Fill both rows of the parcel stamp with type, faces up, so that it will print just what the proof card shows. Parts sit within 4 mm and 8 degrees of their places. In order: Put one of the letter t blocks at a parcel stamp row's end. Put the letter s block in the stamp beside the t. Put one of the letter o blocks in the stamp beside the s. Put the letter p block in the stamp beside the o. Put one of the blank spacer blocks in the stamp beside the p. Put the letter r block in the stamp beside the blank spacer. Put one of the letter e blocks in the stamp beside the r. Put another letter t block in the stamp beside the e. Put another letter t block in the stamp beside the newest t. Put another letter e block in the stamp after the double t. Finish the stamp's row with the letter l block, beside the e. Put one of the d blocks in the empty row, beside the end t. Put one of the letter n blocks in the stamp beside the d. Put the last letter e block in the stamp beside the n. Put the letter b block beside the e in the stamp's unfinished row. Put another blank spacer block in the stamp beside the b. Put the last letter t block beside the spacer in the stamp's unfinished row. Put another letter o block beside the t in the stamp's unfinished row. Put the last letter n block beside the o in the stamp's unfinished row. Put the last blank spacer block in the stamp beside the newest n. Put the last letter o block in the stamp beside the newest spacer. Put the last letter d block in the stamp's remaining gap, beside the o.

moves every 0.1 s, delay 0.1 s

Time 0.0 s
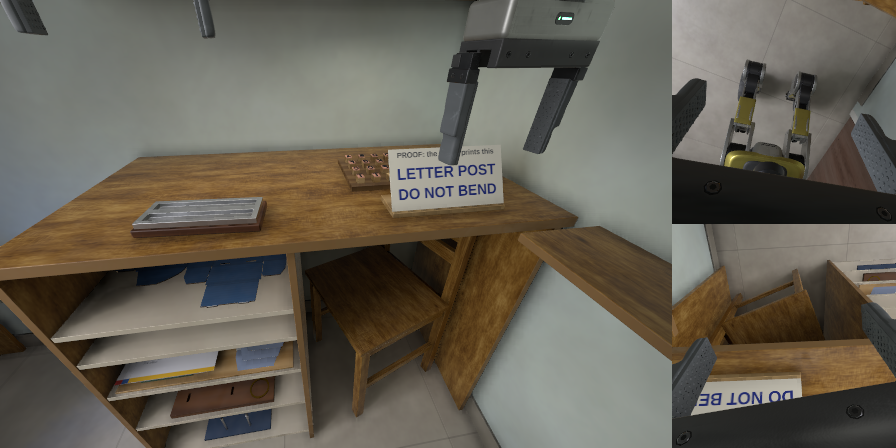C532 R540521321500600500405500468110e594484277 L454494315500600500595500532110e433474255 E481532

hold
B500500496
B500500487
B500500473
R501500500 L501500500 B500500460
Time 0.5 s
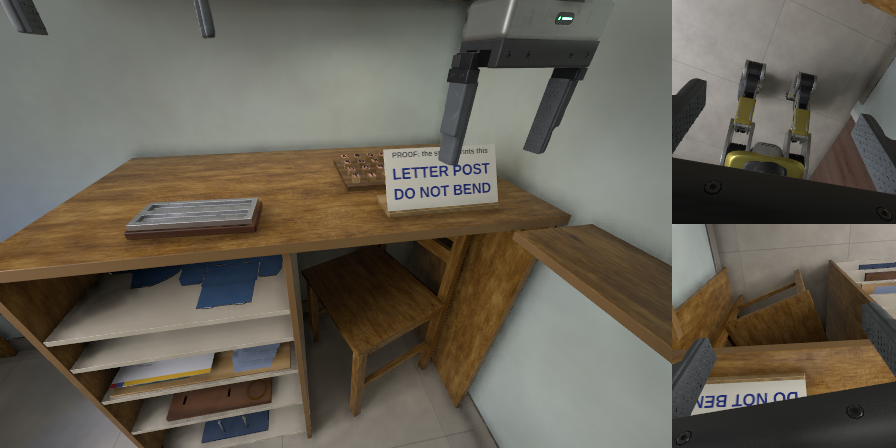C532 R540521321500600500405500468110e594484278 L454494315500600500595500532110e433474254 E481532

B500500448
L501500500 B500500438
R501500500 L501500500 B500500431
B500500426
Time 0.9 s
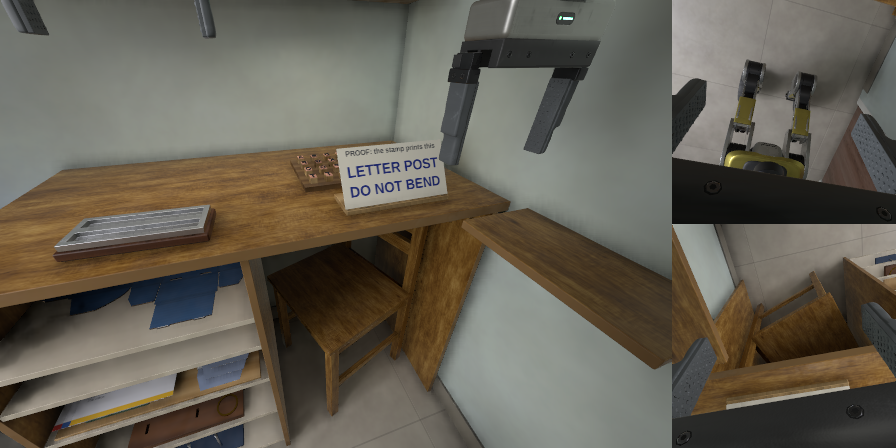C532 R540521321500600500405500468110e595484277 L454494315500600500595500532110e434474255 E481532

R501500499 B500500424
B500500424
B500500426
B500500431
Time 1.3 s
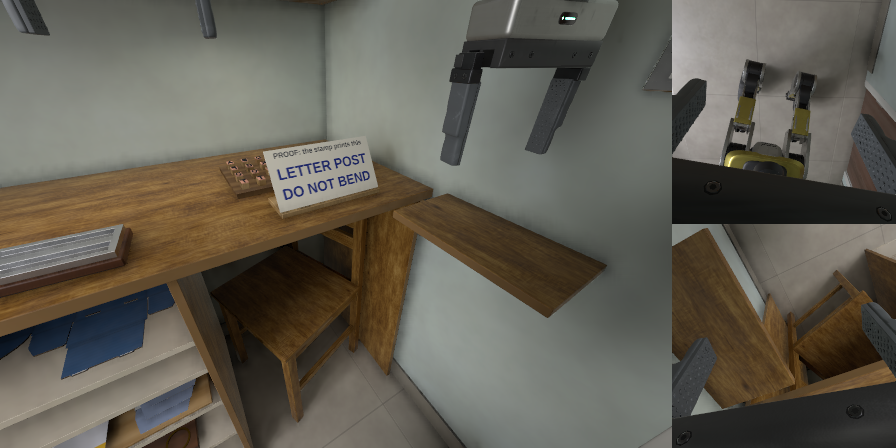C532 R540521320500600500405500468110e595484277 L454494315500600500595500532110e434474255 E481532

B500500439
B500500449
R499500500 B500500461
R499500501 B500500473
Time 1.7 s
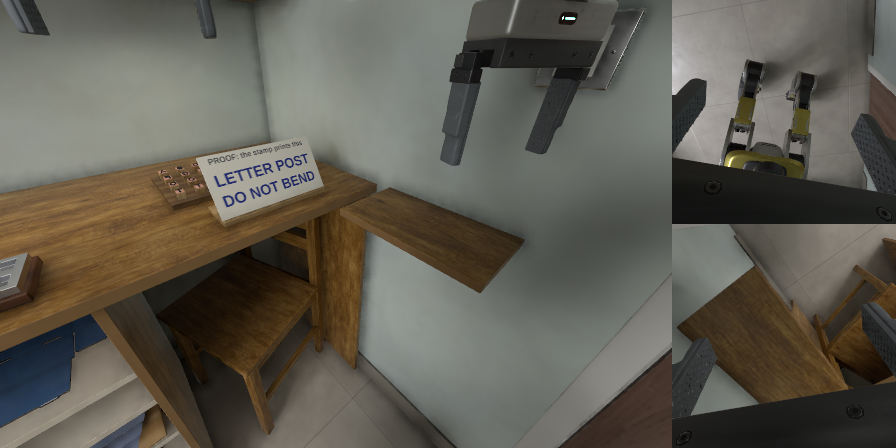C532 R540521320500600500405500468110e594484278 L454494315500600500595500532110e433474254 E481532

L499500500 B500500487
R498500501 L498500500 B505500501
B515500516
B529501529
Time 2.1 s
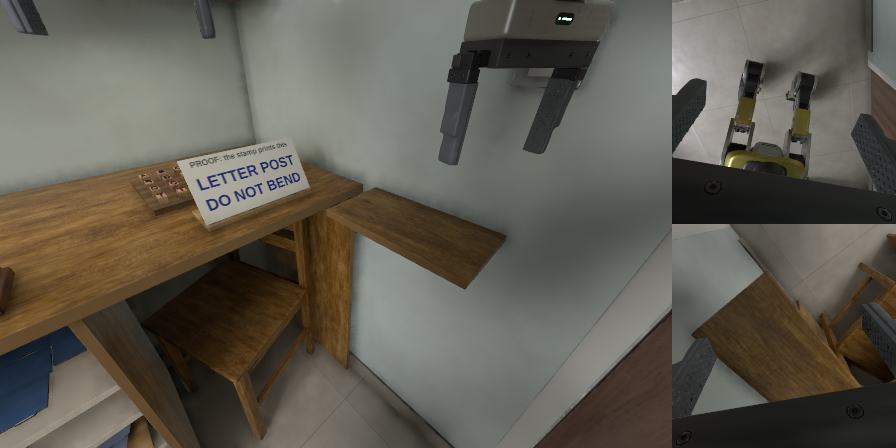C532 R539521321500600501405500468110e594484278 L454494315500600500595500532110e433474255 E481532

B542502541
B552502551
B559503558
R499500501 L499500500 B563503562
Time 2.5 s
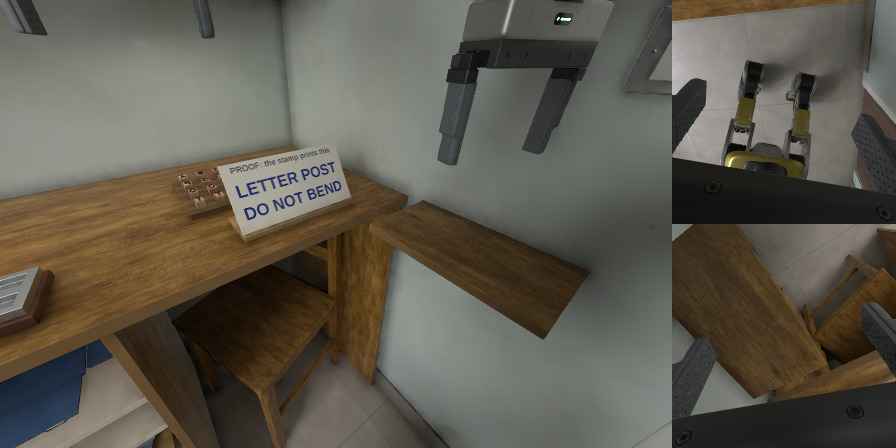C532 R539521321500600500405500468110e594484277 L454494315500600500595500532110e433474255 E481532

B564504563
B560503560
B554503554
B545502545
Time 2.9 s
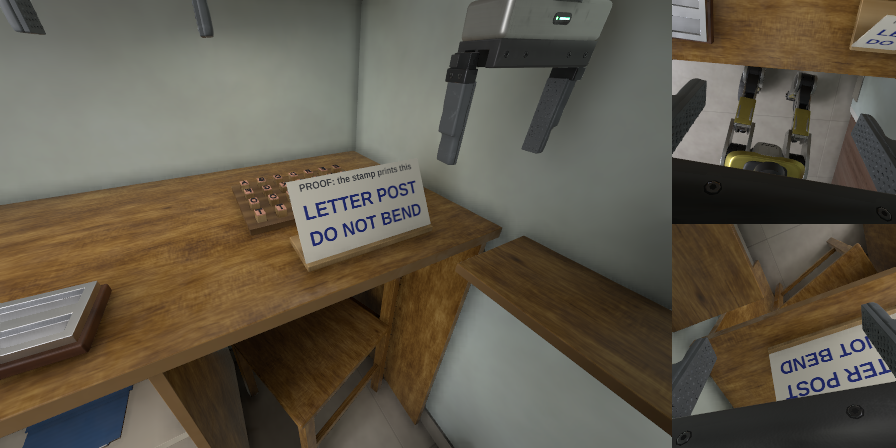C532 R539521321500600500405500468110e596483272 L454494315500600500595500532110e435474253 E481532

B534502533
R501500498 B520501520
L502499498 B507500508
R502499498 B499500507
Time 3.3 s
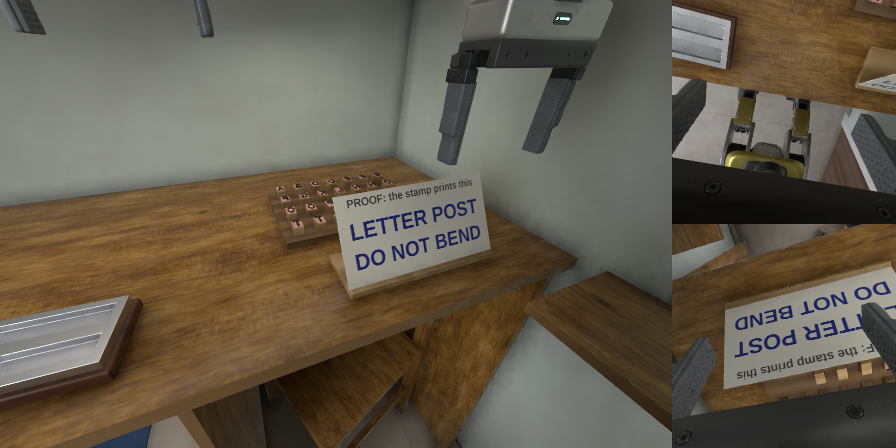C532 R540521321500600500405500468110e594483277 L454494315500600500595500532110e433474254 E481532

B498500514
B500500525
B501500536
R499500500 B501500545
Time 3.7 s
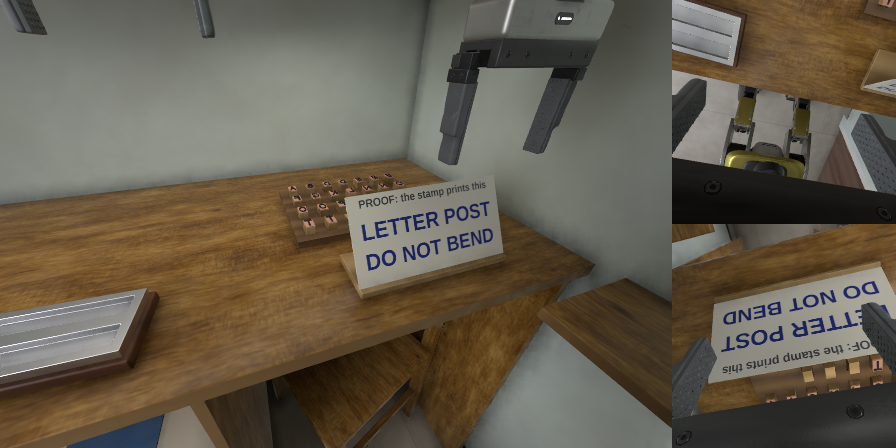C532 R540521321500600500405500468110e595484276 L454494315500600500595500532110e434474255 E481532

L499500499 B500500553
R499500500 B500500560
B500500567
B500499572
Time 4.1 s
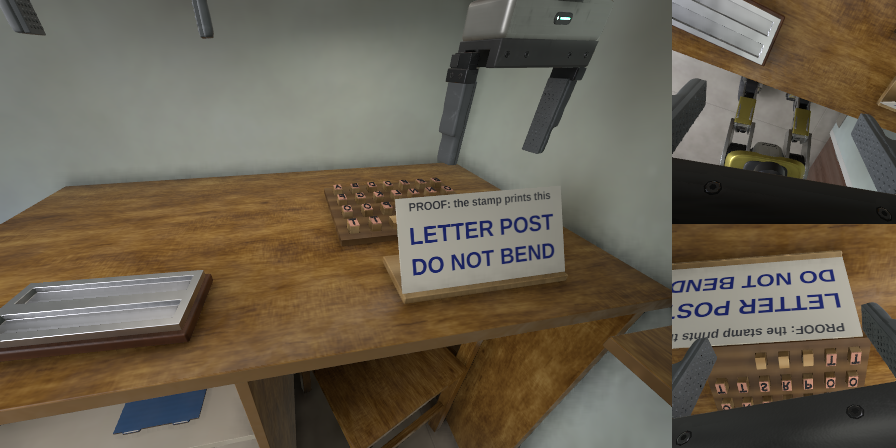C532 R539521321500600500405500468110e594483277 L454494315500600500595500532110e433474254 E481532

B500499576
L500500500 B500500580
R499500500 L499500500 B500501582
B500500583
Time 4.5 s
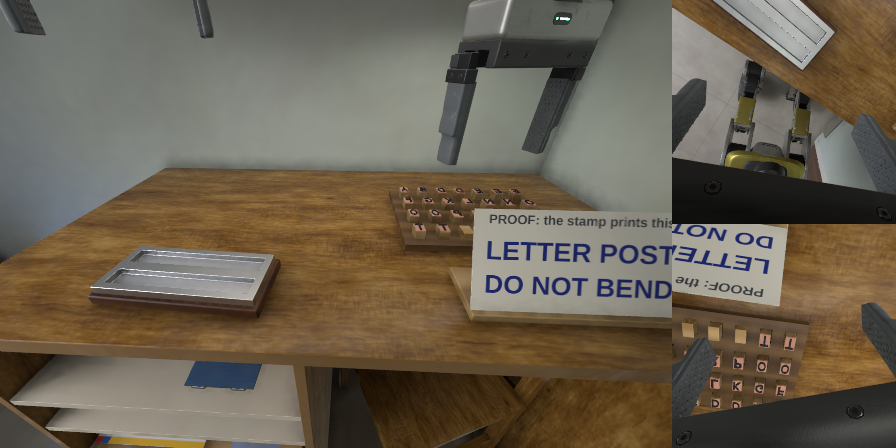C532 R539521321500600500405500468110e594483277 L454494315500600500595500532110e433474254 E481532

B500500582
B500500581
B500500578
B500500574
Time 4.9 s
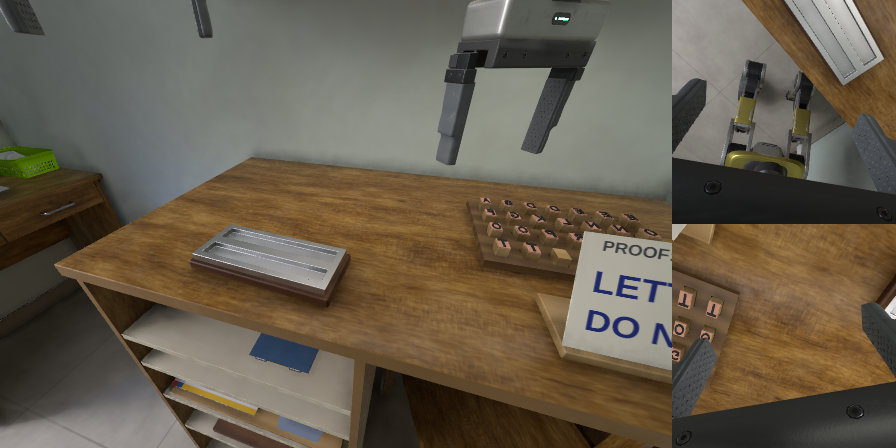C532 R539521321500600500405500468110e594483277 L454494315500600500595500532110e433474254 E481532

B500500568
L501500500 B500500562
R501500500 B500500555
B500500547
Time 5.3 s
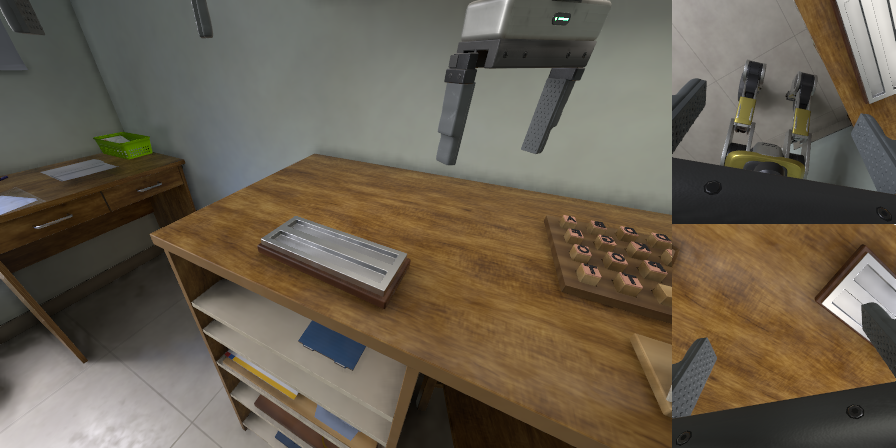C532 R539521321500600500405500468110e595483275 L454494315500600500595500532110e434474256 E481532

B500500539
B500500529
L501500500 B500500519
R501500500 B500500509
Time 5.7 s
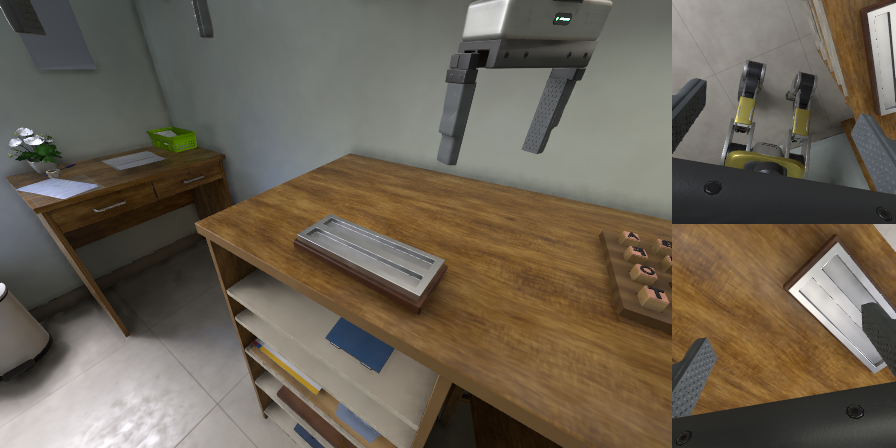C532 R539521321500600500405500468110e594483277 L454494315500600500595500532110e433474255 E481532

hold
R501500499
L500500501
hold
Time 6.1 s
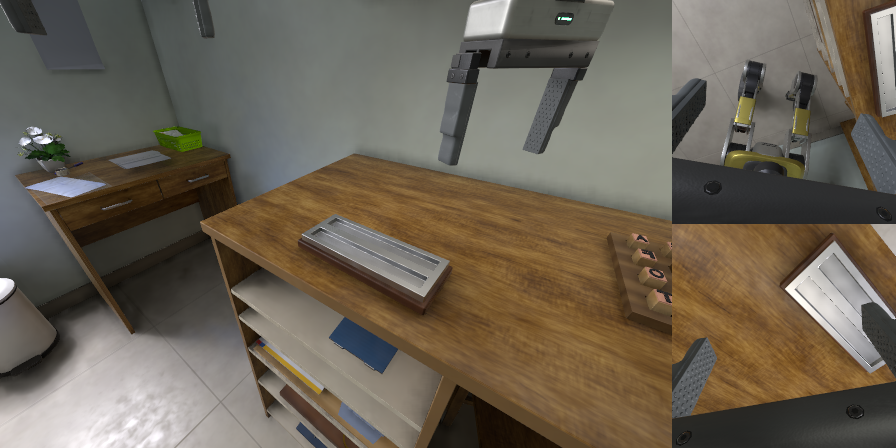C532 R540521320500600500405500468110e594484277 L454494315500600500595500532110e433474255 E481532

L500500500
hold
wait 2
E496499
E476495
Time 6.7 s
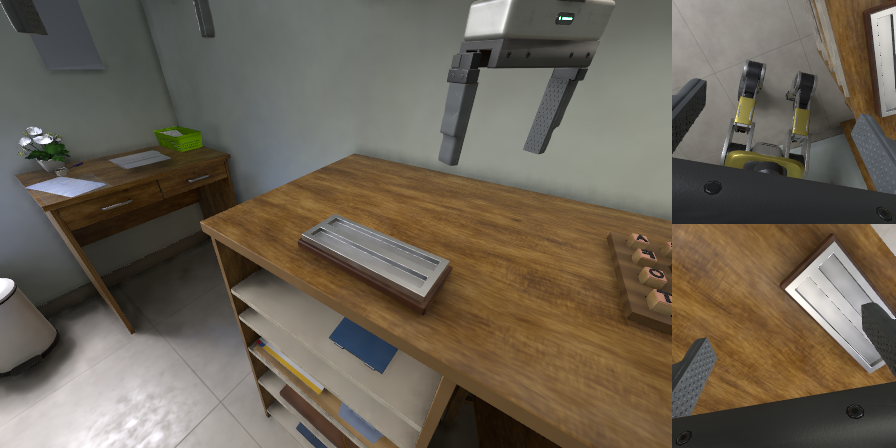C532 R540521320500600500405500468110e594484277 L454494315500600500595500532110e433474255 E481532

E445488
E412480
E392476
E391475
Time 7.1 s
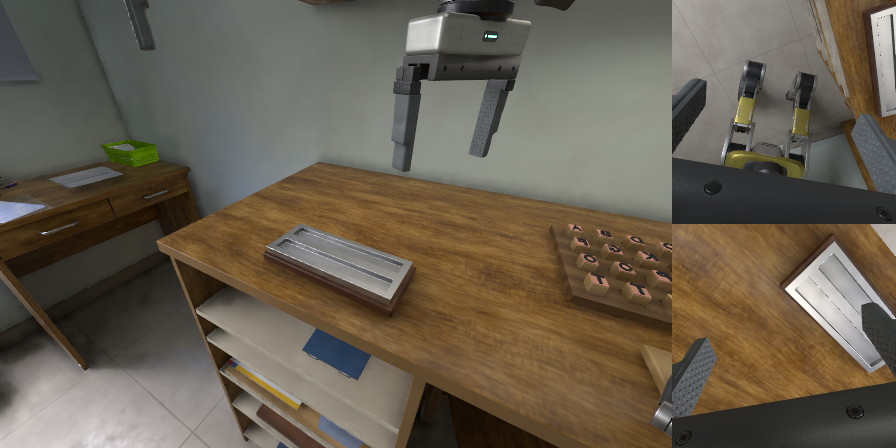C529 R516522328500600500416500446110e580485298 L435496302500600500584500554110e429475239 E467529

E410480
E444487
hold
hold
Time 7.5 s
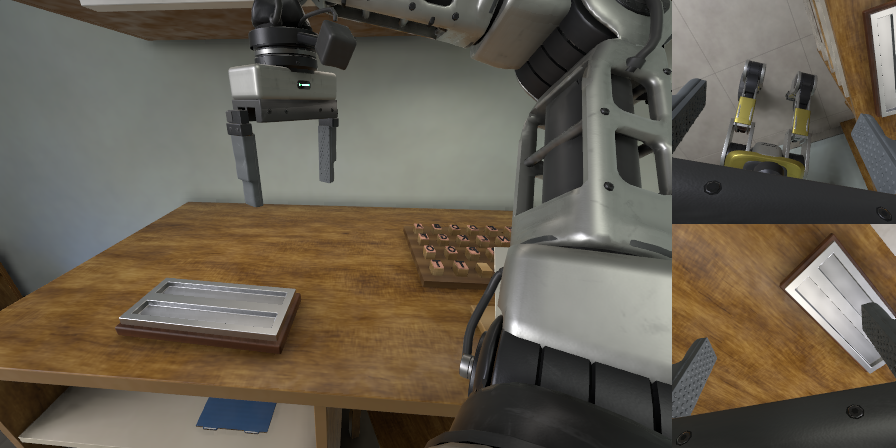C524 R481524328500600500439500421110e551487322 L413497276500600500561500579110e428477215 E448525

hold
hold
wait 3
R500497500e500496500 L500497500e500497500
R500491500e500491500 L500491500e500491500
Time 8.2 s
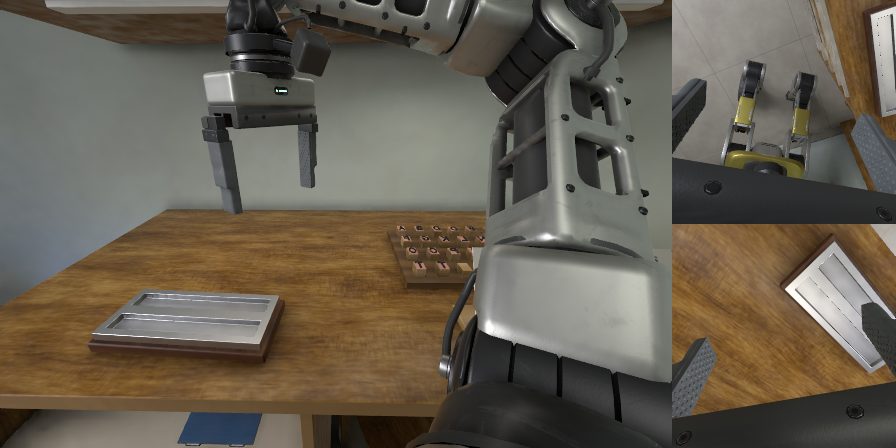C524 R478524328500600500441500419110e547487324 L411498273500600500558500581110e429477212 E446524

R500484500e500484500 L500485500e500484500
R500479500e500480500 L500479500e500480501
R500475500e499477499 L500475500e502479503
R500474500e499477499 L500474500e508477505
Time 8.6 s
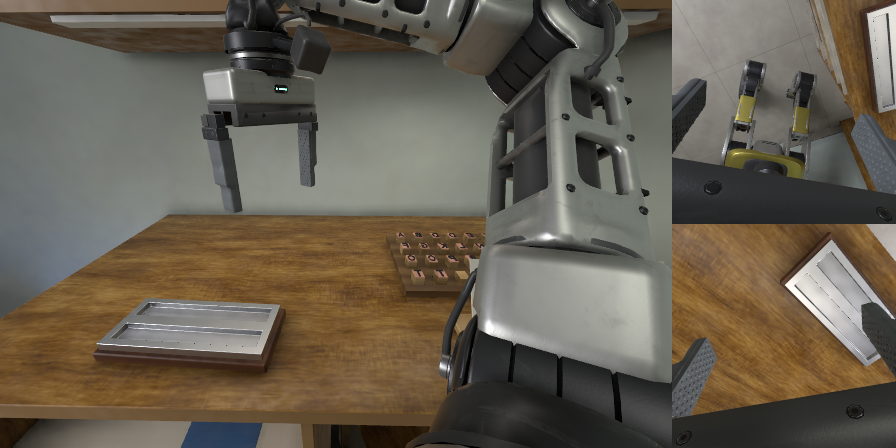C524 R478524328500600500441500419110e547485323 L411497273500600500558500581110e429476213 E446524

R500477500e500479499 L500477500e506477503
R500479500e500479500 L500478500e502479501
R500480500e500479500 L500479500e500479500
R500479500e500479500 L500479500e501478501
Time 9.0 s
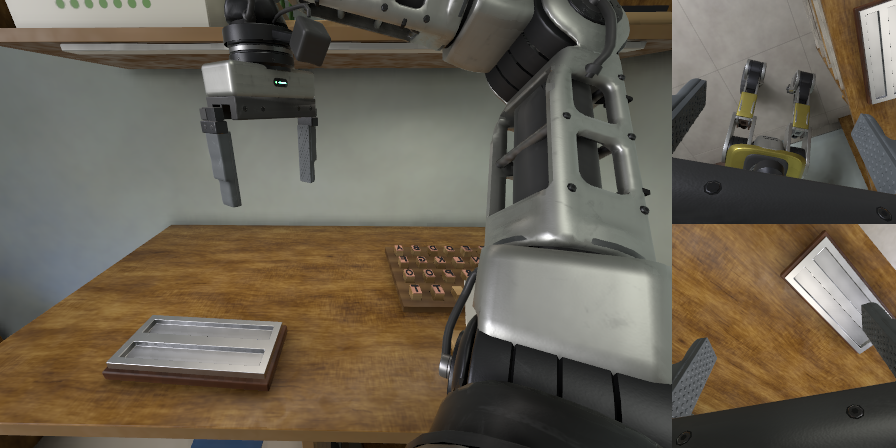C524 R478522328500600500441500419110e547485323 L411496273500600500558500581110e431476214 E446524

R500480500e500480500 L500480500e498480499
R500480500e500480500 L500480500e499480500
R500480499e500480500 L499480500e501479501
R500479500e500479500 L500479501e502479501
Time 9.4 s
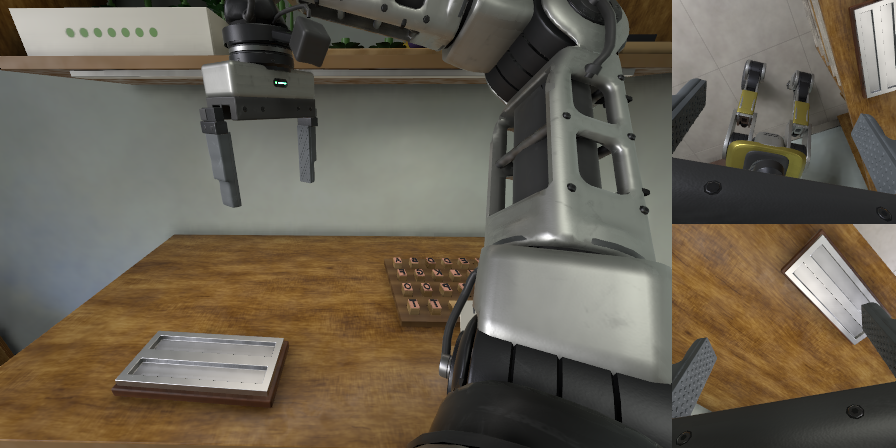C524 R478522328500600500441500419110e547485323 L411496273500600500558500581110e431476214 E446524

R500480500e500479500 L501480500e498479499
R500480500e500479500 L500480500e499479499
R500480500e500480500 L499480500e498480499
R500479500e500479500 L500479500e500479500
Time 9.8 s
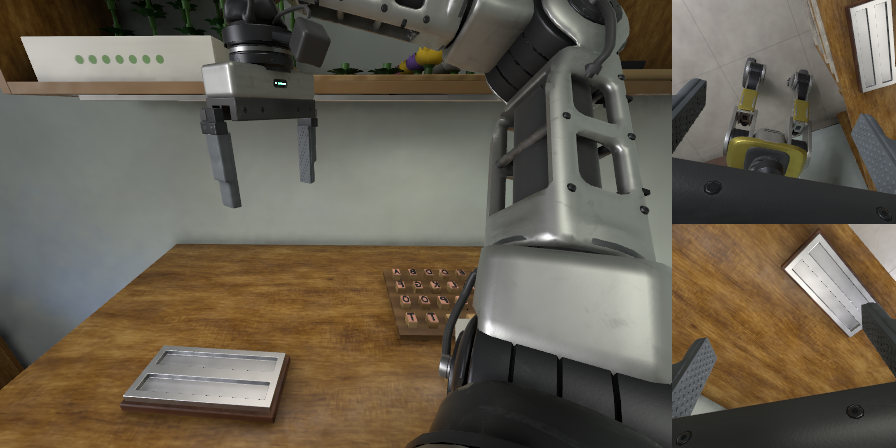C524 R478523328500600500441500419110e547485323 L411496273500600500558500581110e431476214 E446524

R500479500e500480500 L500480500e500479500
R500482500e501481501 L500482500e494481498
R500488500e502484502 L500488500e492483495
R500495500e501491501 L500495500e495490496
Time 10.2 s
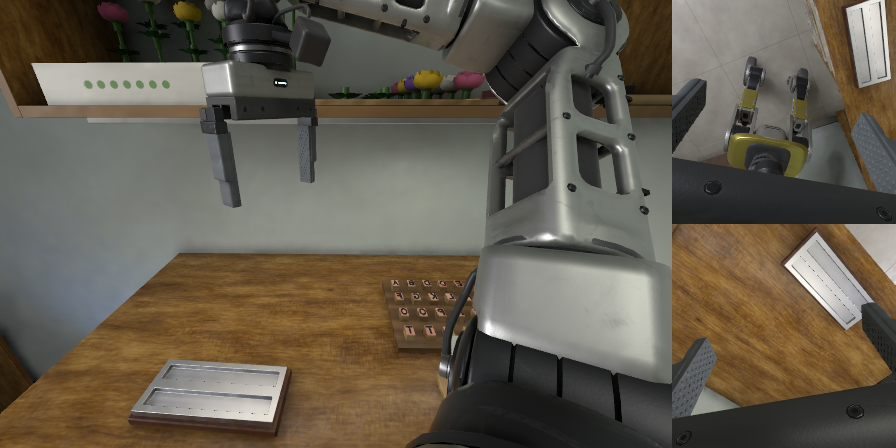C524 R478523328500600500441500419110e547486324 L411497273500600500558500581110e429476213 E446524

Le499497499
L500499500
hold
hold
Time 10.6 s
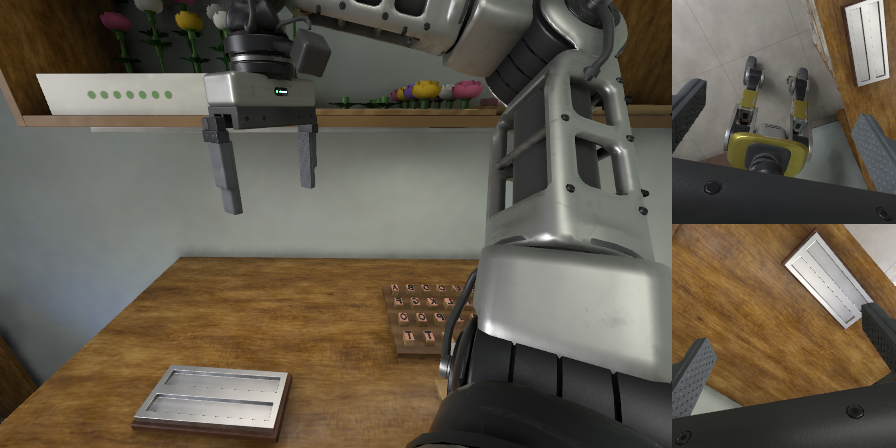C524 R478524328500600500441500419110e547487324 L411497273500600500558500581110e429477212 E446524

R507504499500500500460
R514509499500501500460
R519513499500507500460
R520515499500513500463
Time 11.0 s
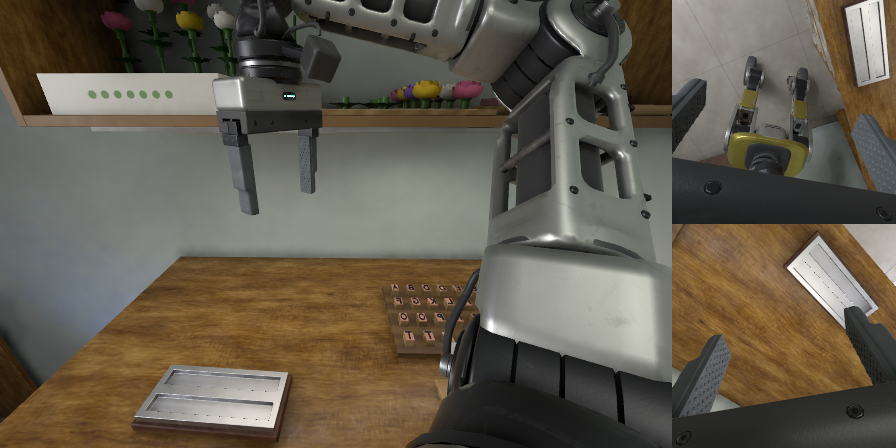C524 R481527327500600500440500420068e552490325 L411497273500600500558500581110e429477213 E446524

R520516500500517500500
R520516501500518500500
R520516502500517500500
R519517502500517500500
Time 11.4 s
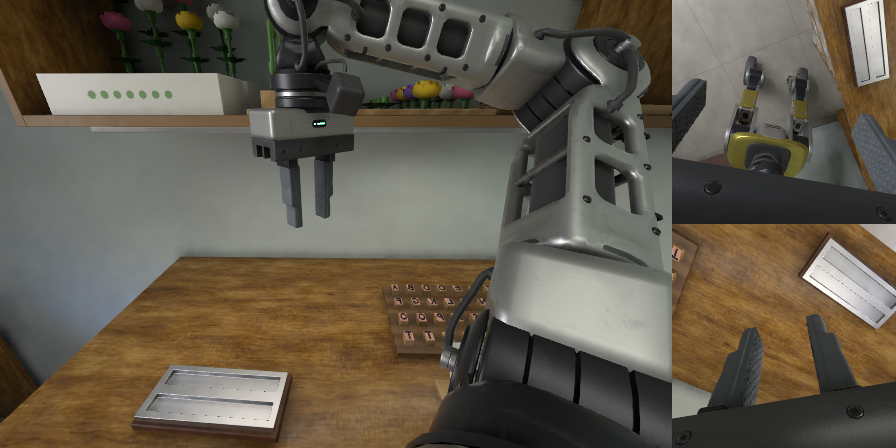C524 R489533327500600500424500435034e559496326 L411497273500600500558500581110e429477213 E446524

R518518503500517499500
R518518503500517499500e516520502
R518518504500517500500e518518498
R518518504500517500500e518517496
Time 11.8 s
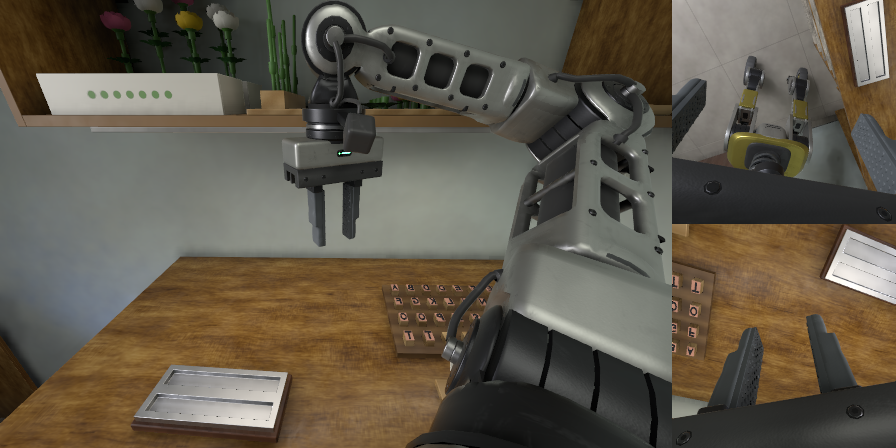C524 R498542328500600500409500458034e568507327 L411498273500600500558500581110e429477212 E446524

R518518504500517500500e517516494
R517518504500517500500e516512491
R517519505500517500500e518505485
R517519505500517499500e518501483
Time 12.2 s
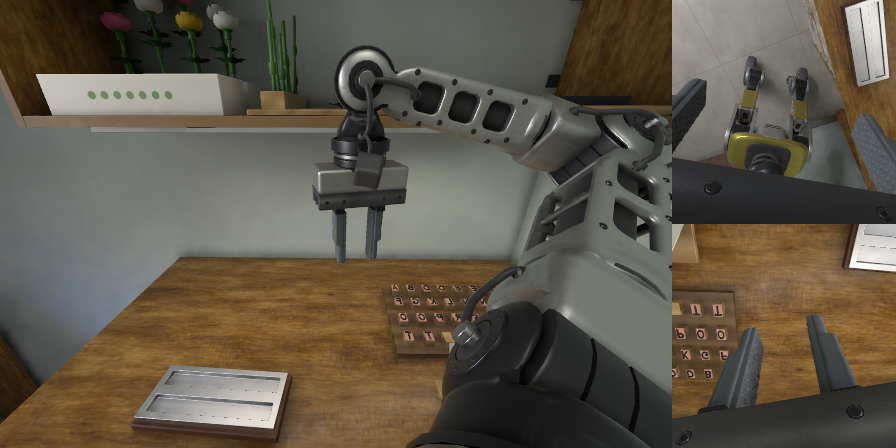C524 R505549330499600500402499482034e576512323 L411498273500600500558500581110e429477212 E446524

R517519505500517500500e517499481
R517519506500517500500
R516519506500517500500
R516520506500517499500
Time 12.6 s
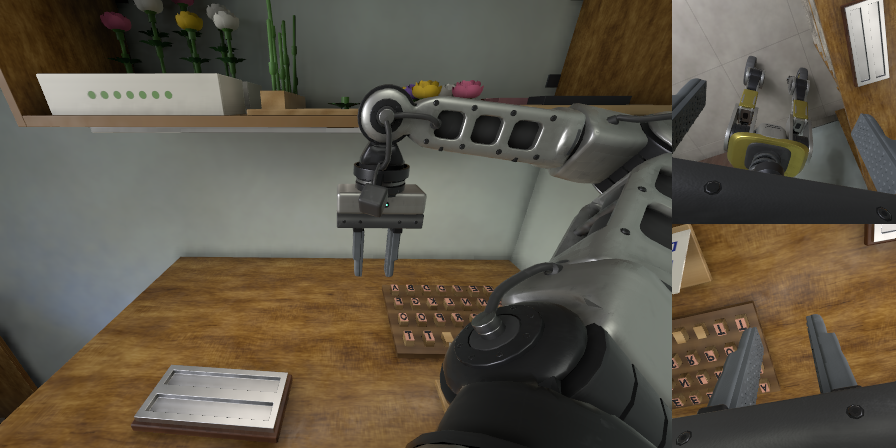C524 R512558333499600500400499508034e583511314 L411498273500600500558500581110e429477212 E446524

R516520507500517499500
R515519507500517500500
R515519507500517500500
R515520507500517500500
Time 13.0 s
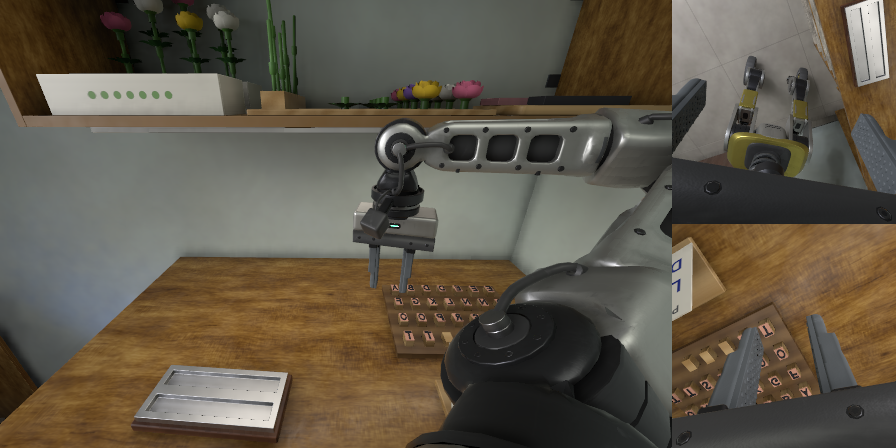C524 R519566335500600500405500532034e586509308 L411498273500600500558500581110e429477212 E446524

R514520507500517500500
R514520508501517500500
R514520508501517500500
R514520508500517500500
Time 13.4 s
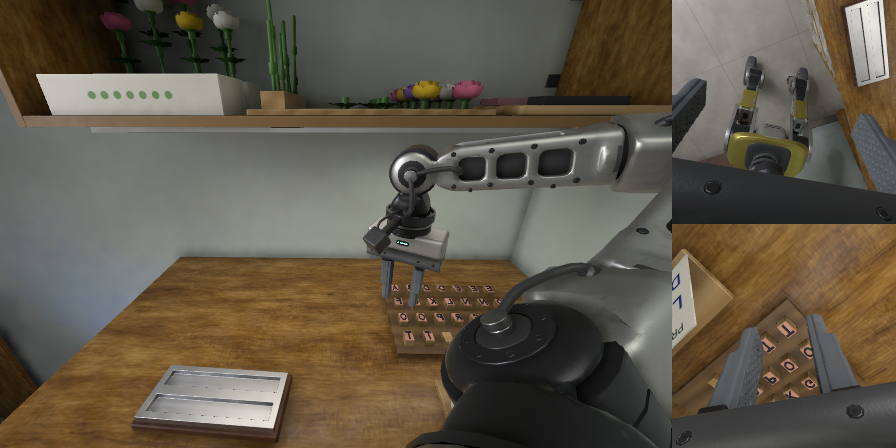C524 R524574338500600500415500552034e587507304 L411498273500600500558500581110e429477212 E446524

R514519508500517500500
R514520508500517500500
R513520508500517500500
R513520509500517500500
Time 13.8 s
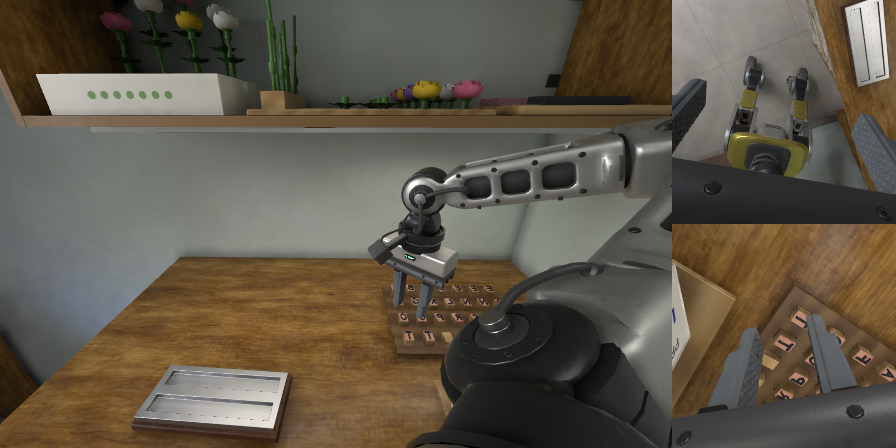C524 R531584342500600500433500574034e587506303 L411498273500600500558500581110e429477212 E446524

R513520510500517500500
R513521509500517500500
R513520509500517499500
R513520509500517499500
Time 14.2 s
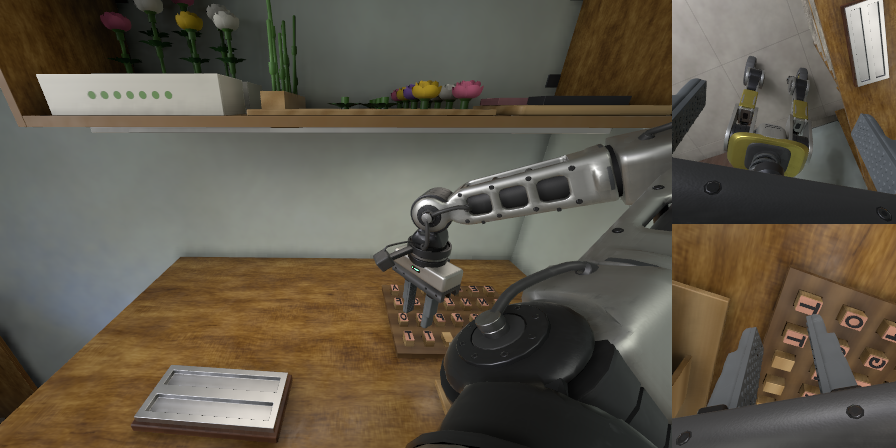C524 R536593346500600500454500589034e586506305 L411498273500600500558500581110e429477212 E446524

R513520510501517500500
R514519510500517500500
R513516509500517500500
R512514507500517500500
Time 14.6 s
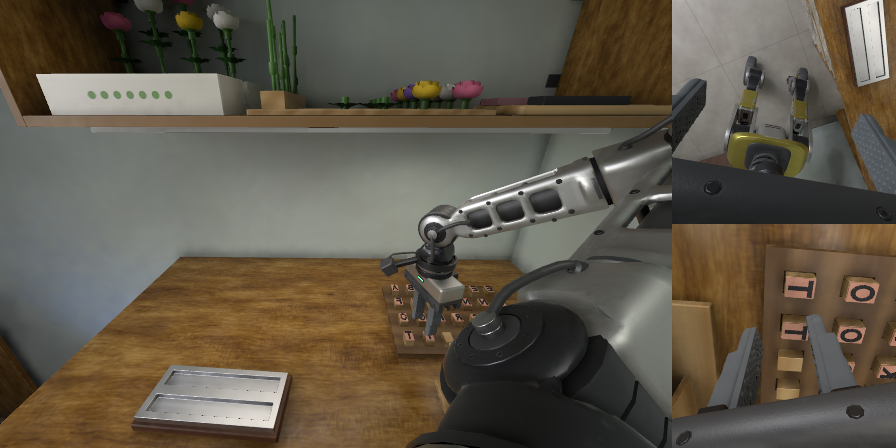C524 R542601350500600500478500598034e585507308 L411498273500600500558500581110e429477212 E446524

R510510506501517500500
R508507504500516500500
R504503502500510500500
hold
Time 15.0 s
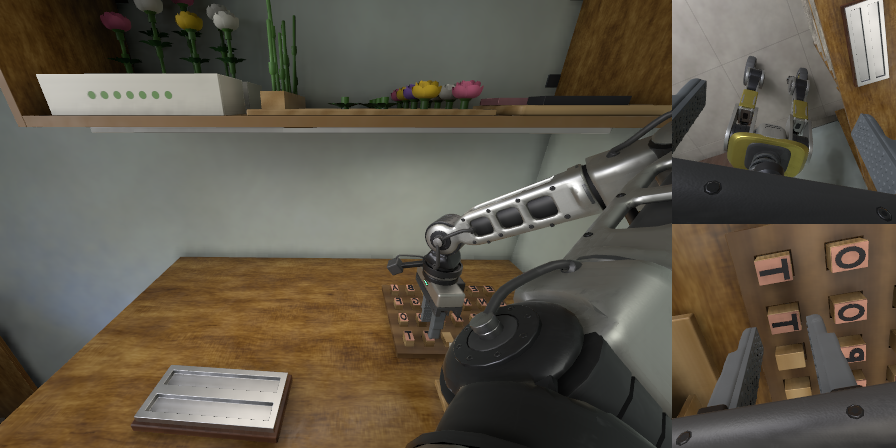C524 R546605352500600500502500600034e585507309 L411498273500600500558500581110e429477212 E446524

hold
R500500500
hold
R502502499
R503505499
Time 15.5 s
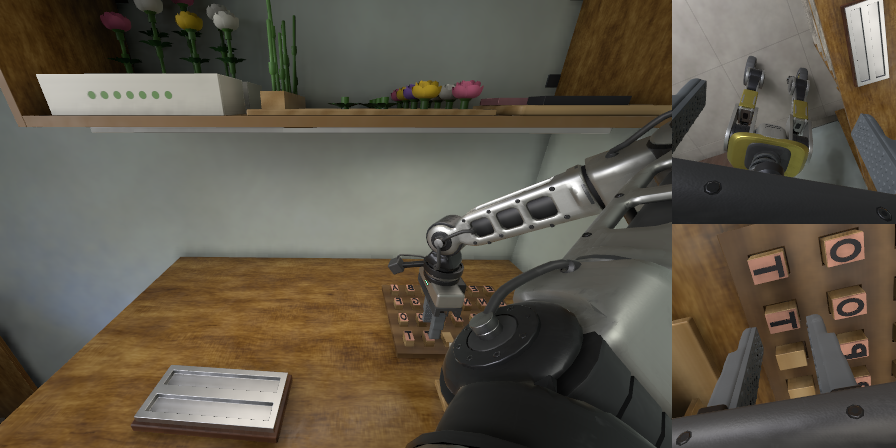C524 R546605352500600500502500600034e585507309 L411498273500600500558500581110e429477212 E446524

R502511499
R501515499
R500515500
R500511500
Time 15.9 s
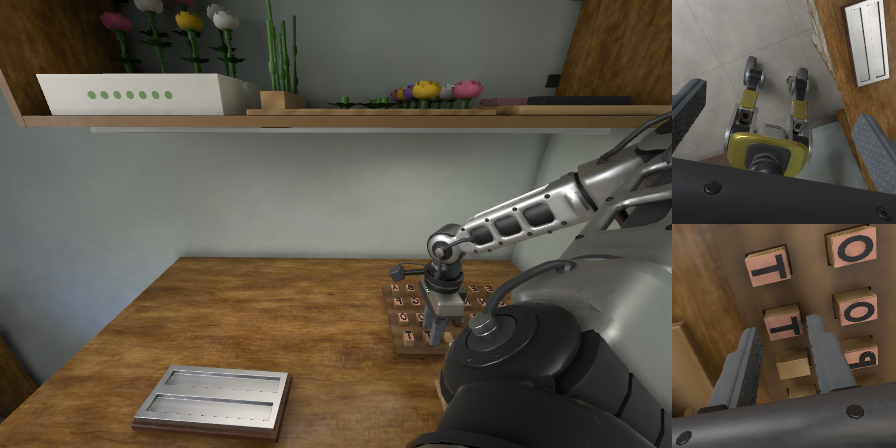C524 R547610352500600500502500600034e584509311 L411498273500600500558500581110e429477212 E446524

R500506500
hold
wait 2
R500500500500500500466
hold
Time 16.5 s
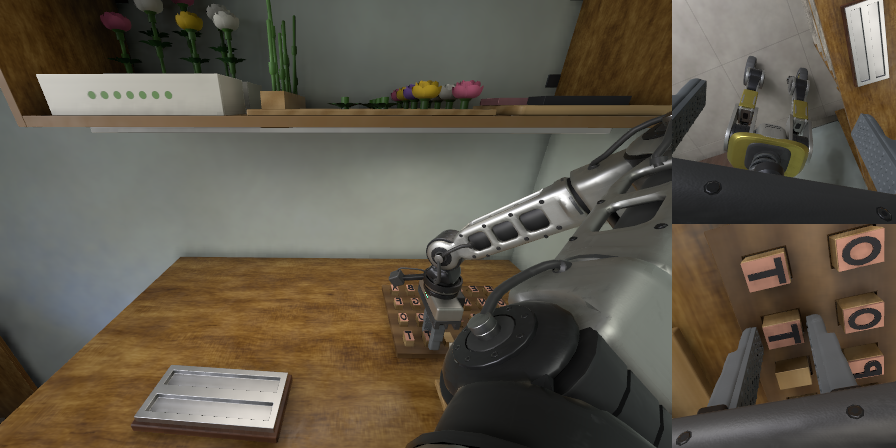C524 R547612352500600500502500600034e584509312 L411498273500600500558500581110e429477212 E446524

hold
hold
R500493500
R500482500e504496490
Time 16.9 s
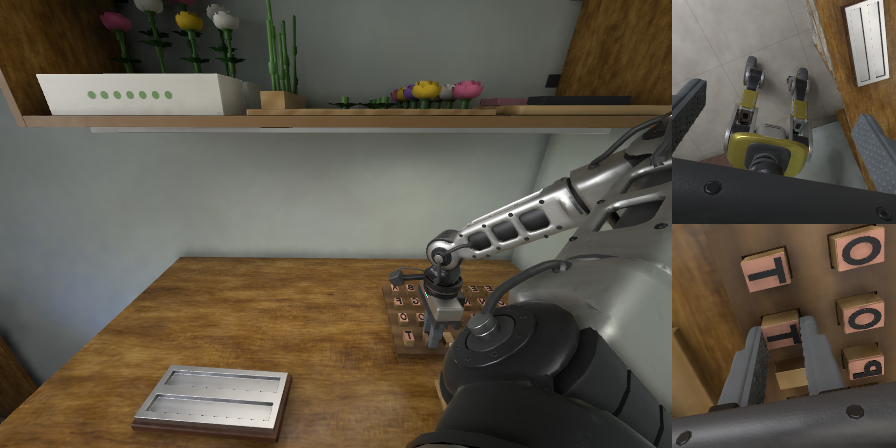C524 R547612352500600500502500600025e584509311 L411498273500600500558500581110e429477212 E446524

R493475499
R480474496
R466478493
R455484491
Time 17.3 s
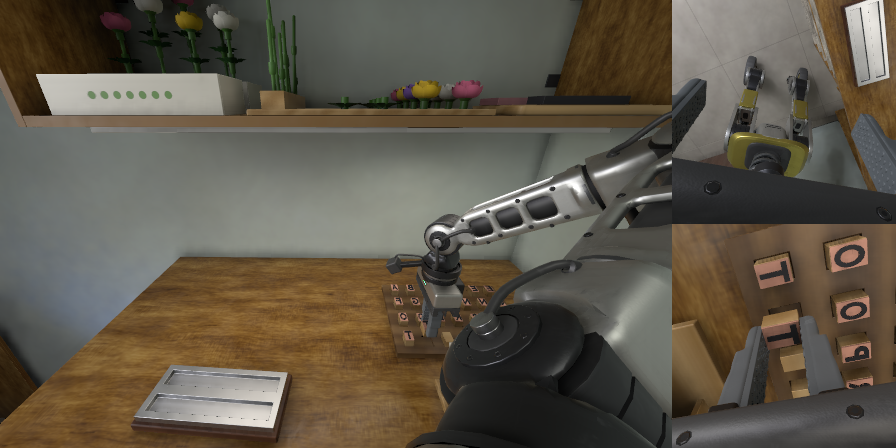C524 R541602351500600500502500600025e584507309 L411497273500600500558500581110e429477213 E446524

R449489490500501500500
R447492489
R446494489
R446495490
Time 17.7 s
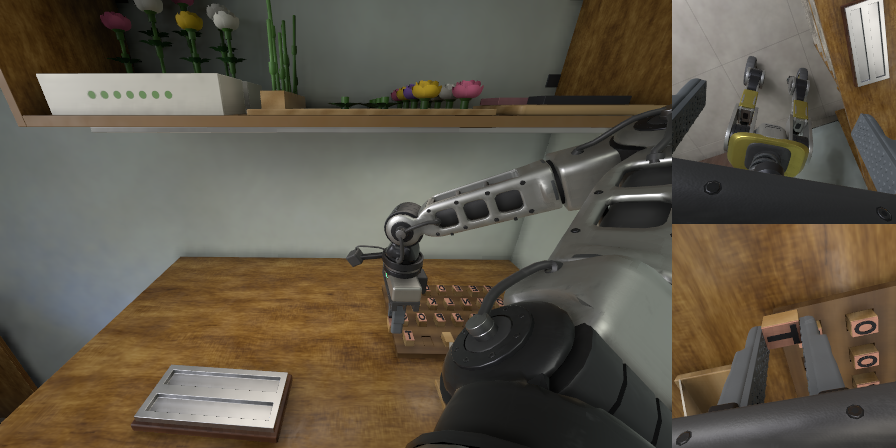C524 R520597347500600500503500600025e579514321 L411497273500600500558500581110e429477213 E446524

R446497490500501500500
R446498490
R446498489
R446499489e453568527
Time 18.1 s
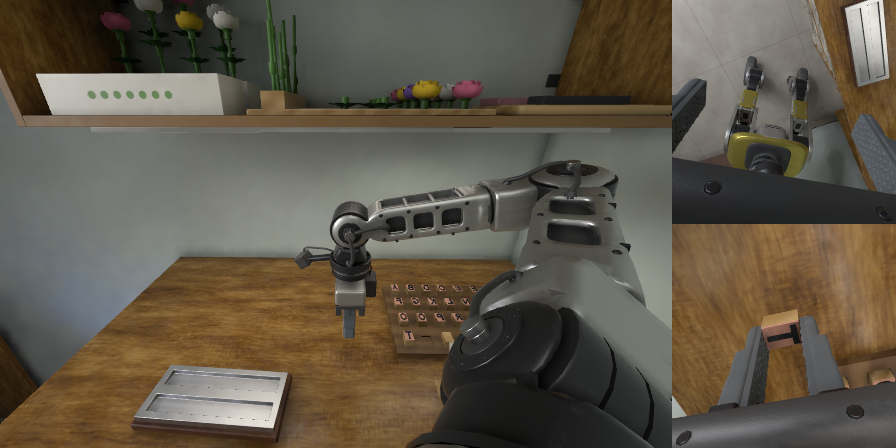C524 R497595342500600500504500600025e566538336 L411497273500600500558500581110e429477212 E446524

R446500489500501500500e444557521
R446500489e439547514
R446501489e438533509
R446502488e443514507
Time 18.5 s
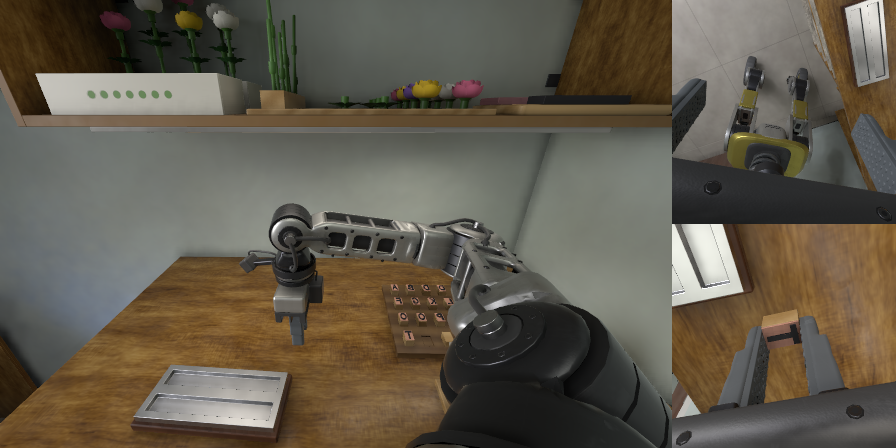C524 R477595339501600500505500600025e547555342 L411497273500600500558500581110e429477212 E446524

R445503488500500501500e446498506
R446503489500501501500e448493503
R446504489e449492499
R446506489e449496494
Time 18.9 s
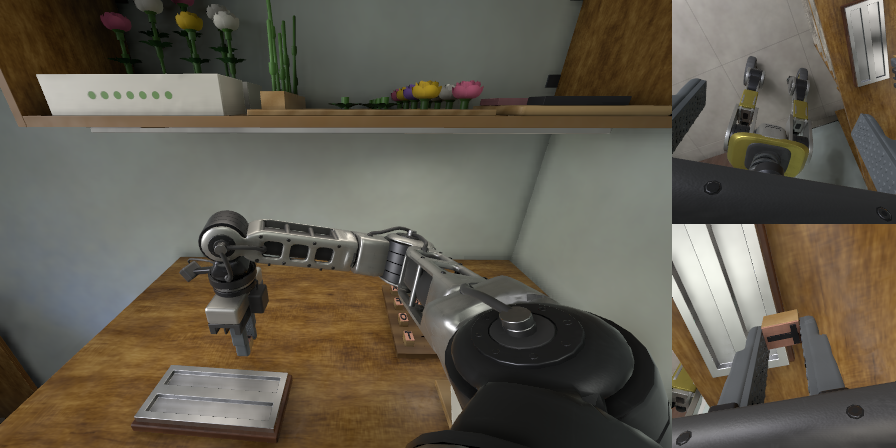C524 R451596333501600500506500600025e517557344 L411498273500600500558500581110e429477212 E446524

R450507490
R456508491500501501500
R465508493
R473508495
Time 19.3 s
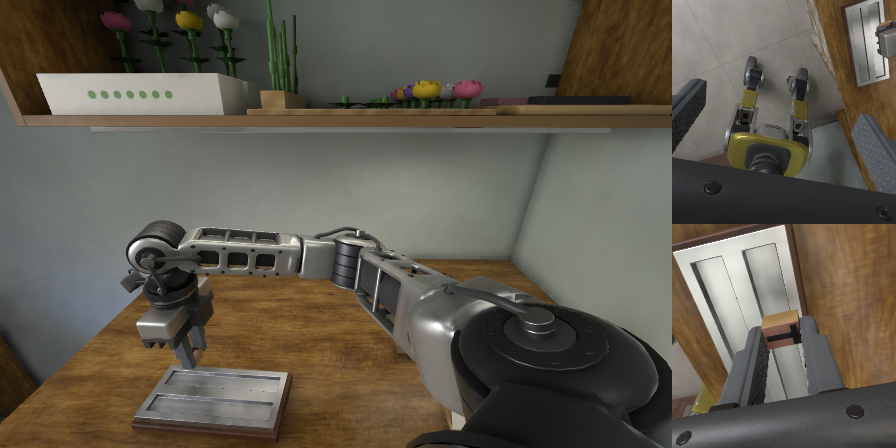C524 R433599330501600500507500600025e503557341 L411497273500600500558500581110e429477213 E446524

R483507497
R493504499
R499501500
hold
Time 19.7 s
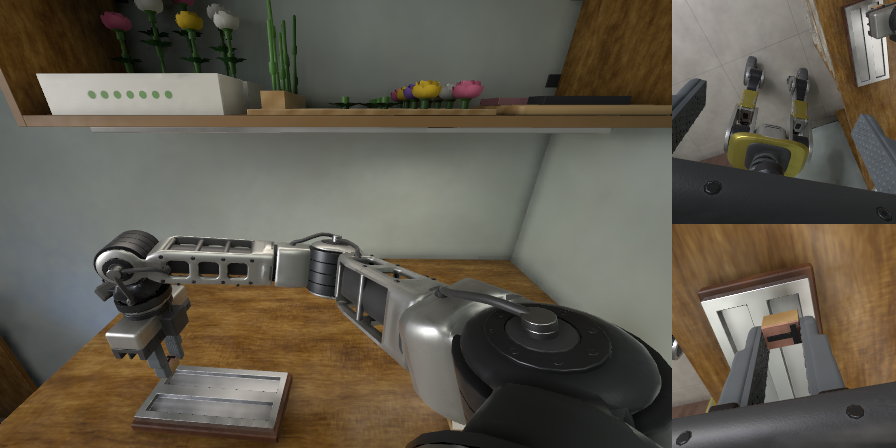C524 R425601328500600500507500600025e496557338 L411497273500600500558500581110e429477213 E446524

hold
R499503501
R499507502
R499509501
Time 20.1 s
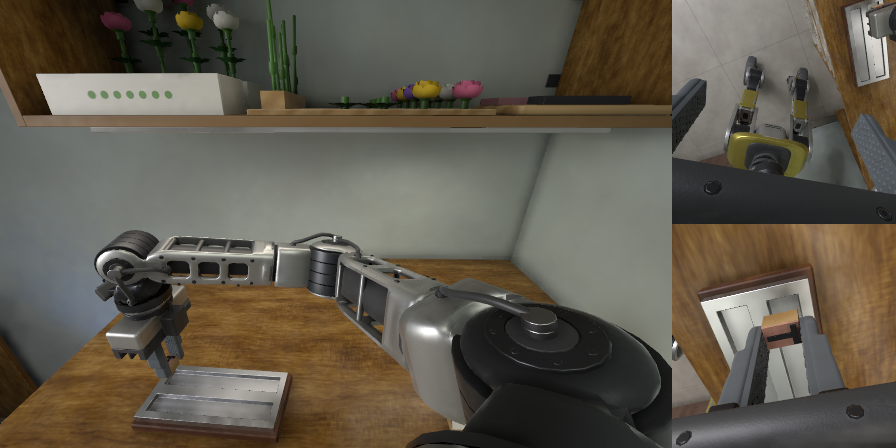C524 R425602329500600500507500600025e496558337 L411497273500600500558500581110e429477213 E446524

R500510500
R499510500
R499511500
R499513500
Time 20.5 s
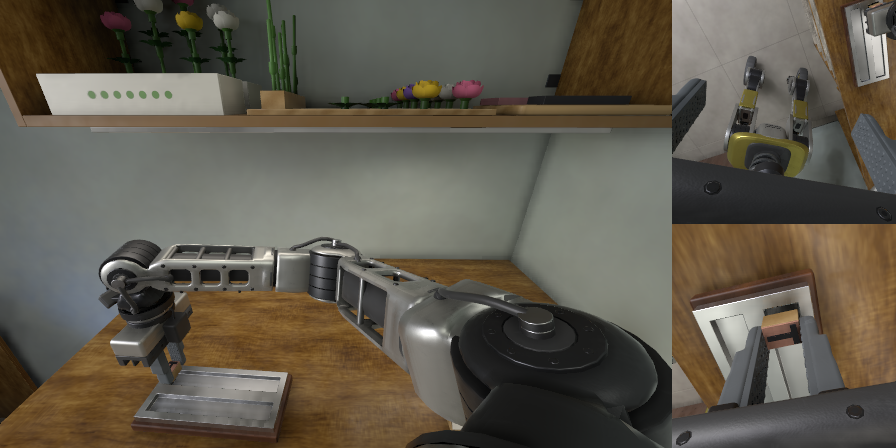C524 R424606329500600500507500600025e496559337 L411497273500600500558500581110e429477213 E446524

R500514500
R500510500
hold
R500503500
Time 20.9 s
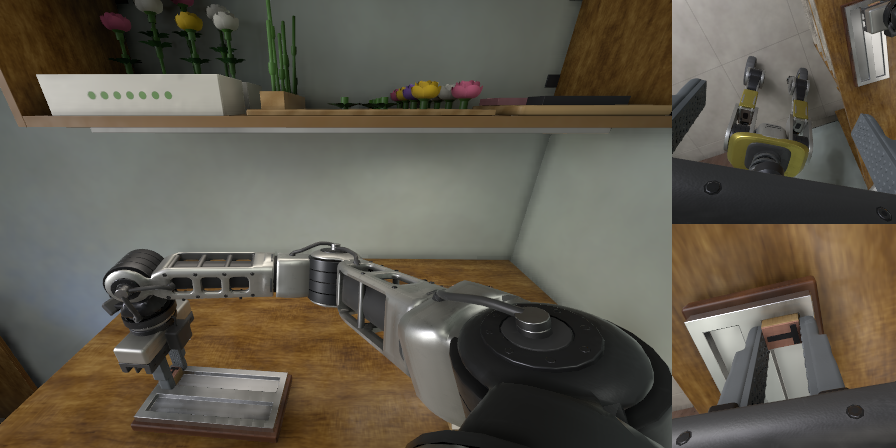C524 R424609329500600500507500600025e495560337 L411497273500600500558500581110e429477213 E446524

R500501500
hold
R500500500
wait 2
R500500500500501500510
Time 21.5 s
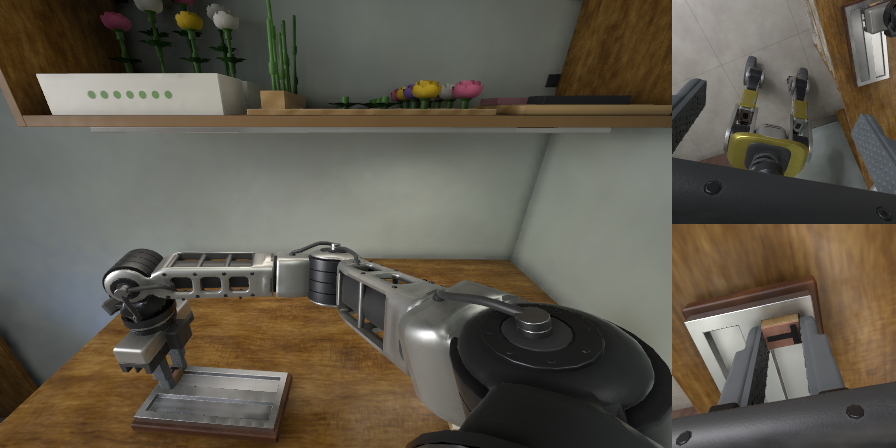C524 R424609329500600500507500600025e496560337 L411497273500600500558500581110e429477213 E446524

hold
R500500500500500500500
hold
R500495500
R500484500
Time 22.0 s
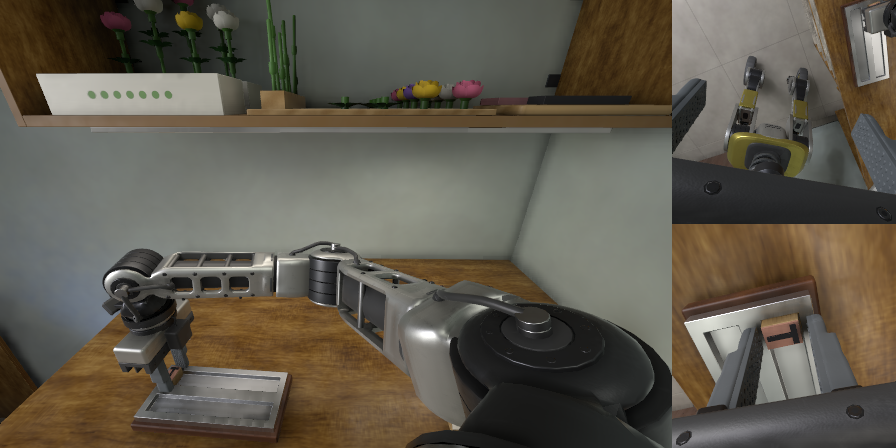C524 R424609329500600500508500600035e496560337 L411497273500600500558500581110e429477213 E446524

R507477502
R521478505
R536483509
R546489511
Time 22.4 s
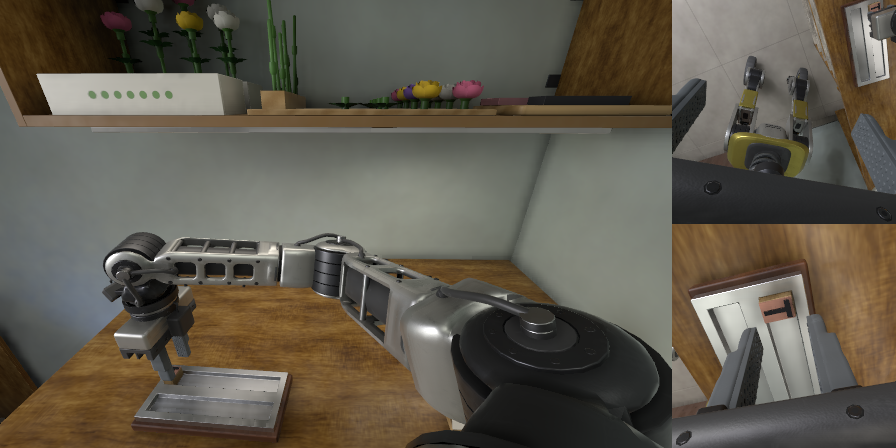C524 R430600330500600500507500600035e503557341 L411498273500600500558500581110e429477213 E446524

R551493512500499499500
R553496512
R553498512499499500500
R553499513
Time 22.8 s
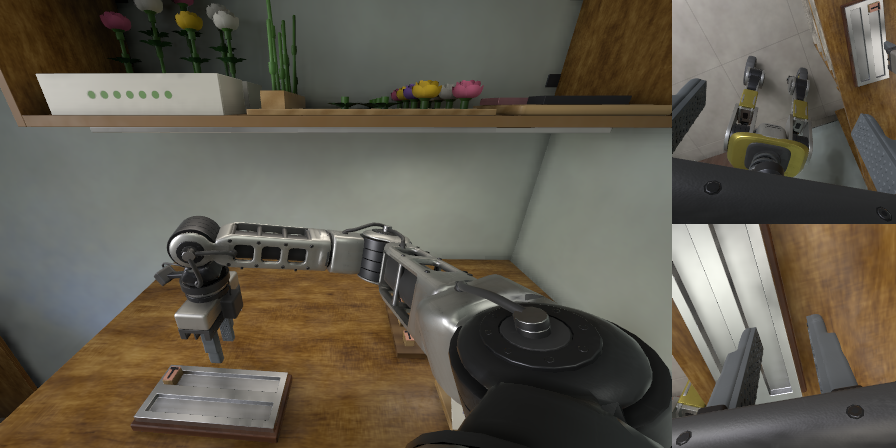C524 R452598335500600501507499600035e525555345 L411497273500600500558500581110e429477213 E446524

R553499513
R553500512
R552501512500499499500
R552501513
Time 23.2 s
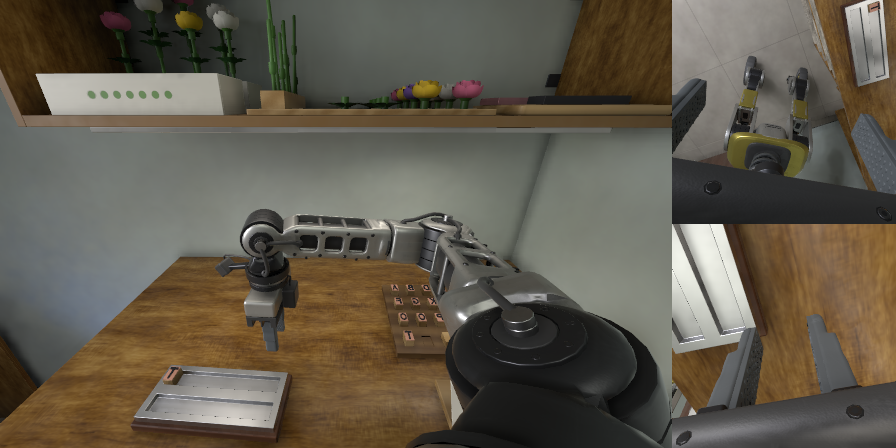C524 R474597340499600500506500600035e549548343 L411497273500600500558500581110e429477213 E446524

R553501513
R553501513
R553501512
R553501512500499500500
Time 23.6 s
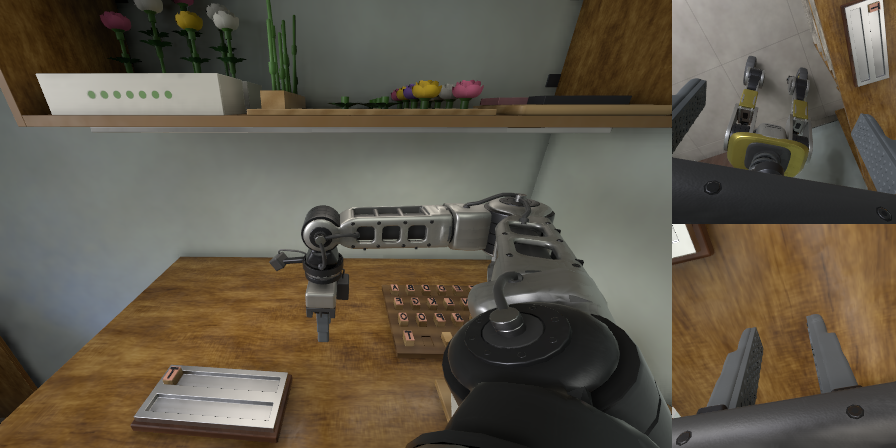C524 R496598346500600500505500600035e570534333 L411497273500600500558500581110e429477213 E446524

R553502512
R553502513
R553502513e525476467
R553503513
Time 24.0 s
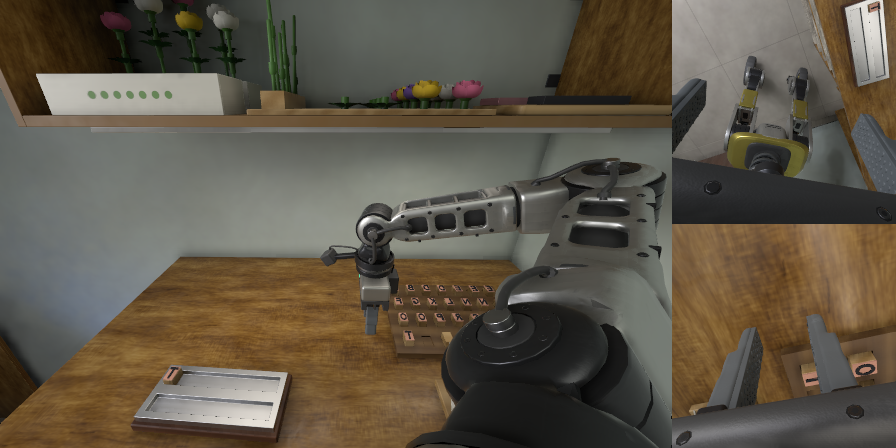C524 R519599351500600500504500600035e582521319 L411497273500600500558500581110e429477213 E446524

R552503513500499500500
R552503513
R552504513
R553504513
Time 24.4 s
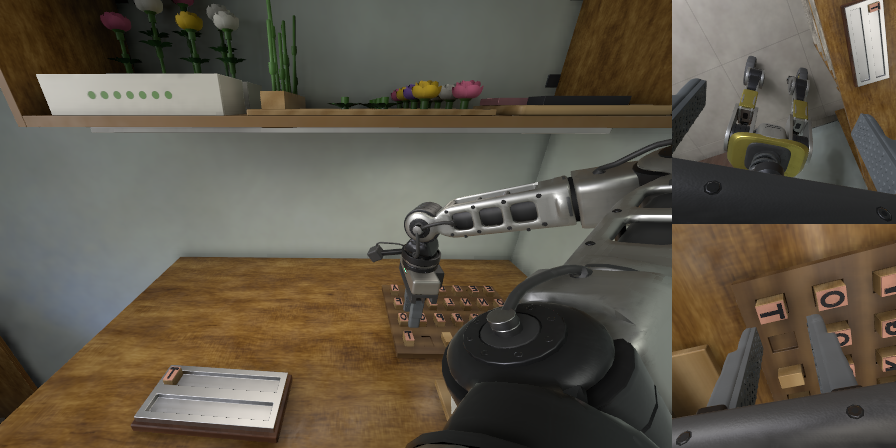C524 R541600356499600500504500600035e588515308 L411498273500600500558500581110e429477212 E446524

R553505512e508499484
R552506512500499499500e508503487
R549507512
R543507510
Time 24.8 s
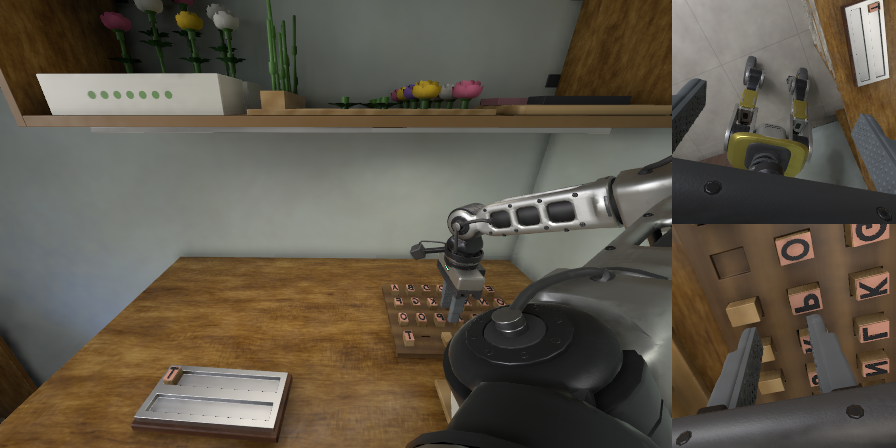C524 R564603361500600500503500600035e591515303 L411498273500600500558500581110e429477212 E446524

R535507508500499500500
R526507507
R517506504
hold
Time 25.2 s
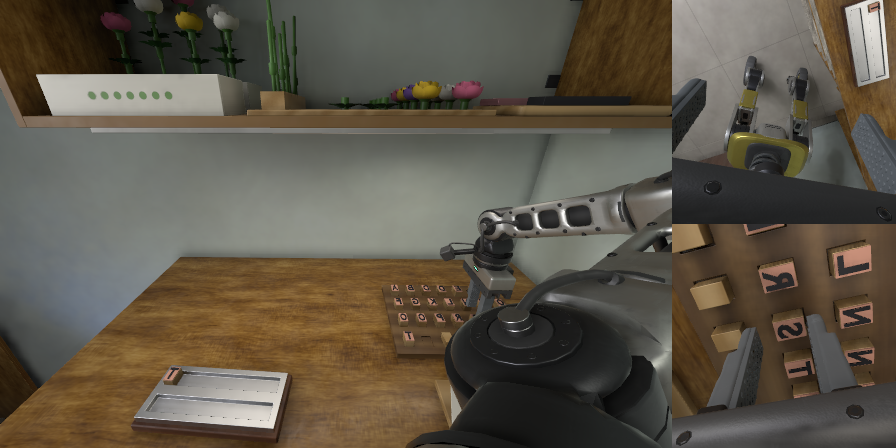C524 R577605364500600500502500600035e592517302 L411498273500600500558500581110e429477212 E446524

hold
hold
hold
R500507501
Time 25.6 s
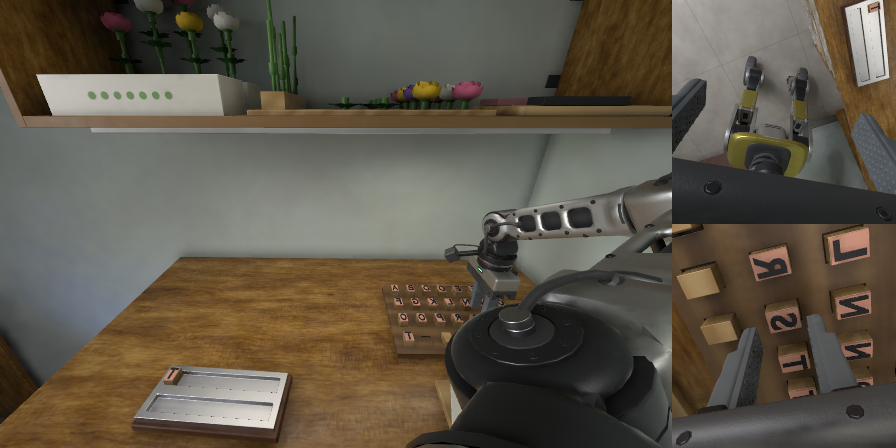C524 R578606365500600500502500600035e592517302 L411498273500600500558500581110e429477212 E446524

R500513500
R499514500500499500500
R499510500
R500506500
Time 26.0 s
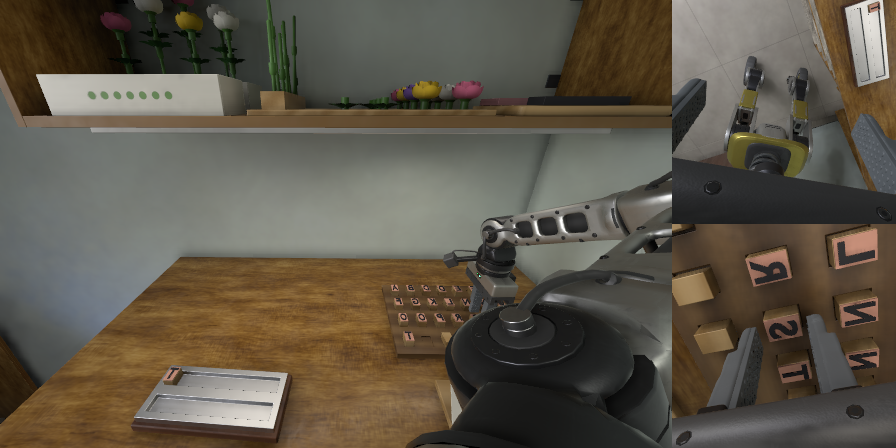C524 R578610365500600500502500600035e592519304 L411498273500600500558500581110e429477212 E446524

hold
R500500500
hold
R500499500500500500465
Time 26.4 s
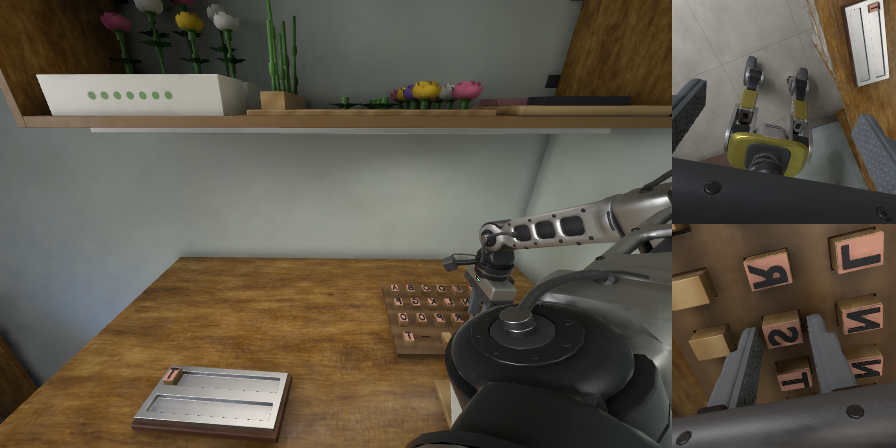C524 R578612365500600500501500600035e591519305 L411498273500600500558500581110e429477212 E446524

hold
R500500500
hold
R500498500
R500489500
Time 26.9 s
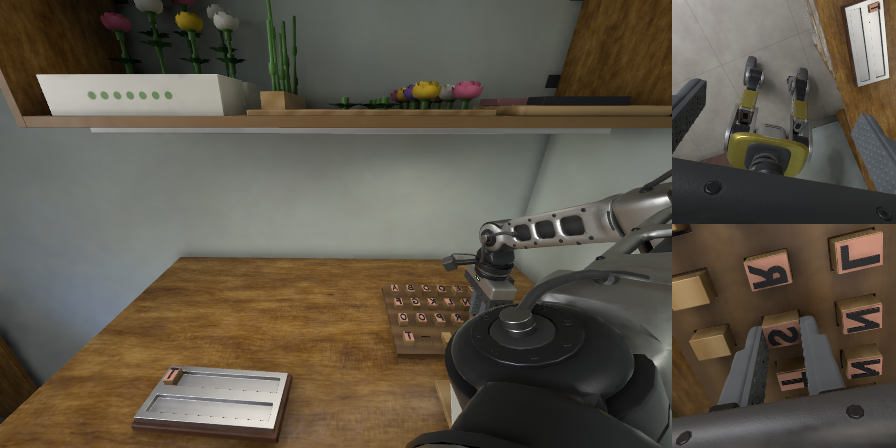C524 R578611365500600500501500600025e591519304 L411498273500600500558500581110e429477212 E446524

R498478499
R486475496e502492490
R471477493500501500500
R458482490
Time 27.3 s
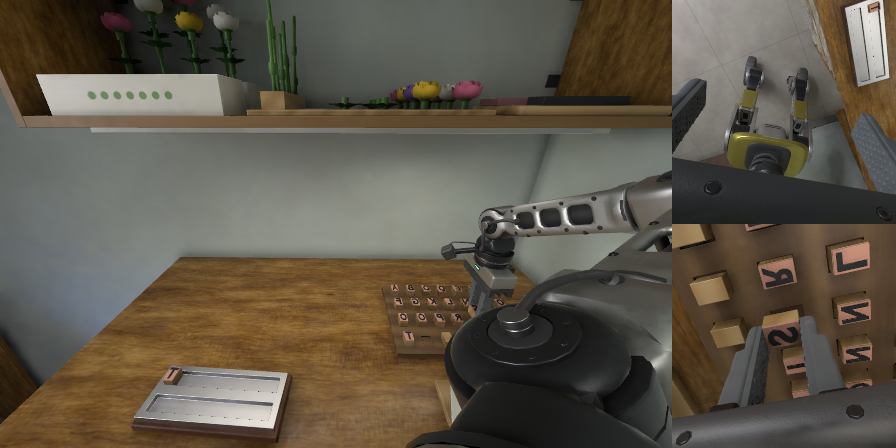C524 R572602363500600500502500600025e592515301 L411498273500600500558500581110e429477212 E446524

R450487488
R446491487
R444494486500501500500e493500514
R444496486e493506518
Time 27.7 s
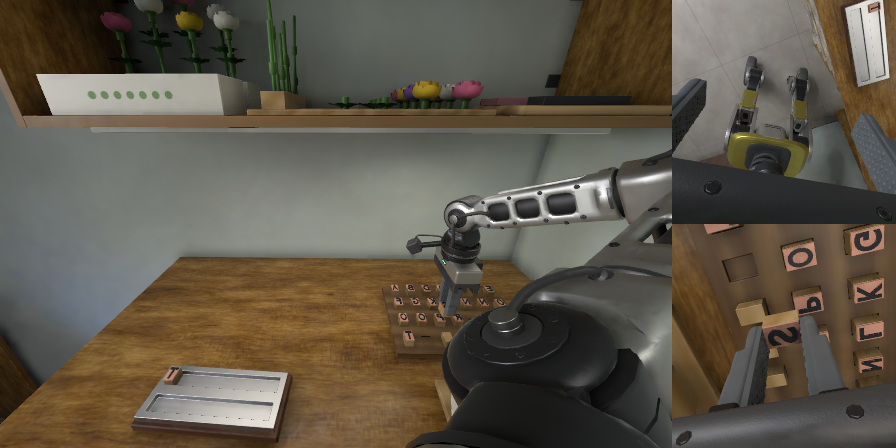C524 R553597359500600500502500600025e590513303 L411498273500600500558500581110e429477212 E446524

R445497486
R445497487
R445498487499501501500
R445498486
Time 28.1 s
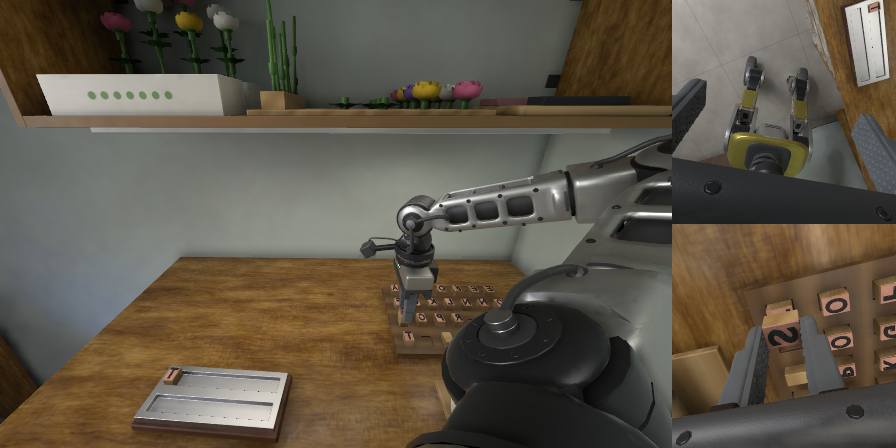C524 R527596352500600500503500600025e584518316 L411498273500600500558500581110e429477212 E446524

R445499486
R445500486500501500500
R444500487
R444500487
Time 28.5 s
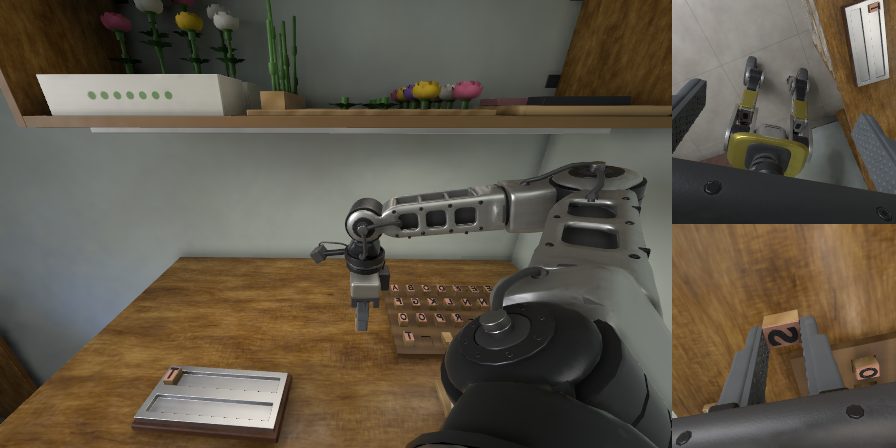C524 R503596346500600500504500600025e573531331 L411498273500600500558500581110e429477212 E446524

R445500487
R445501486
R444502486501501500500
R444502486e441530515
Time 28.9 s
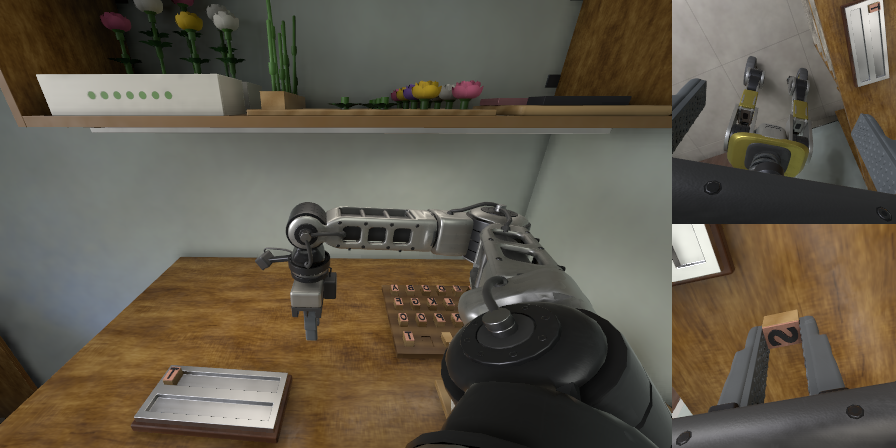C524 R480596341501600500505500600025e551549342 L411498273500600500558500581110e429477212 E446524

R444502486500501501500
R445503486
R445504486
R445505486
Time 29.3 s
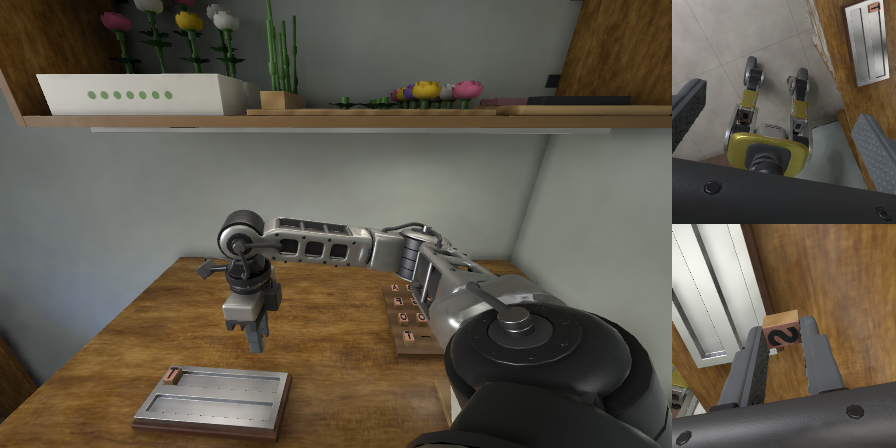C524 R459597336500600500506500600025e532556345 L411498273500600500558500581110e429477212 E446524

R446506486500500500500e446500494
R451507487e453495493
R458506490501501501500e461498491
R468507492
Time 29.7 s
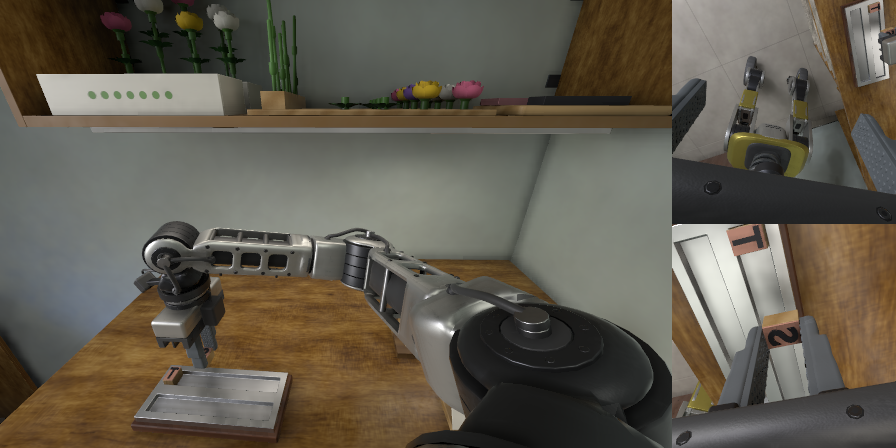C524 R435599330501600500507500600025e505557341 L411497273500600500558500581110e429477213 E446524

R477507494
R488505497
hold
hold
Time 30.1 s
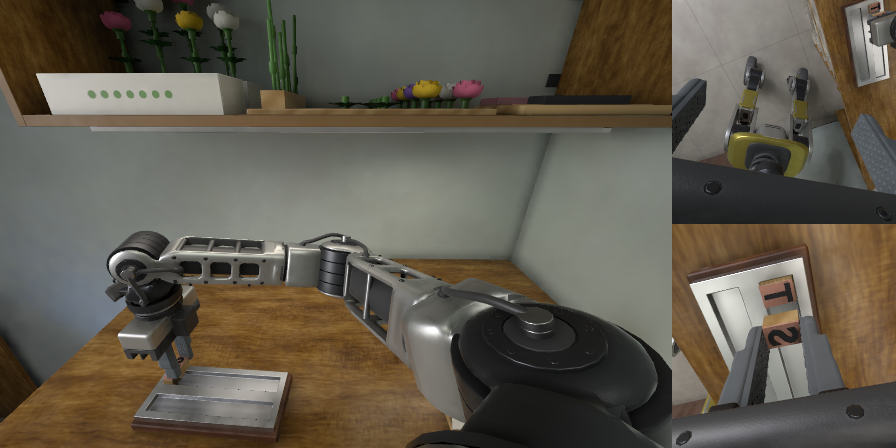C524 R429601328500600501507499600025e499558339 L411497273500600500558500581110e429477213 E446524

hold
R499506500
R499511500
R499513500
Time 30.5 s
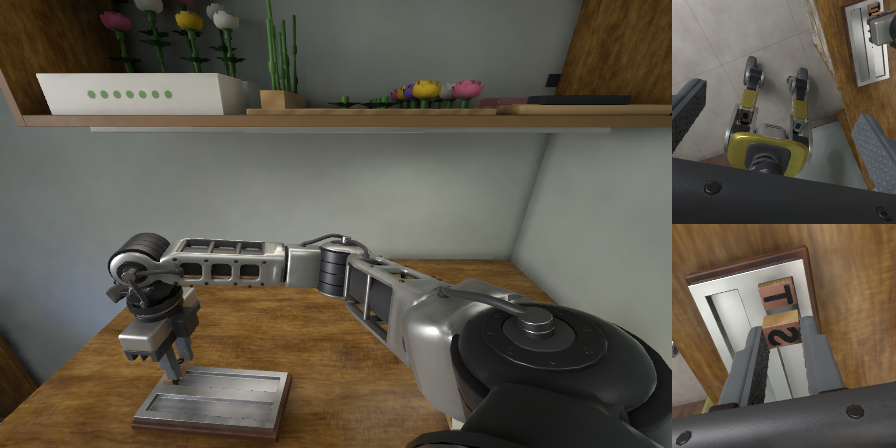C524 R429603328500600500507500600025e499558339 L411497273500600500558500581110e429477213 E446524

R499512501
R499513500
R500513500
R500510500
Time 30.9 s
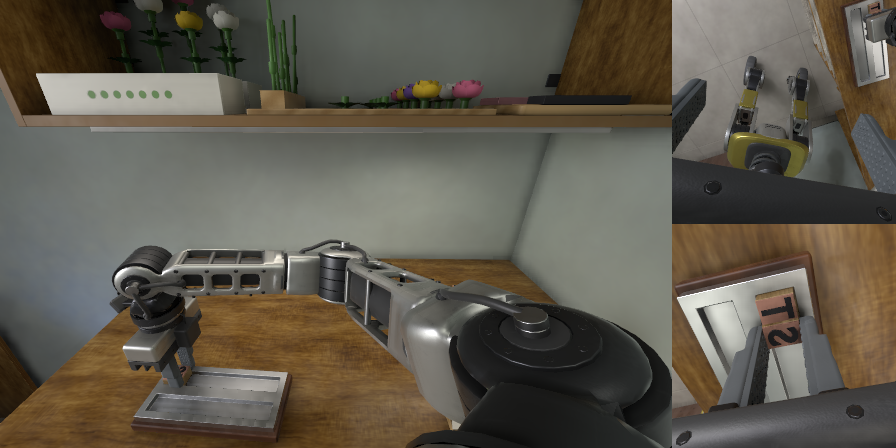C524 R428609329500600501507499600025e499561338 L411497273500600500558500581110e429477213 E446524

hold
R500504500
R500501500
hold
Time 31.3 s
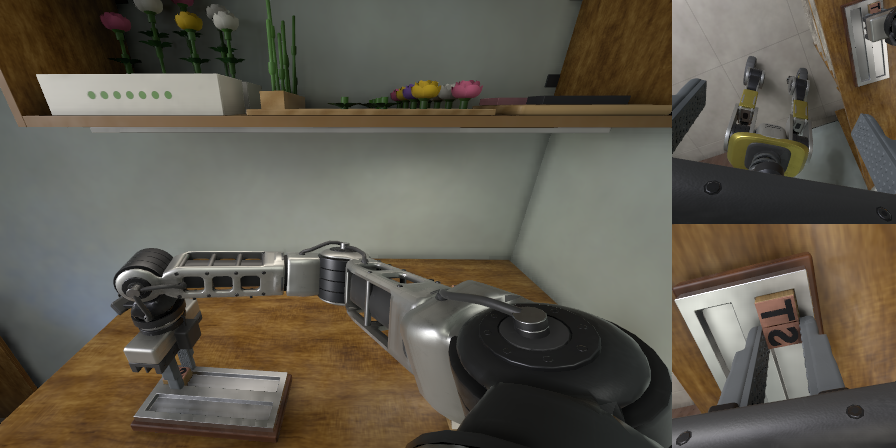C524 R428608329500600500507500600025e499561338 L411497273500600500558500581110e429477213 E446524

hold
hold
R500501500499500500510
hold
hold
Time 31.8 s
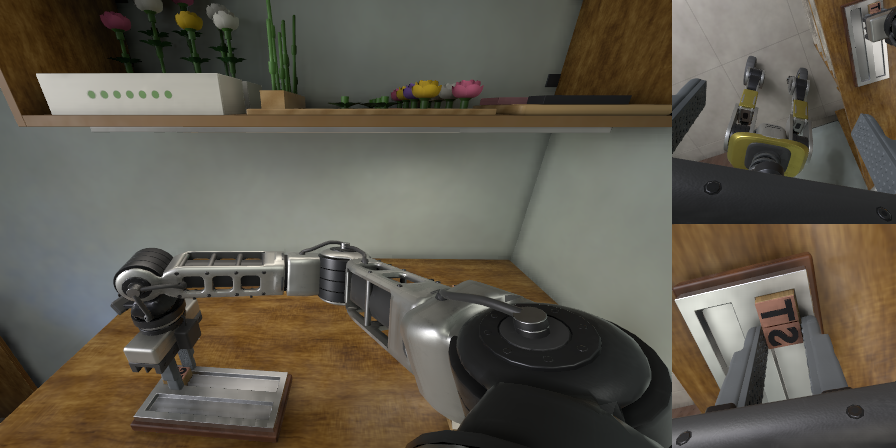C524 R428609328500600500507500600035e500561338 L411497273500600500558500581110e429477213 E446524

hold
R501494500
R500483500
R507476503
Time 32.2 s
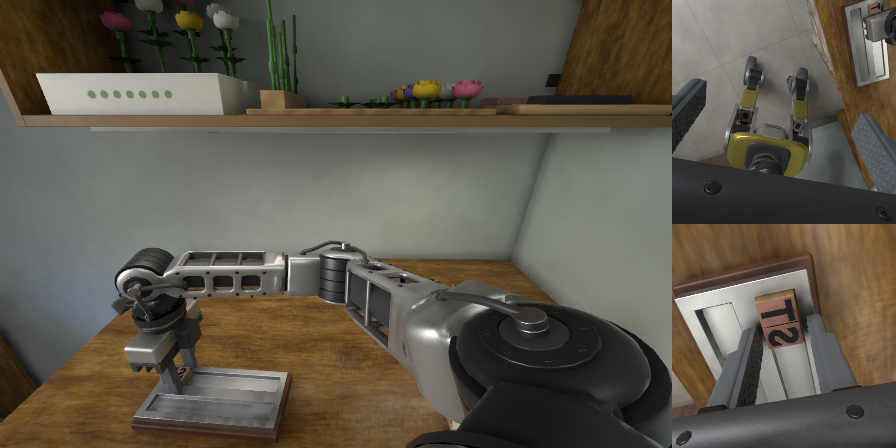C524 R429607328500600499507501600035e500560338 L411497273500600500558500581110e429477213 E446524

R520476507
R534482512
R545488516500499500500
R551494517
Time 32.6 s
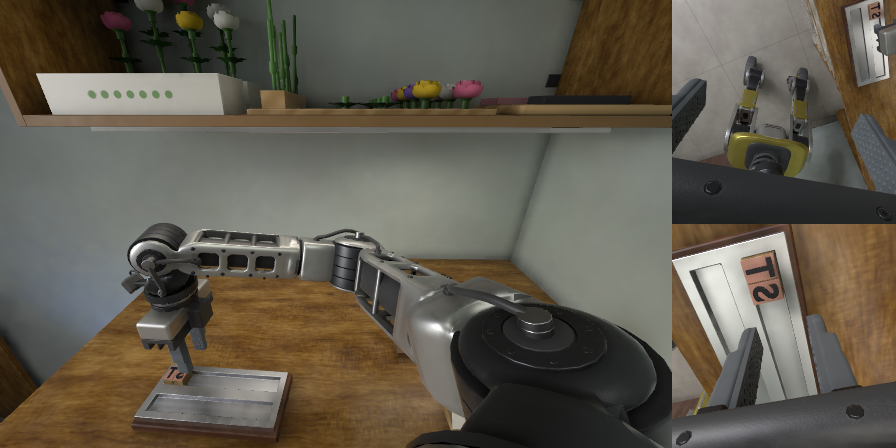C524 R439598332500600500507500600035e512556343 L411497273500600500558500581110e429477213 E446524

R552497518
R552500518
R552501518500499499500
R552501518
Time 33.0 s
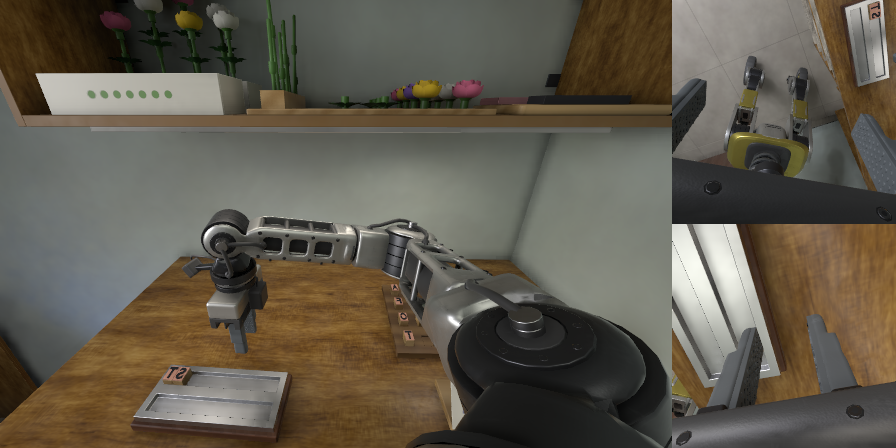C524 R458597339499600500506500600035e529554345 L411497273500600500558500581110e429477213 E446524

R552501519
R552502518
R552503518500499500500
R552503518
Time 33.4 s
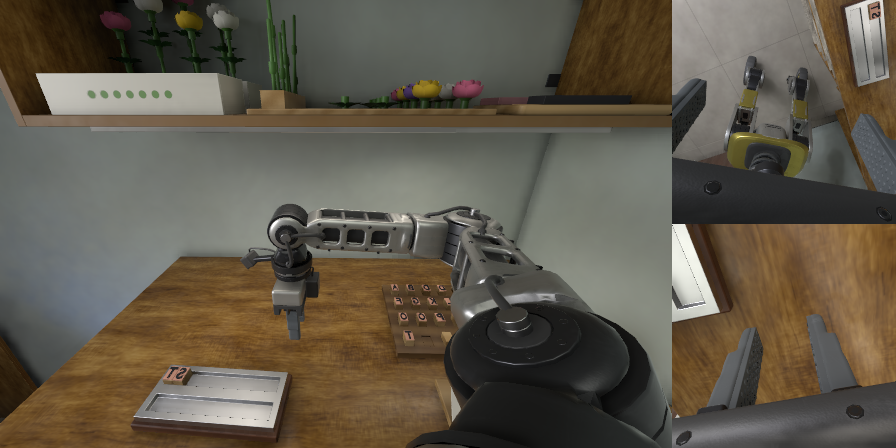C524 R483598347500600500505500600035e558543340 L411497273500600500558500581110e429477213 E446524

R552504518
R552505518
R552505519500499500500
R552506519
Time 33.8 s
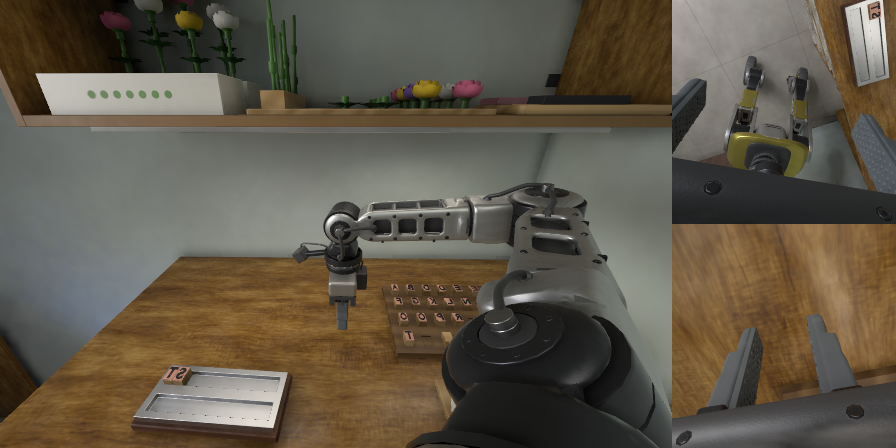C524 R505600355500600500504500600035e574530330 L411497273500600500558500581110e429477213 E446524

R552507518
R549508516
R543508515500499499500e513490484
R534509512e509495489
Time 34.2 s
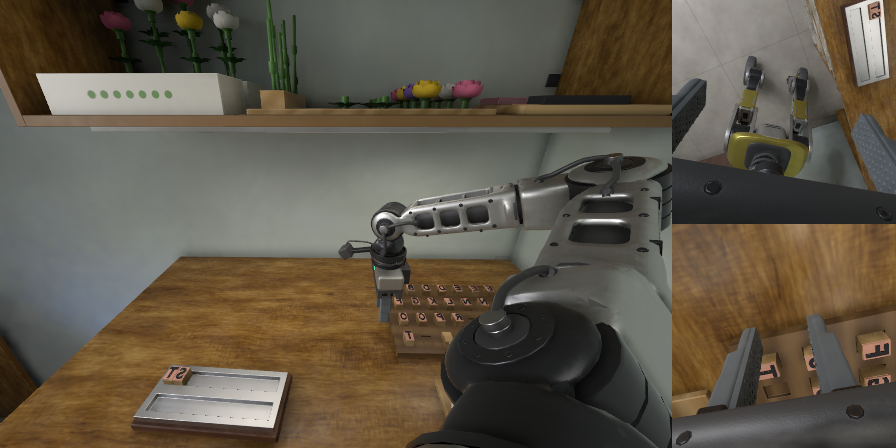C524 R527603362500600500503500600035e581522321 L411497273500600500558500581110e429477213 E446524

R526509510500499500500
R517507506
hold
hold
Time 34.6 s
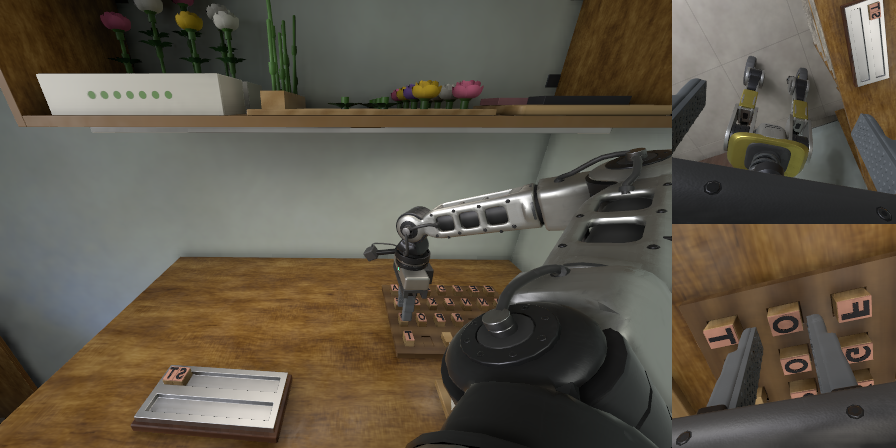C524 R536606366500600500502500600035e583521319 L411498273500600500558500581110e429477212 E446524

hold
hold
R500507500
R500513500
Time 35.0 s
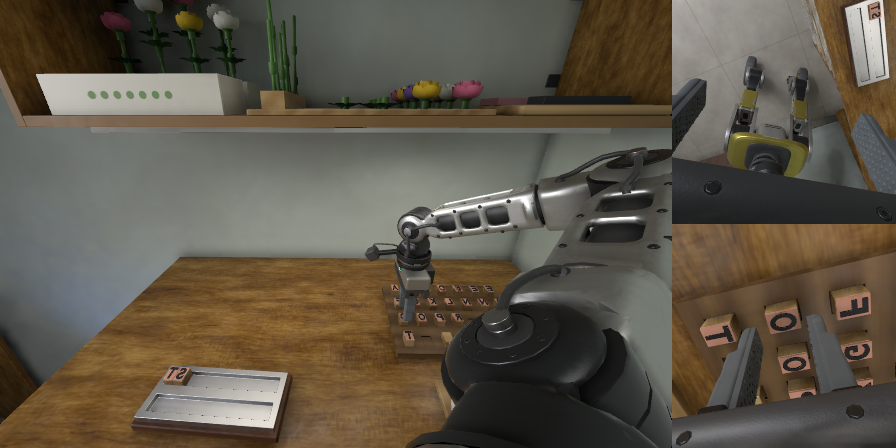C524 R536607366500600500502500600035e582521320 L411498273500600500558500581110e429477213 E446524

R500514500
R500510500
R500506500
hold
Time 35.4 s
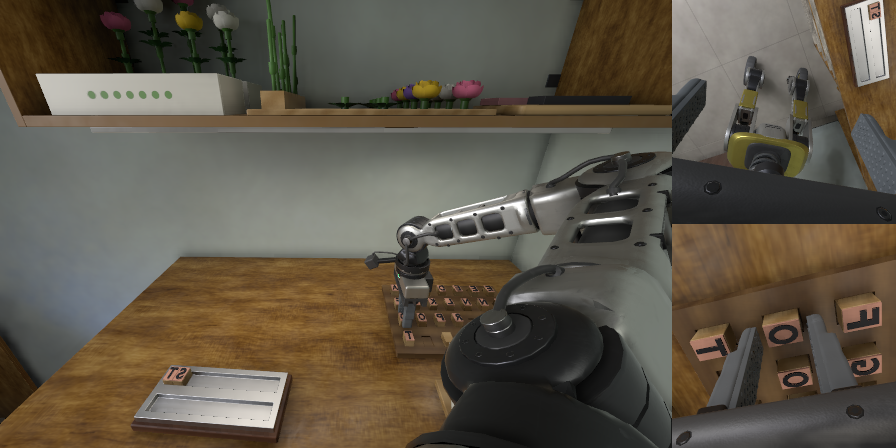C524 R536611366500600500502500600035e581522321 L411498273500600500558500581110e429477212 E446524

hold
hold
R500499500500500500465
hold
hold
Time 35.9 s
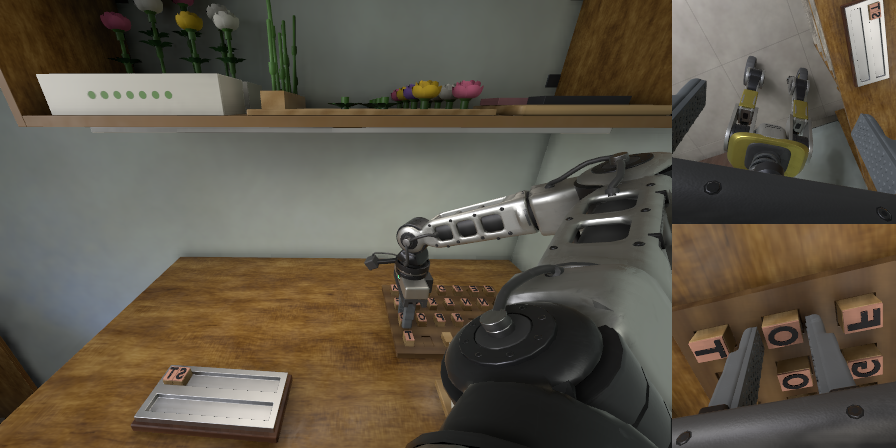C524 R536611366500600500502500600025e581522321 L411498273500600500558500581110e429477212 E446524

hold
R500494500
R500483500
R493475497
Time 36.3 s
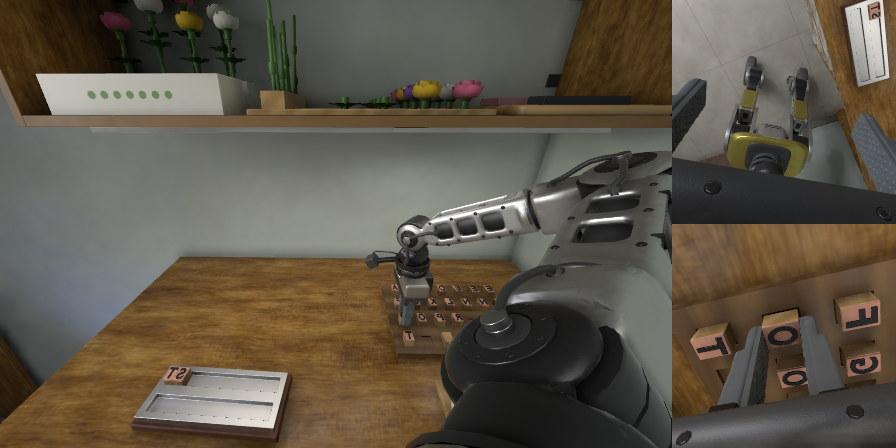C524 R536608366500600500502500600025e582521320 L411498273500600500558500581110e429477212 E446524

R481474493
R469478489
R459484485500501500500
R453489482
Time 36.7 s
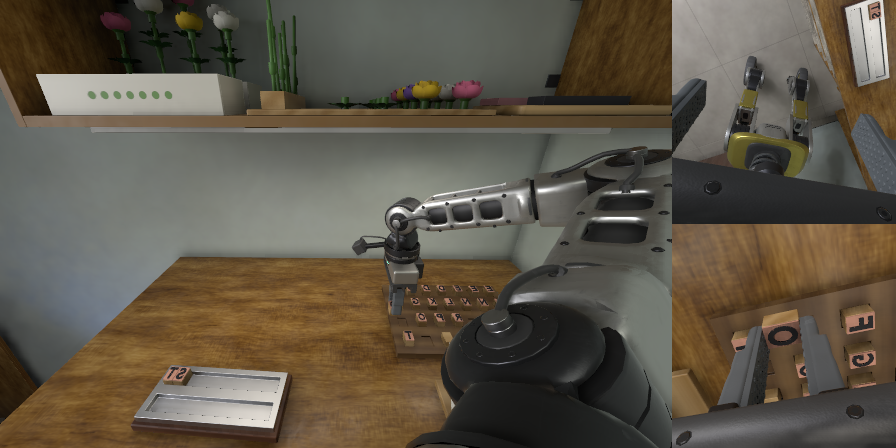C524 R524599361500600500503500600025e581522322 L411498273500600500558500581110e429477212 E446524

R450492482
R450495482
R450497482500501500500
R450497481
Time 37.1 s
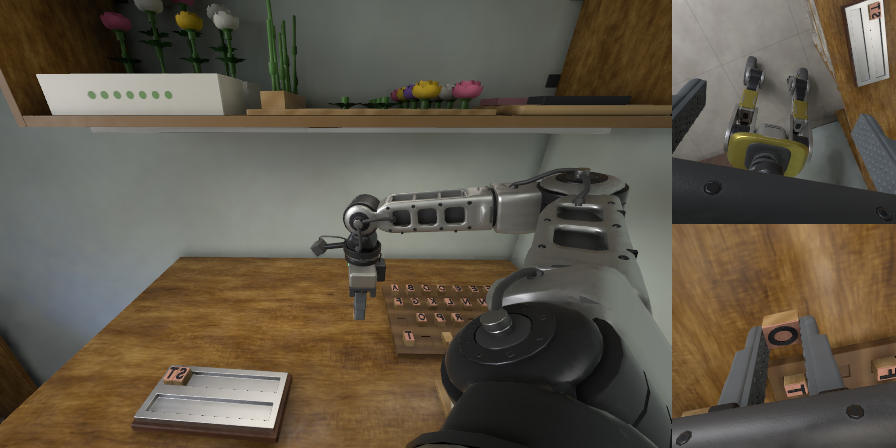C524 R503596354500600500504500600025e571532332 L411498273500600500558500581110e429477212 E446524

R449498482
R449499482500501500500
R450500482e453529519
R450500481
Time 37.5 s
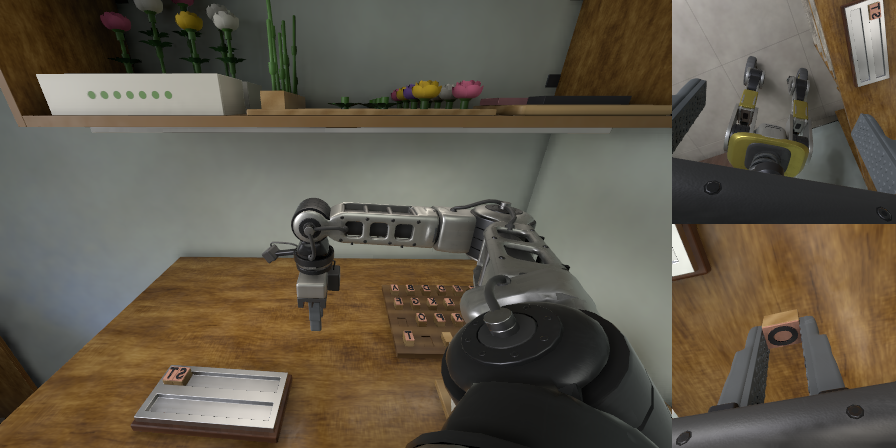C524 R482596346500600500505500600025e553547342 L411498273500600500558500581110e429477212 E446524

R450501481
R450503481500501500500
R450504482
R450504482
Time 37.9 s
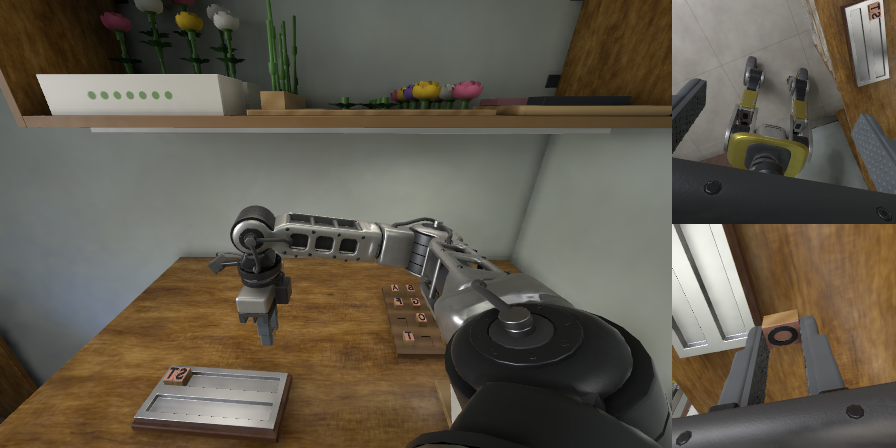C524 R460597338501600500506500600025e530555345 L411498273500600500558500581110e429477212 E446524

R450505482500500501500
R453507482
R459508484500501501500
R467508488
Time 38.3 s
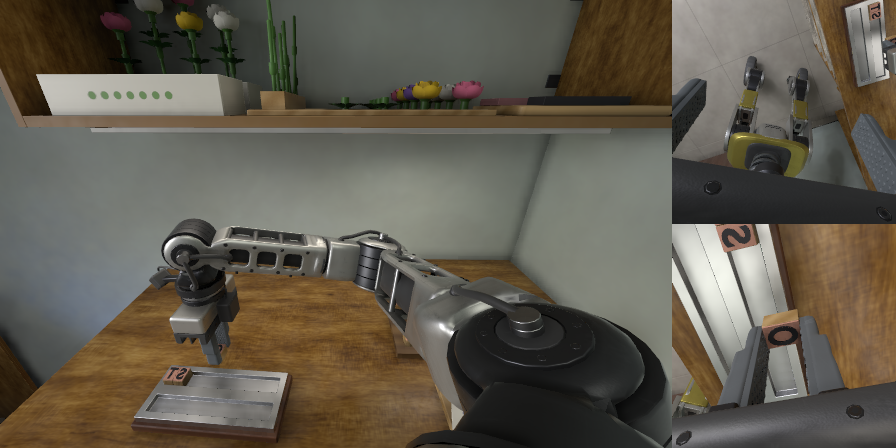C524 R443599331501600500506500600025e514559343 L411498273500600500558500581110e429477212 E446524

R476508491
R485507494
R493503498
hold
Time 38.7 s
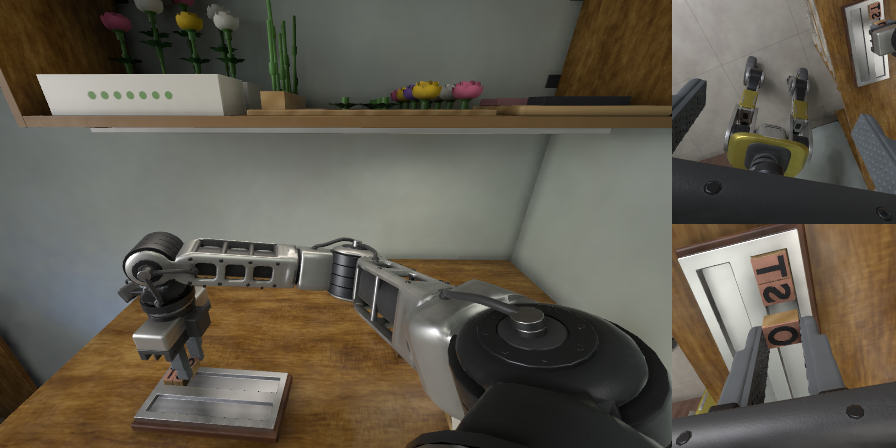C524 R433602328500600500507500600025e503561340 L411498273500600500558500581110e429477212 E446524

hold
hold
R500505500
R500511499
R500513499
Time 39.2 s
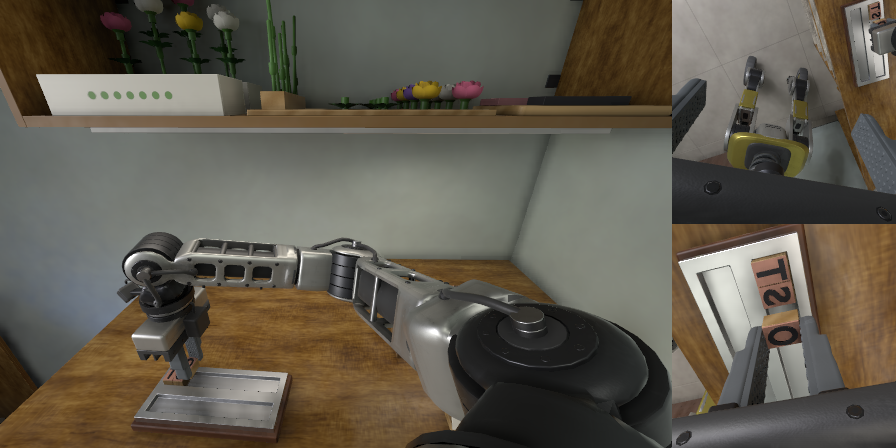C524 R433603328500600500507500600025e504561339 L411498273500600500558500581110e429477212 E446524

R499512500
R499513500
R499514500
R500510500
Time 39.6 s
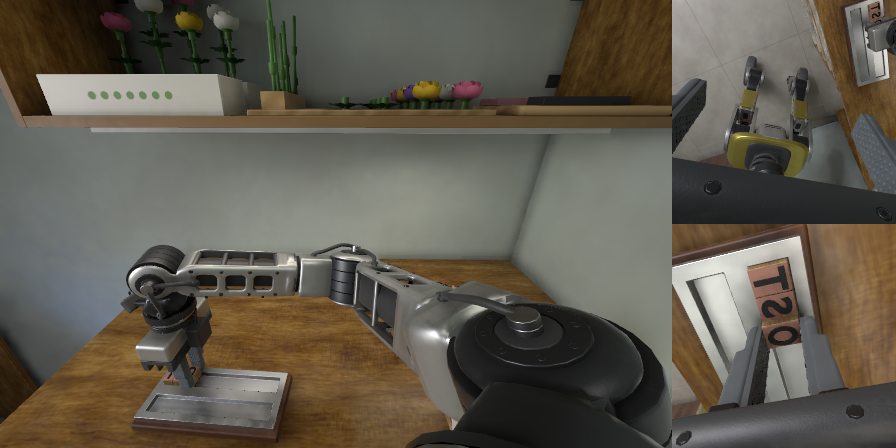C524 R433608328500600500507500600025e504563339 L411498273500600500558500581110e429477212 E446524

hold
R500503500
R500501500
R500500500
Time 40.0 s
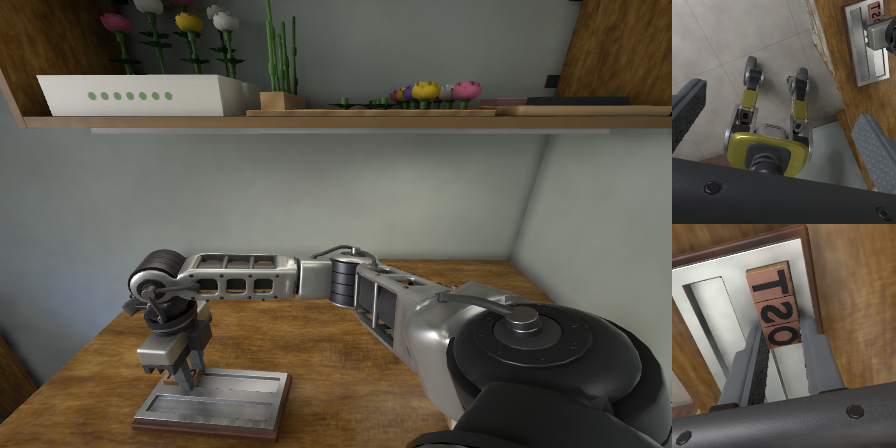C524 R433609328500600500507500600025e504563339 L411498273500600500558500581110e429477212 E446524

hold
hold
R500500500500501500510
hold
hold
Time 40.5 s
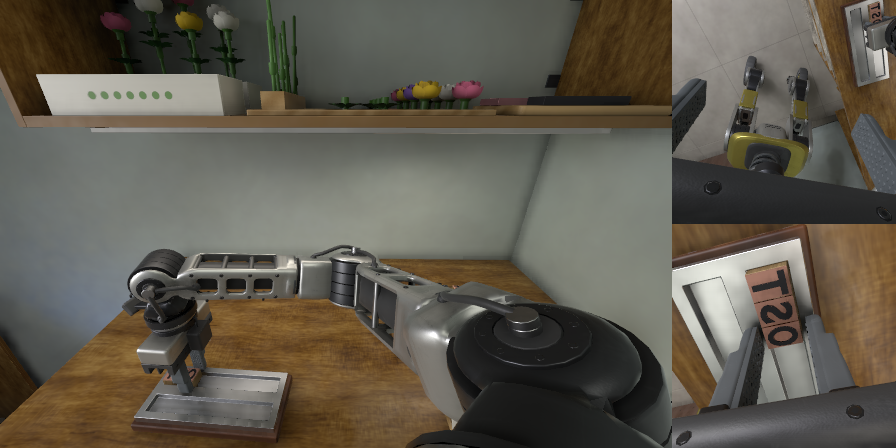C524 R433609328500600500508500600035e504563339 L411498273500600500558500581110e429477212 E446524

hold
R500494500
R500484500
R508477502
R522477506500499500500
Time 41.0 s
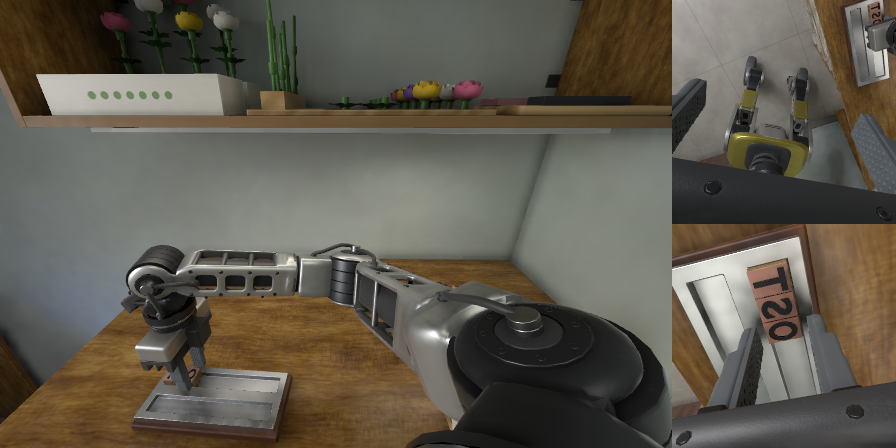C524 R433605328500600500508500600035e504561340 L411498273500600500558500581110e429477212 E446524

R536482511
R547488515
R553494516
R554497516
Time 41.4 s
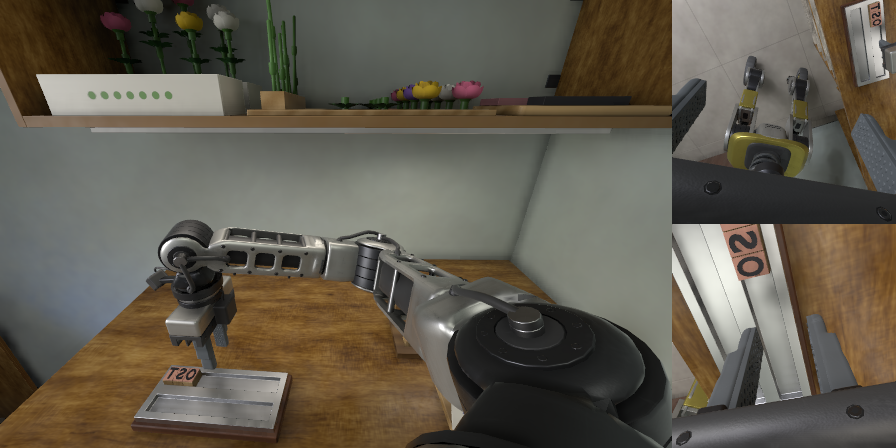C524 R447598332500600500507500600035e517559343 L411498273500600500558500581110e429477212 E446524

R554499516500499499500
R555500517
R555501517499499500500
R554501516499499500500
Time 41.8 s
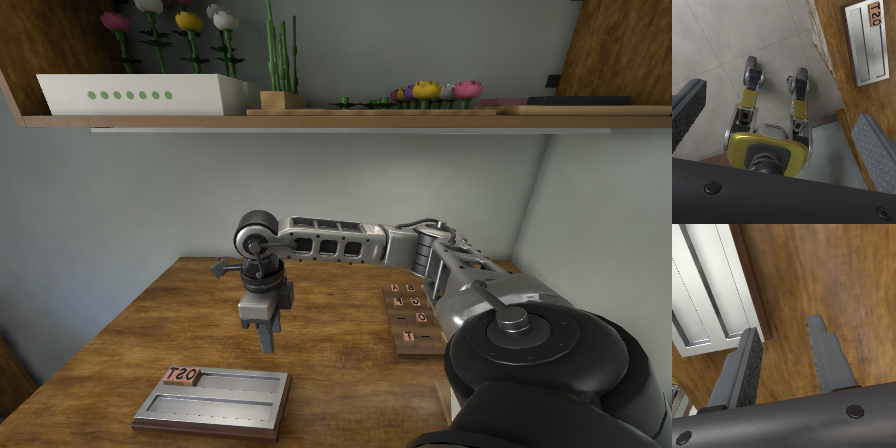C524 R470597339500600501506499600035e541553344 L411498273500600500558500581110e429477212 E446524

R554501516
R554502517
R555503517
R555503516500499499500
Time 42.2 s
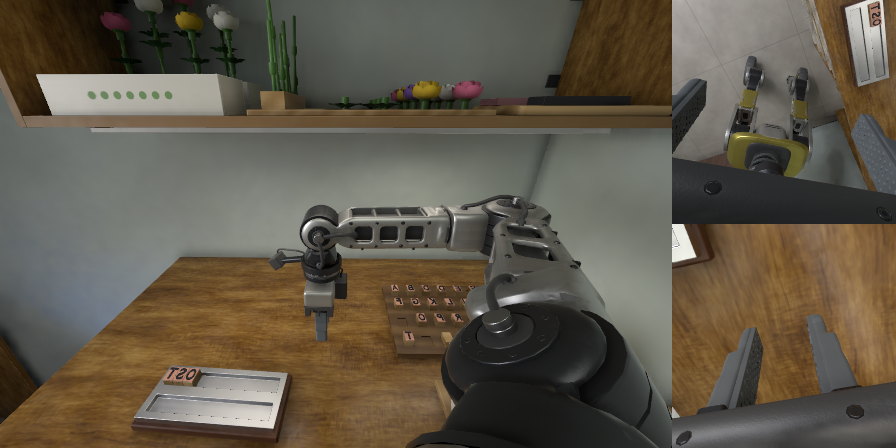C524 R496598347500600500505500600035e569534334 L411498273500600500558500581110e429477212 E446524

R555503516e533464469
R554503517e526470470
R554504517500500500500e523475470
R554505517500499500500
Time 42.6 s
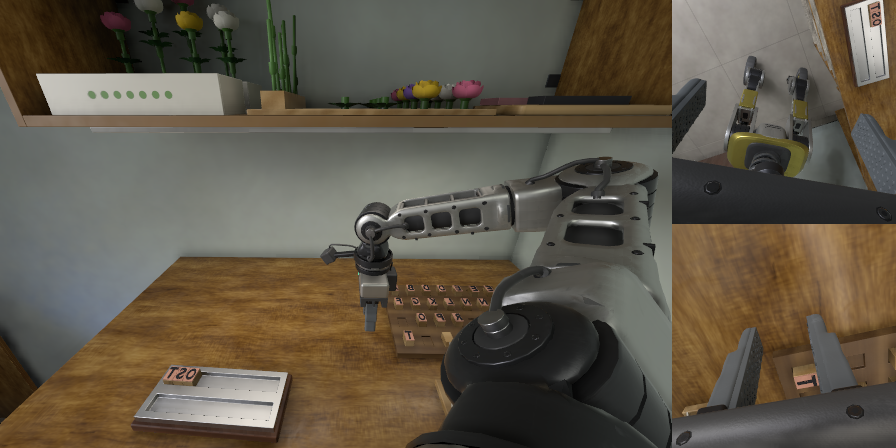C524 R516599353500600500504500600035e579523324 L411497273500600500558500581110e429477213 E446524

R555506517
R554506517
R551507515
R545508513500499500500
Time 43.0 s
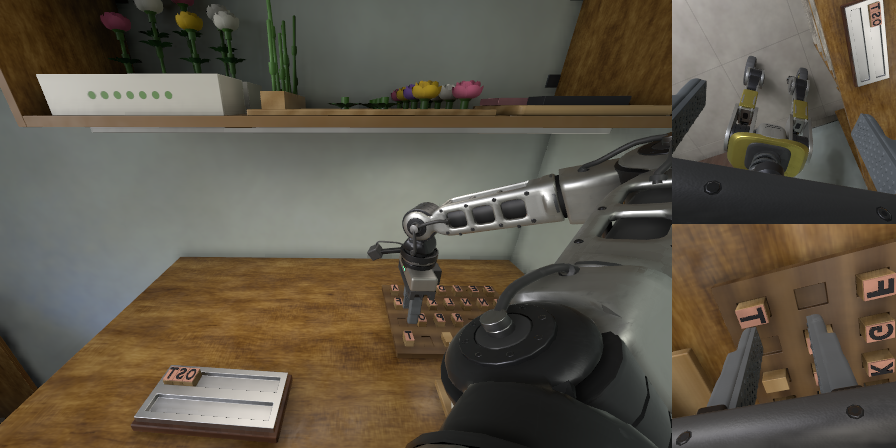C524 R542602361500600500504500600035e586515312 L411498273500600500558500581110e429477212 E446524

R536509511
R527509509
R517507505500499499500
R507503502
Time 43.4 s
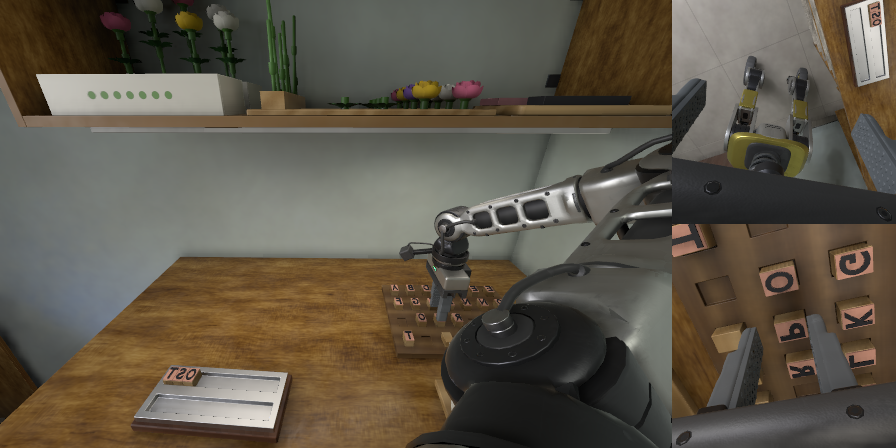C524 R555605365500600500503500600035e587515310 L411498273500600500558500581110e429477212 E446524

hold
hold
hold
R500506500
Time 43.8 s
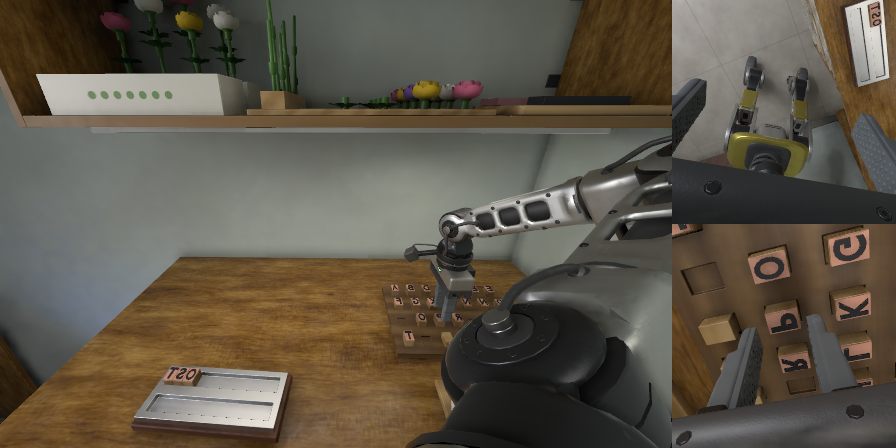C524 R557606365500600500502500600035e587515311 L411498273500600500558500581110e429477212 E446524

R500513500
R500514500
R500511500
hold
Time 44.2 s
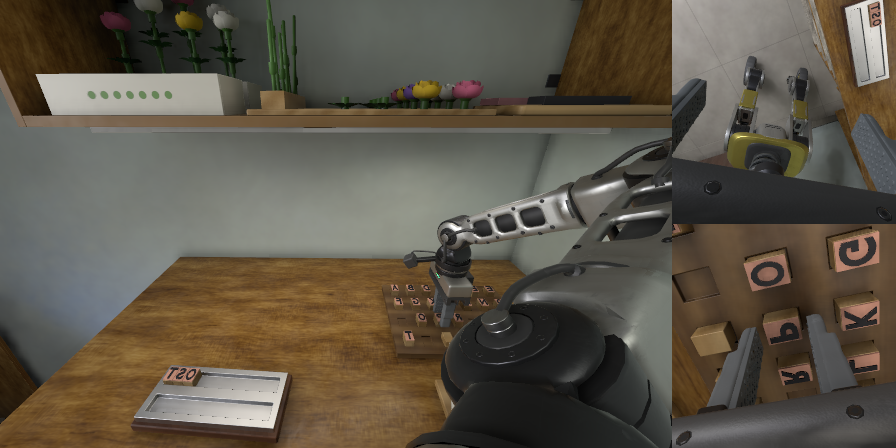C524 R557611365500600499502501600035e586516313 L411498273500600500558500581110e429477212 E446524

hold
R500500500
hold
R500500499500500500465
hold
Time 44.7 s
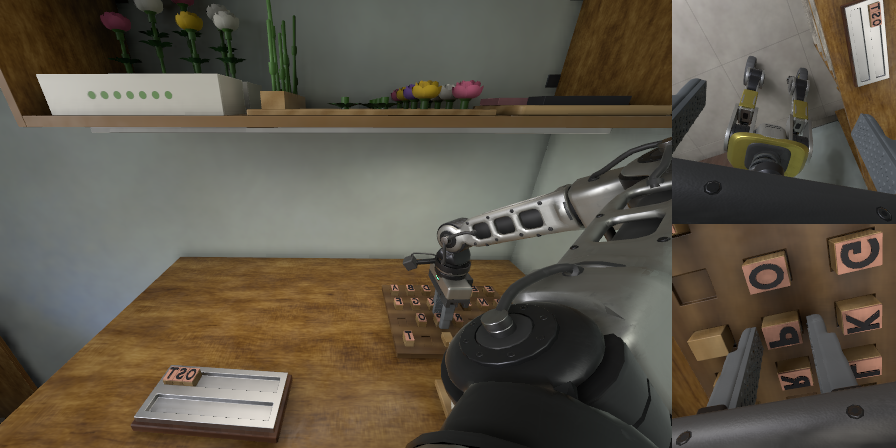C524 R557612365500600500502500600025e586516313 L411498273500600500558500581110e429477212 E446524

R500500500
hold
R500498500
R500488500e504499493
R498478499
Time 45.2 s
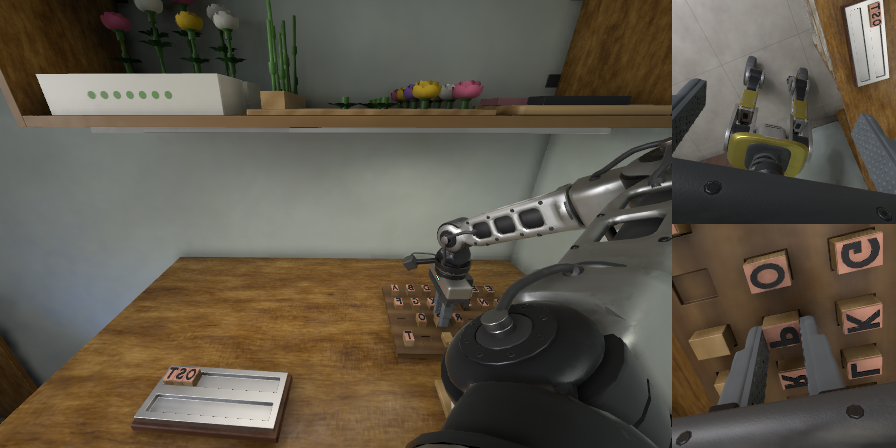C524 R557609365500600500502500600025e586516312 L411497273500600500558500581110e429477212 E446524

R487474496
R474476492
R460481488500501500500
R452486485
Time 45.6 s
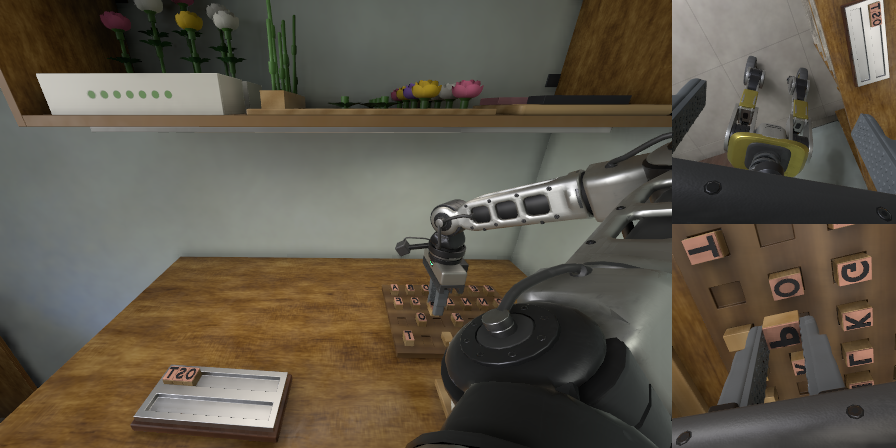C524 R547599362500600500502500600025e586513310 L411497273500600500558500581110e429477213 E446524

R448491483
R448494483
R448496483500501501500e490517522
R448497484
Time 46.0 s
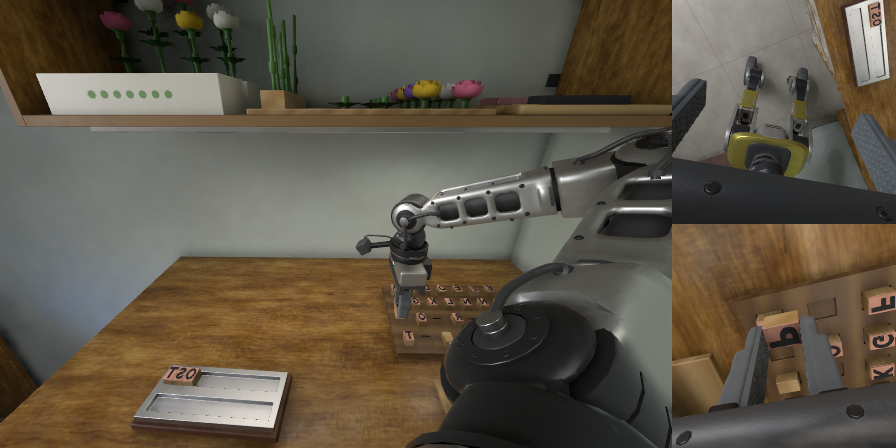C524 R528596356501600500503500600025e583515316 L411497273500600500558500581110e429477213 E446524

R447497484
R447498483
R447499483500501500500
R448500483
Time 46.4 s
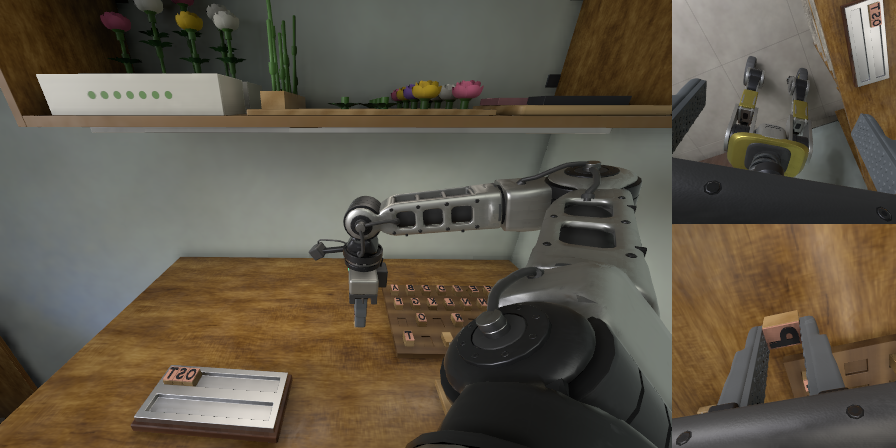C524 R505595349500600500504500600025e576526328 L411498273500600500558500581110e429477212 E446524

R448500483500501500500
R447501484
R447502484
R447502483500501500500e444533514
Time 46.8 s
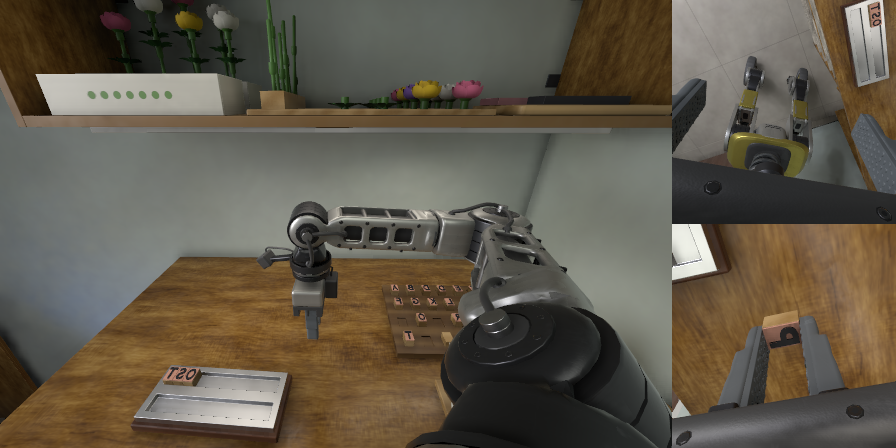C524 R480596341500600500505500600025e552549342 L411498273500600500558500581110e429477212 E446524

R447502483e442526509
R447503483e442522504
R448505483e445513501
R449507483500501501500e449504499
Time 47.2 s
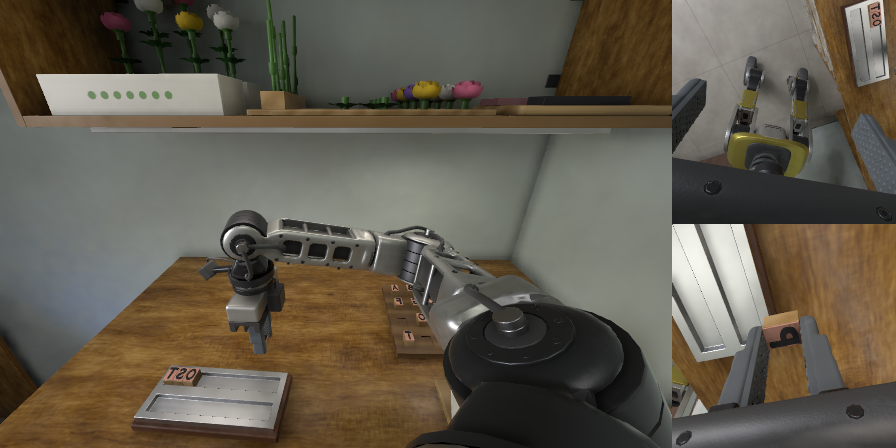C524 R461597335501600500506500600025e533557344 L411498273500600500558500581110e429477212 E446524

R454507485
R461508487
R470508490
R478507493
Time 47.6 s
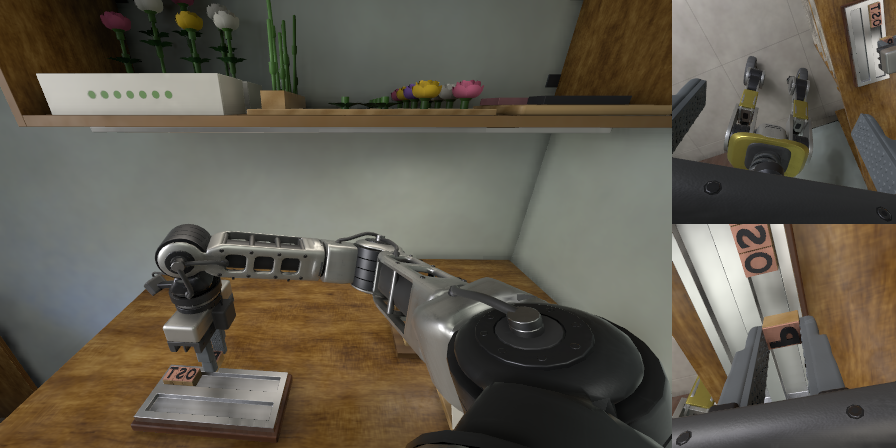C524 R441600328500600500507500600025e510560342 L411497273500600500558500581110e429477213 E446524

R488505496
R496502499
hold
hold
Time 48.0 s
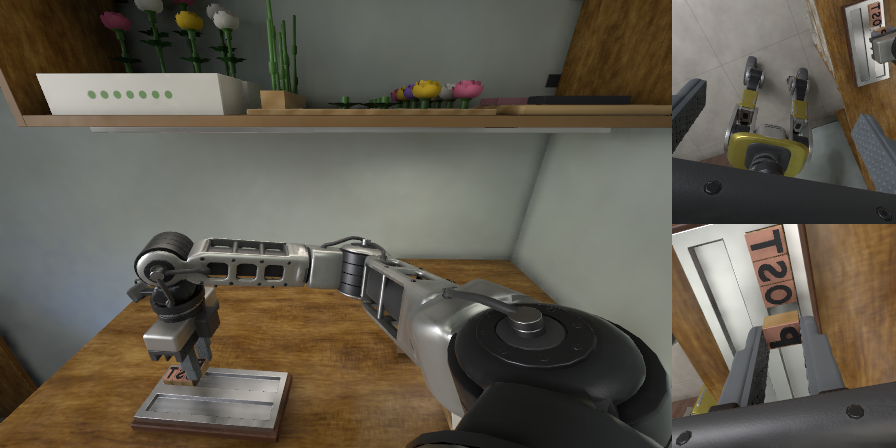C524 R438601328500600500507500600025e508561341 L411497273500600500558500581110e429477213 E446524

hold
R499505500
R499511500
R499513500
R498512500
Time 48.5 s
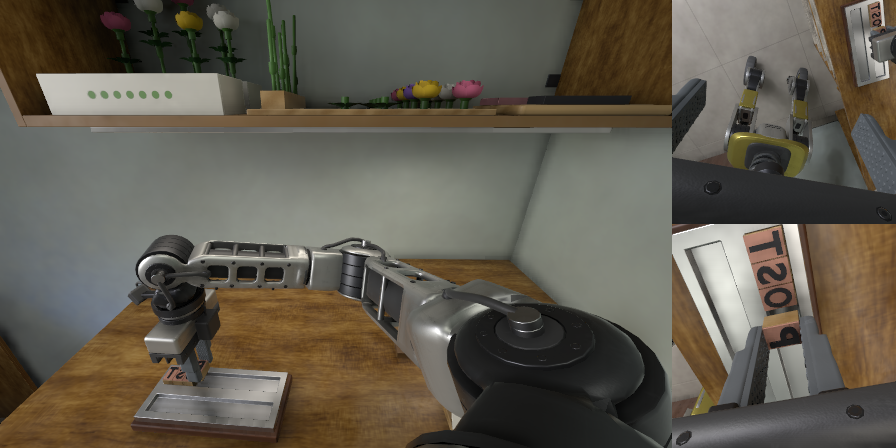C524 R438604328500600500507500600025e508562341 L411497273500600500558500581110e429477213 E446524

R499513500
R500514500
R500510500
hold
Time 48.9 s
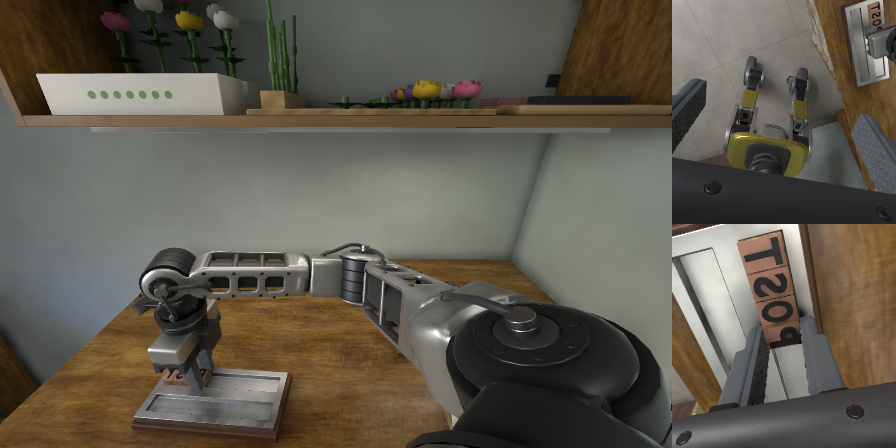C524 R437609328500600500507500600025e508563340 L411497273500600500558500581110e429477213 E446524

R500503500
R500500500
hold
hold
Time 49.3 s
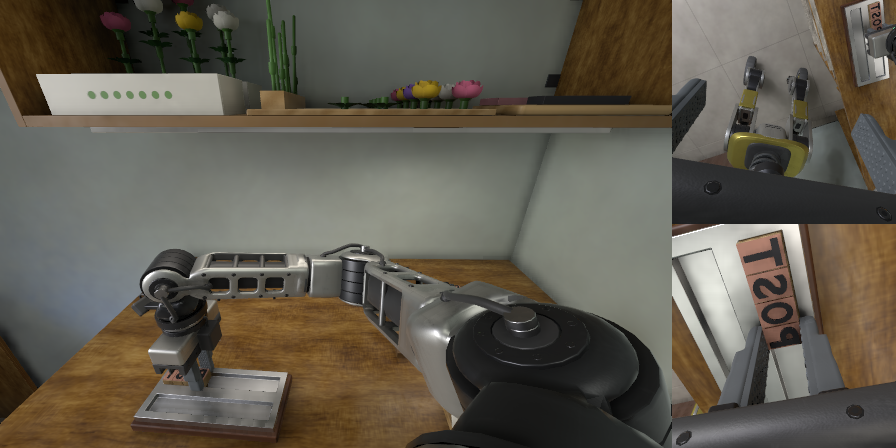C524 R437609328500600500507500600025e508563340 L411497273500600500558500581110e429477212 E446524

hold
R500499500500501500510
hold
R500500500500500500500
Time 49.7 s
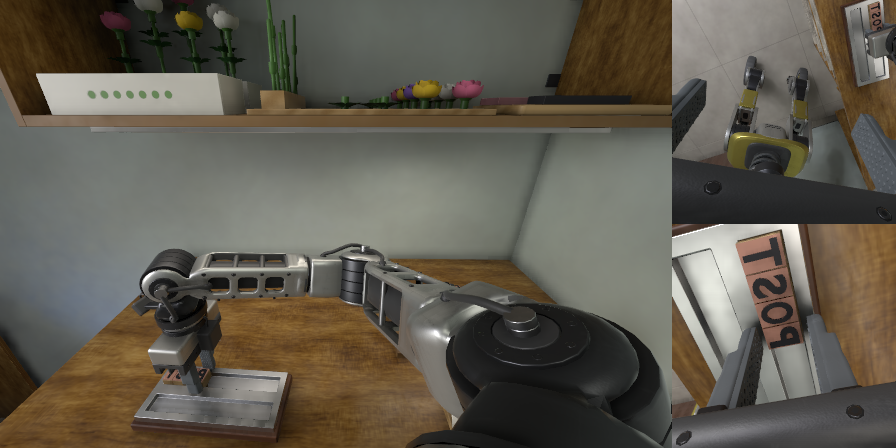C524 R437609328500600500508500600035e508563340 L411497273500600500558500581110e429477213 E446524

R500500500
R500494500
R500484500
R507477501
R521477504
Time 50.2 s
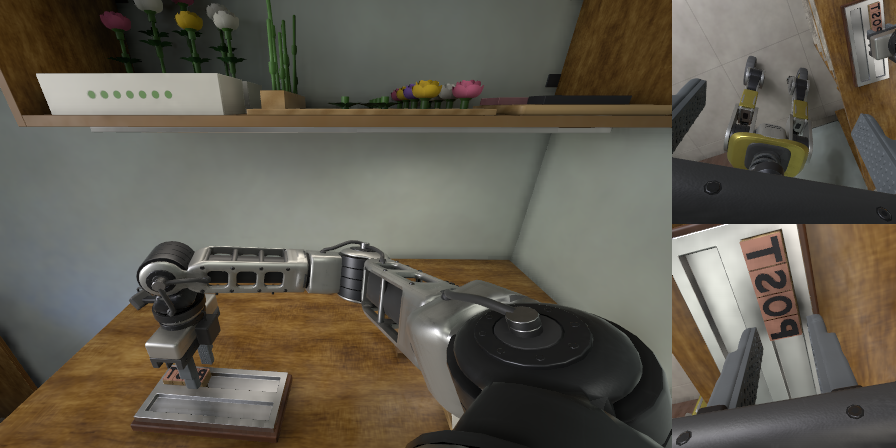C524 R438603328500600500507500600035e508561341 L411497273500600500558500581110e429477213 E446524

R534482507500499500500e533483512
R545489509e545481512
R551494510
R553497511
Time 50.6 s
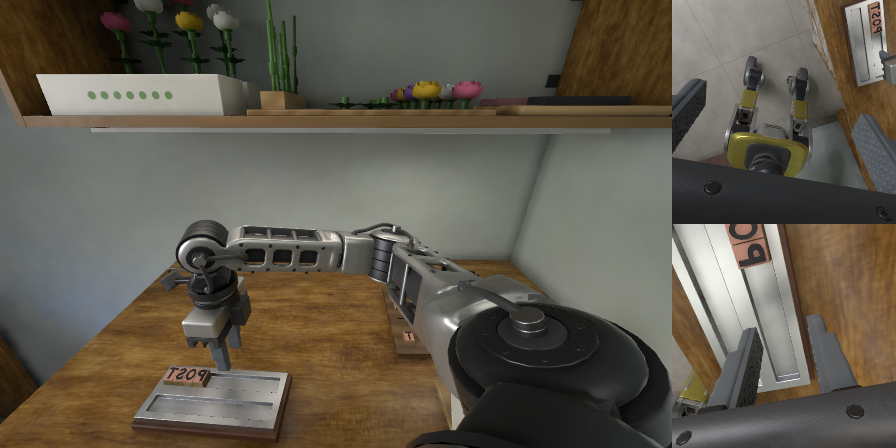C524 R456598331500600500506500600035e526555345 L411498273500600500558500581110e429477212 E446524

R553499511
R552500511
R553501510499499499500
R553501511
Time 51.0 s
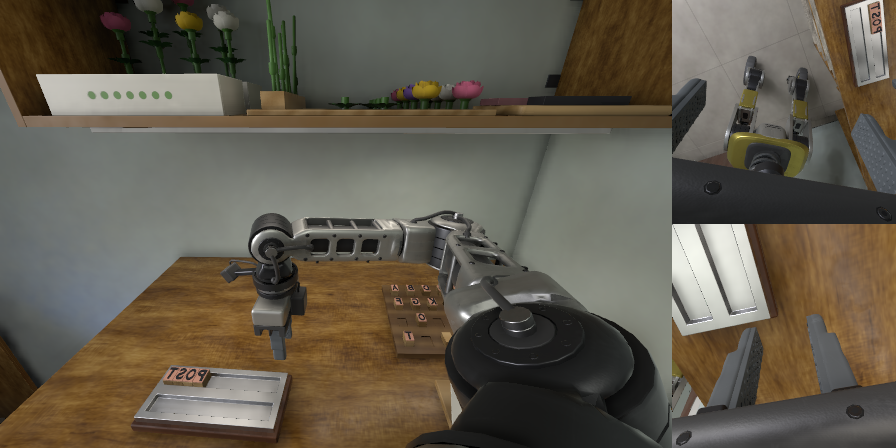C524 R478597336500600500506500600035e550547343 L411498273500600500558500581110e429477212 E446524

R553501511500499500500
R552502511
R552503510
R553503511500499499500
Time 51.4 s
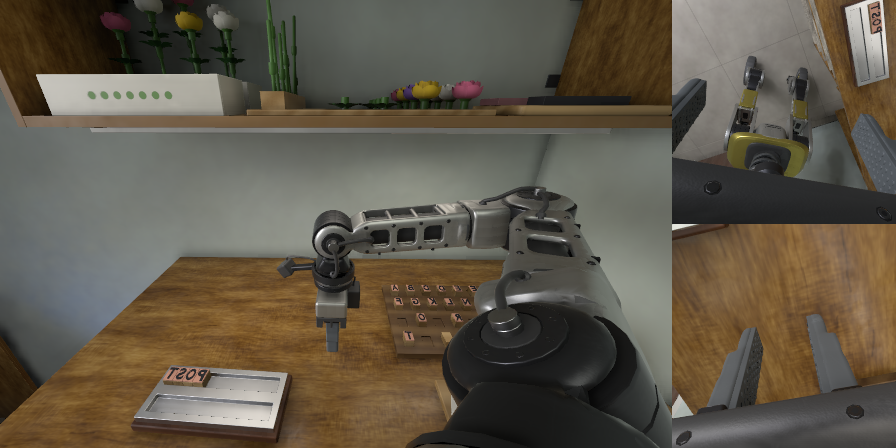C524 R501598340500600500505500600035e572533332 L411498273500600500558500581110e429477212 E446524

R553503511
R553503511
R552504511500500500500
R552505511
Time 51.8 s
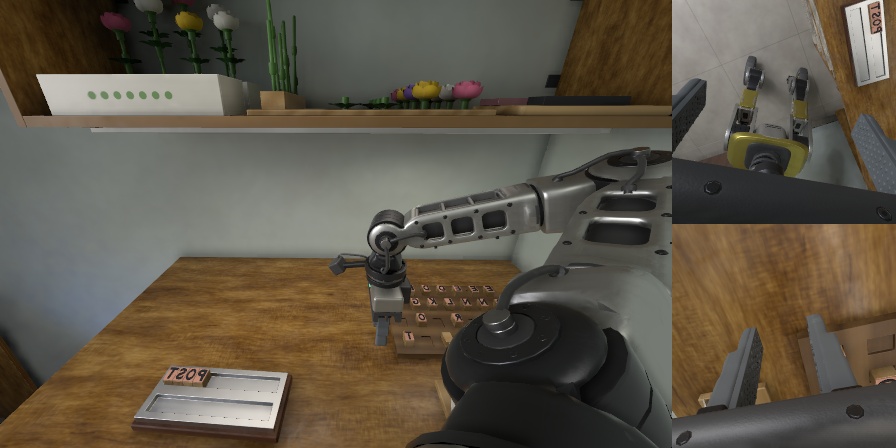C524 R520599344500600500504500600035e582521320 L411498273500600500558500581110e429477212 E446524

R552506511500499500500e516484468
R552507511
R549507510
R543508509
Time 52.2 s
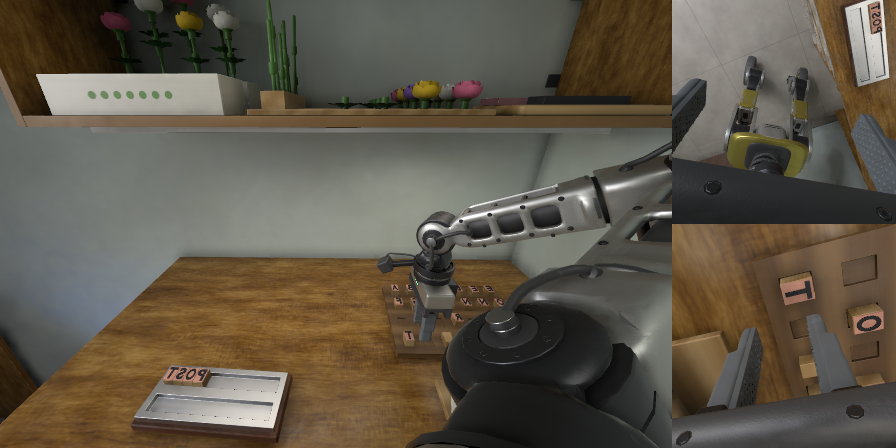C524 R545603349500600500503500600035e589512304 L411498273500600500558500581110e429477212 E446524

R534509507500499499500
R526509505
R517506503
hold
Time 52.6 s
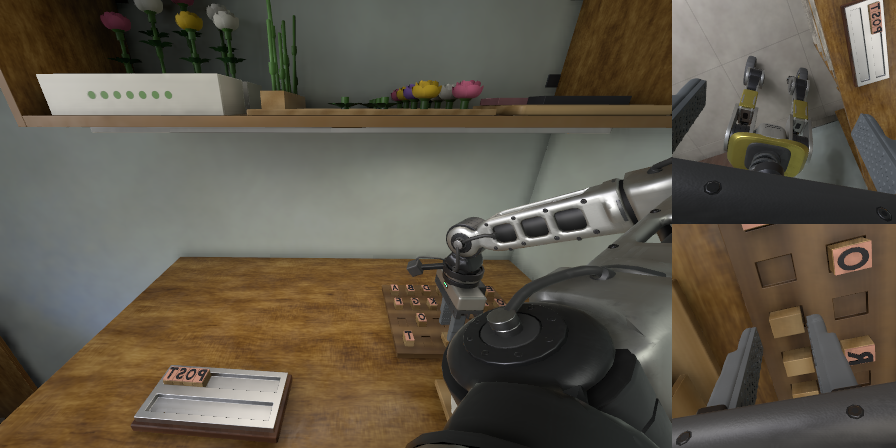C524 R556606351500600500502500600035e590512302 L411498273500600500558500581110e429477212 E446524

hold
R500500500
hold
R500504500
R499510500
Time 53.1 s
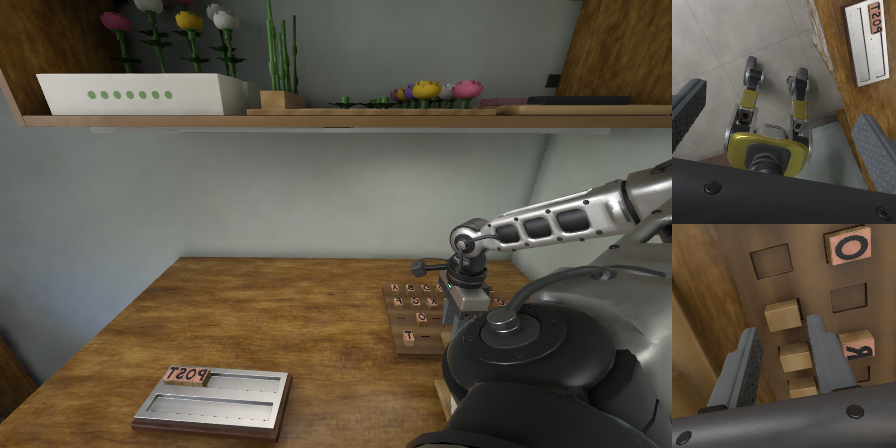C524 R557606351500600500502500600035e590512302 L411498273500600500558500581110e429477212 E446524

R498513500
R499512500
R500508500
hold
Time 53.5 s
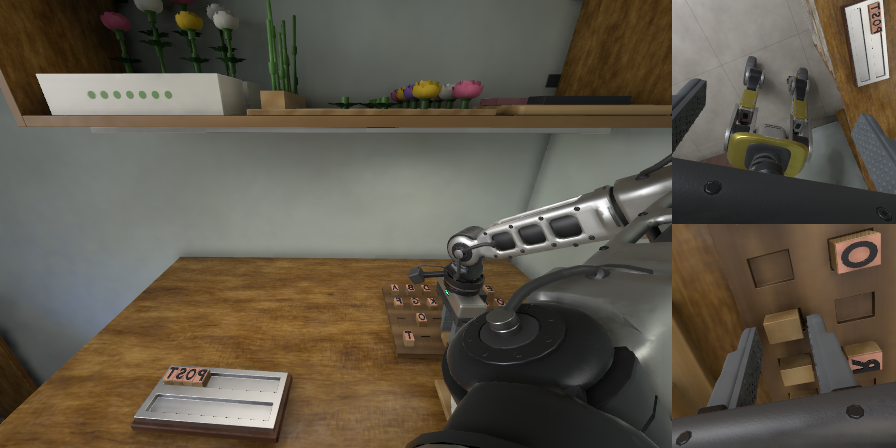C524 R557611351500600500502500600035e590513304 L411498273500600500558500581110e429477212 E446524

hold
hold
R500500499500500501465
hold
R500500500500500500500
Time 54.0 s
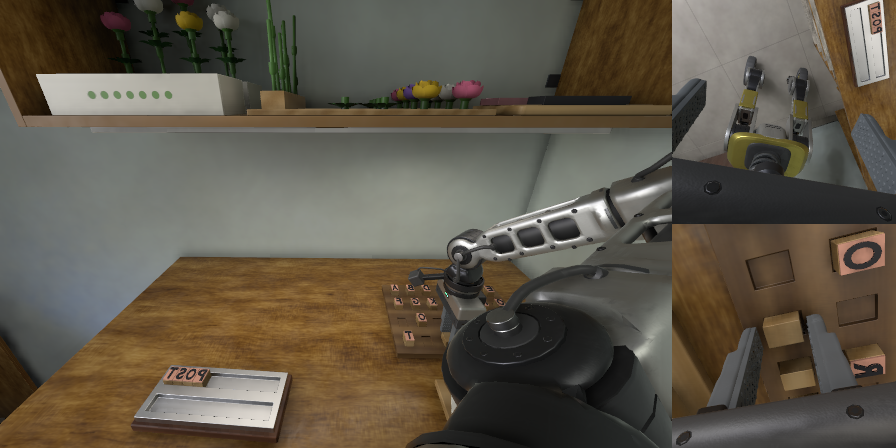C524 R557611351500600500502500600025e590513304 L411498273500600500558500581110e429477212 E446524

hold
R500494500
R500483500e504497490
R493475498e503496489
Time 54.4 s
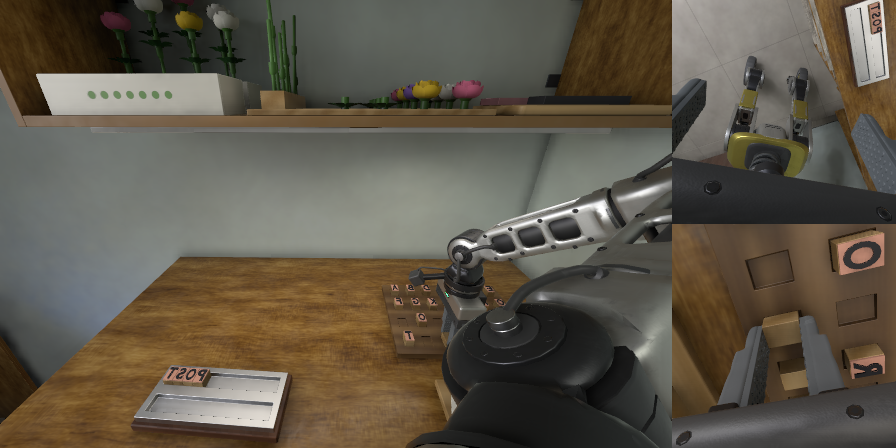C524 R557611351500600500502500600025e590513304 L411498273500600500558500581110e429477212 E446524

R479474496
R465478493
R454483490500501500500
R447489488
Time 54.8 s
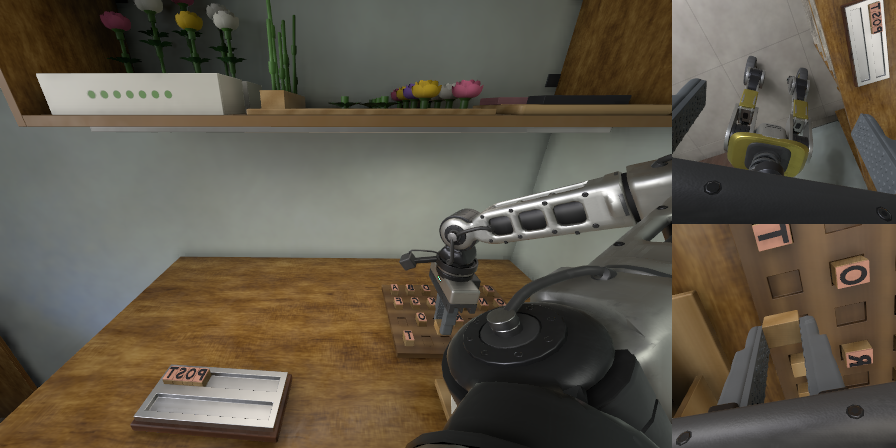C524 R549600350500600500502500600025e590511302 L411497273500600500558500581110e429477213 E446524

R445492488
R444495489e486520535
R444497489500501500500
R444497489
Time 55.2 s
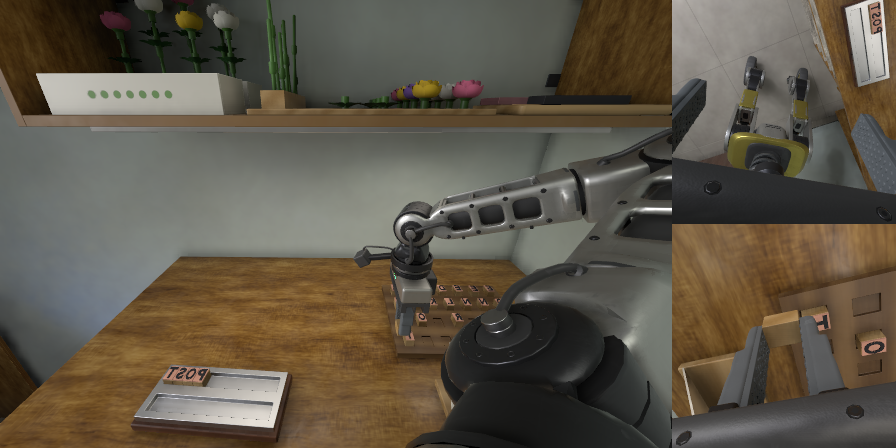C524 R526596345500600500503500600025e585515313 L411498273500600500558500581110e429477213 E446524

R445498488
R445499488500501501500
R445500488
R444501488
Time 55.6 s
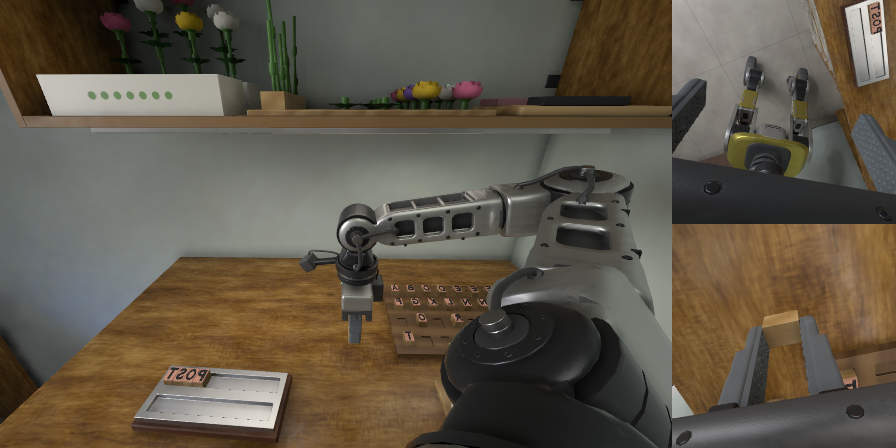C524 R502596340500600500504500600025e573530331 L411498273500600500558500581110e429477212 E446524

R444502488500501500500
R444502488
R444503488
R444504488e439525508
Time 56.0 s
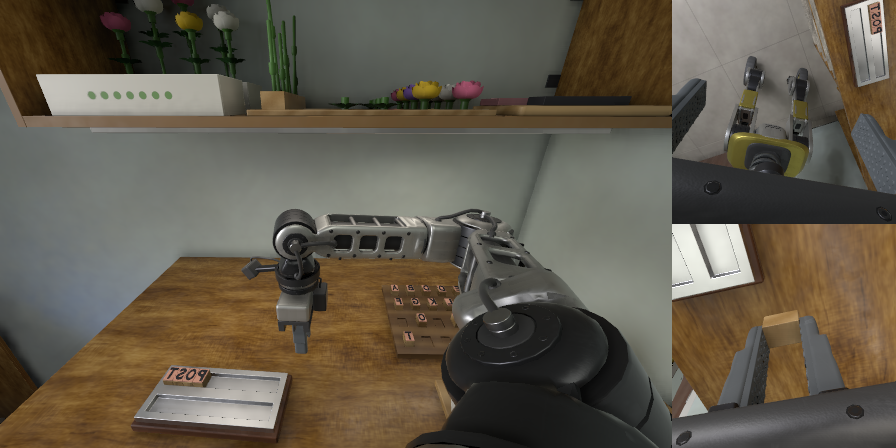C524 R476596334500600500506500600025e543554344 L411498273500600500558500581110e429477212 E446524

R444506487500500501500
R448507488500501501500
R454508489e455504497
R463508492e465498497
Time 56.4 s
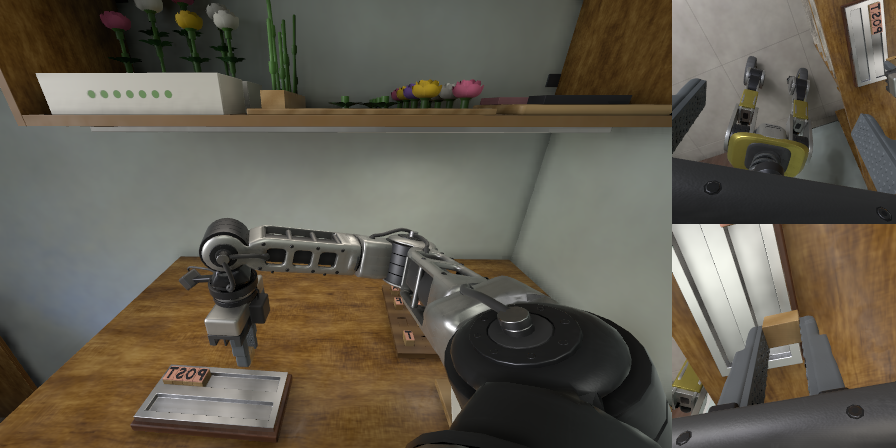C524 R453599329500600500507500600025e520559344 L411497273500600500558500581110e429477213 E446524

R472508494
R483507496
R493503499
R499500500500501500500
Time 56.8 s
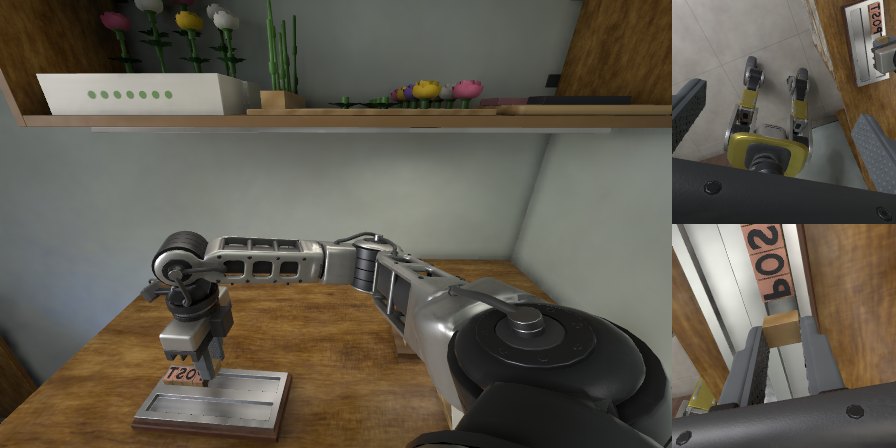C524 R443601327500600500507500600025e512559342 L411497273500600500558500581110e429477212 E446524

R500500500
hold
R500503500
R499508500
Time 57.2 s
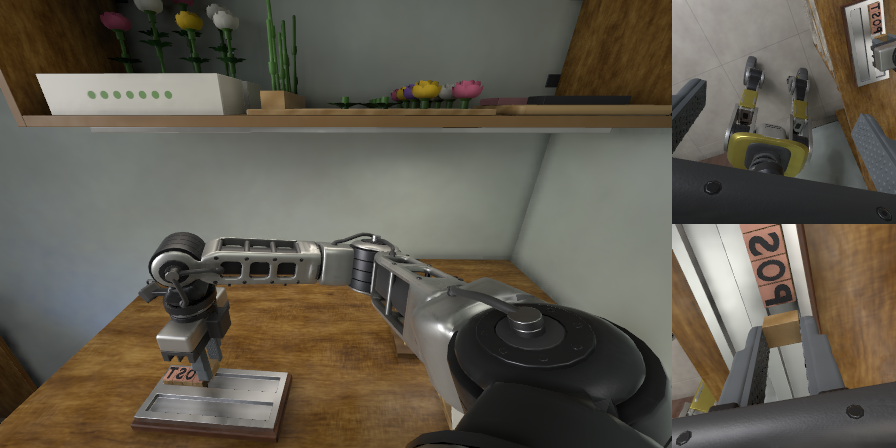C524 R442602327500600500508500600025e512560342 L411497273500600500558500581110e429477213 E446524

R499512500
R499512500
R499512500
R499514500
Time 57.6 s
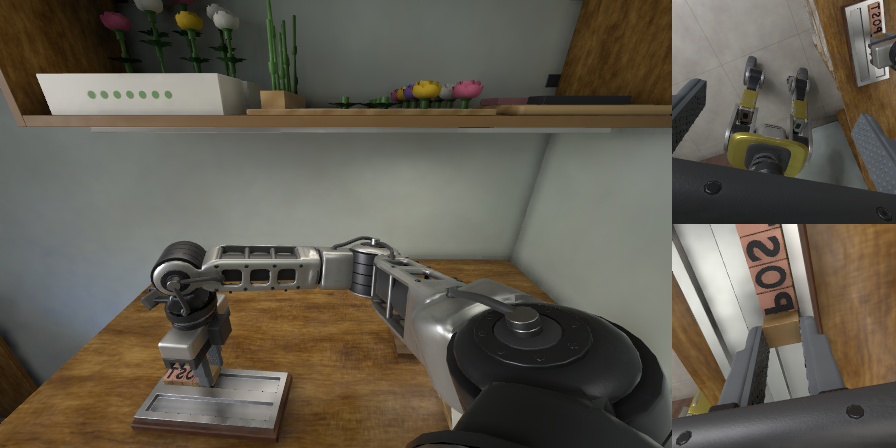C524 R442606327500600500508500600025e512561342 L411497273500600500558500581110e429477212 E446524

R500512500
R500508500
R500505500
R500502500
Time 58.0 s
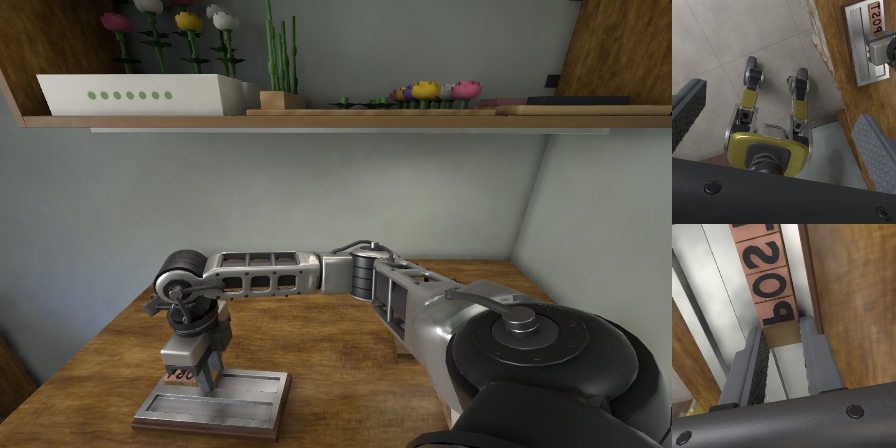C524 R442609328500600500508500600025e512562342 L411497273500600500558500581110e429477213 E446524

R500500499
hold
hold
hold
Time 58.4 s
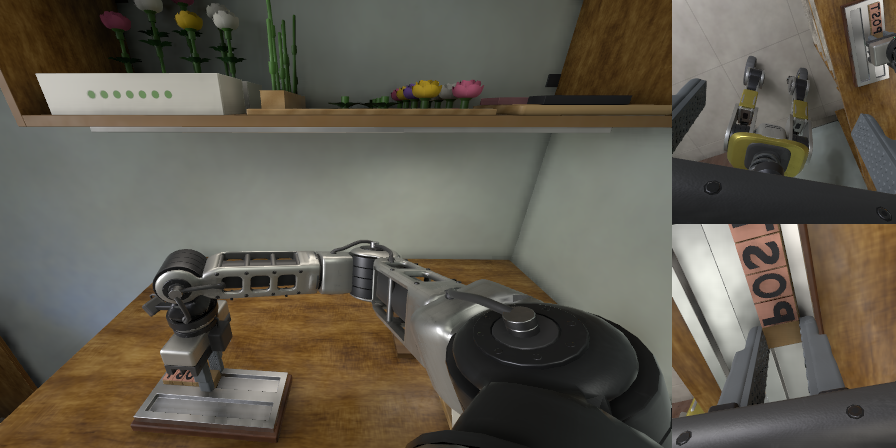C524 R442609327500600500508500600025e512562341 L411497273500600500558500581110e429477212 E446524

R500500500500500500510
hold
hold
hold
R500494500
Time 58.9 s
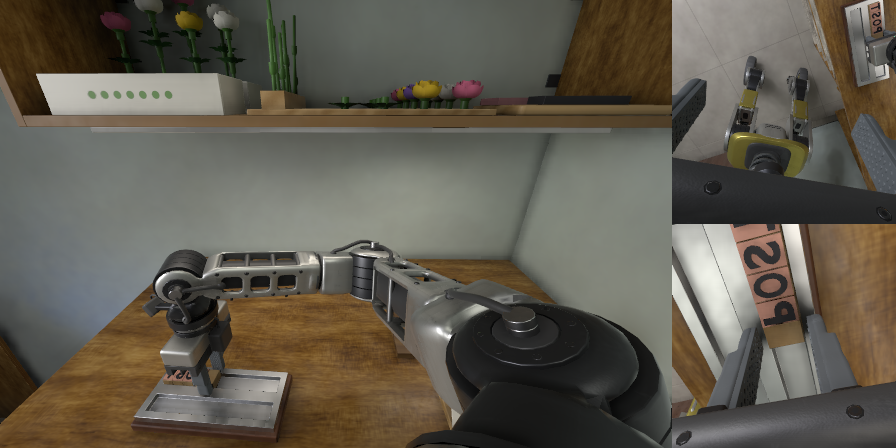C524 R442609327500600500508500600035e512562341 L411497273500600500558500581110e429477213 E446524

R500484500
R508477502
R522477507500499500500
R537482512
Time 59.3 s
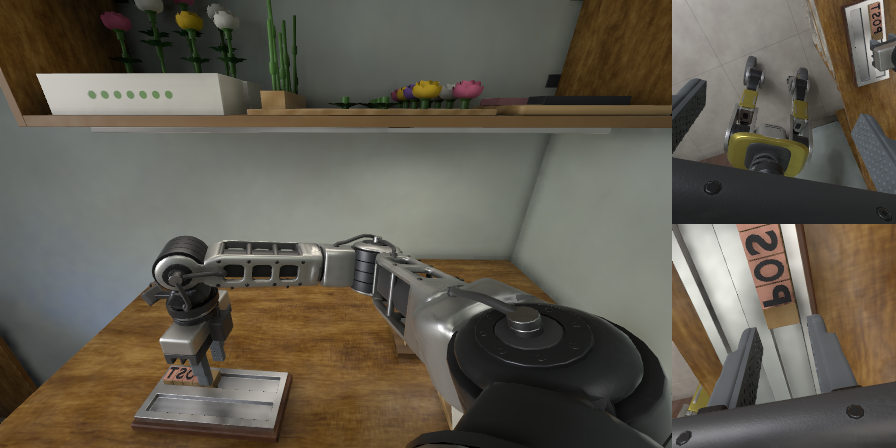C524 R444602328500600500507500600035e513560342 L411498273500600500558500581110e429477213 E446524

R548488515
R553494516
R555497516
R555499516499499499500
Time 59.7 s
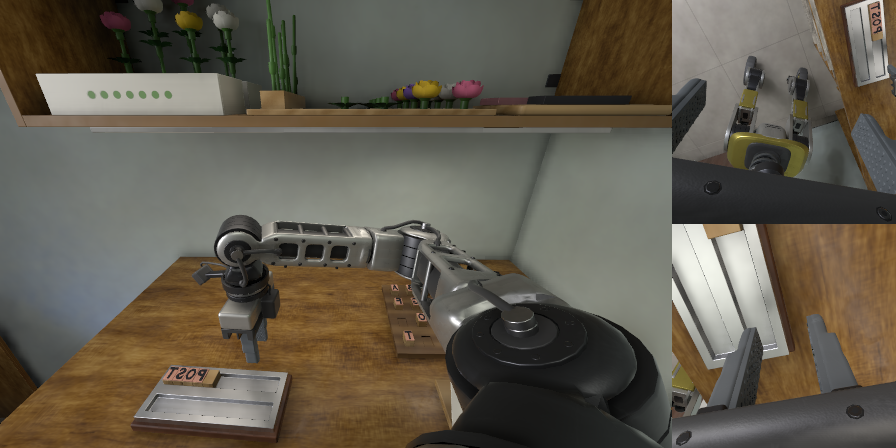C524 R467597335500600500507500600035e538553345 L411497273500600500558500581110e429477212 E446524

R555500517
R555501517500499500500
R555501517
R556501517
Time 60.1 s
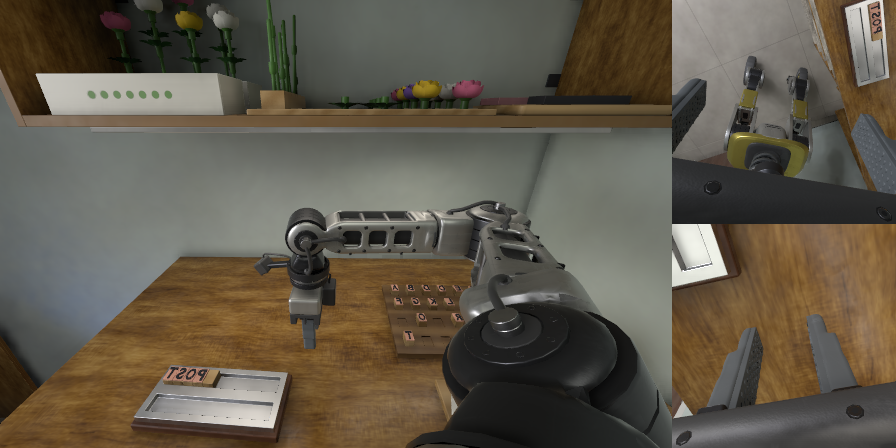C524 R491597342499600500505500600035e563540338 L411497273500600500558500581110e429477212 E446524

R556502517
R555502517500499499500
R555503517e530468467
R555503517e525473467
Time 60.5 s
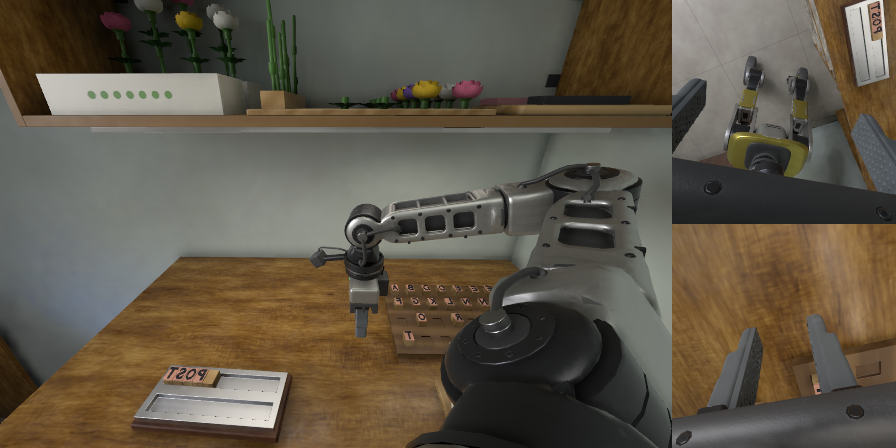C524 R514599349500600500504500600035e579524324 L411498273500600500558500581110e429477213 E446524

R555503517e521477468
R556504517500499500500e516481471
R555505517e513486475
R555506517e510491480
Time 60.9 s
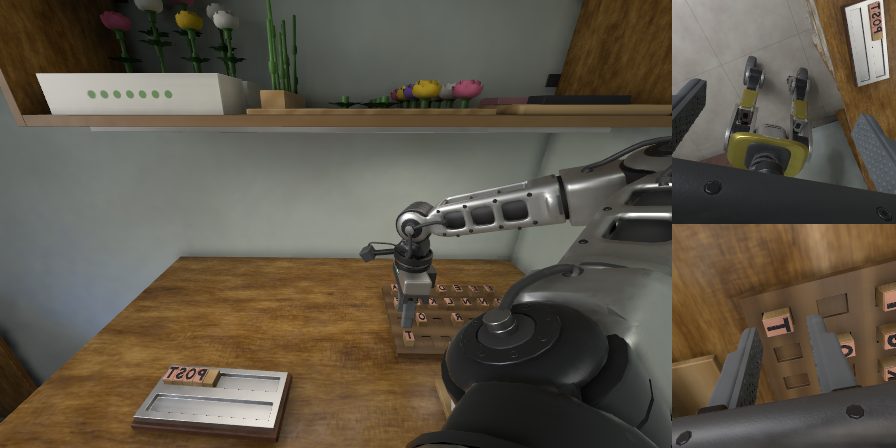C524 R538600356500600500504500600035e586515312 L411497273500600500558500581110e429477213 E446524

R555507517e508495484
R551508515500499500500e506499489
R545508513e505502492
R536508511500499499500
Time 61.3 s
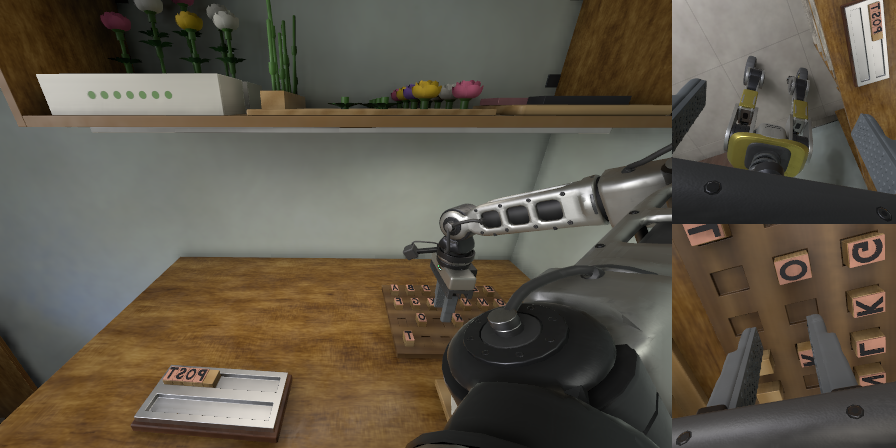C524 R560604363499600500503500600035e589515306 L411498273500600500558500581110e429477212 E446524

R528508509500499499500
R517506506
R507503502
R501501500
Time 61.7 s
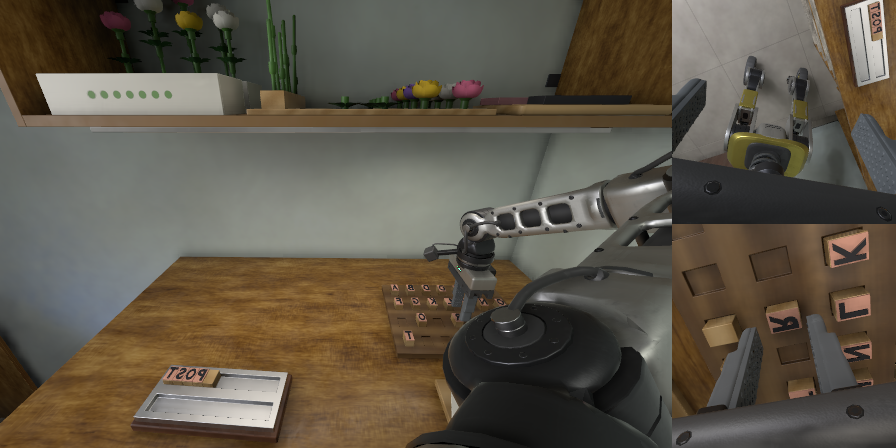C524 R568606365500600500502500600035e590516306 L411497273500600500558500581110e429477212 E446524

hold
R500500500
R500503500
R499510500
R499514500
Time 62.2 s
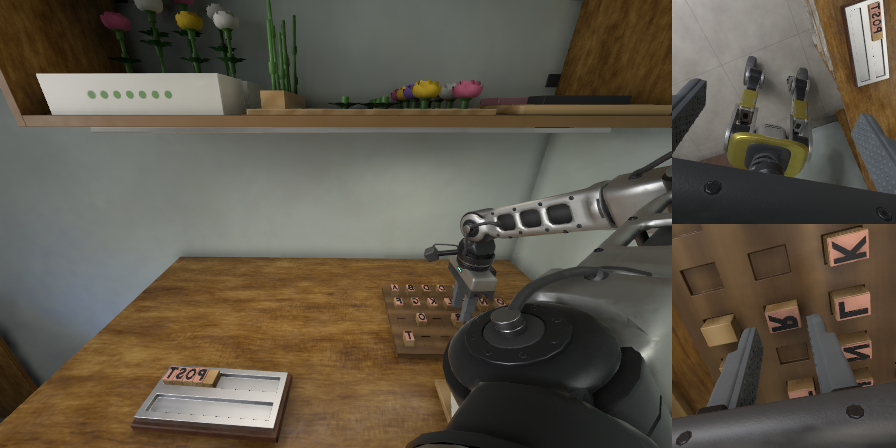C524 R568607365500600500502500600035e589516307 L411497273500600500558500581110e429477213 E446524

R500512500
R500507500
R500503500
hold
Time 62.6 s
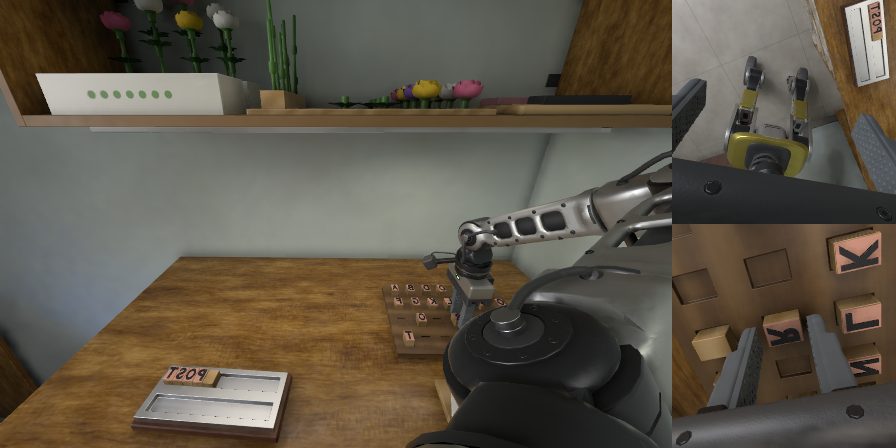C524 R567611365500600500502500600035e589517308 L411497273500600500558500581110e429477213 E446524

hold
R500500500500500500465
hold
hold
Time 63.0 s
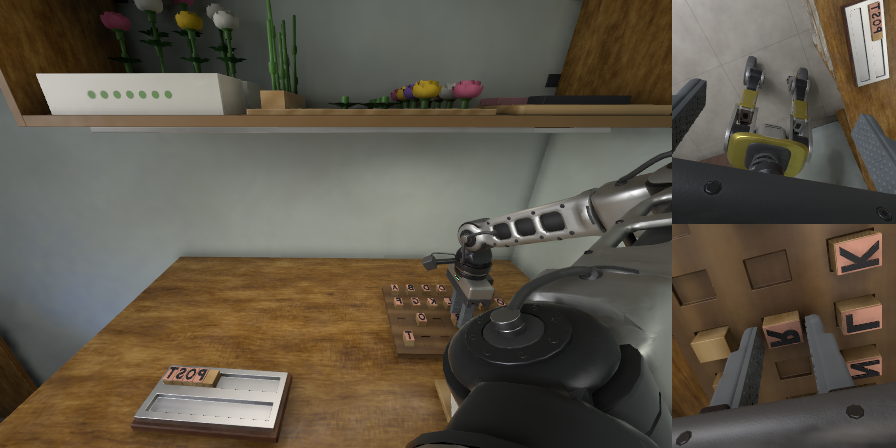C524 R568611365500600500502500600025e589517308 L411497273500600500558500581110e429477213 E446524

hold
R500494500
R500483500
R493475498
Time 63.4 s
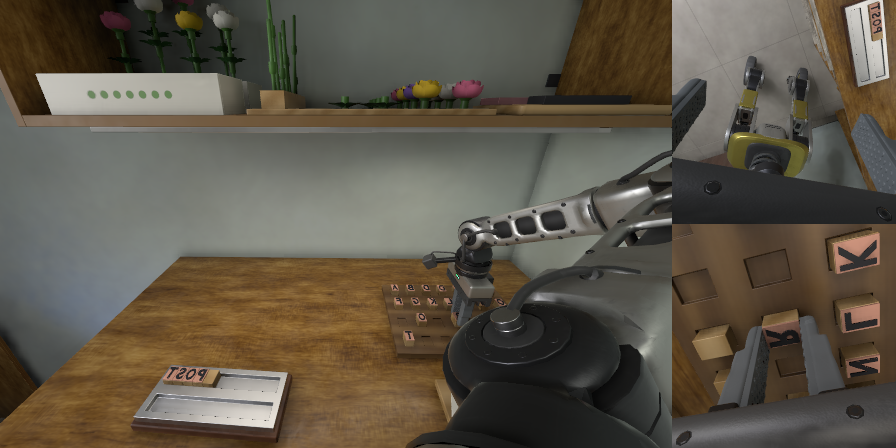C524 R568608365500600500502500600025e589516307 L411497273500600500558500581110e429477212 E446524

R480474494
R466478489500501500500e500494496
R456484486e499498501
R450489484
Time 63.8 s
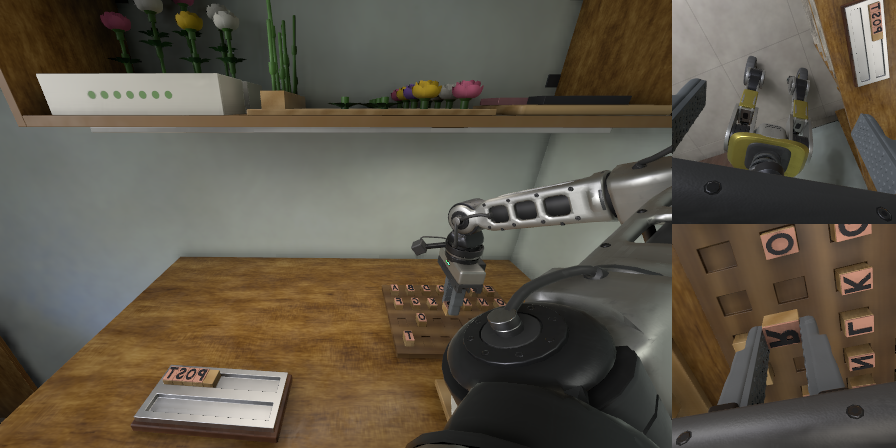C524 R555599361500600500503500600025e589513305 L411498273500600500558500581110e429477213 E446524

R447493483
R447495483
R447496483500501501500
R447497483
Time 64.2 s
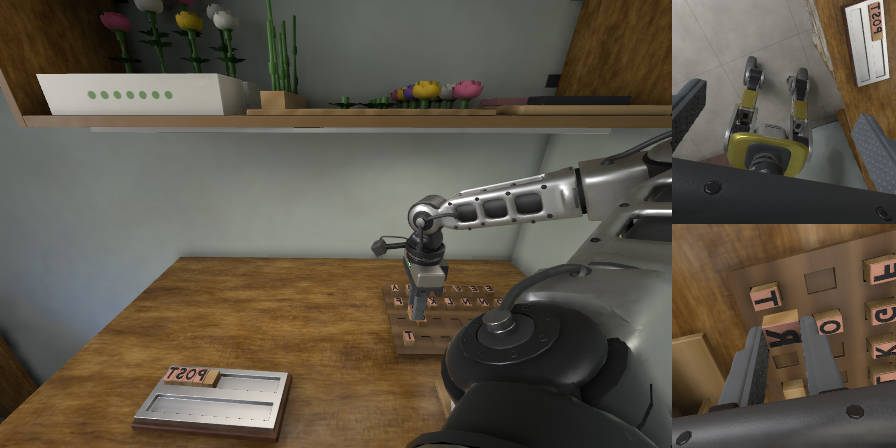C524 R532596354500600500503500600025e585515313 L411498273500600500558500581110e429477212 E446524

R447498483
R446498483500501500500
R446499483
R447500483
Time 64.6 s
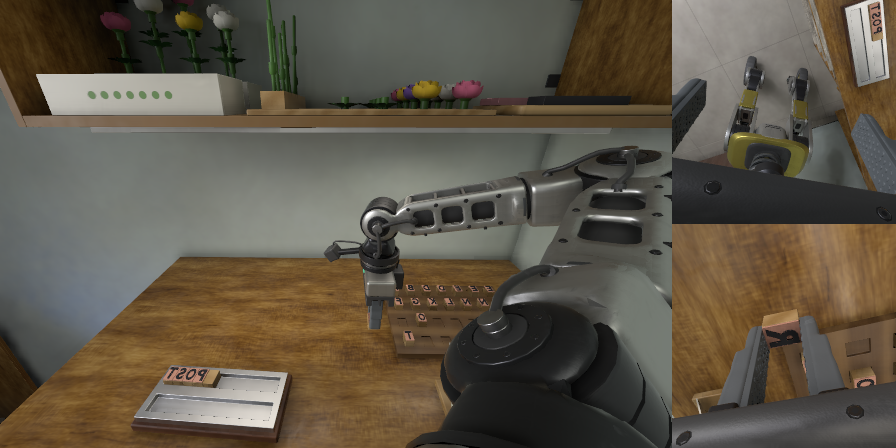C524 R509595347500600500504500600025e577525326 L411498273500600500558500581110e429477212 E446524

R447501484
R447501483500501500500
R447502483
R447502483e446540521
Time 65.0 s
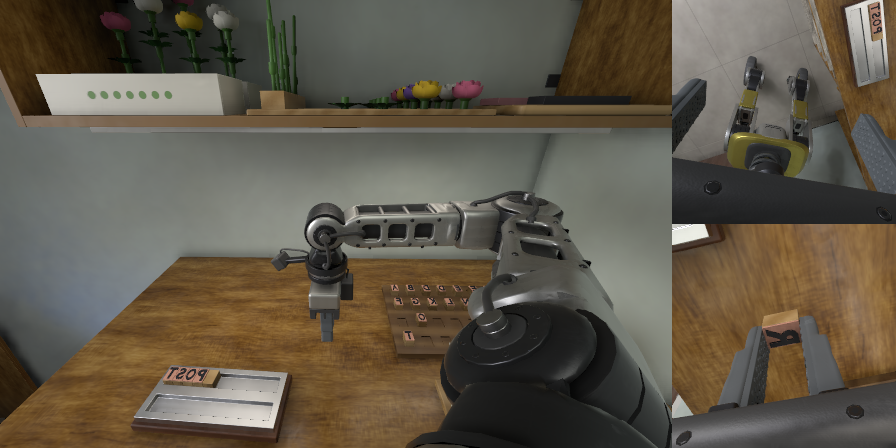C524 R490596340500600500505500600025e564539337 L411498273500600500558500581110e429477212 E446524

R446503483500501501500e443534515
R446504483e441528510
R447506482e441523505
R450507484500500500500
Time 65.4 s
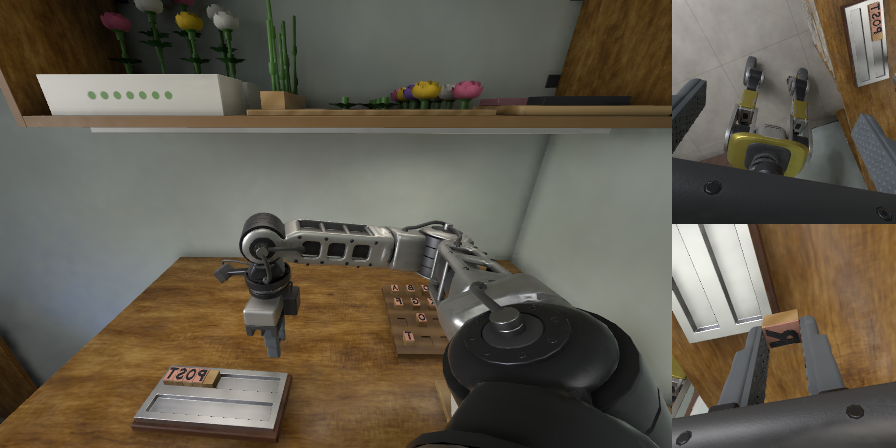C524 R464597333500600500506500600025e534556344 L411497273500600500558500581110e429477213 E446524

R456507486
R465508488
R474508491500501501500
R483506495
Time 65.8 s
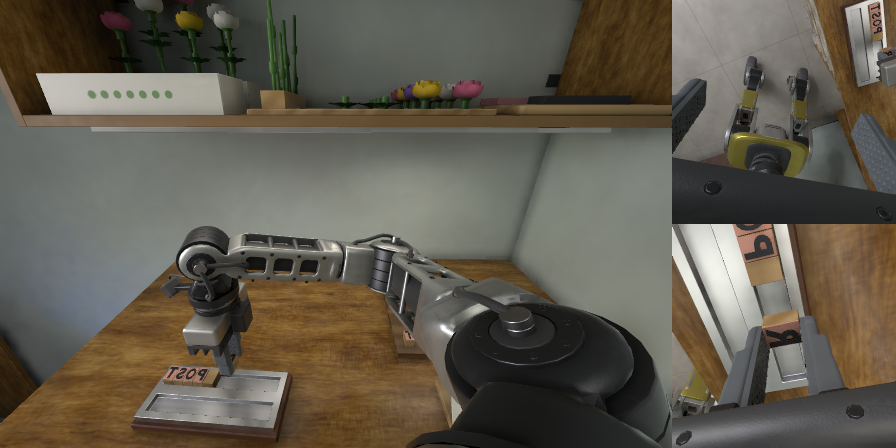C524 R449601328500600500507500600025e518561343 L411497273500600500558500581110e429477213 E446524

R493503498
hold
hold
R500500500
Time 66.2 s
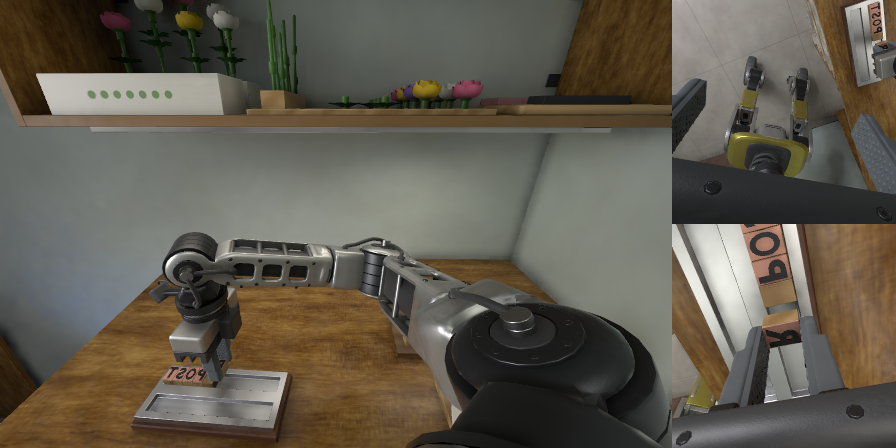C524 R447601327500600500507500600025e516562342 L411497273500600500558500581110e429477213 E446524

R499503500
R499508500
R500511500
R500512500
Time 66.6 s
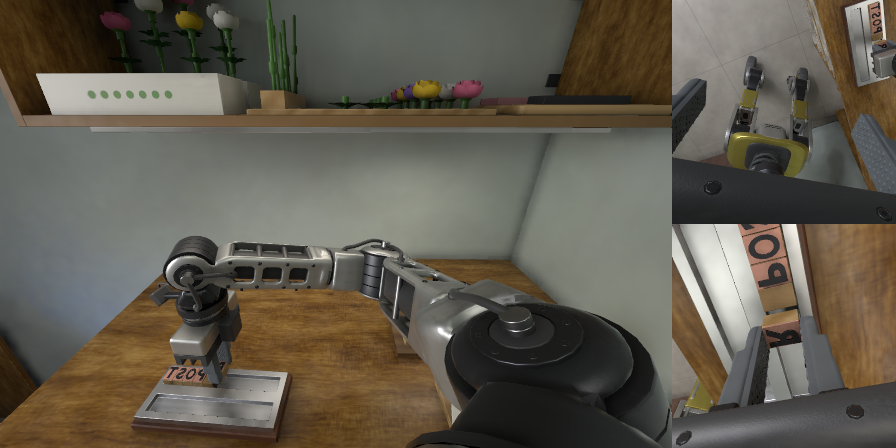C524 R447604327500600500507500600025e516563342 L411497273500600500558500581110e429477213 E446524

R499513500
R499514500
R500511500
R500507500
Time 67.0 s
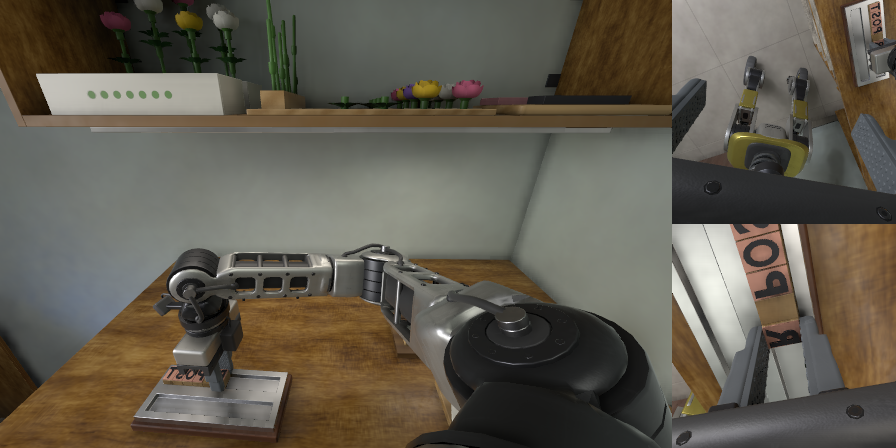C524 R446609327499600500507500600025e516564342 L411497273500600500558500581110e429477213 E446524

R500504500
R500501500
R500500500
hold
hold
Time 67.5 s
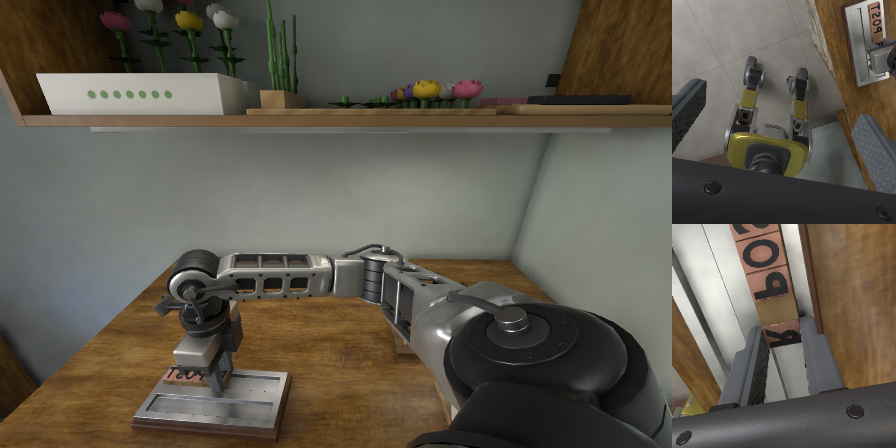C524 R446608327500600500507500600025e517564341 L411497273500600500558500581110e429477213 E446524

R500500500500500500510
hold
hold
hold
R500494500
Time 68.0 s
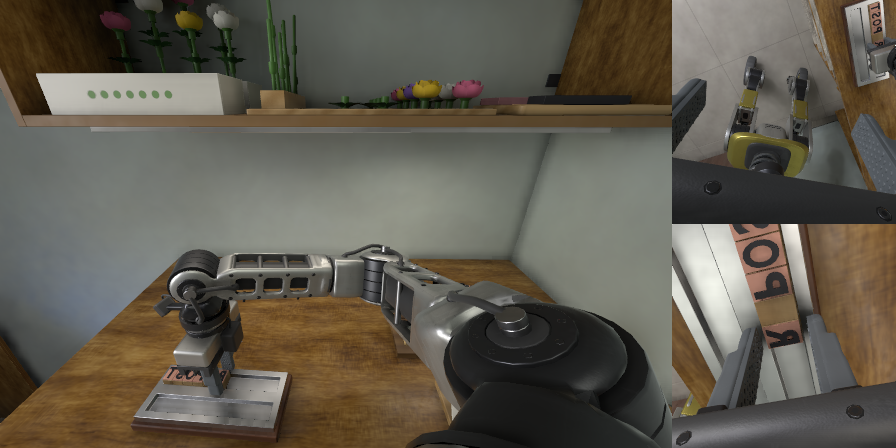C524 R446609327500600500507500600035e517564341 L411497273500600500558500581110e429477213 E446524

R500484500
R507477503
R519477509
R533483516
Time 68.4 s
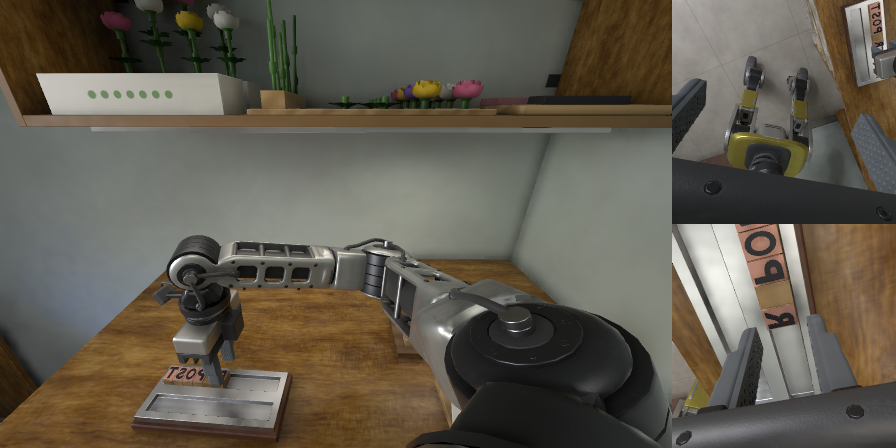C524 R450601329500600500507500600035e520561343 L411497273500600500558500581110e429477213 E446524

R542489521500499500500
R547494524
R549496524
R549498524
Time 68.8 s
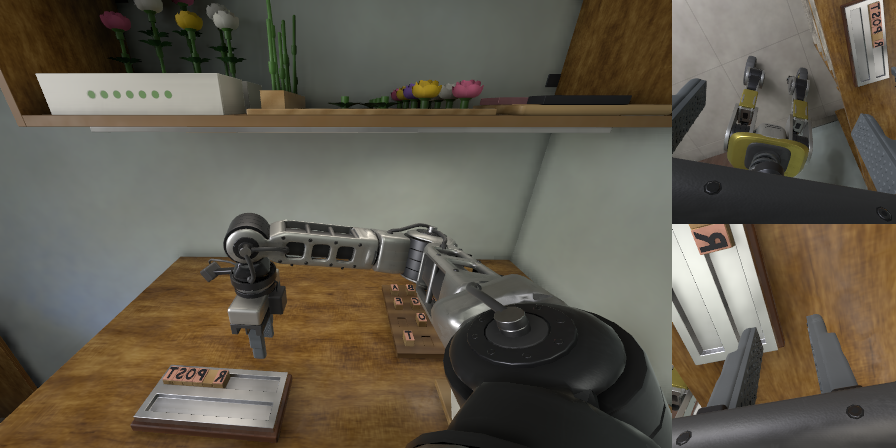C524 R469597338499600500507500600035e540554344 L411497273500600500558500581110e429477213 E446524

R549499524500499499500
R549500524
R549500524
R549501524
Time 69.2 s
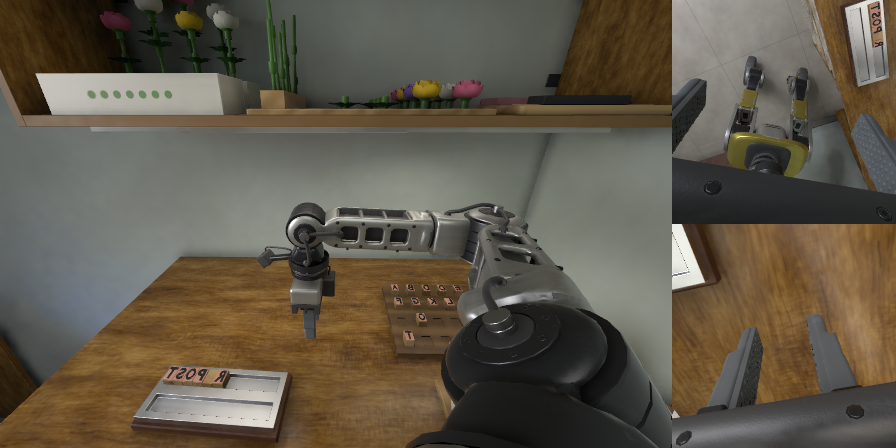C524 R490597348500600500506500600035e562542338 L411497273500600500558500581110e429477213 E446524

R548501524
R548502525500499500500
R549502525
R549502524
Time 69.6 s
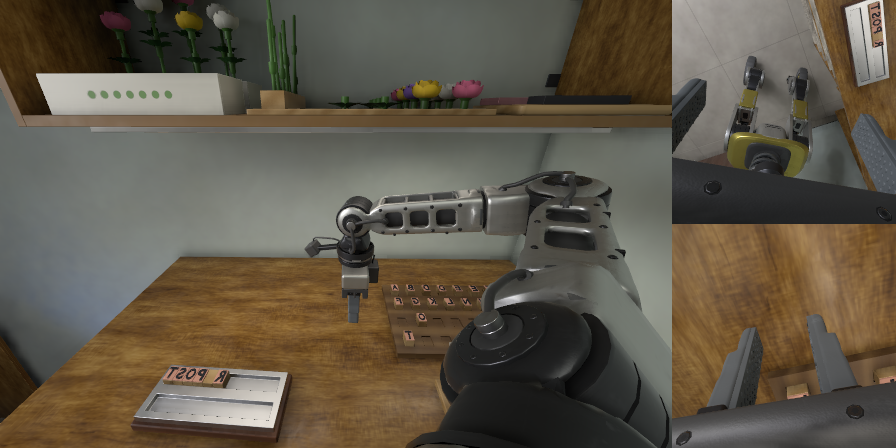C524 R511598359500600500505500600035e575527329 L411497273500600500558500581110e429477213 E446524

R549502524
R549502524e513486483
R548503524500499500500
R548504524
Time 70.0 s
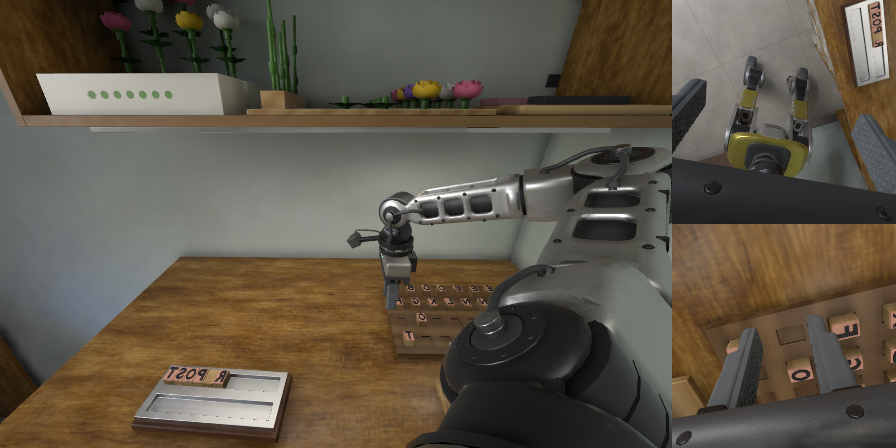C524 R529599367500600500505500600035e579521323 L411497273500600500558500581110e429477213 E446524

R549504524
R549504524
R548504524
R548505524500499499500
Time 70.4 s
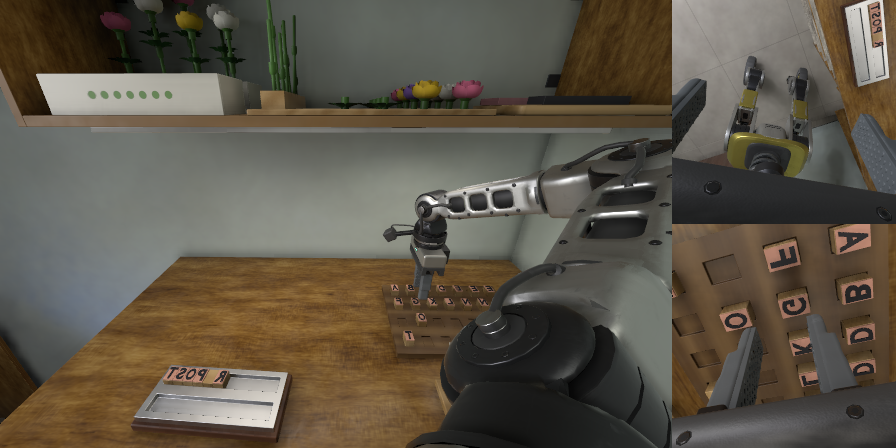C524 R552601379499600500504500600035e582518319 L411497273500600500558500581110e429477212 E446524

R548506524
R545508522
R540508520500499500500
R532508516
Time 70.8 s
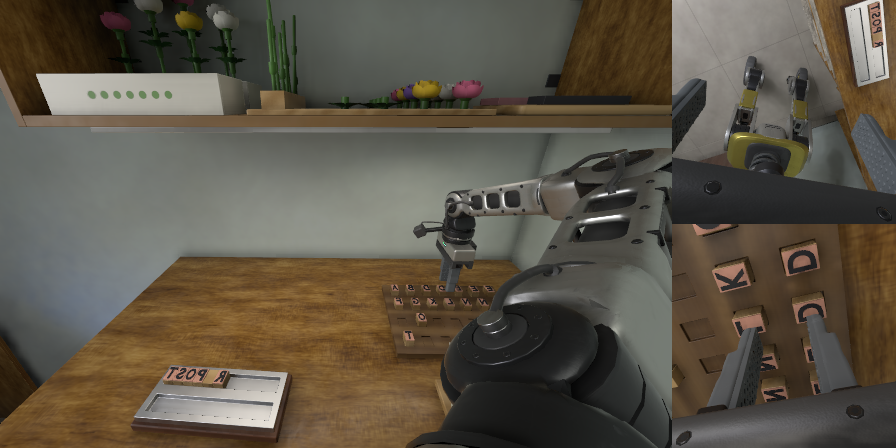C524 R571604388500600499503501600035e581522322 L411497273500600500558500581110e429477212 E446524

R524508512
R516506508
hold
hold
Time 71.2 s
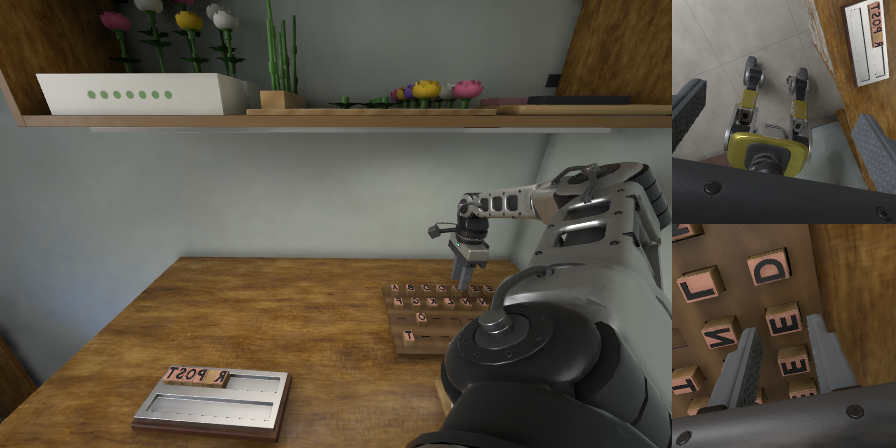C524 R579606392500600499502501600035e579526324 L411497273500600500558500581110e429477212 E446524

hold
R500507499
R500513499
R500514500
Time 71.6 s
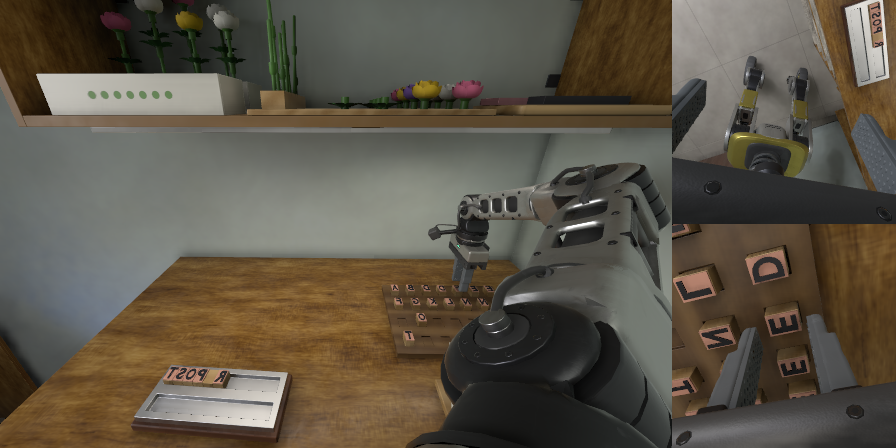C524 R579609392500600500502500600035e579526325 L411497273500600500558500581110e429477213 E446524

R500510500
R500505500
R500502500
hold
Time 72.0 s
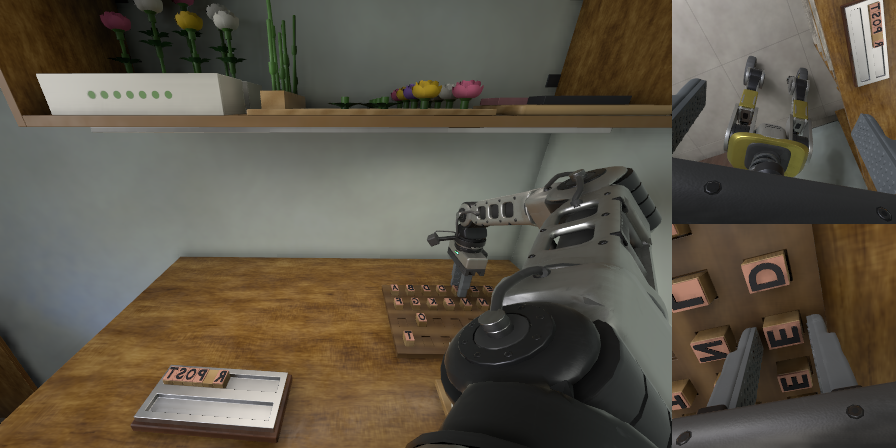C524 R579611392500600500502500600035e578527326 L411497273500600500558500581110e429477213 E446524

R500500500
R500500500500500500465
hold
hold
hold
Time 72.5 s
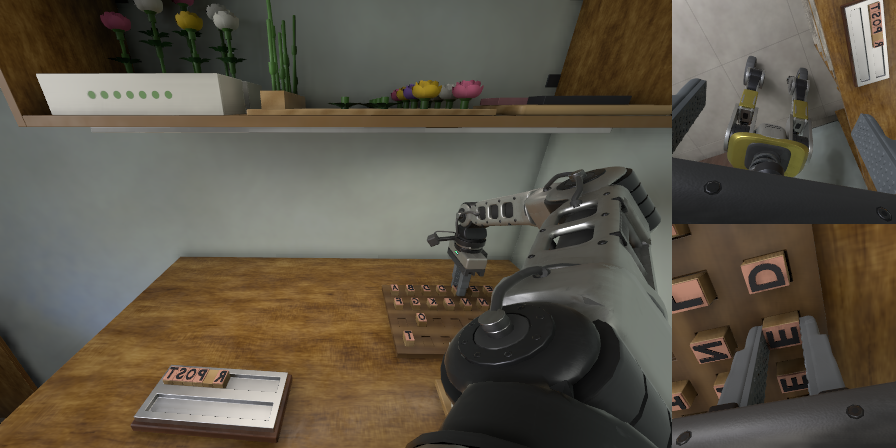C524 R579611392500600500502500600025e578527326 L411497273500600500558500581110e429477213 E446524

R500498500
R500488500
R498478499e506494493
R487474493e509489488
R474476486e509484486
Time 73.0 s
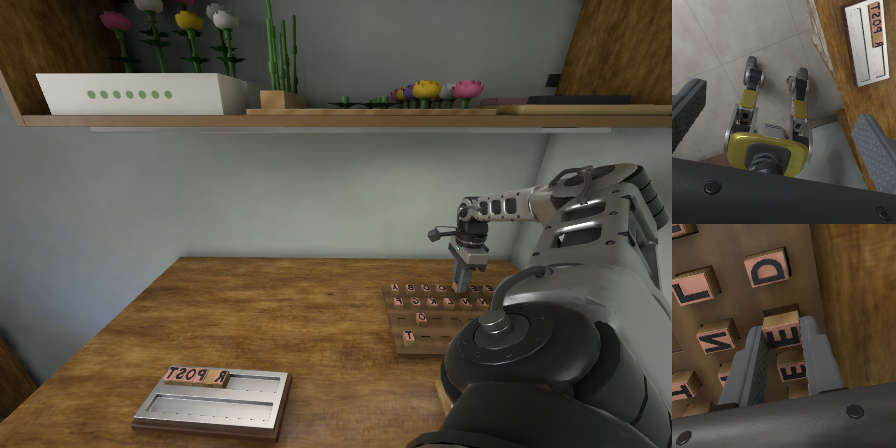C524 R578605391500600500503500600025e580525323 L411497273500600500558500581110e429477212 E446524

R462481480500501500500e508483486
R453487476e506486488
R449491474
R449494474
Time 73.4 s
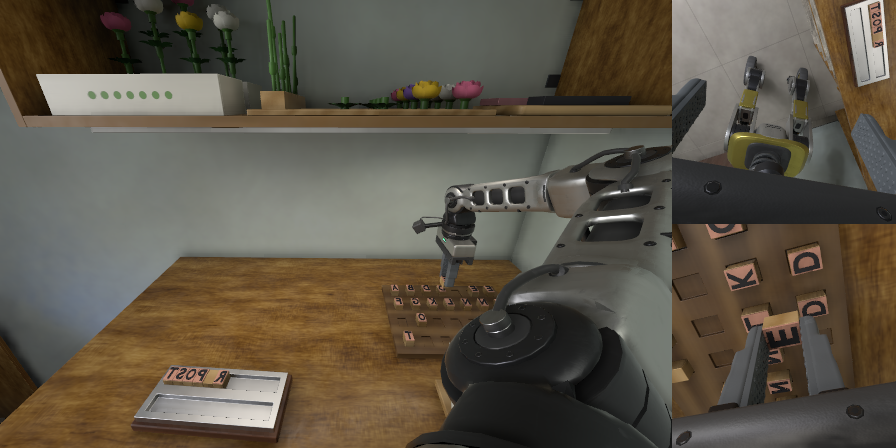C524 R561598382500600500503500600025e583518318 L411498273500600500558500581110e429477213 E446524

R449495474
R448497474
R449498474500501500500
R449498474
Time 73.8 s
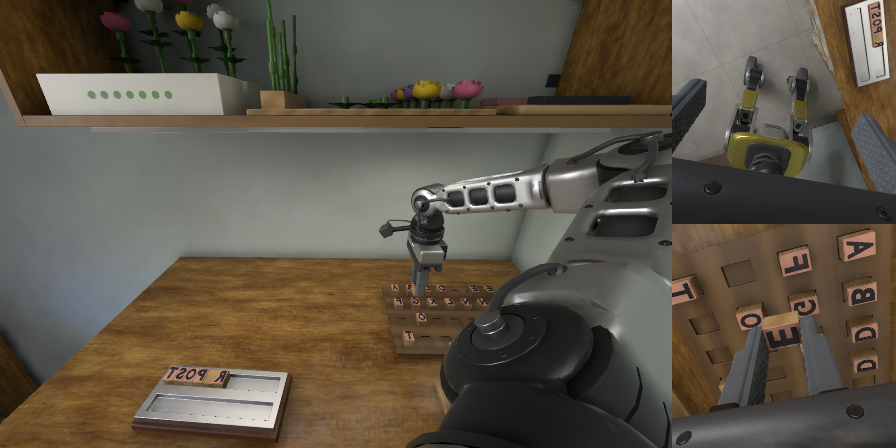C524 R539596371500600500503500600025e581517319 L411497273500600500558500581110e429477213 E446524

R449498474e492514514
R449499473499501501500
R448500474
R449501474
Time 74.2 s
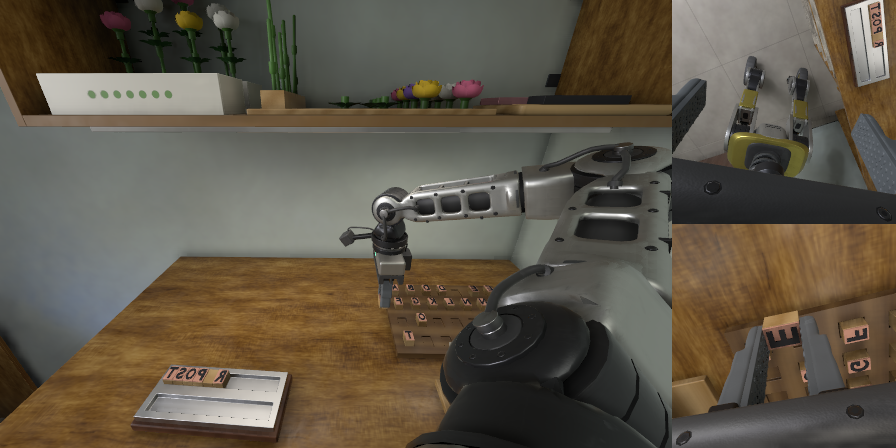C524 R517595360500600500505500600025e577524326 L411497273500600500558500581110e429477213 E446524

R449501474500501500500
R449501474
R449502474
R449502474
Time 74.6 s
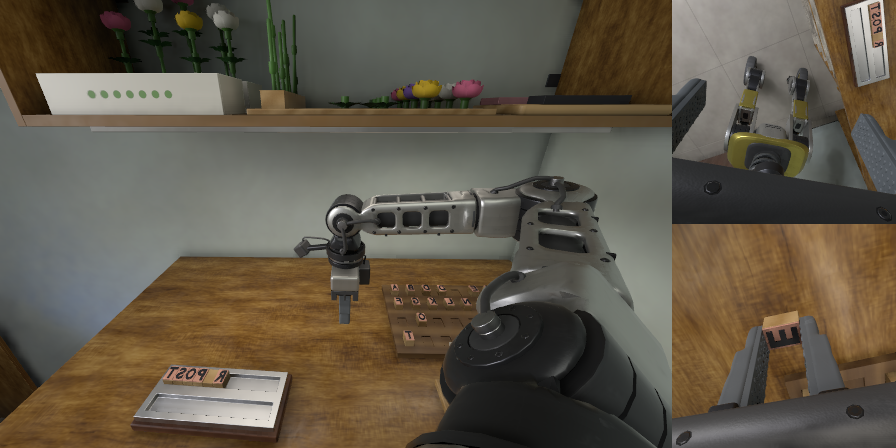C524 R495596349500600500506500600025e564540337 L411497273500600500558500581110e429477213 E446524

R449503474e451541518
R449504474500501500500e446535514
R448505474e442531509
R449506474e442527504
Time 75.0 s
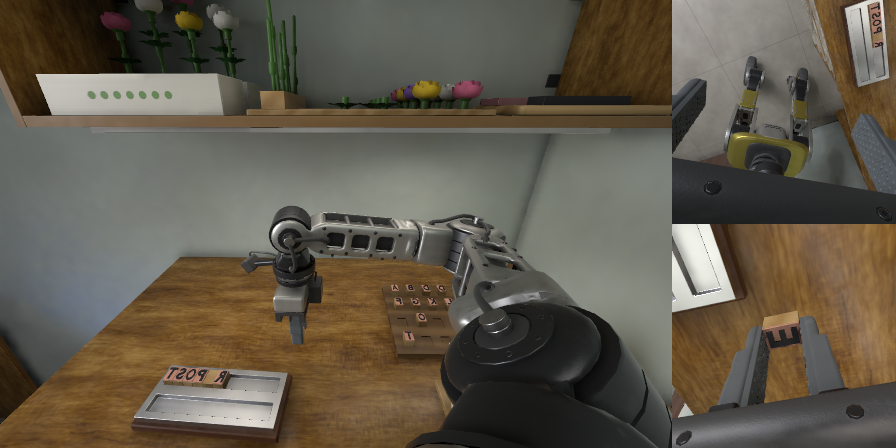C524 R476597340500600500506500600025e548553343 L411498273500600500558500581110e429477212 E446524

R455507476e450517501
R462507479e460506500
R471507485500501501500e470502499
R478507489
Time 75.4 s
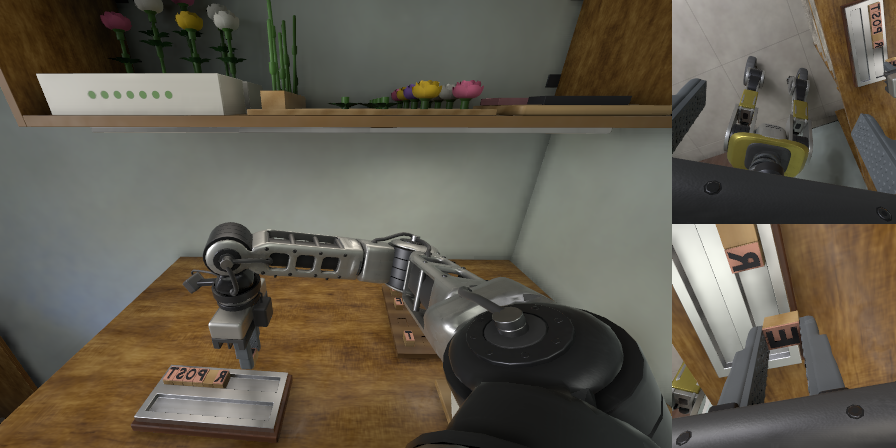C524 R456600329501600500507500600025e523560343 L411498273500600500558500581110e429477212 E446524

R488505494
hold
hold
hold
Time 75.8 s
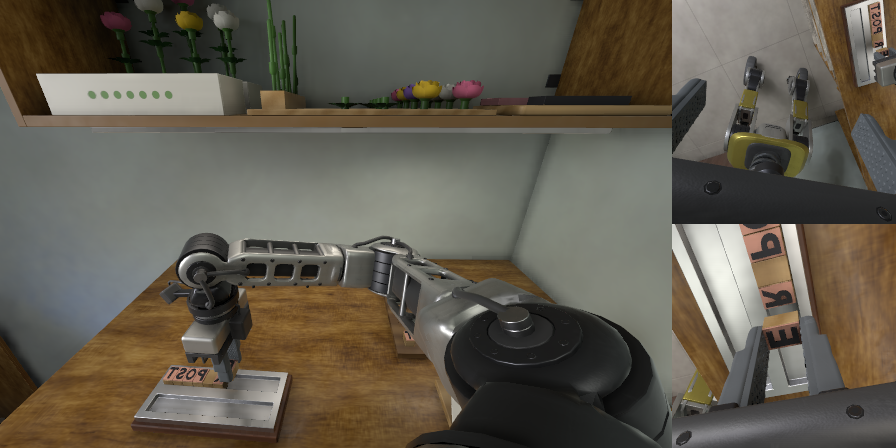C524 R451602327500600500508500600025e520561343 L411498273500600500558500581110e429477212 E446524

R500506500
R499511500
R499513500
R499512500
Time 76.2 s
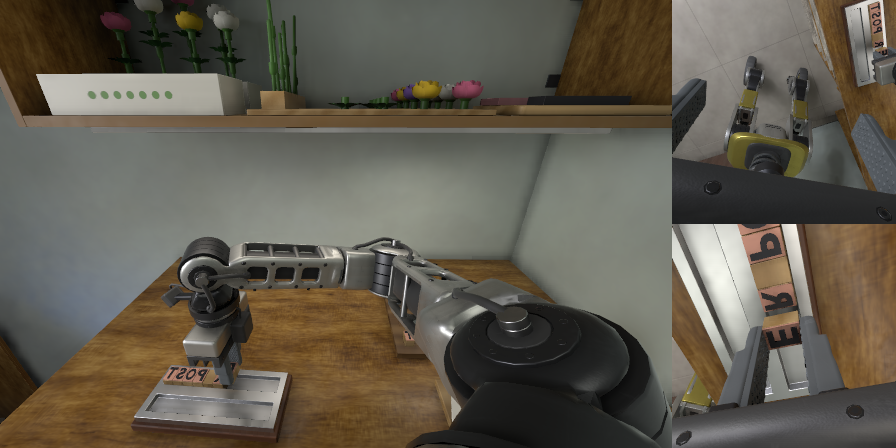C524 R451605327500600500508500600025e520563343 L411498273500600500558500581110e429477212 E446524

R499513500
R500513500
R500509500
hold
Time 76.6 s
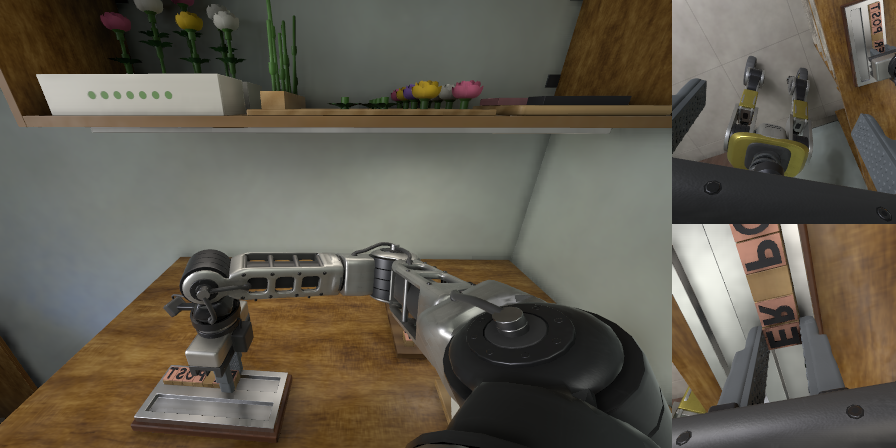C524 R451609327500600500507500600025e521564342 L411498273500600500558500581110e429477213 E446524

R500503500
R500501500
R500500500
hold
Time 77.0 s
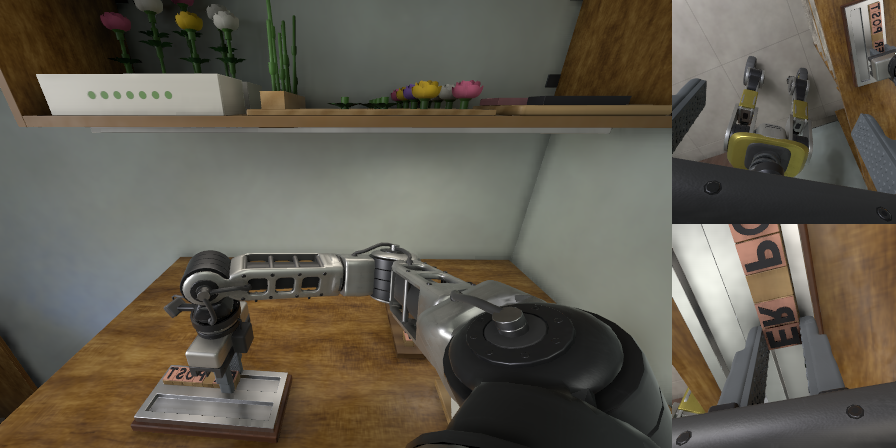C524 R451609327500600500508500600025e521564342 L411498273500600500558500581110e429477212 E446524

hold
R500500500500500500510
hold
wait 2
R500494500
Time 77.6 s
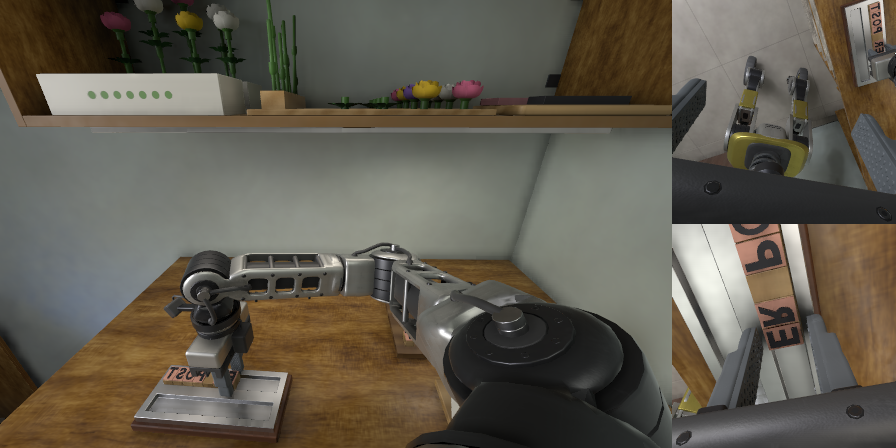C524 R451609327500600500508500600035e521564342 L411498273500600500558500581110e429477212 E446524

R500484500
R507477502
R520476506
R533480511500499500500
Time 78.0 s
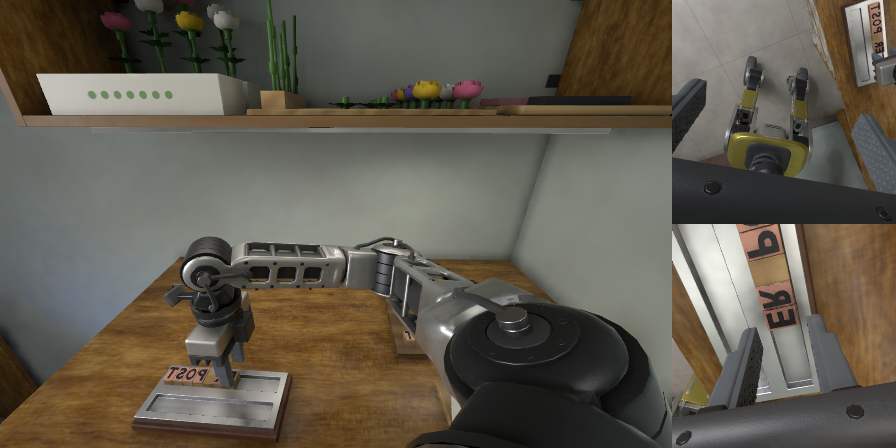C524 R453602327500600500507500600035e521562343 L411498273500600500558500581110e429477213 E446524

R544488514
R550495515
R553498515500499499500
R553500515
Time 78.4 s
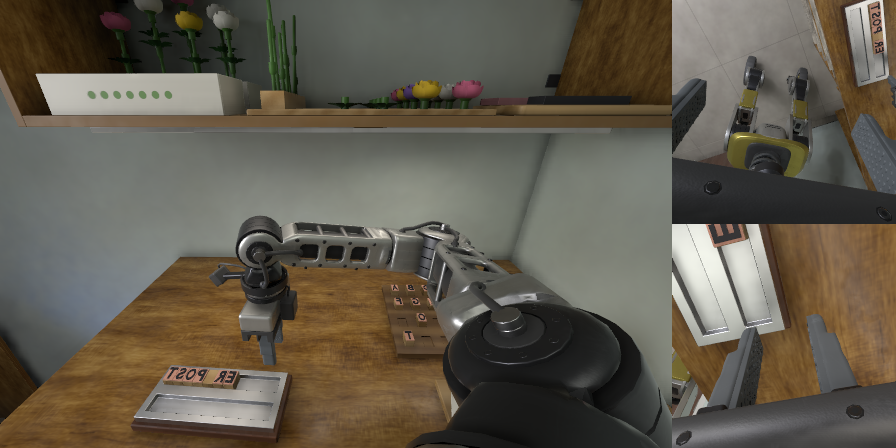C524 R475597334500600500506500600035e546552343 L411498273500600500558500581110e429477212 E446524

R552501516
R552503516
R552504516500499500500
R552504516
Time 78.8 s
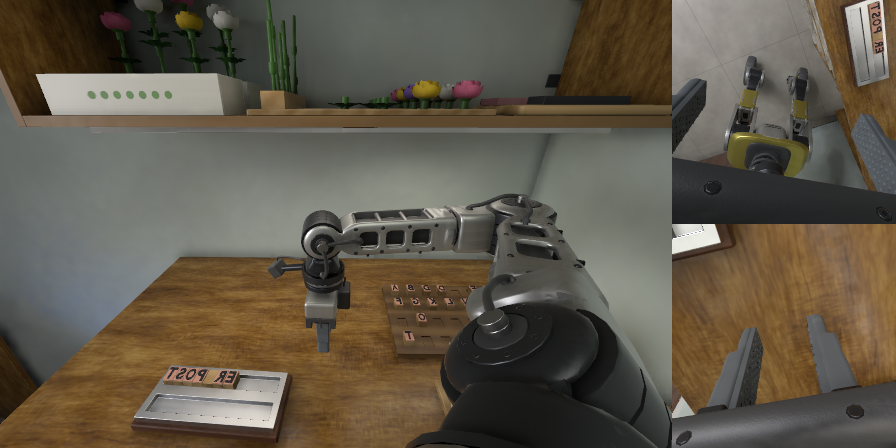C524 R497598340500600500505500600035e568535334 L411498273500600500558500581110e429477212 E446524

R552505516
R552506516e526463468
R552508516500499500500e522471469
R549509515
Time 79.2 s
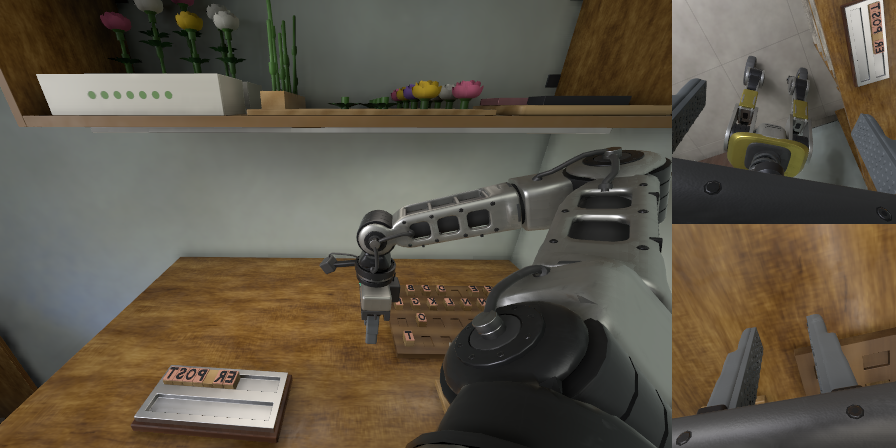C524 R519601347499600500504500600035e581519321 L411498273500600500558500581110e429477212 E446524

R543510513
R534510510500499499500
R526509508
R517507505
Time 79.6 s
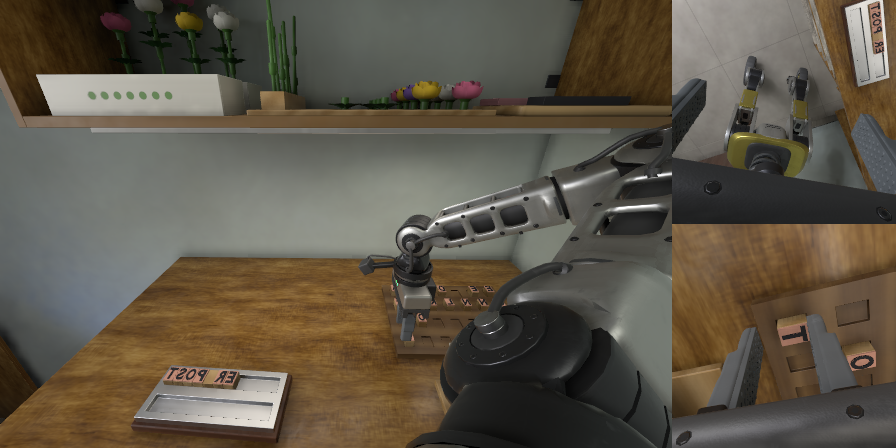C524 R534605352500600500503500600035e584514314 L411498273500600500558500581110e429477212 E446524

hold
hold
hold
hold
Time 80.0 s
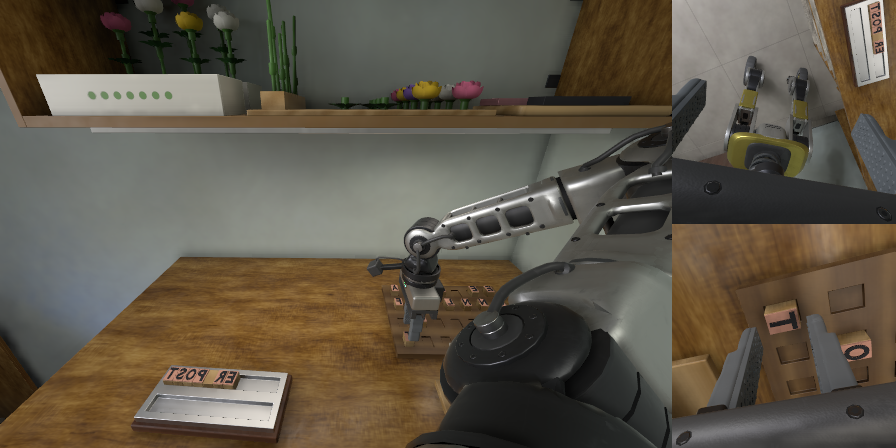C524 R536606352500600500503500600035e584513314 L411498273500600500558500581110e429477212 E446524

R500507500
R500513500
R500514500
R500510500
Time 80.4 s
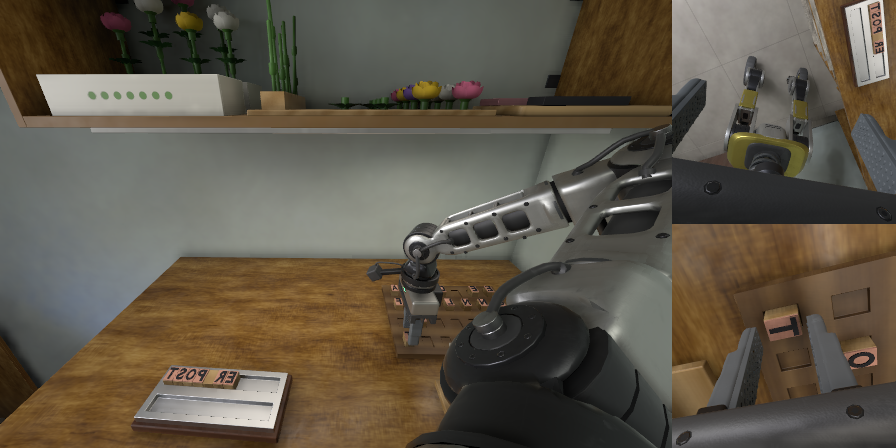C524 R536610352500600500503500600035e583514316 L411498273500600500558500581110e429477212 E446524

R500505500
R500502500
hold
hold
R500500500500500500465
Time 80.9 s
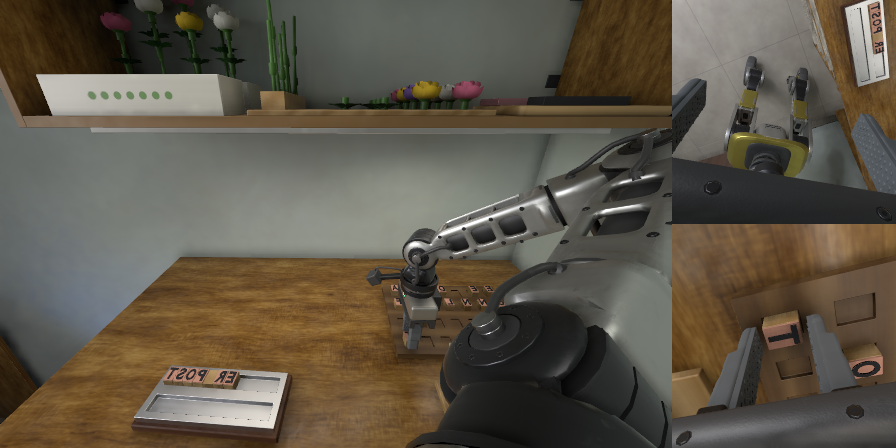C524 R536612352500600500503500600035e583515316 L411498273500600500558500581110e429477212 E446524

hold
hold
hold
R500498500
R500488500
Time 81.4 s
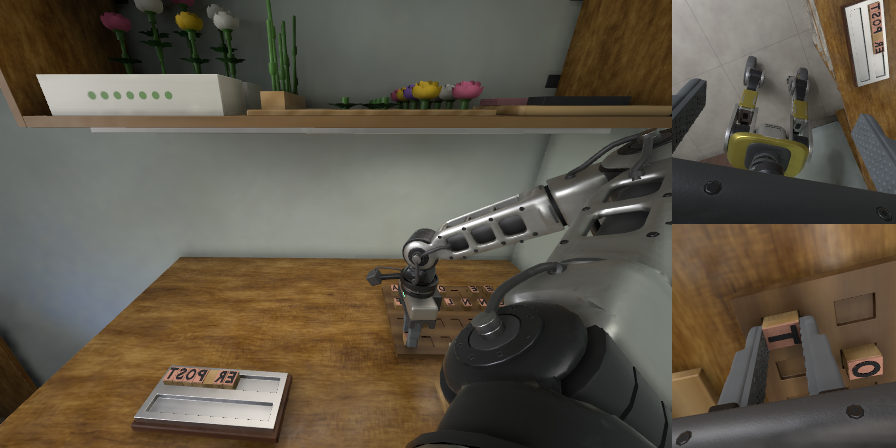C524 R536612352500600500503500600025e583515316 L411498273500600500558500581110e429477212 E446524

R498477499
R489473496
R477474492
R465480489e496510510
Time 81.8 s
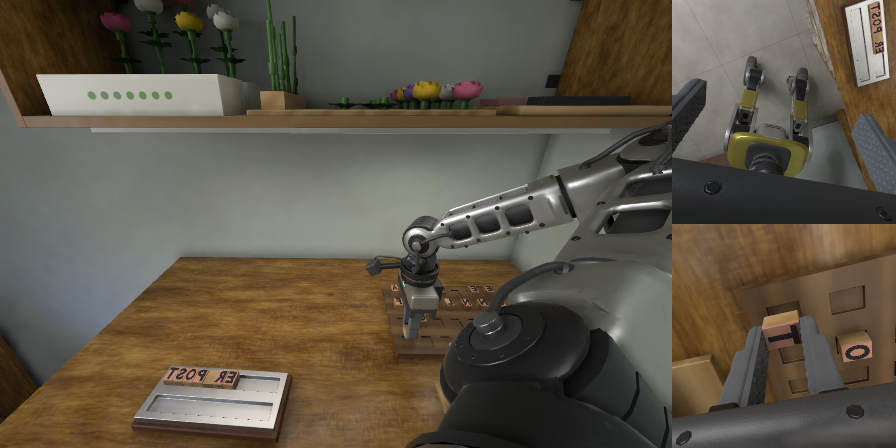C524 R533602351500600500503500600025e584513314 L411498273500600500558500581110e429477212 E446524

R456486486499501500500
R451490485
R451493484500501500500
R451496483
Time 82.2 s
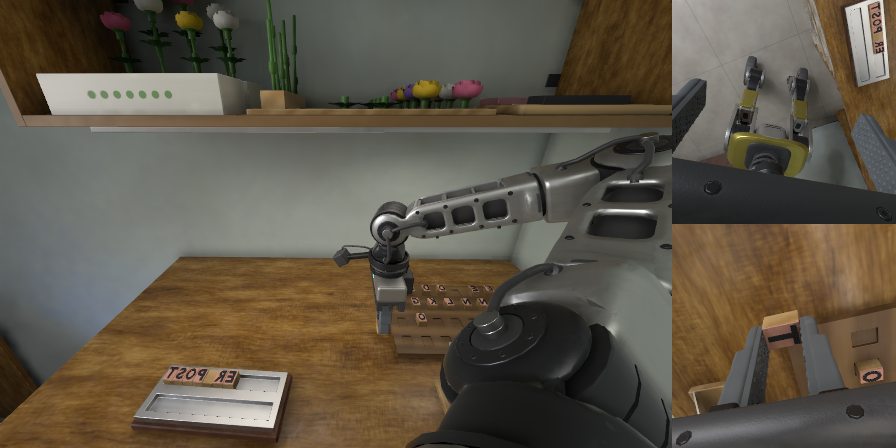C524 R514596345500600500504500600025e578522324 L411497273500600500558500581110e429477213 E446524

R450498484
R450500484500501501500
R450501484
R450501484500501500500
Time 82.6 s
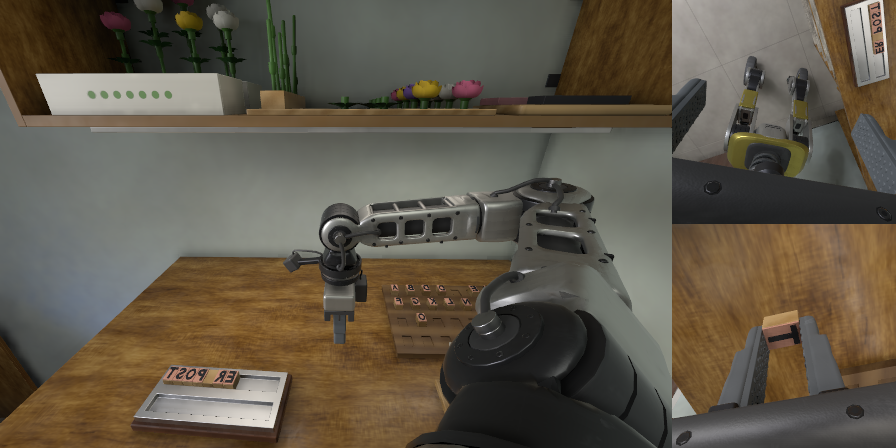C524 R493595338500600500505500600025e563541338 L411497273500600500558500581110e429477212 E446524

R450503484e445542518
R450505484
R452506484
R457508485500501500500
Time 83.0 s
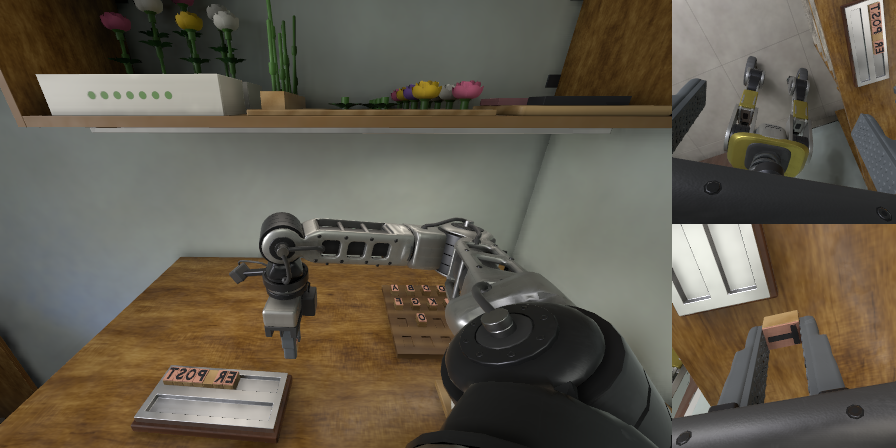C524 R472597332501600500506500600025e539557343 L411498273500600500558500581110e429477212 E446524

R463509488
R472510490500501501500e472507499
R480509493e482499501
R489505497e491497501
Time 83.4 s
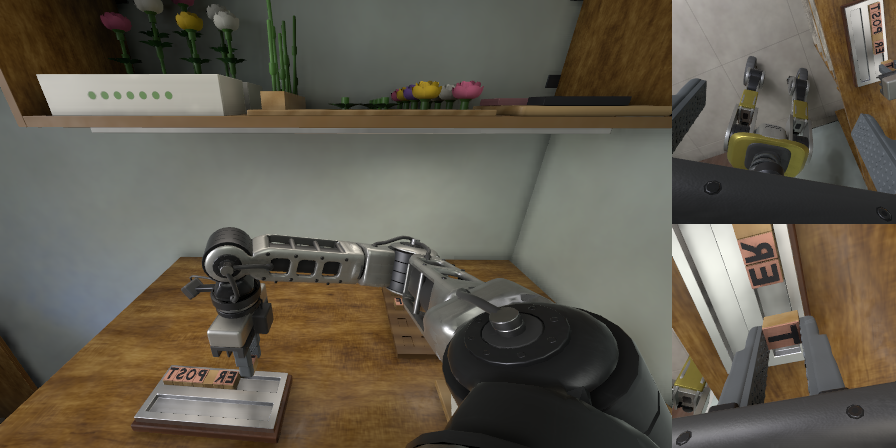C524 R458601327500600500507500600025e525561343 L411498273500600500558500581110e429477212 E446524

hold
hold
hold
R500505500
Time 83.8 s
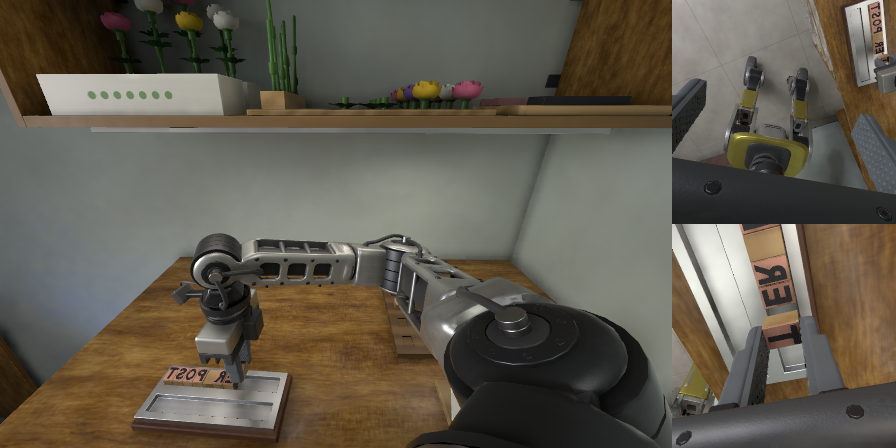C524 R456602326500600500507500600025e525561344 L411498273500600500558500581110e429477212 E446524

R499511500
R499513500
R499512499
R499513500
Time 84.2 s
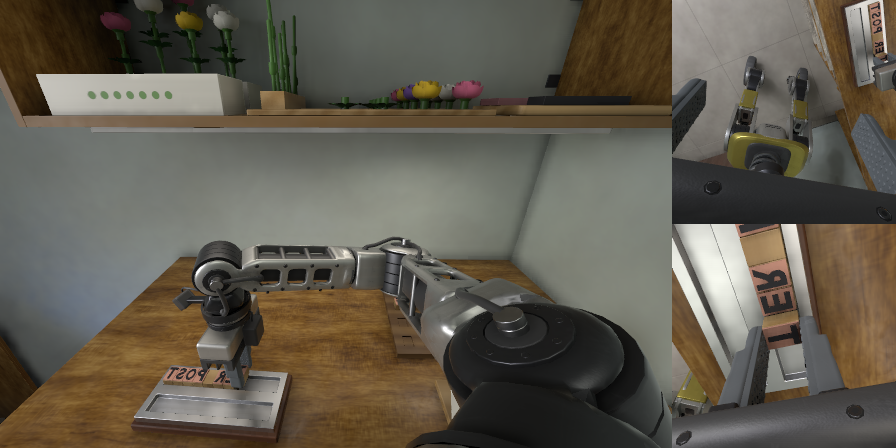C524 R456606326500600500507500600025e525562343 L411498273500600500558500581110e429477212 E446524

R499513500
R500509500
hold
R500503500
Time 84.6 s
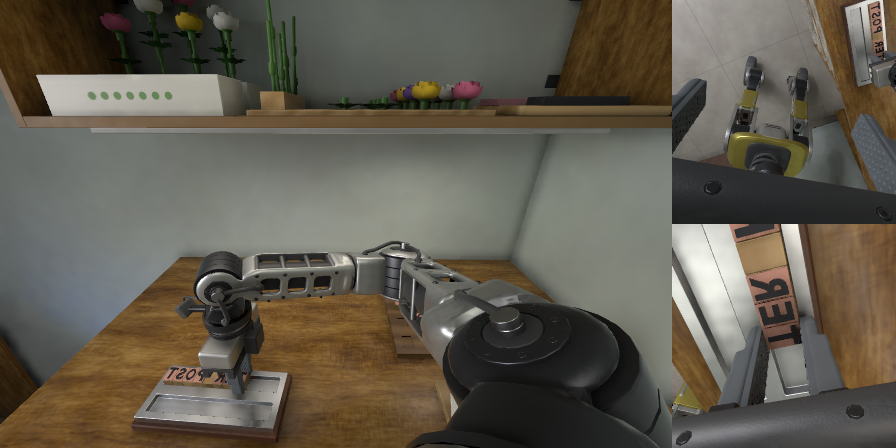C524 R455609327500600500507500600025e525563343 L411498273500600500558500581110e429477213 E446524

R500500500
hold
hold
hold
R500500500500500500510
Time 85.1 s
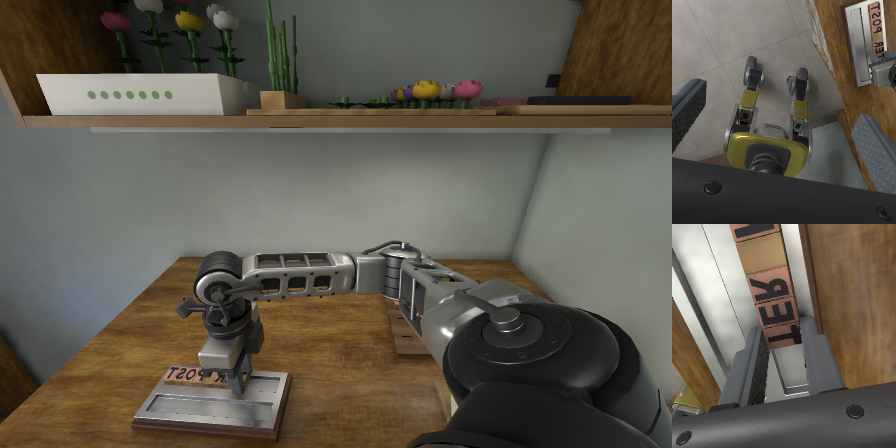C524 R455609326500600500507500600025e525563343 L411498273500600500558500581110e429477212 E446524

hold
hold
hold
R500494500
R500484500
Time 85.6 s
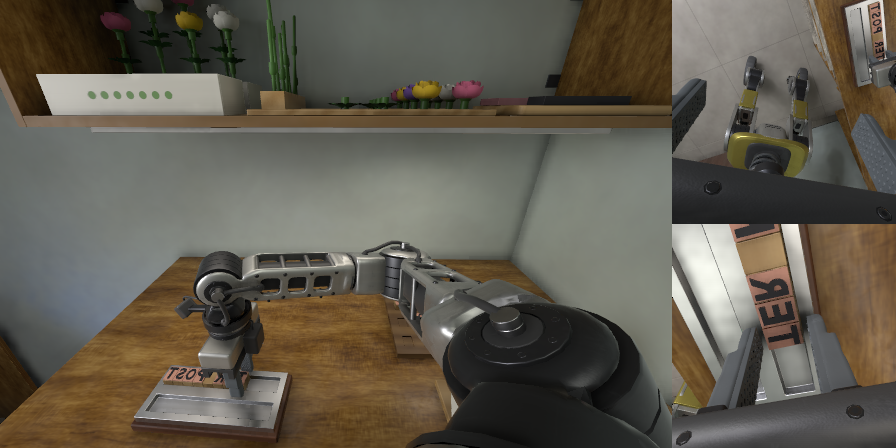C524 R455609326500600500507500600035e525563343 L411498273500600500558500581110e429477212 E446524

R508477502
R521477506
R535482510
R546489513
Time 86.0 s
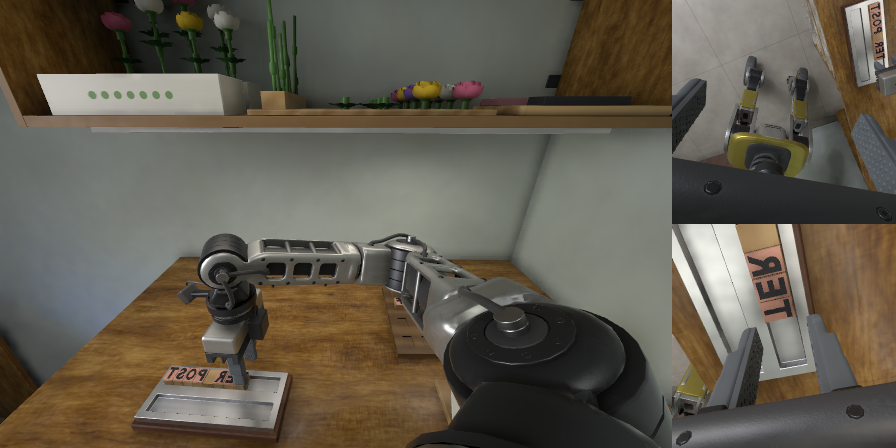C524 R461600328500600500507500600035e533558344 L411498273500600500558500581110e429477212 E446524

R552494515
R554496516500499499500
R554498515
R553499515
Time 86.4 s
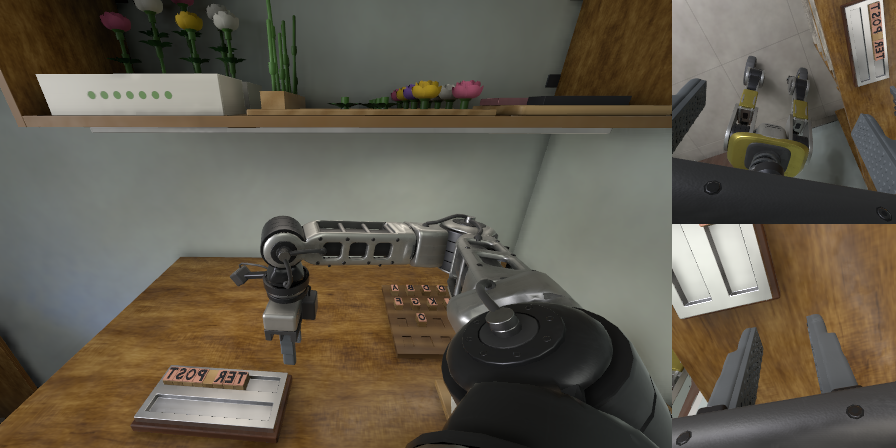C524 R483597334500600500506500600035e558545340 L411498273500600500558500581110e429477212 E446524

R553500516500499500500
R554501516
R554501515e537455463
R554501515e530462462
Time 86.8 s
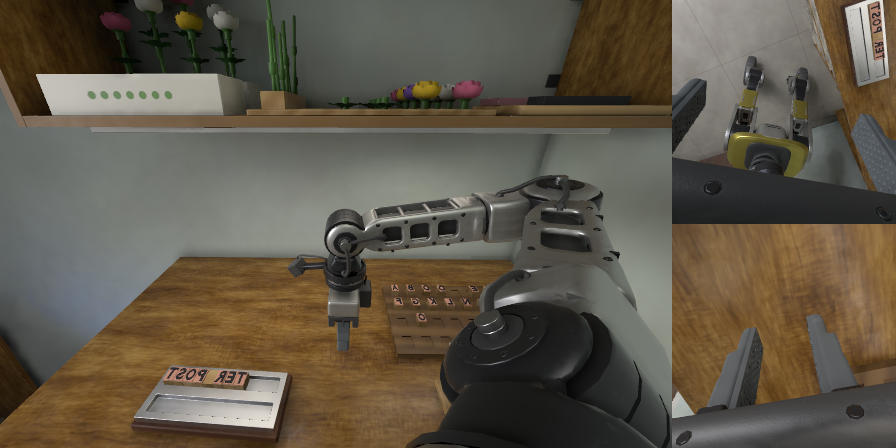C524 R503597340500600500505500600035e573529330 L411498273500600500558500581110e429477212 E446524

R554501516e524468463
R554502516e519473465
R553503516500499500500e515480468
R553503516
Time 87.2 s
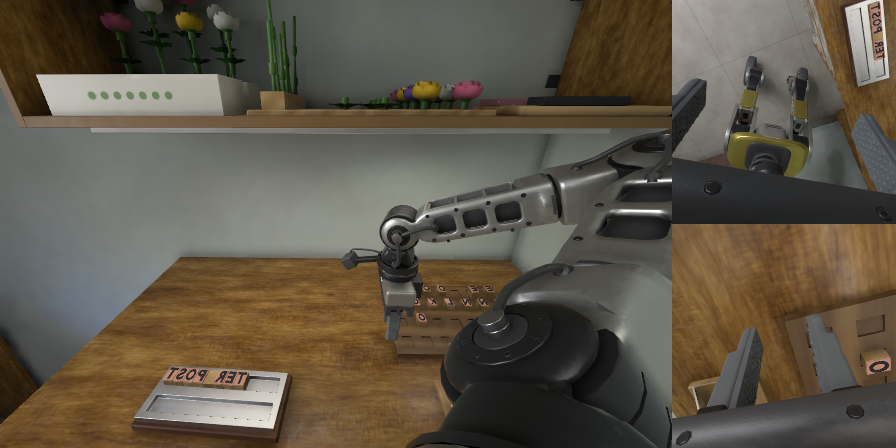C524 R528598347500600500505500600035e586513311 L411498273500600500558500581110e429477212 E446524

R554503516
R554503515
R553504515500499499500
R553505515
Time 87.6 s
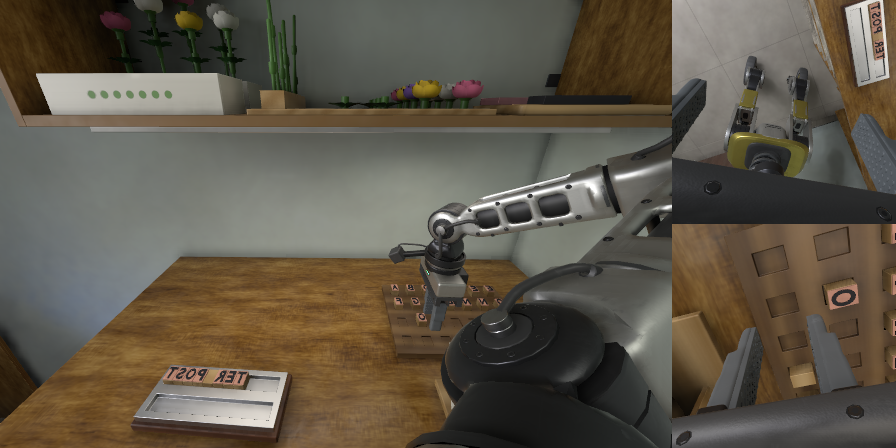C524 R551599354500600500505500600035e589509302 L411497273500600500558500581110e429477213 E446524

R553506515e507507491
R553506516500499500500
R550507514
R544508513
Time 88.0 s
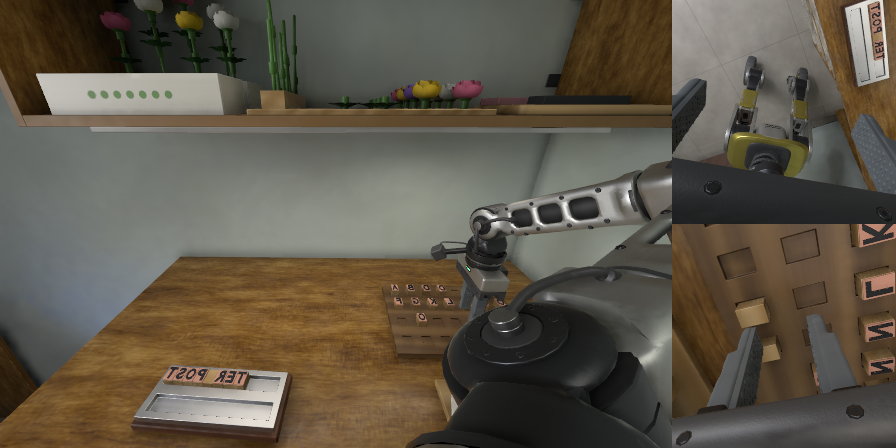C524 R571602359500600500504500600035e591512299 L411497273500600500558500581110e429477213 E446524

R535508510
R526508508
R516506505500499499500
R507503503
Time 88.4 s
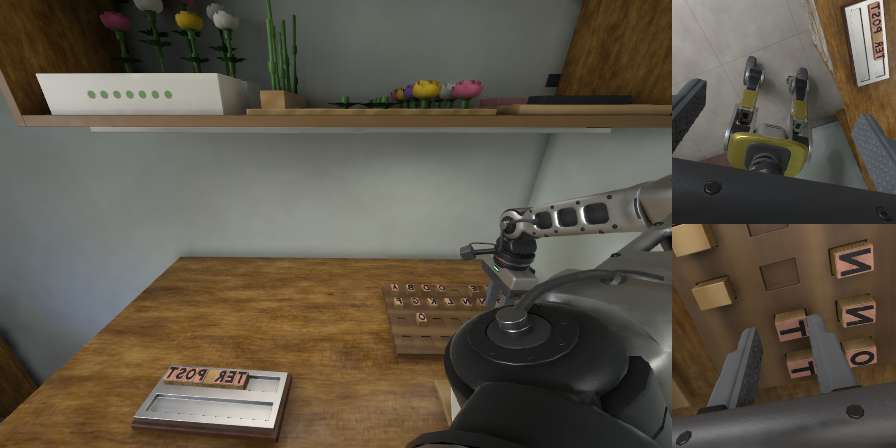C524 R588605364500600500503500600035e592516301 L411497273500600500558500581110e429477213 E446524

hold
hold
hold
R500507500
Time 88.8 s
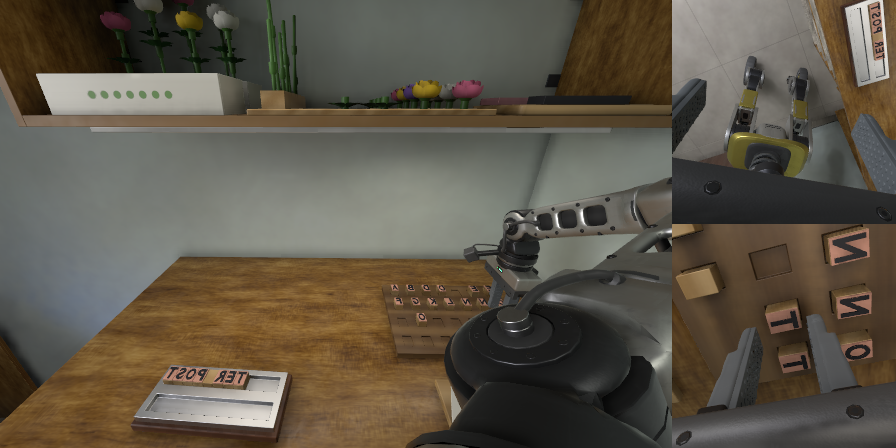C524 R589606364500600500502500600035e592516301 L411497273500600500558500581110e429477213 E446524

R500513500
R500514500
R500510500
R500505500
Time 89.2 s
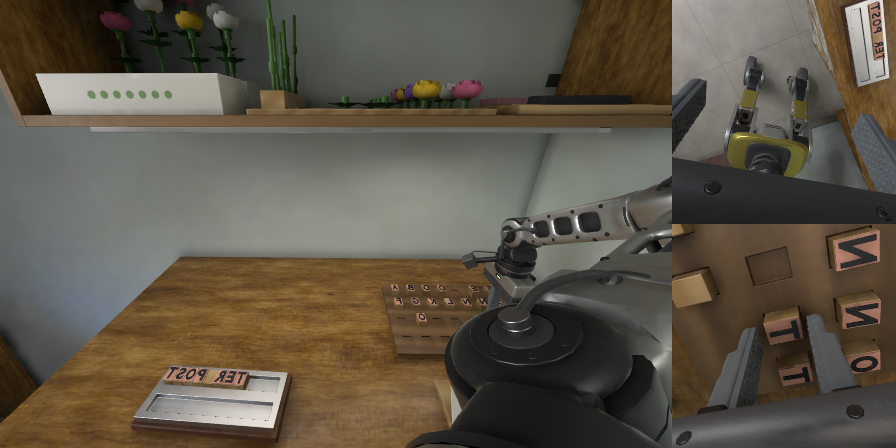C524 R589611364500600500502500600035e592518303 L411497273500600500558500581110e429477212 E446524

hold
hold
R500500500500500500465
hold
hold
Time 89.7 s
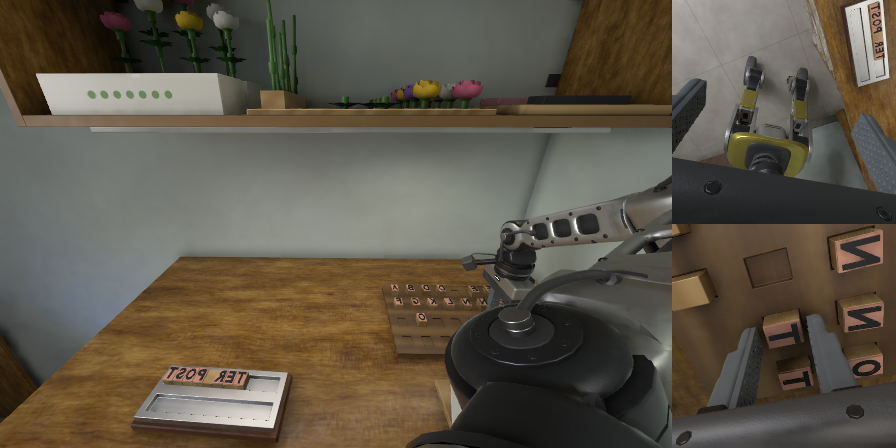C524 R589611364500600500502500600025e592518303 L411497273500600500558500581110e429477213 E446524

hold
R500498500
R500488500
R498478499e503494490
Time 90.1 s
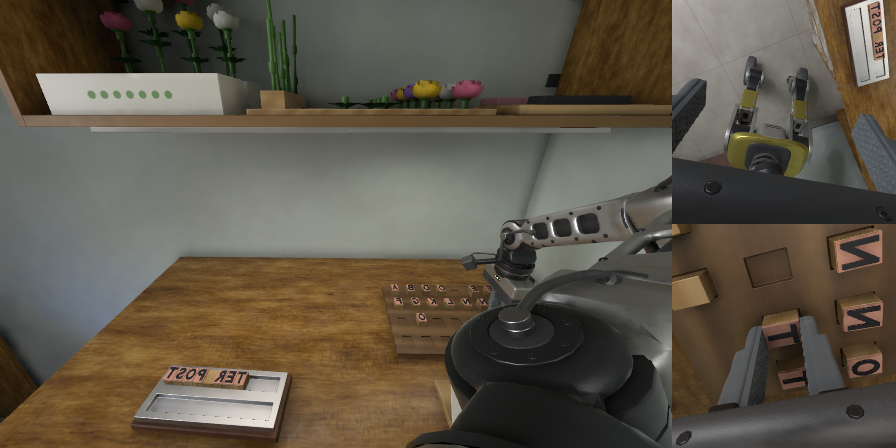C524 R589609364500600500502500600025e592517302 L411497273500600500558500581110e429477212 E446524

R487474496e502490488
R474477492
R461482488500501500500
R453487486
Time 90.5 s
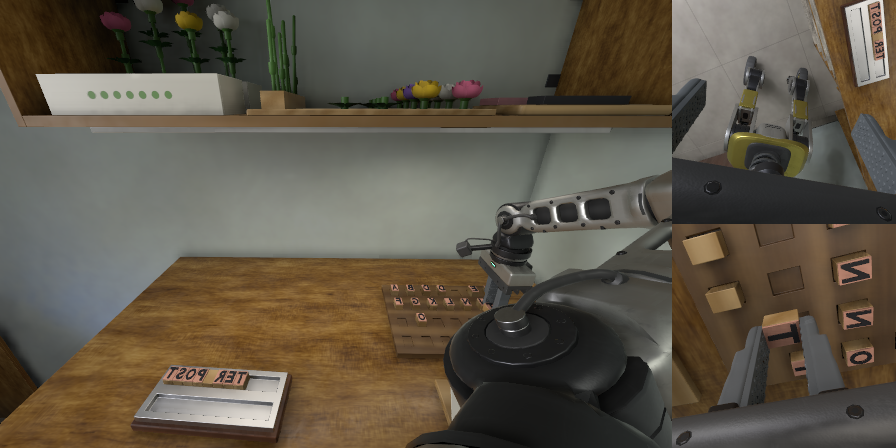C524 R579600361501600500503500600025e592512298 L411497273500600500558500581110e429477213 E446524

R449491485
R449493485
R449495485
R449497484500501501500e495500511
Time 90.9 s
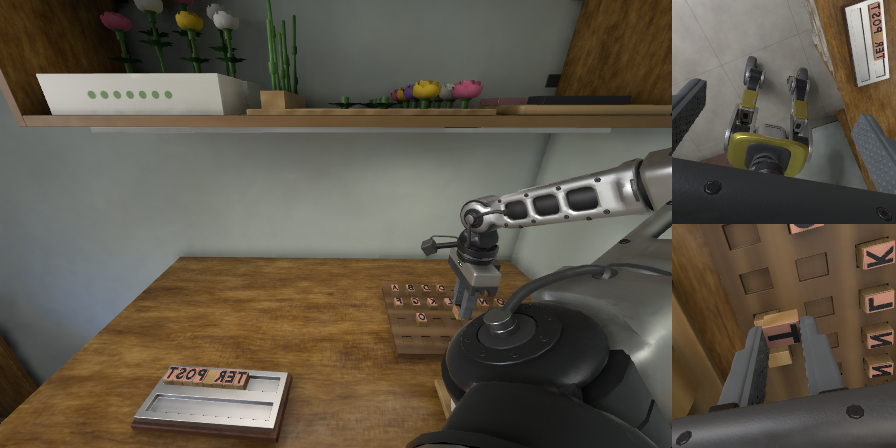C524 R557596355501600500503500600025e589507300 L411497273500600500558500581110e429477213 E446524

R448498484
R448498485
R448498485
R449499484499501500500
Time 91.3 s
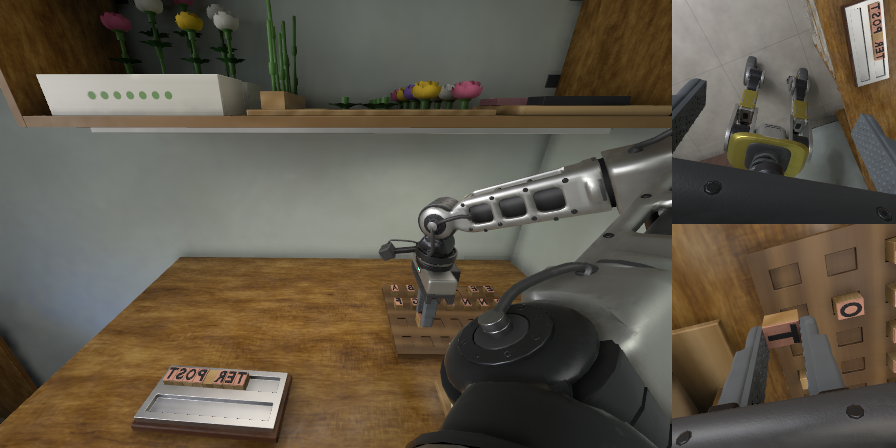C524 R538596349500600501504499600025e587508305 L411498273500600500558500581110e429477212 E446524

R449500484
R449501484
R448501484
R448501485
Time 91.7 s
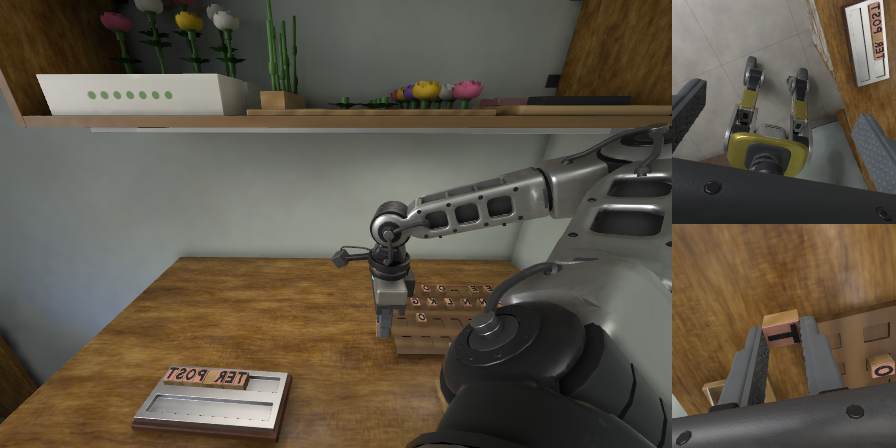C524 R513596342500600500505500600025e579518322 L411498273500600500558500581110e429477212 E446524

R448501485500501500500
R449502485
R449503484
R448504484500501501500e448556524
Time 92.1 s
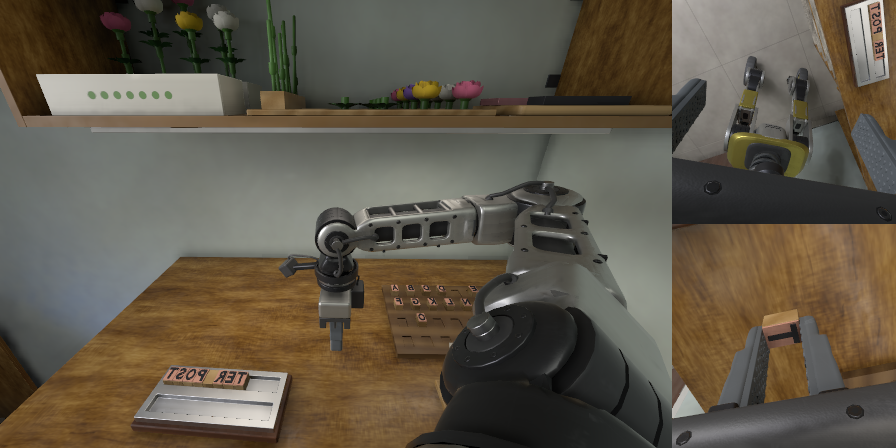C524 R494596336501600500506500600025e568534334 L411498273500600500558500581110e429477212 E446524

R448505484e444547518
R449506484
R454507486
R461508488
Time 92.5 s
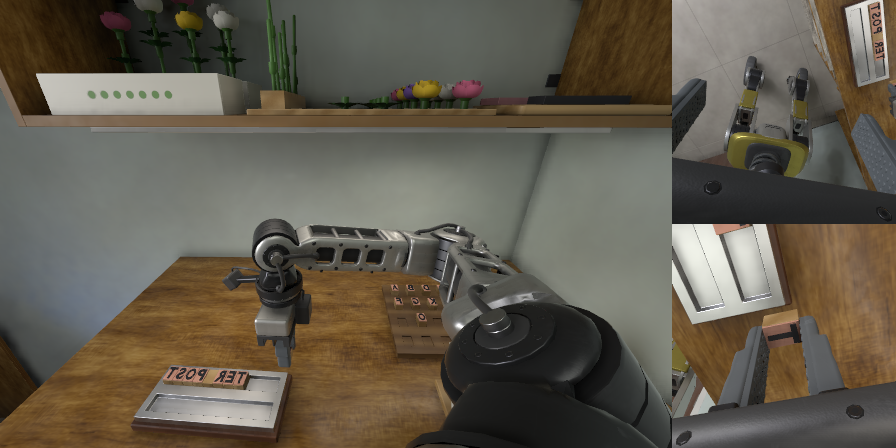C524 R470599329500600500507500600025e540558343 L411497273500600500558500581110e429477212 E446524

R470508490
R478507493500501500500e477506500
R489504496
hold
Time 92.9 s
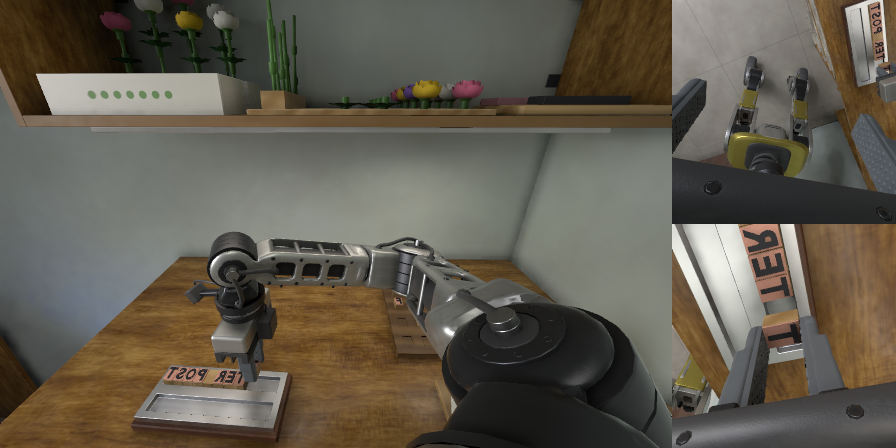C524 R461601326501600500508500600025e530562343 L411497273500600500558500581110e429477213 E446524

R500501500
hold
R500501500
R500505500
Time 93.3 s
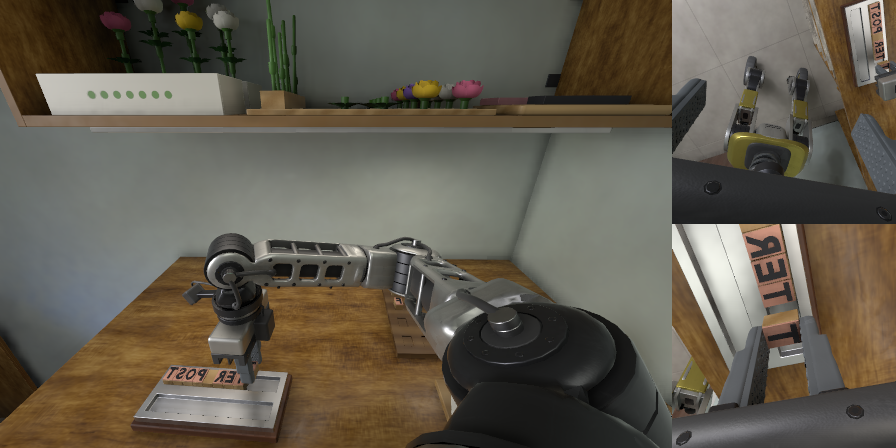C524 R461602326500600500508500600025e529562343 L411497273500600500558500581110e429477213 E446524

R500510500
R499513500
R498512500
R499513500
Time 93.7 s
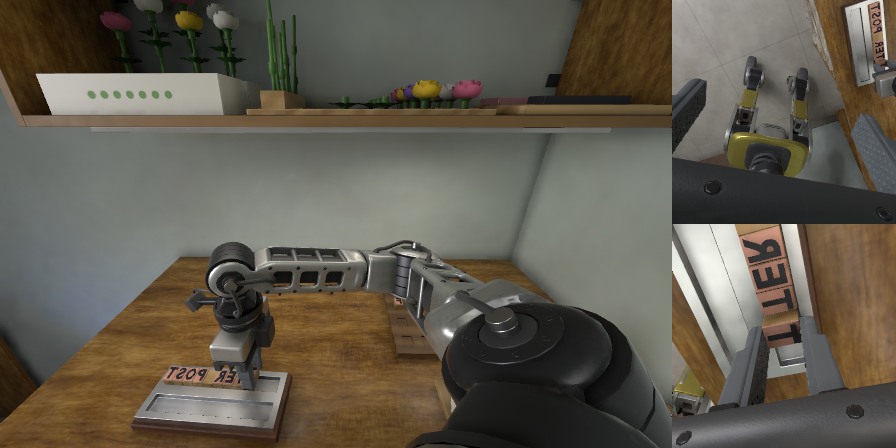C524 R460606326501600500508500600025e529563342 L411497273500600500558500581110e429477213 E446524

R500513500
R500510500
R500506500500500500500
R500503500
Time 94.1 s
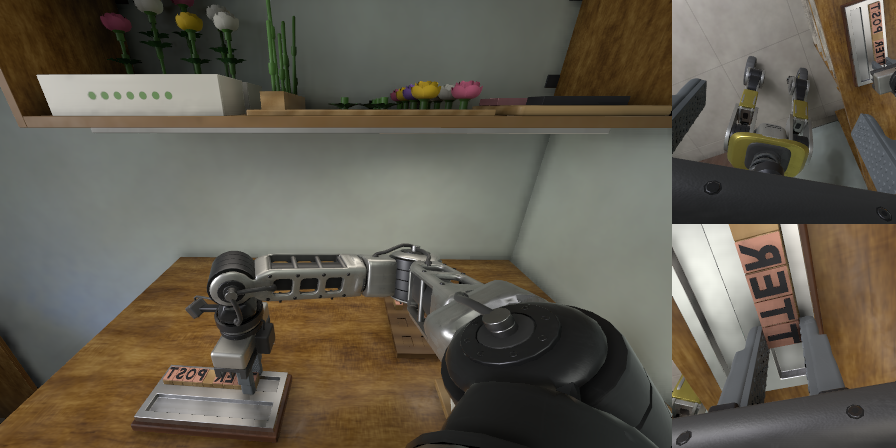C524 R460609326500600500508500600025e529564342 L411497273500600500558500581110e429477213 E446524

R500501500
R500500500
hold
hold
R500500500500500500510
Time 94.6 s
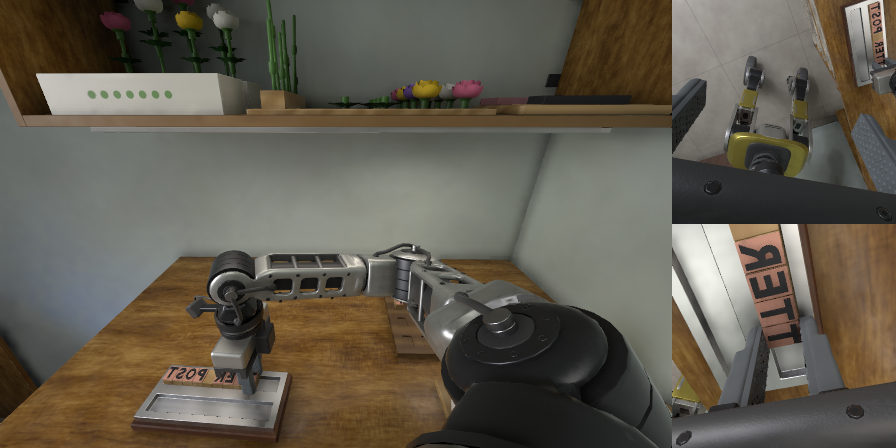C524 R460608326500600500508500600025e529564342 L411497273500600500558500581110e429477213 E446524

hold
hold
hold
R500494500
R500484500
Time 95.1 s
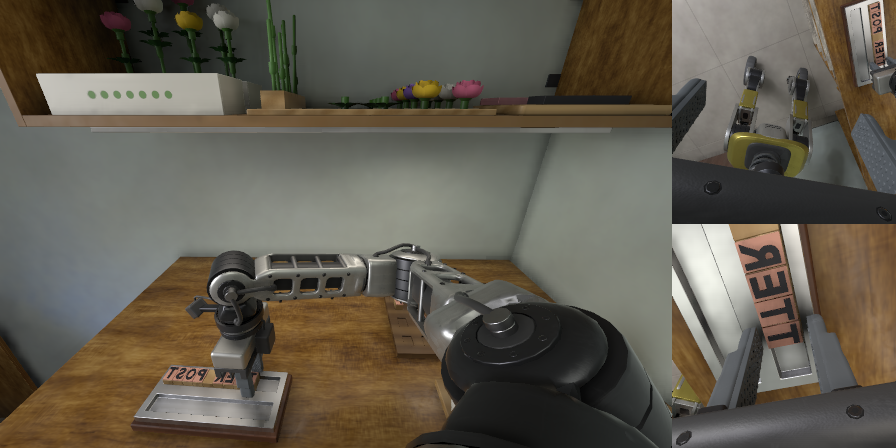C524 R460609326500600500508500600035e529564342 L411497273500600500558500581110e429477213 E446524

R508477504
R521477510
R535483518500499500500
R545489523
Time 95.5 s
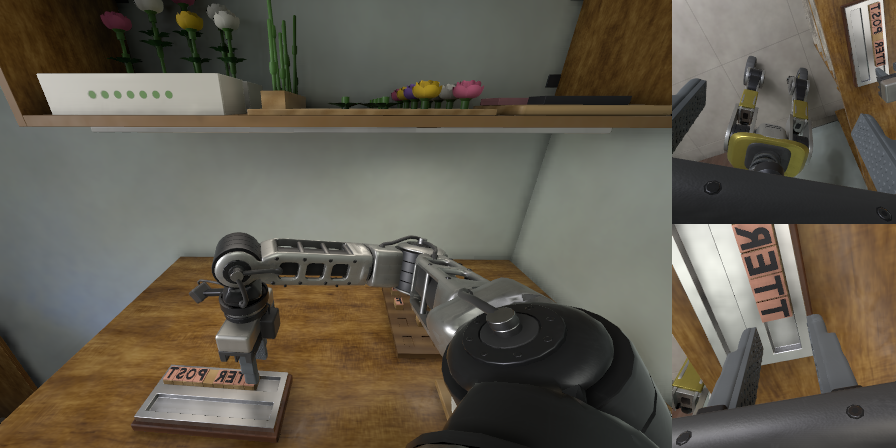C524 R466600329500600500507500600035e538558343 L411497273500600500558500581110e429477213 E446524

R550494525
R551496526
R552498526
R552499527500499500500
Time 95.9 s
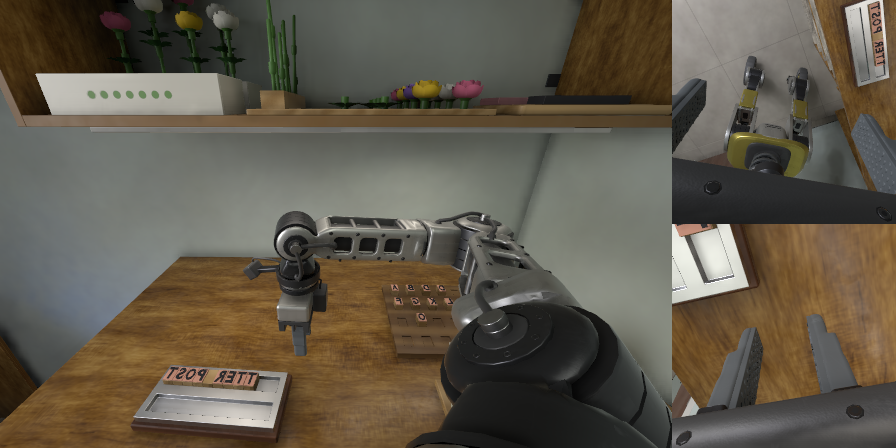C524 R487597340500600500507500600035e562542338 L411497273500600500558500581110e429477213 E446524

R552500527
R552501527
R552501526e525464472
R552501526
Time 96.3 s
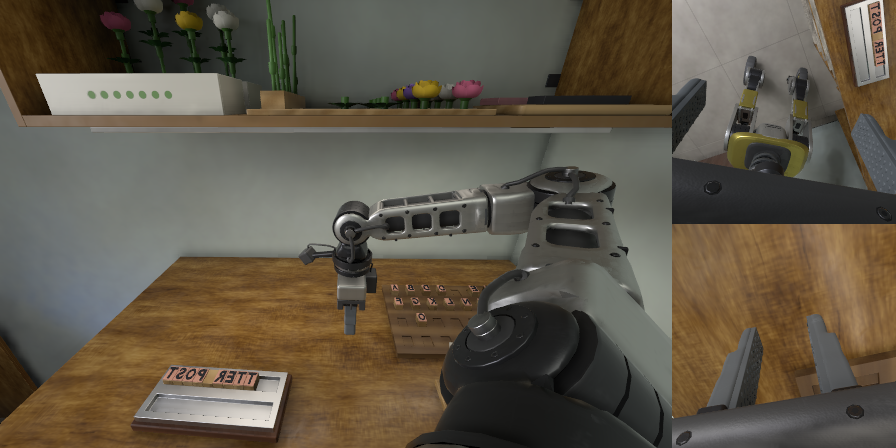C524 R509597351500600500506500600035e576523326 L411497273500600500558500581110e429477213 E446524

R552501527500499500500
R552502527
R552503526
R552503526
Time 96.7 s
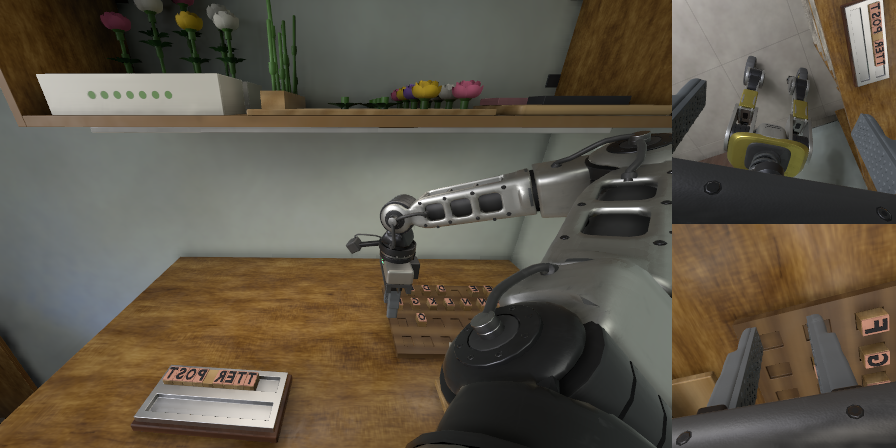C524 R531598362499600500505500600035e582515318 L411498273500600500558500581110e429477213 E446524

R552503526
R551504526501499499500
R551504526
R551505527500499500500
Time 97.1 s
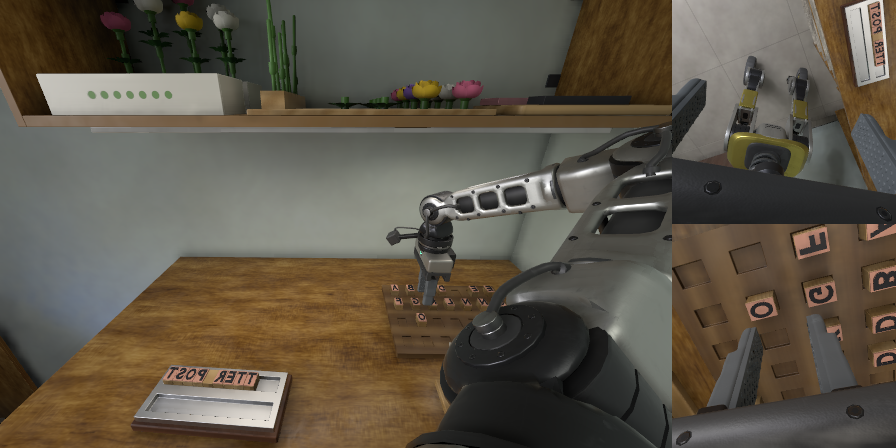C524 R553600373500600500504500600035e584514315 L411497273500600500558500581110e429477212 E446524

R551506527e501515506
R551507526
R548507524500499499500
R543507521
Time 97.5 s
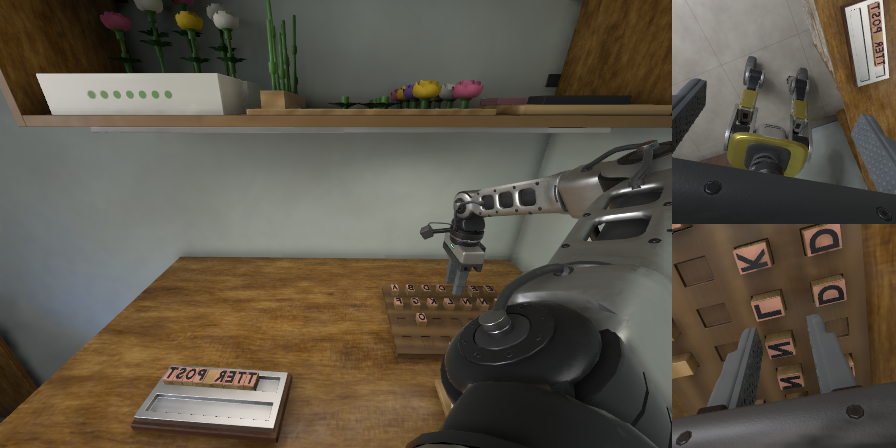C524 R575602384499600499504501600035e583521319 L411497273500600500558500581110e429477212 E446524

R534508518
R526508514501499500500
R517506509
R508503504
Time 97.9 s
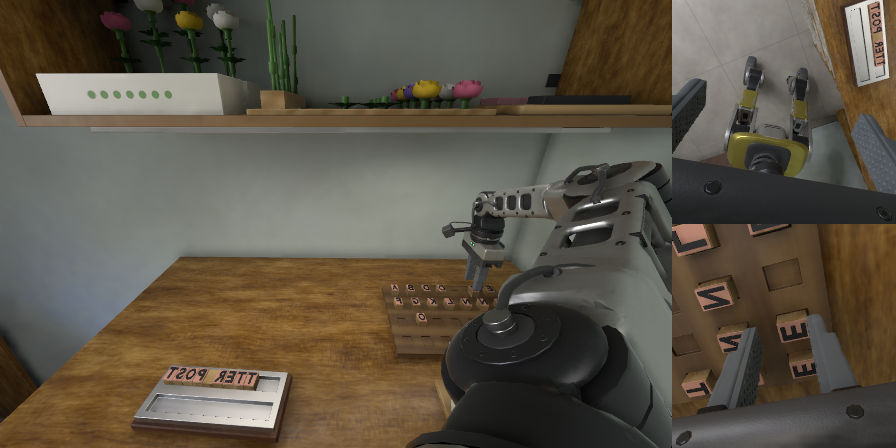C524 R588605391499600500502500600035e580527324 L411497273500600500558500581110e429477212 E446524

hold
hold
R500506499
R501513499
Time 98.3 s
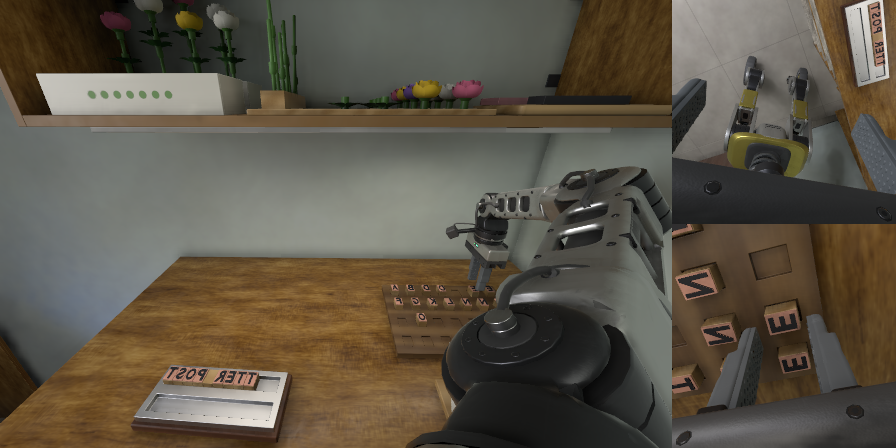C524 R589606391500600500502500600035e580527324 L411497273500600500558500581110e429477213 E446524

R500514500
R500510500
R500505500
R500502500
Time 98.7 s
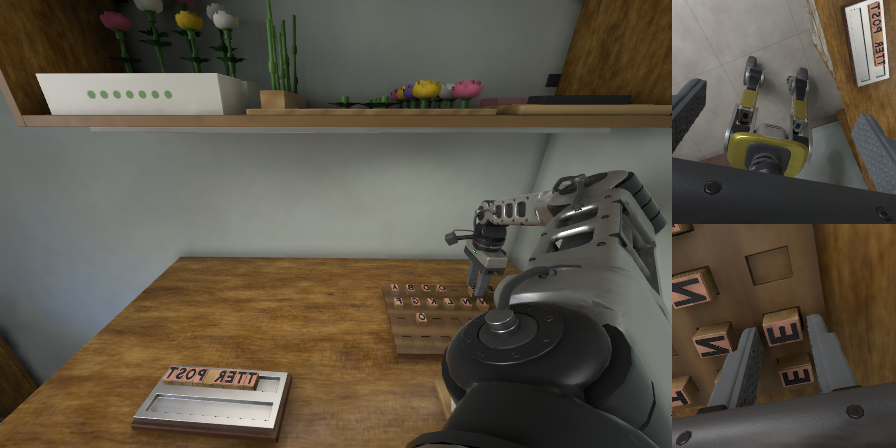C524 R590611391500600500502500600035e579529325 L411497273500600500558500581110e429477212 E446524

hold
hold
R500500500500500499465
hold
R500500500500500500500
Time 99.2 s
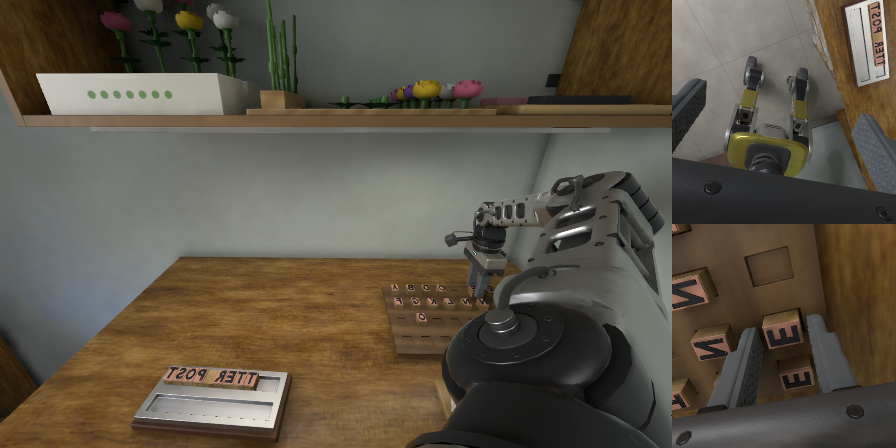C524 R589611391500600500502500600025e579529325 L411497273500600500558500581110e429477213 E446524

hold
R500498500
R500488500
R498478499
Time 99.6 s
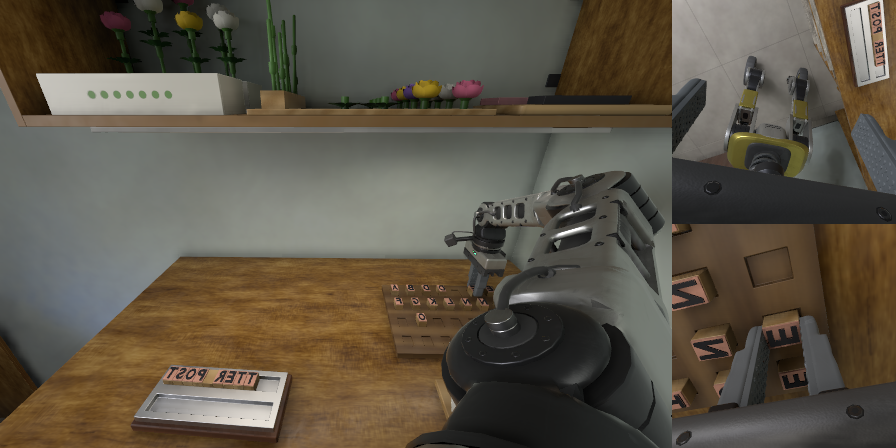C524 R589611391500600500502500600025e579528325 L411497273500600500558500581110e429477213 E446524

R488474493
R474476486
R462481479e511479481
R454487476e509482482
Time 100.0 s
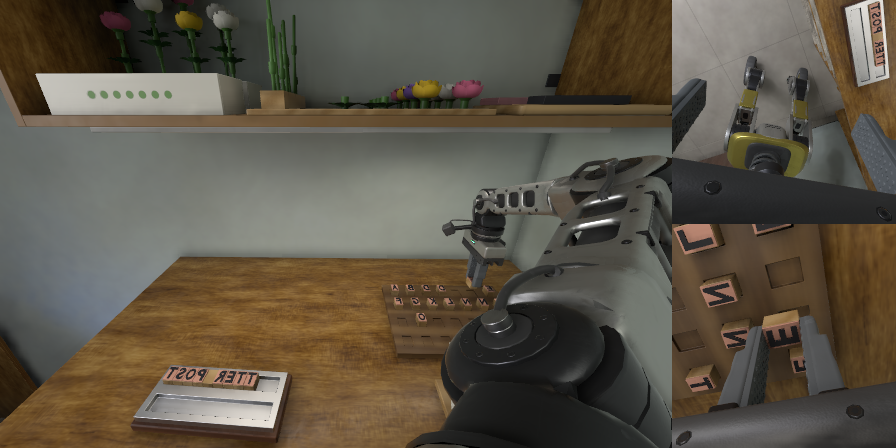C524 R582600387500600500502500600025e583520318 L411497273500600500558500581110e429477213 E446524

R450491474499501501500e506486486
R450494474
R450495474500501500500
R450497473
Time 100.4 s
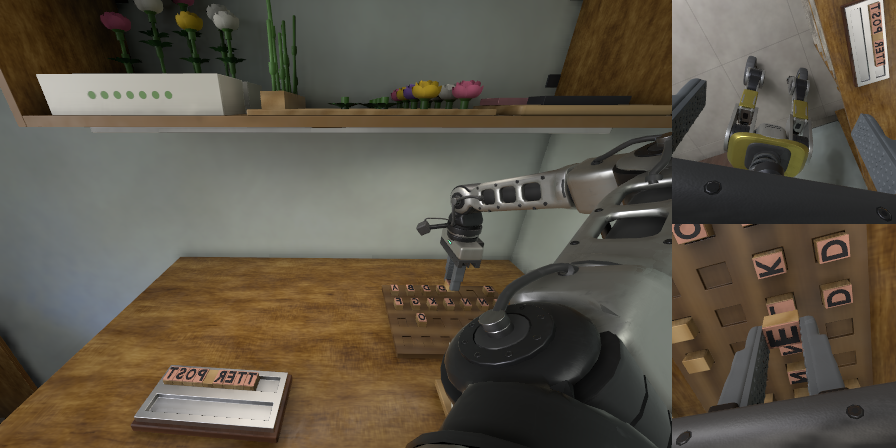C524 R562597377500600500503500600025e584514313 L411498273500600500558500581110e429477213 E446524

R450497473
R450498473499501501500
R450499473
R449500474
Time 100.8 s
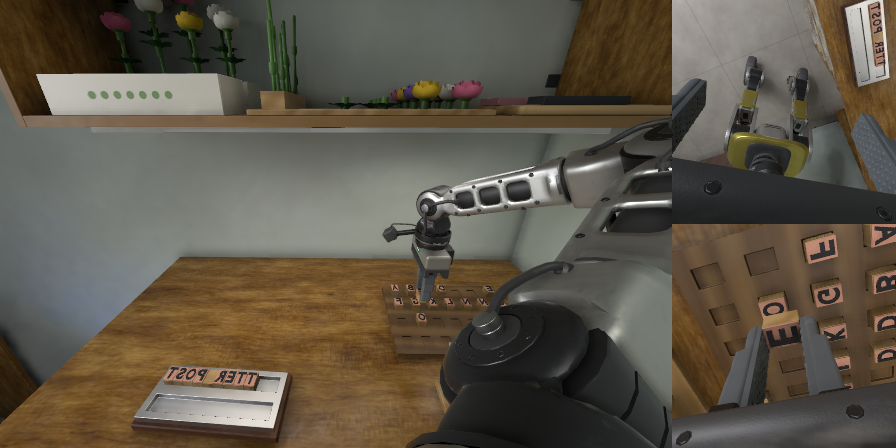C524 R540595365500600500504500600025e583512315 L411498273500600500558500581110e429477213 E446524

R450500474e492512516
R450500474
R450500474500501500500
R450501473
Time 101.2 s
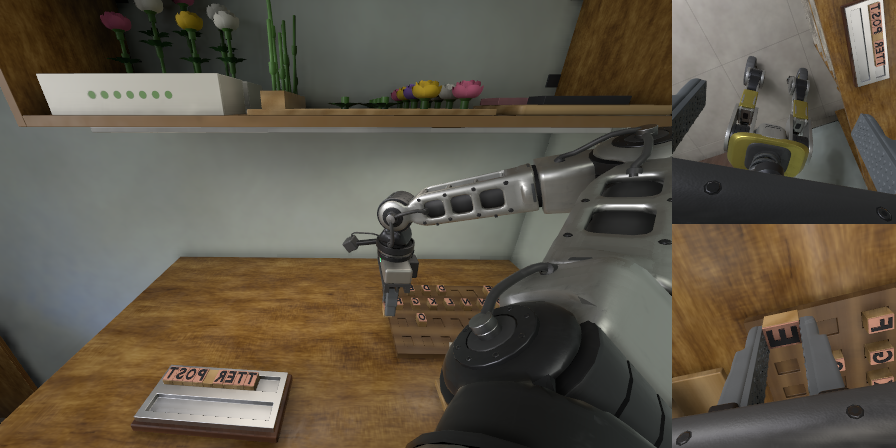C524 R521595355500600500504500600025e580516321 L411497273500600500558500581110e429477213 E446524

R450502473
R450503474500501501500
R450503474
R450504474
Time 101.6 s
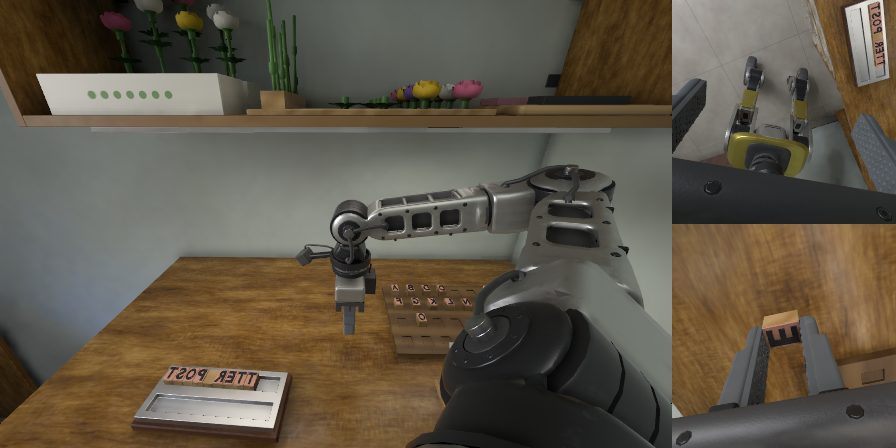C524 R497596343500600500506500600025e567537336 L411497273500600500558500581110e429477213 E446524

R450505474e449554521
R451506474500501500500
R456506476
R462507479 L500500500
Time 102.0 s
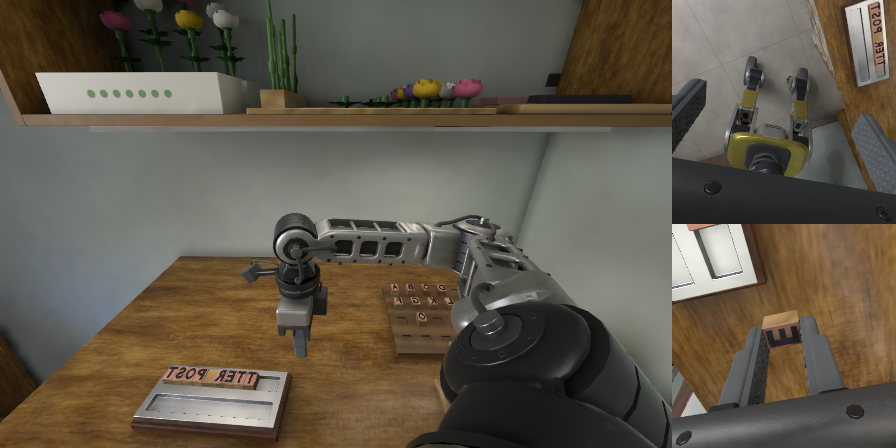C524 R477598332500600500507500600025e544556342 L411497273500600500558500581110e429477213 E446524

R471508484
R479508489
R489505494e489503500
hold
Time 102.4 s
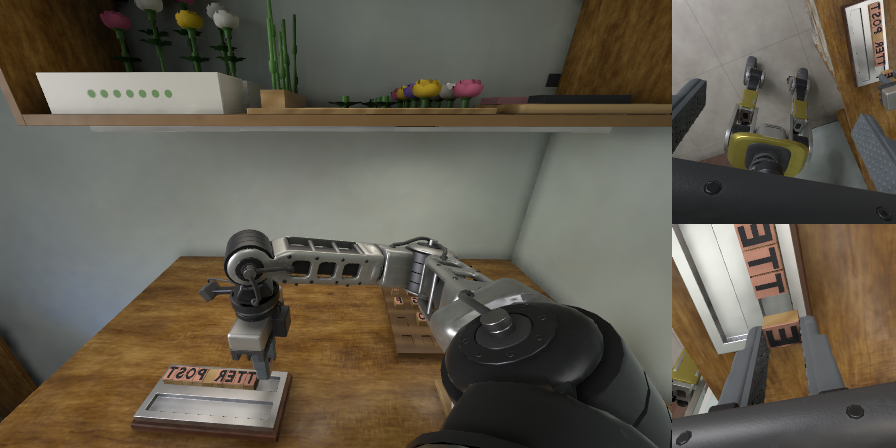C524 R465601326500600500507500600025e533562343 L411497273500600500558500581110e429477213 E446524

R500500500
hold
R500501500
R499506500500501500500
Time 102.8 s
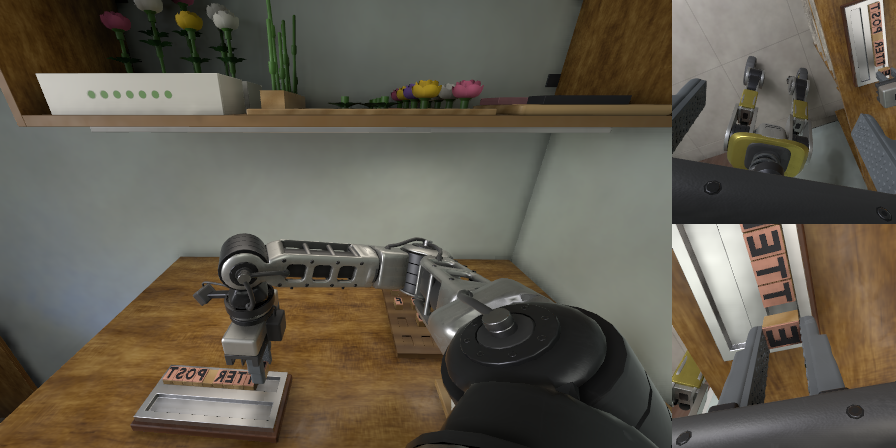C524 R465601326500600500507500600025e533562343 L411497273500600500558500581110e429477213 E446524

R499511500
R499512500
R499511500
R499513500
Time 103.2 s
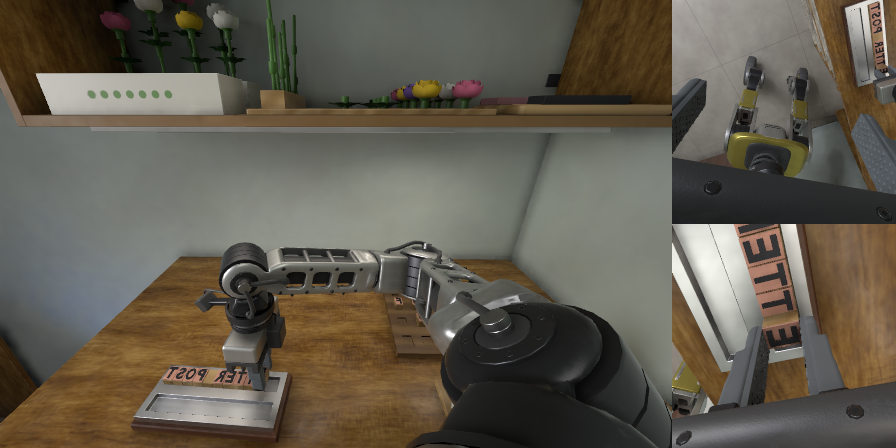C524 R465605326500600500508500600025e534563342 L411497273500600500558500581110e429477213 E446524

R499514500
R500510500
R500505500
R500503500
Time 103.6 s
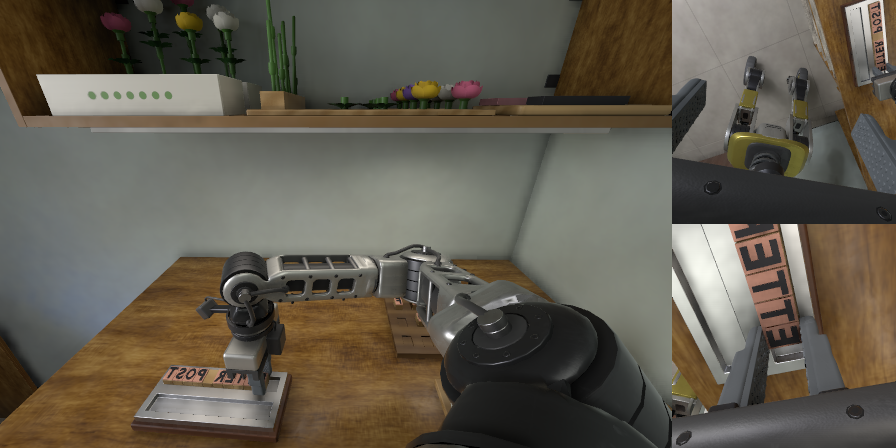C524 R464609326500600500508500600025e534564342 L411497273500600500558500581110e429477213 E446524

R500500500
hold
hold
R500500500500500500510
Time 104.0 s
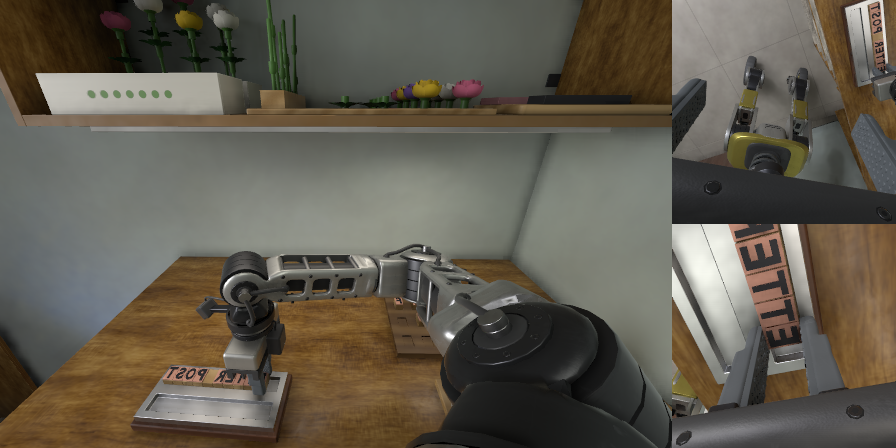C524 R464608326500600500508500600025e534564342 L411497273500600500558500581110e429477213 E446524

hold
hold
hold
R500498500
R500489500
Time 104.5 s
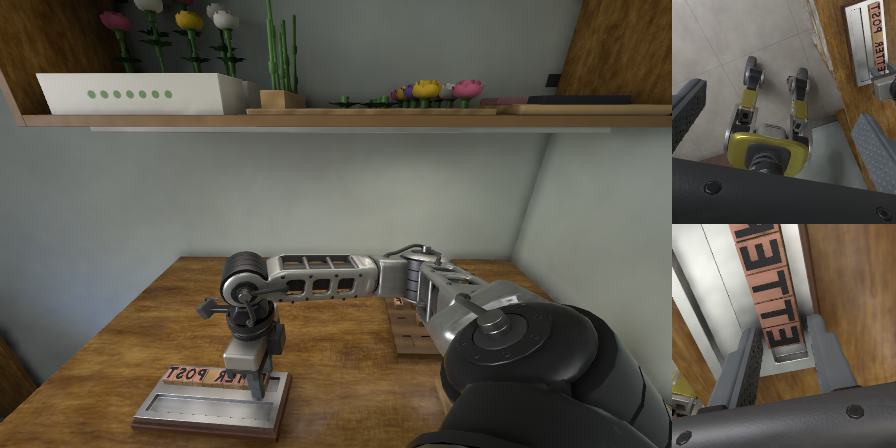C524 R464609326500600500508500600035e534564342 L411497273500600500558500581110e429477213 E446524

R502479501
R513476507
R526479514
R539485520500499500500
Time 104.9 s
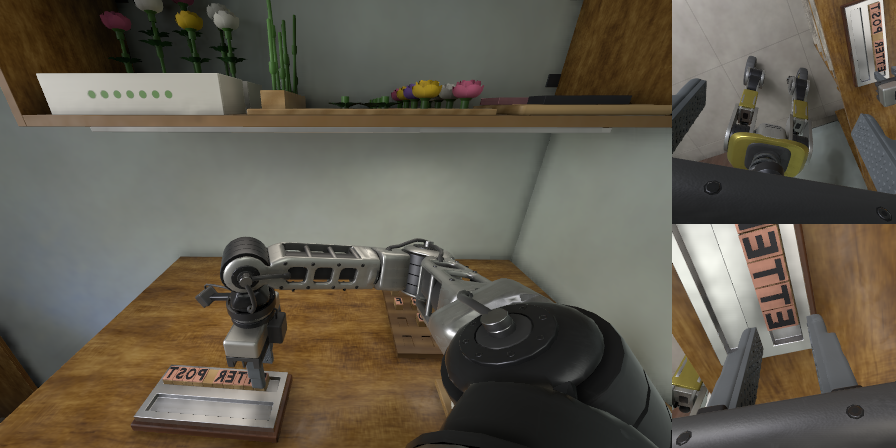C524 R468600328500600500508500600035e539559343 L411497273500600500558500581110e429477213 E446524

R547491523
R550496525
R550498525
R550499526499499500500
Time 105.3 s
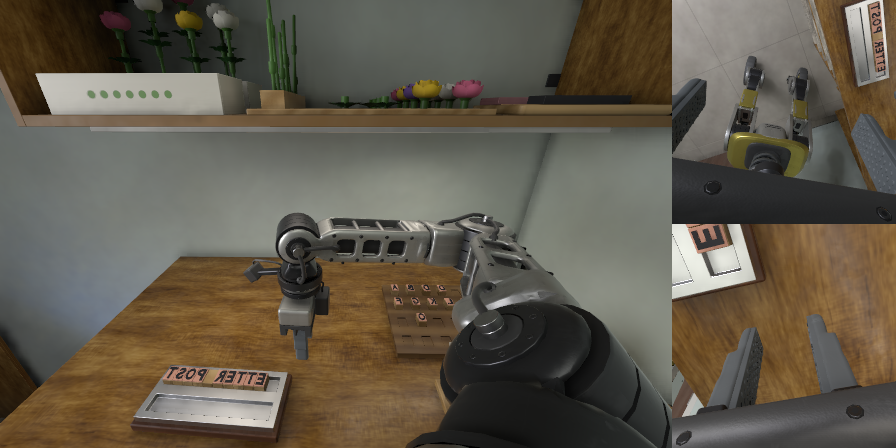C524 R488597337500600500507500600035e562542338 L411497273500600500558500581110e429477213 E446524

R550500526
R550501526500499499500
R550502526
R551502526e519469473
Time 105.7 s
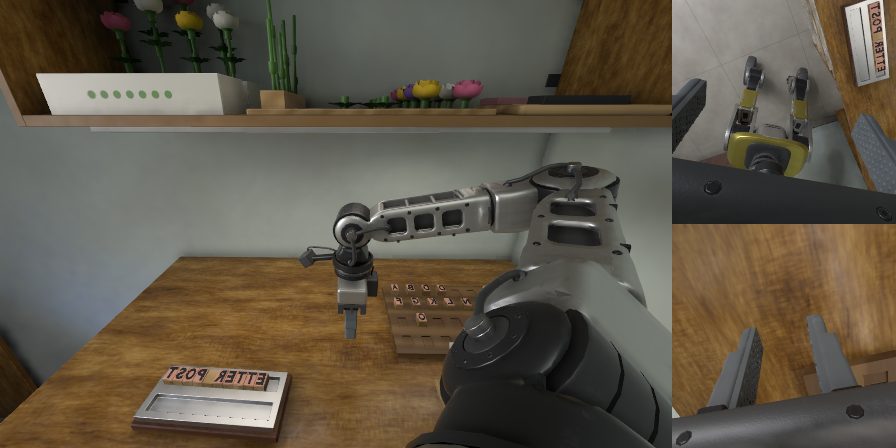C524 R509597348500600500505500600035e576521326 L411497273500600500558500581110e429477213 E446524

R551503526e517477475
R550504526500499500500
R550504526
R550504526
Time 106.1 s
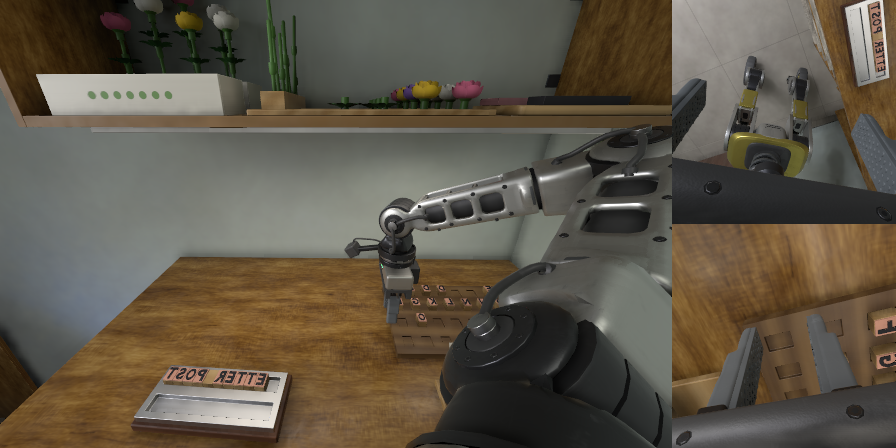C524 R530599359500600499505501600035e581513317 L411498273500600500558500581110e429477212 E446524

R550505525501499500500
R550507525
R549508525
R544508523500499499500
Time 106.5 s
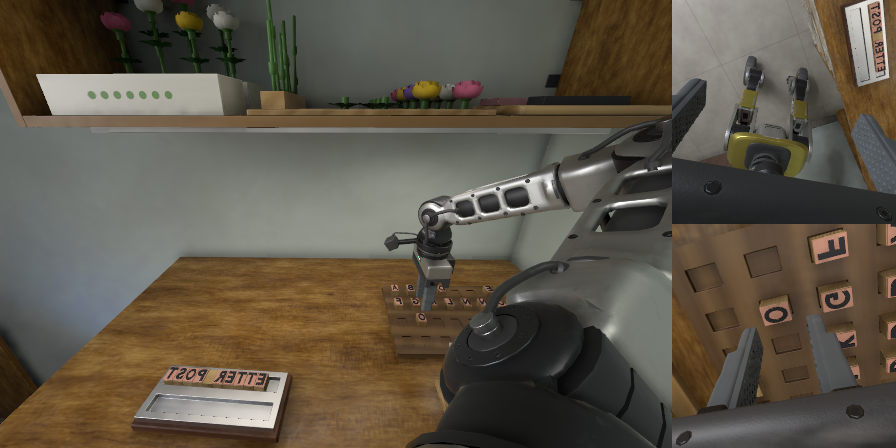C524 R549601369500600500504500600035e583512315 L411498273500600500558500581110e429477212 E446524

R537509519
R528509514500499500500
R520508511500499500500
R511505506
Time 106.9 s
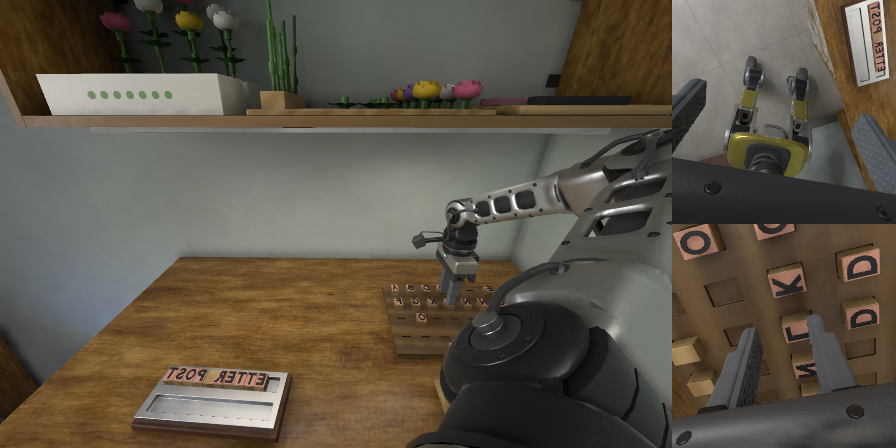C524 R566605377500600500503500600035e583516316 L411498273500600500558500581110e429477212 E446524

hold
R500500500
hold
R500501500
R500507500
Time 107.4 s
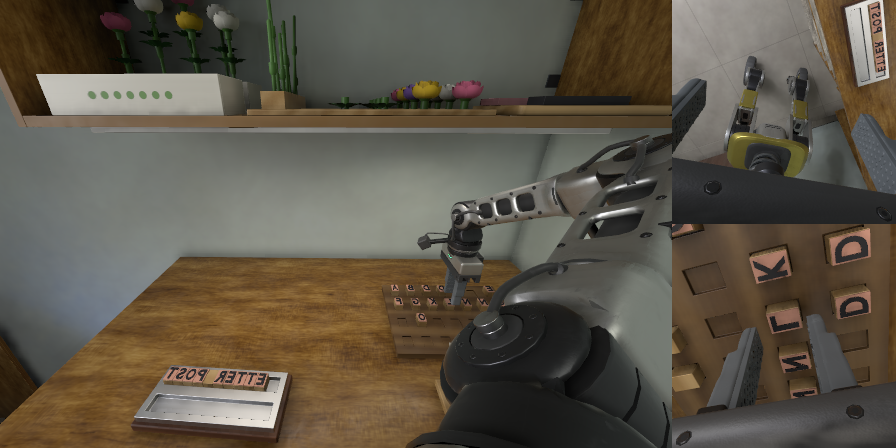C524 R568606378500600500502500600035e583516317 L411498273500600500558500581110e429477212 E446524

R500512500
R500513500
R500510501e501508502
R499506500e501505501
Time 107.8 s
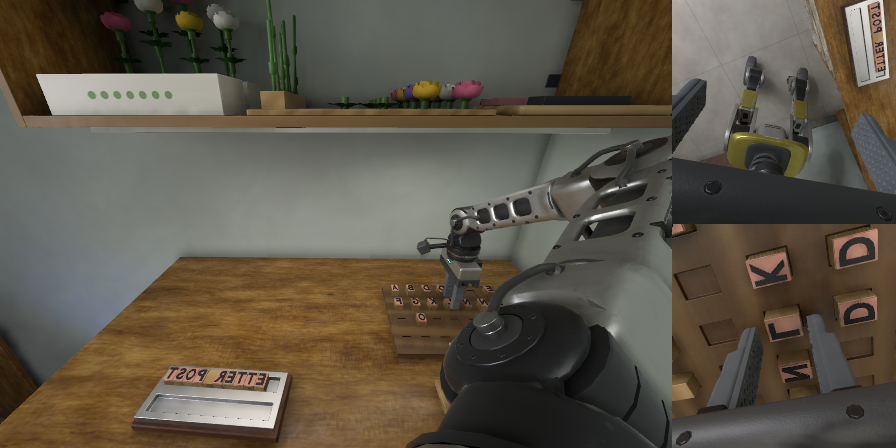C524 R568610378500600500502500600035e582518318 L411498273500600500558500581110e429477212 E446524

hold
R500500500
hold
R500500500500500500465
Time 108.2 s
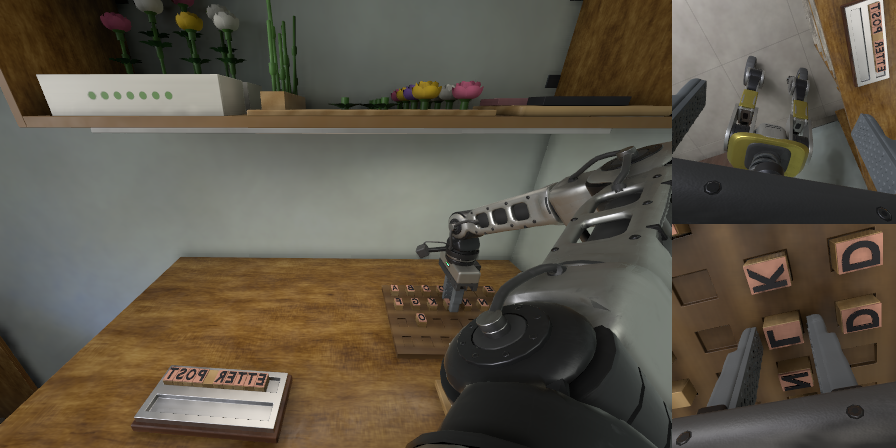C524 R568612378500600500502500600035e583519318 L411498273500600500558500581110e429477212 E446524

hold
hold
hold
R501498500
R500488500
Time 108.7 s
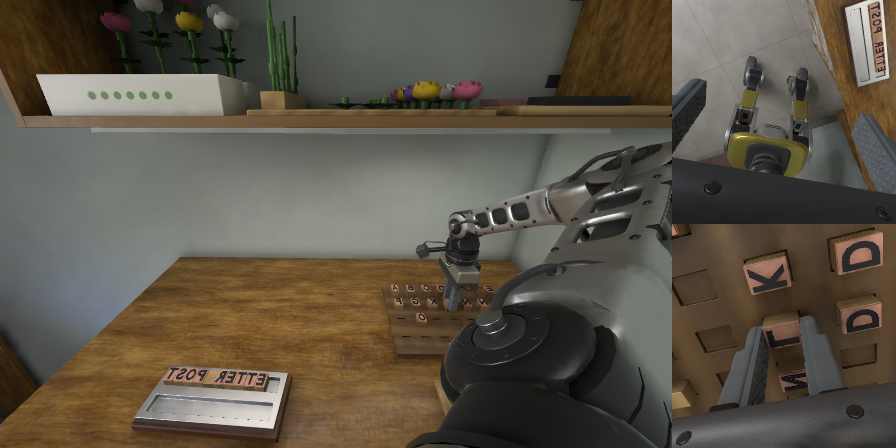C524 R568612378500600500502500600025e583519318 L411498273500600500558500581110e429477212 E446524

R498478499
R488474493
R477475487
R465480481500501500500
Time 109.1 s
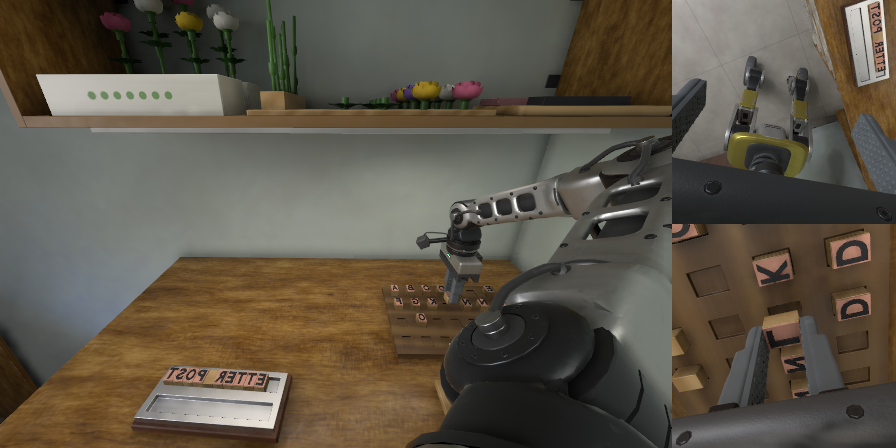C524 R565603376500600500502500600025e584514314 L411498273500600500558500581110e429477212 E446524

R457486477
R453491475
R452494474e497498502
R452495474e497502505
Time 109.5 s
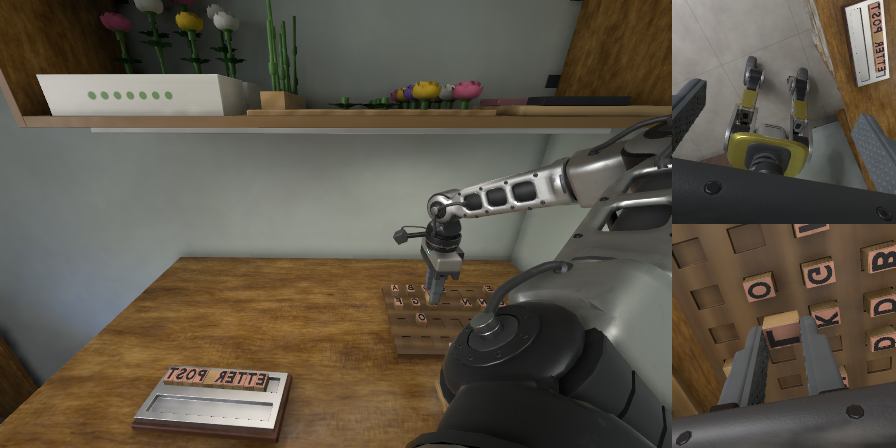C524 R547597367501600500503500600025e583510313 L411498273500600500558500581110e429477212 E446524

R452496474500501501500
R452498474
R452500474499501500500
R452500475
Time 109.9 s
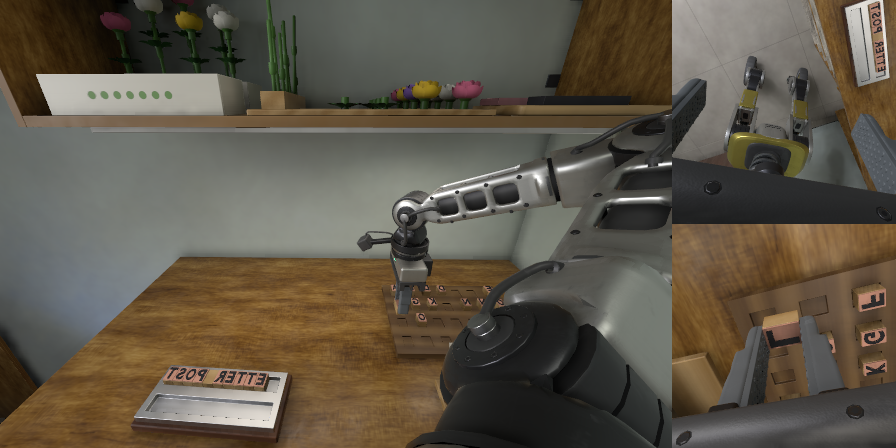C524 R526595356500600500504500600025e580513319 L411498273500600500558500581110e429477212 E446524

R452500474500501500500
R452501474
R452502474500501501500
R452503474
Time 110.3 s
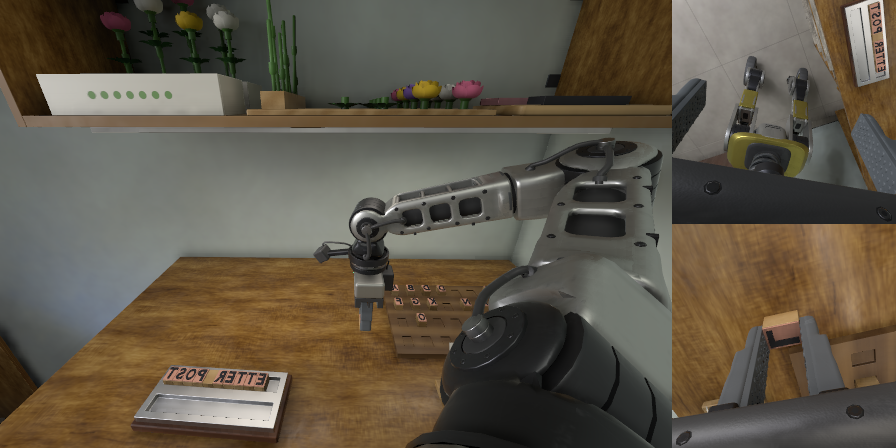C524 R508596346501600500505500600025e575521327 L411498273500600500558500581110e429477212 E446524

R452504474500501500500
R452505475
R453506475500501500500e448557517
R458507477
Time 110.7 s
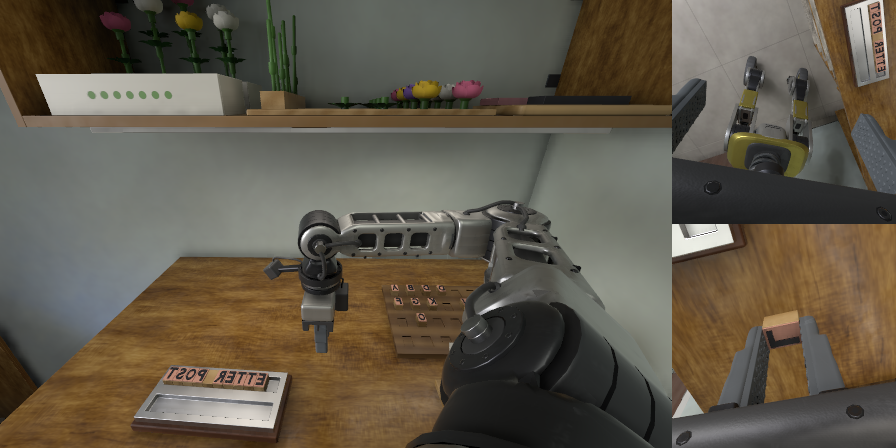C524 R488597335500600500506500600025e560547339 L411498273500600500558500581110e429477212 E446524

R464508480
R472509484
R480508489500501501500
R489505494
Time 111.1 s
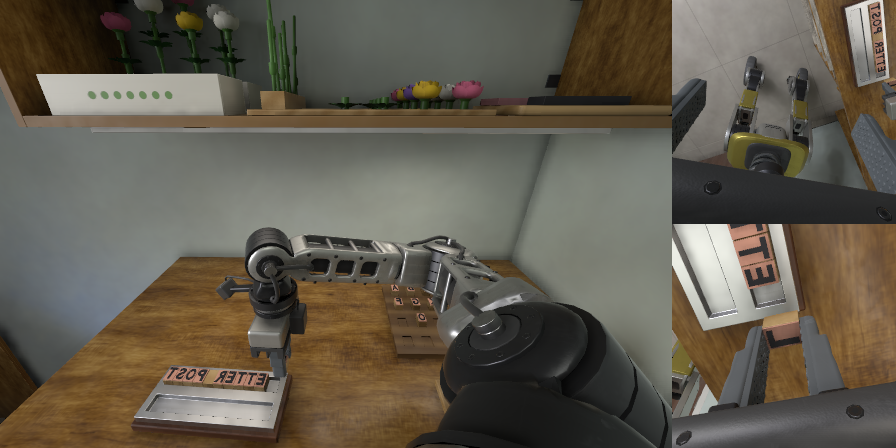C524 R471601326500600500507500600025e539563342 L411498273500600500558500581110e429477212 E446524

hold
hold
hold
R500506500
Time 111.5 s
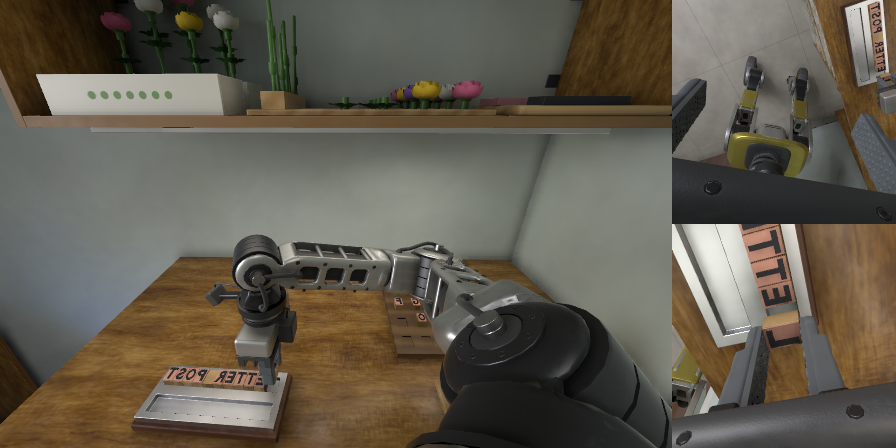C524 R469602325500600500508500600025e538563342 L411498273500600500558500581110e429477212 E446524

R499511500
R499513500
R499512500
R500513500
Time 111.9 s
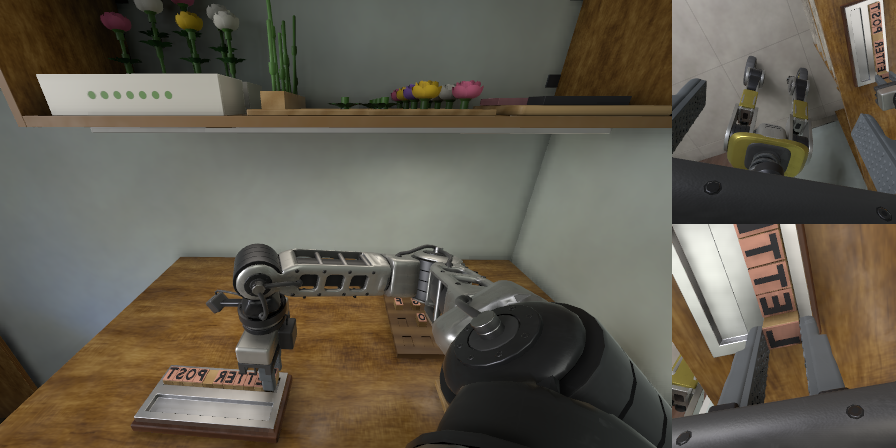C524 R469606325500600500508500600025e538564341 L411498273500600500558500581110e429477212 E446524

R500513500
R500509500
hold
R500503500
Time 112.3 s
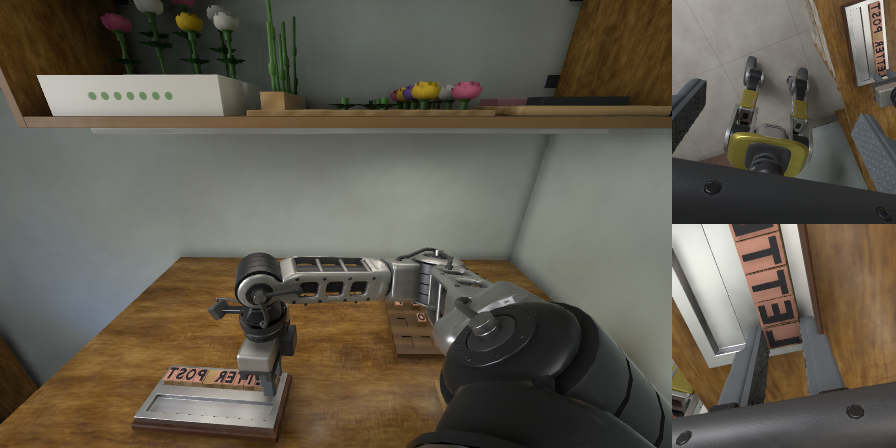C524 R469609326499600500508500600025e539566341 L411498273500600500558500581110e429477213 E446524

R500501500
hold
R500500500
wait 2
R500500500500500500510
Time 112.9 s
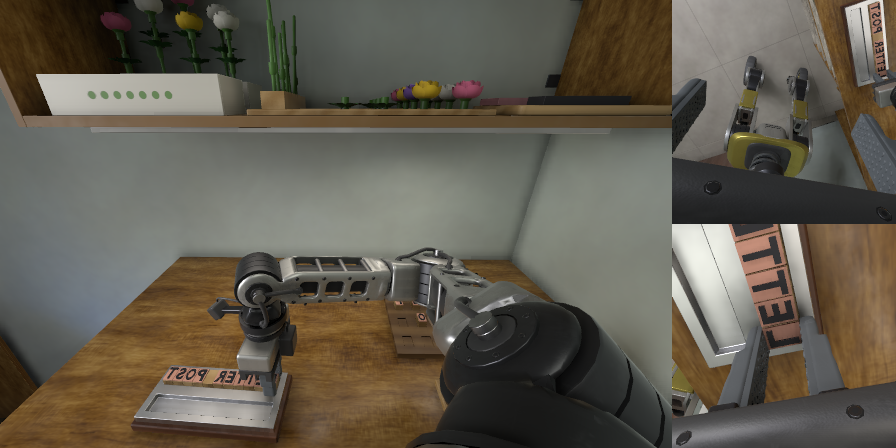C524 R469609325500600500508500600025e539566341 L411498273500600500558500581110e429477212 E446524

hold
hold
hold
R501495500
R501484500
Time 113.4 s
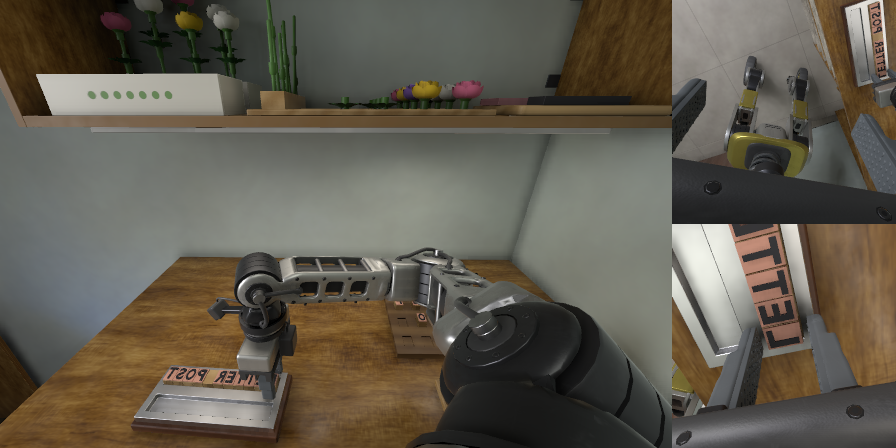C524 R469608325500600500508500600035e539565341 L411498273500600500558500581110e429477212 E446524

R506477505
R515476513500499500500
R528482521
R537488528
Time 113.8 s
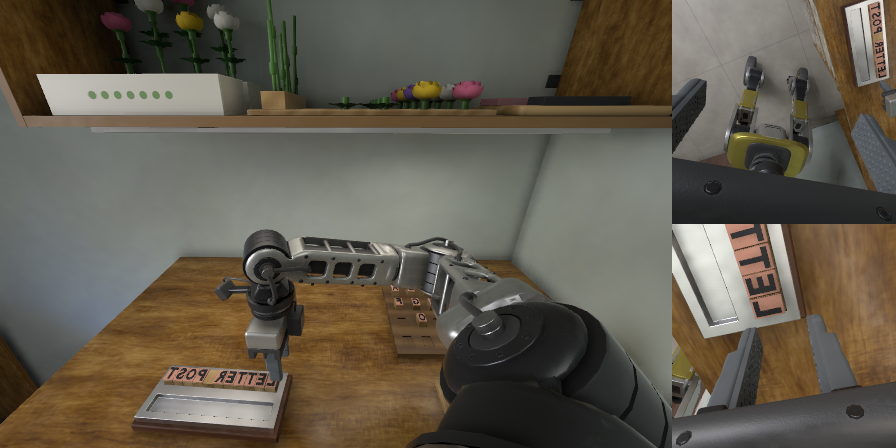C524 R475599330500600500507500600035e546558342 L411498273500600500558500581110e429477212 E446524

R542494531
R543497532500499500500
R543499532
R543500533
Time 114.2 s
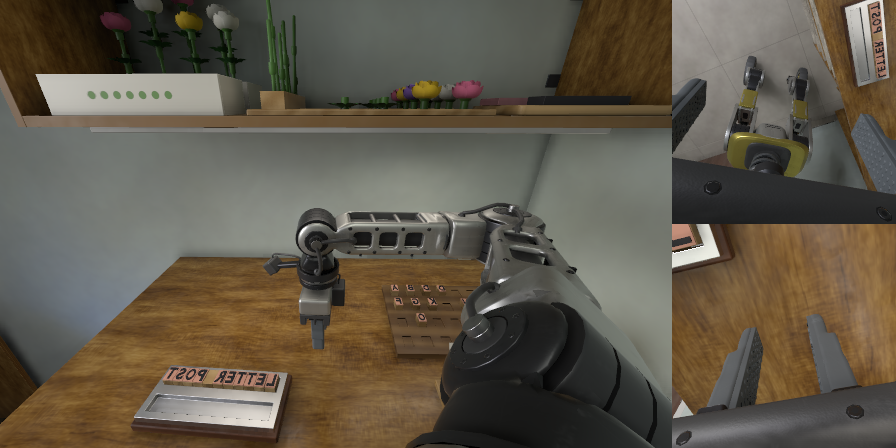C524 R493597344499600500506500600035e565539336 L411498273500600500558500581110e429477212 E446524

R543501533500499499500
R543501533
R543502532e515472482
R543502532
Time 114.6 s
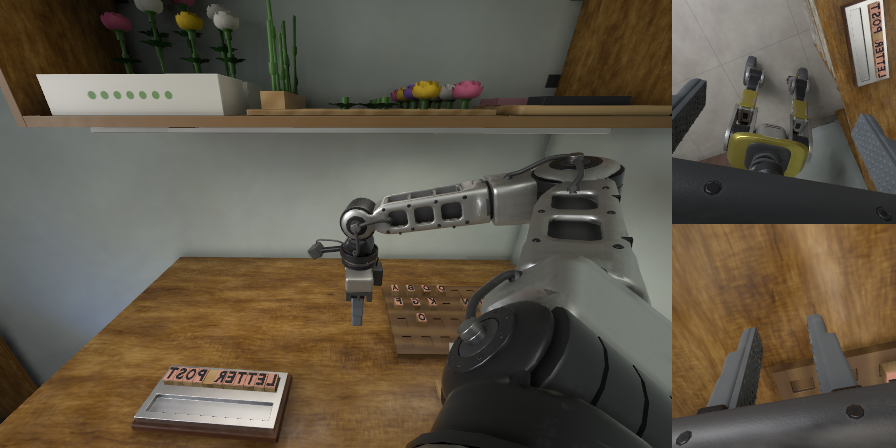C524 R510598356500600500505500600035e573524330 L411498273500600500558500581110e429477212 E446524

R543503533500499500500
R543504533
R543505532
R543505532500499500500
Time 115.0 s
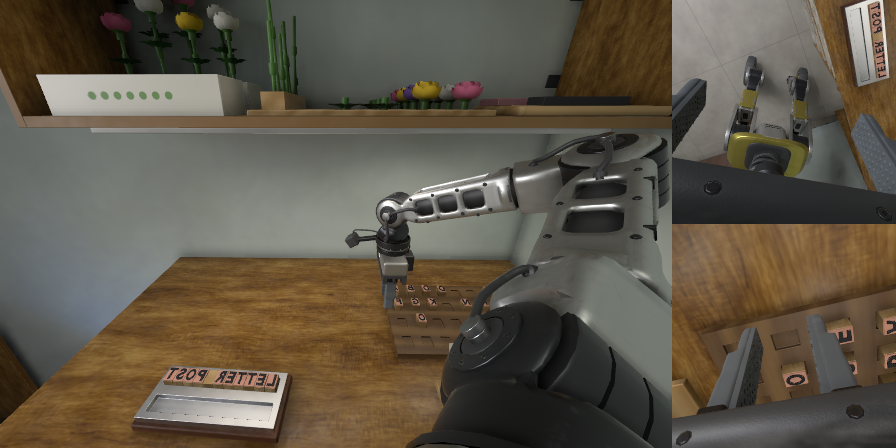C524 R528599370500600500504500600035e576517324 L411498273500600500558500581110e429477212 E446524

R542506532
R542507532
R539508530
R535509527501499500500
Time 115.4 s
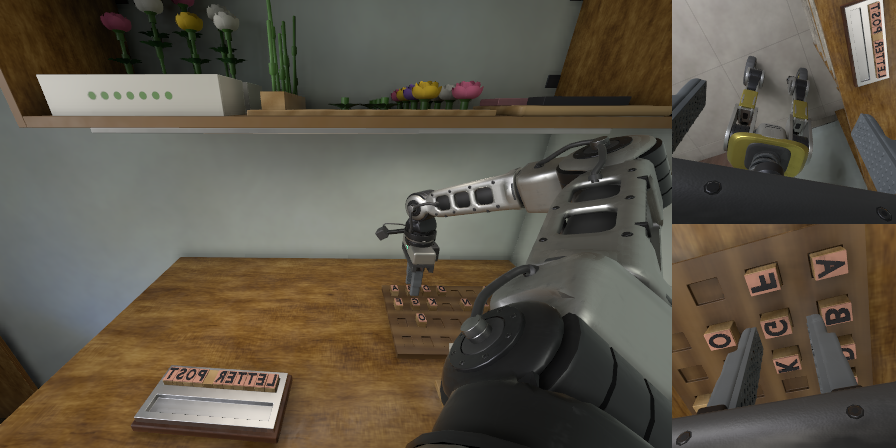C524 R548602385500600499504501600035e577519325 L411498273500600500558500581110e429477212 E446524

R528509521
R521509516500499499500
R513507510500499499500
hold
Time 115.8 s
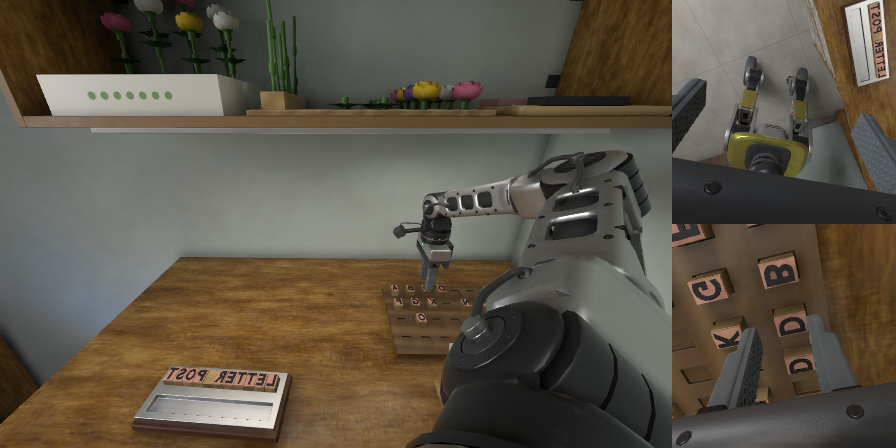C524 R557606392500600499502501600035e575524328 L411498273500600500558500581110e429477212 E446524

hold
R500499500
hold
hold
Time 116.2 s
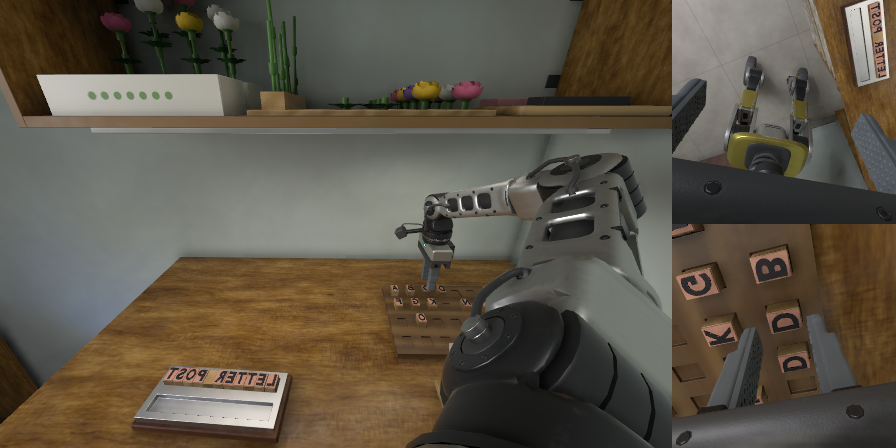C524 R558606392500600500502500600035e575524328 L411498273500600500558500581110e429477212 E446524

R500507500
R500513500
R500514501500501500500
R500511501
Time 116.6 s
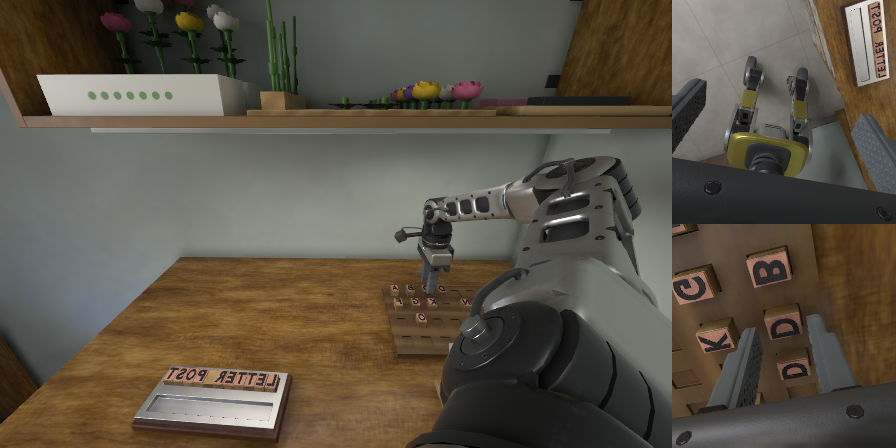C524 R558610392500600500502500600035e574525329 L411498273500600500558500581110e429477212 E446524

R500506500
hold
hold
R500500500500500500465
hold
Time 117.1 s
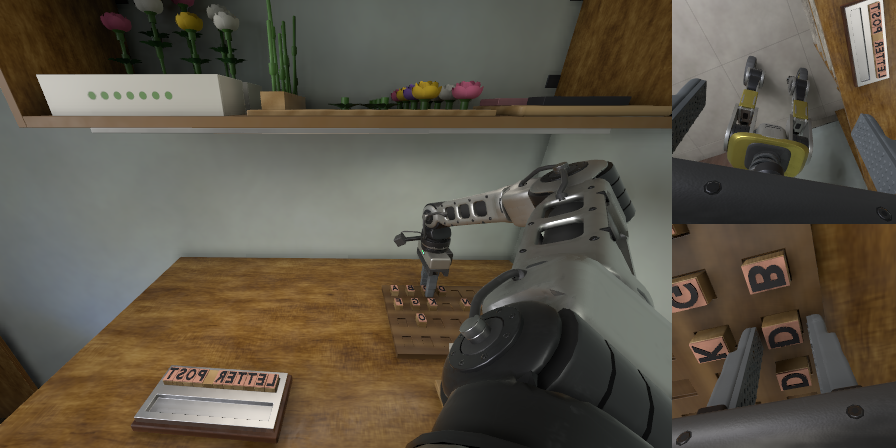C524 R558612392500600500503500600035e574526329 L411498273500600500558500581110e429477212 E446524

hold
hold
R500498500
R500488500
R498478499
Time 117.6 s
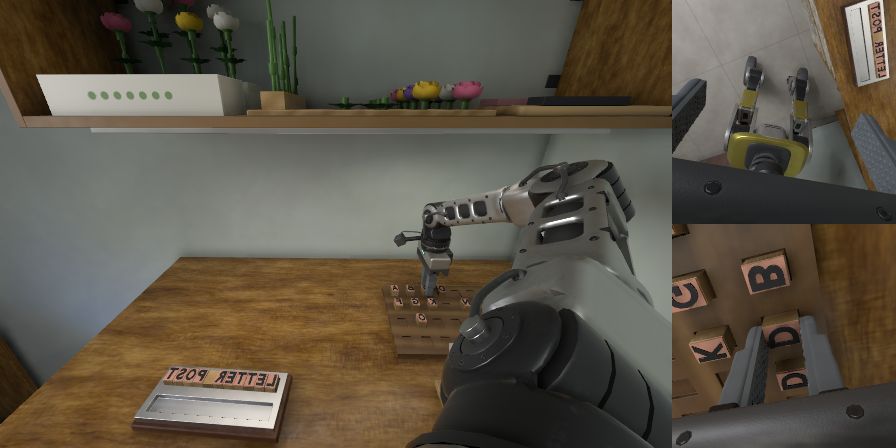C524 R558611392500600500503500600025e574525329 L411498273500600500558500581110e429477212 E446524

R488474493
R474477485e506489491
R462482479
R455487475
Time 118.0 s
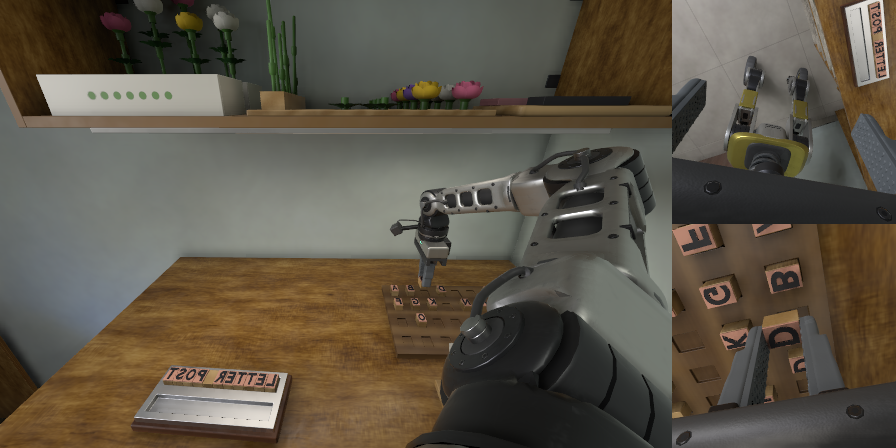C524 R550601388500600500503500600025e576520325 L411497273500600500558500581110e429477213 E446524

R452491472
R450493472500501501500
R450495472
R451497472
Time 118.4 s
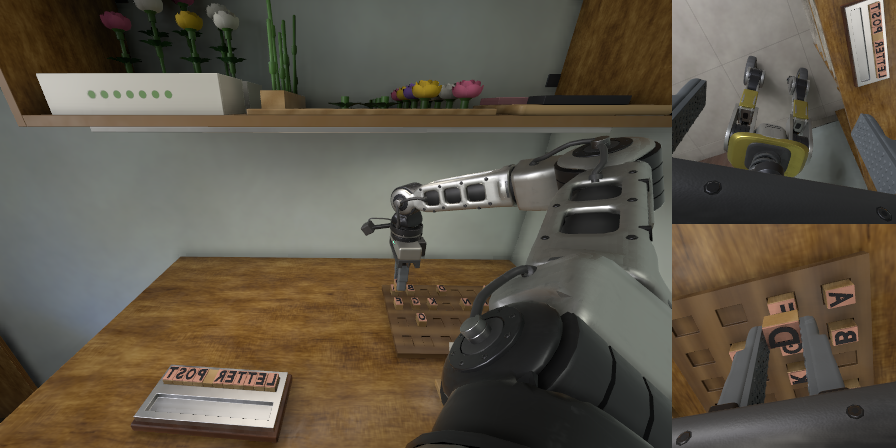C524 R530597377500600501504499600025e575519326 L411497273500600500558500581110e429477213 E446524

R450498473
R450498473499501500500
R451498472
R451499472
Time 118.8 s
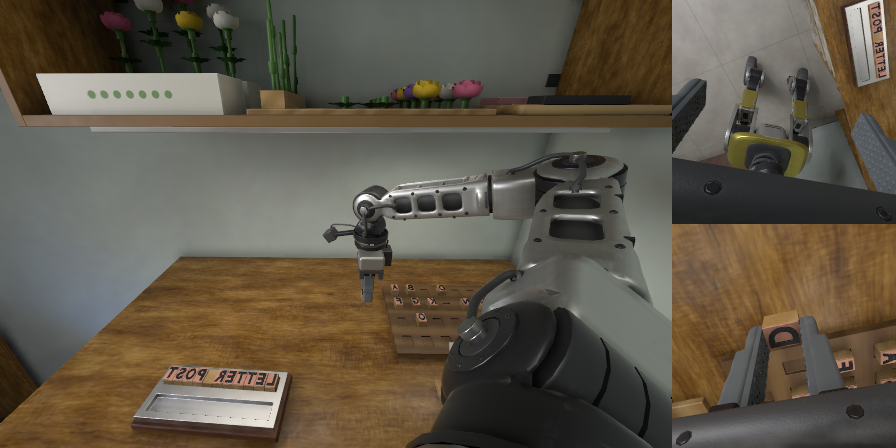C524 R509596365500600500504500600025e570529333 L411497273500600500558500581110e429477213 E446524

R450500473
R450500473500501500500e465551518
R450500473e456544516
R450500472e452540512
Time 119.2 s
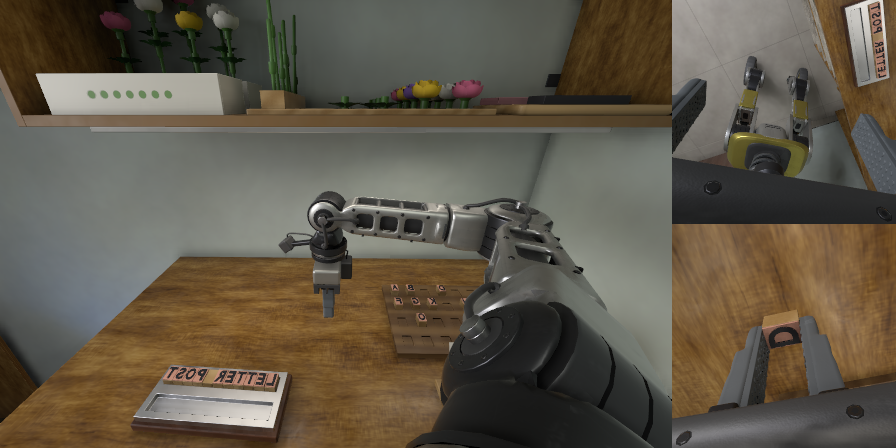C524 R488595353500600500505500600025e556549340 L411497273500600500558500581110e429477212 E446524

R450501472e448533509
R450502472e448520507
R450502472e448507506
R450503472500501501500e451497505
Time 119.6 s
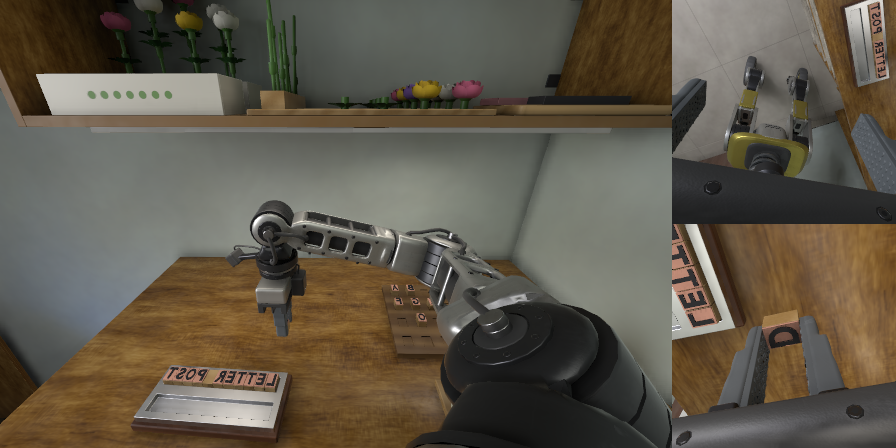C524 R466596341501600500505500600025e533559344 L411498273500600500558500581110e429477212 E446524

R451503472e452491503
R451503472e450497497
R451504472e449498493
R451506473500501500500e451497490
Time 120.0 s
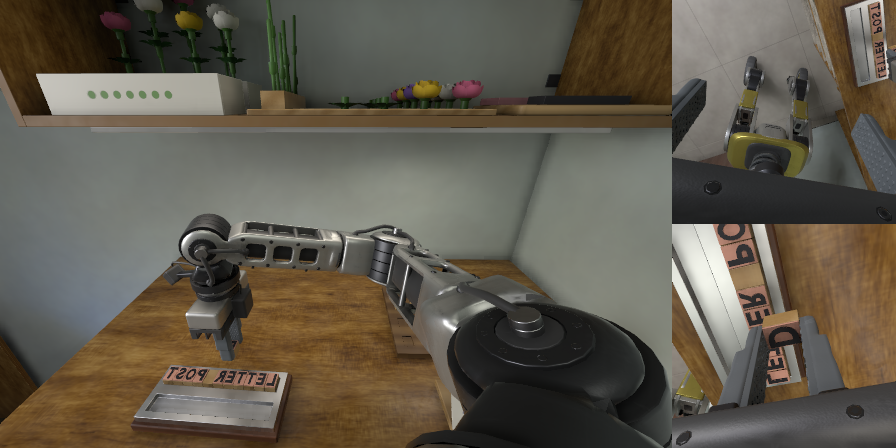C524 R445597330500600500506500600025e512557343 L411498273500600500558500581110e429477212 E446524

R456507476e455498487
R463507479
R472507484
R480507489
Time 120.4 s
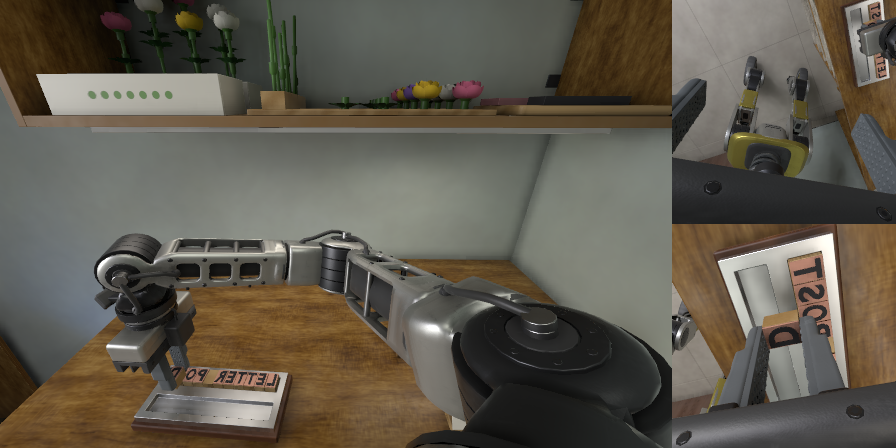C524 R429600321501600500507500600025e498557339 L411498273500600500558500581110e429477212 E446524

R489505494
hold
hold
hold
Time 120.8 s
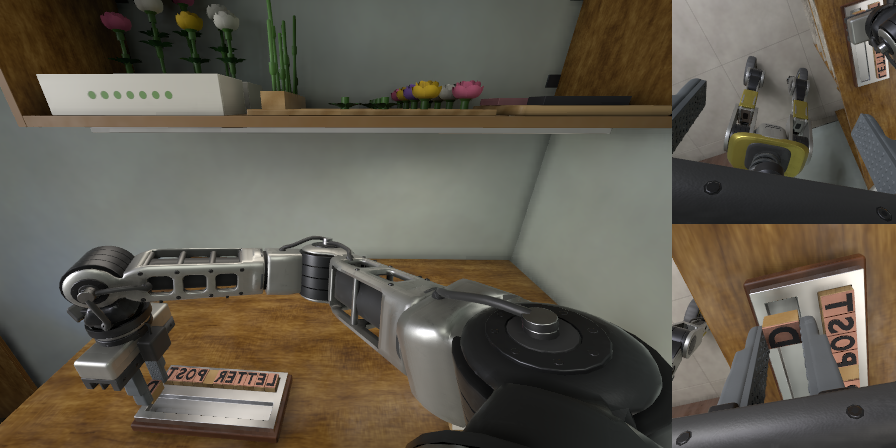C524 R424602318500600500507500600025e493557336 L411498273500600500558500581110e429477212 E446524

hold
R499505500
R499511500
R499513500
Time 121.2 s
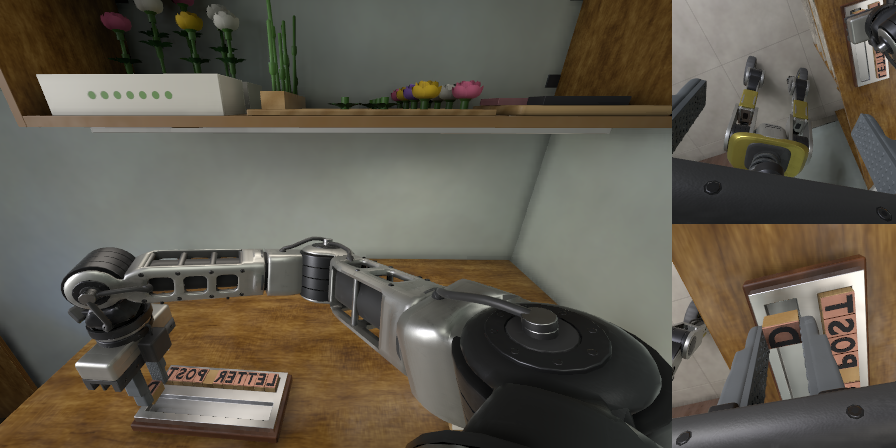C524 R423604318500600500507500600025e493558336 L411498273500600500558500581110e429477212 E446524

R499512500
R499513500
R499514500
R500510500500501500500
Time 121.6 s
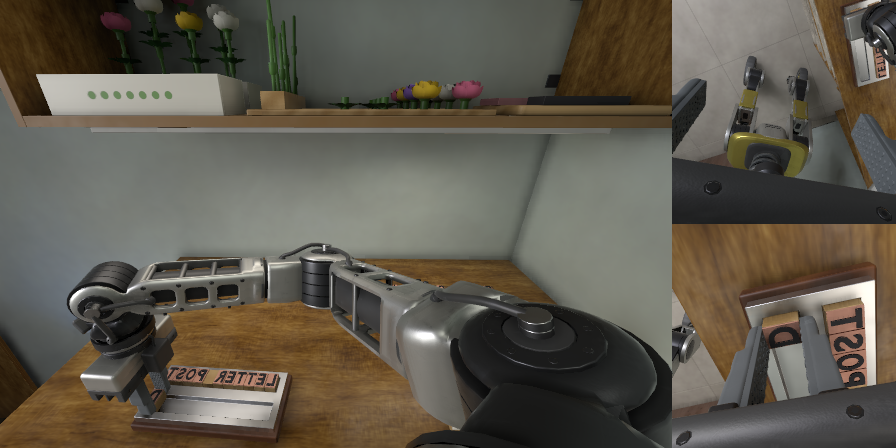C524 R423608318500600500507500600025e493560335 L411498273500600500558500581110e429477212 E446524

hold
R500503500
R500501500
R500500500
hold
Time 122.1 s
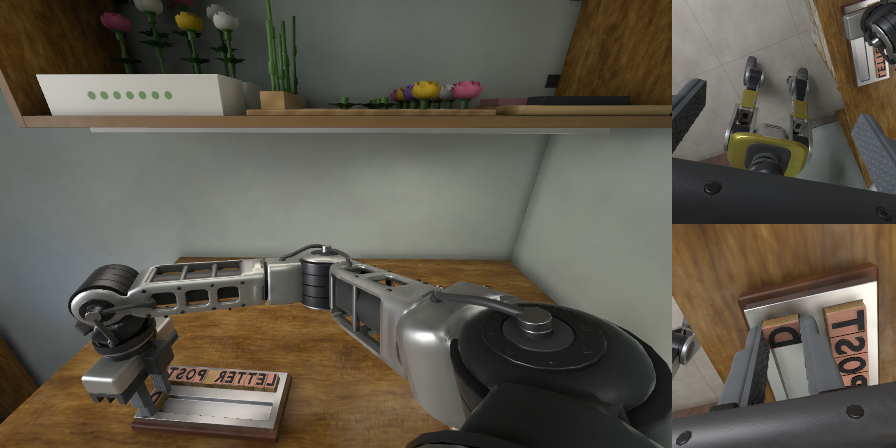C524 R423609318500600500508500600025e493560335 L411498273500600500558500581110e429477212 E446524

hold
R500500500500500500510
hold
hold
hold
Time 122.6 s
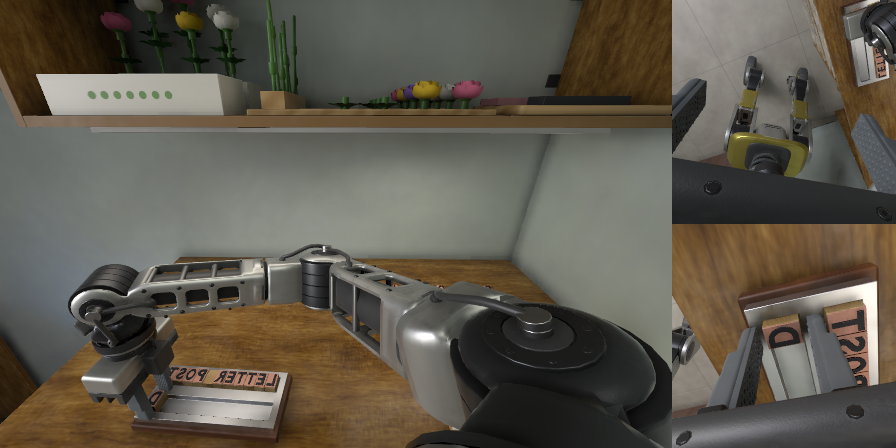C524 R423609318500600500508500600035e493560335 L411498273500600500558500581110e429477212 E446524

R500494500
R500484500
R508478503
R521478509
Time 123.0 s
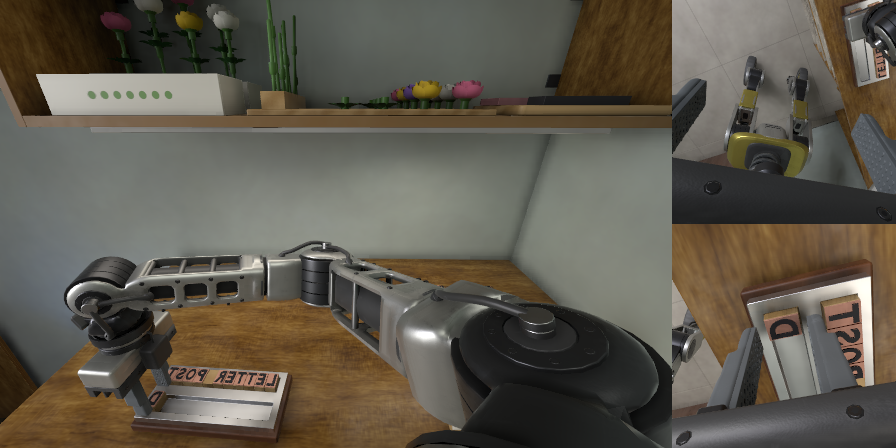C524 R424603318500600500508500600035e493558336 L411498273500600500558500581110e429477212 E446524

R536483514500499500500
R546488518
R552494520
R553496521
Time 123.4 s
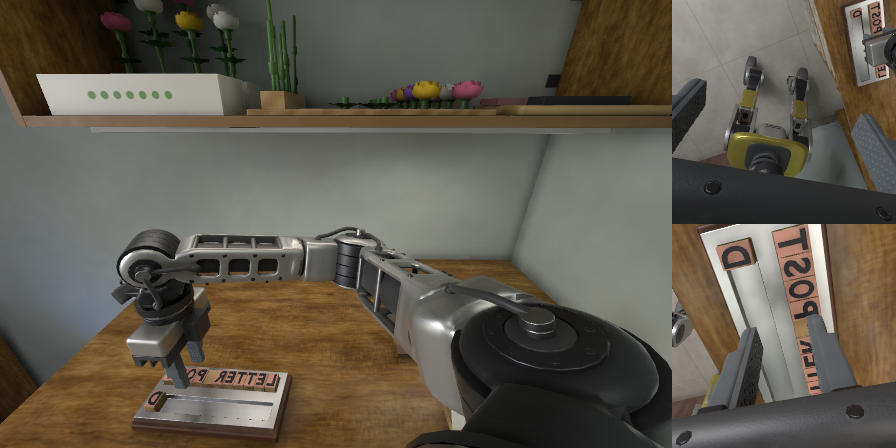C524 R442598325500600501507499600035e511556343 L411498273500600500558500581110e429477212 E446524

R553498521
R553499521499499499500
R554500521
R553500520
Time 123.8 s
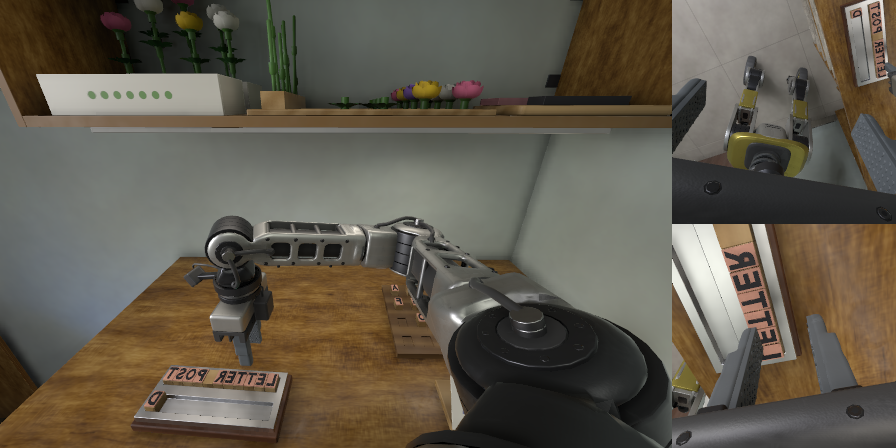C524 R465597334500600500506500600035e536552345 L411498273500600500558500581110e429477212 E446524

R553501520
R553501521500499500500
R553501521
R553501521
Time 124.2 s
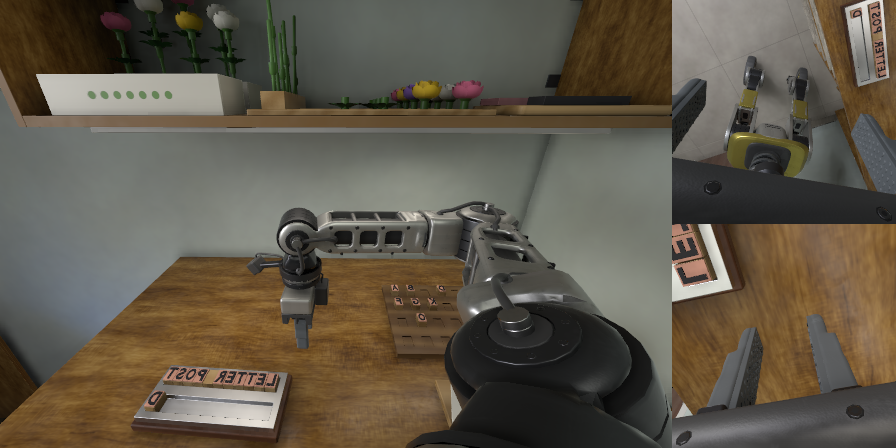C524 R487597343500600500505500600035e560542339 L411498273500600500558500581110e429477212 E446524

R553501521
R553502521
R554503521
R553502521500499500500e527476471
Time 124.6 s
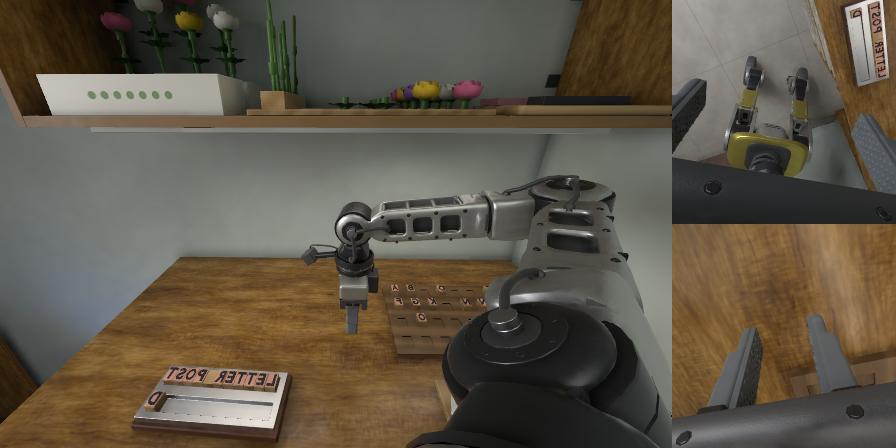C524 R510598352500600500505500600035e576528327 L411498273500600500558500581110e429477212 E446524

R553502520e523481472
R553503521
R553503521
R553503521
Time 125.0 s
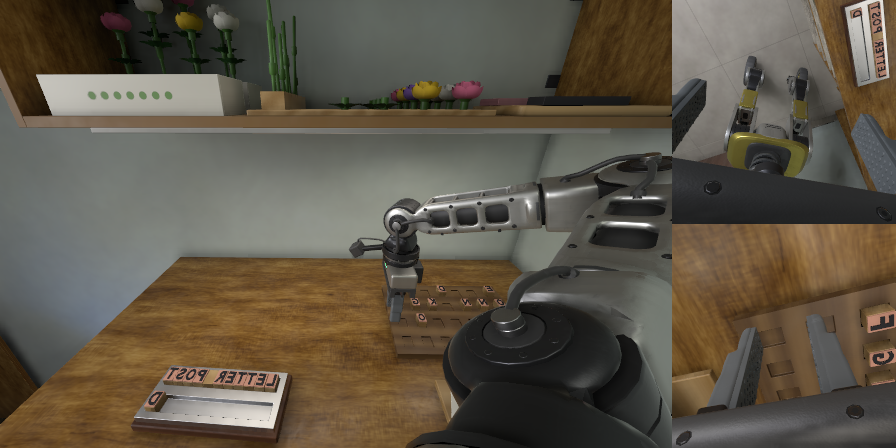C524 R533600360499600500504500600035e585521316 L411498273500600500558500581110e429477212 E446524

R553504520
R553505520500499499500
R553505521e506502491
R553506521
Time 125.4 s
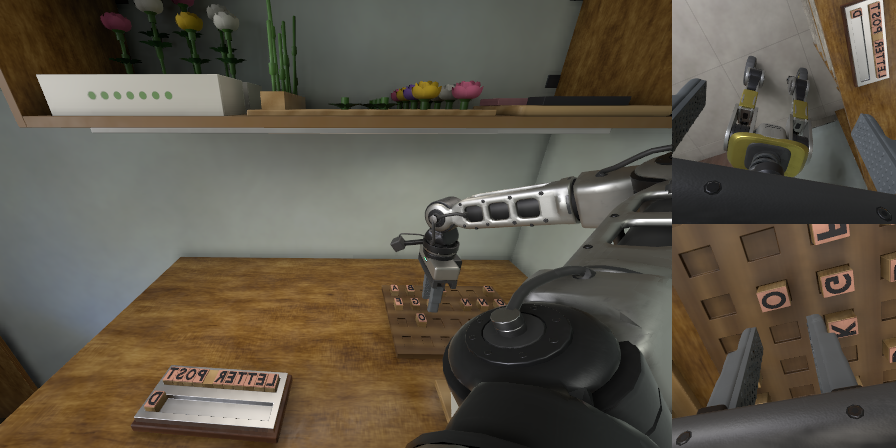C524 R555601369500600500504500600035e588519311 L411498273500600500558500581110e429477212 E446524

R549507519
R543507517501499500500
R535507514
R527507511
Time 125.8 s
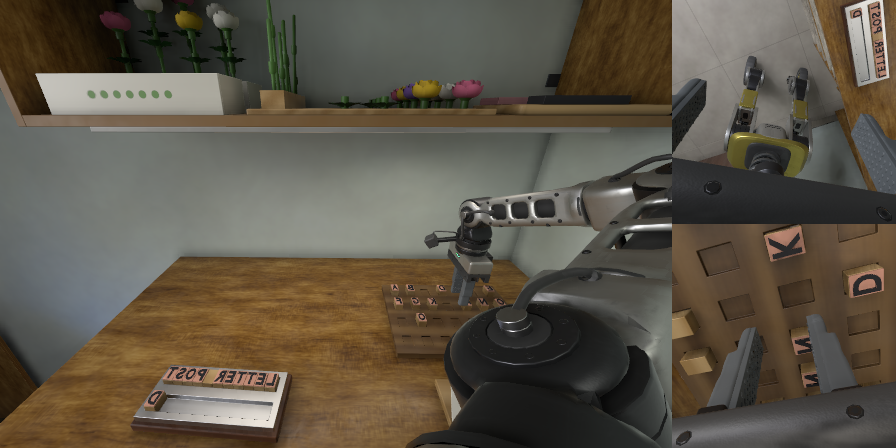C524 R574604376500600500503500600035e588521311 L411497273500600500558500581110e429477213 E446524

R517506507
hold
R501501501
hold
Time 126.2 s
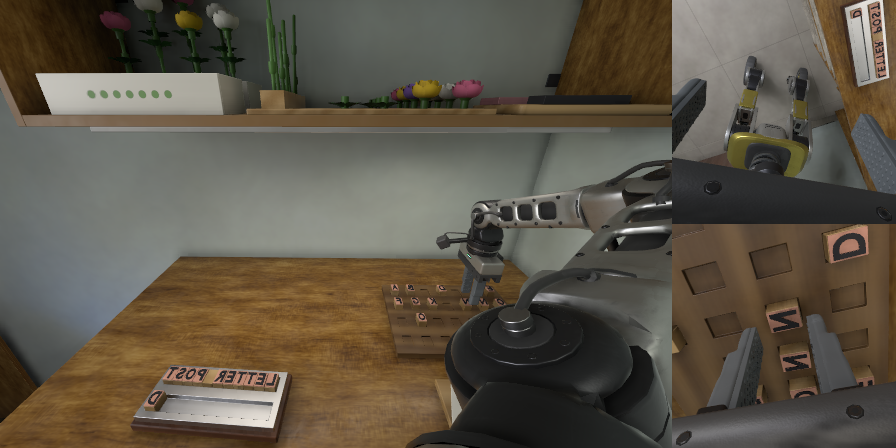C524 R579606378500600500503500600035e588522312 L411497273500600500558500581110e429477213 E446524

hold
R500507500500502500500
R500513500500503500500
R500513500
R499510500500501500500
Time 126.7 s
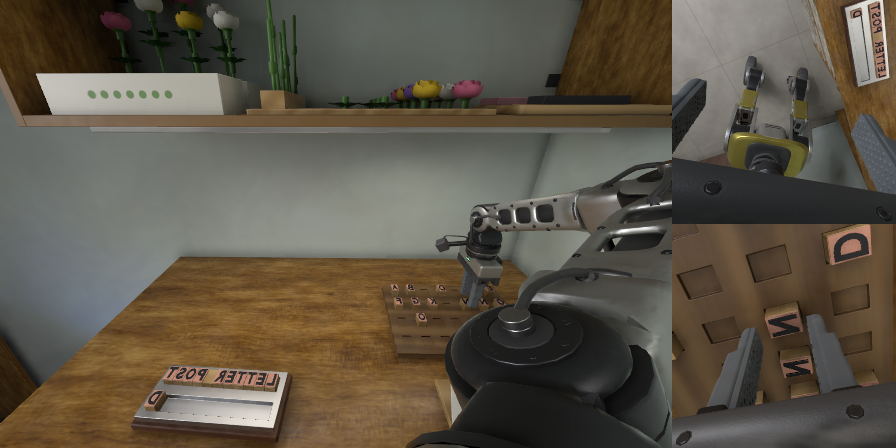C524 R579609378500600500505500600035e587523314 L411497273500600500558500581110e429477213 E446524

hold
R500502500
hold
hold
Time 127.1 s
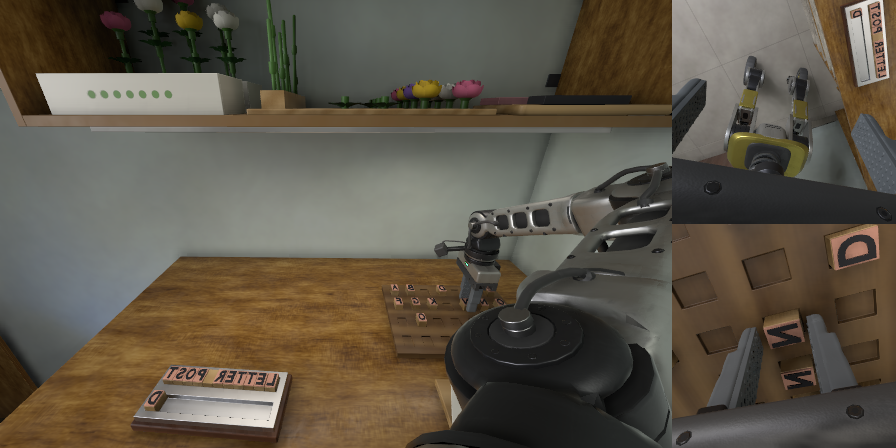C524 R579611378500600500506500600035e587523314 L411497273500600500558500581110e429477213 E446524

R500500500500500500465
hold
hold
hold
R500498500
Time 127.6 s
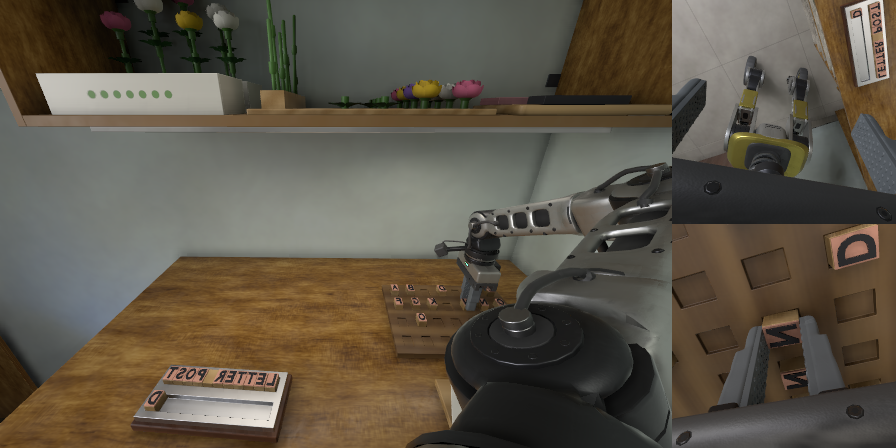C524 R579611378500600500506500600025e587523314 L411497273500600500558500581110e429477213 E446524

R500488500
R498478499e504494492
R487475494e505493490
R473477489
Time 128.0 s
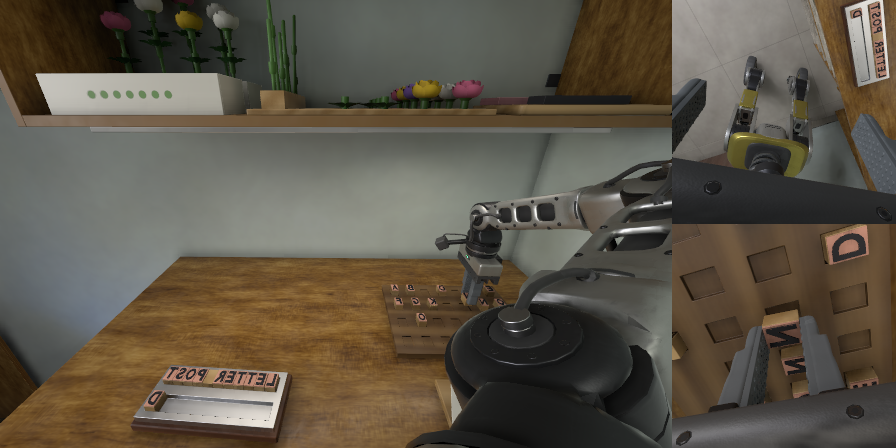C524 R578605378500600500506500600025e588522312 L411498273500600500558500581110e429477213 E446524

R460482485
R453487481
R449492479
R449494479e497499504
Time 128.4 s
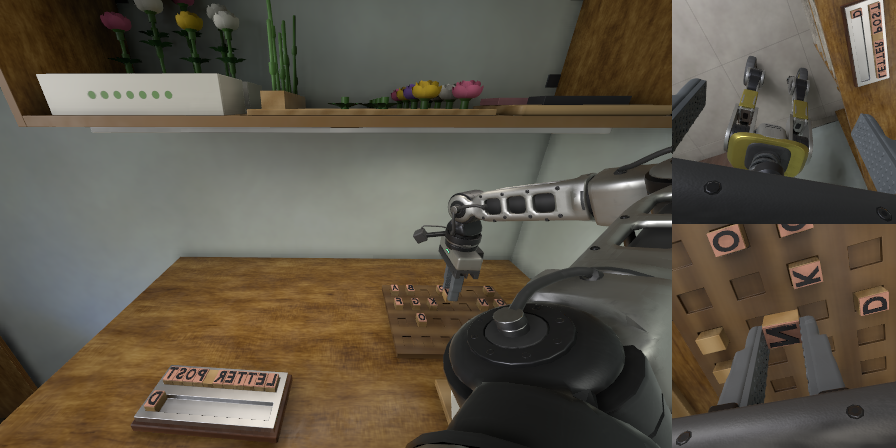C524 R558598370500600501506499600025e588517309 L411498273500600500558500581110e429477212 E446524

R449495479e496503508
R449496480
R448497479
R448498479
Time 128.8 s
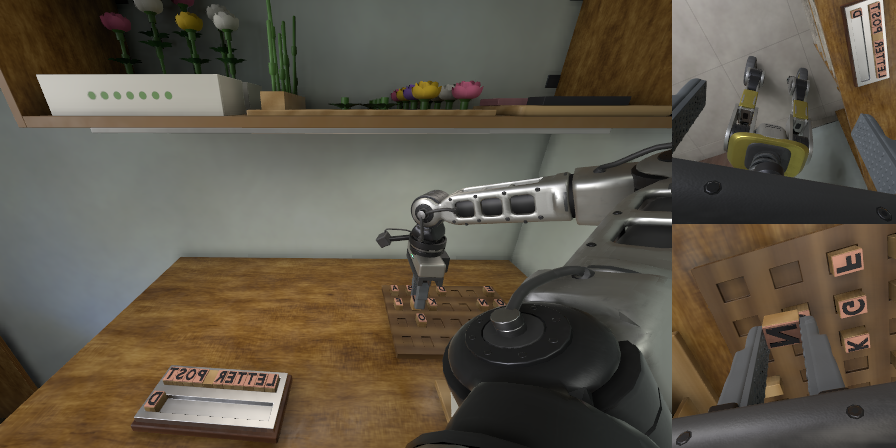C524 R536596361500600500506500600025e586519314 L411498273500600500558500581110e429477212 E446524

R448499479
R449499479
R449499479500501500500
R448499480
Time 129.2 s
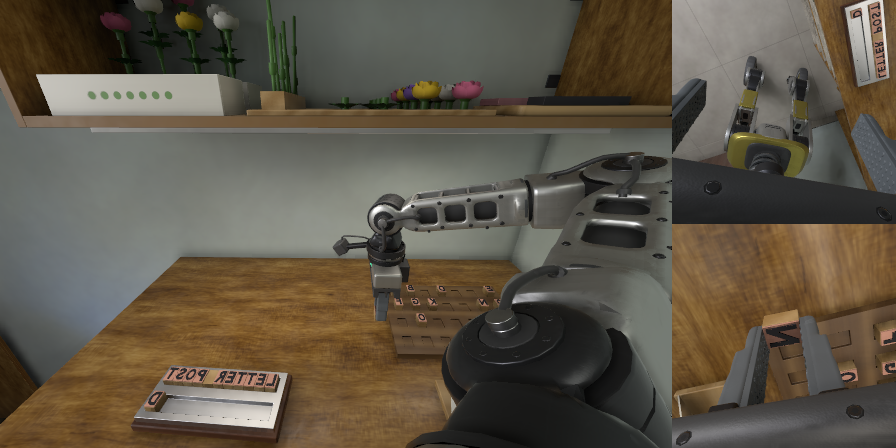C524 R514596352500600500506500600025e579525325 L411498273500600500558500581110e429477212 E446524

R448500479
R448501479
R449501479
R449501480
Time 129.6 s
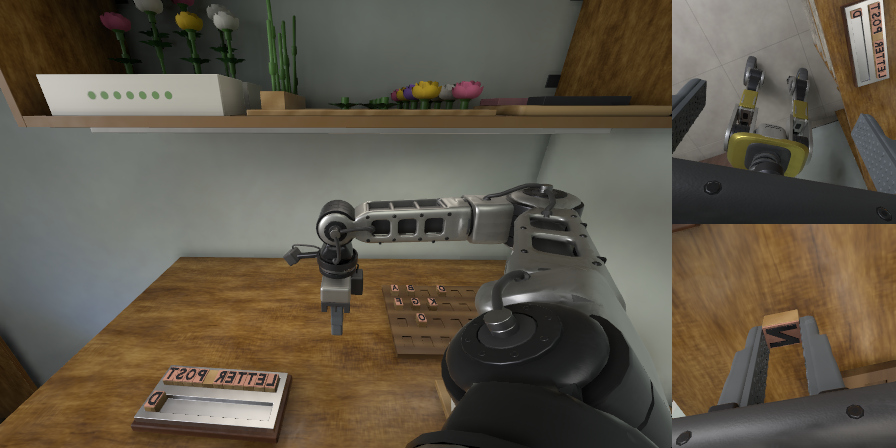C524 R492596343500600500507500600025e563540337 L411498273500600500558500581110e429477212 E446524

R448501480e448531521
R448501479e445527516
R448501479
R449503478
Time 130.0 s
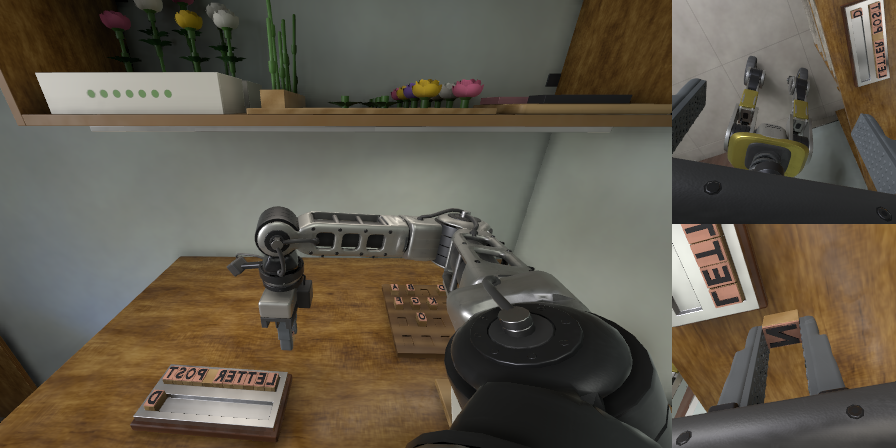C524 R470596334500600500507500600025e540552345 L411498273500600500558500581110e429477212 E446524

R449504479
R448504479
R448504479
R450505479e449499492
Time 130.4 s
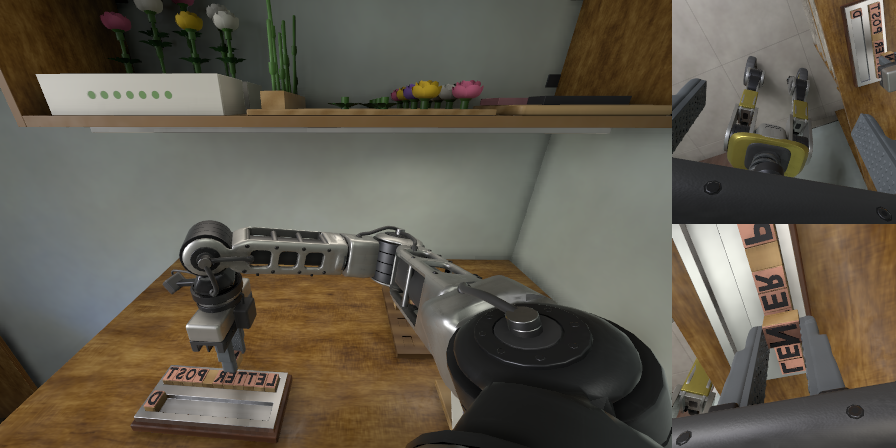C524 R448598326501600500507500600025e516558343 L411498273500600500558500581110e429477212 E446524

R455506482500501501500e456494491
R461507484
R470508488
R478507491
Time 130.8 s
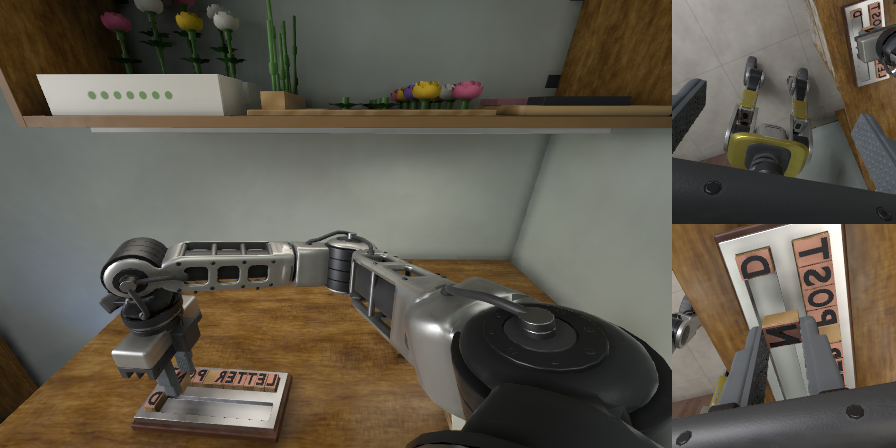C524 R432600319500600500508500600025e502557340 L411498273500600500558500581110e429477212 E446524

R489504495
hold
R500500501
hold
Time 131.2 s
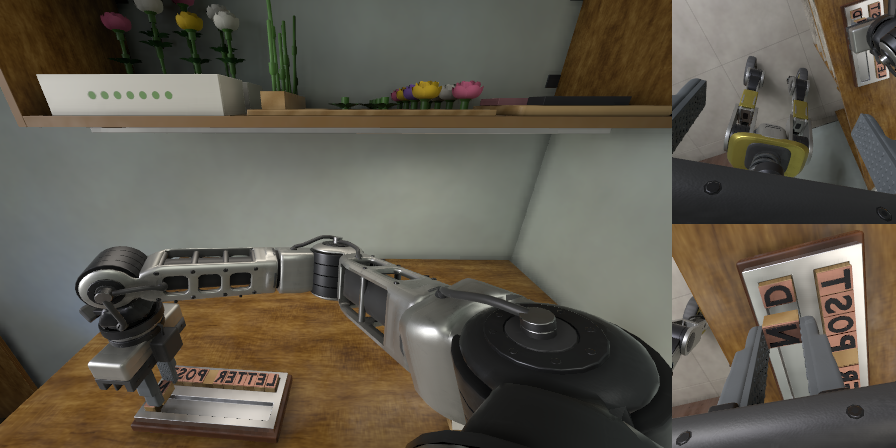C524 R428602317500600500508500600025e496558338 L411498273500600500558500581110e429477212 E446524

R500501500
R500505500
R500510500
R499512500
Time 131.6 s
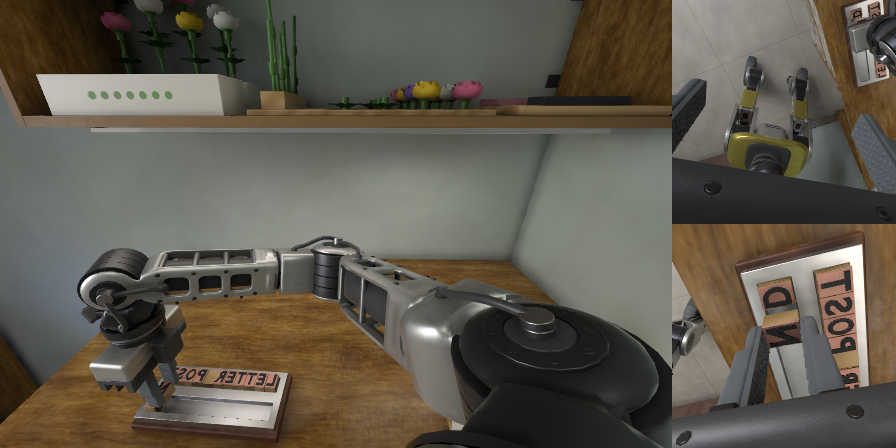C524 R428604318500600500508500600025e497559338 L411498273500600500558500581110e429477212 E446524

R498512500
R499513500
R500514500
R500510500
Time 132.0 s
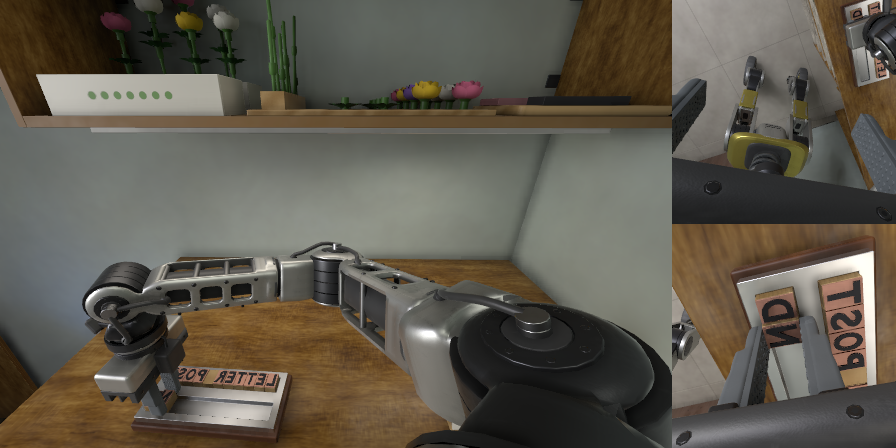C524 R427609318500600500508500600025e497561337 L411498273500600500558500581110e429477212 E446524

hold
R500503500
R500501500
hold
R500500500
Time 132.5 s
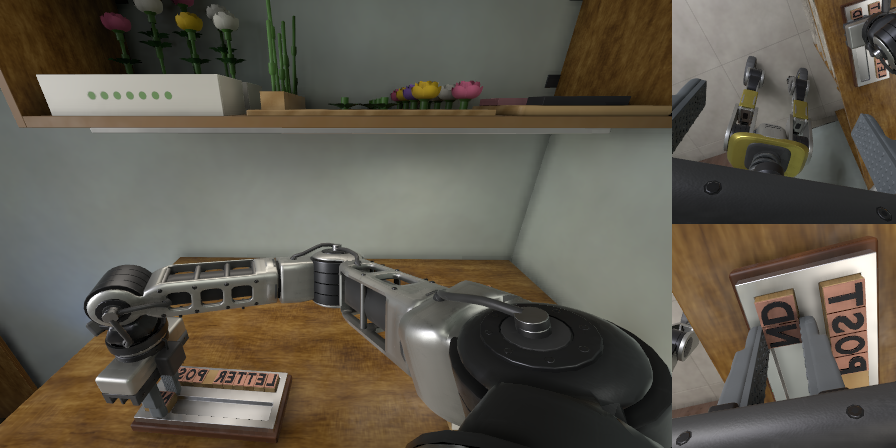C524 R428609318500600500508500600025e497561337 L411498273500600500558500581110e429477212 E446524

hold
hold
R500500500500500500510
hold
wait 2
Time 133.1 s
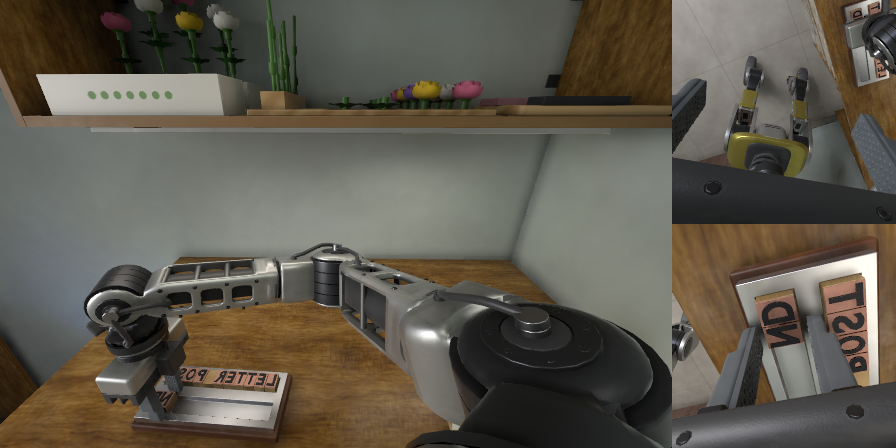C524 R428609317500600500508500600035e497561337 L411498273500600500558500581110e429477212 E446524

R500494501
R500484501
R508478503
R521479508
R535483515500499500500
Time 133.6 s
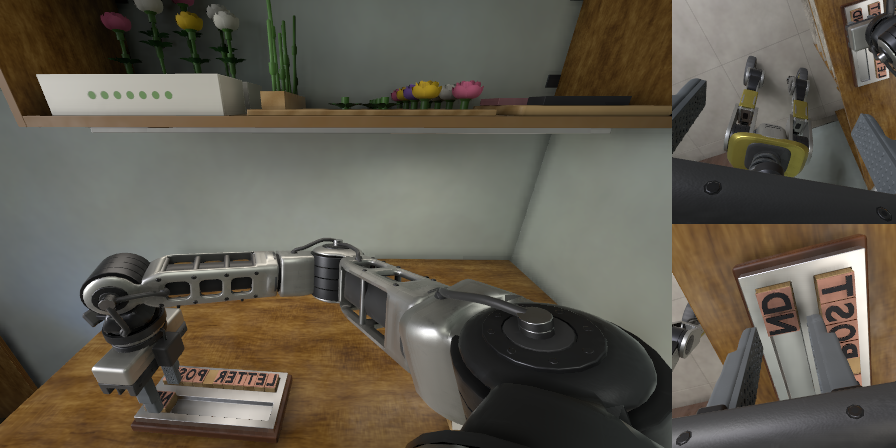C524 R430602319500600500508500600035e500558339 L411498273500600500558500581110e429477212 E446524

R544489520
R550494522
R551496522
R551497521
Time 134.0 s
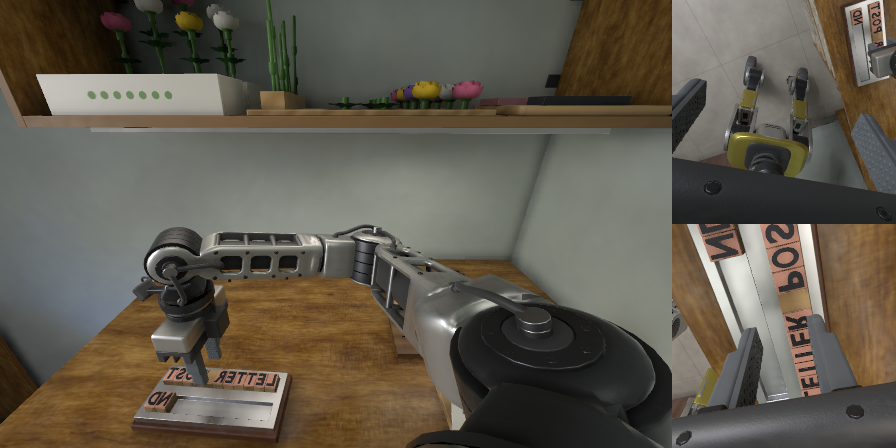C524 R446598326499600500507500600035e515556344 L411498273500600500558500581110e429477212 E446524

R551499522
R551500522499499499500
R552500522
R551500522
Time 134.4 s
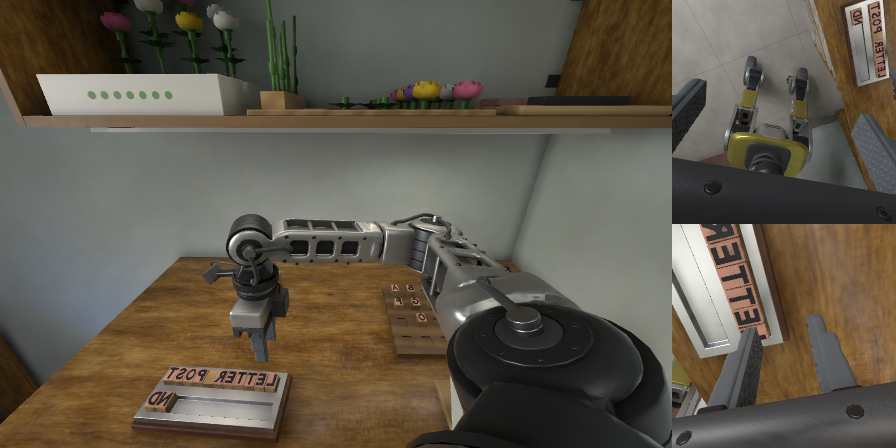C524 R471597336500600500506500600035e545549344 L411498273500600500558500581110e429477212 E446524

R551500522
R551500522
R551501522
R551501522500499500500
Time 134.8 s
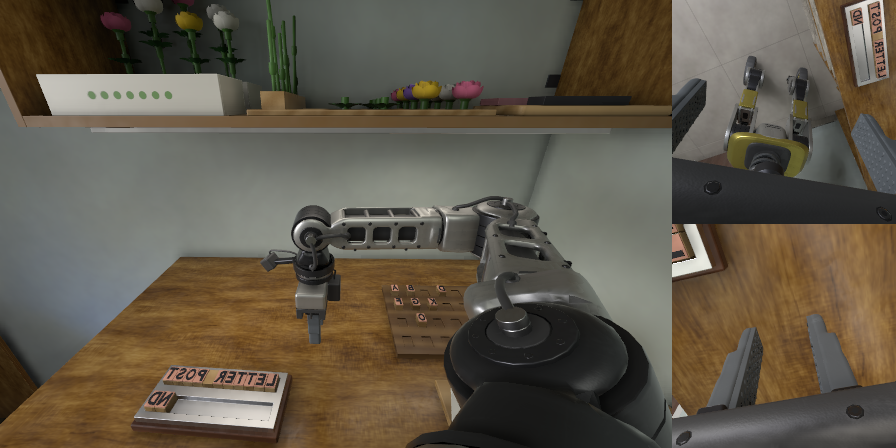C524 R492597345500600500506500600035e566537336 L411498273500600500558500581110e429477212 E446524

R552501523
R552501523e530476472
R551502522
R551502522
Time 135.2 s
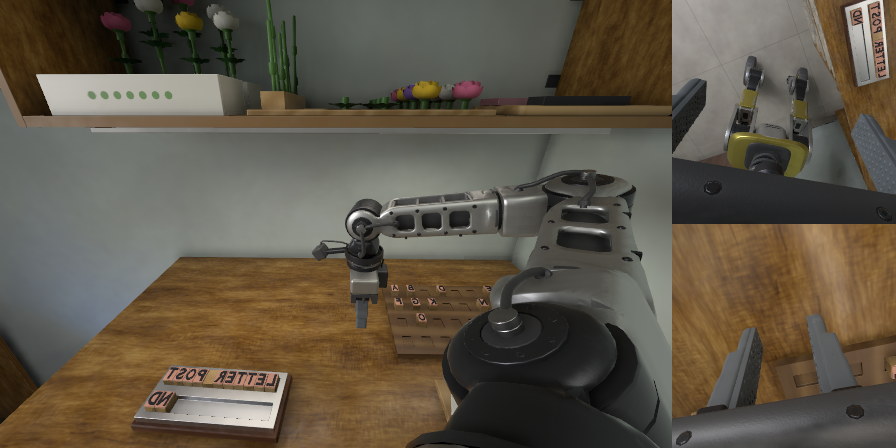C524 R514598355500600499505501600035e580526324 L411498273500600500558500581110e429477212 E446524

R552502522
R551502522501499499500
R551502522
R551503522500499500500e509496486
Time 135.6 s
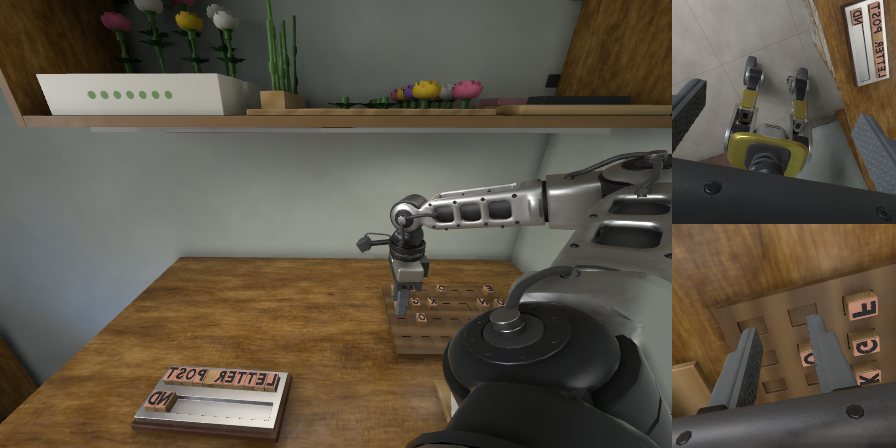C524 R536599364500600500504500600035e585520315 L411498273500600500558500581110e429477212 E446524

R551503522e507500490
R551503522e505503494
R551503523
R551504522
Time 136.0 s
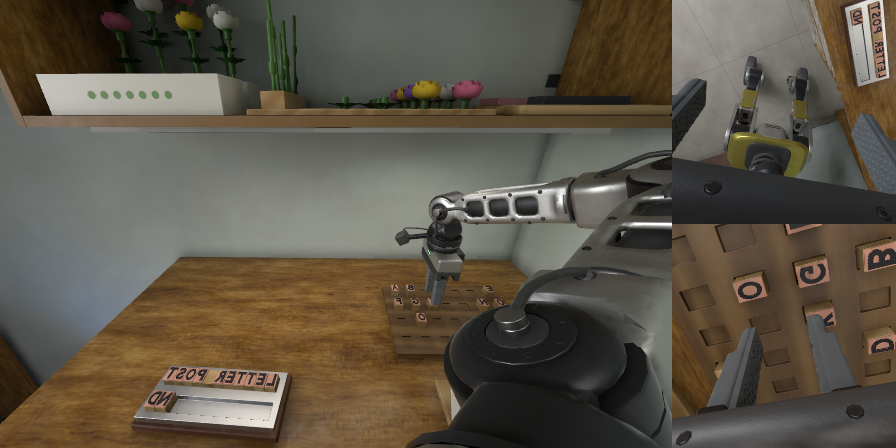C524 R558600373500600500504500600035e588521312 L411498273500600500558500581110e429477212 E446524

R551504522
R551505522500499499500
R550506522
R547506521
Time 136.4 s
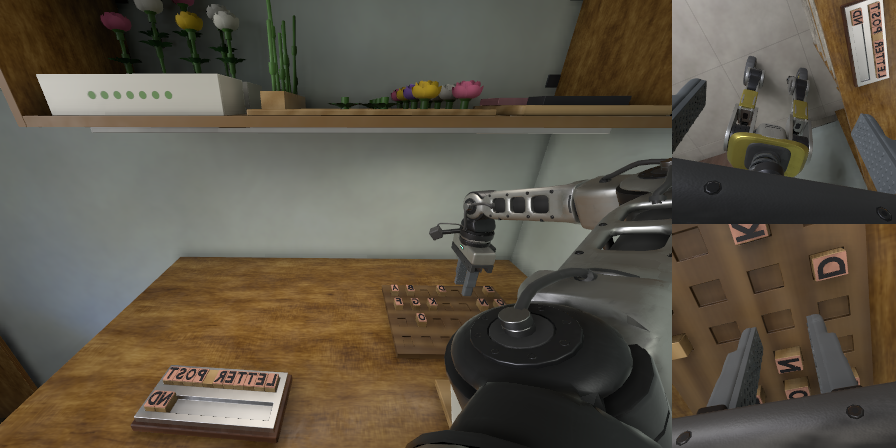C524 R580602383500600499503501600035e586524316 L411498273500600500558500581110e429477212 E446524

R542507519501499500500
R535507515
R526507512
R517505508
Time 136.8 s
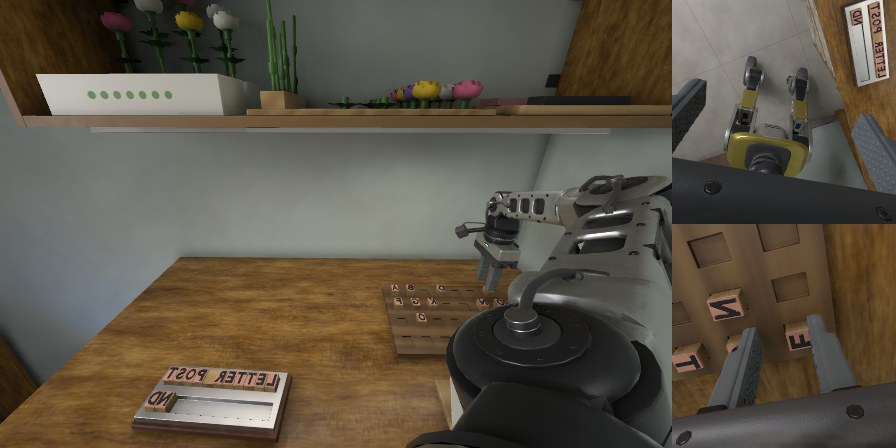C524 R595605389499600500502500600035e583529321 L411498273500600500558500581110e429477212 E446524

hold
hold
hold
R501507500
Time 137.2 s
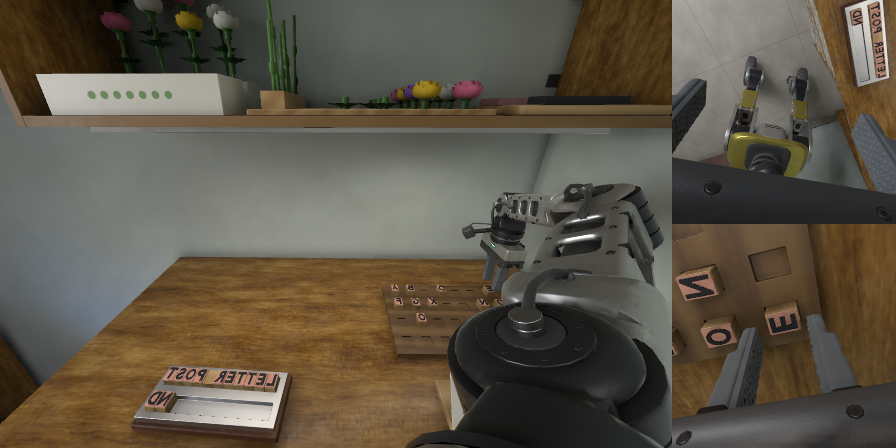C524 R600606391500600500502500600035e580532324 L411498273500600500558500581110e429477212 E446524

R501514500
R500514501
R499510500
R500505500
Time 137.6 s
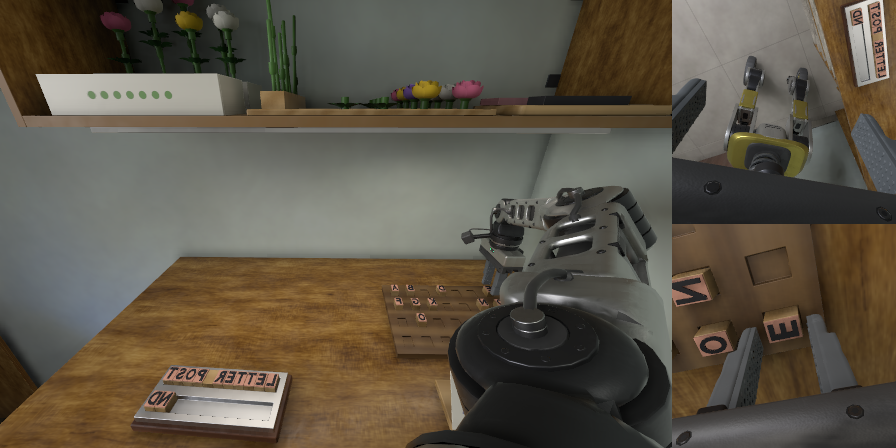C524 R600610391500600500502500600035e579534326 L411498273500600500558500581110e429477212 E446524

hold
R500500500
hold
R500500500500500500465
hold
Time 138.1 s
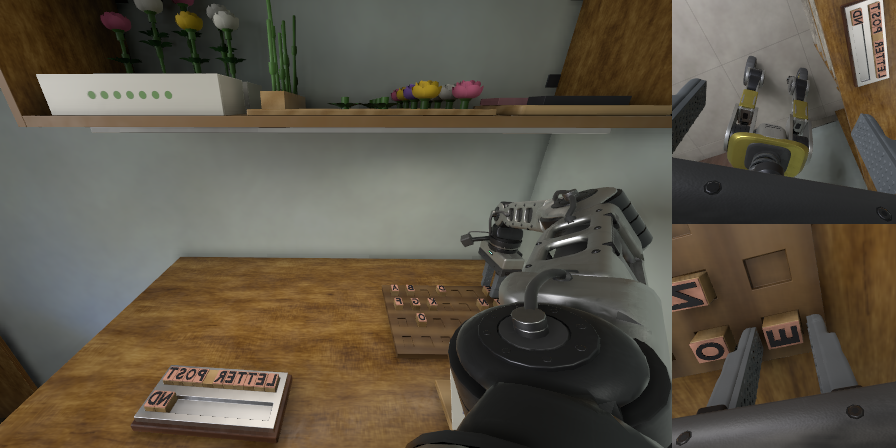C524 R600611391500600500502500600035e579534326 L411498273500600500558500581110e429477212 E446524

hold
hold
R500498500
R500489500
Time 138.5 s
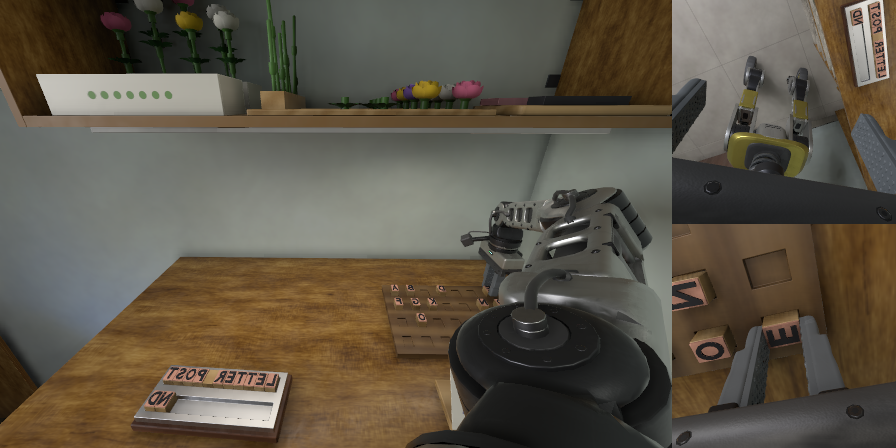C524 R600611391500600500502500600025e579534326 L411498273500600500558500581110e429477212 E446524

R498479498
R487476493e514487485
R474478488e517484479
R462482484
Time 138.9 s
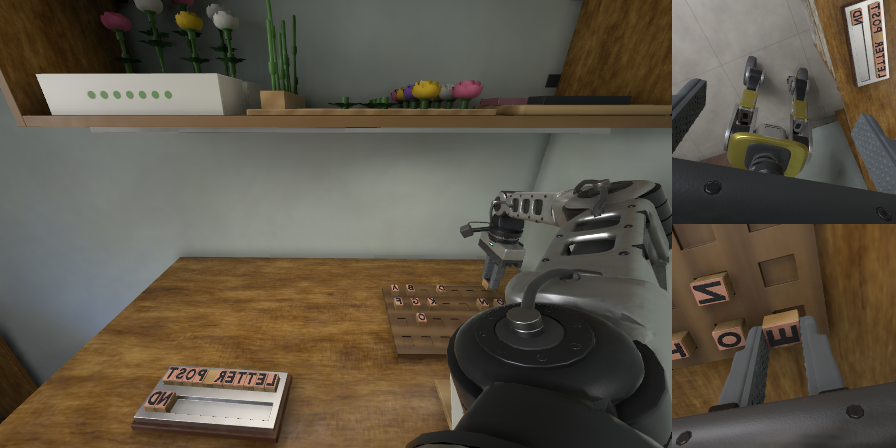C524 R594602389500600500502500600025e584528320 L411498273500600500558500581110e429477212 E446524

R455487480
R450491478
R449494477499501500500
R449496477e504492490
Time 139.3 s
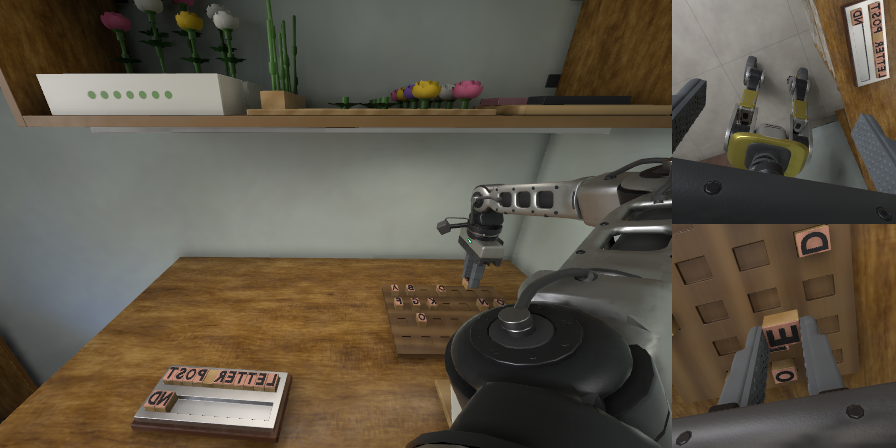C524 R574597380501600500503500600025e587521312 L411498273500600500558500581110e429477213 E446524

R450497477
R450497478
R450497478
R450498477
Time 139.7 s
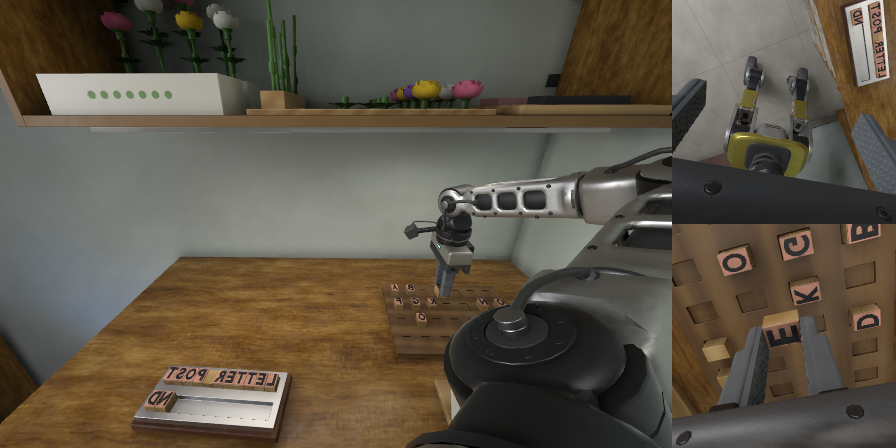C524 R553596371501600500503500600025e587518312 L411497273500600500558500581110e429477213 E446524

R450499477500501501500
R450499478
R450499478e491510516
R450499478e488513520
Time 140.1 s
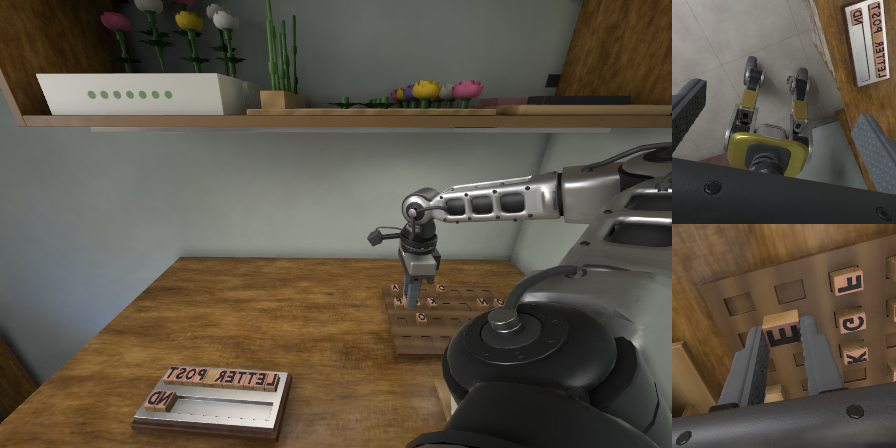C524 R532595361500600500504500600025e584520316 L411497273500600500558500581110e429477213 E446524

R450500478e485517523
R450500477499501500500
R450500477
R450501478
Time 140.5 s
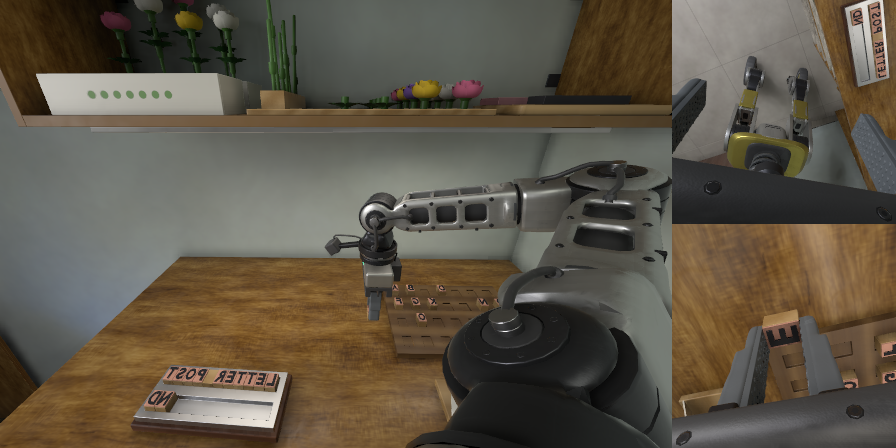C524 R510595352500600500505500600025e577528327 L411497273500600500558500581110e429477213 E446524

R450501478
R451501478500501500500
R450501478
R450501478
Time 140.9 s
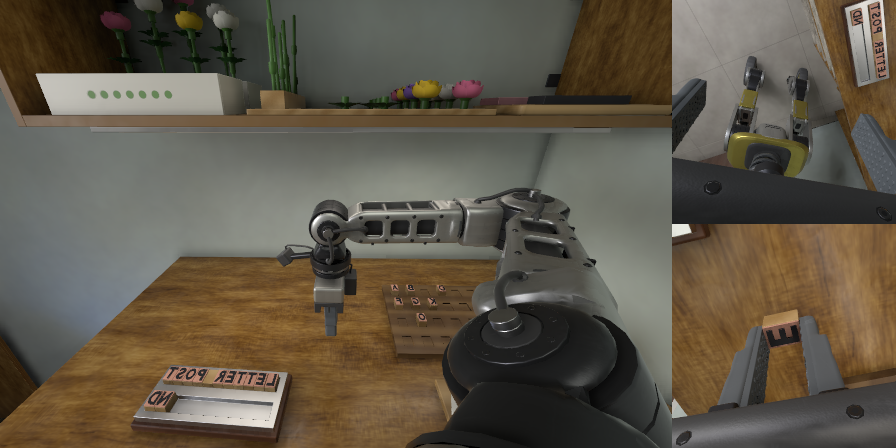C524 R489596342501600500506500600025e561541339 L411497273500600500558500581110e429477213 E446524

R450502478
R450502478e446524513
R450503477500501501500e446518509
R450503477
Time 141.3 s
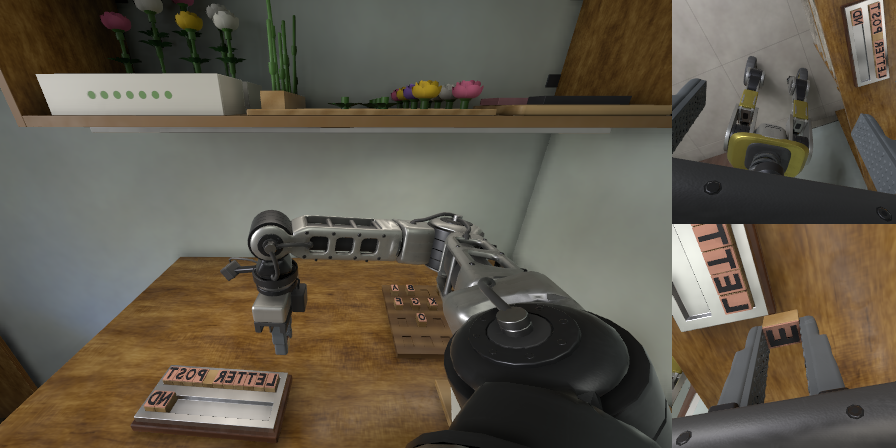C524 R468597333500600500506500600025e538552345 L411498273500600500558500581110e429477212 E446524

R450504478
R450504478
R452505478
R457506480
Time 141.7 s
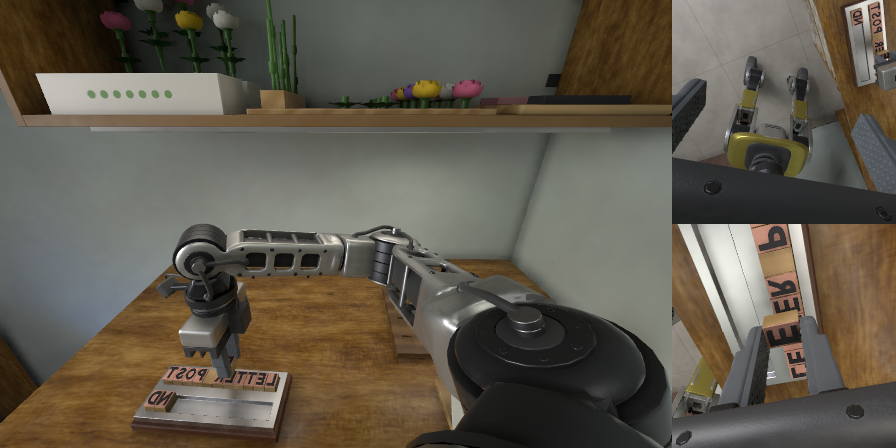C524 R447598323500600500507500600025e514558343 L411497273500600500558500581110e429477213 E446524

R463507483
R471506487500501501500
R479506491
R488504495
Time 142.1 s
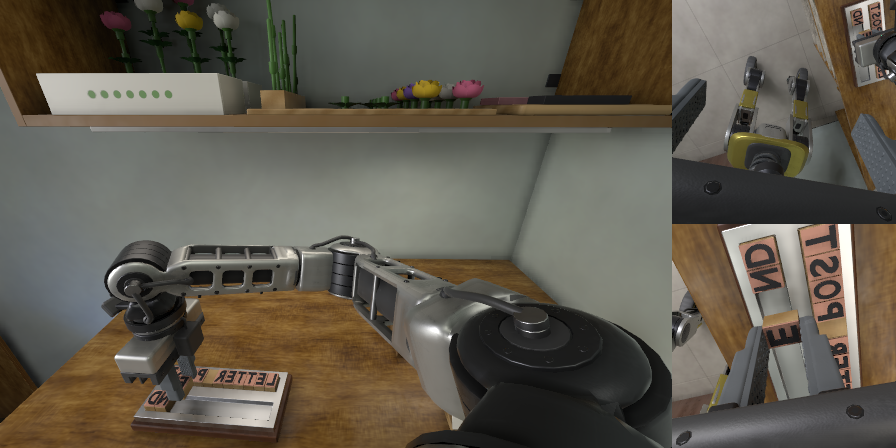C524 R435601318500600500507500600025e503559340 L411497273500600500558500581110e429477213 E446524

hold
R500500500
hold
R500501500
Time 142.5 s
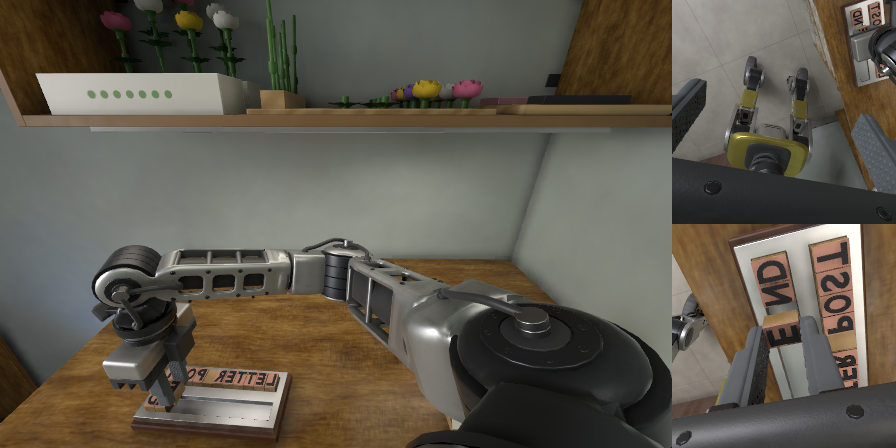C524 R433601317500600500508500600025e500560339 L411497273500600500558500581110e429477213 E446524

R500506500
R499511500
R499512500
R499512500
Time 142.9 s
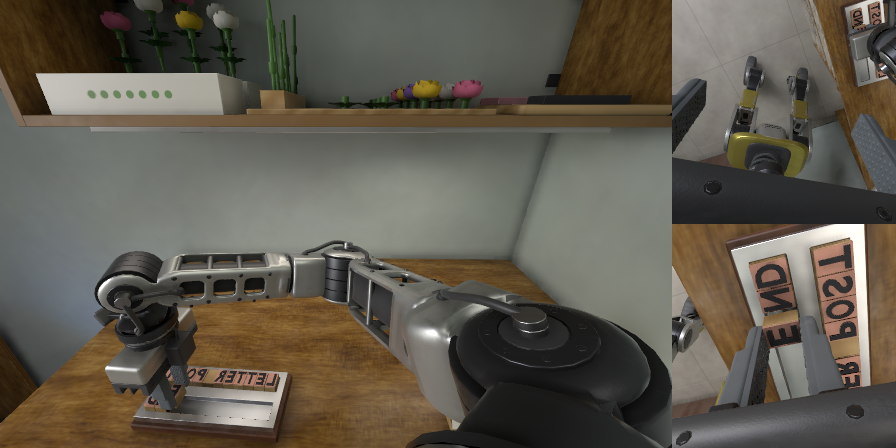C524 R432605317500600500507500600025e501561338 L411497273500600500558500581110e429477213 E446524

R499513500
R499513500
R500510500
hold
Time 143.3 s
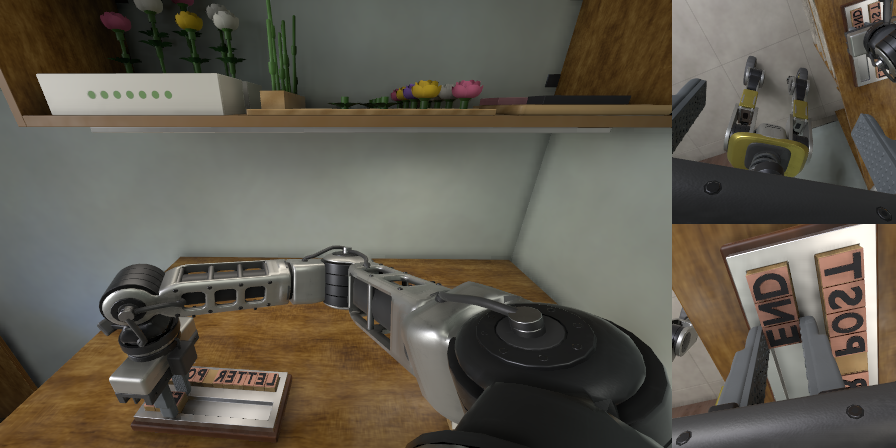C524 R432608317499600500507500600025e501563338 L411497273500600500558500581110e429477213 E446524

R501504500500500499500
R501501500
hold
hold
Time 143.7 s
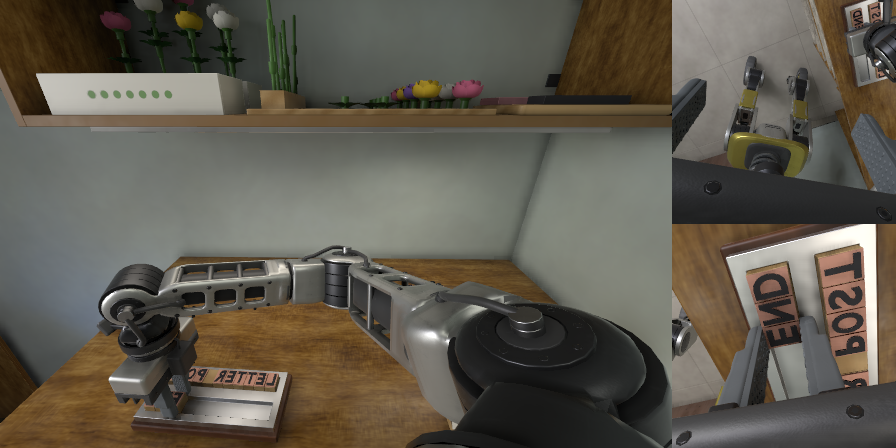C524 R432608317500600500507500600025e501563338 L411497273500600500558500581110e429477213 E446524

hold
R501501500500500500510
hold
R500500500
hold
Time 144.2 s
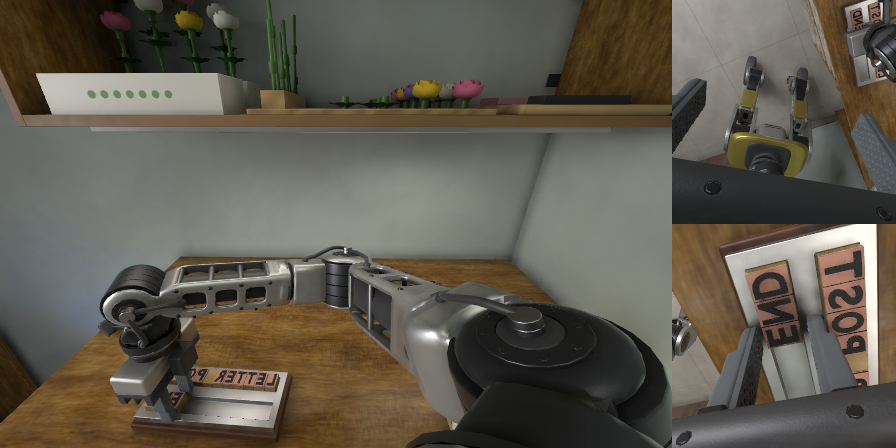C524 R432609317500600500507500600035e501563338 L411497273500600500558500581110e429477213 E446524

R500493500
R500483500
R506477504
R517478512
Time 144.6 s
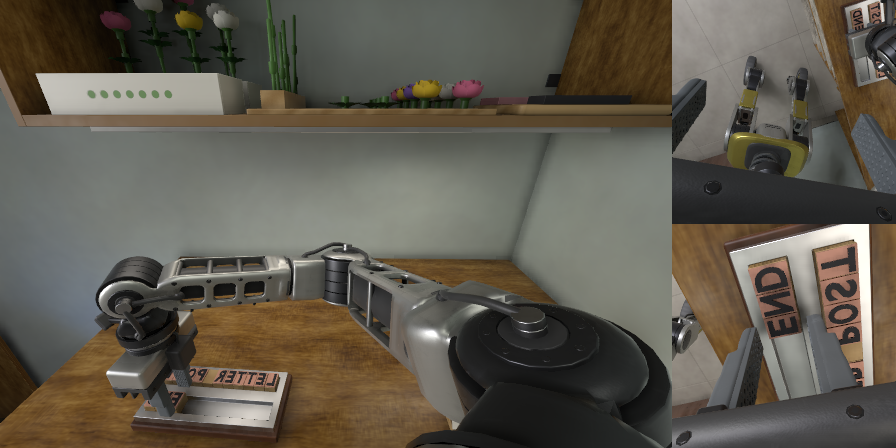C524 R433603318500600500507500600035e501560339 L411497273500600500558500581110e429477213 E446524

R531483520e531483515
R540488527e543482516
R545493530500499499500e549486513
R546497530
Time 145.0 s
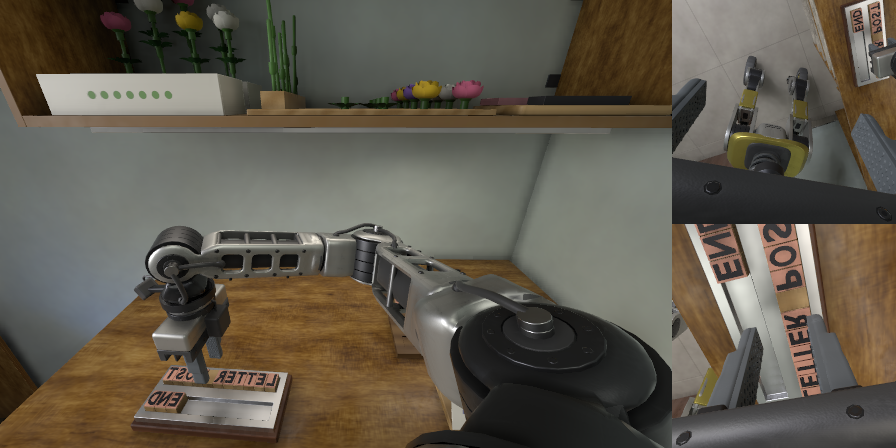C524 R446598326499600500507500600035e512555344 L411498273500600500558500581110e429477212 E446524

R546499530
R546499530
R546500530500499500500
R546501530
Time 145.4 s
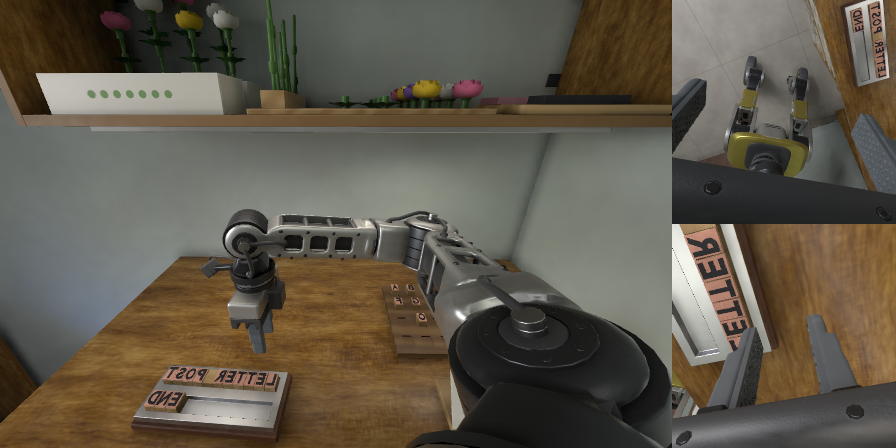C524 R468597341500600500506500600035e540549345 L411497273500600500558500581110e429477213 E446524

R546501530
R546501530
R546502530
R546502531500499500500
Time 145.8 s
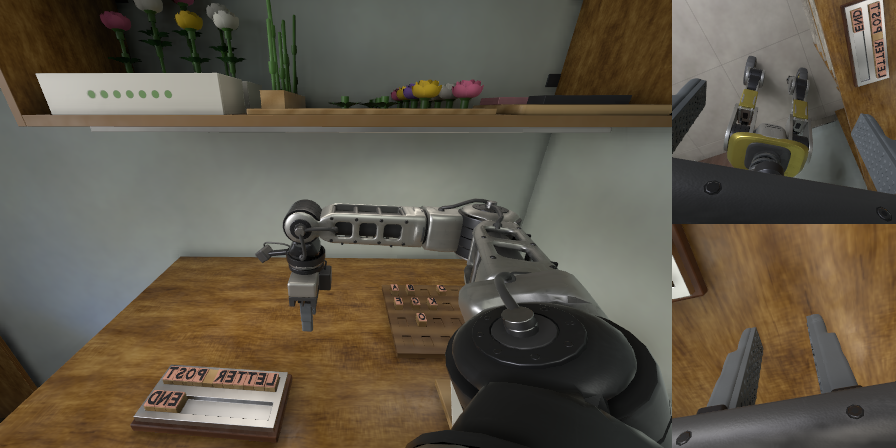C524 R488597353500600500505500600035e559542340 L411497273500600500558500581110e429477213 E446524

R546503531
R546503530
R546503530
R546504530
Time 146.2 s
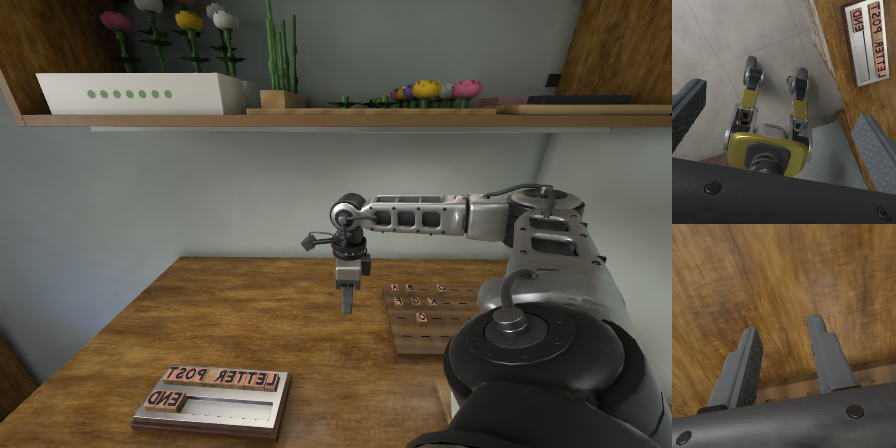C524 R508599366500600500505500600035e571534333 L411497273500600500558500581110e429477213 E446524

R546505530500499500500
R546505530
R546506530
R546506530
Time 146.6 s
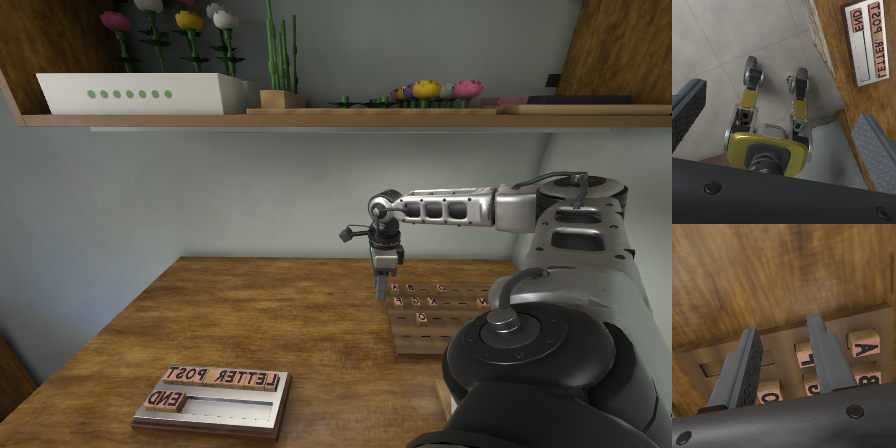C524 R525600378499600500504500600035e575530329 L411497273500600500558500581110e429477213 E446524

R543507528
R538508525500499499500
R530509520
R522508515501499500500
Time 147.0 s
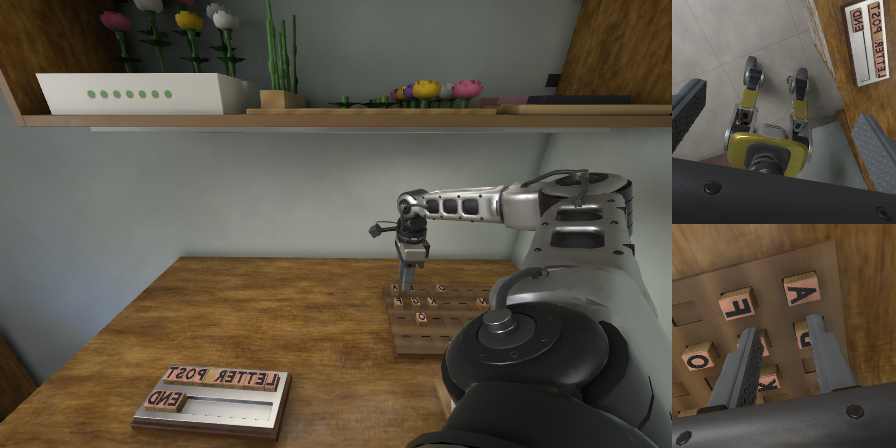C524 R544604390500600499503501600035e575529328 L411497273500600500558500581110e429477213 E446524

R514506509
R507503504
hold
hold
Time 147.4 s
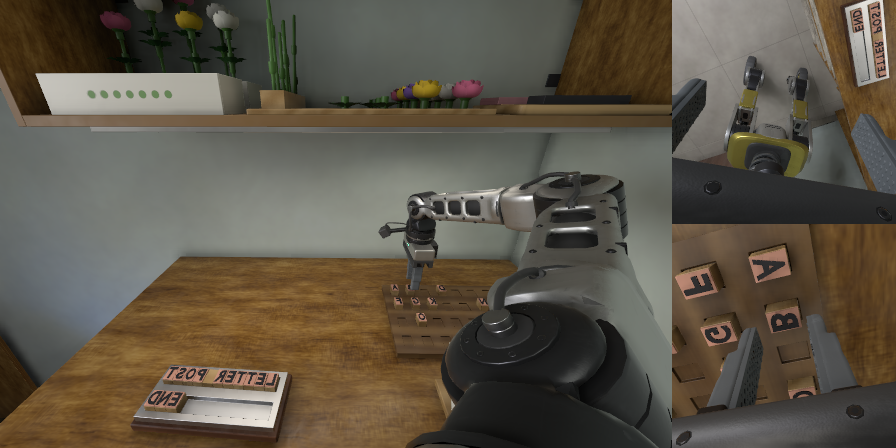C524 R547606392500600500502500600035e575530329 L411497273500600500558500581110e429477213 E446524

hold
R500506500
R499513500500501500500
R499514500
R500510501
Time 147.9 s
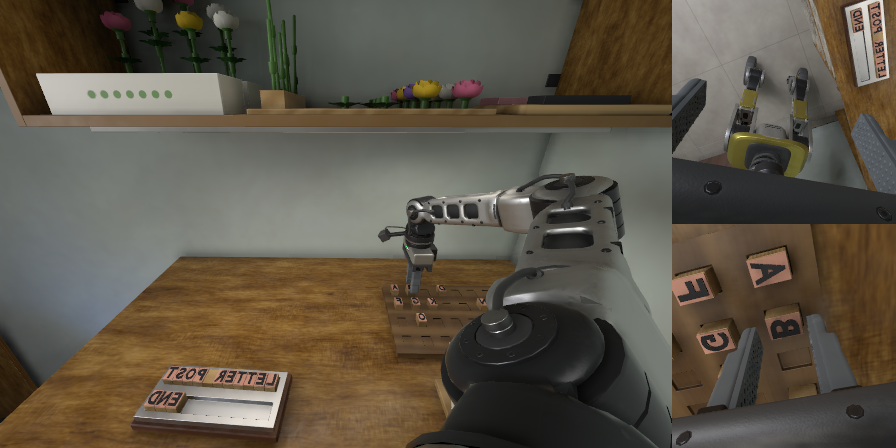C524 R547610392500600500503500600035e574531330 L411497273500600500558500581110e429477213 E446524

R500505501
R500502500
hold
hold
R500500500500500500465
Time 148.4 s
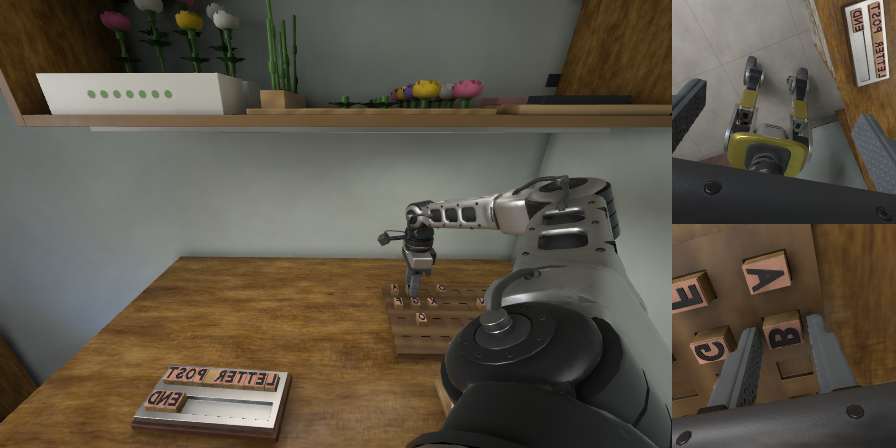C524 R547611392500600500503500600035e574531330 L411497273500600500558500581110e429477213 E446524

hold
hold
hold
R500498500
R500488500
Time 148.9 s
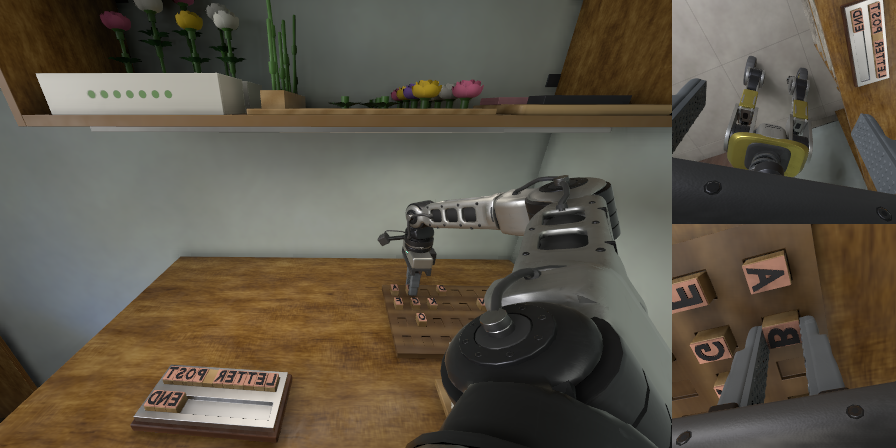C524 R547611392500600500503500600025e574531330 L411497273500600500558500581110e429477213 E446524

R498478499
R489474492
R478476484
R467482477e505499496
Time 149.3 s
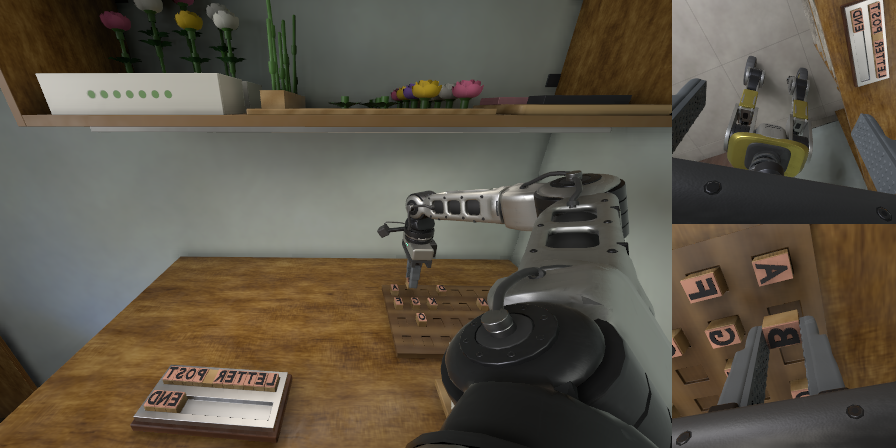C524 R544602390500600501503499600025e576528327 L411497273500600500558500581110e429477213 E446524

R460487473499501500500
R456491471
R456494469
R455496469
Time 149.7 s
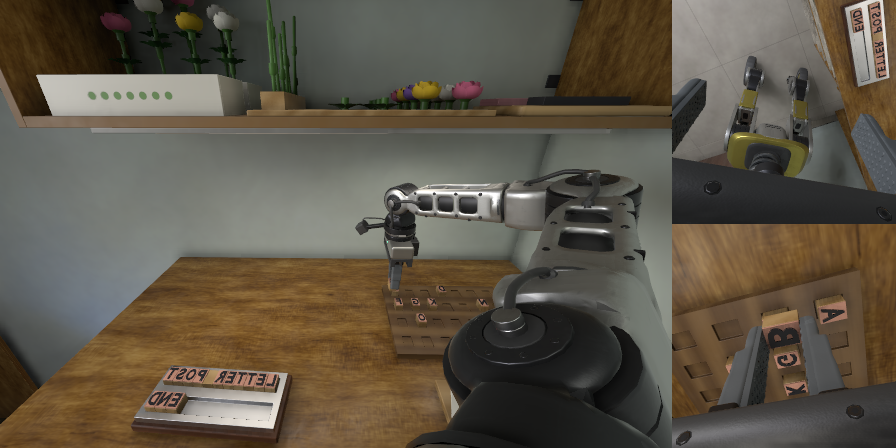C524 R527598379500600500504500600025e576529328 L411498273500600500558500581110e429477212 E446524

R456497469
R456497470500501500500
R456498470
R456498470
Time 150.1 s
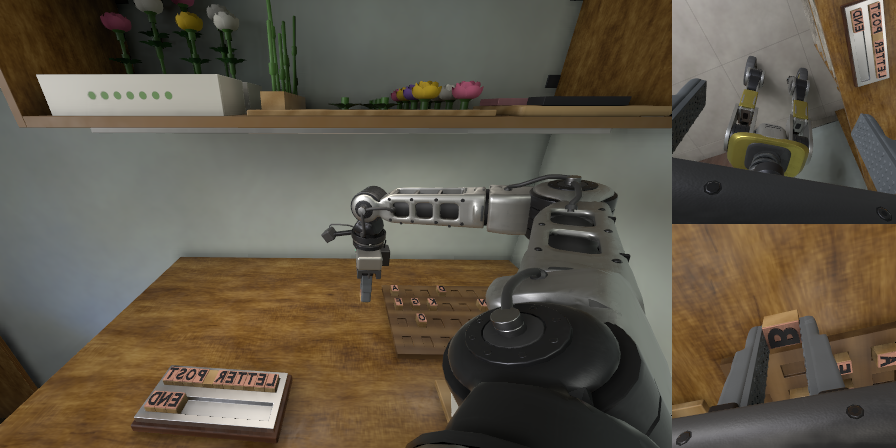C524 R511596367500600500505500600025e573532331 L411498273500600500558500581110e429477212 E446524

R456499469
R455500469
R455500470
R456501470500501500500
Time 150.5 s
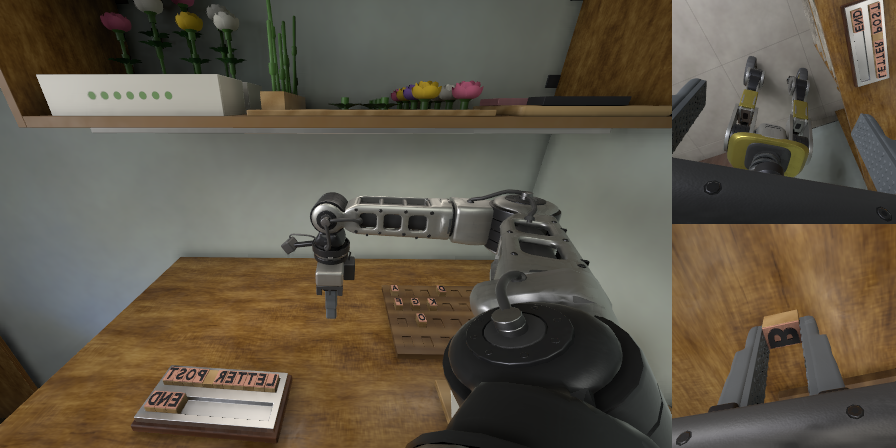C524 R489596353500600500505500600025e558543340 L411498273500600500558500581110e429477212 E446524

R456501470
R456502469
R455502470e453515509
R455503470e451515505
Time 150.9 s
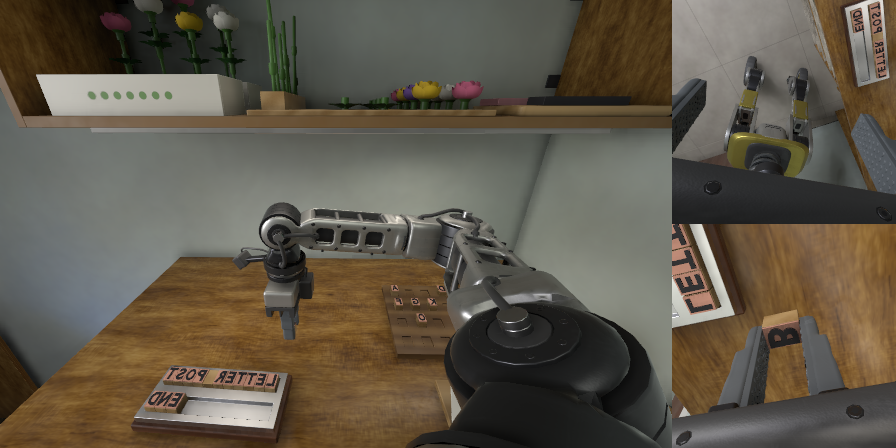C524 R471596340500600500506500600025e539551345 L411498273500600500558500581110e429477212 E446524

R456503470500501501500e450514501
R456505469
R457506470
R461507473
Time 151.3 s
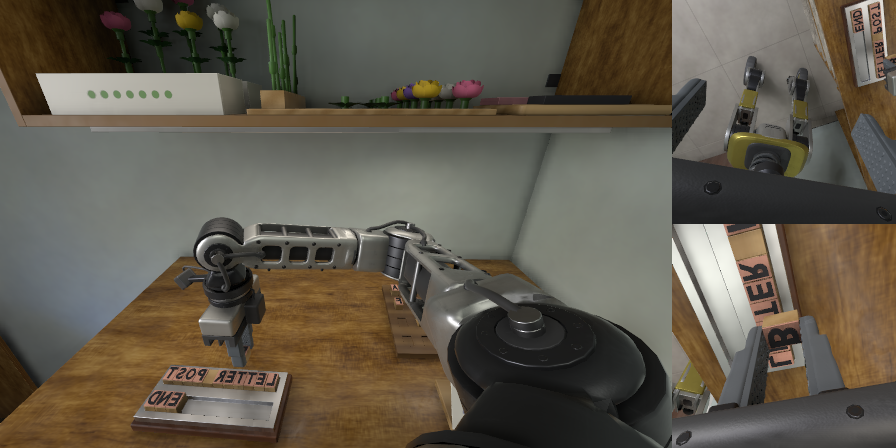C524 R452597327500600500507500600025e518557344 L411497273500600500558500581110e429477213 E446524

R467507477500501500500
R475507483
R482508488
R490505494
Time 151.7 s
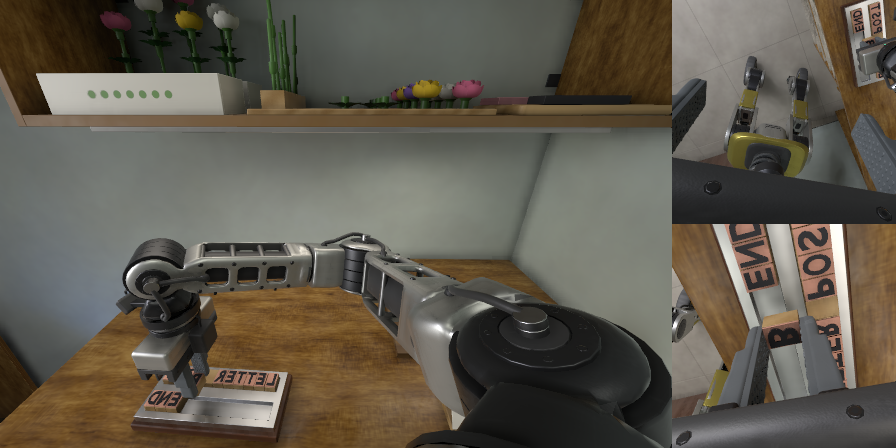C524 R439601318500600500508500600025e505559341 L411497273500600500558500581110e429477213 E446524

hold
hold
hold
hold
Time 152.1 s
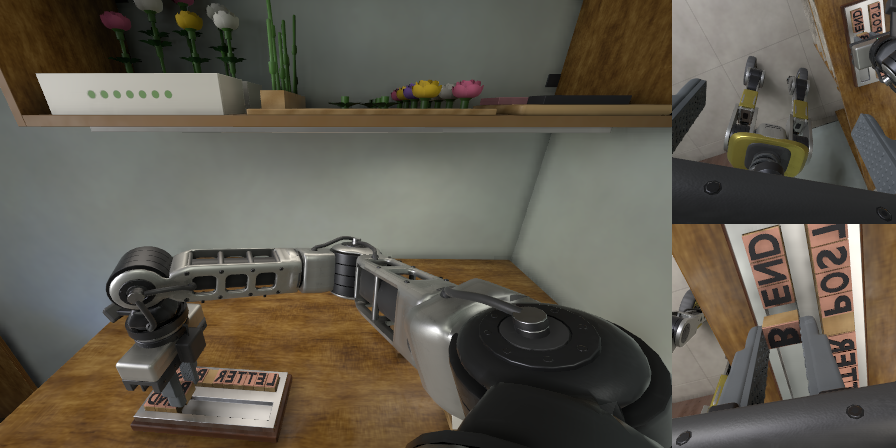C524 R437601317500600500508500600025e504560340 L411497273500600500558500581110e429477213 E446524

R500506499
R500511499
R499513500
R498511501
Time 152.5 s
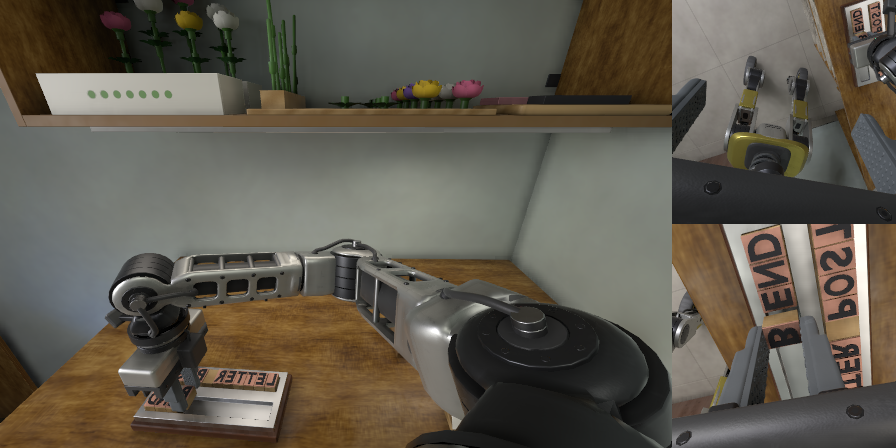C524 R437605317500600500508500600025e504561340 L411497273500600500558500581110e429477213 E446524

R499513500
R500514500
R500510500
hold
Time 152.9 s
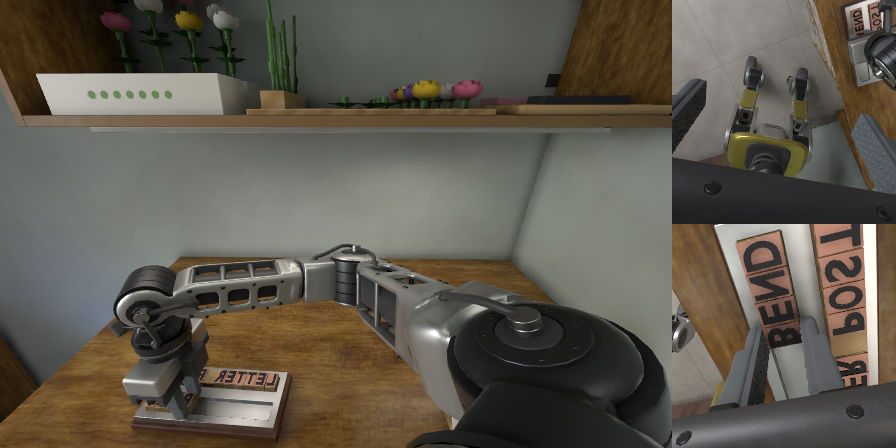C524 R436609317499600500508500600025e504563339 L411497273500600500558500581110e429477213 E446524

R501503500
R501501500
R501500500
hold
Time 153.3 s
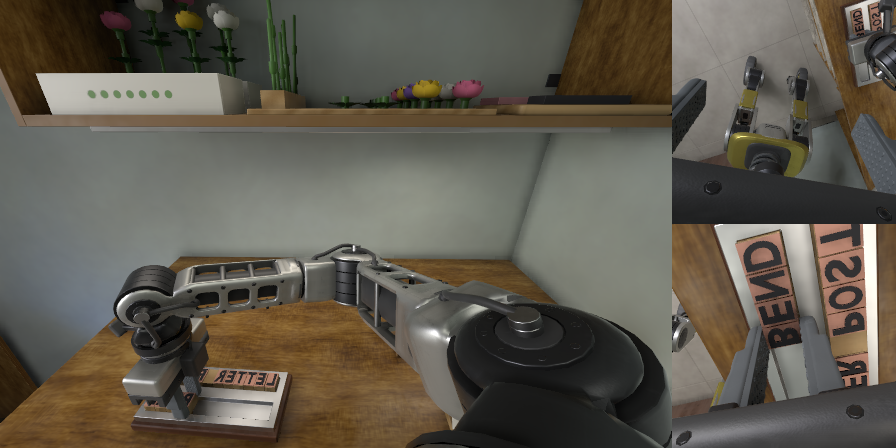C524 R437608317500600500508500600025e505563339 L411497273500600500558500581110e429477213 E446524

hold
R500500500500500499510
hold
R500500500500500500500
hold
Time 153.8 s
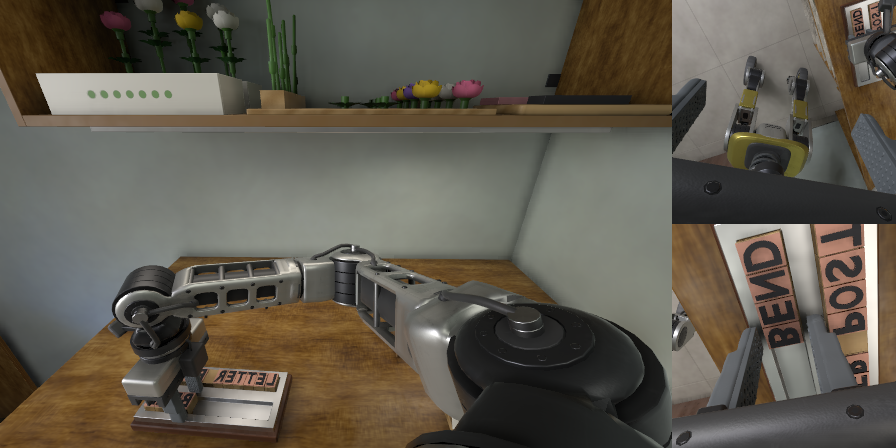C524 R437609317500600500508500600035e504563339 L411497273500600500558500581110e429477213 E446524

R500494500
R500484500
R507477504
R519478509
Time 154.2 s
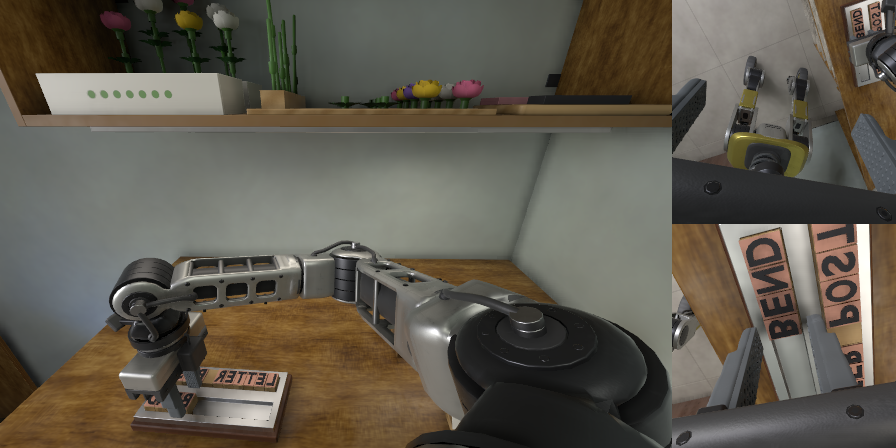C524 R438603317500600500508500600035e505560340 L411497273500600500558500581110e429477213 E446524

R532482516
R543488520
R549494521499499500500
R550497520
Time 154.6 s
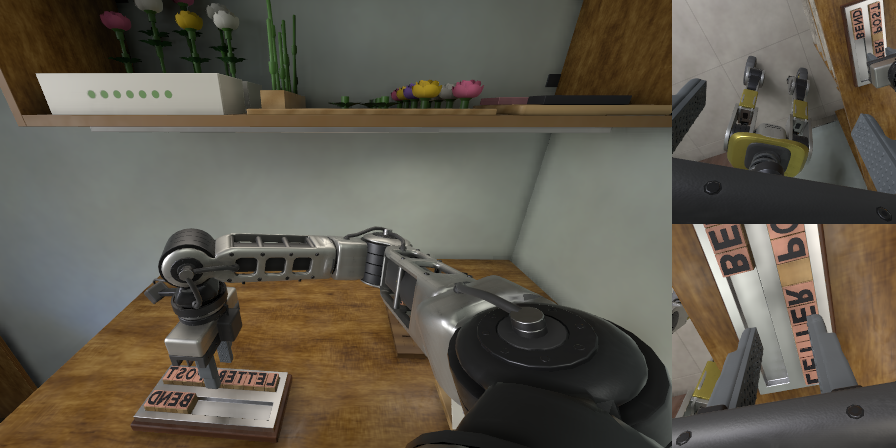C524 R454597325500600500507500600035e523556345 L411497273500600500558500581110e429477213 E446524

R551498519500499499500
R551499519
R551500518
R552501517
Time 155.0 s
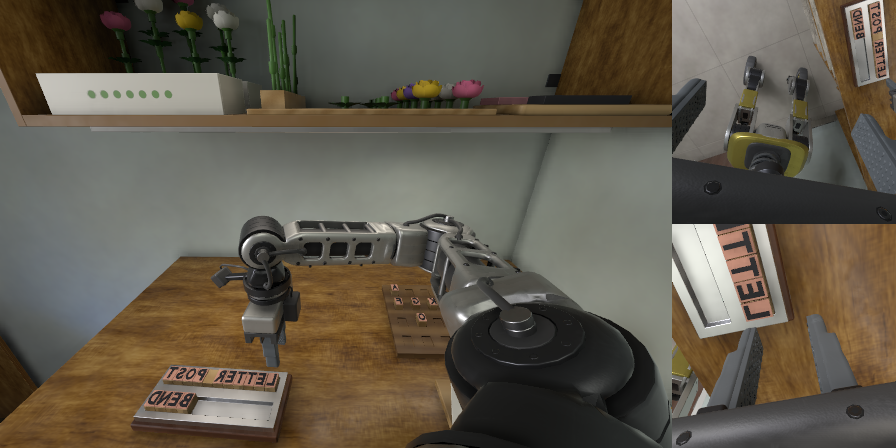C524 R476597333500600500506500600035e547549343 L411497273500600500558500581110e429477213 E446524

R553501516500499500500
R552502516
R552502515
R553502514
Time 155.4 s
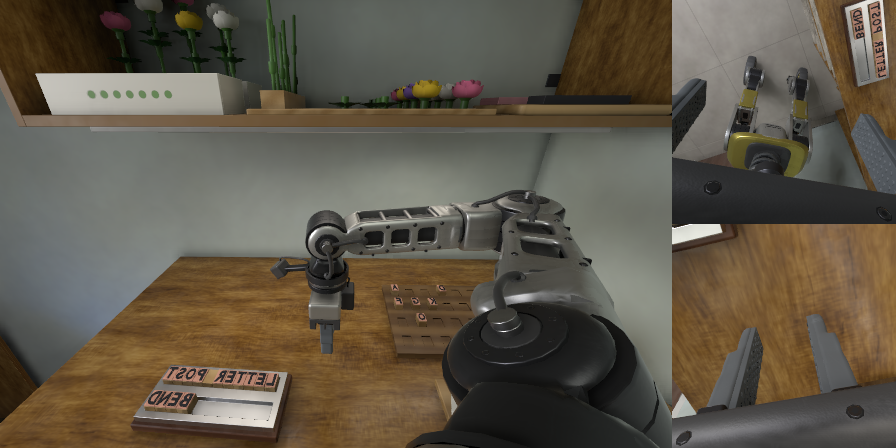C524 R498598339500600500505500600035e570534333 L411497273500600500558500581110e429477213 E446524

R554502513
R554503512500499500500e531467462
R553503511e525473463
R553503511e521477464
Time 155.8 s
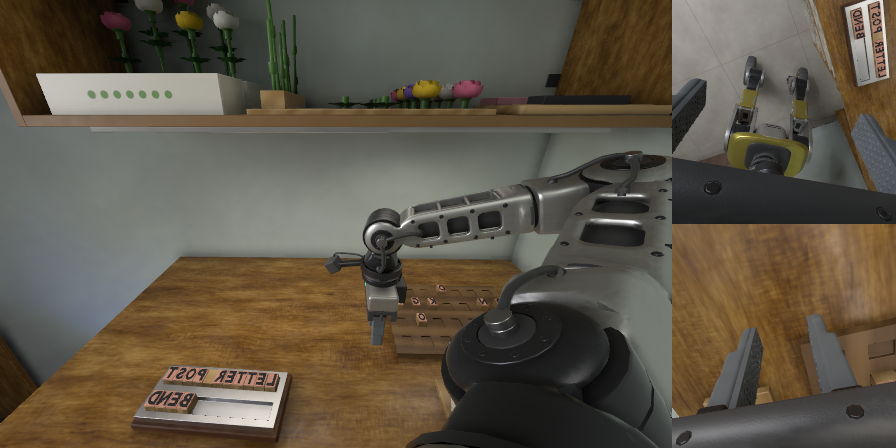C524 R518599344499600500504500600035e581522322 L411497273500600500558500581110e429477213 E446524

R554504510e516480466
R554505509e514485468
R554505508500499499500
R554506507
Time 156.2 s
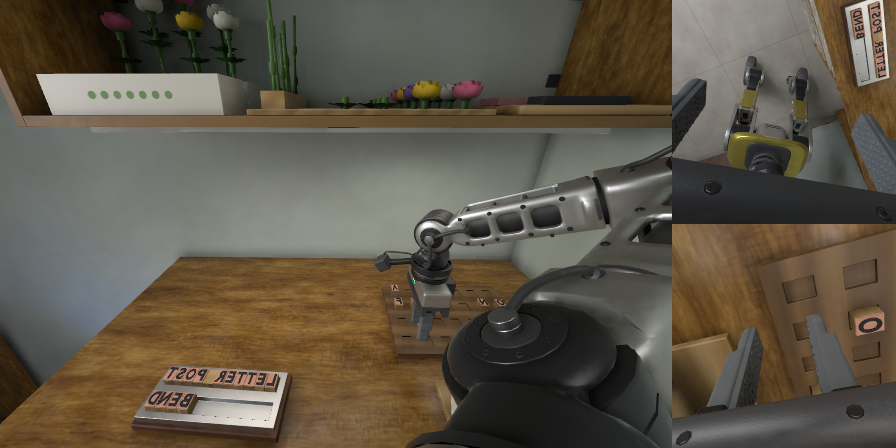C524 R544601348500600500504500600035e590513304 L411498273500600500558500581110e429477212 E446524

R550507506
R544508505500499500500
R536508504
R528508503
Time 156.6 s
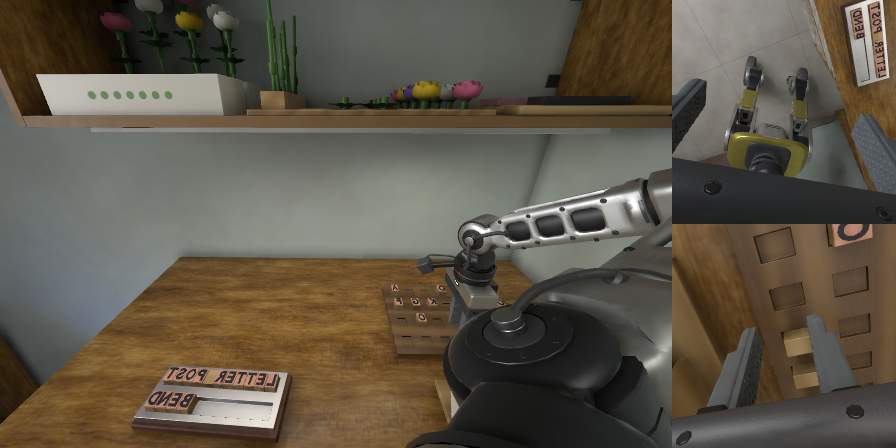C524 R561604350500600500503500600035e592511297 L411498273500600500558500581110e429477212 E446524

R517506502
R507503502
hold
hold
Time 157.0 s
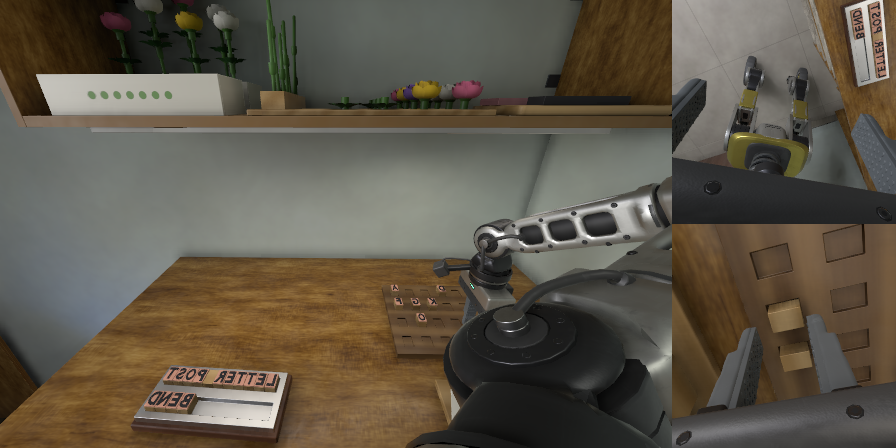C524 R567606351500600500503500600035e593512296 L411498273500600500558500581110e429477212 E446524

hold
R500507500e501505502
R500513500e500507506
R500514501e500506506
R501510500
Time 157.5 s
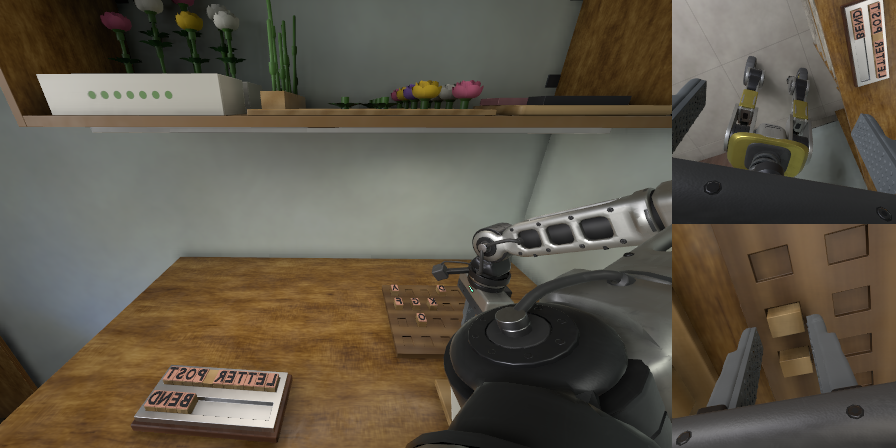C524 R567609351500600500503500600035e593514298 L411498273500600500558500581110e429477212 E446524

R500505500
hold
hold
R500500500500500500465
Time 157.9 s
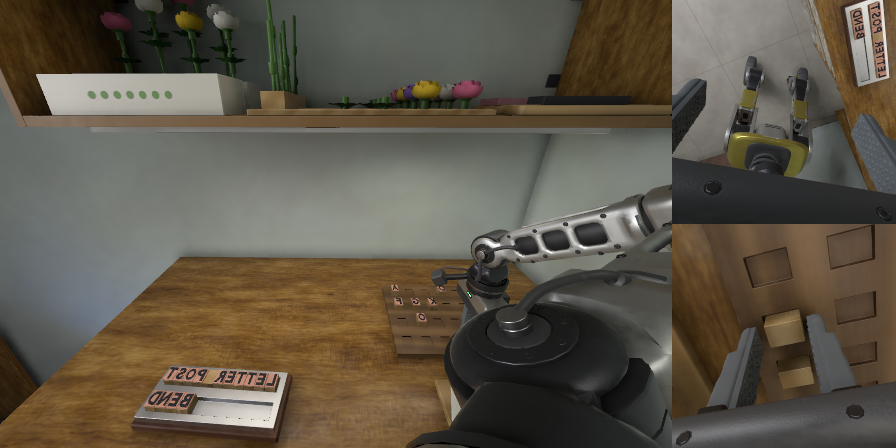C524 R568611351500600500503500600035e593514298 L411498273500600500558500581110e429477212 E446524

hold
hold
hold
R500498500
R500488500
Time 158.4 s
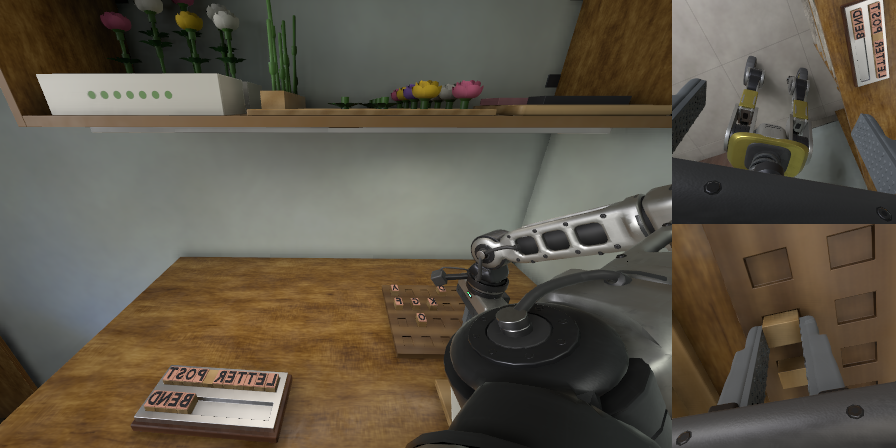C524 R568611351500600500503500600025e593514298 L411498273500600500558500581110e429477212 E446524

R498478499
R486474496
R472476492
R458481488
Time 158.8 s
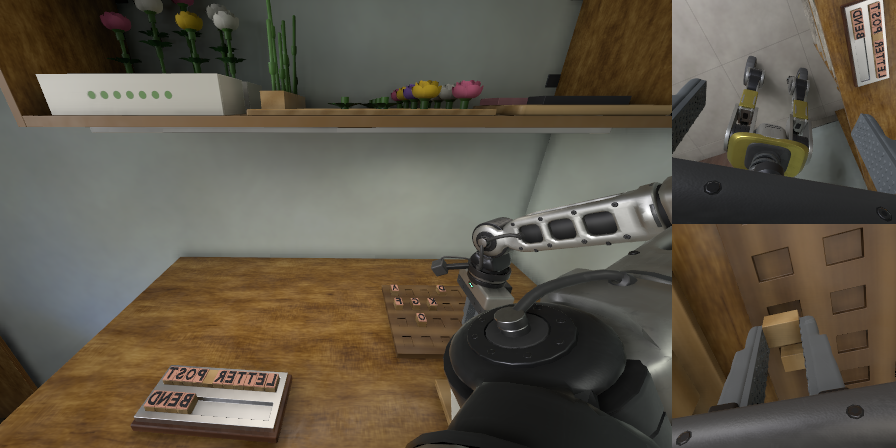C524 R564603350500600500503500600025e592510295 L411498273500600500558500581110e429477213 E446524

R450487486e495498511
R445491485500501500500e494505519
R445494485
R445496485
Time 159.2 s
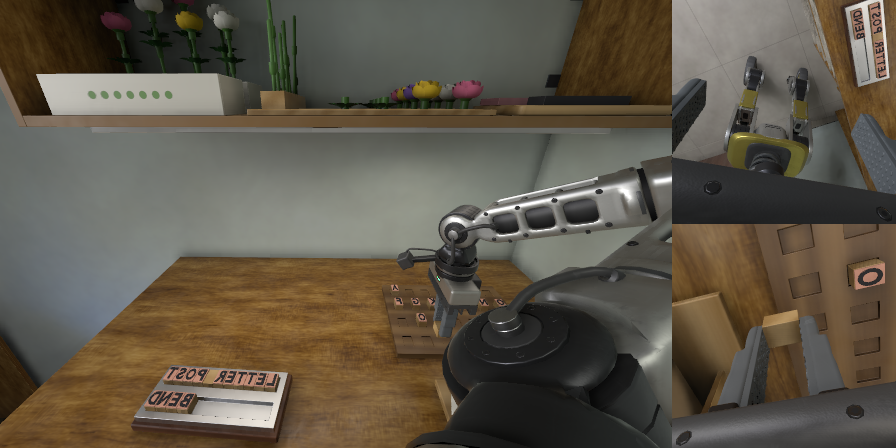C524 R542597344501600500504500600025e590511302 L411498273500600500558500581110e429477212 E446524

R445497485
R444497484500501501500
R444498484
R445499485
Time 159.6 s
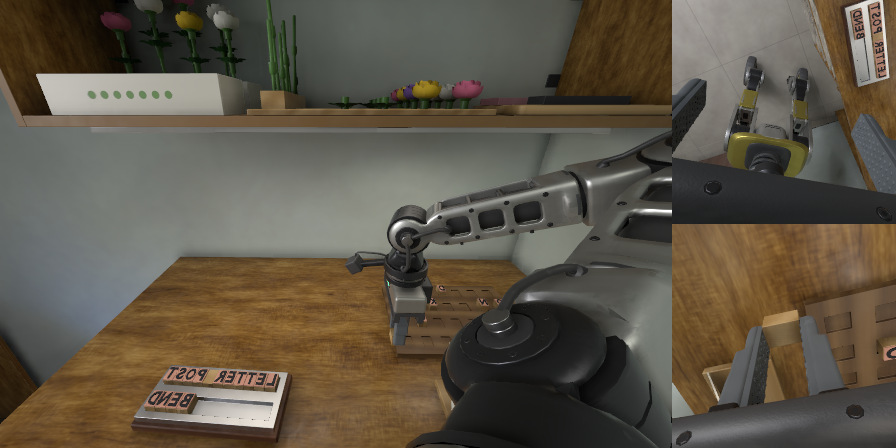C524 R522596339500600500504500600025e585515314 L411498273500600500558500581110e429477212 E446524

R445500485499501500500
R445501485
R444501485500501500500
R444502484
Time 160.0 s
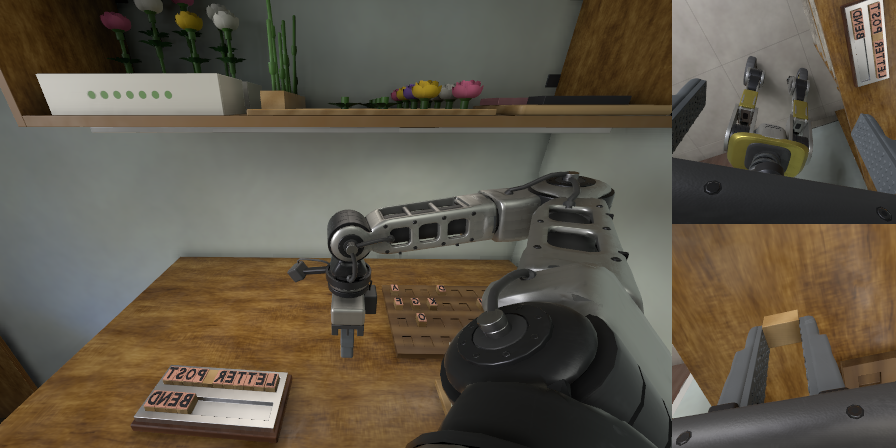C524 R495595331501600500505500600025e564539337 L411498273500600500558500581110e429477212 E446524

R444502484e437544523
R444503484500501501500e434536514
R444503484e435528508
R444505483e436523502
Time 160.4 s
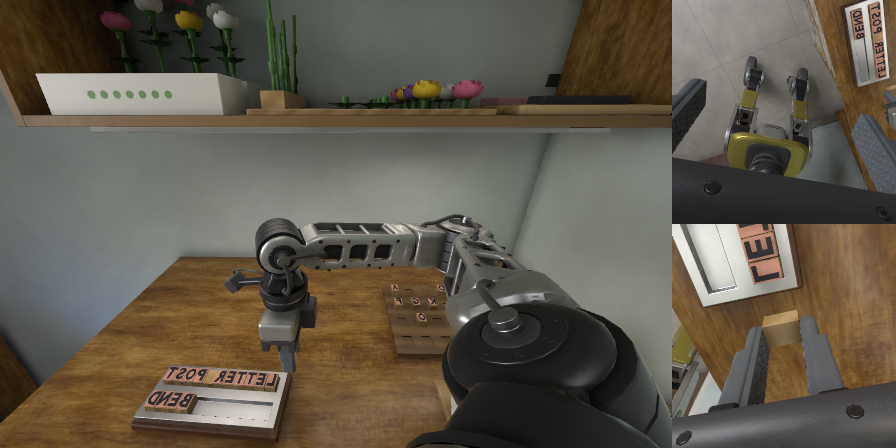C524 R472597325500600500507500600025e537556344 L411498273500600500558500581110e429477212 E446524

R445506484500500500500e439510499
R451507486e449504496
R459508488
R468509491500501501500
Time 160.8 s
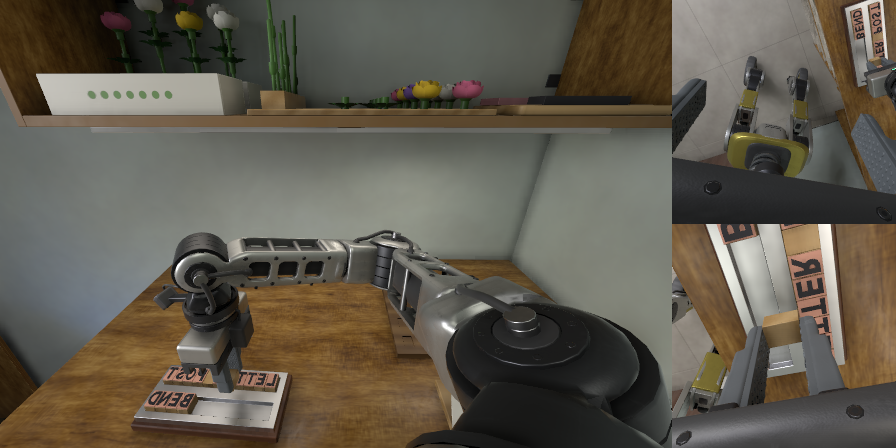C524 R450599319501600500507500600025e514560343 L411498273500600500558500581110e429477212 E446524

R477508493
R487504497
hold
R500500500
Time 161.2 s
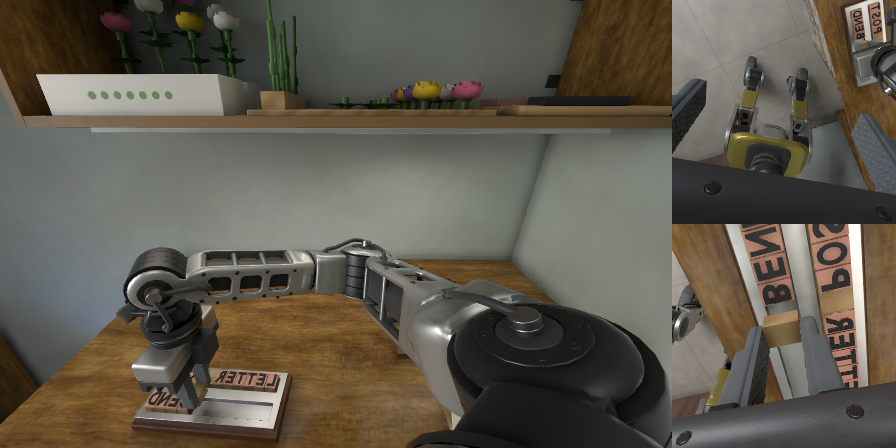C524 R442602317500600500508500600025e508561341 L411498273500600500558500581110e429477212 E446524

hold
R500501500
R500506500
R500511500
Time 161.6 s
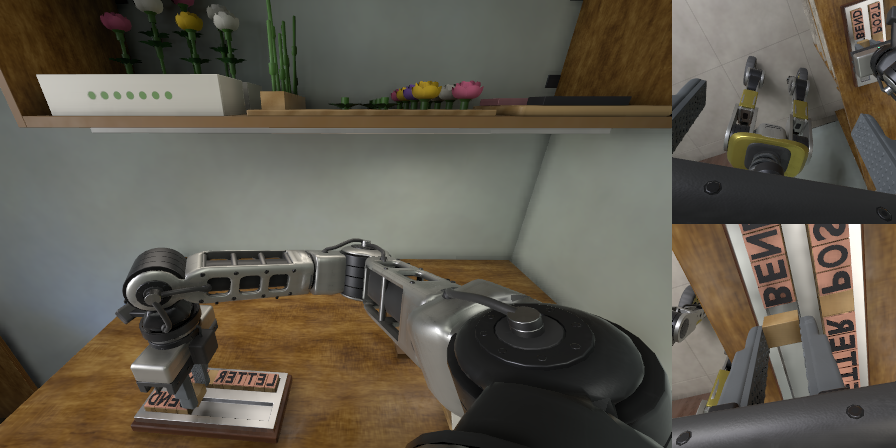C524 R441602317500600500508500600025e508562341 L411498273500600500558500581110e429477212 E446524

R499512500
R499512500
R499513500
R499513500
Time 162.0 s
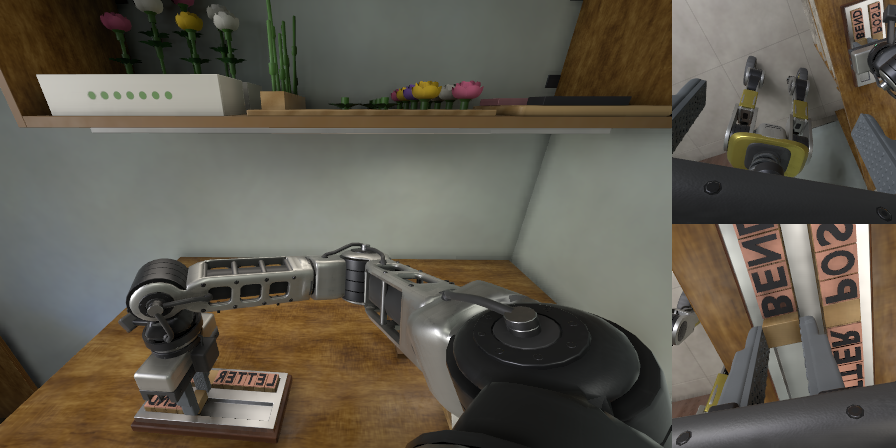C524 R441607316500600500508500600025e509564340 L411498273500600500558500581110e429477212 E446524

R500510500
R500506500
R500504500
R500501500
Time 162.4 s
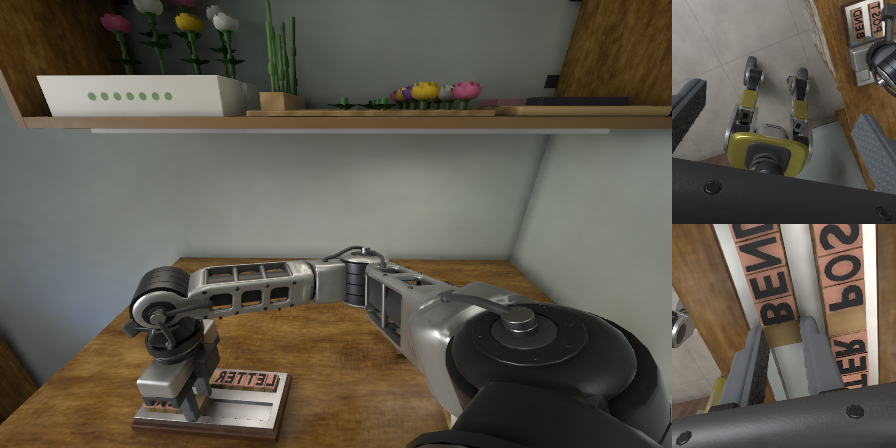C524 R441609317500600500508500600025e508564340 L411498273500600500558500581110e428477212 E446524

hold
hold
hold
R500500500500500500510
hold
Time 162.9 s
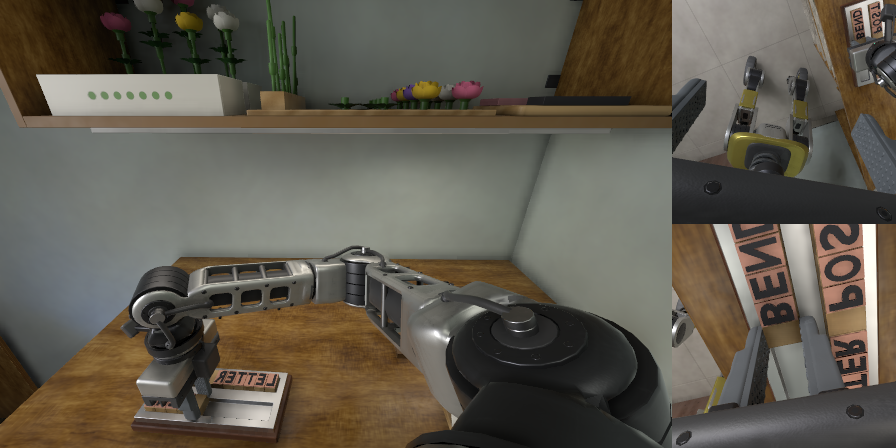C524 R441609317500600500508500600025e508564340 L411498273500600500558500581110e429477212 E446524

hold
hold
R500495500
R500484500
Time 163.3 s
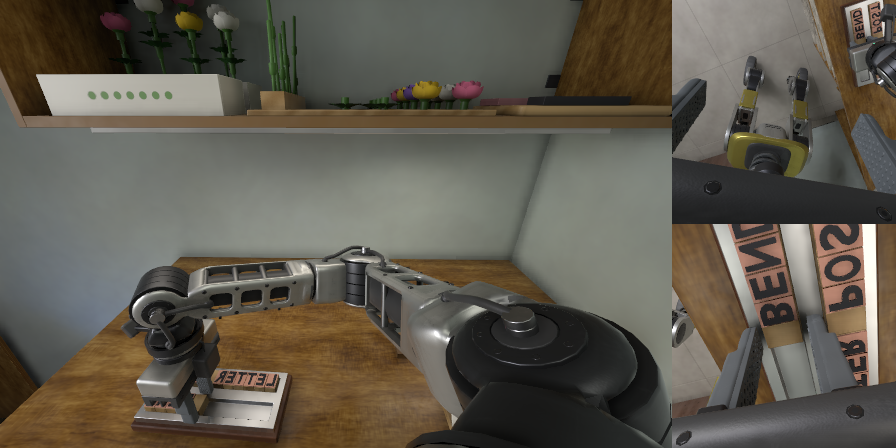C524 R441608316500600500508500600035e508564340 L411498273500600500558500581110e429477212 E446524

R508477502
R522477507500499500500
R537483511e535481513
R547489514e547479512
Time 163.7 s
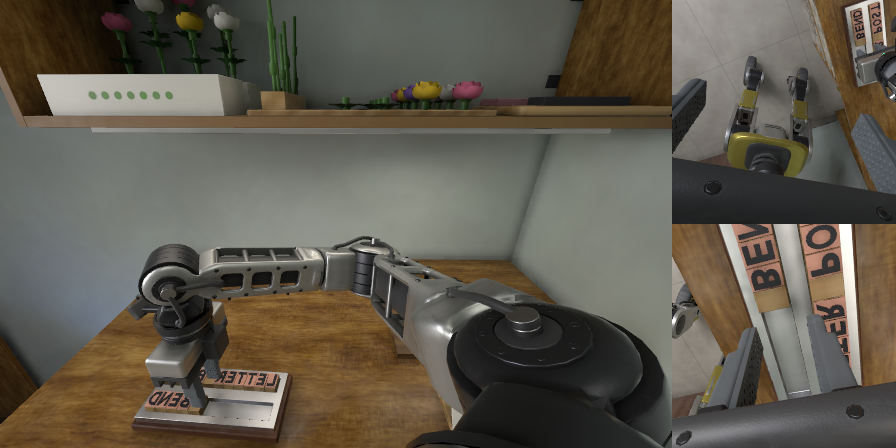C524 R450599319500600500507500600035e516558344 L411498273500600500558500581110e429477212 E446524

R552494516e555482507
R554496517
R554498516
R554499516500499499500
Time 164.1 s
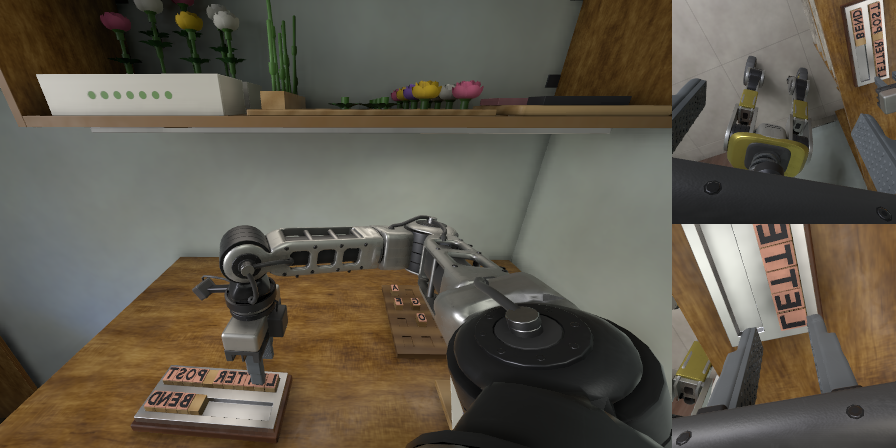C524 R472597326499600500507500600035e541550345 L411498273500600500558500581110e429477212 E446524

R554500516
R554500517
R555500517500500500500
R555501517
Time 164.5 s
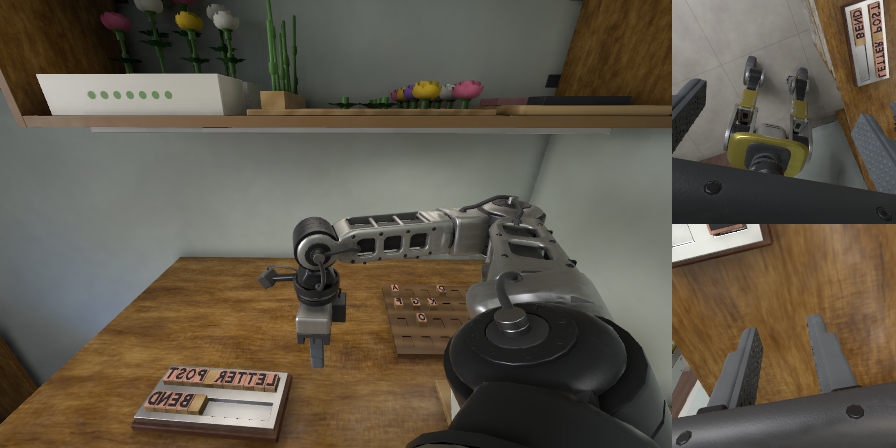C524 R495597333500600500506500600035e567537335 L411498273500600500558500581110e429477212 E446524

R554501516500499500500
R554501516
R555501517
R555502517
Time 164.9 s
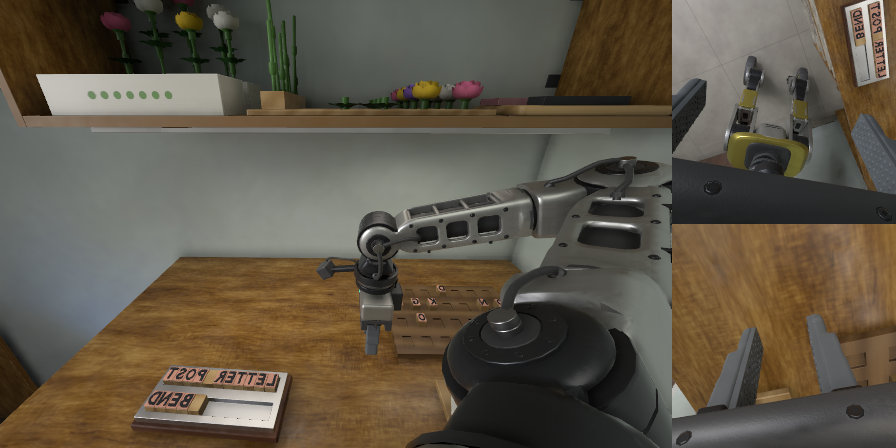C524 R518598339500600500505500600035e583520318 L411498273500600500558500581110e429477212 E446524

R554502517e519481463
R554502517e516487466
R554503517
R554503516500499499500
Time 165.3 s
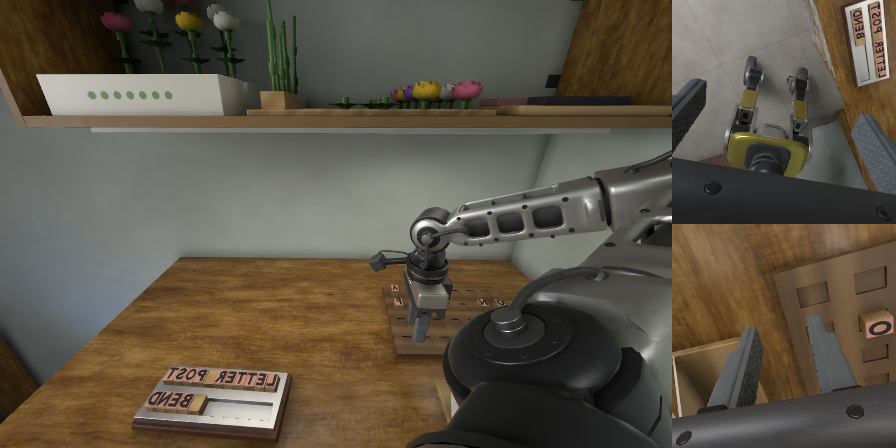C524 R541599346499600500505500600035e590514303 L411498273500600500558500581110e429477212 E446524

R554503516
R554503516
R554504516500499500500e506505487
R554504517e506508491
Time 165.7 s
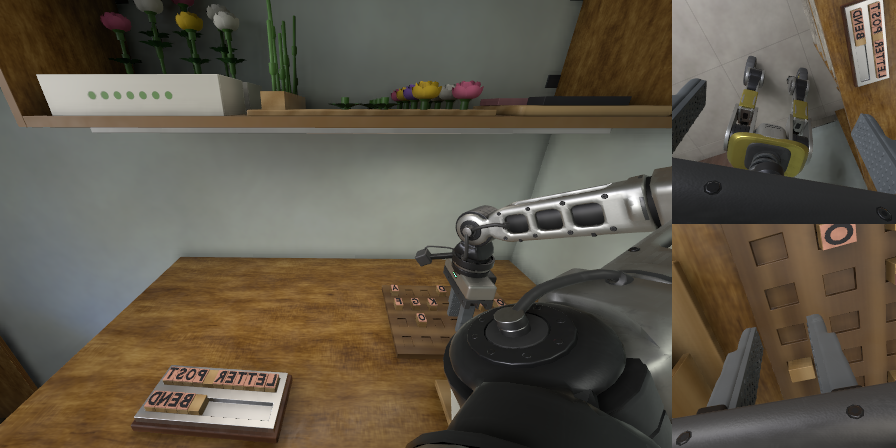C524 R561600352500600500504500600035e592512297 L411498273500600500558500581110e429477212 E446524

R554505517e505510495
R554506516
R550507515500499499500
R544507513
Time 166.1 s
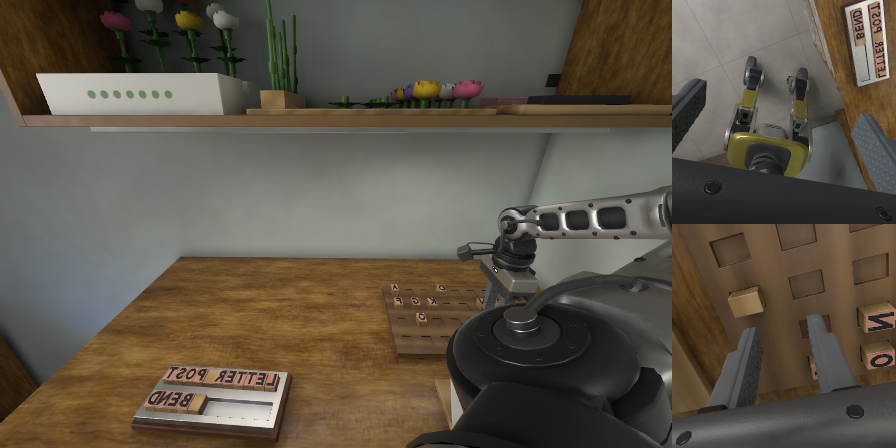C524 R584602359500600500504500600035e595516295 L411497273500600500558500581110e429477213 E446524

R535508511
R527508508
R517506506
hold
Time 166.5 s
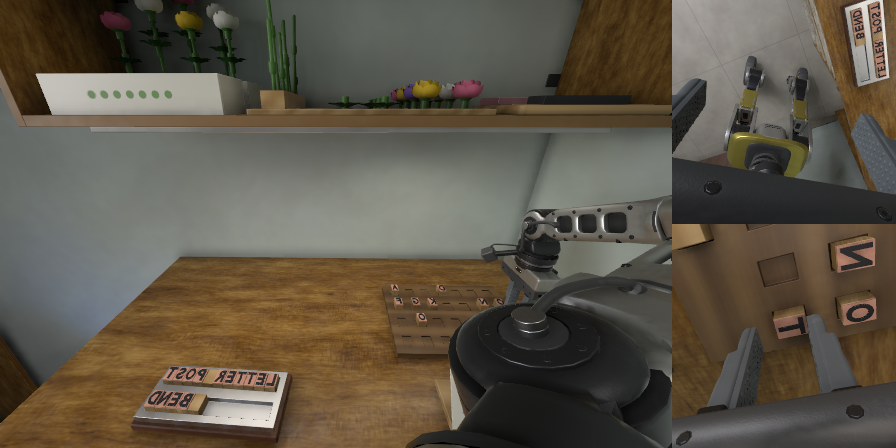C524 R599606364500600500503500600035e595521298 L411497273500600500558500581110e429477212 E446524

hold
R500500499500499500500
hold
hold
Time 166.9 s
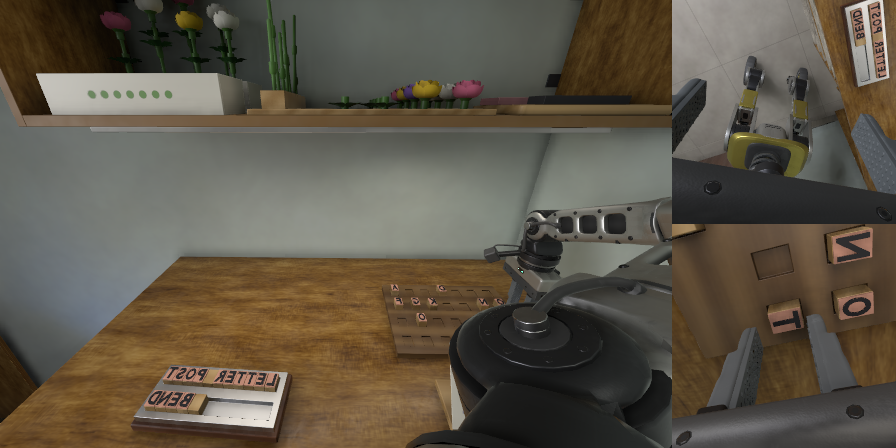C524 R599606364500600500502500600035e595521298 L411497273500600500558500581110e429477213 E446524

hold
R500506501
R500513501
R499514501
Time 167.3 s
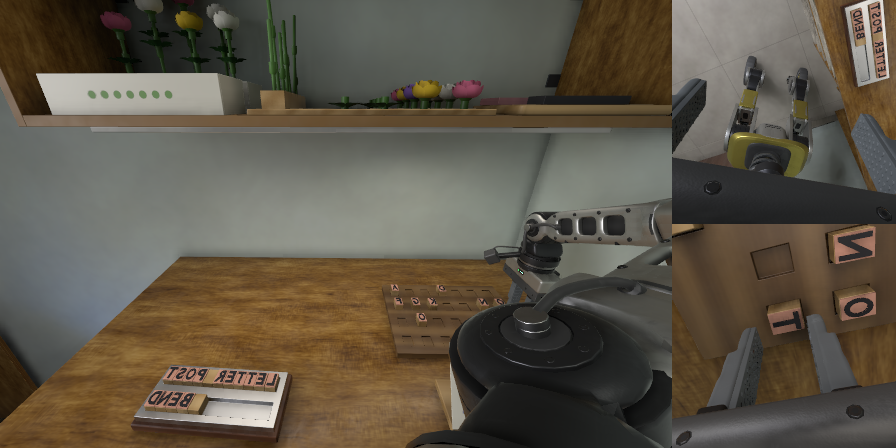C524 R599608364500600500502500600035e595522299 L411497273500600500558500581110e429477213 E446524

R500510501
R500505500
R500502500
hold
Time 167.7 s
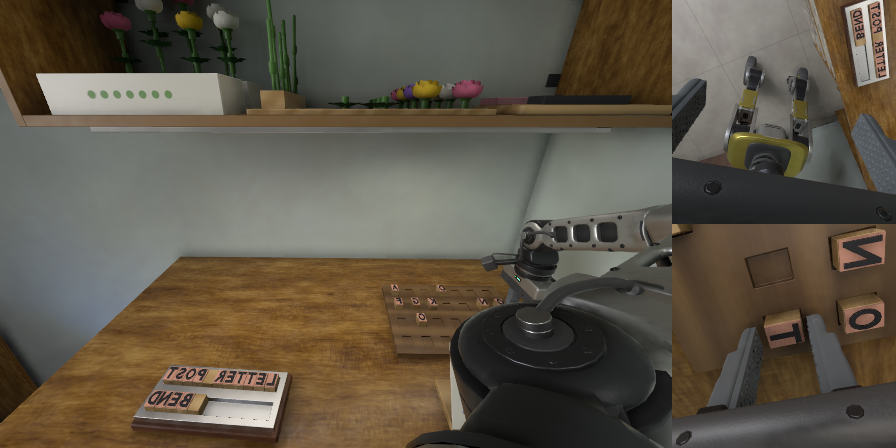C524 R599611364500600500502500600035e595523300 L411497273500600500558500581110e429477213 E446524

hold
R500500500500500500465
hold
hold
hold
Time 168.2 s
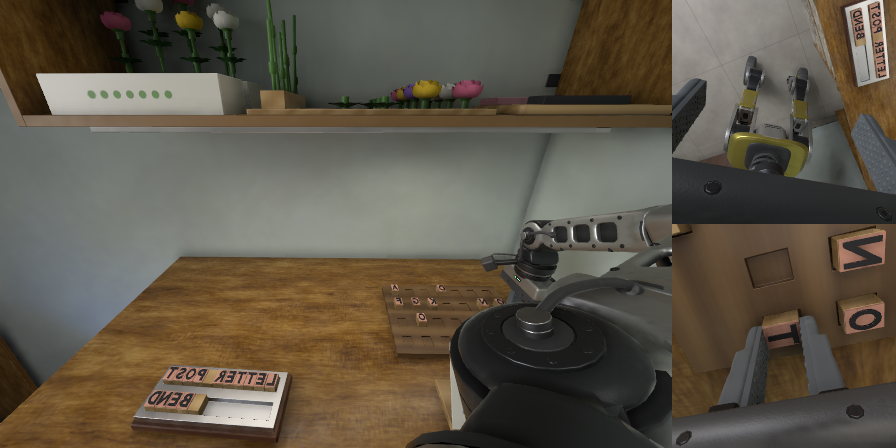C524 R599611364500600500502500600025e595523300 L411497273500600500558500581110e429477213 E446524

R500494500
R500482500e502496493
R493475497
R480475493500501500500
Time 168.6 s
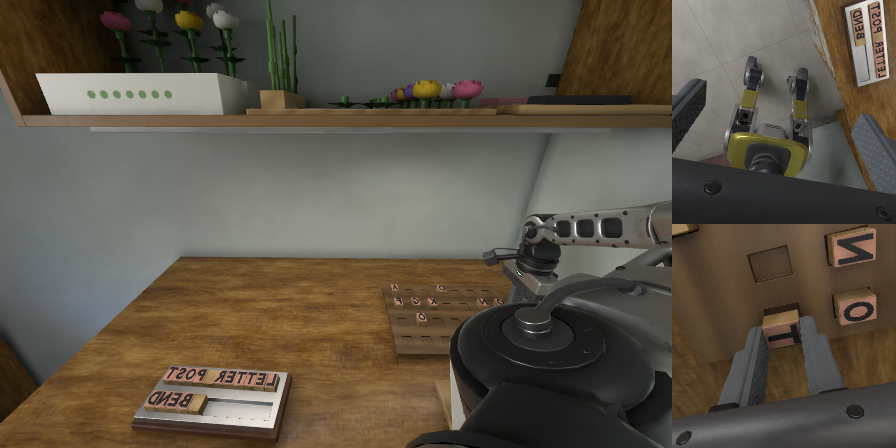C524 R599607364500600500502500600025e595522299 L411498273500600500558500581110e429477212 E446524

R466480489
R455485486
R450490485
R448493484e498490496
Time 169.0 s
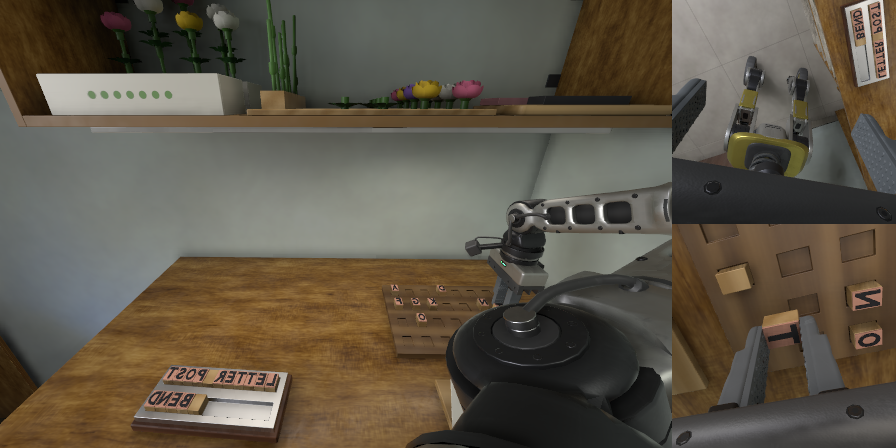C524 R581598358501600500503500600025e594514294 L411498273500600500558500581110e429477213 E446524

R448495483500501501500
R447496483
R447497484
R447498484
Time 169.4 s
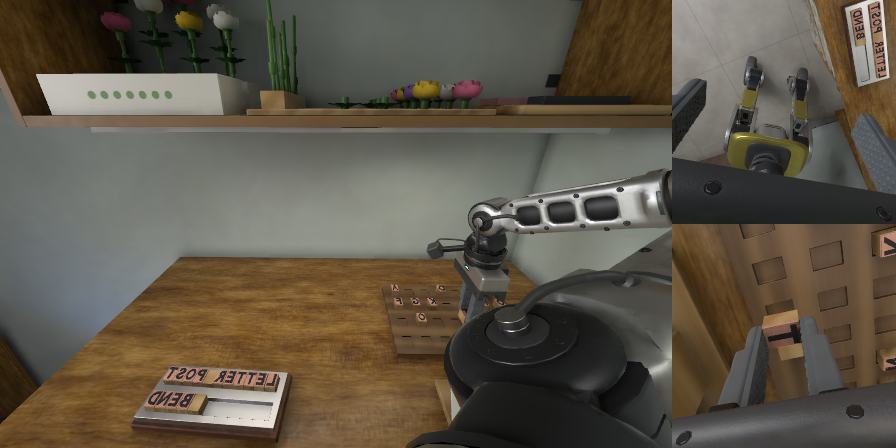C524 R558596351500600500504500600025e592510296 L411498273500600500558500581110e429477213 E446524

R448498484500501500500e494502517
R448498483
R448499483
R448500484
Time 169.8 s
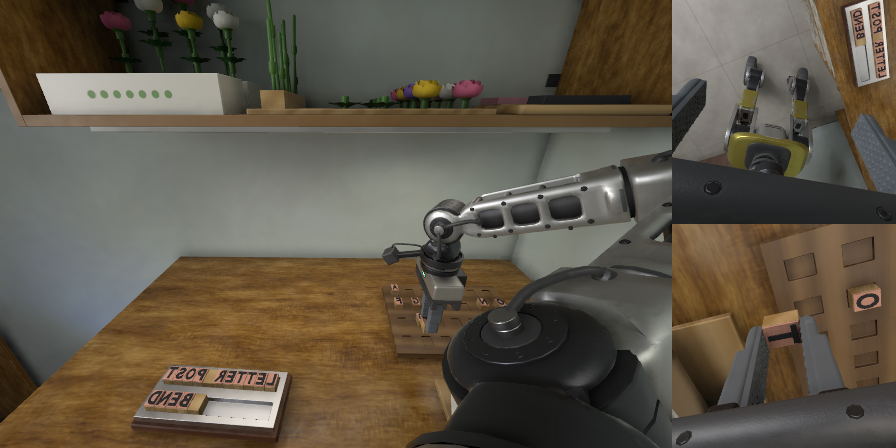C524 R536595344501600500504500600025e589511305 L411497273500600500558500581110e429477213 E446524

R447500484
R447500484
R448500484500501501500
R448501483
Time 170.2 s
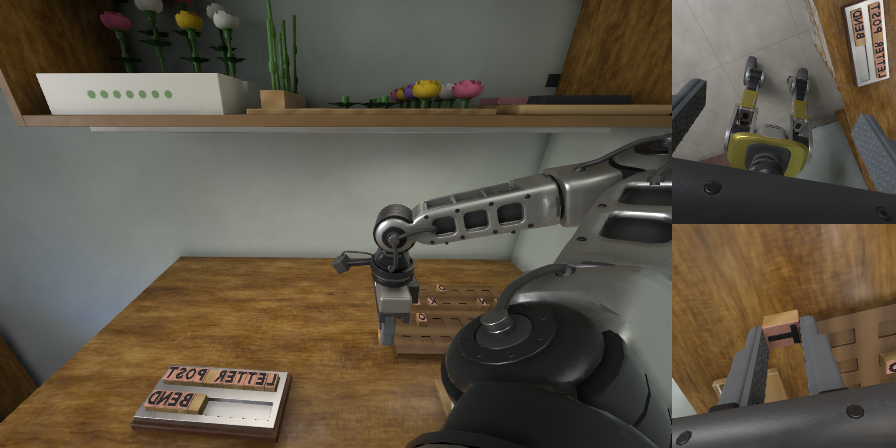C524 R516595338500600500504500600025e583517317 L411497273500600500558500581110e429477213 E446524

R448501483500501500500
R447501484
R447502484
R447503484e443547528
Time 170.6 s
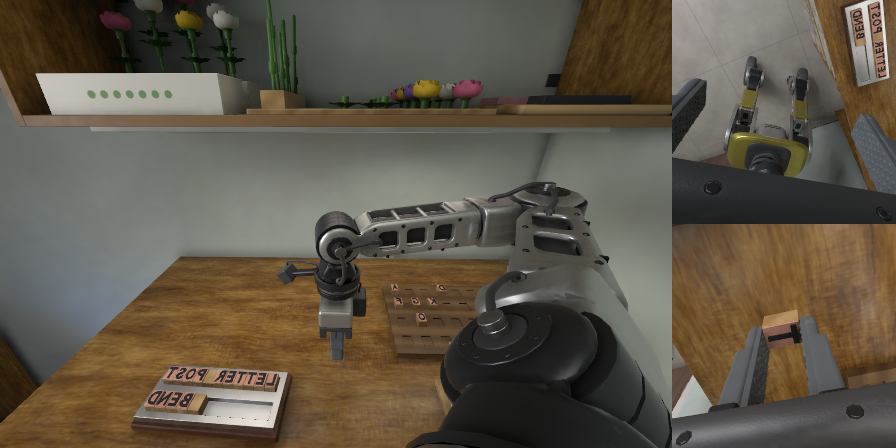C524 R492596330501600500506500600025e563540338 L411497273500600500558500581110e429477213 E446524

R447503483500501501500
R447503483
R447504483
R447505483500500500500
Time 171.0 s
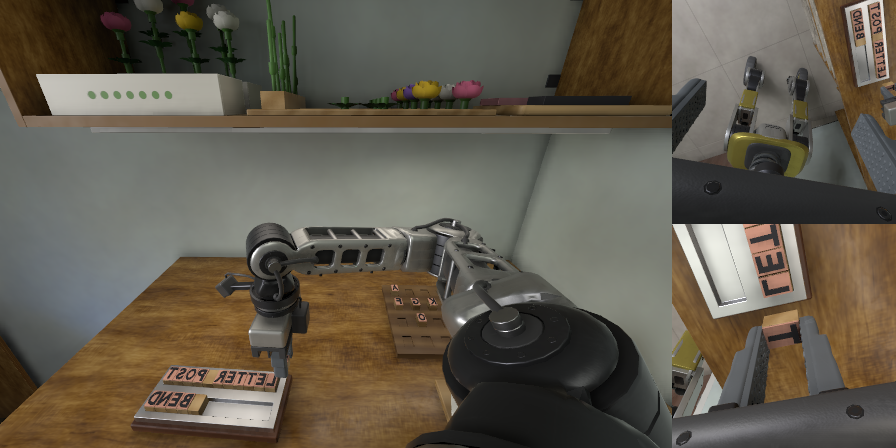C524 R472597324500600500507500600025e544553344 L411498273500600500558500581110e429477212 E446524

R451506484e445513499
R457507486e454502498
R465507489e466500497
R473507491500501501500
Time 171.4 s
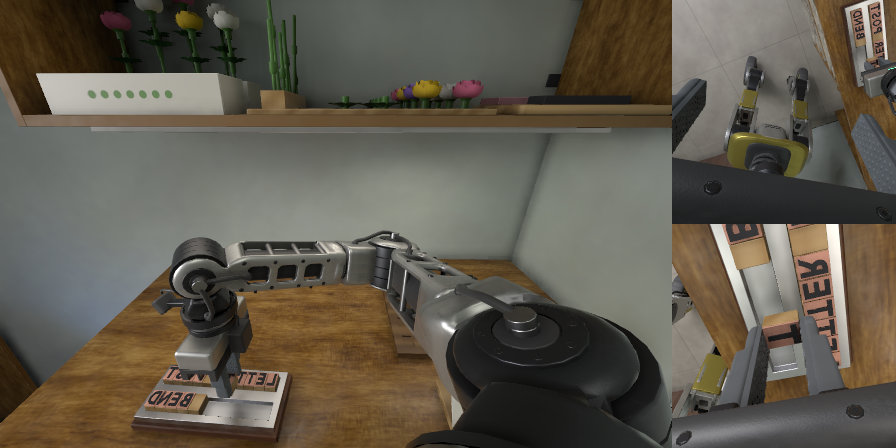C524 R452600318501600500507500600025e520559344 L411497273500600500558500581110e429477213 E446524

R483506494
hold
hold
hold
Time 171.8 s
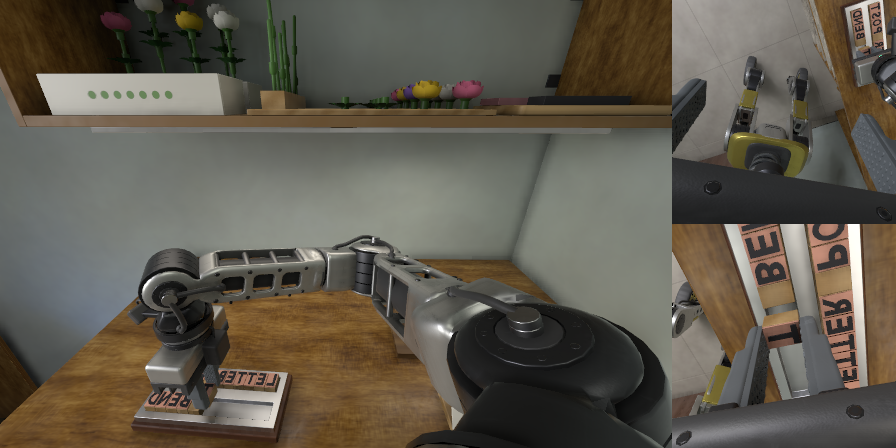C524 R446602316500600500508500600025e512560342 L411498273500600500558500581110e429477212 E446524

R500500500
R499501500
R499505500
R499510500
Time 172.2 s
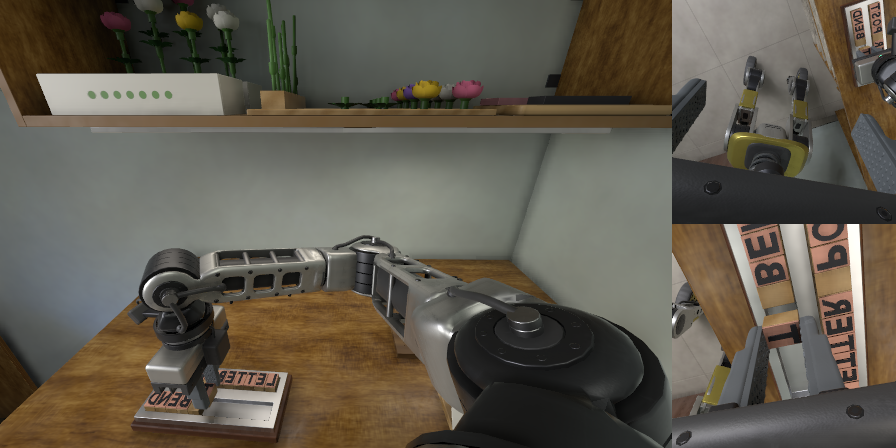C524 R446602316500600500508500600025e512560342 L411498273500600500558500581110e429477212 E446524

R499512500
R499512500
R500513500
R500514500
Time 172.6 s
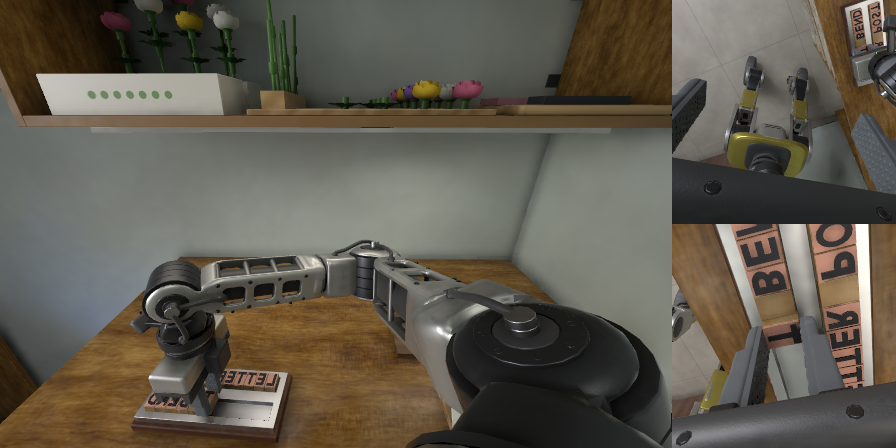C524 R446608316500600500508500600025e512562342 L411498273500600500558500581110e429477213 E446524

R500510501
hold
R500503501
R500501501
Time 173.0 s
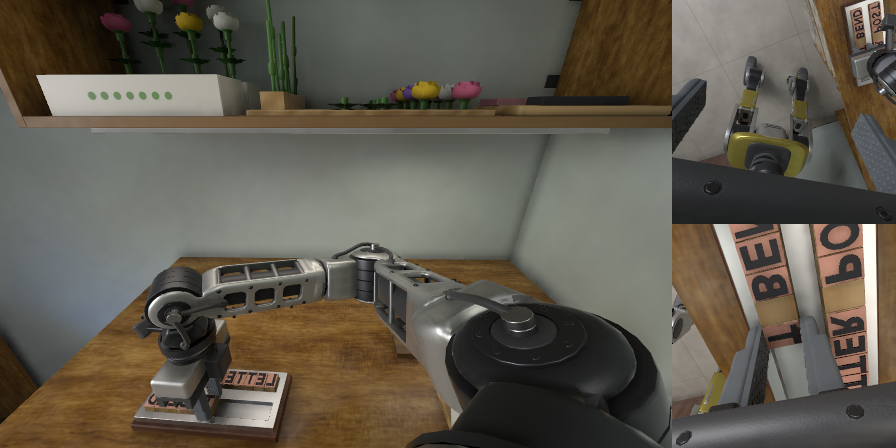C524 R445609316500600500508500600025e513563342 L411498273500600500558500581110e429477213 E446524

hold
R500500501
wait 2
R500500501500500500510
hold
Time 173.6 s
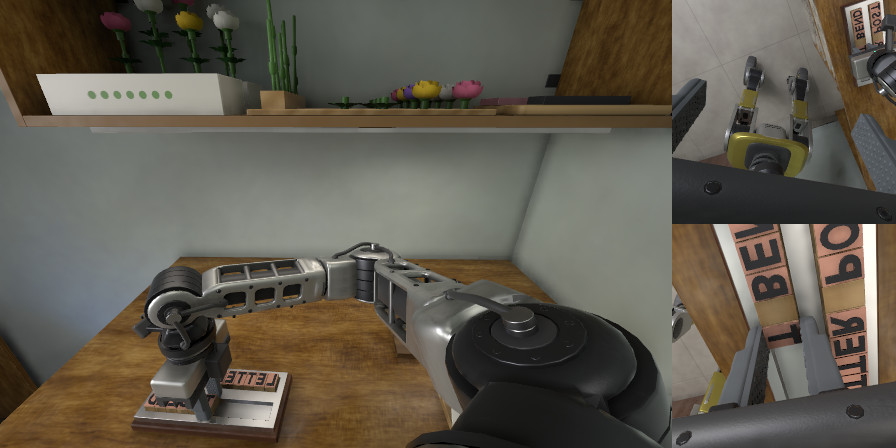C524 R446609316500600500508500600035e513563341 L411498273500600500558500581110e429477213 E446524

hold
hold
R500495499
R500484499
R507477503
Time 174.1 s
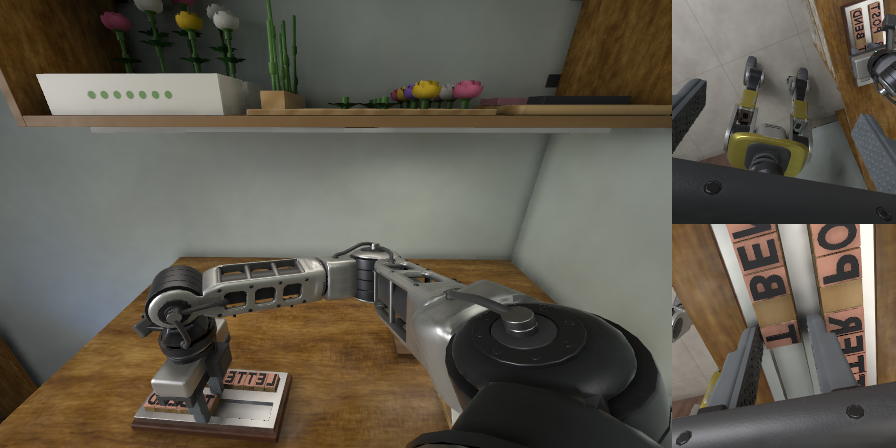C524 R446607316500600500508500600035e512562342 L411498273500600500558500581110e429477212 E446524

R519476509
R532482516
R542488521500499500500
R547494523
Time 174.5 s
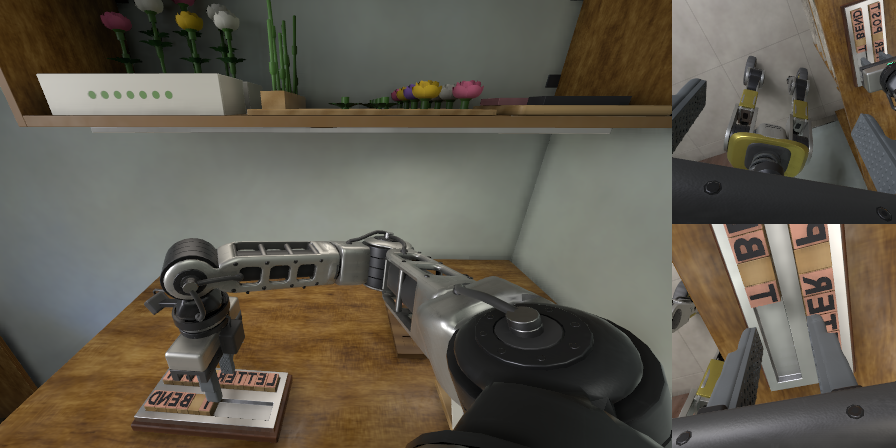C524 R455598321499600500507500600035e525557345 L411498273500600500558500581110e429477212 E446524

R549497523
R549499524500499499500
R549500524
R549501524
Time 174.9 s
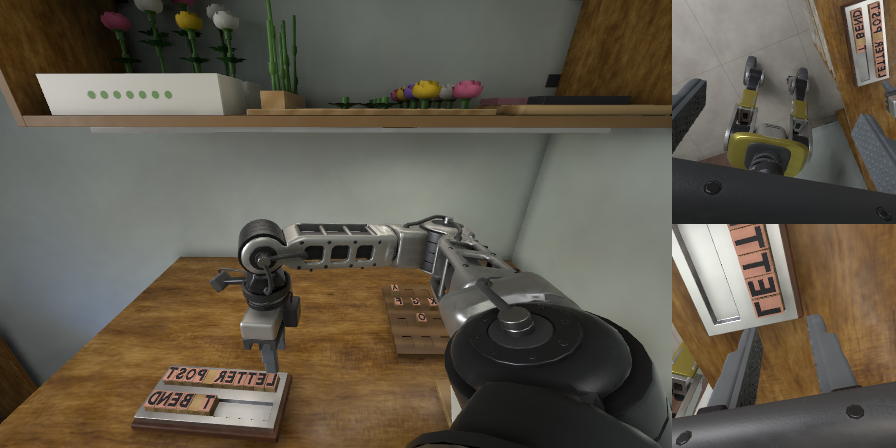C524 R476597331500600500506500600035e550548343 L411498273500600500558500581110e429477212 E446524

R549502524
R549502524500499500500
R549503524
R549503524
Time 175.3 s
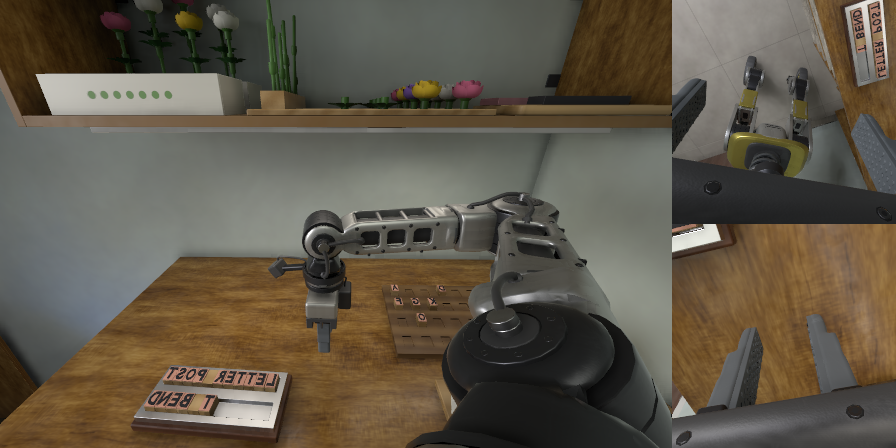C524 R497598341500600500505500600035e570533333 L411498273500600500558500581110e429477212 E446524

R549503524
R549504524500499499500e524475473
R549505524e520481475
R549506524500499500500e516484477
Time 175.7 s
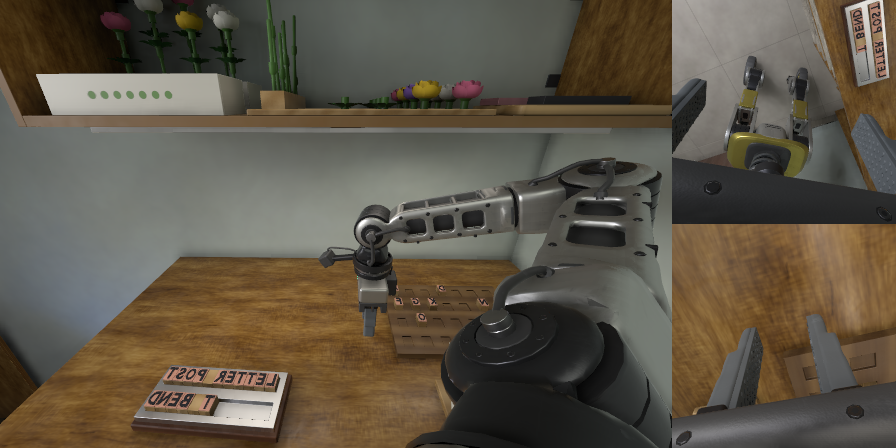C524 R515599350500600500504500600035e579524324 L411498273500600500558500581110e429477213 E446524

R549507524e513488480
R546508522e509492485
R540509519
R532509516500499500500
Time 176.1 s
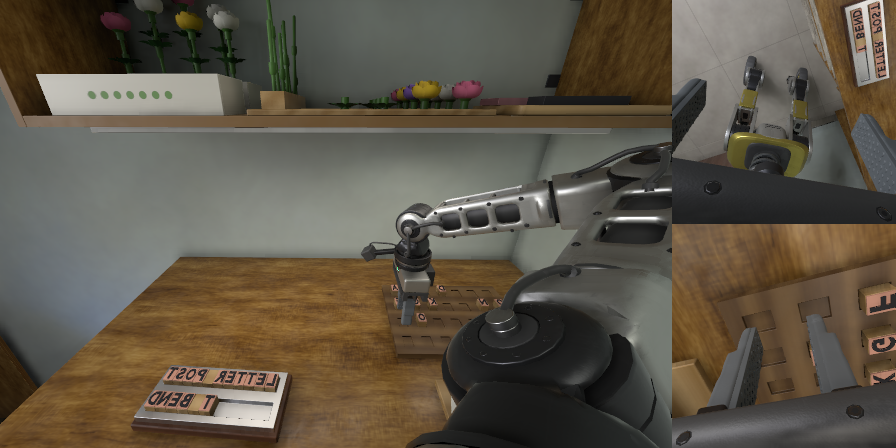C524 R535602360500600500504500600035e585519315 L411498273500600500558500581110e429477212 E446524

R524509512
R515506508
R507503503
hold
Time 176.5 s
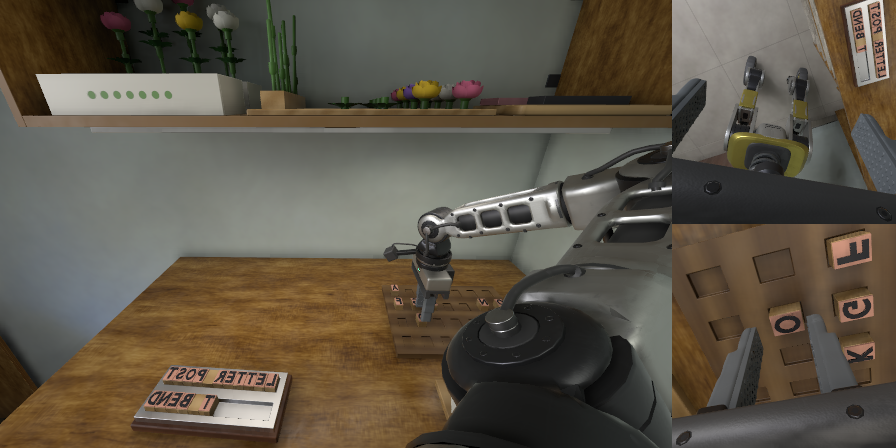C524 R547606365499600500503500600035e586518314 L411498273500600500558500581110e429477212 E446524

hold
hold
R500507500
R499513500
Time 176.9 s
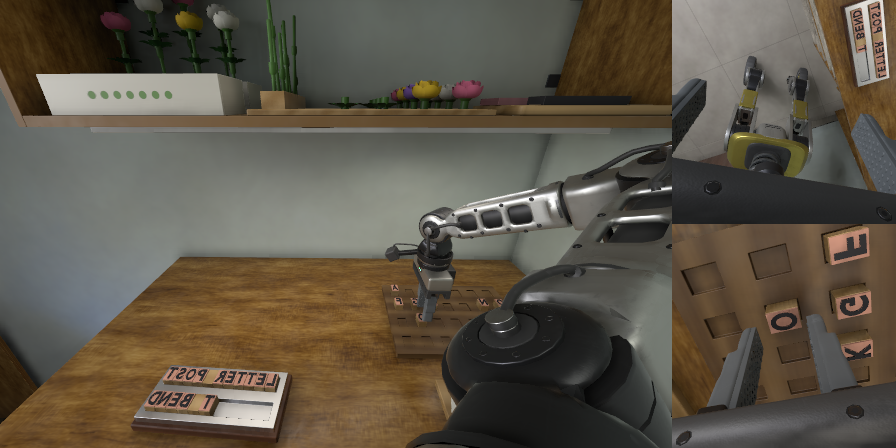C524 R547607365500600500503500600035e586518314 L411498273500600500558500581110e429477212 E446524

R499514500
R500510500
R501505500
hold
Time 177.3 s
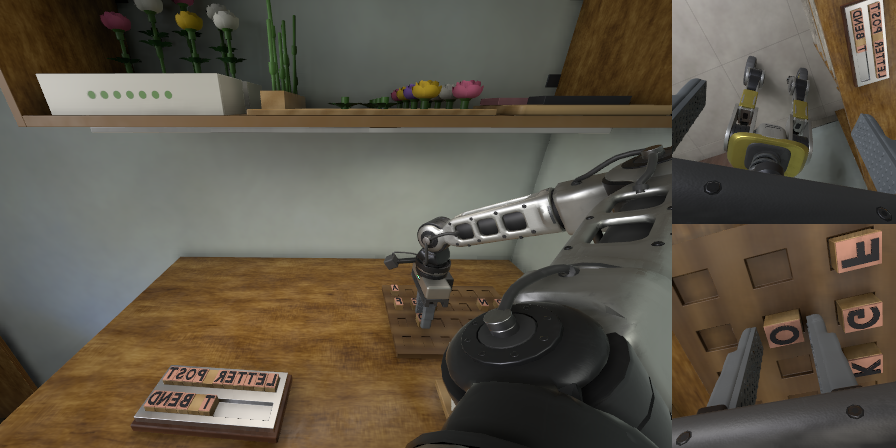C524 R547611365500600500503500600035e585519316 L411498273500600500558500581110e429477212 E446524

hold
R499500500500500500465
hold
hold
hold
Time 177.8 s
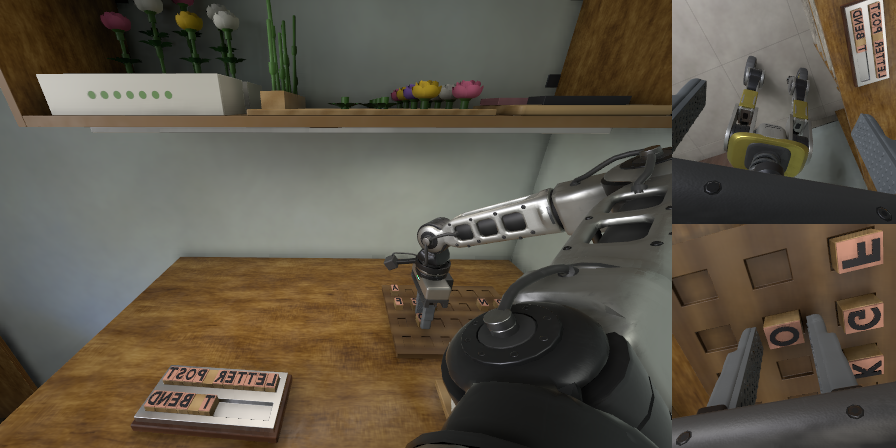C524 R547611365500600500503500600035e585519316 L411498273500600500558500581110e429477212 E446524

hold
hold
R500498500
R500488500
R498478499
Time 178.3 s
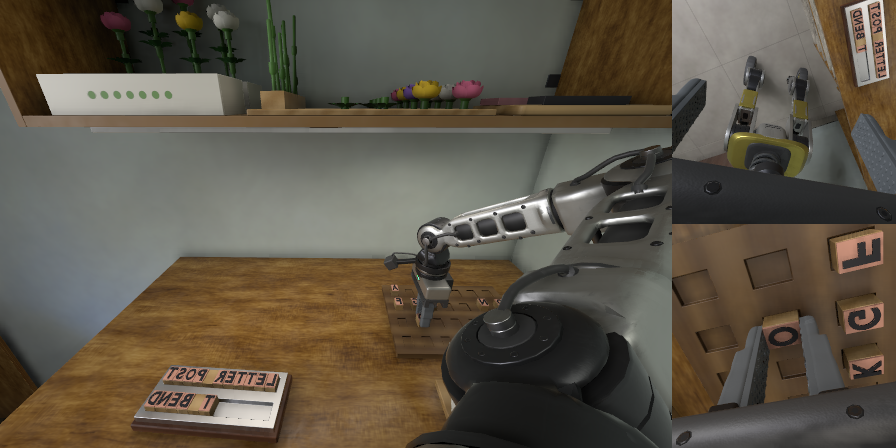C524 R547611365500600500503500600025e585519316 L411498273500600500558500581110e429477212 E446524

R489474494
R478476488
R466481482
R458486478500501500500e496506508
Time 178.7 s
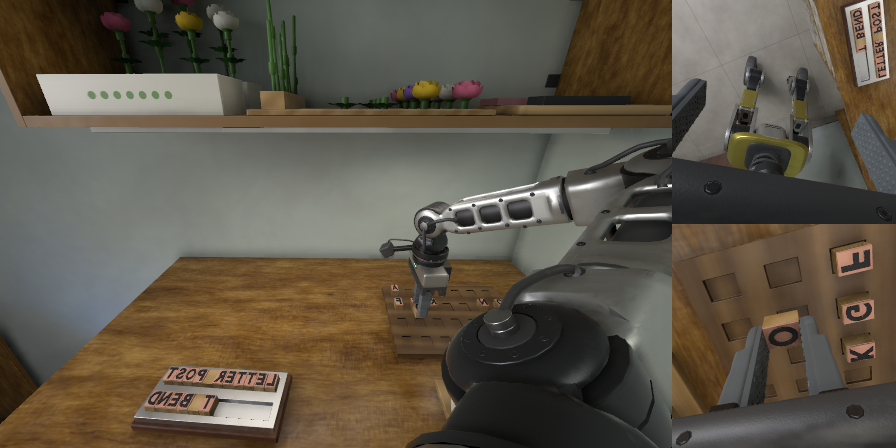C524 R542601363500600500503500600025e586517313 L411498273500600500558500581110e429477212 E446524

R454491477
R454493477
R454496475499501500500
R453497475
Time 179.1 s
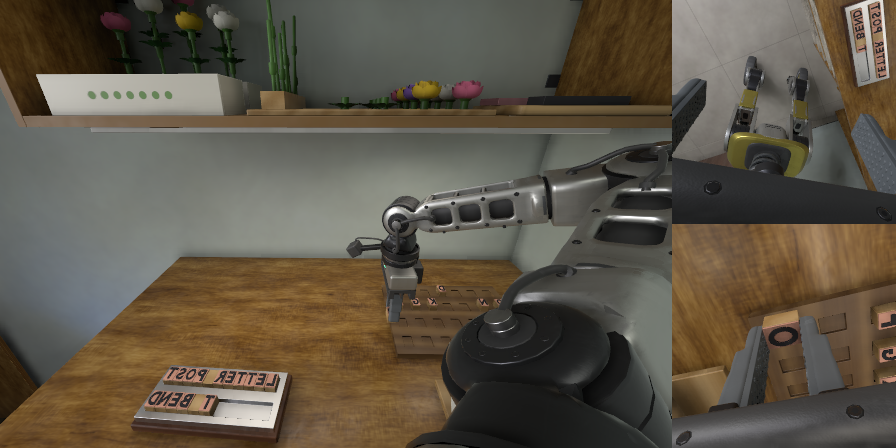C524 R521596352500600500504500600025e581521321 L411498273500600500558500581110e429477212 E446524

R453498476
R453499476
R453500476500501500500
R453500476
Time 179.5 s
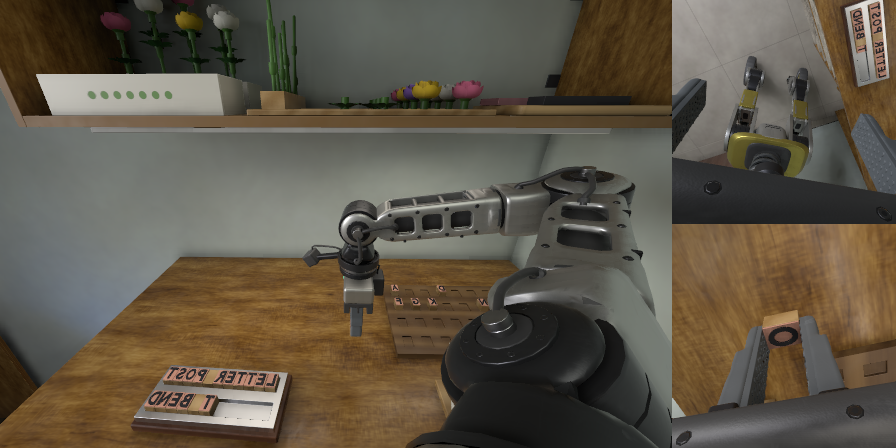C524 R501596342500600500505500600025e570534333 L411498273500600500558500581110e429477212 E446524

R453501476
R453502476
R453503476500501500500e446532517
R453503476
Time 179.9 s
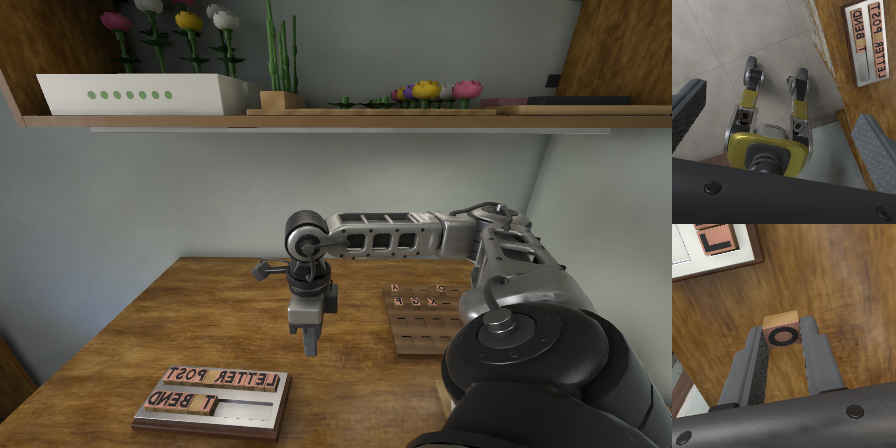C524 R481596332500600500506500600025e549550343 L411498273500600500558500581110e429477212 E446524

R453504476
R454506476
R459508478500501501500
R465508481e461508497
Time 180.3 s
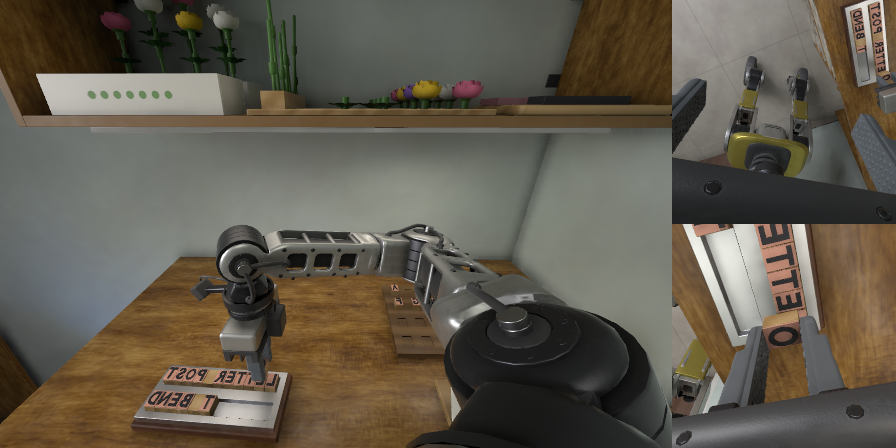C524 R464598323501600500506500600025e530557344 L411498273500600500558500581110e429477212 E446524

R473508486e471500498
R481508490e480499498
R490505495
hold
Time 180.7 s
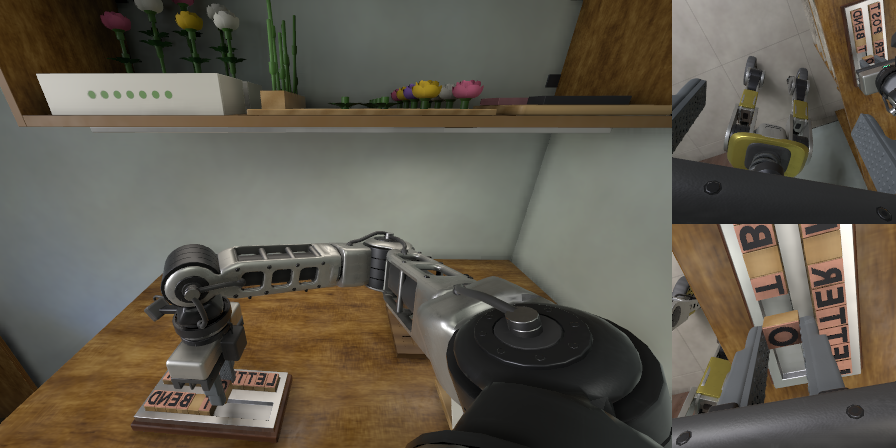C524 R451602316500600500507500600025e516559343 L411498273500600500558500581110e429477212 E446524

hold
hold
R500506500
R499511500
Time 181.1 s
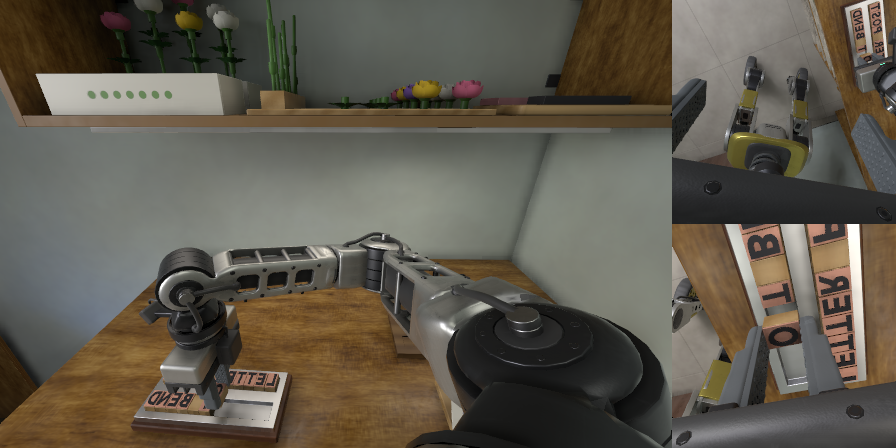C524 R451602316500600500507500600025e516560343 L411498273500600500558500581110e429477213 E446524

R499513500
R498512500
R499513499
R500513500
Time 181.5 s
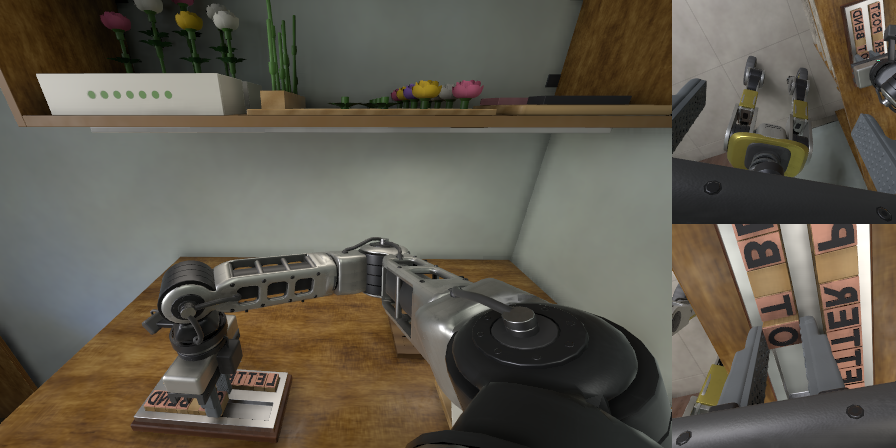C524 R450608316500600500507500600025e516562343 L411498273500600500558500581110e429477213 E446524

R500510500
hold
R500503500
R500501500
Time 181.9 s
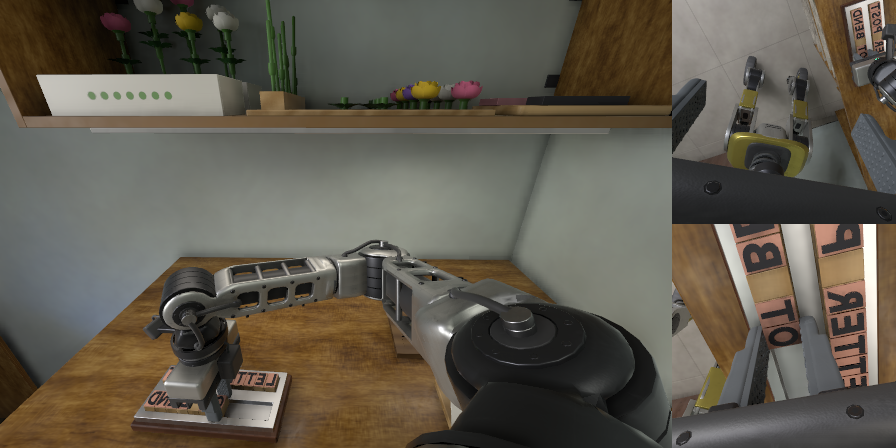C524 R450609316499600500507500600025e516562343 L411498273500600500558500581110e429477213 E446524

hold
R500500500
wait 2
R500500500500501499510
hold
R500500500500500500500
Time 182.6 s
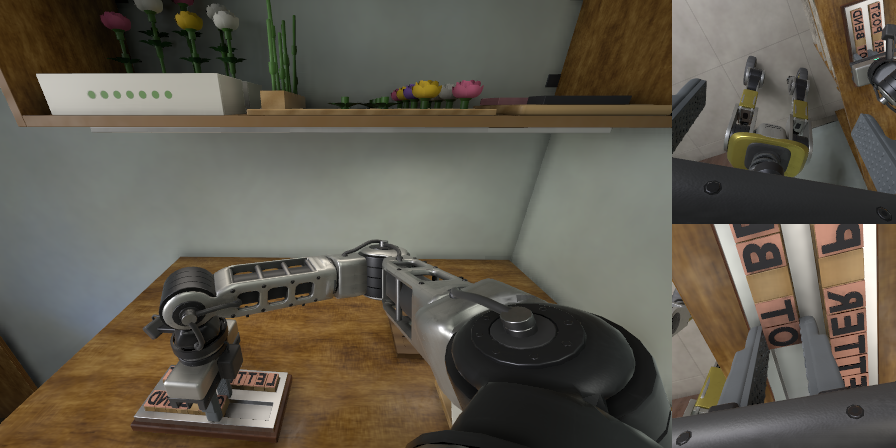C524 R450609316500600500508500600035e516562342 L411497273500600500558500581110e429477212 E446524

hold
R501495501
R500484500
R507477503
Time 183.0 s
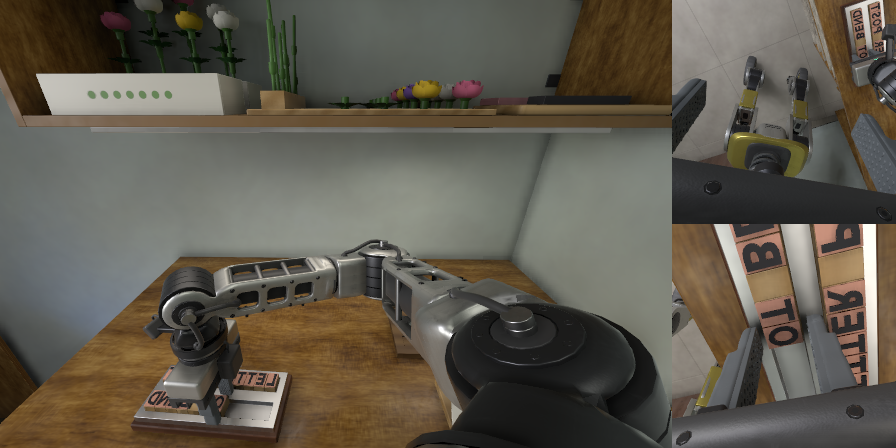C524 R450607316500600500508500600035e516561343 L411498273500600500558500581110e429477212 E446524

R520478509
R534483516
R545489520
R550494522500499500500
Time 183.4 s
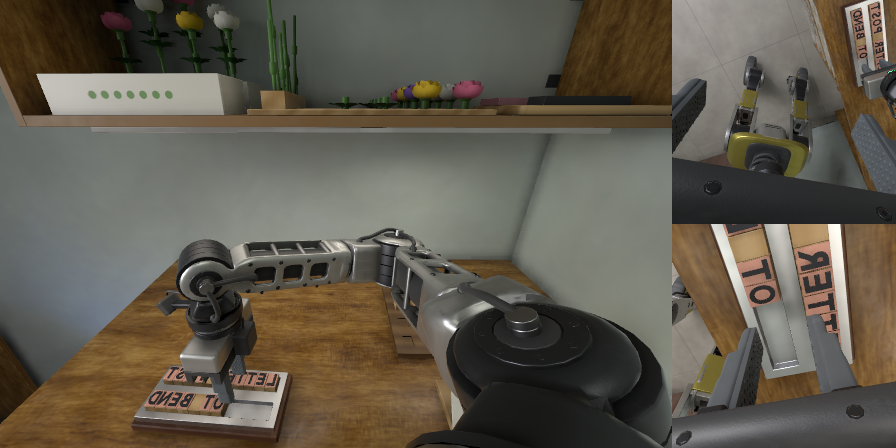C524 R458599320500600500508500600035e524557345 L411498273500600500558500581110e429477213 E446524

R551496523
R551498523
R551499523
R552500523499499499500
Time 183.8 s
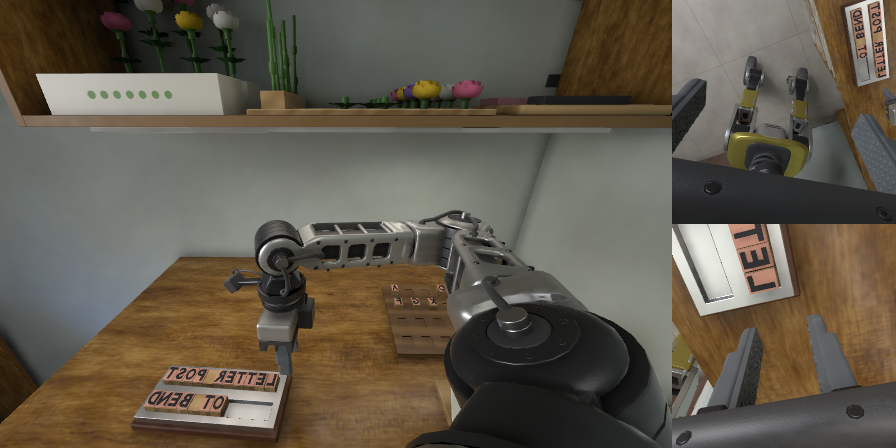C524 R482597330499600500507500600035e556544341 L411498273500600500558500581110e429477212 E446524

R552500523
R552501523
R551501523
R551501524e532468466
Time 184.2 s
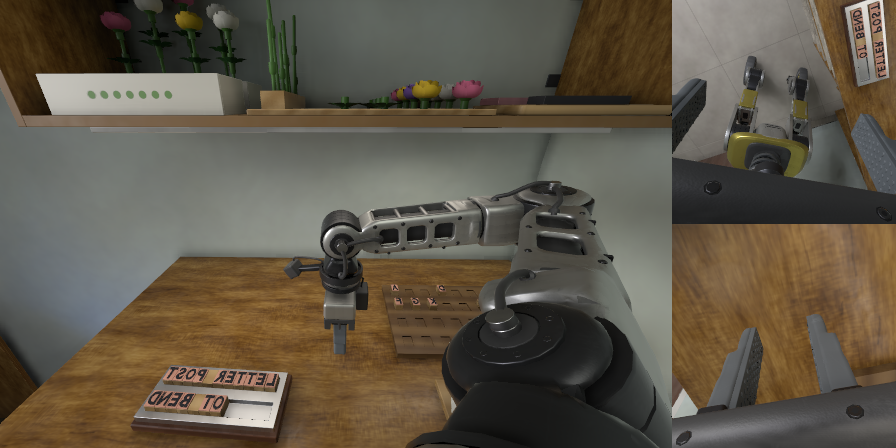C524 R504597340500600499506501600035e576528328 L411498273500600500558500581110e429477212 E446524

R551501524501499500500e527474466
R551502523e522479468
R552502523
R552503523
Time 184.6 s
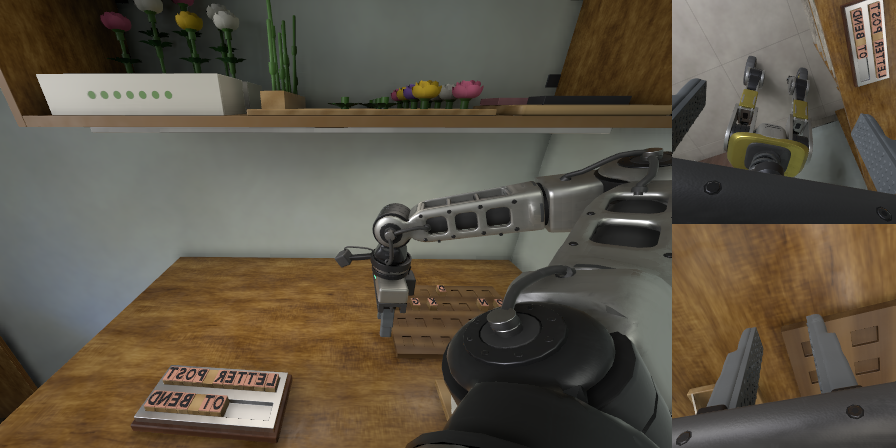C524 R523598348500600500505500600035e584520317 L411498273500600500558500581110e429477212 E446524

R551503523
R551503523500499499500
R551503523e507500488
R551504523500499500500
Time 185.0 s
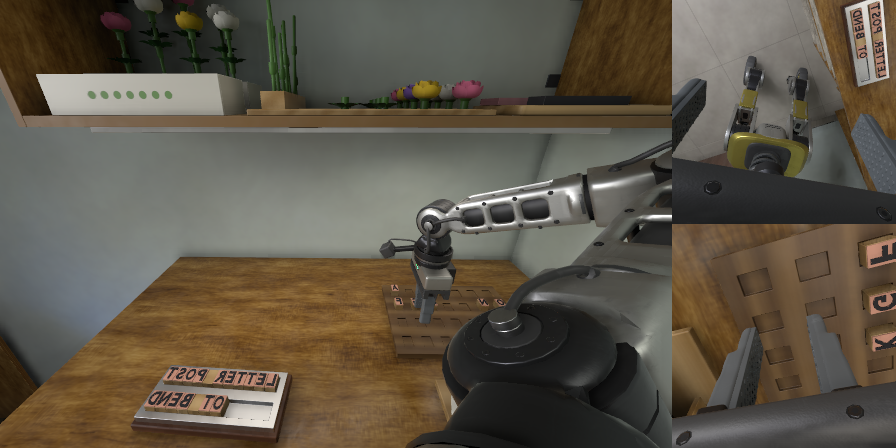C524 R548599359500600500504500600035e589515307 L411498273500600500558500581110e429477212 E446524

R551505523
R551506523
R550506522
R547507521500499499500
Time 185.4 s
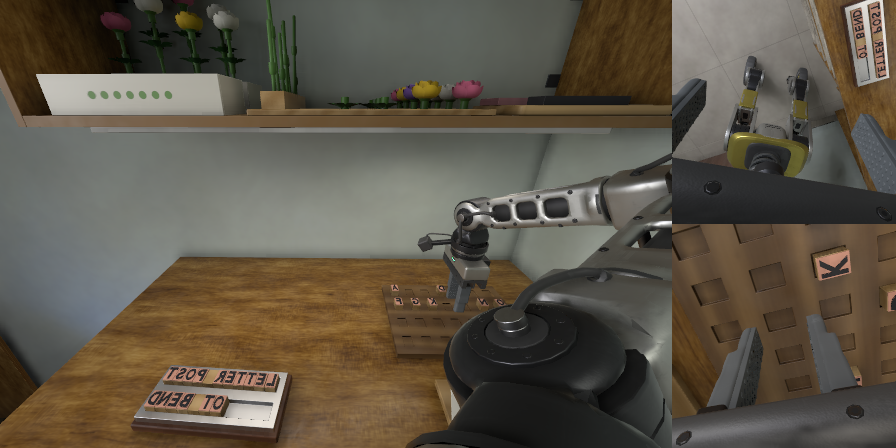C524 R570602369500600500504500600035e590518307 L411498273500600500558500581110e429477212 E446524

R542508519
R534508516e499514508
R526507512501499500500
R516506507
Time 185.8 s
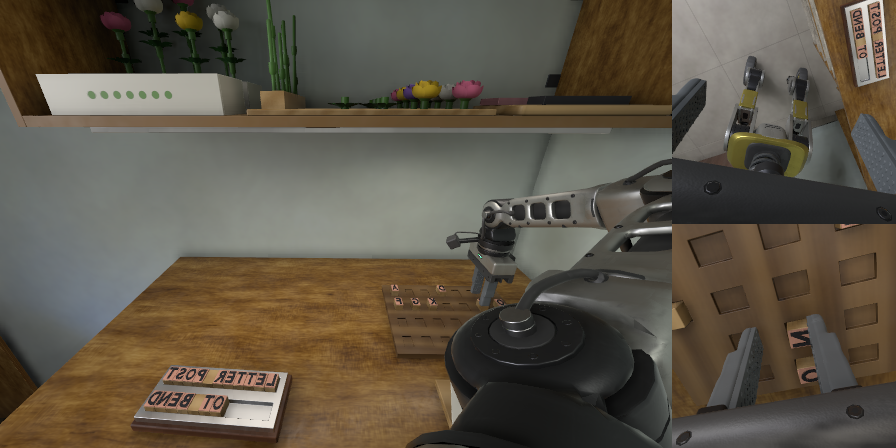C524 R585604376500600500503501600035e590522309 L411498273500600500558500581110e429477212 E446524

R507503503
hold
hold
hold
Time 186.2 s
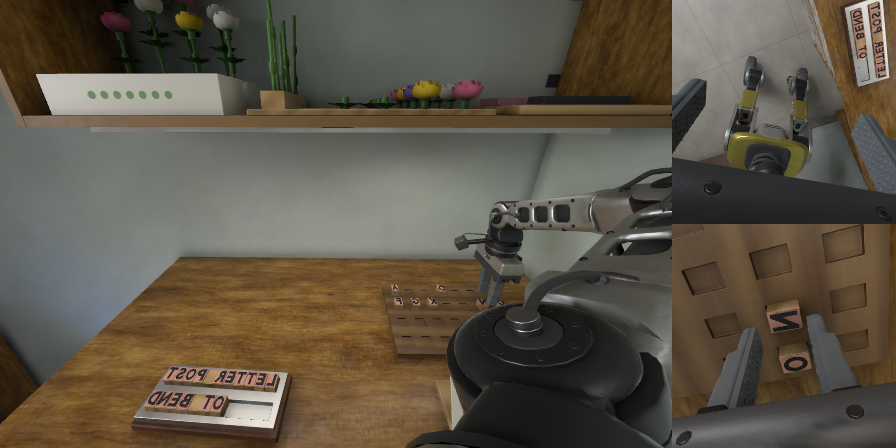C524 R589606378500600500502500600035e589524311 L411498273500600500558500581110e429477212 E446524

R500502500500504500500
R500504500500507500500
R500507501
R500510501500502500500
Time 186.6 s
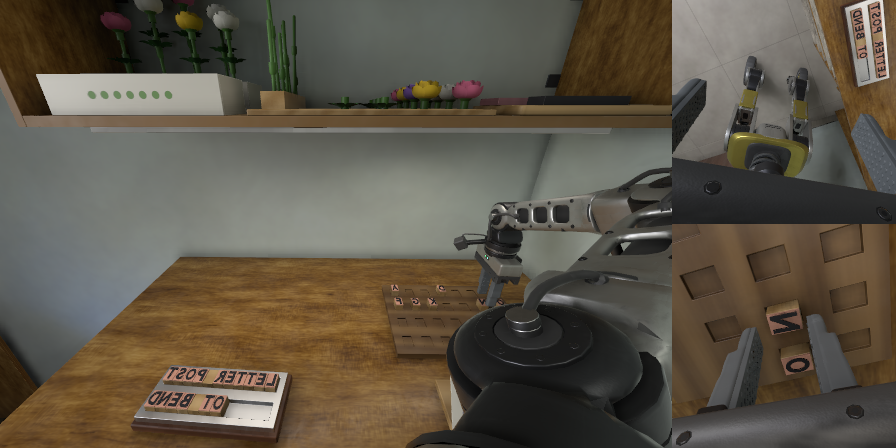C524 R589607378500600500508500600035e589524311 L411498273500600500558500581110e429477212 E446524

R500511500
R500509500
R500505500
hold
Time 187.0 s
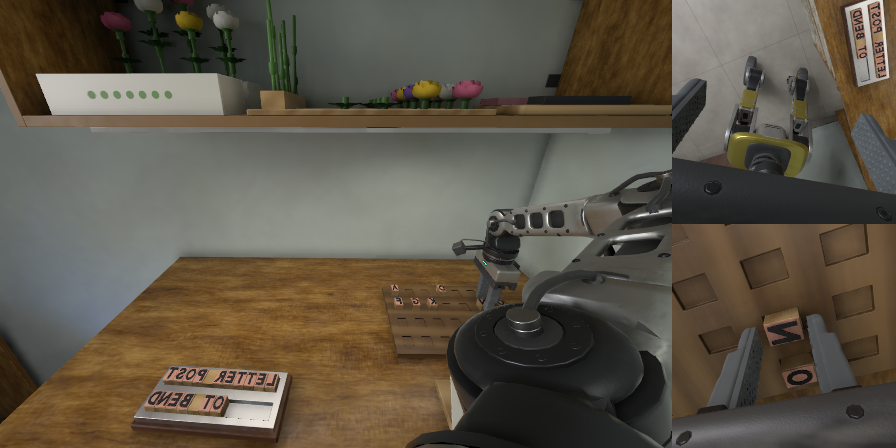C524 R589611378500600500509500600035e588525312 L411498273500600500558500581110e429477212 E446524

hold
hold
R500500500500500500465
hold
hold
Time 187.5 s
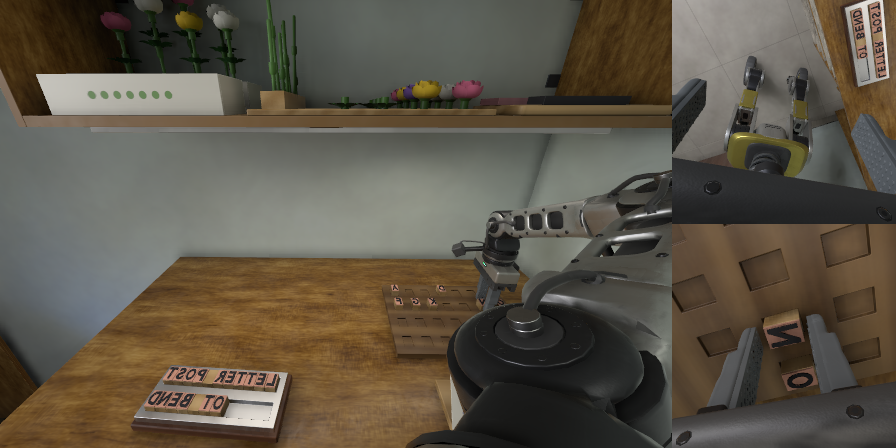C524 R589611378500600500509500600025e588525313 L411498273500600500558500581110e429477212 E446524

hold
R500494500
R500483500
R493475497
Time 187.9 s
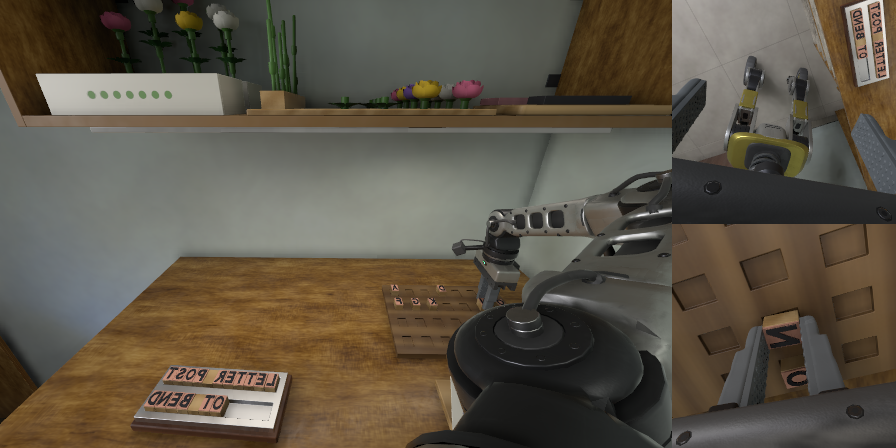C524 R589608378500600500509500600025e589524311 L411498273500600500558500581110e429477212 E446524

R481475491
R468479485
R458485480e503487488
R453490478e502490490
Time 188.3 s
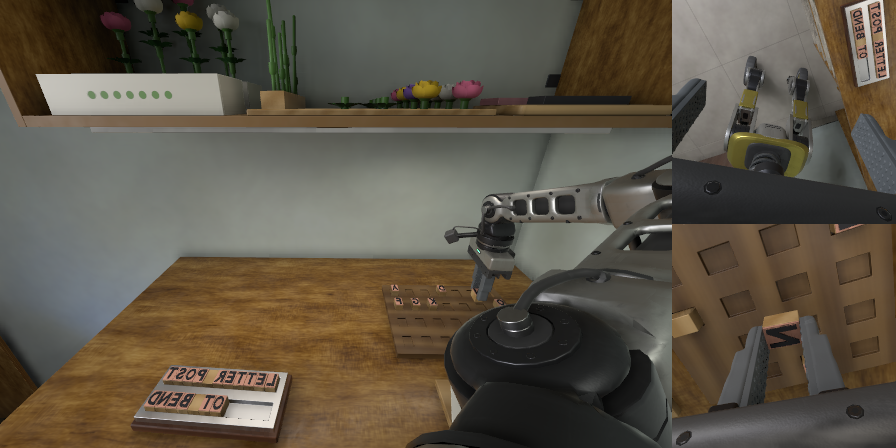C524 R579600373500600501509499600025e590519308 L411498273500600500558500581110e429477212 E446524

R451493477e500491494
R451494477e499492497
R451495477e497495502
R451497477e496497506
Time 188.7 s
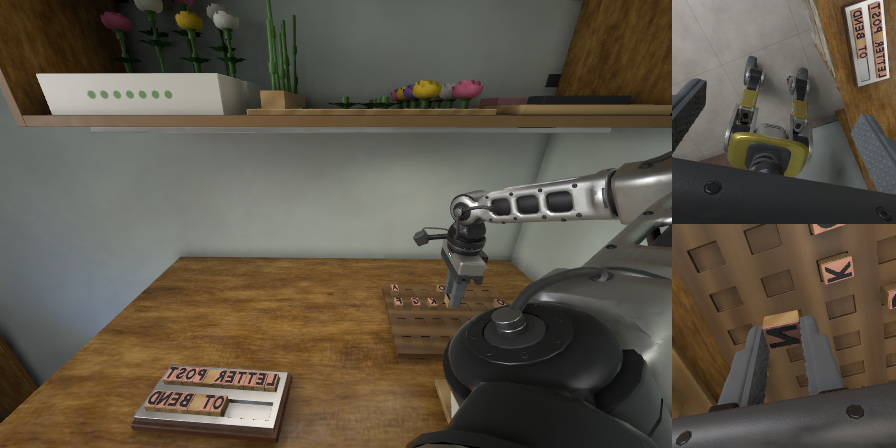C524 R556596363500600501509499600025e590514305 L411498273500600500558500581110e429477213 E446524

R450498476e494499510
R450498477e493503514
R451499477499499500500e493507517
R451499477
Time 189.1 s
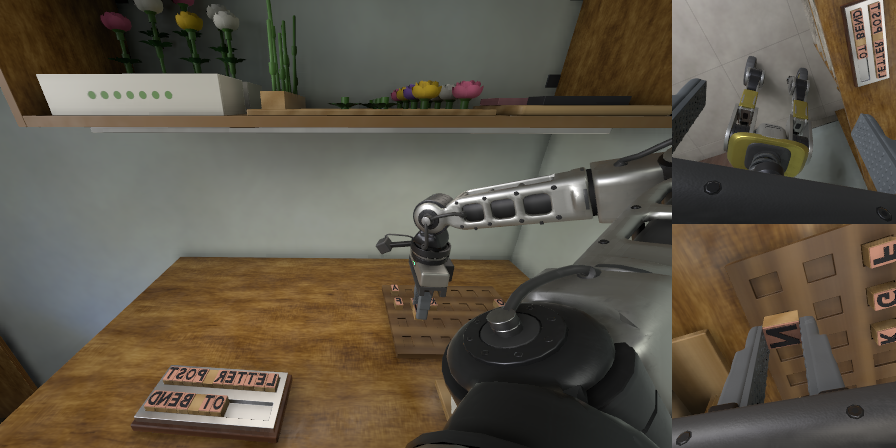C524 R535596353500600500509500600025e587515310 L411498273500600500558500581110e429477212 E446524

R450500477
R450500477
R450501477
R451501477
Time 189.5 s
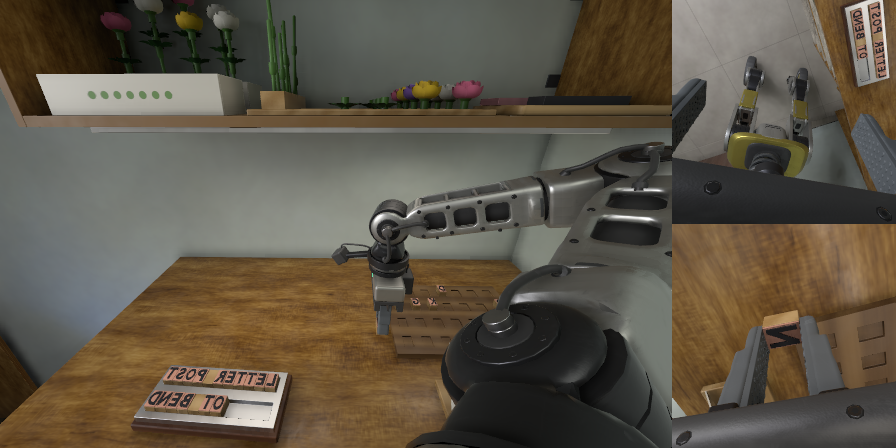C524 R513596343501600500508500600025e580522323 L411498273500600500558500581110e429477212 E446524

R451501477
R451501477
R450502477
R450503477
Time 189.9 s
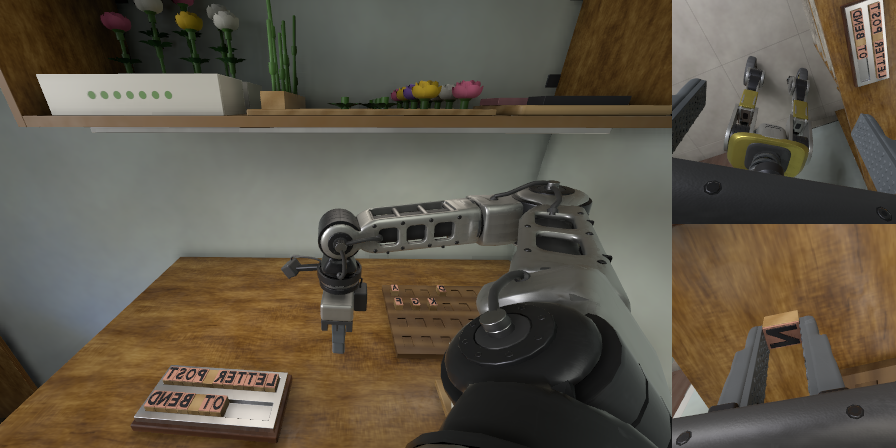C524 R493596333500600500508500600025e564539337 L411498273500600500558500581110e429477212 E446524

R450504477e445539522
R450504477e441533516
R451505476e439531509
R454506477
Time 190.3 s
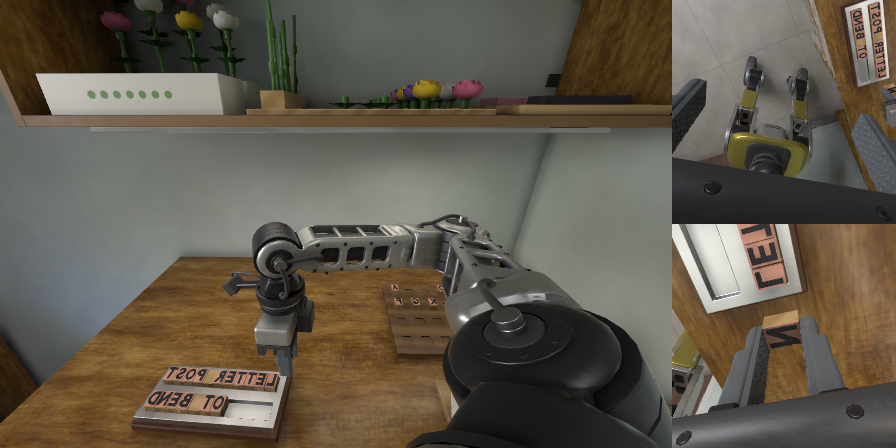C524 R472598323501600500508500600025e539554344 L411498273500600500558500581110e429477212 E446524

R459507480500499501500
R467507484
R475508488
R484506493
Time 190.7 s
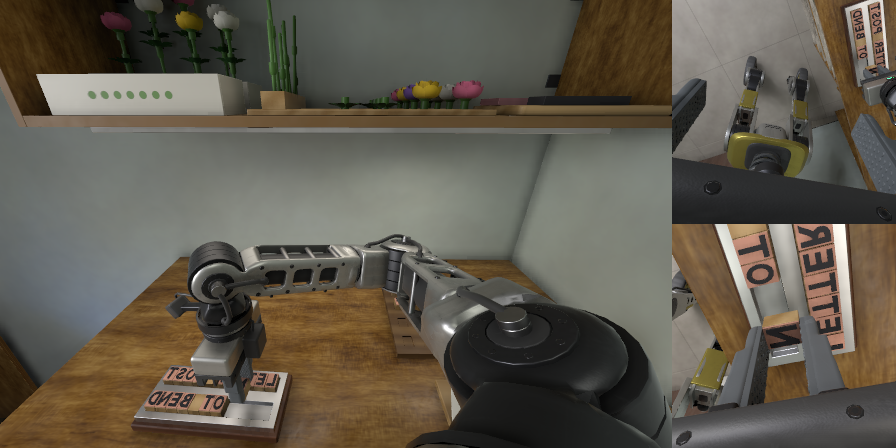C524 R457601316500600500508500600025e522561343 L411498273500600500558500581110e429477212 E446524

R493503497
hold
hold
hold
R500505500
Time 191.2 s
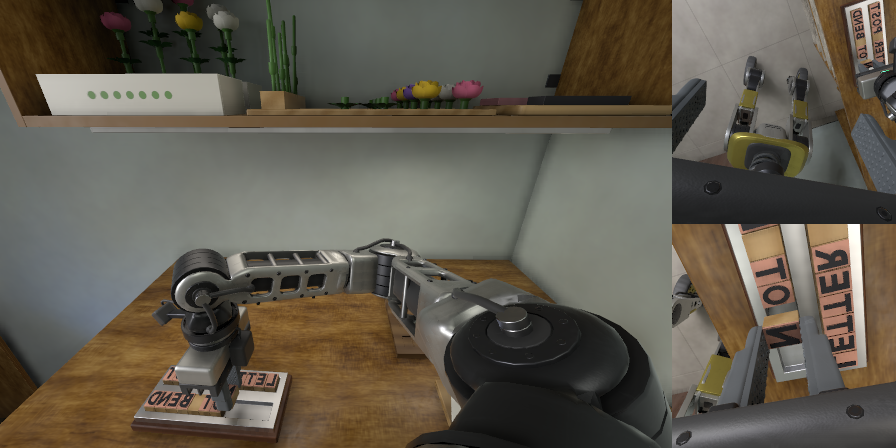C524 R455602316500600500508500600025e520562343 L411498273500600500558500581110e429477212 E446524

R499511500
R499513500
R499512500
R499513499
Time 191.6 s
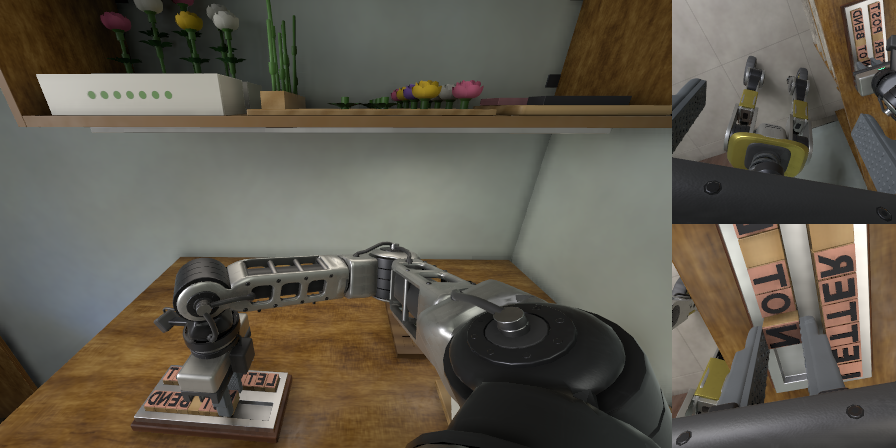C524 R455606316500600500508500600025e521564342 L411498273500600500558500581110e429477212 E446524

R499513499
R500510500
hold
R500504500
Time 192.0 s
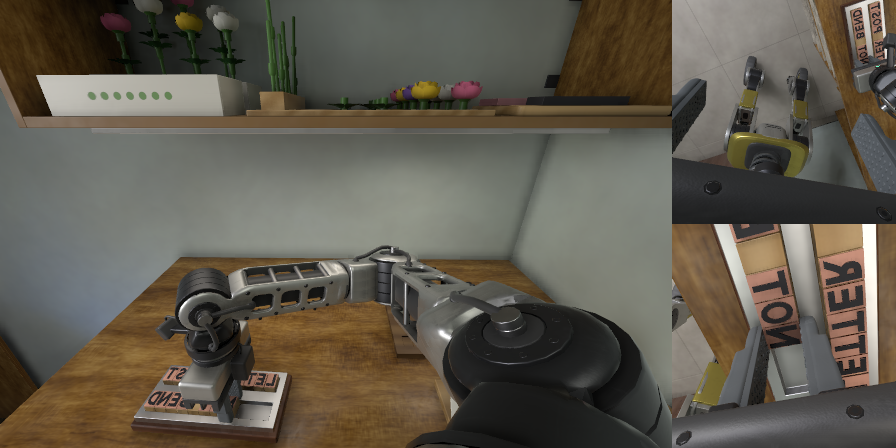C524 R454609316499600500508500600025e521565342 L411498273500600500558500581110e428477213 E446524

R500501500500500499500
hold
hold
hold
R500501500500500500510
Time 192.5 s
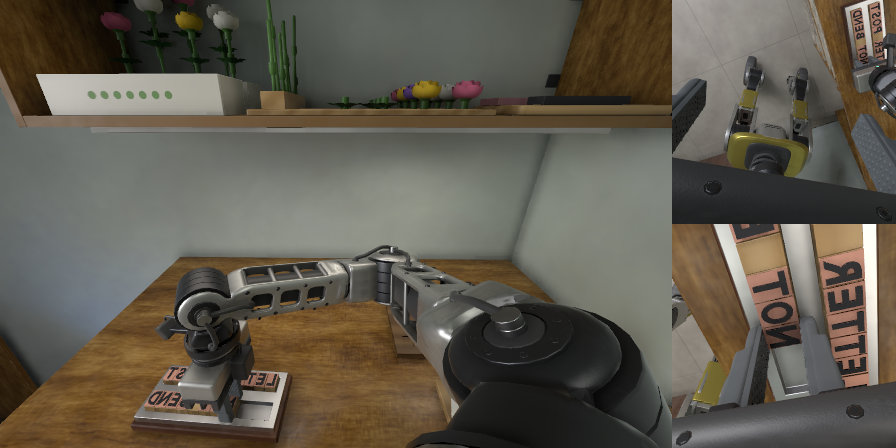C524 R454609316500600500507500600025e521565342 L411498273500600500558500581110e429477212 E446524

hold
hold
hold
R501494500
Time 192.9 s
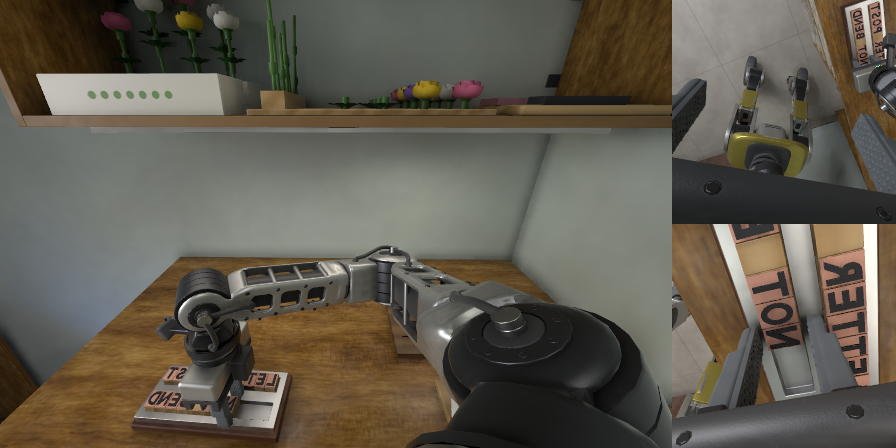C524 R454609315500600500507500600035e521565342 L411498273500600500558500581110e429477212 E446524

R500483500
R507477504
R519477510
R534482518
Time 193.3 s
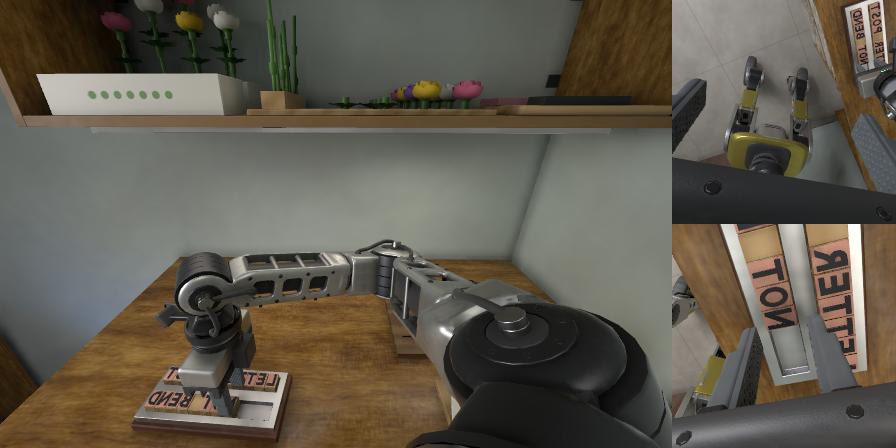C524 R457602317500600500507500600035e521563343 L411498273500600500558500581110e429477212 E446524

R544488522500499500500
R550494523
R552497523
R552498522
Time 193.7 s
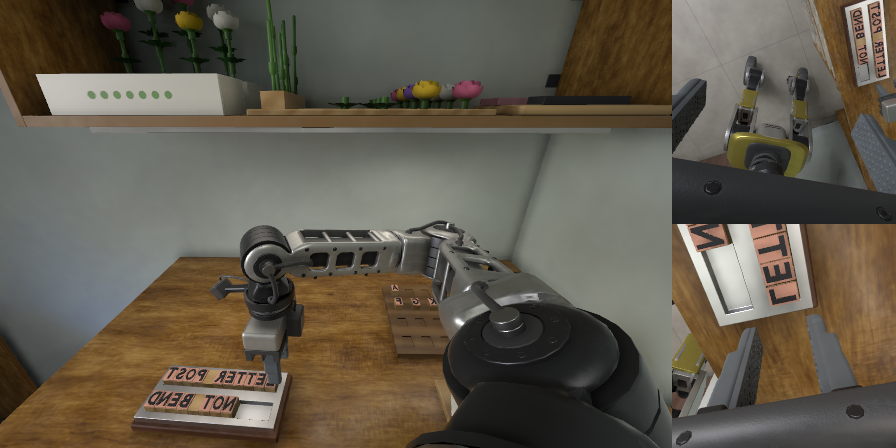C524 R478597327499600500507500600035e548551343 L411498273500600500558500581110e429477212 E446524

R553499520500499499500
R553500519
R554501519
R555502518e541452462
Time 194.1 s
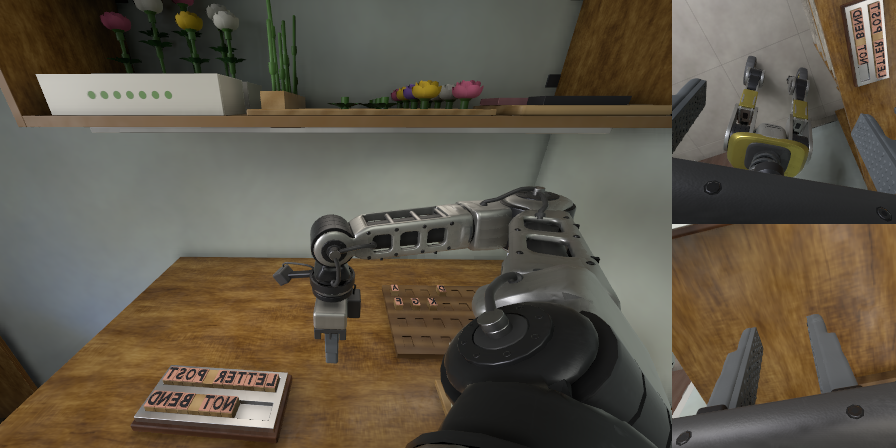C524 R501597335500600500505500600035e572531332 L411498273500600500558500581110e429477212 E446524

R555502517500500500500e535458459
R554502516
R555502515500499500500
R556503514
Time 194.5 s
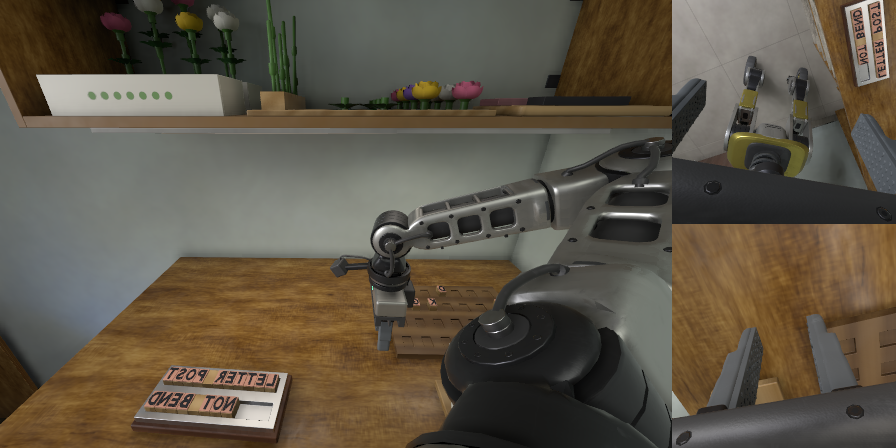C524 R521599341500600500505500600035e582518319 L411498273500600500558500581110e429477212 E446524

R555503513
R555504512
R555505511500499499500e511493472
R556506509e510498475
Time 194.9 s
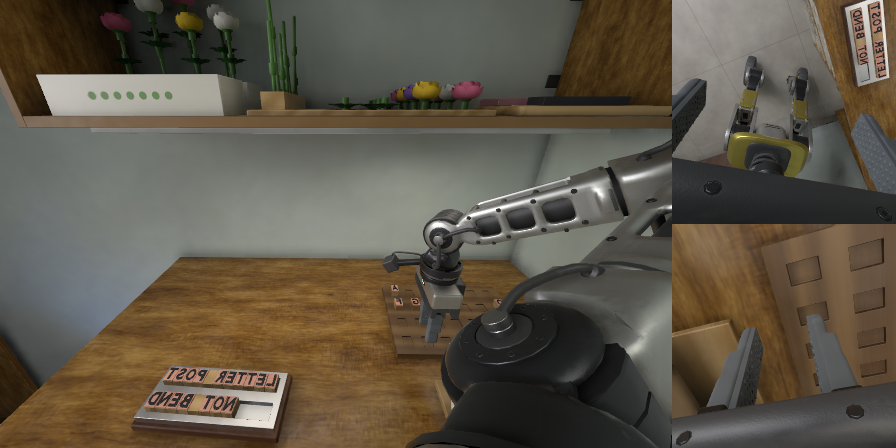C524 R548600347500600500504500600035e590509301 L411498273500600500558500581110e429477212 E446524

R556507508500499500500
R552507507
R546508506
R537508505500499499500
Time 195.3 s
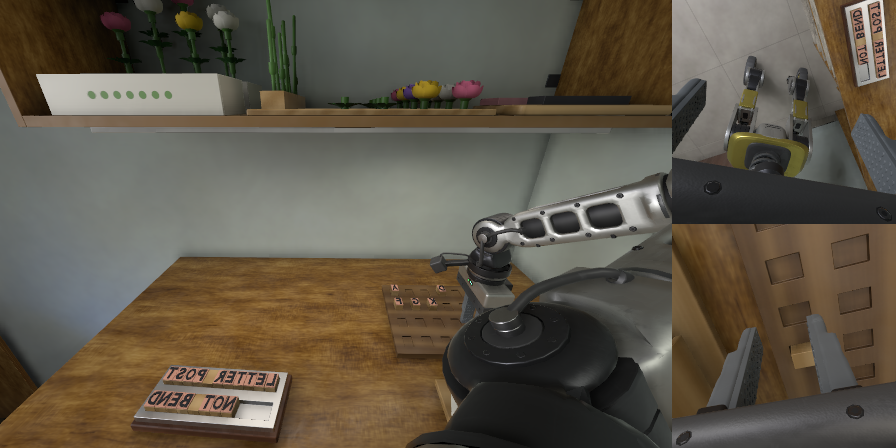C524 R567603349499600500504500600035e592509294 L411498273500600500558500581110e429477213 E446524

R528508504
R518507503
hold
hold
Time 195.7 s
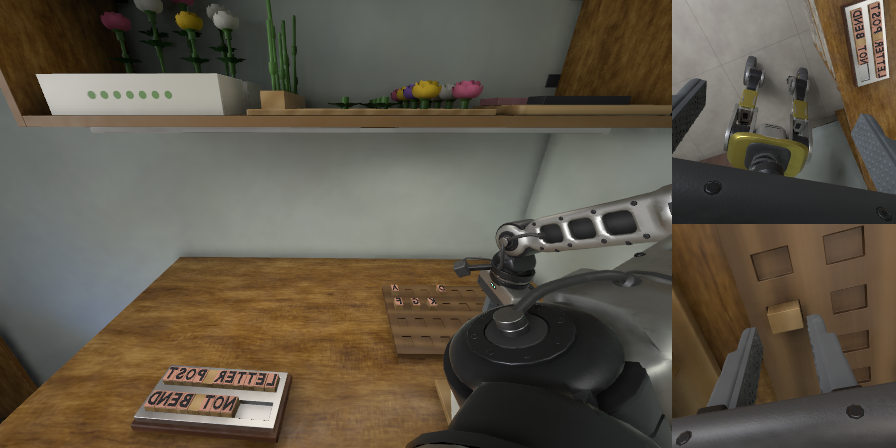C524 R578606351500600500503500600035e593511293 L411498273500600500558500581110e429477212 E446524

hold
R500500500
R500501500
R500506500
R500512500
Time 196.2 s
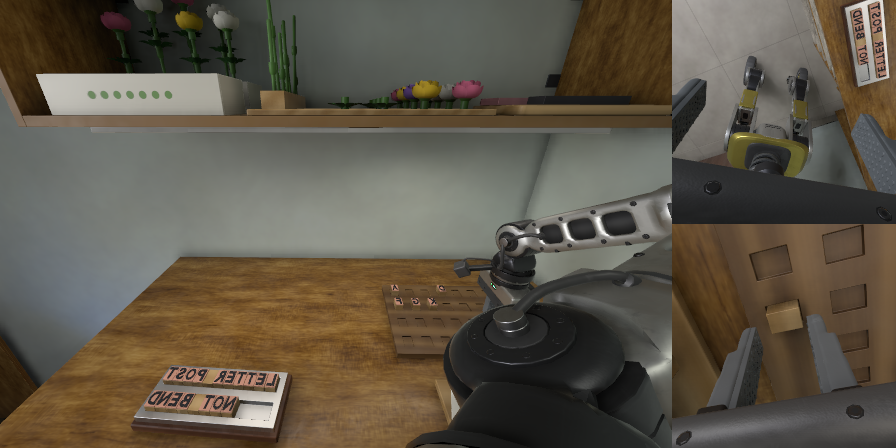C524 R578606351500600500503500600035e593511293 L411498273500600500558500581110e429477212 E446524

R500513501
R500510501
R500506500
hold
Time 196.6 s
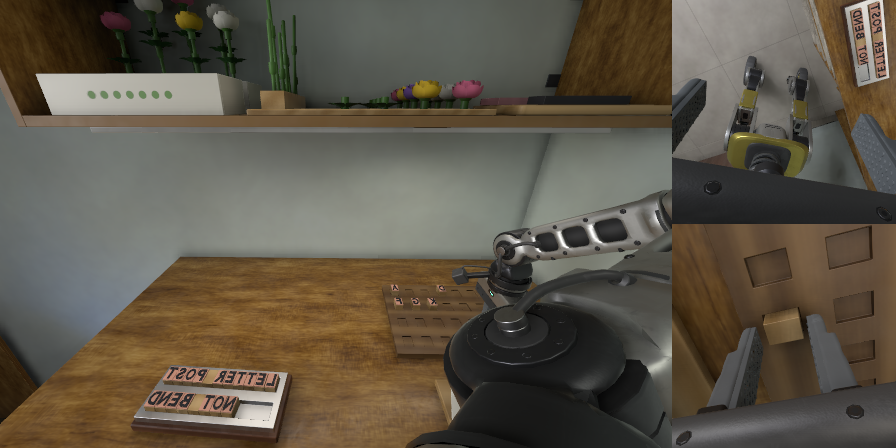C524 R578611351500600500503500600035e593513296 L411498273500600500558500581110e429477212 E446524

hold
hold
R500500500500500500465
hold
hold
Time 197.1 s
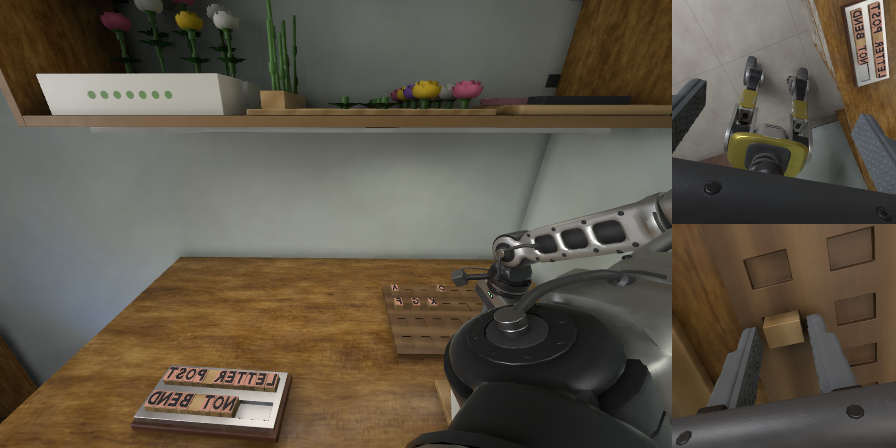C524 R578611351500600500503500600025e593513296 L411498273500600500558500581110e429477212 E446524

hold
R500493500
R500482500e502496490
R493475499
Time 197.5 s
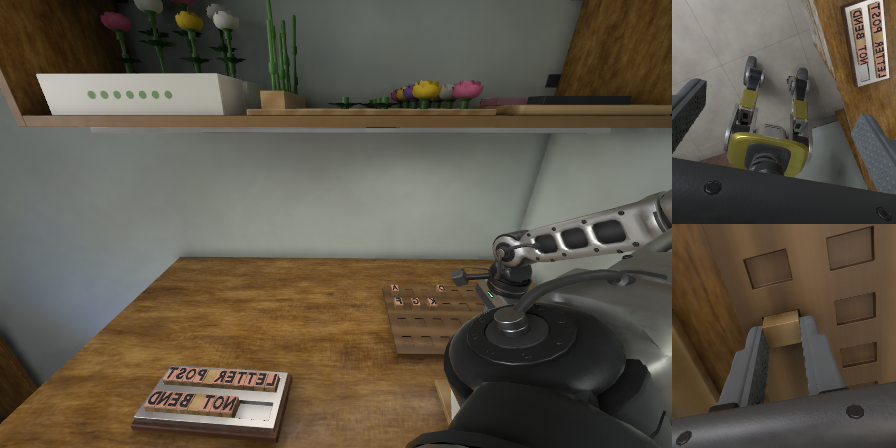C524 R578609351500600500503500600025e593512294 L411498273500600500558500581110e429477212 E446524

R480475498
R466479496
R454484495
R448489493
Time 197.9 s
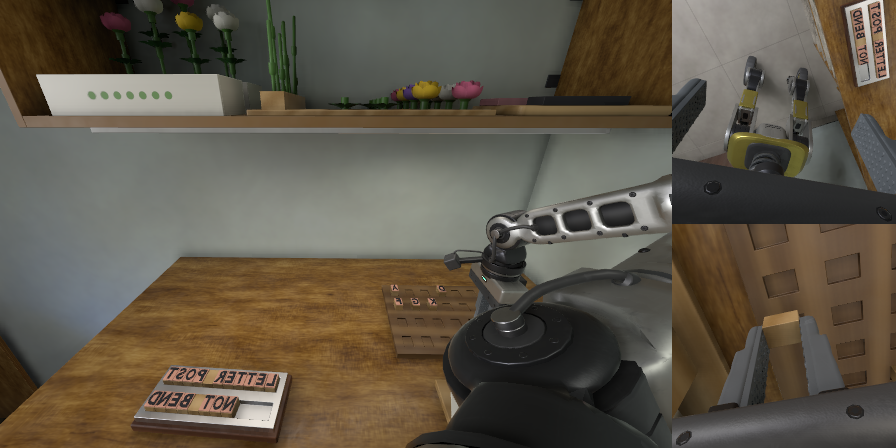C524 R568600350501600500503500600025e592507294 L411498273500600500558500581110e429477212 E446524

R446493492500501501500
R446495490e493503519
R446496489e493507523
R447497488500501500500e490509528
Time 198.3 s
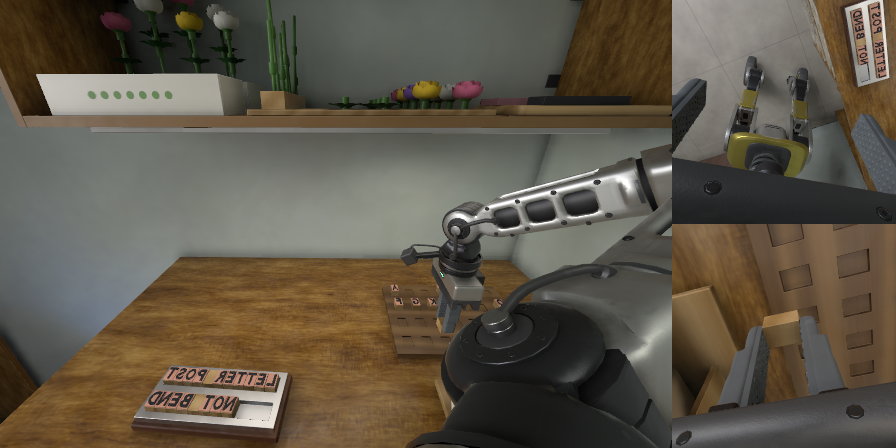C524 R545596346500600500504500600025e588507302 L411497273500600500558500581110e429477213 E446524

R447498487e488512532
R447499486e486518535
R447499485
R448500483
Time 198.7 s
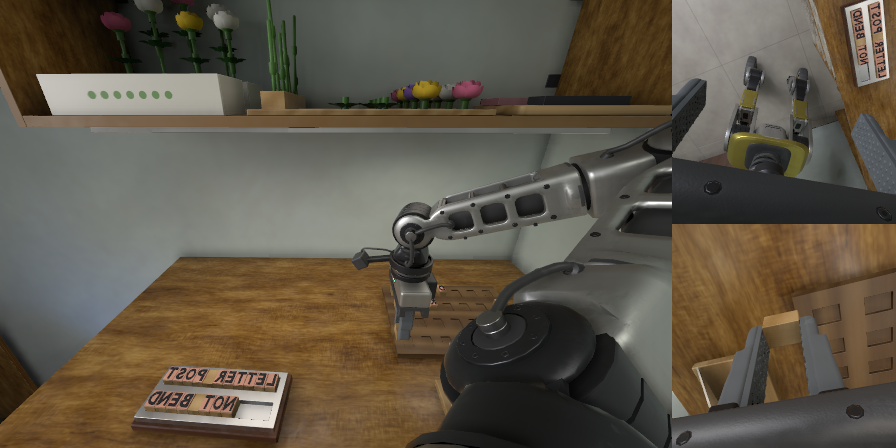C524 R525596342501600500505500600025e584512313 L411498273500600500558500581110e429477212 E446524

R448501483
R448501482500501500500
R449502481
R449503480500501501500
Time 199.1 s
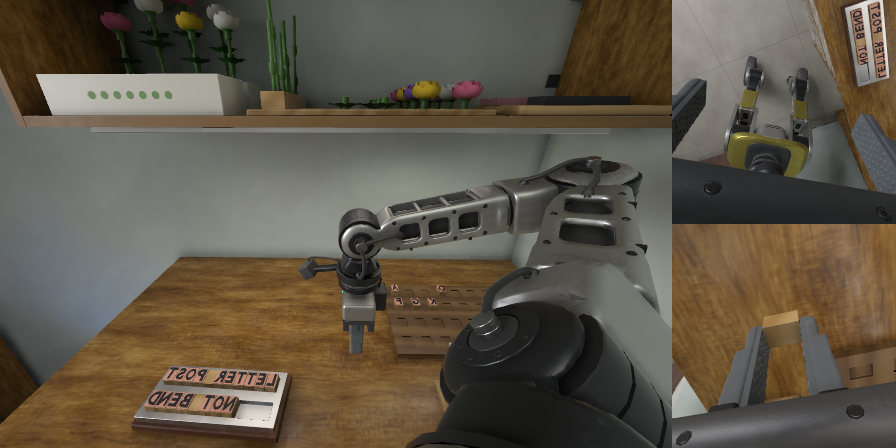C524 R500596333501600500505500600025e569534334 L411498273500600500558500581110e429477212 E446524

R449503479500501501500
R449504478e439551519
R450506477
R453507477500500500500
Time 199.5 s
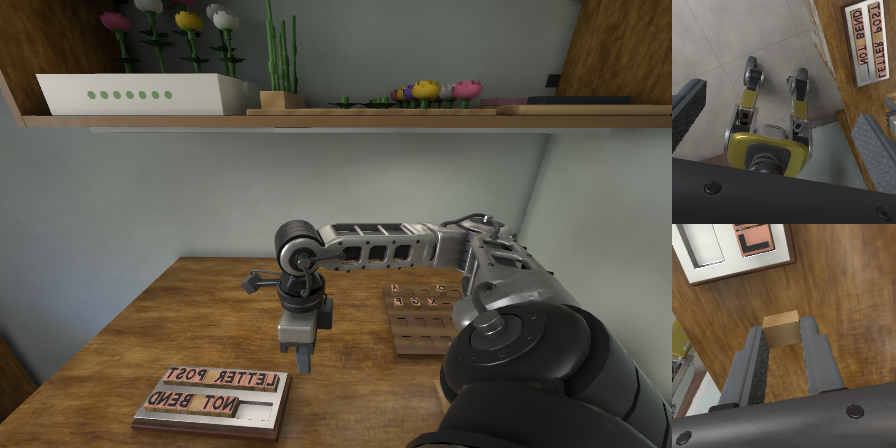C524 R479597324500600500506500600025e544556343 L411498273500600500558500581110e429477212 E446524

R459507479e448519502
R467508483e462508501
R475508488500501501500e473503500
R484506492e484501500
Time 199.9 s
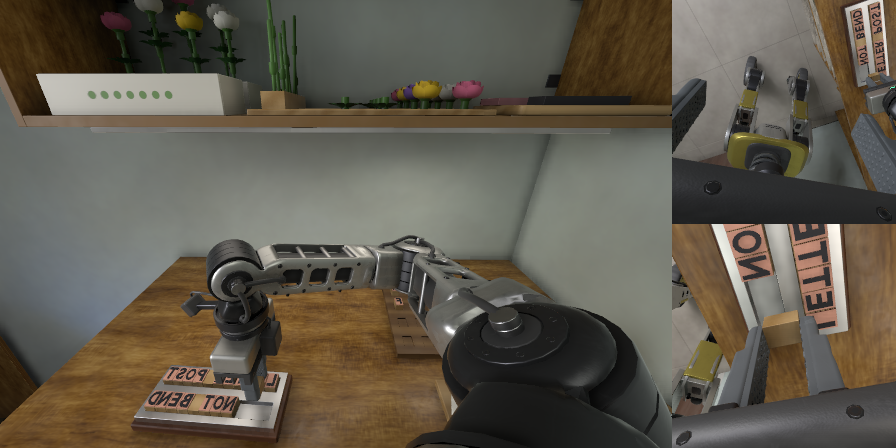C524 R464600317501600500507500600025e529561343 L411498273500600500558500581110e429477212 E446524

hold
R499501499
hold
hold
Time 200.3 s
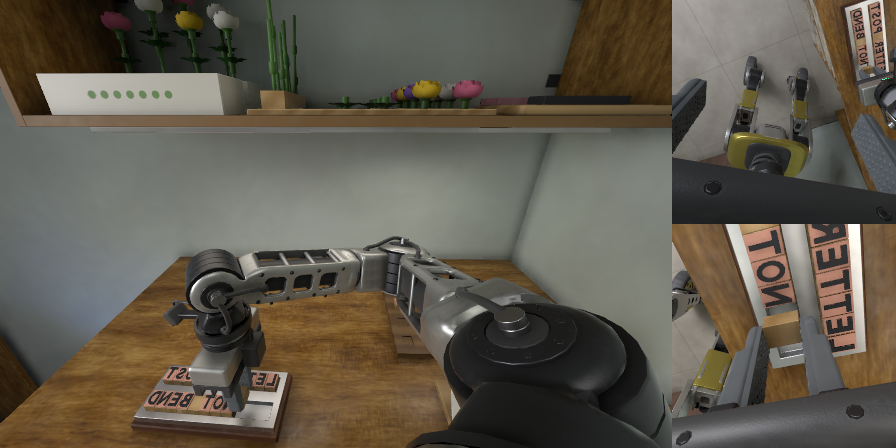C524 R460602315500600500508500600025e524561343 L411497273500600500558500581110e429477213 E446524

R499505500
R499511500
R499513500
R499512500
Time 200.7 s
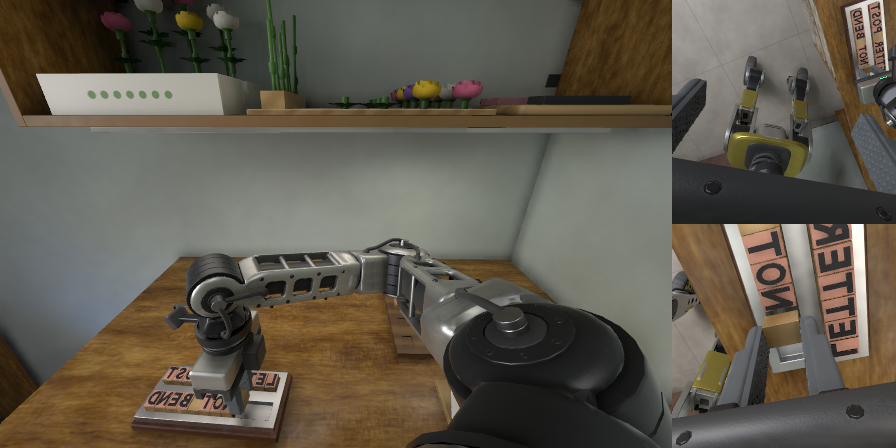C524 R459605315500600500508500600025e525563343 L411498273500600500558500581110e429477213 E446524

R499513500
R500513500
R500509500
hold
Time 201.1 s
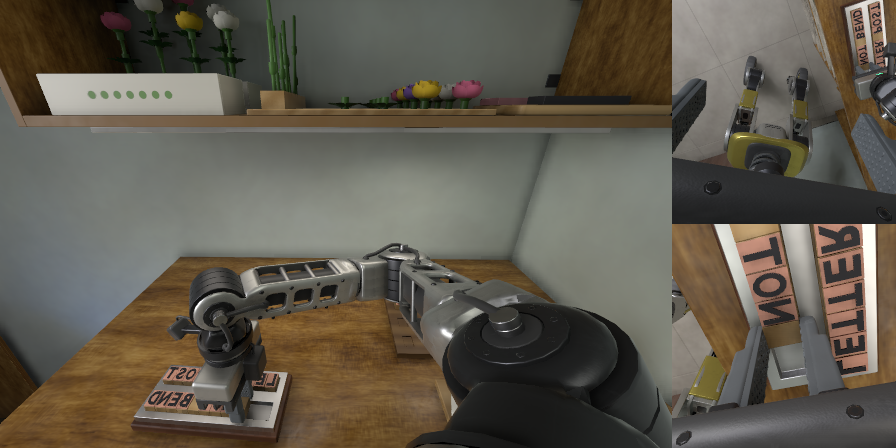C524 R459609315500600500508500600025e525564342 L411497273500600500558500581110e429477213 E446524

R500504500
R500501500
hold
hold
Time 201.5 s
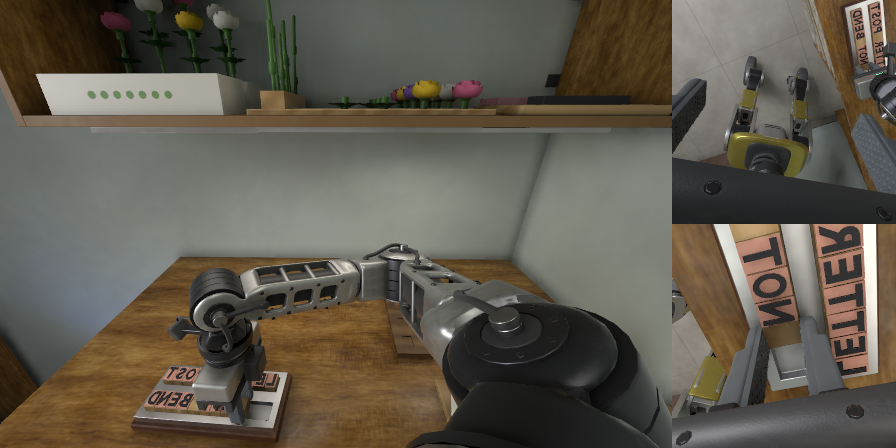C524 R459609315500600500508500600025e525564342 L411497273500600500558500581110e429477213 E446524

hold
R500500500500500500510
hold
hold
hold
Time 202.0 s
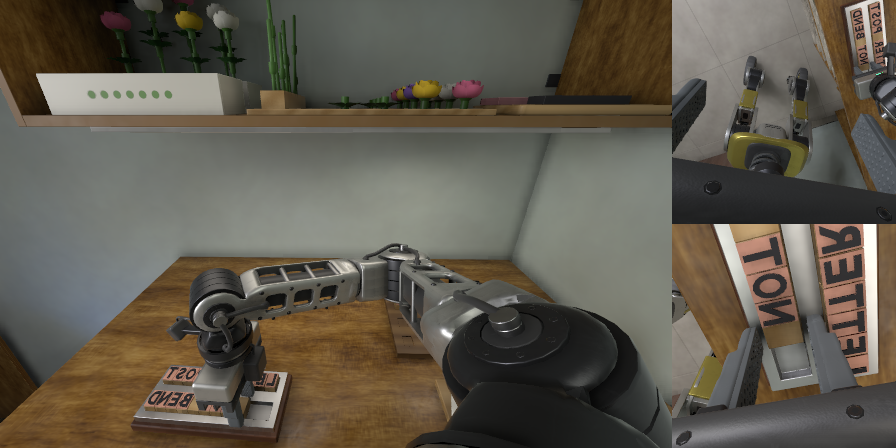C524 R459609315500600500508500600035e525564342 L411497273500600500558500581110e429477212 E446524

R500494500
R500484500
R507478504
R521478510
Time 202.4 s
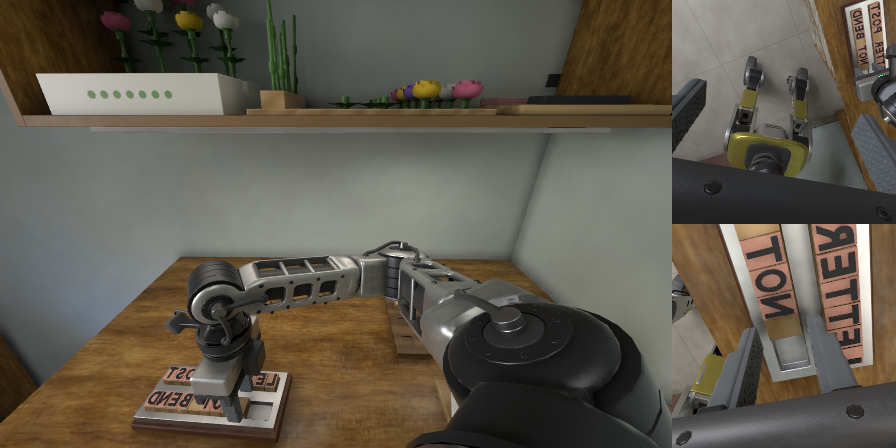C524 R459604315500600500507500600035e525563343 L411497273500600500558500581110e429477213 E446524

R535482516
R545488520
R550494522499499499500
R552497523
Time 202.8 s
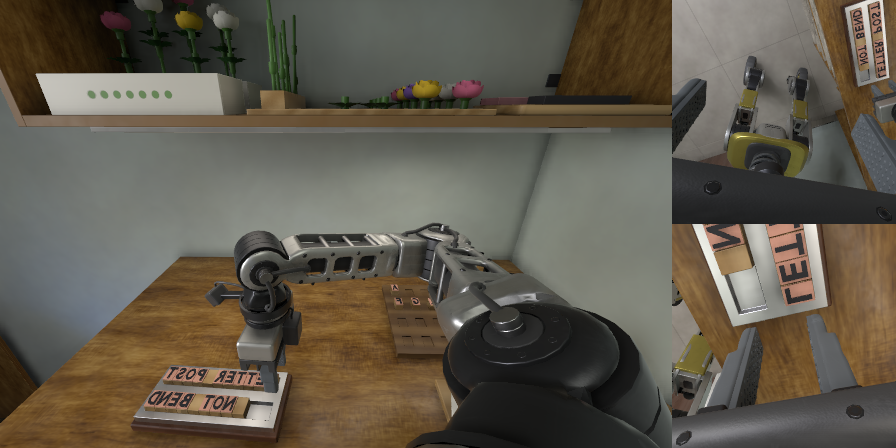C524 R475598322500600500507500600035e540555344 L411498273500600500558500581110e429477212 E446524

R552498523500499500500
R552499523
R552500523
R553500523
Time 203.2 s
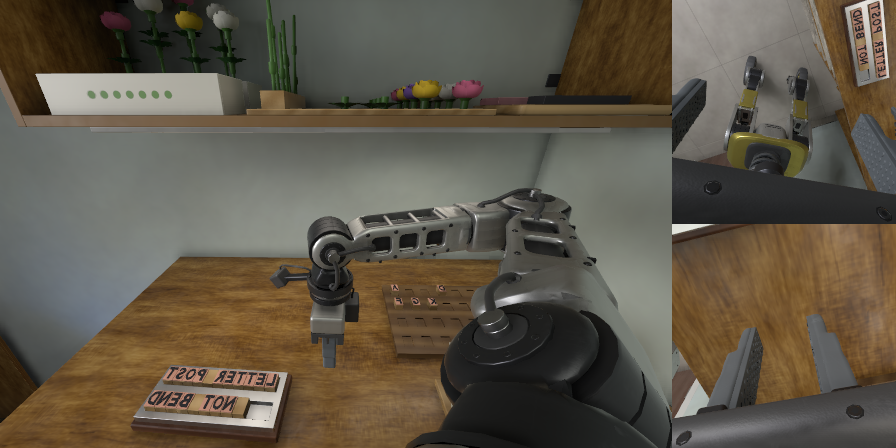C524 R499597333499600500506500600035e571532332 L411497273500600500558500581110e429477213 E446524

R553500524e534458461
R552501524
R552501524500499500500
R552501524
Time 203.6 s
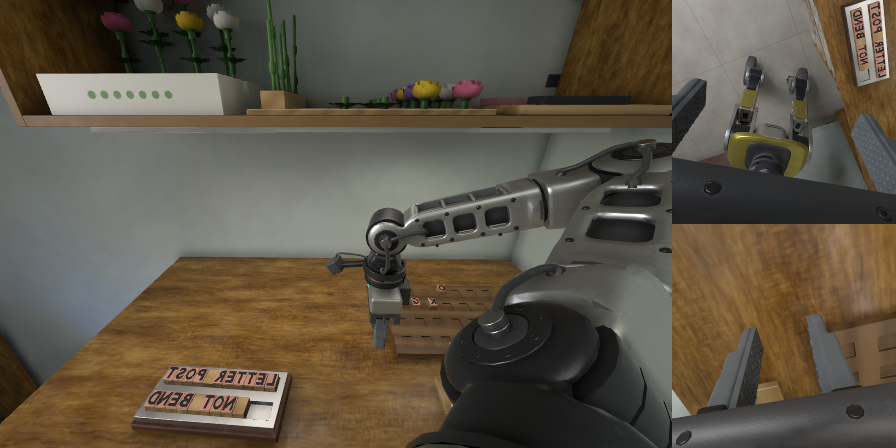C524 R522598343499600500506500600035e583516316 L411497273500600500558500581110e429477213 E446524

R552502523
R552502523500499499500e511491477
R552503523e509496482
R551503523e507499486
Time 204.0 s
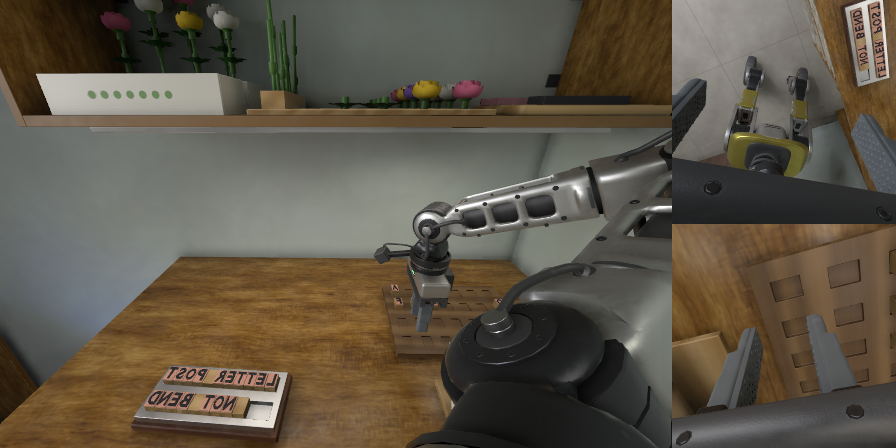C524 R544598353500600500505500600035e588511306 L411498273500600500558500581110e429477213 E446524

R552503523e506501490
R552503523e505504493
R552504523500499500500
R551505523
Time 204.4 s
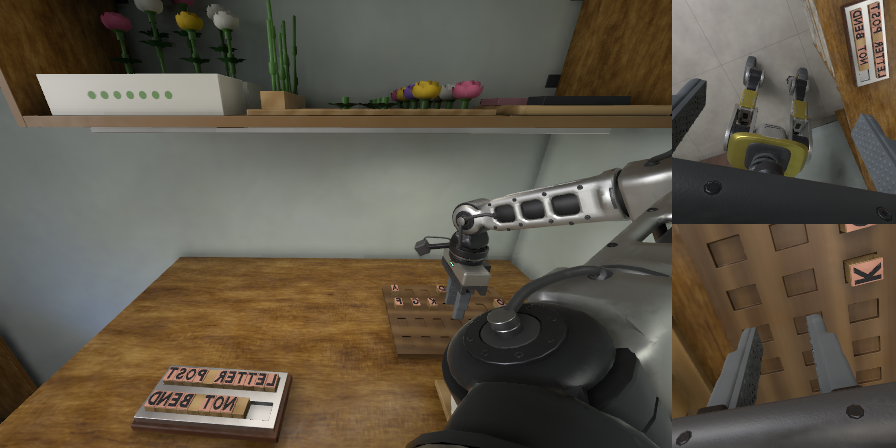C524 R566600363499600499505501600035e590513303 L411497273500600500558500581110e429477213 E446524

R551506523501499499500
R551506523501499499500
R548507522
R542508520500499500500
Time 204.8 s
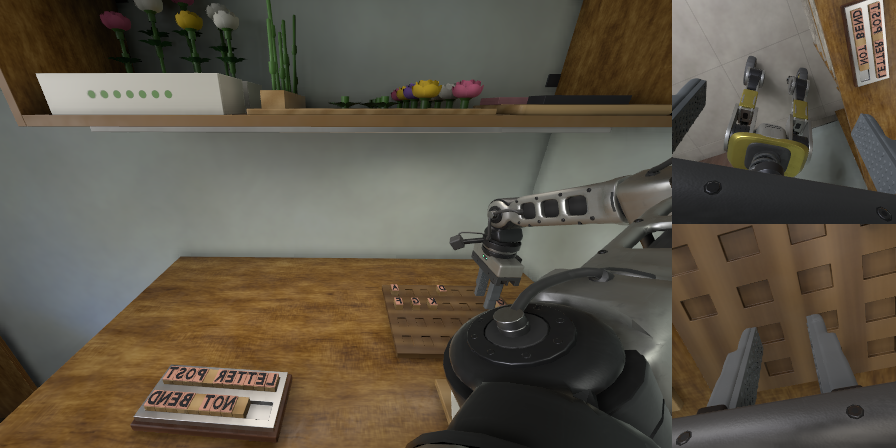C524 R587602372500600500504500600035e590518306 L411497273500600500558500581110e429477213 E446524

R534508516
R526507512
R517505507
R508503503
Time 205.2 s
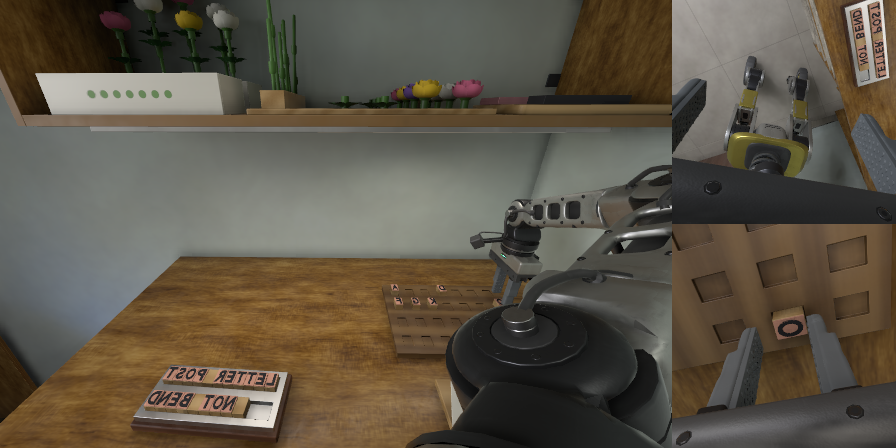C524 R599605377499600500503500600035e589523311 L411497273500600500558500581110e429477213 E446524

hold
hold
hold
R500506500
R500513500
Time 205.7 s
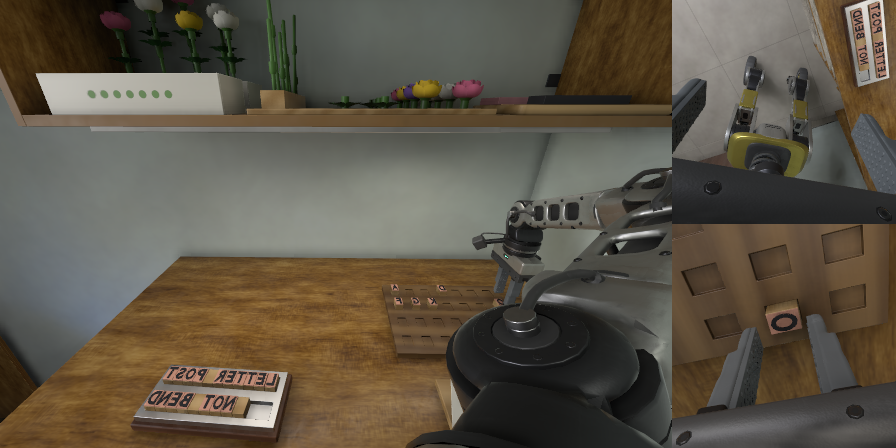C524 R600606377500600500503500600035e589524312 L411497273500600500558500581110e429477213 E446524

R500514501
R500510500
R499505500
hold
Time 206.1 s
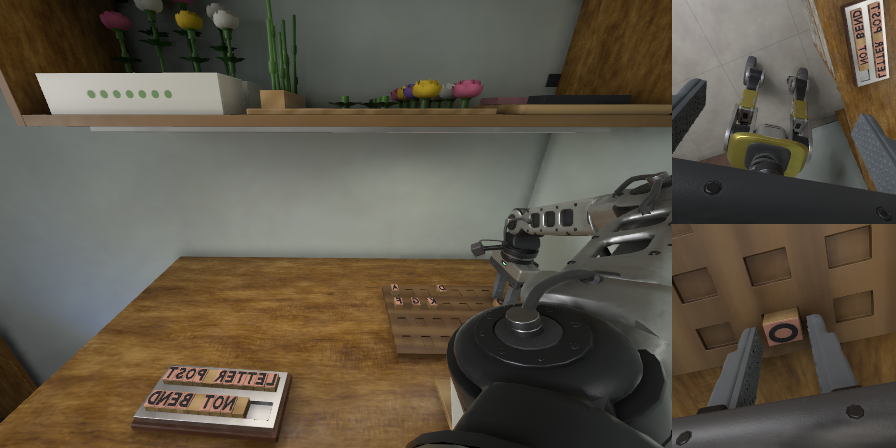C524 R600611377500600500503500600035e588526313 L411497273500600500558500581110e429477213 E446524

hold
hold
R500500500500500500465
hold
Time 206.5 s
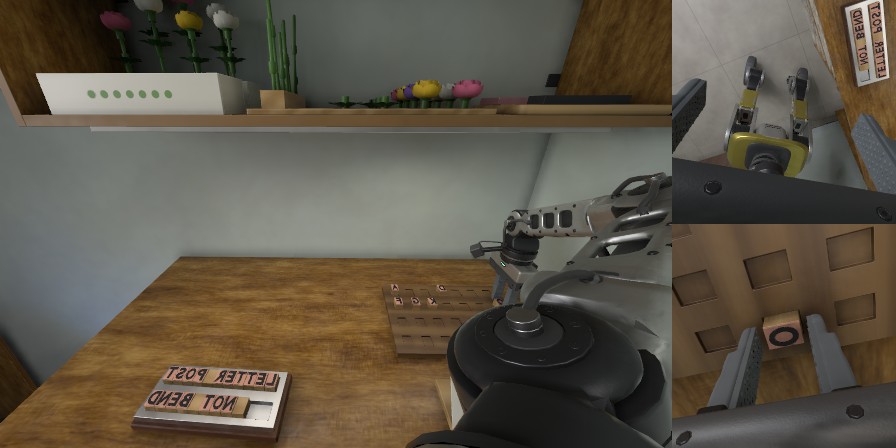C524 R599611378500600500503500600025e588526313 L411497273500600500558500581110e429477213 E446524

hold
hold
R500494500e503501495
R500483500e504497493
R494475497
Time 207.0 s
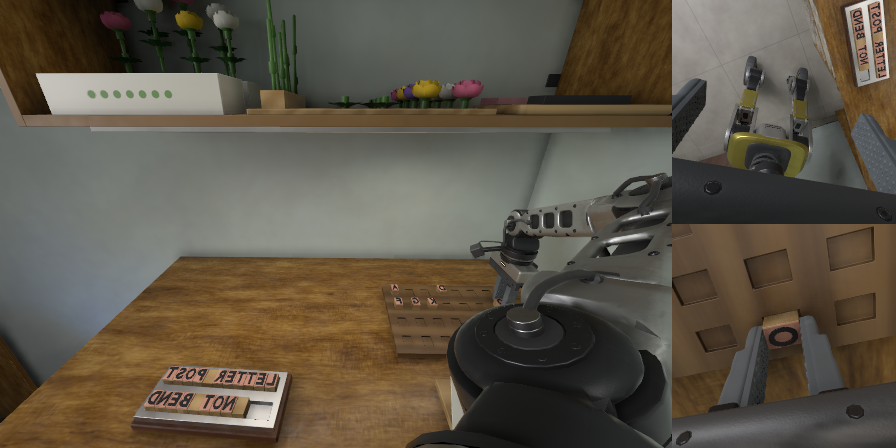C524 R599609378500600500503500600025e589526312 L411498273500600500558500581110e429477212 E446524

R481475491
R468479485
R458485480500501500500
R452490477
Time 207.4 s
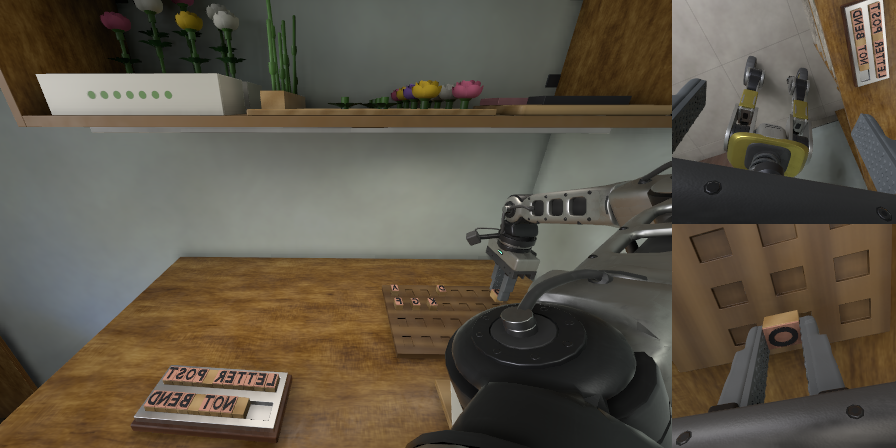C524 R592601374500600500503500600025e590519307 L411498273500600500558500581110e429477212 E446524

R450493476
R449494477e499488492
R450496477e499492496
R450497477e498493499
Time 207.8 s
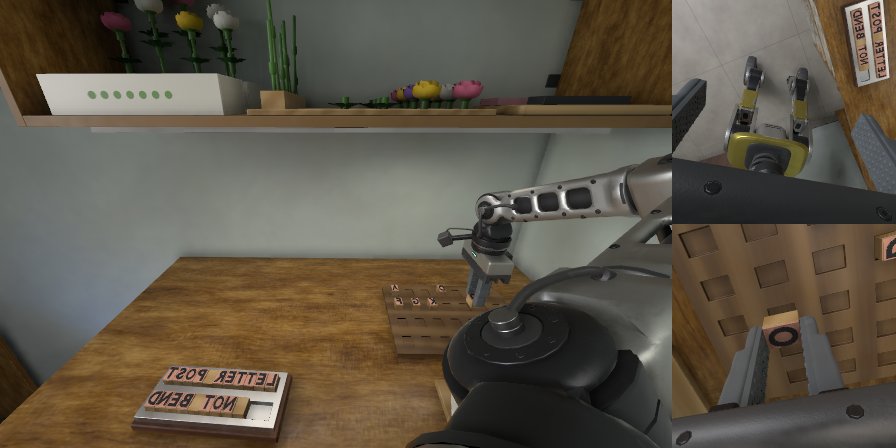C524 R569596363500600500504500600025e590511301 L411497273500600500558500581110e429477212 E446524

R450497477e496494503
R449498476500501500500e495496507
R450499476
R450499477499501501500
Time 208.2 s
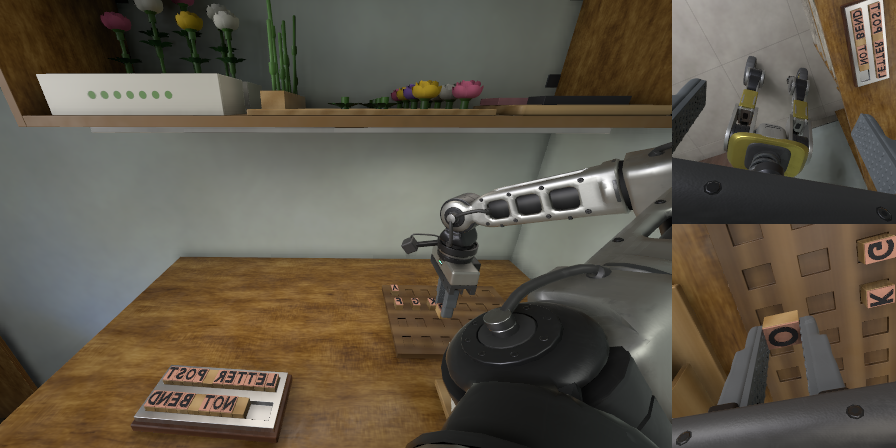C524 R550596355501600500504499600025e589509303 L411498273500600500558500581110e429477212 E446524

R450500477499501501500
R450500477
R450501477
R450501477
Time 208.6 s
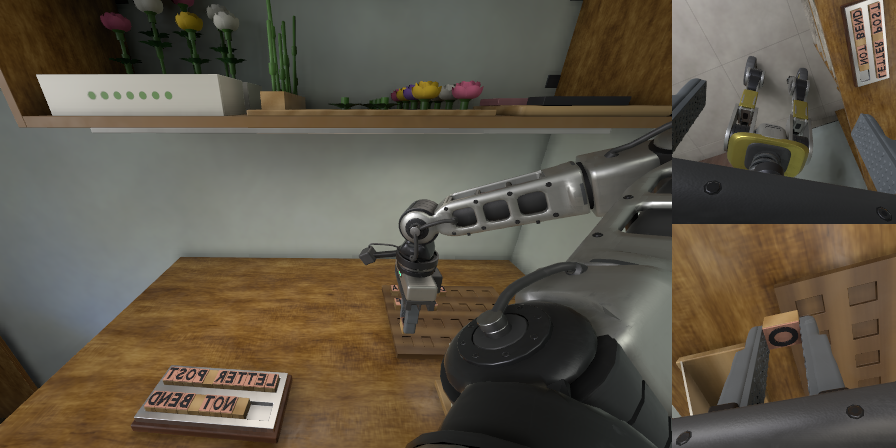C524 R526596344500600500505500600025e583513314 L411498273500600500558500581110e429477212 E446524

R450501477500501500500
R450501477
R450502476
R450503476
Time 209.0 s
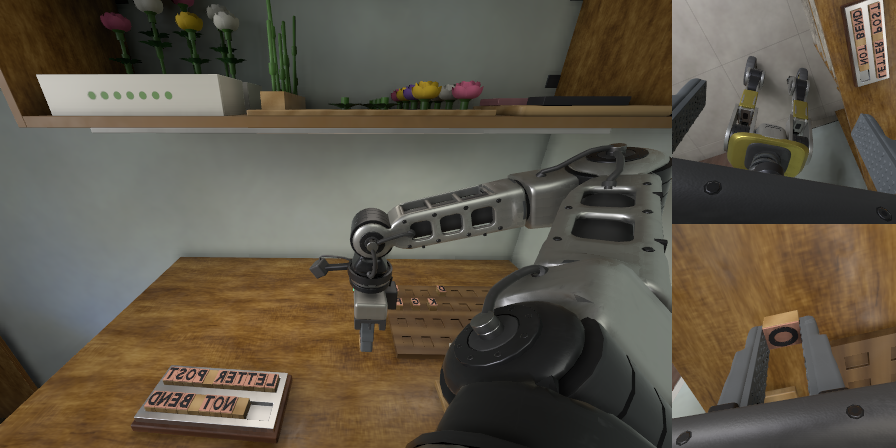C524 R505596334501600500506500600025e573528331 L411498273500600500558500581110e429477212 E446524

R450504477500501501500
R449504477e443560525
R449505476e436551518
R453506478500500500500
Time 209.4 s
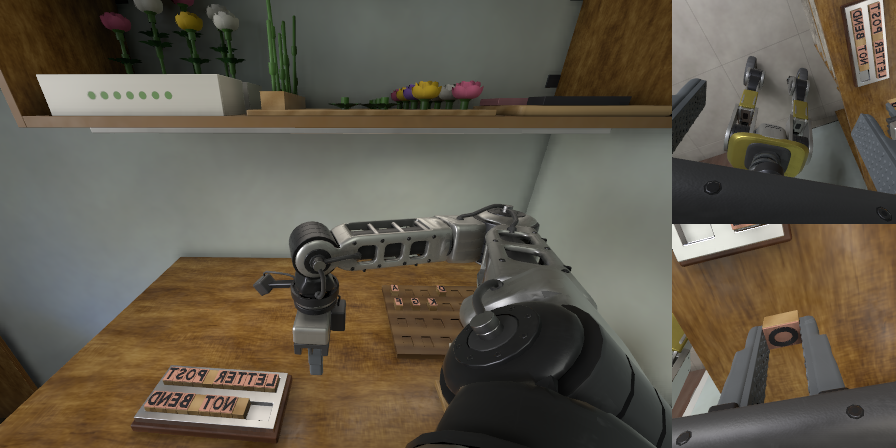C524 R483598324500600500507500600025e549553342 L411498273500600500558500581110e429477212 E446524

R459507480
R466508484500501500500
R474508487e469508501
R484506492e483499502
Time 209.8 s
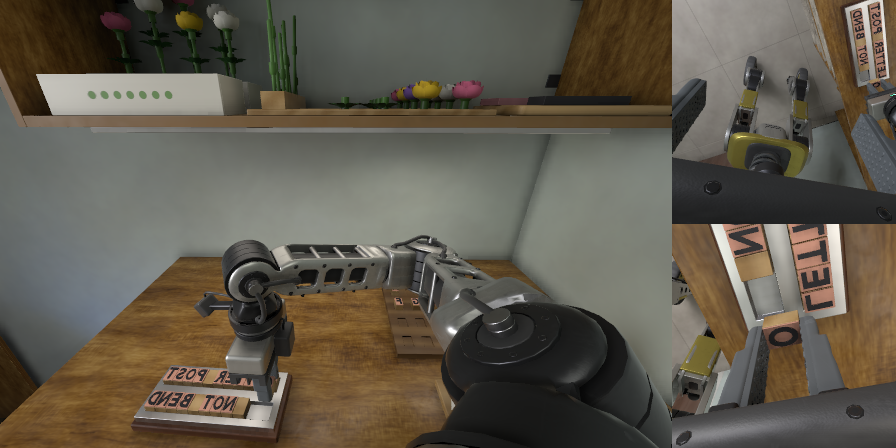C524 R467601316501600500508500600025e530562343 L411498273500600500558500581110e429477212 E446524

hold
hold
R500500500
hold
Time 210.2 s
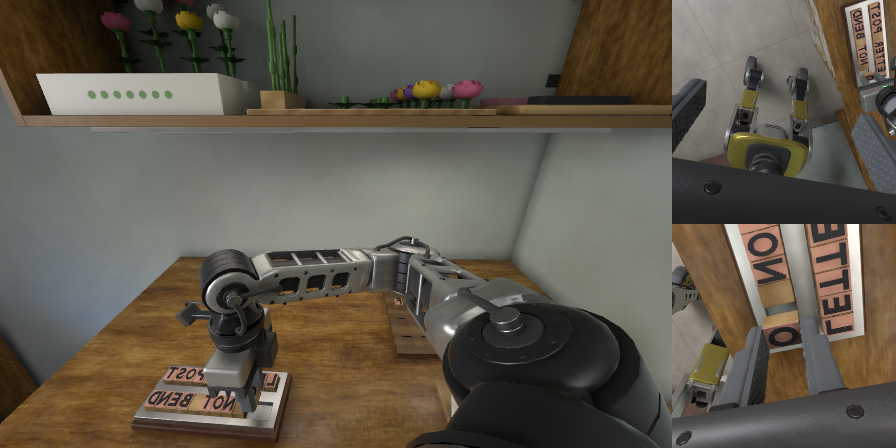C524 R464601315500600500508500600025e529561343 L411497273500600500558500581110e429477213 E446524

hold
R500505500
R499511500
R499513500
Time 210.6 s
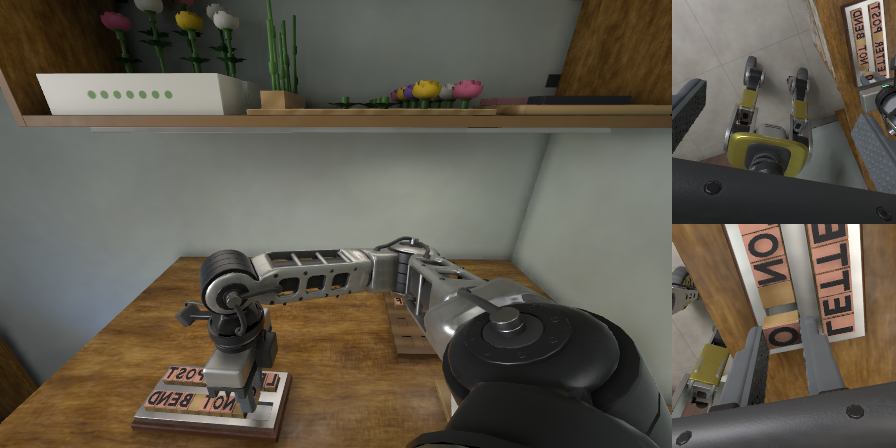C524 R464603315500600500508500600025e529562343 L411498273500600500558500581110e429477213 E446524

R499512500
R499513500
R499514500
R500510500
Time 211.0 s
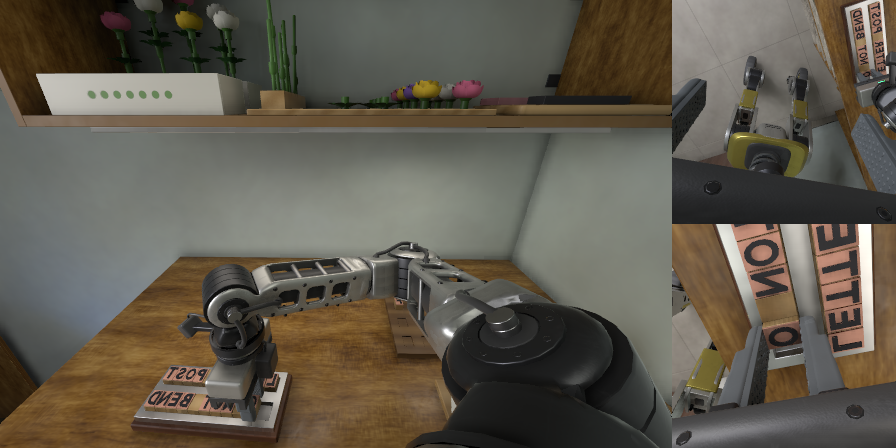C524 R463608315500600500508500600025e529563343 L411498273500600500558500581110e429477213 E446524

hold
R500503500
R500501500
R500500500
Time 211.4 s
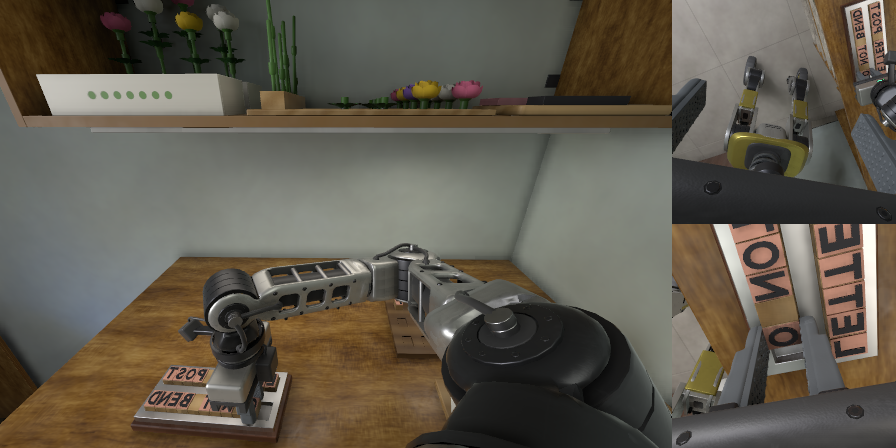C524 R463608315500600500508500600025e529564342 L411498273500600500558500581110e429477212 E446524

hold
hold
R500500500500500500510
hold
hold
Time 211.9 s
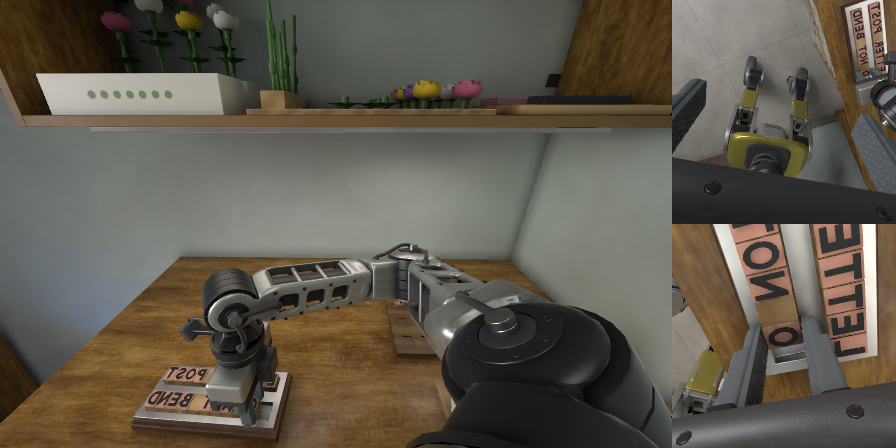C524 R463608315500600500508500600035e529564342 L411497273500600500558500581110e429477213 E446524

hold
R500494500
R500484500
R506478505
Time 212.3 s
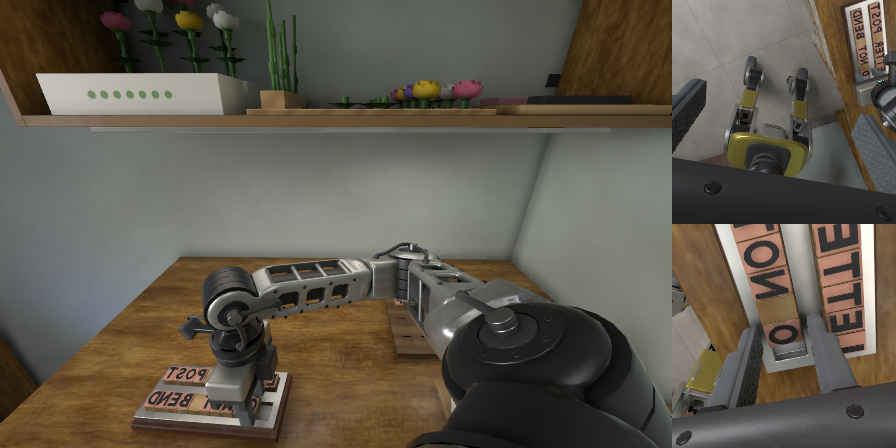C524 R463606315500600500508500600035e529563343 L411497273500600500558500581110e429477212 E446524

R518477513
R531482523500499500500
R540488530
R545494533
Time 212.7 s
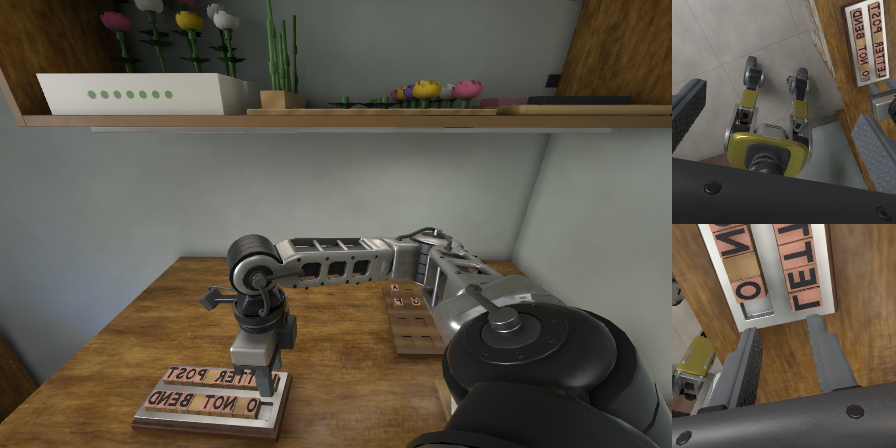C524 R475598323500600500507500600035e543554343 L411498273500600500558500581110e429477212 E446524

R546497533
R546499534
R546499534500499500500
R546500534
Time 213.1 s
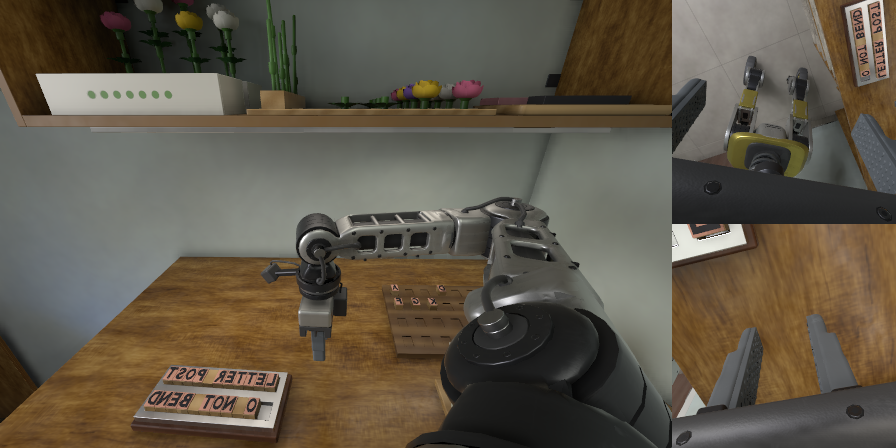C524 R492597336500600500506500600035e562542338 L411497273500600500558500581110e429477212 E446524

R546501534
R546502534
R546502534500499499500e520476477
R546502534e515485481
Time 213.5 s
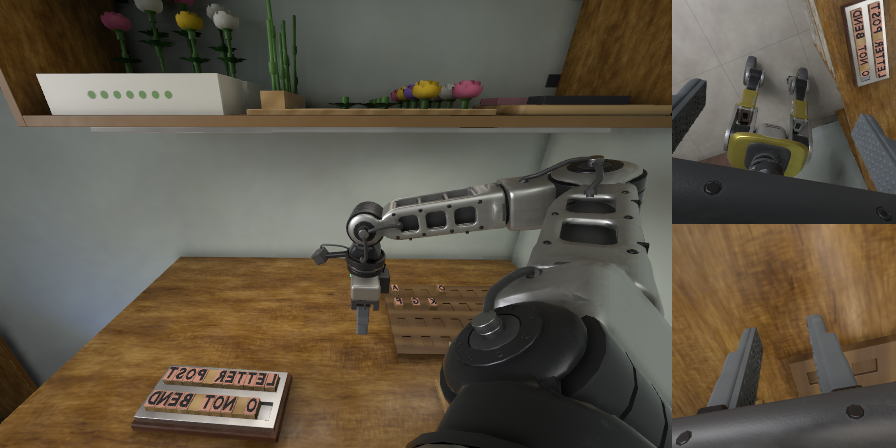C524 R512598350500600500506500600035e576525327 L411498273500600500558500581110e429477213 E446524

R546503534500499500500
R546503534
R546504534
R546504534
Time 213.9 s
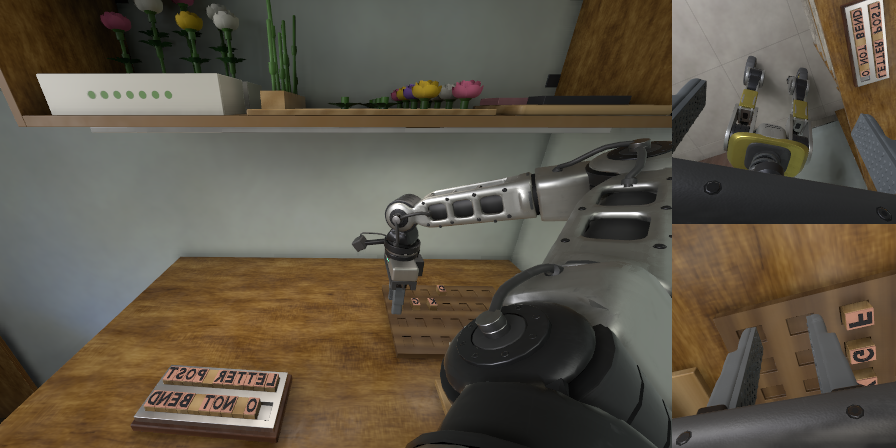C524 R534599367500600500505500600035e582518319 L411498273500600500558500581110e429477213 E446524

R546505534500499500500
R545506533
R545507533
R542508531501499499500
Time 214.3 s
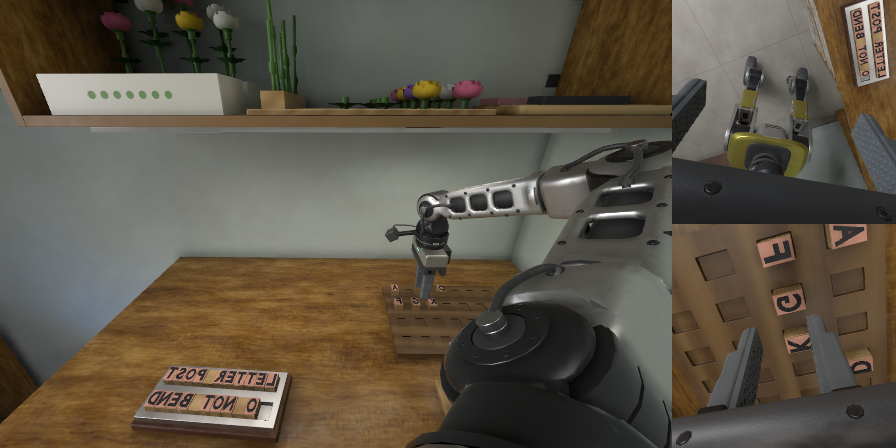C524 R553601381499600499504501600035e581520320 L411498273500600500558500581110e429477212 E446524

R537508528
R530509523
R523509517500499500500
R515506511
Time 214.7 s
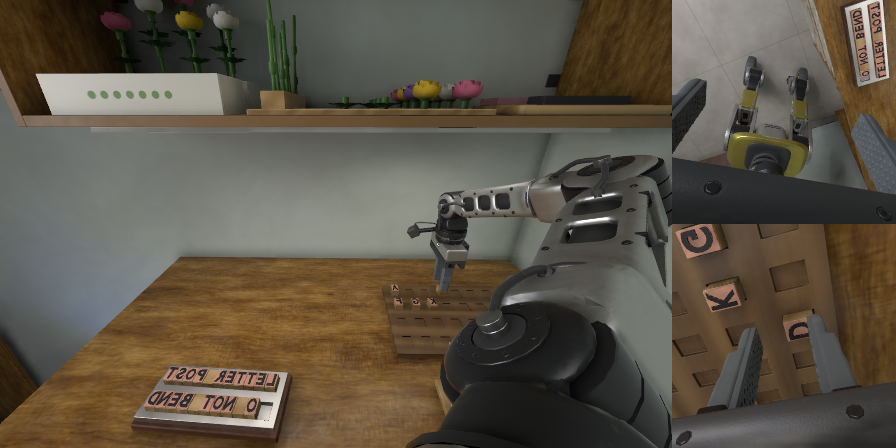C524 R567605390500600500503500600035e579524324 L411498273500600500558500581110e429477212 E446524

hold
R501500501
hold
hold
R500507500
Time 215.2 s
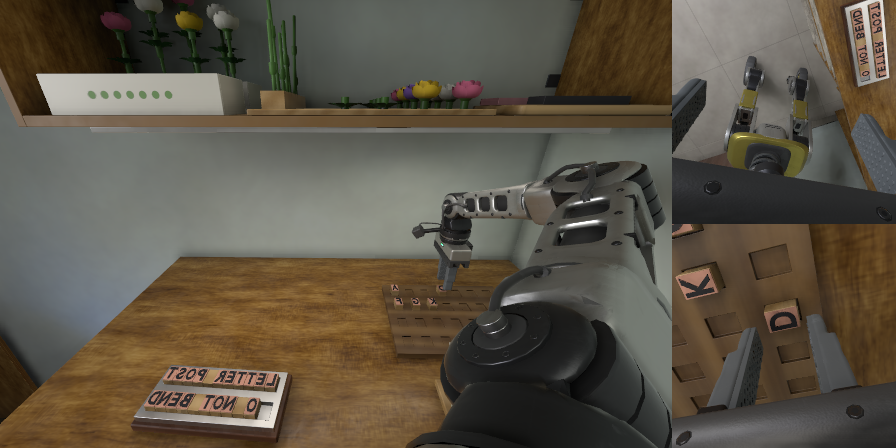C524 R568606392500600500502500600035e578525325 L411498273500600500558500581110e429477212 E446524

R499513499
R499514499
R500511499
hold
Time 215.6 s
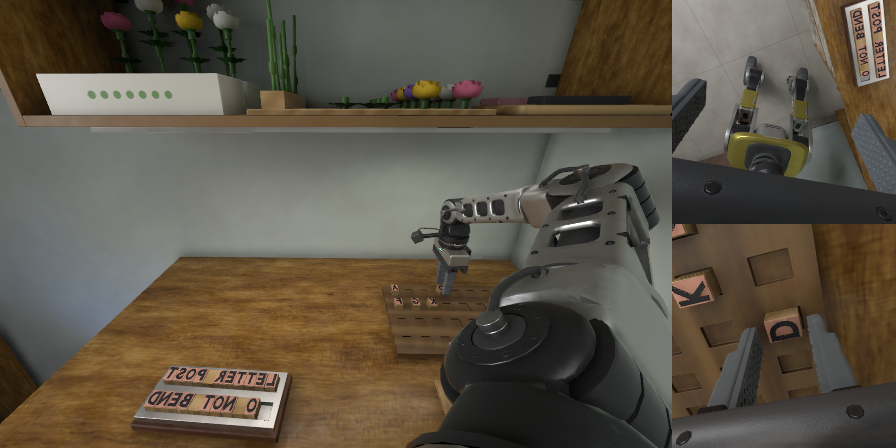C524 R568610391500600500503500600035e577527326 L411498273500600500558500581110e429477212 E446524

R500502500
hold
hold
R500500500500500500465
hold
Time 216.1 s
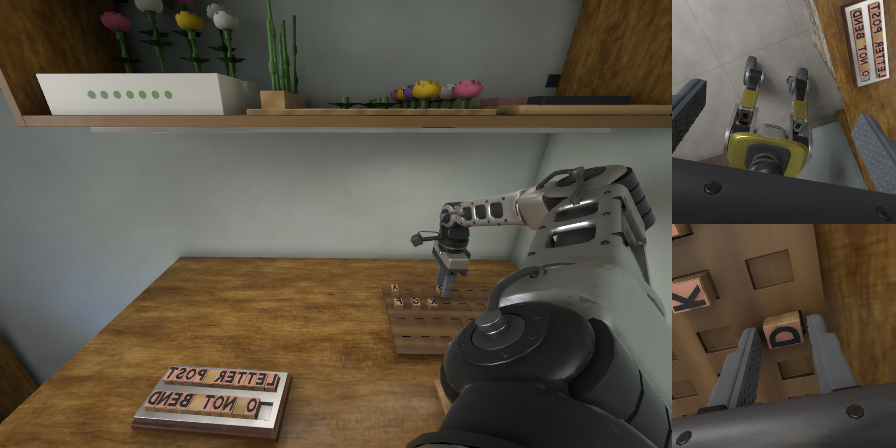C524 R568611391500600500503500600030e577527326 L411498273500600500558500581110e429477212 E446524

hold
hold
R500498500
R500488500
R498478499e506495493
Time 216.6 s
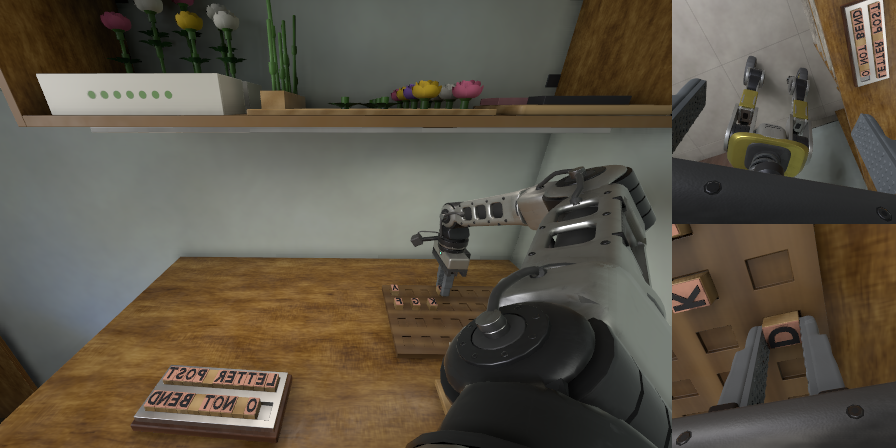C524 R568611391500600500503500600025e577527326 L411498273500600500558500581110e429477212 E446524

R490473492
R478476483
R467481474
R460486469500501500500
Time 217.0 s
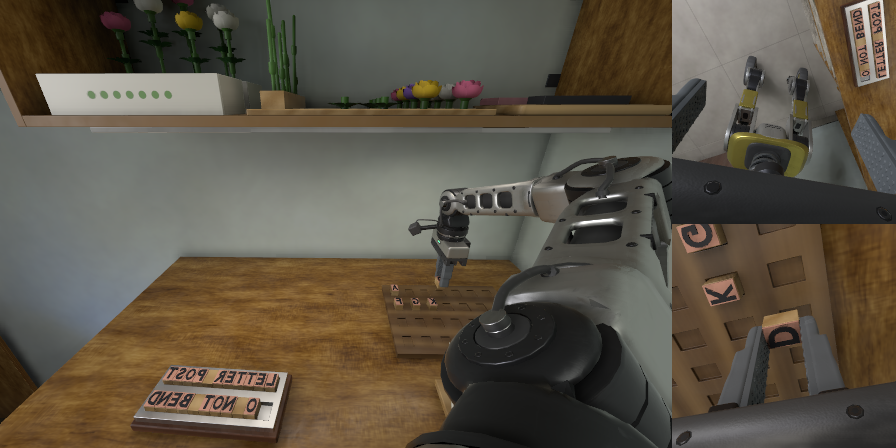C524 R562600387500600500503500600025e581521320 L411498273500600500558500581110e429477213 E446524

R457491467
R456494466e504495493
R456496466e501496497
R456496466499501500500e500499500
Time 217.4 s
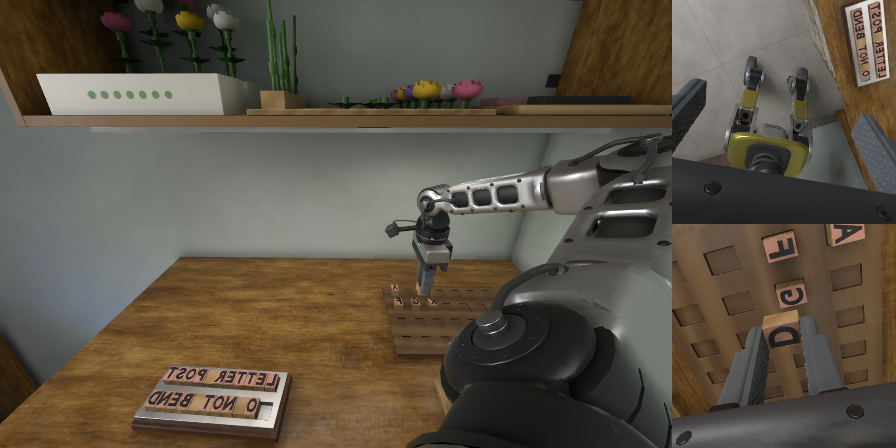C524 R544597373500600501503499600025e583517317 L411498273500600500558500581110e429477213 E446524

R457497466
R456498466
R456500466
R456500466500501501500
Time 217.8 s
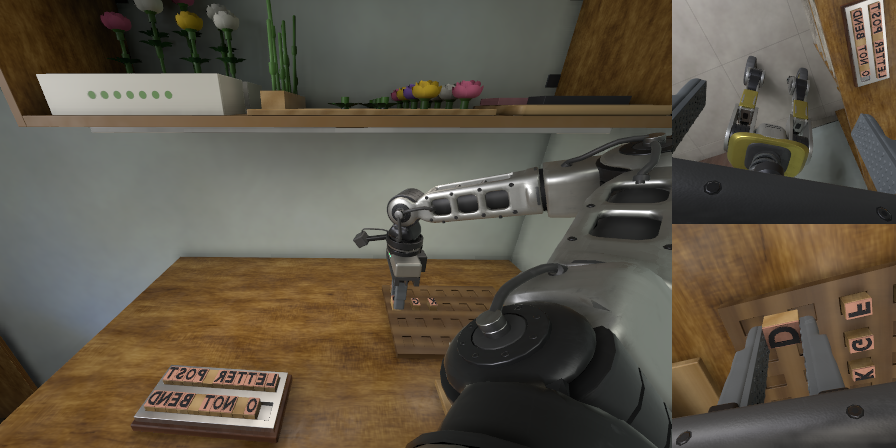C524 R527595360501600500504500600025e582517319 L411498273500600500558500581110e429477213 E446524

R456500466
R456501466
R456502466499501500500
R456502466
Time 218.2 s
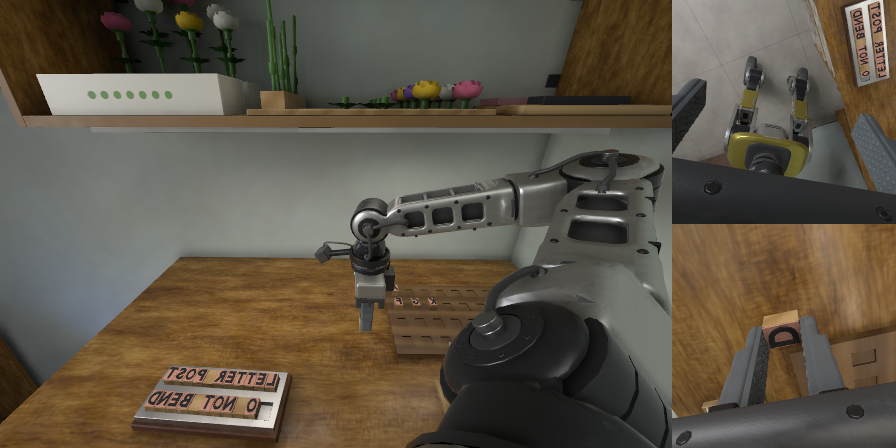C524 R506596344500600500505500600025e574528330 L411498273500600500558500581110e429477213 E446524

R457503466500501500500
R457504466
R456505466
R457506467e445543516
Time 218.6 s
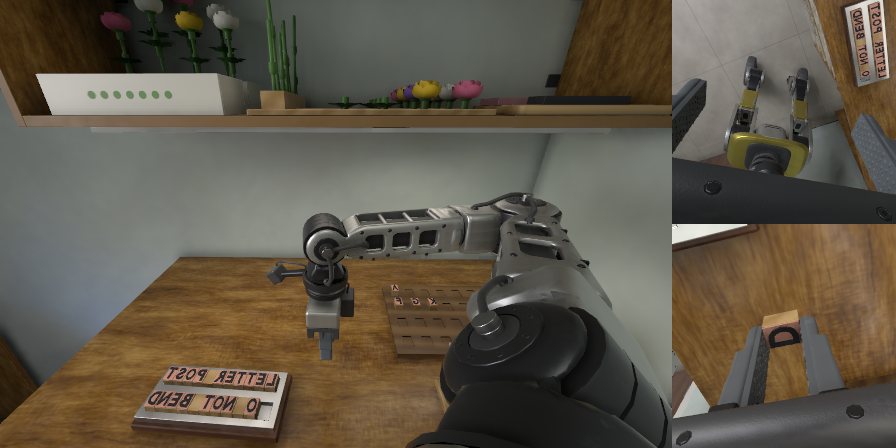C524 R488597329500600500506500600025e556548340 L411498273500600500558500581110e429477212 E446524

R461507470500501500500
R467507474
R475508479
R482508486
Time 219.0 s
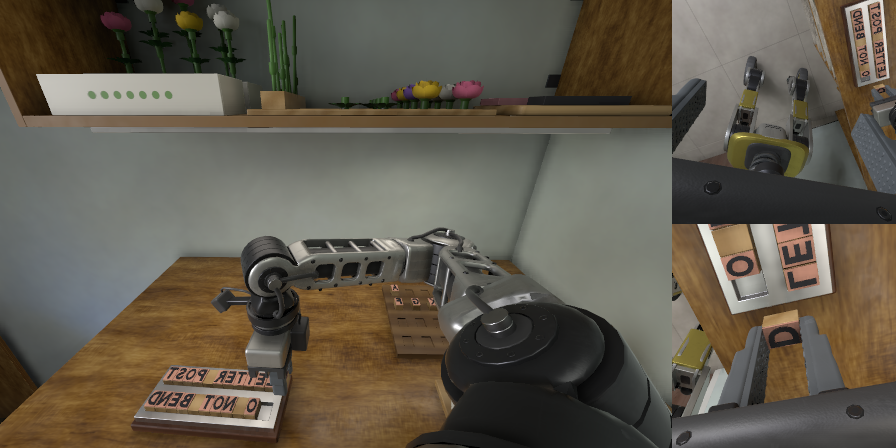C524 R472600317500600500507500600025e536560343 L411498273500600500558500581110e429477212 E446524

R490505492499501501500
hold
hold
hold
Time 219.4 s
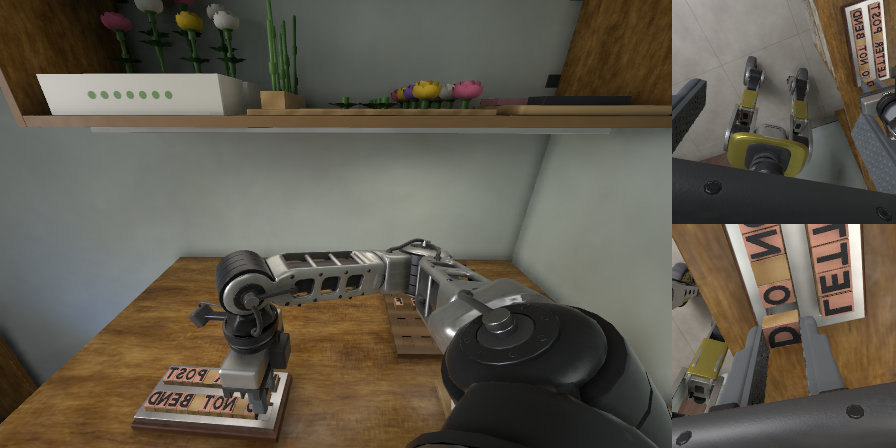C524 R469602314500600500508500600025e534562343 L411498273500600500558500581110e429477212 E446524

R500506500
R499511500
R499513500
R499512500
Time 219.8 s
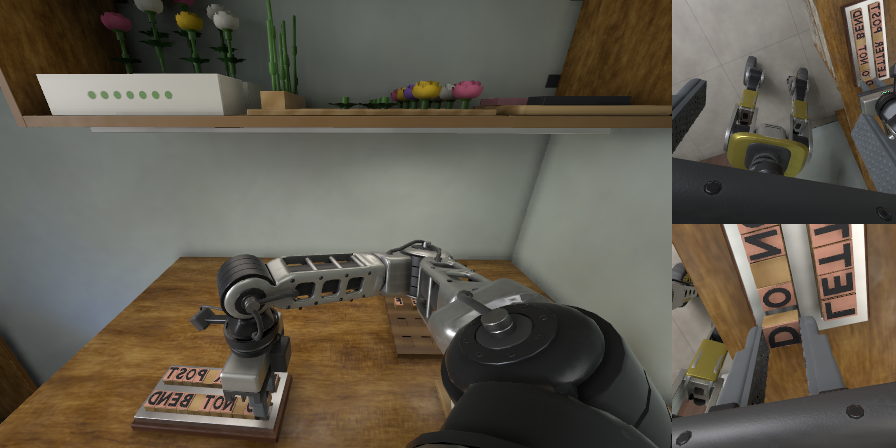C524 R469604314500600500508500600025e534563342 L411498273500600500558500581110e429477212 E446524

R500513500
R500513500
R500509500
hold
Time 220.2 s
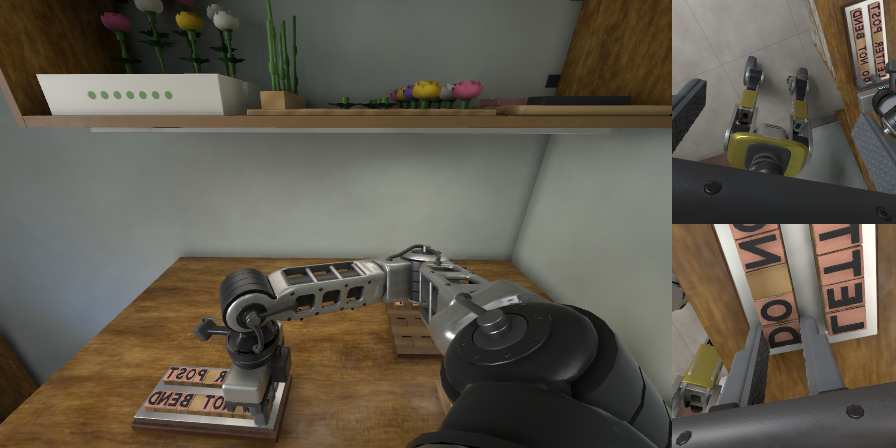C524 R468609315500600500508500600025e534564342 L411498273500600500558500581110e429477213 E446524

R500503500
R500501500
R500500500
hold
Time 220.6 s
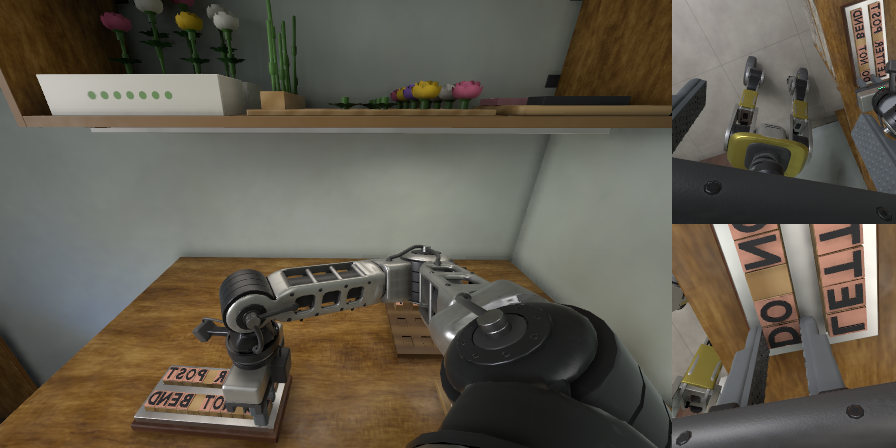C524 R468609314500600500508500600025e535564342 L411498273500600500558500581110e429477212 E446524

hold
R500500500500500500510
hold
hold
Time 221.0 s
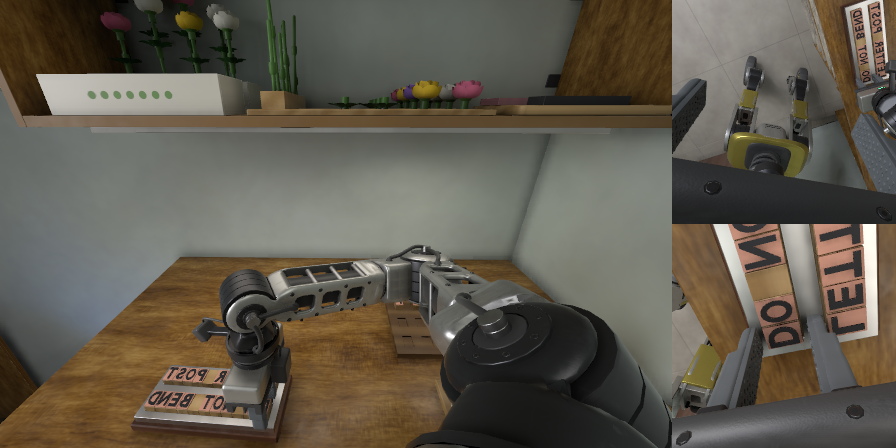C524 R468609314500600500508500600035e535564342 L411498273500600500558500581110e429477212 E446524

hold
R500494500
R500484500
R500475503
R499469507e495483506
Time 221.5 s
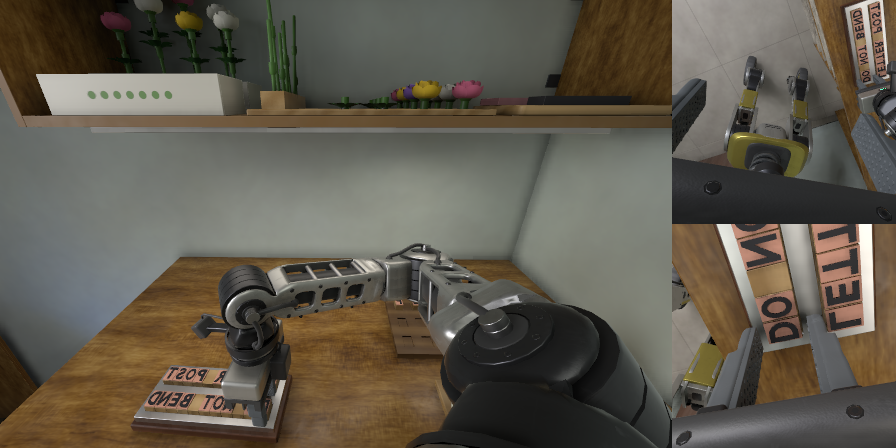C524 R468604314500600500508500600035e534562342 L411498273500600500558500581110e429477212 E446524

R497470516e497478507
R495474530e500480505
R495482536
R495490534
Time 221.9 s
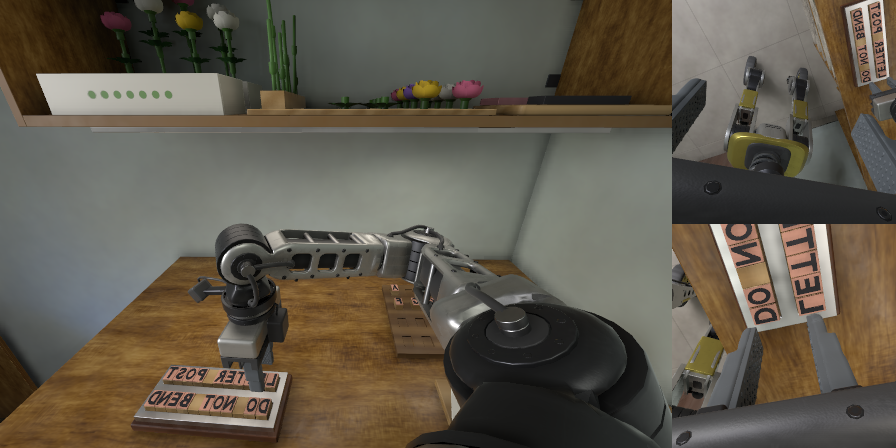C524 R467592324500600500508500600035e534555345 L411498273500600500558500581110e429477213 E446524

R497497524
R498499512
R499500503
hold
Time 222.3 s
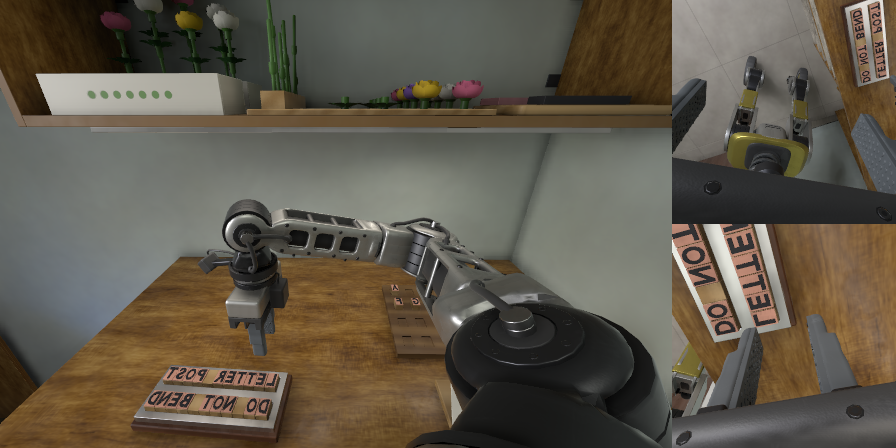C524 R466591332500600499508501600035e535554345 L411498273500600500558500581110e429477212 E446524

hold
hold
hold
hold
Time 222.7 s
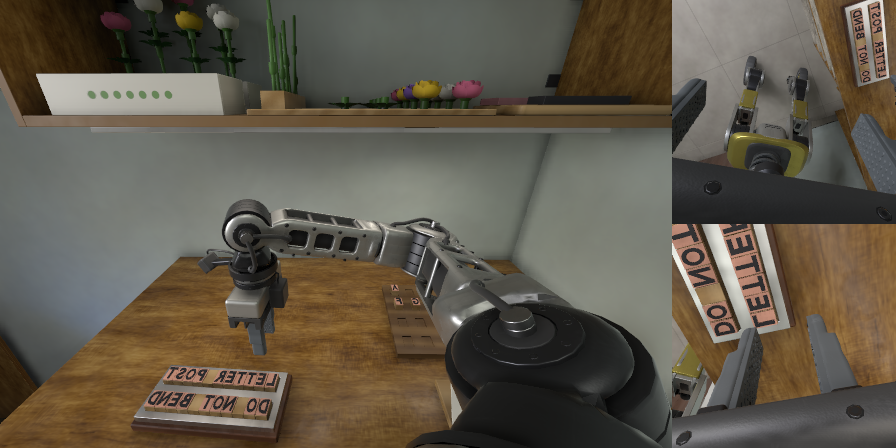C524 R466591332500600500508500600035e535554345 L411498273500600500558500581110e429477212 E446524

hold
hold
hold
hold
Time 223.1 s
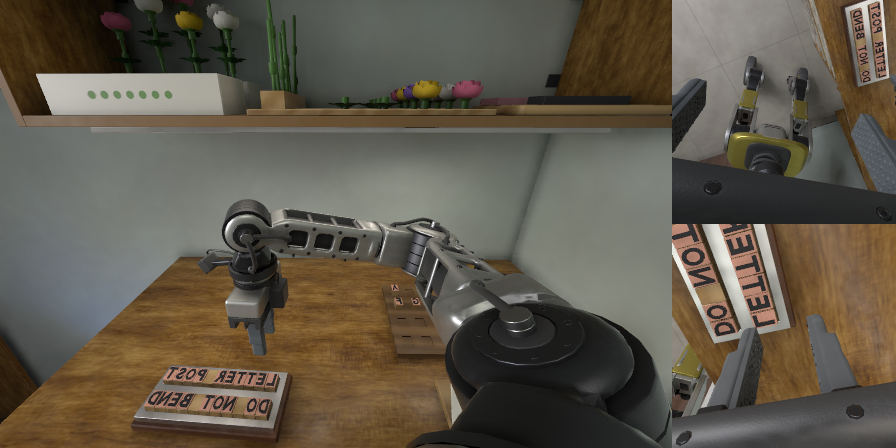C524 R466591332500600500508500600035e535554345 L411498273500600500558500581110e429477212 E446524

done
